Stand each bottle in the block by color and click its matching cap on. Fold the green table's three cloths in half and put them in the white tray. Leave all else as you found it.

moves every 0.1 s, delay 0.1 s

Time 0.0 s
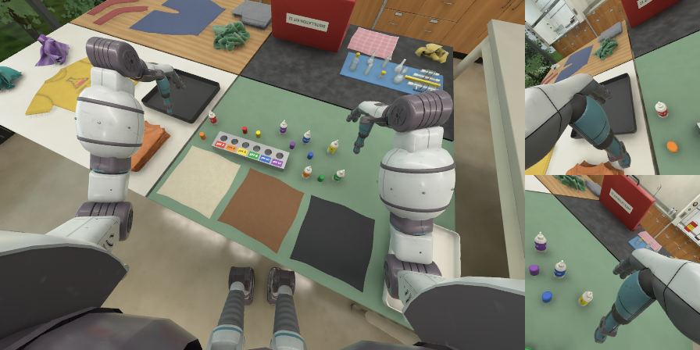C565 R585630353500600501508499600119t521486652i530630654m506630655e604641235 L413627393500600500491500400119t521514652i530370654m506370654e389628271 E505565

hold
R499501500t500503501i500497501m500496500
R498501501t500507501i500493501m500493500
R497502501t500510501i500490501m500490500
R495503502t500511500i500490500m500489500
R493504503t500510500i500490500m500489500
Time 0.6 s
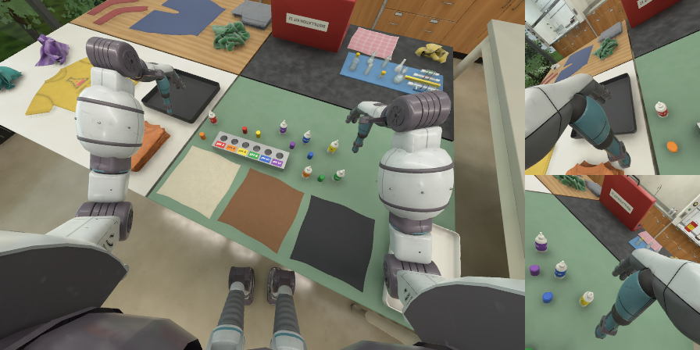C565 R585630353500600501508499600109t521493653i530622655m506623654e603641235 L413627393500600500491500400119t521514652i530370654m506370654e389628271 E505565

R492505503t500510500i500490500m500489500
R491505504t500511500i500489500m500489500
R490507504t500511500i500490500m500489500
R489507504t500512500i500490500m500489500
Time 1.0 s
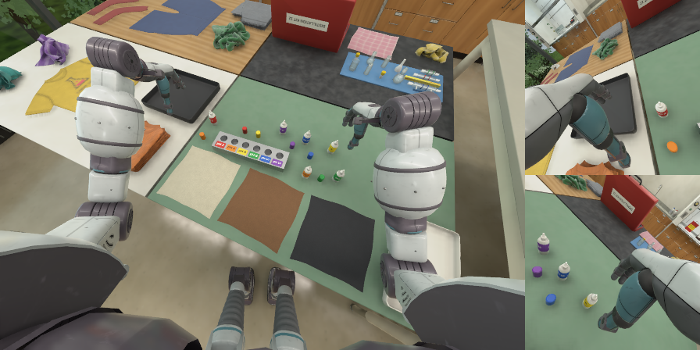C565 R582632354500600500508500600082t521506653i530609655m506609654e601642236 L413627393500600500491500400119t521514652i530370654m506370654e389628271 E505565

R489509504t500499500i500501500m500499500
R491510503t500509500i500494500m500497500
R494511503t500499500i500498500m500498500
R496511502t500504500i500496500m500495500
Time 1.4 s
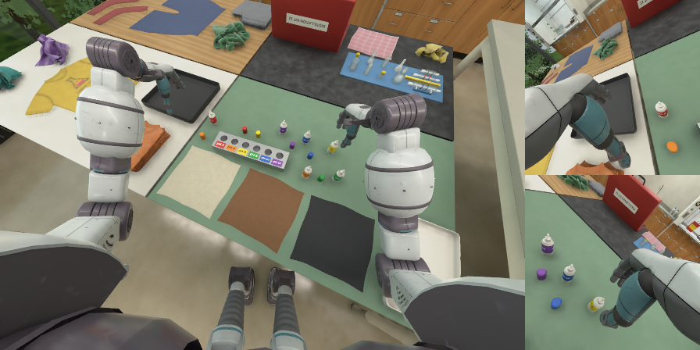C565 R577636356500600500508500600068t521514653i530603655m506602655e599643236 L413627393500600500491500400119t521514652i530370654m506370654e389628271 E505565

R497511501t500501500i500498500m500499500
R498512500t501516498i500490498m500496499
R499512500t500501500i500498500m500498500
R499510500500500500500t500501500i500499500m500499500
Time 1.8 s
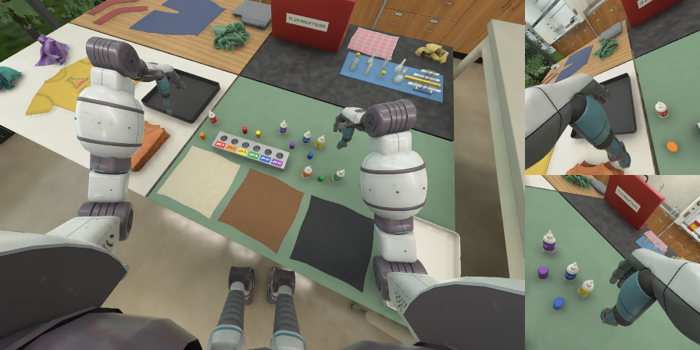C565 R576640356500600500508500600056t522520653i530596655m506598654e597644234 L413627393500600500491500400119t521514652i530370654m506370654e389628271 E505565

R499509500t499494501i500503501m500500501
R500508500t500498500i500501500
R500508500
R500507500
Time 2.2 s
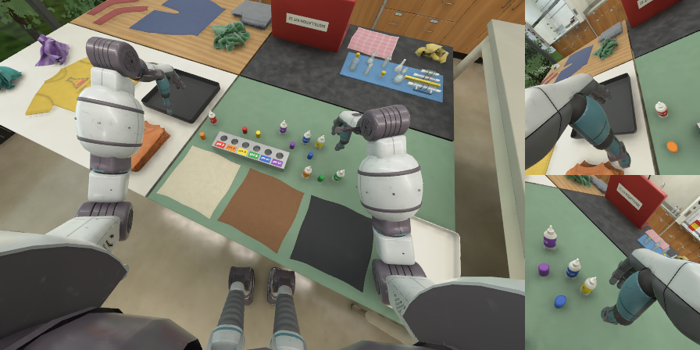C565 R576644356500600500508500600056t521520653i530596655m506597655e597644232 L413627393500600500491500400119t521514652i530370654m506370654e389628271 E505565

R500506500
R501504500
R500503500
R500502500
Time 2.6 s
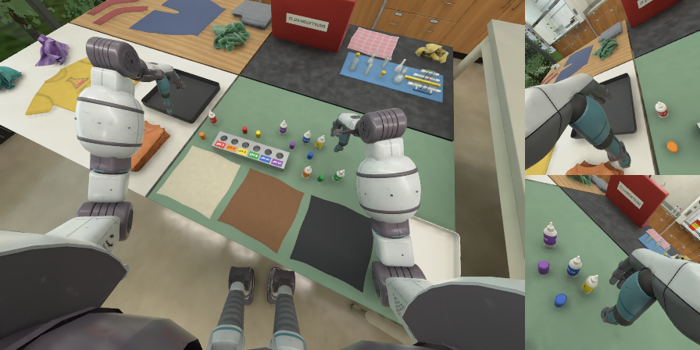C565 R576647356500600500508500600056t521520653i530596655m506597655e596645231 L413627393500600500491500400119t521514652i530370654m506370654e389628271 E505565

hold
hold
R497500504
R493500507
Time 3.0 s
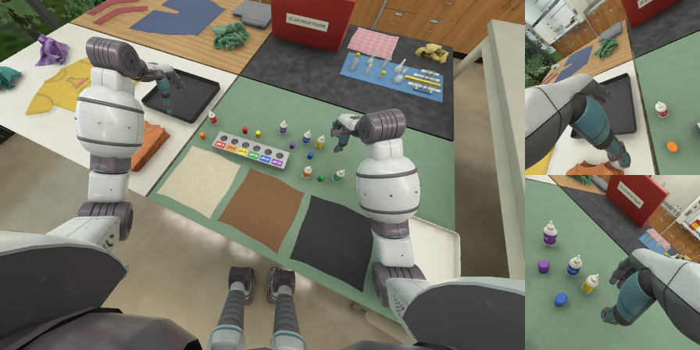C565 R576647356500600500508500600056t521520653i530596655m506597655e596645231 L413627393500600500491500400119t521514652i530370654m506370654e389628271 E505565

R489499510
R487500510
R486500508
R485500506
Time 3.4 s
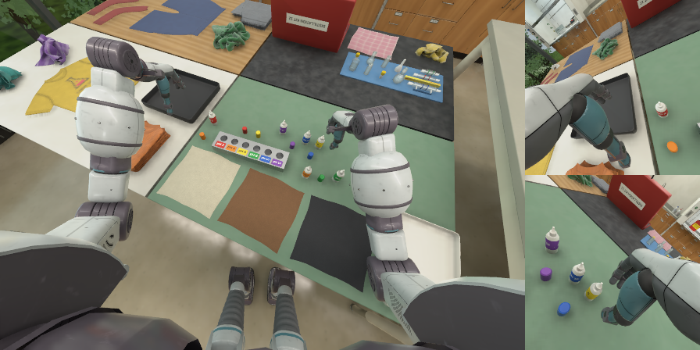C565 R571647360500600500508500600056t521520653i530596655m506597655e594645235 L413627393500600500491500400119t521514652i530370654m506370654e389628271 E505565

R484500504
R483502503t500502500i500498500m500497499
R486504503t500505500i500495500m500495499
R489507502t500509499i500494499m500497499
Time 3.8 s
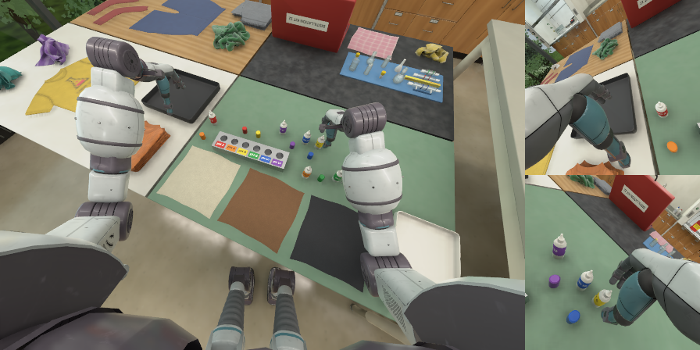C565 R566647362500600500508500600055t521520653i530596655m506596655e590646237 L413627393500600500491500400119t521514652i530370654m506370654e389628271 E505565

R494511501t500501500i500499500m500499500
R498513500t500499500i500499500
R500512500t501509499i500493499m500496500
R500510500t500500501i500499500m500499500
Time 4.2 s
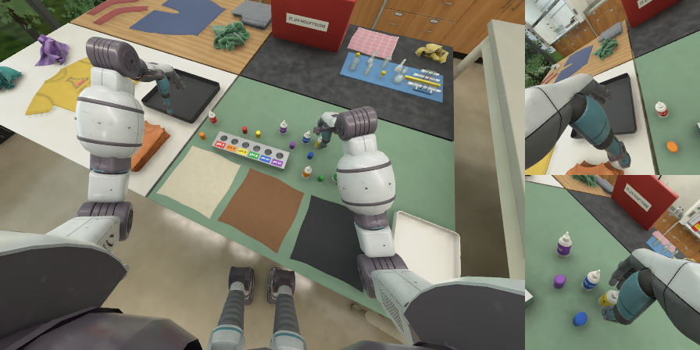C565 R563651362500600500508500600048t521524653i530592654m506593654e588647237 L413627393500600500491500400119t521514652i530370654m506370654e389628271 E505565

Rt500504500i500498500m500499500
Rt499495501i500504501
hold
R500500500
Rt500503500i500498500m500499500
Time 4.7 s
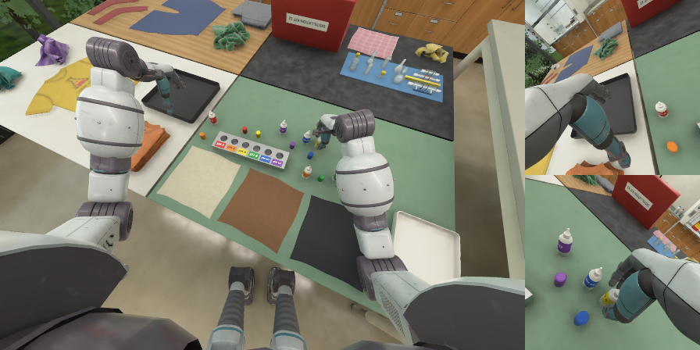C565 R563654362500600500508500600045t521525654i530591655m506591654e588647235 L413627393500600500491500400119t521514652i530370654m506370654e389628271 E505565

Rt500507500i500495500m500496501
Ri500494500
Rt500506500i500495500m500495500
Rt500505500i500494500m500494500
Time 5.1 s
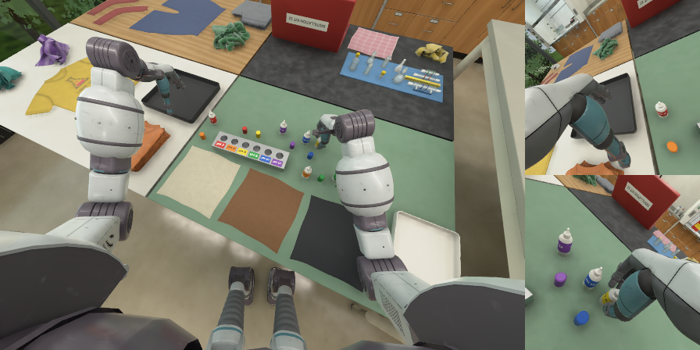C565 R563654362500600500508500600035t521531654i530586655m506588655e588647235 L413627393500600500491500400119t521514652i530370654m506370654e389628271 E505565

Rt500504500i500494500m500494500
Rt500504500i500494500m500495500
Rt500505500i500494500m500494500
Rt500500499i500499500m500494500
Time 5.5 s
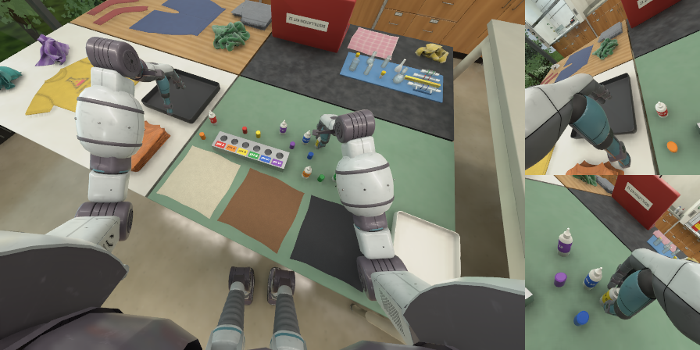C565 R563654362500600500508500600025t521535654i530580655m506581655e588647235 L413627393500600500491500400119t521514652i530370654m506370654e389628271 E505565

Rt500500499m500494499
Rt500506499i500496499m500499499
Rt501512498i500493498m500499499
Rm500500499
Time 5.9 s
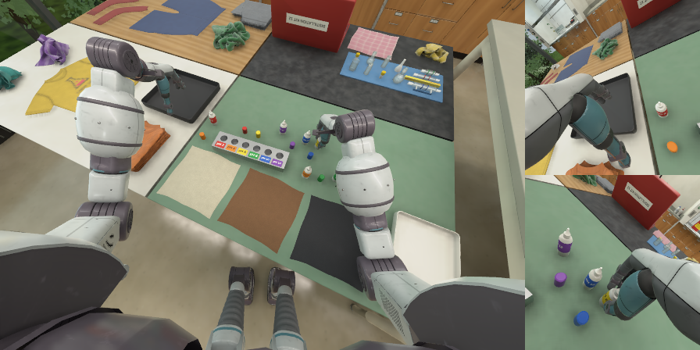C565 R563654362500600500508500600024t521534653i530579655m506577655e588647235 L413627393500600500491500400119t521514652i530370654m506370654e389628271 E505565

Rm500498499
Rt501511497i500493498
Rm500497499
hold
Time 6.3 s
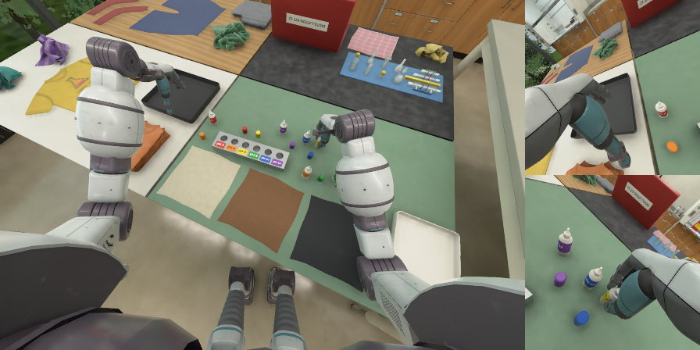C565 R563654362500600500508500600022t521536653i530578655m506579655e588647235 L413627393500600500491500400119t521514652i530370654m506370654e389628271 E505565

R500499500t501510498
R500494500
R500488500
R500479500
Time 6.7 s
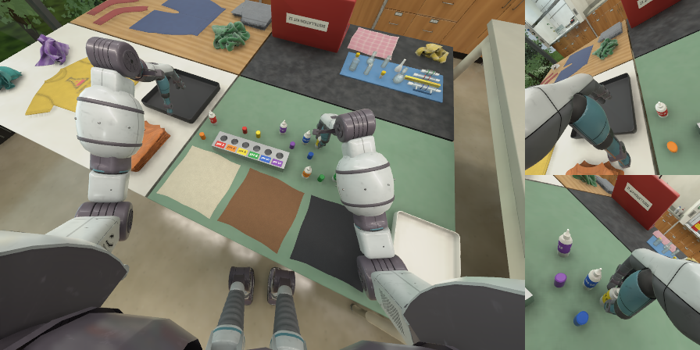C565 R562652362500600500508500600022t521536654i530578655m506579655e588647236 L413627393500600500491500400119t521514652i530370654m506370654e389628271 E505565

R500473500t501511498i499492498
R500465501t501512497m500496499
R500461501i499491498
R497461500t501513497
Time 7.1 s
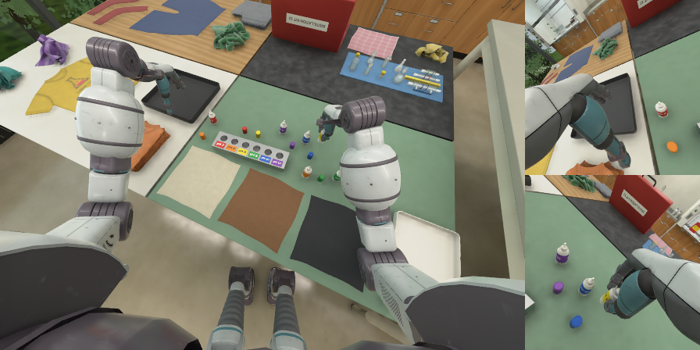C565 R563641362500600501508499600021t521536654i530578655m506579655e589646241 L413627393500600500491500400119t521514652i530370654m506370654e389628271 E505565

R492465500i500490497m500496498
R483475499
R475484499t502513496
R466493499
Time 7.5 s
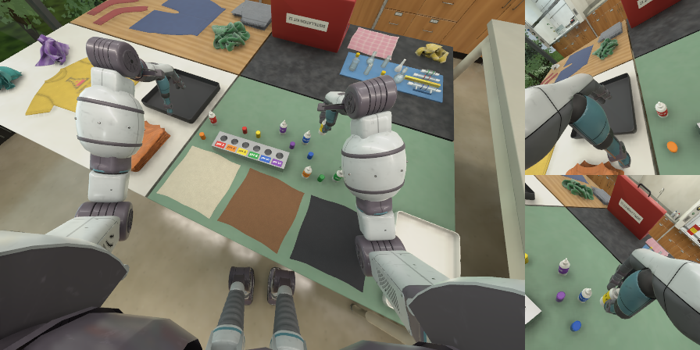C565 R558628362500600501508499600021t521536654i530578655m505578654e588643250 L413627393500600500491500400119t521514652i530370654m506370654e389628271 E505565

R460498498
R458501498501500499500
R458500498e488500508
R458500498e498496511
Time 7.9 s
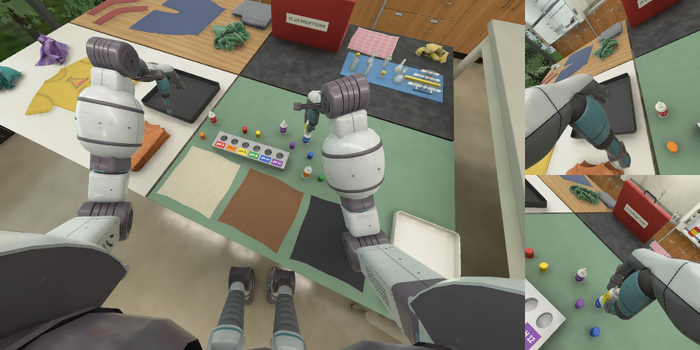C565 R544627361500600501508499600021t521536653i530577655m505578654e580644254 L413627393500600500491500400119t521514652i530370654m506370654e389628271 E505565

R459501498e496496512
R458502498500500501500e498496514
R458501498501500501500e497495516
R458501498e501492519
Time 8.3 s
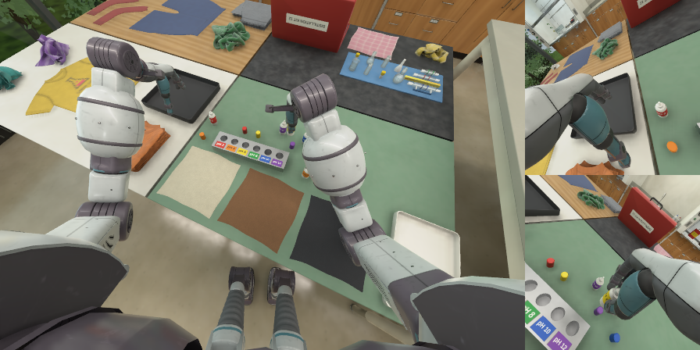C565 R525628360501600502509498600021t521536653i530577655m505578654e578643259 L413628393500600500491500400119t521514652i530370654m506370654e389628271 E505565

R458501498e497492519
R459501499e499490522
R458502498e494491521
R458501498501500500500e495489524
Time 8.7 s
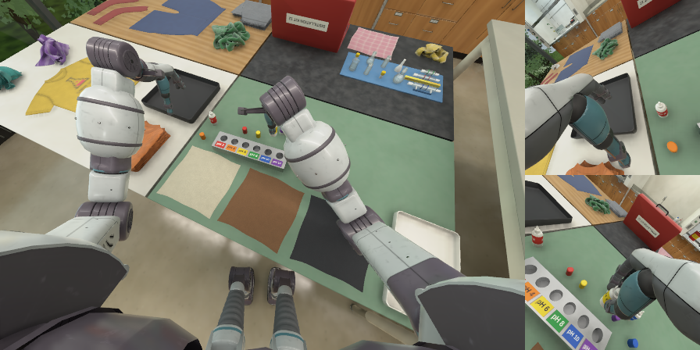C565 R508628360501600503509497600021t521536653i530577655m505578654e577639267 L413627393500600500491500400119t521514652i530370654m506370654e389628271 E505565

R458501498e489491521
R459501498e481495516
R460503498
R466508498501499501500
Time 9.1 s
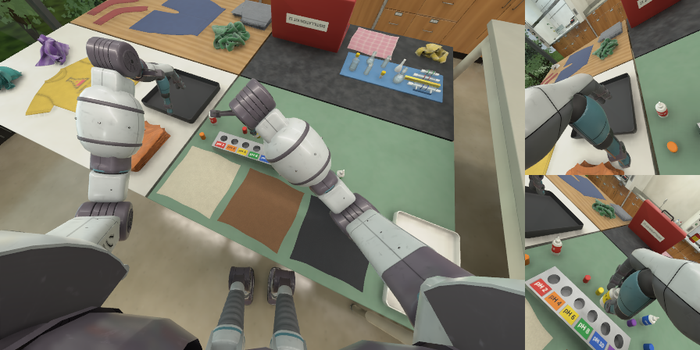C565 R491629359501600504509496600021t521536653i530577655m505578654e572636276 L413627393500600500491500400119t521514652i530370654m506370654e389628271 E505565

R475514499
R485521499
R493524500
R498525500
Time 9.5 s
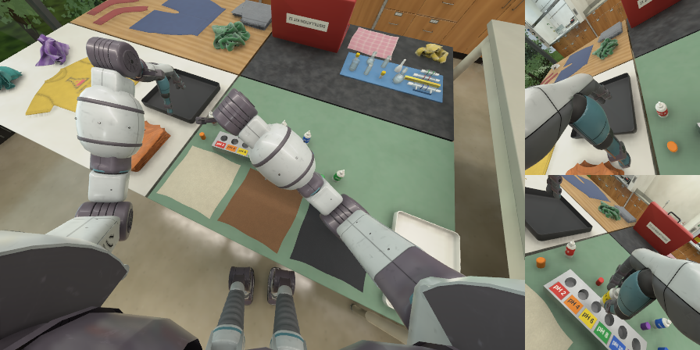C565 R482634359501600504508496600021t521536653i530577655m505578654e565637276 L413628393500600500491500400119t521514652i530370654m506370654e389628271 E505565

R500522499e506504492
R500515499
R501510500
R500505500
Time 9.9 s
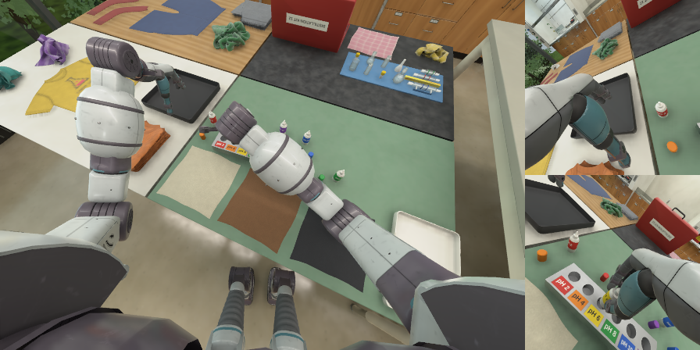C565 R481643358500600504508496600021t521536653i530577655m505578654e566639272 L413627393500600500491500400119t521514652i530370654m506370654e389628271 E505565

R500503500
hold
hold
R501502500
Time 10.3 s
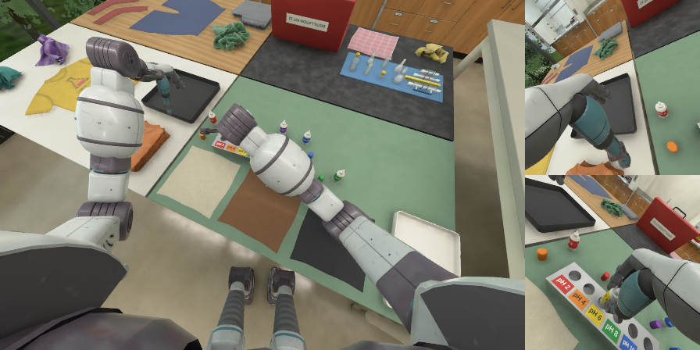C565 R481644358500600504508496600021t521536653i530577655m505578654e567639271 L413627393500600500491500400119t521514652i530370654m506370654e389628271 E505565

R501505500501500501500
R501508500
R500508500
R500507501
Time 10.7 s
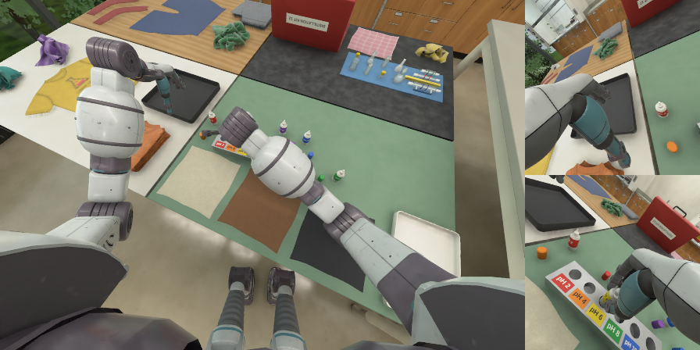C565 R481647358499600505508495600021t521536653i530577655m505578654e567640270 L413627393500600500491500400119t521514652i530370654m506370654e389628271 E505565

R500508501
R500508500
R500508499
R500507500
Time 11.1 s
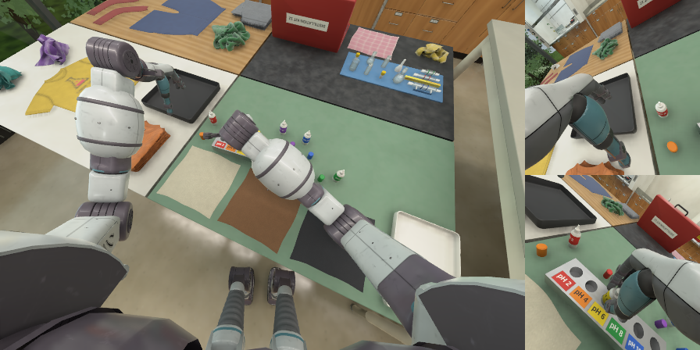C565 R481649359499600505508495600021t521536653i530577655m505578654e568641268 L413627393500600500491500400119t521514652i530370654m506370654e389628271 E505565

R500507500
hold
hold
hold
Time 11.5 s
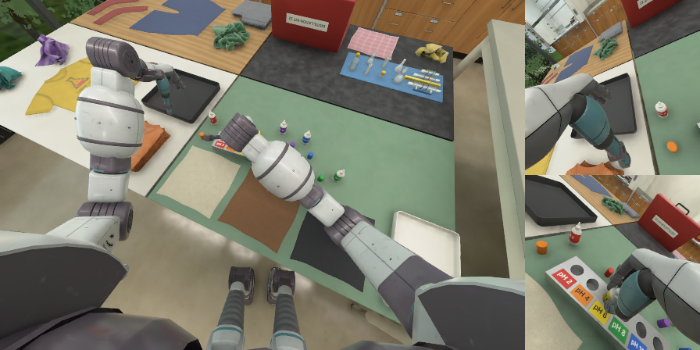C565 R481652359499600505508495600021t521536653i530578655m506578654e568641267 L413627393500600500491500400119t521514652i530370654m506370654e389628271 E505565

Rt502510498i499493498m501498499
Rt501503500i500497500m500499500
R500501500t500499500i500501500m500501500
hold
Rt500499500m500501500
Ri500501500m500501500
Rt500497500i500503500m500503500
Rt500493500i500509500m500507500
Rt500491500i500511500m500509500
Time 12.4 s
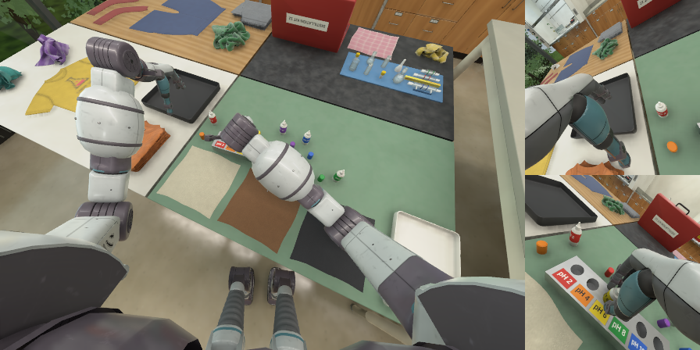C565 R481652359499600505508495600025t521534654i530580655m505580654e568641267 L413627393500600500491500400119t521514652i530370654m506370654e389628271 E505565

Rt500490500i500511500m500511500
Rt501494500
hold
hold
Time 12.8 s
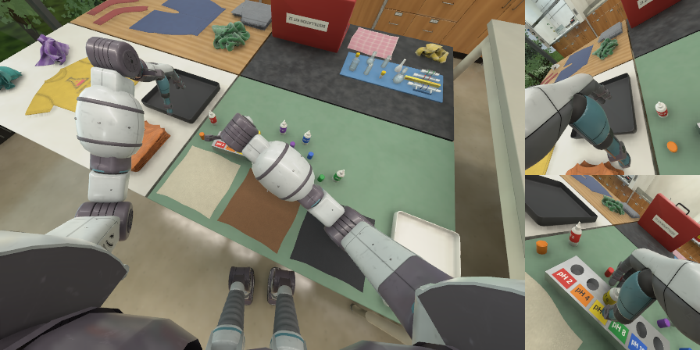C565 R481652359499600505508495600049t521523654i530593655m505592654e568641267 L413627393500600500491500400119t521514652i530370654m506370654e389628271 E505565

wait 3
R500495500
R500488500
R500478500e498495510
R500471500e497493513
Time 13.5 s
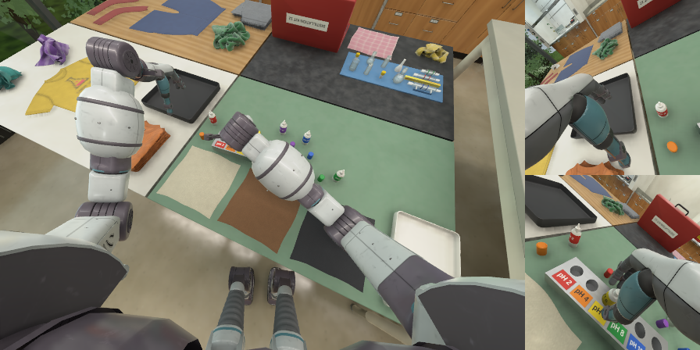C565 R481650359499600505508495600050t522522654i530593655m505593654e568641268 L413627393500600500491500400119t521514652i530370654m506370654e389628271 E505565

R502465500e496492515
R507465498e498493513
R518474493e509497505
R530485488e521500495
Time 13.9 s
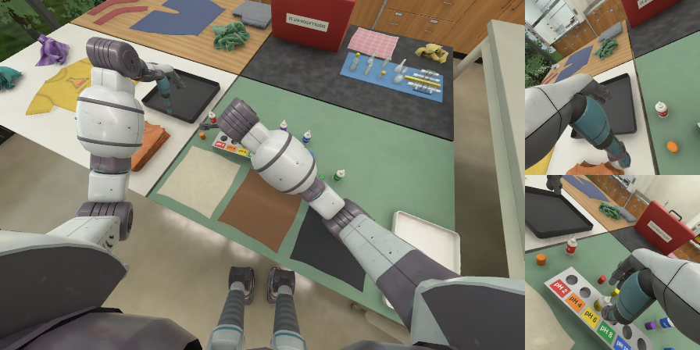C565 R482637358499600506508494600050t522522654i530594655m505593654e567638273 L413628393500600500491500400119t521514652i530370654m506370654e389628271 E505565

R539496485499501500500e531502486
R543499484
R544501483498500500500
R544501483
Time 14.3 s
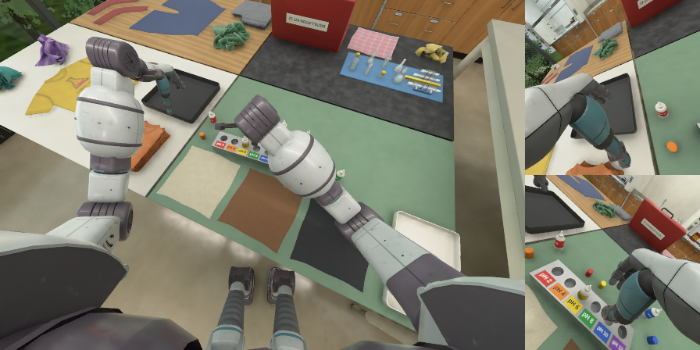C565 R496633353499600505509495599051t522522654i530594655m505593654e578639268 L413627393500600500491500400119t521514652i530370654m506370654e389628271 E505565

R543501483e538498477
R543501483e539496476
R544501483499500499500e539495475
R544501483e538493473
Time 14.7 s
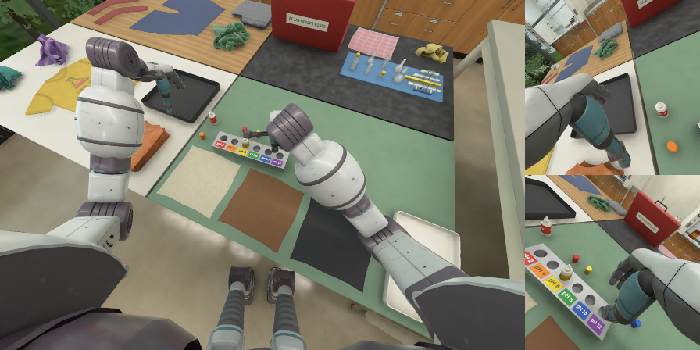C565 R512633346499600504508496600051t522522654i530594655m505593654e594638258 L413627393500600500491500400119t521514652i530370654m506370654e389628271 E505565

R544502483
R544501483498500500500
R544501483
R543501483
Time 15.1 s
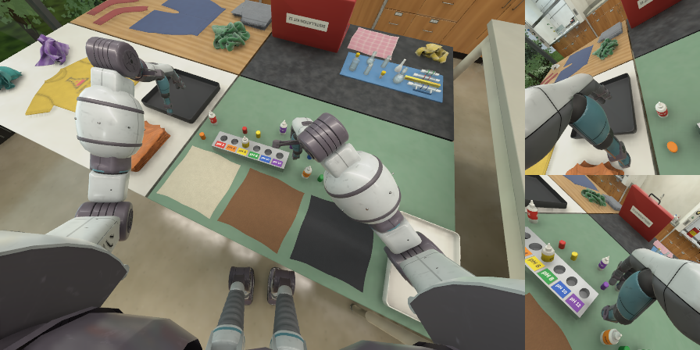C565 R533634339499600503508497600051t522522654i530594655m505593654e610635246 L413627393500600500491500400119t521514652i530370654m506370654e389628271 E505565

R544502483e540481466
R544501483499500499500e540478466
R544501483e538475465
R543501483499500500500e536473463
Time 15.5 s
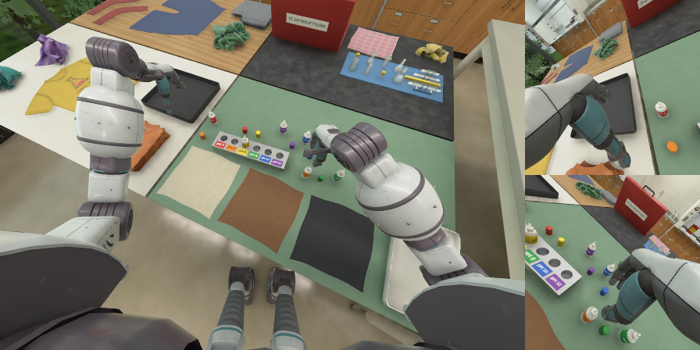C565 R548634332499600502508498600051t522522654i530594655m505593654e626628232 L413627393500600500491500400119t521514652i530370654m506370654e389628271 E505565

R541501484e535471463
R538501485
R533501487
R527504489499500500500
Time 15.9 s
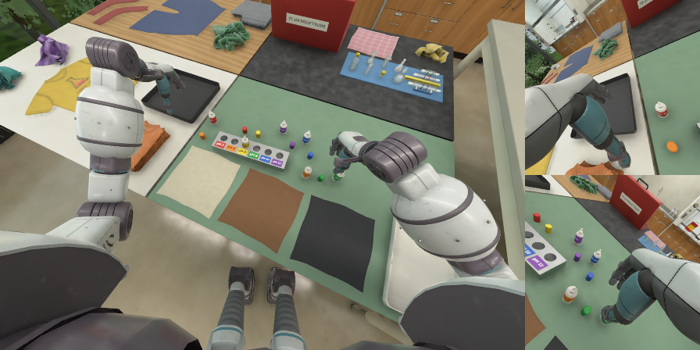C565 R567634325499600501508499600051t522522654i530594655m505593654e640616217 L413627393500600500491500400119t521514652i530370654m506370654e389628271 E505565

R500500500500500500500 L502499500
hold
L501499500
hold
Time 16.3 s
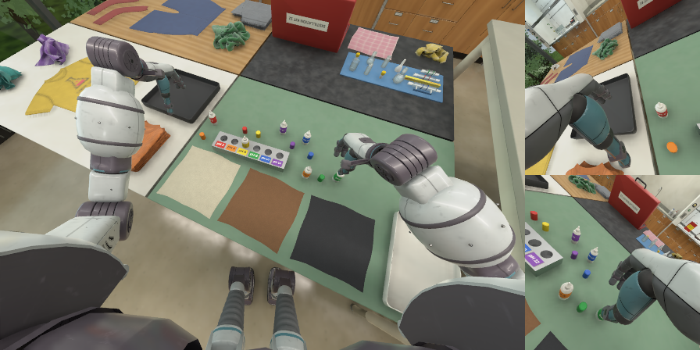C565 R569634324499600502508498600051t522522654i530594655m505593654e642614214 L414627393500600500491500400119t521514652i530370654m506370654e389628271 E505565

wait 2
R500500501 L500500501 B499500501
R501500503 L501500503 B497500501
R501500505 L501500505 B495500500
R500500507 L501499507 B493500500
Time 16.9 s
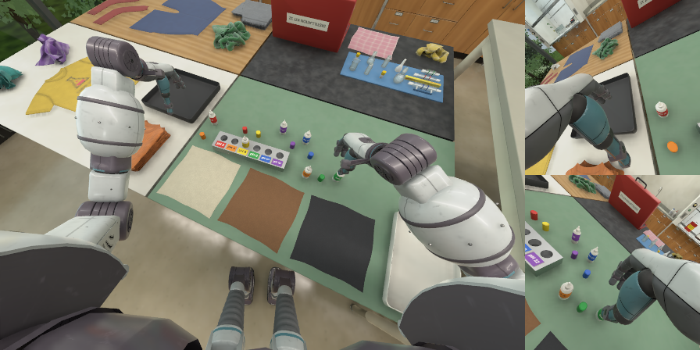C565 R569634325499600501508499600051t522522654i530594655m505593654e641615215 L413627393500600500492500400119t521514652i530370654m506370654e389628271 E505565

R500500509 L501499509 B491500500
R501499511 L501499511 B489500500
R502500513 L501500512 B487500500
R501500514 L501500514 B485500500
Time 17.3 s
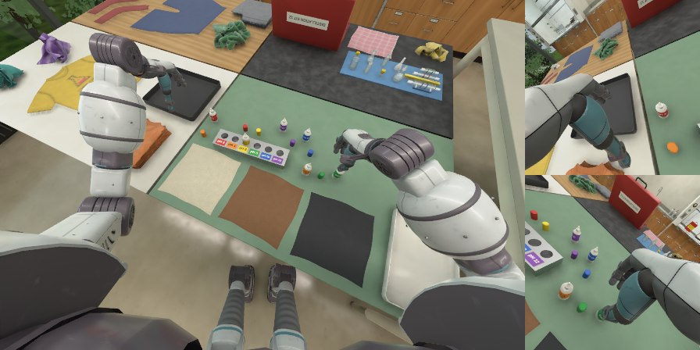C565 R570634328499600501508499600051t522522654i530594655m505593654e640616218 L414627397500600500491500400119t521514652i530370654m506370654e390627274 E505565

R501499515 L501500515 B484500500
R501500515 L501500515 B484500500
R502500517 L501499516 B484500500
R502501517 L502500517 B483500500
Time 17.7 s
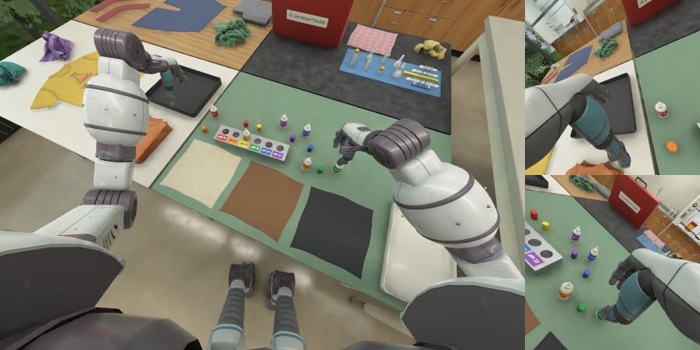C565 R570634335499600501508499600051t522522654i530594655m505593654e639617223 L414627403500600500491499400119t521514652i530370654m506370654e392625280 E505565

R502499517 L502500517 B483500500
R501499515 L501500516 B484500500
R501499515 L501499515 B485500500
R501501514 L501500514 B486500500
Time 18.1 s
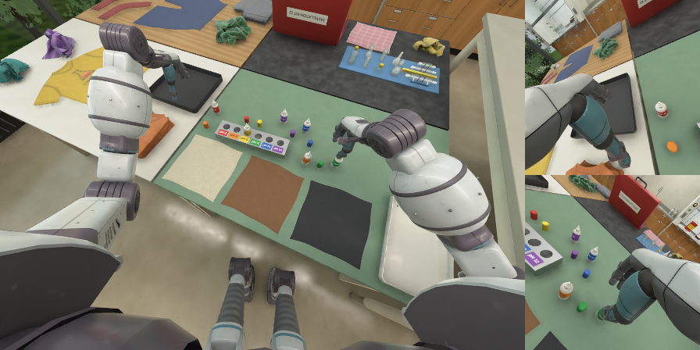C565 R571634342499600501508499600051t522522654i530594655m505593654e637618229 L415627410500600499491499400119t521514652i530370654m506370654e394623285 E505565

R501501514 L502501513 B487500500
R501500511 L501500511 B488500500
R501500509 L501500509 B490500500
R501500507 L500500507 B492500500
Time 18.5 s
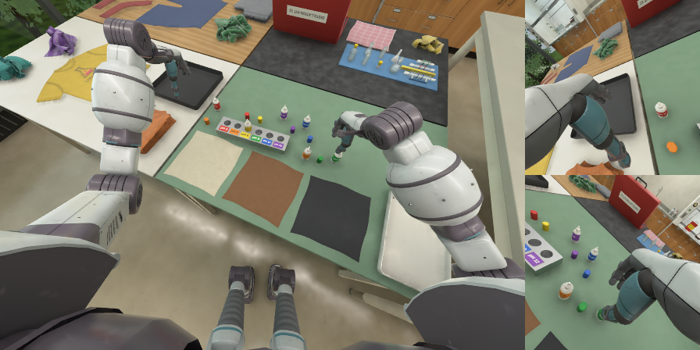C565 R571634347499600501508499600051t522522654i530594655m505593654e635619233 L415627415500600500491500400119t521514652i530370654m506370654e396621289 E505565

R500500506 L500500506 B495500500
L500501504 B497500500
hold
hold
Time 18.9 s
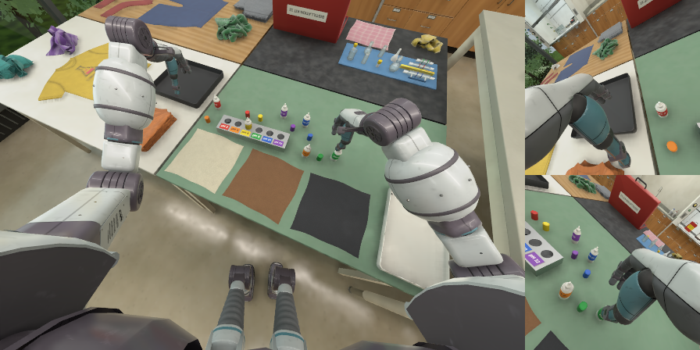C565 R571634349499600502508499600051t522522654i530594655m505593654e634619235 L415627418500600500491500400119t521514652i530370654m506370654e396620291 E505565

hold
R504503498
R508506497
R512509495499500500500
R513510495
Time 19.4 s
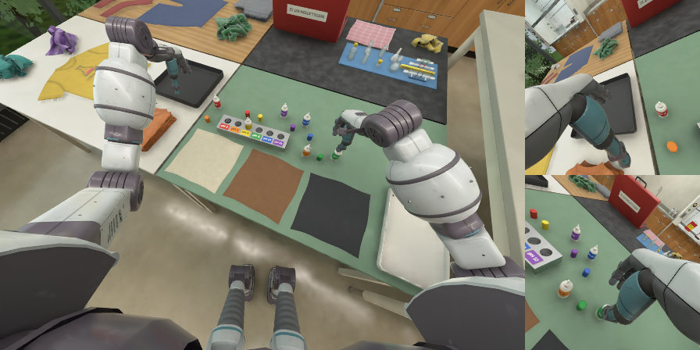C565 R573635348499600501508499600051t522522654i530594655m505593654e635619233 L416627418500600500491500400119t521514652i530370654m506370654e396620291 E505565

R511512495
R500500500
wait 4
E496499
E479495
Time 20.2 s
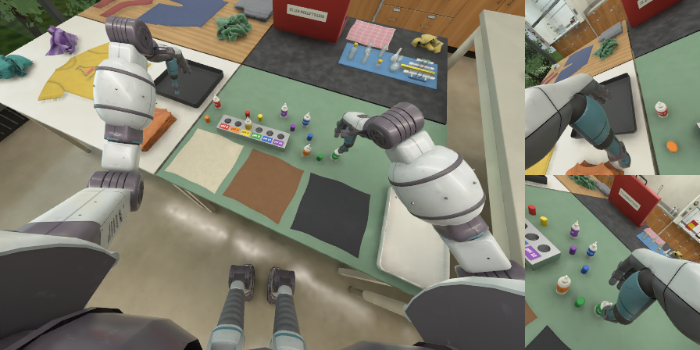C565 R575637348499600501508499600051t522522654i530594655m505593654e636618231 L416627418500600500491500400119t521514652i530370654m506370654e396620291 E505565

E450487
E415479
E383471
E362465
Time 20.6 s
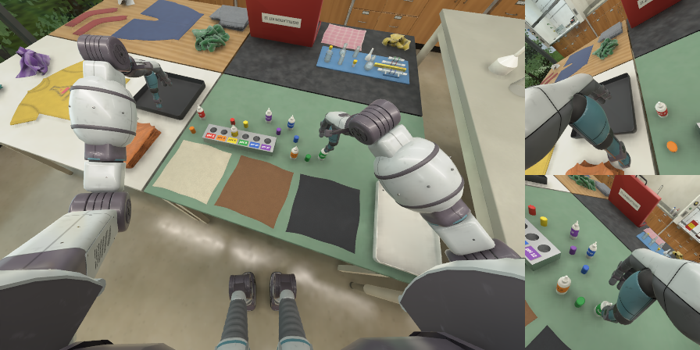C563 R556637357499600501492499600051t522522654i530594655m505593654e635619252 L388628401500600500507500400119t521514652i530370654m506370654e389621273 E496563

E354463
E360465
E379470
E411478
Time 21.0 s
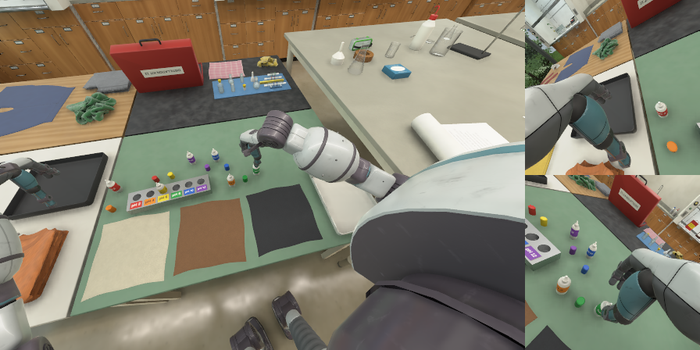C555 R479640365499600500439499579051t522522654i530594655m505593654e603622320 L314631310500600500560500420119t521514652i530370654m506370654e385623203 E463554

E447487
hold
hold
hold
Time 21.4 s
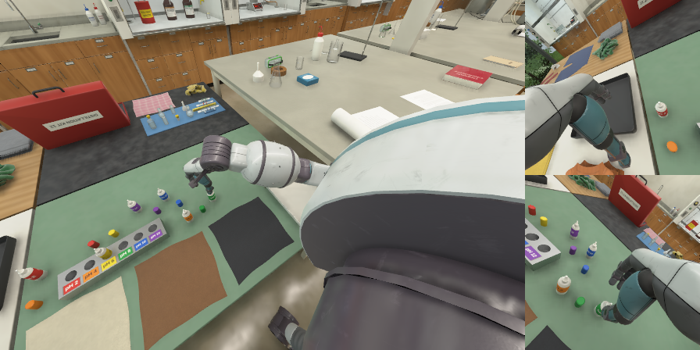C550 R439642351499600500418499557051t522522654i530594655m505593654e571623345 L299632249500600500582500442119t521514652i530370654m506370654e399625168 E445550

hold
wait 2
Re499503497
Re496513488
Re493522478
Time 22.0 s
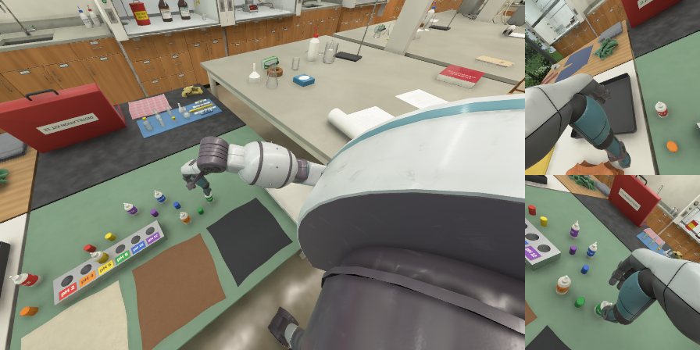C550 R438642350499600500417499556051t522522654i530594655m505593654e570624346 L299632247500600500582500443119t521514652i530370654m506370654e399625167 E445550

R501500501
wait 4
E502500
E515503
E542509
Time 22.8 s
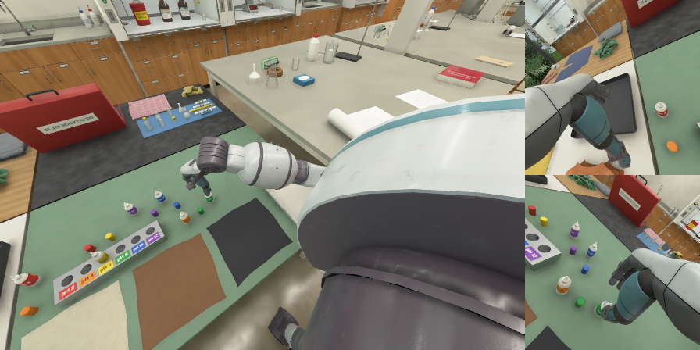C550 R438641350499600500417499556051t522522654i530594655m505593654e570624345 L299632247500600500582500443119t521514652i530370654m506370654e399625168 E445550

E577517
E610524
E633529
E641531
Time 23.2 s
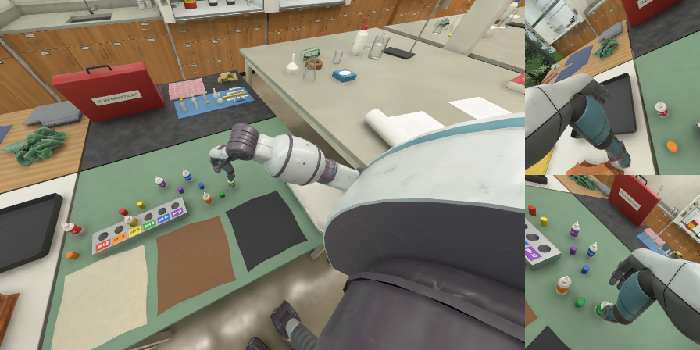C553 R470640363499600500434499575051t522522654i530594655m505593654e596623326 L309631297500600500566500425119t521514652i530370654m506370654e387624195 E459553

R501500501 E635529
E613525
E579517
hold
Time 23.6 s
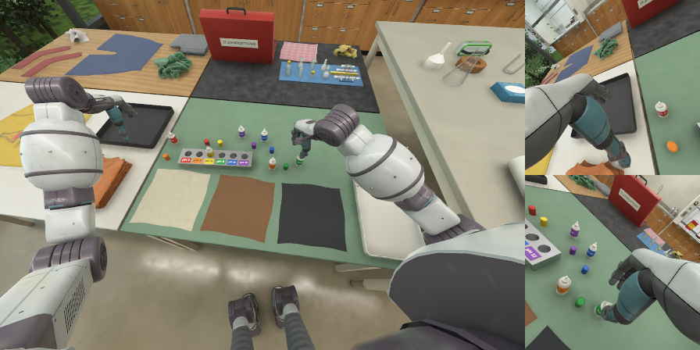C559 R538638363499600500478499598051t522522654i530594655m505593654e630621269 L365629383500600500521500402119t521514652i530370654m506370654e384622256 E488559

hold
hold
hold
hold
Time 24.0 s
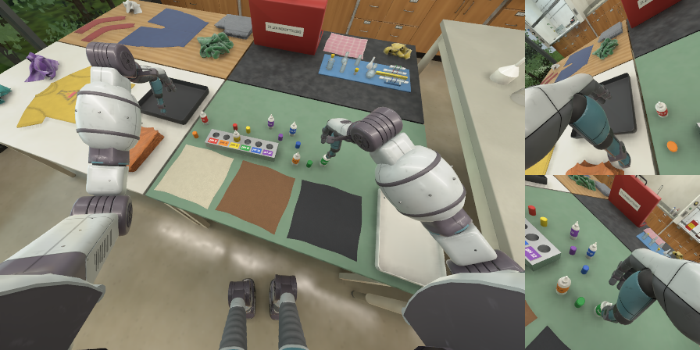C562 R564637353499600501499499600051t522522654i530594655m505593654e635620242 L399628408500600500500500400119t521514652i530370654m506370654e392621280 E500562

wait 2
B500502500
B500507500
R500500500 B500515500
B500523500
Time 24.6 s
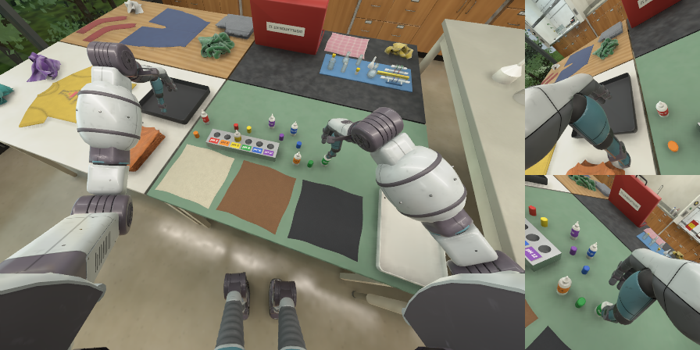C562 R564638353499600501499499600051t522522654i530594655m505593654e634620242 L399628408500600500500500400119t521514652i530370654m506370654e391621280 E500562

L497501500 B500529500
B500533500
B500534500
B500533500
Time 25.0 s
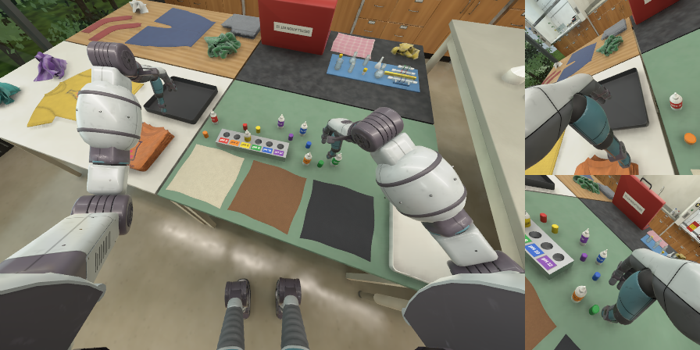C562 R564637353499600501499499600051t522522654i530594655m505593654e637620242 L400628408500600500500500400119t521514652i530370654m506370654e394621280 E500562

B500530500
B500525500
B500519500
B500511500
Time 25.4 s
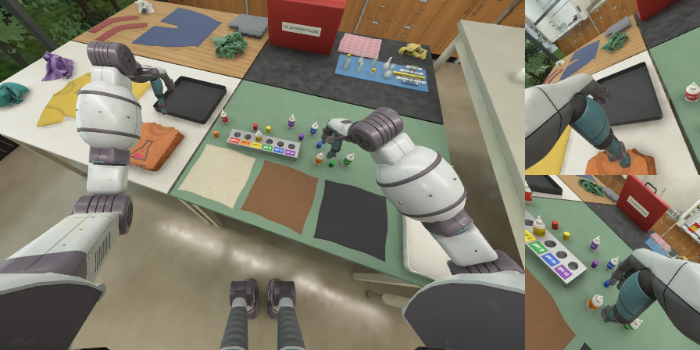C562 R565637353500600501499499600051t522522654i530594655m505593654e637620242 L400628409500600500500500400119t521514652i530370654m506370654e393621280 E500562

hold
hold
hold
hold
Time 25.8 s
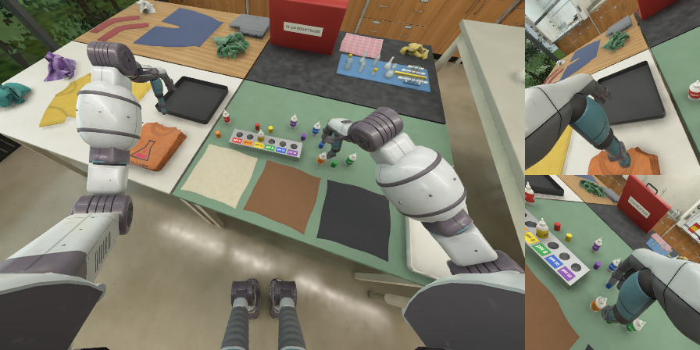C562 R564637353500600501499499600051t522522654i530594655m505593654e635620242 L400628408500600500500500400119t521514652i530370654m506370654e392621280 E500562

hold
hold
hold
hold
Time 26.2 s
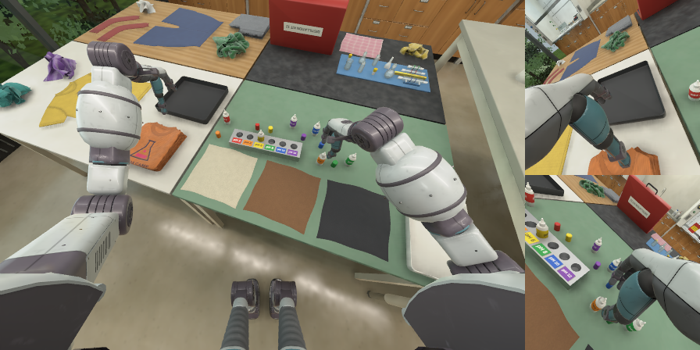C562 R564637353499600501499499600051t522522654i530594655m505593654e635620242 L400628408500600500500500400119t521514652i530370654m506370654e392621280 E500562

hold
Re491509497
Re480520495
Re472525493
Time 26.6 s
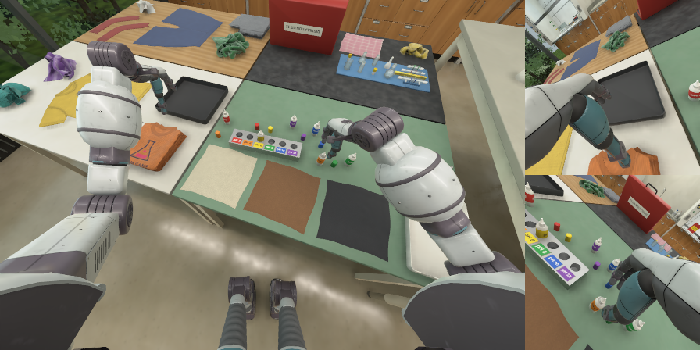C562 R564637353499600501499499600051t522522654i530594655m505593654e634621242 L400628409500600500500500400119t521514652i530370654m506370654e392621280 E500562

Re470525494
Re469524495
Re468524495
Re467522496
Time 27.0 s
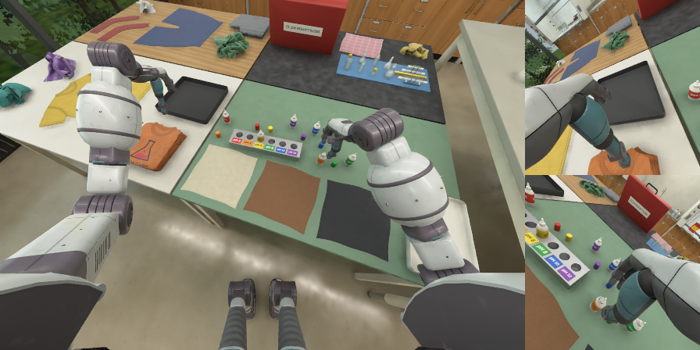C562 R564637353499600501499499600051t522522654i530594655m505593654e622631239 L400628408500600500500500400119t521514652i530370654m506370654e392621280 E500562

Re472517497
hold
hold
hold
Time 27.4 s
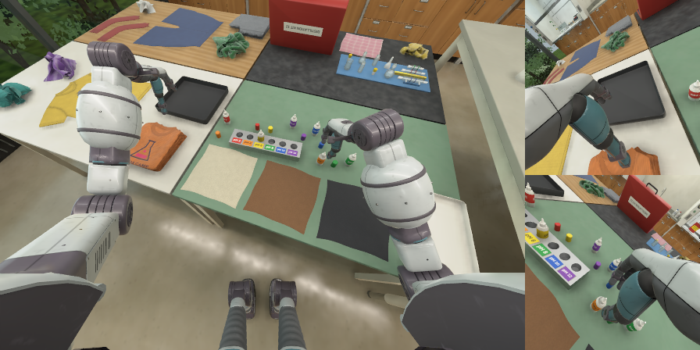C562 R564638353499600501499499600051t522522654i530594655m505593654e612638237 L400628409500600500500500400119t521514652i530370654m506370654e392621280 E500562

R498504500
R497509501
R497514501500500499500
R498515501
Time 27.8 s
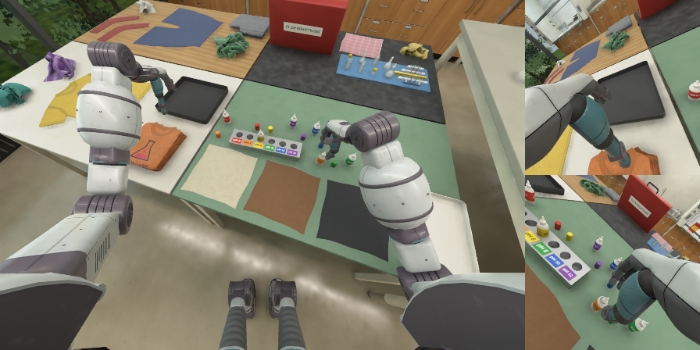C562 R564640353500600501499499600051t522522654i530594655m505593654e611639237 L400628409500600500500500400119t521514652i530370654m506370654e392621280 E500562

R499517500
R500517499
R500517499
R500516500
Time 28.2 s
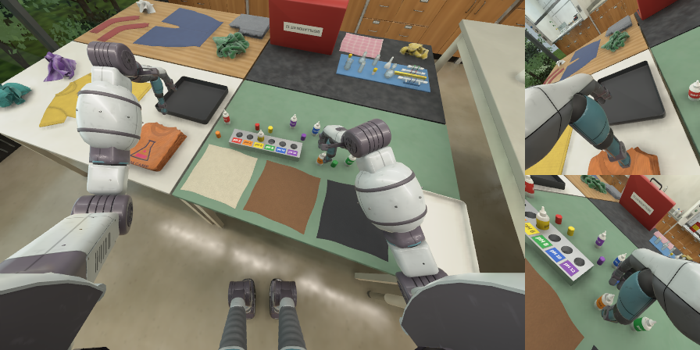C562 R563646353500600500499500600051t522522654i530594655m505593654e611640234 L400628408500600500500500400119t521514652i530370654m506370654e392621280 E500562

R500517500
R500516500
R500513500
R500508500
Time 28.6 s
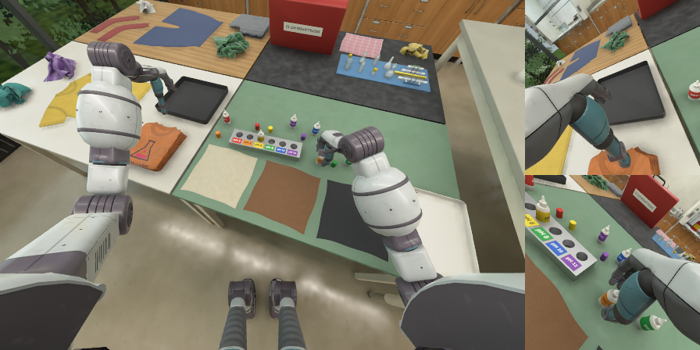C562 R563653353500600500499500600051t522522654i530594655m505593654e610641231 L400628409500600500500500400119t521514652i530370654m506370654e392621280 E500562

R500505500
hold
hold
hold
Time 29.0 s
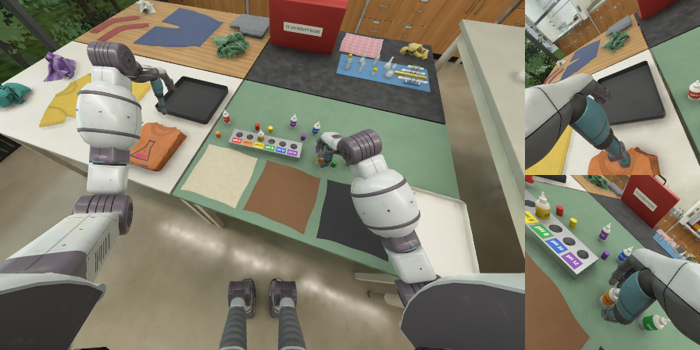C562 R563655354500600501499499600051t522522654i530594655m505593654e609641229 L400628409500600500500500400119t521514652i530370654m506370654e392621280 E500562

Rt500507500i500495500m500496500
Rt500508500i500493500m500495500
Rm500495500
Rt500505500i500493500m500495500
Rt500505500i500493500m500495500
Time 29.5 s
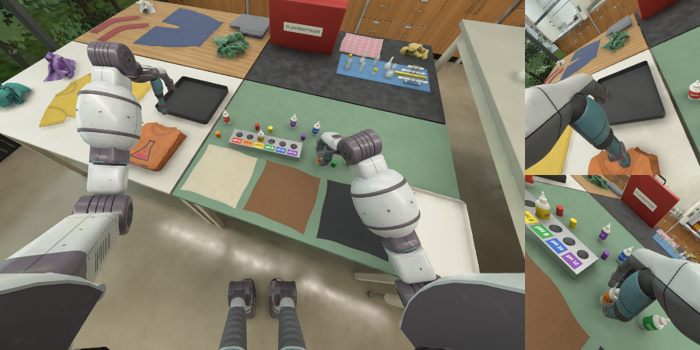C562 R563655353500600501499499600037t522530654i530587655m505588654e609641229 L400628409500600500500500400119t521514652i530370654m506370654e392621280 E500562

Ri500493500m500495500
Rt499505500i500493500m500495500
Rt499505499i500493499m500495500
Rt500502499i500498499m500495500
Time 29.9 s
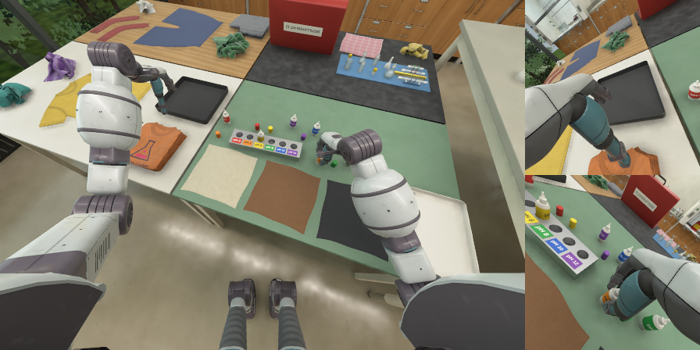C562 R563655353500600501499499600026t521534654i530579655m505582654e609641229 L400628409500600500500500400119t521514652i530370654m506370654e392621280 E500562

Rt500500499m500495500
Rm500495500
Rt501501500m501500500
Rt501507499i500496499m500500499
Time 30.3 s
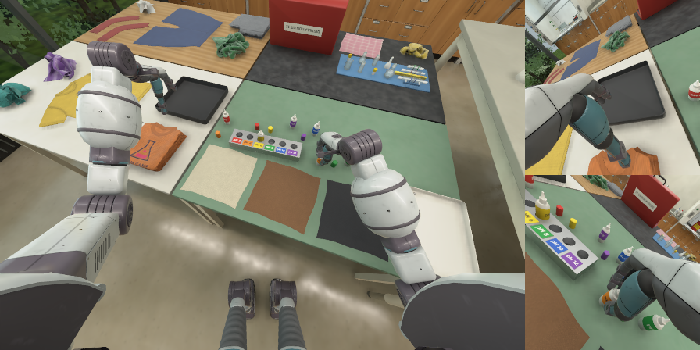C562 R563655353500600501499499600024t521533653i530578654m505577655e609641229 L400628409500600500500500400119t521514652i530370654m506370654e392621280 E500562

Rt501511498i499494499m500499499
Rt500509498
Rm500497499
Ri500494498
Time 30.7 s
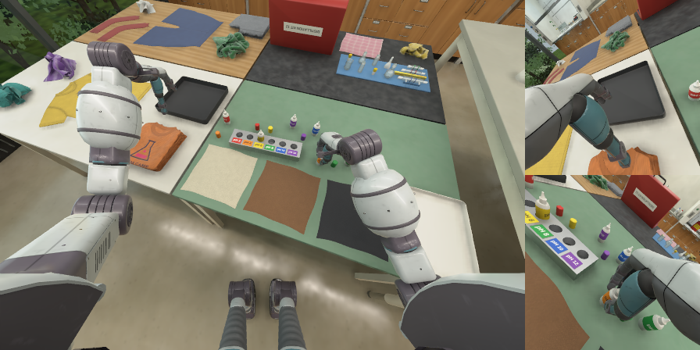C562 R563655353500600501499499600022t521536653i530578655m505578655e609641229 L400628409500600500500500400119t521514652i530370654m506370654e392621280 E500562

hold
hold
R500494500
R500488500
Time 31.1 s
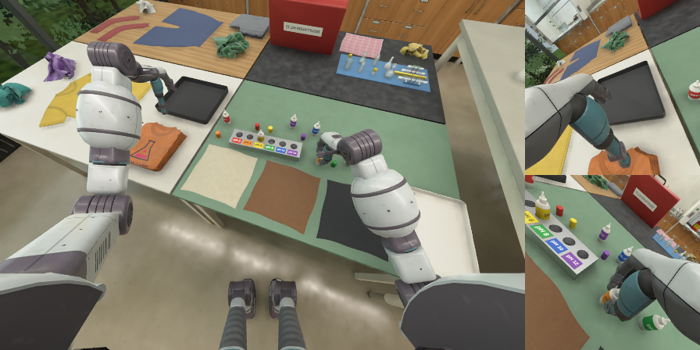C562 R563655353500600501499499600022t521535653i530577654m505578654e609641229 L400628409500600500500500400119t521514652i530370654m506370654e392621280 E500562

R500479500
R500472500
R500464500
R499461500t501509498
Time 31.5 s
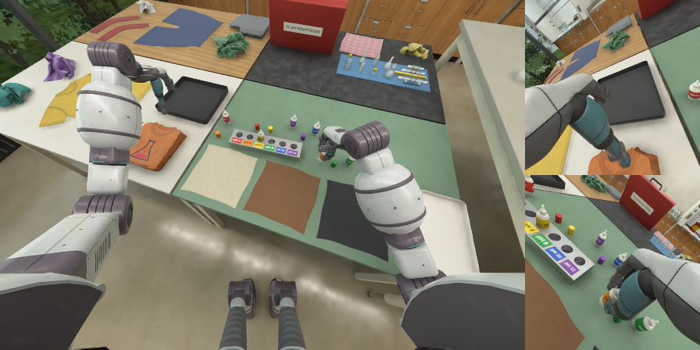C562 R563647353500600501499499600022t521535653i530577654m505578654e610640233 L400628409500600500500500400119t521514652i530370654m506370654e392621280 E500562

R498459501499500500500t501510498i500494498
R496462503t501511498i500493498m501497499
R488471506t501512497
R479481509500500500500
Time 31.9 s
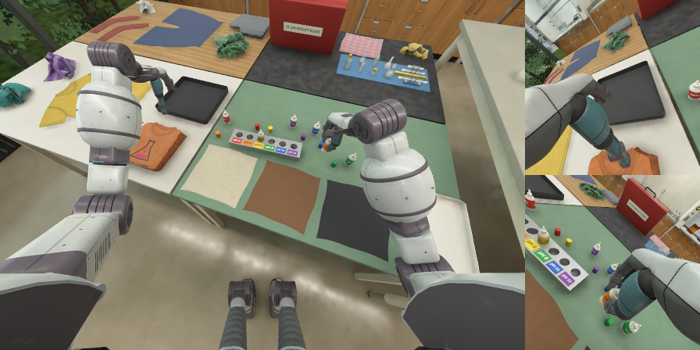C562 R562630354500600501499499600021t521536653i530577654m506578654e611638243 L400628409500600500500500400119t521514652i530370654m506370654e392621280 E500562

R470490512m500496498
R464496514i499492498
R461499515
R461500515501500500500
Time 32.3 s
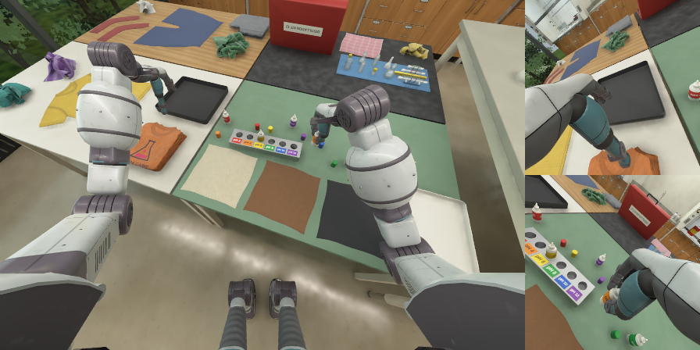C562 R549626359500600500499500600021t521536653i530578655m506578654e604638254 L400628409500600500500500400119t521514652i530370654m506370654e392621280 E500562

R461500515
R461500515
R461500515
R461500515
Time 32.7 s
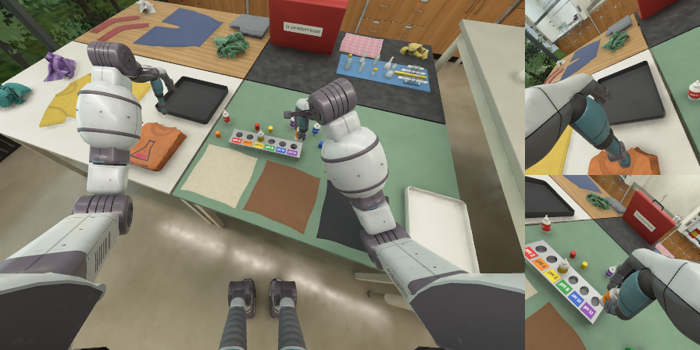C562 R536626364500600501499499600021t521536653i530577655m506578654e593639264 L400628409500600500500500400119t521514652i530370654m506370654e392621280 E500562

R461500515501500500500
R461499516
R461500516
R461499515501500500500e483492523
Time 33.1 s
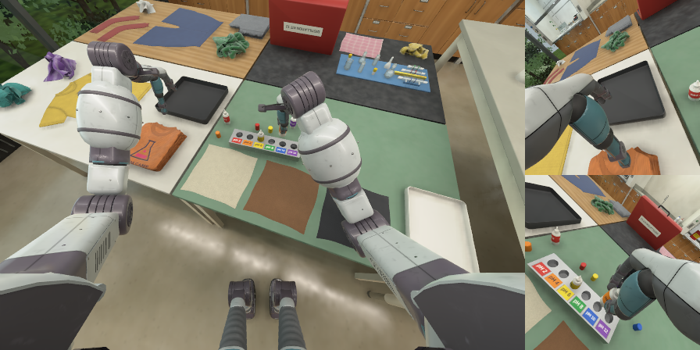C562 R518626371500600501500499600021t521536653i530577655m506578654e580639273 L400628409500600500500500400119t521514652i530370654m506370654e392621280 E500562

R461500514e492487526
R462499516e496483529
R462500516501500500500e493483528
R462500515e493482528
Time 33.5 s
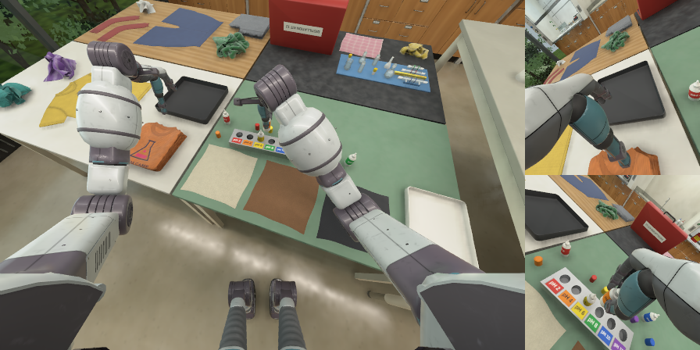C562 R501626378501600502500498600021t521536653i530577655m506578654e574634283 L400628409500600500500500400119t521514652i530370654m506370654e392621280 E500562

R463503514501499501500e498480528
R467506513501499501500e502478526
R477515510e501488514
R486522506e498500501
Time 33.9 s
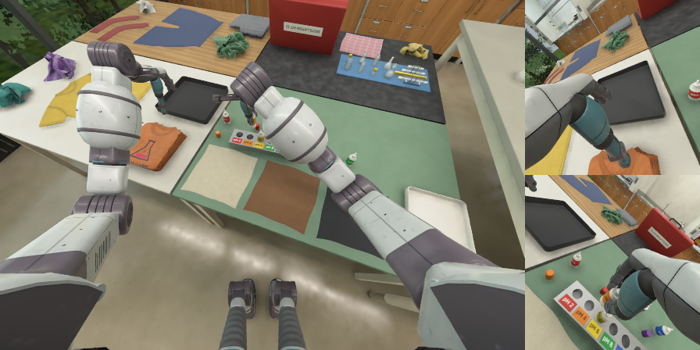C562 R487628383502600503499497600021t521536653i530577655m506578654e573626295 L400628409500600500500500400119t521514652i530370654m506370654e392621280 E500562

R494529502e500508491
R498528500e503509488
R501526499e504508489
R501523499
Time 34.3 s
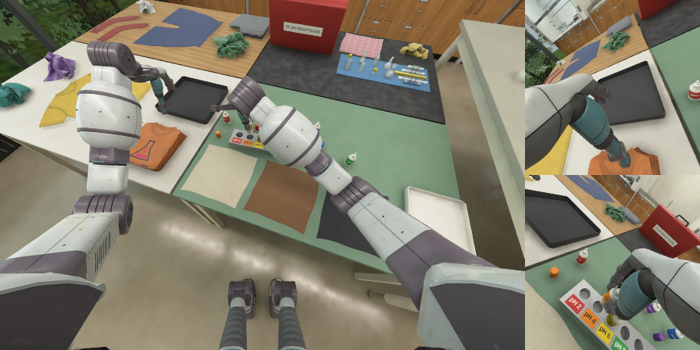C562 R484639384501600503499497600021t521536653i530577655m506578654e572626294 L400628409500600500500500400119t521514652i530370654m506370654e392621280 E500562

R500516500
R500510500
R500506500
hold
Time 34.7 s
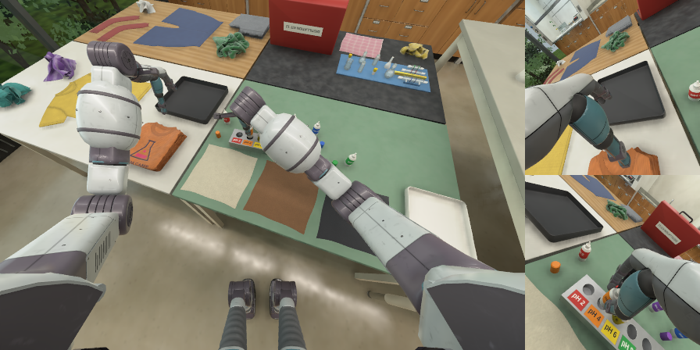C562 R484645384501600503499497600021t521536653i530577655m506578654e573629291 L400628408500600500500500400119t521514652i530370654m506370654e392621280 E500562

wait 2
R500501500
R500503500499500500500
R500505500
R500506500
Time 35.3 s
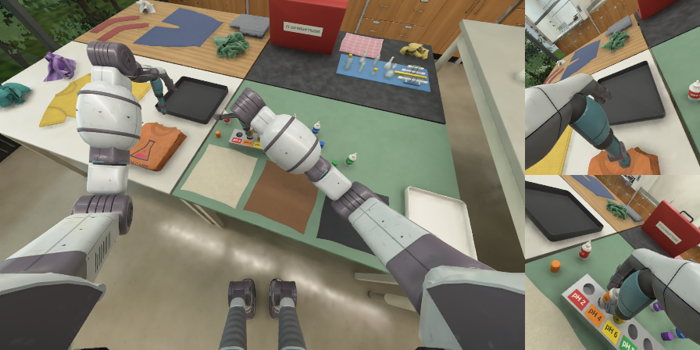C562 R485646384501600503499497600021t521536653i530577655m506578654e573629291 L400628408500600500500500400119t521514652i530370654m506370654e392621280 E500562

R500506499
R500506500
R500507500
R500507500
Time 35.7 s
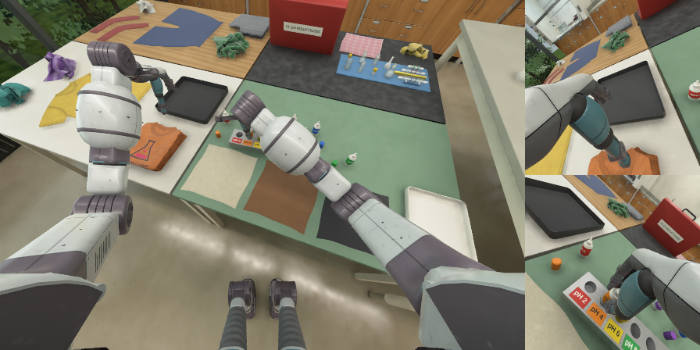C562 R485648384501600502499498600021t521536653i530577655m506578654e573630290 L400628408500600500500500400119t521514652i530370654m506370654e392621280 E500562

R500507500
R500507500
R500507500
R500506500
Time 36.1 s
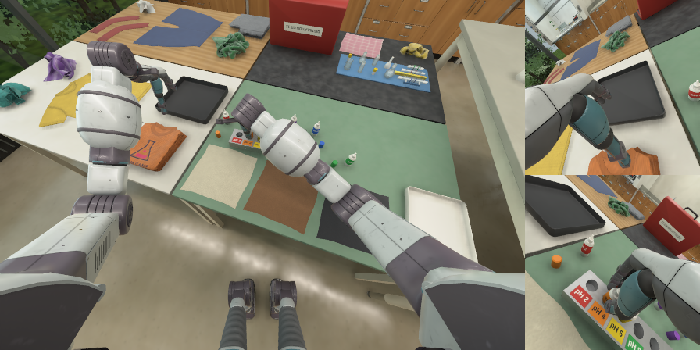C562 R485651384501600502499498600021t521536653i530577655m506578654e573630289 L400628408500600500500500400119t521514652i530370654m506370654e392621280 E500562

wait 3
Rt501506499i500496499m500498500
Rt500499500i500499500m500499500
Ri500501500m500501500
hold
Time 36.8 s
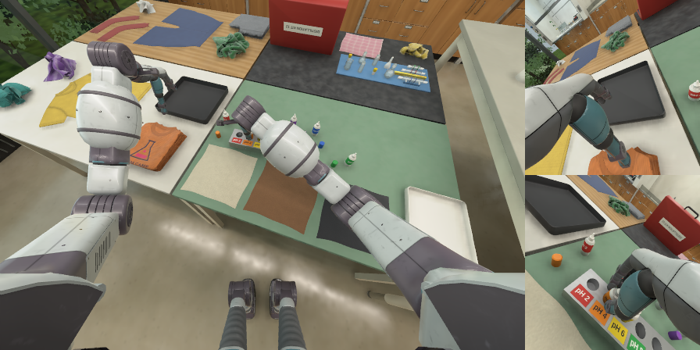C562 R485652384501600502499498600023t520535653i530578655m506578654e573631288 L400628408500600500500500400119t521514652i530370654m506370654e392621280 E500562

Rt500499500i500501500m500502500
Ri500501500
Rt500495500i500506500m500506500
Rt501492500i500511500m500509500
Rt501490500i500512500m500511500
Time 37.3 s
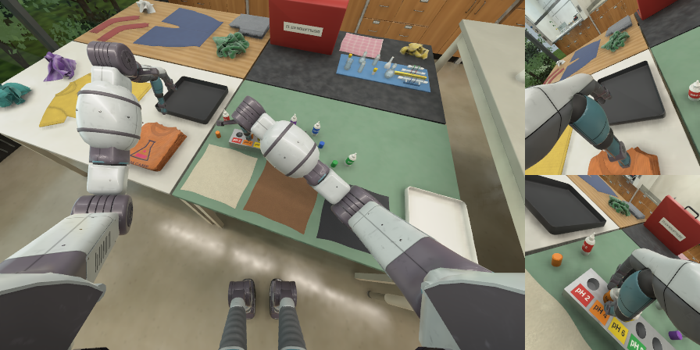C562 R485653384501600502499498600028t520533653i530580655m506581654e573631288 L400628408500600500500500400119t521514652i530370654m506370654e392621280 E500562

R500500500i500509500m500508500
Rm500505500
hold
hold
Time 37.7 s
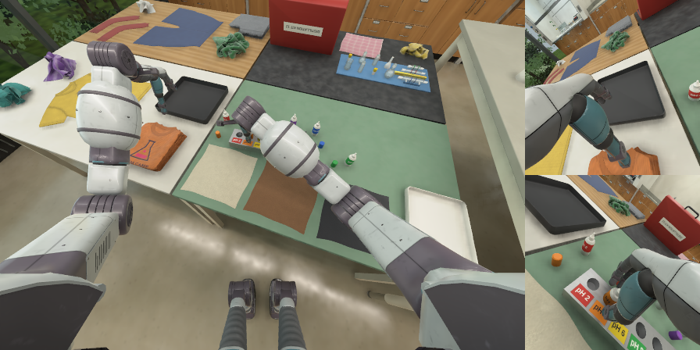C562 R485653384501600502499498600049t521523653i530593655m506593654e573631288 L400628408500600500500500400119t521514652i530370654m506370654e392621280 E500562

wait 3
R500495500
R500489500
R500480500e501493508
R500474500e501491511
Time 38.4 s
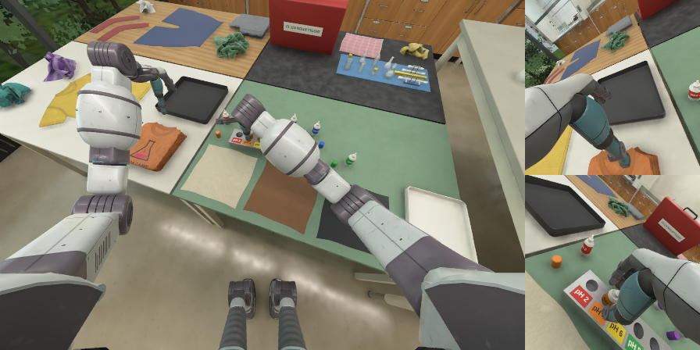C562 R484650384501600502499498600050t521523653i530593655m505593654e573631289 L400628408500600500500500400119t521514652i530370654m506370654e392621280 E500562

R502467502
R504466502
R514472506
R524482511499500500500
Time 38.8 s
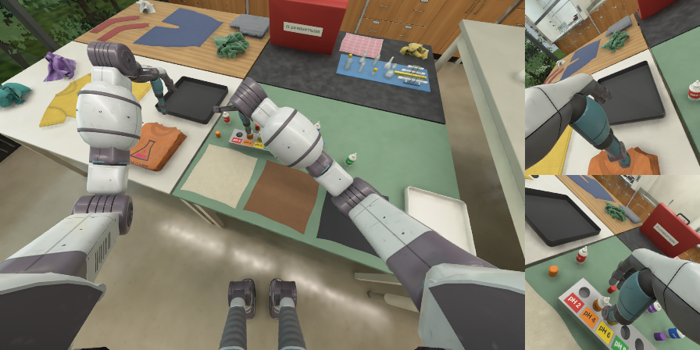C562 R486637385501600503499497600050t521523653i530593655m506593654e573627293 L400628409500600500500500400119t521514652i530370654m506370654e392621280 E500562

R534494515
R539499517e526493499
R541502518e528493498
R542501518e527493497
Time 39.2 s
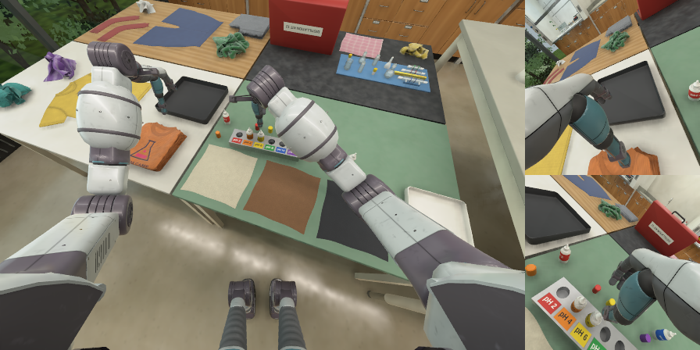C562 R497634390501600502499498600050t521523653i530593655m506593654e580624294 L400628409500600500500500400119t521514652i530370654m506370654e392621280 E500562

R542502517e525494496
R541501518499500501500e524493497
R541502518e523493497
R541501518e522493497
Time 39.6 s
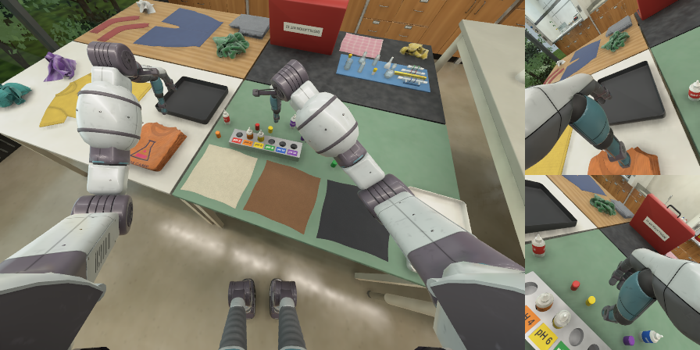C562 R516635398500600501499499600050t521523653i530593655m506593654e591621293 L400628409500600500500500400119t521514652i530370654m506370654e392621280 E500562

R538501516e520493497
R535501515500501500500e517493498
R529502513
R524504511
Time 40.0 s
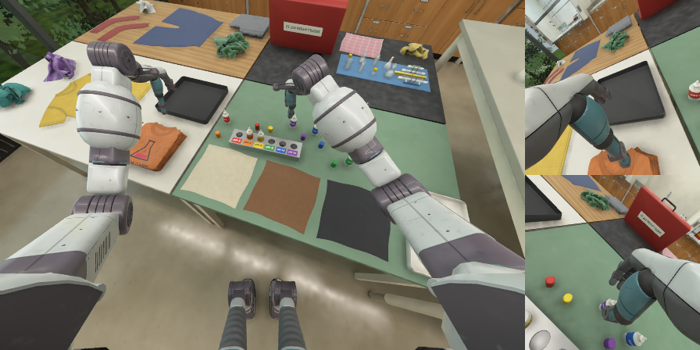C562 R532635405500600500500500600050t521523653i530593655m506593654e599618292 L400628408500600500500500400119t521514652i530370654m506370654e392621280 E500562

R515509506
R508512503
R503513501
R501510500
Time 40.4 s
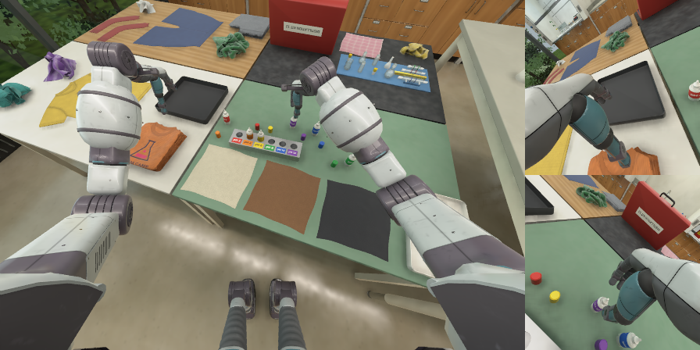C562 R537638407500600500500500600050t521523653i530593655m506593654e602618291 L400628408500600500500500400119t521514652i530370654m506370654e392621280 E500562

hold
R499502500
hold
hold
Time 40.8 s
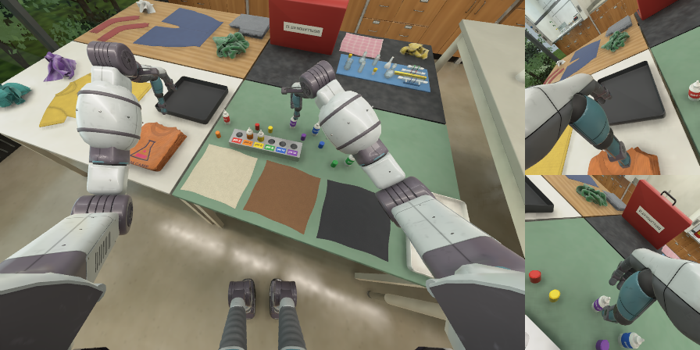C562 R537641407500600500500500600050t521523653i530593655m506593654e602619290 L400628408500600500500500400119t521514652i530370654m506370654e392621280 E500562

R500504499
R500509499
R500514500
R499515500
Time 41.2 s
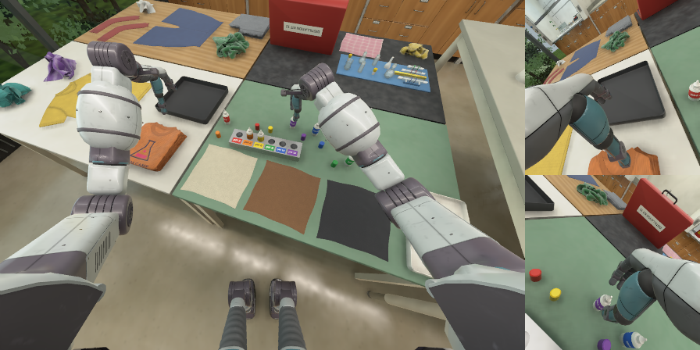C562 R537644407500600500500500600050t521523653i530593655m506593654e602619290 L400628408500600500500500400119t521514652i530370654m506370654e392621280 E500562

R499516500
R500517500
R500516500
R500515499
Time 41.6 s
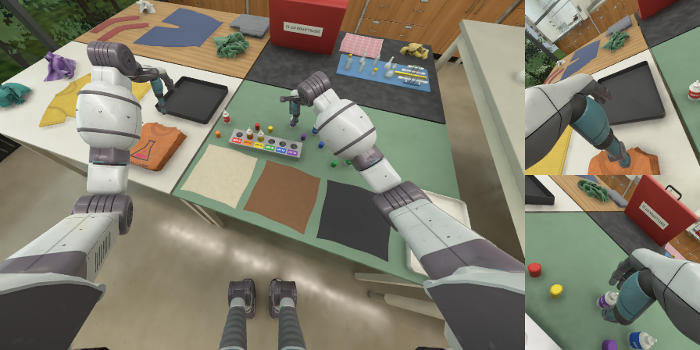C562 R537650407500600500500500600050t521523653i530593655m506593654e601621288 L400628408500600500500500400119t521514652i530370654m506370654e392621280 E500562

R500512500
R500509500
hold
R500502500
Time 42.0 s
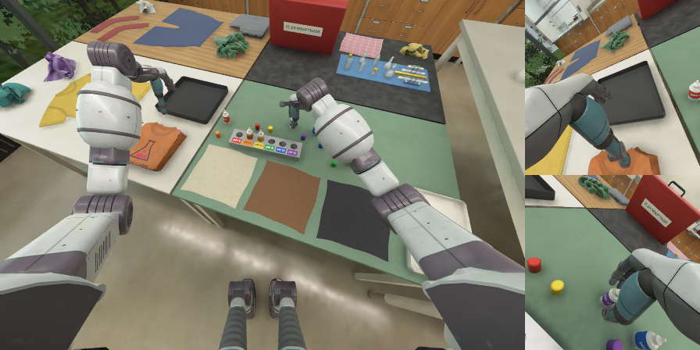C562 R537655407500600500500500600050t521523653i530593655m506593654e600623286 L400628408500600500500500400119t521514652i530370654m506370654e392621280 E500562

hold
R500500500
Rt500503500i500498500m500498500
Rt500506500i500494500m500495500
hold
Rt500504500i500494500m500495500
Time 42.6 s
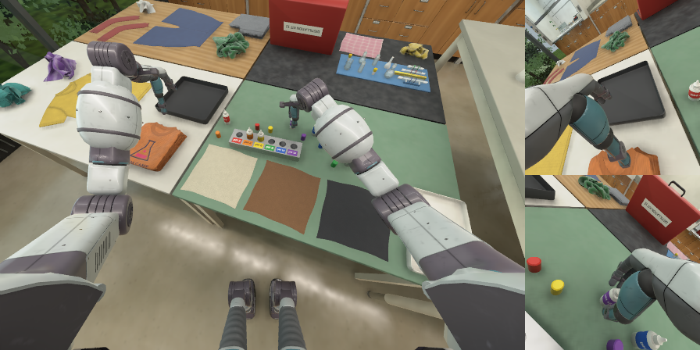C562 R537655407500600500500500600043t521527653i530590655m506590654e600623286 L400628408500600500500500400119t521514652i530370654m506370654e392621280 E500562

Rt500503500i500494500m500495500
Rt500503500i500494500m500495500
Rt500503500i500494500m500495500
Rt500504500i500494500m500495500
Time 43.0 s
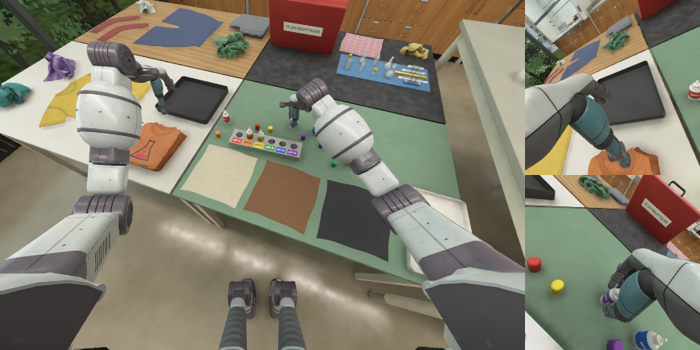C562 R537655407500600500500500600032t521530653i530582655m506584654e600623286 L400628408500600500500500400119t521514652i530370654m506370654e392621280 E500562

Rt500504500i500494500m500495500
Rt500504500i500494500m500495500
Rt500501500i500499500m500495500
Rt500499500m500495500
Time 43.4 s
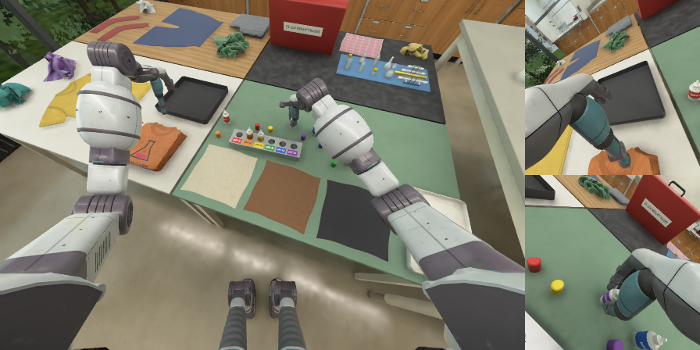C562 R537655407500600501500499600024t521533653i530577655m506578655e600623286 L400628408500600500500500400119t521514652i530370654m506370654e392621280 E500562

Rt500503500i500496499m500500499
Rt500508498i500493498m500500499
Rt500509498
Rt501509498i500494498m500498499
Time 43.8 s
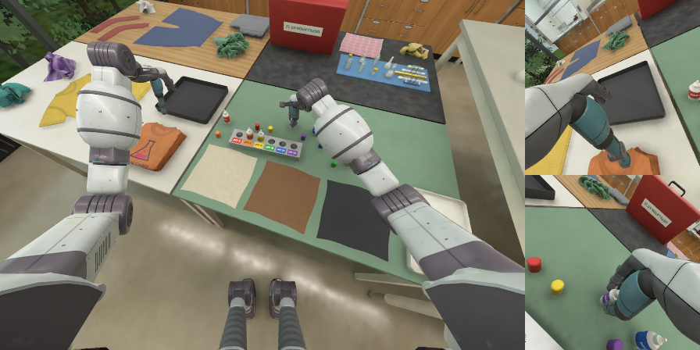C562 R537655407500600500500500600022t521534653i530576655m505578654e600623286 L400628408500600500500500400119t521514652i530370654m506370654e392621280 E500562

Rt501509498i499493498
hold
hold
R500494500t502510498
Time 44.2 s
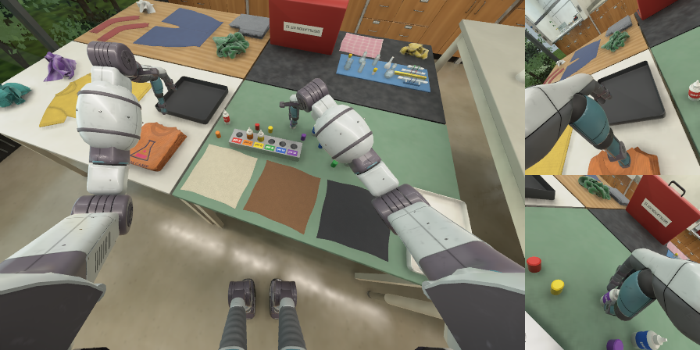C562 R537655407500600500500500600022t521534653i530576655m505578654e600623286 L400628408500600500500500400119t521514652i530370654m506370654e392621280 E500562

R500487500i500492498m501497499e504494505
R500477500
R500472499
R499471493
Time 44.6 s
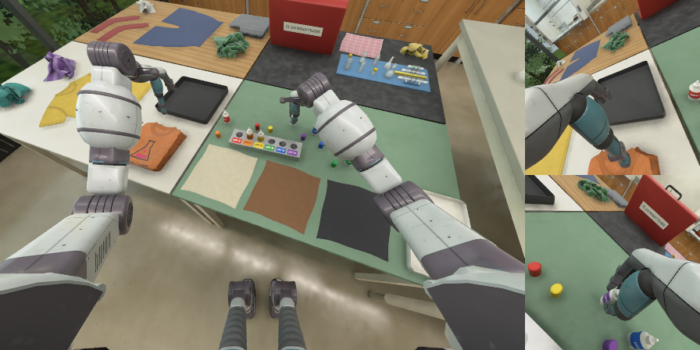C562 R537648407500600501500499600022t521534653i530576655m506577654e601621288 L400628408500600500500500400119t521514652i530370654m506370654e392621280 E500562

R499474485t501511497
R498483474499500499500
R498492465t502512497i499491497
R497498459498500499500
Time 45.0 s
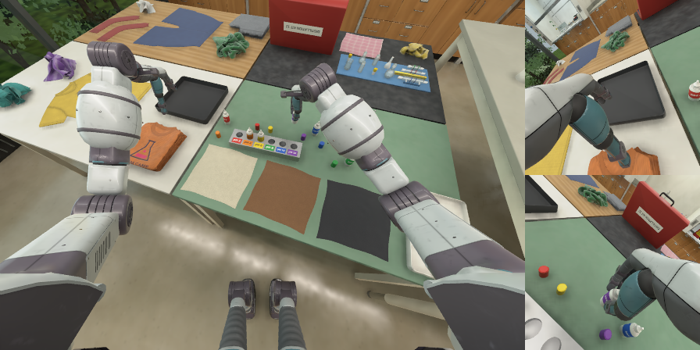C562 R536639399501600501500499600021t521535653i530576655m506577654e604620287 L400628408500600500500500400119t521514652i530370654m506370654e392621280 E500562

R497499458e514506480
R497500458m500497499
R497501459498500500500
R497502463
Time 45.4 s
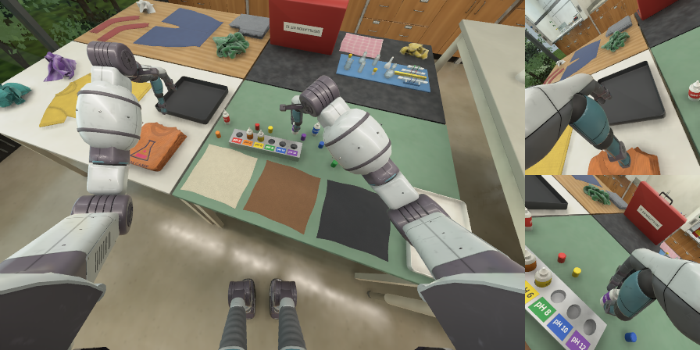C562 R535639382501600500500500600021t521535653i530576655m506577654e610623278 L400628409500600500500500400119t521514652i530370654m506370654e392621280 E500562

R497503470498500499500
R499509480
R499513490
R500514496
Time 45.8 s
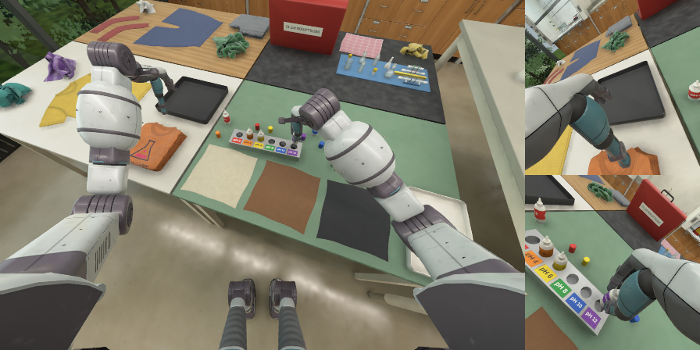C562 R535641372502600498500502600021t521535653i529576655m506577654e612626272 L400628409500600500500500400119t521514652i530370654m506370654e392621280 E500562

R500511499
R500506500
hold
hold
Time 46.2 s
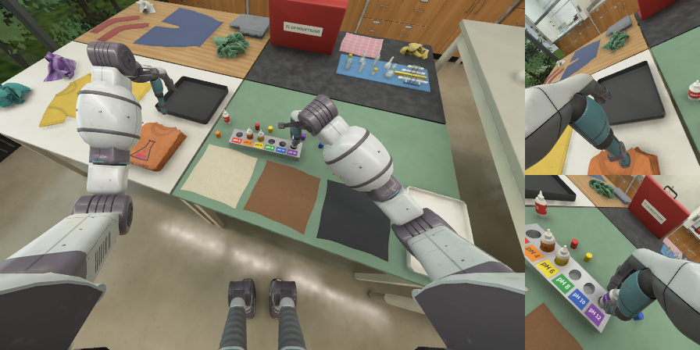C562 R534645371502600498500502600021t521535653i529576655m506577654e612627269 L400628408500600500500500400119t521514652i530370654m506370654e392621280 E500562

hold
R500502500501500501500
R501504499502500502500
R501506499
R501507500
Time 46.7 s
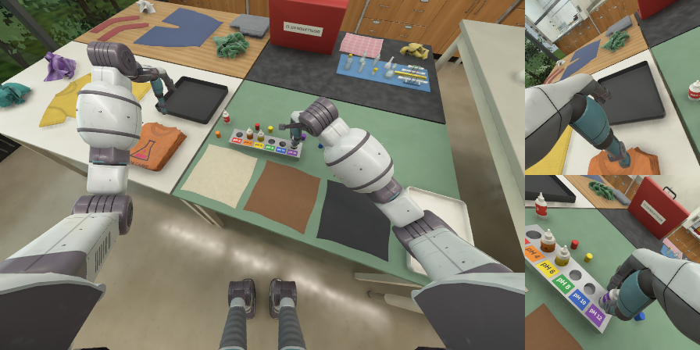C562 R535646371500600499500501600021t521535653i529576655m506577654e613627268 L400628408500600500500500400119t521514652i530370654m506370654e392621280 E500562

R500508500
R500508500
R499508500
R499508500
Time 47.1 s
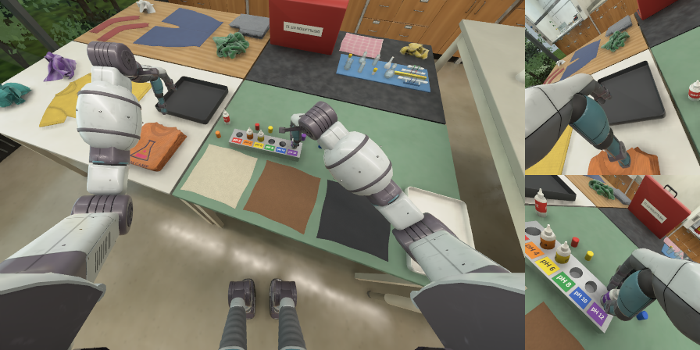C562 R535649371500600499500501600021t521535653i529576655m506577654e613628266 L400628408500600500500500400119t521514652i530370654m506370654e392621280 E500562

R500508499
R500507500
hold
R500502500
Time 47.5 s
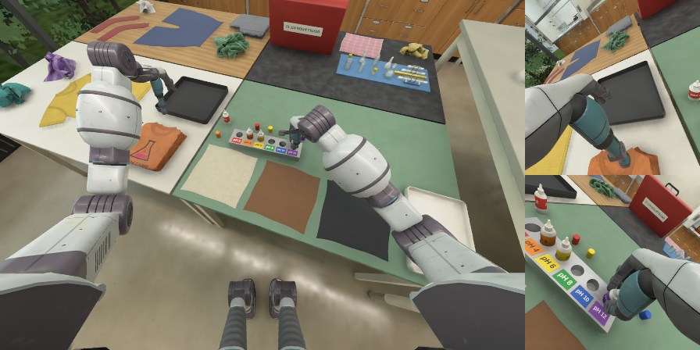C562 R534652371500600499500501600021t521535653i529576655m506577654e613629265 L400628409500600500500500400119t521514652i530370654m506370654e392621280 E500562

hold
hold
Rt501509498i500493498m500498500
Rt500503500i500498500m500499500
Rt500499500i500501500m500501500
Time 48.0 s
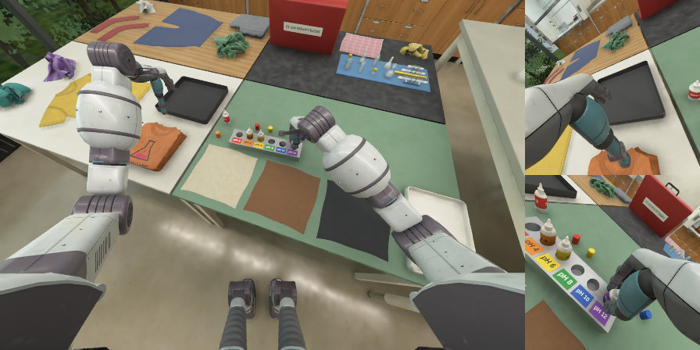C562 R535652371500600500500500600021t521535653i530576655m506577654e613629265 L400628409500600500500500400119t521514652i530370654m506370654e392621280 E500562

hold
Rt500499500i500501500
Ri500501500m500501500
Rt500497500i500503500m500504500
Rt500493500i500509499m500508500
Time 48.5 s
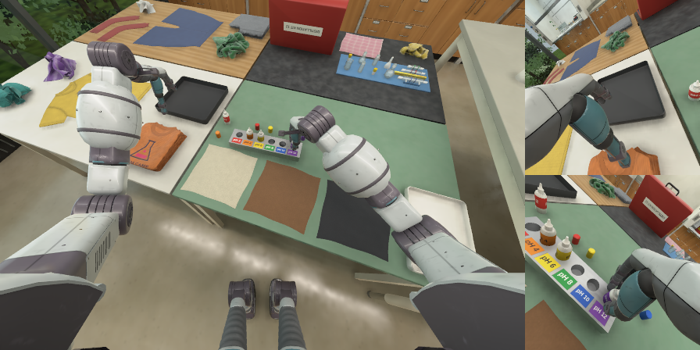C562 R535652371500600499500501600025t521532653i530578655m506579654e613629265 L400628408500600500500500400119t521514652i530370654m506370654e392621280 E500562

Rt500491500i500513499m500510500
Rt500490500i500513500m500511500
Rt500495500i500508500
hold
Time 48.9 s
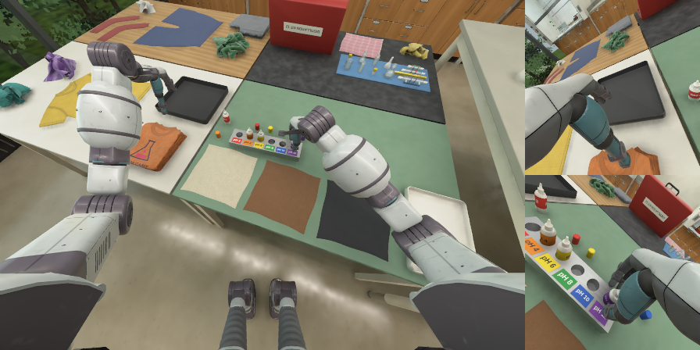C562 R535652371500600499500501600042t521525653i530588654m506588654e613629265 L400628408500600500500500400119t521514652i530370654m506370654e392621280 E500562

Rt500501500
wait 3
R500495500e503497503
R500489500
R500481500
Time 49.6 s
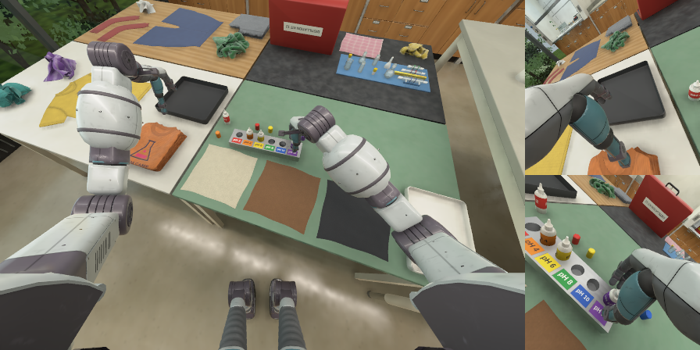C562 R535652371500600499500501600050t521523653i530593655m506593654e613629265 L400628408500600500500500400119t521514652i530370654m506370654e392621280 E500562

R500475500
R501467501
R503466504
R511473510
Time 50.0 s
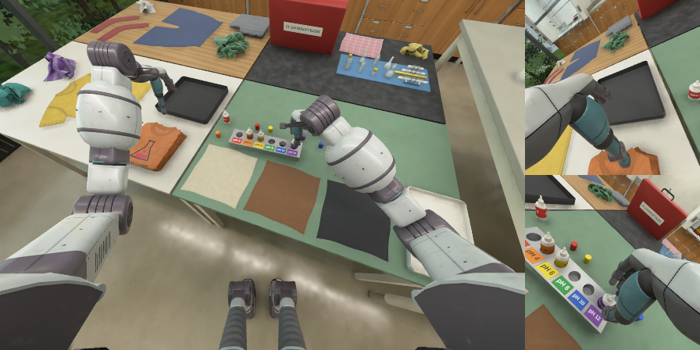C562 R535642371500600500500500600050t521523653i530593655m506593654e614626269 L400628408500600500500500400119t521514652i530370654m506370654e392621280 E500562

R520484517
R528494523e513487506
R532499528e514487504
R533502528e513488503
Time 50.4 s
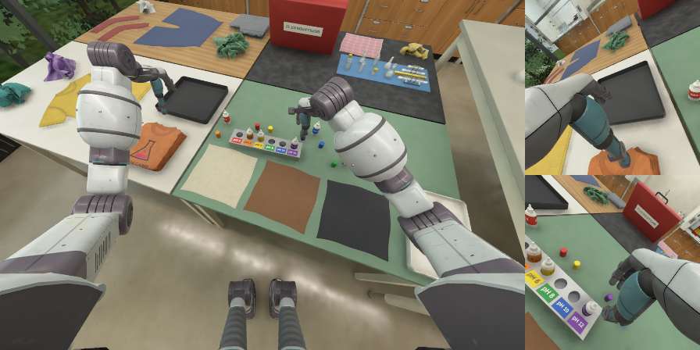C562 R542634377500600500500500600050t521523653i530593655m506593654e616622273 L400628408500600500500500400119t521514652i530370654m506370654e392621280 E500562

R532502528
R531502526501500500500
R528503524
R524504520
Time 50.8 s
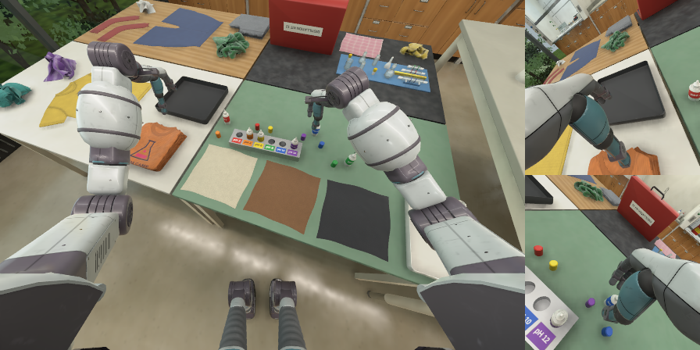C562 R555635389500600499500501600050t521523653i530593655m506593654e621617275 L400628409500600500500500400119t521514652i530370654m506370654e392621280 E500562

R520504516
R512508510
R506512505501500500500
R501513501
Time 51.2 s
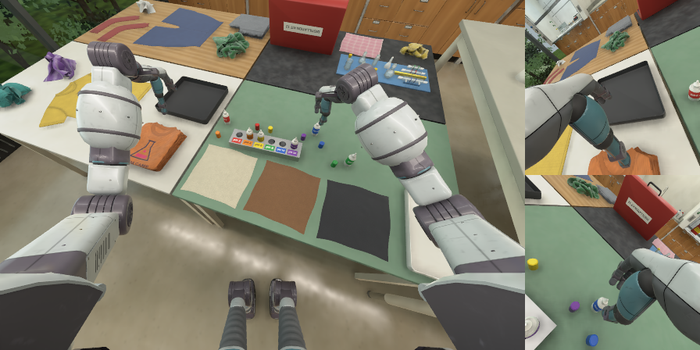C562 R563637396500600499500501600050t521523653i530593655m506593654e622616276 L400628409500600500500500400119t521514652i530370654m506370654e392621280 E500562

R500510500
hold
R500502500
hold
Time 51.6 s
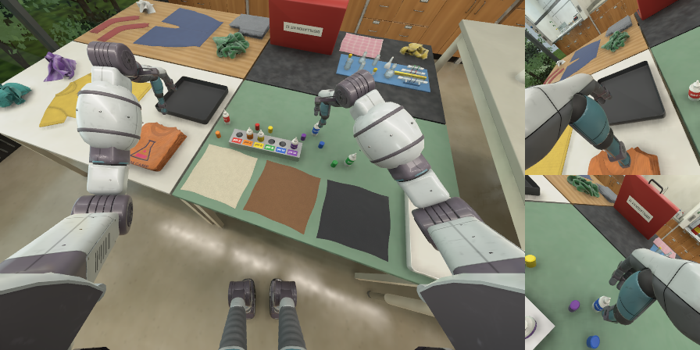C562 R563641396500600500500500600050t521523653i530593655m506593654e622617274 L400628409500600500500500400119t521514652i530370654m506370654e392621280 E500562

hold
R500504500
R500509500
R499514499
R499515500
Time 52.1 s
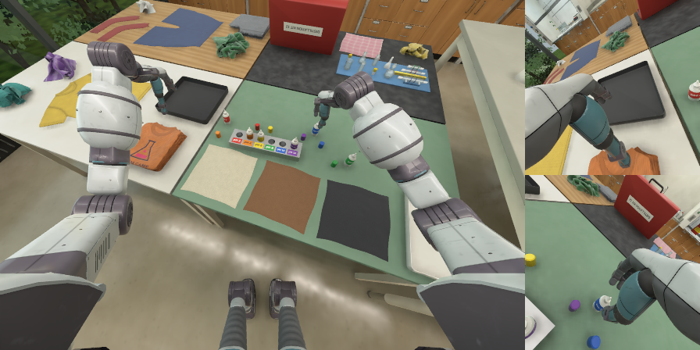C562 R563643396500600500500500600050t521523653i530593655m506593654e622617274 L400628409500600500500500400119t521514652i530370654m506370654e392621280 E500562

R500516500
R500516500
R500516500
R500515500
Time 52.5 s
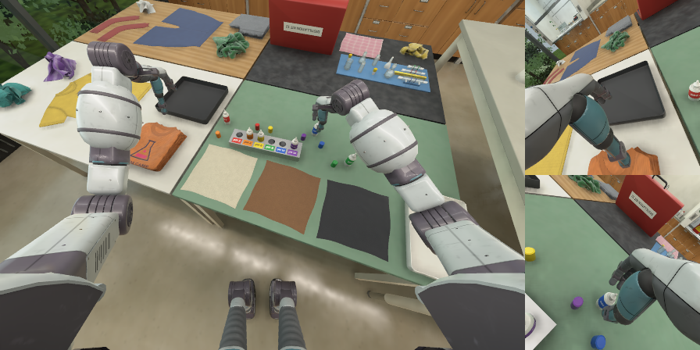C562 R563649396500600500500500600050t521523653i530593655m506593654e621619272 L400628409500600500500500400119t521514652i530370654m506370654e392621280 E500562

R500512500
R500509500
R500504500
hold
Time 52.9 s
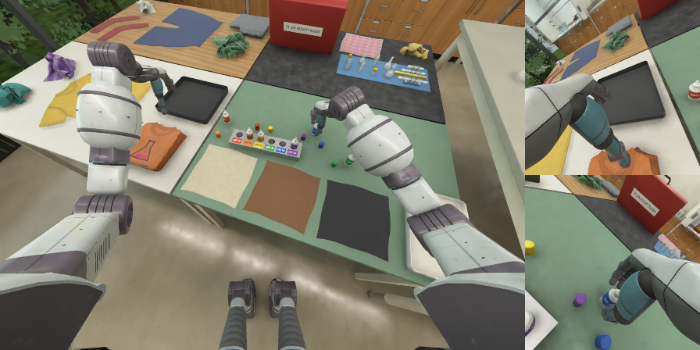C562 R563654396500600500500500600050t521523653i530593655m506593654e620621271 L400628409500600500500500400119t521514652i530370654m506370654e392621280 E500562

hold
R500500500t500502500i500498500m500499500
Rt500505500i500495500m500495500
Rt500505500
Rt500505500i500495500m500495500
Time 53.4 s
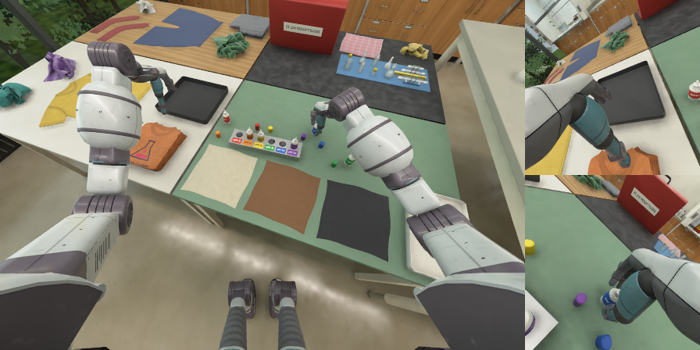C562 R563655396500600500500500600044t521526653i530590655m506590654e620621271 L400628409500600500500500400119t521514652i530370654m506370654e392621280 E500562

Rt500504500i500495500m500495500
Rt500504500i500495500m500495500
Rt500504500i500495500m500495500
Rt500504500i500495500m500495500
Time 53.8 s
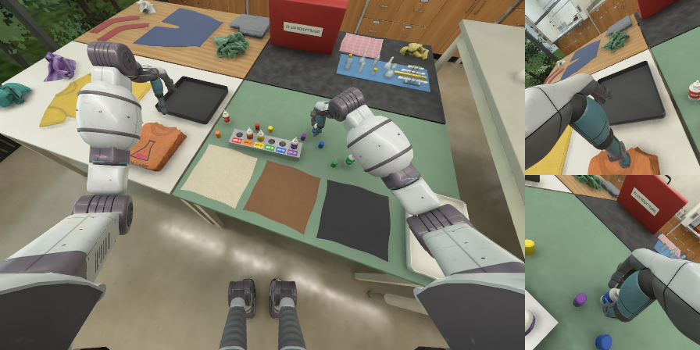C562 R563655396500600500500500600033t521530653i530584655m506584654e620621271 L400628409500600500500500400119t521514652i530370654m506370654e392621280 E500562

Rt500505500i500495500m500495500
Rt500505500i500495500m500495500
Rt500505500i500495500m500495500
Rt500501500i500499500m500499500
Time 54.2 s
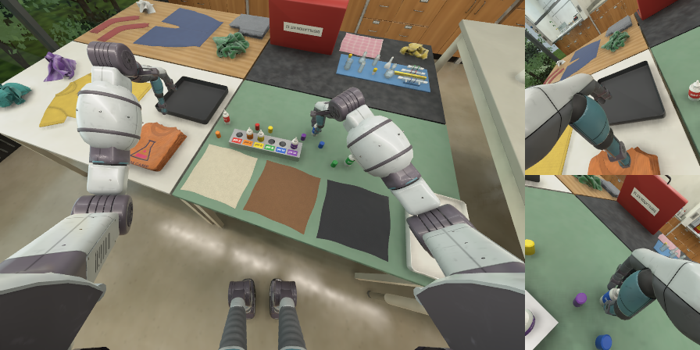C562 R563655396500600500500500600024t521534654i530579655m506579655e620621271 L400628409500600500500500400119t521514652i530370654m506370654e392621280 E500562

Rt500506498i500497499
Rt501510497i500495498m500498499
Rt501513496i500493497m500497498
Rt501511497i500493498m500496498
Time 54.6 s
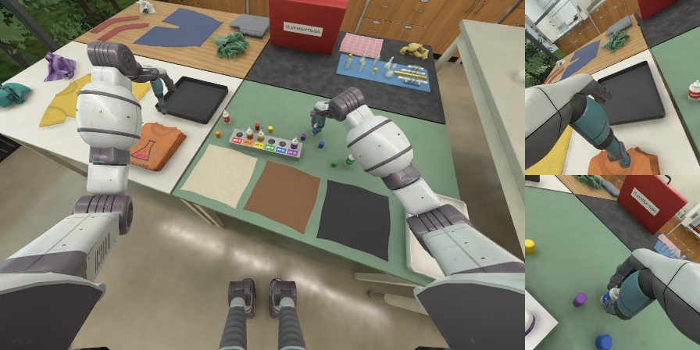C562 R563655396500600500500500600022t522536653i530578655m506579655e620621271 L400628409500600500500500400119t521514652i530370654m506370654e392621280 E500562

Rt501511497i500492498m500495498
hold
hold
R500495500
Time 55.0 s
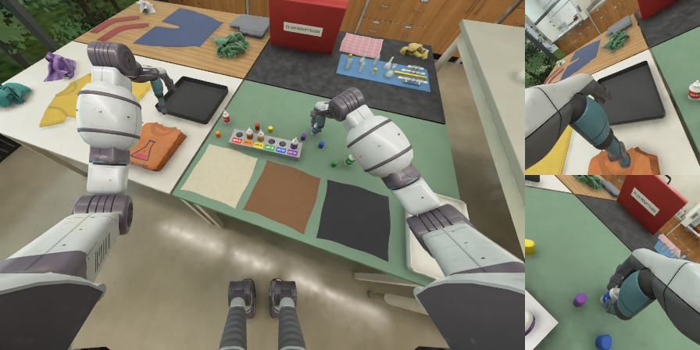C562 R563655396500600500500500600021t522536653i530578654m505578654e620621271 L400628409500600500500500400119t521514652i530370654m506370654e392621280 E500562

R500488500
R500479500e505492506
R500473500
R500466500
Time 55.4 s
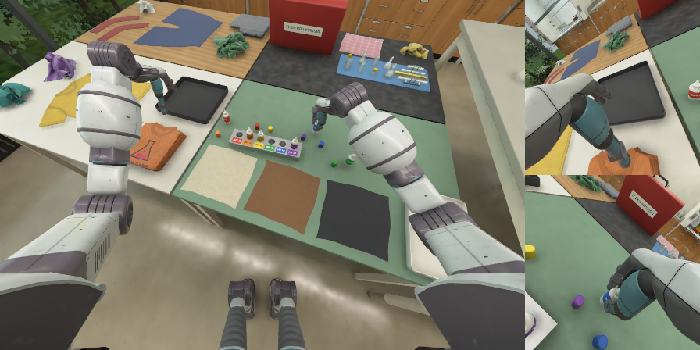C562 R563651396500600500500500600021t522536653i530578654m505578654e621619272 L400628409500600500500500400119t521514652i530370654m506370654e392621280 E500562

R500463500
R497463499
R491469496
R482479491
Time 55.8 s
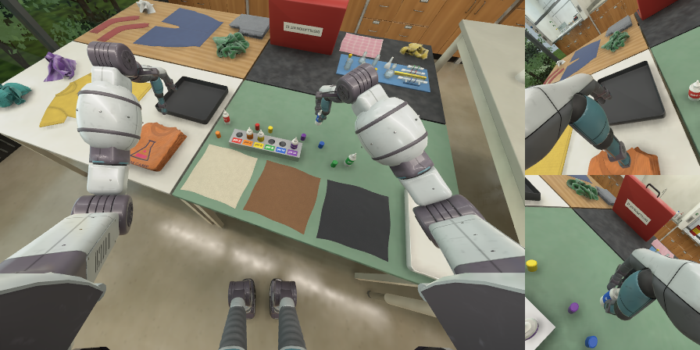C562 R562635395500600501500499600021t522536653i530577654m505578654e622616276 L400628409500600500500500400119t521514652i530370654m506370654e392621280 E500562

R474487486
R468495483500500499500
R465498482501500499500
R464500481e487509502
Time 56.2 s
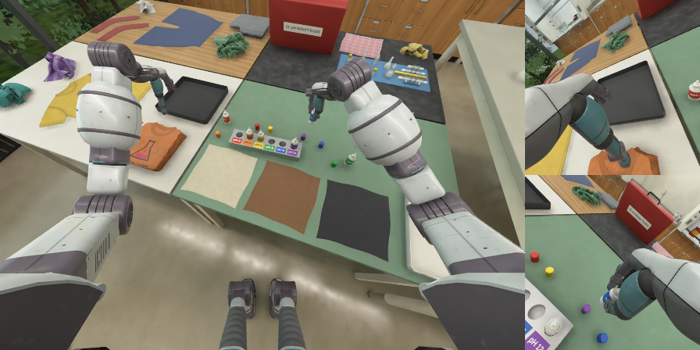C562 R551630390501600501500499600021t522536653i530577654m505578654e619617278 L400628409500600500500500400119t521514652i530370654m506370654e392621280 E500562

R464500481e487508503
R464500481500500500500
R464501481
R464501481500500500500
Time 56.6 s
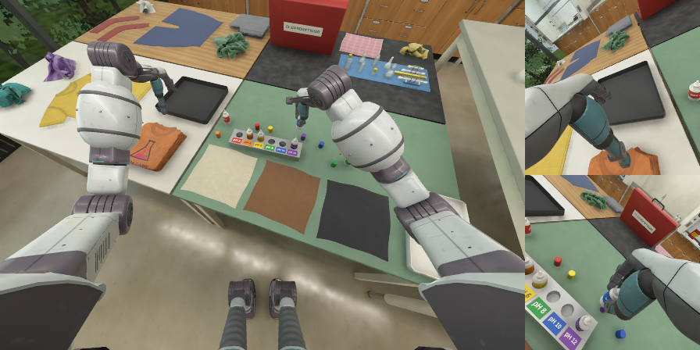C562 R539630383501600502500498600021t522536653i530577654m505578654e613620279 L400628409500600500500500400119t521514652i530370654m506370654e392621280 E500562

R466502482
R472508485
R480515489
R488521494
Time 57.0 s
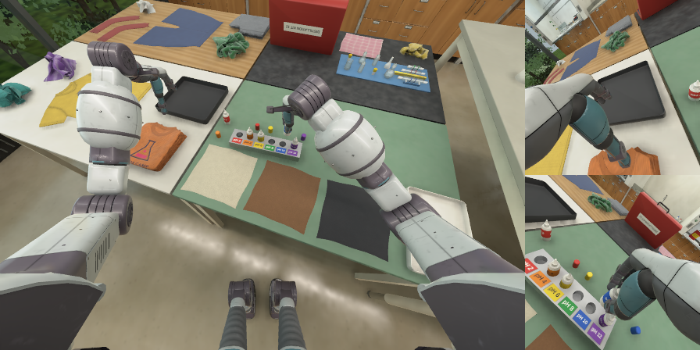C562 R524632375501600502500498600021t522536653i530577654m505578654e606625279 L400628409500600500500500400119t521514652i530370654m506370654e392621280 E500562

R495524497
R499524499e503505490
R500520500501500500500e504503492
R500515500
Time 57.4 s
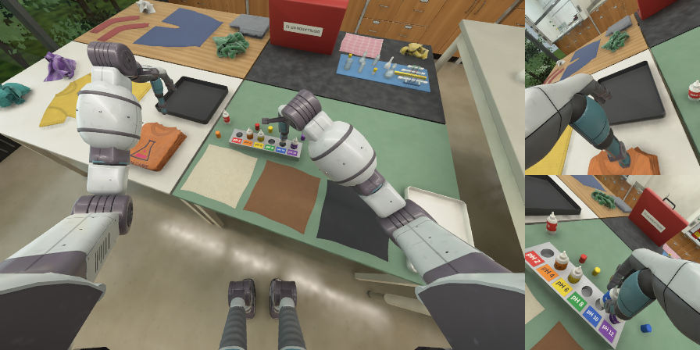C562 R522640374501600502500498600021t522536653i530577654m505578654e604628276 L400628409500600500500500400119t521514652i530370654m506370654e392621280 E500562

R500511499
R500505500
hold
hold
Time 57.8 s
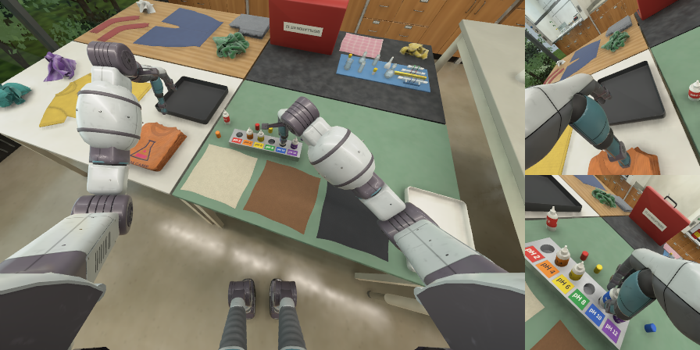C562 R522645374501600503500497600021t522536653i530577654m505578654e605629274 L400628409500600500500500400119t521514652i530370654m506370654e392621280 E500562

hold
R501502500
R501504500
R501506500
R500507500
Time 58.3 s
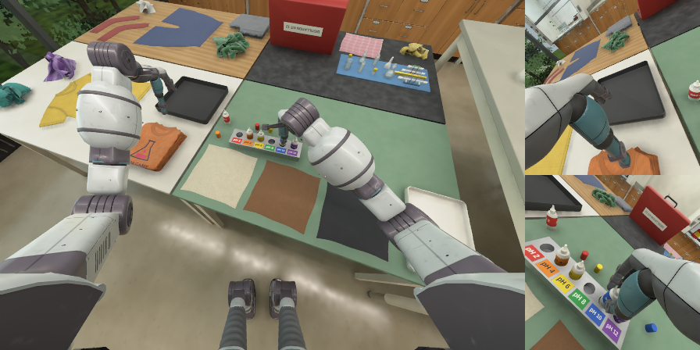C562 R522646374501600503500497600021t522536653i530577654m505578654e605629274 L400628409500600500500500400119t521514652i530370654m506370654e392621280 E500562

R500508500
R500508500
R500508500
R500508500
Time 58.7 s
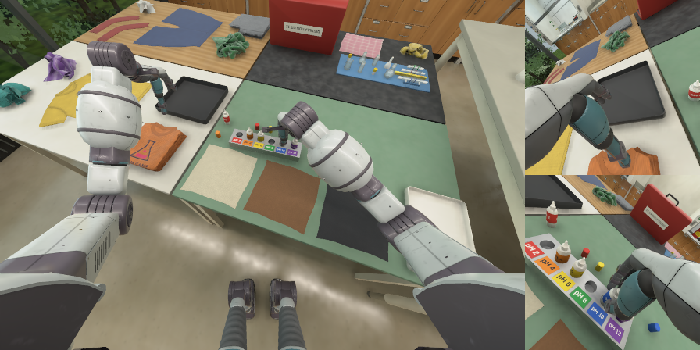C562 R522649374501600503500497600021t522536653i530577654m505578654e605630272 L400628408500600500500500400119t521514652i530370654m506370654e392621280 E500562

R500508500
R500507500
hold
R500501500
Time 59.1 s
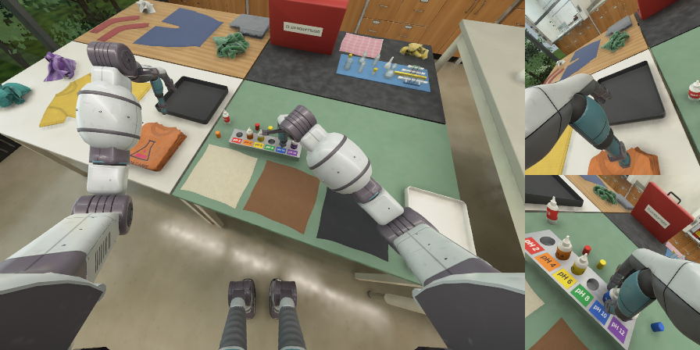C562 R522652374501600503500497600021t522536653i530577654m505578654e604630271 L400628408500600500500500400119t521514652i530370654m506370654e392621280 E500562

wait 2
Rt500505499i499496499m501497499
Rt500501500i500499500m500499500
Rt500499500i500501500m500501500
hold
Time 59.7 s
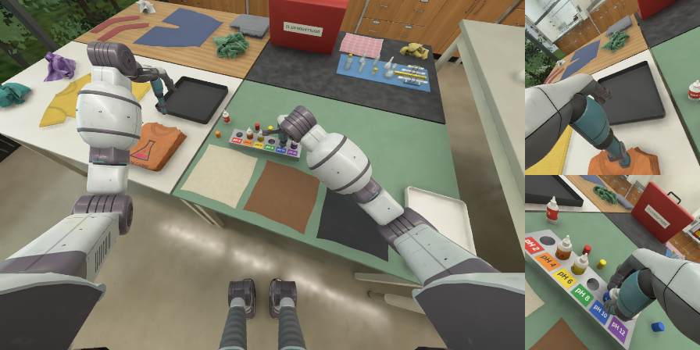C562 R522652374501600503500497600023t521535653i530578655m506579654e604631271 L400628409500600500500500400119t521514652i530370654m506370654e392621280 E500562

Rt500499500i500501500m500501500
Ri500501500m500502500
Rt500495500i500506500m500506500
Rt500491500i500511500m500510500
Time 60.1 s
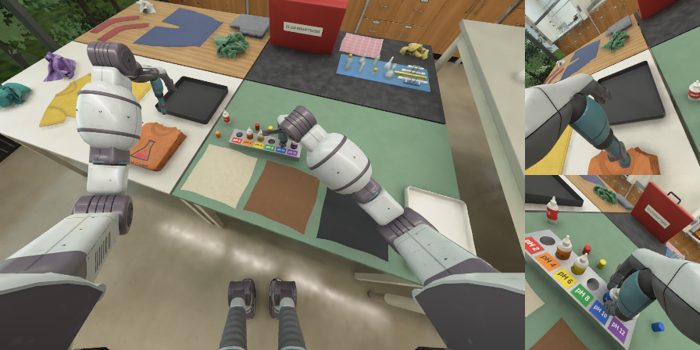C562 R522652374501600503500497600026t521534653i530580655m505581654e604630271 L400628409500600500500500400119t521514652i530370654m506370654e392621280 E500562

Rt500489500i500513500m500511500
hold
Rt500496500
Rt500499500
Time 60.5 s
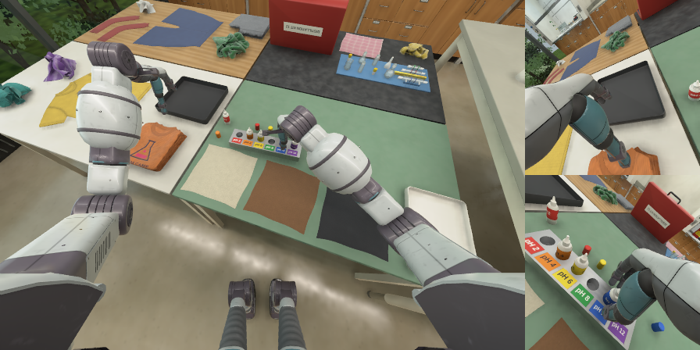C562 R522652374501600503500497600049t521523653i530593655m505592654e604630271 L400628409500600500500500400119t521514652i530370654m506370654e392621280 E500562

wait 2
R500497500
R500492500
R500484500
R500477500
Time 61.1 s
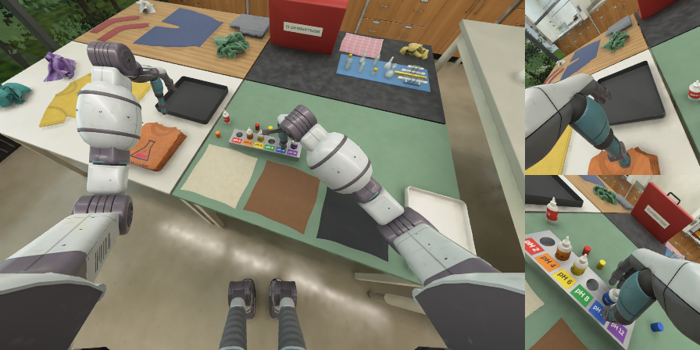C562 R522651374501600503500497600050t521523653i530593655m505593654e604630271 L400628408500600500500500400119t521514652i530370654m506370654e392621280 E500562

R500472500e501492512
R500470500e501491514
R500472501
R499477500
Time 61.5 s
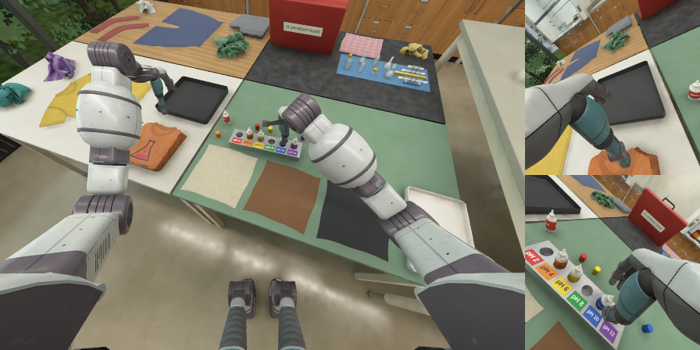C562 R522640374501600503500497600050t521523653i530593655m505593654e605628276 L400628409500600500500500400119t521514652i530370654m506370654e392621280 E500562

R500482500
R500486500
R500491500
hold
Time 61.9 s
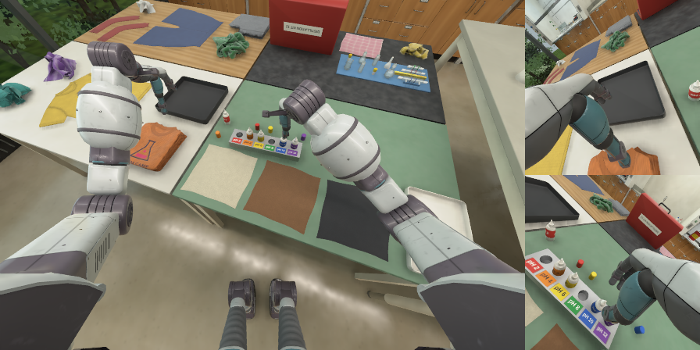C562 R522632374501600503500497600050t521523653i530594655m505593654e604626279 L400628409500600500500500400119t521514652i530370654m506370654e392621280 E500562

hold
hold
R501500500
R504501500500500501500
R510502499499500501500e505502492
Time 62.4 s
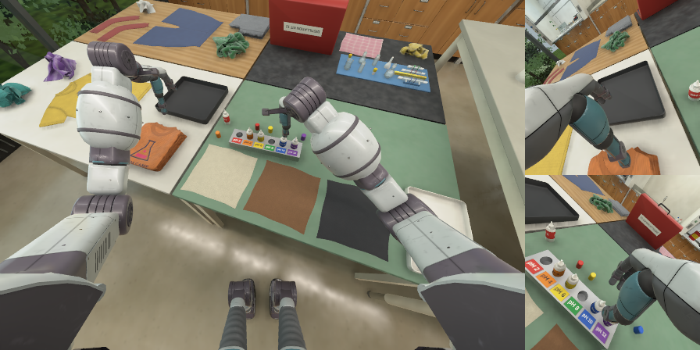C562 R522631374501600503500497600050t521523653i530594655m505593654e604626280 L400628409500600500500500400119t521514652i530370654m506370654e392621280 E500562

R518504497498500501500e507505487
R525506495498500502500e509507481
R532507494498500502500e512509475
R539507492498500502500e513509470
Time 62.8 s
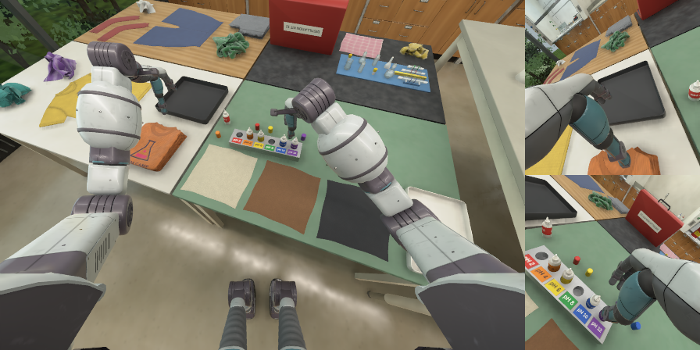C562 R529633373499600501500499600050t521523653i530594655m505593654e607627275 L400628408500600500500500400119t521514652i530370654m506370654e392621280 E500562

R545507490498500502500e515509466
R551507488498500502500e517508463
R554507486e517506461
R556506484e518504460
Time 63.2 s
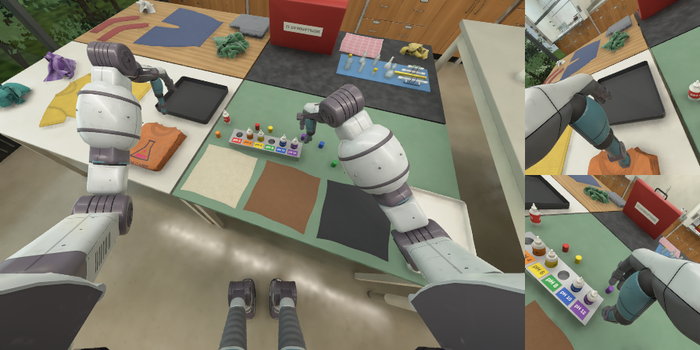C562 R546636369496600498499502600050t521523653i530594655m505593654e613631261 L400628408500600500500500400119t521514652i530370654m506370654e392621280 E500562

R557504482e518502460
R556502481e517501461
R554500481500501499500e516499463
R549499482501501498500e514497466
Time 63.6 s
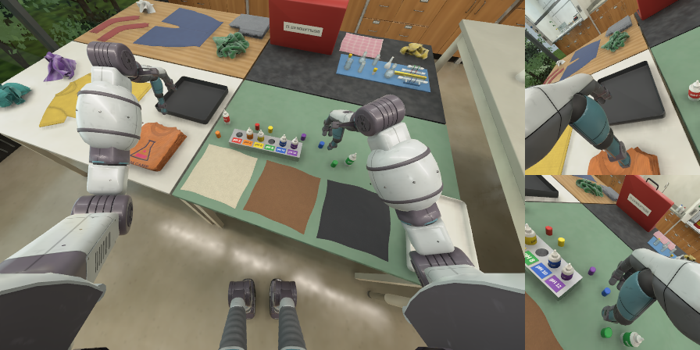C562 R567637363495600498499502600050t521523653i530594655m505593654e620632245 L400628408500600500500500400119t521514652i530370654m506370654e392621280 E500562

R544498483501500497500e513496470
R538497485501500497500e511496475
R530497487e509496480
R522497491500500498500e507496486
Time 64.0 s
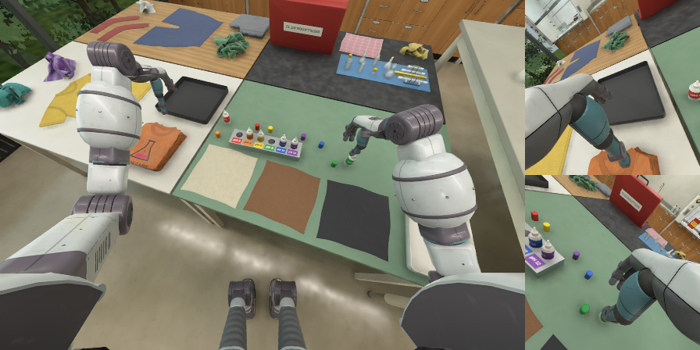C562 R586637356498600500500500600050t521523653i530593655m505593654e625631232 L400628409500600500500500400119t521514652i530370654m506370654e392621280 E500562

R513498494
R505500497500500499500
hold
hold
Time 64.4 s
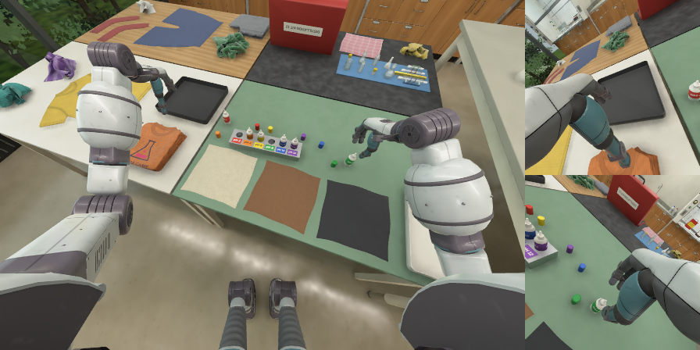C562 R595636352499600500500500600050t521523653i530594655m505593654e627629227 L400628409500600500500500400119t521514652i530370654m506370654e392621280 E500562

R500505501
R500511500
R500516500
R499517500
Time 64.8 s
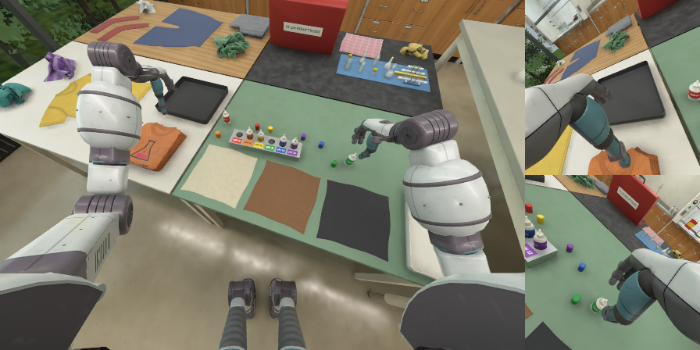C562 R595638352500600500500500600050t521523653i530594655m505593654e627630227 L400628409500600500500500400119t521514652i530370654m506370654e392621280 E500562

R500518500
R500518500
R500518500
R500518500
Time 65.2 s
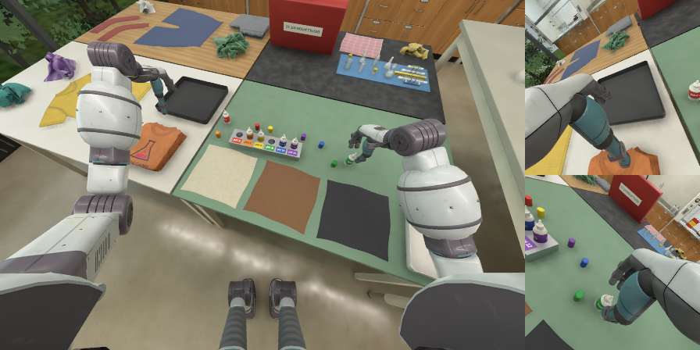C562 R595645352500600500500500600050t521523653i530594655m505593654e625631224 L400628409500600500500500400119t521514652i530370654m506370654e392621280 E500562

R500518500
R500517500
R500514500
R500510499
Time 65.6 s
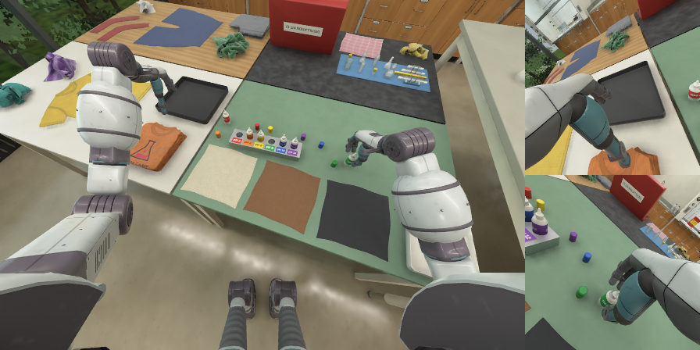C562 R594652353500600500500500600050t521523653i530594655m505593654e624633221 L400628409500600500500500400119t521514652i530370654m506370654e392621280 E500562

R500505499
R500502500
hold
hold
Rt500502500i499498500m500498500
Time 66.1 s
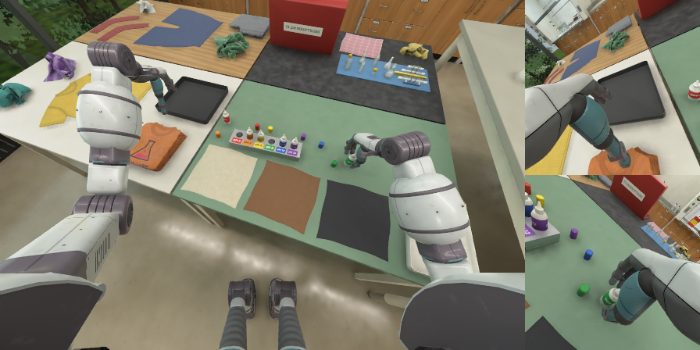C562 R595655352500600500500500600050t521523653i530594655m505593654e623633220 L400628409500600500500500400119t521514652i530370654m506370654e392621280 E500562

Rt500505500i499495500m500495500
Rt500505500i500495500
Rt500504500i500495500m500495500
Rt500504500i500495500m500495500
Ri500495500m500495500
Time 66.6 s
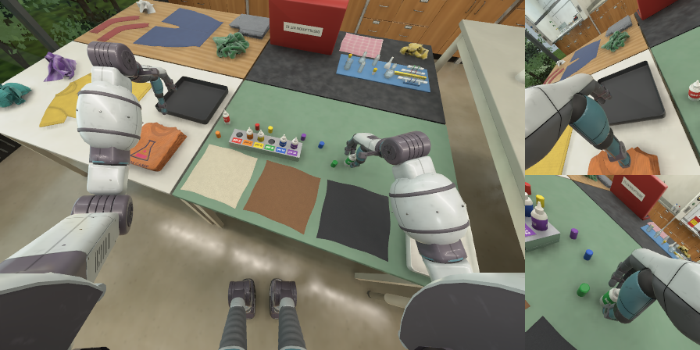C562 R595655352500600500500500600040t521528653i530588655m505588654e623633220 L400628409500600500500500400119t521514652i530370654m506370654e392621280 E500562

Rt500504500i500495500m500495500
Rt500504500i500495500m500495500
Rt500504500i500495500m500495500
Rt500504500i500495500m500495500
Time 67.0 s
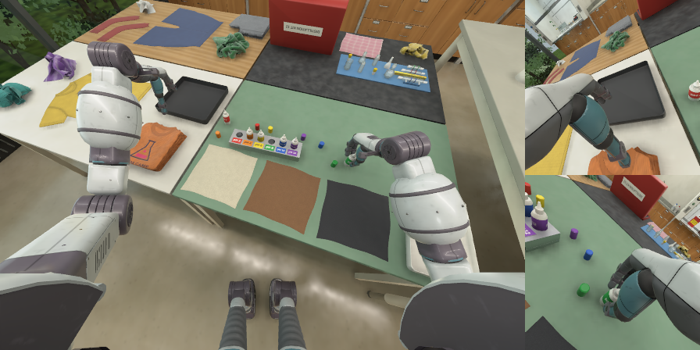C562 R595655352500600500500500600030t521532653i530582655m505581654e623633220 L400628409500600500500500400119t521514652i530370654m506370654e392621280 E500562

Rt500504500i500495500m500495500
Rt500499500i500497500m500499500
Rt500504499i500497499m501499499
Rt501509498i500495498m501498499
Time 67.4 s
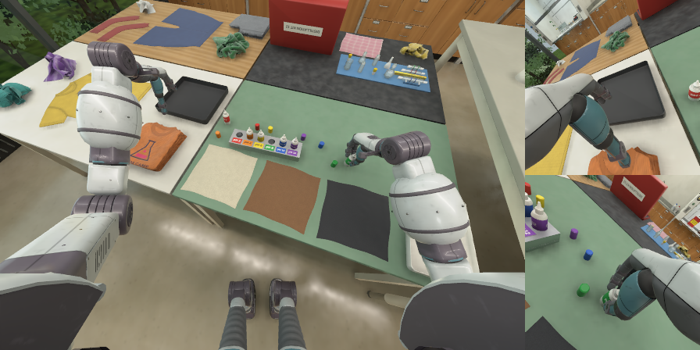C562 R595655352500600500500500600024t522533654i530578655m505577655e623633220 L400628409500600500500500400119t521514652i530370654m506370654e392621280 E500562

Rt501513497i500494498m500497499
Rt501510498i500495499
Rt500507499i500496499
hold
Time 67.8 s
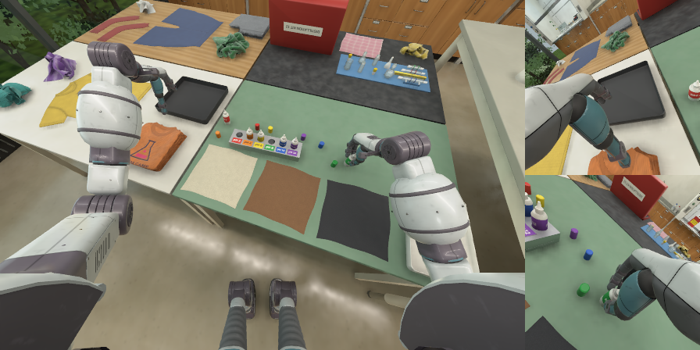C562 R595655352500600500500500600022t522535653i530577655m505578655e623633220 L400628409500600500500500400119t521514652i530370654m506370654e392621280 E500562

Rt500507498
R500499500
R500495500
R500488500
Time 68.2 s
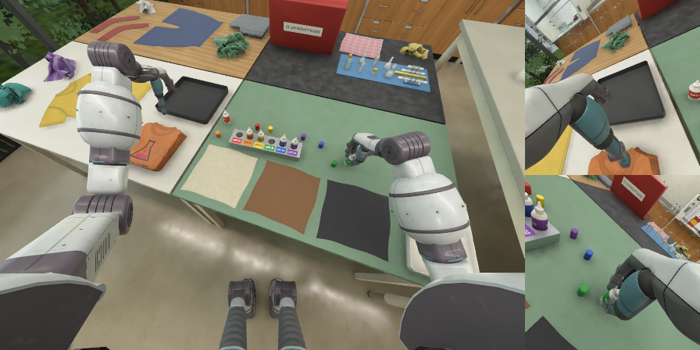C562 R595655352500600500500500600022t522535653i530577655m505577655e623633220 L400628409500600500500500400119t521514652i530370654m506370654e392621280 E500562

R500478500
R500470500
R500463500
R500460501
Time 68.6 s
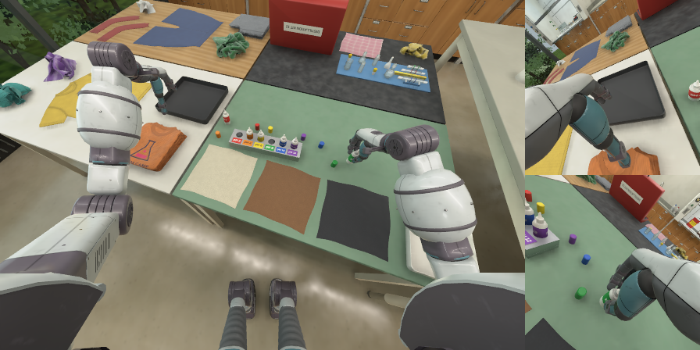C562 R595649352500600500500500600022t521535653i530577655m505577655e625632222 L400628409500600500500500400119t521514652i530370654m506370654e392621280 E500562

R498459501
R495463502e505494523
R485472505e498499525
R476482508
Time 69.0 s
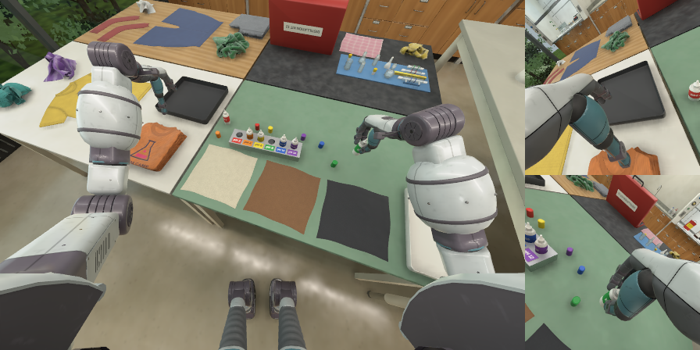C562 R594631353500600501500499600022t521535653i530577655m505577655e628628230 L400628409500600500500500400119t521514652i530370654m506370654e392621280 E500562

R467491510
R461497511
R459500513t501509498i499495498
R459500513t501510498i499494498m501496498
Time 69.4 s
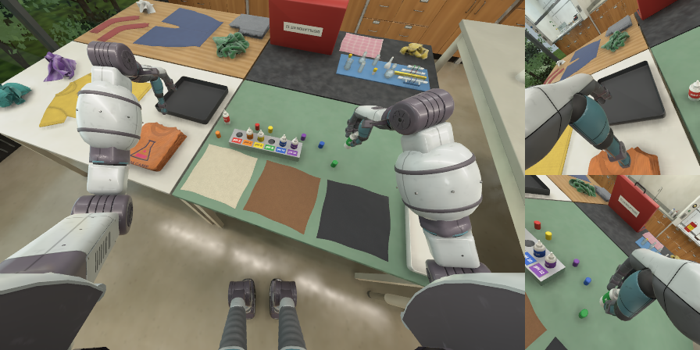C562 R583626356500600500500500600022t521535653i530577655m505577655e624630241 L400628409500600500500500400119t521514652i530370654m506370654e392621280 E500562

R459500513
R458500512t501511498i500493498m501495498
R458500512
R459500512
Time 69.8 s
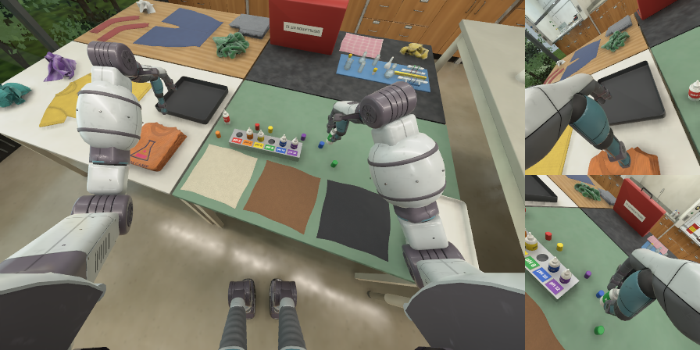C562 R567626361500600500500500600021t522535653i529577654m506577654e614633252 L400628408500600500500500400119t521514652i530370654m506370654e392621280 E500562

R459500513
R459500513
R459500512
R459499512
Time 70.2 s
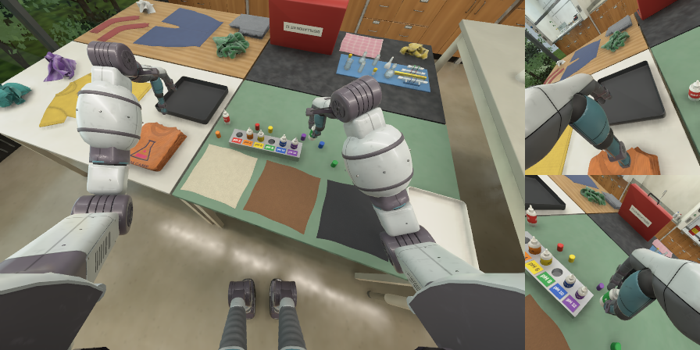C562 R550626366500600500500500600021t522535653i530577654m506577654e603635262 L400628409500600500500500400119t521514652i530370654m506370654e392621280 E500562

R459500512
R459500512
R459500512
R459500512501500499500
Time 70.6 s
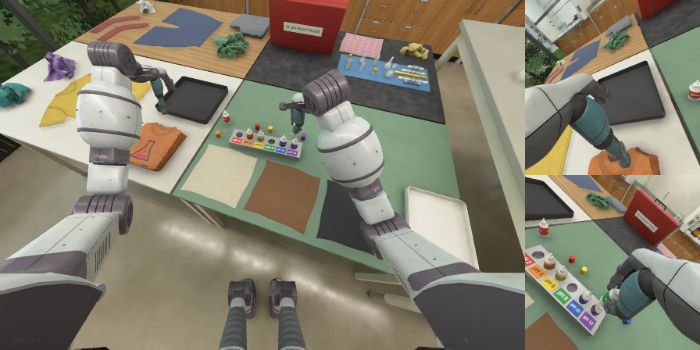C562 R531626371500600500500500600021t522535653i530577654m506577654e591636271 L400628409500600500500500400119t521514652i530370654m506370654e392621280 E500562

R461502512
R464505511
R472513508
R482521505
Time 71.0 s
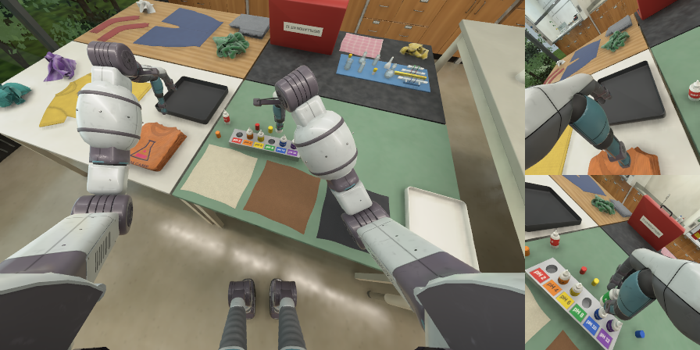C562 R516627376501600500500500600021t522535653i530577654m506577654e579636279 L400628408500600500500500400119t521514652i530370654m506370654e392621280 E500562

R492528502
R497529500
R500527500
R501522500
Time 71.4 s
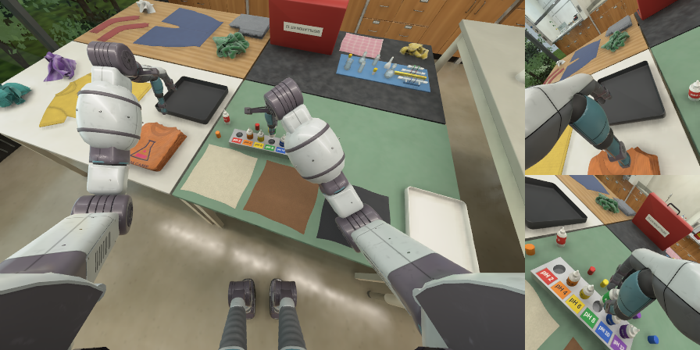C562 R510637378501600500500500600021t522535653i530577654m506577654e576638276 L400628408500600500500500400119t521514652i530370654m506370654e392621280 E500562

R500517500
R500512500e504501496
R500505500
R501501500
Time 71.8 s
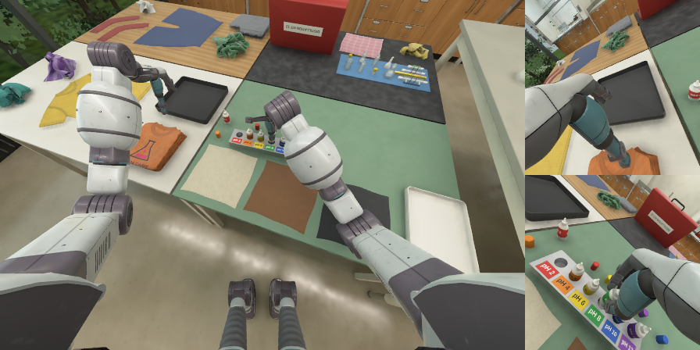C562 R510645378501600500500500600021t522535653i530577654m506577654e577640272 L400628408500600500500500400119t521514652i530370654m506370654e392621280 E500562

Rt502511497
hold
hold
R500502500499500500500
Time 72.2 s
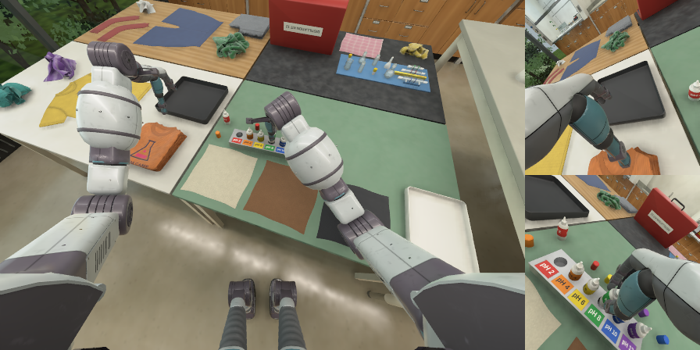C562 R510645378501600501500499600021t522535653i530577654m506577654e578640272 L400628409500600500500500400119t521514652i530370654m506370654e392621280 E500562

R500504500498500500500t501508498i500495499m500497499
R500506500
R500506501
R500508500
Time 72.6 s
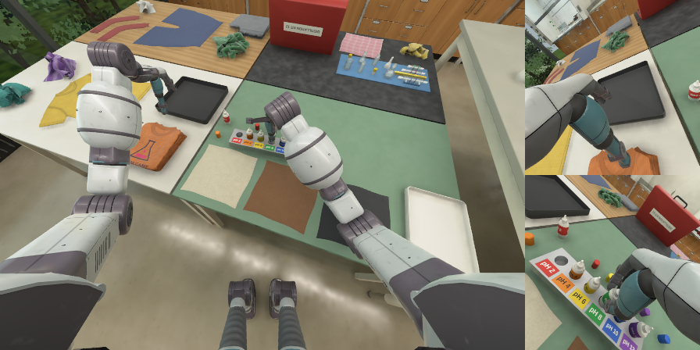C562 R510646378501600499500501600021t523535653i530577655m506577654e578640272 L400628408500600500500500400119t521514652i530370654m506370654e392621280 E500562

R500508500
R500509500
R500508500
R500508500
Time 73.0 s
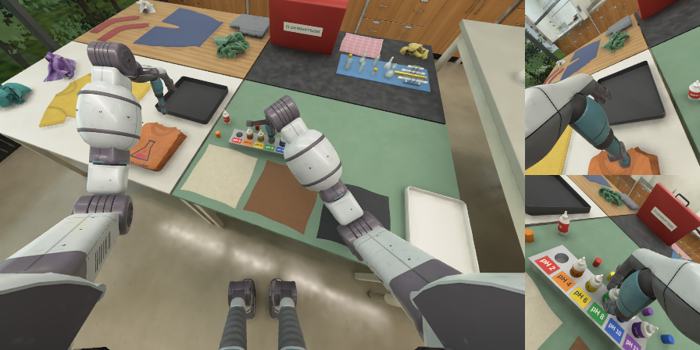C562 R510649378501600499500501600021t523535653i530577655m506577654e578641271 L400628409500600500500500400119t521514652i530370654m506370654e392621280 E500562

R500507499
R500505499
R500502500
hold
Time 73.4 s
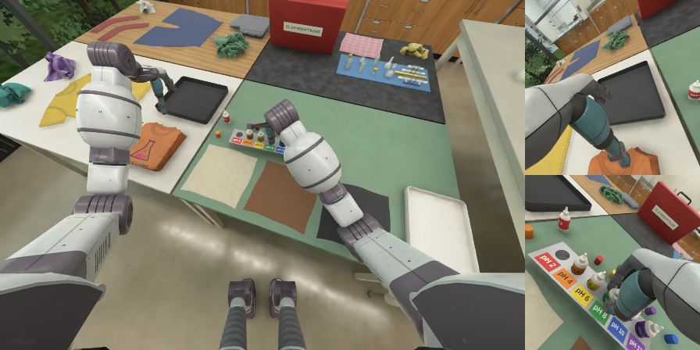C562 R510652378501600499500501600021t523535653i530577655m506577654e578641269 L400628409500600500500500400119t521514652i530370654m506370654e392621280 E500562

hold
Rt500504499i500497499m500498499
Rt500501500i500501500m500499500
Rt500499500m500501500
Ri500501500
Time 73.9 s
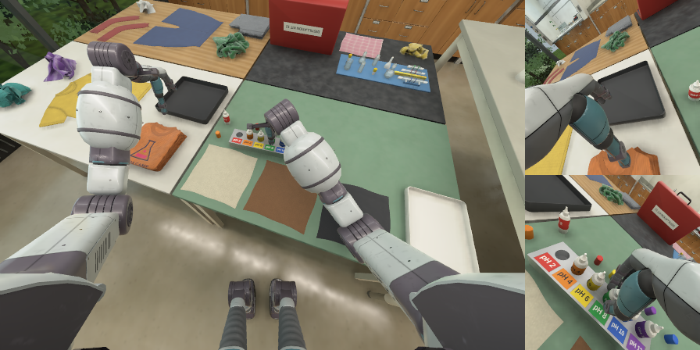C562 R510652378501600499500501600022t522534653i530577655m506577654e578641270 L400628409500600500500500400119t521514652i530370654m506370654e392621280 E500562

Rt500499500i500501500m500502500
Rt500499500i500502500m500502500
Rt500495500i500505500m500506500
Rt500492500i500510500m500510500
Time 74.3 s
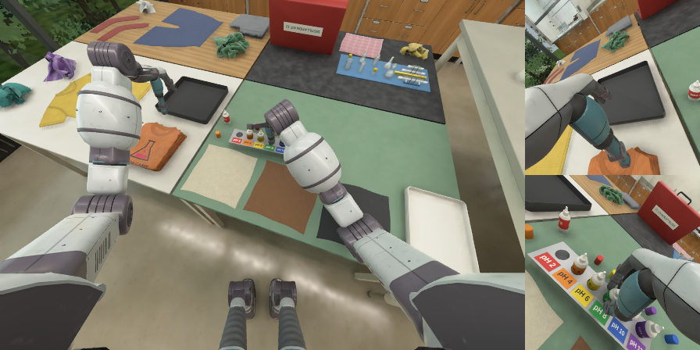C562 R510653378501600499500501600026t522533653i530580655m506580654e578641269 L400628408500600500500500400119t521514652i530370654m506370654e392621280 E500562

Rt499490500i500512500m500512500
Rt499494500m500508500
Rt499498500
hold
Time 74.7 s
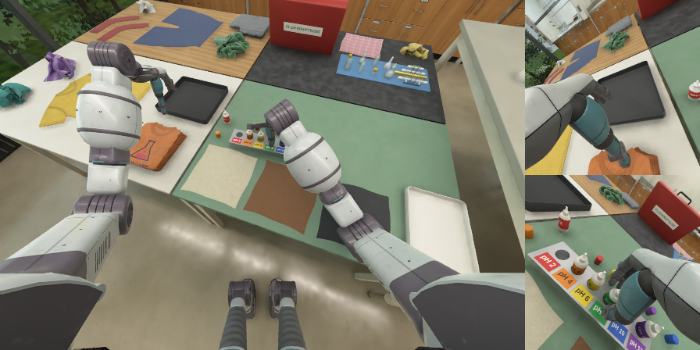C562 R510653378501600499500501600048t522523653i530592655m506592654e578641269 L400628409500600500500500400119t521514652i530370654m506370654e392621280 E500562

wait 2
R500497500 L503500500t500497501i500503501m500503500
R500493500 L507501501t500494501i500507501m500507500
R500488500 L512501501t500490501i500510501m500510500
R500484500 L516502502t500489500i500510500m500511500
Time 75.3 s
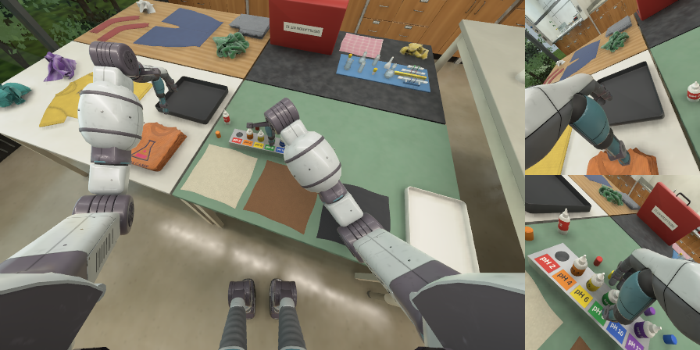C562 R510651378501600499500501600048t521524653i530592655m506592654e578641270 L402628409500600500500500400113t522509653i530376655m506375654e392621281 E500562

R500479500 L521502502t500489500i500509500m500511500
R500475500 L524503502t500490500i500510500m500511500
R502473501 L527503502t500490500i500510500m500511500
R504474501 L529503502t500489500i500510500m500511500
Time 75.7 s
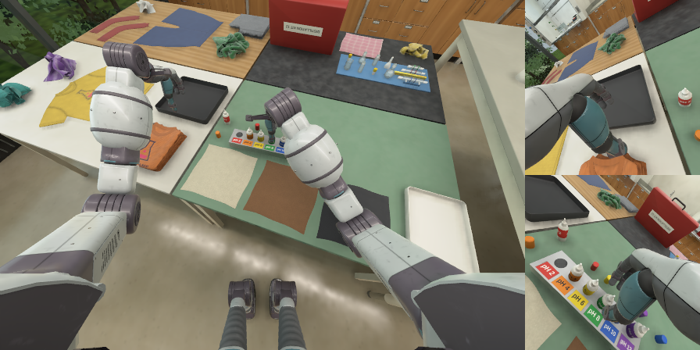C562 R510642378500600499500501600048t521524653i530592655m506592654e577640273 L410629409500600500500500400086t522496653i530389655m506389654e396623282 E500562

R508479502e505493511 L530503503t500489500i500510500m500511500
R513484504 L530503503t500489500i500511500m500511500
R520491506 L530503503t500490500i500510500m500505500
R524497507 L530503503t500498500i500504500m500505500
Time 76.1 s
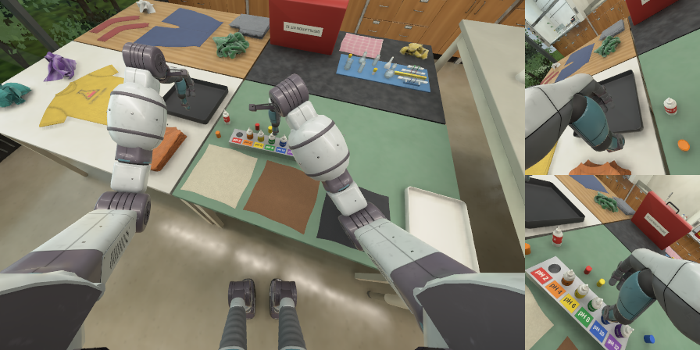C562 R514634379501600499500501600048t521524653i530592655m506592654e578637277 L422630411500600500500500400060t522482653i530402655m506402655e402624284 E500562

R528500507 L530503503t500498500i500503500m500504500
R529501507t500503500i499498500m500498500 L530503503t500502500m500501500
R530502508t500502500i499499500m500499500 L529503503t500494499i500506499m500501499
R529502508501500501500t500506500i500497500m500498500 L529503503t500499500i500501500m500501500
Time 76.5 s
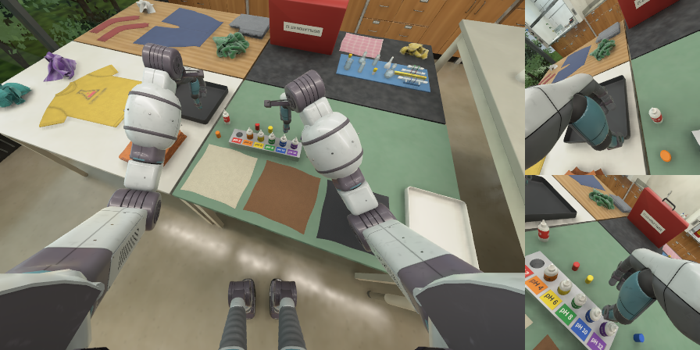C562 R524634381501600499500501600047t521524653i530592655m506592654e585636277 L433632412500600500500500400054t522480653i530406655m506406654e408626286 E500562

R529502508t500501500 L530503503t500498500i500501500m500501500
R529502508t500501500 L530503502i500498500
R529501508t500505499i500496499m500497499 L529503502
R527502507t500501500i500499500m500499500 L526504502
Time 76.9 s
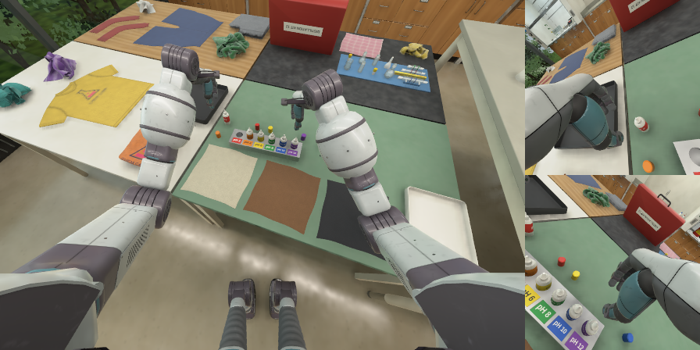C562 R537634385500600500500500600041t521528653i530589655m506590654e591635274 L447633413500600500500500400050t522478653i530408655m506406654e415627288 E500562

R524502507t500504500i500497500m500499500 L523505502
R521503506t500497501i500501501 L518506502
R516504504501500500500t500498500i500501500 L512508502
R511507502 L507511501
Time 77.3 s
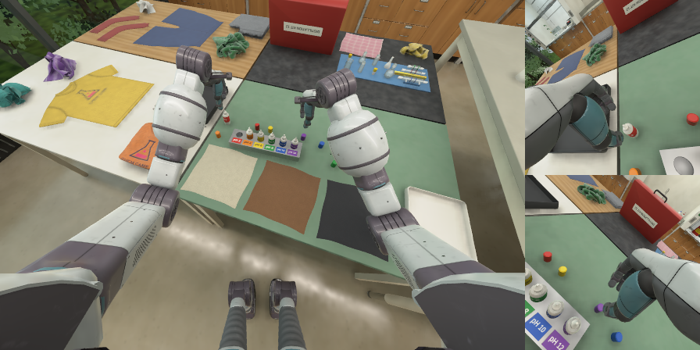C562 R546635388500600500500500600038t521530653i530587655m506589654e597633273 L455635414500600500500500400051t522478653i530407654m506406654e420627290 E500562

R505509501e506500495 L502512500
R502510501 L500511500
R500509500 L500509500
R500507500 L500507500
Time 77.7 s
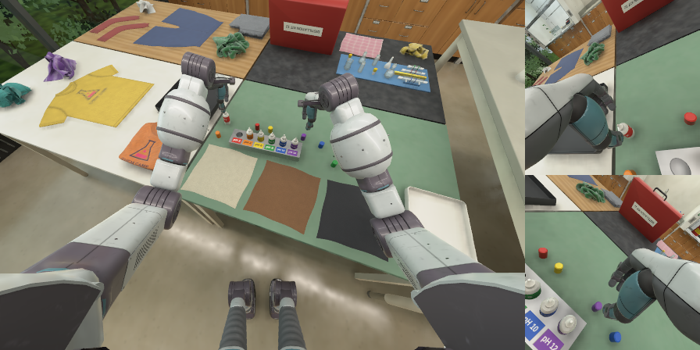C562 R549639389500600500500500600040t521528653i530588654m506588654e599633271 L457640414500600500500500400051t522478653i530407654m506406654e422629289 E500562

hold
R500501500
hold
hold
L500505499
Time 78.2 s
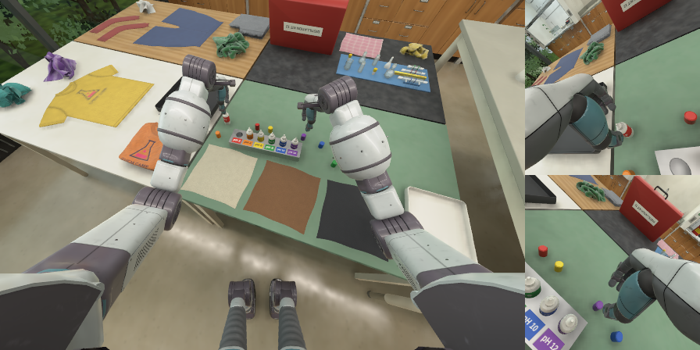C562 R549640388500600500500500600040t521528653i530588654m506588654e599634270 L457641414500600500500500400051t522478653i530407654m506406654e422629288 E500562

L500511499
L500516499
L500517500
L500518500
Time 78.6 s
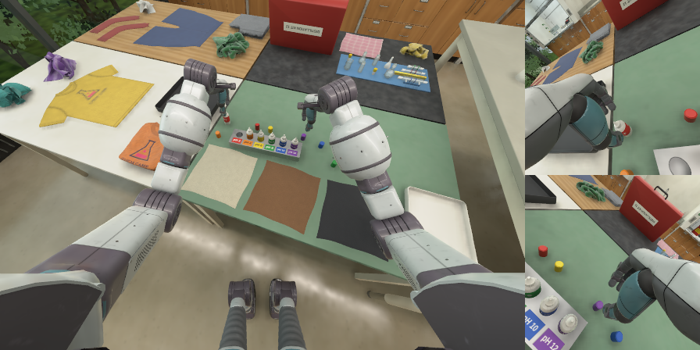C562 R549640388500600500500500600040t521528653i530588654m506588654e599634270 L457644414500600500500500400051t522478653i530407654m506406654e422630287 E500562

L500518500
L500518500
L500517500
L500514500
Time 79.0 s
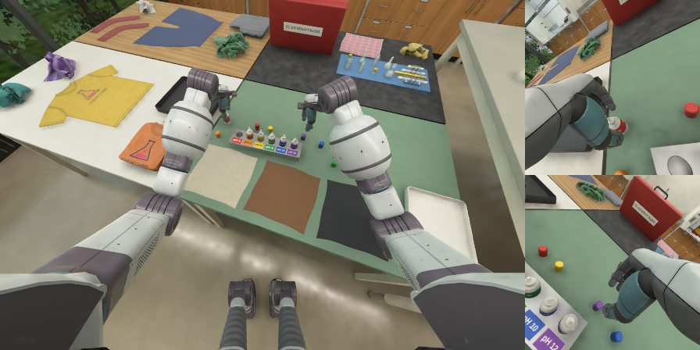C562 R549640388500600500500500600040t521528653i530588654m506588654e599634270 L457651414500600500500500400051t522478653i530407654m506406654e422632284 E500562

L500510500
hold
L500502499
hold
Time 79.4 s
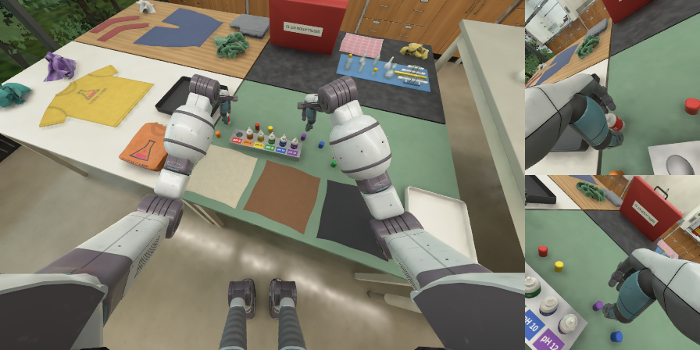C562 R549640389500600500500500600040t521528653i530588654m506588654e599634270 L457656414500600500500500400051t522478653i530407654m506406654e423633283 E500562

hold
Lt500498500i500501500m500501500
Lt500495500i500504500m500505500
hold
Lt500496500i500504500m500505500
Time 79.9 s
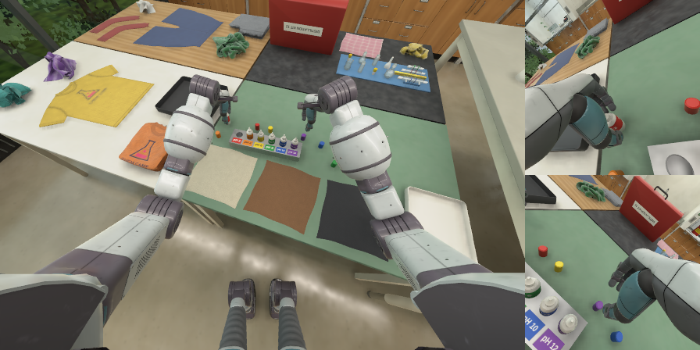C562 R549640389500600500500500600040t521528653i530588654m506588654e599634270 L457656413500600500500500400045t522475653i530409654m506409654e423633283 E500562

Lt500496500i500504500m500505500
Li500504500m500505500
Lt499496500i500504500m500505500
Lt499496500i500504500m500505500
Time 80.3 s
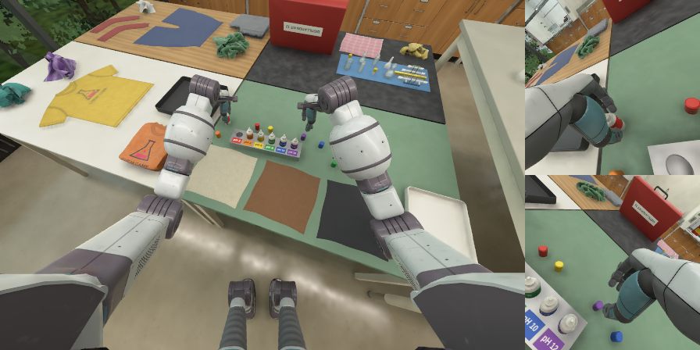C562 R549640389500600500500500600040t521528653i530588654m506588654e599634270 L457656413500600500500500400036t522471653i530414654m506415654e423633283 E500562

Lt500496500i500504500m500505500
Lt500496500i500504500m500505500
Lt500496500i500504500m500505500
Lt500496500i500504500m500505500
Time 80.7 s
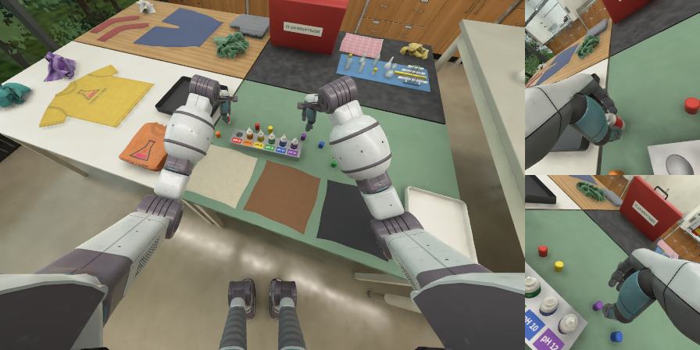C562 R549640389500600500500500600040t521528653i530588654m506588654e599634270 L457656413500600500500500400027t521467653i530419654m506421654e423633283 E500562

Lt500501500i500504500m500499500
Li500502500
Lt500494499i500502499m500502499
Lt501489498i500504499m500505499
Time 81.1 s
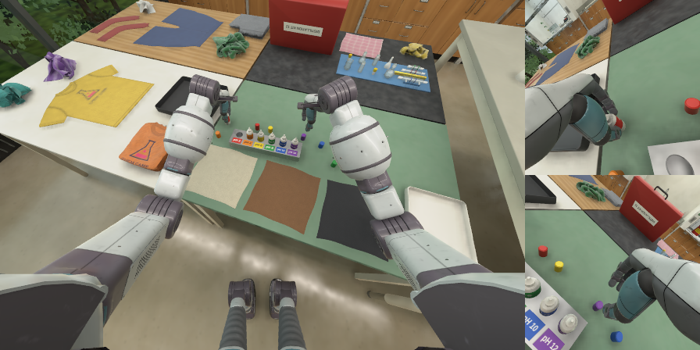C562 R549640389500600500500500600040t521528653i530588654m506588654e599634270 L457656414500600500500500400025t521467653i530422655m506421655e423633283 E500562

Lt501491498i500503499m500504499
Lt501492498i500504499
Lt500492498m500504499
hold
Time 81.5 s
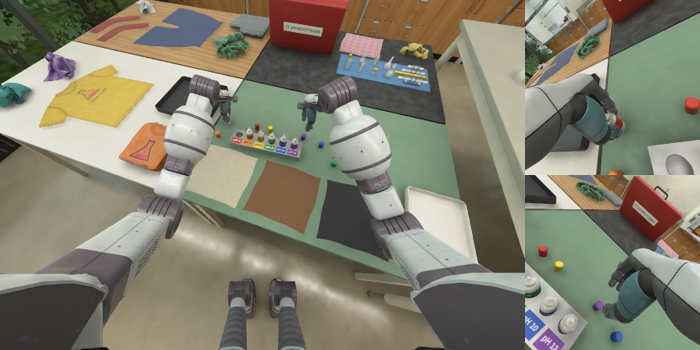C562 R549640388500600500500500600040t521528653i530588654m506588654e599634270 L457656413500600500500500400022t522465653i530422655m506422655e423633283 E500562

hold
L500495500
L500489500
L500479500
L501474499
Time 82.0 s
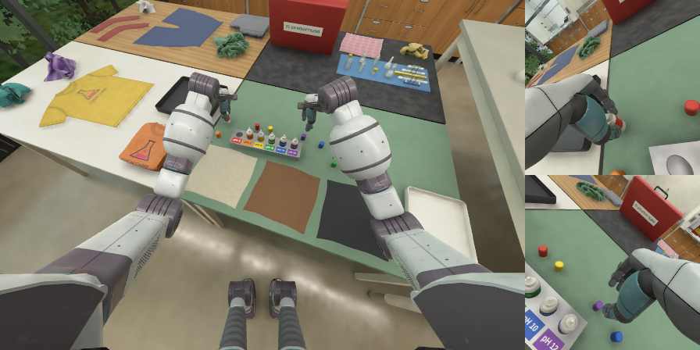C562 R549640388500600500500500600040t521528653i530588654m506588654e599634270 L457654413500600500500500400022t522465653i530422655m506422655e422633283 E500562

L503471496
L507473491
L512481482
L517490474t500491498i500505498m500504498
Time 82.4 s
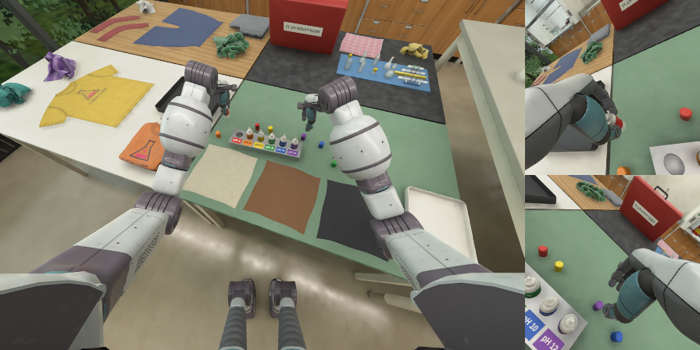C562 R549640388500600500500500600040t521528653i530588654m506588654e599634270 L458642411500600500500500400022t522464653i530422655m506422655e422631285 E500562

L521497469t500490498i500506498m500505498
L522499468t501488497i500507498
L523500467
L522501468
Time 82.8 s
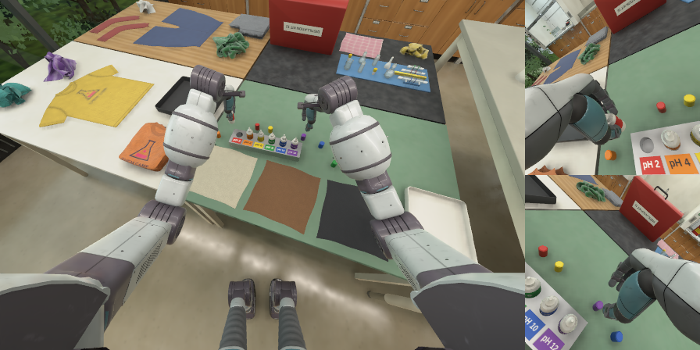C562 R549640389500600500500500600040t521528653i530588654m506588654e599634270 L467640398500600501500501400021t522464653i530422654m505423655e424635280 E500562

L519502473
L515504479500500500500
L509510486t500491498i500505499
L504513493t500492498i500504499m501504498
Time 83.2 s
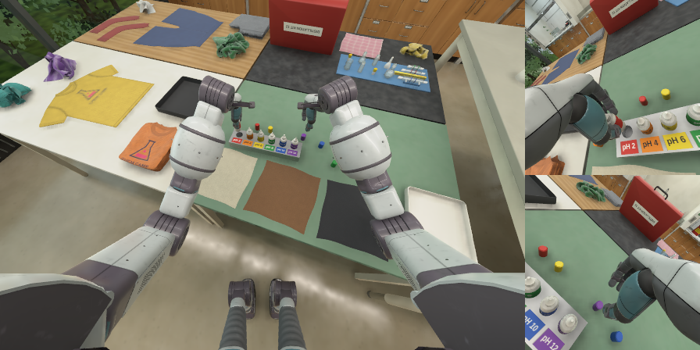C562 R549640389500600500500500600040t521528653i530588654m506588654e599634270 L474642388500600501500501400021t522464653i530422654m505423655e426640272 E500562

L501513498
L500510500
L500505501
hold
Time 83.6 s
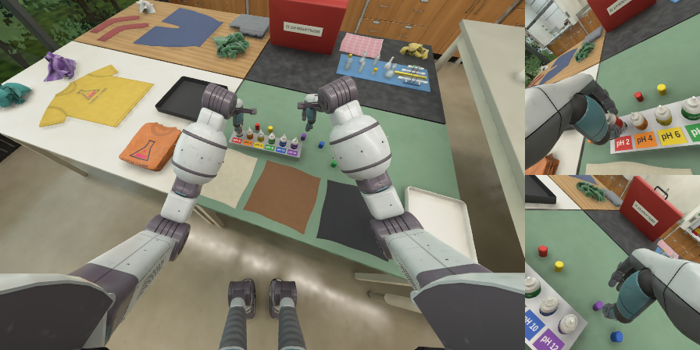C562 R549640388500600500500500600040t521528653i530588654m506588654e599634270 L475646387500600501500501400022t522465653i530422654m506422654e427642269 E500562

L500500500
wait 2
L500501500
L499503501
L499505501499500501500
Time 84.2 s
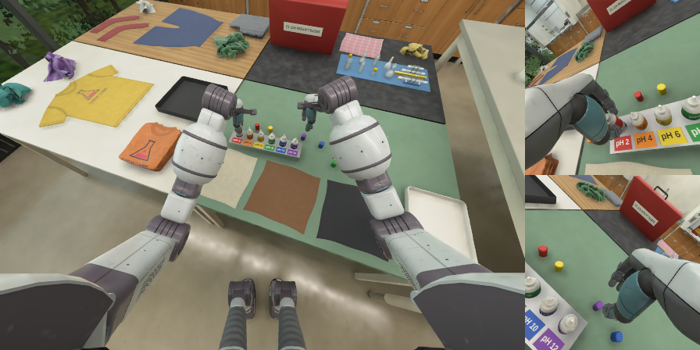C562 R549640389500600500500500600040t521528653i530588654m506588654e599634270 L475647387500600501500501400022t522465653i530422654m506422654e427642269 E500562

L500507500
L501508500500500500500
L500508500
L499508500
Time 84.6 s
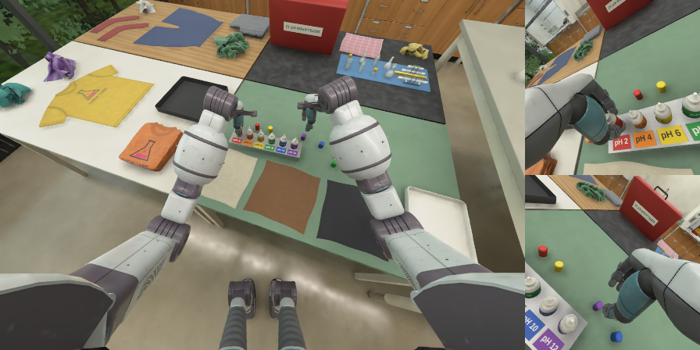C562 R549640388500600500500500600040t521528653i530588654m506588654e599634270 L474649387499600500500500400022t522465653i530422654m506422654e427642268 E500562

L500508500
L500508500
L500507500
hold
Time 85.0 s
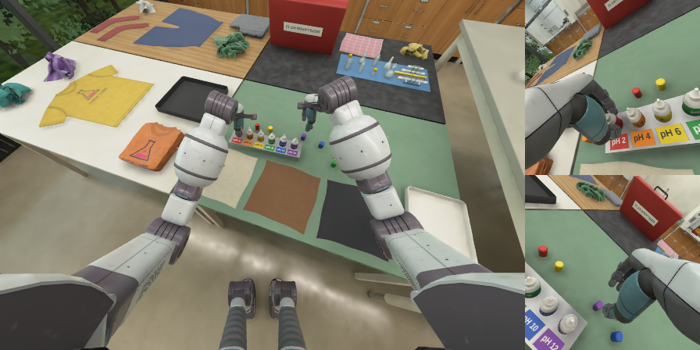C562 R549640389500600500500500600040t521528653i530588654m506588654e599634270 L474652387500600500500500400022t522465653i530422654m506422654e427643267 E500562

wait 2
Lt500494499i499503499m500503499
Lt500498500i500501500m500501500
Lt500501500i500499500m500499500
hold
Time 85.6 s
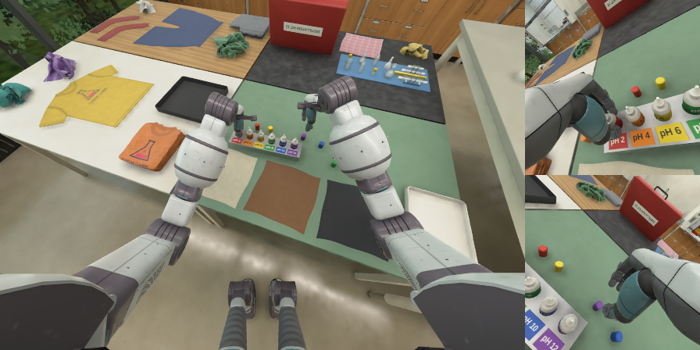C562 R549640389500600500500500600040t521528653i530588654m506588654e599634270 L474653387500600500500500400023t522465653i530422654m506422655e427643267 E500562

Lt500501500i500499500m500499500
Li500499500m500499500
Lt500503500i500497500m500497500
Lt500507500i500493500m500492500
Lt500509500i500490500m500489500
Lt500508500i500490500m500490500
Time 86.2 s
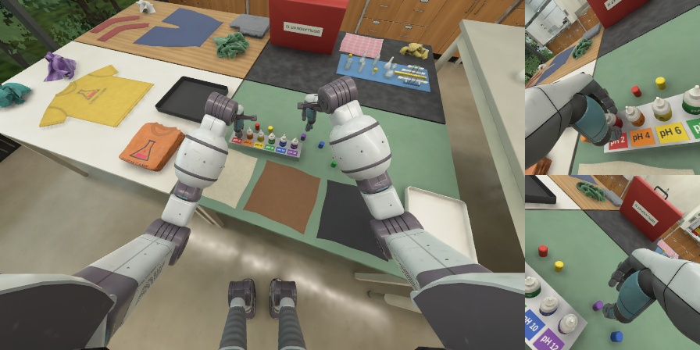C562 R549640388500600500500500600040t521528653i530588654m506588654e599634270 L474654387500600500500500400031t521469653i530418654m506418655e427643267 E500562

Lt500504500
hold
hold
hold
hold
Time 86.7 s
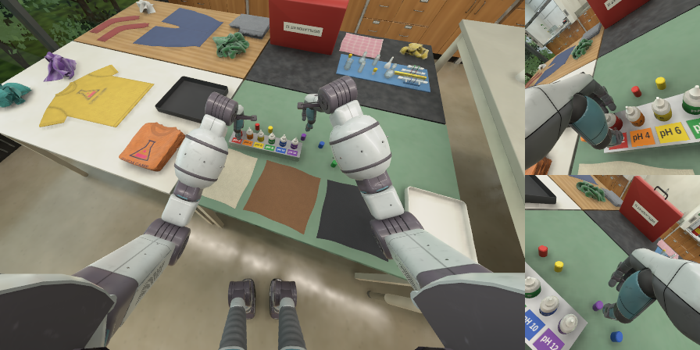C562 R549640389500600500500500600040t521528653i530588654m506588654e599634270 L474654387500600500500500400048t521476653i530408654m506408655e427643267 E500562

hold
R500500500500499500500 L500497500
R500501500500498500500 L500492500
R500502500500497500500 L500486500e497496507
R500503500500496500500 L500481500
R500503500500495500500 L500476500
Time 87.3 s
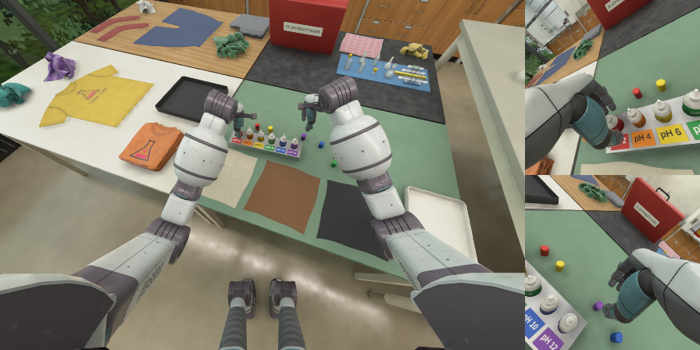C562 R549640389500600500498500600040t521528653i530588654m506588654e600633270 L474651387500600500500500400048t521476653i530408654m506408655e426642268 E500562

R501503499500494500500 L500472500
R501504499500493500500 L497472500
R501505499500492500500 L493475501
R500506500500492501500 L486482502
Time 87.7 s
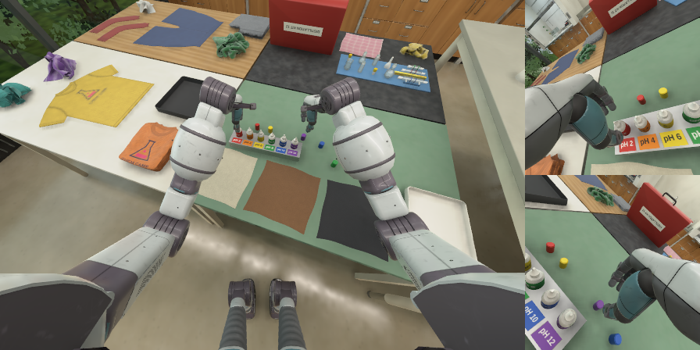C562 R549642388500600500489500599040t521528653i530588654m506588654e602633269 L474640387500600501500501400048t521476653i530408654m506408655e426640272 E500562

R500505500500492501500 L480488504
R500505500500491500500 L473496504
R500505500500491500500 L470500505t500496500i500501500m500502500
R500505500500491500500 L467502505t500497500m500501500
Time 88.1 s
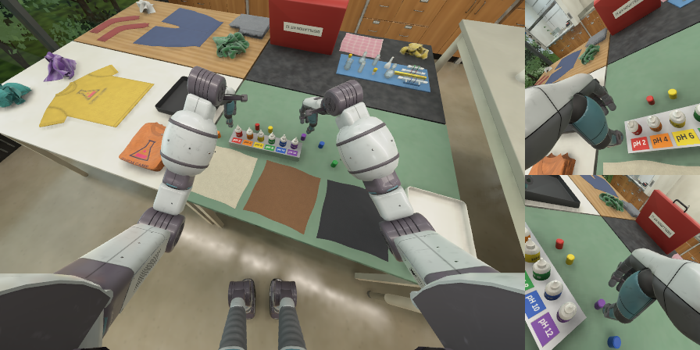C562 R549644388500600501477499597040t521528653i530588654m506588654e605631269 L466635388500600500500500400048t521476653i530408654m506408655e422638274 E500562

R500505500500492501500 L468503506t500494500i500502500m500502500
R501505500500492501500 L471505505t500498500i500501500
R501505499500492500500 L475509504
R501505499500493500500 L481515503t500496499i500503500m500502500
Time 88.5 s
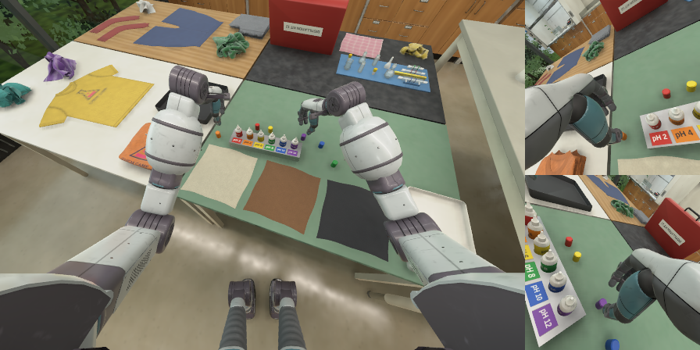C562 R549646388500600501467499594040t521528653i530588654m506588654e608630268 L455635391500600500500500400042t521472653i530409654m506409655e415637273 E500562

R500506500500494500500 L487520502t500501500i500502500
R500509500 L494524501
R500510500 L498525501
R500510500 L500523500
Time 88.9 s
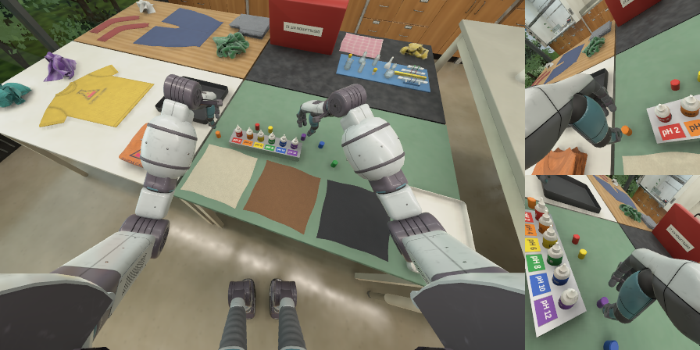C562 R549649388500600501458499591040t521528653i530588654m506588654e609629268 L448643392500600500500500400039t521471653i530411654m506412655e413638269 E500562

R500510500 L500520500
R500509500 L500517500
R500508499 L500515500
R500506500 L500510500
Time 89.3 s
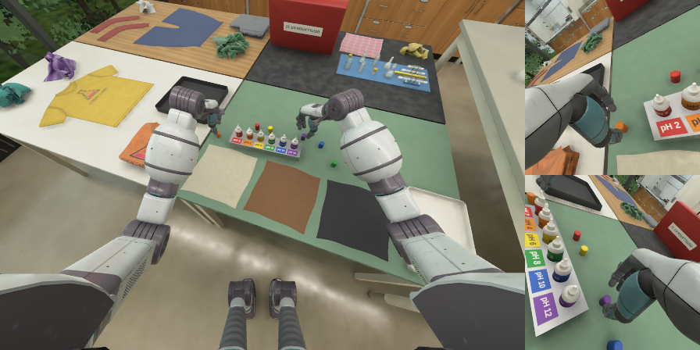C562 R549653388500600501458499591040t521528653i530588654m506588654e609630267 L448652392500600500500500400040t521472653i530411654m506412655e413640265 E500562

R500505500 L500507500
L500504500
hold
hold
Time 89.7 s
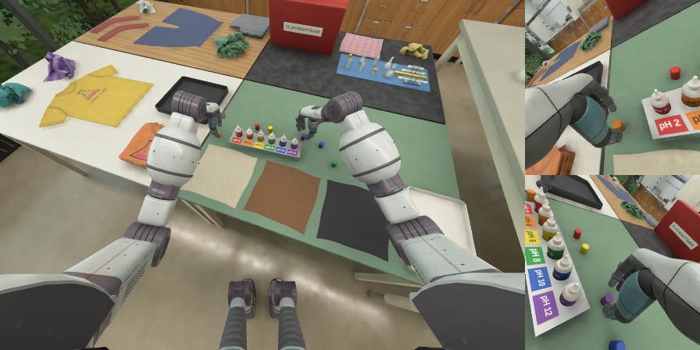C562 R549655388500600501458499591040t521528653i530588654m506588654e609631266 L448655392500600500500500400040t521472653i530411654m506412655e413640264 E500562

hold
R500505500
R499509500
R499513500 L500500500
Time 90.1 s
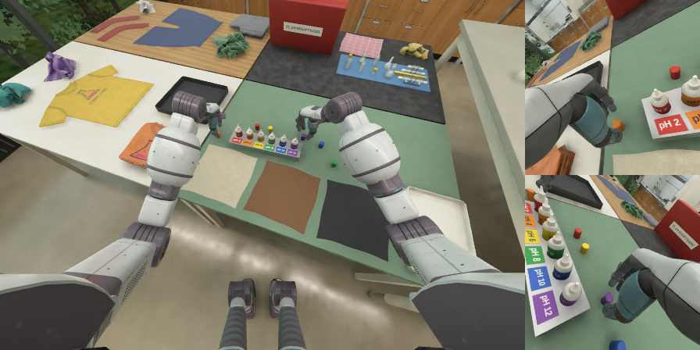C562 R549655388500600501458499591040t521528653i530588654m506588654e609631266 L448655392500600500500500400040t521472653i530411654m506412655e413640264 E500562

R499512500500499500500
R500512500
R500510500
hold
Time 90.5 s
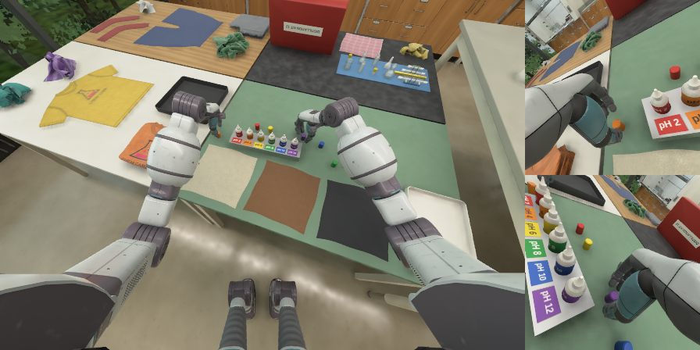C562 R549661388500600500457500590040t521528653i530588654m506588654e608632265 L448655392500600500500500400040t521472653i530411654m506412655e413640264 E500562

hold
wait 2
Rt500501500i500499500m500499500
Rt500505500i500495500m500495500
hold
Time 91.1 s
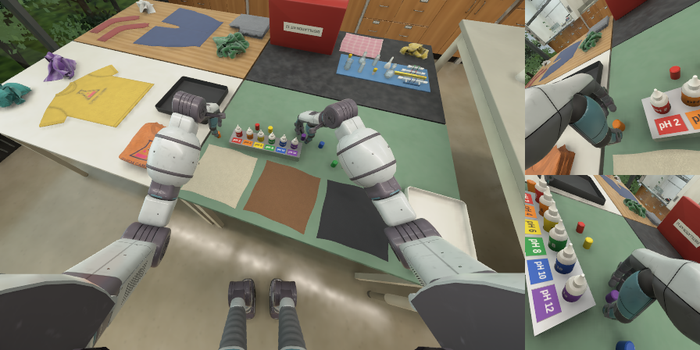C562 R549662388500600500457500590039t521528653i530588654m506588654e608632264 L448655392500600500500500400040t521472653i530411654m506412655e413640264 E500562

Ri500495500m500495500
Rt500503500i500495500m500495500
Rt500503500i500495500m500495500
Rt500503500i500495500m500495500
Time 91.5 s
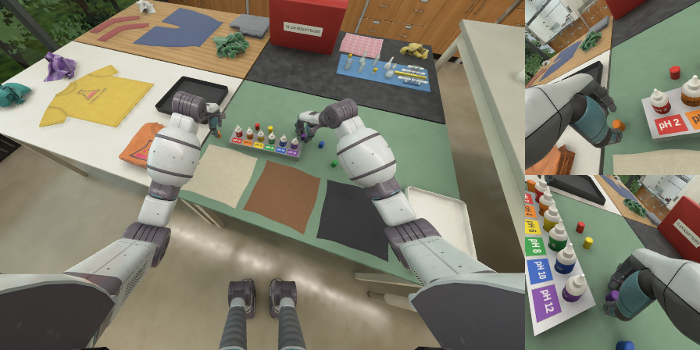C562 R549662388500600500457500590027t521533653i530581655m506581654e608632264 L448655392500600500500500400040t521472653i530411654m506412655e413640264 E500562

Rt500504500i500495500m500495500
Rt500504500i500495500m500495500
Rt500504500i500495500m500495500
Rt500504500i500495500m500495500
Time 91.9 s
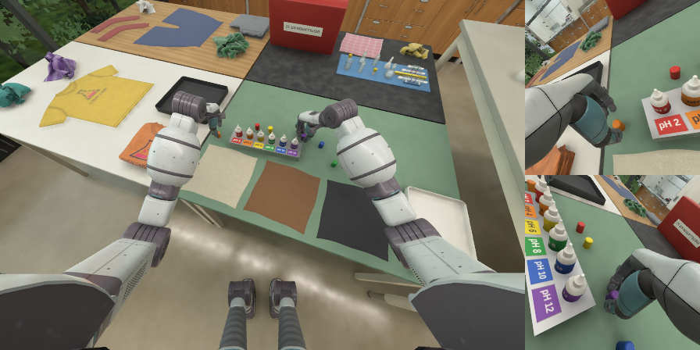C562 R549662388500600500457500590018t522537653i530576655m506576654e608632264 L448655392500600500500500400040t521472653i530411654m506412655e413640264 E500562

Rt500501500i500495500m500495500
Ri500499500m500499500
Rt501510497i499494497m500498498
Rt502521493i499489495m500495497
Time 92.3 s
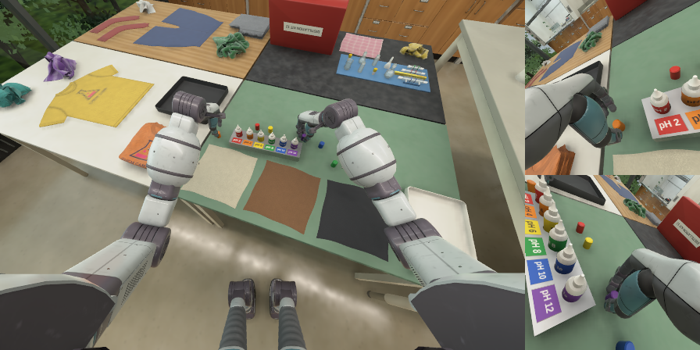C562 R549662388500600500457500590014t522538653i530572655m506572655e608632264 L448655392500600500500500400040t521472653i530411654m506412655e413640264 E500562

Rt502526491i499485494m501492496
Rt502522493i500487495m501493497
Rt501516496i500489497m501495498
Ri500489496
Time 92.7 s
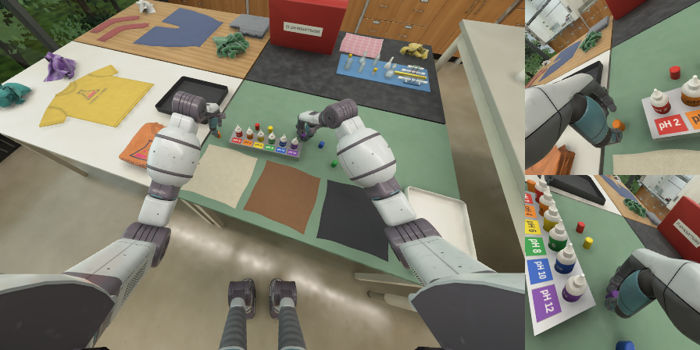C562 R549662388500600500457500590010t522541652i530571654m506572654e608632264 L448655392500600500500500400040t521472653i530411654m506412655e413640264 E500562

hold
Rt501516495m500494497
hold
R500495500
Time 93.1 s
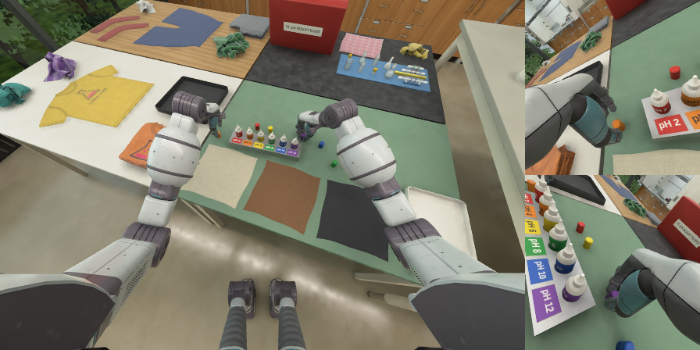C562 R549662388500600500457500590010t522541653i530571654m506572654e608632264 L448655392500600500500500400040t521472653i530411654m506412655e413640264 E500562

R500489500
R501480500
R500474500
R500468500
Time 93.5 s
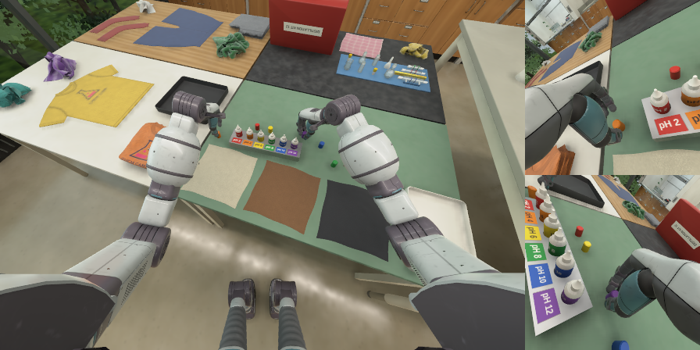C562 R549656388500600501457500590010t522541653i530571654m506572654e608631265 L448655392500600500500500400040t521472653i530411654m506412655e413640264 E500562

R500465500
R500465500
R500464501
R499468499t502518494
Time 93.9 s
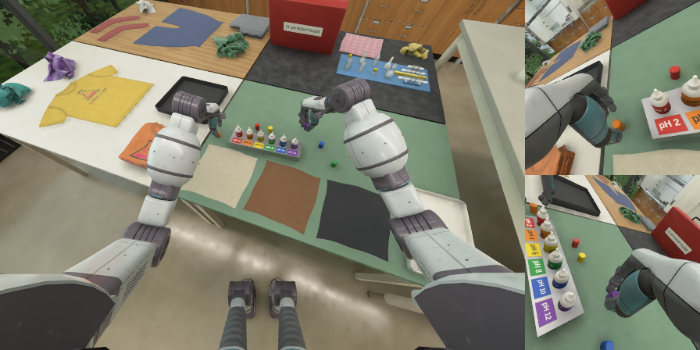C562 R549642388500600501457499590010t522541653i530571654m506572654e610628270 L448655392500600500500500400040t521472653i530411654m506412655e413640264 E500562

R497472496499502500500
R492481490500507500500
R488487486500512500500t501516495
R484496481500514500500t501517495
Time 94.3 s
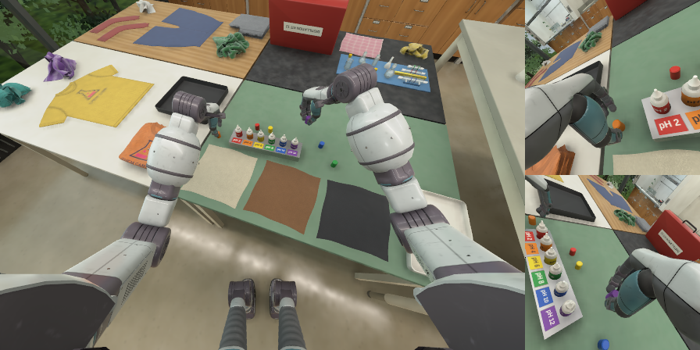C562 R546632385500600501463499593010t522541653i530571654m506572654e610626273 L448655392500600500500500400040t521472653i530411654m506412655e413640264 E500562

R483499480500515500500t502520493i499487495m501493497
R482502478500516500500t502522492i499485494m501492497
R482501479500516499500t502523492
R483503480500514499500
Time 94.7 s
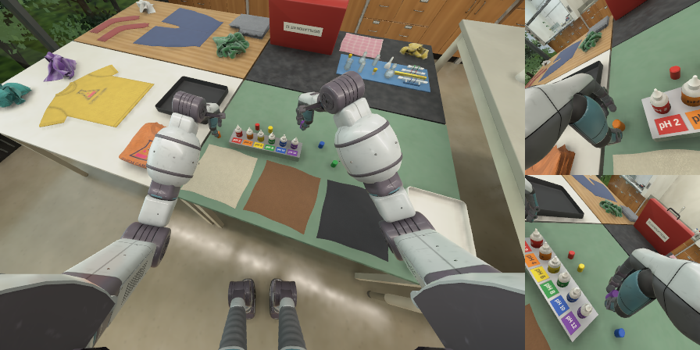C562 R540631377499600501484499599010t522542653i530571654m506573654e605631269 L448655392500600500500500400040t521472653i530411654m506412655e413640264 E500562

R486503484500512499500m500491496
R490508489500508500500
R494511494500504499500
R498513498
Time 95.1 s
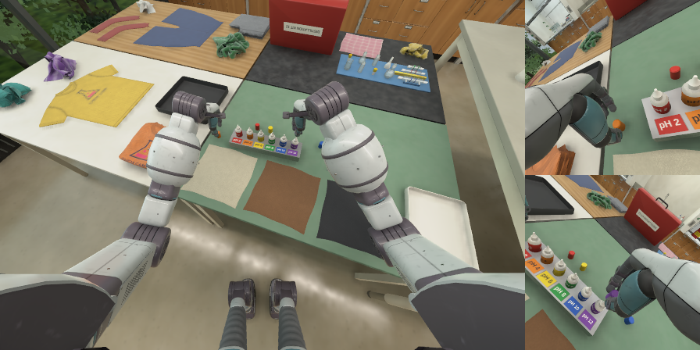C562 R535634371500600501499499600009t522542653i530571654m505572654e598636266 L448655392500600500500500400040t521472653i530411654m506412655e413640264 E500562

R500510500t501517495i499489496m501494498
Rt501515495
hold
R500500500i499490496
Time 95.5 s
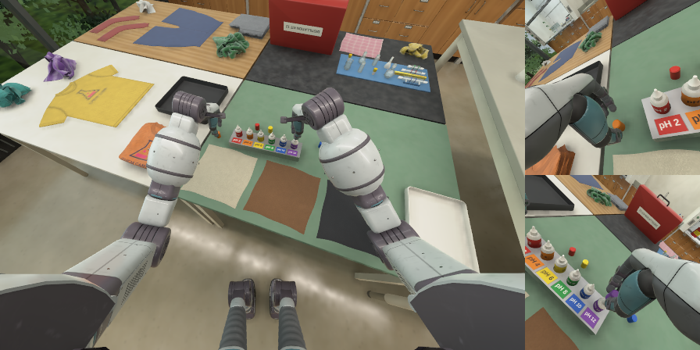C562 R535637371501600501499499600010t522541653i530571654m506573655e598637264 L448655392500600500500500400040t521472653i530411654m506412655e413640264 E500562

hold
hold
R500502499501500499500
R500504498
R500506498501500499500
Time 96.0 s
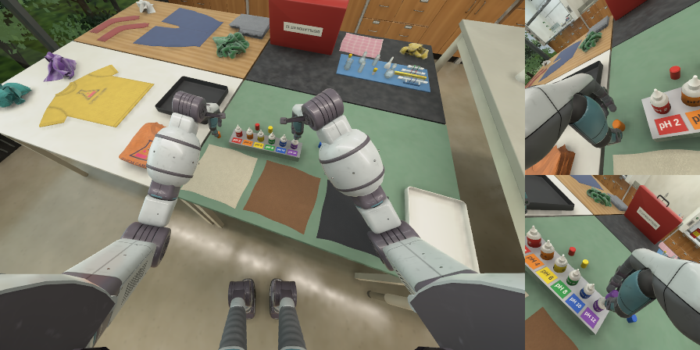C562 R535637371501600502499498600010t522541653i530571654m506572655e598637264 L448655392500600500500500400040t521472653i530411654m506412655e413640264 E500562

R500506499
R499507500
R500507500
R500506500
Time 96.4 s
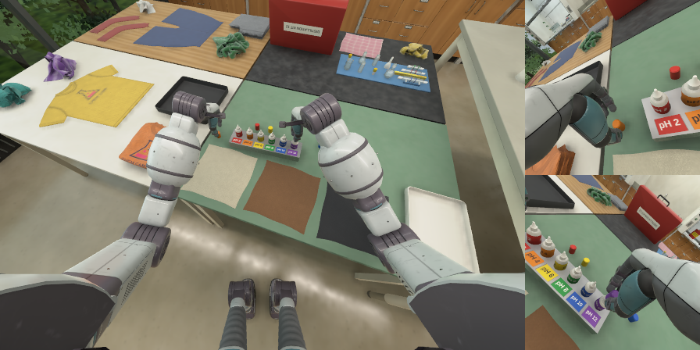C562 R535640370502600503499497600010t522541653i530571654m506572655e598638262 L448655392500600500500500400040t521472653i530411654m506412655e413640264 E500562

R500505500
R500504500
R500504500
R500503500
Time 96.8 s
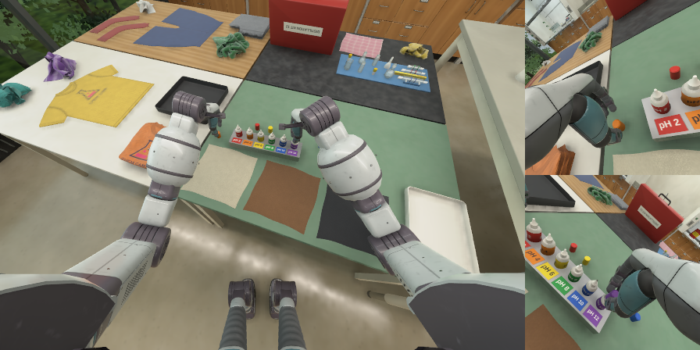C562 R535642370502600502499498600010t522541653i530571654m506572655e598638261 L448655392500600500500500400040t521472653i530411654m506412655e413640264 E500562

R500503500
R500503500
hold
R500502500
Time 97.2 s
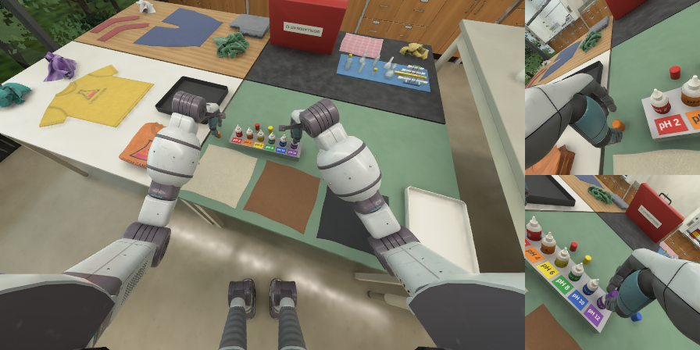C562 R535643370502600502499498600010t522541653i530571654m506572655e598638260 L448655392500600500500500400040t521472653i530411654m506412655e413640264 E500562

R500502500
R500503500
Rt501517494i500489496m500493496
Rt502520493i500487495m500492496
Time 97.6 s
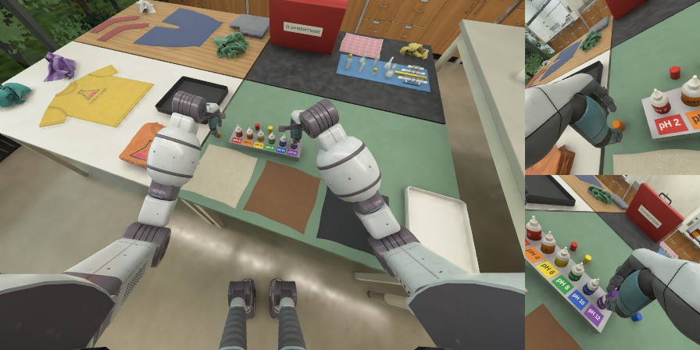C562 R535644371502600503499497600010t522541653i530571654m506572654e598639260 L448655392500600500500500400040t521472653i530411654m506412655e413640264 E500562

Rt502522492i499486495
Rt502523492i499485494m501492496
hold
hold
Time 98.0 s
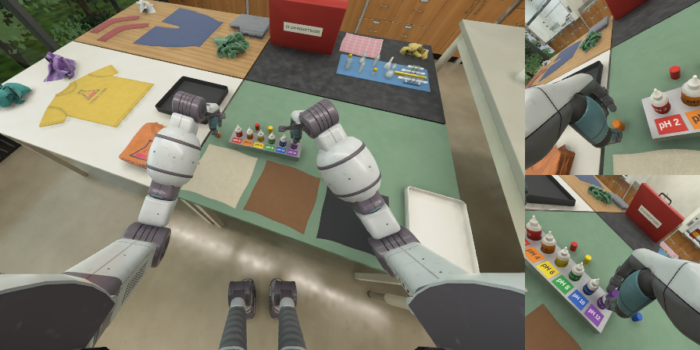C562 R535644370502600503499497600009t522542652i530571654m505572654e598639260 L448655392500600500500500400040t521472653i530411654m506412655e413640264 E500562

R500501500
R500499500
R500498500
R500496500
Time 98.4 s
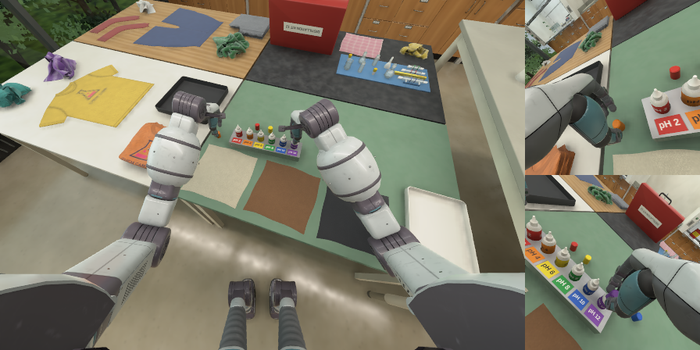C562 R535644370502600503499498600009t522542652i530571654m506572654e598639260 L448655392500600500500500400040t521472653i530411654m506412655e413640264 E500562

R500496500
R500496500
hold
hold
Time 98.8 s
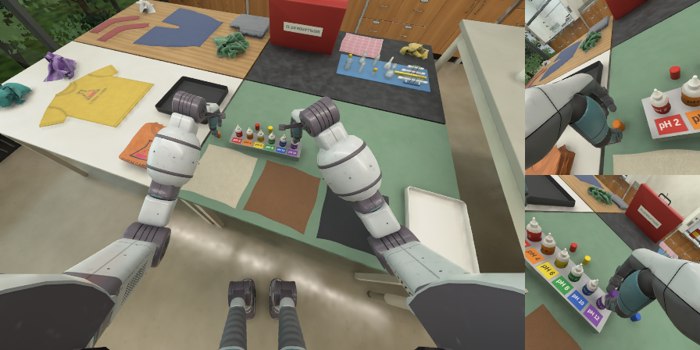C562 R535642370502600502499498600009t522542652i530571654m506572654e598638261 L448655392500600500500500400040t521472653i530411654m506412655e413640264 E500562

hold
R500496500t502527490i499483493m501490496
R500492500t503531487i499480492m501489495
R500490500t503532487m501488495
R500491500i498479491m501487494
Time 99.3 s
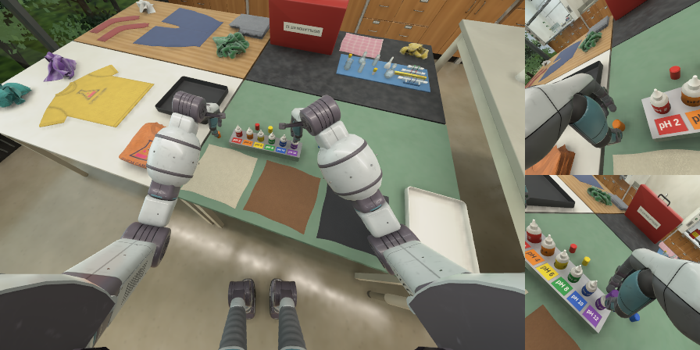C562 R535640370502600503499497600009t522542652i531571654m506572654e598638262 L448655392500600500500500400040t521472653i530411654m506412655e413640264 E500562

R500493500t503532487
R500495500
hold
R500502500
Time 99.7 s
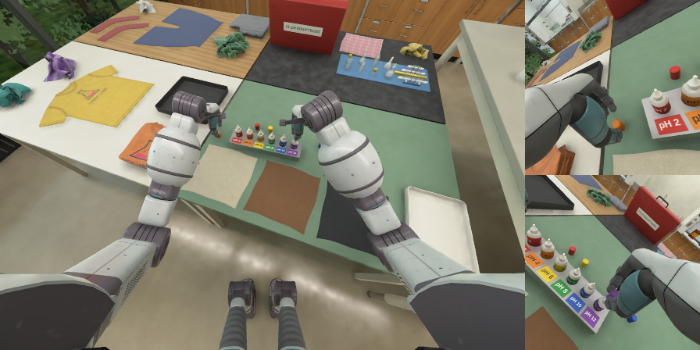C562 R535637370502600503499497600009t521542652i529571654m506572654e598637263 L448655392500600500500500400040t521472653i530411654m506412655e413640264 E500562

R500506500
R500508500
R500508500
R500508500
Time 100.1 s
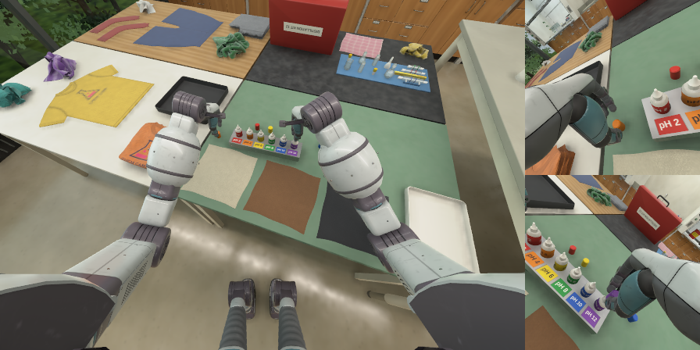C562 R535639370502600502499498600009t521542652i529571654m506572654e598638262 L448655392500600500500500400040t521472653i530411654m506412655e413640264 E500562

R500508500
R500507500
R500506500
R500505500
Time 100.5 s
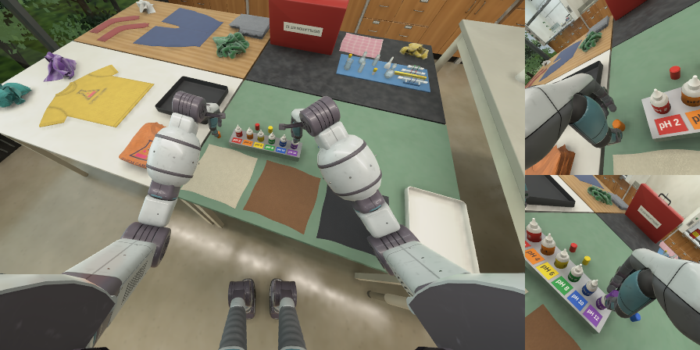C562 R535642370502600502499498600009t521542652i529571654m506572654e598638261 L448655392500600500500500400040t521472653i530411654m506412655e413640264 E500562

R500504500
R500504500
R500504500
hold
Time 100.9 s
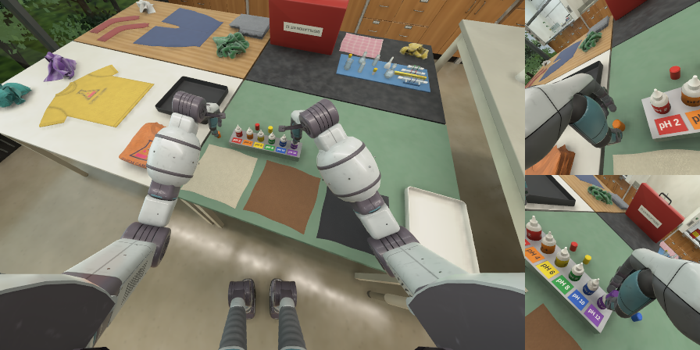C562 R535644370502600503499497600009t521542652i529571654m506572654e598639260 L448655392500600500500500400040t521472653i530411654m506412655e413640264 E500562

R500505500
R500506500
R501507500
hold
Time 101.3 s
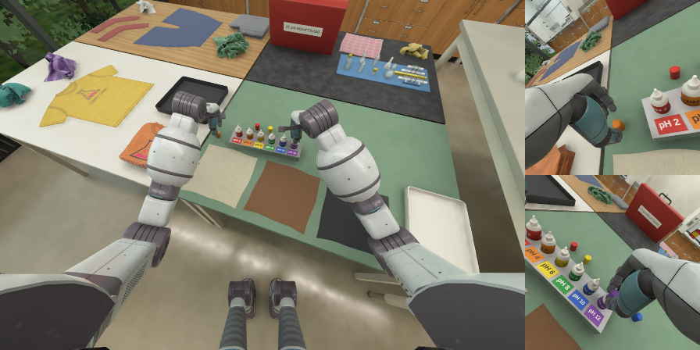C562 R535644371502600503499497600009t521542652i529571654m506572654e598639260 L448655392500600500500500400040t521472653i530411654m506412655e413640264 E500562

hold
hold
R500504500
R500502500
R500499500
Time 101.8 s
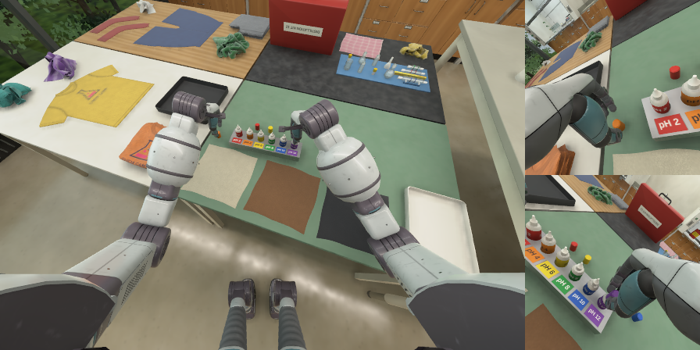C562 R535644371502600503499497600009t521542652i529571654m506572654e598639260 L448655392500600500500500400040t521472653i530411654m506412655e413640264 E500562

R500497500
R500495500
R500495500
hold
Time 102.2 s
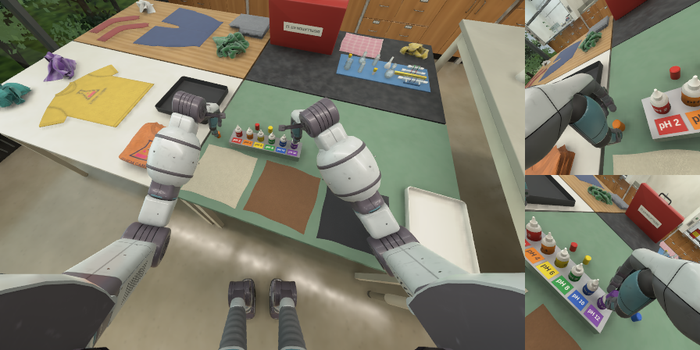C562 R535643370502600503499497600009t521542652i529571654m506572654e598639260 L448655392500600500500500400040t521472653i530411654m506412655e413640264 E500562

R500499500
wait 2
R500501500
R500503500
R500504500
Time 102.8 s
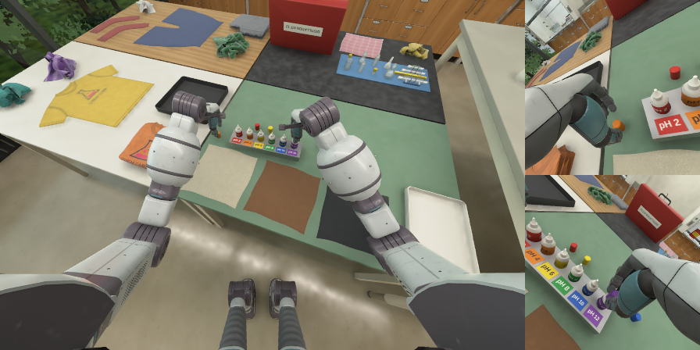C562 R535642370502600503499497600009t521542652i529571654m506572654e598639261 L448655392500600500500500400040t521472653i530411654m506412655e413640264 E500562

R500503500t502525491i500484494m501490496
R500502500t501509498i500494499m500497499
Rt500499500i500501500m500500499
Rm500500499
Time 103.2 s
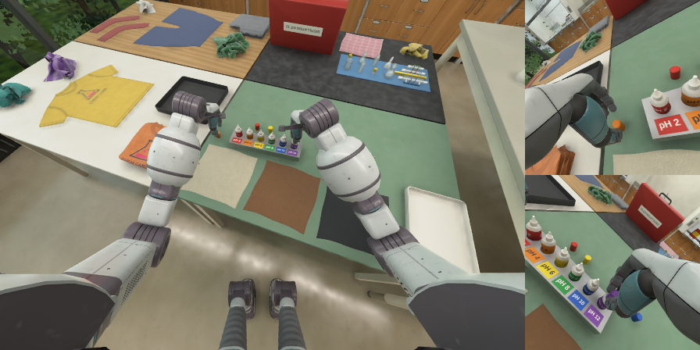C562 R535644371502600503499497600011t521541653i529572655m505573654e598639260 L448655392500600500500500400040t521472653i530411654m506412655e413640264 E500562

Rt500500499i500501499m500501499
Rt500500499m500501500
Rt500498500i499503500m500503500
Rt500494500i500508500m501508500
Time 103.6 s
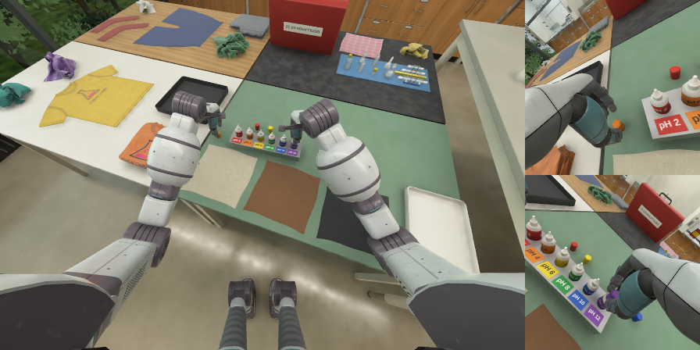C562 R535644370502600503499497600014t521539652i529574654m505574654e598639260 L448655392500600500500500400040t521472653i530411654m506412655e413640264 E500562

Rt500490500i500513500m501513500
Rt500491500i501512500m501511500
Rt500495501i501507501m500506501
hold
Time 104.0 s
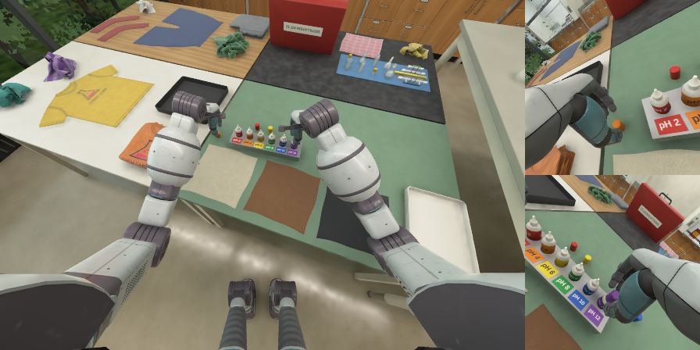C562 R535644371502600503499497600036t521530652i529587654m506587654e598639260 L448655392500600500500500400040t521472653i530411654m506412655e413640264 E500562

hold
Ri500499500
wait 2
R500494500
R501487500
R502478500
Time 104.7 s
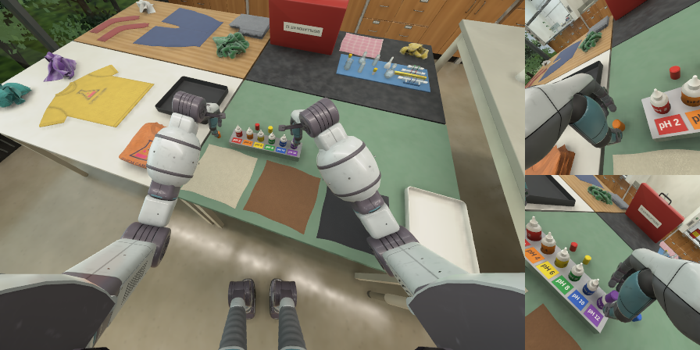C562 R535642370502600503499497600038t521529653i530587655m506588655e598639260 L448655392500600500500500400040t521472653i530411654m506412655e413640264 E500562

R504475501
R513478503e510491511
R524485505499500500500
R536493506
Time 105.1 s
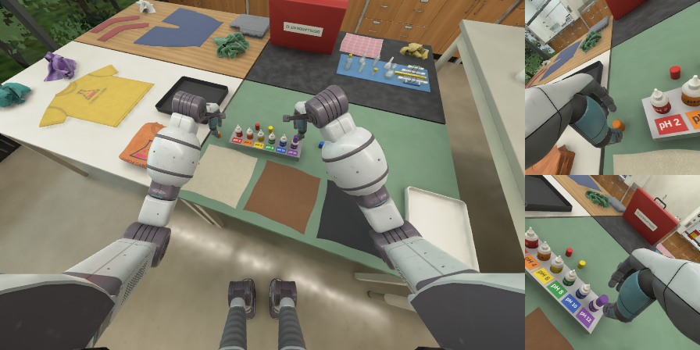C562 R538633371502600503499497600038t521529653i530587655m506588655e599636264 L448655392500600500500500400040t521472653i530411654m506412655e414640264 E500562

R541500507499500501500
R543503508
R543503508499500501500
R541504507499500501500
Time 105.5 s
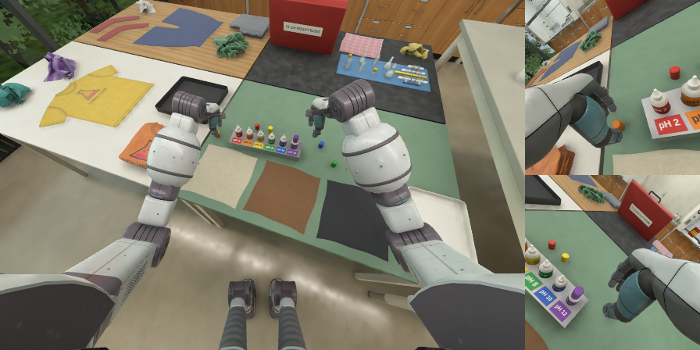C562 R554633374501600501499499600038t521529653i530587655m506588655e608633262 L448655392500600500500500400040t521472653i530411654m506412655e413640264 E500562

R536509507499500501500
R525519505
R515528503
R506533500
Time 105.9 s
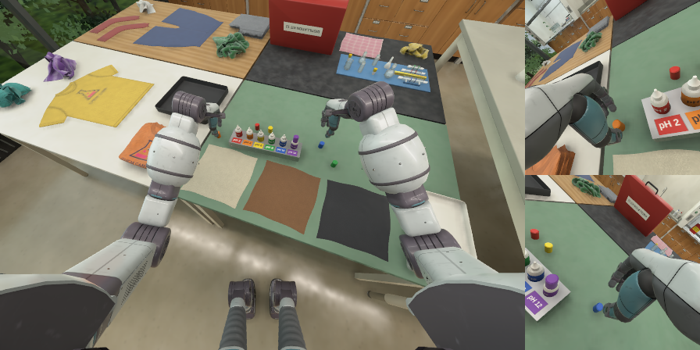C562 R567638377500600500499500600038t521529653i530587655m506588655e615630258 L448655392500600500500500400040t521472653i530411654m506412655e413640264 E500562

R502532500
R499528500
R500524500
R500517500
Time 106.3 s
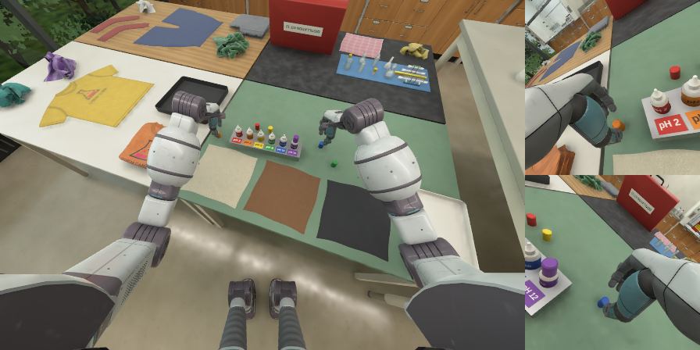C562 R568651377500600500499500600038t521529653i530587655m506588655e614633252 L448655392500600500500500400040t521472653i530411654m506412655e413640264 E500562

R500512499
hold
hold
hold
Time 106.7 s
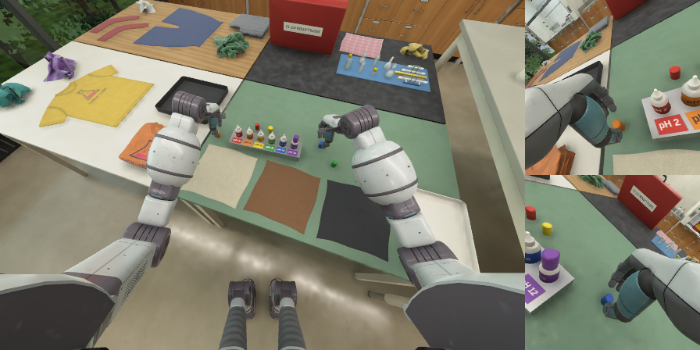C562 R568655377500600500499500600038t521529653i530587655m506588655e614634250 L448655392500600500500500400040t521472653i530411654m506412655e413640264 E500562

hold
R500505500
R500510501
R500513500
R500512500
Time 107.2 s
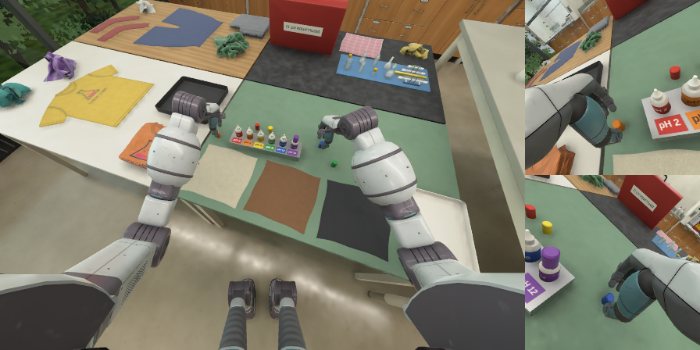C562 R568657377500600500499500600038t521529653i530587655m506588655e614635249 L448655392500600500500500400040t521472653i530411654m506412655e413640264 E500562

R500512500
R500510500
hold
hold
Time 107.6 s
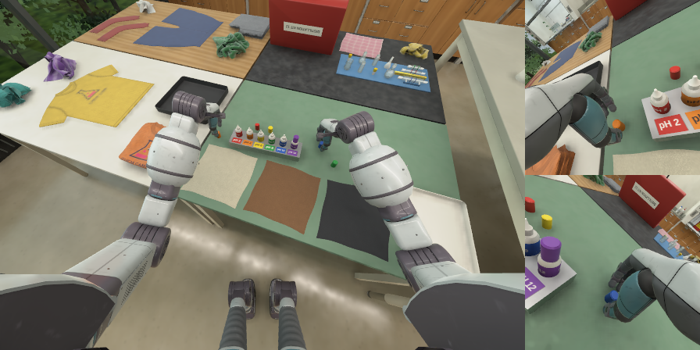C562 R568661377500600500499500600038t521529653i530587655m506588655e613635248 L448655392500600500500500400040t521472653i530411654m506412655e413640264 E500562

R499500500
hold
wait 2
Rt501504500i500495500m500496500
Rt501506500i500494500m500494500
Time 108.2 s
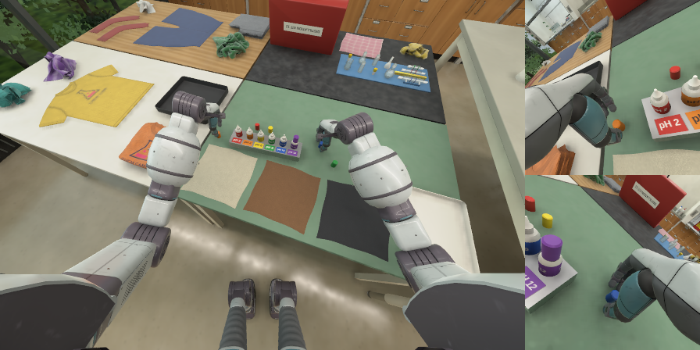C562 R568662377500600500499500600038t521529653i530587655m506588655e613636248 L448655392500600500500500400040t521472653i530411654m506412655e413640264 E500562

Ri500494500
Rt500505500i500494500m500494500
Rt500504500i500494500m500494500
Rt500504500i500494500m500494500
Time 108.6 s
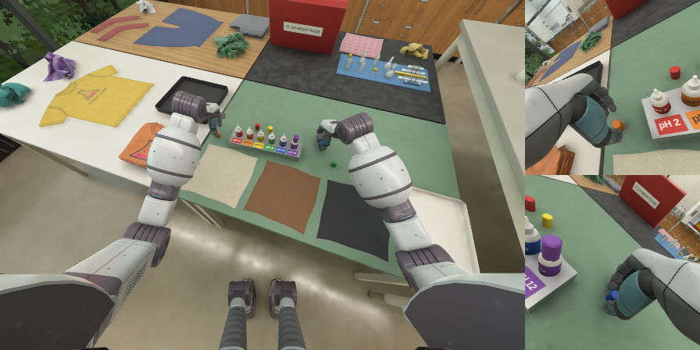C562 R568662377500600500499500600025t522535653i530580655m506581655e613636248 L448655392500600500500500400040t521472653i530411654m506412655e413640264 E500562

Rt500505500i500493500m500494500
Rt500505500i500493500m500494500
Rt499502500i500493500m500494500
Rt500507498i500494498m500498499
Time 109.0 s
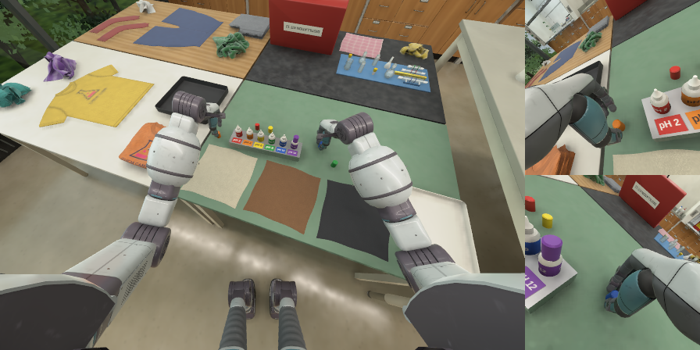C562 R568662377500600500499500600015t522539654i530574655m506575655e613636248 L448655392500600500500500400040t521472653i530411654m506412655e413640264 E500562

Rt502522492i500487494m500494496
Rt504535486i499481490m500491494
Rt505536485i499479490m501489494
Ri499477490m501487494
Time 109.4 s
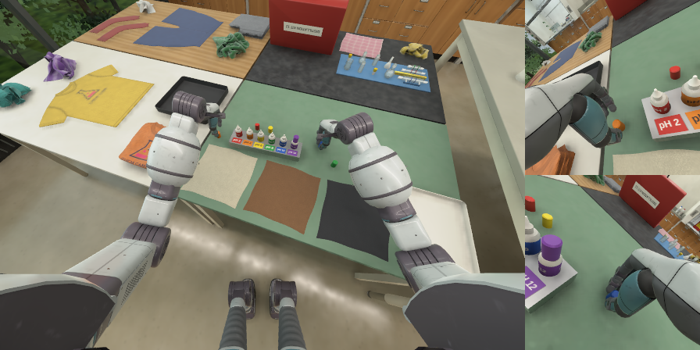C562 R568662377500600500499500600010t521542653i530571654m505574654e613636248 L448655392500600500500500400040t521472653i530411654m506412655e413640264 E500562

hold
hold
Rt504530487i496486493m502483492
R501497500
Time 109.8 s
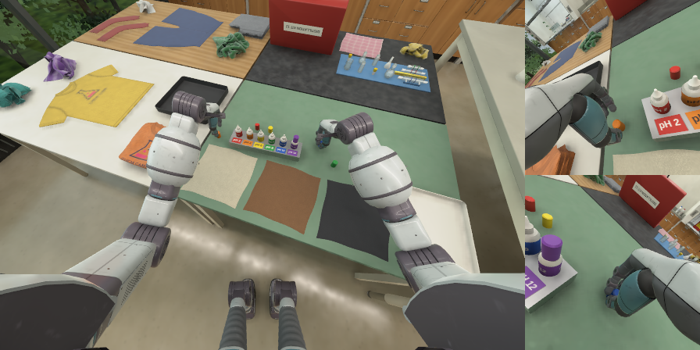C562 R568662377500600500499500600004t522545652i534564652m505576655e613636248 L448655392500600500500500400040t521472653i530411654m506412655e413640264 E500562

R500492500
R500484500
R500476500t505528488i498487494
R500469501t505522492i498492496m501485493
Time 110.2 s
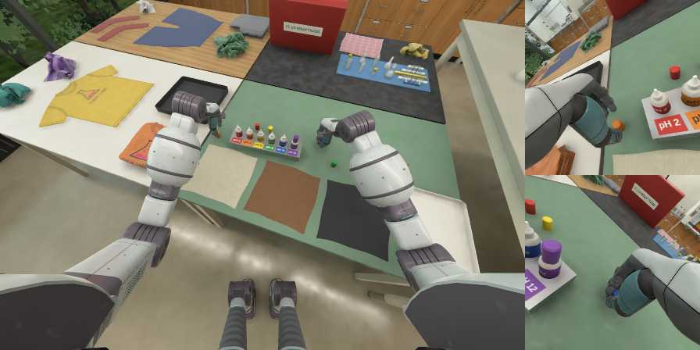C562 R568660377500600500499500600005t521545652i531565653m506576655e613635249 L448655392500600500500500400040t521472653i530411654m506412655e413640264 E500562

R500465501t505521493i498492497
R500464500
R500463500
R498465500t504523491i498489495m501485493
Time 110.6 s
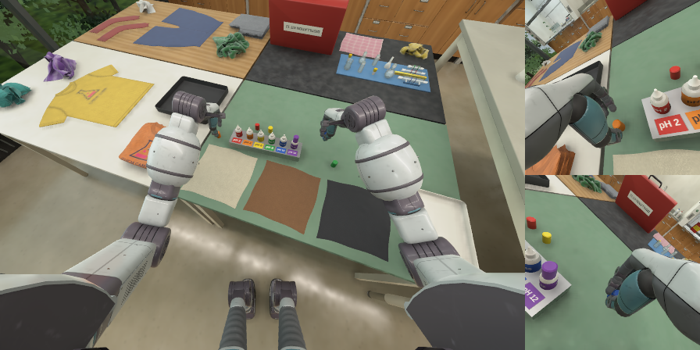C562 R568645377500600501499499600006t522545652i531566653m505576655e615632253 L448655392500600500500500400040t521472653i530411654m506412655e413640264 E500562

R494470500
R486478499t504521492i499490496
R477486499500500500500
R470493498501500499500
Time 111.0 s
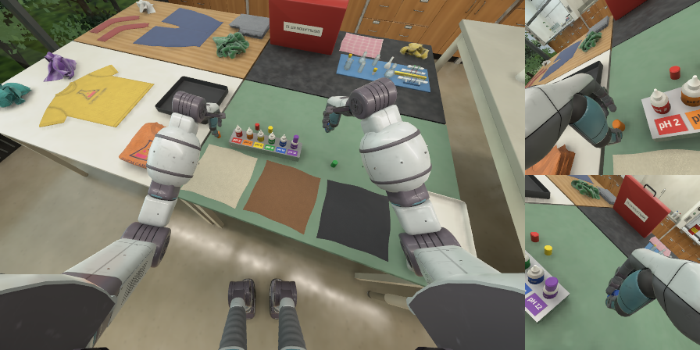C562 R566633376500600501499499600006t521545652i530566653m504576655e614630260 L448655392500600500500500400040t521472653i530411654m506412655e413640264 E500562

R465498497
R463500497501500499500i498489495m502484493
R463501498501500499500t503521492
R462502497501500499500t504525491i498486495m503483493
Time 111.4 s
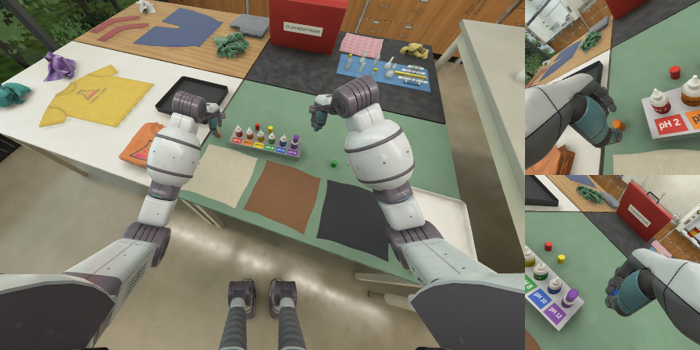C562 R552631375501600502499498600005t522545652i531567653m504575655e607632264 L448655392500600500500500400040t521472653i530411654m506412655e413640264 E500562

R462501497501500499500t504529489i499485494m503482492e480504510
R463501497501500499500t504523492i499488496m503484493e480504511
R463500498501500499500t500523491i500491496
R465502497501500499500t500522491
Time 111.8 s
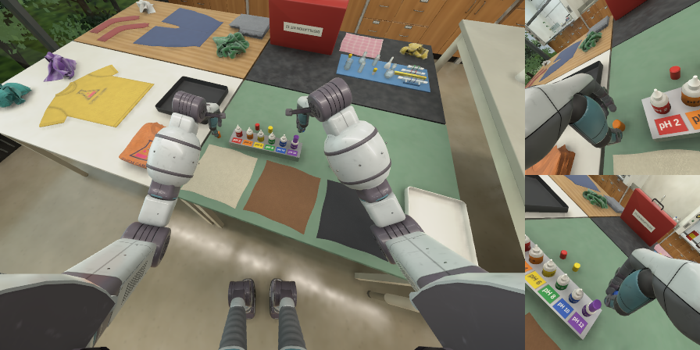C562 R539632375502600503500497600004t525545652i529565653m506575655e599635268 L448655392500600500500500400040t521472653i530411654m506412655e413640264 E500562

R468501498t499521492i500492497
R475505498501499499500t499523491i499491496
R485510499m500483492
R493512499
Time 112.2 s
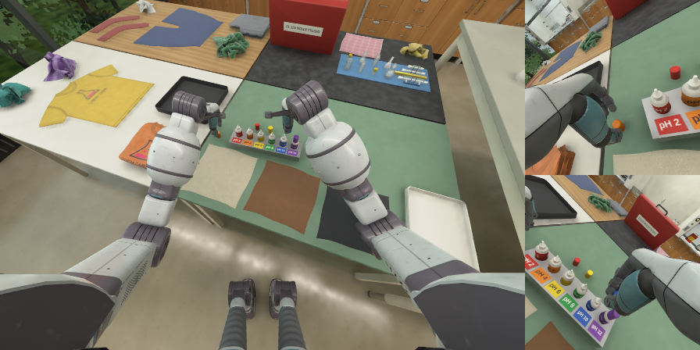C562 R524632374504600505499495600004t525545653i530565653m506575655e590637271 L448655392500600500500500400040t521472653i530411654m506412655e413640264 E500562

R499511500
R500508500
hold
hold
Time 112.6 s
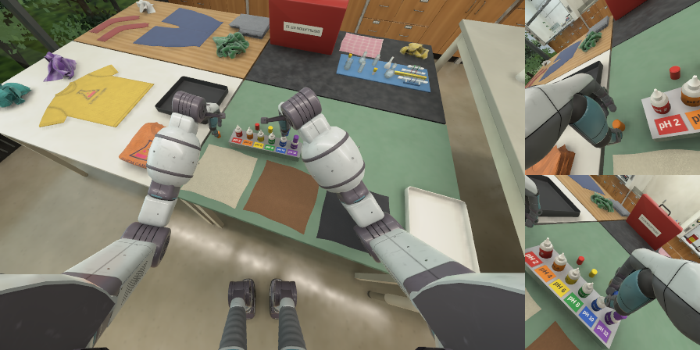C562 R523637373504600505499495600004t524545652i529565653m504574655e589638269 L448655392500600500500500400040t521472653i530411654m506412655e413640264 E500562

hold
R498500500499500498500t497519493i500493498m502486494
R496500501499500497500t496516494i500495498m502487494
R495501502499500497500t496514495i500496499m502488494
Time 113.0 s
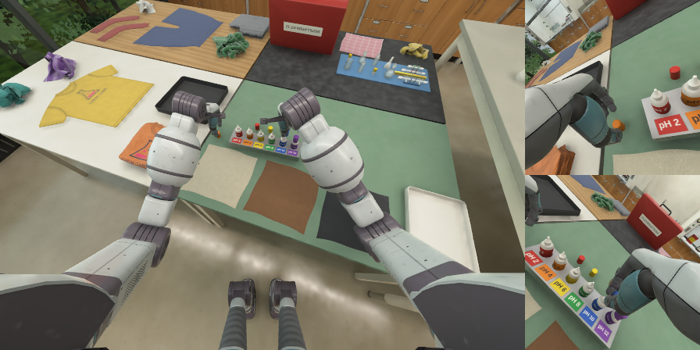C562 R522637373506600504499496600004t524545652i529565654m504574655e589638270 L448655392500600500500500400040t521472653i530411654m506412655e413640264 E500562

R496502502t496513495i500497498
R498503501i500498499
R500505500t496513496m502487494
R501507500
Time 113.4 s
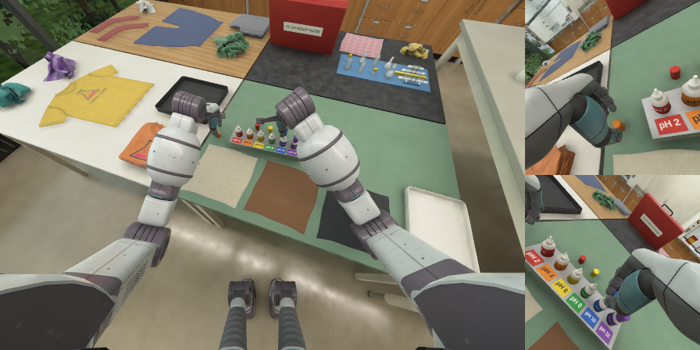C562 R521638374508600504499497600005t524544652i530565653m505575655e588637271 L448655391500600500500500400040t521472653i530411654m506412655e413640264 E500562

R501507500t495513496
R500507500i500499500m501488495
R499507500t496514495
R500507500
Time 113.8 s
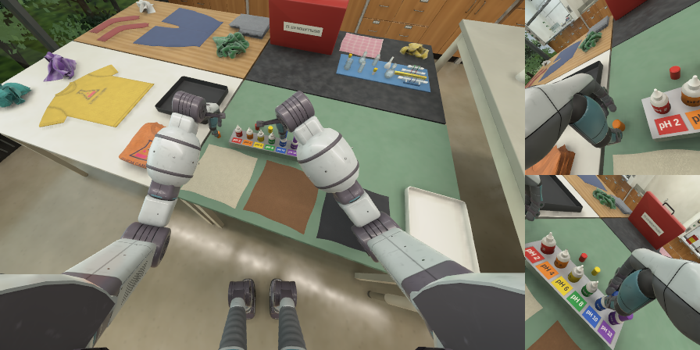C562 R521641374508600503499497600006t523544653i530565653m506575655e588638270 L448655392500600500500500400040t521472653i530411654m506412655e413640264 E500562

R500507500
R500506500
R500504499
R500502500
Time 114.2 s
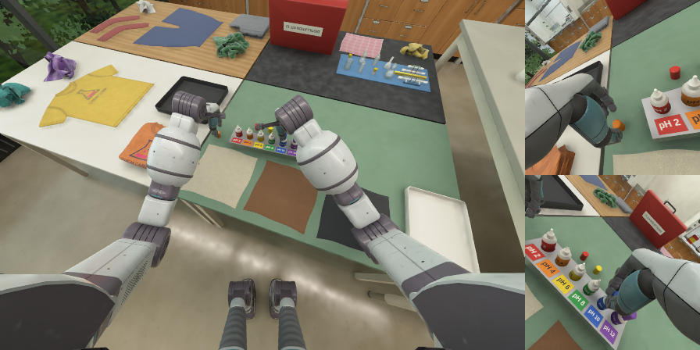C562 R521643374508600504499497600006t523544653i530565653m506575655e588639269 L448655392500600500500500400040t521472653i530411654m506412655e413640264 E500562

R500502500
hold
hold
hold
Rt498507498m500493497
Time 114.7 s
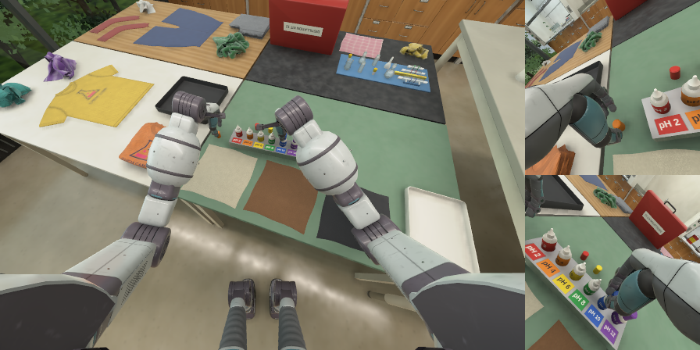C562 R521644374508600504499496600006t523544653i530565653m506575655e588639269 L448655392500600500500500400040t521472653i530411654m506412655e413640264 E500562

Rt500499500i500499500m500499500
Ri500501500m500501500
hold
Rt500499500i500502500m500501500
Ri500503501m500501500
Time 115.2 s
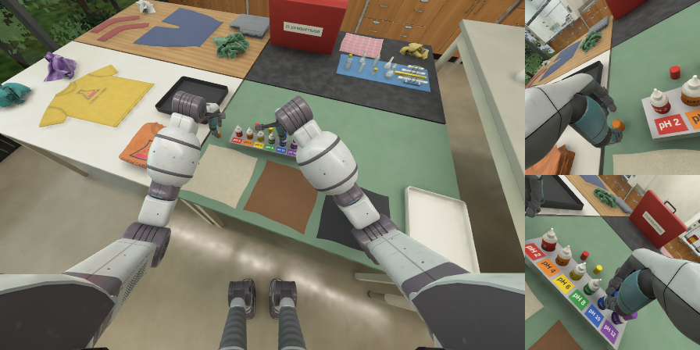C562 R521644374508600504499496600009t523542653i530566653m506577656e588639268 L448655392500600500500500400040t521472653i530411654m506412655e413640264 E500562

Rt500495500i500507501m501505500
Rt499490500i500516501m501508499
Rt499490500i500516500m500508499
Rt499494500i500511500m500503499
hold
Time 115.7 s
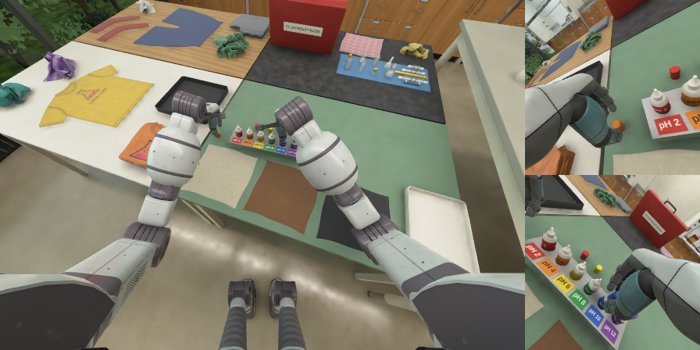C562 R521644374508600504499497600024t522535653i530576654m506583655e588639268 L448655391500600500500500400040t521472653i530411654m506412655e413640264 E500562

hold
R501500500499500502500
R504499501498500504500
R505499501498501505500
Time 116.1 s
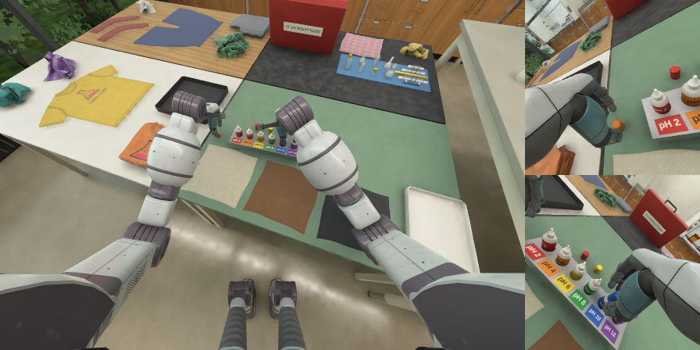C562 R521644374506600503499497600032t522531653i530584654m506585655e588639268 L448655392500600500500500400040t521472653i530411654m506412655e413640264 E500562

R505499501498501505500
R503500500499500504500e504499498
R502500501499500502500
hold
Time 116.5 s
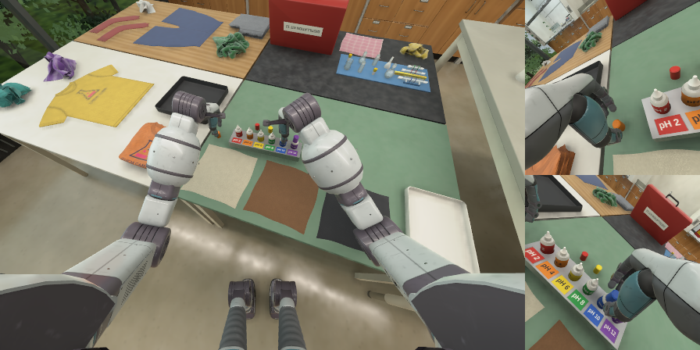C562 R523644374500600501499499600032t522531653i530584654m506585655e589639267 L448655392500600500500500400040t521472653i530411654m506412655e413640264 E500562

hold
hold
Rt500504500i500498500m500496500
Rt500505500i500496500m500495500
Rt500505500m499495500
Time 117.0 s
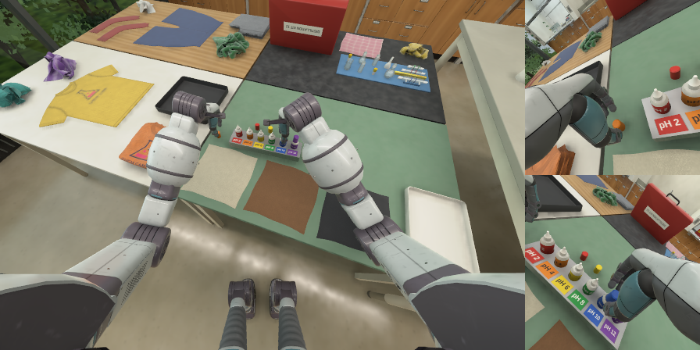C562 R523644374500600500500500600032t522531653i530584654m506585655e589639267 L448655392500600500500500400040t521472653i530411654m506412655e413640264 E500562

Rt500504500i500496500m499495500
Rt500503500i500496500m500495500
Rt500503500i500496500m500495500
Rt499504500i500496500m500494500
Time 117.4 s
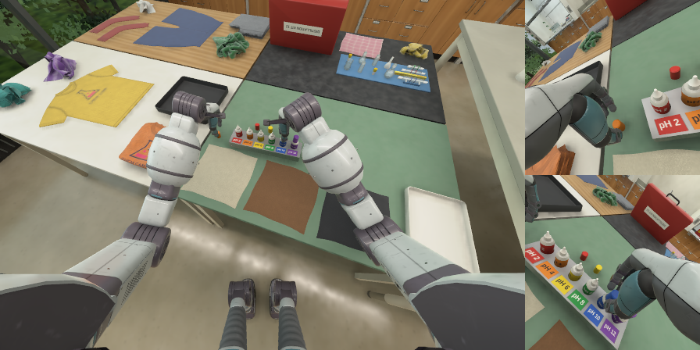C562 R523644374500600500500500600021t522537653i530579654m505578655e589639267 L448655392500600500500500400040t521472653i530411654m506412655e413640264 E500562

Ri500496500m500494500
Rt500499500i500496500m500499499
Rt500499500i500496500
Ri500498500m500501499
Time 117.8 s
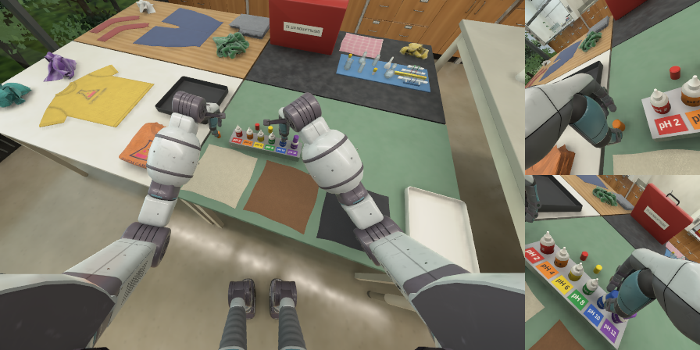C562 R523644374500600500499500600015t522538654i530574654m505573655e589639268 L448655392500600500500500400040t521472653i530411654m506412655e413640264 E500562

Rt500510498i500497499m500495499
Rt501517495i500494497m501493498
Rt501513497i500495498m501494499
Rt501514496i499494498m501494498
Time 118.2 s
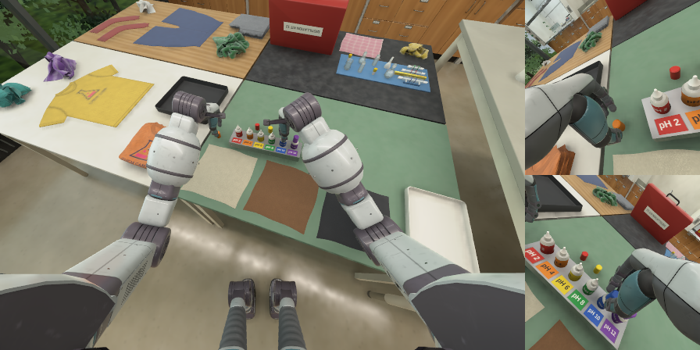C562 R523644374500600500500500600012t522540653i530572654m505573655e589639267 L448655392500600500500500400040t521472653i530411654m506412655e413640264 E500562

Rt501515495i499492497m500493497
Rt501516495i499491497m500492497
hold
hold
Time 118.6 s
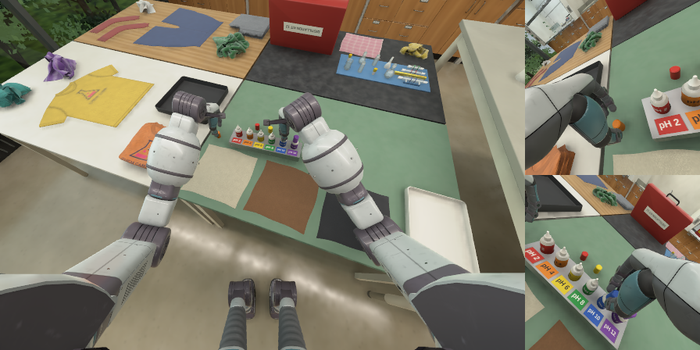C562 R523644374500600500499500600011t522541653i530572654m506573655e589639267 L448655392500600500500500400040t521472653i530411654m506412655e413640264 E500562

R500501499
R500502499
R500503499
R500504500t501518494i500490496m501492496
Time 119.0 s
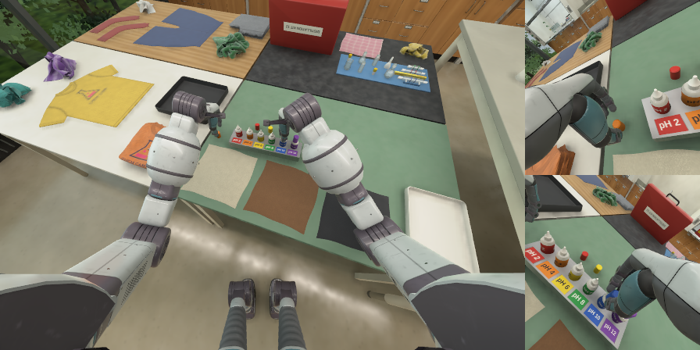C562 R523644374500600500499500600011t522541653i530572654m505572655e589639267 L448655392500600500500500400040t521472653i530411654m506412655e413640264 E500562

R500505500t501520494i500489496m501491496
R500505500t501523492i500487495
R500506500m501491496
Ri499488496
Rm500490496
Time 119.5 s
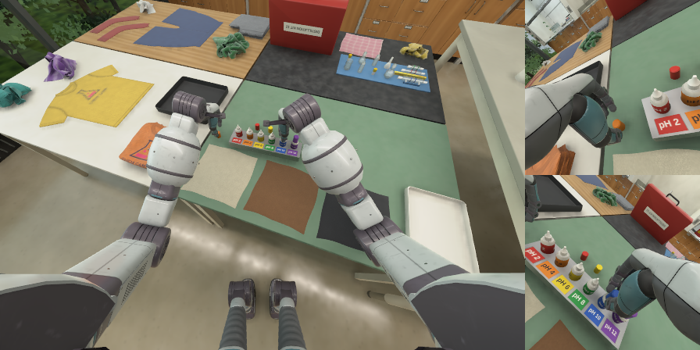C562 R522644374500600500500500600010t522541653i531571654m506572654e589639267 L448655392500600500500500400040t521472653i530411654m506412655e413640264 E500562

R501506500
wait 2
R501504500
R501502500
R500500500
R500497500
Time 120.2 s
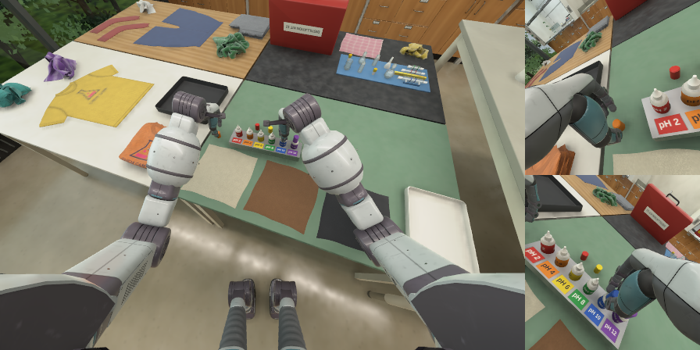C562 R523644374500600500499500600010t522541653i530571654m505572654e589639267 L448655392500600500500500400040t521472653i530411654m506412655e413640264 E500562

R500496500
R500496500t501516496i499492497m501492497
R500497500t501515496
hold
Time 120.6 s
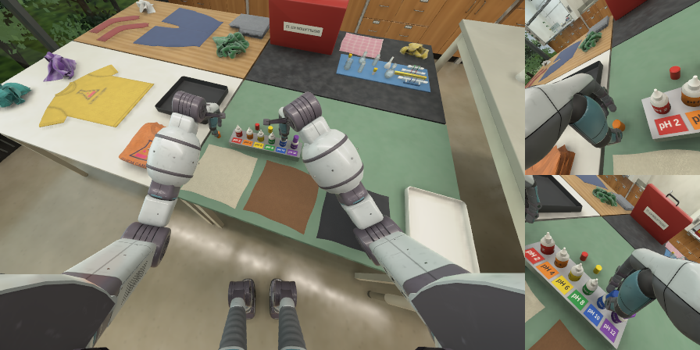C562 R522643374500600500500500600010t522541653i530571654m505572655e589639268 L448655392500600500500500400040t521472653i530411654m506412655e413640264 E500562

hold
hold
R500502500
R500503500
R500504500
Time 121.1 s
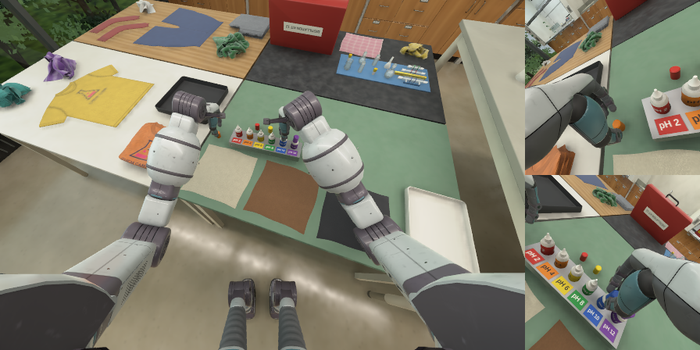C562 R523643374500600500500500600011t522540653i530572654m505572655e589639268 L448655392500600500500500400040t521472653i530411654m506412655e413640264 E500562

R500503500t500512497i500494498m501494497
Rt500504499i500498499m500498499
Rt500499500i500501500m500501500
hold
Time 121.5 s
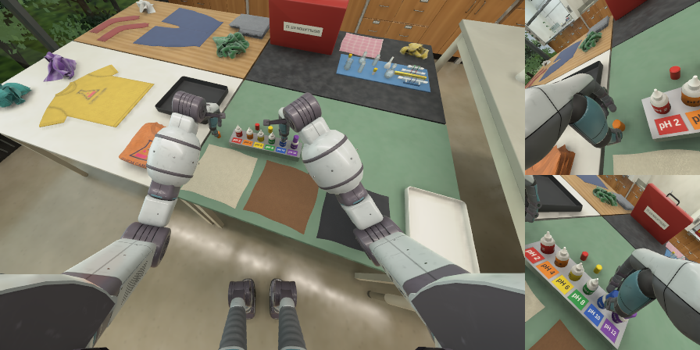C562 R522644374500600500499500600012t522540653i530572654m505573655e589639267 L448655392500600500500500400040t521472653i530411654m506412655e413640264 E500562

R500501500i500501500m500501500
Rt500499500i500501500m500501500
Rt500497500i500503500m500503500
Rt500493500i500508500m500509500
Rt500491499i500511500m501511499
Rt500492500i500511501m501510500
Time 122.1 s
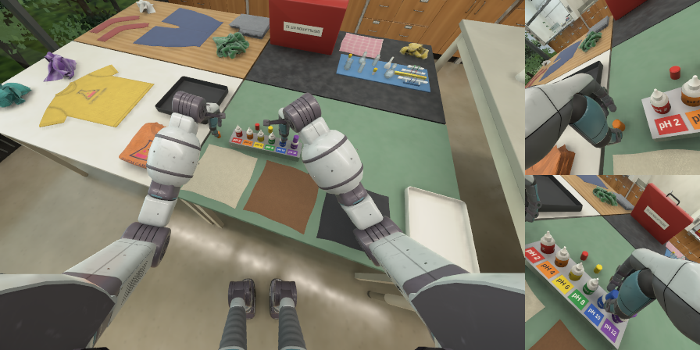C562 R522644374500600500500500600021t521536654i530576654m505577655e589639267 L448655392500600500500500400040t521472653i530411654m506412655e413640264 E500562

Rt500496500
Ri500503500
Rm500501500
hold
hold
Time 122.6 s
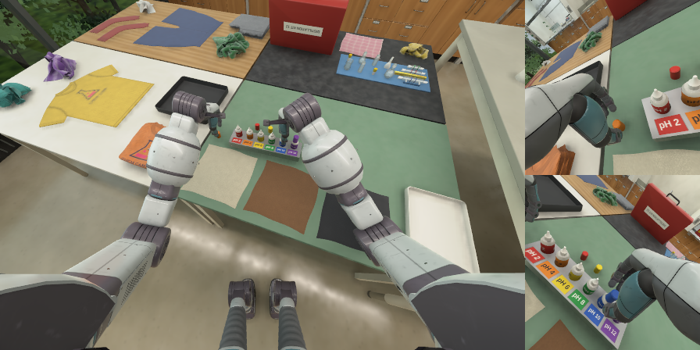C562 R522644374500600500500500600038t521528653i530587654m506587655e589639267 L448655392500600500500500400040t521472653i530411654m506412655e413640264 E500562

hold
R500494500
R500487500
R501478500
R504474499
R512476495
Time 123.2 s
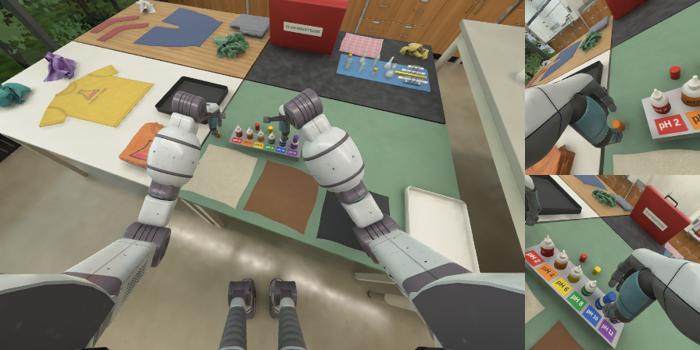C562 R523641374500600500500500600038t521528653i530587654m506587655e589638269 L448655392500600500500500400040t521472653i530411654m506412655e413640264 E500562

R522484490
R532492486e527497486
R538499484
R541501484
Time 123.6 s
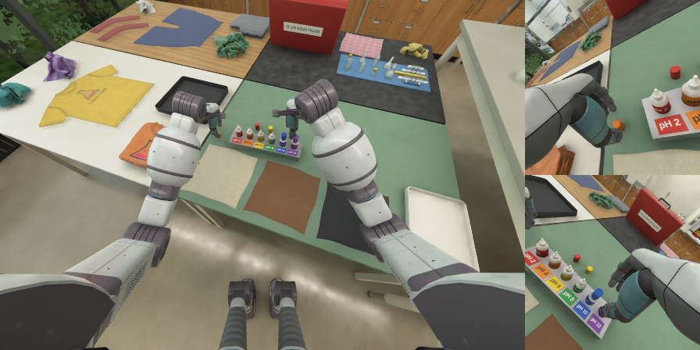C562 R531632370500600500499500600038t521528653i530587654m506588655e595636268 L448655392500600500500500400040t521472653i530411654m506412655e413640264 E500562

R540501483
R540501483
R540502483
R540502483
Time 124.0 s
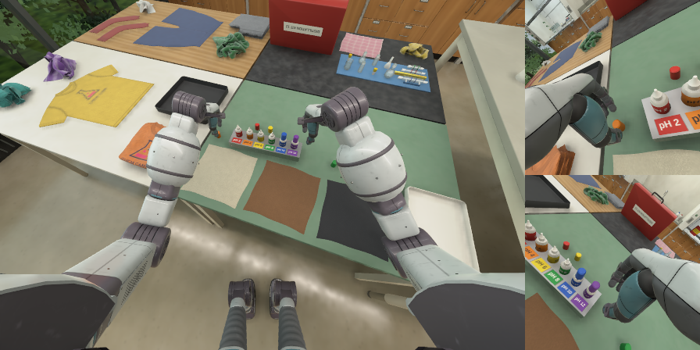C562 R547632364500600500499500600038t521528653i530587654m506588655e607635257 L448655392500600500500500400040t521472653i530411654m506412655e413640264 E500562

R540502483
R540502483
R540502484
R538504484
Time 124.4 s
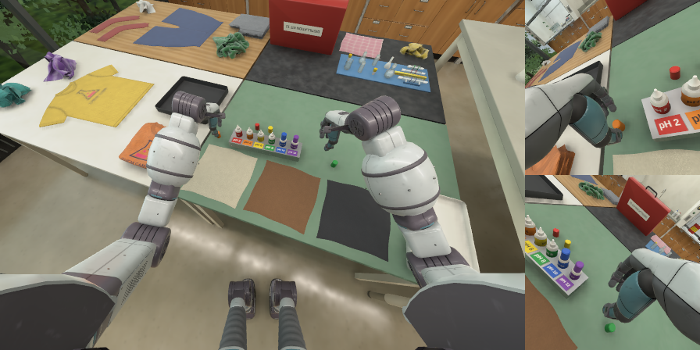C562 R561633358500600500499500600038t521528653i530587654m506588655e619632245 L448655392500600500500500400040t521472653i530411654m506412655e413640264 E500562

R534507486
R524518490
R514528494
R506533497
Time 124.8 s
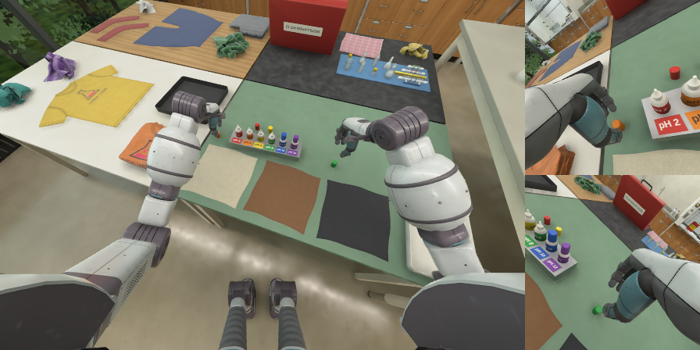C562 R577637351500600500499500600038t521528653i530587654m506588655e627629233 L448655392500600500500500400040t521472653i530411654m506412655e413640264 E500562

R502531500
R500528500
R500523500
R499518499
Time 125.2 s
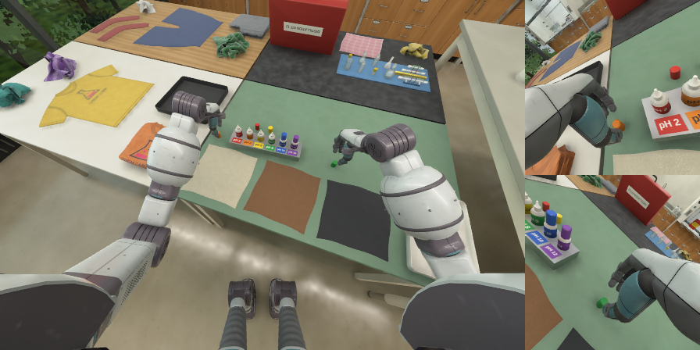C562 R579649351500600500500500600038t521528653i530587654m506588655e626631226 L448655392500600500500500400040t521472653i530411654m506412655e413640264 E500562

R499512500
R500506500
hold
hold
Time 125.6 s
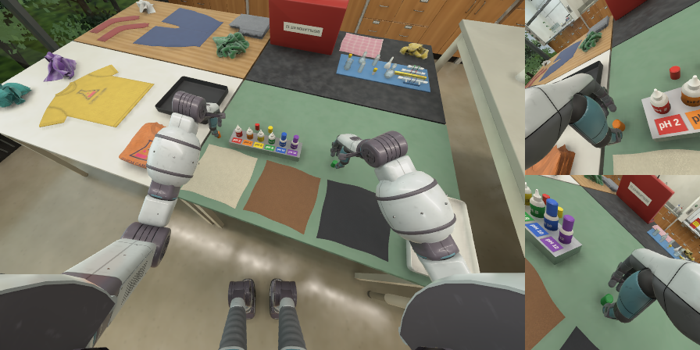C562 R579655351500600500500500600038t521528653i530587654m506588655e625632224 L448655392500600500500500400040t521472653i530411654m506412655e413640264 E500562

R500500500
R500501500
R500505500
R500509500
R500512500
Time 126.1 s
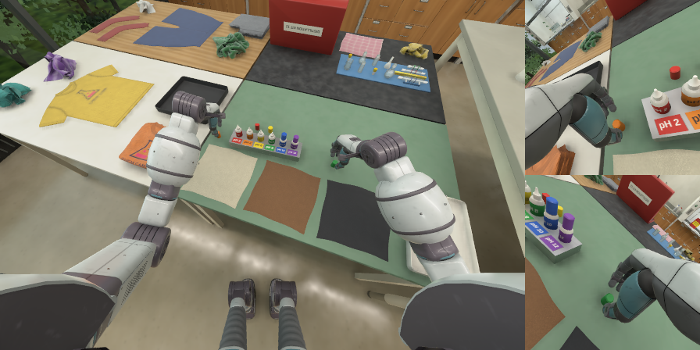C562 R579656350500600500500500600038t521528653i530587654m506588655e625632223 L448655392500600500500500400040t521472653i530411654m506412655e413640264 E500562

R500513500
R500512500
R500510500
hold
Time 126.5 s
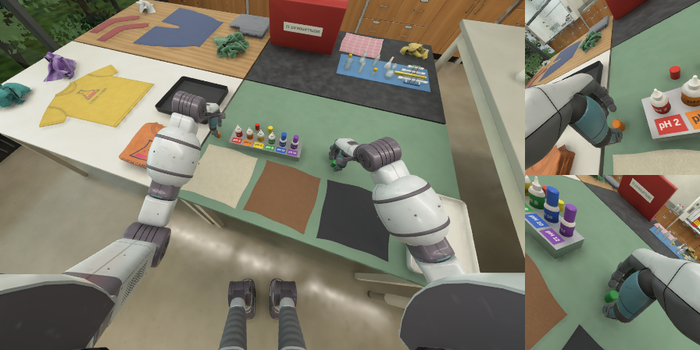C562 R579661350500600500500500600038t521528653i530587654m506588655e624633222 L448655392500600500500500400040t521472653i530411654m506412655e413640264 E500562

hold
R500500500
hold
Rt500502500i500499500m500498500
Rt500506500i500496500m500494500
hold
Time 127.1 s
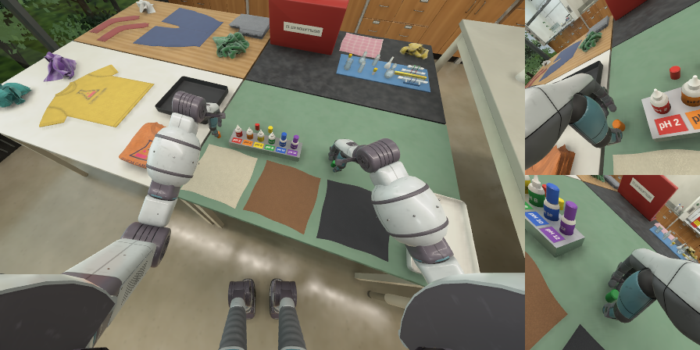C562 R579662351500600500500500600038t521529653i530587654m506587655e623633221 L448655392500600500500500400040t521472653i530411654m506412655e413640264 E500562

Rt500505500i500496500m500494500
Rt500504500i500496500m500494500
Rt500504500i500496500m500494500
Rt500504500i500496500m500494500
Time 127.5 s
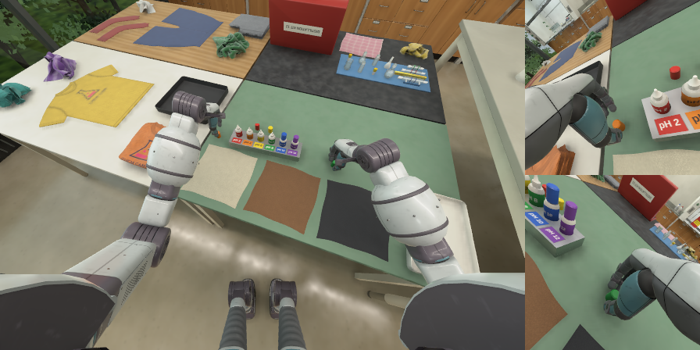C562 R579662350500600500500500600025t522535653i530582654m506580655e623633221 L448655392500600500500500400040t521472653i530411654m506412655e413640264 E500562

Rt500504500i500495500m500494500
Rt500504500i500495500m500494500
Rt500505500i500495500m500494499
Rt499500500i500495500m500499499
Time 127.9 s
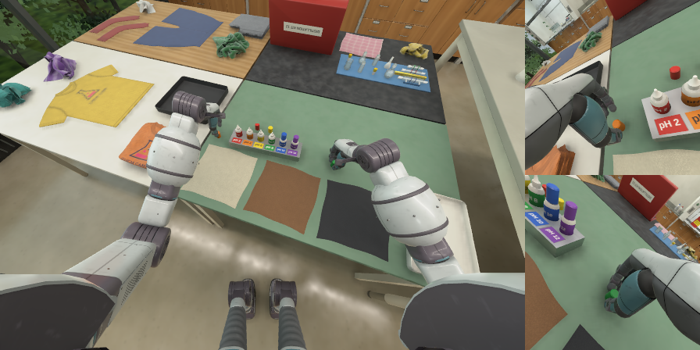C562 R579662351500600500500500600015t522539653i530576655m506573655e623633221 L448655392500600500500500400040t521472653i530411654m506412655e413640264 E500562

Rt500506498i500497499m500498499
Rt501513496i500494497m500496498
Rt501514496
Ri499494498
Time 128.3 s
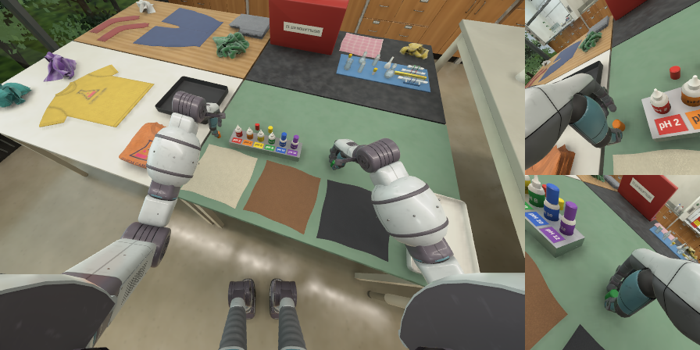C562 R579662351500600500500500600012t522540653i530575655m506571655e623633221 L448655392500600500500500400040t521472653i530411654m506412655e413640264 E500562

Ri499492498m501495498
hold
hold
R500494500
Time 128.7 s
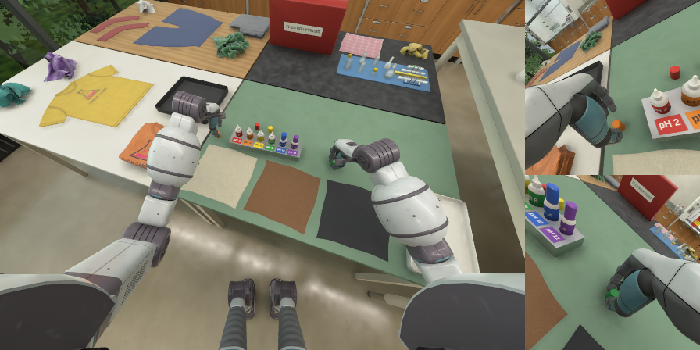C562 R579662350500600500500500600011t522542653i530575654m506571655e623633221 L448655392500600500500500400040t521472653i530411654m506412655e413640264 E500562

R500487500
R500477501
R500471500
R500465500
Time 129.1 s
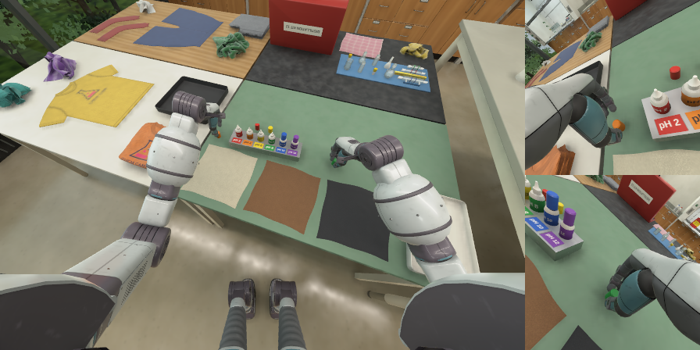C562 R579657351500600500500500600011t522542653i530575654m506571655e624632223 L448655392500600500500500400040t521472653i530411654m506412655e413640264 E500562

R500463500
R500462501t501513496i500491497
R499464501t501515496i500490497m500494498
R494468503t501513496i500491497m500495498
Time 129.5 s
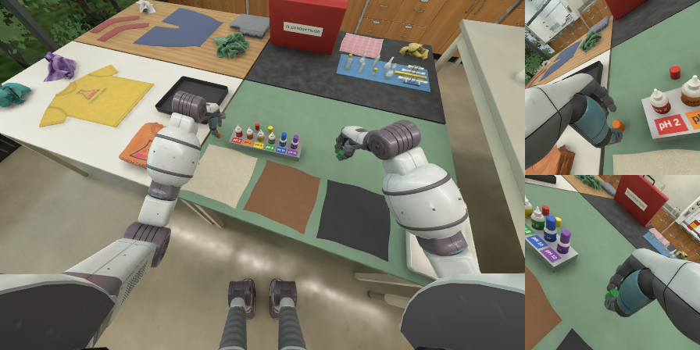C562 R579642351500600500500500600011t522542653i530575654m506571655e627629228 L448655392500600500500500400040t521472653i530411654m506412655e413640264 E500562

R488474505t501511497i499493498
R479484508
R472492511500500500500
R466498513i500492497
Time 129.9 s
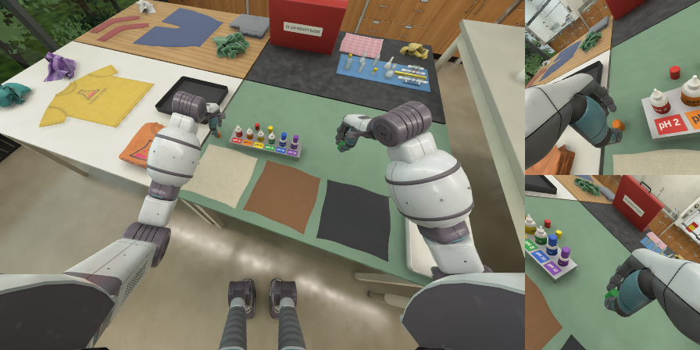C562 R574631352500600500500500600010t522542653i530575655m505571655e626629238 L448655392499600500500500400040t521472653i530411654m506412655e413640264 E500562

R464500514
R464501514
R464501514
R464501514501500500500
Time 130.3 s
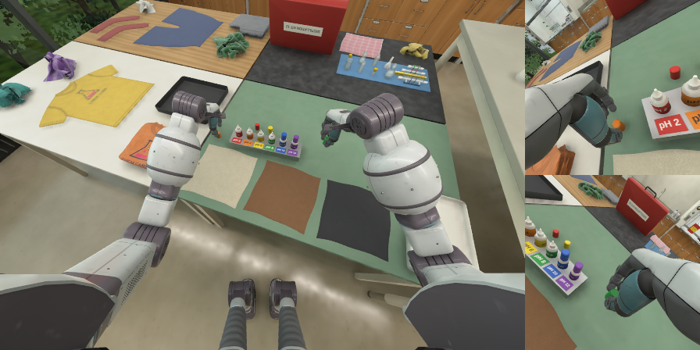C562 R562631357500600500500500600010t522542653i530575654m505571655e617632249 L448655392499600500500500400040t521472653i530411654m506412655e413640264 E500562

R464501514t500511497
R464500513
R464500513
R464501514
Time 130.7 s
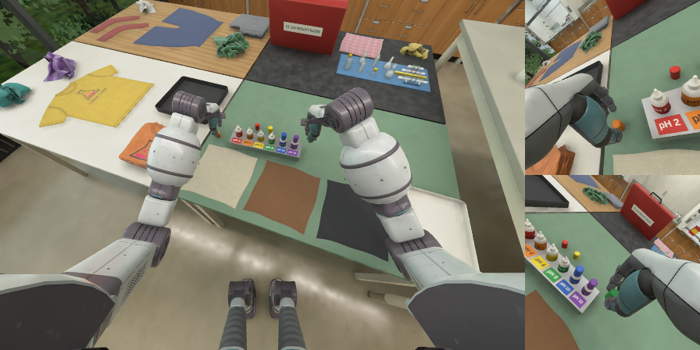C562 R545631364500600501500499600010t522542653i530575654m505571655e607635259 L448655392499600500500500400040t521472653i530411654m506412655e413640264 E500562

R463500514501500499500
R464501514
R464501514
R464501514e475499520
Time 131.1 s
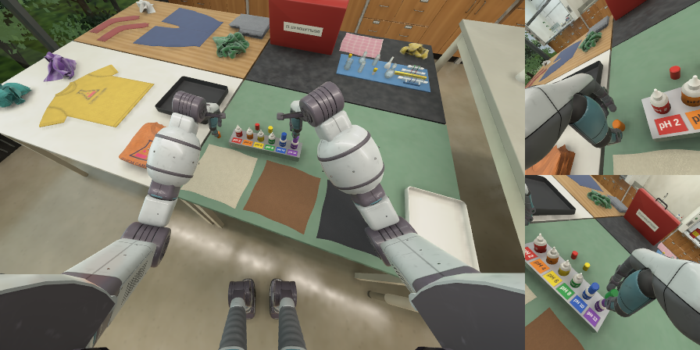C562 R530632369501600501500499600010t522542653i530574654m505571655e595637268 L448655392499600500500500400040t521472653i530411654m506412655e413640264 E500562

R464501513
R467500513t501513496
R471502511t500512496
R480506507
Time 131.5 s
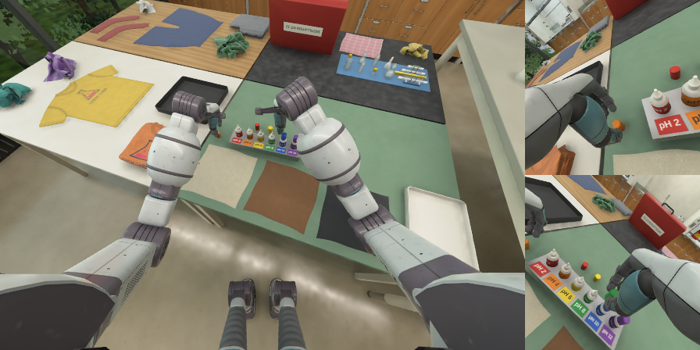C562 R516632375501600501500499600010t522542653i530574654m505571655e584636276 L448655392499600500500500400040t521472653i530411654m506412655e413640264 E500562

R490512504
R497513501
R499510500
R500506500
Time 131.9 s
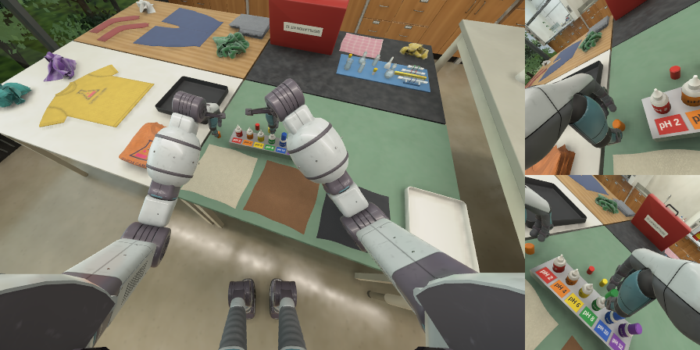C562 R510636377501600501500499600010t522542653i530575654m505571655e580637277 L448655392500600500500500400040t521472653i530411654m506412655e413640264 E500562

hold
hold
hold
R500502500501500499500t501515496i499491497m501495498
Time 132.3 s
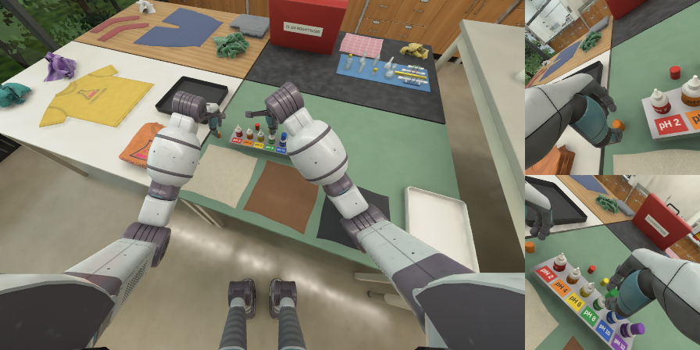C562 R510637377501600501500499600010t522542653i530574654m505571655e580637276 L448655392500600500500500400040t521472653i530411654m506412655e413640264 E500562

R500504500i499490497m501494498
R500506500t501516495
R501506501m500494497
R500507500
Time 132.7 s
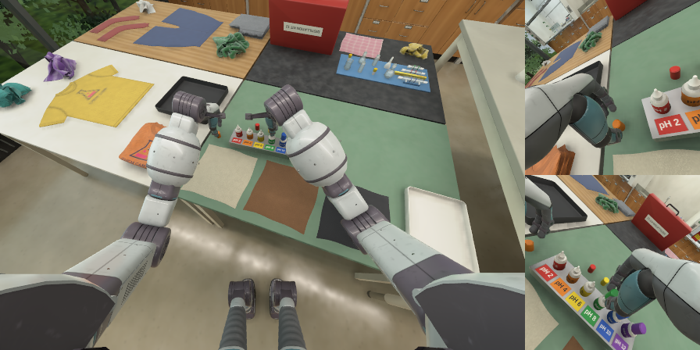C562 R510639377502600502500498600010t522542653i530575654m506571655e580638275 L448655392500600500500500400040t521472653i530411654m506412655e413640264 E500562

R500507500
R500507500
R500507500
R500507500
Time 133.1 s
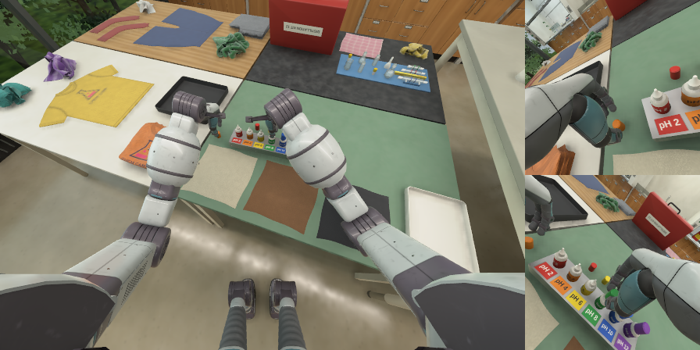C562 R510642377502600502500498600010t522542653i530575654m505570655e581638274 L448655392500600500500500400040t521472653i530411654m506412655e413640264 E500562

R500506500
R500504500
R500504499
R500504500t501516495i500489496
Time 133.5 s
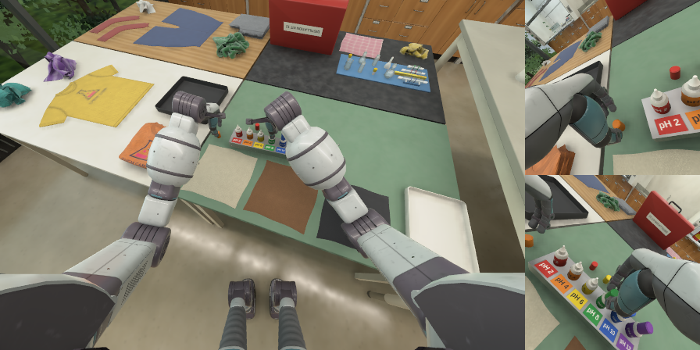C562 R510644377502600502500498600010t522542653i530575654m505570655e581639273 L448655392500600500500500400040t521472653i530411654m506412655e413640264 E500562

R500505500t501518494i500487496m501493497
R500506500t502521493i499486495m501492497
R500507500i499486495
R500507500
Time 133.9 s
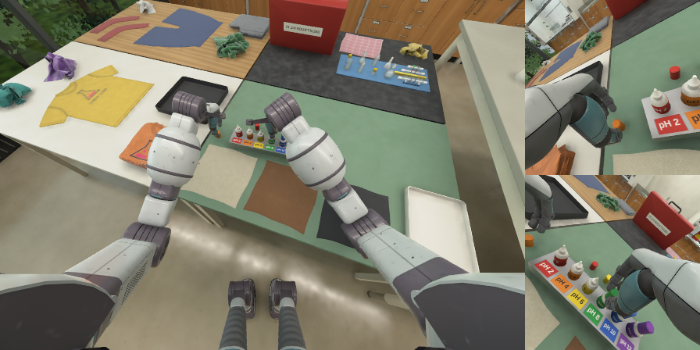C562 R510644377502600503500497600009t522542653i530574654m506570654e581639273 L448655392500600500500500400040t521472653i530411654m506412655e413640264 E500562

R500507500
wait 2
R501505500
R501503500
R500501500
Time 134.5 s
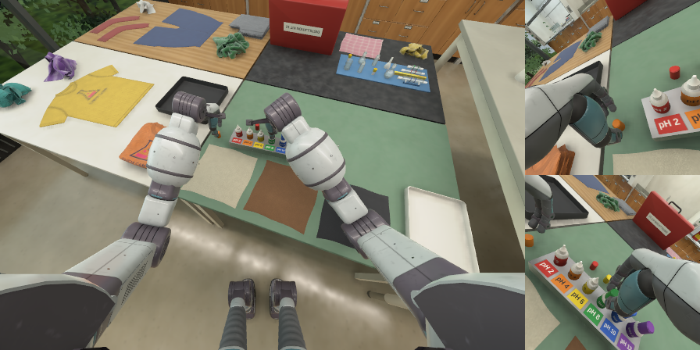C562 R510644377502600503500497600009t522542653i530574654m506570654e581639273 L448655392500600500500500400040t521472653i530411654m506412655e413641264 E500562

R500498500
R500497500
R500496500t502519494i499488496m501493497
Rt501515495i499490496m501494497
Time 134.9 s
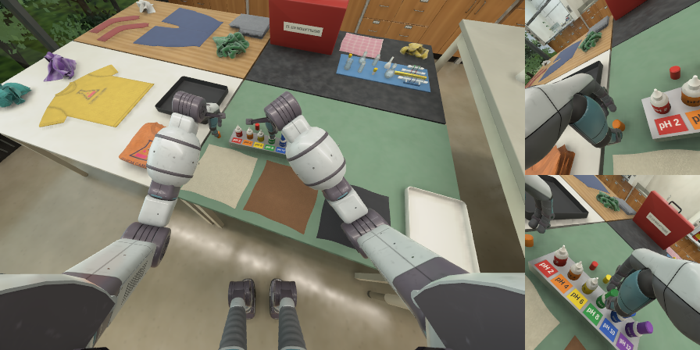C562 R510643377502600502500498600009t522542653i530574654m506570655e581639273 L448655392500600500500500400040t521472653i530411654m506412655e413640264 E500562

hold
hold
Ri500490497
hold
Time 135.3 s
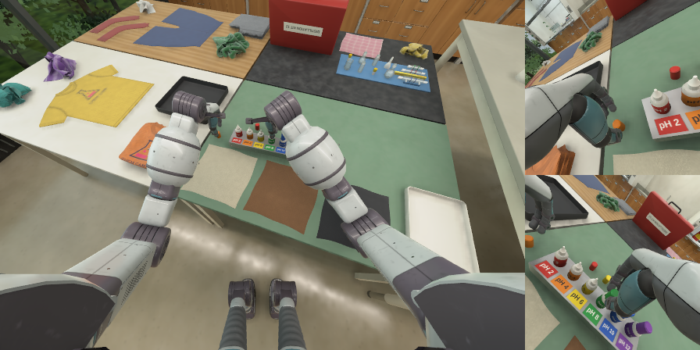C562 R510643377502600502500498600010t522542653i530574654m506570655e580639273 L448655392500600500500500400040t521472653i530411654m506412655e413640264 E500562

R500501500
R500502500e503499501
R500503500
R501503500t501512497i499493498m500496498
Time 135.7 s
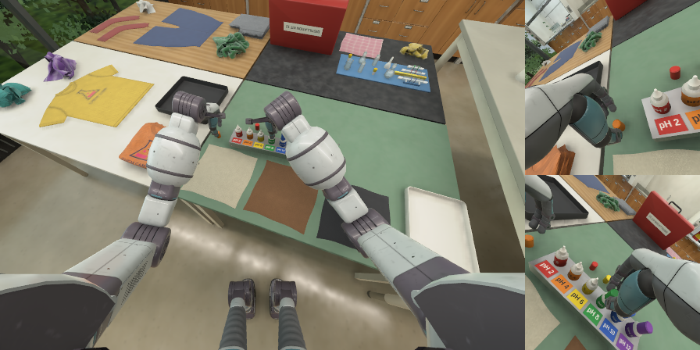C562 R510643377502600502500498600010t522542653i531574654m506570655e581639273 L448655392500600500500500400040t521472653i530411654m506412655e413640264 E500562

R500502500t500504499i500497499m500499499
Rt500499500i500501500m500501500
hold
Rt500499500i500501500m500501500
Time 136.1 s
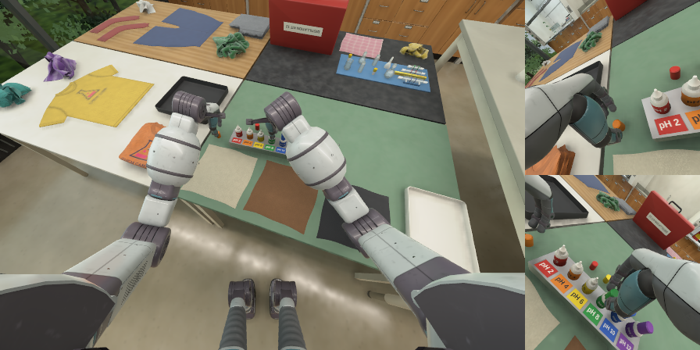C562 R510644377502600502500498600013t522540653i531576654m506572655e581639273 L448655392500600500500500400040t521472653i530411654m506412655e413640264 E500562

Ri500501500
Rt500497500i500503500m500503500
Rt500493500i500507500m500509500
Rt500489500i499511500m500513499
Ri499510500m500513500
Ri499505500m500507500
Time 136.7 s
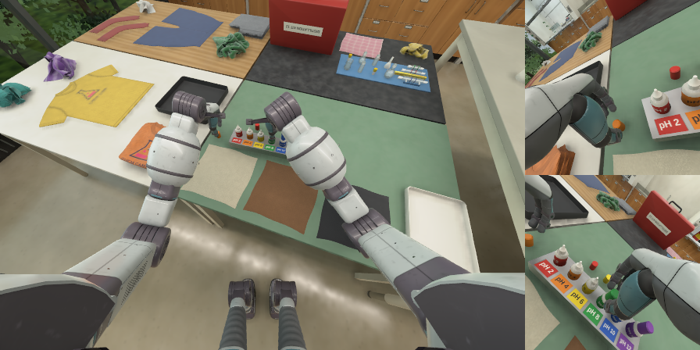C562 R510644377502600502500498600027t522534653i531583654m506580654e581639273 L448655392500600500500500400040t521472653i530411654m506412655e413640264 E500562

Ri500501500
Ri500499500
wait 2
R500495500
R500488500
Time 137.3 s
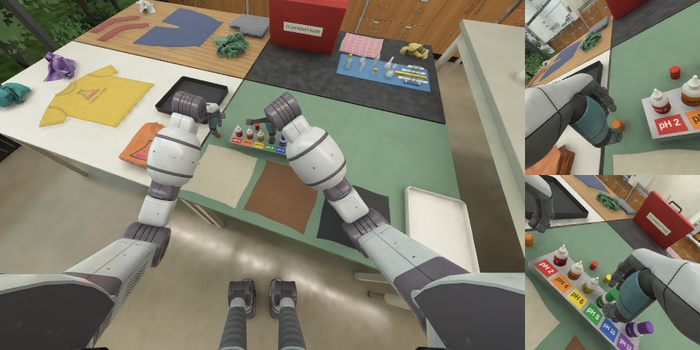C562 R510644377502600502500498600038t522528653i530587654m506587654e581639273 L448655392500600500500500400040t521472653i530411654m506412655e413640264 E500562

R500479501
R500475502500499500500
R500476507500496500500
R500482512499492500500
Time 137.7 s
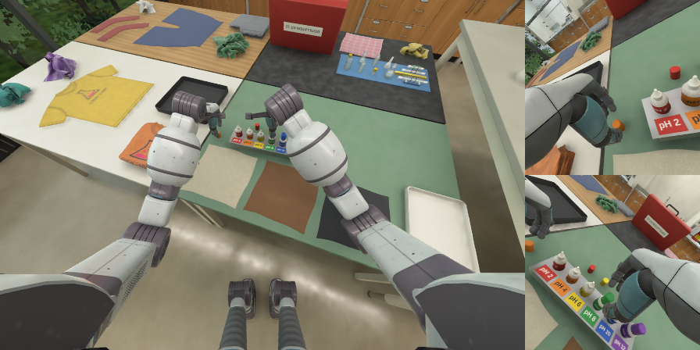C562 R510638377502600502499498600038t522528653i530587654m506587654e580637276 L448655392500600500500500400040t521472653i530411654m506412655e413640264 E500562

R500492518499488500500
R500498523499485501500
R500502525499484501500
R500502525499484501500
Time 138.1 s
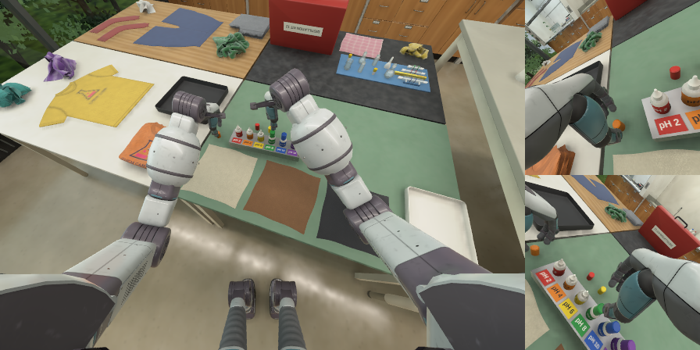C562 R510632384502600502484499599038t522528653i530587654m506587654e582633283 L448655392500600500500500400040t521472653i530411654m506412655e413640264 E500562

R499502525500484501500
R499503524500484502500
R500506522500484502500
R500512519499486502500
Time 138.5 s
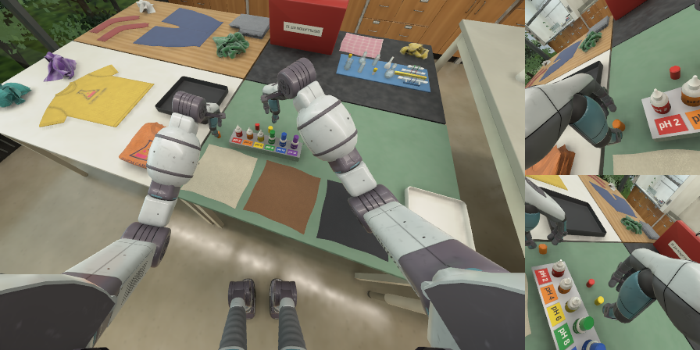C562 R510633394501600501462500592038t522528653i530587654m506587654e585627289 L448655392500600500500500400040t521472653i530411654m506412655e413640264 E500562

R500520513500491501500
R500529507
R500533502
R500531500
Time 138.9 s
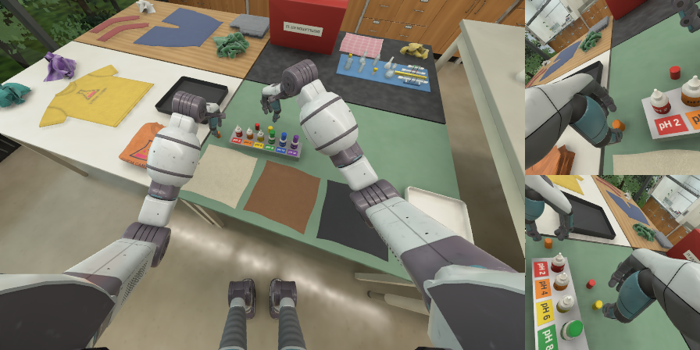C562 R510641400500600500449500586038t522528653i530587654m506587654e585626291 L448655391500600500500500400040t521472653i530411654m506412655e413640264 E500562

R500526499
R500522499
R500516500
R500511500
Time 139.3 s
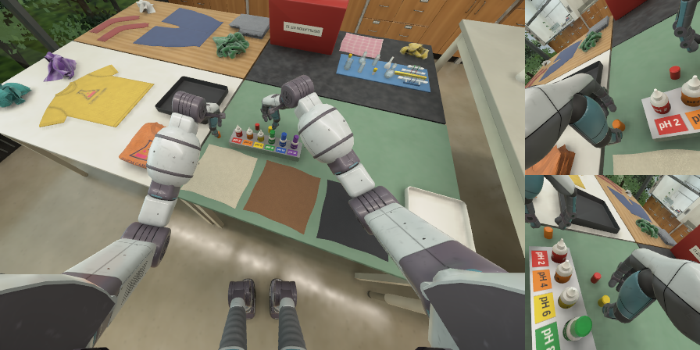C562 R510652400500600500450500586038t522528653i530587654m506587654e585629287 L448655392500600500500500400040t521472653i530411654m506412655e413640264 E500562

R500505500
hold
hold
R499504500
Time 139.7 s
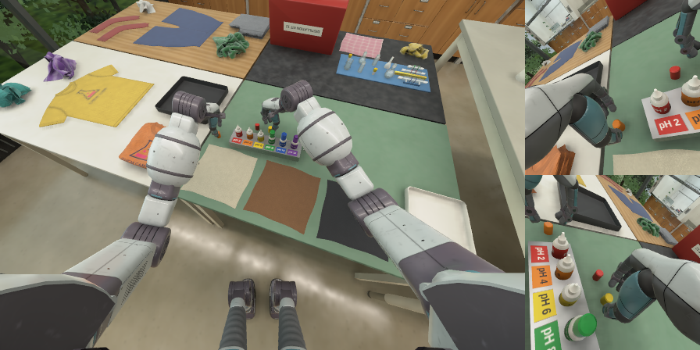C562 R510655400500600500450500586038t522528653i530587654m506587654e585629286 L448655392500600500500500400040t521472653i530411654m506412655e413640264 E500562

R499509500
R499513499
R500513499
R500512499
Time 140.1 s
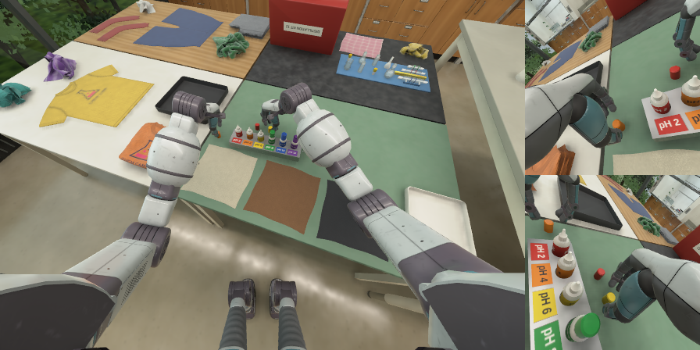C562 R509658400500600500450499586038t522528653i530587654m506587654e584630285 L448655392500600500500500400040t521472653i530411654m506412655e413640264 E500562

R500509500
R500505501
R500502500
hold
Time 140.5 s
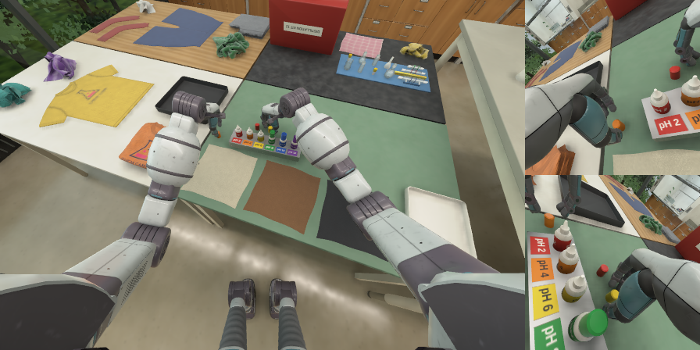C562 R509662400500600500450500586038t522528653i530587654m506587654e584631284 L448655392500600500500500400040t521472653i530411654m506412655e413640264 E500562

R500500500
Rt500502500i500499500m500498500
Rt500505500i500496500m500495500
Ri500496500m500495500
Rt500504500i500496500m500495500
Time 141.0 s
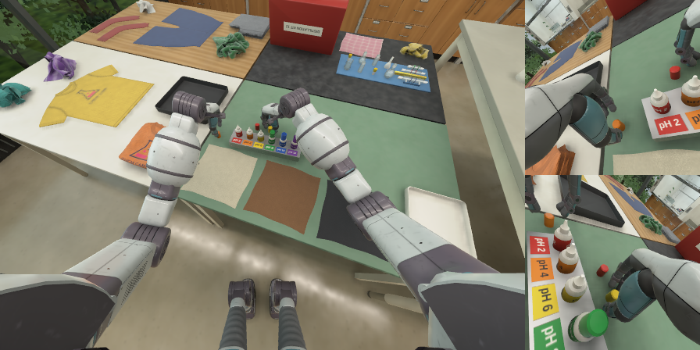C562 R509662400500600500450499586033t522531653i530585654m506584655e584631284 L448655392500600500500500400040t521472653i530411654m506412655e413640264 E500562

Rt499504500i500496500m500495500
Ri500496500m500495500
Rt500504500i500496500m500495500
Rt500504500i500496500m500495500
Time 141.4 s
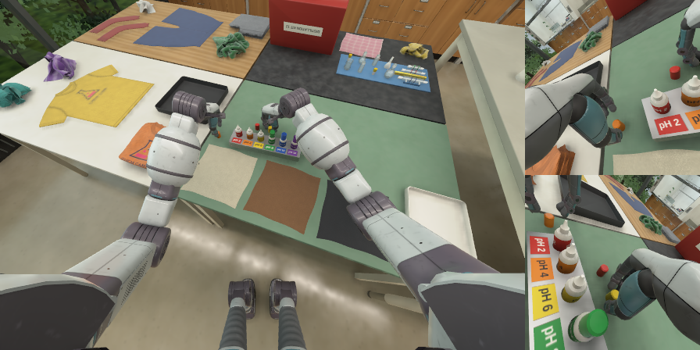C562 R509662400500600500450499586023t521536653i530580654m506578655e584631284 L448655392500600500500500400040t521472653i530411654m506412655e413640264 E500562

Rt500504500i500496500m500495500
Rt500504500i500495500m500495500
Rt500499500i500495500m500499500
Rt500499500i500495500
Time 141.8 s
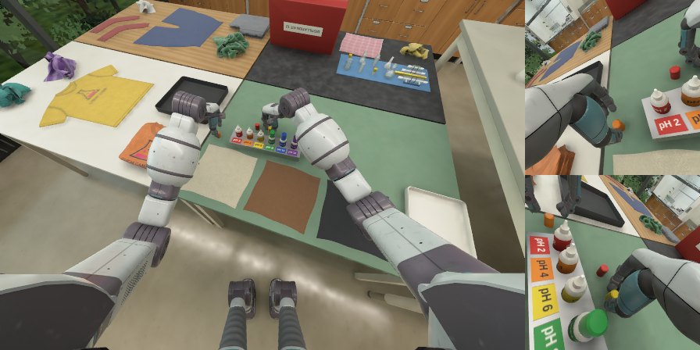C562 R509662400500600500450499586015t522539653i530575655m506573655e584631284 L448655392500600500500500400040t521472653i530411654m506412655e413640264 E500562

Rt500504499i500499500m500498499
Rt501512497i500497498m500495498
Rt501513497i500496498
Rt501510498
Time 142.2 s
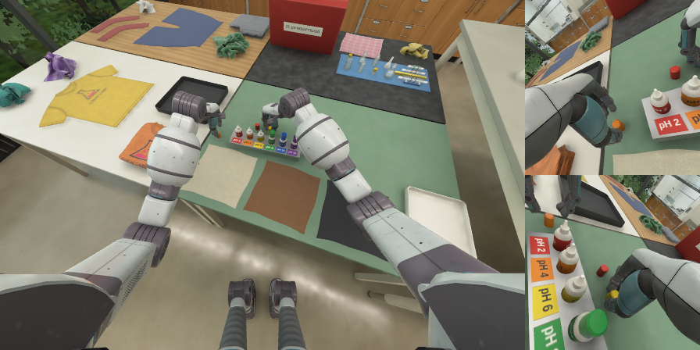C562 R509662400500600500450499586012t522540653i530574654m506573655e584631284 L448655392500600500500500400040t521472653i530411654m506412655e413640264 E500562

Rt501510497i500494498
Rt501511497i499492498m501495498
hold
R500499500
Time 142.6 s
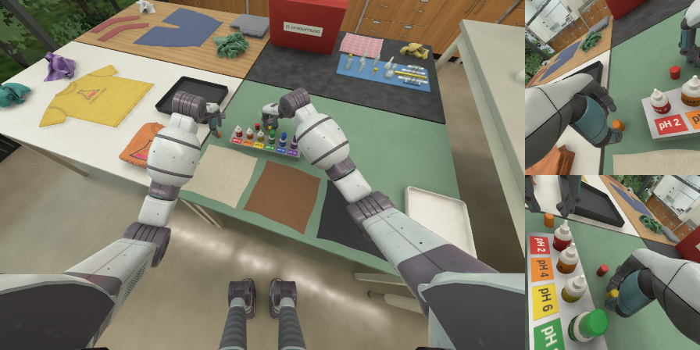C562 R509662400500600500450499586011t522541653i530574654m506572655e584631284 L448655392500600500500500400040t521472653i530411654m506412655e413640264 E500562

R500494500
R500488500e504495505
R500479500
R500472500
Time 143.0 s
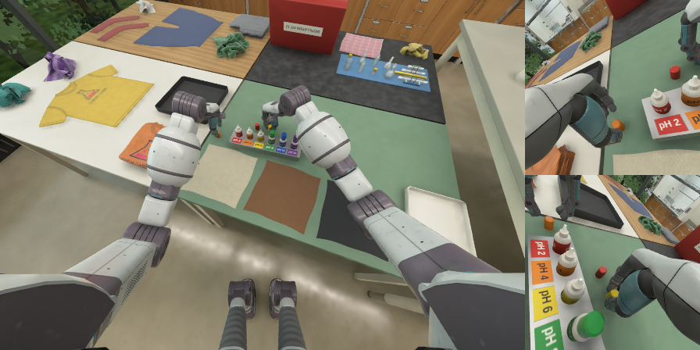C562 R509658400500600501450499586011t522541653i530573655m506572655e585630285 L448655392500600500500500400040t521472653i530411654m506412655e413640264 E500562

R500466500
R499462501
R500462501
R499464499
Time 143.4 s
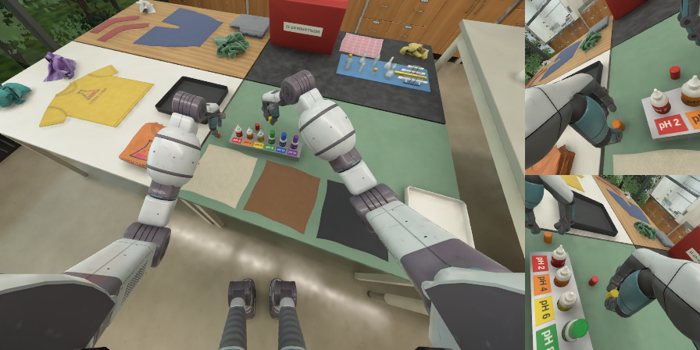C562 R509644400500600501450499586011t522541653i530573655m506572655e586627289 L448655392500600500500500400040t521472653i530411654m506412655e413640264 E500562

R497468496499502500500
R494475491500504500500
R490485484500509500500t501512497i500492497
R486492478500514499500t501511497i500493497
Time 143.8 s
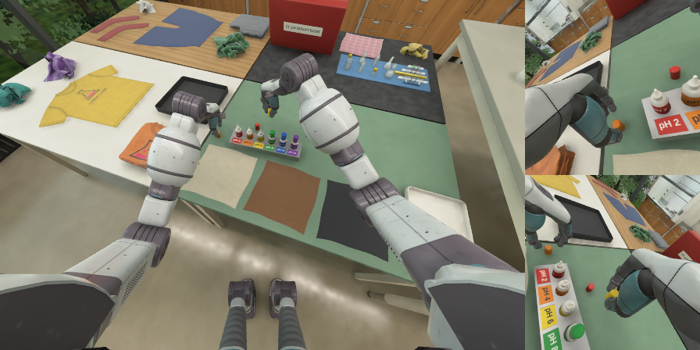C562 R508632397499600501453499588011t522541653i530573655m506572655e585624292 L448655392500600500500500400040t521472653i530411654m506412655e413640264 E500562

R483498474500516499500t501513496i500492497
R482501472501516499500t501515496i499491497m500494498
R483503473501515499500t502517495i499490497
R485504477501514499500t502516495m500493497
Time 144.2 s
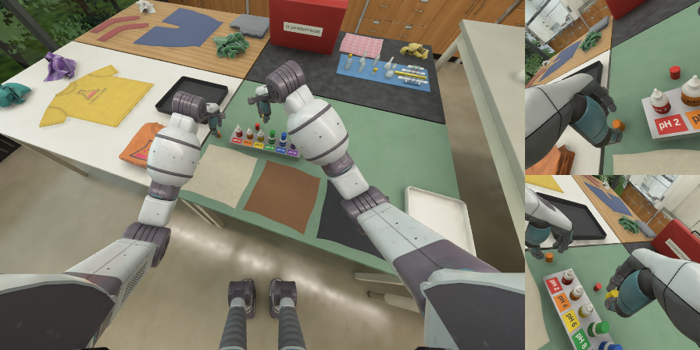C562 R501631387500600502474498596011t521541653i530573654m506572655e580630288 L448655392500600500500500400040t521472653i530411654m506412655e413640264 E500562

R489508484500510499500
R494512490500505499500
R498513497500502499500
R499511499t501510497i500493497m501495498
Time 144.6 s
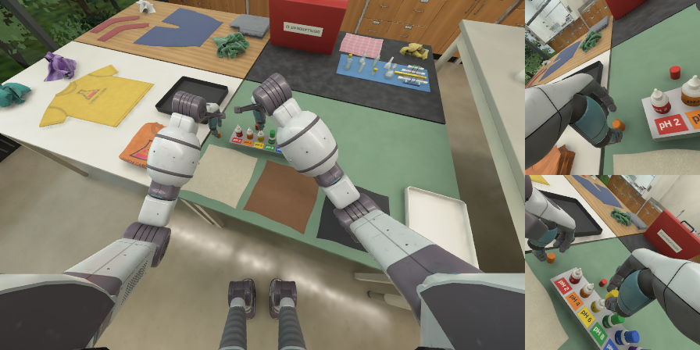C562 R498635381501600502485498599010t521542653i530573654m505572655e575634283 L448655392500600500500500400040t521472653i530411654m506412655e413640264 E500562

R500506500
R500502500
hold
hold
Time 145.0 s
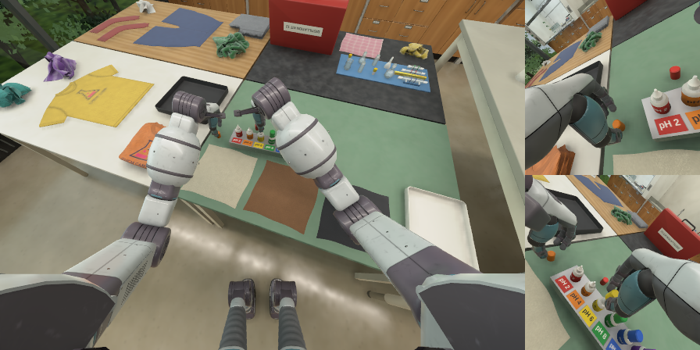C562 R498637381501600502486498599011t521541653i530573654m506572655e575635282 L448655392500600500500500400040t521472653i530411654m506412655e413640264 E500562

R500502499500500499500t502515496i499492498
R499504499500500497500t502515495m500494497
R499505499i500491497
R499505500
R500507500
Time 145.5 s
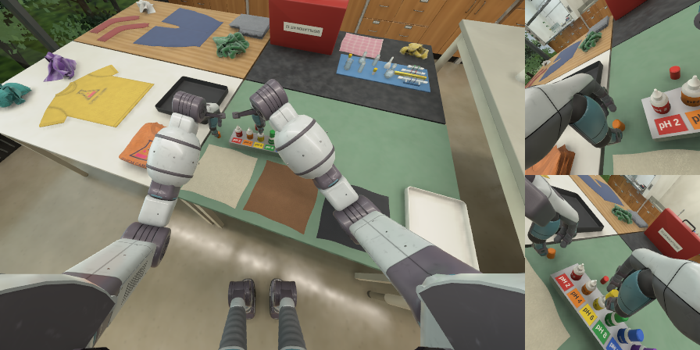C562 R497638380504600502486498599011t521542653i530573654m505572654e574635282 L448655392500600500500500400040t521472653i530411654m506412655e413640264 E500562

R500508500
R500507500
R500507500
R500507500
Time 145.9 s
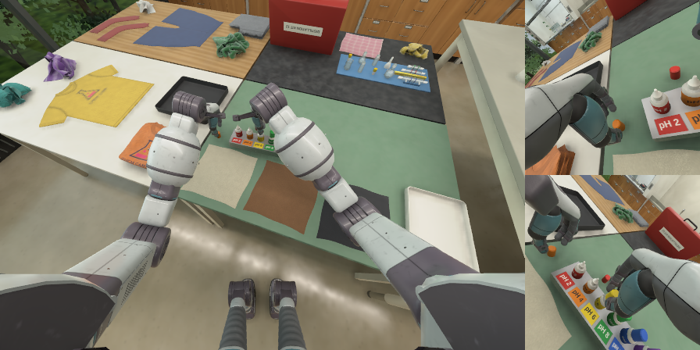C562 R497641380504600502486498599010t521541653i531573654m505572654e575636281 L448655392500600500500500400040t521472653i530411654m506412655e413640264 E500562

R500506500
R500504500
R500504500
R500504499
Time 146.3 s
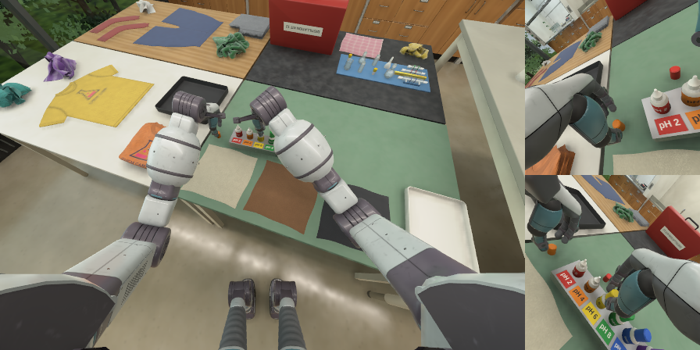C562 R497643381504600502486498599010t521541653i531573654m505572654e575636280 L448655392500600500500500400040t521472653i530411654m506412655e413640264 E500562

R500504499
R500505500t503517495i499490497m501494498
R500505500t503519494i499488496m501493497
R500506500t503522493i499487495m501492497
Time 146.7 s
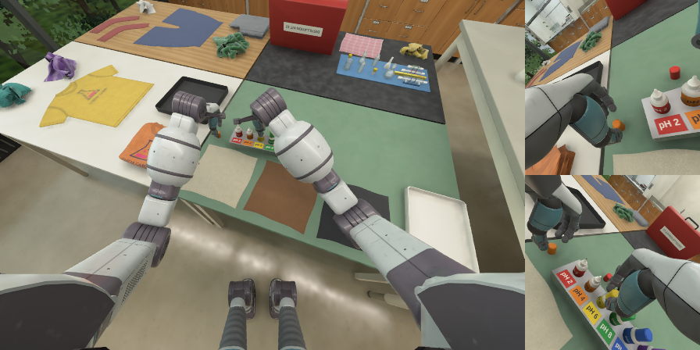C562 R497644381504600503486498599010t521541653i531572654m505572654e575636280 L448655392500600500500500400040t521472653i530411654m506412655e413640264 E500562

R500506500
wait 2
R500504500
R500502500
R500499500
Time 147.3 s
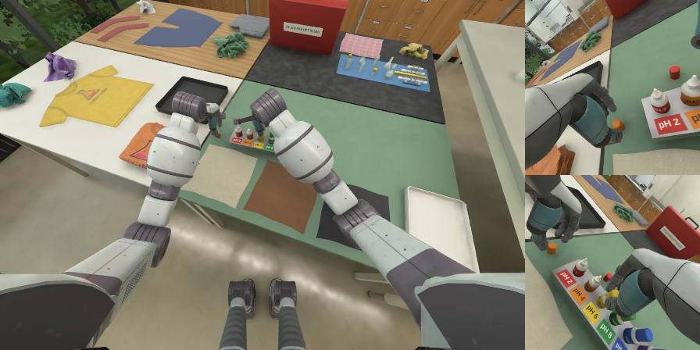C562 R497644381504600503486498599010t521542653i530572654m506572654e575637280 L448655392500600500500500400040t521472653i530411654m506412655e413641264 E500562

R500497500
R500496500
R500495500t503515495i499491497m500494497
Rt503514496
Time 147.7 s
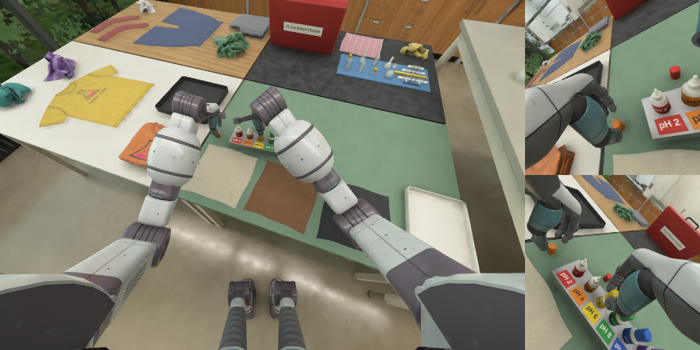C562 R497643380504600502486498599010t521542653i530572654m506572654e575636280 L448655391500600500500500400040t521472653i530411654m506412655e413640264 E500562

hold
hold
R500502500e503499501
R500503500
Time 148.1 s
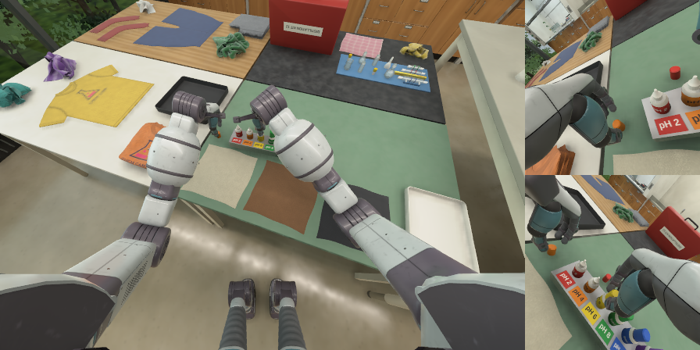C562 R497643381504600502486498599010t522541653i530573654m505571654e575636280 L448655392500600500500500400040t521472653i530411654m506412655e413640264 E500562

R500503500
R500503499t501511497i499493498m501496499
Rt500504499i500498499m500499499
Rt500499500i500501500m500501500
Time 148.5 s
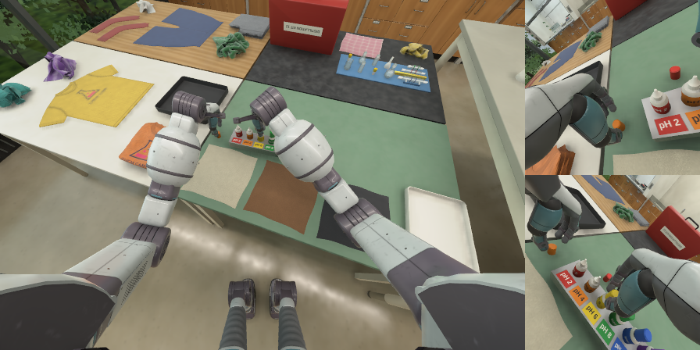C562 R497644380504600502486498599010t522541653i530573654m505571654e575636280 L448655392500600500500500400040t521472653i530411654m506412655e413640264 E500562

hold
Rt500499500m500501500
Rt500499500i500501500
Rt500497500i500503500m500503500
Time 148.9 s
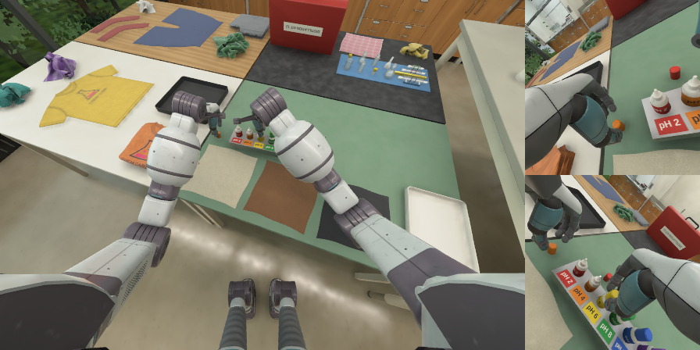C562 R497644380504600502486498599014t522539653i530574654m505573654e575636280 L448655392500600500500500400040t521472653i530411654m506412655e413640264 E500562

Rt500493500i500508500m500510500
Rt500491500i500512500m500514500
Rt500492500
Rm501505500
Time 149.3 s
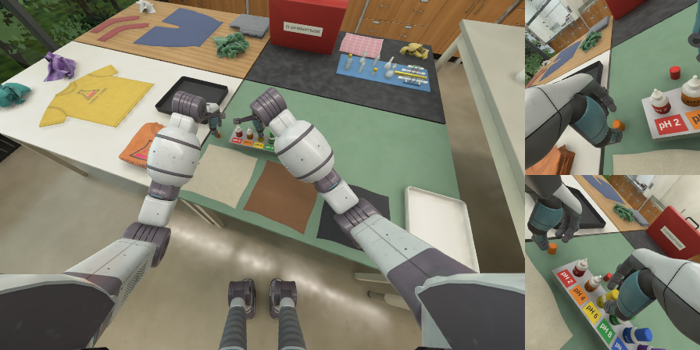C562 R497644380504600502486498599028t522533653i530582654m505582654e575636280 L448655392500600500500500400040t521472653i530411654m506412655e413640264 E500562

hold
hold
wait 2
R500495500
R500488500
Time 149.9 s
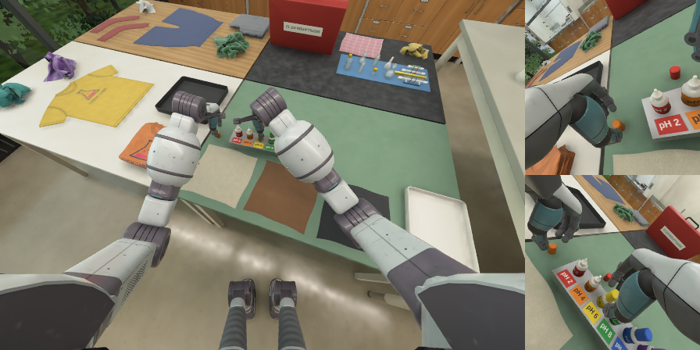C562 R497644380504600502486498599038t521529653i530587654m506587654e575636280 L448655392500600500500500400040t521472653i530411654m506412655e413640264 E500562

R501479501
R502474500
R510474499
R519480498499501501500
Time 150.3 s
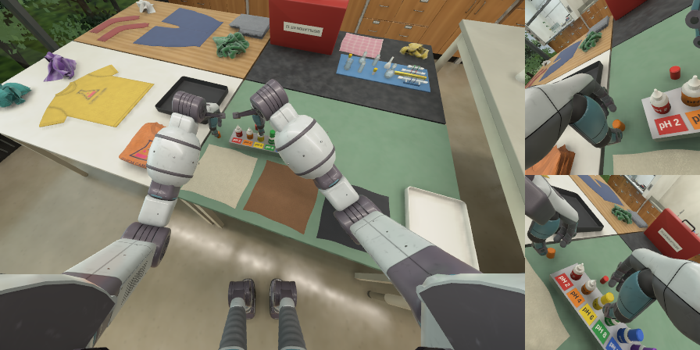C562 R498637380504600502486498599038t521529653i530587654m506587654e575634283 L448655392500600500500500400040t521472653i530411654m506412655e413640264 E500562

R531489498499502501500
R538496497499503501500
R542500496499503500500e529500487
R542500496500503500500t500498500i500502500m500502500e530499486
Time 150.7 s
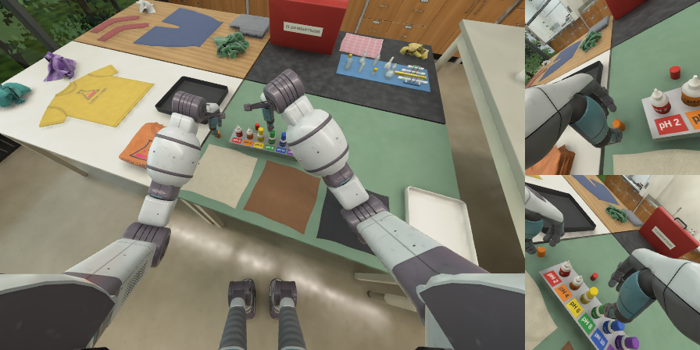C562 R509631379502600502488499599038t521529653i530587654m506587654e581634281 L448655392500600500500500400040t521472653i530411654m506412655e413640264 E500562

R542500496500503501500t500494500i500505500m500506500e529498485
R542501495499503501500i500505500e528499484
R542500496499503501500
R541501496499503500500
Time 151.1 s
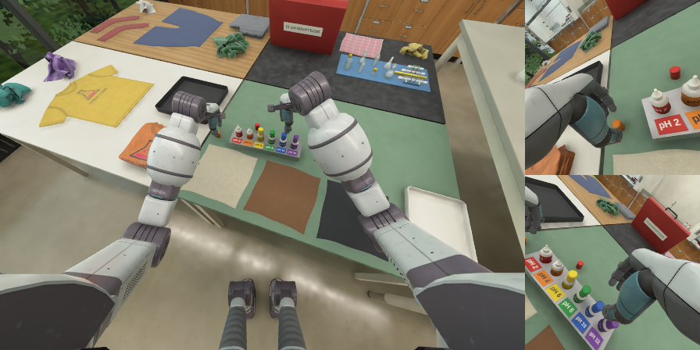C562 R524631378502600501492499600045t521525653i530591654m506591654e593633275 L448655392500600500500500400040t521472653i530411654m506412655e413640264 E500562

R541501496500503500500
R539500496500503501500
R536500496
R532500497499502500500
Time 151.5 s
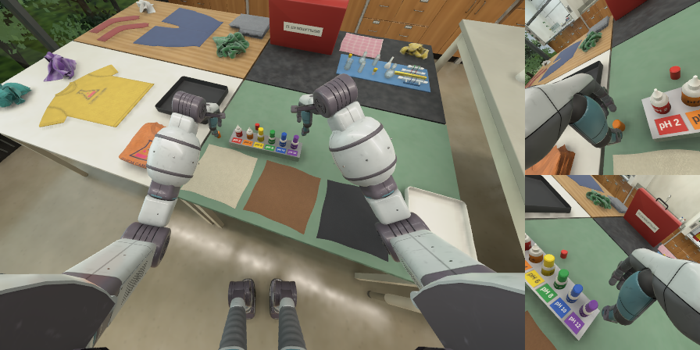C562 R543631376500600501496499600049t521523653i530593654m506593654e604632268 L448655392500600500500500400040t521472653i530411654m506412655e413640264 E500562

R527501498499502500500
R522500498
R516501498500501500500
R511501499500501500500
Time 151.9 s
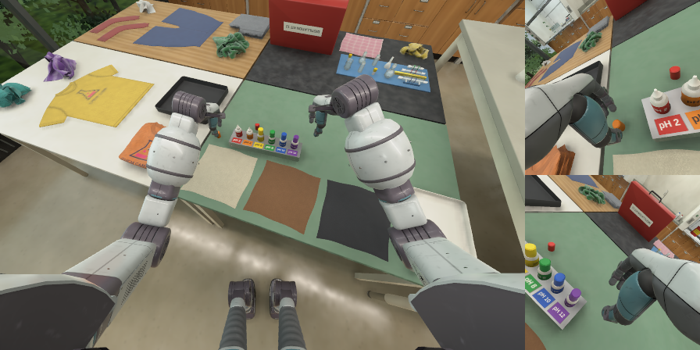C562 R554631375500600500499500600049t521523653i530593654m506593654e610631263 L448655392500600500500500400040t521472653i530411654m506412655e413640264 E500562

R505500500
hold
R500500500
hold
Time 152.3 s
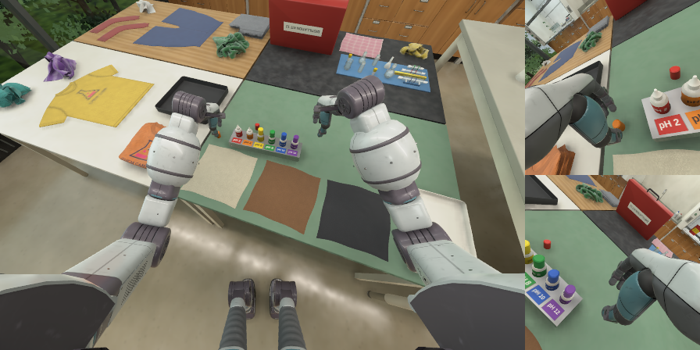C562 R557631375500600500499500600049t521523653i530593654m506593654e612631262 L448655392500600500500500400040t521472653i530411654m506412655e413640264 E500562

hold
L500503500
L500507500
L500510500
L500511500
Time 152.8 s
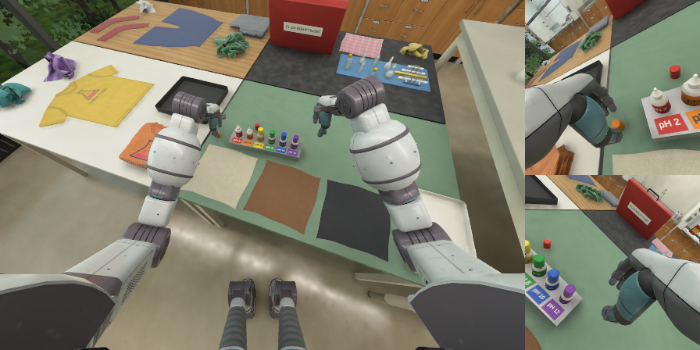C562 R557631375500600500499500600049t521523653i530593654m506593654e612631262 L448657392500600500500500400040t521472653i530411654m506412655e413641264 E500562

L500511500
L500511499
L500509500
L500507500
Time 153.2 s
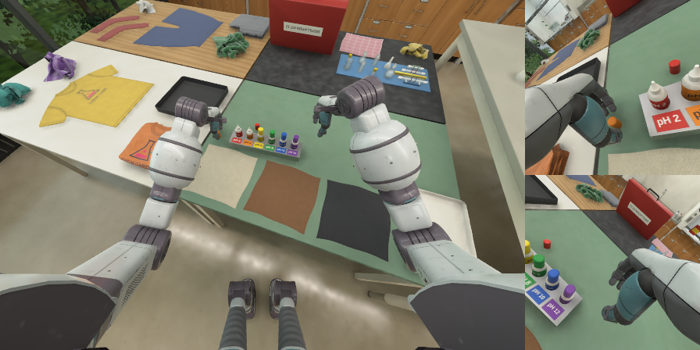C562 R557631375500600500499500600049t521523653i530593654m506593654e612631262 L448661391500600500500500400040t521472653i530411654m506412655e414641262 E500562

L500504500
L500502500
hold
hold
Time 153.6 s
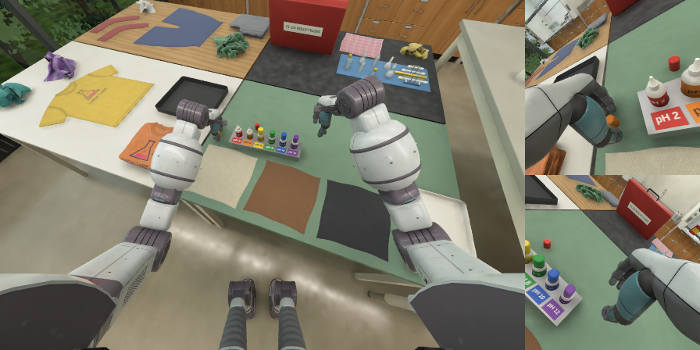C562 R557631375500600500499500600049t521523653i530593654m506593654e612631262 L448663391500600500500500400040t521472653i530411654m506412655e414642261 E500562

Lt500496500i500503500m500504500
Lt500495500i500504500m500505500
Lt500495500i500504500m500505500
Lt500495500i500504500m500505500
Lt500496500i500504500m500505500
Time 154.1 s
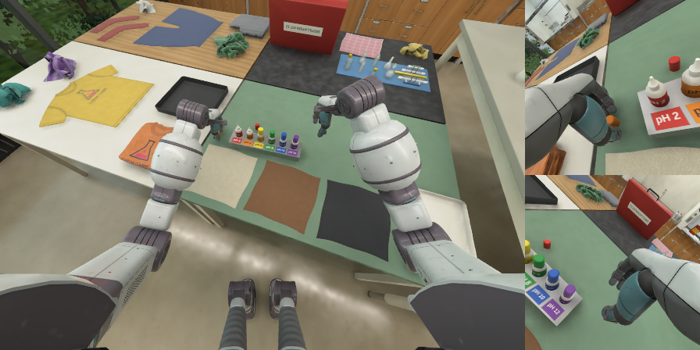C562 R557631375500600500499500600049t521523653i530593654m506593654e612631262 L448663391500600500500500400033t521468653i530414654m506416655e414642261 E500562

Lt500496500i500504500m500505500
Lt500496500i500504500m500505500
Lt500496500i500504500m500505500
Lt500495500i500505500m500505500
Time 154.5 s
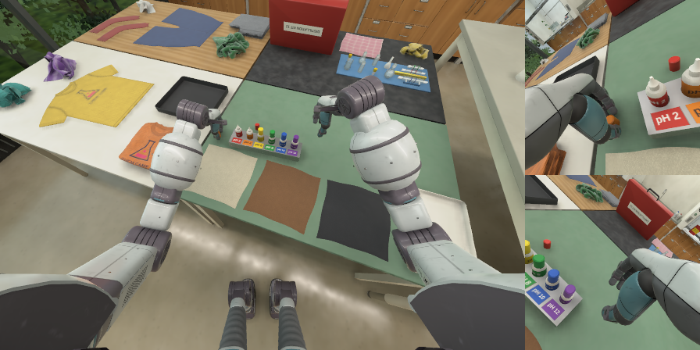C562 R557631375500600500499500600049t521523653i530593654m506593654e612631262 L448663391500600500500500400022t522463653i530420654m506422655e414642261 E500562

Lt500495500i500505500m500505500
Lt500495500i500505500m500506500
Lt499499500i500501500m500501500
Lt500492497i500504498m500502498
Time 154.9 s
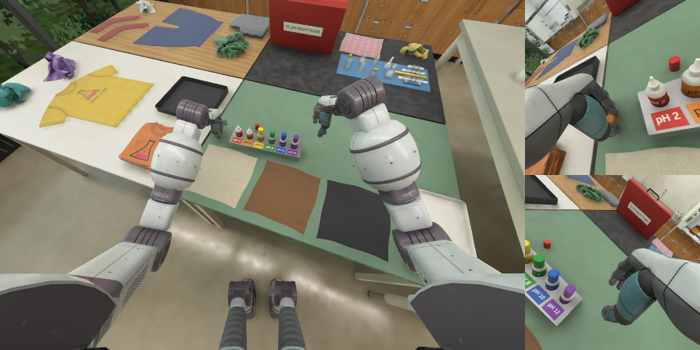C562 R557631375500600500499500600049t521523653i530593654m506593654e612631262 L448663392500600500500500400014t522460654i530424655m506427655e414642261 E500562

Lt501485495i499507497m500504497
Lt501481494i499510497m500506497
Lt501483495i499510497
Lt500490497i500507498m501505498
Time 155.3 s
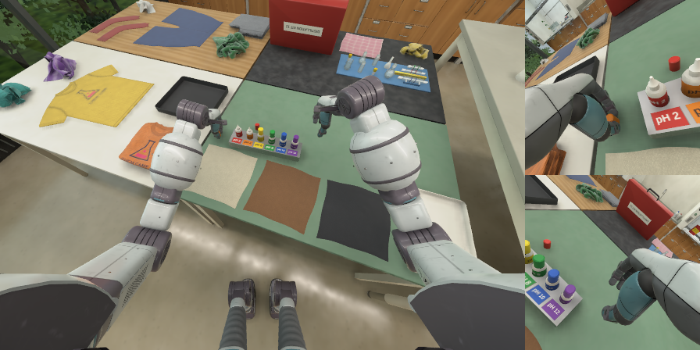C562 R557631374500600500499500600049t521523653i530593654m506593654e612631262 L448663391500600500500500400011t522457653i530425654m506427655e414642261 E500562

hold
hold
L500494500m500505498
L500487500
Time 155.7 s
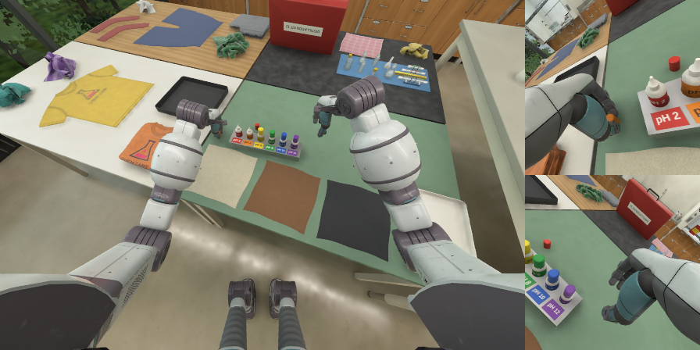C562 R557631375500600500499500600049t521523653i530593654m506593654e612631262 L448663391500600500500500400011t522457653i530425654m506427655e414642261 E500562

L500477500
L500471500
L500465500
L500464500
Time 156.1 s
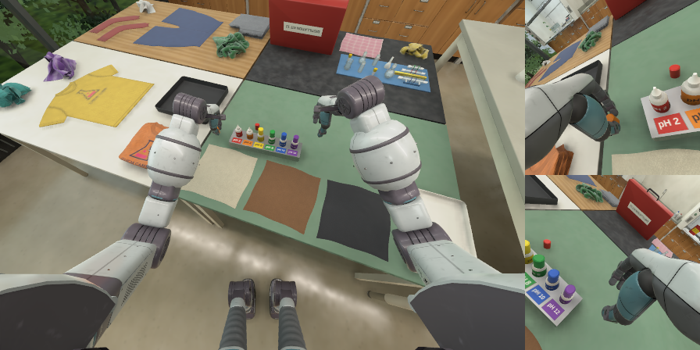C562 R557631375500600500499500600049t521523653i530593654m506593654e612631262 L448655392500600501500501400011t522457653i530425654m506427655e413640264 E500562

L500462500
L501463499t500487496i499508497m501506498
L506467499t499489497i499507498m501505498
L512474498
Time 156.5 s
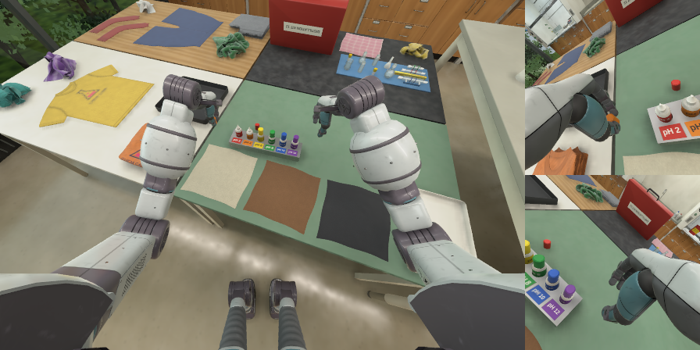C562 R557631375500600500499500600049t521523653i530593654m506593654e612631262 L448640391500600501500501400011t522457653i530425654m506427655e413637270 E500562

L521484496500501500500i500507498m500505498
L528492494500502500500
L534498492500503500500
L537500492500503500500
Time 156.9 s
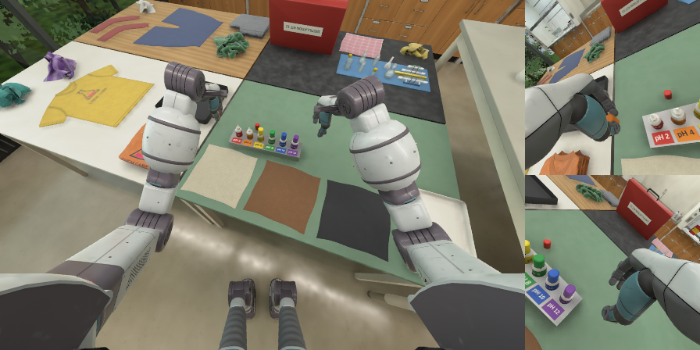C562 R557632374500600500499500600049t521523653i530593654m506593654e612631262 L455632390500600501499501400011t522458653i530425654m506427655e416636274 E500562

L538501492501502500500e515504501
L538501492501502500500
L537501491501503499500
L536501492t500487496i500508498e508500503
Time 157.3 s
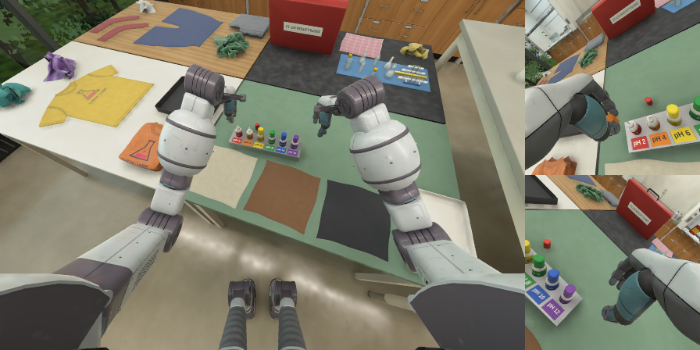C562 R557631374500600500499500600049t521523653i530593654m506593654e612631262 L471632387500600502496502400011t522458653i530425654m505427655e422638274 E500562

L534503492500502500500i500508497e498496506
L529504494501502500500t500488496e498496505
L519509496t500486495i499508497m501506497
L510513498t500488497i499507498m501505498
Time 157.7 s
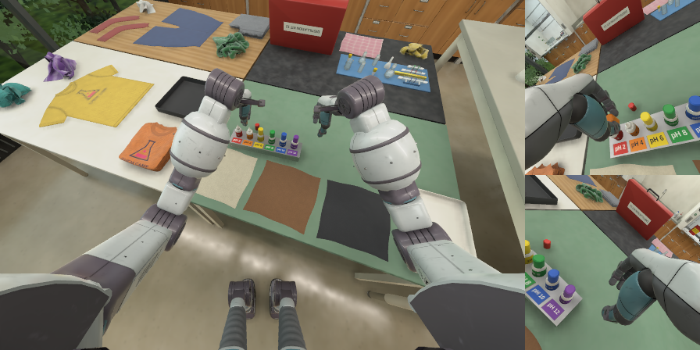C562 R557631375500600500499500600049t521523653i530593654m506593654e612631262 L484633384500600503492503400011t522457653i530426654m505427655e424637276 E500562

L504513499t500489497i499506498
L501510500
L500506500
hold
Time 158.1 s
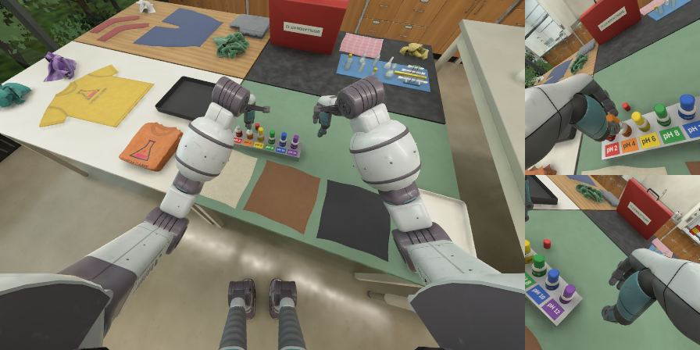C562 R557632375500600500499500600049t521523653i530593654m506593654e612631262 L487637383500600503492503400011t522458653i530426654m506427655e425639274 E500562

hold
hold
L500502501499500501500t500486495i500509497m500506497
L500504501499500502500t500485495
L500506501499500502500
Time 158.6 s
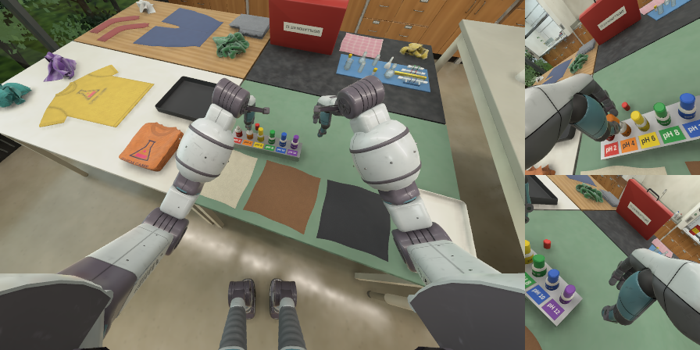C562 R557631375500600500499500600049t521523653i530593654m506593654e612631262 L487639383500600503492503400011t522457653i530426654m506427655e425639274 E500562

L500507501
L500507501
L500507500
L500507499
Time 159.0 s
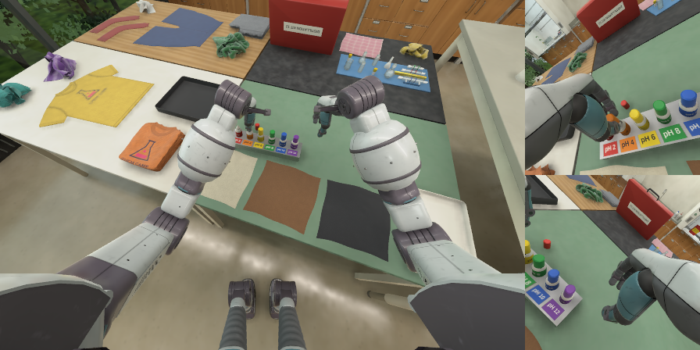C562 R557632375500600500499500600049t521523653i530593654m506593654e612631262 L487641383498600502492502400010t522457653i530426654m506427654e425639274 E500562

L500507500
L500507500
L500505500
L500504500
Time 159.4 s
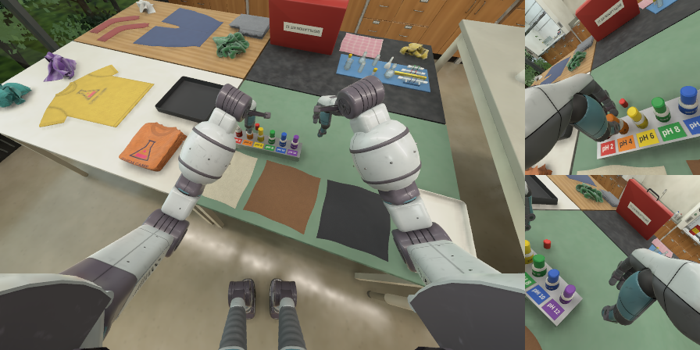C562 R557632375500600500499500600049t521523653i530593654m506593654e612631262 L487644383498600502492502400010t522457653i530426654m506427654e425640272 E500562

L500504500
L500505500t500484495i499510497m501507497
L499506500t501482494i499511496
Lt501480493i499513496m501508497
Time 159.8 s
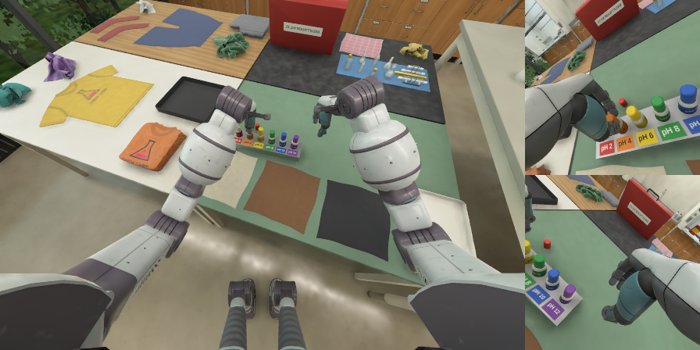C562 R557631375500600500499500600049t521523653i530593654m506593654e612631262 L487645383498600502492502400010t522457653i530426654m506427654e425640272 E500562

L499507500t501479492i499513495
L500507501
L500508501
hold
hold
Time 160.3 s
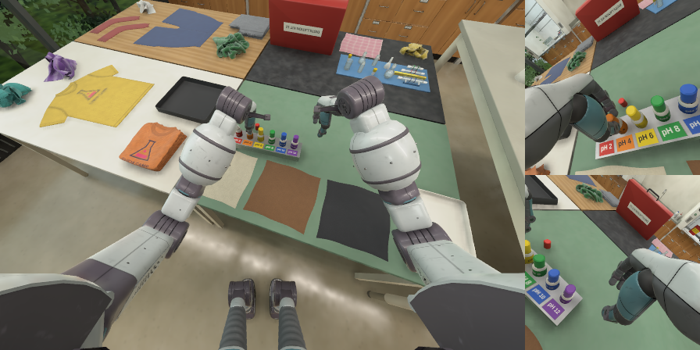C562 R557632375500600500499500600049t521523653i530593654m506593654e612631263 L487646384498600503492502400010t522457652i530427654m506428654e425640272 E500562

L499505500
L499503500
L499501500
L500498500
L500497500
L500496501t501481494i500511496
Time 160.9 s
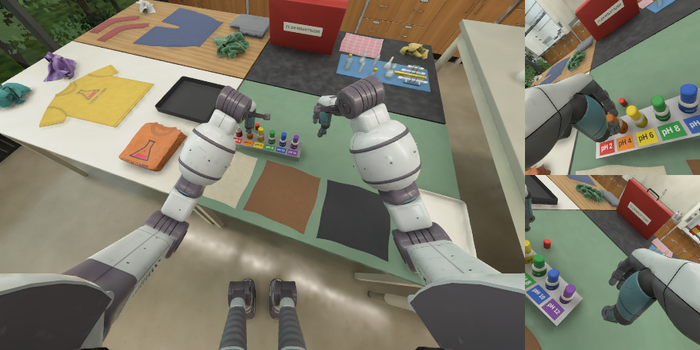C562 R557632375500600500499500600049t521523653i530593654m506593654e612631262 L487645383498600502492502400010t522457652i530426654m506427654e425640272 E500562

Lt500486496i500508498m500506497
hold
hold
Li499509497
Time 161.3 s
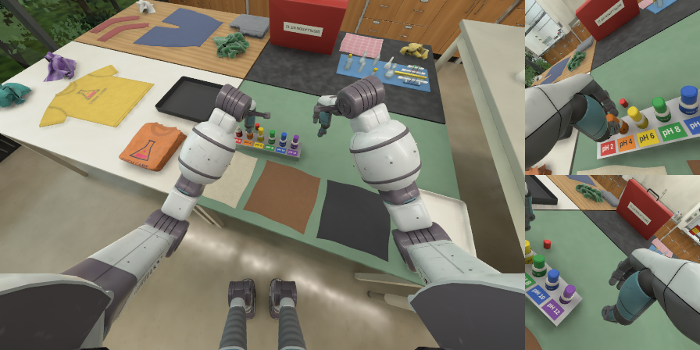C562 R557631375500600500499500600049t521523653i530593654m506593654e612631262 L487644383498600502492502400010t522457653i530426654m506427654e425640272 E500562

hold
L500501499
L500503499
L500503500
L500503500t500489497i500507498m501505498
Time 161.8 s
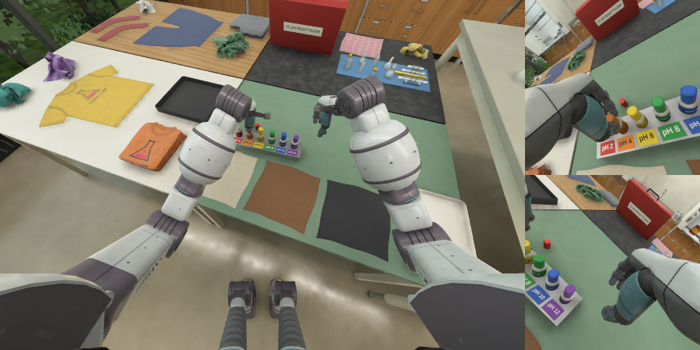C562 R557631375500600500499500600049t521523653i530593654m506593654e612631262 L487645383498600502492502400010t522457653i530426654m505427654e425640272 E500562

Lt500496499i500502499m500502499
L500501500t500501500i500499500m500499500
hold
Lt500501500i500499500m500499500
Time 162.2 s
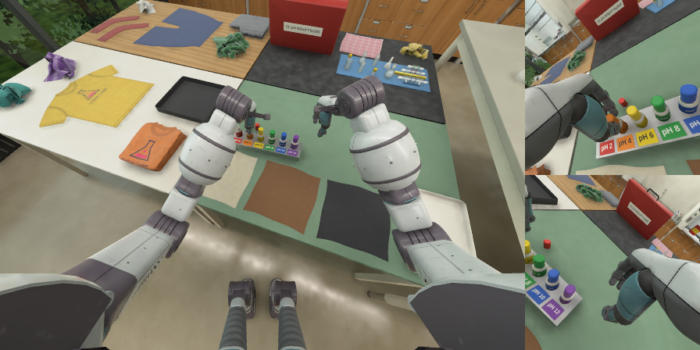C562 R557631375500600500499500600049t521523653i530593654m506593654e612631262 L487645383498600502492502400012t522459653i530425654m505427654e425640272 E500562

Li500499500m500499500
Lt500503500i500497500m500497500
Lt500507500i500492500m500491500
Lt500511500i500488500m500486500
Li500491500m500489500
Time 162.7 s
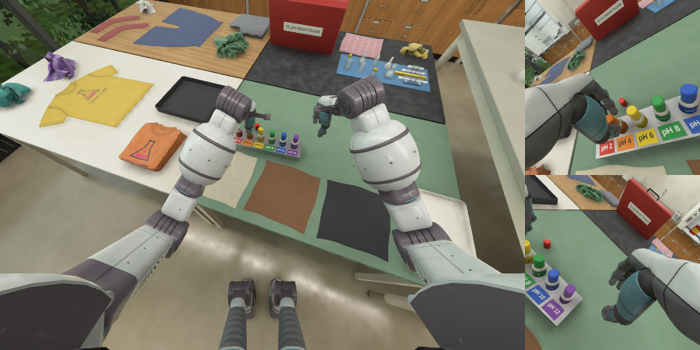C562 R557632375500600500499500600049t521523653i530593654m506593654e612631262 L487645383498600502492502400024t522464653i530419654m505420654e425640272 E500562

Li500496500m501495500
hold
hold
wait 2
L500495500
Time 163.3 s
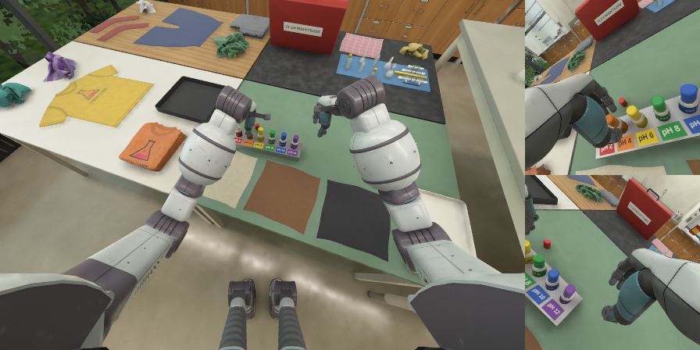C562 R557631375500600500499500600049t521523653i530593654m506593654e612631262 L487645383498600502492502400038t521471653i530413654m506413654e425640272 E500562

L500489500
L500480500
L501476501
L503475506500497500500e505491518
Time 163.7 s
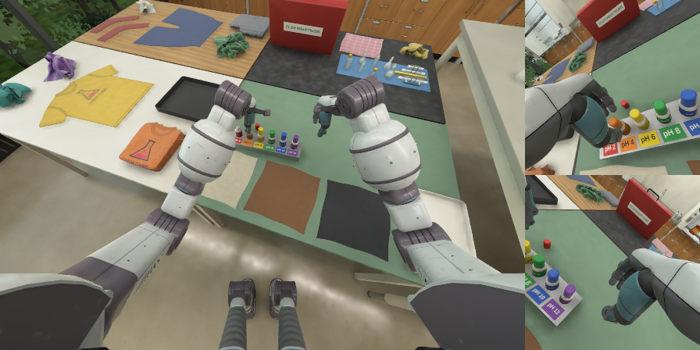C562 R557632375500600500499500600049t521523653i530593654m506593654e612631262 L487640383498600502492502400038t521471653i530413654m506413654e426639274 E500562

L505480513499494500500e502486524
L509488522499490500500e498480531
L511497529499486499500e498477534
L512502532499484499500e505479532
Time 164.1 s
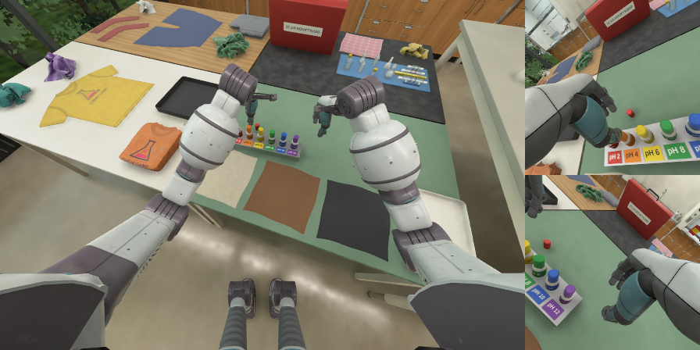C562 R557632375500600500499500600049t521523653i530593654m506593654e612631262 L490633390498600501502501400038t521471653i530413654m506413654e426634283 E500562

L512504532499485499500e507478530
L511508527500487499500e504480525
L508515521501489499500e500485518
L504525512e500496505
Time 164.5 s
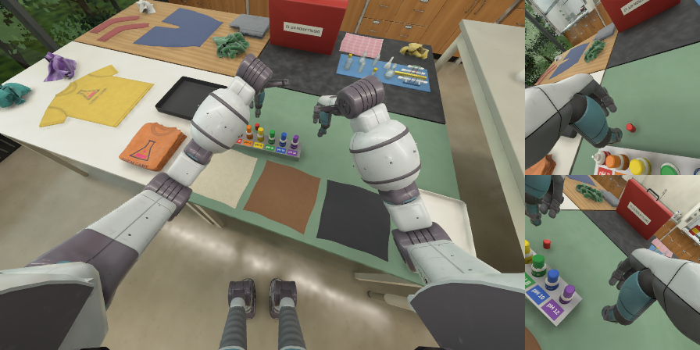C562 R557632375500600500499500600049t521523653i530593654m506593654e612631262 L494636402500600499523499403038t522471653i530413654m506413654e428624296 E500562

L502530506501498500500e500504496
L501532501e500508491
L500530500
L499524500
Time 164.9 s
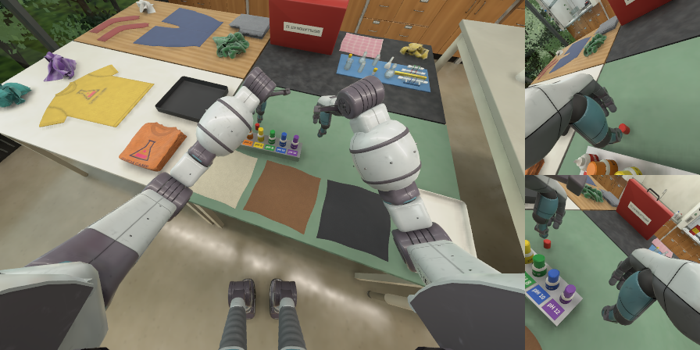C562 R557632374500600500499500600049t521523653i530593654m506593654e612631262 L495648404500600500526500403038t522471653i530413654m506413654e429624296 E500562

L500520500
L500515499
L500510500
L500505500
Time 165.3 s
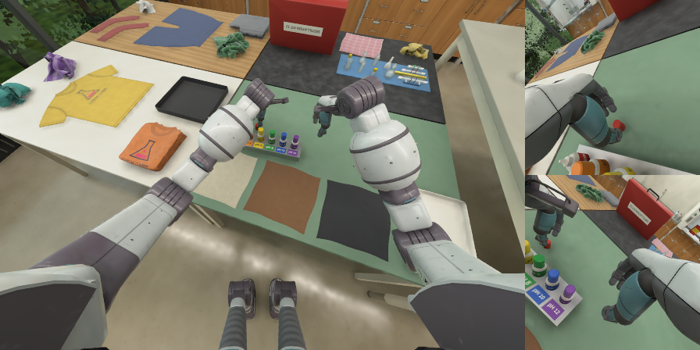C562 R557631375500600500499500600049t521523653i530593654m506593654e612631262 L495655404500600500526500403038t522471653i530413654m506413654e429627293 E500562

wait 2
L500500500
L500501500
L500505499
L500509499
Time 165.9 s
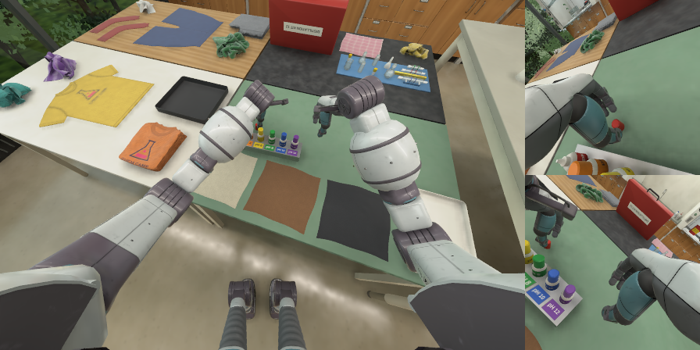C562 R557632375500600500499500600049t521523653i530593654m506593654e612631262 L495656404500600500526500403038t522471653i530413654m506413654e429627292 E500562

L500512499
L500512500
L500512500
L500510500
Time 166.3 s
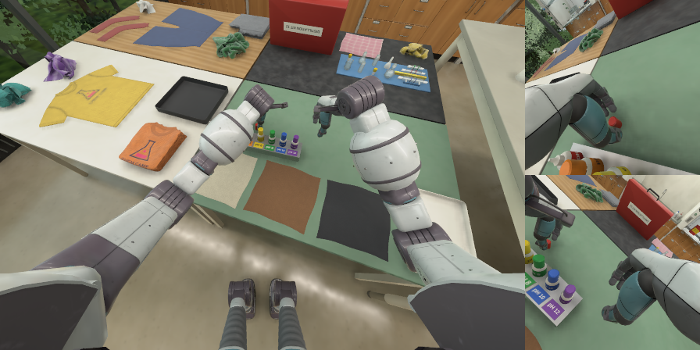C562 R557632375500600500499500600049t521523653i530593654m506593654e612631262 L495660404500600500526500403038t522471653i530413654m506413654e429628291 E500562

L500506500
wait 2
Lt500499500m500501500
Lt500495500i500504500m500504500
Lm500504500
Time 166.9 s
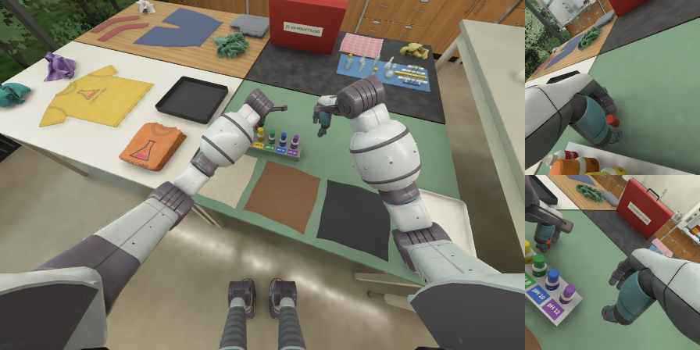C562 R557631375500600500499500600049t521523653i530593654m506593654e612631262 L495663404500600500526500403038t521471653i530413654m506413654e429629290 E500562

Lt500496500m500504500
Lt500497500i500504500m500504500
Lt500497500m500504500
Lt500497500i500504500m500504500
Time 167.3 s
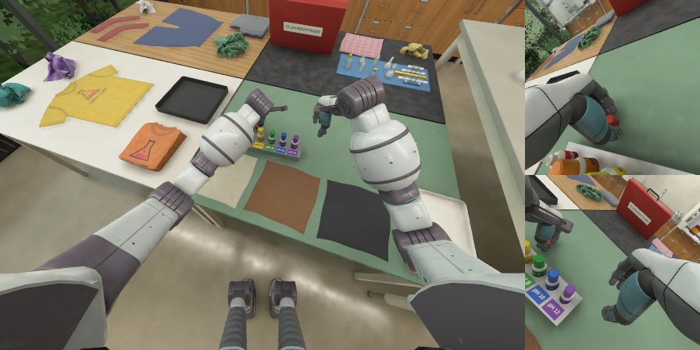C562 R557632375500600500499500600049t521523653i530593654m506593654e612631262 L495663404500600500526500403028t522466653i530417654m506418654e429629290 E500562

Lt500497500i500504500m500505500
Lt500496500i500504500m500504500
Li500504500m500505500
Lt499496500i500504500m500505500
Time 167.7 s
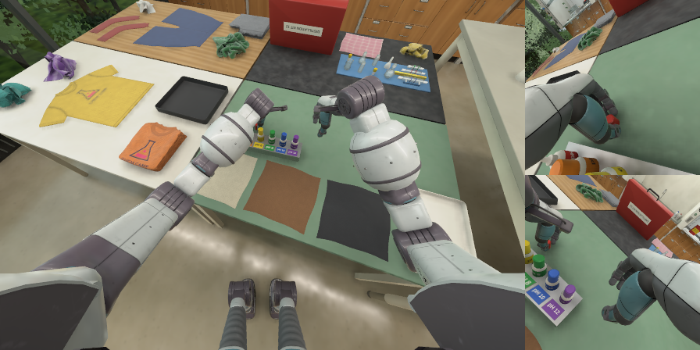C562 R557632375500600500499500600049t521523653i530593654m506593654e612631262 L495663404500600500526500403020t522463653i530422654m506423654e429629290 E500562

Lt499496500i500504500m500505500
Lt499501500i500504500m500499500
Lt500498499i499500500m500501499
Lt501491498i499503499m500503499
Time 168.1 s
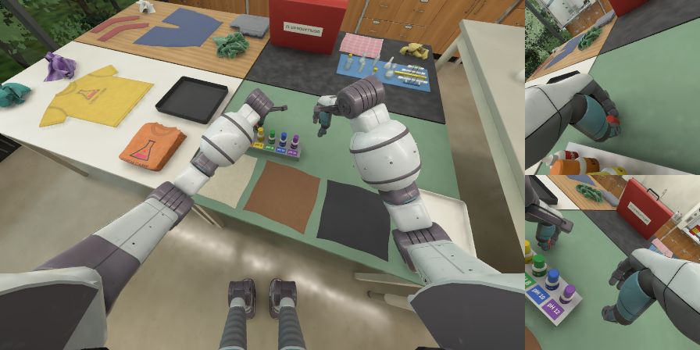C562 R557632375500600500499500600049t521523653i530593654m506593654e612631262 L495663404500600500526500403015t522461654i530426655m506426655e429629290 E500562

Lt501484496i500506498m500506498
Lt501487496
Lt501488497i500508498m500506498
hold
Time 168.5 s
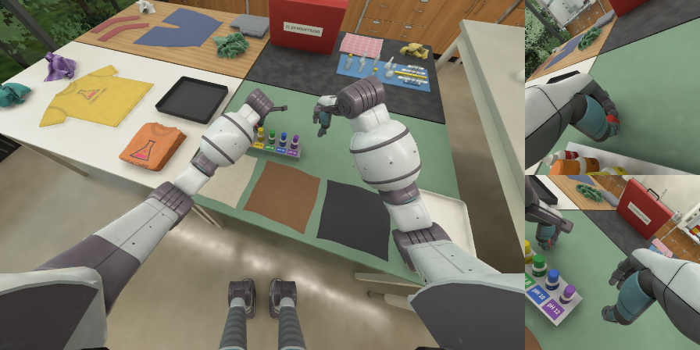C562 R557632375500600500499500600049t521523653i530593654m506593654e612631262 L495663404500600500526500403012t522459653i530426655m506426655e429629290 E500562

hold
L500495500
L500489500e497496505
L500479500
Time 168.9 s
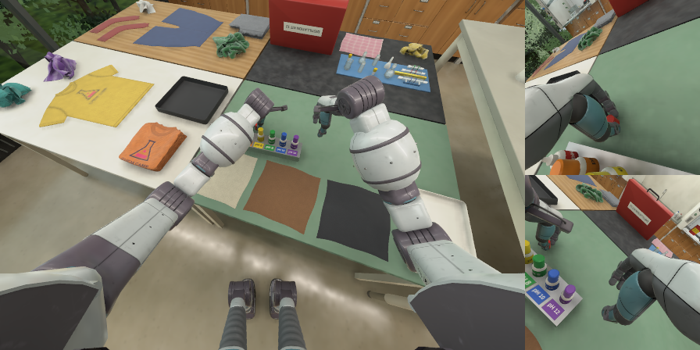C562 R557632375500600500499500600049t521523653i530593654m506593654e612631262 L495662404500600500526500403012t522459653i530427655m506426655e429629290 E500562

L499473500
L500468500
L500466500499500500500
L501464500
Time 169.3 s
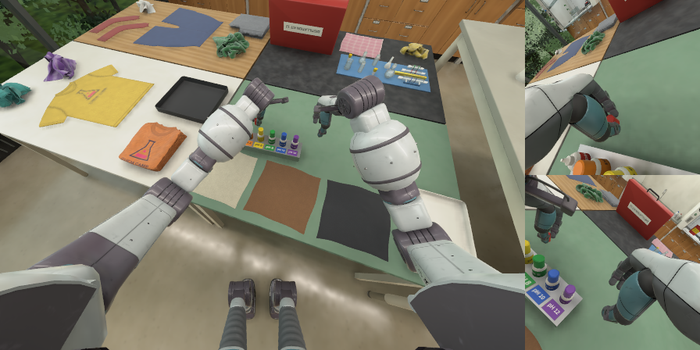C562 R557631375500600500499500600049t521523653i530593654m506593654e612631262 L495652404500600501526501403012t522459653i530427655m506426655e428627293 E500562

L500464500e499488513
L498467498
L494470496t501487496i500507497
L489480490500504500500
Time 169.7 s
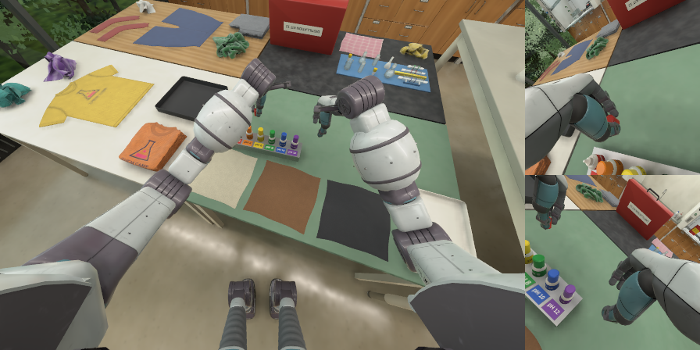C562 R557631375500600500499500600049t521523653i530593654m506593654e612631262 L495639404500600500526500403012t522459653i530427655m506426655e428622298 E500562

L483486486501508500500
L477495481501511500500t501486496m501507497
L473499479501511501500t501485495i499509497
L472502477501511501500t501483495i499510497m500508497
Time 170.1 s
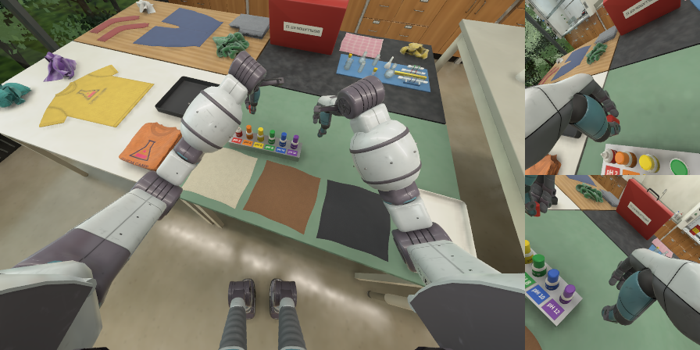C562 R557632375500600500499500600049t521523653i530593654m506593654e612631262 L489631398500600502517502401012t522459653i530427654m506426655e419623295 E500562

L473502478501511500500e460501478
L475503480500511500500
L479505484500509500500
L487510490500505500500
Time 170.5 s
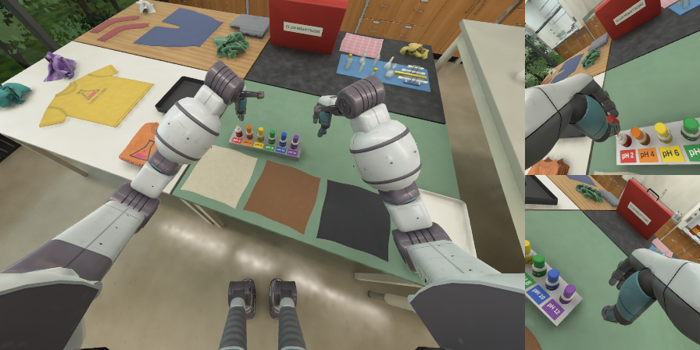C562 R557631375500600500499500600049t521523653i530593654m506593654e612631262 L479632390499600504503504400011t522459653i530427654m505427655e404624286 E500562

L494515495t501488497i500506498m501506498
L499514499
L500511500m501506497
hold
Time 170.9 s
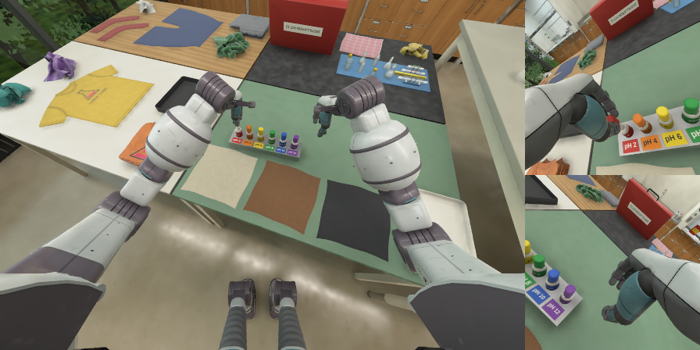C562 R557631375500600500499500600049t521523653i530593654m506593654e612631262 L474636387499600504497504400012t521459653i530427654m505427655e399625281 E500562

hold
L500500500
hold
Lt501486495i499507497
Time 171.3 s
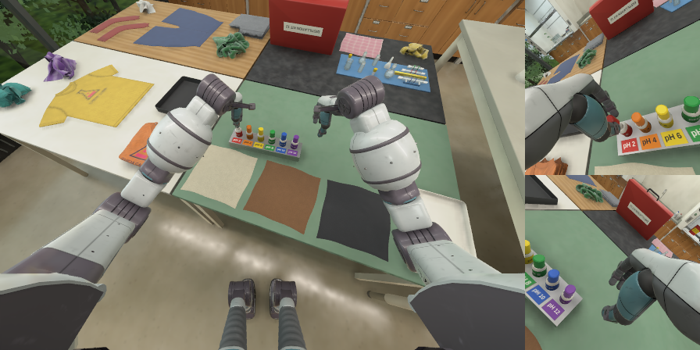C562 R557631375500600500499500600049t521523653i530593654m506593654e612631262 L474638387499600504497504400012t521459653i530427654m506427655e399626280 E500562

L500502501498500500500t501484495i499508497m501507497
L501504502497500501500i499509497
L501506502
L501507500
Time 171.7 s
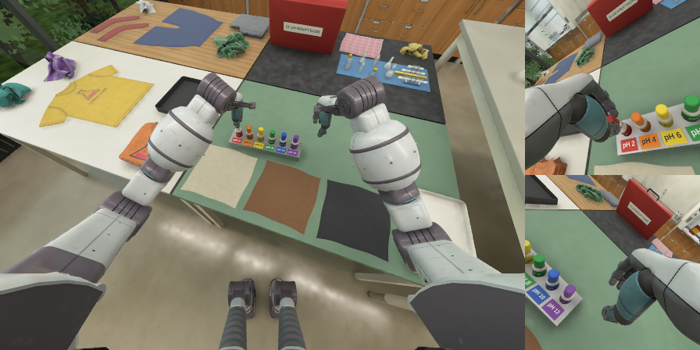C562 R557631375500600500499500600049t521523653i530593654m506593654e612631262 L474639387498600501497501400011t522459653i530427654m506427655e400625281 E500562

L500507499
L500507500
L500507500
L500507500
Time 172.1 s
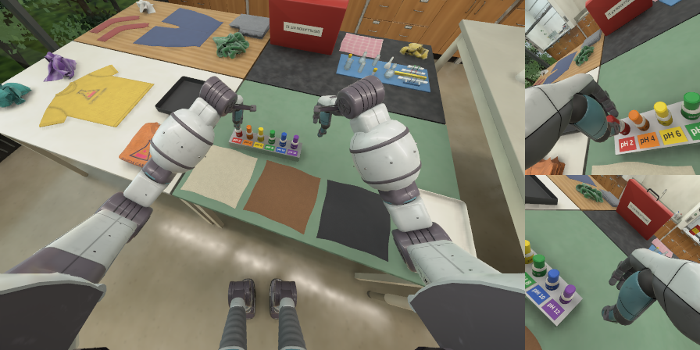C562 R557631375500600500499500600049t521523653i530593654m506593654e612631262 L475642387498600501497501400011t522459653i530427654m506427655e400626281 E500562

L500506500
L500506500
L500505500
L500504500
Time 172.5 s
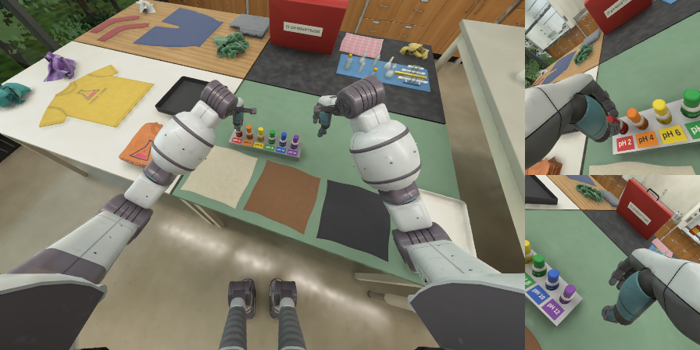C562 R557631375500600500499500600049t521523653i530593654m506593654e612631262 L475645387498600501497501400011t522459653i530427654m506427655e401627279 E500562

L500504500t501483495m500508497
L500505500t501480494i500511496m500508496
L499506500t502478493i499512495m500509496
L499507500t502477492i499513495
L499507500
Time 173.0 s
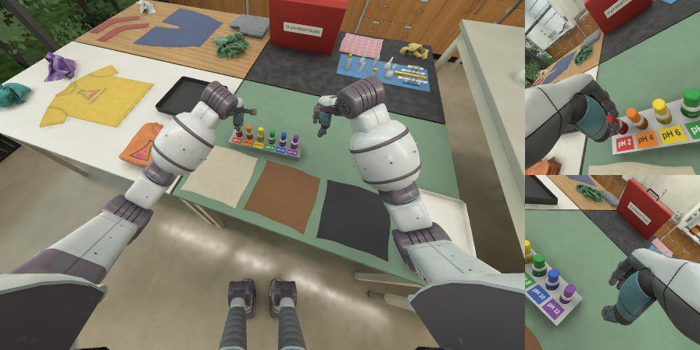C562 R557632375500600500499500600049t521523653i530593654m506593654e612631262 L475645387498600501497501400011t521459653i530428654m506427654e401627279 E500562

L500507500
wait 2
L499505500
L499503500
L499500500
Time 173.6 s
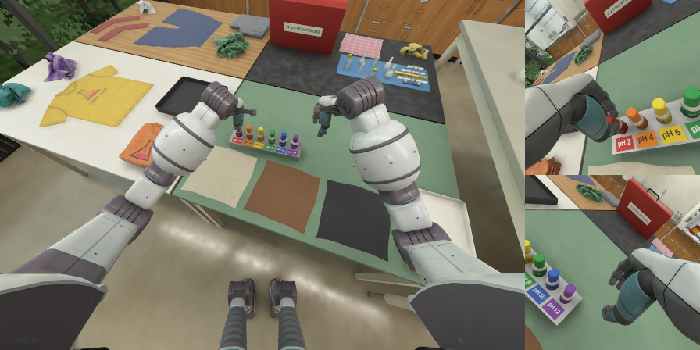C562 R557632375500600500499500600049t521523653i530593654m506593654e612631262 L474645387498600501497501400011t521458653i529428654m505427654e401627279 E500562

L500498500
L500496500
L500496500t501484495i500509497m501507497
L500497500i500508497
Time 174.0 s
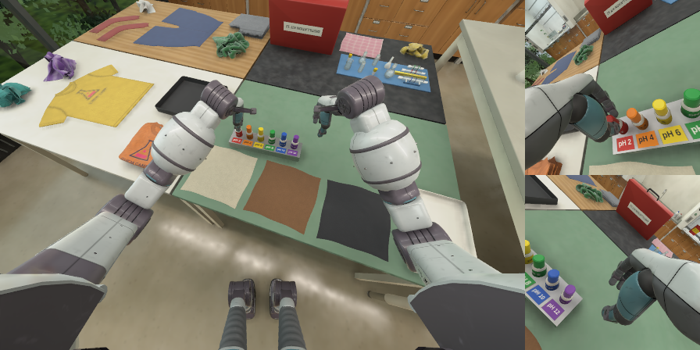C562 R557631374500600500499500600049t521523653i530593654m506593654e612631262 L475644387498600501497501400011t521458653i529428654m505427655e401627279 E500562

hold
hold
hold
L500501500
L500503500
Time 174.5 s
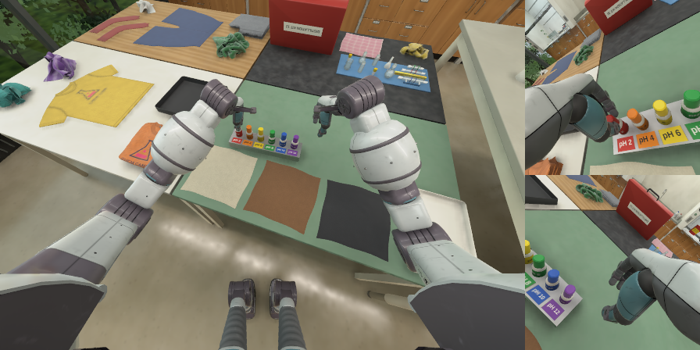C562 R557631375500600500499500600049t521523653i530593654m506593654e612631262 L474644387498600501497501400011t521459653i530427654m506426655e401627280 E500562

L500504500
L500503500t501488497i500506498m500506498
Lt500496499i500502499m500502499
Lt500501500i500499500m500499500
hold
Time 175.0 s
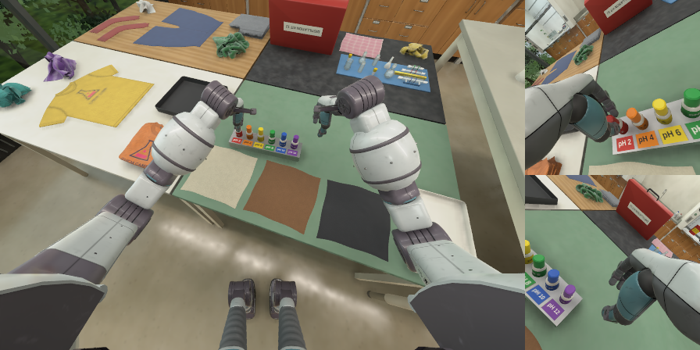C562 R557631375500600500499500600049t521523653i530593654m506593654e612631262 L474645387498600501497501400013t521460653i530427654m505426655e401627279 E500562

Li500499500m500499500
Lt500501500i500499500m500499500
Lt500503500i500497500m500497500
Lt500507499i500492500m500492499
Lt500510499i500489500m500489499
Lt500508500i500490501
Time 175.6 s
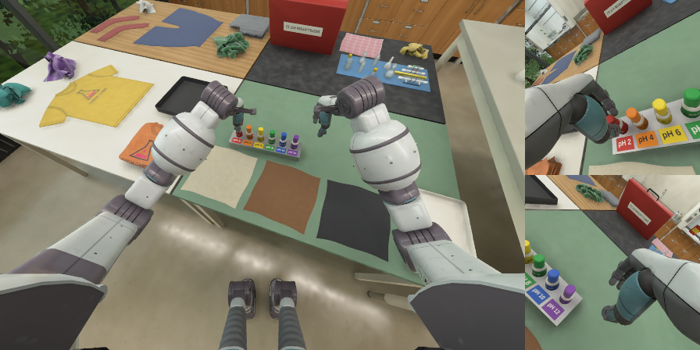C562 R557631375500600500499500600049t521523653i530593654m506593654e612631262 L474645387498600501497501400021t521463653i530423654m505422655e401627279 E500562

hold
hold
hold
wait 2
Rt500497500i500503500m500503500 L500496500
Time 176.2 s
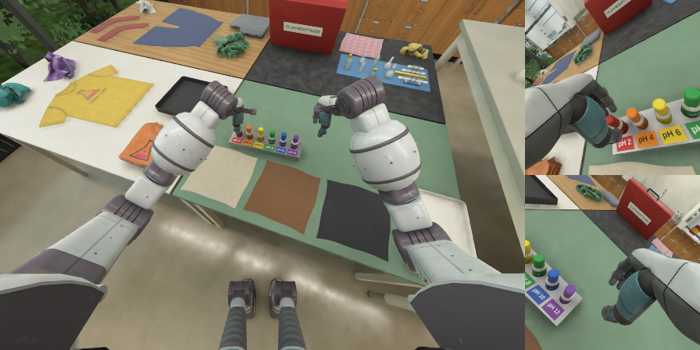C562 R557631375500600500499500600049t521523653i530593654m506593654e612631262 L474645387498600501497501400038t521471653i530413655m505413654e401627279 E500562

Rt500495500i500505500m500505500 L500491500
L500484500
L500480500t501501500i500499499m500498500
L500477500t501505500i500495499m500495500e498492510
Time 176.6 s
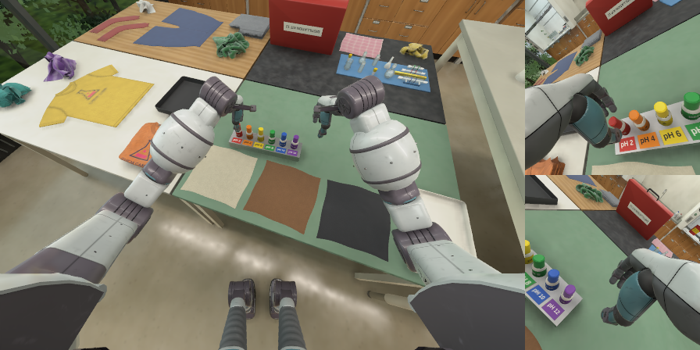C562 R557631375500600500499500600058t521519653i530597654m506598654e612631262 L474641387498600501497501400038t521471653i530413655m505413654e401626280 E500562

L500478500t500508500i500492500m500492500e498491510
L500481500t500510500i500490500m500491500
L500484500
L500488500
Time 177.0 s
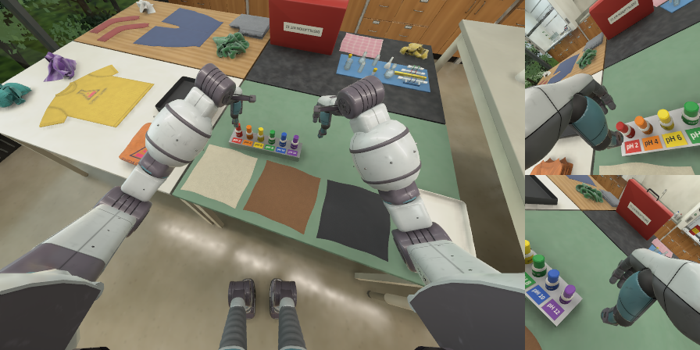C562 R557632375500600500499500600059t521518653i530598654m506598654e612631262 L474632387498600501497501400056t521480653i530404654m505404654e400623284 E500562

L500491500
hold
hold
hold
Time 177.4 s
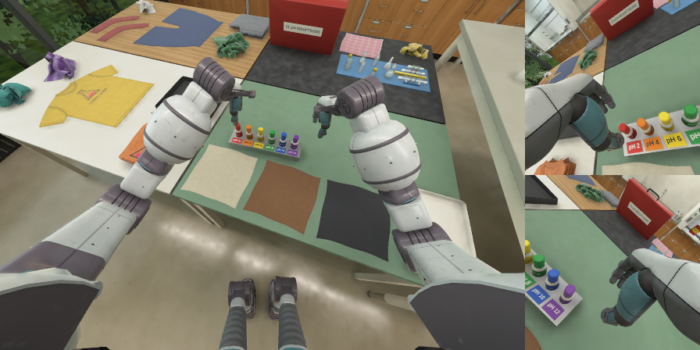C562 R557632375500600500499500600059t521518653i530598654m506598654e612631262 L474629387498600501497501400060t521482653i530402654m505402654e401622286 E500562

hold
B499502496
B498505489
B497510480
B495514472
B494518464
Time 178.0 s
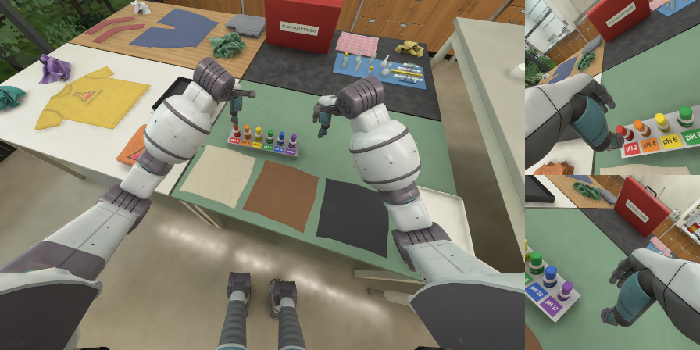C562 R557632375500600500499500600059t521518653i530598654m506598654e611631262 L474629387498600501497501400060t521482653i530402654m505402654e400622285 E500562

B493521456
L500499500 B492525448
B491528442
B490531436
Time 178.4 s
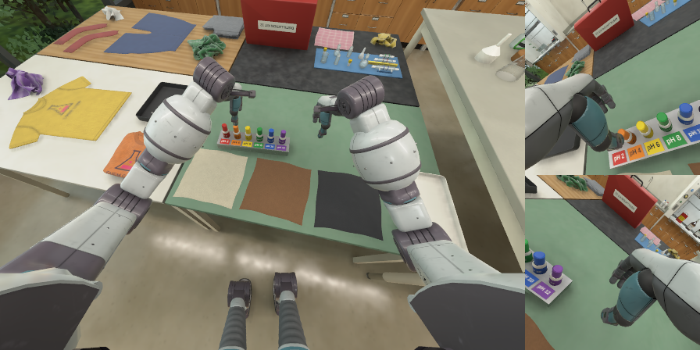C562 R557632375500600500499500600059t521518653i530598654m506598654e611631262 L474629387498600501497501400060t521482653i530402654m505402654e400622286 E500562

B489534431
B489536426
B489538422
B489540419
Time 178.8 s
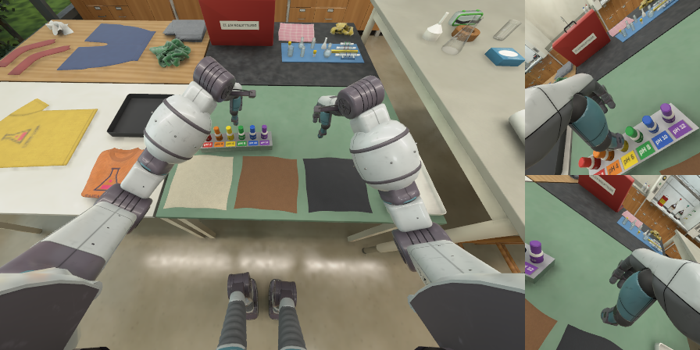C562 R557632375499600500499500600059t521518653i530598654m506598654e611631258 L474629387498600501497501400060t521482653i530402654m505402654e401622288 E500562

B488541416
B488542414
B487542414
B488542414
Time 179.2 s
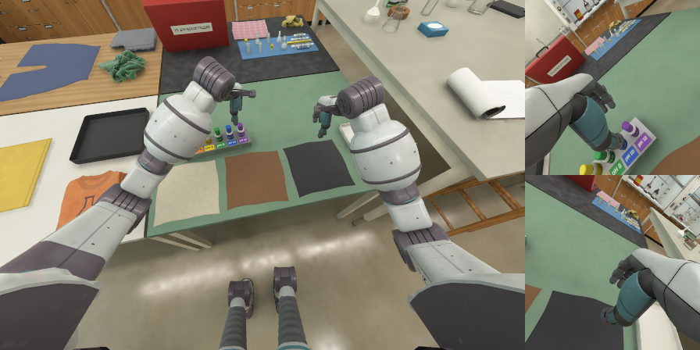C562 R557632375499600500499500600059t521518653i530598654m506598654e612631262 L474629387498600501497501400060t521482653i530402654m505402654e401622286 E500562

B488541416
B488541417
B488539420
B489538423
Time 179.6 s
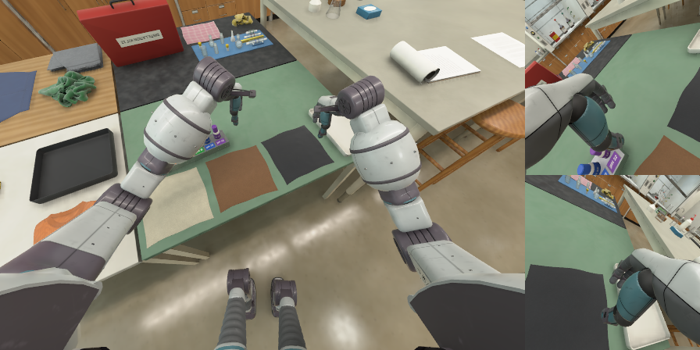C562 R557632375499600500499500600059t521518653i530598654m506598654e612631262 L474629387498600501497501400060t521482653i530402654m505402654e401622286 E500562

B490535428
B490533433
B490530439
B491526445
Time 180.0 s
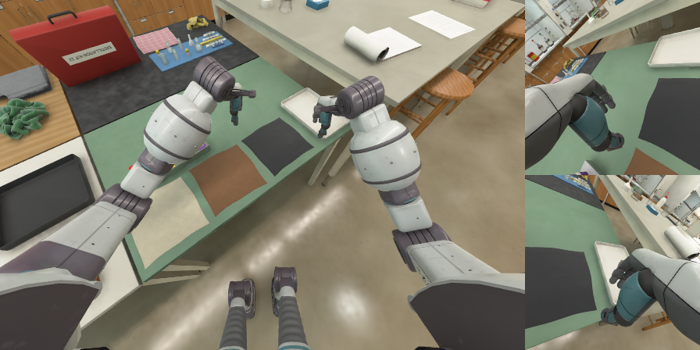C562 R557632375499600500499500600059t521518653i530598654m506598654e612631259 L474629387498600501497501400060t521482653i530402654m505402654e401622288 E500562

B492523452
B494519460
B495516467
B496512475
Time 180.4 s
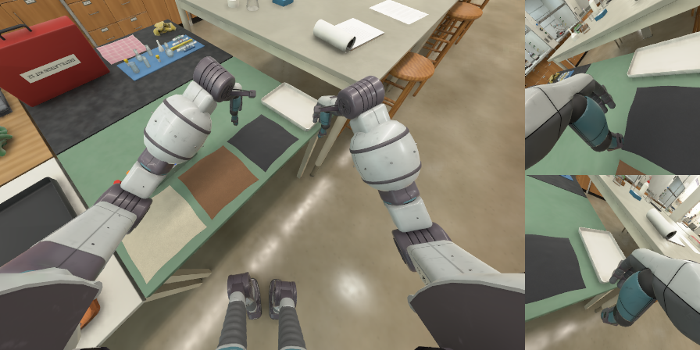C562 R557632375499600500499500600059t521518653i530598654m506598654e612631262 L474629387498600501497501400060t521482653i530402654m505402654e401622286 E500562

B497508484
B498504493
hold
hold
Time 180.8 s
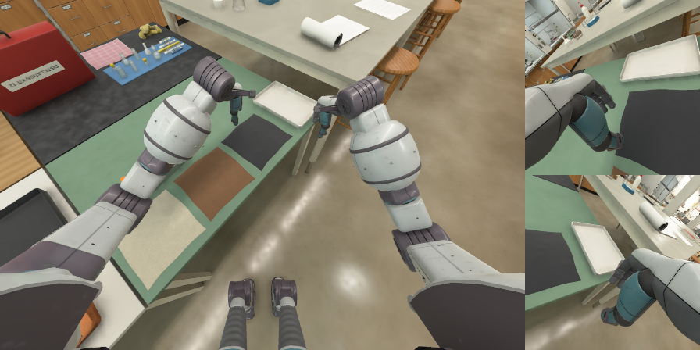C562 R557632375500600500499500600059t521518653i530598654m506598654e612631262 L474629387498600501497501400060t521482653i530402654m505402654e401622286 E500562

hold
R496502500500501500500 L500502502500502500500
R490503499500503500500 L500504503500505500500
R482505499500506500500 L500507505500509500500
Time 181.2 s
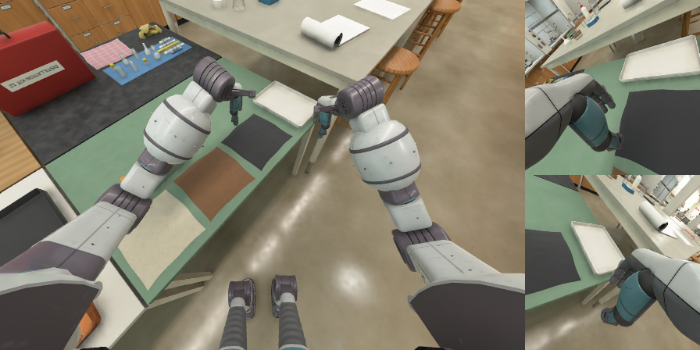C562 R557632375500600500500500600059t521518653i530598654m506598654e611631262 L474629387498600501496501400060t521482653i530402654m505402654e400622286 E500562

R477507499500508500500 L500509508500512500500
R472510499500509500500 L499512510500514499500
R470511499500509499500 L500512510499515499500
R468511499500510499500 L500513510499516499500
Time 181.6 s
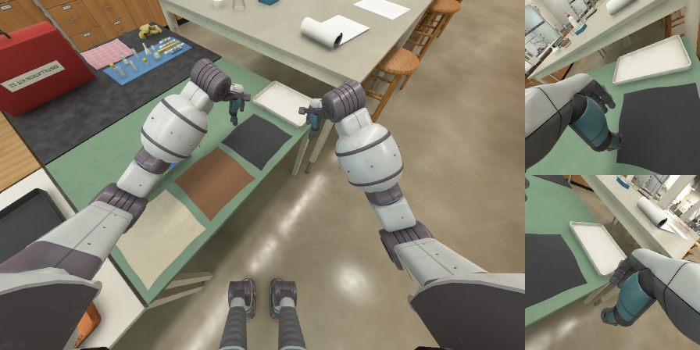C562 R548635374499600500510500599059t521518653i530598654m506598654e603635264 L475633390498600501481501402060t521482653i530402654m505402654e398621286 E500562

R467511499500510500500 L501512510500517499500
R467511498500510500500 L500514510500516499500
R468511498500510499500 L500513510500516499500
R468511498500511499500 L501513510500516499500
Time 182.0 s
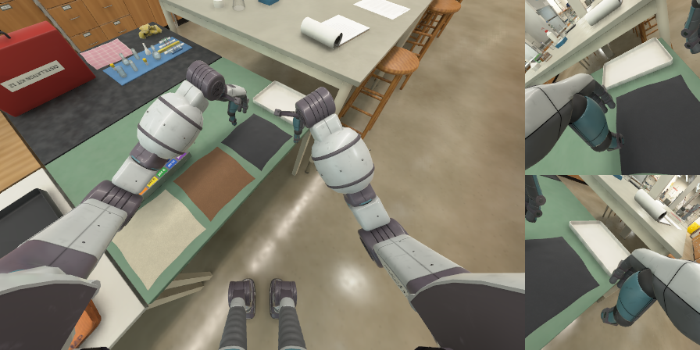C562 R535639374499600500524500597059t521518653i530598654m506598654e590639266 L475638394498600501459500409060t521482653i530402654m505402654e395618287 E500562

R468511499500511500500e469506506 L501513510500516499500
R468511498500510500500 L501513510500516499500
R470512499500510499500 L500513510500516499500
R474514499500509499500 L501515509499516499500
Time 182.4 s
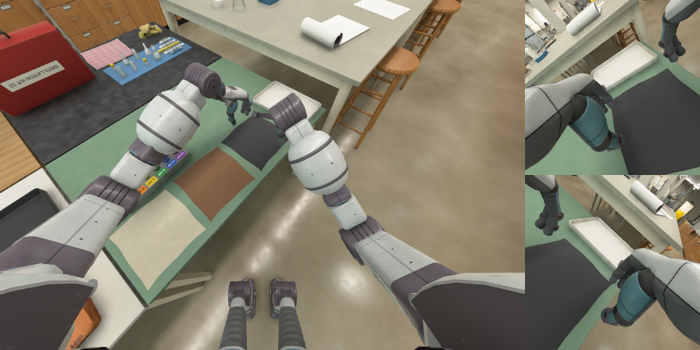C562 R524643373499600500537500593059t521518653i530598654m506598654e577642268 L475643398499600500441500419060t521482653i530402654m505402654e395616289 E500562

R479517499500507500500 L501517508499514499500
R487521499 L501521505500509500500
R494523499 L500523503500503500500
R499521500 L500523501
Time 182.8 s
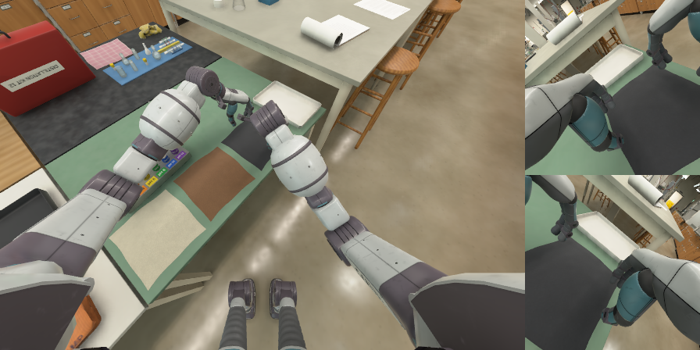C562 R513651372499600500548500588059t521518653i530598654m506598654e568644267 L476651401500600500425500434060t521482653i530402654m505402654e396614292 E500562

R500517500e504502494 L500520500
R500513500e505501496 L500516500
R500510500 L500511500
L500506500
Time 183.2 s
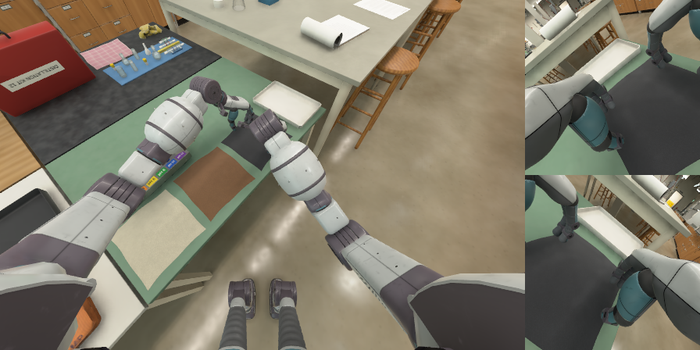C562 R513658373500600500548500588059t521518653i530598654m506598654e569645265 L476659402500600499425499434060t521482653i530402654m505402654e398616291 E500562

hold
hold
hold
R500503500 L500502500
R500505500 L500505500
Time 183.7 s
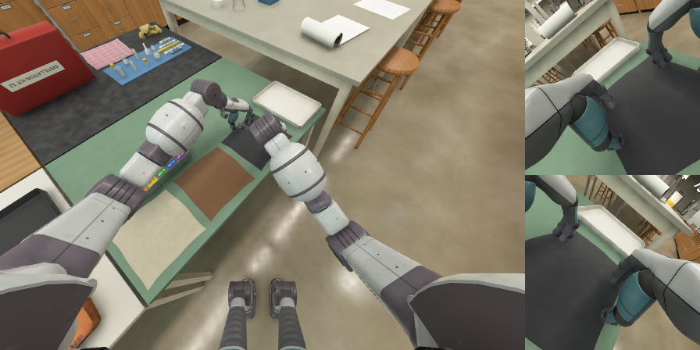C562 R513659373499600500548500588059t521518653i530598654m506598654e569645264 L476660402500600500425500434060t521482653i530402654m505402654e398617290 E500562

R500507499 L500507500
R500506500 L500506500
R500507500 L500506500
R500507500 L500506500
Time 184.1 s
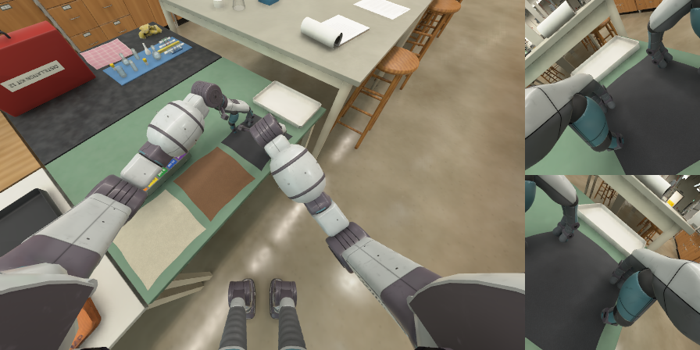C562 R513662372499600500547500588059t521518653i530598654m506598654e569645263 L476663402500600500425500434060t521482653i530402654m505402654e398618290 E500562

R500507499 L500507500
R500505500 L500505500
Ri499501500 L500504500
hold
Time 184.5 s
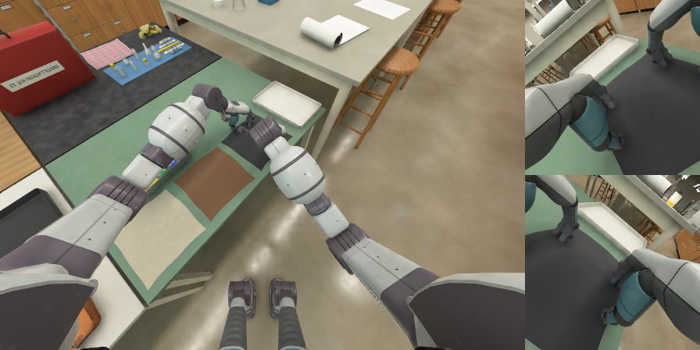C562 R513663373500600500548500588059t521518653i530598654m506598654e569646263 L476665402500600500425500434060t521482653i530402654m505402654e399618290 E500562

L500503500m501500501
hold
Rt500501500i500498500m500499500 Lt500498500i500502500m501501501
R500504500500500500500t500504500 Lt500495500
Rt501510500i500494500m500497500 L500503499500500500500t501489499i499506500m500502500
Rt501518498i500490499m500494499 L500503499500500499500t501482498i499510499m500506499
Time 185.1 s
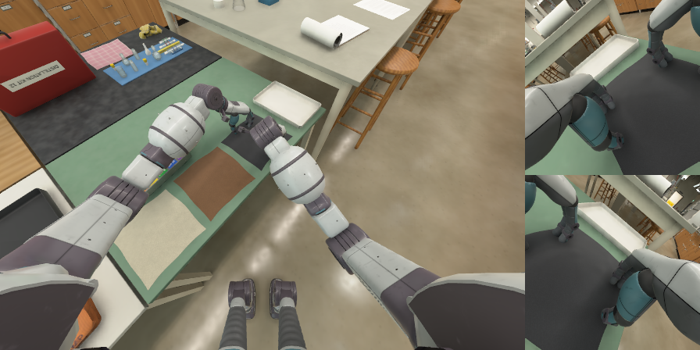C562 R513663373500600500548500588059t521518653i529597654m506598654e569646263 L476665402500600500425500434057t521480653i530403654m506402654e399618290 E500562

R500503500501500499500t502525496i500486498m500492499 Lt501479496i500514498m500508498
R501503501m500493499 Lt501487498i500509499m500508499
Rt501512498m500495500 Lt500495500i500504500m500505500
Rt500501501i500499501m500496501 Lt499503502m500503501
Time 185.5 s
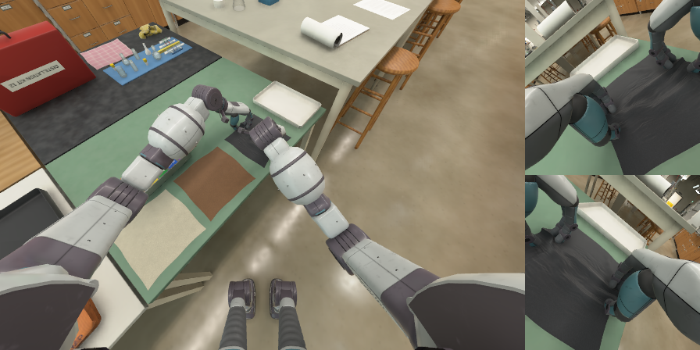C562 R513664372500600501547499588026t523540650i529584653m506590653e569646262 L476665402501600501425501434028t523461650i530415653m506410653e399619289 E500562

Rt499496502 Lt499504502i500500501
Rt499493502i500503501m500500501 Lt500506501i500498501m500500501
Rt499488502i500507501m500503501 L499502500t499511502i500494501m500497501
Rt499485502i500510501m500505501 Lt499514501i500492500m500495500
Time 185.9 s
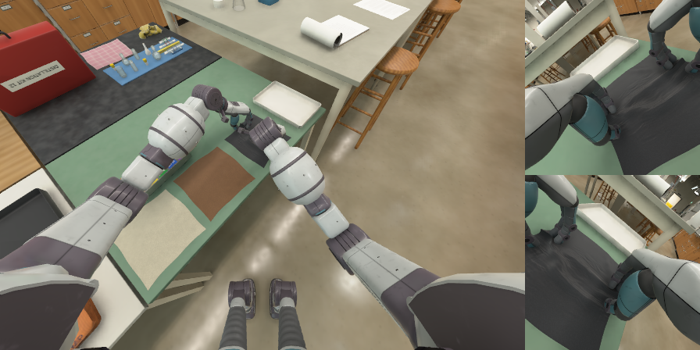C562 R513663373500600502547498588027t522538651i529584654m506588654e569646263 L476665402501600501425501434031t522464652i530415654m506411654e399619289 E500562

Rt499485502i501509501 Lt499513501i500492500m500495500
Rt499485502i501507501m500505501 Lt499512501i500495500
Rt499486501m500504500 Lt500510501i500498501
Rt499486501i500501500 Lt500510501
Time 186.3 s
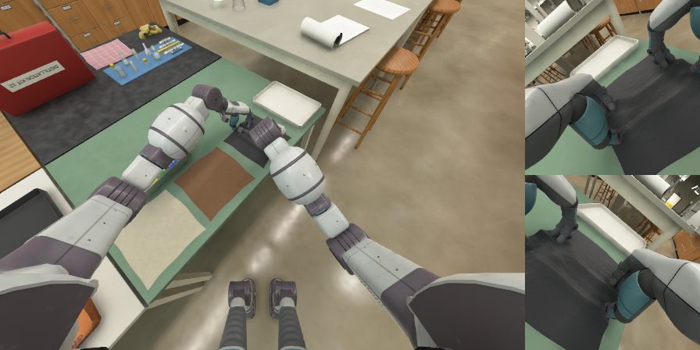C562 R513663373500600501548499588044t522529653i530594655m506592655e569646263 L476665402501600500425501434047t521474653i530407654m506407654e399618289 E500562

Rt500486501i500499500m499503500 Li500501500
Lt500507500
Rt500495501i500498500m500499500 Lt500501500i500502500m500501500
Rt500502500i500498500m500499500 Lt500496500i500502500
Rt501509499i500494499m501497499 Lt501488499i500507499m500503500
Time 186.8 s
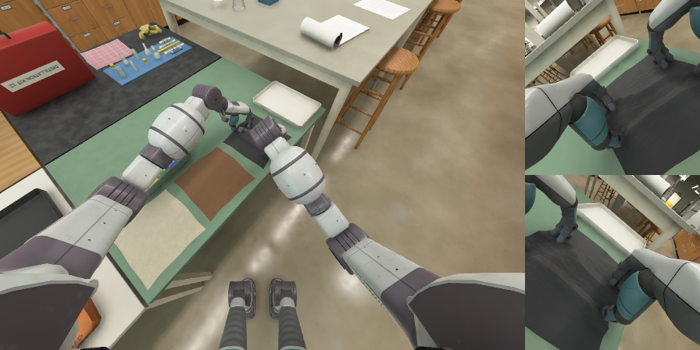C562 R513663373500600501548499588051t521523653i530594655m505595654e569646263 L476665402501600500425501434052t521479653i530407654m506406654e399618289 E500562

Rt501514498i499491498m500495499 Lt501480497i500512498m500505499
Rt502517497i499489498m500494499 Lt502476495i500514497m500507498
Rt502517496i500491498m500494499 Li500510498m500507498
Rt501511498i500495500 Lt500495500i500504500m500505500
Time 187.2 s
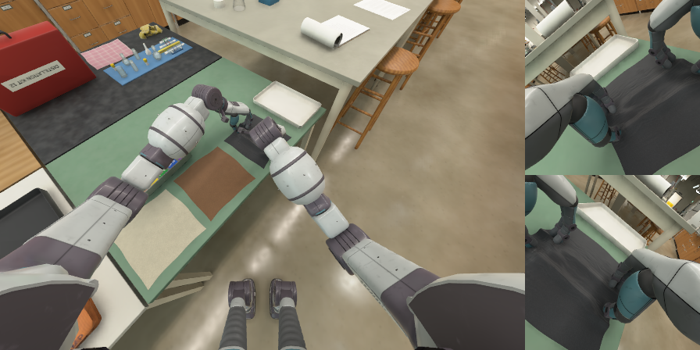C562 R513663372500600501547499588035t521532652i529584653m506590654e569646263 L476665402501600500425501434027t522462651i530418653m506411653e399619289 E500562

Rt500502500i500499500m500497500 Lt499504502i500499501
Rt499497502i500501501m500499501 Lt499507502
Rt499494502i500503501m500500501 Lt499508502i500496501m500500501
Rt499491502i500505501m500501501 Lt499511502i500493501m500498500
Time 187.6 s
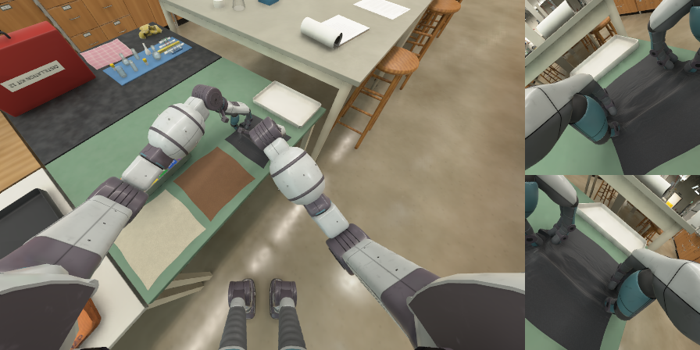C562 R512664373500600501547499588022t523541651i530581653m506586653e569646262 L476665402501600500425501434019t523457651i530422653m506415653e399619289 E500562

Rt499488502i500507501m500502501 Lt499512503i500492502m500497501
Rt499488502 Lt499512502
Rt499488502i500505501m500502501 Lt499512502i500496501
Rt499489502i500504501 Lt499512501i500497500
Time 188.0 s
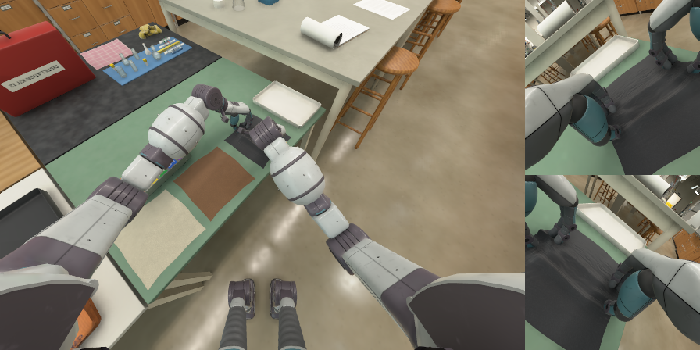C562 R513663373500600501548499588032t522535652i530586654m506587654e569646263 L476665402501600500425501434032t522465652i530414655m506412654e399618289 E500562

Rt499489501m500502500 Lt500511501i500496500
Ri501500500m500500499 Lt500509501i500499500m500501500
Rt499491501m500499500 Lt500505501
Rt500496501i500499500m500499500 Lt500496500i500504499m500502499
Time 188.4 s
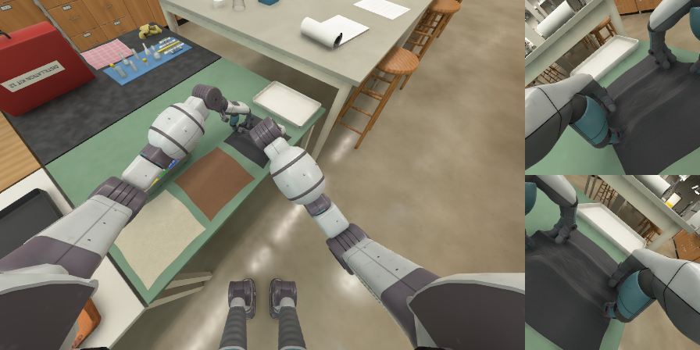C562 R513663373500600501548499588039t521530653i530589655m506588654e569646263 L476665402501600500425501434039t521471653i530411655m506412655e399618289 E500562

Rt500504500i500496499m500498500 Lt501490499i500507499m500503499
Rt501511498i499492498m500497499 Lt501487498i500509499m500504499
Rt501513497i500491498m500496498 Li500506499
Rt501510498m500497499 Lt500495499m500503500
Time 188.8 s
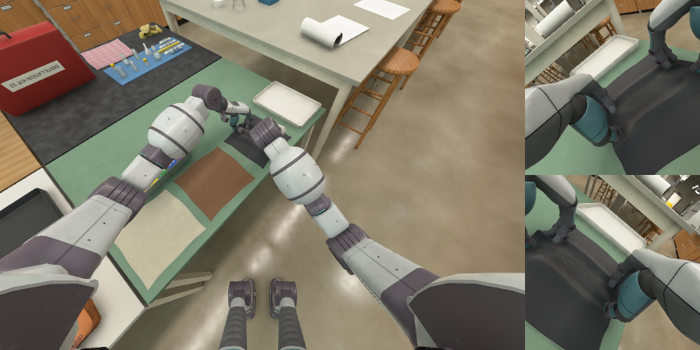C562 R513663373500600501548499588033t521532653i530585654m506586654e569646263 L476665402500600500425500434028t522464652i530417654m506415654e399618289 E500562

Rt501504499i500499500 Lt500501500i500501500
Rt500498501i500501501m500500501 Lt500503501i500500501
Rt500498501m500500501 Lt500503501i500499501
Lt500505501i500497500m500499500
Rt500502500i500499500m500498500 Lt499505501i500497500m500500501
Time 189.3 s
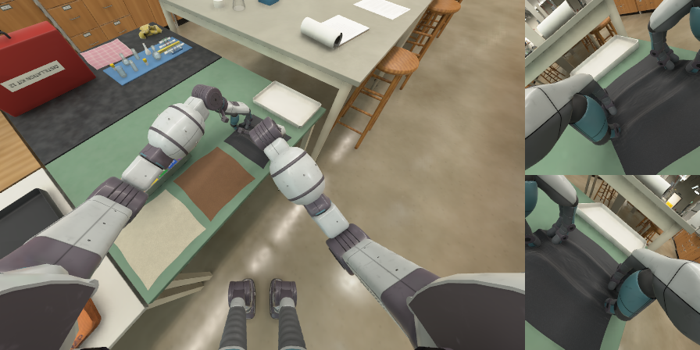C562 R513663373500600501547499588023t522539651i530580653m506584654e569646263 L476665402501600501425501434023t522461652i529420654m506417654e399619289 E500562

Ri500498500 Lt499505502i500497501
Rt500507499i500495499m500496499 Lt499504501i500497501m500499500
Rt501510498i500494499m500495499 Lt500497500i500502500m500501500
Rt500508498m500496499 Lt501491498i500507499m500503499
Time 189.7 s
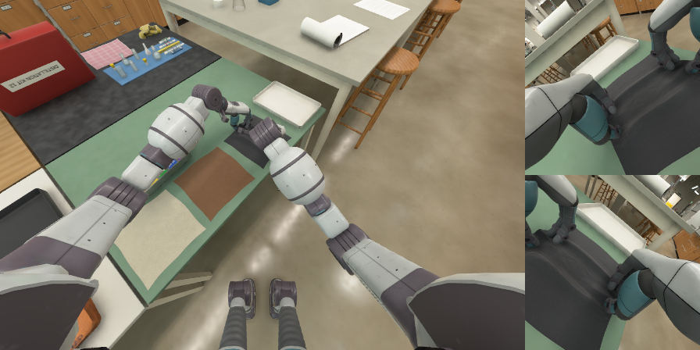C562 R513663373500600501547499588021t522539652i530579654m506583654e569646263 L476665402501600501425501434026t522463653i530417654m506417654e399618289 E500562

Rt500503500 Lt501489497i500508498m500504499
Rm500498500 Lt501484495i500511497m500506498
Ri500499500 Lt500489497
Rt500504499i500496499m500497500 Lt501490497i500508498m501505499
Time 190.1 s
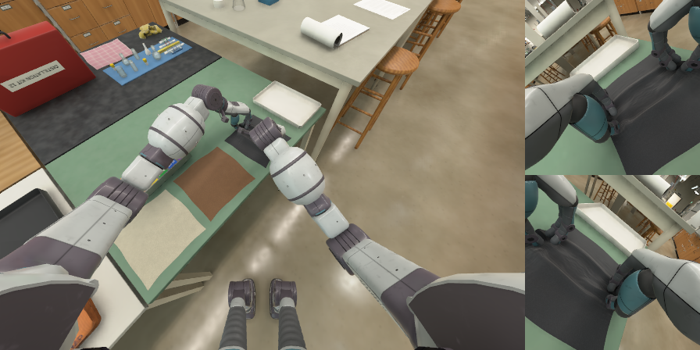C562 R513664373500600502547499588009t523547651i530575653m506578653e569646262 L476665402501600500425501434010t523453650i530424653m506420653e399619289 E500562

Lt501492498i500505499m501504499
Rt500510497i500492498m500496499 Lt500492498i500505499m500505499
Rm500496499 Li500504499
Rt500510497i500493498m500495499 Lt500494498i500506498m500504499
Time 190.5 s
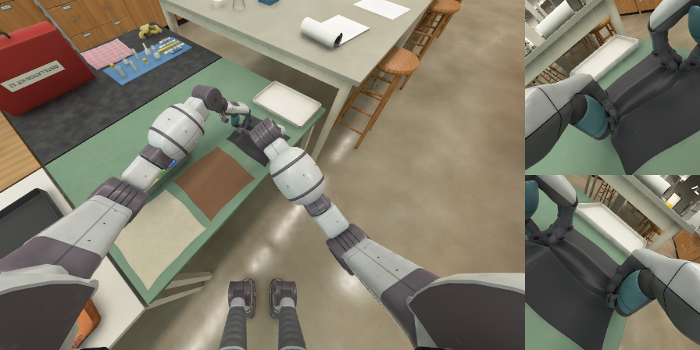C562 R513664373500600501547499588003t523550650i530571652m506576653e569646262 L476665402501600500425501434000t523444648i530430651m506425652e399619289 E500562

Rt501510497i499493498m500496499 Li500506499m500504500
Rt501511496i499492497m500497499 Lt501493498i500507498
Rt501511496i499491497m500497499 Lm500503500
Ri500490497 Lt501491497i499508497m500504499
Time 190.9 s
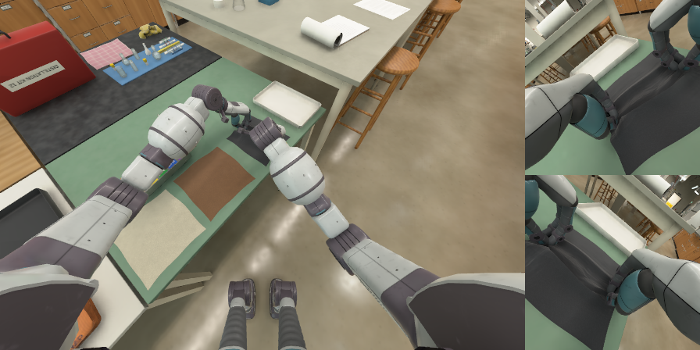C562 R513664373500600501547499588000t523552650i529570652m506570651e569646262 L476665402501600500425501434000t523444649i530430652m506429652e399619289 E500562

Rt501512496m500498500 Li499509497
Ri500490497 Lt501491496
Rt501513495i500489496m500498500 Li500509497
Lt501490496m500503499
Rt501513495m500498500
Ri499488496 Li500510497
Rm500498499
Rt501514495 Lm501503499
Rm500498499 Lt501489496
Ri500488496
Rm501497499 Li499510496m500503499
Rt502515494 Li499511496
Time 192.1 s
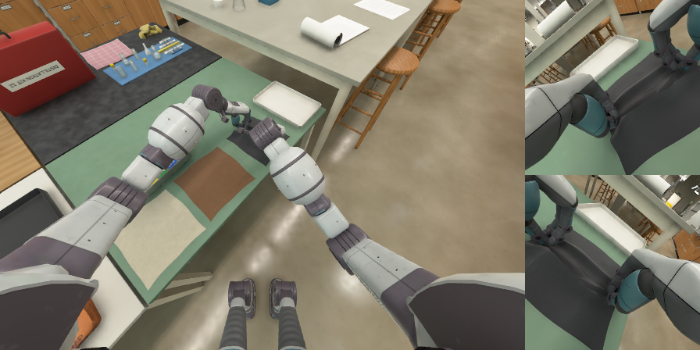C562 R513663373500600501548499588000t522553651i529569654m506567652e569646263 L476665402501600500425501434000t522443649i530431653m506432652e399619289 E500562

Ri500487495 Lm500503499
Lt502489496
R501501500 L500500500m500503499
R501498500 L499497500
R500495501 L499494501t502488495m500503499
R500492501 L500491501i500512495
R500491500 L501491500
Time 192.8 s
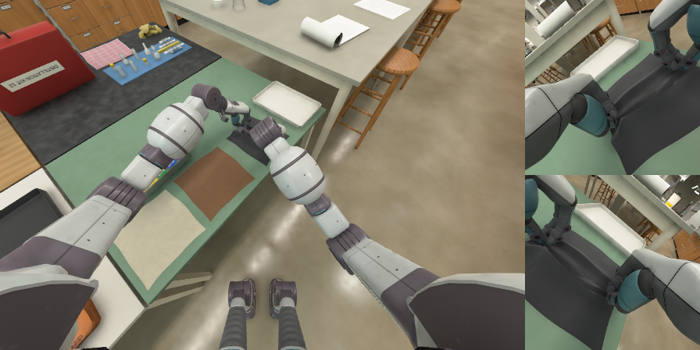C562 R513662372500600501548499588000t523553651i530569654m507567652e569646263 L475664402501600500425501434000t521443650i529430653m506434652e398618289 E500562

R500491499 L500491499
R499491500 L500491500
R499491500 L500491500t500508504i500499502m500498503
R500492500 L500492500t500506504i500501502m500500503
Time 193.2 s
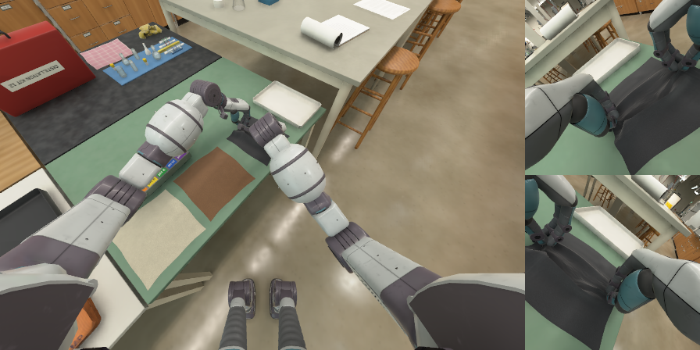C562 R513658373500600501548499588000t523553651i530569654m507567652e568645264 L476660402501600500425501434000t521443650i530431653m506434652e398617290 E500562

R500492500 L500492500i500503501m500501502
R500494500 L500493500i500505499m500501500
R500497500 Lt501490497i499508497m500504499
Lt502481493i499513495m500506497
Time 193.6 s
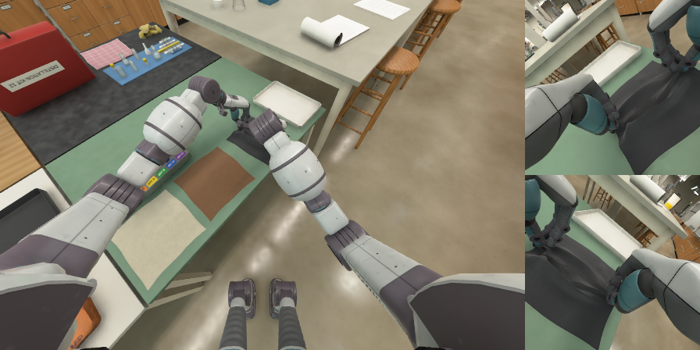C562 R513655373500600501547499588000t523553651i530569654m507567652e568645265 L476657402501600500425501434000t521449653i530432655m506434654e397616290 E500562

hold
L500500500t502491497i500507498m500502499
Lt501499499i500502499m500499500
Lt501500500i500501500m500499501
Lt500500499
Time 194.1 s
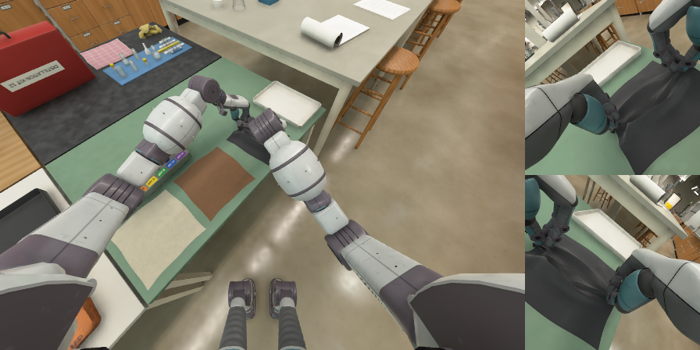C562 R513655373500600501547499588000t523553651i530569654m507567652e568645265 L476656402501600500425501434000t521447653i530434655m506436653e397616290 E500562

Lt500498499
R500498500 L500498500i500502499
R500495500 L500495500i500502499
R500492500 L500493500
R500492500 L500492500
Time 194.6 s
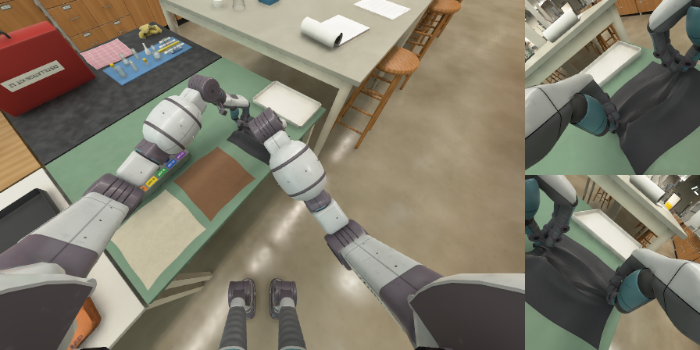C562 R513654373500600501548499588000t523553651i530569654m507567652e568645265 L476655402501600500425501434000t520448653i530434655m506436654e397616291 E500562

R500492500 L500492500
R500492500 L500491500
R500492500 L500492500t501497499
R500492500 L500492500
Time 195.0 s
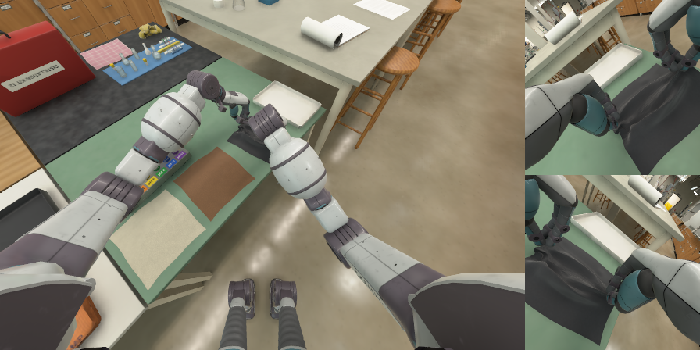C562 R513651373500600501547499588000t523553651i530569654m507567652e567644267 L476653402501600500425501434000t520448653i530434655m506436654e396615291 E500562

R500492500 L500492500
R500491500 L500492500
R500492500 L500492500
R500492500 L500492500
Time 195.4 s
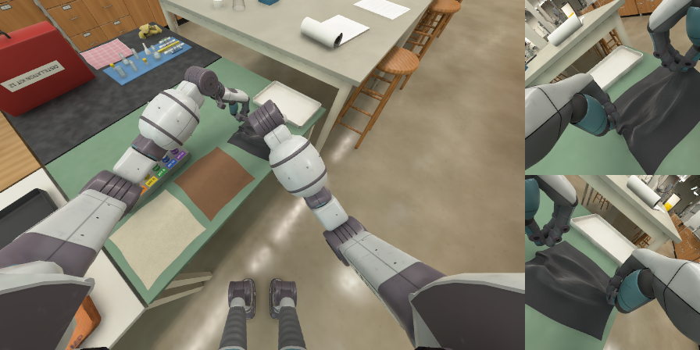C562 R513647373500600501547499588000t523553651i530569654m507567652e567644268 L476649402501600500425501434000t521448652i530433655m506436654e396614292 E500562

R500495500 L500494500
hold
R500500500
hold
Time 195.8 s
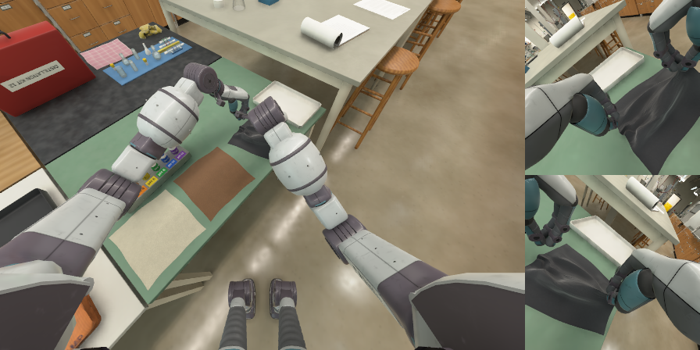C562 R513645372500600501547499588000t523553651i530569654m507567652e566643269 L476646402501600500425501434000t521448652i530433655m506436654e396613293 E500562

hold
L500502500t501501500i500499500m500497500
L500504500t500512501i500489501m500490500
L500507500t500523501i500482501m500478501
L500508500t500524501i500478500m500483500
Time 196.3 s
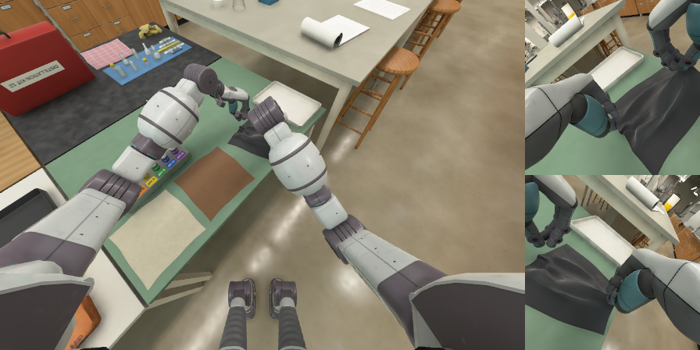C562 R513645372500600501547499588000t523553651i530569654m507567652e566643269 L476647402501600500425501434005t521454653i530428655m506429654e396614292 E500562

L499509500i499486499m500484500
L499509500
L499510500
L500510500i500499500
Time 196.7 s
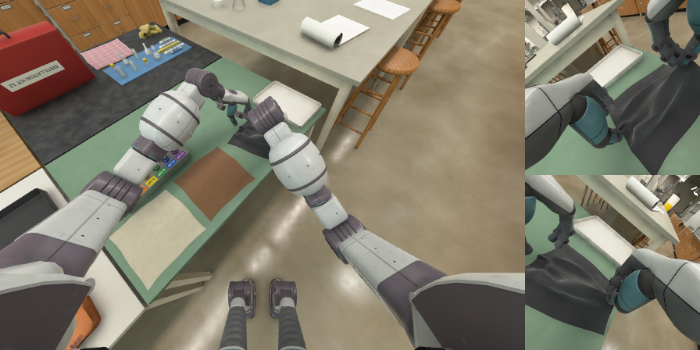C562 R513645373500600501547499588000t523553651i530569654m507567652e566643269 L475651402501600500425501434043t521474654i530410655m506410654e396615292 E500562

L500509500
L500509500
L499509500
L499509500
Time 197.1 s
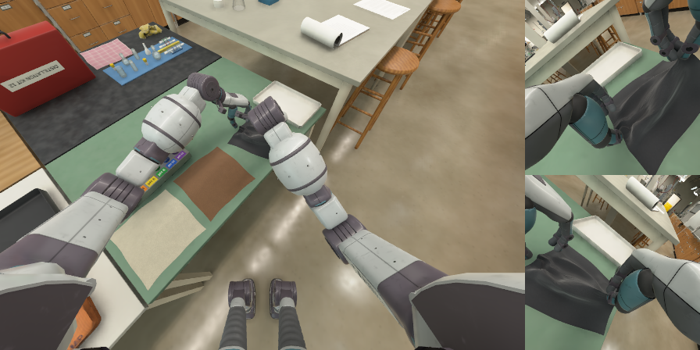C562 R513645373500600501547499588000t523553651i530569654m507567652e566643269 L475655402501600500425501434044t521474654i530410655m506410654e397616291 E500562

L500509500
L500509500
L500509500
L500508500
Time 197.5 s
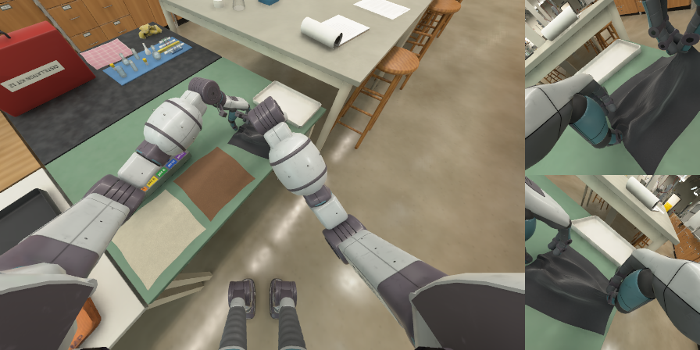C562 R513645372500600501547499588000t523553651i530569654m507567652e566643269 L475659402501600500425501434044t521474654i530410655m506410654e397617290 E500562

L500509500
L500509500
L500509500
L500509499
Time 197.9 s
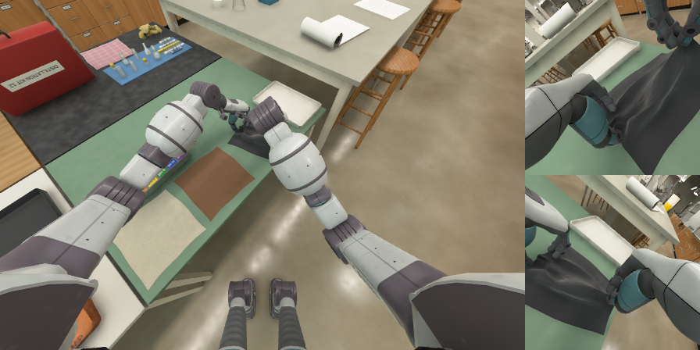C562 R513645372500600501547499588000t523553651i530569654m507567652e566643269 L475662402501600500425501434044t521474654i530410655m506410654e398618289 E500562

L500508500
L500506500
L500504500
hold
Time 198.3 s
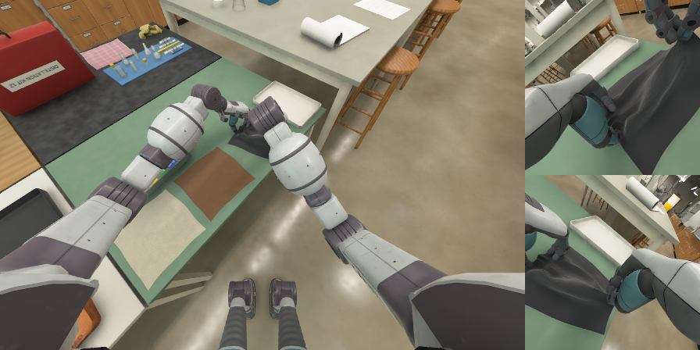C562 R513645373500600501547499588000t523553651i530569654m507567652e566643269 L475664402501600500425501434045t521475654i530410655m506410654e398619289 E500562

hold
Lt501500499
hold
hold
Lt501499500
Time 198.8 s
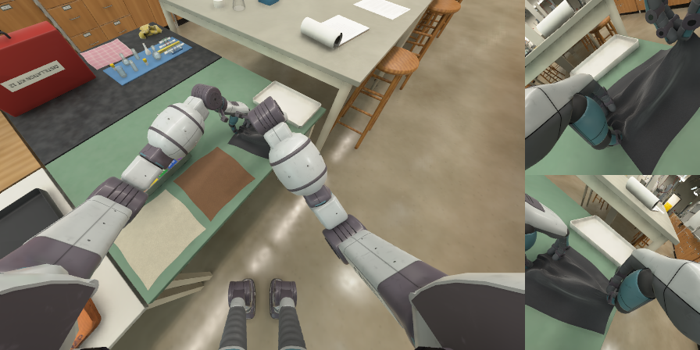C562 R513645373500600501547499588000t523553651i530569654m507567652e566643269 L475665402500600500425500434045t521475653i530410654m506410654e398619289 E500562

Lt501497500i500502500m500502500
Lt501493499i500505499
Lt502484498i500511498m500505499
Lt502478496i500515497m500507498
Lt501485497i500512498
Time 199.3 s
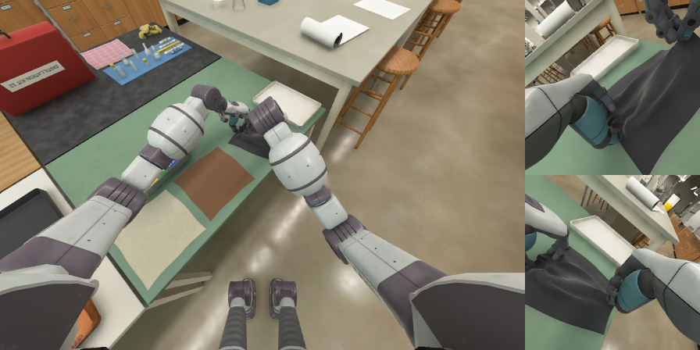C562 R513645373500600501547499588000t523553651i530569654m507567652e566643269 L475665402501600501425501434036t522469652i530413654m506411654e398619289 E500562

Lt500494499i500505499m500507499
Lt499503501i500500501m500505500
Lt499505502i500498501m500503501
Lt499506502i500496502m500501501
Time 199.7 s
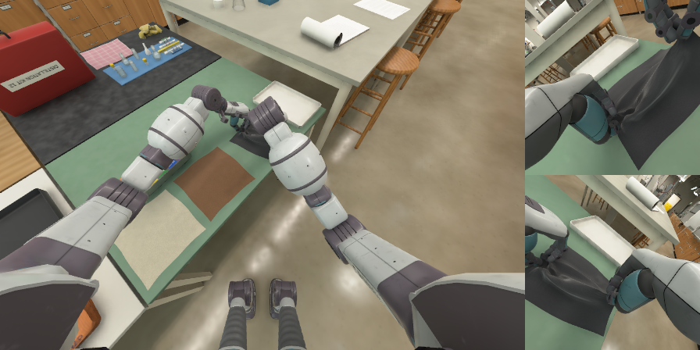C562 R513645373500600501547499588000t523553651i530569654m507567652e566643269 L475665402501600501425501434014t523455650i530424652m505417653e398619289 E500562

Lt499509502i500494501m500499501
Lt499510502i500493501m500497501
Lt499510502i500493501
Lt499510502m500497501
Li500499501m500499501
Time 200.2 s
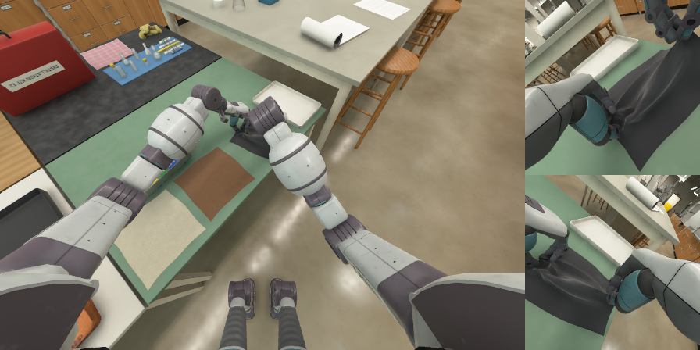C562 R513645373500600501547499588000t523553651i530569654m507567652e566643269 L475665402501600501425501434027t522463652i530416654m505416654e398619289 E500562

hold
Lt500503501m500501500
Lt500499500i500502500
Lt501493499i500506499m500503499
Lt501487498i500509498m500504499
Lt501485496i500511497m500505498
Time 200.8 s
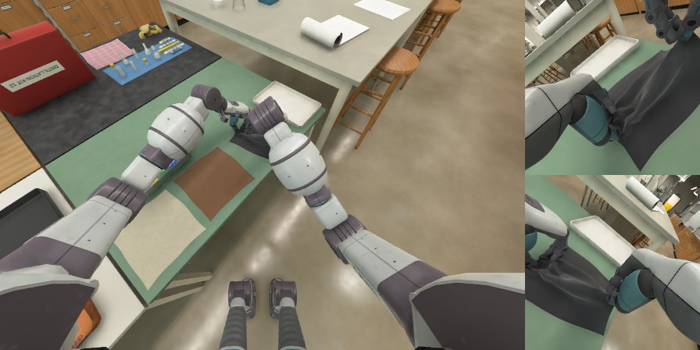C562 R513645373500600501547499588000t523553651i530569654m507567652e566643269 L475665402501600500425501434030t521466653i530416655m505416654e398619289 E500562

Lt501482495i500509497m501505498
Li500507498m501505499
hold
Lt501494499i500505499m500504500
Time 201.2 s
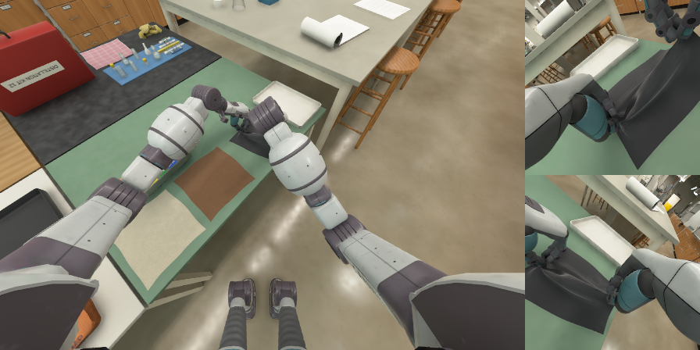C562 R513645372500600501547499588000t523553651i530569654m507567652e566643269 L475665402501600500425501434004t522450649i530428652m506422652e398619288 E500562

Lt501492498i500506499m500505499
Lt501491498
L500502500t501491497i500508498m500506499
Lt501490497m500505499
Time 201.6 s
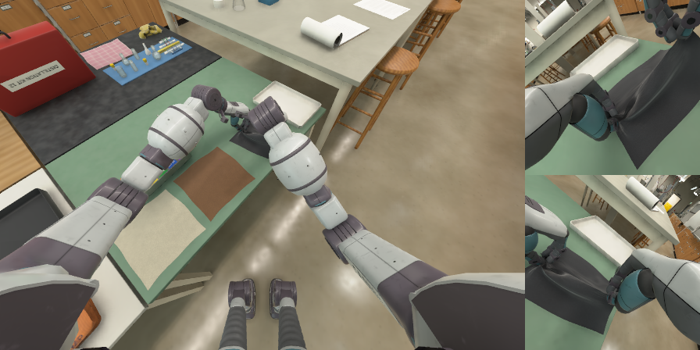C562 R513645373500600501547499588000t523553651i530569654m507567652e566643269 L475665402501600501425501434002t523449650i530428653m506425653e398619289 E500562

Lm500506499
Lt501489496i499509497
Lt501488496i499510497m500506498
Li499511497m500506498
Lt501487495
Lt501486495i500511496m500507498
Li500511496
hold
Lt501485495i500512496
hold
Lm501507497
Lt501485494i499513495m501508497
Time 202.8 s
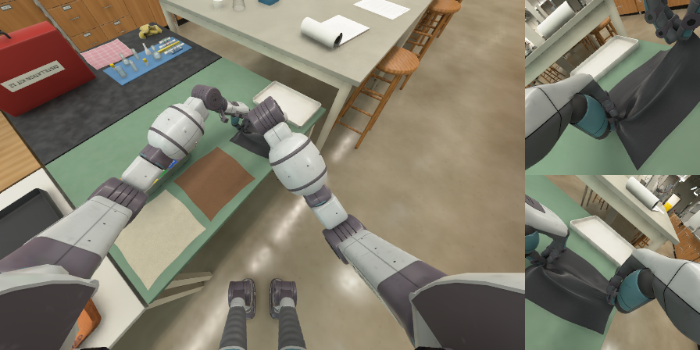C562 R513645373500600501547499588000t523553651i530569654m507567652e566643269 L475665402501600501425501434001t523449651i530429654m506427654e399619289 E500562

L499504500
hold
Lt501484494
hold
L499503499
L499499499
L499495500
L499490500
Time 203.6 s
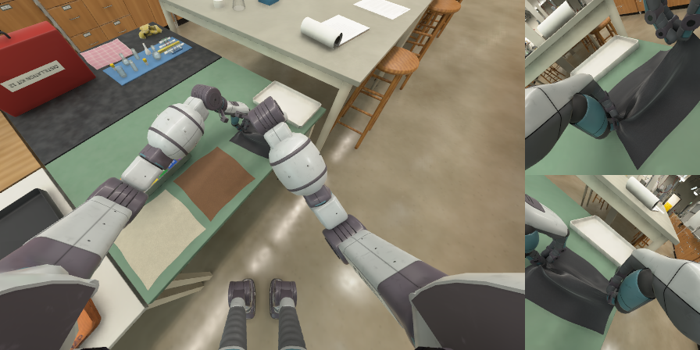C562 R513645372500600501547499588000t523553651i530569654m507567652e566643269 L475664402501600501425501434000t523449651i530429654m506428654e398619289 E500562

L500486500
L500485500
L500486500
L500486500
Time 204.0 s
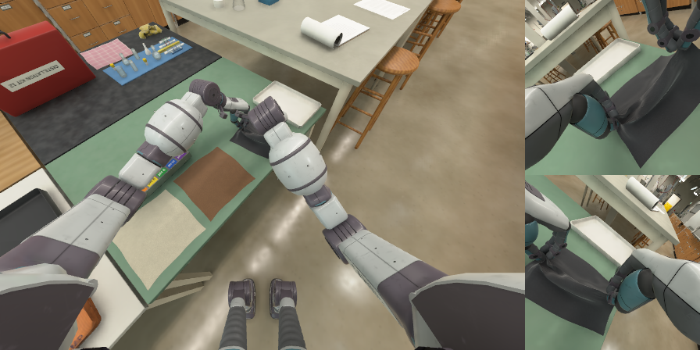C562 R513645373500600501547499588000t523553651i530569654m507567652e566643269 L475660402501600500425501434000t523449651i530429654m506429653e398617290 E500562

L500486500
L500487501
L500487501
R500498500 L500486500
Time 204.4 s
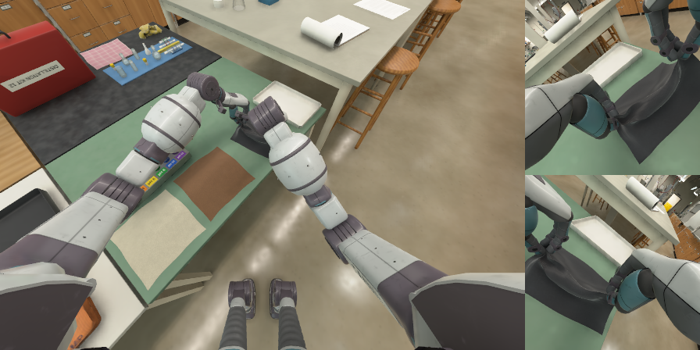C562 R513645373500600501547499588000t523553651i530569654m507567652e566643269 L475653402501600500425501434000t523449651i530429654m506429653e397616291 E500562

R500496500 L500486500
R500493500 L500487500
R500492500 L500487500
R500489500 L500486500
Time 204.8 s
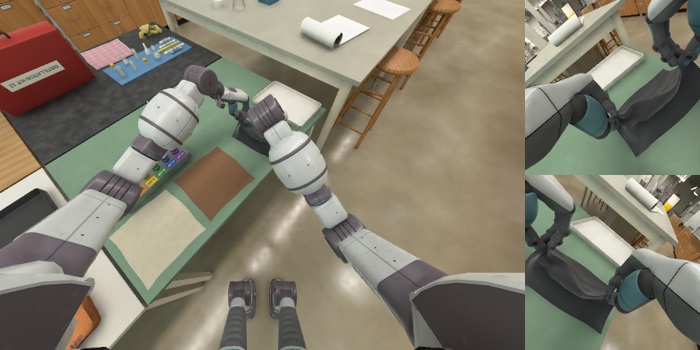C562 R513643373500600501547499588000t523553651i530569654m507567652e566643270 L475648402501600500425501434000t523449651i530429654m506429653e396614292 E500562

R500487500e501496508 L500486500
R500485500 L500487500
R500484500 L500487500
R500483500 L500486500
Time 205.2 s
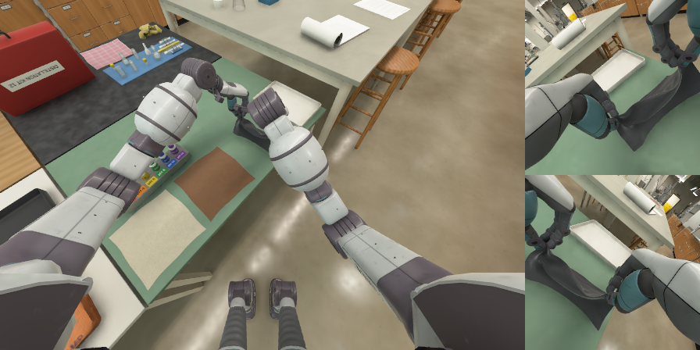C562 R513639373500600501547499588000t523553651i530569654m507567652e566642273 L475643402501600500425501434000t523449651i530429654m506429653e395612293 E500562

R500483500 L500486500
R500485500 L500486500
R500486500 L500486501
R500487500 L500486501
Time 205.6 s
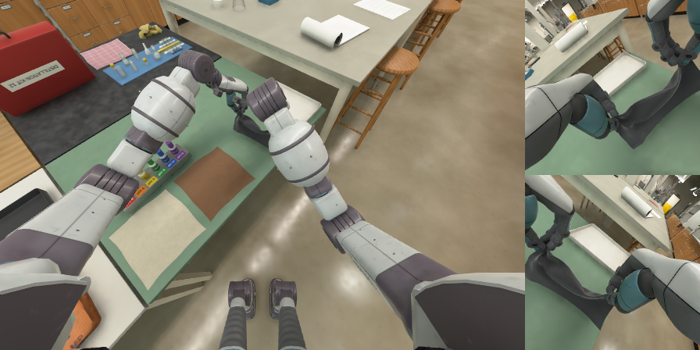C562 R513631373500600501547499588000t523553651i530569654m507567652e565640276 L475636402501600500425501434000t523449651i530429654m506429653e395611295 E500562

R500488500 L500487500
R500490500 L500487500i500514495
R500491500 L500486500
R500492500 L500486500
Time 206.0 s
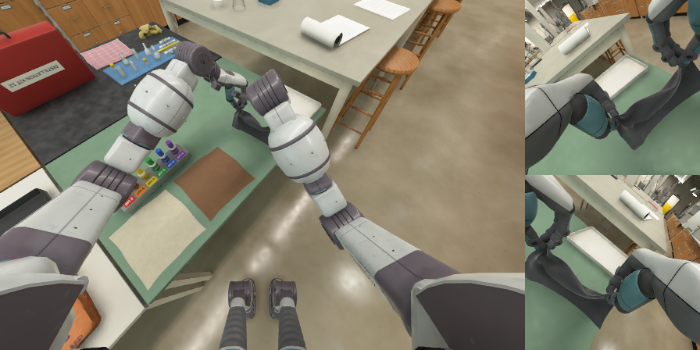C562 R513626372500600501547499588000t523553651i530569654m507567652e564639278 L475631402501600500425501434000t523449651i530429654m506429653e394609296 E500562

R500493500 L500486500
R500495500 L500488500
R500496500 L501491500
L501495500
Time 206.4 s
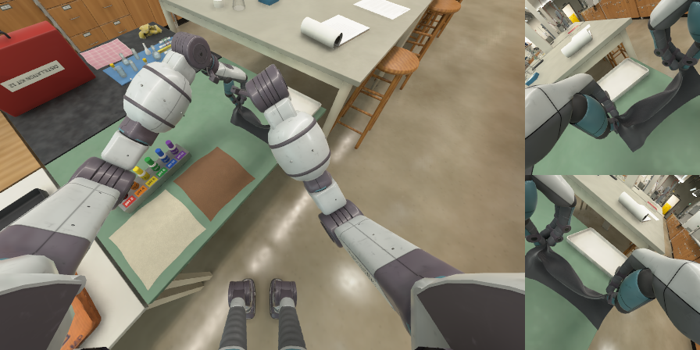C562 R513624372500600501547499588000t523553651i530569654m507567652e563638280 L475626402501600500425501434000t523449651i530429654m506429653e394607298 E500562

hold
hold
hold
hold
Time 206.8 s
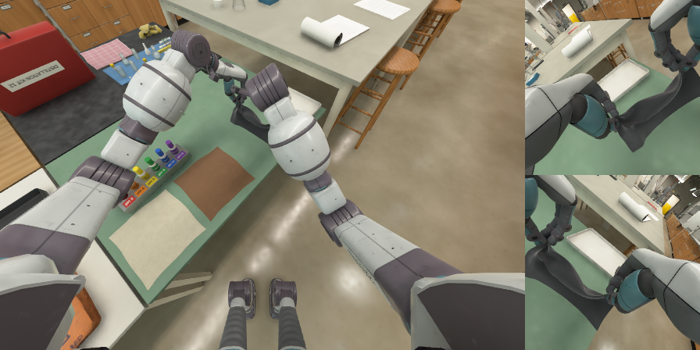C562 R513623372500600501547499588000t523553651i530569654m507567652e563638280 L475625402501600500425501434000t523449651i530429654m506429653e394606298 E500562

hold
hold
hold
hold
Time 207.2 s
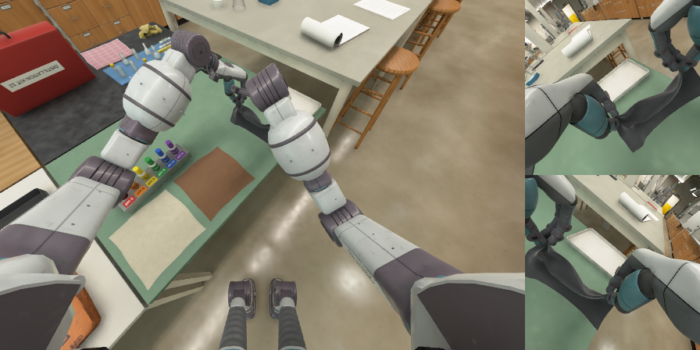C562 R513623372500600501547499588000t523553651i530569654m507567652e563638280 L475625402501600500425501434000t523449651i530429654m506429653e394606298 E500562

hold
hold
hold
hold
R499504503 L499504503
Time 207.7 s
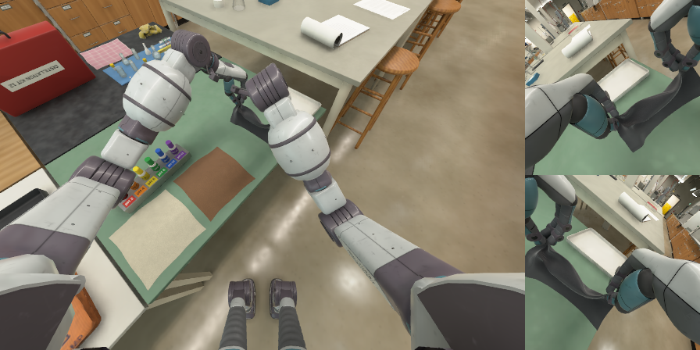C562 R513623372500600501547499588000t523553651i530569654m507567652e563638280 L475625402501600500425501434000t523449651i530429654m506429653e394606298 E500562

R498508506e502499501 L498508506
R498512508 L497511509
R498512510 L497512510
R497513510 L497513510
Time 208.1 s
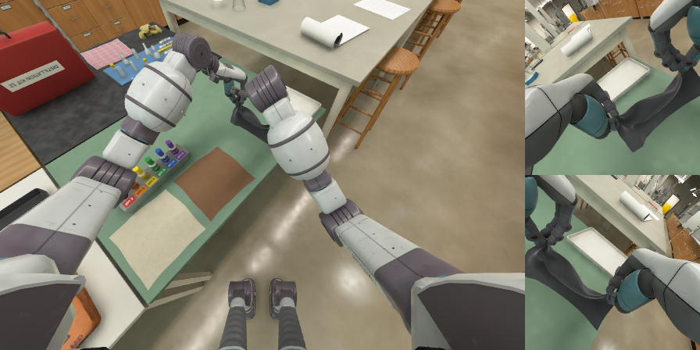C562 R512626374501600501548499588000t523553651i530569654m507567652e563638280 L475627404501600500425501434000t523449651i530429654m506429653e395607299 E500562

R497513510 L497514510
R498513509 L497513510
R498514509 L497513510
R498513510 L497513510
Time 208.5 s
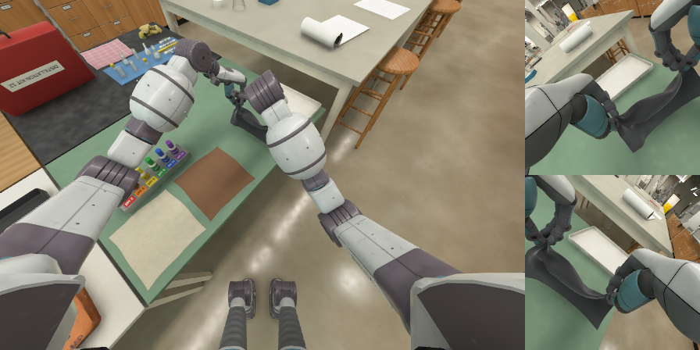C562 R511632378501600501548499588000t523553651i530569654m507567652e563638280 L474633408501600500425500434000t523449651i530429654m506429653e397607300 E500562

R498514510 L497513510
R498513509 L497513510
R498512508 L497512510
R498509507 L498510508
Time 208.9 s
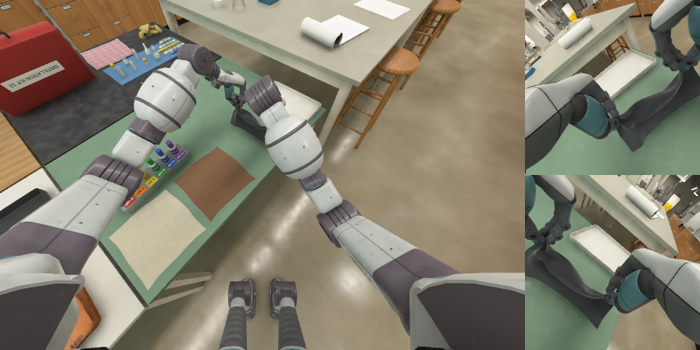C562 R510637382501600501547499588000t523553651i530569654m507567652e562638280 L472638412501600500425501434000t523449651i530429654m506429653e399608300 E500562

R498507506 L499506506
R499504503 L499504503
hold
hold
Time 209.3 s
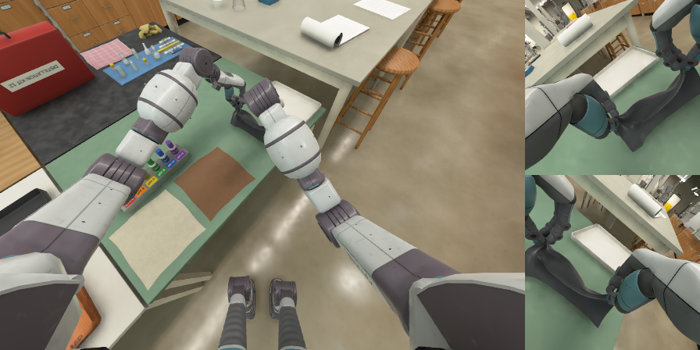C562 R510640385500600501547499588000t523553651i530569654m507567652e561638280 L472641415501600500425501434000t523449651i530429654m506429653e401608301 E500562

hold
hold
hold
B501499500
B507495500
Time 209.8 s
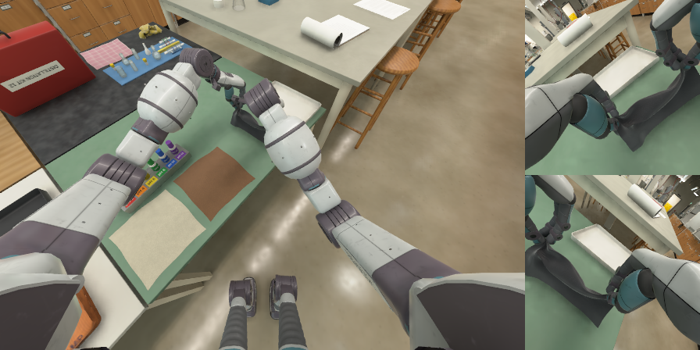C562 R510640385500600501547499588000t523553651i530569654m507567652e561638279 L472642415501600500425501434000t523449651i530429654m506429653e400608301 E500562

B515487500
B524480500
L503503503 B532473500
B538468500
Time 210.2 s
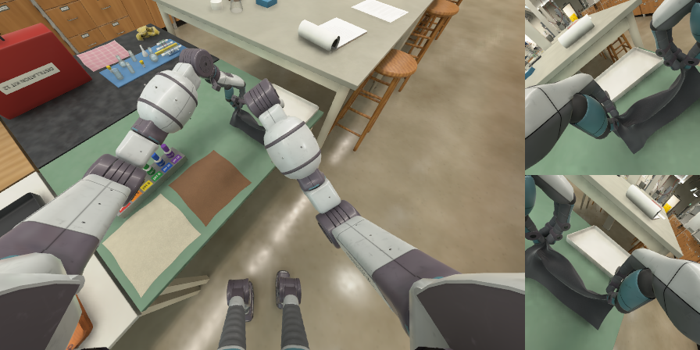C562 R510640385501600502547498588000t523553651i530569654m507567652e560638279 L472641415501600501425501434000t523449651i530429654m506429653e400608300 E500562

B541465500
B542465500
B541466499
B538469499
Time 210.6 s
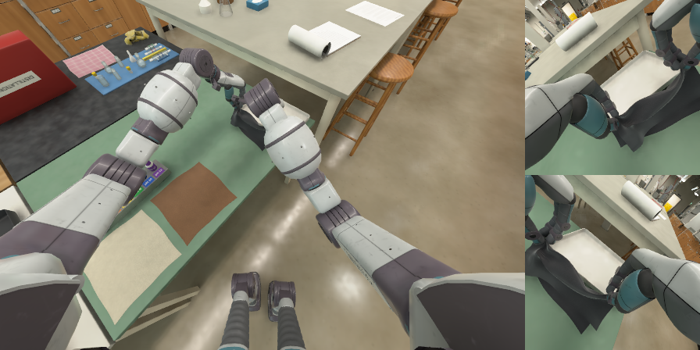C562 R510640385500600501547499588000t523553651i530569654m507567652e561638279 L472642415501600500425501434000t523449651i530429654m506429653e400608301 E500562

B533473500
B525479500
B516486500
B507494500
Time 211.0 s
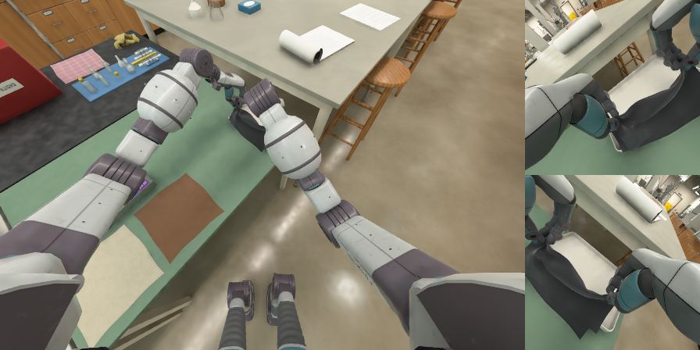C562 R509641384500600501547499588000t523553651i530569654m507567652e560638278 L471642414500600500425500434000t523449651i530429654m506429653e399607299 E500562

hold
hold
hold
hold
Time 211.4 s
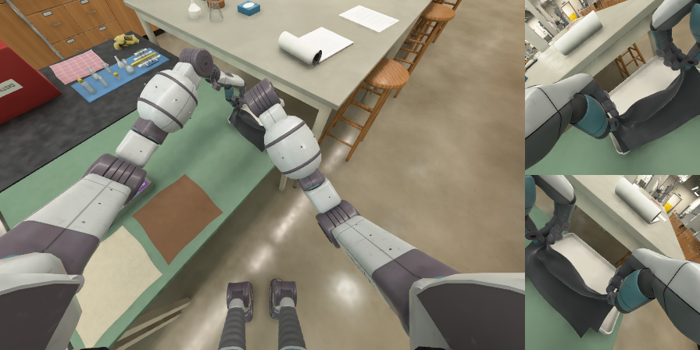C562 R510640385500600501547499588000t523553651i530569654m507567652e561638280 L472641415501600500425501434000t523449651i530429654m506429653e401608301 E500562

hold
hold
hold
hold
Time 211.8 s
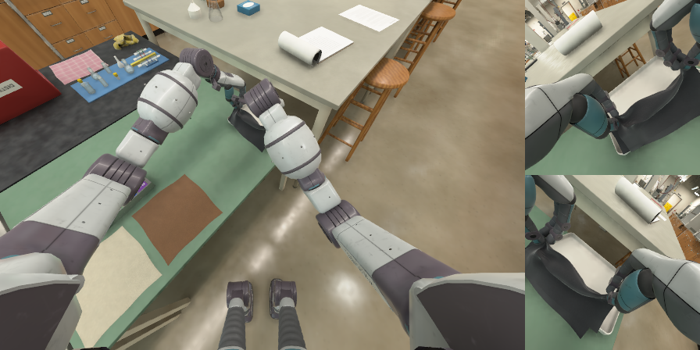C562 R510640385500600501547499588000t523553651i530569654m507567652e561638279 L472642415501600500425501434000t523449651i530429654m506429653e400608301 E500562

hold
hold
R503502503 L503503503
R506505505501500499500 L505505505501500499500
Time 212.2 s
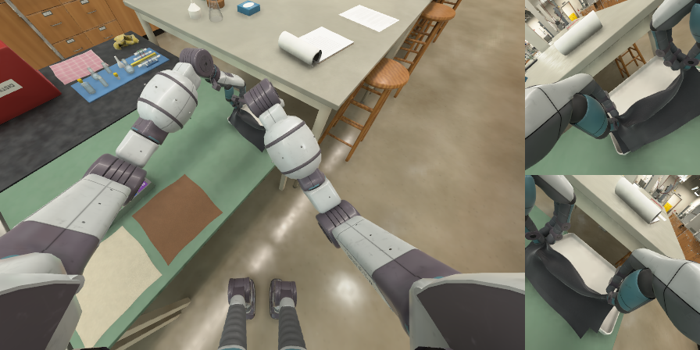C562 R510640385500600501547499588000t523553651i530569654m507567652e561638279 L472642415501600500425501434000t523449651i530429654m506429653e400608301 E500562

R508507507502500499500 L507506507502500498500
R508508507502500499500 L508507507
R508507507502500499500 L509507507502500498500
R509507507503500499500 L508507507
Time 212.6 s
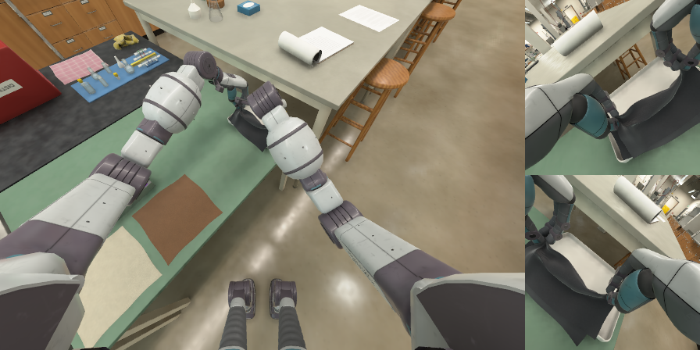C562 R513643388502600503547496588000t523553651i530569654m507567652e563638279 L475644418503600502425503434000t523449651i530429654m506429653e403609302 E500562

R509507508503500499500 L507508507502500498500
R508507508502500499500 L508506508502500498500
R508507508502500499500 L508508508502500498500
R509508507502500499500 L508507508
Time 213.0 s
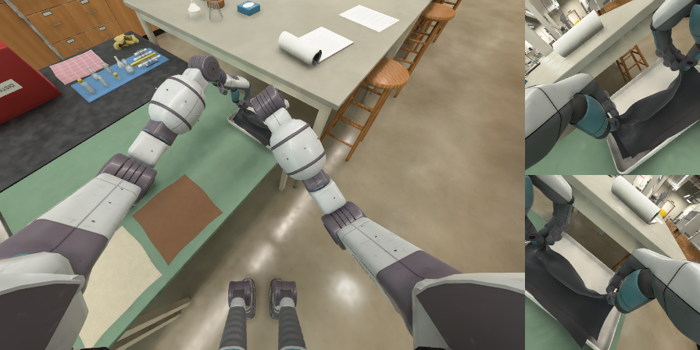C562 R516646391503600506547493588000t523553651i530569654m507567652e565639278 L478647421505600504425507434000t523449651i530429654m506429653e406610303 E500562

R509508507502500499500e513498500 L508507507502500499500
R509507507502500499500e517496503 L508506508502500498500
R509506508503500499500e518494505 L508507508502500498500
R509507508e516495504 L508508508502500498500
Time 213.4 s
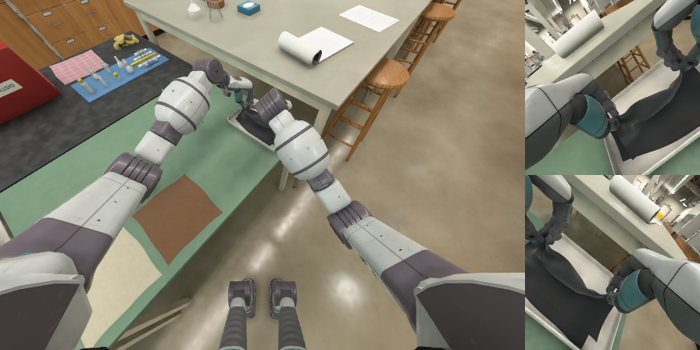C562 R520649394505599509547490588000t523553651i530569654m507567652e570638279 L481650424507600506425510434000t523449651i530429654m506429653e410610304 E500562

R508506508502500499500e512496502 L508507508
R508507508502500499500 L508507507501500498500
R508507508502500499500 L508506508502500498500
R509507508502500500500 L508507508
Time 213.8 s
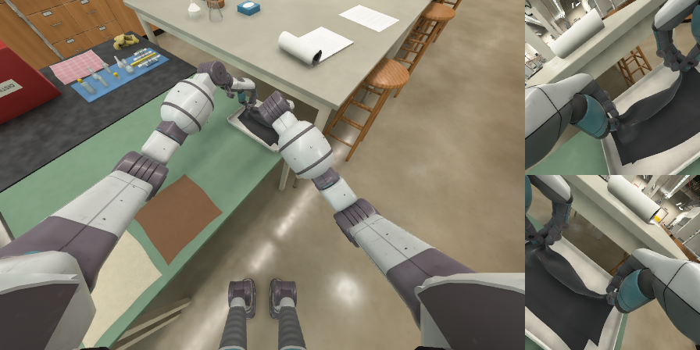C562 R523652398507599512547486587000t523553651i530569654m507567652e575636280 L485653428510599508426513435000t523449651i530429654m506429653e414611305 E500562

R509506508503500499500e502502496 L508507508502500499500
R509507507e498504495 L508507508502500498500
R507509507502500499500e498504495 L507509507502499498500
R507509507503500499500 L506509507502499498500
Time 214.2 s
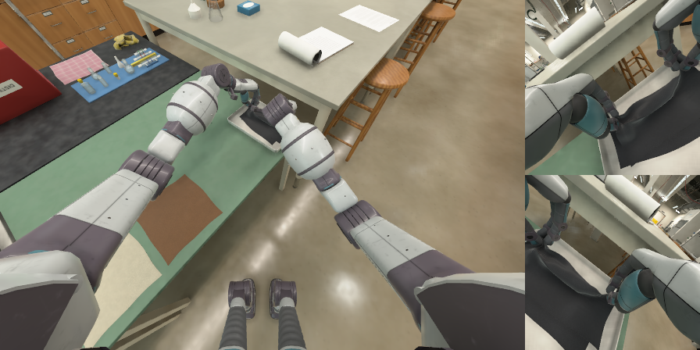C562 R527655401508599514547484587000t523553651i530569653m507567652e575637279 L488656431512599510426516435000t523449651i530429654m506429653e418611306 E500562

R507508507503500499500 L507508507502500498500
R507509506503500499500 L506509506502500498500
R506508506502500499500 L506508506502500498500
R505507505502500499500 L504507505
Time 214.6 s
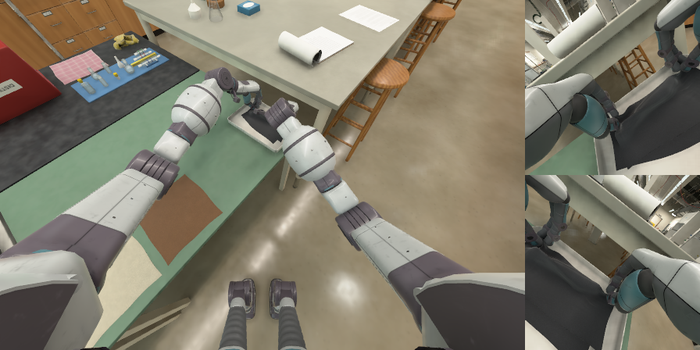C562 R530658404509598518547480586000t523553651i530568653m507567652e576637277 L491659434515598513427520435000t523449651i530429654m506429653e422611307 E500562

R503503503 L503503503501500499500
L501501501501500500500
hold
hold
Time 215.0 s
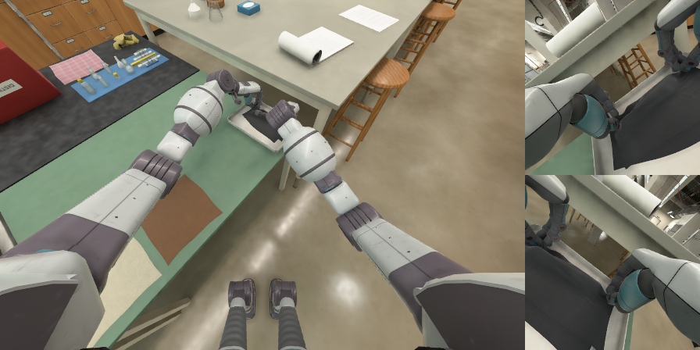C562 R531659405510598519547478586000t523553651i530568653m507567652e577637277 L492661435516598514427521435000t523449651i530429654m506429653e424612307 E500562

hold
R498501498 L499501500
R496501496 L498501499
R495501495
R494501495 L498500499
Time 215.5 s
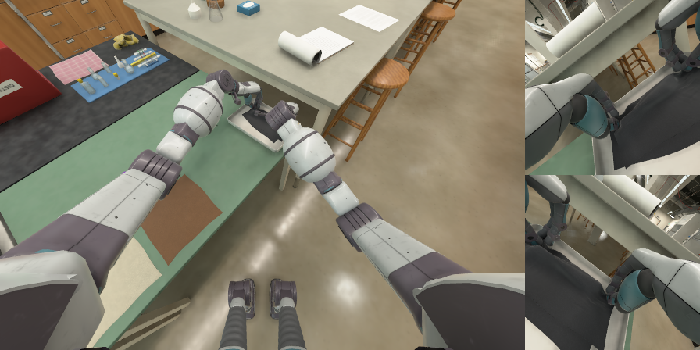C562 R530660404510598520547478586000t523553651i530568653m507567652e576638276 L491661435516598514427521435000t523449651i530429654m506429653e423612307 E500562

R494501495 L498501499
R494501496 L498502499
R495501496 L498501499
R495501495 L498500499
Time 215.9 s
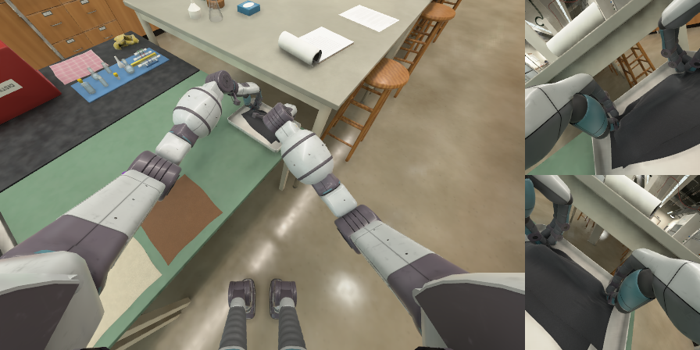C562 R528660402510598520547478586000t523553650i530568653m507567652e575639276 L491661434516598514427521435000t523449651i530429654m506429653e423612307 E500562

R495501495 L498501499
R495500496 L499501499
hold
hold
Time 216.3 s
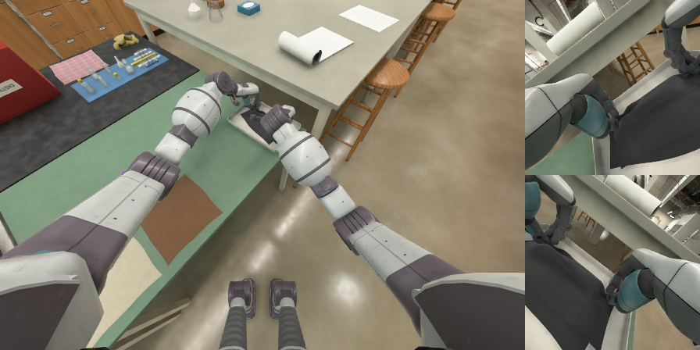C562 R526660401510598520547478586000t523553650i530568653m507567652e575639275 L490662434516598514427521435000t523449651i530429654m506429653e422612306 E500562

R500501500
hold
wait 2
R499500499499500500500 L498500498499500500500
R498500498498500500500 L496500495498500501500
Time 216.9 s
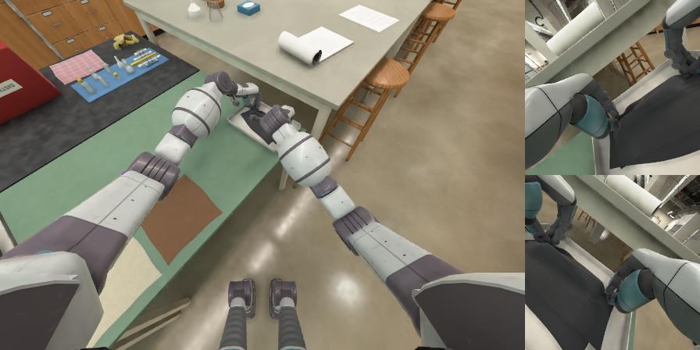C562 R526660400510598520547478586000t523553650i530568653m507567652e574639274 L490662434516598514427521435000t523449651i530429654m506429653e422612306 E500562

R496499498498500501500 L494500494498500502500
R496499498498500502500 L494500494498500502500
R497500497497500502500 L493500494498500502500
R497500497497500501500e500498503 L494500494498500502500
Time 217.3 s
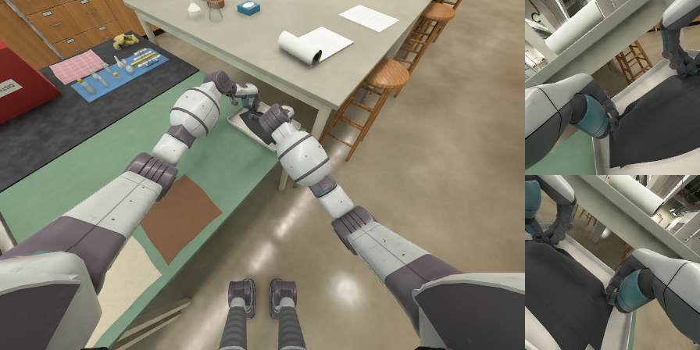C562 R524660399508598517547481586000t523554650i530568653m507567652e573639275 L488661432514598512427518435000t523449651i530429654m506429653e420613306 E500562

R496500497497500501500e504496506 L495500494498500502500
R497499498498500501500e507495507 L495500494498500502500
R497500498497500501500e507495507 L494501494498500503500
R496500497497500502500e506495507 L494500494498500503500
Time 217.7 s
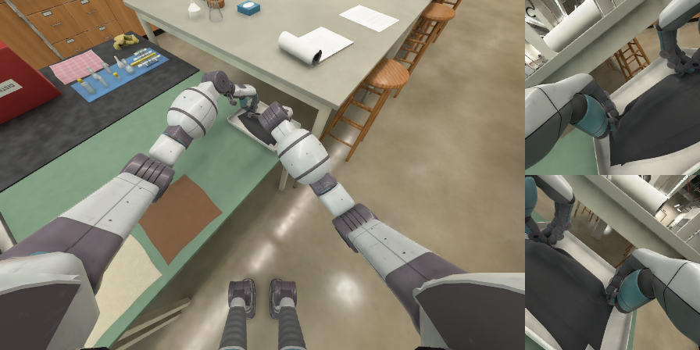C562 R523660398507599513547485587000t523554650i530568653m507567652e574638277 L485662429511599509426514434000t523449651i530429654m506429653e418613305 E500562

R496500497497500502500e503496505 L494499495498500502500
R497500497497500501500 L494500494498500502500
R497499498497500501500 L494500494498500502500
R496500498497500502500 L494500494498500502500
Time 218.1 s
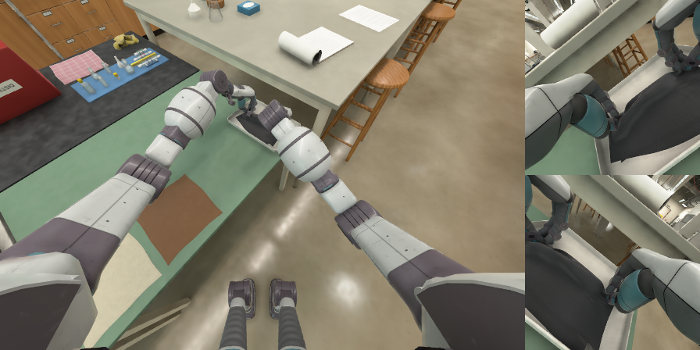C562 R521660397505599509547489587000t523554650i530568653m507567652e576637279 L483661427507599507426510434000t523449651i530429654m506429653e415612304 E500562

R497500498 L494500495498501502500
R497500498498500501500 L495500495498501502500
hold
hold
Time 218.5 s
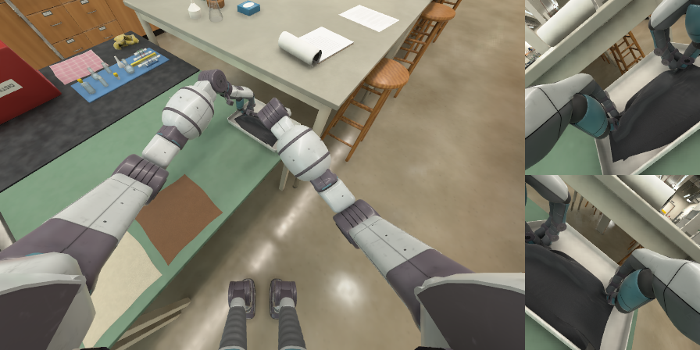C562 R520660396503600506547493588000t522554650i530568653m507567652e574637279 L480662424505600504425506434000t523449651i530429654m506429653e413612304 E500562

hold
hold
Rt500504498i499496498m499504501 Lt500493497i499506497m500500499
Rt499486501i500511500m499515502 Lt499511501i499492500m500489501
Rt499474503i500520501m500517502 Lt499524502i500482501m500483501
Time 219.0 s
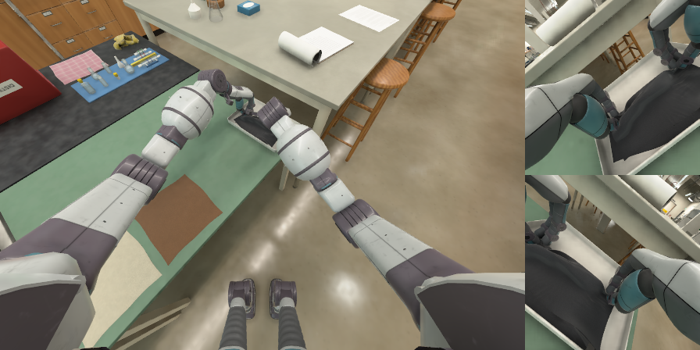C562 R520660396503600506547494588000t522553650i530569654m506569652e574637279 L480662424504600504425506434001t523450651i530429654m506427654e413612304 E500562

Rt500472503i500521502m500518502 Lt499526502i500480501m500483501
Rt500483502i500513501m500511501 Lt499517501i500487500m500490500
Li500496500
Lt500501500
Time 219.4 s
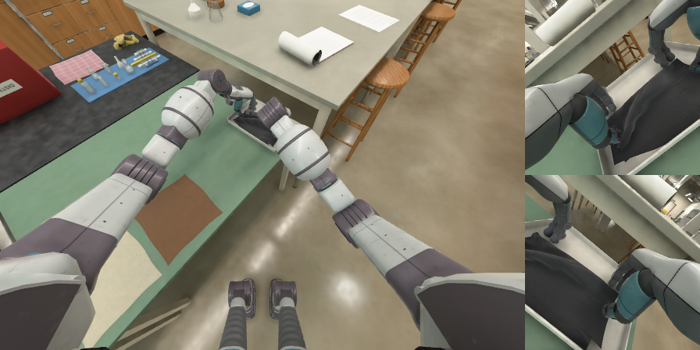C562 R520660396503600506547494588043t521526653i530590655m506589655e574637279 L480662424504600504425506434044t521474653i530409654m506410654e413612304 E500562

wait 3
R501500501 L501500501
R501499502 L502499501
R502499503 L503499502
R502499503 L502499502
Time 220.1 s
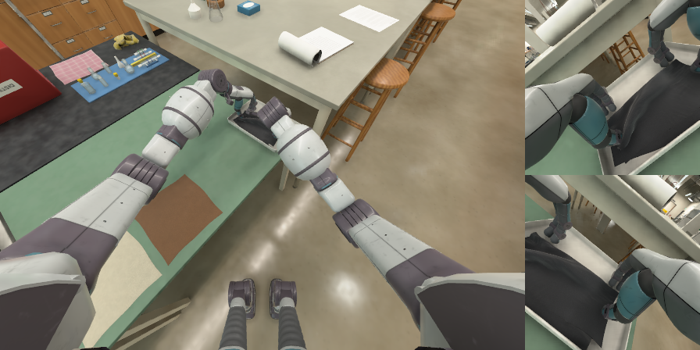C562 R520660396503600506547494588044t521525654i530590655m506590655e574636280 L480662424504600504425506434045t521474653i530410655m506409654e414612304 E500562

R502500503 L502499502
R501499503 L502499502
R501499503 L503499503
R502499503 L503499503
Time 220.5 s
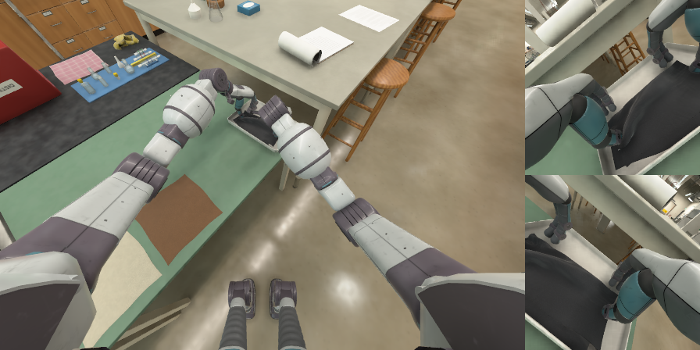C562 R521660397503600506547494588044t521525654i530590655m506590655e574636280 L481661425504600504425506434045t521474653i530410655m506409654e415611305 E500562

R502499503 L503499502
R502499503 L503499502
R501499503 L503499502
R501499502 L502499502
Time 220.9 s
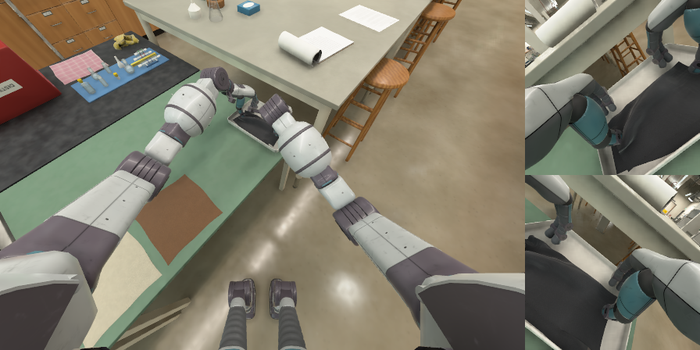C562 R521660398503600506547494588044t521525654i530590655m506590655e574636281 L482661426504600504425506434045t521474653i530410655m506409654e416611306 E500562

R501495501 L501497501
R501491501 L500492500
R500484501 L500485500
R499480500 L500482499
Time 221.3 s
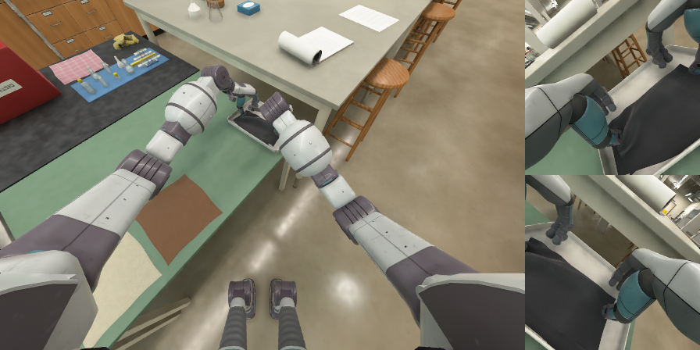C562 R522658399503600506547494588044t521525654i530590655m506590655e574635282 L483660427504600504425506434045t521474653i530410655m506409654e416610306 E500562

R499478499 L500479499
R498479497e502495507 L499478498
R496479494 L498478497
R495480493499500501500 L496479495499500501500
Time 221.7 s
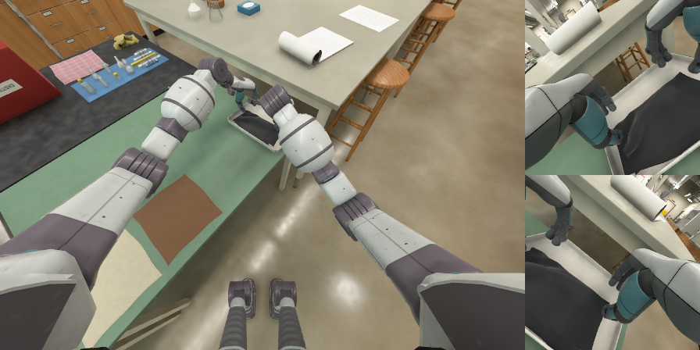C562 R522650399503600506547493588044t522525654i530590655m506590655e574634284 L483652426504600504425506434045t521474653i530410655m506409654e414608307 E500562

R493481491498500501500 L494481493
R493481489498500501500 L494481492498500501500
R492482488498500501500 L494482491498500501500
R493484488498500501500 L494482491498500502500
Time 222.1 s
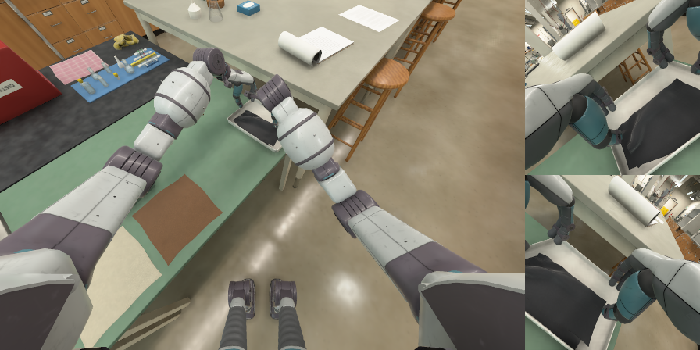C562 R519642395502600505547495588044t522525654i530590655m506590655e573633286 L481644424503600503425505434045t521474653i530410655m506409654e411607307 E500562

R493486490498500500500 L494485492
R494488491498500500500 L496488494499500501500
R495491494 L496492496
R496494496 L498493497499500500500
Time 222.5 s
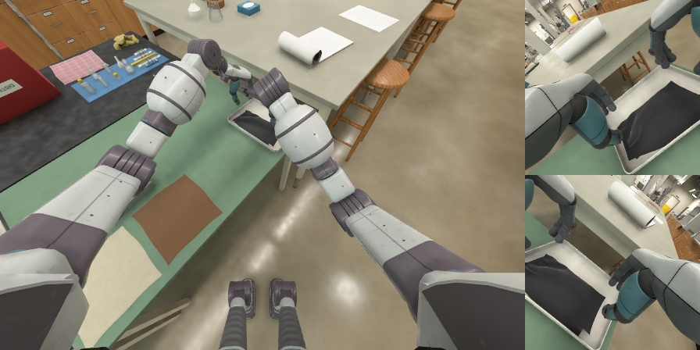C562 R516636391501600503547497588044t522525654i530590655m506590655e571632287 L479637421501600501425502434045t521474653i530410655m506409654e407605307 E500562

R498497498499500500500
hold
hold
hold
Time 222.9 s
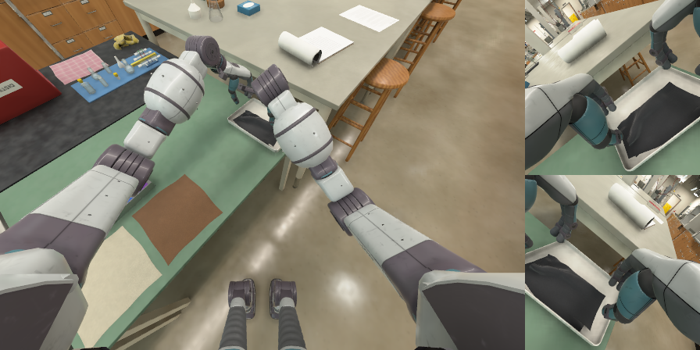C562 R515634389500600501547499588044t522525654i530590655m506590655e570632287 L478635419501600500425501434045t521474653i530410655m506409654e406605307 E500562

L499505500t500498500i500502500m500501500
L499511499t500495500i500505500m500505500
L499517498i500505500
L499519499500501501500t500496500i500504500m500505500
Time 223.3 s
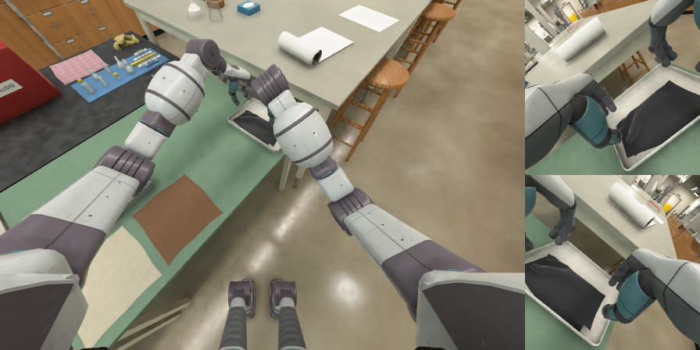C562 R515634389500600501547499588044t522525654i530590655m506590655e570632287 L478638419501600500425501434039t521472653i530413655m506412654e407605306 E500562

L499520499m500501500
L500519499t501491498i500507498m500502499
L499520498t500499500i500501500m500501500
L499520498t500496499i500503499m500502500e499504496
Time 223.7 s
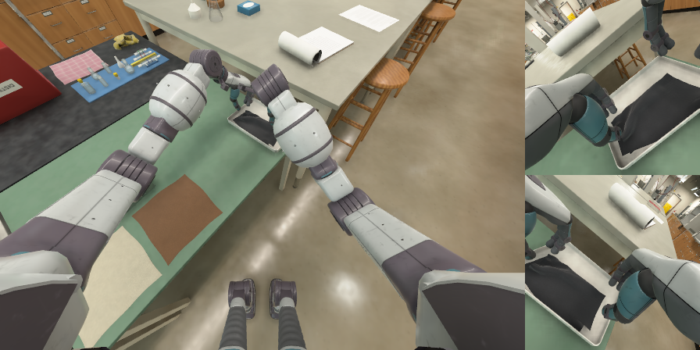C562 R515634389500600501547499588044t522525654i530590655m506590655e570632287 L478645419500600500424500434031t522468653i530417654m506415654e407608304 E500562

L499521499t499504501i500497501m500500501
L499520499500501500500
L500521499
L500520499
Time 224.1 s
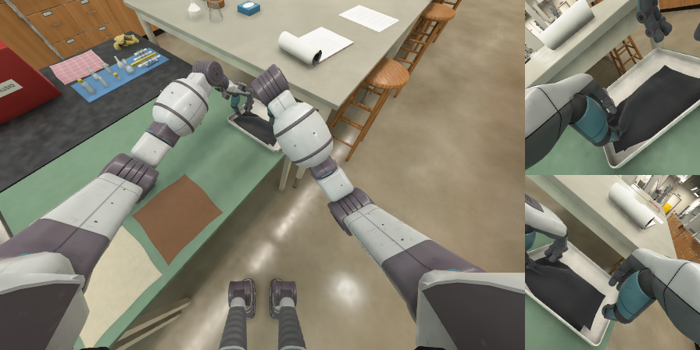C562 R515634389500600501547499588044t522525654i530590655m506590655e570632287 L477654418500600500424500435031t521468653i530416655m506416655e408610303 E500562

L500519499
L500518500
L500514500
L500510500
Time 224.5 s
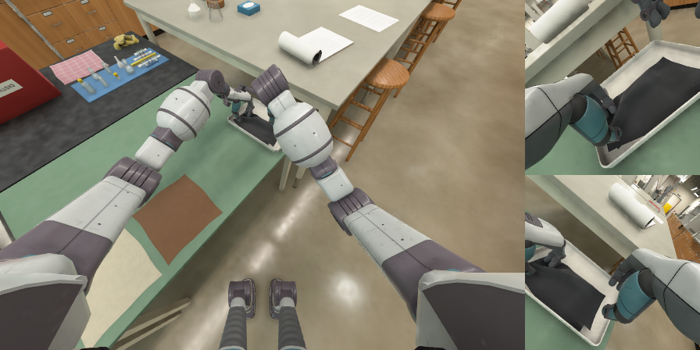C562 R515634389500600501547499588044t522525654i530590655m506590655e570632287 L477662418500600500424500435032t521468653i530416655m506416655e409612302 E500562

L500505500
hold
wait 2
L500501501t500502500i500498500m500497500
Lm500498500
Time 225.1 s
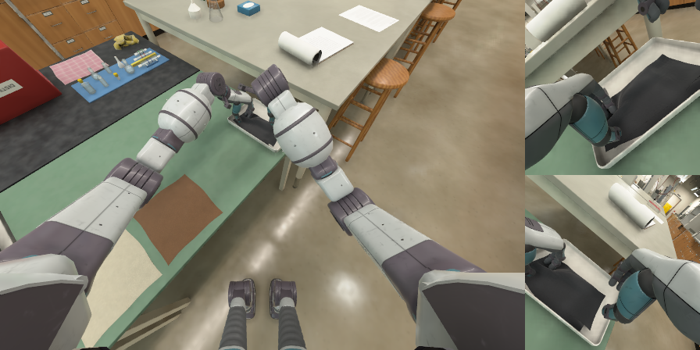C562 R515634389500600501547499588044t522525654i530590655m506590655e570632287 L477663418500600500424500435032t521468653i530416655m506416655e410613301 E500562

L500501502t500505500i500496500m500495500
L500501502t500503500i500498500m500497500
L501501503t500507500i500496500m500493500
L501501503501500499500t500505500i500498500m500496500
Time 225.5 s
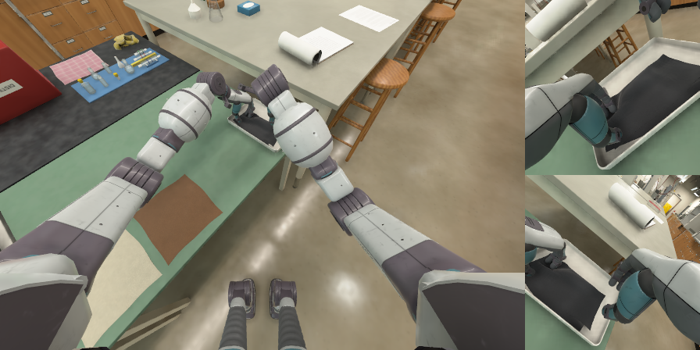C562 R515634389500600501547499588044t522525654i530590655m506590655e570632287 L477663419500600500424500435038t521471653i530413655m506412654e410613302 E500562

L501501503t500508500i500495500m500493500
L500501502i500498500m500497500
L500501502t500508500i500495500m500496500
L500501502t500506501i500497500m500499500
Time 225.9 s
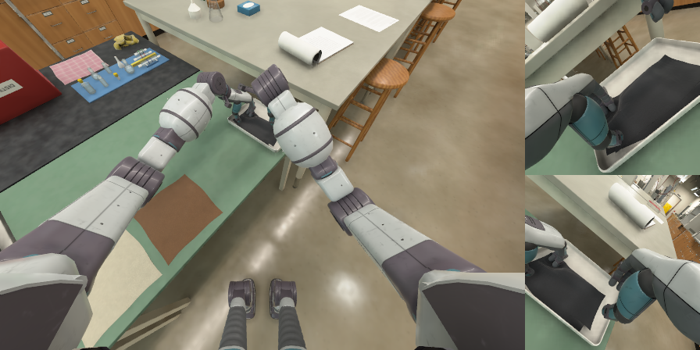C562 R515634389500600501547499588044t522525654i530590655m506590655e570632287 L478663420501600501424501435049t521477653i530409655m506406654e411613302 E500562

L501501503t500508501i500495500m500497500
L501501503t500505500i500497500m500499500
L501502502t500506500i500496500m500497500
L501502502t500504500
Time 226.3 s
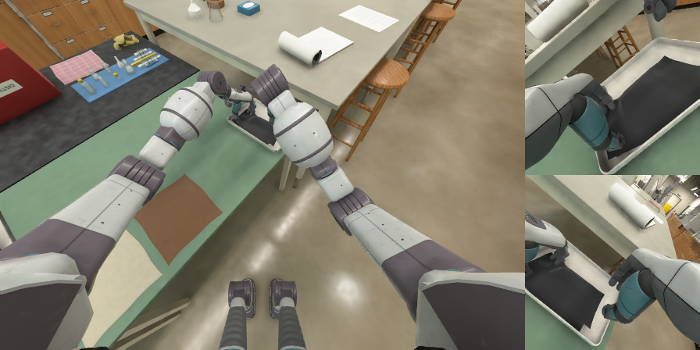C562 R515634389500600501547499588044t522525654i530590655m506590655e570632287 L478663421501600501424501435059t522484653i530404655m506404654e412612303 E500562

L501501502501500499500t500506500i500496500m500496500
L501501503t499504500
Lt499505500i500495500m500495500
L501502503t499503500i500497500m500497500
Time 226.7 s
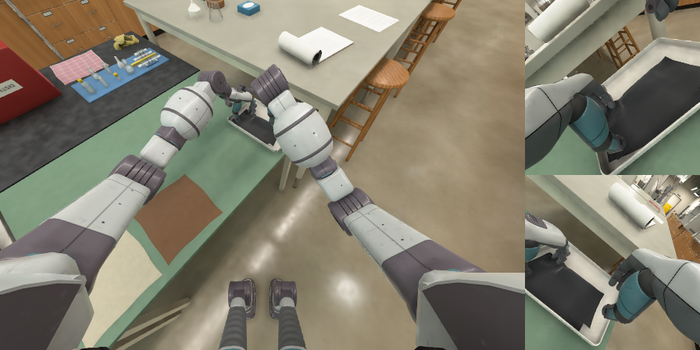C562 R515634389500600501547499588044t522525654i530590655m506590655e570632287 L478663422501600501424502435067t522488653i530401655m506400654e412612303 E500562

L501502503t499505499i500495500m500496500
L501502503t499503499i500497500
L501501503t499505499i500494500m500495500
L501501503t499503500m500498500
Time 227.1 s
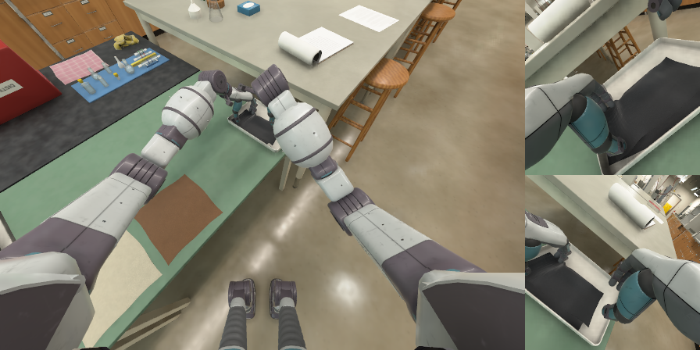C562 R515634389500600501547499588044t522525654i530590655m506590655e570632287 L479664423501600501424502435075t522492653i530397655m506396654e413612304 E500562

L501501503500500500500t499506500i500491500m500496500
L501501503
Li500492499
L500501502t500502501i500499500
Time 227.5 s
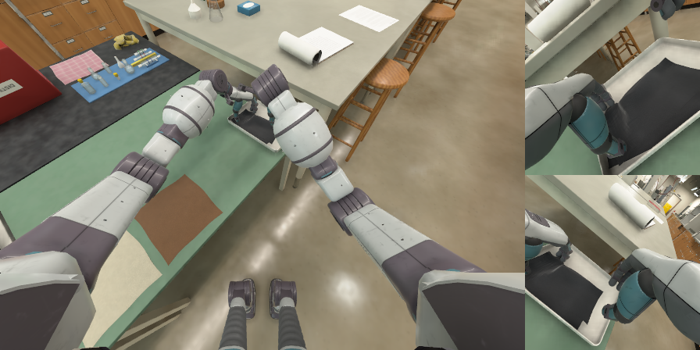C562 R515634389500600501547499588044t522525654i530590655m506590655e570632287 L479664424501600501424501435085t521496653i530390655m506392654e414611305 E500562

Lt500500501i500502500
Lt500498501i500503501
L500501500t500497500
Lt500497500
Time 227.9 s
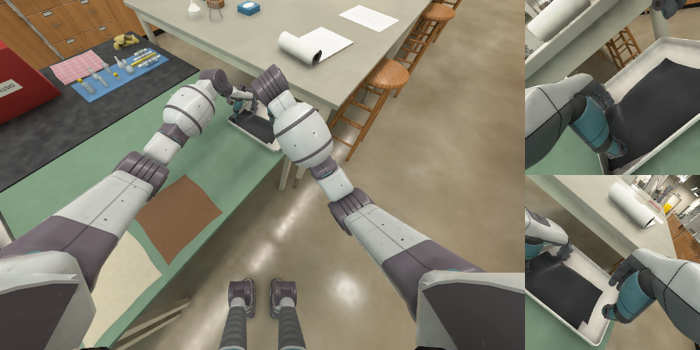C562 R515634389500600501547499588044t522525654i530590655m506590655e570632287 L479664424501600501424501435087t521498653i530389655m506391654e414611305 E500562

L500500500t500496500
R501501499t500499500i500501500m500501500 L500496500
R503500498 L500491500t500496500
R504500497 L500482500t500498500i500499499m500501500
R505500496 L501475499t500494500i500502500m500503500
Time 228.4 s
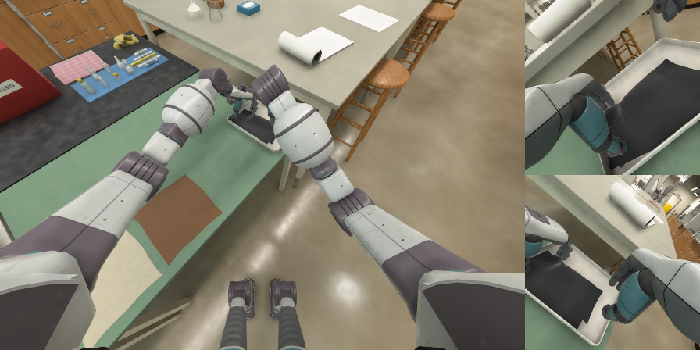C562 R516634389501600501547499588045t521525654i530591655m506591655e571632287 L479662424501600501424502435082t521494653i530390655m506391654e414610305 E500562

R506500495 L502472496t500499500i500499500m500501501
R507500494e509501497 L503473493t500497500i500503500m500504500
R506500495 L504473490t500495500i500506500m500507500
R506500496 L505473489499499500500t500491500i500509500m500510500
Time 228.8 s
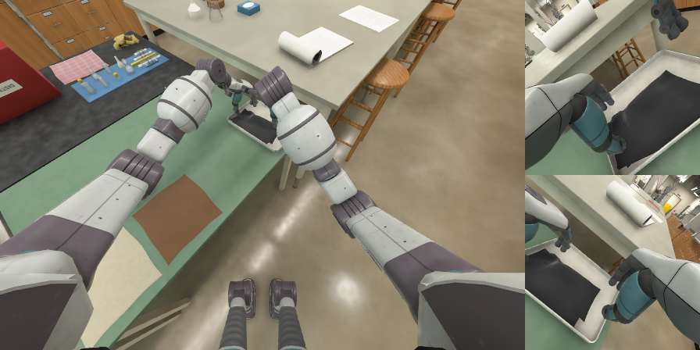C562 R518634387500600501547499588046t521525654i530591655m506591655e573633285 L480651422501600502424502435078t521490653i530391655m506393655e411609306 E500562

R505499496 L506474488t500489500i500510500m500511500
R504500497 L505477489t500490500i500511500m500510500
R503500498 L504480490t500492500i500511500m500505500
R502500498 L503483492499499501500t500498500i500505500m500503500
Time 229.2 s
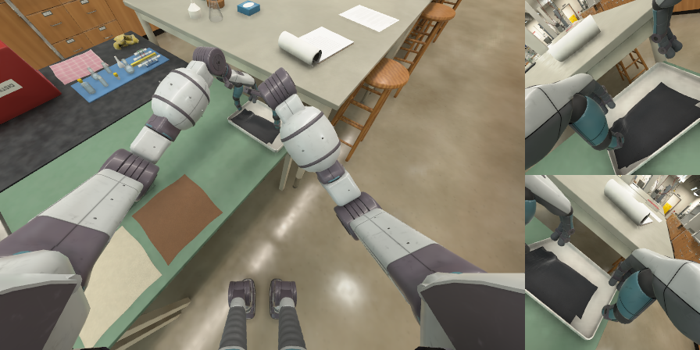C562 R520633385500600501547499588046t521525654i530591655m506591655e575633284 L482642418501600501425502434058t521481653i530401655m506405654e408608305 E500562

L503488495t500498500i500503500
L503492496t500496499i500505499m500503499
L501496498t501487498i500510498m500505499
Lt500500499i500501500m500500501
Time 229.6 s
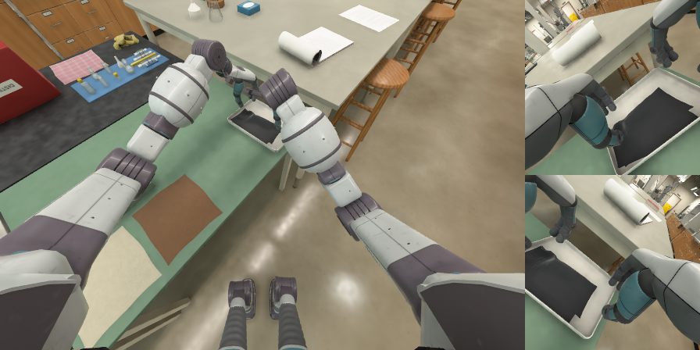C562 R521633385500600501547499588046t521525654i530591655m506591655e575634284 L483635415500600501425501434045t521475653i530410655m506410654e407607305 E500562

Lt500503501i500496501m500498501
hold
Lt500502501
B497502500
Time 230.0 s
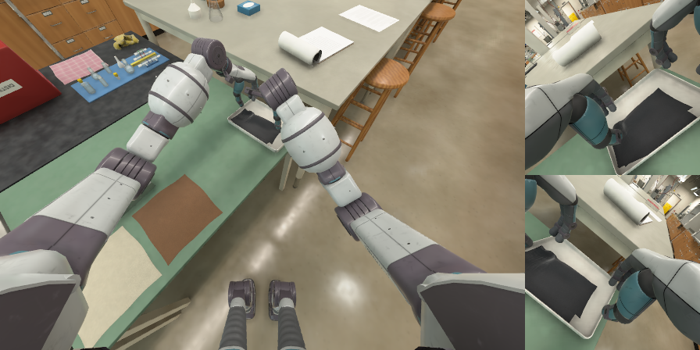C562 R521633385500600501547499588046t521525654i530591655m506591655e575634284 L483635415500600500425500434044t521474653i530410655m506410655e407607305 E500562

B493506500
B488510500
B483514500
B478519500
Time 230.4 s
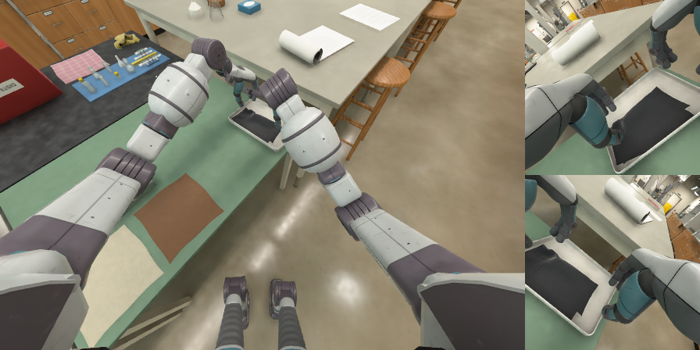C562 R520634384500600501547499588046t521525654i530591655m506591655e575633283 L483635415500600500425500434044t521474653i530410655m506409655e406607305 E500562

B473523500
B469526500
B465529501
B462532501
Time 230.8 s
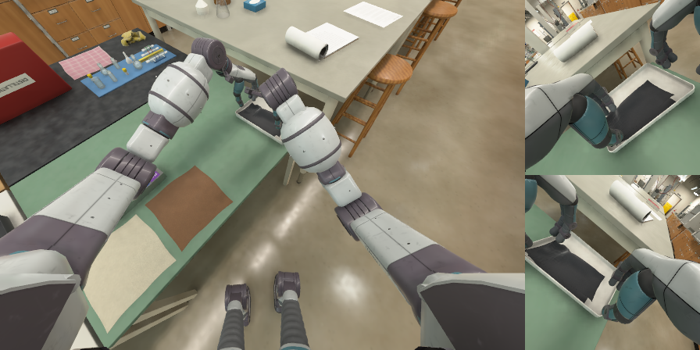C562 R520634384500600501547499588046t521525654i530591655m506591655e574634282 L483635415500600500425500434044t521474653i530410655m506409655e405607303 E500562

B459534501
B456536500
R500500500 B454538500
B452540500
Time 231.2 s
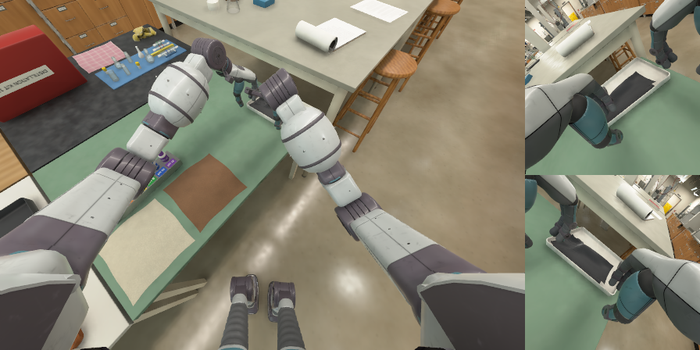C562 R521634384500600501547499588046t521525654i530591655m506591655e575634284 L483635415500600500425500434044t521474653i530410655m506409655e407607305 E500562

B452541501
B451541501
B452541500
B452540500
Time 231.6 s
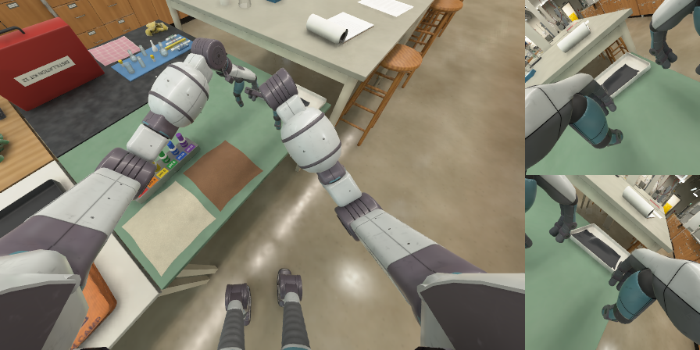C562 R521634385500600501547499588046t521525654i530591655m506591655e576634284 L483635415500600500425501434044t521474653i530410655m506409655e407607305 E500562

B453539500
B455537501
B458535500
B461533500
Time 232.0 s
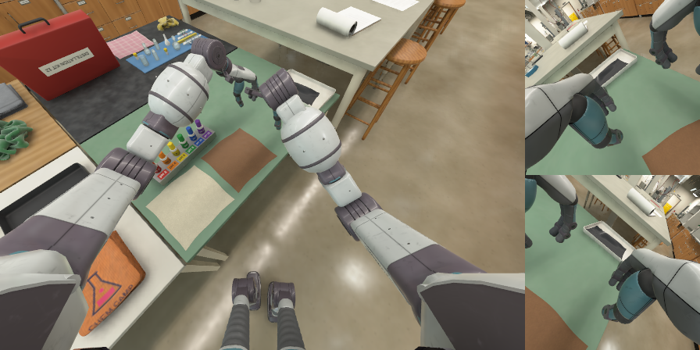C562 R521633385501600501547499588046t521525654i530591655m506591655e576634284 L483635415500600500425501434044t521474653i530410655m506409655e407607306 E500562

L501501501 B464531500
B467527501
B471524501
B476520500
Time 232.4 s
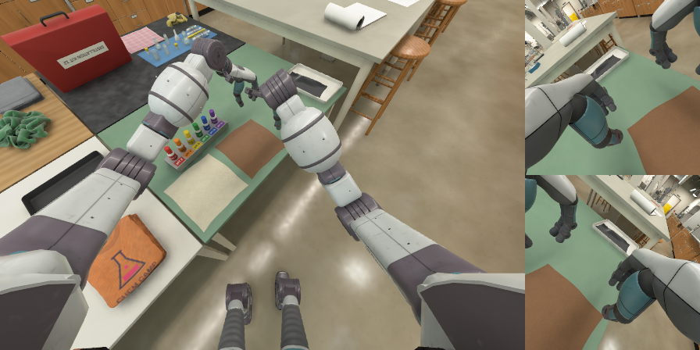C562 R521633385501600501547499588046t521525654i530591655m506591655e574634282 L483635415500600500425501434044t521474653i530410655m506409655e406607304 E500562

B481516500
B486512500
B491508500
hold
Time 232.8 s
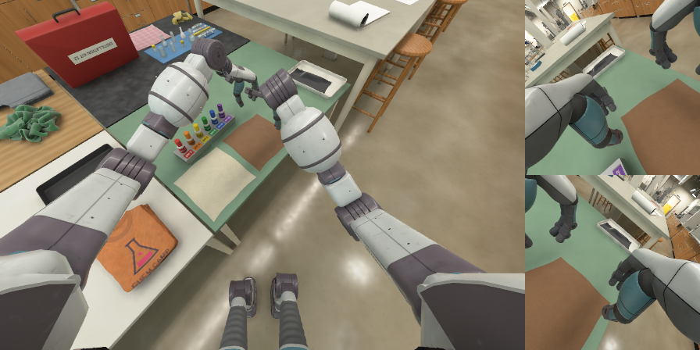C562 R521633385501600501547498588046t521525654i530591655m506591655e575634284 L484635415500600501425501434044t521474653i530410655m506409655e407607305 E500562

hold
hold
hold
hold
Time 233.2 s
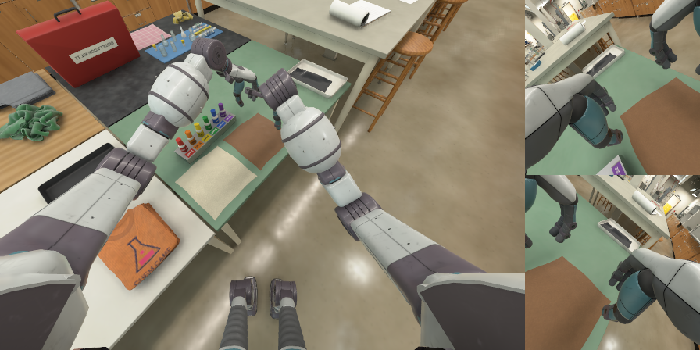C562 R521634385501600501547499588046t521525654i530591655m506591655e576634284 L483635415500600500425501434044t521474653i530410655m506409655e407607305 E500562

hold
R498504497t500501500i500499500m500499500 L499504498
R497509495500501500500 L498509496500501500500
R495514493 L497515494500502500500
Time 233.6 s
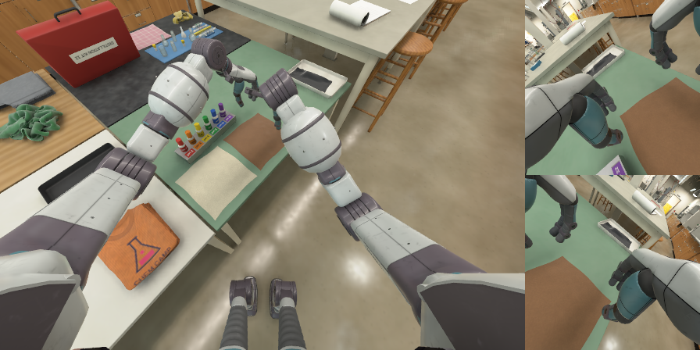C562 R521634385500600501547499588046t521525654i530591655m506591655e575634284 L483635415500600500425501434044t521474653i530410655m506409655e407607305 E500562

R494516491500502500500 L495516492
R493518490500502500500 L495519491500502500500
R493519489500502500500 L495519491500502500500
R493518490500502500500 L495518492500502500500
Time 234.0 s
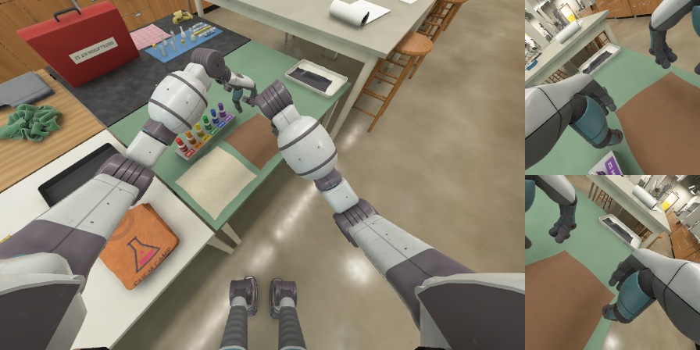C562 R518640381500600501550499587044t522526654i530591655m506590655e574637279 L482642412500600500424500435044t521474653i530410655m506409655e405610302 E500562

R494518490500502500500 L495519491500502500500
R494518490500502500500 L495518491500502500500
R494518489e499506490 L495518491500502500500
R493518490500502500500e499505490 L495519492
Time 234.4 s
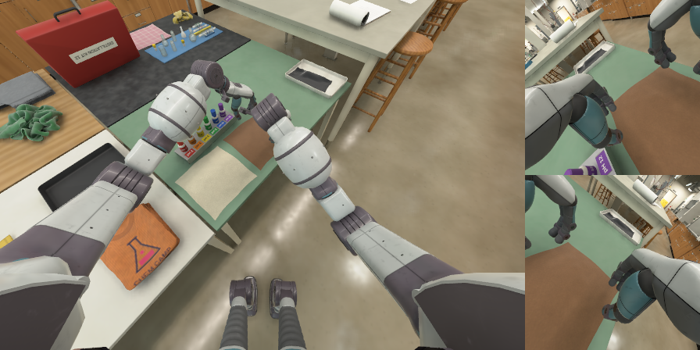C562 R516647377500600501552499586044t522526654i530591655m506590655e572640274 L480648409500600501422501437044t521474653i530410655m506409655e403613297 E500562

R494519491e499505490 L496519493500502499500
R496519494 L497519495
R498521495499501500500 L498521496
R499520497 L500519499
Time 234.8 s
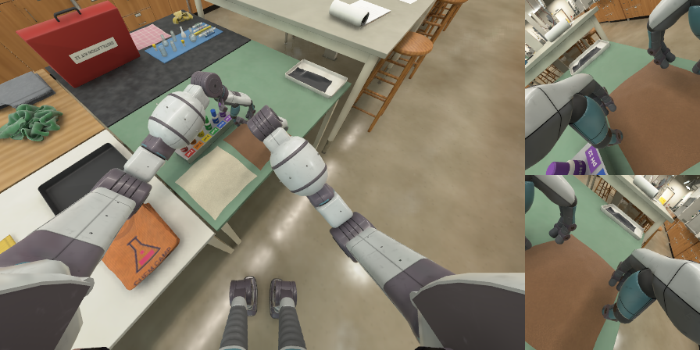C562 R513655373500600501554499584044t522526654i530590655m506590655e572642270 L478657405501600501420501440044t521474653i530410655m506409655e402616294 E500562

R499518499 L500517500
R500514500 L500513500
R500510500 L500510500
R500505500 L500505500
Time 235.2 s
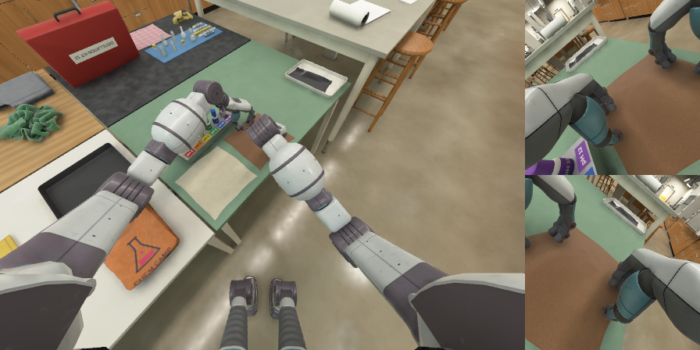C562 R513662372500600500554500584044t522526654i530590655m506590655e572644267 L478663405501600500420501440044t521474653i530410655m506409655e403618292 E500562

hold
hold
hold
Rt500502500 L499503500500500500500t500498500i500502500m500502500
Rt500506499i500496499m500498499
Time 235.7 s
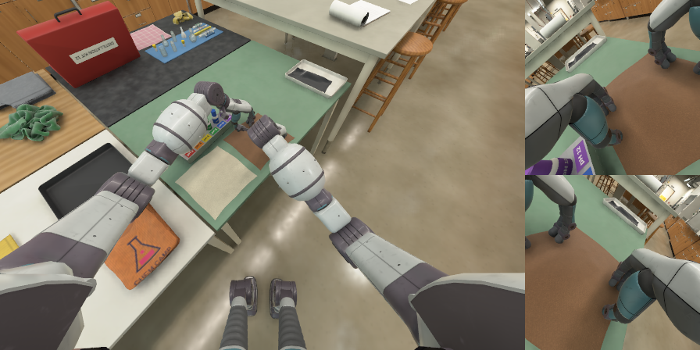C562 R513663373500600500554500584044t521526653i530591655m506590655e572644267 L478664405501600501420501440044t521474653i530410655m506409655e403618293 E500562

Rt501511498i500493499m500496499
R500504500t501514498i500492499m500495499 L500503501
Rt502519496i500490498m500494499 Lt501498500i500503500m500501500
Rt501517496i500491498m500494499 Lt501493499i500506499m500503499
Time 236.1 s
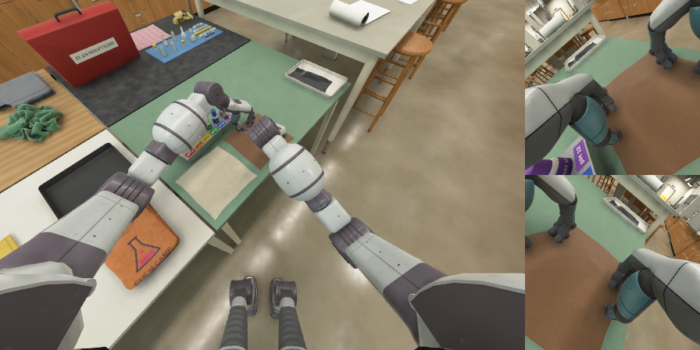C562 R513663373500600500554500584035t521531653i530585654m506587654e572644267 L478664405500600500420501440042t521473653i530411655m506411655e403618293 E500562

Rt500507498i500494499 Lt501488498i500508498m500504499
Rt499499501i500499501m500497500 Lt501488498i500507498m500504499
Rt499495502i500503501 Lt501490498i500505499m500504499
Rt499493502i500504501m500499501 Lt500493499
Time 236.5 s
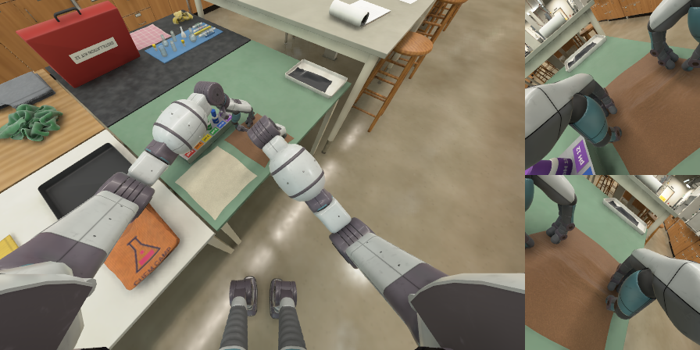C562 R513664373500600501554499584015t523545649i530577652m506584653e572644267 L478665405500600500420501440032t522468653i530418654m506414654e403618293 E500562

Rt499491502i500506501m500501501 Lt500498500m500503500
Rt500489502i500506501m500502501 Lt499501501i500499501
Rt500490502i500505501 Lt499503501
Rt500491502i500504501m500502501 Lm500502500
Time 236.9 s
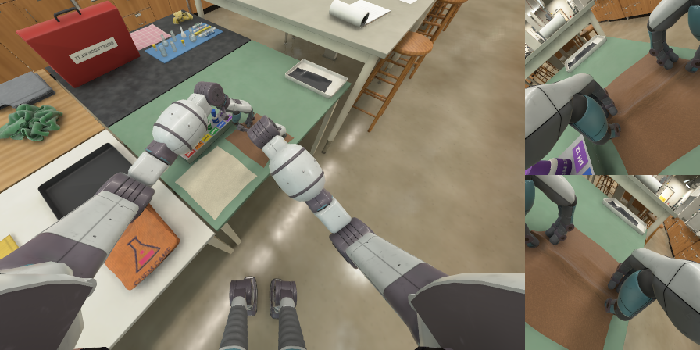C562 R513663373501600501554499584025t521537652i530582654m506584654e572644267 L478665405501600501420501440022t522461652i530421653m506416654e403618292 E500562

Ri500502501m500501501
Lt499504501i500499500m500501500
Rt500497501m500500501 Lt499504501i500498500
Rt500501500i500499500 Lt499505501
Rt500508498i500495499m500497499 Li500498501
Rt501514497i500491498m500495499 Lt499506502
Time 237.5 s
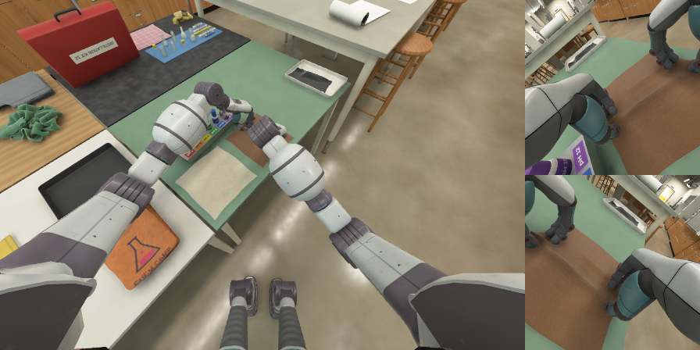C562 R513663373500600501554499584029t522534653i530584654m506584655e572644267 L478665405501600501420501440023t522462652i530419654m506417654e403618292 E500562

Rt501517496i500490497m500494498 Lt499503501
Rt502515495i500490497m500493498 Lt500500501i500501500
Rt501509498i500494499m500493499 Lt500493499i500506499m500503500
Rt500501501i500499501m500496500 Lt501488497i500509498m500504499
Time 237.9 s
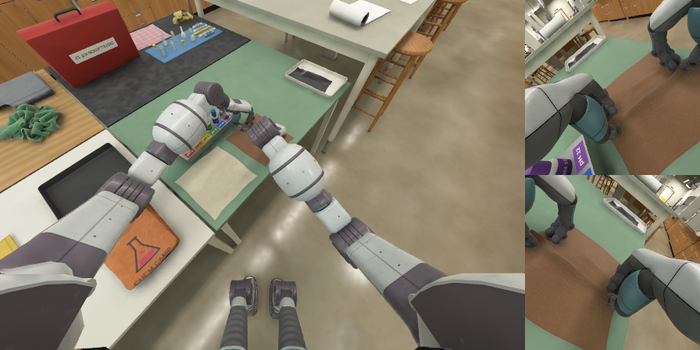C562 R513664373501600501554499584003t523552648i530572651m506579653e572644267 L478665405501600501420501440024t522462653i530419655m506417654e403618292 E500562

Rt499498501 Lt501488497i500508498m500505499
Rt499497501m500498500 Lm500504499
Rt499496502i500501501 Lt500499500i500501500m500502500
Rt500496502i500502501 Lt499499500i500502500m500502500
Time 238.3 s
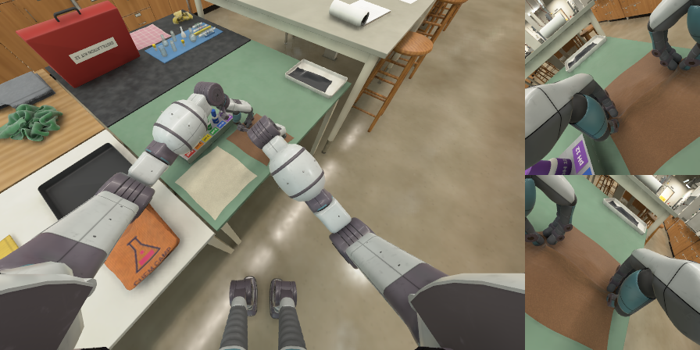C562 R513664373501600501554499584004t522550650i530572653m506577653e572644266 L478665405501600501420501440006t523451650i530427653m506422653e403618292 E500562

Rt500494502i500503501m500499501 Lt499500500
Rt499491503i500503502 Lt500495499i500505499m500504500
Rt499496502i500502501m500502501
Rt500501500i500499500m501500500 Lt500497499
Rt500504499i500497499m500499500 Lt500501501i500501500
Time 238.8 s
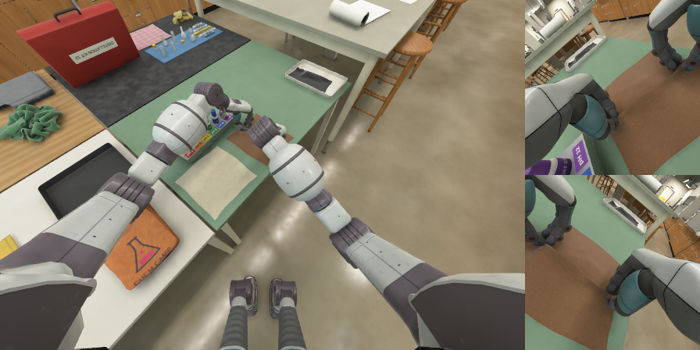C562 R513663373500600501554499584009t522546652i530574654m506577654e572644267 L478665405501600501420501440002t522449650i530429653m506424653e403618292 E500562

Rt500505499i500496499m500498500
Rt500506498i500495498m500497499
Rt501510497i500493498m500495499 Lt500494498i500505499m500504499
Rt501512495i499492497m500494498 Lt501492497i500506498
Rt502514495i499491497m500494498 Lt501487495i499510497m500506498
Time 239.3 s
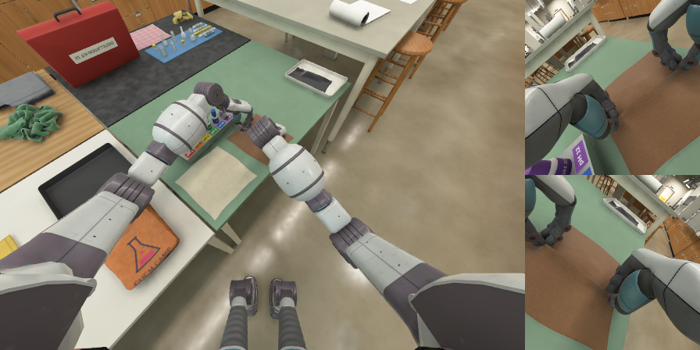C562 R513663373501600501554499584002t522551651i530571653m506576653e572644267 L478665405501600501420501440001t522449651i530430653m506426653e403618292 E500562

Rt502514494i499490496 Lt501487495
Ri500489496m500497499 Lt501486495i499511496m500504499
Rt502514495 Lt502485495i500512496
Lt502485494m500503499
Lt502484494m501504499
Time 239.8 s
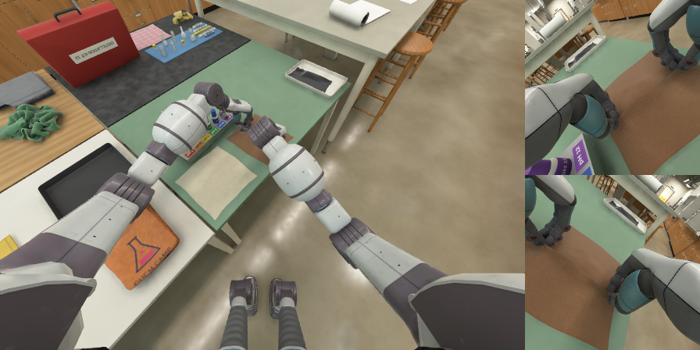C562 R513664373500600501554499584000t522553650i530571653m506570652e572644267 L478665405501600501420501440000t522448651i530430654m506430653e403618292 E500562

Rt502515494i500488496 L500502500i499513495
hold
Rm500498500 Lm500504498
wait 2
Ri499487496
Rt502515494
Rt501511496i499490497
Rt501501500i499496499m500502502
Rt500491502i500502500m500505502
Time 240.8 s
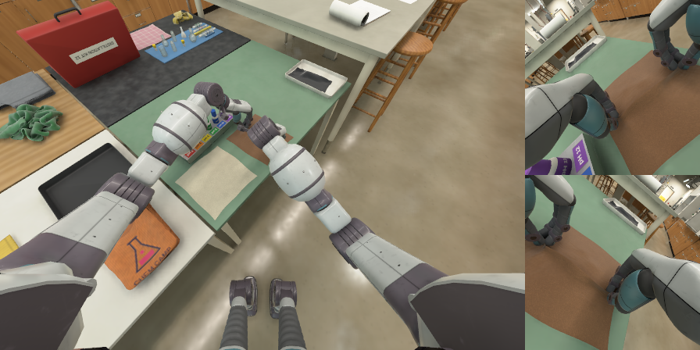C562 R513663373500600501554499584000t521553651i530571654m506569652e572644267 L478665405501600501420501440000t522448651i529430654m506431653e403618292 E500562

Rt500489502i500504501m500505502
Rt500488502
Rt500489502i500505501
Rt500488502i500508501m500506501
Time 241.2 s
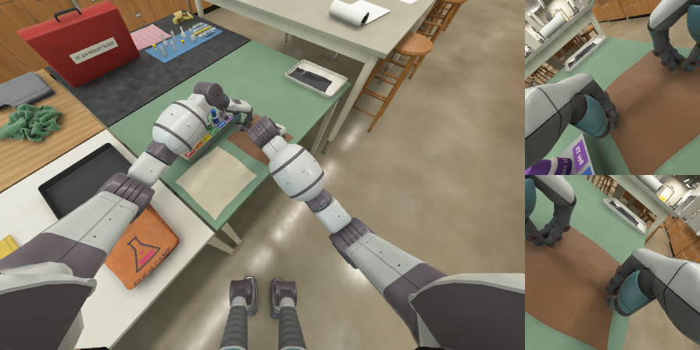C562 R513663373500600501554499584006t521545652i530572654m506573654e572644267 L478665405501600501420501440000t522448651i529430654m506431653e403618292 E500562

Rt500488502
Rt500489502i500506501m500506501
Rt500489502i500505501m500505501
R499503499t500488502i500506501m500505501
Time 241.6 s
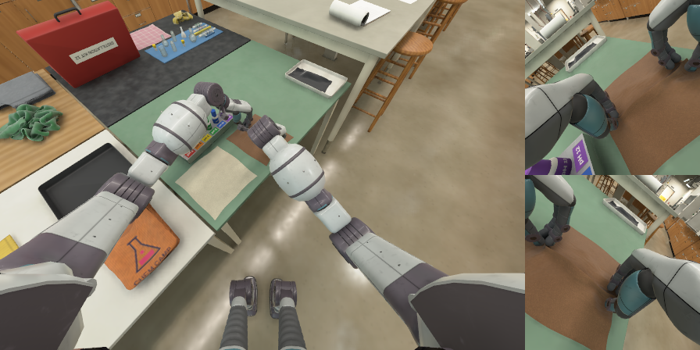C562 R513663373500600501554499584017t521540652i530578654m506578654e572644267 L478665405501600501420501440000t522448651i529430654m506431653e403618292 E500562

hold
Rt501487501i500506500m500505500
Ri500504500m500503500
Rt501487501i500505500m500505500
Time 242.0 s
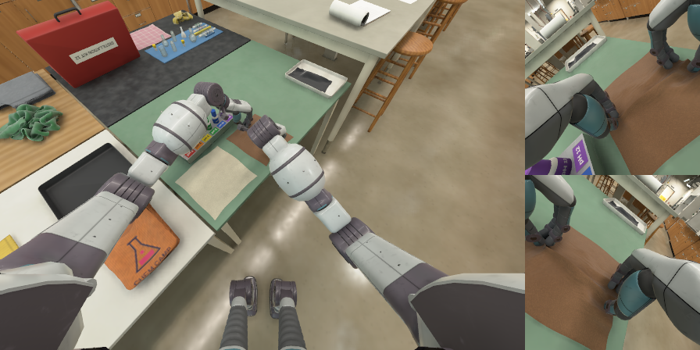C562 R513663373500600501554499584028t521534653i530583655m506583655e572644267 L478665405501600501420501440000t522448651i529430654m506431653e403618292 E500562

Rt501488501i500504500m500504500
Rt500487501i500505500m500506500
hold
Rt500489501i500504500
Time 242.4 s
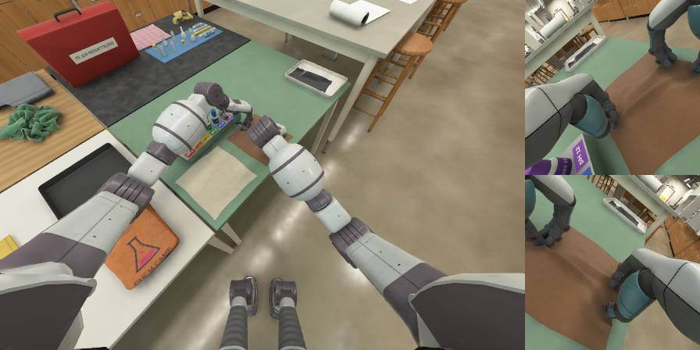C562 R513663373500600501554499584037t522530653i530586654m506588654e572644267 L478665405501600501420501440000t522448651i529430654m506431653e403618292 E500562

R499502499t500502500i500498500m500498500
R500499499t501511498i500493499m500495499
R500495500499500501500t501518496i500488497m500493498
R502494503t501513497i500493498m500496498
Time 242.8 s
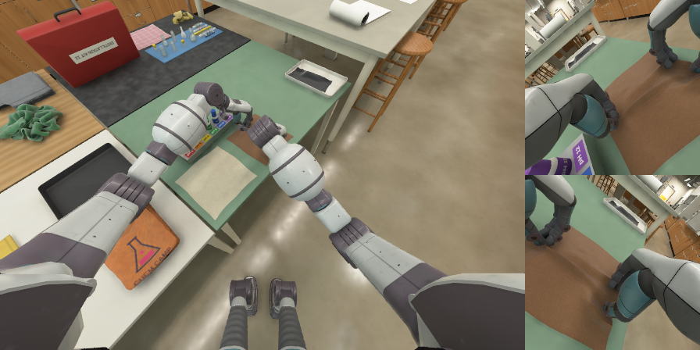C562 R513663372500600500554500584028t522535652i530582654m506586654e572644267 L478665405501600501420501440000t522448651i529430654m506431653e403618292 E500562

R504495506t500497501i500503501m500502501
R506498506t499484503i500512502m500507501
R506500506t499482503i500512502m500507502
R504503504e505498502
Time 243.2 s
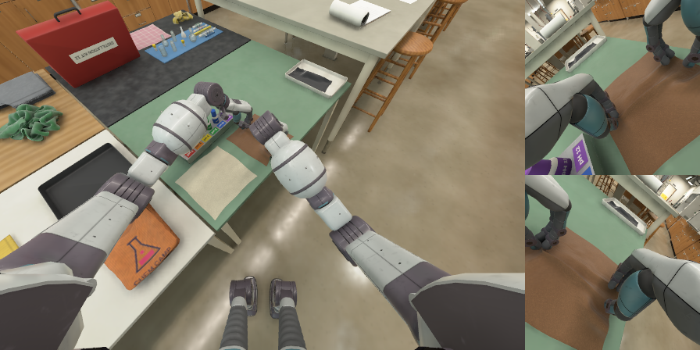C562 R515661374499600500554501584032t522534652i530585654m506588654e572643268 L478665405501600501420501440000t522448651i529430654m506431653e403618292 E500562

R501506502
R500507501i500502500
R500507500i500501500
hold
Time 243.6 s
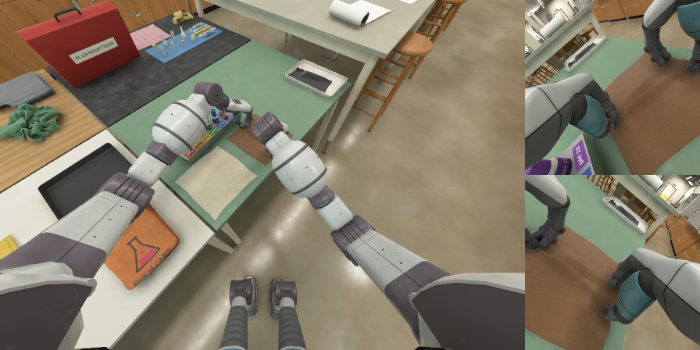C562 R515663375499600500554501584044t521526653i530590654m506590655e573643268 L478665405501600501420501440000t522448651i529430654m506431653e403618292 E500562

R500503500
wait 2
Rt500502500i500499500m500499500
Rt500505500i500498500m500498500
Rt501511498i500494499m500496499
Rt501515497i500491498m500495498
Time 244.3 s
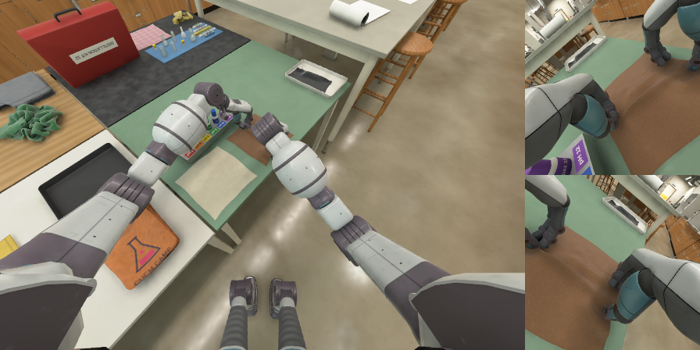C562 R515663375499600500554500584042t521527653i530589654m506590655e573643268 L478665405501600501420501440000t522448651i529430654m506431653e403618292 E500562

Rt501516496i500490498m500493498
Rt500510498
Rt500506499i500494499m500495500
Ri500496500
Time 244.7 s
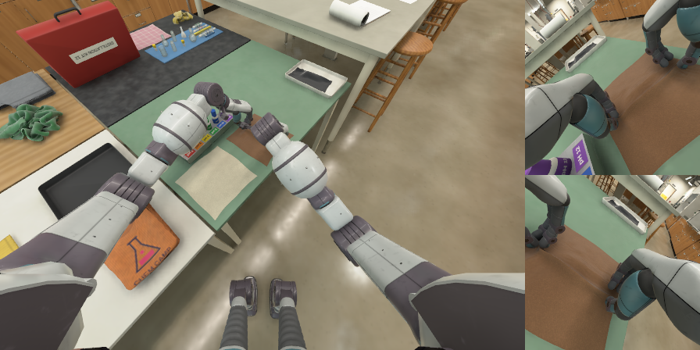C562 R515664375499600500554500584019t522543650i530581653m506584653e573643268 L478665405501600501420501440000t522448651i529430654m506431653e403618292 E500562

Rt500501500
Rt500499501m500497500
R500502500
Rt499497501i500500501
Rt500501500i500498500m500497500
Rt500503500i500497500m500496500
Rt500507499i500495499m500495500
Rt500509498i500493498m500494499
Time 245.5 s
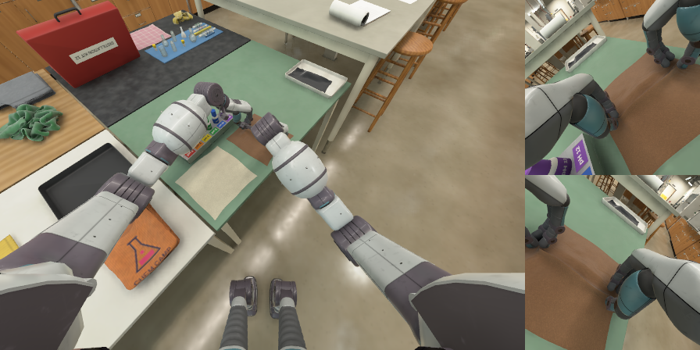C562 R515663375499600500554500584014t522544651i530577653m506580654e573643268 L478665405501600501420501440000t522448651i529430654m506431653e403618292 E500562

Rt501511497i500492498m500493498
Rt501507498
Rt501506498i500495499m500495499
R500501500500500500500t500504499
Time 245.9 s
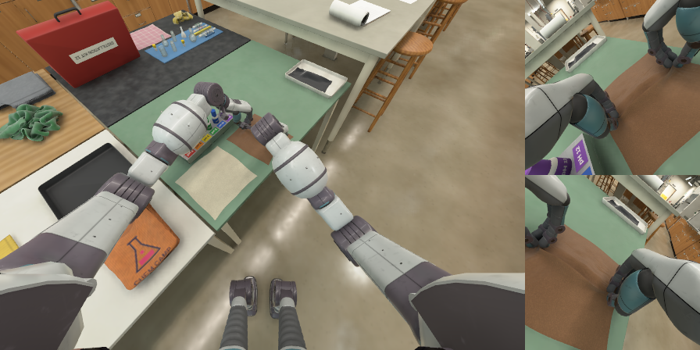C562 R515664375499600500554500584000t523552649i530571652m506574652e573643268 L478665405501600501420501440000t522448651i529430654m506431653e403618292 E500562

Rt501507498i499494498m501496500
R500502500
Ri500494498
Rt501508498i500492498m500497499
hold
Rt501510496i500490497m500496499
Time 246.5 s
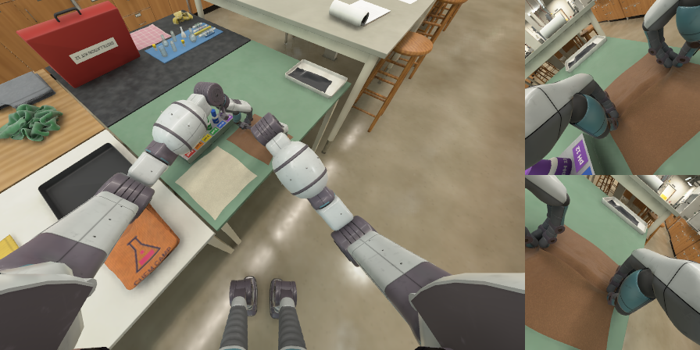C562 R515663375499600500554500584000t522553650i530570653m506570653e573643268 L478665405501600501420501440000t522448651i529430654m506431653e403618292 E500562

Rt501511496i500489497m500496499
Rt501512496i500489496m500496499
Rm500496499
Rt502511496i499489496m500495499
Rt502512496
Rt502512495m500495498
Ri499488496m500494498
Rt502513495
hold
Ri500487495
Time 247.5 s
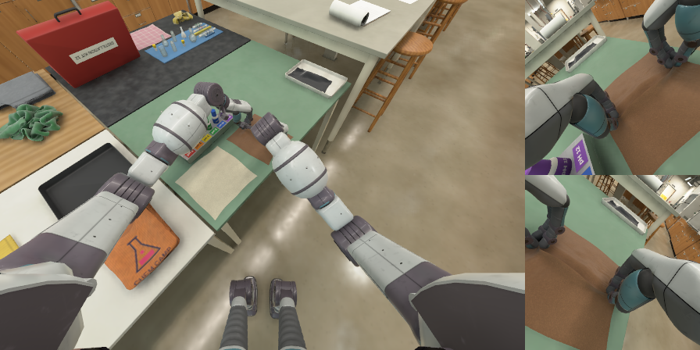C562 R515663375499600500554500584000t521556650i530568654m505568653e573643268 L478665405501600501420501440000t522448651i529430654m506431653e403618292 E500562

hold
Rm501494498
R500502500t502514495 L500500501
R500499500 L500497501
R500496500i498487495m500494497 L500494501
R500494500t502514494 L500492500
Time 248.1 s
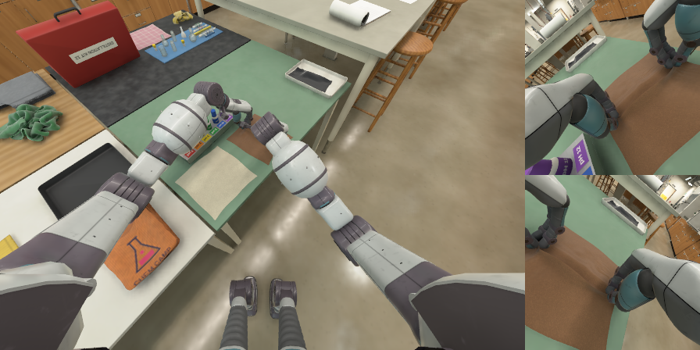C562 R515662375499600500554500584000t522556650i531567654m506567654e573643268 L478664405501600501420501440000t522448651i529430654m506431653e403618292 E500562

R500493500i499486495m500494497 L500491500
R500492499 L500492500
R500491500 L501492500
R500492500t503515494 L501493499
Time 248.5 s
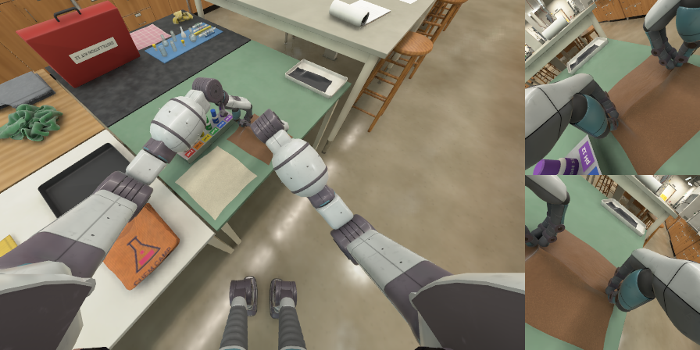C562 R515659375499600500554500584000t521556650i531566654m505566653e573642269 L478660405501600501420501440000t522448651i529430654m506431653e402617293 E500562

R500492500 L500492500
R500493500i498487494 L500492500
R500493500m501494498 L500492500
R500494500 L500494500
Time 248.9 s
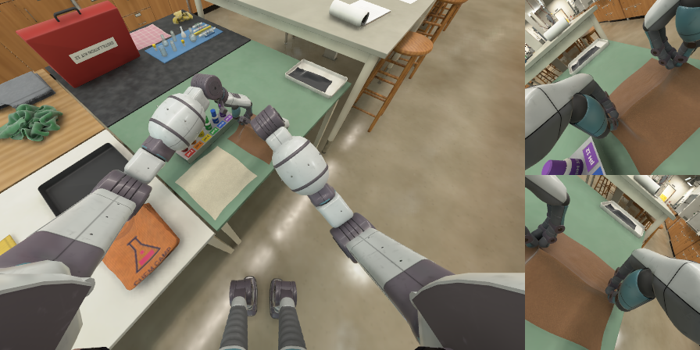C562 R515656375499600500554500584000t521556651i531566654m505566653e572642270 L478657405501600501420501440000t522448651i529430654m506431653e401616293 E500562

R500496500 L500496500
hold
R500500500
hold
L500500500
R500496500 L500496500
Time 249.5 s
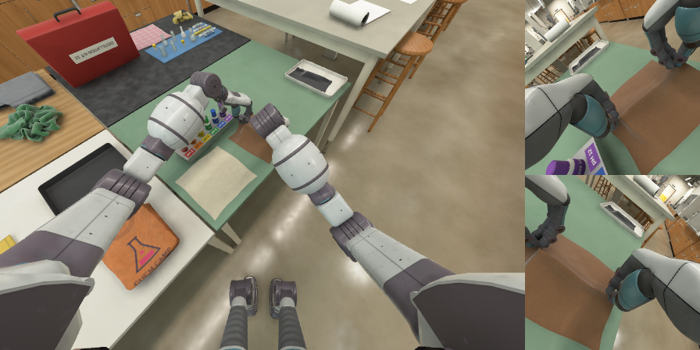C562 R515655375499600500554500584000t521556651i530567654m506565654e572642271 L478656405501600501420501440000t522448651i529430654m506431653e401616294 E500562

R500491500e502497505 L500491500
R500486500e502496508 L500486501
R500484500 L500483500
R500482501 L501482500
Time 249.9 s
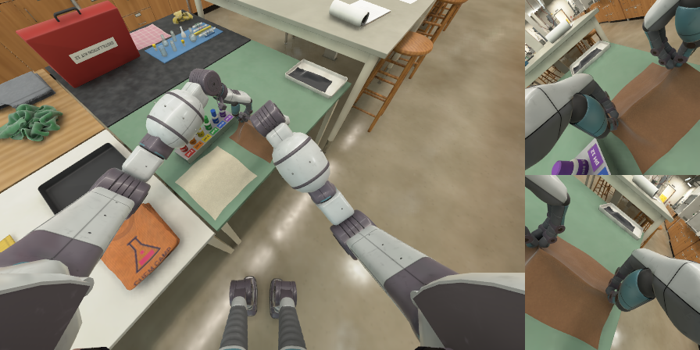C562 R515651375499600500554500584000t521556651i530567654m506565654e573641272 L478652405501600501420501440000t522448651i529430654m506431653e401615294 E500562

R500481501 L501481501
R500481500 L500482501
R500482500 L500481501
R500481501 L500481500
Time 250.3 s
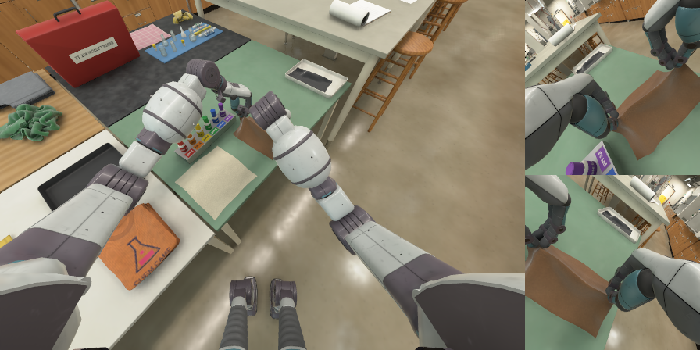C562 R515645375499600500554500584000t521556651i530567654m506565654e572639275 L478646405501600501420501440000t522448651i529430654m506431653e400613296 E500562

R500482501 L500482500
R500482500 L500482500
R499482500e500493510 L501482501
R500481500 L501481501
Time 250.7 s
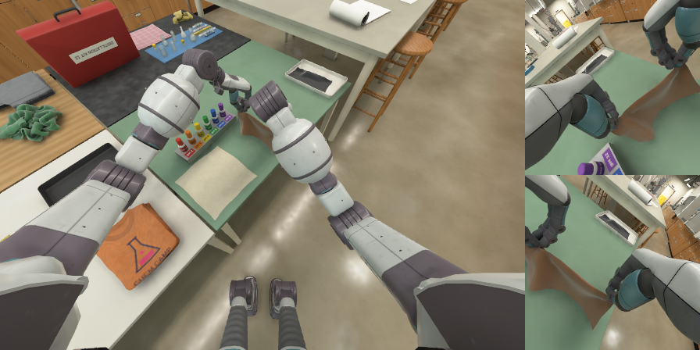C562 R516636375499600500554500584000t521556651i530567654m506565654e570638279 L478637405501600501420501440000t522448651i529430654m506431653e399610298 E500562

R500481501 L501481501
R500482500 L501482500
R499481501e480502503 L500482500
R500484501e468508495 L500485500
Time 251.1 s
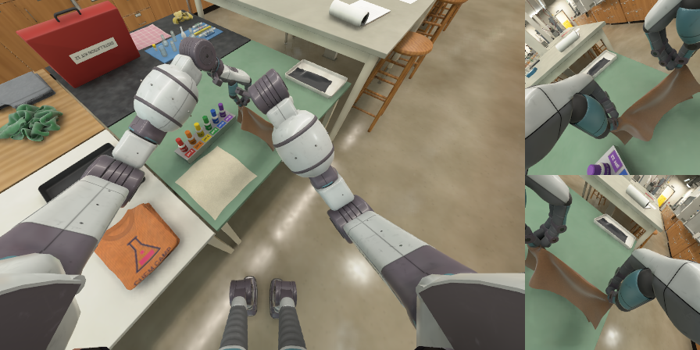C562 R515629376499600500554500584000t521556651i530567654m506565654e570635283 L478630406501600501420501440000t522448651i529430654m506431653e399608300 E500562

R499489499e468509492 L500489500
R500493500e481504495 L500493500
Re492501498
hold
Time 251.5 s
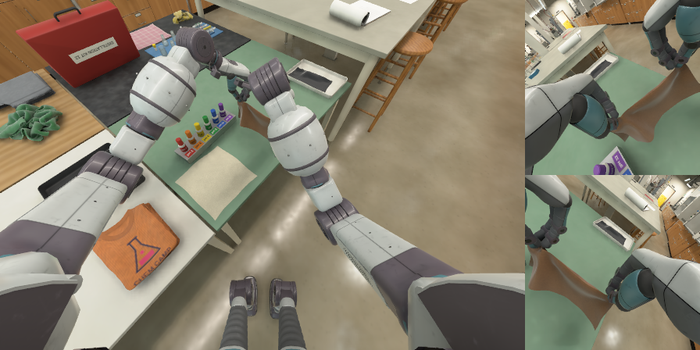C562 R515623375499600500554501584000t521556651i530567654m506565654e559637281 L479625406501600501420501440000t522448651i529430654m506431653e399606302 E500562

hold
hold
hold
hold
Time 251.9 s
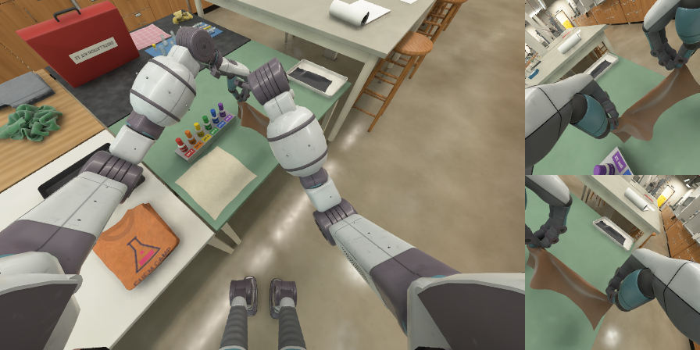C562 R515623376499600500554500584000t521556651i530567654m506565654e558638281 L479625406501600501420501440000t522448651i529430654m506431653e399606302 E500562

hold
hold
hold
hold
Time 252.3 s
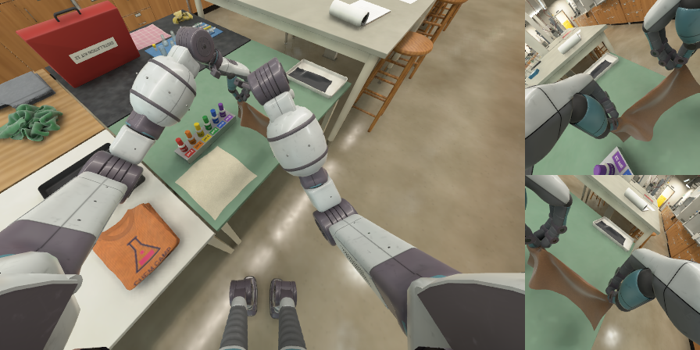C562 R515623376500600500554500584000t521556651i530567654m506565654e558638281 L479625406501600501420501440000t522448651i529430654m506431653e399606302 E500562

hold
hold
hold
hold
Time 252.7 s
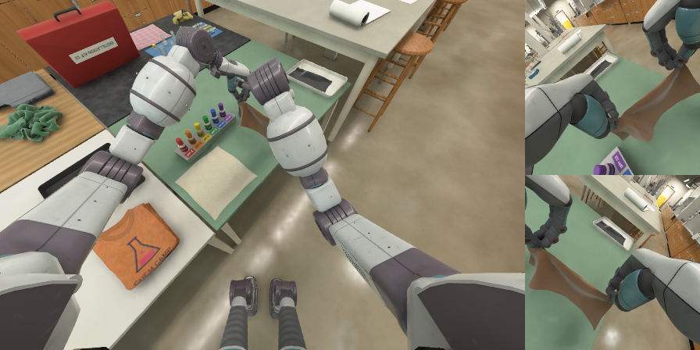C562 R515623376500600500554500584000t521556651i530567654m506565654e558638281 L479625406501600501420501440000t522448651i529430654m506431653e399606302 E500562

hold
hold
hold
B502499500
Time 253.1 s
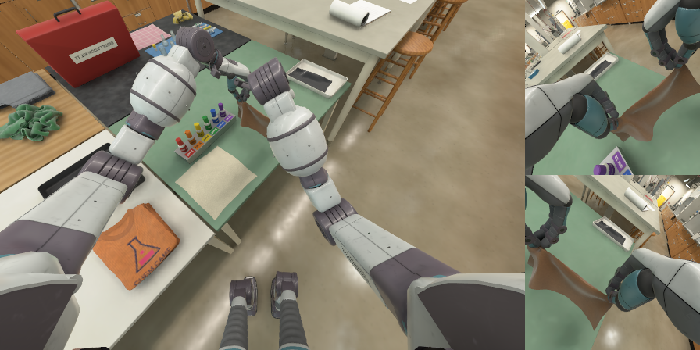C562 R515623376500600500554500584000t521556651i530567654m506565654e558638281 L479625406501600501420501440000t522448651i529430654m506431653e399606302 E500562

B505495500
L500500501 B511491500
B517486500
B523481500
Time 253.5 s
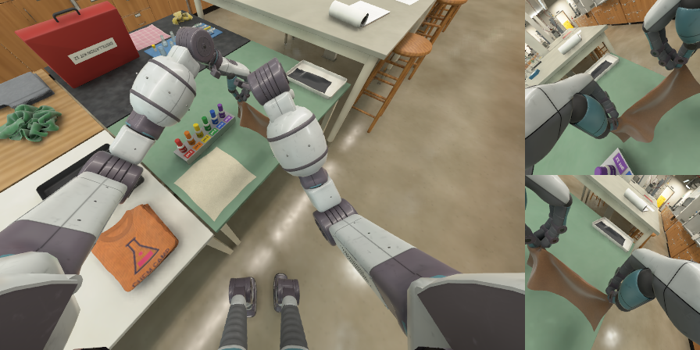C562 R516623376500600500554500584000t521556651i530567654m506565654e559638282 L479624406501600501420501440000t522448651i529430654m506431653e400606303 E500562

B529476500
R501501501 B533472500
B537469500
B541466500
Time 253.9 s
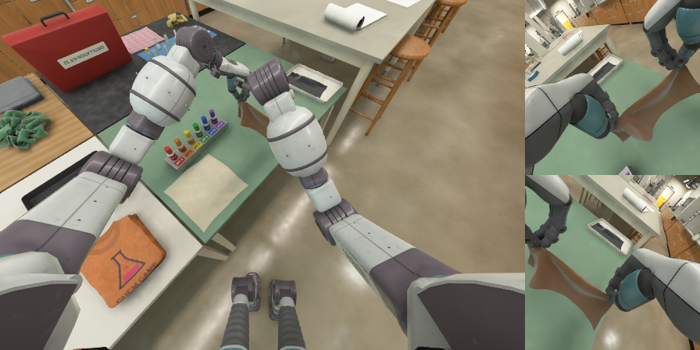C562 R516623376500600500554500584000t521556651i530567654m506565654e559638281 L479624406501600501420501440000t522448651i529430654m506431653e399606302 E500562

B544464500
B546462499
B547461499
B548460500
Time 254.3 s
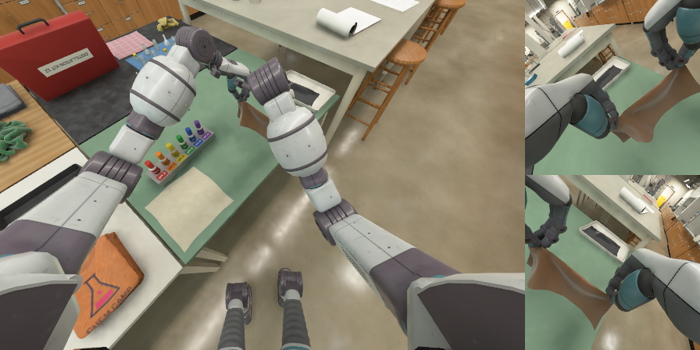C562 R515623376500600500554500584000t521556651i530567654m506565654e559638281 L479624406501600501420501440000t522448651i529430654m506431653e399606302 E500562

B547460500
B546461500
B545463500
B543465500
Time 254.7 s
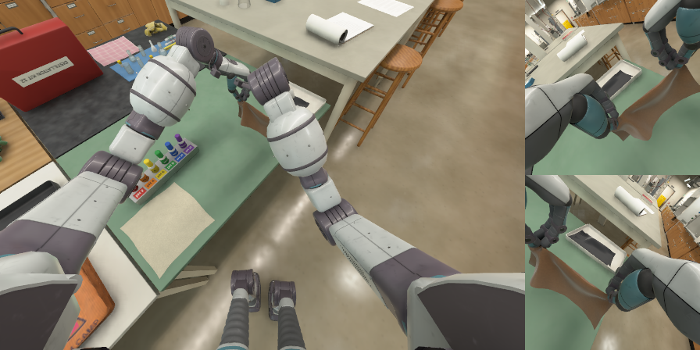C562 R515623376499600500554500584000t521556651i530567654m506565654e558638281 L478625406501600501420501440000t522448651i529430654m506431653e399606302 E500562

B539467500
B535471500
B531474500
B526479500
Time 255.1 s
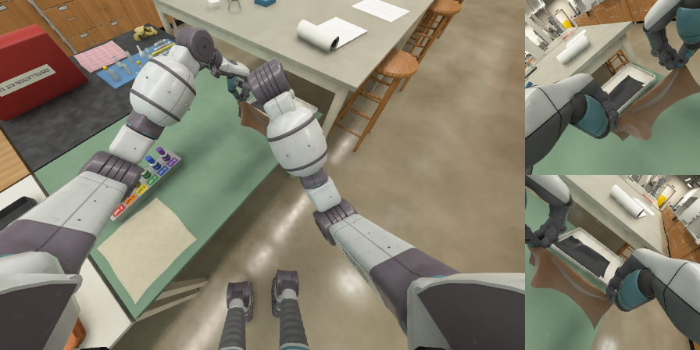C562 R515624375499600500554501584000t521556651i530567654m506565654e560638282 L478625406501600500420501440000t522448651i529430654m506431653e400605303 E500562

B520483500
B514488500
B508493500
hold
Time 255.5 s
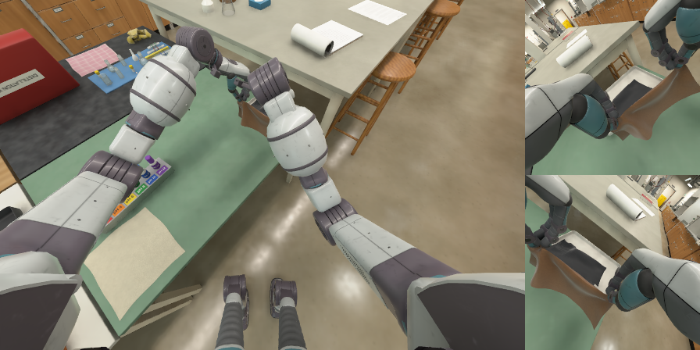C562 R515624375499600500554501584000t521556651i530567654m506565654e558638280 L478625405501600500420501440000t522448651i529430654m506431653e399605301 E500562

hold
hold
hold
hold
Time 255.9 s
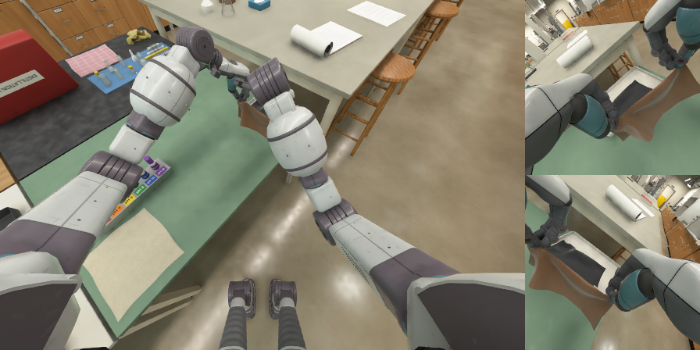C562 R515623376499600500554500584000t521556651i530567654m506565654e559638281 L479624406501600501420501440000t522448651i529430654m506431653e399606302 E500562

hold
hold
hold
hold
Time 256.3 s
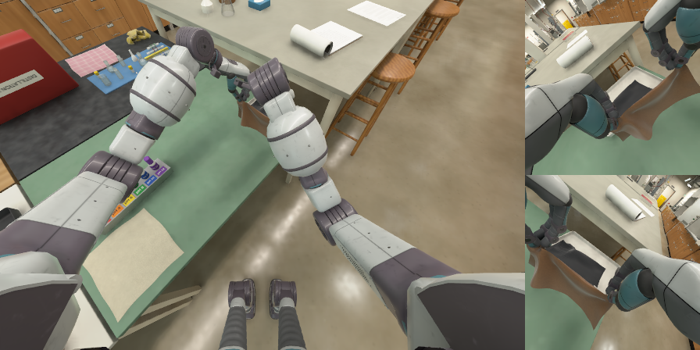C562 R515623376499600500554500584000t521556651i530567654m506565654e558638281 L478625406501600501420501440000t522448651i529430654m506431653e399606302 E500562

hold
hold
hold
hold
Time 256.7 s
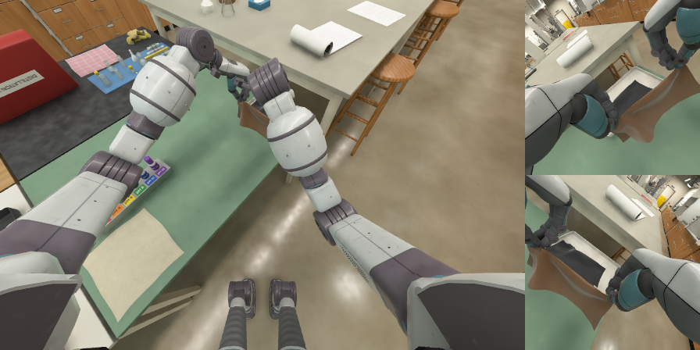C562 R515623376499600500554500584000t521556651i530567654m506565654e558638281 L478624406501600501420501440000t522448651i529430654m506431653e399606302 E500562

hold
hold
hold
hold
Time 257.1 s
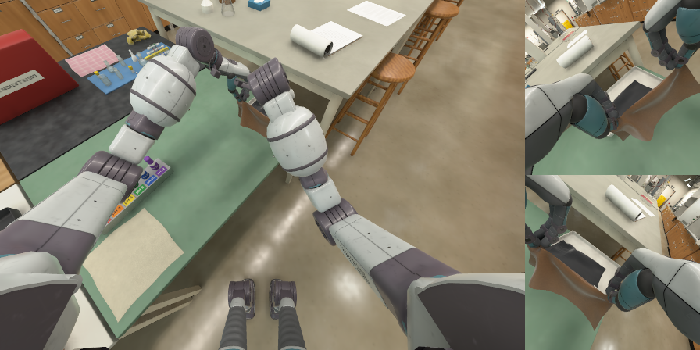C562 R515623376500600500554500584000t521556651i530567654m506565654e558638281 L478624406501600501420501440000t522448651i529430654m506431653e399606302 E500562

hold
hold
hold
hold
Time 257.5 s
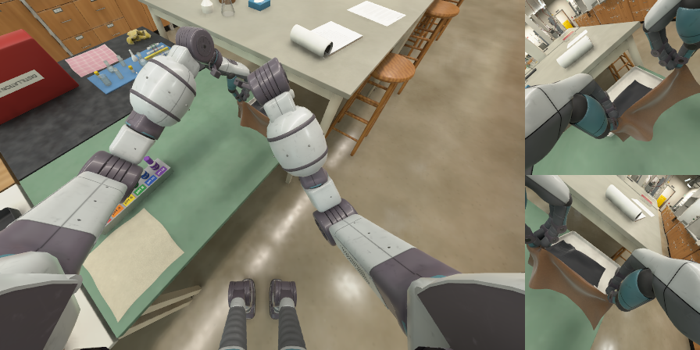C562 R515623376500600500554500584000t521556651i530567654m506565654e558638281 L478624406501600501420501440000t522448651i529430654m506431653e399606302 E500562

R499505501 L499505501
R498510502 L498510502
R496515503 L496515503
R496515503 L496516504
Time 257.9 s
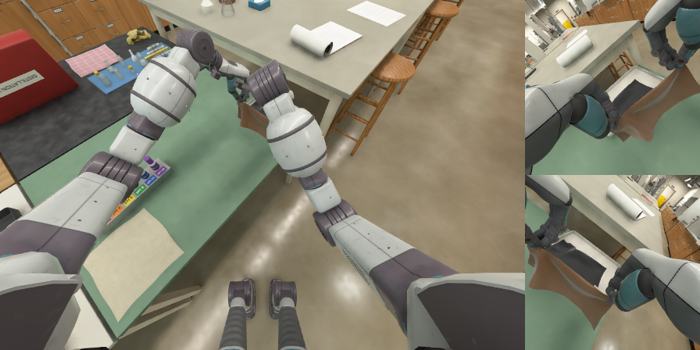C562 R515625376500600500554500584000t521556651i530567654m506565654e558638280 L478626406501600501420501440000t522448651i529430654m506431653e399606302 E500562

R496517503 L496517504
R497517503 L496517504
R497517504 L496517504
R497516504 L497516505
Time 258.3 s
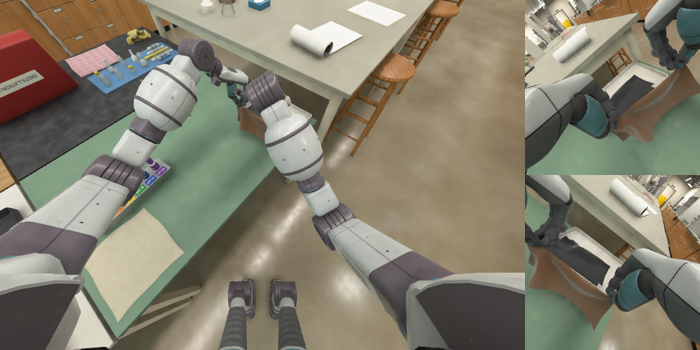C562 R513632377500600500554501584000t521556651i530567654m506565654e558640277 L476633408501600500420501440000t522448651i529430654m506431653e399608300 E500562

R498515506 L499514506
R500512508 L500512508
R503509511 L503510510
R505507512 L505507512
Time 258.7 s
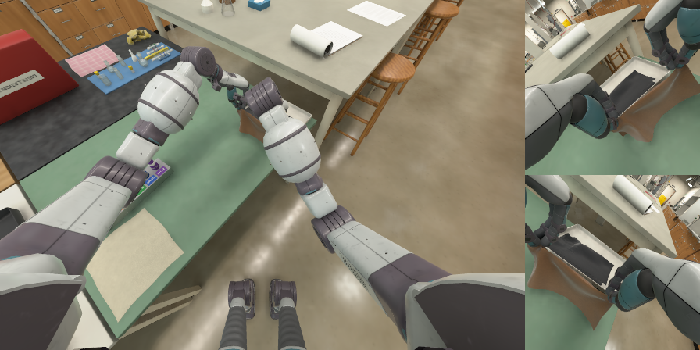C562 R513637379500600500554500584000t521556651i530567654m506565654e557641276 L476639410501600500420501440000t522448651i529430654m506431653e401609300 E500562

R507505514e506496506 L508505514
R509504515 L508504515
R510503515 L509503516
R510503514 L509502515
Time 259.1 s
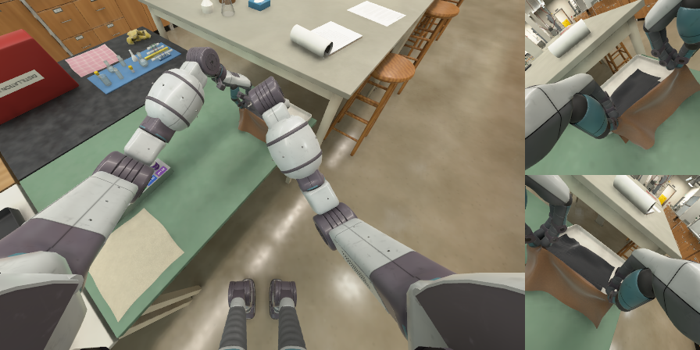C562 R515640385500600500554500584000t521556651i530567654m506565654e559639278 L478642415501600500420501440000t522448651i529430654m506431653e406608304 E500562

R510502514501500500500 L510501514501500499500
R511500514502500499500 L511500514
R511501514 L511502513501500499500
R511500514 L512500514502500499500
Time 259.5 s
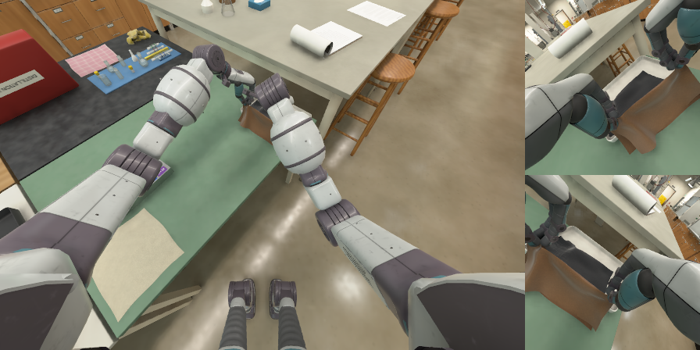C562 R520642391500600500554500584000t521556651i530567654m506565654e561638280 L482643422502600501420502440000t522448651i529430654m506431653e412606308 E500562

R511501513501500500500 L512501513
R511501512502500499500 L510500513
R509500510 L509500510501500499500
R507500508 L506500508
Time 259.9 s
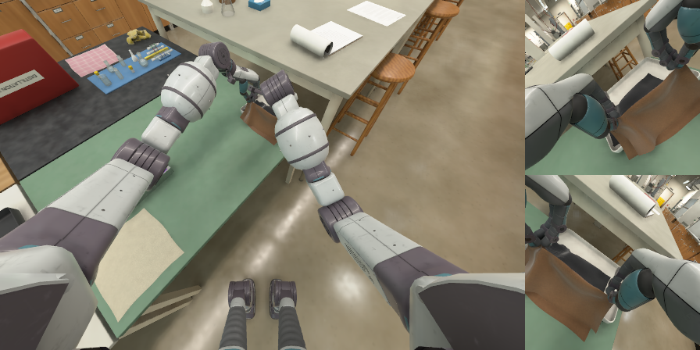C562 R524642397501600502554498584000t521556651i530567654m506565654e562636283 L487643427503600502420503440000t522448651i529430654m506431653e417604312 E500562

L503500504
hold
R500500500
hold
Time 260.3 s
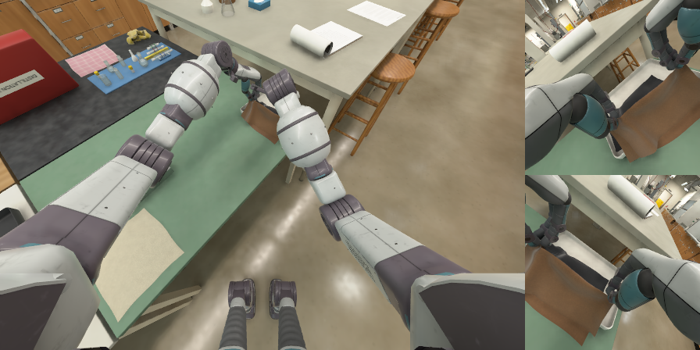C562 R526642399501600502554497584000t521556651i530567654m506565654e563636283 L489643429504600503420504440000t522448651i529430654m506431653e419603313 E500562

hold
hold
hold
R502502503501500500500e509498503 L503502503
R505504506e515495505 L505504506501500499500
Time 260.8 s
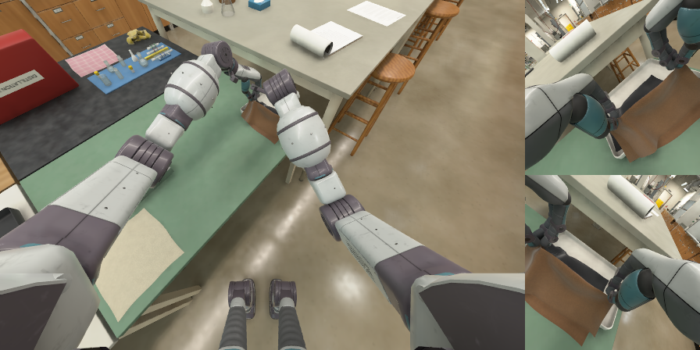C562 R526642399501600503554497584000t521556651i530567654m506565654e563636283 L489643429504600503420505440000t522448651i529430654m506431653e419603313 E500562

R508506509501500499500e516494506 L507506508
R508506510501500499500e515494506 L507506509501500499500
R508506510e515494506 L507506509501500499500
R508505510502500500500e514494505 L507506509
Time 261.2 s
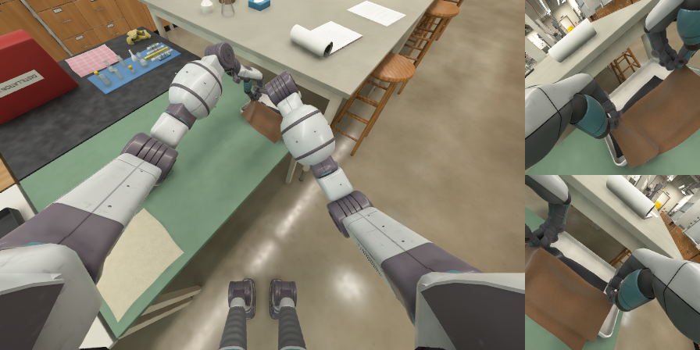C562 R528644402503600504554495584000t521556651i530567654m506565654e569633286 L491645432505600504420506440000t522448651i529430654m506431653e423602314 E500562

R508505510e510495503 L507505509501499499500
R508507509501500499500 L507506509501500498500
R508506510502500499500 L507506509502500498500
R508507510 L507506509
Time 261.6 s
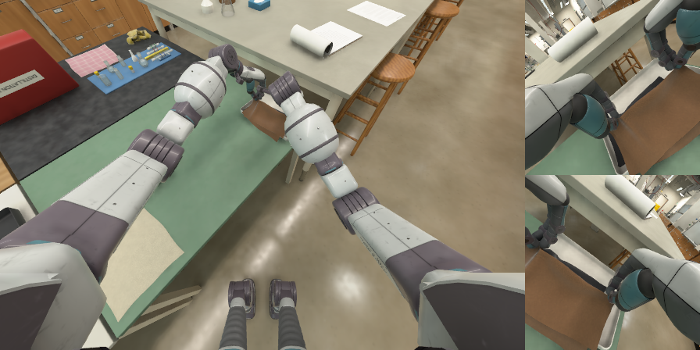C562 R532646407504600506554493584000t521556651i530567654m506565654e573631288 L494648437507600505420509440000t522448651i529430654m506431653e427601316 E500562

R508506510502500499500 L507507509501500499500
R508506509502500499500 L507506509501500498500
R508507509502500499500 L507507508502500498500
R508508509502500499500 L506507508
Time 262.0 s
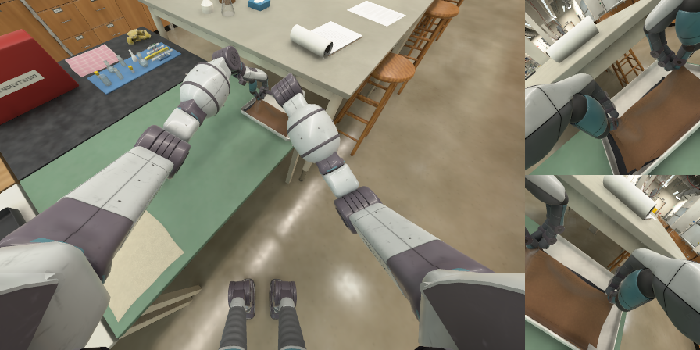C562 R535649411505600508554490584000t521556651i530567654m506565654e574631288 L497650440509599506421511440000t522448651i529430654m506431653e432599318 E500562

R507506509502500499500 L506507508502500499500
R507507509502500499500 L507507508502500498500
R507508509502500499500 L506508508
R507509509502500499500 L506508508501500498500
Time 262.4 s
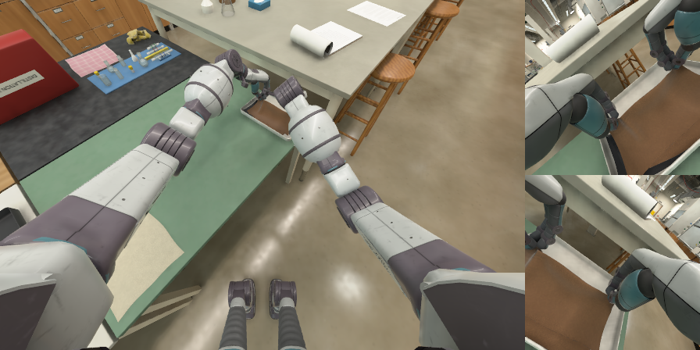C562 R538652415506599511554488583000t521556651i530567654m506565654e575630288 L500653444512599508421514440000t522448651i529430654m506431653e436598320 E500562

R507509508502500499500 L506509508502500498500
R506508508503500499500 L506510507
R505508507 L505508506502499499500
R504507505502500499500 L505505505
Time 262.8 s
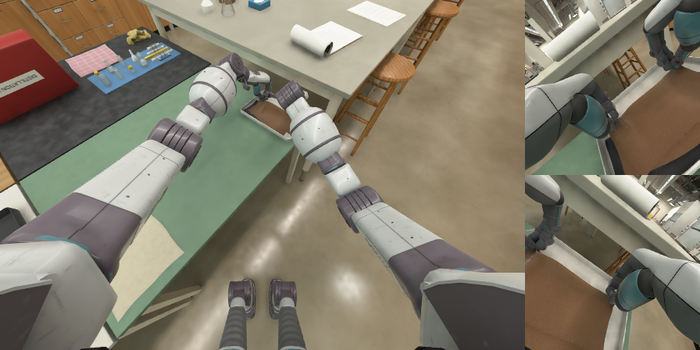C562 R541656419508599513554484583000t521556651i530567654m506565654e576630288 L503657447514599510421517441000t522448651i529430654m506431653e442596321 E500562

R503504503 L501504502501500499500
hold
L500501500500500500500
hold
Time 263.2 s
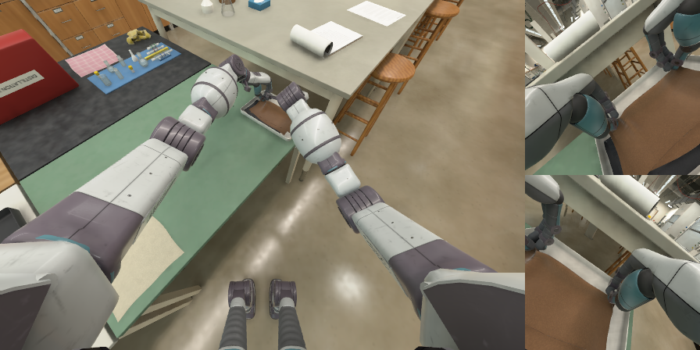C562 R542657420509599515554483583000t521556651i530567654m506565654e576630288 L503658448515598511422519441000t522448651i529430654m506431653e444595322 E500562

hold
L500500500
hold
R500501500t502509496i499491496m500498498
R500503500t501499500i499497499m500501500
R501504501t501488503i500505501m500508501
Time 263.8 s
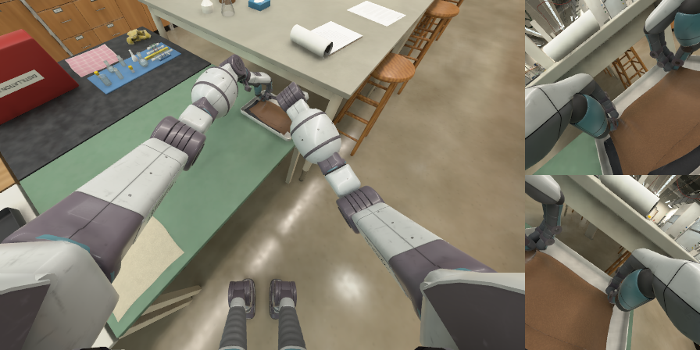C562 R542657420509599515554483583000t521556651i530567654m506565654e576630288 L503658448515598511422518441000t522448651i529430654m506431653e444595322 E500562

R502503502t501490503i500503501m500505502
R502500502t501489502i500506501m500507501
R502498502t500497500i500502500m500501500
R501497501t500496500i500504500m500504500
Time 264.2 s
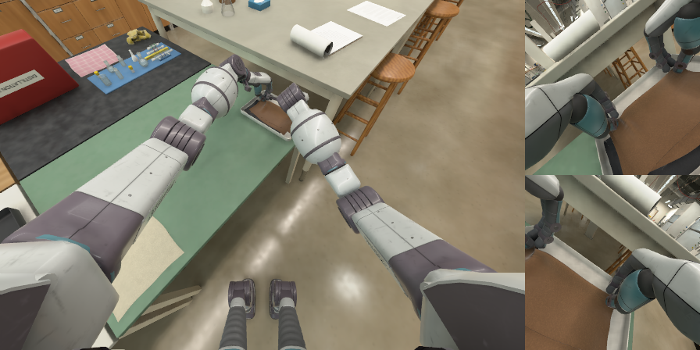C562 R543658420509599515554483583005t521545653i530571655m506571655e576630288 L503658448515598511422518441000t522448651i529430654m506431653e444595322 E500562

R500497500t500499500i500501500m500501500
R499497499t500496500i500504500m500504500
R499497498t500499500i500501500m500501500
R499496498t500496500i500504500m500504500
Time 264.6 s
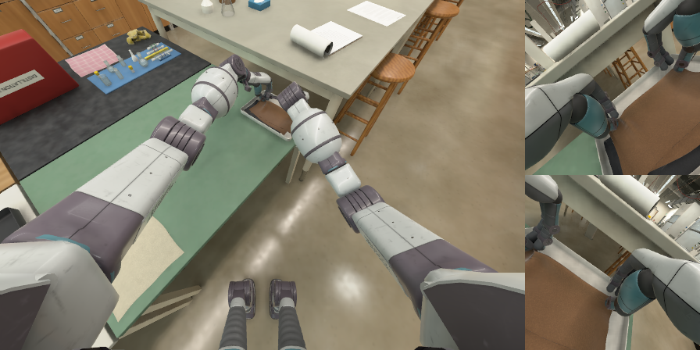C562 R543657420509599515554483583011t521542653i530574655m506574655e576630289 L503658448515598511422518441000t522448651i529430654m506431653e444595322 E500562

R499495497t500499500i500501500m500501500
R499495497t500496500i500504500m500504500e504499501
R499496496t500499500i500501500m500501500
R500496495t500496500i500504500m500504500
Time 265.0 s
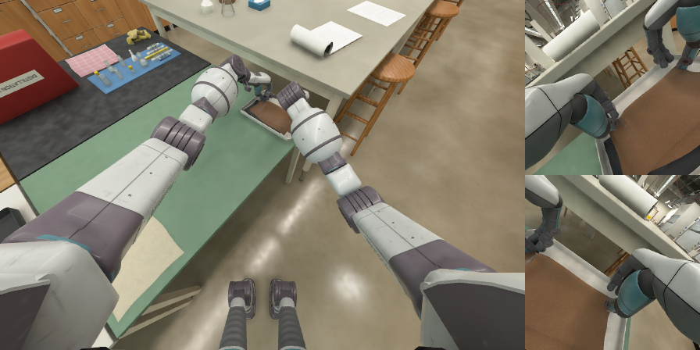C562 R542655419509599515554483583017t521539653i530577655m506577655e577630288 L503658448515598511422518441000t522448651i529430654m506431653e444595322 E500562

R499497493500499500500t500499500i500501500m500501500
R499499493t500496500i500504500m500504500
R499500493500499499500t500499500i500501500m500501500
R499501493t500496500i500504500m500504500
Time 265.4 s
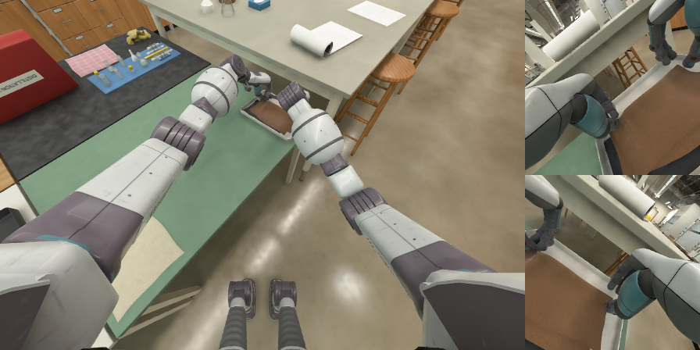C562 R542654417509598515553483583023t521536653i530580655m506580655e578631287 L503658448515598511422518441000t522448651i529430654m506431653e444595322 E500562

R500501493t501499500i500501500m500501500
R500501494501500500500t501496500i500504500m500504500
R500500495501499500500t500499500i500501500m500501500
R499501495t500496500i500504500m500504500
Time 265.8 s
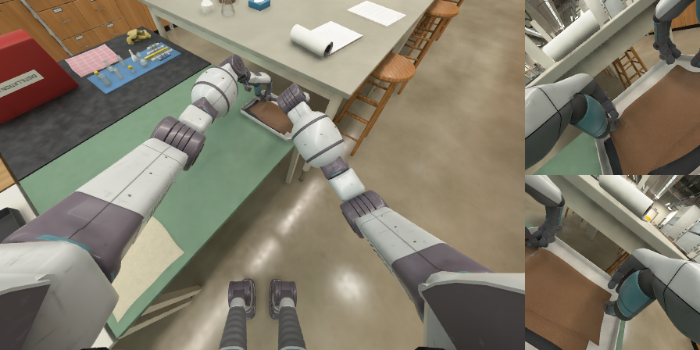C562 R542654414509598516552482583029t521533653i530583655m506583655e579632285 L503658448515598511422518441000t522448651i529430654m506431653e444595322 E500562

R500500496t500493500i500506500m500506500
R500500497t500490500i500509500m500509500
R500500497t500489500i500511500m500510500
Rt500489500i500511500m500511500
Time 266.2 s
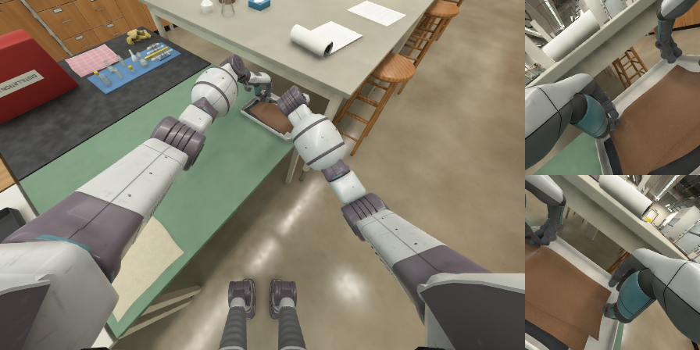C562 R542654412509598516552481584043t521526653i530590655m506590655e580633283 L503658448515598511422518441000t522448651i529430654m506431653e444595322 E500562

R500501498t500488500i500511500m500511500
Rt500488500i500511500m500511500
hold
hold
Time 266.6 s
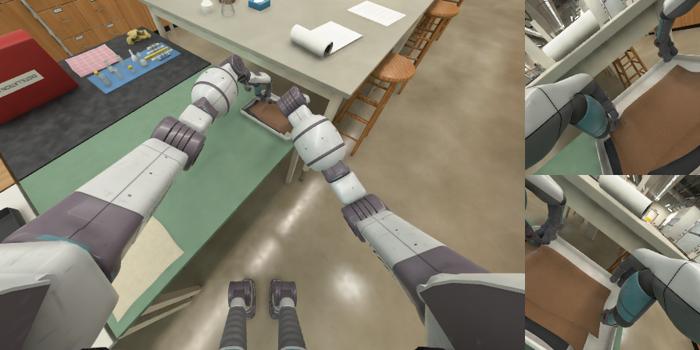C562 R542654412509598516552481584071t521512653i530604655m505604655e580633283 L503658448515598511422518441000t522448651i529430654m506431653e444595322 E500562

hold
R498504499
R497508497
R497511496
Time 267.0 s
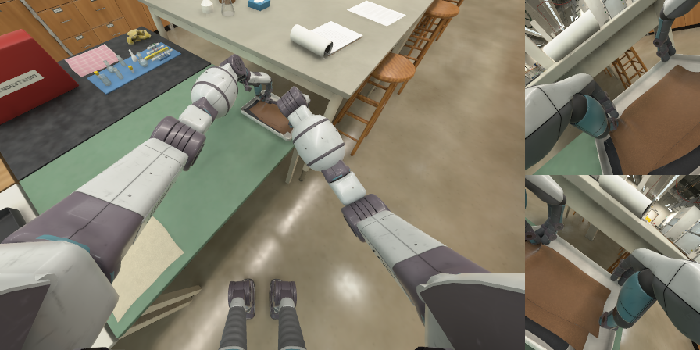C562 R542655412509598516552481583079t521508653i530608655m505607655e580633283 L503658448515598511422518441000t522448651i529430654m506431653e444595322 E500562

R498510497
R498510499
R499509499
R498506499
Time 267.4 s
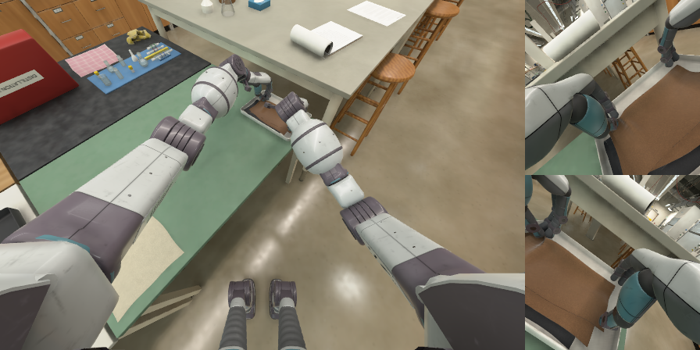C562 R541659410509598516552481584079t521508653i530608655m505607655e579635281 L503658448515598511422518441000t522448651i529430654m506431653e444595322 E500562

R496503497
R495503496
R495503496t501498500
R495503496 L500500500
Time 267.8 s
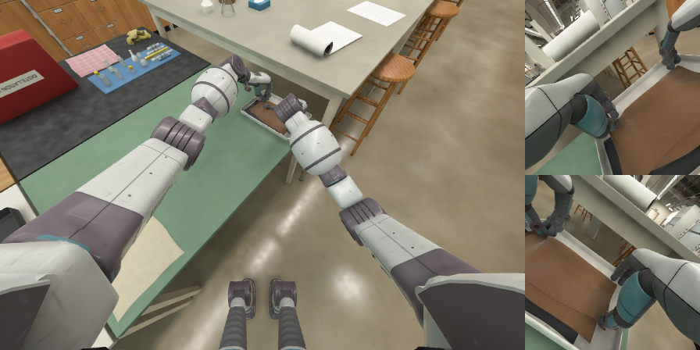C562 R539660410509598516552482584077t521510653i530608655m505607655e579635280 L503658448515598511422518441000t522448651i529430654m506431653e444595322 E500562

R495503496
R495502496t502497500e501501498
R495502496t502496500e501501498
R495502496e500501497
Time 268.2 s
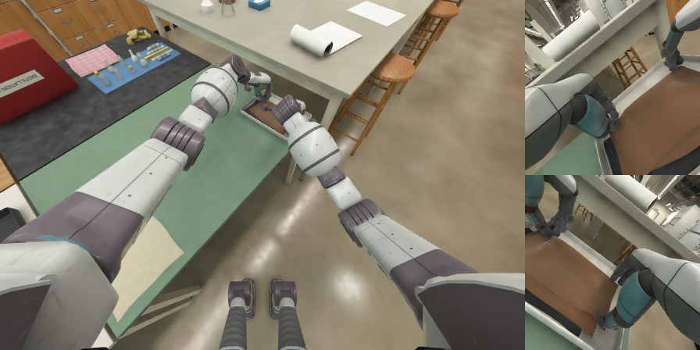C562 R537660408509598516552482584077t521510653i530608655m505607655e578636280 L503658448515598511422518441000t522448651i529430654m506431653e444595322 E500562

R494503495
R494503496
R495503496
hold
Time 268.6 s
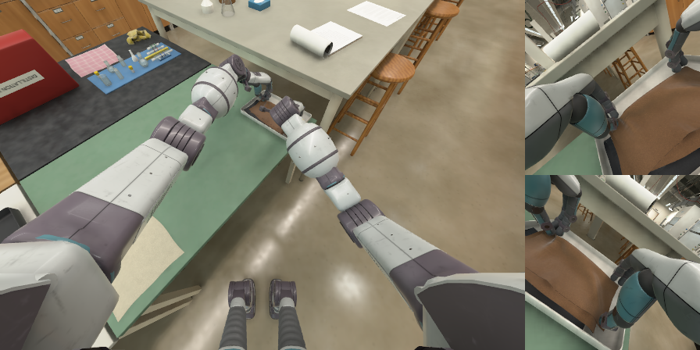C562 R535660407509598516552482584079t522508653i530608655m505607655e577636279 L503658448515598511422518441000t522448651i529430654m506431653e444595322 E500562

Rt501497501
hold
Rt501496500
hold
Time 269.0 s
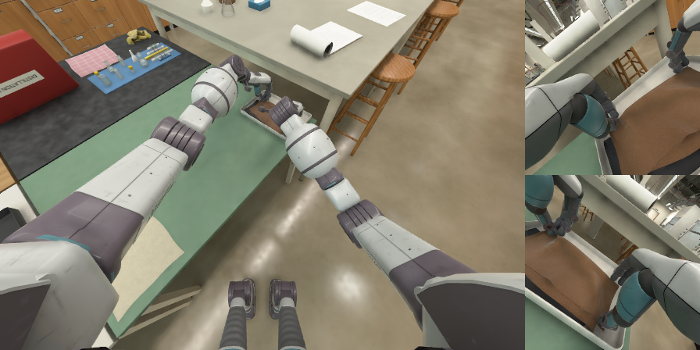C562 R535660406509598516552482584078t522508654i530608655m505607655e577636279 L503658448515598511422518441000t522448651i529430654m506431653e444595322 E500562

R499501500t500499500i500499500m500499500 L500502501t501490497i500509497m500501500
R500498500t500506500i500495500m500497499 L500503501t500501500i500502499m500498501
R500494500t500509500i500494500m500496499 L501503502t500511502i500494501m500493502
R500491500t500507500 L502502502t499509502i500497501m500496501
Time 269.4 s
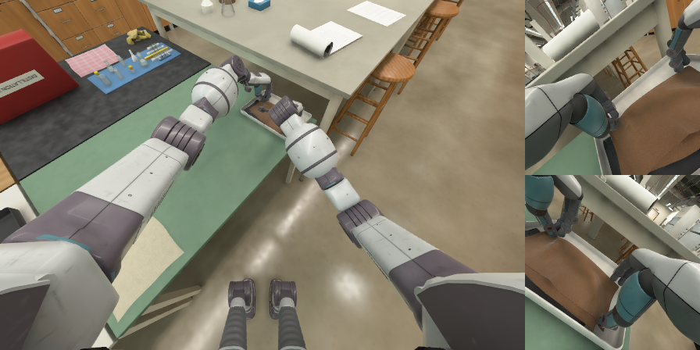C562 R535659406509598516552482584074t522510654i530605655m506606654e577636279 L503659448515598511422518441000t522449651i530430654m506430653e444595322 E500562

R500488500t500496500i500504500m500503501 L503501502t500511502i500493501m500495501
R500488499t499499500i500499500m500499501 L502500502t500504501i500498500m500499500
R500487499t500503500i500495500m500495501 L501498502t500505500i500496500m500496500
R500488499t500509500i500489500m500490500 L500495502t500501500i500499500m500499500
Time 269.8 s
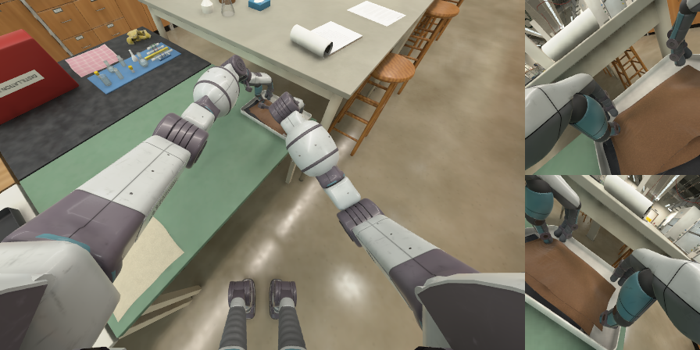C562 R535655406509598516552481584072t521512654i530604655m505605655e577636280 L504659449515598511422518441015t521460653i530425655m506425654e446593323 E500562

R500488499t500511500i500489500m500489500 L500493500t500504500i500496500m500496500
R500488498t500510500i500495500m500494500 L499490499t500506500i500494500m500494500
R499488498499499500500t500503500i500496500m500494500e503497505 L498487497t500509500i500491500m500491500
R499487497498499501500t500503500e504496506 L497482496t500511500i500489500m500489500
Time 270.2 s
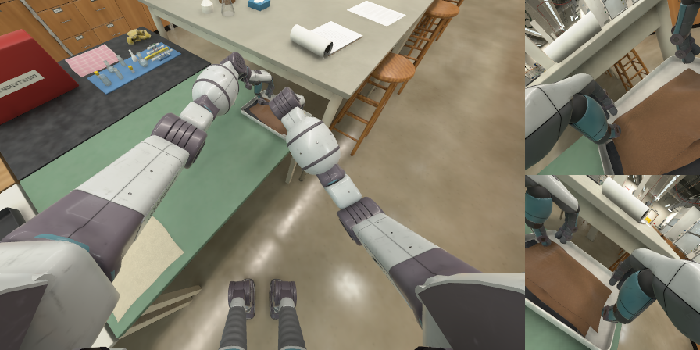C562 R535650405509598516552481584049t522524654i530593655m506594655e577635281 L504656449514598511422518441025t521465653i530419655m506419654e445593323 E500562

R500487497497499502500t500501499i500496499m500497499 L496481493499500501500
R500488496496499502500t500508498i500493499m500496499 L496482491
R500489495496499502500t500501500i500499500m500499500 L496484487498499502500
R499489495496499502500i500502500 L495486485497498503500
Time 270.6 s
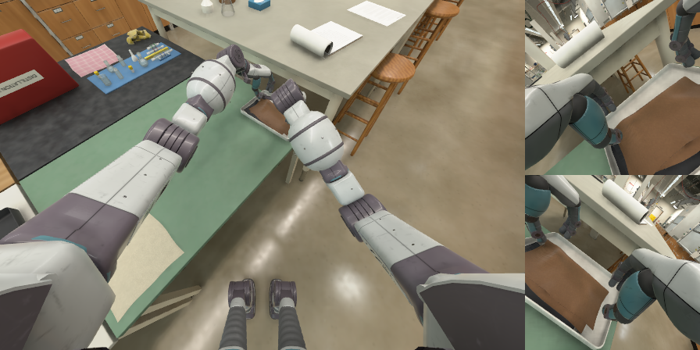C562 R534644403507599512551486585039t522528653i530587654m506589654e578633283 L503648446513599510422517440044t521474653i530410655m506410654e439596321 E500562

R499489495497499502500 L494486483496498503500
R499488495497499502500m500501500 L494487483496498503500e481503495
R500489495496499502500 L494488483497498504500
R500488495496499502500 L494486483497498504500
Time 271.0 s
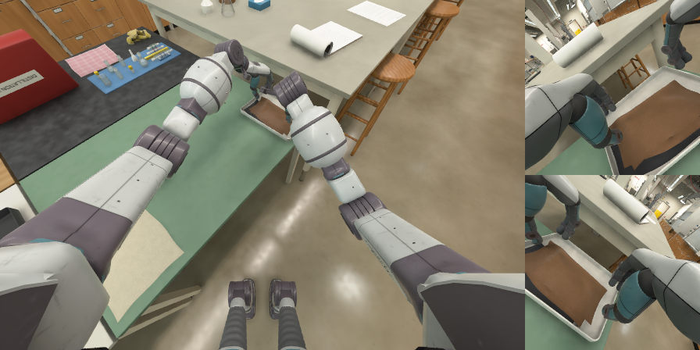C562 R534640401504600508550491586044t521526654i530590654m506590655e578633284 L500643439508599507423510437044t521474653i530410655m506410654e432599318 E500562

R500490495497499502500 L495487483496499503500
R500490496497499501500 L495488484496499503500
R500492497497499501500 L496490486497499503500
R500493497498499501500 L496492488498498503500
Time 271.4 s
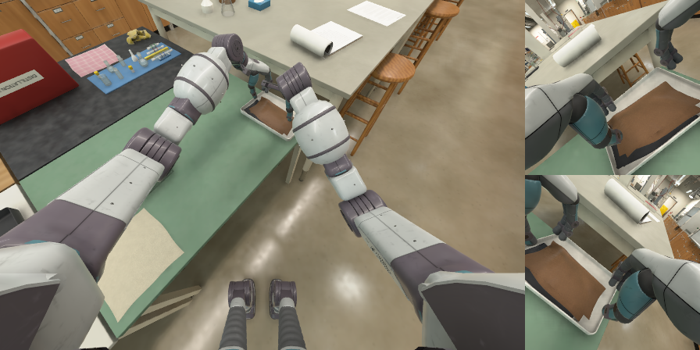C562 R534635399502600503548496587044t521526654i530590654m506590655e578632286 L498637432503600503424504435044t521474653i530410655m506410654e425600317 E500562

R500496497 L497494492498499502500
R500496498499500501500 L498495494
L500497497499500500500
R500500500499500500500
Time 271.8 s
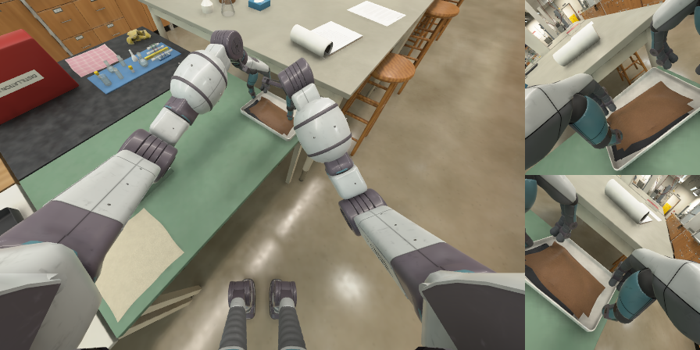C562 R534634398500600502548499588044t521526654i530590654m506590655e578631287 L497635428501600501425501434044t521474653i530410655m506410654e423600316 E500562

hold
hold
B499501500
B498502500
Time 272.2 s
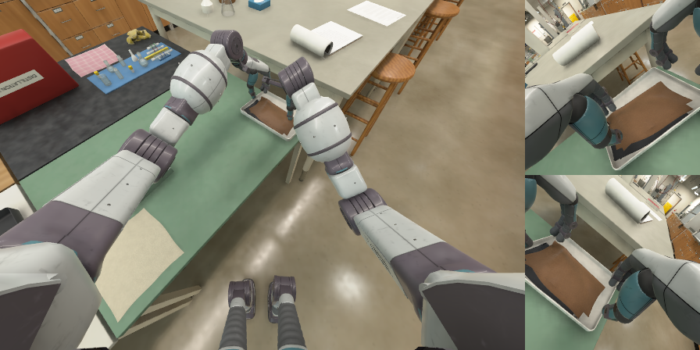C562 R534634398500600501548499588044t521526654i530590654m506590655e577631287 L497635428501600501425501434044t521474653i530410655m506410654e423600316 E500562

B495504500
B491507500
B487511500
B483514500
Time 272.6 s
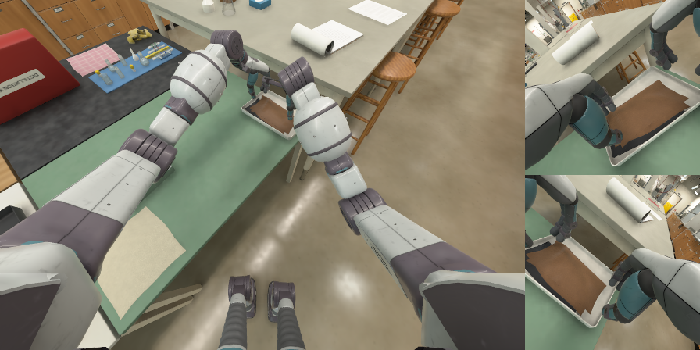C562 R534634398500600501548499588044t521526654i530590654m506590655e578631287 L497635428501600500425501434044t521474653i530410655m506410654e423600316 E500562

R499498499 B479517500
B475520500
B472523500
B469525500
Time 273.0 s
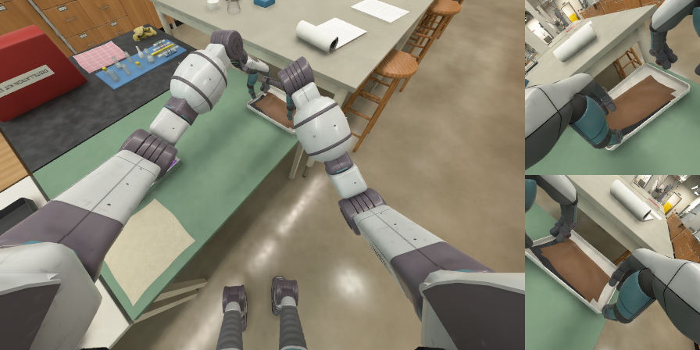C562 R534634398500600501548499588044t521526654i530590654m506590655e578631288 L497635428501600500425501434044t521474653i530410655m506410654e424600317 E500562

B466528500
B463530500
B461532499
B458534499
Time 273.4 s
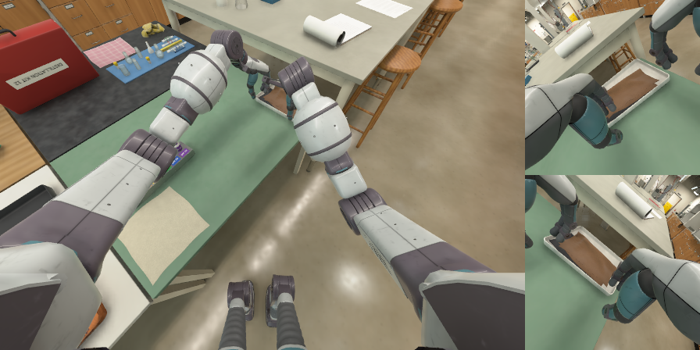C562 R534634398500600501548499588044t521526654i530590654m506590655e579631289 L497635428501600500425501434044t521474653i530410655m506410654e424600317 E500562

B456536500
B454538500
B453539500
B451541500
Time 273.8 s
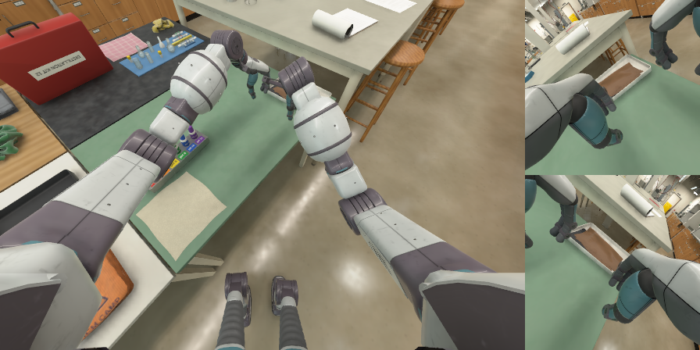C562 R534634398500600501548499588044t521526654i530590654m506590655e579631289 L497635428501600500425501434044t521474653i530410655m506410654e424600318 E500562

B450541500
B449542500
B449542500
B448542500
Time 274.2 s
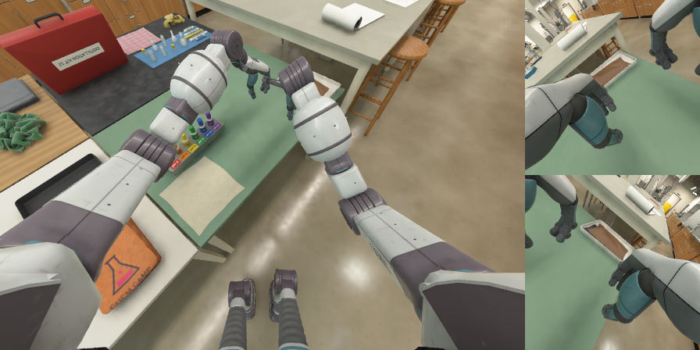C562 R534634398500600501548499588044t521526654i530590654m506590655e580631289 L497635428501600500425501434044t521474653i530410655m506410654e425600318 E500562

B449542499
B449542499
B450541500
B451540500
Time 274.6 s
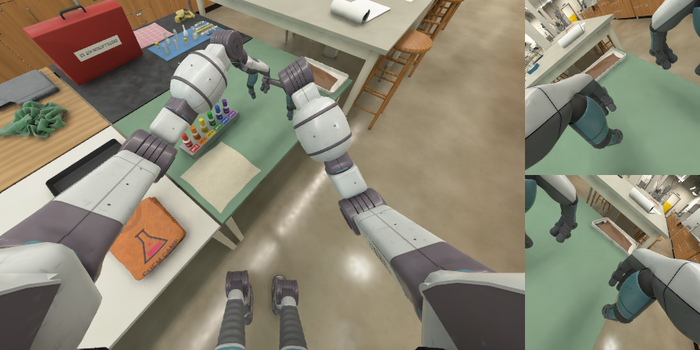C562 R534634398500600501548499588044t521526654i530590654m506590655e580631290 L497635428501600501425501434044t521474653i530410655m506410654e425600318 E500562

B453539500
B454538499
B456536500
B458534500
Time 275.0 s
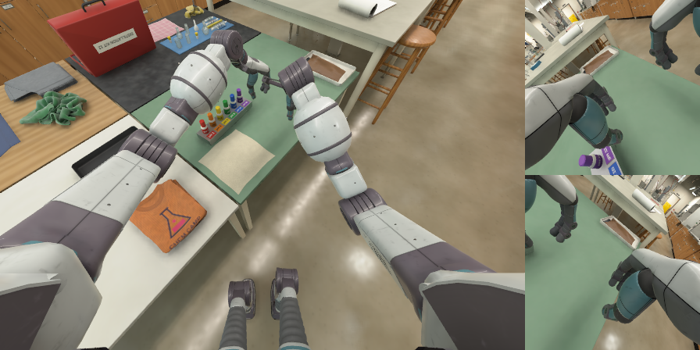C562 R534634398500600501548499588044t521526654i530590654m506590655e579631289 L497635428501600501425501434044t521474653i530410655m506410654e424600318 E500562

B460532500
B463530500
B466528500
B470525500
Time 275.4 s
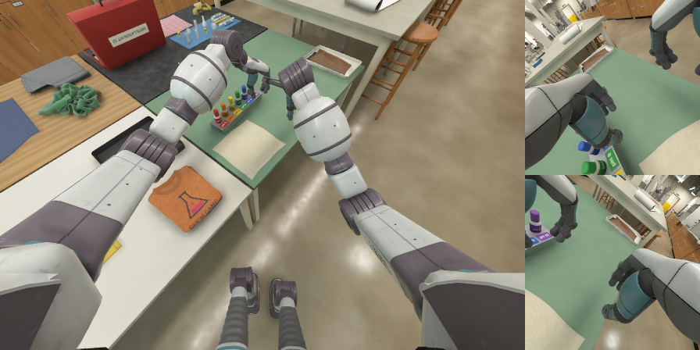C562 R534633398500600501548499588044t521526654i530590654m506590655e579631289 L497635428501600501425501434044t521474653i530410655m506410654e424600318 E500562

L500501501 B473522500
B476519500
B479517500
B483514499
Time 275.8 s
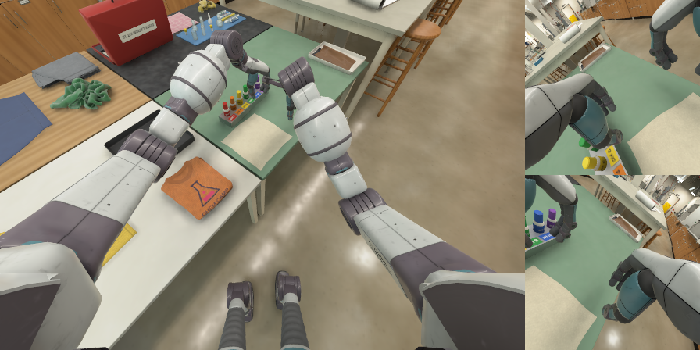C562 R534633398500600501548499588044t521526654i530590654m506590655e578631288 L497635428501600501425501434044t521474653i530410655m506410654e424600317 E500562

B487511500
B491507500
B495504500
hold
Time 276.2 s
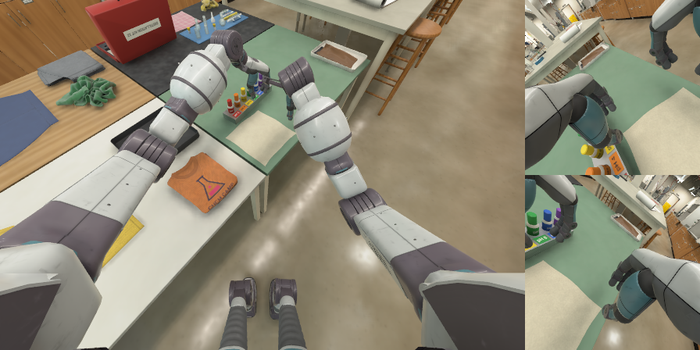C562 R534633398500600501548499588044t521526654i530590654m506590655e578631287 L497635428501600501425501434044t521474653i530410655m506410654e423600316 E500562

hold
hold
hold
hold
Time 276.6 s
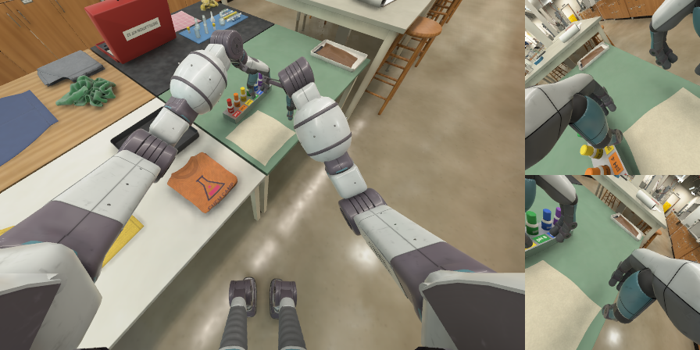C562 R534634398500600501548499588044t521526654i530590654m506590655e577631287 L497635428501600500425501434044t521474653i530410655m506410654e422600315 E500562

R497503497 L497503497
R495507495 L494507494
R492511491 L490512490
R490513489 L488512488
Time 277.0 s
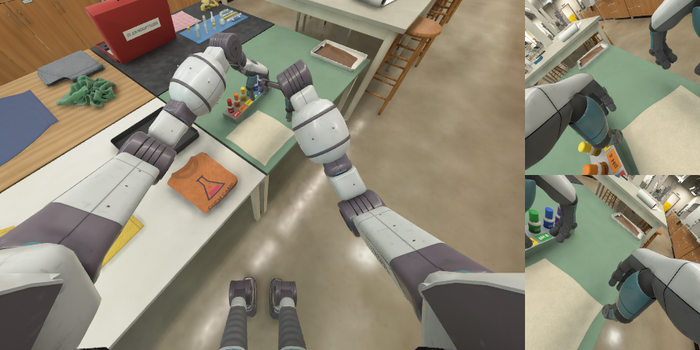C562 R532635396500600501548499588044t521526654i530590654m506590655e577632286 L495637427501600500425501434044t521474653i530410655m506410654e421601314 E500562

R488515488 L486514486
R488516488500501500500 L487515486500501500500
R488515488 L486515486
R487515488 L487515486
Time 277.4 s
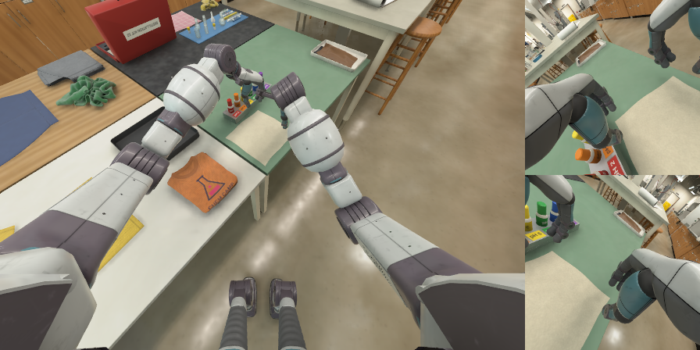C562 R528642392500600501549499587044t521526654i530590654m506590655e575635282 L490642421501600501424501434044t521474653i530410655m506410654e416606309 E500562

R488515488 L486515487
R488516488 L487515487
R489516488 L487515486
R489517487 L487516486
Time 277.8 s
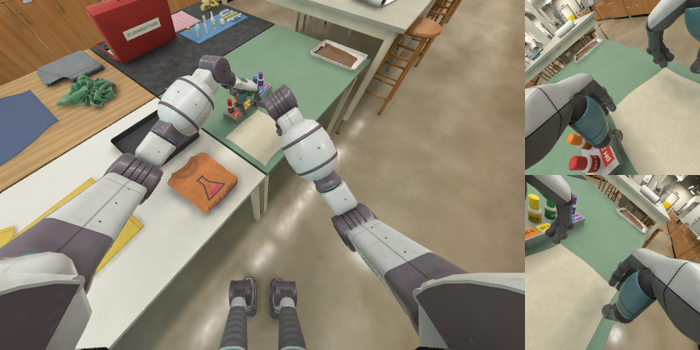C562 R523648387500600501549499587044t521526654i530590654m506590655e573638277 L485648415501600501424501435044t521474653i530410655m506410654e410611303 E500562

R490516489500501500500e498505491 L487516487500501500500
R491517491 L490517489
R494519494 L492519492
R496521496 L495521495
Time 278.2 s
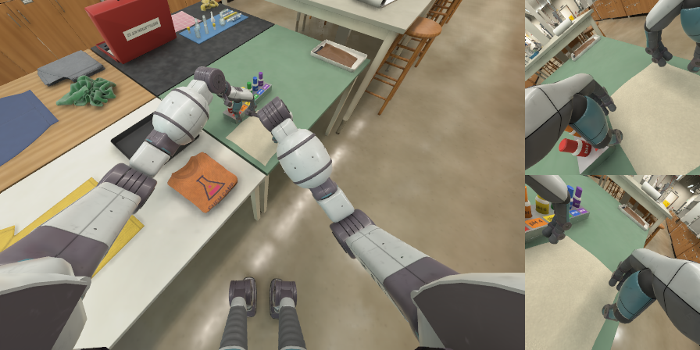C562 R519654383500600501549499587044t521526654i530590654m506590655e572641273 L480654411501600501424501435044t521474653i530410655m506410654e405614298 E500562

R498519498 L498520498
R499517499e509499499 L499519499
R500513500e515496504 L500515499
R502509501e514495505 L500510500
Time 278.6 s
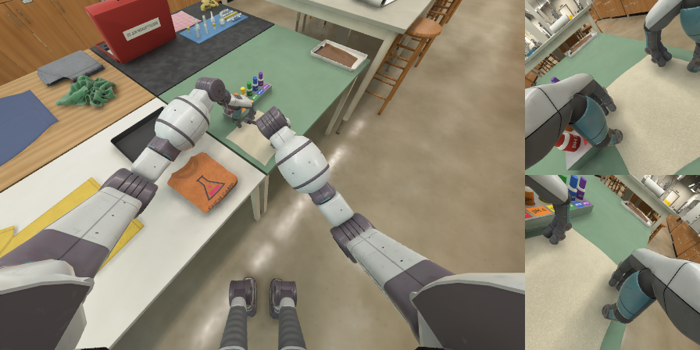C562 R518662382500600501549499587044t521526654i530590654m506590655e573642270 L479663409501600501424501435044t521474653i530410655m506410654e405617295 E500562

R500505500e507497502
hold
hold
Rt500499500 Lt501500500
Rt500501500m500498500 Lt501498500i500502500m500502500
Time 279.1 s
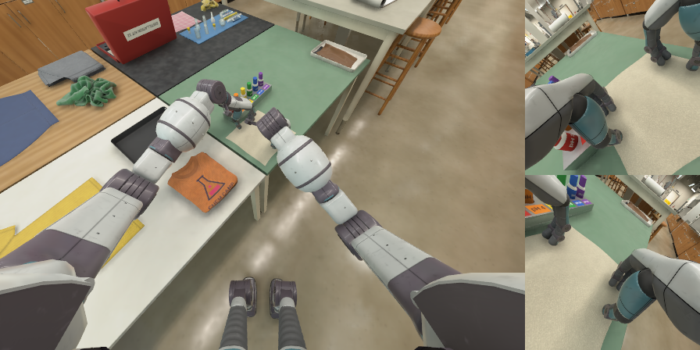C562 R518663382500600501549499587043t521526653i530590654m506591655e576640272 L479665410500600501424501435044t521474653i530410655m506410654e406617295 E500562

Rt500503499
Rt500508499i500497500m500497499 Lt501496500m500501500
Rt501513498i500493499m500496499 Lt501492499i500503499m500501499
Rt501518497i500491499m501494499 Lt502487498i500506499m500503499
Rt502522495i500489498m501494499 Lt502482497i500509498m500505499
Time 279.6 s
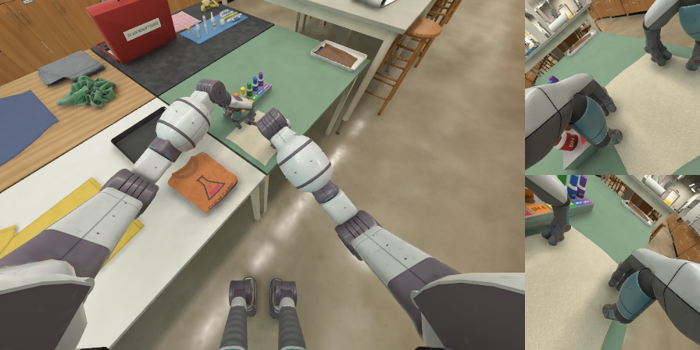C562 R518663382500600501549500587039t521528653i530587654m505588654e576641272 L479664410500600501424501435041t521473653i530412654m506411654e406617295 E500562

Rt502520495i500491498m500494498 Lt502482496i500510498m500505499
Rt501510498m500495499 Lt501485496i500509498m500506499
Rt499483504i500508502m499503502 Lt500494499i500504500
Ri500510503 Lt499502501i500499501m500502500
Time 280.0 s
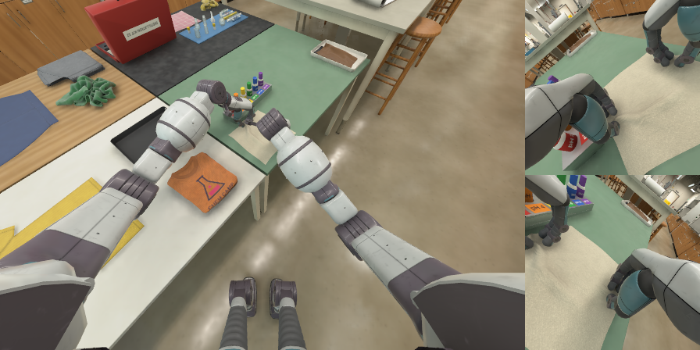C562 R518664382500600501549499587009t523550648i530577652m506582652e576640271 L479665409500600501424501435014t523454650i530423652m506417653e406617294 E500562

Rt499485504m500504503 Lt499505502m500500501
Rt499492502i500506502 Lt499508502i500496501m500499501
Rt499497501i500502501m500501501 Lt499510503i500495502
Rt500503500i500497500m500499500 Lt499510502m500499501
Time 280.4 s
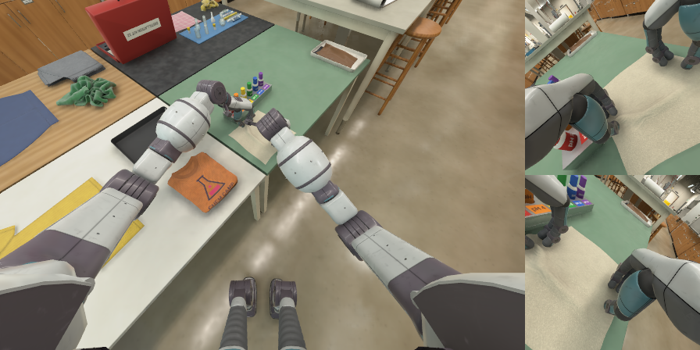C562 R518663382500600501549499587027t522536652i530584654m506584654e576641272 L479665410501600501424501435015t522455650i530423653m506418653e406618295 E500562

Rt500507499i500495499m500498499 Lt500510502
Lt500509502i500498500
Rt500511497i500493498m500497499 Lt500504501i501500500m500499500
Rm500497500 Lt500498500i500503499m500501500
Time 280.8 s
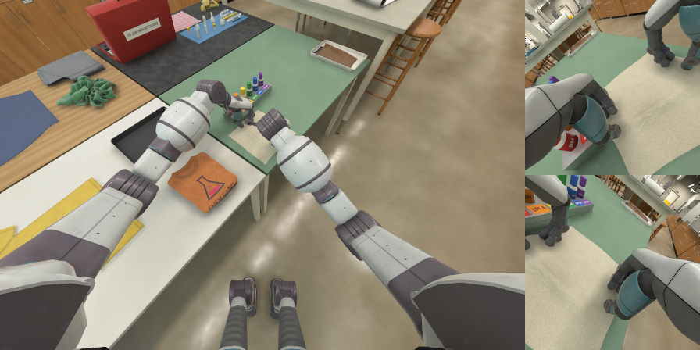C562 R518663382500600501549499587023t522538653i530580654m506582654e576641272 L479665410501600501424501435025t521464652i530418655m506418654e406617295 E500562

Rt500508498 Lt501493499i500506499m500502500
Rt500502500i500499500 Lt501489498i500508498m500504499
Rt499489503i500505502m500502502
Rt499490503 Lt501489497i500507498m500504499
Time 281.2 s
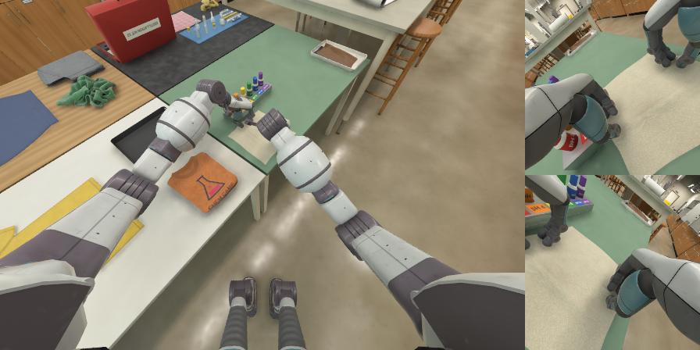C562 R518663382500600501549499587010t522547650i530576653m506579653e576641272 L479665409501600501424501435018t522460652i530423653m506419654e406617295 E500562

Rt500496502i500502501m500501501 Lt500494498i500504499
Rt501504500i500498500m500499500 Lt500497499i500501500
Rt500503500 Lt499502501i500498501
Rt501506499i500495499m500497500 Lt499501501i500500501m500501500
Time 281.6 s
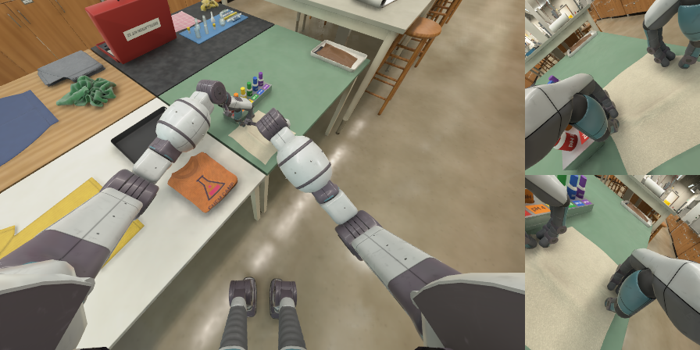C562 R518663382500600501549499587017t521542653i530578654m506580654e576641272 L479665409501600501424501435005t523451650i530429652m506422653e406618295 E500562

Ri500497499 Lm500501500
Rt501509497i500495498m500496499 Lt500494498i500505499m500503499
Rt501508498i500495499m500496499 Lm500504500
Rt501512496i500493498m500495498 Lt501489497i499507498m500505499
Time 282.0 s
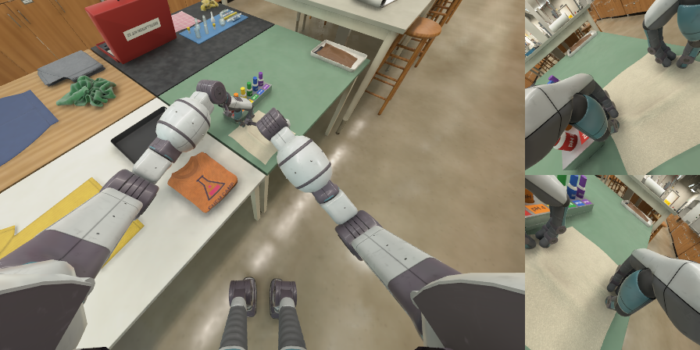C562 R518663382500600501549499587009t522547652i530574653m506578654e576640272 L479665409501600501424501435005t523452651i530429653m506423653e406618295 E500562

Rt501513495i499492497m500494498 L500501500
Rt501511495i499492497m500494498 Lt501489496i499509497m500504499
Rt501509497m500495499 Lt501488496i500510497m500504499
Ri500493498 L500502501t501488495i500511496
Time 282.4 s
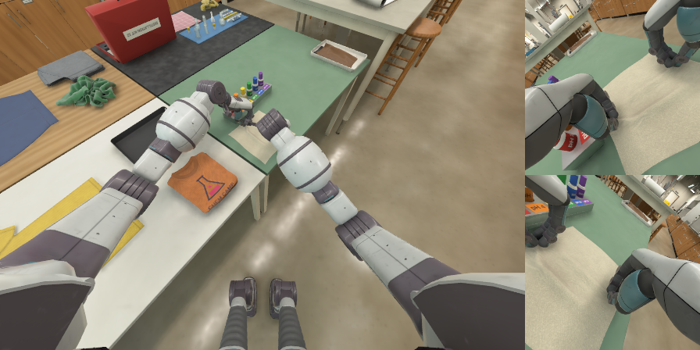C562 R518664382500600501549499587000t523556649i529569652m506574652e576641271 L479665409501600501424501435000t522448650i529430653m506428652e406618295 E500562

Ri500492498 Lt502487495m500503499
Rt501510496i500491497m500496499 Li500512495m500503499
hold
Lt501487495
Ri500490497 Li499512496
Lt501486495
Rt502511496
R500502500m501496499 Li500513495m500502500
Lm500503500
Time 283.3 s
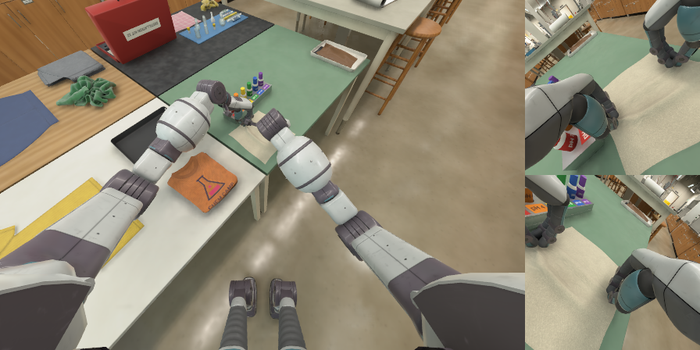C562 R518664382500600501549499587000t522556650i530569653m506570652e576641272 L479665410501600501424501435000t522447650i530431654m506431652e406618295 E500562

Rt502512496i500490496 Lt502485494
Rt502512495m500496499
Ri499489496 Lm501503499
Rt501510496i499491497 Lt501488496i498512496m501502499
R500500500t500500499i499497499m499500500 L500501500t500498499i499505498m500499500
R500499500t500489503i500504501m500504501 L500499500t499509502i499497500m500495501
R500498500t499483503i500508501m500508501 Lt500515503i500492501m500491502
R500497500t500486503i501506501m500505501 L500497500t499513503i500493501m500494502
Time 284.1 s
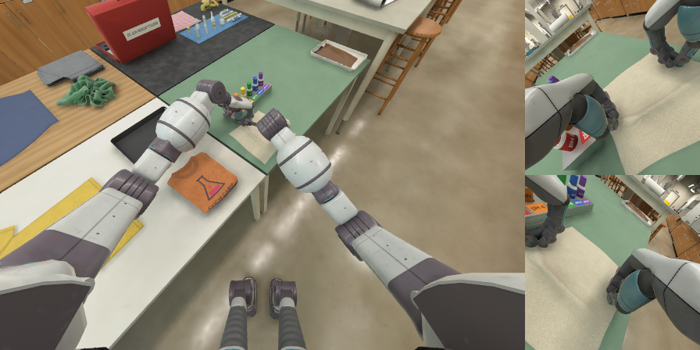C562 R518663382500600501549499587000t522551651i529570654m506571653e576641271 L479664409501600501424501435000t522450651i530430653m506429653e406617294 E500562

R500495500t500490502i500507501m500505501 L500495500t500510502i500494501m500495501
R500494500t500497501i500502501m500502501 L500493501t500503500i500498500
R500493500500501500500t500495500i500505500m500505500 L501493501t500505500i500495500m500495500
R499494499499502500500t500498500i500502500m500502500 L502494502t500501500i500498500m500498500
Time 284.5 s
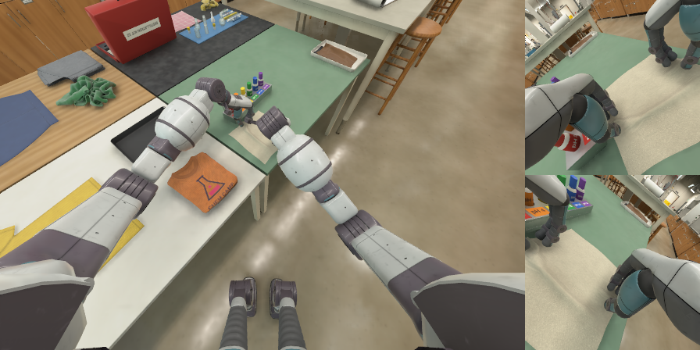C562 R518661382500600501549499587019t521538654i530578655m506578655e576640272 L479662410501600501424501435019t521462653i530423655m506422655e405617295 E500562

R498494499499504500500t500495500i500505500m500505500 L503494503t500504500i500496500m500496500
R498495498500505500500t500499500i500501500m500501500 L504495504499500500500t500502500i500498500m500498500
R498497498500505500500t500496500i500504500m500504500 L504497504t500505500i500495500m500495500
R497499498500505500500t500498500i500501500m500501500 L504499505t500502500i500498500m500498500
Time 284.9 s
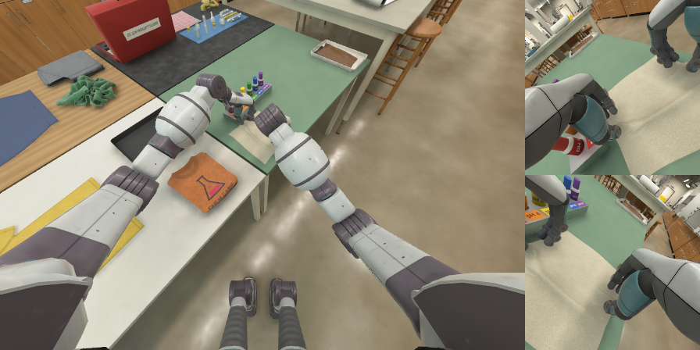C562 R518659381500600501554499584026t521535653i530581655m506582654e574640273 L480660411501600501424501435026t521465653i530419655m506419655e406616296 E500562

R498500498500505500500t500495500i500505500m500505500 L504501505t500504500i500496500m500496500
R498502498500504500500t500493500i500507500m500507500 L503502504t500507500i500494500m500494500
R499504499500503500500t500493500 L502503503i500494500m500494500
R499506499 L501504502
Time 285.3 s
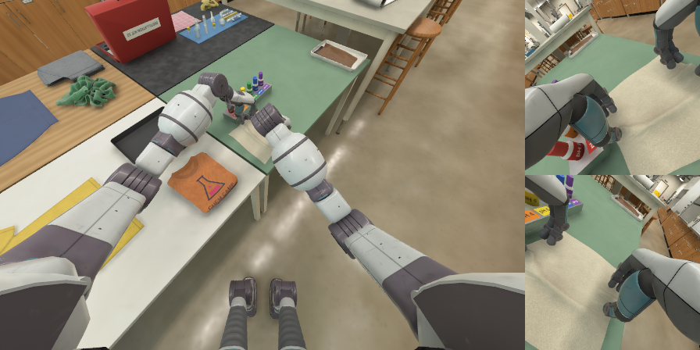C562 R517659380499600501559500580038t521529653i530588655m506588654e571641273 L481660413501600500424500435038t521471653i530413655m506413655e408615298 E500562

R500507499 L501506501i500498500
R500507500 L500508500
R500506500 L500507500
R499506500 L500506500
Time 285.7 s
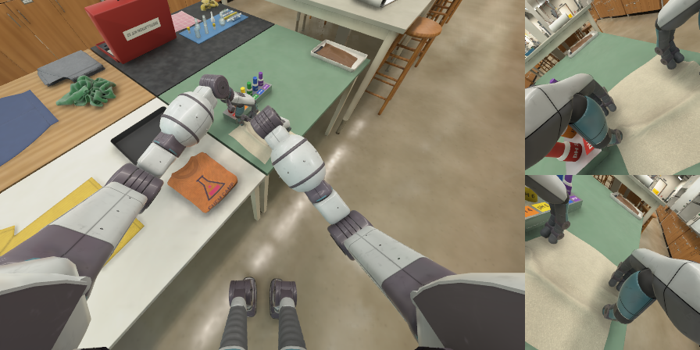C562 R517661380500600501560500580043t521526653i530590655m506590654e570641272 L481663413501600500424500435044t521474653i530410655m506410655e409616298 E500562

R499506500 L500506500
R500505500 L500505499
hold
L500503500
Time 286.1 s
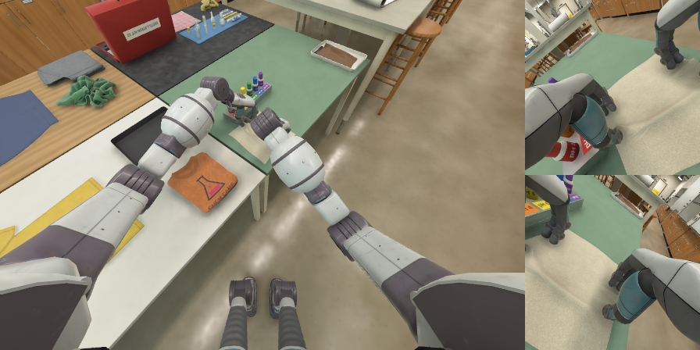C562 R517663380500600501560499580044t521526653i530590655m506590654e570642271 L482664413501600500424501435044t521474653i530410655m506410655e410616298 E500562

Lt501501500
hold
Rt500501500i500499500m500499500 Lt501498500i500502500m500501500
Rt500502500m500498500 Lt501494499i500504499m500502499
Lt502490499i500506499m500503499
Lt502488498i500506499m500503499
Rt500501500i500499500 Lt502484497i500508498m500505499
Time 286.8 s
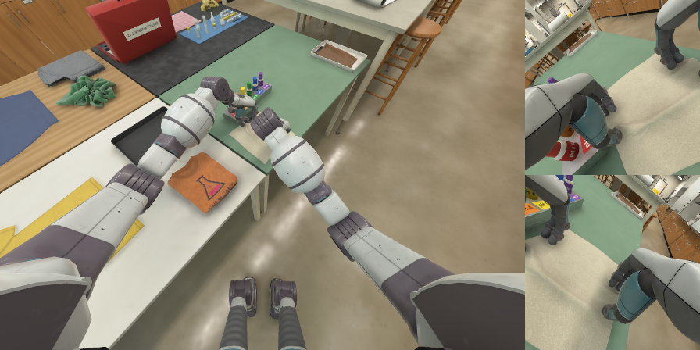C562 R517663380499600501560500580042t521526653i530589655m506589654e570642271 L482665413500600500424500435041t521473653i530412654m506411654e410616298 E500562

Rt501507499i500495499m500498500 Lt501485497i500508498m500505499
R501503500500501499500t501514498i500491498m500496499 Lt500493499i500504500m500504500
Rt501517497i500490498m500495499 Lt500500501i500500501
Rt501511498 Lt499504502
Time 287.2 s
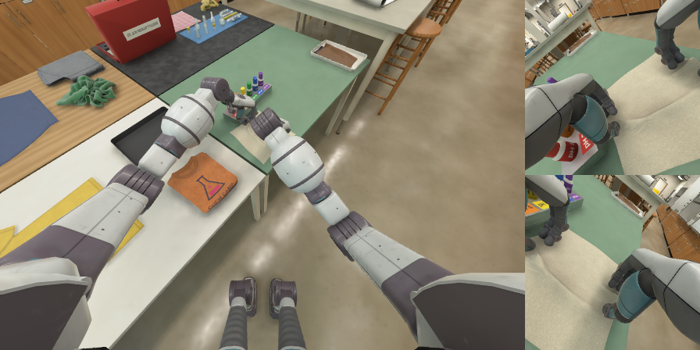C562 R517663380499600501560500580038t521528653i530586654m506588654e570642271 L482665413500600500424500435018t522457650i530422652m506416653e410616298 E500562

Rt500503500i500497500m500496500 Lt499504502i500498501
Rt500498501i500500501 Lt499504501m500501501
Rt499496501i500502501m500498500 Lt500506501i500497501m500500501
Rt499493501i500505501m500500501 Lt500509501i500495501m500498501
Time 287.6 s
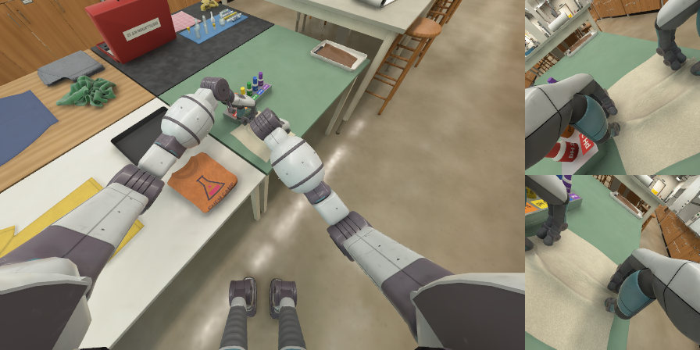C562 R517663380500600501561499580021t522540652i530579654m506584654e570642271 L482665413501600500424501435019t522459652i530421654m506418654e410616298 E500562

Rt499491502i500506501m500501501 Lt500510501i500494501m500497500
Rt500492502i500506501
Rt500493501i500505501m500501500 Lt499508501m500497500
Rt500493500 Lt499507502
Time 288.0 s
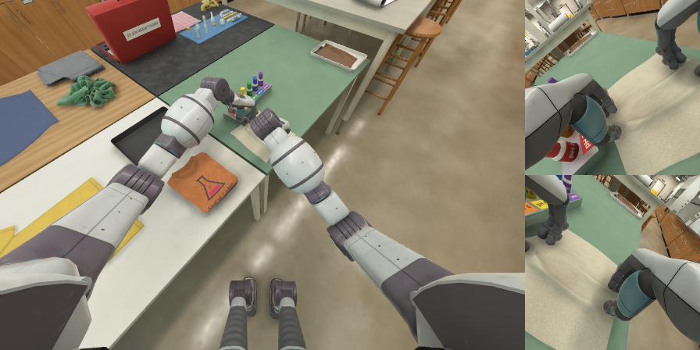C562 R517663380500600501561499579029t521534653i530584654m506585654e570642271 L482665413501600500424501435029t522465652i530415655m506416654e410616298 E500562

Rt500493501i500501500m500502500 Lt499507502
Rt500495501i500498500m500500501 Lt500503501i500501500m500501500
Rt500502500i500497499m500499500 Lt500499500i500503500m500501500
Rt501508499i500494499m500498500 Lt500494499i500505499m500502500
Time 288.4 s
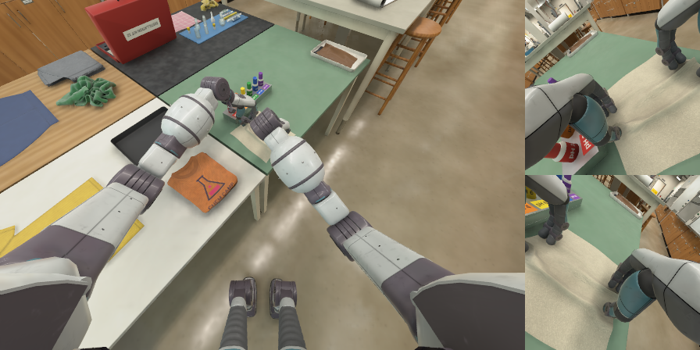C562 R517663380500600501561499579034t521531653i530585655m506585655e570642271 L482664413501600500424501435032t521467653i530415655m506415654e410616298 E500562

R499503500t501514497i500492498m500496499 Lt501491498i500506498m500503499
Rt501515496i500492498m500495498 Lt501491498i500506498m500503499
Rt501514496i500492498m500493498 Lt501489498i500505499m500503499
Rt501510497i500493498 Lt501490497i500505499m500503499
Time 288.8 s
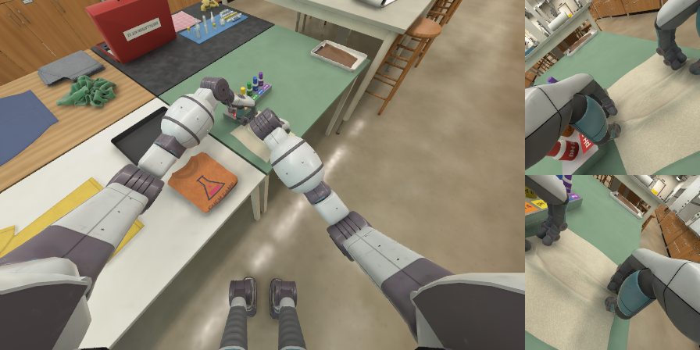C562 R517663380500600501561499579015t522544650i530576653m506582653e570642271 L481665413500600500424500435021t522461652i530422653m506417653e410616298 E500562

Rt501508498m500496499 Lt501486496i500508498m500505499
Rt500507499i500495499m500496500 Lt501488496i500508498m500506499
Rt500505499 Lt500491497
Rt500506499i500494499m500496500 Lt500494498i500505499m500504499
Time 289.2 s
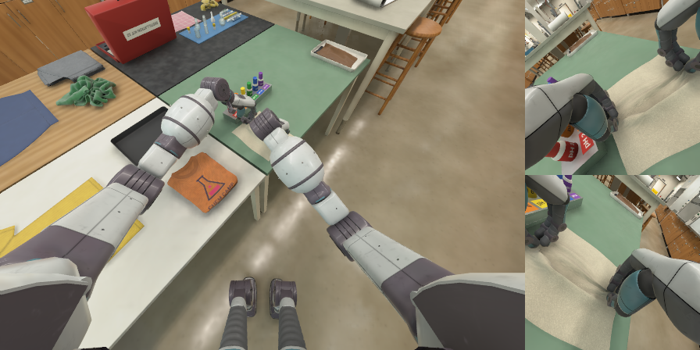C562 R517664380500600501561499579003t523551648i530572652m506577652e570642271 L482665413501600500424500435002t523448648i530430651m506422652e410616298 E500562

Rt500504499 Lt500496499m500503500
Ri500495499m500497500 Lt500495499i499505499m500503500
Rt500503500
Rt500505499i500494499m500497500 Lt500494499i500506499m500503500
Rt500507498i499493498m500497499
Rt500510497i499491498m500495499 Lt501493498i500507498m500504499
Ri499491497 Lm500504499
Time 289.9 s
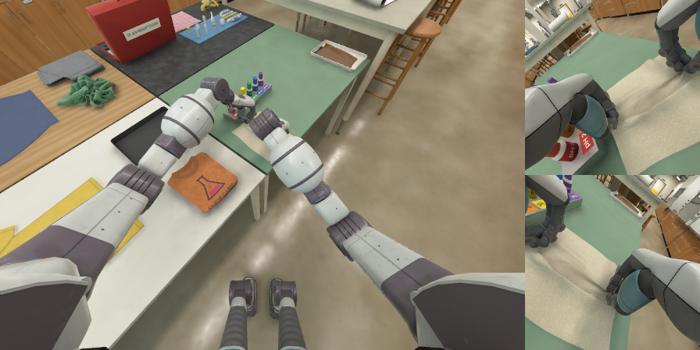C562 R517663380500600501561499579000t523552650i530571653m506573653e570642271 L482665413501600500424501435000t523446649i530432652m506427653e410616298 E500562

Rt501511496i500490496m500495498 Lt501491497i499508497m500505499
Rt501513495i500488496m500495498 Lt501490496i499509497
Lt501489496m500505498
Rt501514495 Li500510497
L499503500t501488496
Ri500488495m501495498 Li500510496m501505498
R501504500i500487495
Rt501515494 Lt501488495i499511496m501506498
R501504500499500500500 Lm500506498
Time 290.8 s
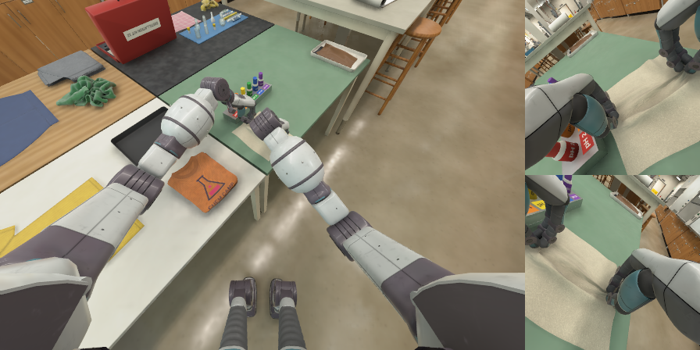C562 R517663380500600501561499579000t524552651i530570654m506571653e570642271 L482665413501600500424501435000t522445650i530432653m506429653e410616298 E500562

hold
Lt502487495
Li500512495m500506498
hold
R500503501 L500502501
R500500500 L500499501m501506497
R501497500e503498503 L500496501
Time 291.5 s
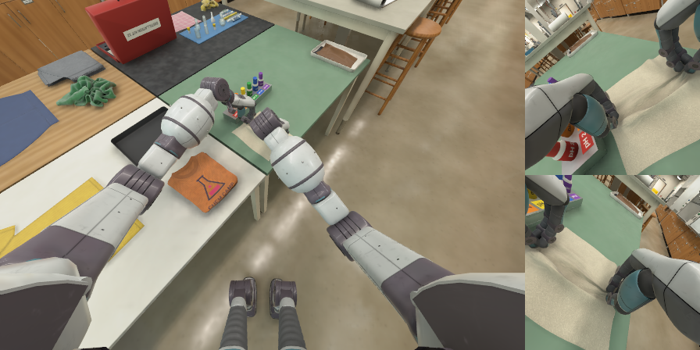C562 R517663380500600501561499580000t524552651i530570654m506570653e570642272 L482665413501600500424501435000t522445650i529433653m505430654e410616298 E500562

R501494500 L500493501t502486495
R501491501 L501491500m500504498
R500490500 L501490499
R500490500 L500490499
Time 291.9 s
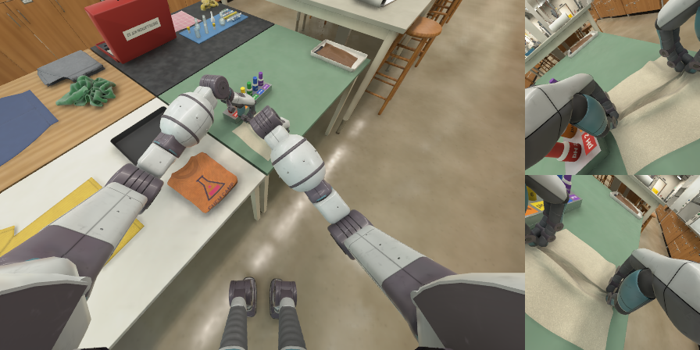C562 R517661380500600500561500579000t524551651i530570654m506570653e571641272 L482662413501600500424501435000t521445650i529433653m506432653e409616298 E500562

R500491499 L500491500i500513495
R500492500 L500492500m500505498
R500492500 L501491500
R500492500 L501491499t502486494
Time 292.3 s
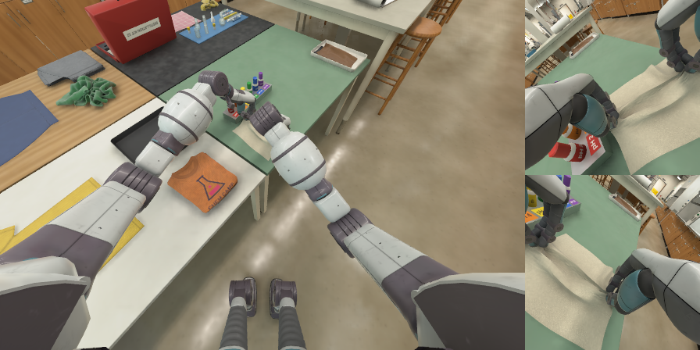C562 R517657380500600500561500579000t524551651i530570654m506570653e570641273 L482659413501600500424501435000t521445650i530432654m506432653e408615299 E500562

R500492499 L501492499
R501493499 L500494499
R500495500 L500496500
hold
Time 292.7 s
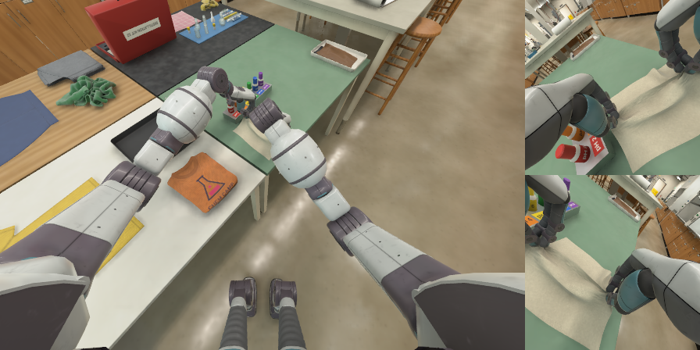C562 R517654380500600500561500580000t524551651i530570654m506570653e570640274 L482655413501600500424501435000t522444650i530433654m505433653e408614299 E500562

hold
hold
hold
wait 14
R501495500 L500495500500499501500
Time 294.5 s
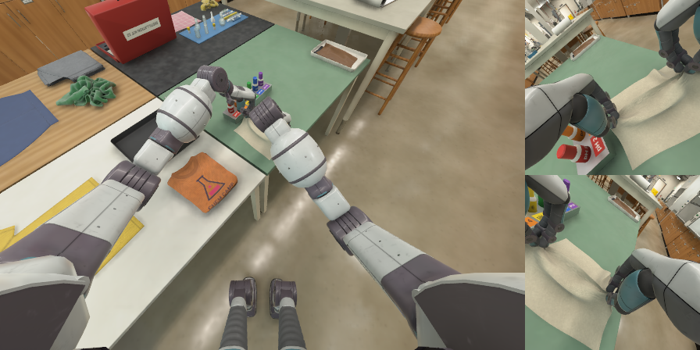C562 R517653380500600500561500579000t524551651i530570654m506570653e570640275 L482654413501600500424501435000t521444650i530433653m505433653e408614299 E500562

R501490501500499500500 L500490500
R501485501 L500484500500499500500
R501484501500499500500e504495508 L499483500500499500500
R501482501500499500500 L499482500500499500500
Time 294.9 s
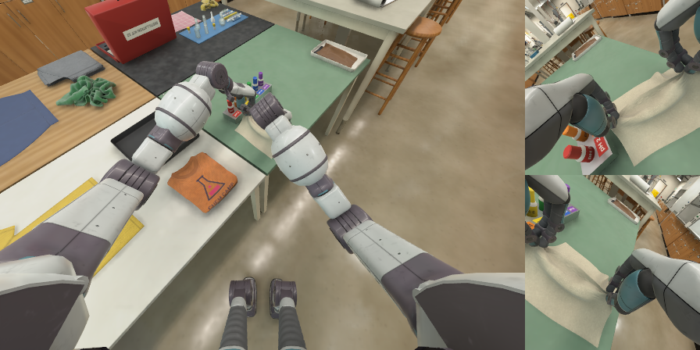C562 R517650380500600500560500580000t524551651i530570654m506570653e570639276 L482651412500600500425500434000t521444650i530433653m505433653e407613300 E500562

R501482502500498500500 L499482500500499500500
R501482501 L500482500500499500500
R502482501 L499482500
R501482501500499500500 L499483500500499500500
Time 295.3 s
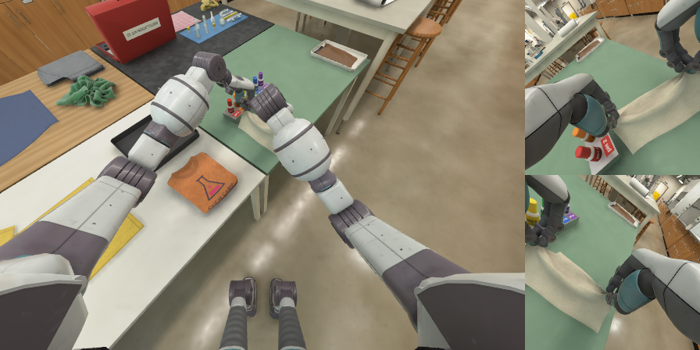C562 R518642381500600501558499581000t524551651i530570654m506570653e571637279 L482643413500600500426500433000t521444650i530433653m505433653e406611301 E500562

R501482501 L500482500500498500500
R500482501499498500500 L500482500
R501482502 L500481500500499500500
R501482502 L500482500499499500500
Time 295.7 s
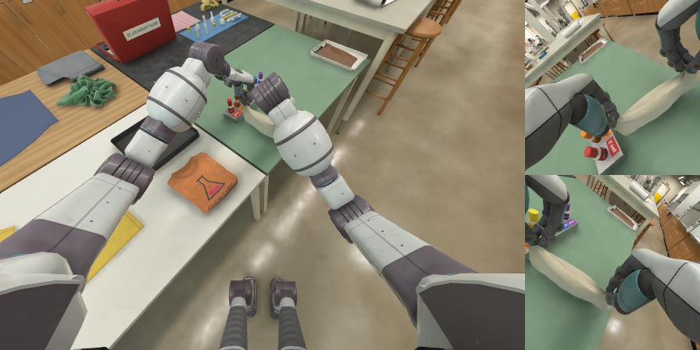C562 R518635381500600501557500582000t524551651i530570654m506570653e571635282 L482636413500600501427500432000t520444650i531433653m505433652e405609303 E500562

R501482501500499500500e502494509 L500482499
R501482501e503493509 L500483500500499500500
R502483501500499500500 L500484500t502509503i499498501m500497502
R501486501 L500486500500499500500t502505503i499501501m500500502
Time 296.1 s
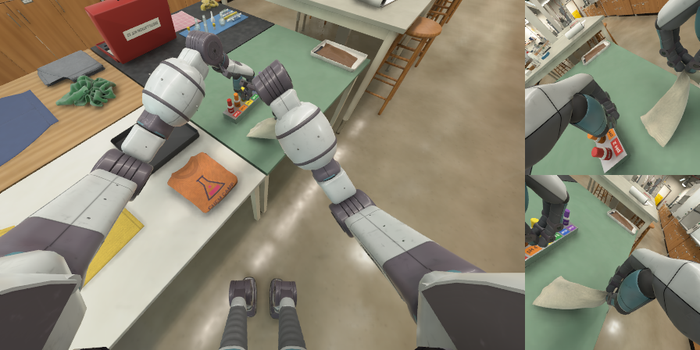C562 R519627382500600500556500583000t524551651i530570654m506570653e571633286 L481628412500600500428500430000t520443650i531433653m506434652e405607304 E500562

R500491501500499500500 L500490500500499500500i499502501m500501502
R500495501 L500495500t501502501i500501500m500499501
L500498500t502491497i500508497m501503499
Lt503482493i500513494m501506497
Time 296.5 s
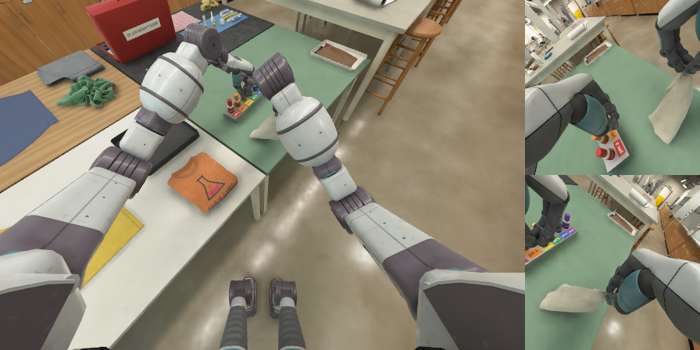C562 R519624382500600501555500584000t524551651i530570654m506570653e571631288 L481625413500600500429500430000t521449653i530433655m506434654e405605305 E500562

Lt503481493i499513495
Lt502490497i499508497m500502499
Lt501498499i499503499m500499500
L500500500t501502500i500501500m500498501
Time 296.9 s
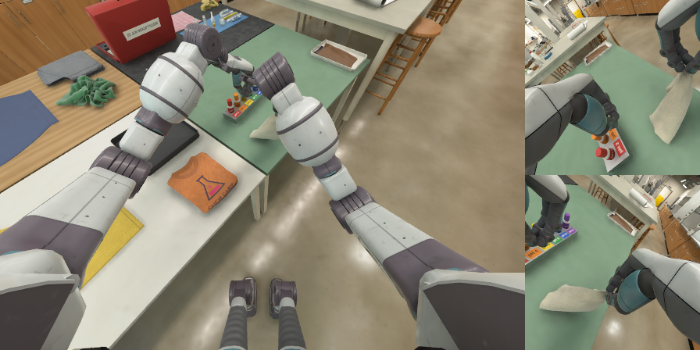C562 R519623382500600500555500584000t524551651i530570654m506570653e571631288 L481625413500600500429500430000t520446652i530434654m506436653e404605305 E500562

hold
hold
hold
hold
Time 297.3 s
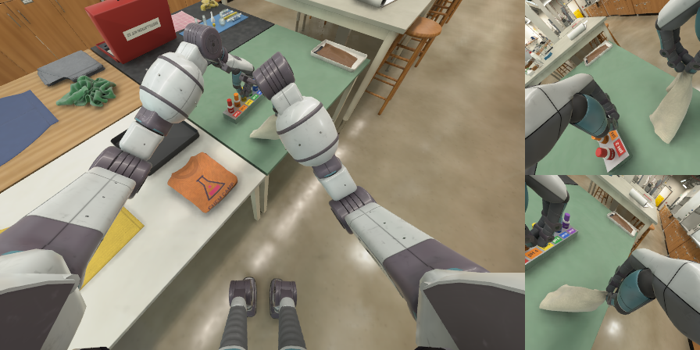C562 R519623382500600500555500584000t524551651i530570654m506570653e571631288 L481625413500600500429500430000t520449652i530434655m506435654e404605305 E500562

hold
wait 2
R500495501 L499500500
R499489502e490500503 L498500500t501503501i500497500m499496501
R498484503e469506498 L497499501t501514501i500485501m499485501
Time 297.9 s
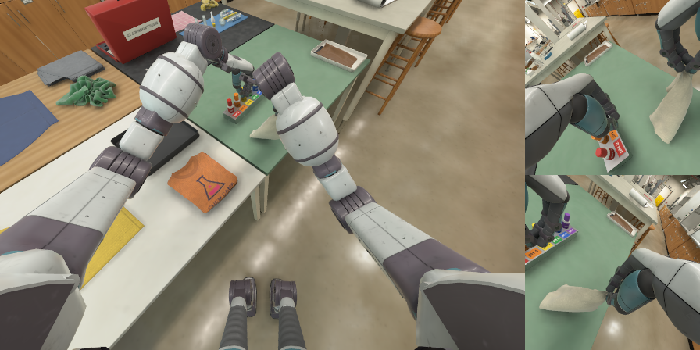C562 R519623382500600500555500584000t524551651i530570654m506570653e571631289 L481625413500600500429500430000t520449652i530434655m506435654e404605305 E500562

R498484503e457509494 L496500501t501523502i500479501m500483500
R498483503e457506495 L495499501t500521501i500481500m500485499
R499482503e462502497 L494499501i500488499m500487500
R499483502e465500499 L494499501
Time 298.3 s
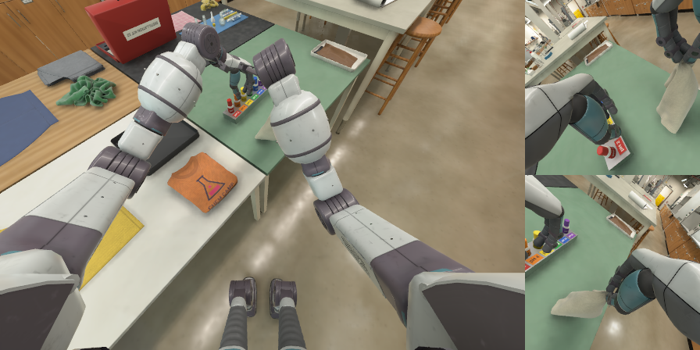C562 R519616383499600500555500584000t524551651i530570654m506570653e557633288 L480624413500600500429500430032t521469654i530415655m506418654e404605305 E500562

R499483503e468498501 L494499501
R498483503e470496502 L494500501
R498481503e472494504 L493499502
R498482503e474493504 L494499501
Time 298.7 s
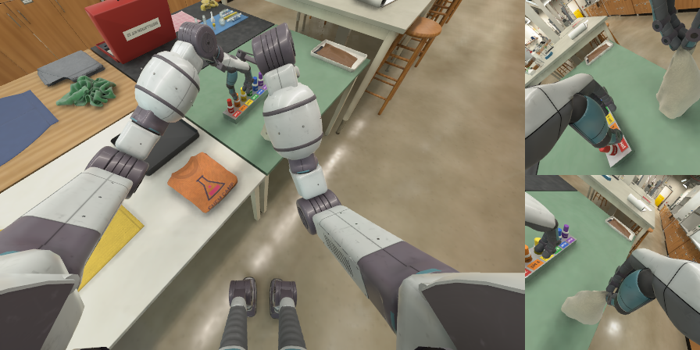C562 R518609384499600500555500584000t524551651i530570654m506570653e543633288 L477624413500600500429500430043t521474654i530410655m505410655e403605305 E500562

R499483503e475493505 L495499501
R499482503e476491505 L496499501
R499482503e478491506 L496500501
R498482504e479490506 L497499500
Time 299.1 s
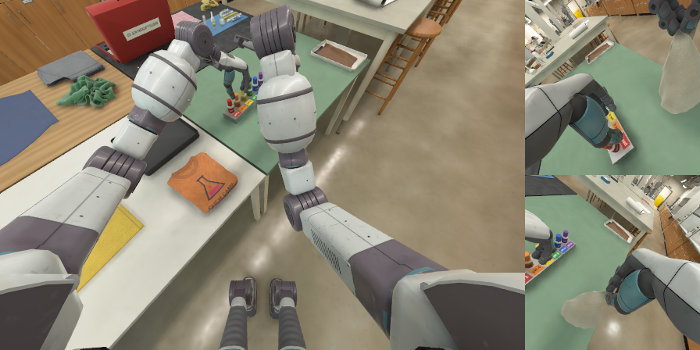C562 R518603385500600500555500584000t524551651i530570654m506570653e532630289 L475624414500600500429500430044t521474654i530410655m505410655e402604305 E500562

R499484503e481490506 L497500500
R498486502e485491505
R499489502e490494504 L499499501
R500495501e494497502 L500500500
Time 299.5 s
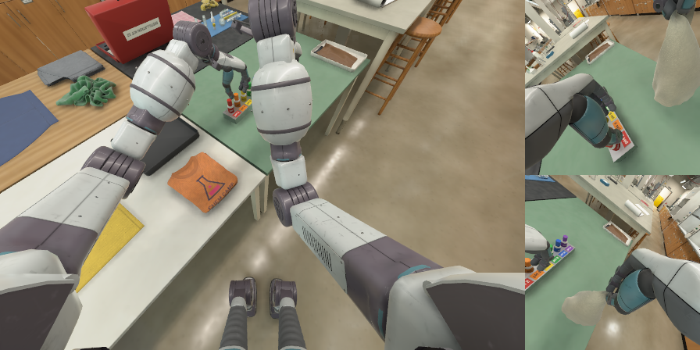C562 R517595387500600500555500584000t524551651i530570654m506570653e525626292 L474624414500600500429500430044t521474654i530410655m505410655e401604305 E500562

hold
hold
hold
hold
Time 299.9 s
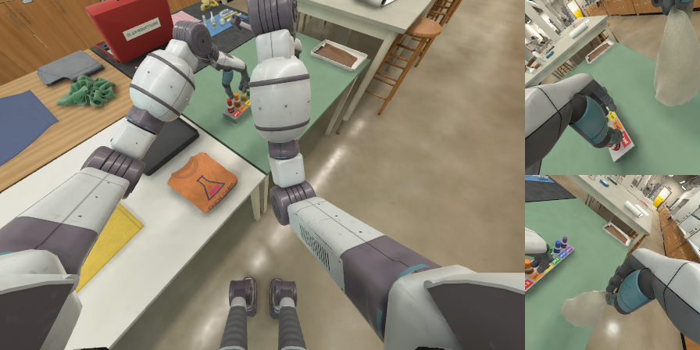C562 R517593387500600500555500584000t524551651i530570654m506570653e523625292 L474623414500600500429500430044t521474654i530410655m505410655e401604305 E500562

hold
hold
hold
hold
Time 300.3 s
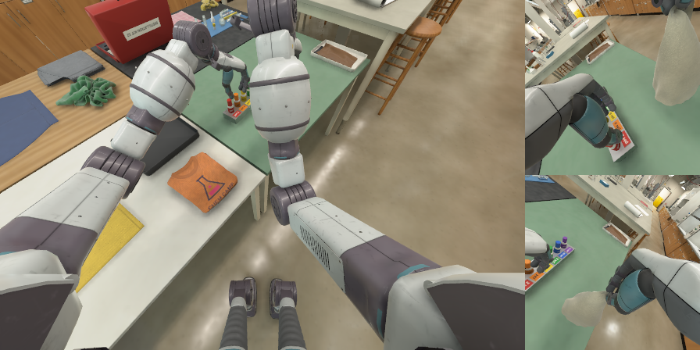C562 R517593387500600501555500584000t524551651i530570654m506570653e523625292 L474623414500600500429500430044t521474654i530410655m505410655e401604305 E500562

hold
hold
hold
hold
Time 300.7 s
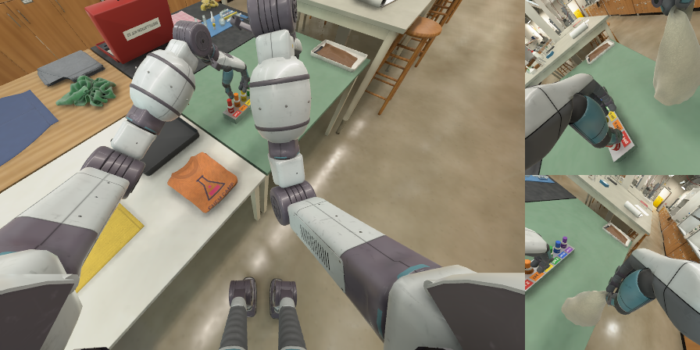C562 R517593387500600501555500584000t524551651i530570654m506570653e523625292 L474623414500600500429500430044t521474654i530410655m505410655e401604305 E500562

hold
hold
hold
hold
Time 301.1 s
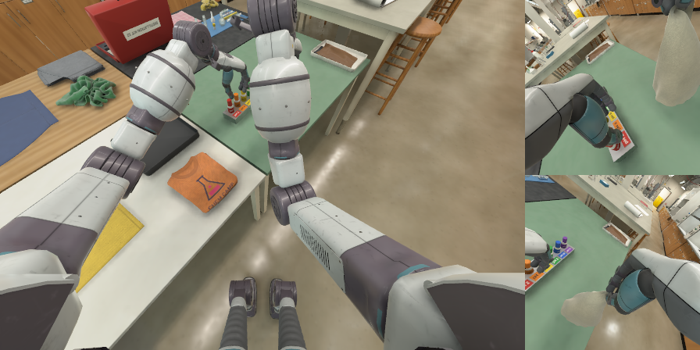C562 R517593387500600501555500584000t524551651i530570654m506570653e523625292 L474623414500600500429500430044t521474654i530410655m505410655e401604305 E500562

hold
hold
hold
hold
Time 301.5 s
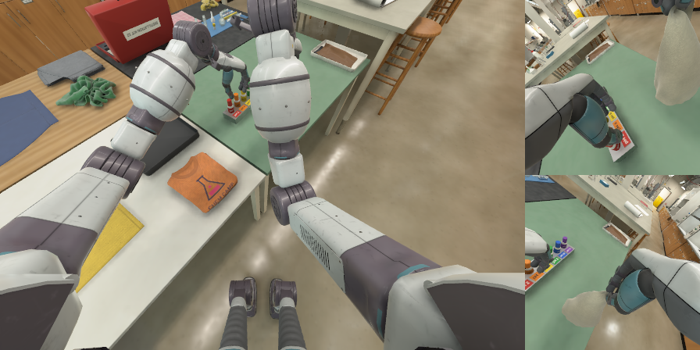C562 R517593387500600501555500584000t524551651i530570654m506570653e523625292 L474623414500600500429500430044t521474654i530410655m505410655e401604305 E500562

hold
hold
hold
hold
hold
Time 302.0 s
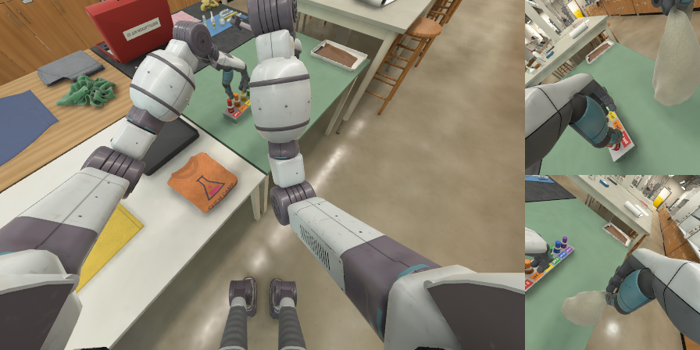C562 R517593387500600501555500584000t524551651i530570654m506570653e523625292 L474623414500600500429500430044t521474654i530410655m505410655e401604305 E500562

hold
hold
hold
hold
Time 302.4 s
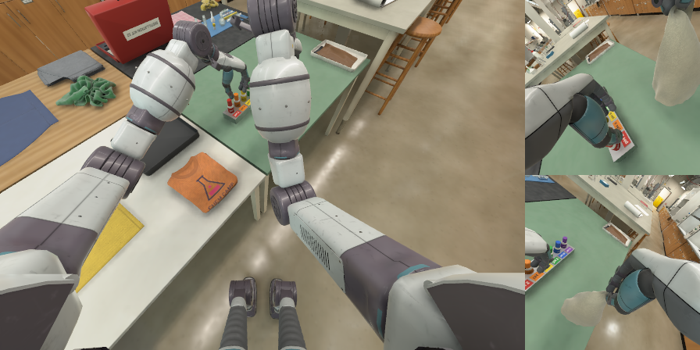C562 R517593387500600501555500584000t524551651i530570654m506570653e523625292 L474623414500600500429500430044t521474654i530410655m505410655e401604305 E500562

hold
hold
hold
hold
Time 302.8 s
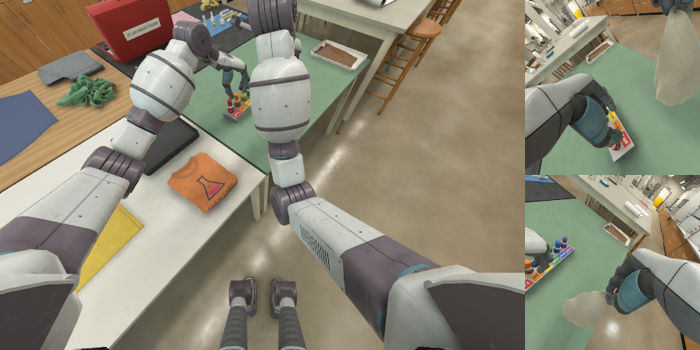C562 R517593387500600501555500584000t524551651i530570654m506570653e523625292 L474623414500600500429500430044t521474654i530410655m505410655e401604305 E500562

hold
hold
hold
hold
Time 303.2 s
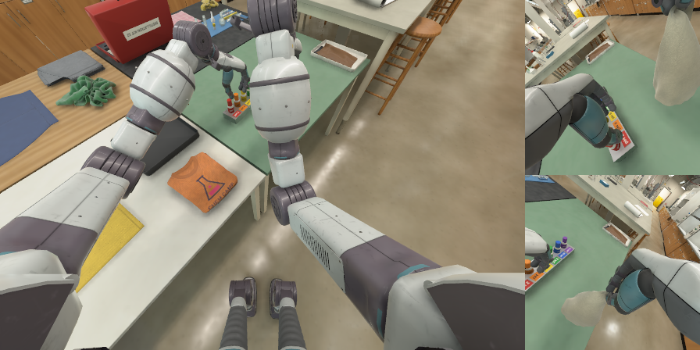C562 R517593387500600501555500584000t524551651i530570654m506570653e523625292 L474623414500600500429500430044t521474654i530410655m505410655e401604305 E500562

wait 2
L501500500498500497500t500501500
L503500500495499494500t500505500i500496500m500496500
L505500499492499492500t500508500i500492500m500492500
L506501499490499490500t500511500i500490500m500490500
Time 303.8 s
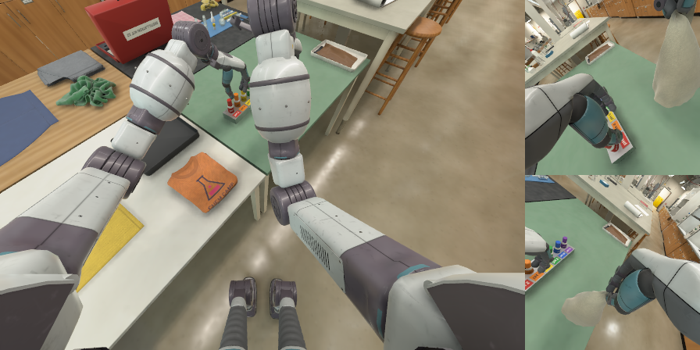C562 R517593387500600501555499584000t524551651i530570654m506570653e523625292 L474623414503600499429501430044t521474654i530410655m505410655e402604305 E500562

L506501500490498489500t500511500i500489500m500489500
L507501499490498489500t500512500i500489500m500489500
L507501499490499489500t501510500i500490500m500490500
L507501499489499489500
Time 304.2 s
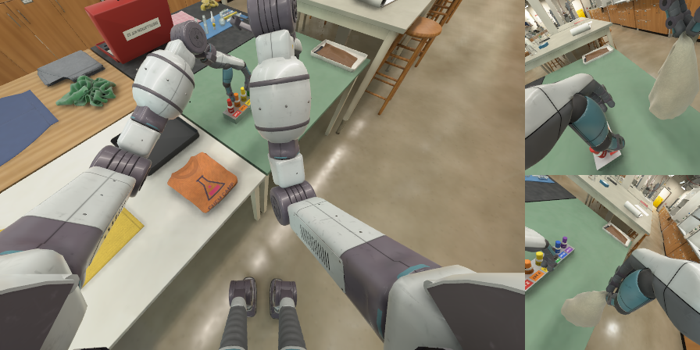C562 R517593387500600501555499584000t524551651i530570654m506570653e523625292 L478623413519597484431501428072t521488654i530396655m505396655e405605306 E500562

L507501499489498489500
L507501499490498489500
L506502499490498489500
L506502499490498488500
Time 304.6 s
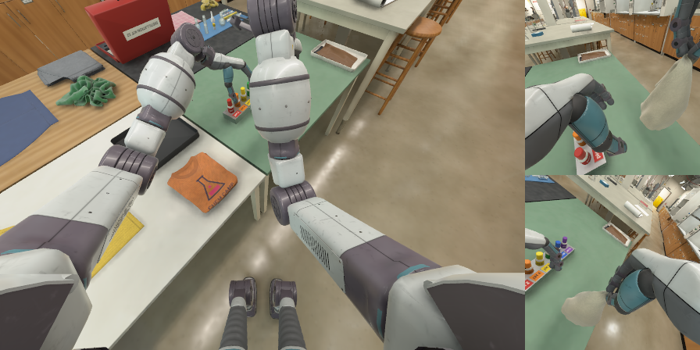C562 R517593387500600501555499584000t524551651i530570654m506570653e523625292 L481624412534589470433501426084t522494654i530390655m505389655e410606307 E500562

L507503498490499488500
L507503498490499489500
L508502499489499489500
L508502499490498489500
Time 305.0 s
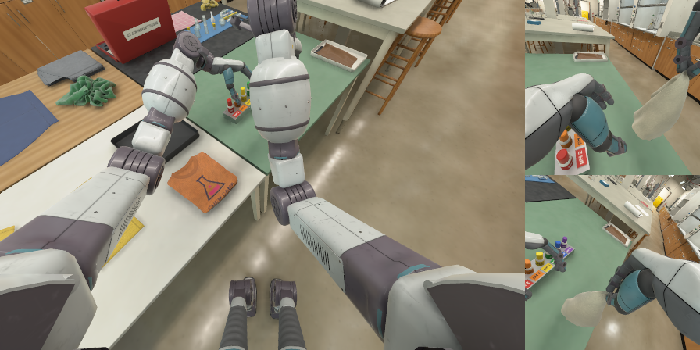C562 R517593387500600501555499584000t524551651i530570654m506570653e523625292 L485624411549577459434501425085t522494654i530389655m505389655e414607308 E500562

L507502499490498490500
L506502498491499491500
L505501499493499492500
L503502499495499494500
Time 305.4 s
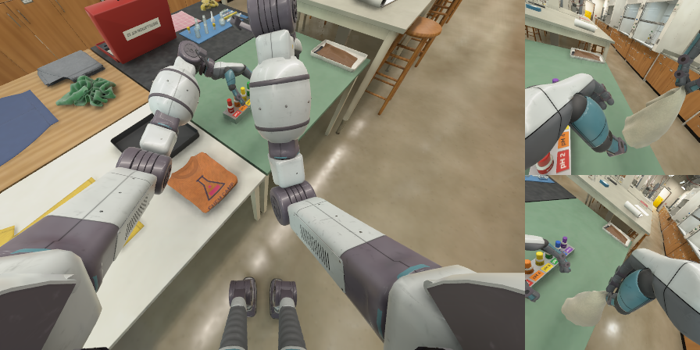C562 R517593387500600501555499584000t524551651i530570654m506570653e523625292 L488624410560563450436500423085t522494654i530389655m505389655e419608309 E500562

hold
hold
hold
hold
hold
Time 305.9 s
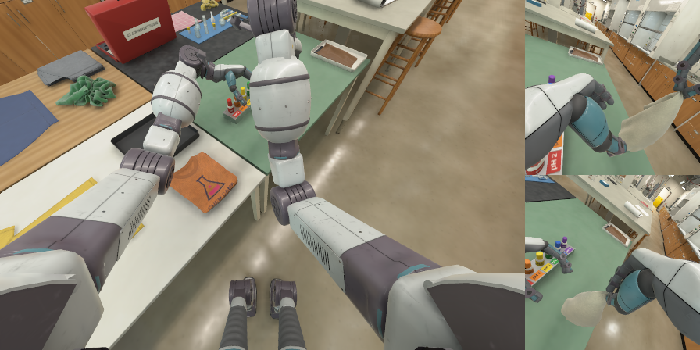C562 R517593387500600501555499584000t524551651i530570654m506570653e523625292 L489624409563557448437500423085t522494654i530389655m505389655e420609309 E500562

hold
L504502499499503500500t500505500i500495500m500495500
L509505498499506499500t500508500i500492500m500492500
L512506498499508499500t500509500i500491500m500491500
L512507498499508499500
L512506498498508499500
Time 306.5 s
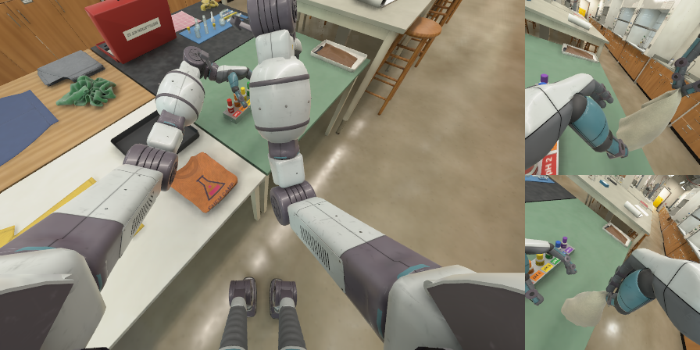C562 R517593387500600501555499584000t524551651i530570654m506570653e523625292 L491625409561556444433500426097t522500654i530383655m505384655e424607311 E500562

L513507497498509499500
L512507497499509499500
L513507497499509499500
R500500500 L512507497499508499500
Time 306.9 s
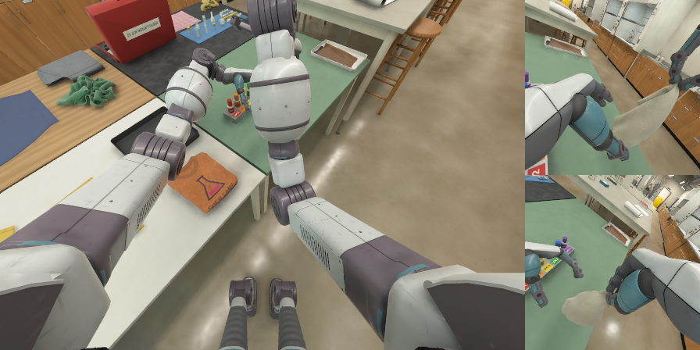C562 R517593387500600501555499584000t524551651i530570654m506570653e523625292 L497628407554553435423500436105t522504654i530379655m505380655e431601317 E500562

L512506496499508499500
L510506495499506500500
L510507493500504500500
L508507492500502500500
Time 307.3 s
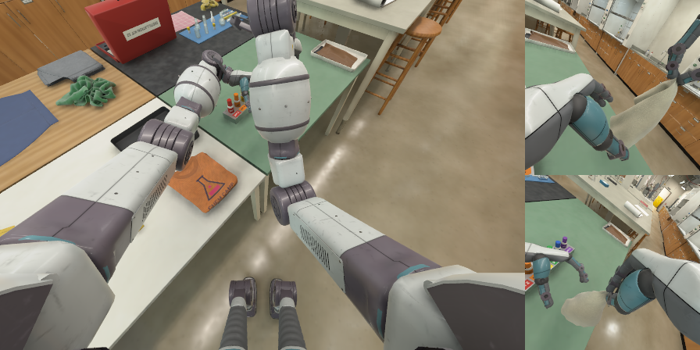C562 R517593387500600501555499584000t524551651i530570654m506570653e523625292 L501631405548551429417500445105t522504654i530379655m505380655e437595321 E500562

L506507491
L506507490
L506508489
L506507490
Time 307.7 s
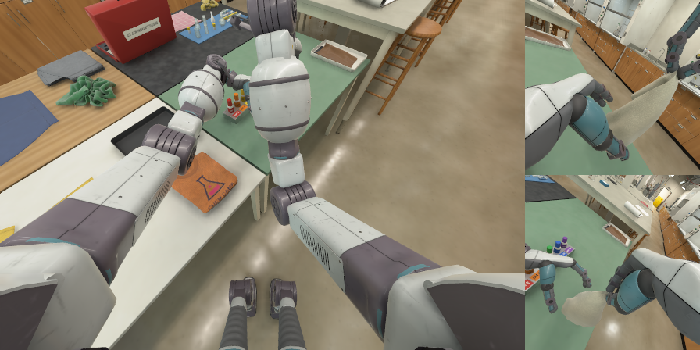C562 R517593387500600501555500584000t524551651i530570654m506570653e523625292 L504634401546552428416500446105t522504654i530379655m505380655e438600319 E500562

L506507491
L506506492
L505505493
L502503496
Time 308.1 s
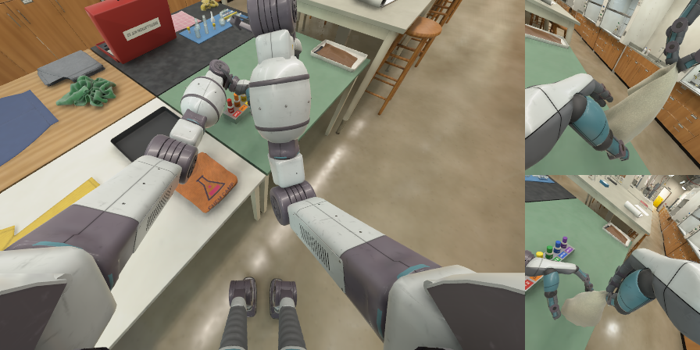C562 R517593387500600501555500584000t524551651i530570654m506570653e523625292 L507637397546552428416500446105t522504654i530379655m505380655e437605315 E500562

hold
hold
hold
Lt500499500i500503500m500503500
Lt500497500
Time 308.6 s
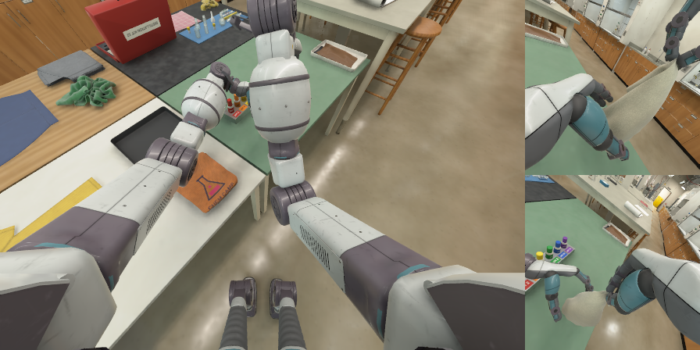C562 R517593387500600501555499584000t524551651i530570654m506570653e523625292 L507638396546551428416500446105t522504654i530379655m505380655e437606314 E500562

Li500503500
Li500502500
Lt500492501i500507501m500503500
Lt500500499i500499500m501500500
Lt500498499i500501500m500503500
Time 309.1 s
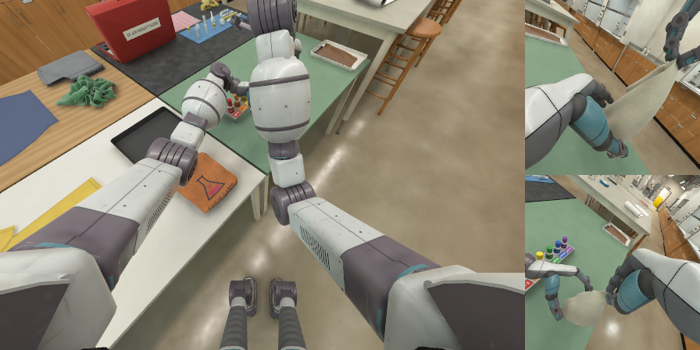C562 R517593387500600501555500584000t524551651i530570654m506570653e523625292 L507638396546551428416500446093t522498654i530386655m505384655e437606314 E500562

Lt500502500m500501500
Lt500492501i500508500m500505500
Lt499499500i500501500m500501500
Lt500495500i500501500m500501500
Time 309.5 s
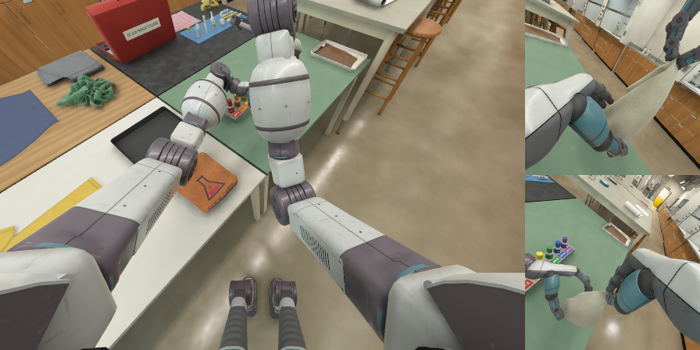C562 R517593387500600501555500584000t524551651i530570654m506570653e523625292 L507638396546551428416500446088t522496654i530389655m506387655e437606314 E500562

Lt500504499i500499500m500501500
Lt500500499m500502500
Lt500495500i500504500m500503500
Lt499500500i500500499m500501500
Lt500501500
Lt500499500i500501500m500502500
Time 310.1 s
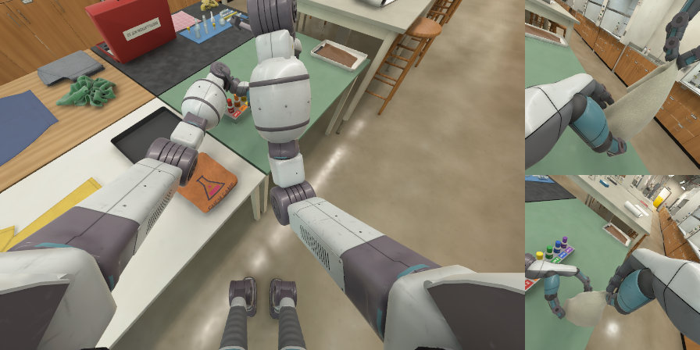C562 R517593387500600501555500584000t524551651i530570654m506570653e523625292 L507638396546551428416500446084t522494653i530390655m506389655e437606314 E500562

Lt500497500i500503501m500501500
Lt500489500i500508500m500503499
Lt500499500i500501500m500501500
Lt500501500
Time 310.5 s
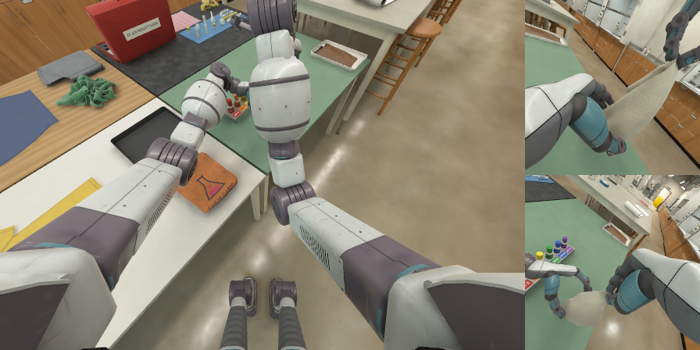C562 R517593387500600501555500584000t524551651i530570654m506570653e523625292 L507638396546551428416500446082t521493653i530391655m506390655e437606314 E500562

Lt500493500i500505500m500505500
Lt500500499i500502500m500501500
Lt500497500i500504500m500504500
Lt500498500i500503500m500502500
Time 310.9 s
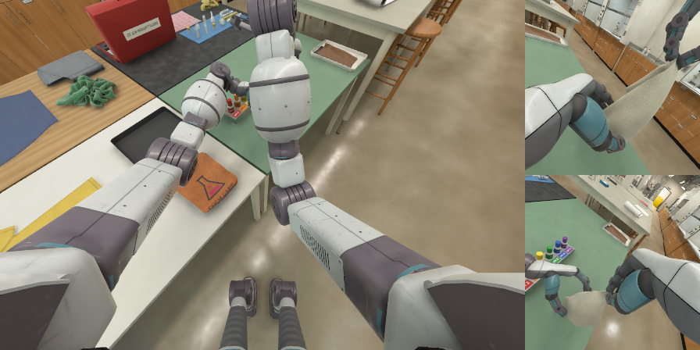C562 R517593387500600501555499584000t524551651i530570654m506570653e523625292 L507638396546551428416500446070t521486653i530397655m506394654e437606314 E500562

Lt501488500i500508500m500505500
Lt501481498i500512499m500507499
Lt501486498
Lt500491499i500507499m500507499
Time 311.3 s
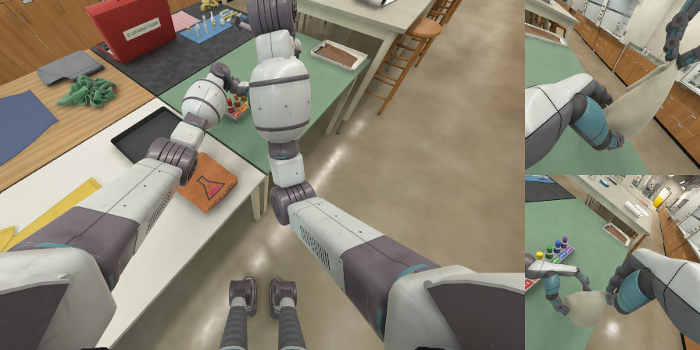C562 R517593387500600501555500584000t524551651i530570654m506570653e523625292 L507638396546551428416500446056t522477653i530404654m506398654e437606314 E500562

Lt499499500m500505500
hold
Lt499505501i500497501m500500501
Lt500509501i500494501m500498501
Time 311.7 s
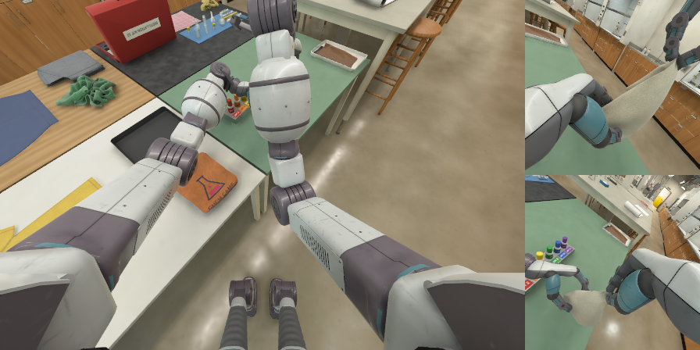C562 R517593387500600501555499584000t524551651i530570654m506570653e523625292 L507638396546551428416500446042t522470652i530411654m506405654e437606314 E500562

Lt500510501i500493501
hold
Lm500499500
hold
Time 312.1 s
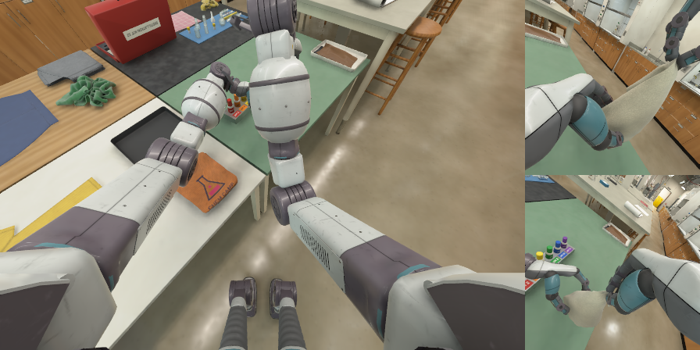C562 R517593387500600501555500584000t524551651i530570654m506570653e523625292 L507638396546551428416500446054t521479653i530404655m506404655e437606314 E500562

hold
Lt500498500i500501500m500501500
Lt500492499i500504499m500503499
Lt501485498i500509499m500505499
Lt501482497i500512498m500506498
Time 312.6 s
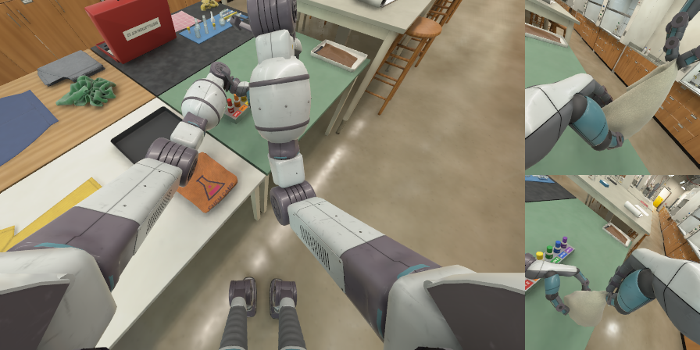C562 R517593387500600501555500584000t524551651i530570654m506570653e523625292 L507638396546551428416500446054t522478653i530405655m506404654e437606314 E500562

Lt501481496i500513498m500508499
Lm500507499
Lt501490498i500508499m500507500
Lt500497500i500504500
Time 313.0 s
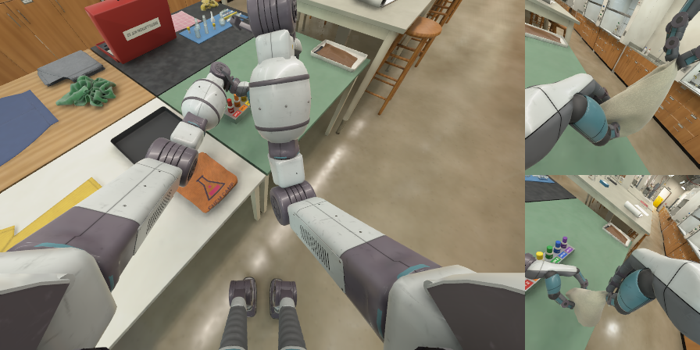C562 R517593387500600501555499584000t524551651i530570654m506570653e523625292 L507638396546551428416500446021t523457649i530419652m506413653e437606314 E500562

Lt499503502i500500501
Lt499506503m500501501
Lt499506503m500501501
Lt499505502i500498501
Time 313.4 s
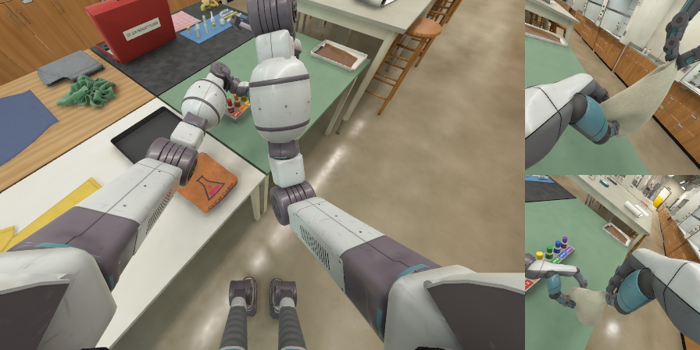C562 R517593387500600501555500584000t524551651i530570654m506570653e523625292 L507638396546551428416500446017t522457650i530421653m506417653e437606314 E500562

hold
Lm500501500
Lt500502500
hold
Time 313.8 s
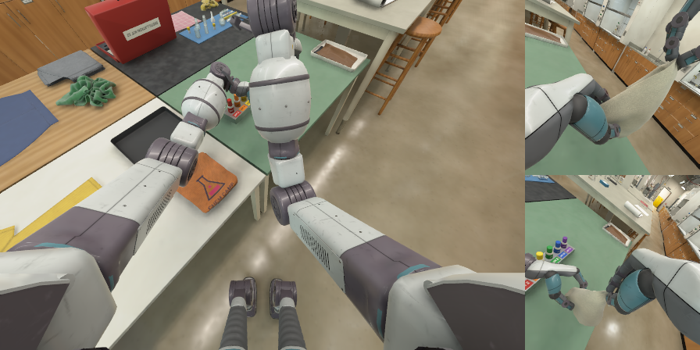C562 R517593387500600501555500584000t524551651i530570654m506570653e523625292 L507638396546551428416500446022t521461652i530419654m506418654e437606314 E500562

Lt500502501i500499501
hold
hold
hold
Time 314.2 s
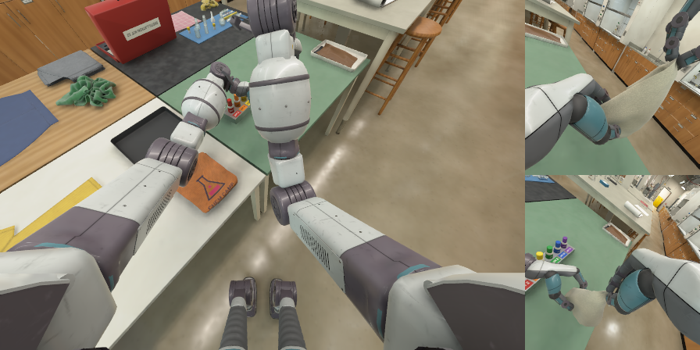C562 R517593387500600501555500584000t524551651i530570654m506570653e523625292 L507638396546551428416500446025t521464653i530419655m506418654e437606314 E500562

Li500501500
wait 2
Lt500501500m500500501
Lt500499500i500501500m500502501
Lt500496499i500503499m500499500
Lt501492498i500505499m500501499
Lt501491498i500506499m500501499
Lt501489497i500507498m500504499
Lt501484495i500510497m500506498
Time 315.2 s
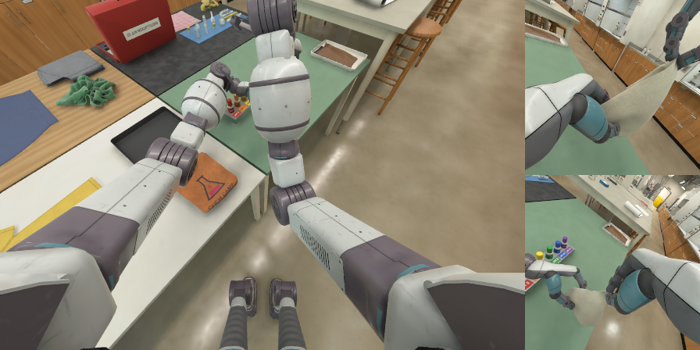C562 R517593387500600501555499584000t524551651i530570654m506570653e523625292 L507638396546551428416500446016t522458652i530424654m506419654e437606314 E500562

Lt501484495i500510497m500506498
Lm500505499
Lt501490496i499508497
Lt502489496i499510497m500503500
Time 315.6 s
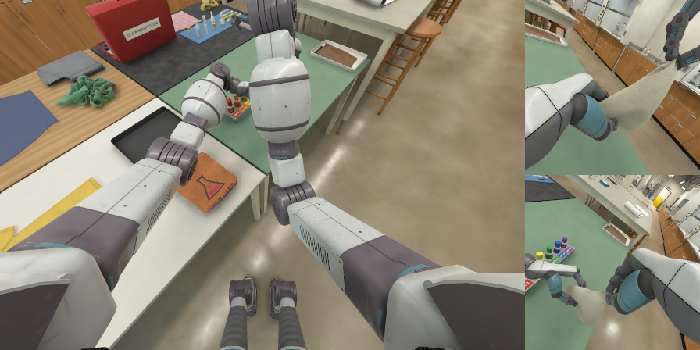C562 R517593387500600501555499584000t524551651i530570654m506570653e523625292 L507638396546551428416500446000t522447649i530429653m506426652e437606314 E500562

hold
Lt502489496m500502499
Lt502488495i500512496m500502499
Lt502487496m500502500
hold
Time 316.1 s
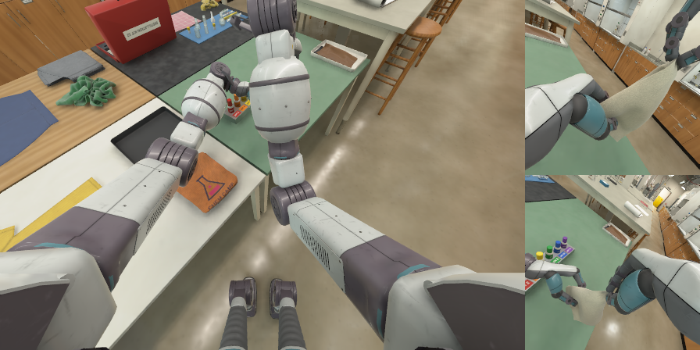C562 R517593387500600501555500584000t524551651i530570654m506570653e523625292 L507638396546551428416500446000t522447650i530429653m506429651e437606314 E500562

Lm500502500
Lt502486495i499513495m500503499
Li499514495
hold
hold
hold
Li500515495
Lm500503499
Lt503485494
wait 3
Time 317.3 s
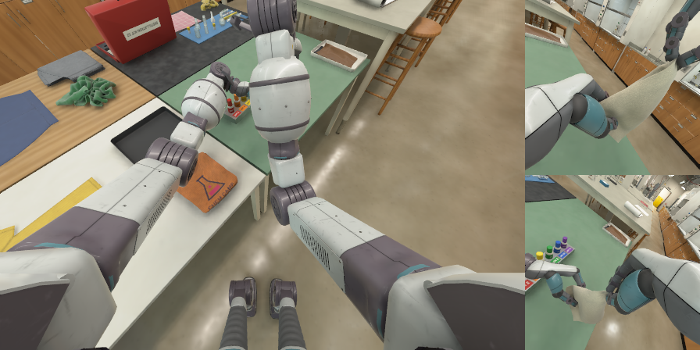C562 R517593387500600501555500584000t524551651i530570654m506570653e523625292 L507638396546551428416500446000t521447651i530429654m506431652e437606314 E500562

L499500501501500501500
R500501500 L497499502503500502500
L495498504504499502500
R500502500 L493497505505499503500
R500502500500499500500e505501500 L492497506505499504500
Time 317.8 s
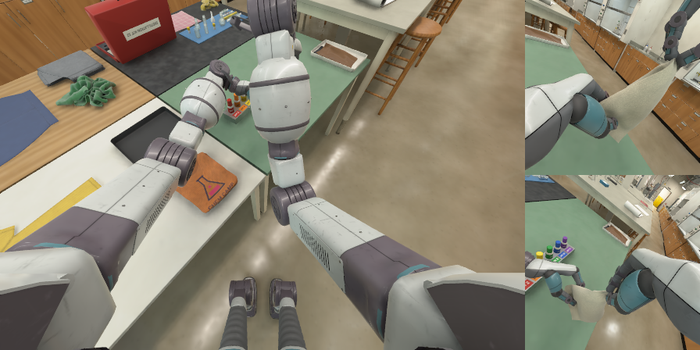C562 R517594387500600501555500584000t524551651i530570654m506570653e523625292 L506637397545554429416500446000t521447651i530429654m506431652e436606314 E500562

R500503500e507502500 L491496507506499504500
R501503500e507502500 L490496507507499505500
R500505500e506503499 L489496508509499505500
R500505500e507503499 L488495508509499506500
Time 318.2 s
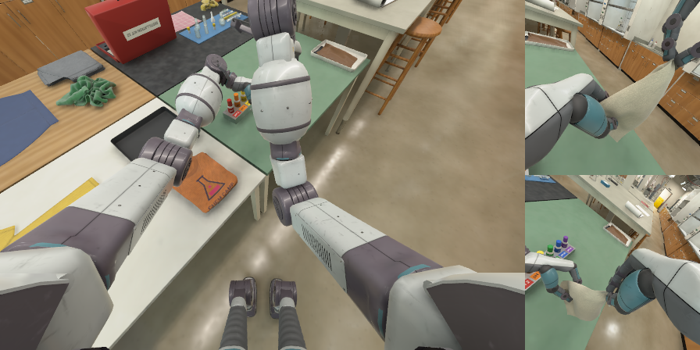C562 R517595387500600501554499584000t524551651i530570654m506570653e525626292 L503637400543562434417500445000t521447651i530429654m506431652e432606314 E500562

R500506500e509504499 L487496508509499506500
R501507500500499500500e511504499 L487495509510498507500
R500509500e512505498 L488495509511498507500
R500510499500499501500e513505497 L488495509511498507500e483497497
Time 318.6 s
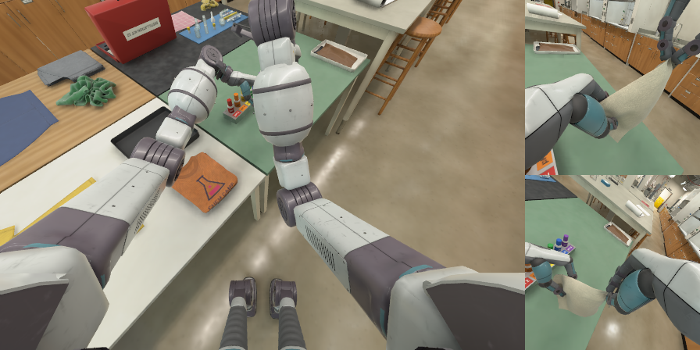C562 R517597387500600500554499584000t524551651i530570654m506570653e529627292 L497635404538575445418500443000t521447651i530429654m506431652e427605313 E500562

R500511499e513505497 L488495508511499507500
R501512500e514505497 L488495508511499508500
R500514500500499500500e514506496 L489496507511498508500
R501514500e514506496 L490495507511498508500
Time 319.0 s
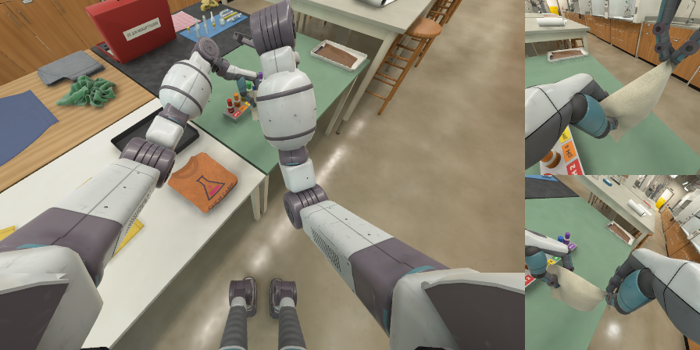C562 R517602387500600500553500585000t524551651i530570654m506570653e534629290 L492634408530586458419500441000t521447651i530429654m506431652e421604312 E500562

R500514500e514506496 L490495506511498508500
R500514500500499500500e515505496 L492496505510499507500
R500514500e520504497 L492496504510499507500
R501515500500499501500e523503498 L493496504510499507500
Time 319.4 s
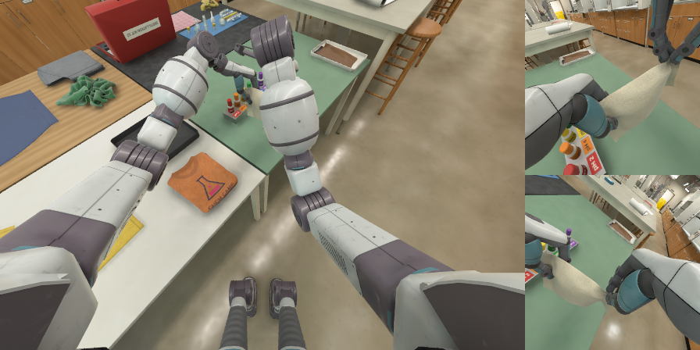C562 R517607387500600501552499585000t524551651i530570654m506570653e540632289 L488632411522593471420500439000t521447651i530429654m506431652e415605310 E500562

R501515499e522504498 L495496503509498507500
R501515499e517504497 L496497503508498507500
R500514500 L496497503508499507500
R500513500500499500500 L496497502508499506500
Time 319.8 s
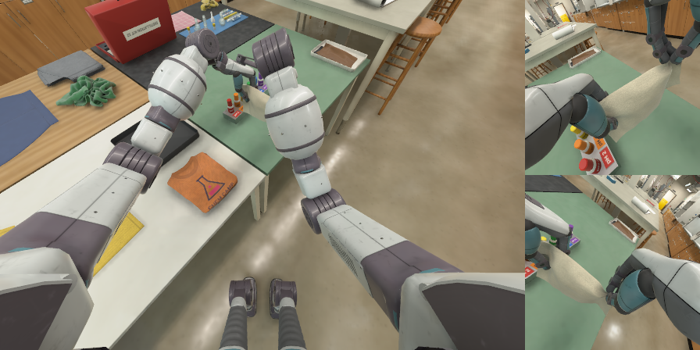C562 R517614387500600501551500586000t524551651i530570654m506570653e549633288 L485631413511598486422500438000t521447651i530429654m506431652e411605309 E500562

R500511500 L497498501507499505500
R500510500 L498498500506499505500
R500508500 L499498500505500504500
R500507500 L499499500504500503500
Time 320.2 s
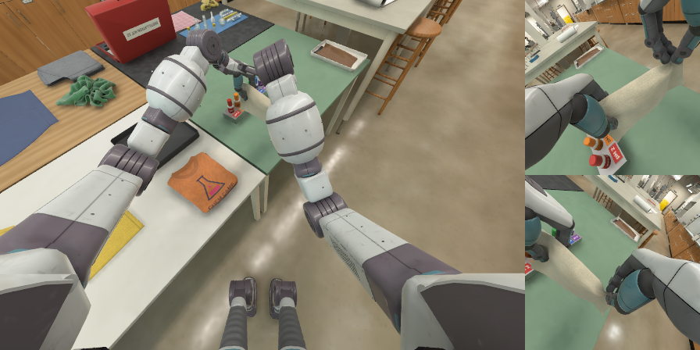C562 R517618387500600500551500586000t524551651i530570654m506570653e550635285 L483630414505600495423500437000t521447651i530429654m506431652e409605307 E500562

R500505500
R500503500 L500499501501499501500
R500502500
L500500500
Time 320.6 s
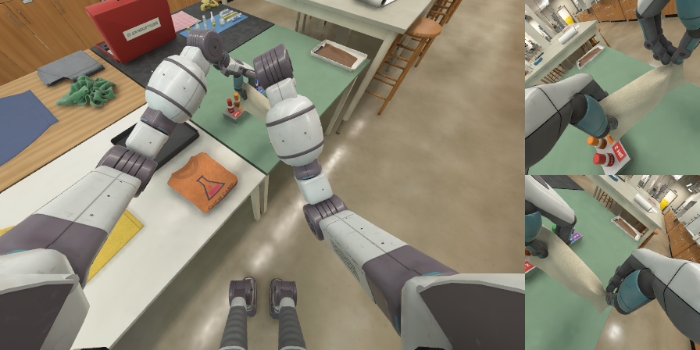C562 R517621387500600500551500586000t524551651i530570654m506570653e550636284 L483630415501600499423500436000t521447651i530429654m506432652e408606307 E500562

hold
hold
hold
hold
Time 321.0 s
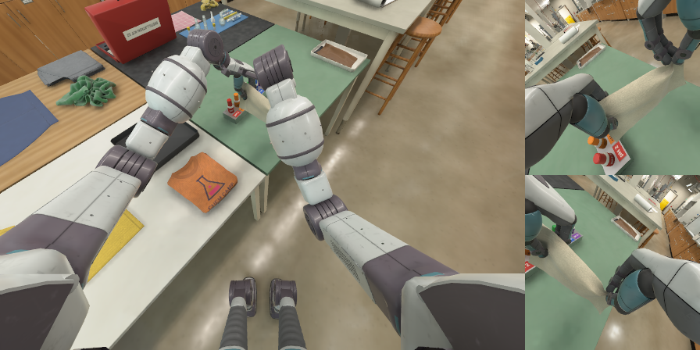C562 R517621387500600500551500586000t524551651i530570654m506570653e550636284 L483630415500600500423500436000t521447651i530429654m506432652e408606307 E500562

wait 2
B502498500
B505496500
B510492500
B514489500
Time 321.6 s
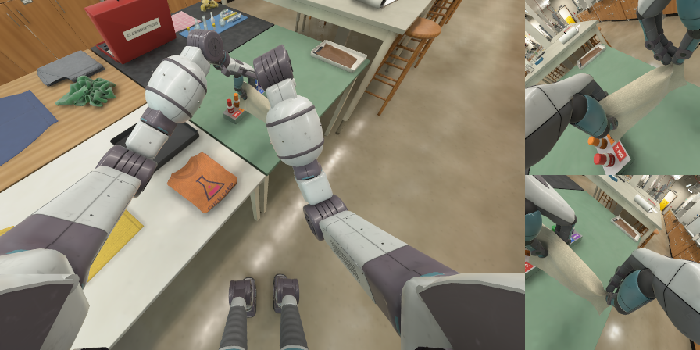C562 R518621387500600501551500586000t524551651i530570654m506570653e551636285 L483629415500600500423500436000t521447651i530429654m506432652e408606307 E500562

B518485500
B522482500
B526479500
B529476500
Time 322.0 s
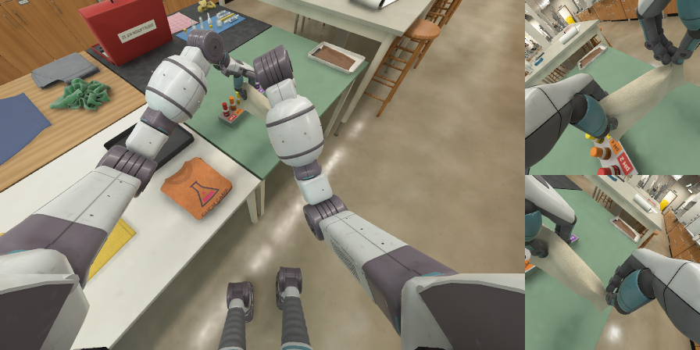C562 R517621387500600501551500586000t524551651i530570654m506570653e550636284 L483630415500600500423500436000t521447651i530429654m506432652e408606307 E500562

B532474500
B535471500
B538469499
B541466499
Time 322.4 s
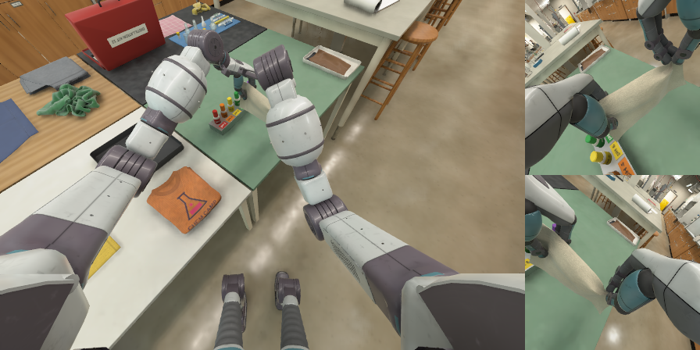C562 R517621387500600501551500586000t524551651i530570654m506570653e552636286 L483630415500600500423500436000t521447651i530429654m506432652e409606309 E500562

B544465500
B546463500
B547461500
B549460500
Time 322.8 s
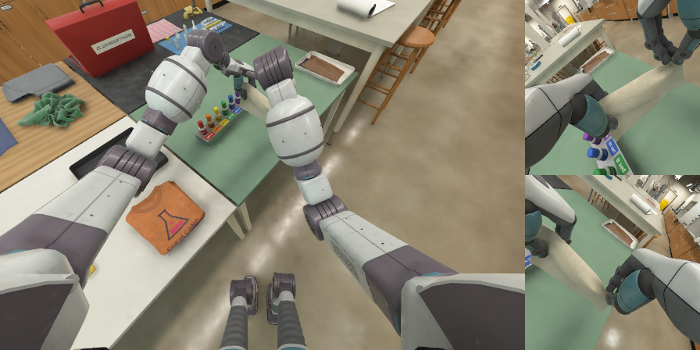C562 R517621387500600501551500586000t524551651i530570654m506570653e550636284 L483630415500600500423500436000t521447651i530429654m506432652e408606307 E500562

B550459500
B551459499
B551458499
R500500500 B552458500
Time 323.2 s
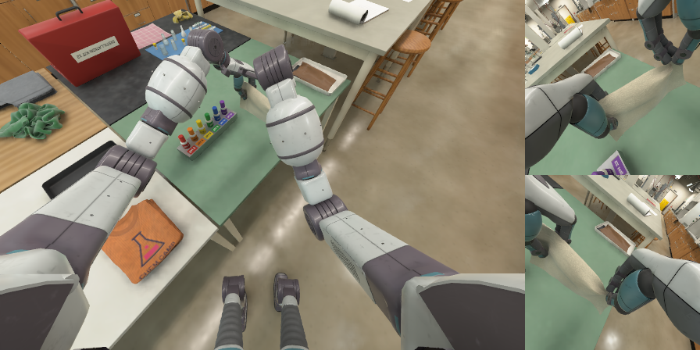C562 R517621387500600501551500586000t524551651i530570654m506570653e550636284 L483630415500600500423500436000t521447651i530429654m506432652e408606307 E500562

B551458500
B551459500
B550460500
B549461500
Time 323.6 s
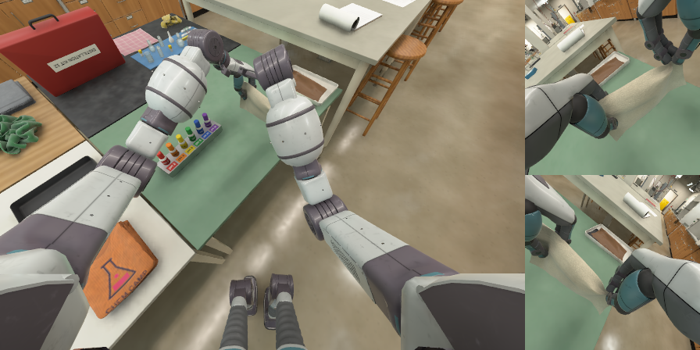C562 R517621387500600500551500586000t524551651i530570654m506570653e550636284 L482630415500600500423500436000t521447651i530429654m506432652e408606306 E500562

B547461500
B545463499
B543465500
B540467500
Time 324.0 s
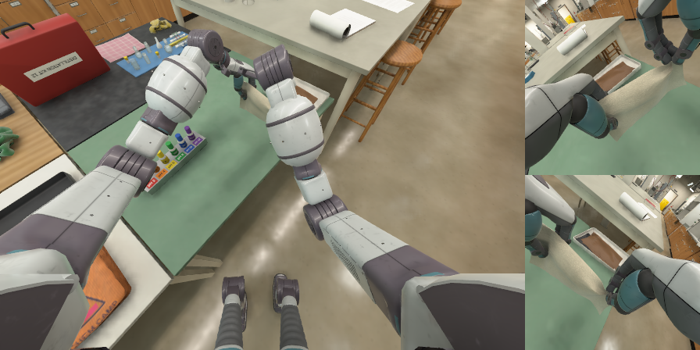C562 R517621387500600500551500586000t524551651i530570654m506570653e550636284 L482630415500600499423500436000t521447651i530429654m506432652e408606306 E500562

B538469500
B535471499
B532474500
B528477500
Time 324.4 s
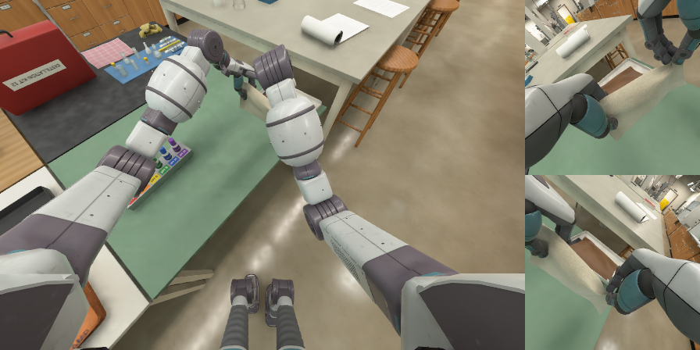C562 R517621387500600500551500586000t524551651i530570654m506570653e550636284 L482630415500600500423500436000t521447651i530429654m506432652e408606306 E500562

B525480500
B521483500
B517486500
B513489500
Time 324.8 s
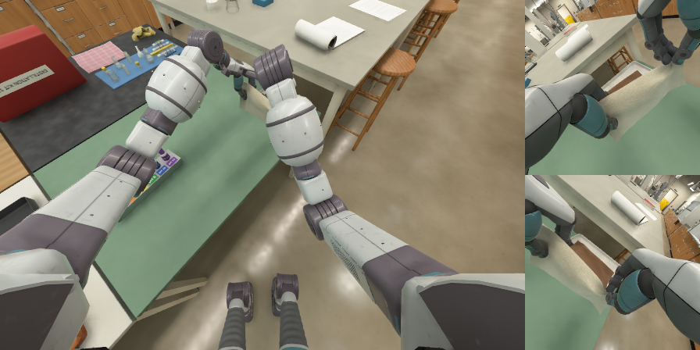C562 R517621387500600500551500586000t524551651i530570654m506570653e550636284 L482630415500600499423500436000t521447651i530429654m506432652e408606306 E500562

B509492500
B505496500
hold
hold
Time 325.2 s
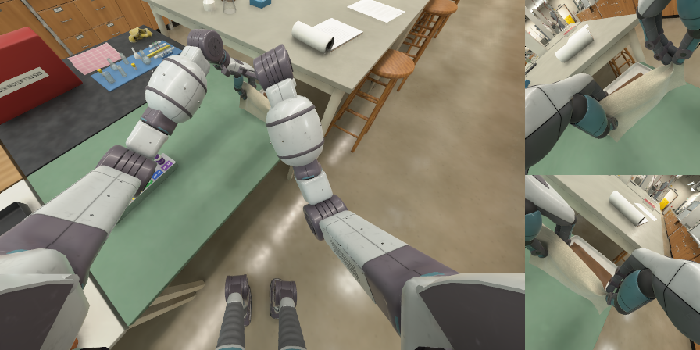C562 R517621387500600500551500586000t524551651i530570654m506570653e550636283 L482630415500600499423500436000t521447651i530429654m506432652e407606306 E500562

hold
hold
hold
hold
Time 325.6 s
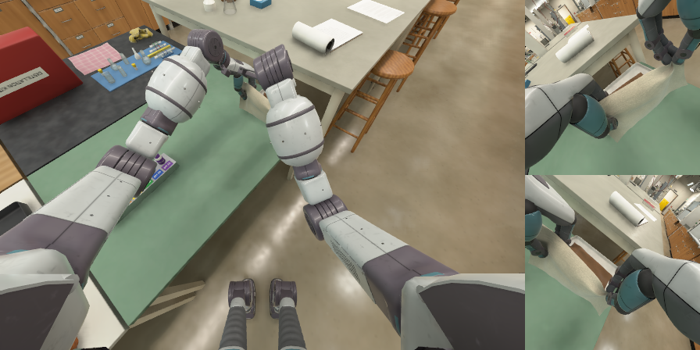C562 R517621387500600501551500586000t524551651i530570654m506570653e550636284 L483630415500600500423500436000t521447651i530429654m506432652e408606307 E500562

hold
hold
hold
hold
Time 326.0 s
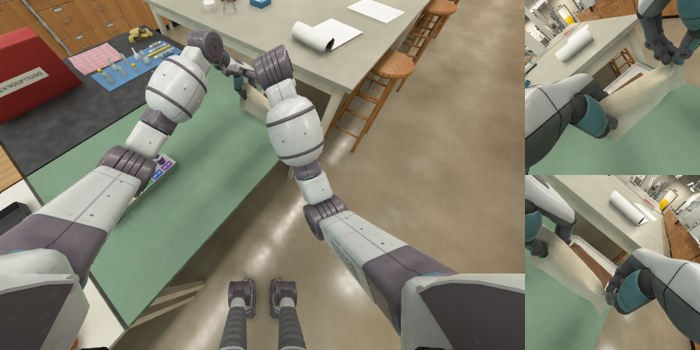C562 R517621387500600501551500586000t524551651i530570654m506570653e550636284 L483630415500600500423500436000t521447651i530429654m506432652e408606307 E500562

R499505500 L500505500
R499510501 L499510501
R498515501 L498515501
R498516502 L498516501
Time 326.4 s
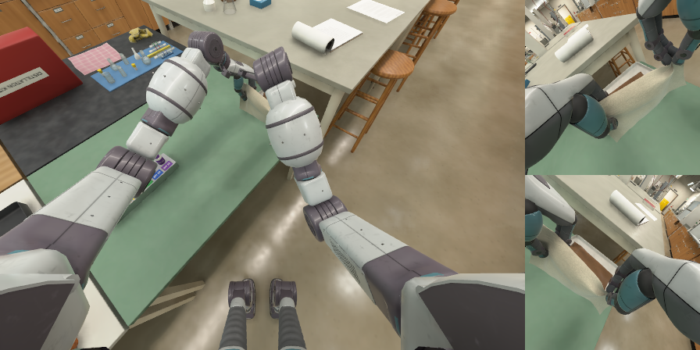C562 R517623387500600500551500586000t524551651i530570654m506570653e550636283 L482632415500600500423500436000t521447651i530429654m506432652e408606306 E500562

R498518501 L498517501
R498518501 L499516501
R498518501 L499516501
R498517503 L499517501
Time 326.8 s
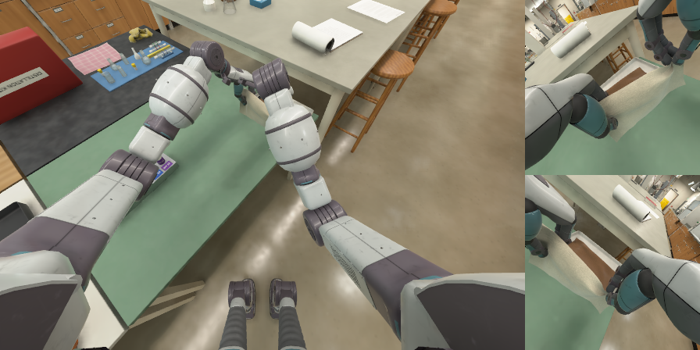C562 R517629387500600500551500586000t524551651i530570654m506570653e550638280 L482637415500600499423500436000t521447651i530429654m506432652e408608305 E500562

R500515504 L498517502
R501513506 L499516503
R504511508 L500514504
R505509511 L502512507
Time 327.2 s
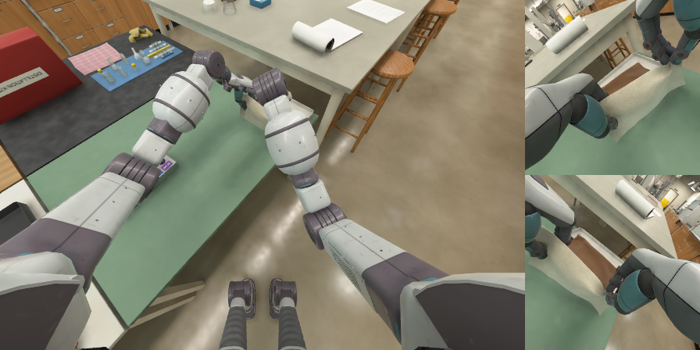C562 R516636389500600500551500586000t524551651i530570654m506570653e550639278 L481645416500600499423500436000t521447651i530429654m506432652e409610304 E500562

R507506513 L504509510
R508505514 L505507512
R509504515e509495508 L507505514
R510503515501500500500e518493511 L508504514
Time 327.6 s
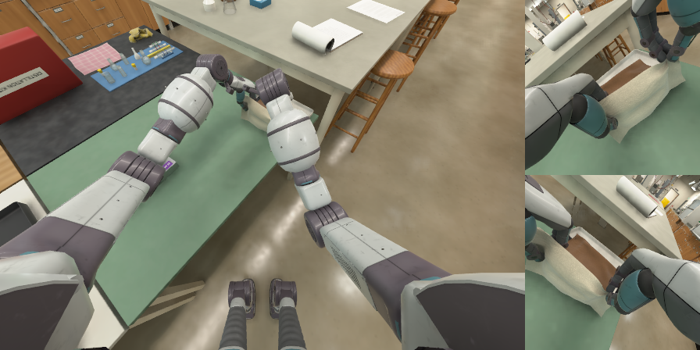C562 R519639394500600500551500586000t524551651i530570654m506570653e551639279 L482649420500600499423500436000t521447651i530429654m506432652e413610305 E500562

R511502515e525492513 L509503514
R511502514502500500500e528491514 L510502514
R511501514e529489514 L510501514
R511501513501500499500e529488513 L510500513
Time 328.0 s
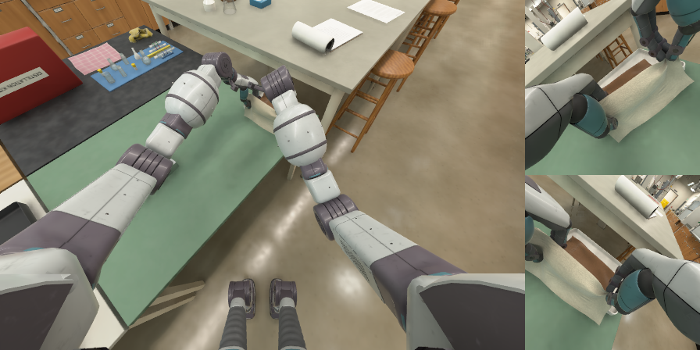C562 R523640400500600501551499586000t524551651i530570654m506570653e560635285 L486651425500600499423500436000t521447651i530429654m506432652e419607310 E500562

R511501513501500500500e527487513 L511499513
R510502512501500500500e526487512 L510501512
R510501511501500500500e521489510 L509500510
R507501508e515491507 L506500507
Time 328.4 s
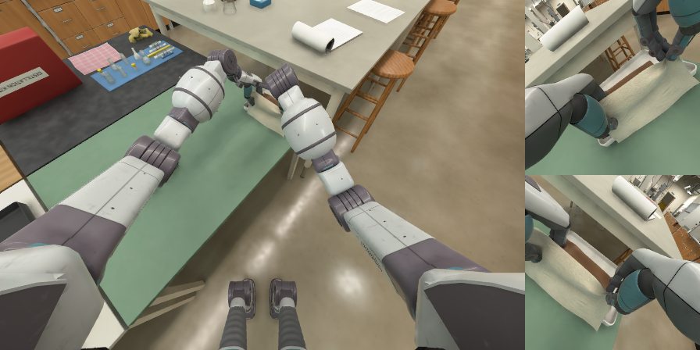C562 R527641405501600503551497586000t524551651i530570654m506570653e571630290 L490651430500600499423500436000t521447651i530429654m506432652e425604314 E500562

R503500504e508496503 L503500503
R501499501e504498501
L500500500
hold
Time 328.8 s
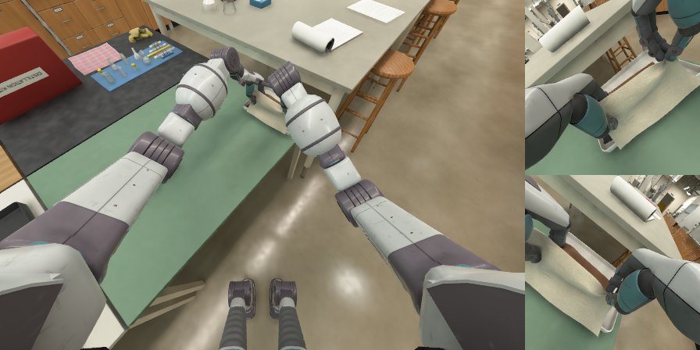C562 R529641408502600503551496586000t524551651i530570654m506570653e575627292 L492651433500600499423500436000t521447651i530429654m506432652e427602315 E500562

hold
hold
R502502503501500500500 L501501502
R504504506 L503502504
R506506508501500499500 L504503505
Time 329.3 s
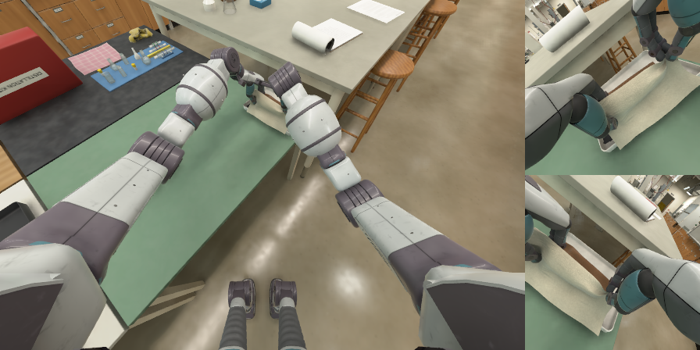C562 R529641408501600504551496586000t524551651i530570654m506570653e575628292 L492651433500600500423500436000t521447651i530429654m506432652e427602316 E500562

R506506508501500499500 L504504506
R506506508502500499500 L504504506
R506506508 L504504505
R506506508 L504504505
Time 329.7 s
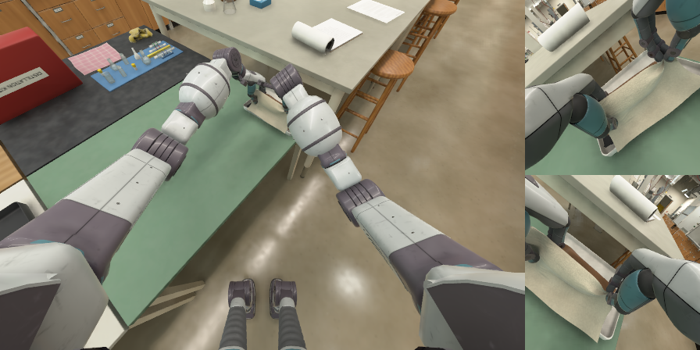C562 R531644411503600505551494586000t524551651i530570654m506570653e576627292 L494652435500600500423500436000t521447651i530429654m506432652e430601317 E500562

R506506508502500499500 L504504506
R506506509 L504503506
R506506508502500499500 L504503506
R506505508 L504503506
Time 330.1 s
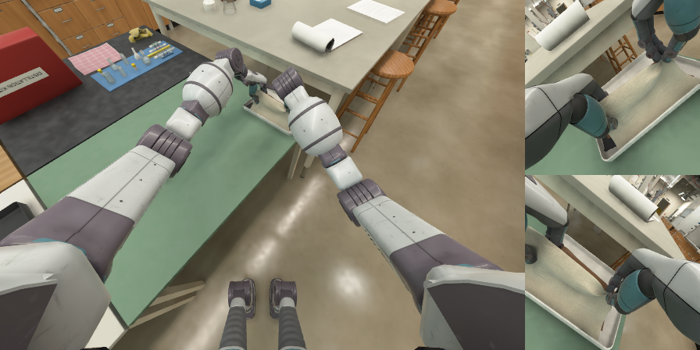C562 R534646415504600507551492586000t524551651i530570654m506570653e576627293 L495654438500600499423500436000t521447651i530429654m506432652e434599319 E500562

R506507508502500499500 L505504506
R506507508502500499500 L504504506
R505507508502500499500 L504504506
R505506508502500499500 L504503506
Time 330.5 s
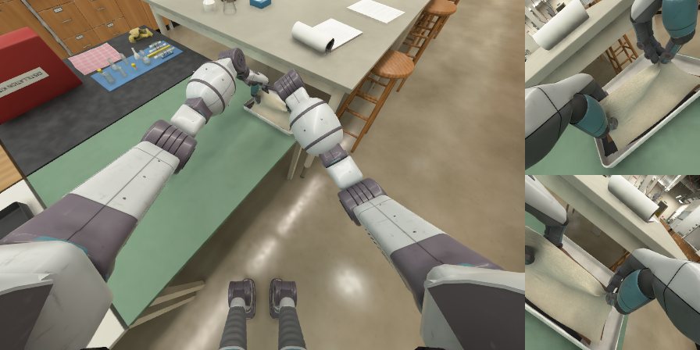C562 R536649418505599509550490586000t524551651i530570654m506570653e577626293 L497656440500600499423500436000t521447651i530429654m506432652e438597321 E500562

R505506508502500499500 L504504506
R505506508502500499500 L503504506
R505507509502500499500 L504504505
R505507508503500499500 L505503506
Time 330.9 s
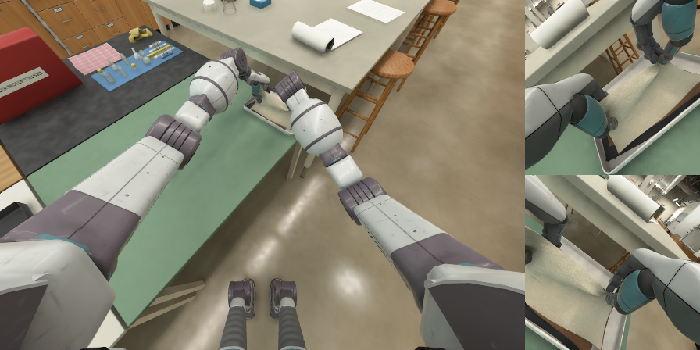C562 R538651422506599511550487585000t524551651i530570654m506570653e577626293 L498657442500600499423500436000t521447651i530429654m506432652e442594323 E500562

R505506508503500499500 L504502506
R505506507502500499500 L503502505
R504504506502500499500 L503503504
R502503503
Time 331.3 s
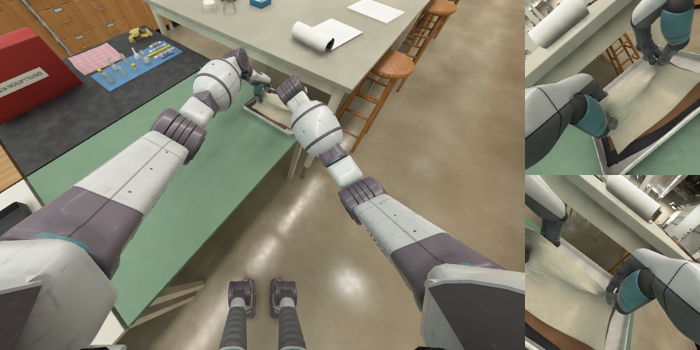C562 R540654425508599514550484585000t524551651i530570654m506570653e577626294 L500658445500600499423500436000t521447651i530429654m506432652e446591325 E500562

hold
hold
hold
L500500500
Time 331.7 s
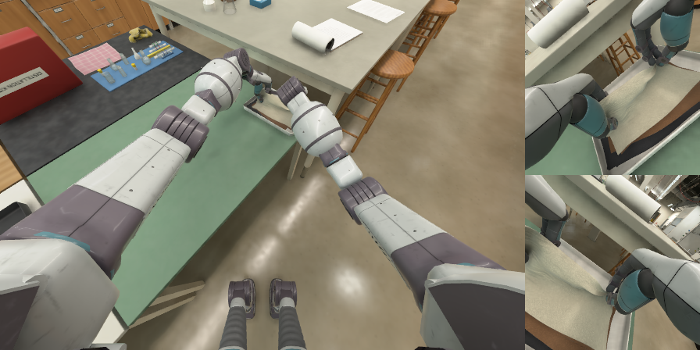C562 R541655426508598516550482585000t524551651i530570654m506570653e577626294 L500659446500600500423500436000t521447651i530429654m506432652e447590325 E500562

R500500501
R501500502 L502500502
R502499503 L503499504501500499500
R503499503 L504498505
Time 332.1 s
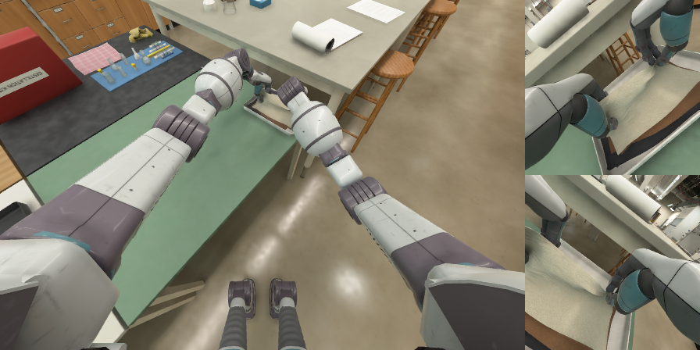C562 R541655427508598516550482585000t524551651i530570654m506570653e577626294 L501659446500600500423500436000t521447651i530429654m506432652e448589325 E500562

R503500503501500499500 L504499505501500499500
R503500503 L505498505501500499500
R503500504 L504498505501500498500
R503499504 L503498506
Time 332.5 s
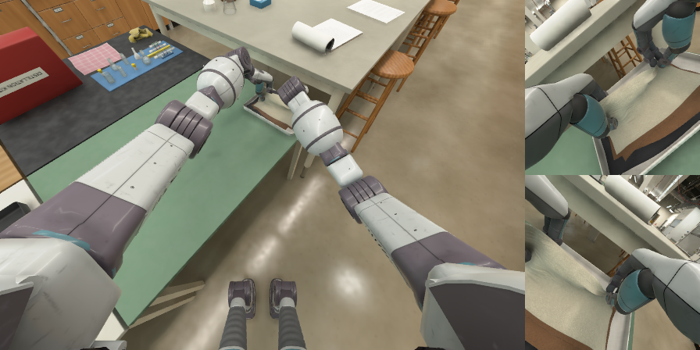C562 R542655428509598516550481585000t524551651i530570654m506570653e577625294 L502658448502600501423502436000t521447651i530429654m506432652e450587327 E500562

R503500503 L503499506501500499500
R503500503 L505499505501500499500
R503500503 L504499504501500499500
R501499502501500500500
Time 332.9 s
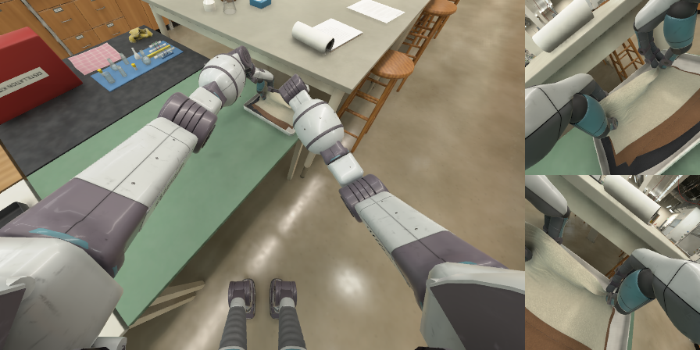C562 R544655429509598516550481585000t524551651i530570654m506570653e577625295 L504658450504600502423504436000t521447651i530429654m506432652e454583328 E500562

L500500501501500500500
hold
L500500500
hold
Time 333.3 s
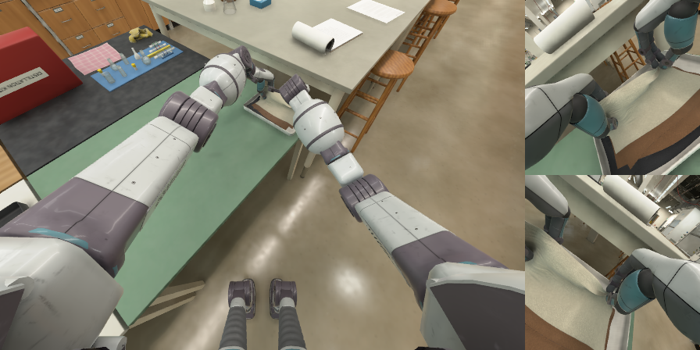C562 R544654430509598517550481584000t524551651i530570654m506570653e577624295 L505657451504600503423505436000t521447651i530429654m506432652e455582328 E500562

hold
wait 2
R499495498499500500500e503497502 L499496499
R497489496498500501500e503496504 L498491498499500501500
R495481495497500502500 L497484497
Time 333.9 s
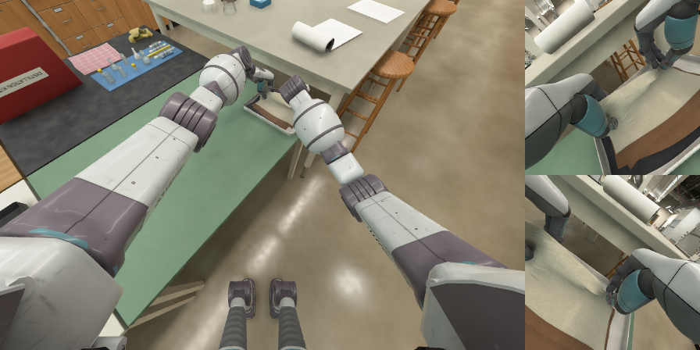C562 R544654430509598517550481585000t524551651i530570654m506570653e578624295 L505657451504600503423505436000t521447651i530429654m506432652e454583328 E500562

R494478493496500502500 L498480496499500501500
R494475493495500502500 L497479495498500501500
R494475493495500503500 L496479495498500502500
R494475493495500503500 L496480494
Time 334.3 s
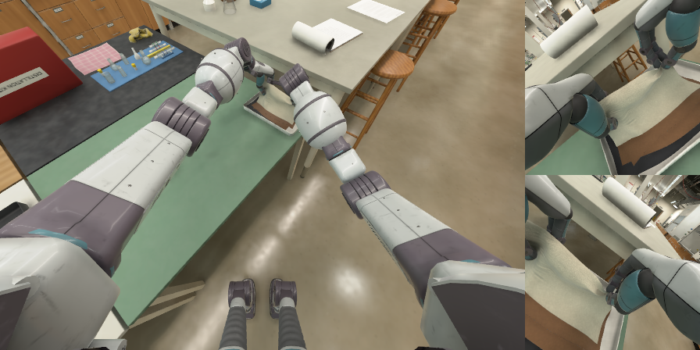C562 R542646427507599512550486585000t524551651i530570654m506570653e578622297 L503649449503600502423503436000t521447651i530429654m506432652e449585327 E500562

R494476492495500502500 L495483493499500501500
R494476492495500502500 L492487491499500501500
R494476493495500503500e499491510 L491489489
R492479491495500503500 L488495485499500500500
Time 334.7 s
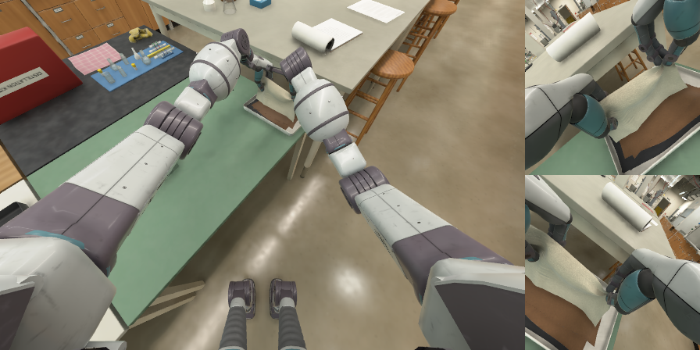C562 R539635423503600506551494586000t524551651i530570654m506570653e576620300 L501642446500600501423501436000t521447651i530429654m506432652e443588326 E500562

R490484488496500502500 L487498484e476514490
R488489485 L486499483e475513490
R486493483 L486500483
R484498481 L486501482
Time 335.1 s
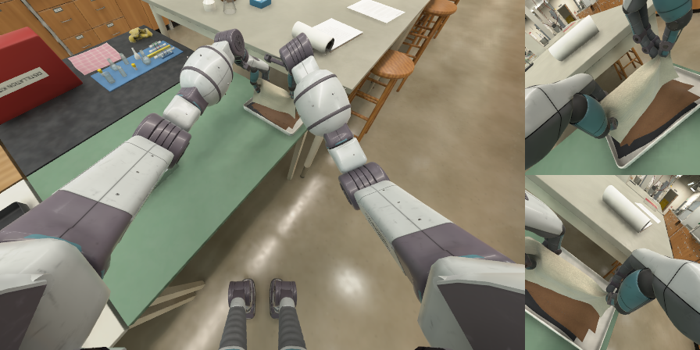C562 R535629418499600501551499586000t524551651i530570654m506570653e575619302 L496641440500600500423500436000t521447651i530429654m506432652e433594322 E500562

R483500480 L485501482
R483501479 L485500483
R484501480e504503496 L486501482
R484500480e511498499 L486500482
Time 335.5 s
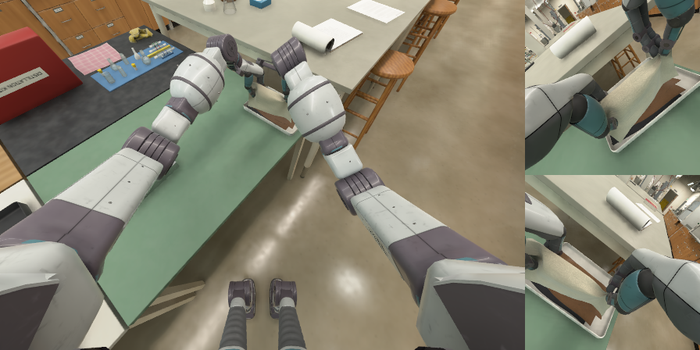C562 R528628410499600501551499586000t524551651i530570654m506570653e573622299 L490641433500600500423501436000t521447651i530429654m506432652e424600316 E500562

R484500480e507500499 L486501482
R483501479e499504496 L486501483
R483502479 L485501482
R483500479 L485500483
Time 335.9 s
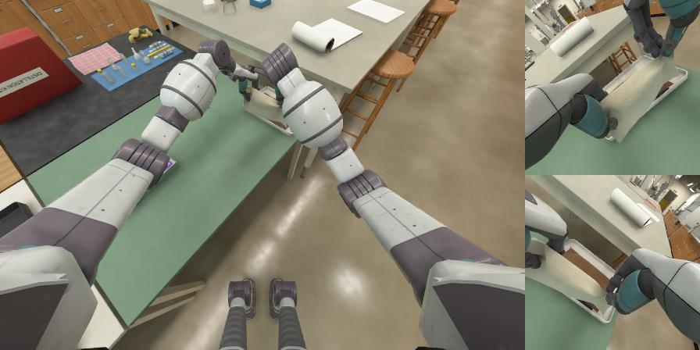C562 R521628402500600501551499586000t524551651i530570654m506570653e576623297 L484641425500600500423500436000t521447651i530429654m506432652e415605311 E500562

R483500479 L486501483
R483500480 L486501483
R484501480 L486500482
R484501479 L486500482
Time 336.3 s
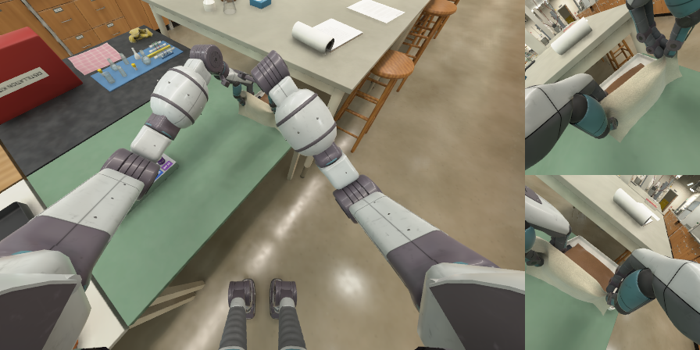C562 R515628393499600501551499586000t524551651i530570654m506570653e573626295 L479641418501600500423501436000t521447651i530429654m506432652e408608305 E500562

R483500479 L486501482
R483500479 L485500483
R483501480 L485501482
R484502480e494504495 L486502483
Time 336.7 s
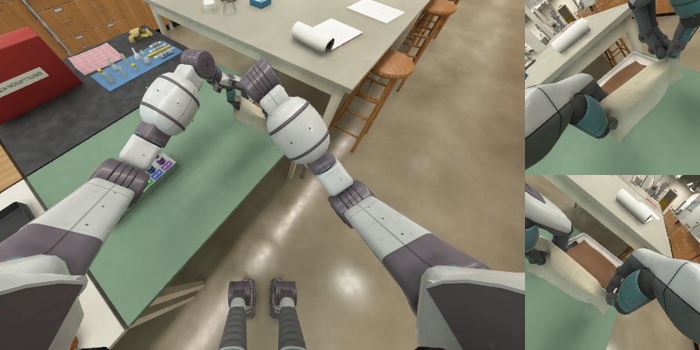C562 R509628386499600501551499586000t524551651i530570654m506570653e569629292 L474641412501600500423501436000t521447651i530429654m506432652e401611299 E500562

R485503481e495504496 L488504484
R488509484 L490508487
R490515488 L492512489
R494519494 L494516493
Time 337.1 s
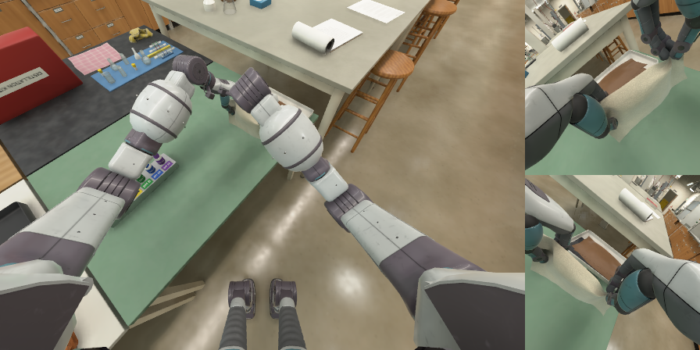C562 R502630377500600501551499586000t524551651i530570654m506570653e567631289 L468643404501600500423501436000t521447651i530429654m506432652e395613293 E500562

R498521498 L497518497
R504521504 L501521501
R508519510 L504518505
R512517515 L508516510
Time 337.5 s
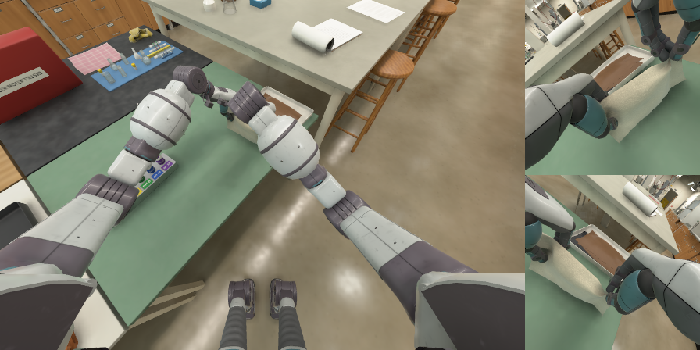C562 R501638376500600500551500586000t524551651i530570654m506570653e567634285 L466650402501600500423500436000t521447651i530429654m506432652e395615290 E500562

R514516516 L509516512
R515516516 L511515513
R514515516e511497500 L511514513
R513514517502500499500 L511514514
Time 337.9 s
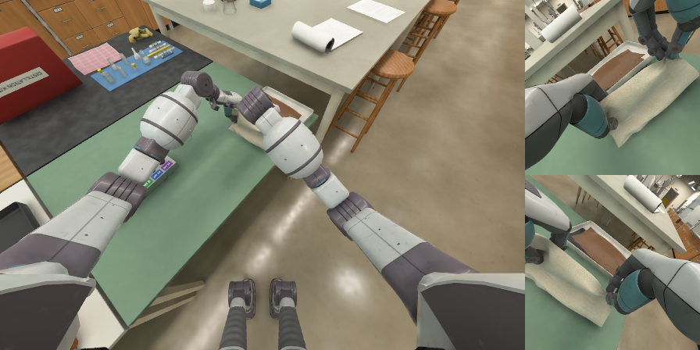C562 R506645382500600500551500586000t524551651i530570654m506570653e570634284 L470656407501600499423500436000t521447651i530429654m506432652e400616292 E500562

R514513517504500498500 L511513514
R513513515505500498500 L511512512
R512511514505500498500e503504494 L510509511
R509508510504500498500e500505494 L507507508
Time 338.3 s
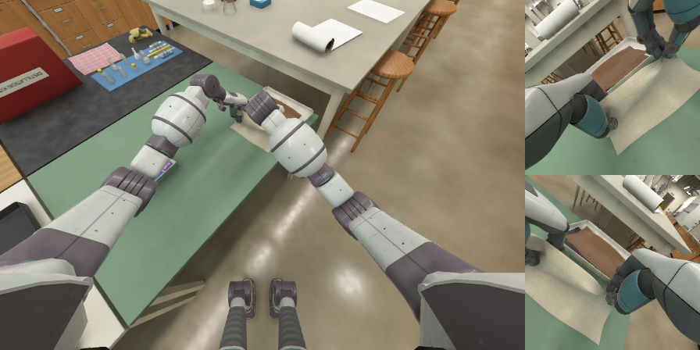C562 R512651389502600504551496586000t524551651i530570654m506570653e574633284 L474662412501600499423500436000t521447651i530429654m506432652e406616296 E500562

R506506507 L504505506
R503503504502500499500 L502502503
hold
hold
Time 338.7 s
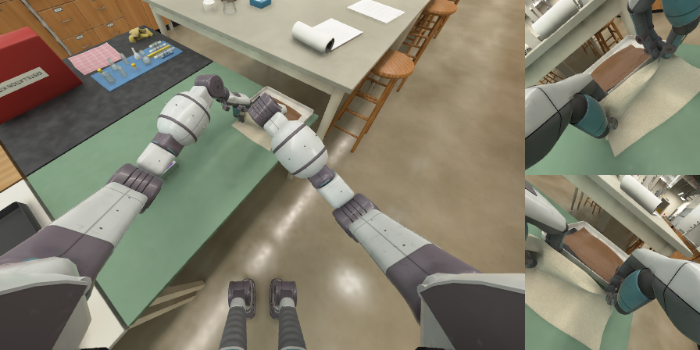C562 R515653393504600507551491586000t524551651i530570654m506570653e574634283 L476664415501600499423500436000t521447651i530429654m506432652e409616298 E500562

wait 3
Lt502486495i499513495m501502500
Lt501496499i499507498m500499501
L500500500499500502500t500508502i500498500m500495502
L499499499497500504500t500513502i500495500m500493502
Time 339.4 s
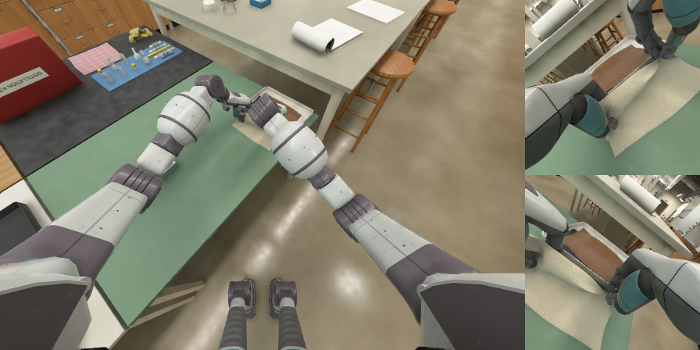C562 R514653392504600508551491586000t524551651i530570654m506570653e574634283 L476664415500600500423500436000t521447651i530429654m506431653e409616298 E500562

L499497499495500506500i500496500
L499497499494500506500t500510501i500493501m500494501
L499498499495500505500t500503500i500498500m500498500
L498499498t500504500i500495500m500496500
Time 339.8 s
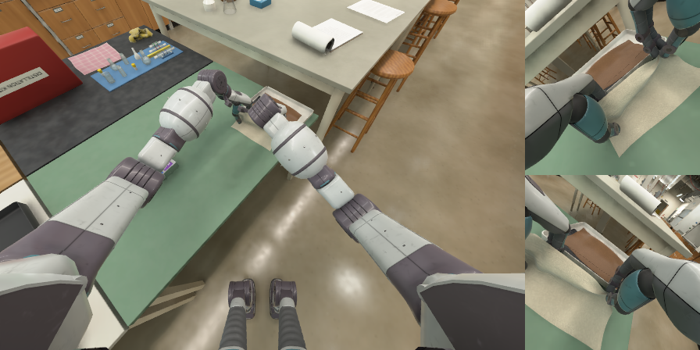C562 R514653392504600508551491586000t524551651i530570654m506570653e574634283 L476663414493599493424490436017t521461653i530424655m506423655e411613302 E500562

L497499498t500502500i500498500m500498500
L497500497t500506500i500495500m500495500
Lt500506500i500495500m500495500
L499501499
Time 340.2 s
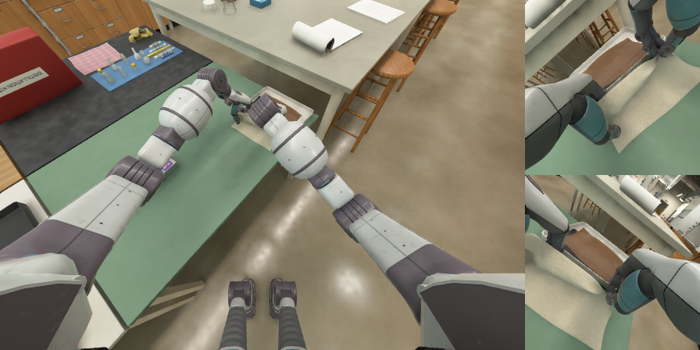C562 R515653392504600508551491586000t524551651i530570654m506570653e574634283 L475663413491599492424488436025t521465653i530419655m506419654e411612302 E500562

L499501500502500499500
L498502499505500495500
L498503498507500492500
L497504498507500491500
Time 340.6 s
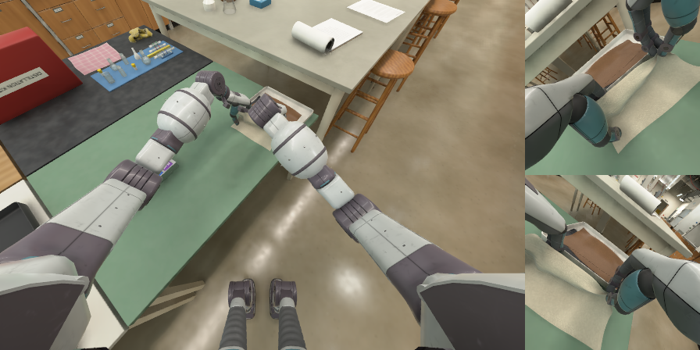C562 R514653392504600508551491586000t524551651i530570654m506570653e574634283 L474664413496600496424494436032t521468653i530416655m506416654e409614300 E500562

L499503499506500493500
L499504500504500495500
L500503500503500497500
L500503500501500498500
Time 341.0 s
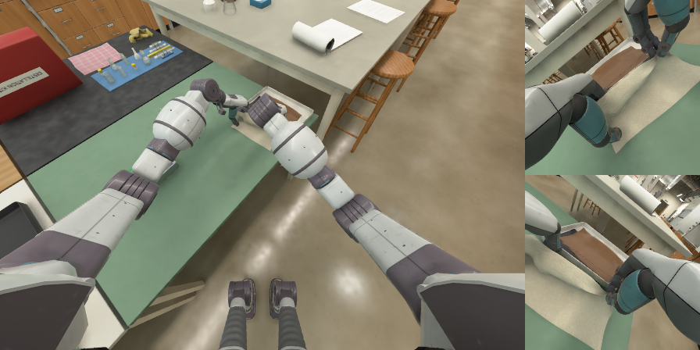C562 R515653393504600508551491586000t524551651i530570654m506570653e574634283 L474664413504600503423505436033t521469653i530416655m506416654e406618295 E500562

hold
L500504500t501498501
hold
Lt501499500
Lt501493498i500505499m500503499
L501505501t501486497i500509498m500505499
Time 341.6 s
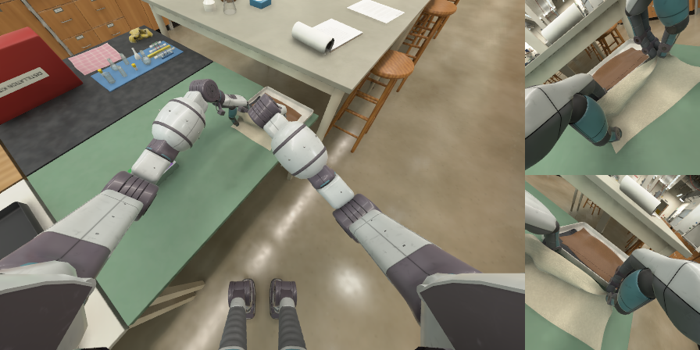C562 R514653393504600508551491586000t524551651i530570654m506570653e574634283 L474664413505600504424507436032t521469654i530416655m506416654e406618294 E500562

L502504501t502479495i500513497m500507498
L503504501t502478494i500511497m500506498
L502502501t502485495i500509497m500506498
L501500501t501490497i500507498m500505499
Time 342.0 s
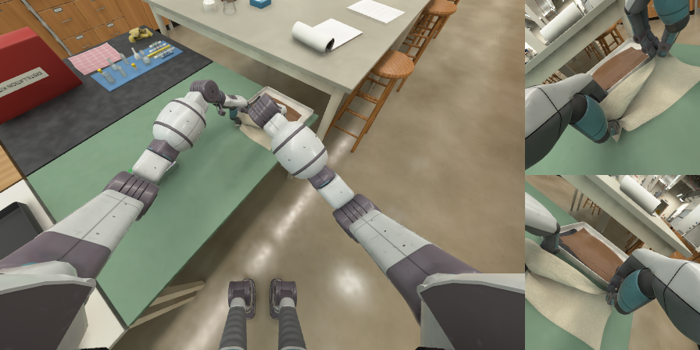C562 R515653392504600508551491586000t524551651i530570654m506570653e574634283 L474665413506600504423507436010t522455650i530427652m506422653e406618294 E500562

L501501501500500501500t500494499i500506499
L501501501t500493498i499507498m500503500
L501501501t500493498i499508498m500503500
L501501501t500493498m500504500
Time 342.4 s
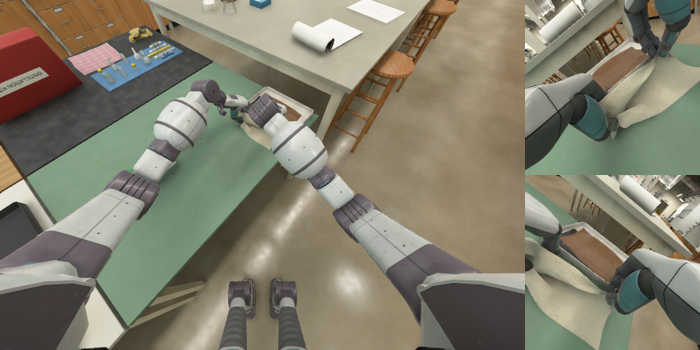C562 R514653393504600508551491586000t524551651i530570654m506570653e574634283 L475665414505600504423506436001t523448649i530428652m506426652e407618294 E500562

L501501501t500495499m500503500
L501501501t500492497i500509497m500504499
R500500500 L501501502499500500500t500492498i500509498
Lt501489497i500510497m500504499
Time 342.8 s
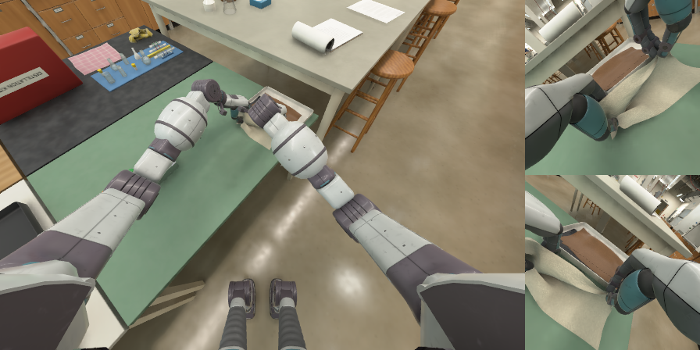C562 R514653393504600508551491586000t524551651i530570654m506570653e574634283 L475665414505600504423506436000t523449650i529429653m506428653e407618295 E500562

L501501502t501488496i500511496
L502502501500500501500t501486495i500512495m500505498
Li500512496
L502502502
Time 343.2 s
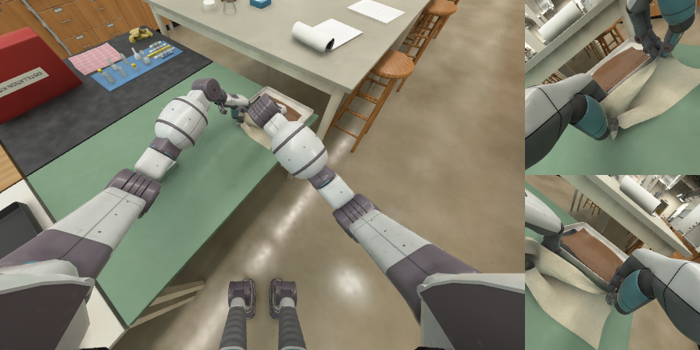C562 R514653392504600508551491586000t524551651i530570654m506570653e574634283 L476665414505600503423505436000t523449650i530429653m506430653e408618296 E500562

Li499512496
L502502502m501505499
Lt501485495i499513496
L502502502i500513495
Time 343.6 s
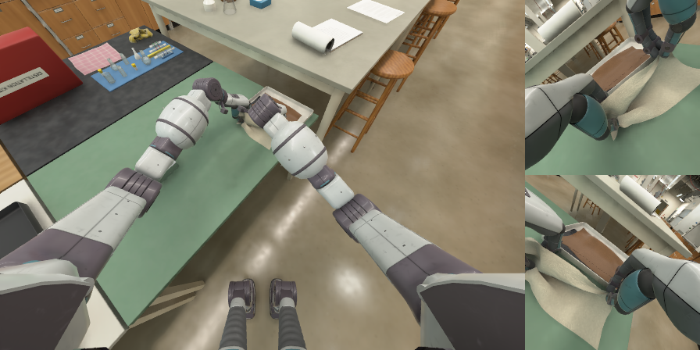C562 R514653393504600508551491586000t524551651i530570654m506570653e574634283 L476665415504600503423505436000t523449650i530430654m505431653e408617296 E500562

Lt501484494i500513495m500505498
Lt501483494i500514495
L502503501
hold
Lm501505498
L501503501t501482493
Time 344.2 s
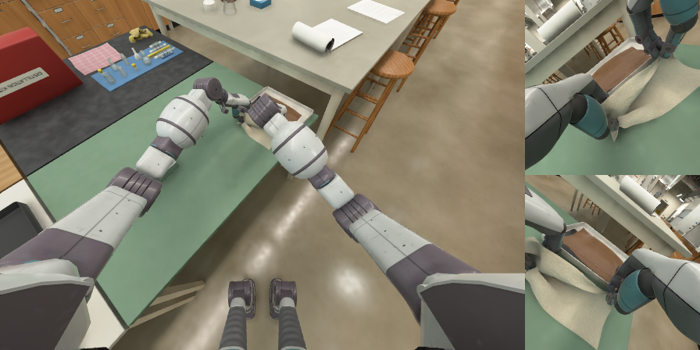C562 R515653393504600508551491586000t524551651i530570654m506570653e574634283 L476664415504600503423505436000t523450651i530431654m506432653e409617297 E500562

R500499501 L501501501
R501495501 L501498501
R501491502 L501495501
R502489502 L501492501500500500500i499514494
R501489502 L501491502
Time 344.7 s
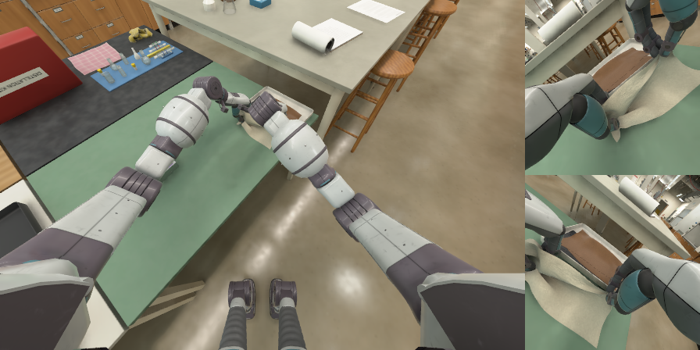C562 R515651393504600508551491586000t524551651i530570654m506570653e574634283 L476663415504600503423505436000t523450651i530431654m506432653e408617296 E500562

R502490503 L501491502
R502490503 L501491503
R503490504499500500500 L502492503499500501500
R504491504499500501500 L503492504
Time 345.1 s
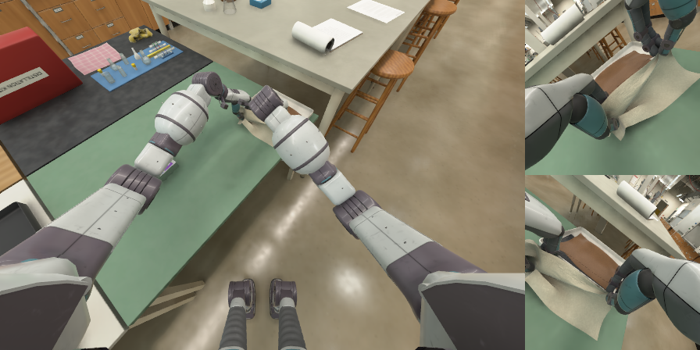C562 R516646394504600508551491586000t524551651i530570654m506570653e574633285 L477659416504600503423505436000t523450651i530430654m506432653e408616298 E500562

R505491505499500501500 L504493505499500501500
R505492505499500501500 L503493506499500501500
R505491506 L504493506499500502500
R505492506499500500500 L503494505499500502500
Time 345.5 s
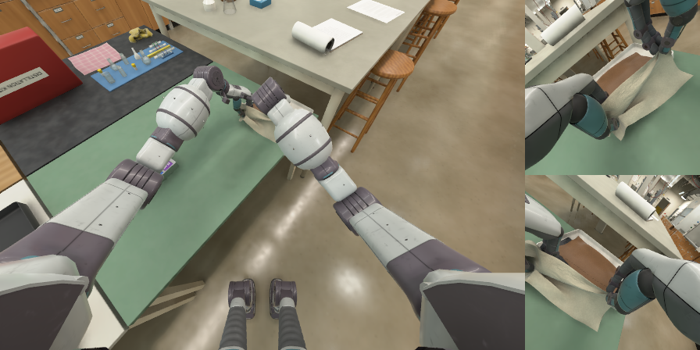C562 R517643396503600507551493586000t524551651i530570654m506570653e574631287 L478656418502600501423502436000t523450651i530430654m506432653e410614301 E500562

R505493505499500500500 L503495504
R503495503 L502497503499500501500
R501498501499500501500
L501499501
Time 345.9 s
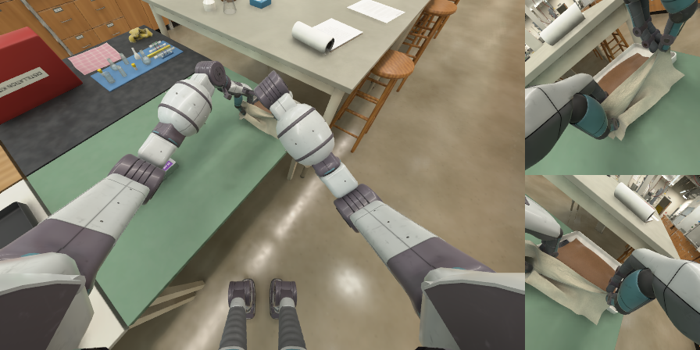C562 R519640397503600506551494586000t524551651i530570654m506570653e574630289 L479655419500600500423500436000t523450651i530430654m506432653e412611303 E500562

R500500500500500500500
L500499500
hold
hold
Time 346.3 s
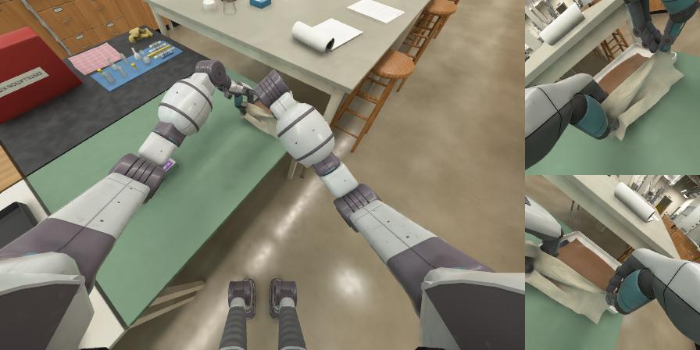C562 R519640397502600505551494586000t524551651i530570654m506570653e574630289 L479654420500600499423500436000t523450651i530430654m506432653e412611304 E500562

L499500500
hold
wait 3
R503501504 L502500502
R506501508e505496504 L504500505
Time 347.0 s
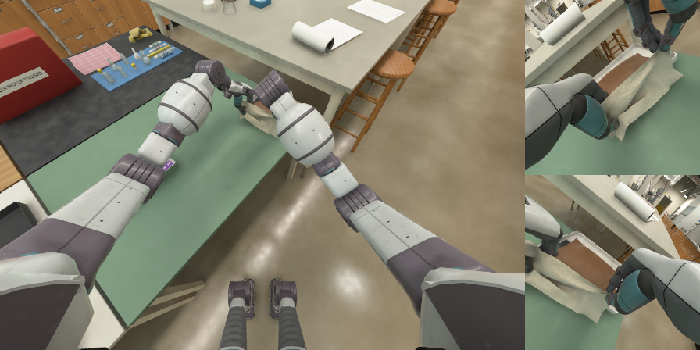C562 R519640398502600505551494586000t524551651i530570654m506570653e574630289 L479654420500600499423500436000t523450651i530430654m506432653e412611304 E500562

R508500510 L505500507
R509500511 L506500508
R509500511501500500500 L506500508
R509501511 L506500508
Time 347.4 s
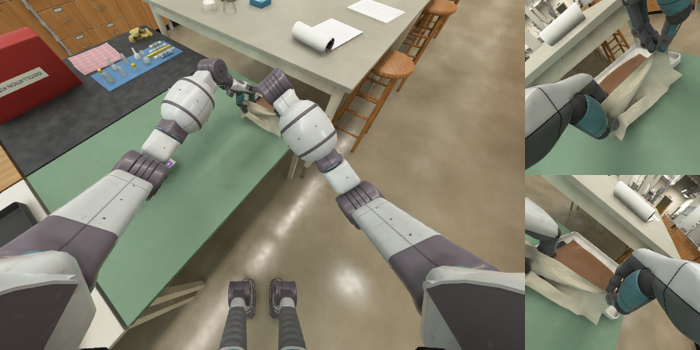C562 R521640401502600505551494586000t524551651i530570654m506570653e576628291 L481654422500600499423500436000t523450651i530430654m506432653e414610306 E500562

R509501511501500499500 L505500508
R509502511 L506500508
R508503511 L506500508
R508504511501500500500 L506501508
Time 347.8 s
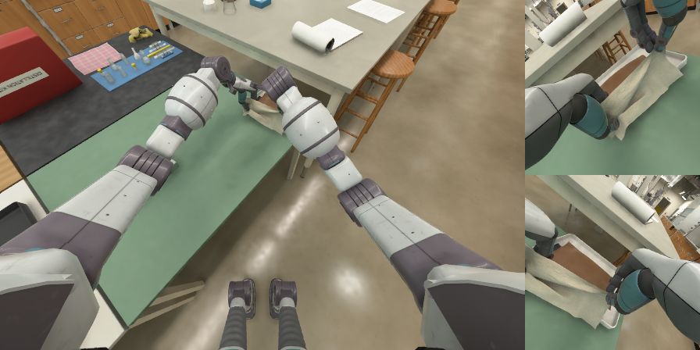C562 R525641406503600506551493586000t524551651i530570654m506570653e577627293 L483654425500600499423500436000t523450651i530430654m506432653e418608309 E500562

R508503511502500499500 L506501508
R508504511502500499500 L506501508
R508505510502500499500 L506501508
R508505510 L506501508
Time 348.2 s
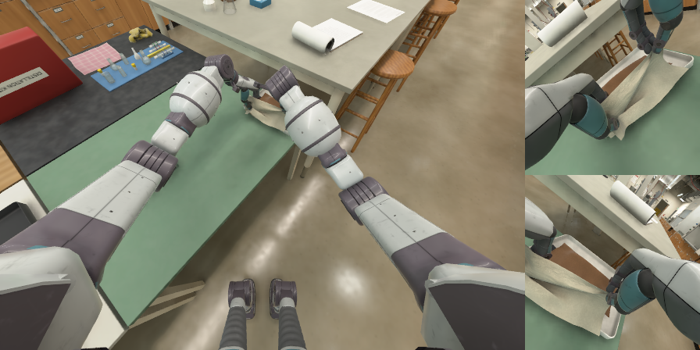C562 R529643411504600508551491586000t524551651i530570654m506570653e578626293 L486655429500600499423500436000t523450651i530430654m506432653e422606311 E500562

R508506510502500499500 L506502507
R507505510 L506502507
R507506510 L506502508
R507506510502500499500e505496502 L506502508
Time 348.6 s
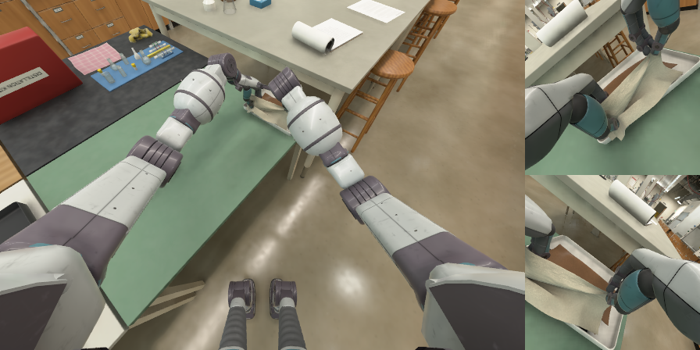C562 R532645415505599510550489586000t524551651i530570654m506570653e578625294 L489655432500600499423500436000t523450651i530430654m506432653e425604314 E500562

R508507510 L506503507
R508508509502500499500 L506504507
R507509509 L506504507
R507509508502500499500 L506504507
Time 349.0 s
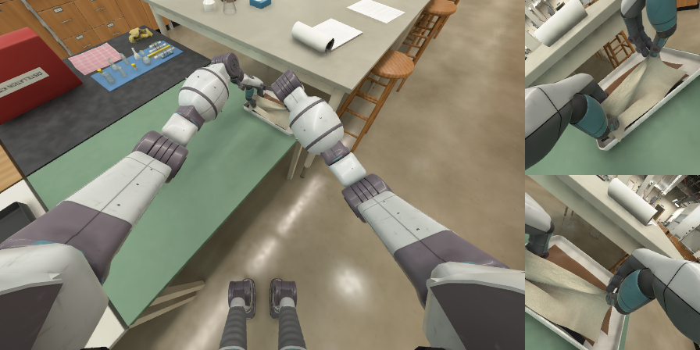C562 R535648419506599511550487585000t524551651i530570654m506570653e580624295 L491657435500600499423500436000t523450651i530430654m506432653e430602316 E500562

R507508509 L505504507
R507509508502500499500 L505505506
R506508509 L505505506
R506508508502500499500 L506505506
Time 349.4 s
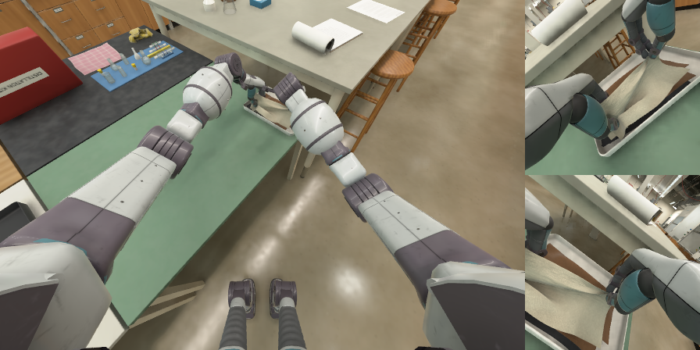C562 R538652423508599514550484585000t523551651i530570654m506570653e580624295 L493659438500600499423500436000t523450651i530430654m506432653e434600318 E500562

R506507508 L504504506
R505507506 L503503504
R503503504 L502502502
hold
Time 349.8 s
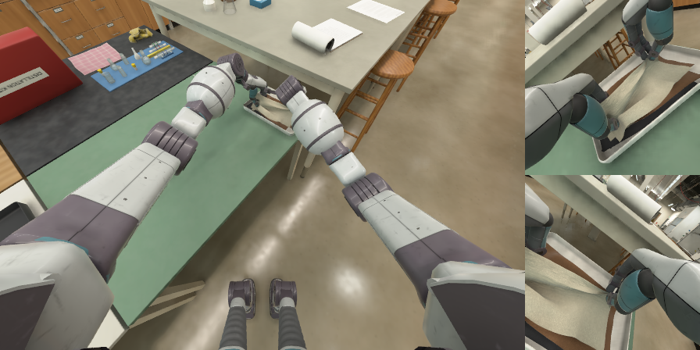C562 R540655426508599515550483585000t523551651i530570654m506570653e580623296 L495660440500600499423500436000t523450651i530430654m506432653e438598320 E500562

hold
hold
hold
L501501501501500498500
L502501502502500497500t500488496i499510496m500503498
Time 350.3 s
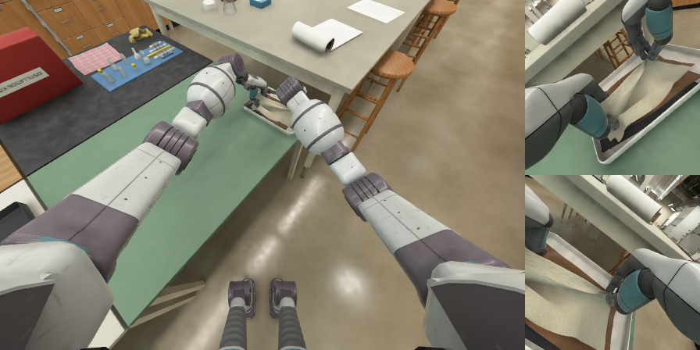C562 R540655426508598515550483585000t523551651i530570654m506570653e580623296 L495660440500600500423500436000t523450651i530430654m506432653e438598320 E500562

L502502502502500497500t499501500i499501499m499496500
L502501502502500497500t498506502i500498500m499495501
L502501502503500497500t499511502i500494500m500492501
L502501502503500497500t499509502i500495501m500496501
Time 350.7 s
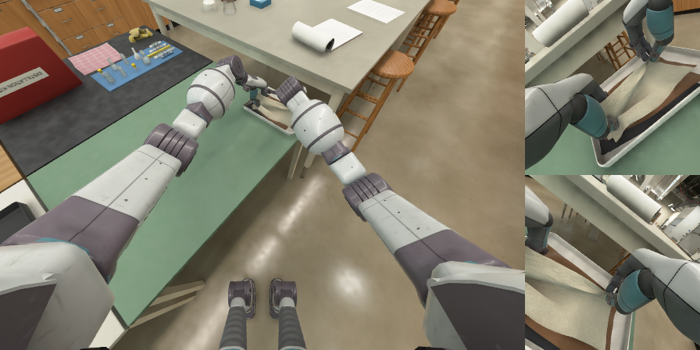C562 R540655426508598515550483585000t523551651i530570654m506570653e580623296 L496661441504600502423504436002t522451652i530430654m506429654e438599319 E500562

L502501502502500498500t500507500i500495500m500495500
L502501502502500498500t500501500i500499500m500499500
L503501502503500497500t500503500i500496500m500496500
L502501501503500497500t500501500i500498500m500499500
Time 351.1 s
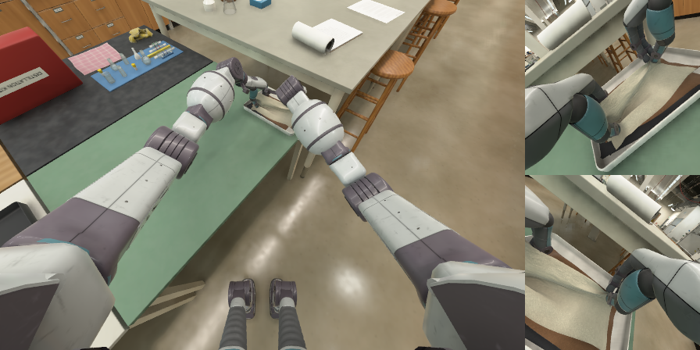C562 R540655426508598515550483585000t523551651i530570654m506570653e580623296 L497661442507600505424509436017t521461653i530424654m506423654e438600318 E500562

L502501501502500497500t500505500i500495500m500496500
L502500502502500497500t500503500i500499500m500499500
L502499502502500497500t500506500i500496500m500496500
L502499502503500497500t500503500i500499500m500498500
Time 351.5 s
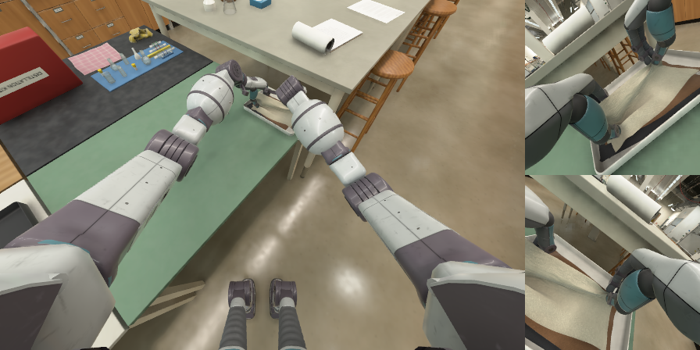C562 R540655426508598515550483585000t523551651i530570654m506570653e580623296 L498661443512599509424515437024t521464653i530420654m506420654e438602317 E500562

L502499502503500497500t500506500i500495500m500495500
L502499501502500497500t501503500i500498500m500498500
L502499501502500497500t501506499i500495500m500496500
L502499501502500497500t501504500i500498500m500498500
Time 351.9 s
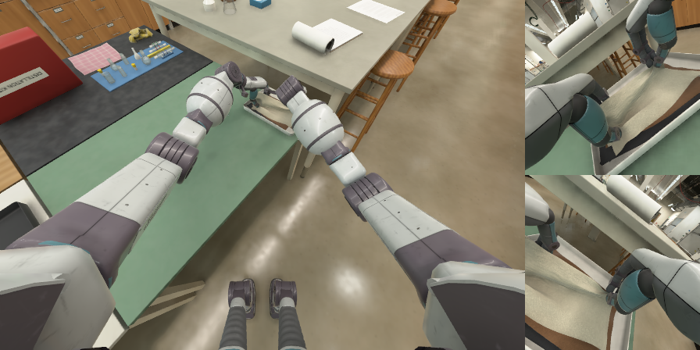C562 R540655426508598515550483585000t523551651i530570654m506570653e580623296 L499661444515598512425519437032t521469653i530417654m506417654e437604316 E500562

L502499501503500497500t500506500i500495500m500495500
L502498502503500497500i500497500m500497500
L501499502502500498500t500507500i500495500m500494500
L502498502502500498500t500504500i500498500m500498500
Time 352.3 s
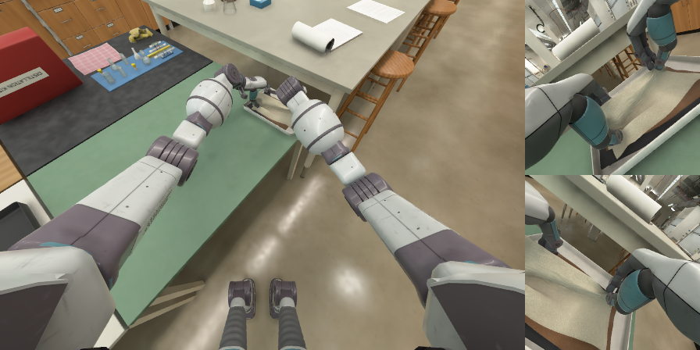C562 R540655426508598515550483585000t523551651i530570654m506570653e580623296 L500660444520597516426525438043t521475653i530412654m506412654e437606315 E500562

L503499502t500506500i500495500m500495500
L503500502i500497500m500498500
L502499502t500506500i500495500m500494500
L502499502t501508499i500493500m500493500
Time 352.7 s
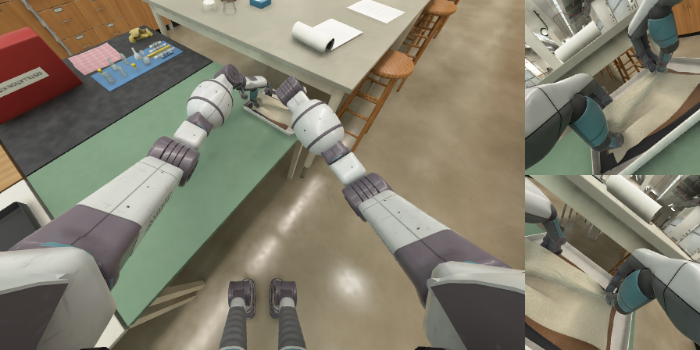C562 R540655426508598515550483585000t523551651i530570654m506570653e580623296 L501659445521596517426527438054t521481653i530407655m506407654e438606315 E500562

L502499502t501511499i500490500m500490500
L502499502t501514499i500489500m500489500
Lt500512500
hold
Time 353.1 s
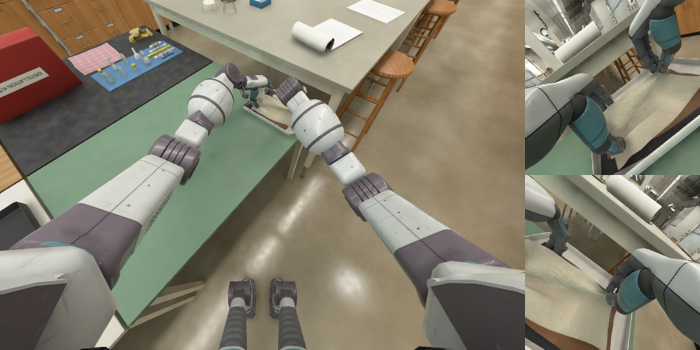C562 R540655426508598515550483585000t523551651i530570654m506570653e580623296 L502659446521596517426527438075t522492652i530397655m506397654e439605316 E500562

hold
Lt500501500
Lt499500500
Lt499498500
Lt499498501
Rt500515495i499488496 Lt499497501
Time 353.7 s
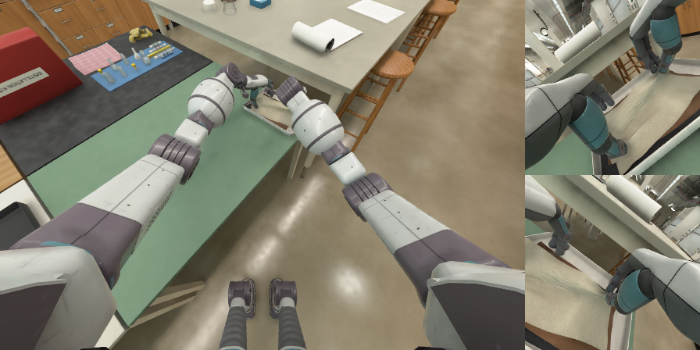C562 R540655426508598515550483585000t523551651i530570654m506570653e580623296 L502659446521596517426527438083t522496653i530393655m505393654e439605316 E500562

R501502502t500507498i499493498m500499500 Lt499497501
R502502503t498496501i499501500m500503501 Lt499496500
R503502504t498487502i500508501m500508502
R503501504t498490502i500505501m500504501 Lt500497500
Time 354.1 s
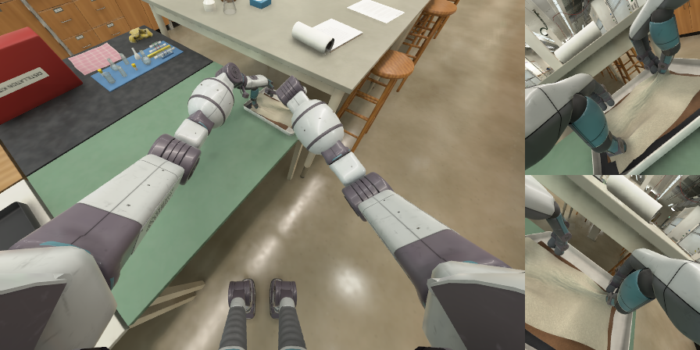C562 R540655427508599515550483585000t523550651i530570654m506572653e580623296 L502659446521596517426527438079t521493653i530393655m505393654e439605316 E500562

R503501504t499490502i500507501m500505501 Lt500498500
R503500504t500497501i500502500m500501500
R503499503t500495500i500504500m500504500
R503499502t500499500i500501500m500501500
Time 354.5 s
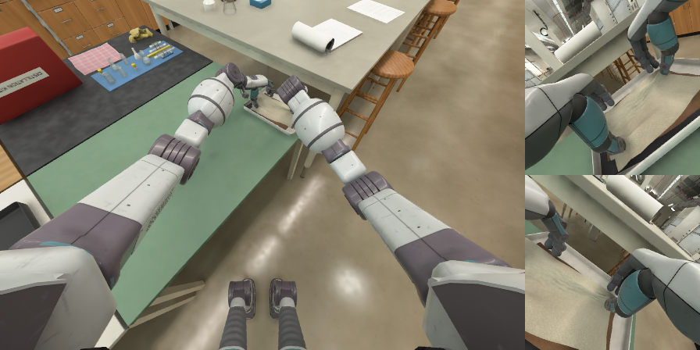C562 R542655428508598515550483585017t521539654i530577655m506577655e580623297 L502659446521596517426527438078t521491653i530393655m505393654e439605316 E500562

R502498502t500496500i500503500m500504500
R501496502t500499500i500501500m500501500
R501492500t500496500i500504500m500504500
R501487498t500493500i500507500m500506500
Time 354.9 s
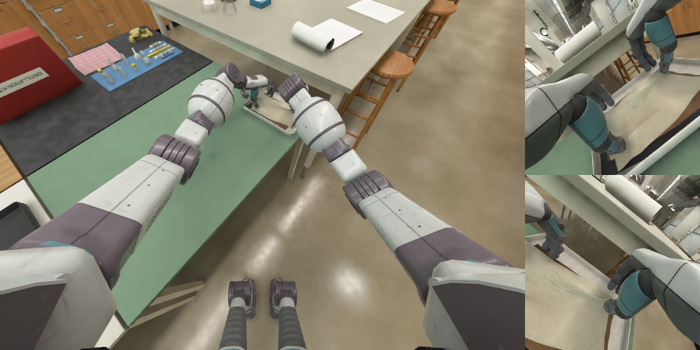C562 R542654429508598515550483585023t521536654i530580655m506580655e580622297 L502659446521596517426527438077t521491653i530393655m505393654e439605316 E500562

R500483496t501490500i500510500m500510500
R500481494
R499482490498499501500e508497501
R499484487496499502500
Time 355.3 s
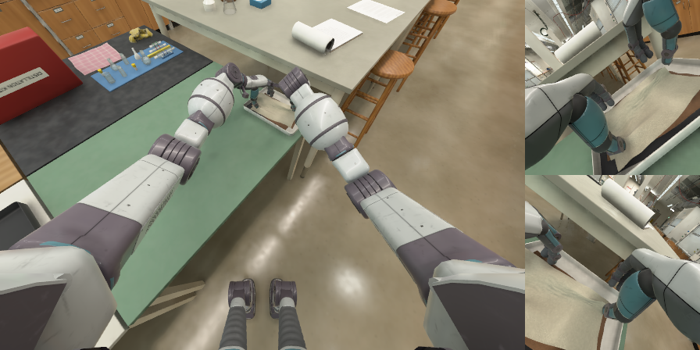C562 R543647427508598515550483585042t522527654i530589655m506590655e581622297 L502659446521596517426527438077t521491653i530393655m505393654e439605316 E500562

R499486484495499502500 Lt501500500
R499488482495499503500
R498488481495498503500
R498489481494498503500
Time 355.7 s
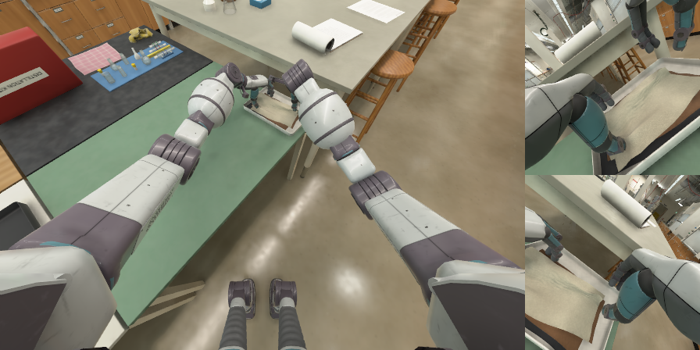C562 R542642421505599510549488586044t522526653i530590655m506590655e584621296 L502659446521596517426527438078t521491653i530393655m505393654e439605316 E500562

R498489483494499502500
R499490485495499502500
R498492488496499502500
R500495492
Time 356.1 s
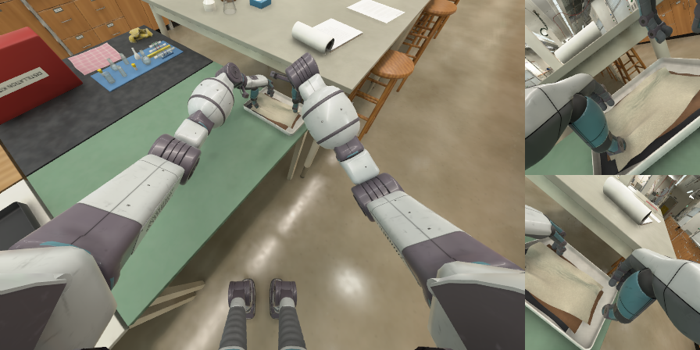C562 R541637413501600503547497588044t522526653i530590655m506590655e586622295 L502659446521596517426527438078t521491653i530393655m505393654e439605316 E500562

R499497496 Lt500500499
R500499499499500500500
hold
Lt500501500
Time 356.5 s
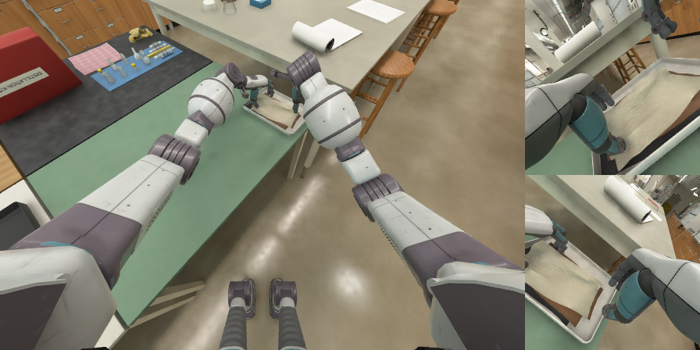C562 R541636411501600501547499588044t522526653i530590655m506590655e586622295 L502659446521596517426527438078t521491653i530393655m505393654e439605316 E500562

R500502501501500500500t500499500i500501500m500501500
R501504502503500499500t500495500i500505500m500505500
R501508503505501497500t500492500i500508500m500508500
R502510505507501496500t500489500i500510500m500510500 Lt501500501
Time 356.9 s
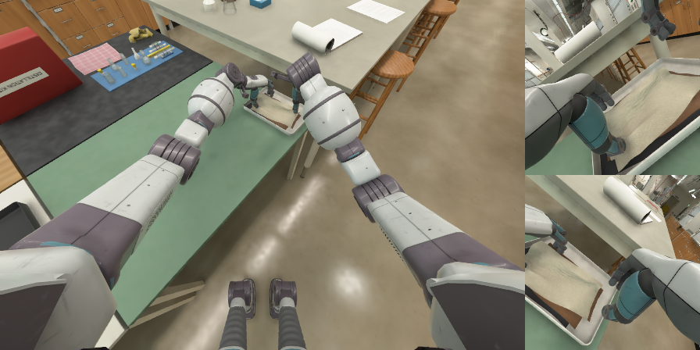C562 R541637412501600504547496588049t522523653i530593655m506593655e586622294 L502659446521596517426527438078t521492653i530393655m505393654e439605316 E500562

R502513506508502495500t500489500i500511500m500511500
R502513506508502495500t500488500i500511500m500511500e504504493
R502512506508502495500t500489500i500511500m500511500
R503512506509501495500t500491500i500508500m500508500
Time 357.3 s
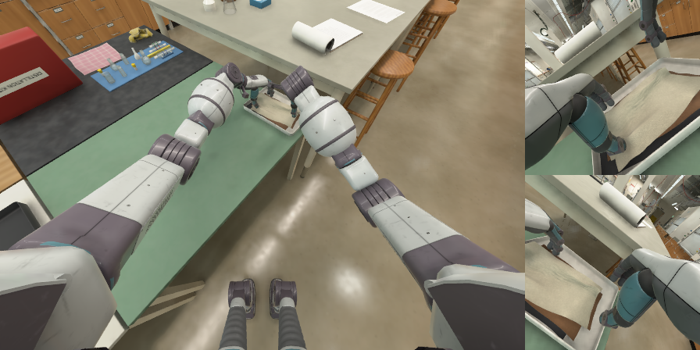C562 R542642415508599514549484586076t521510654i530607655m506607655e587624292 L502659446521596517426527438078t521491653i530393655m505393654e439605316 E500562

R502513506509501496500
R501514505509501496500
R501513505508501496500
R501515503
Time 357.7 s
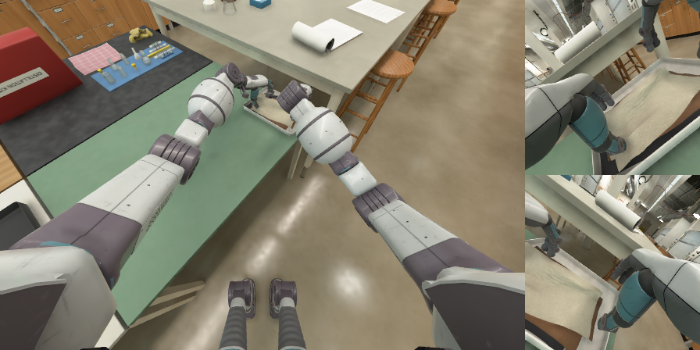C562 R543646417514596524549472583089t521503654i530613655m506613655e588627289 L502659446521596517426527438078t522491653i530393655m505393654e439605316 E500562

R500515502
R500513500
R500509500
hold
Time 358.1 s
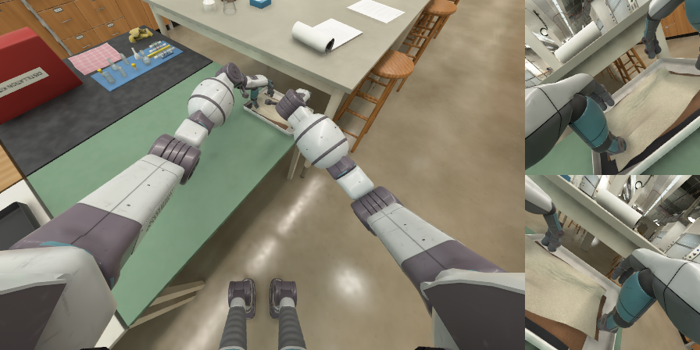C562 R543652418516595528548468581090t521502654i530613655m506613655e587628287 L502659446521596517426527438078t522491653i530393655m505393654e439605316 E500562

Lt500500499
R500500500
hold
R500501500
R501504501 Lt500500501
R501507502
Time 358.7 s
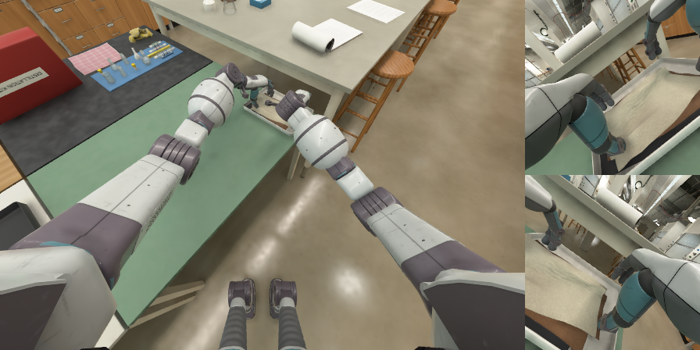C562 R543653418516595528549468581090t521502654i530613655m506613655e587629286 L502659446521596517426527438078t521491653i530393655m505393654e439605316 E500562

R501510502
R500510502e500500501
R500510501e501500500
R500507500
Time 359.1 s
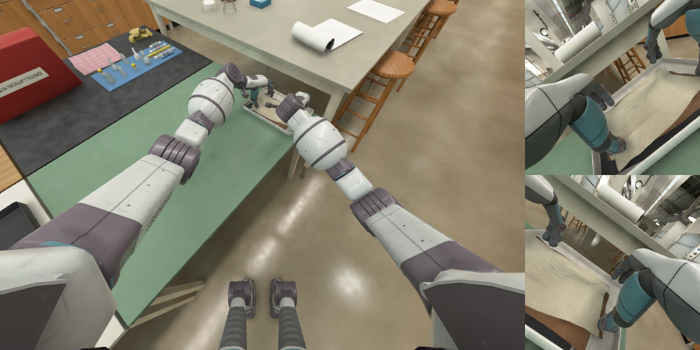C562 R544656419516595528549468581090t521502654i530613655m506613655e587629286 L502659446521596517426527438078t521491653i530393655m505393654e439605316 E500562

R498504498
R496504497
R494503496
R494503496
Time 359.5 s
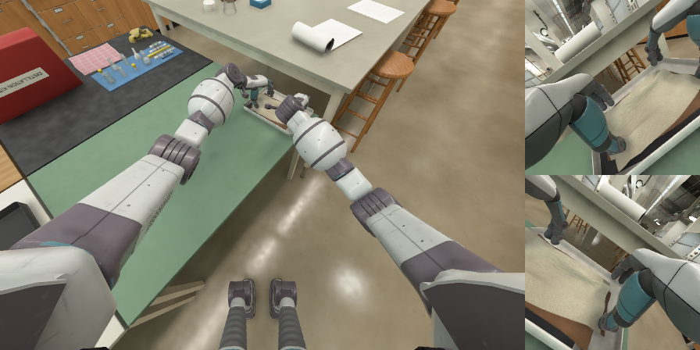C562 R543657419516595528549468581088t521505654i530613655m506613655e586629286 L502659446521596517426527438078t521491654i530393655m505393654e439605316 E500562

R494503495t501497499
R494503495t501496499
R493503495
R493503496t501495500
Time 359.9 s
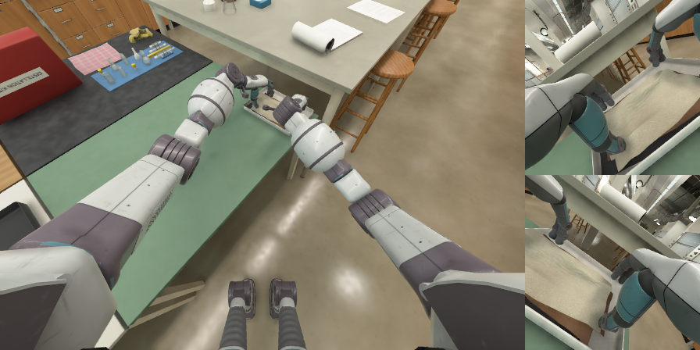C562 R541657417516595528549468581087t521505653i530613655m506613655e585630285 L502659446521596517426527438078t521491654i530393655m505393654e439605316 E500562

R493503495
R494503496t501495500 Lt500501499
R496503497
hold
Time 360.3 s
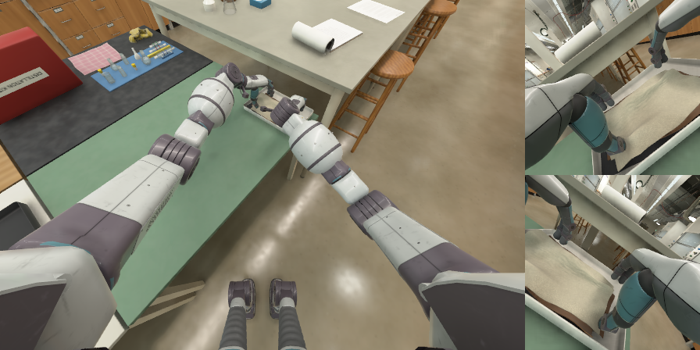C562 R538657415516595528549468581089t521503653i530613655m506613655e584631285 L502659446521596517426527438078t521491653i530393655m505393654e439605316 E500562

hold
R499498500 L500495501t501500500
R499492499t502496500 L500489500
R499484500 L500482500
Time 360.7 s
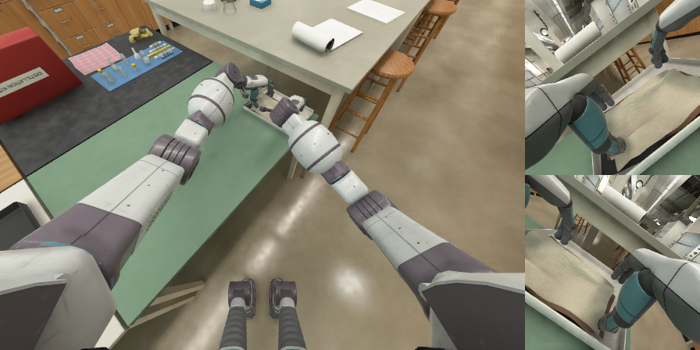C562 R538657415516595528549468581089t521503653i530613655m506613655e584631285 L502659446521596517426527438078t521492653i530393655m505393654e439605316 E500562

R500479499t500502500e503494506 L500479499t500500501
R500478498e504494506 L499478498e490496501
R500479497t499500500i500504500m500504500e503495505 L498479497499500500500i500499500m500499500e489496501
R499480496497500501500t499495500i500507500m500507500e501496506 L497480495497500502500t500504500i500495500m500496500
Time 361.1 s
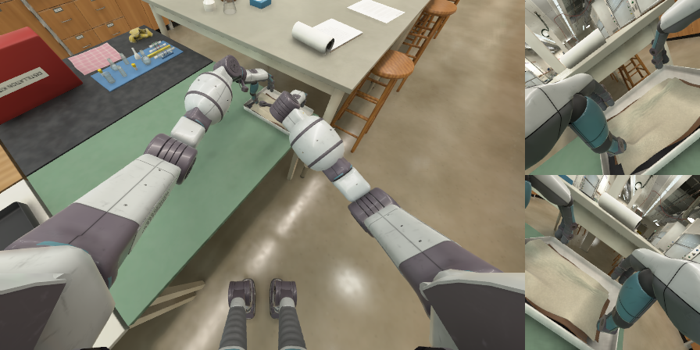C562 R538650415516595528549468581091t522501653i530613655m506613655e585629286 L502650446521596518426528438078t522492653i530393655m505393654e436604316 E500562

R498478495493499503500t499491500i500510500m500510500e500494509 L496480494496499505500t500507500i500492500m500492500
R498479492491498505500t500490500i500511500m500511500e500493509 L496480492495499506500t500510500i500490500m500490500
R498481490490498506500t500490499m500511500 L495481490494499507500t500511500i500489500m500489500
R498481490490499505500i500506499 L494481490493499507500t500511500i500489500m500489500
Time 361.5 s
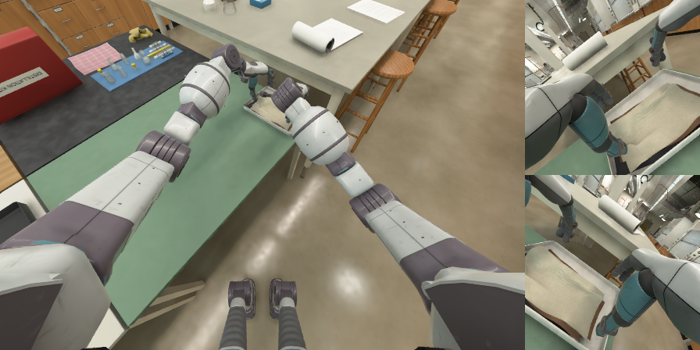C562 R537641412512597521548476584111t521492653i530624655m506623655e586627289 L500642443516598513426520436093t522498654i530385655m505385654e432602317 E500562

R498481490490499505500 L494482490493499507500t500511499m500489500
R497482490491498505500 L494483490494499507500t500508498i500494499m500491500
R498485491492498505500 L495484491495499506500i500496499
R499487493493499504500 L497488492496499505500
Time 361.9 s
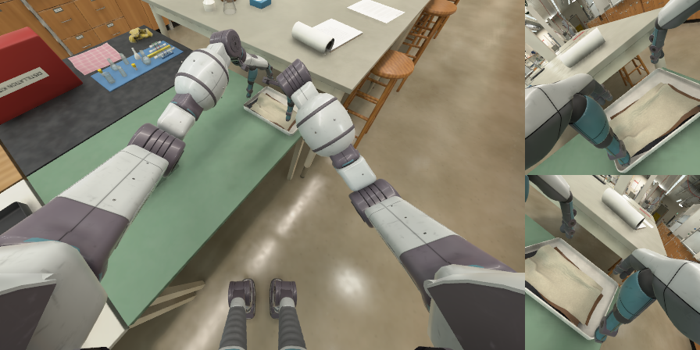C562 R536634407504600508548490587119t521487652i530630653m506630655e585625292 L497635438506600505425508434119t522513652i530374654m505372655e429598319 E500562

R499491495495499503500 L497492495496499503500
R500495498497500501500 L498496498
R500499500 L499498500
hold
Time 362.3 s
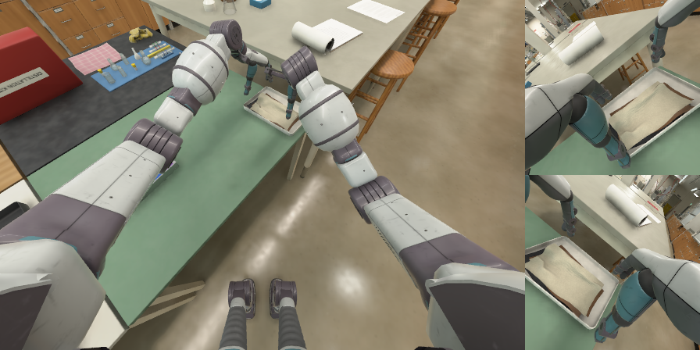C562 R535630405500600502547498588119t521486652i530630653m506630655e584624294 L496631436501600500426501433119t522514651i530371654m505370655e428595320 E500562

hold
hold
hold
hold
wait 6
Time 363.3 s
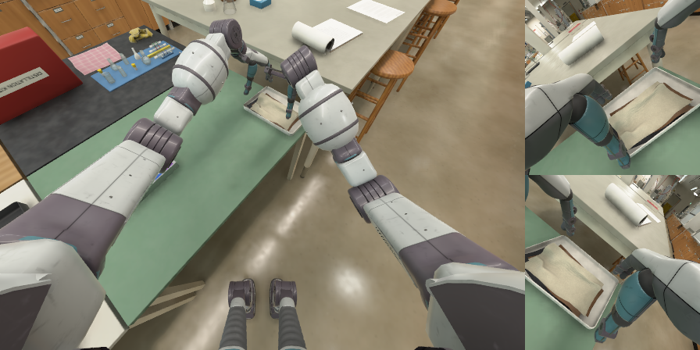C562 R535630405500600501547499588119t521486652i530630653m506630655e584624294 L496631436501600500426501433119t521514651i530371654m505370655e428595320 E500562

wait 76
R498498496 L497497496
R496495492 L494494492
R493492486 L490490486
R490489482e501502498 L487486481
R488487477 L483484477
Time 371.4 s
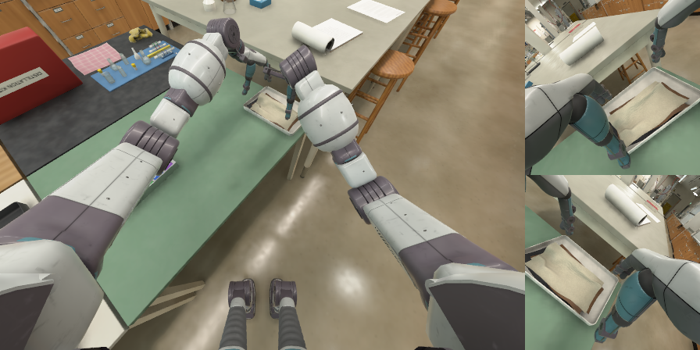C562 R534628401500600501547499588119t521486652i530630653m506630655e583624293 L494629433501600500426501433119t521514651i530371654m505370655e424597318 E500562

R488485475 L482483475
R487485474 L481482474
R487485474 L481483474
R486485473 L481482474
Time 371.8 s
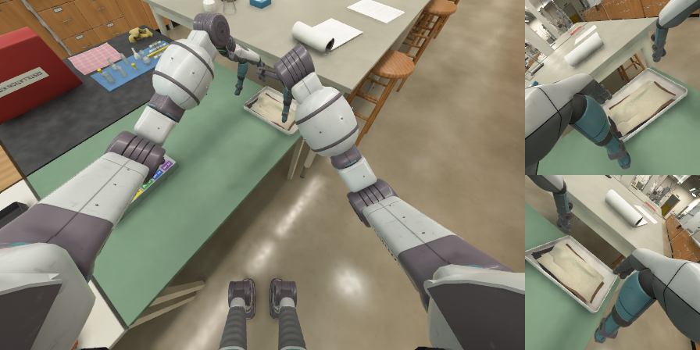C562 R529622392500600502547498588119t521486652i530630653m506630655e583626292 L487622423501600501426501433119t521514651i530371654m505370655e414600313 E500562

R486486474 L482483475
R488488479 L485485480
R490490484499499500500e472513492 L488489484
R492492488e442526480 L491491487
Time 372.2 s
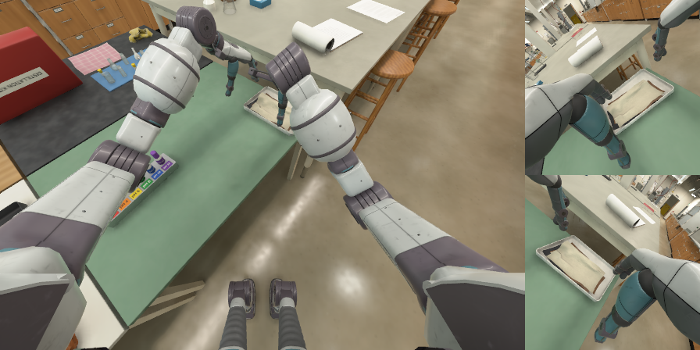C562 R525617382500600502547498588119t521486652i530630653m506630655e581627291 L480615414501600501426501433119t521514651i530371654m505370655e404602308 E500562

R492494486499500500500e424531472 L490491486
R491492483e425523473 L487487483
R491491481e436515477 L486486481
R492491483e451508482 L488487483500500501500
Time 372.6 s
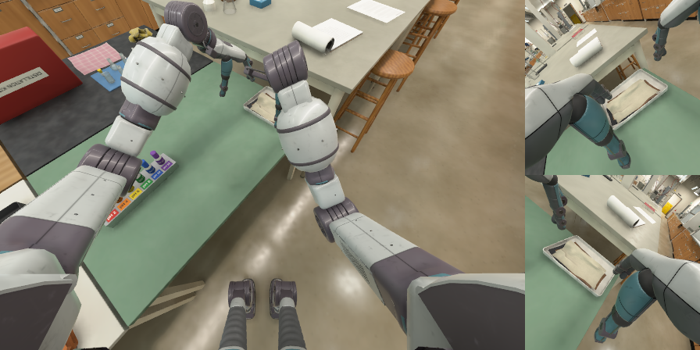C562 R521613375499600501546499589119t521486652i530630653m506630655e555638281 L475611407501600500426501433119t521514651i530371654m505370655e399602305 E500562

R494493486e464504487 L491491486
R495495491e476501492 L493493491
R496497494e484501495 L495497494
hold
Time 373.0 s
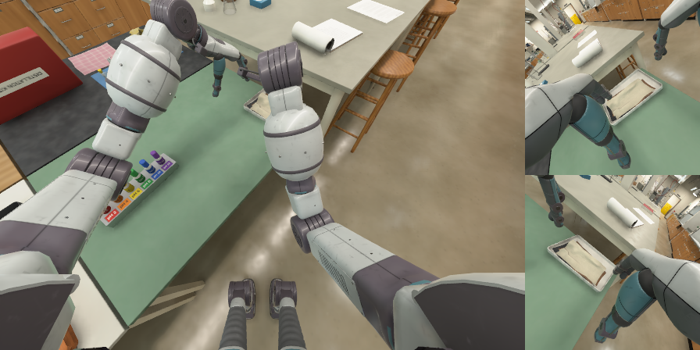C562 R518610370499600502547499588119t521486652i530630653m506630655e539640275 L471606401500600501426501433119t521514651i530371654m505370655e394602302 E500562

L500499499
hold
hold
hold
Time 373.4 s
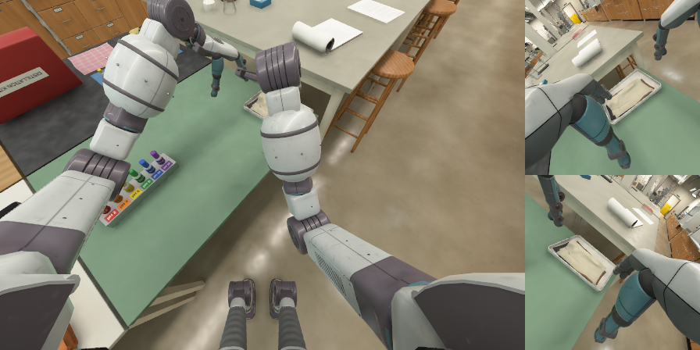C562 R518610369500600501547499588119t521486652i530630653m506630655e537640275 L470606400500600500426501433119t521514651i530371654m505370655e393602302 E500562

hold
R499500499
hold
hold
hold
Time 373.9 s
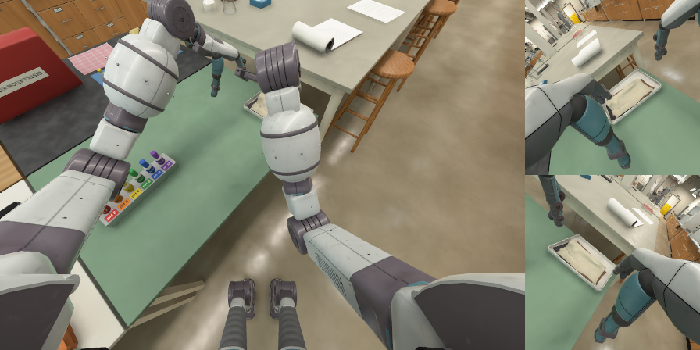C562 R518610369500600501547499588119t521486652i530630653m506630655e537640274 L470606400500600500426500433119t521514651i530371654m505370655e393602302 E500562

hold
hold
hold
hold
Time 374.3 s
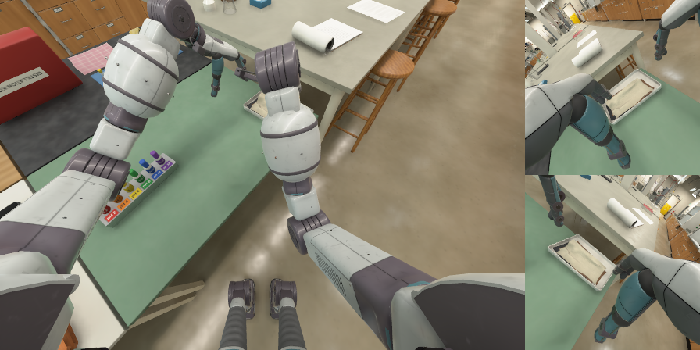C562 R518610369500600501547499588119t521486652i530630653m506630655e537640274 L470606400500600500426500433119t521514651i530371654m505370655e393602302 E500562

hold
hold
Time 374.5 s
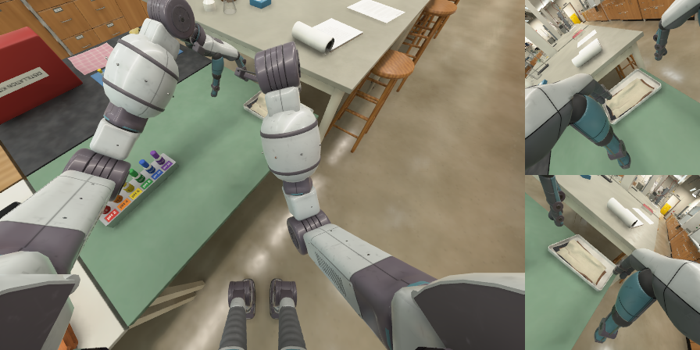C562 R518610369500600501547499588119t521486652i530630653m506630655e537640274 L470606400500600500426500433119t521514651i530371654m505370655e393602302 E500562

hold
hold
hold
hold
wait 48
done
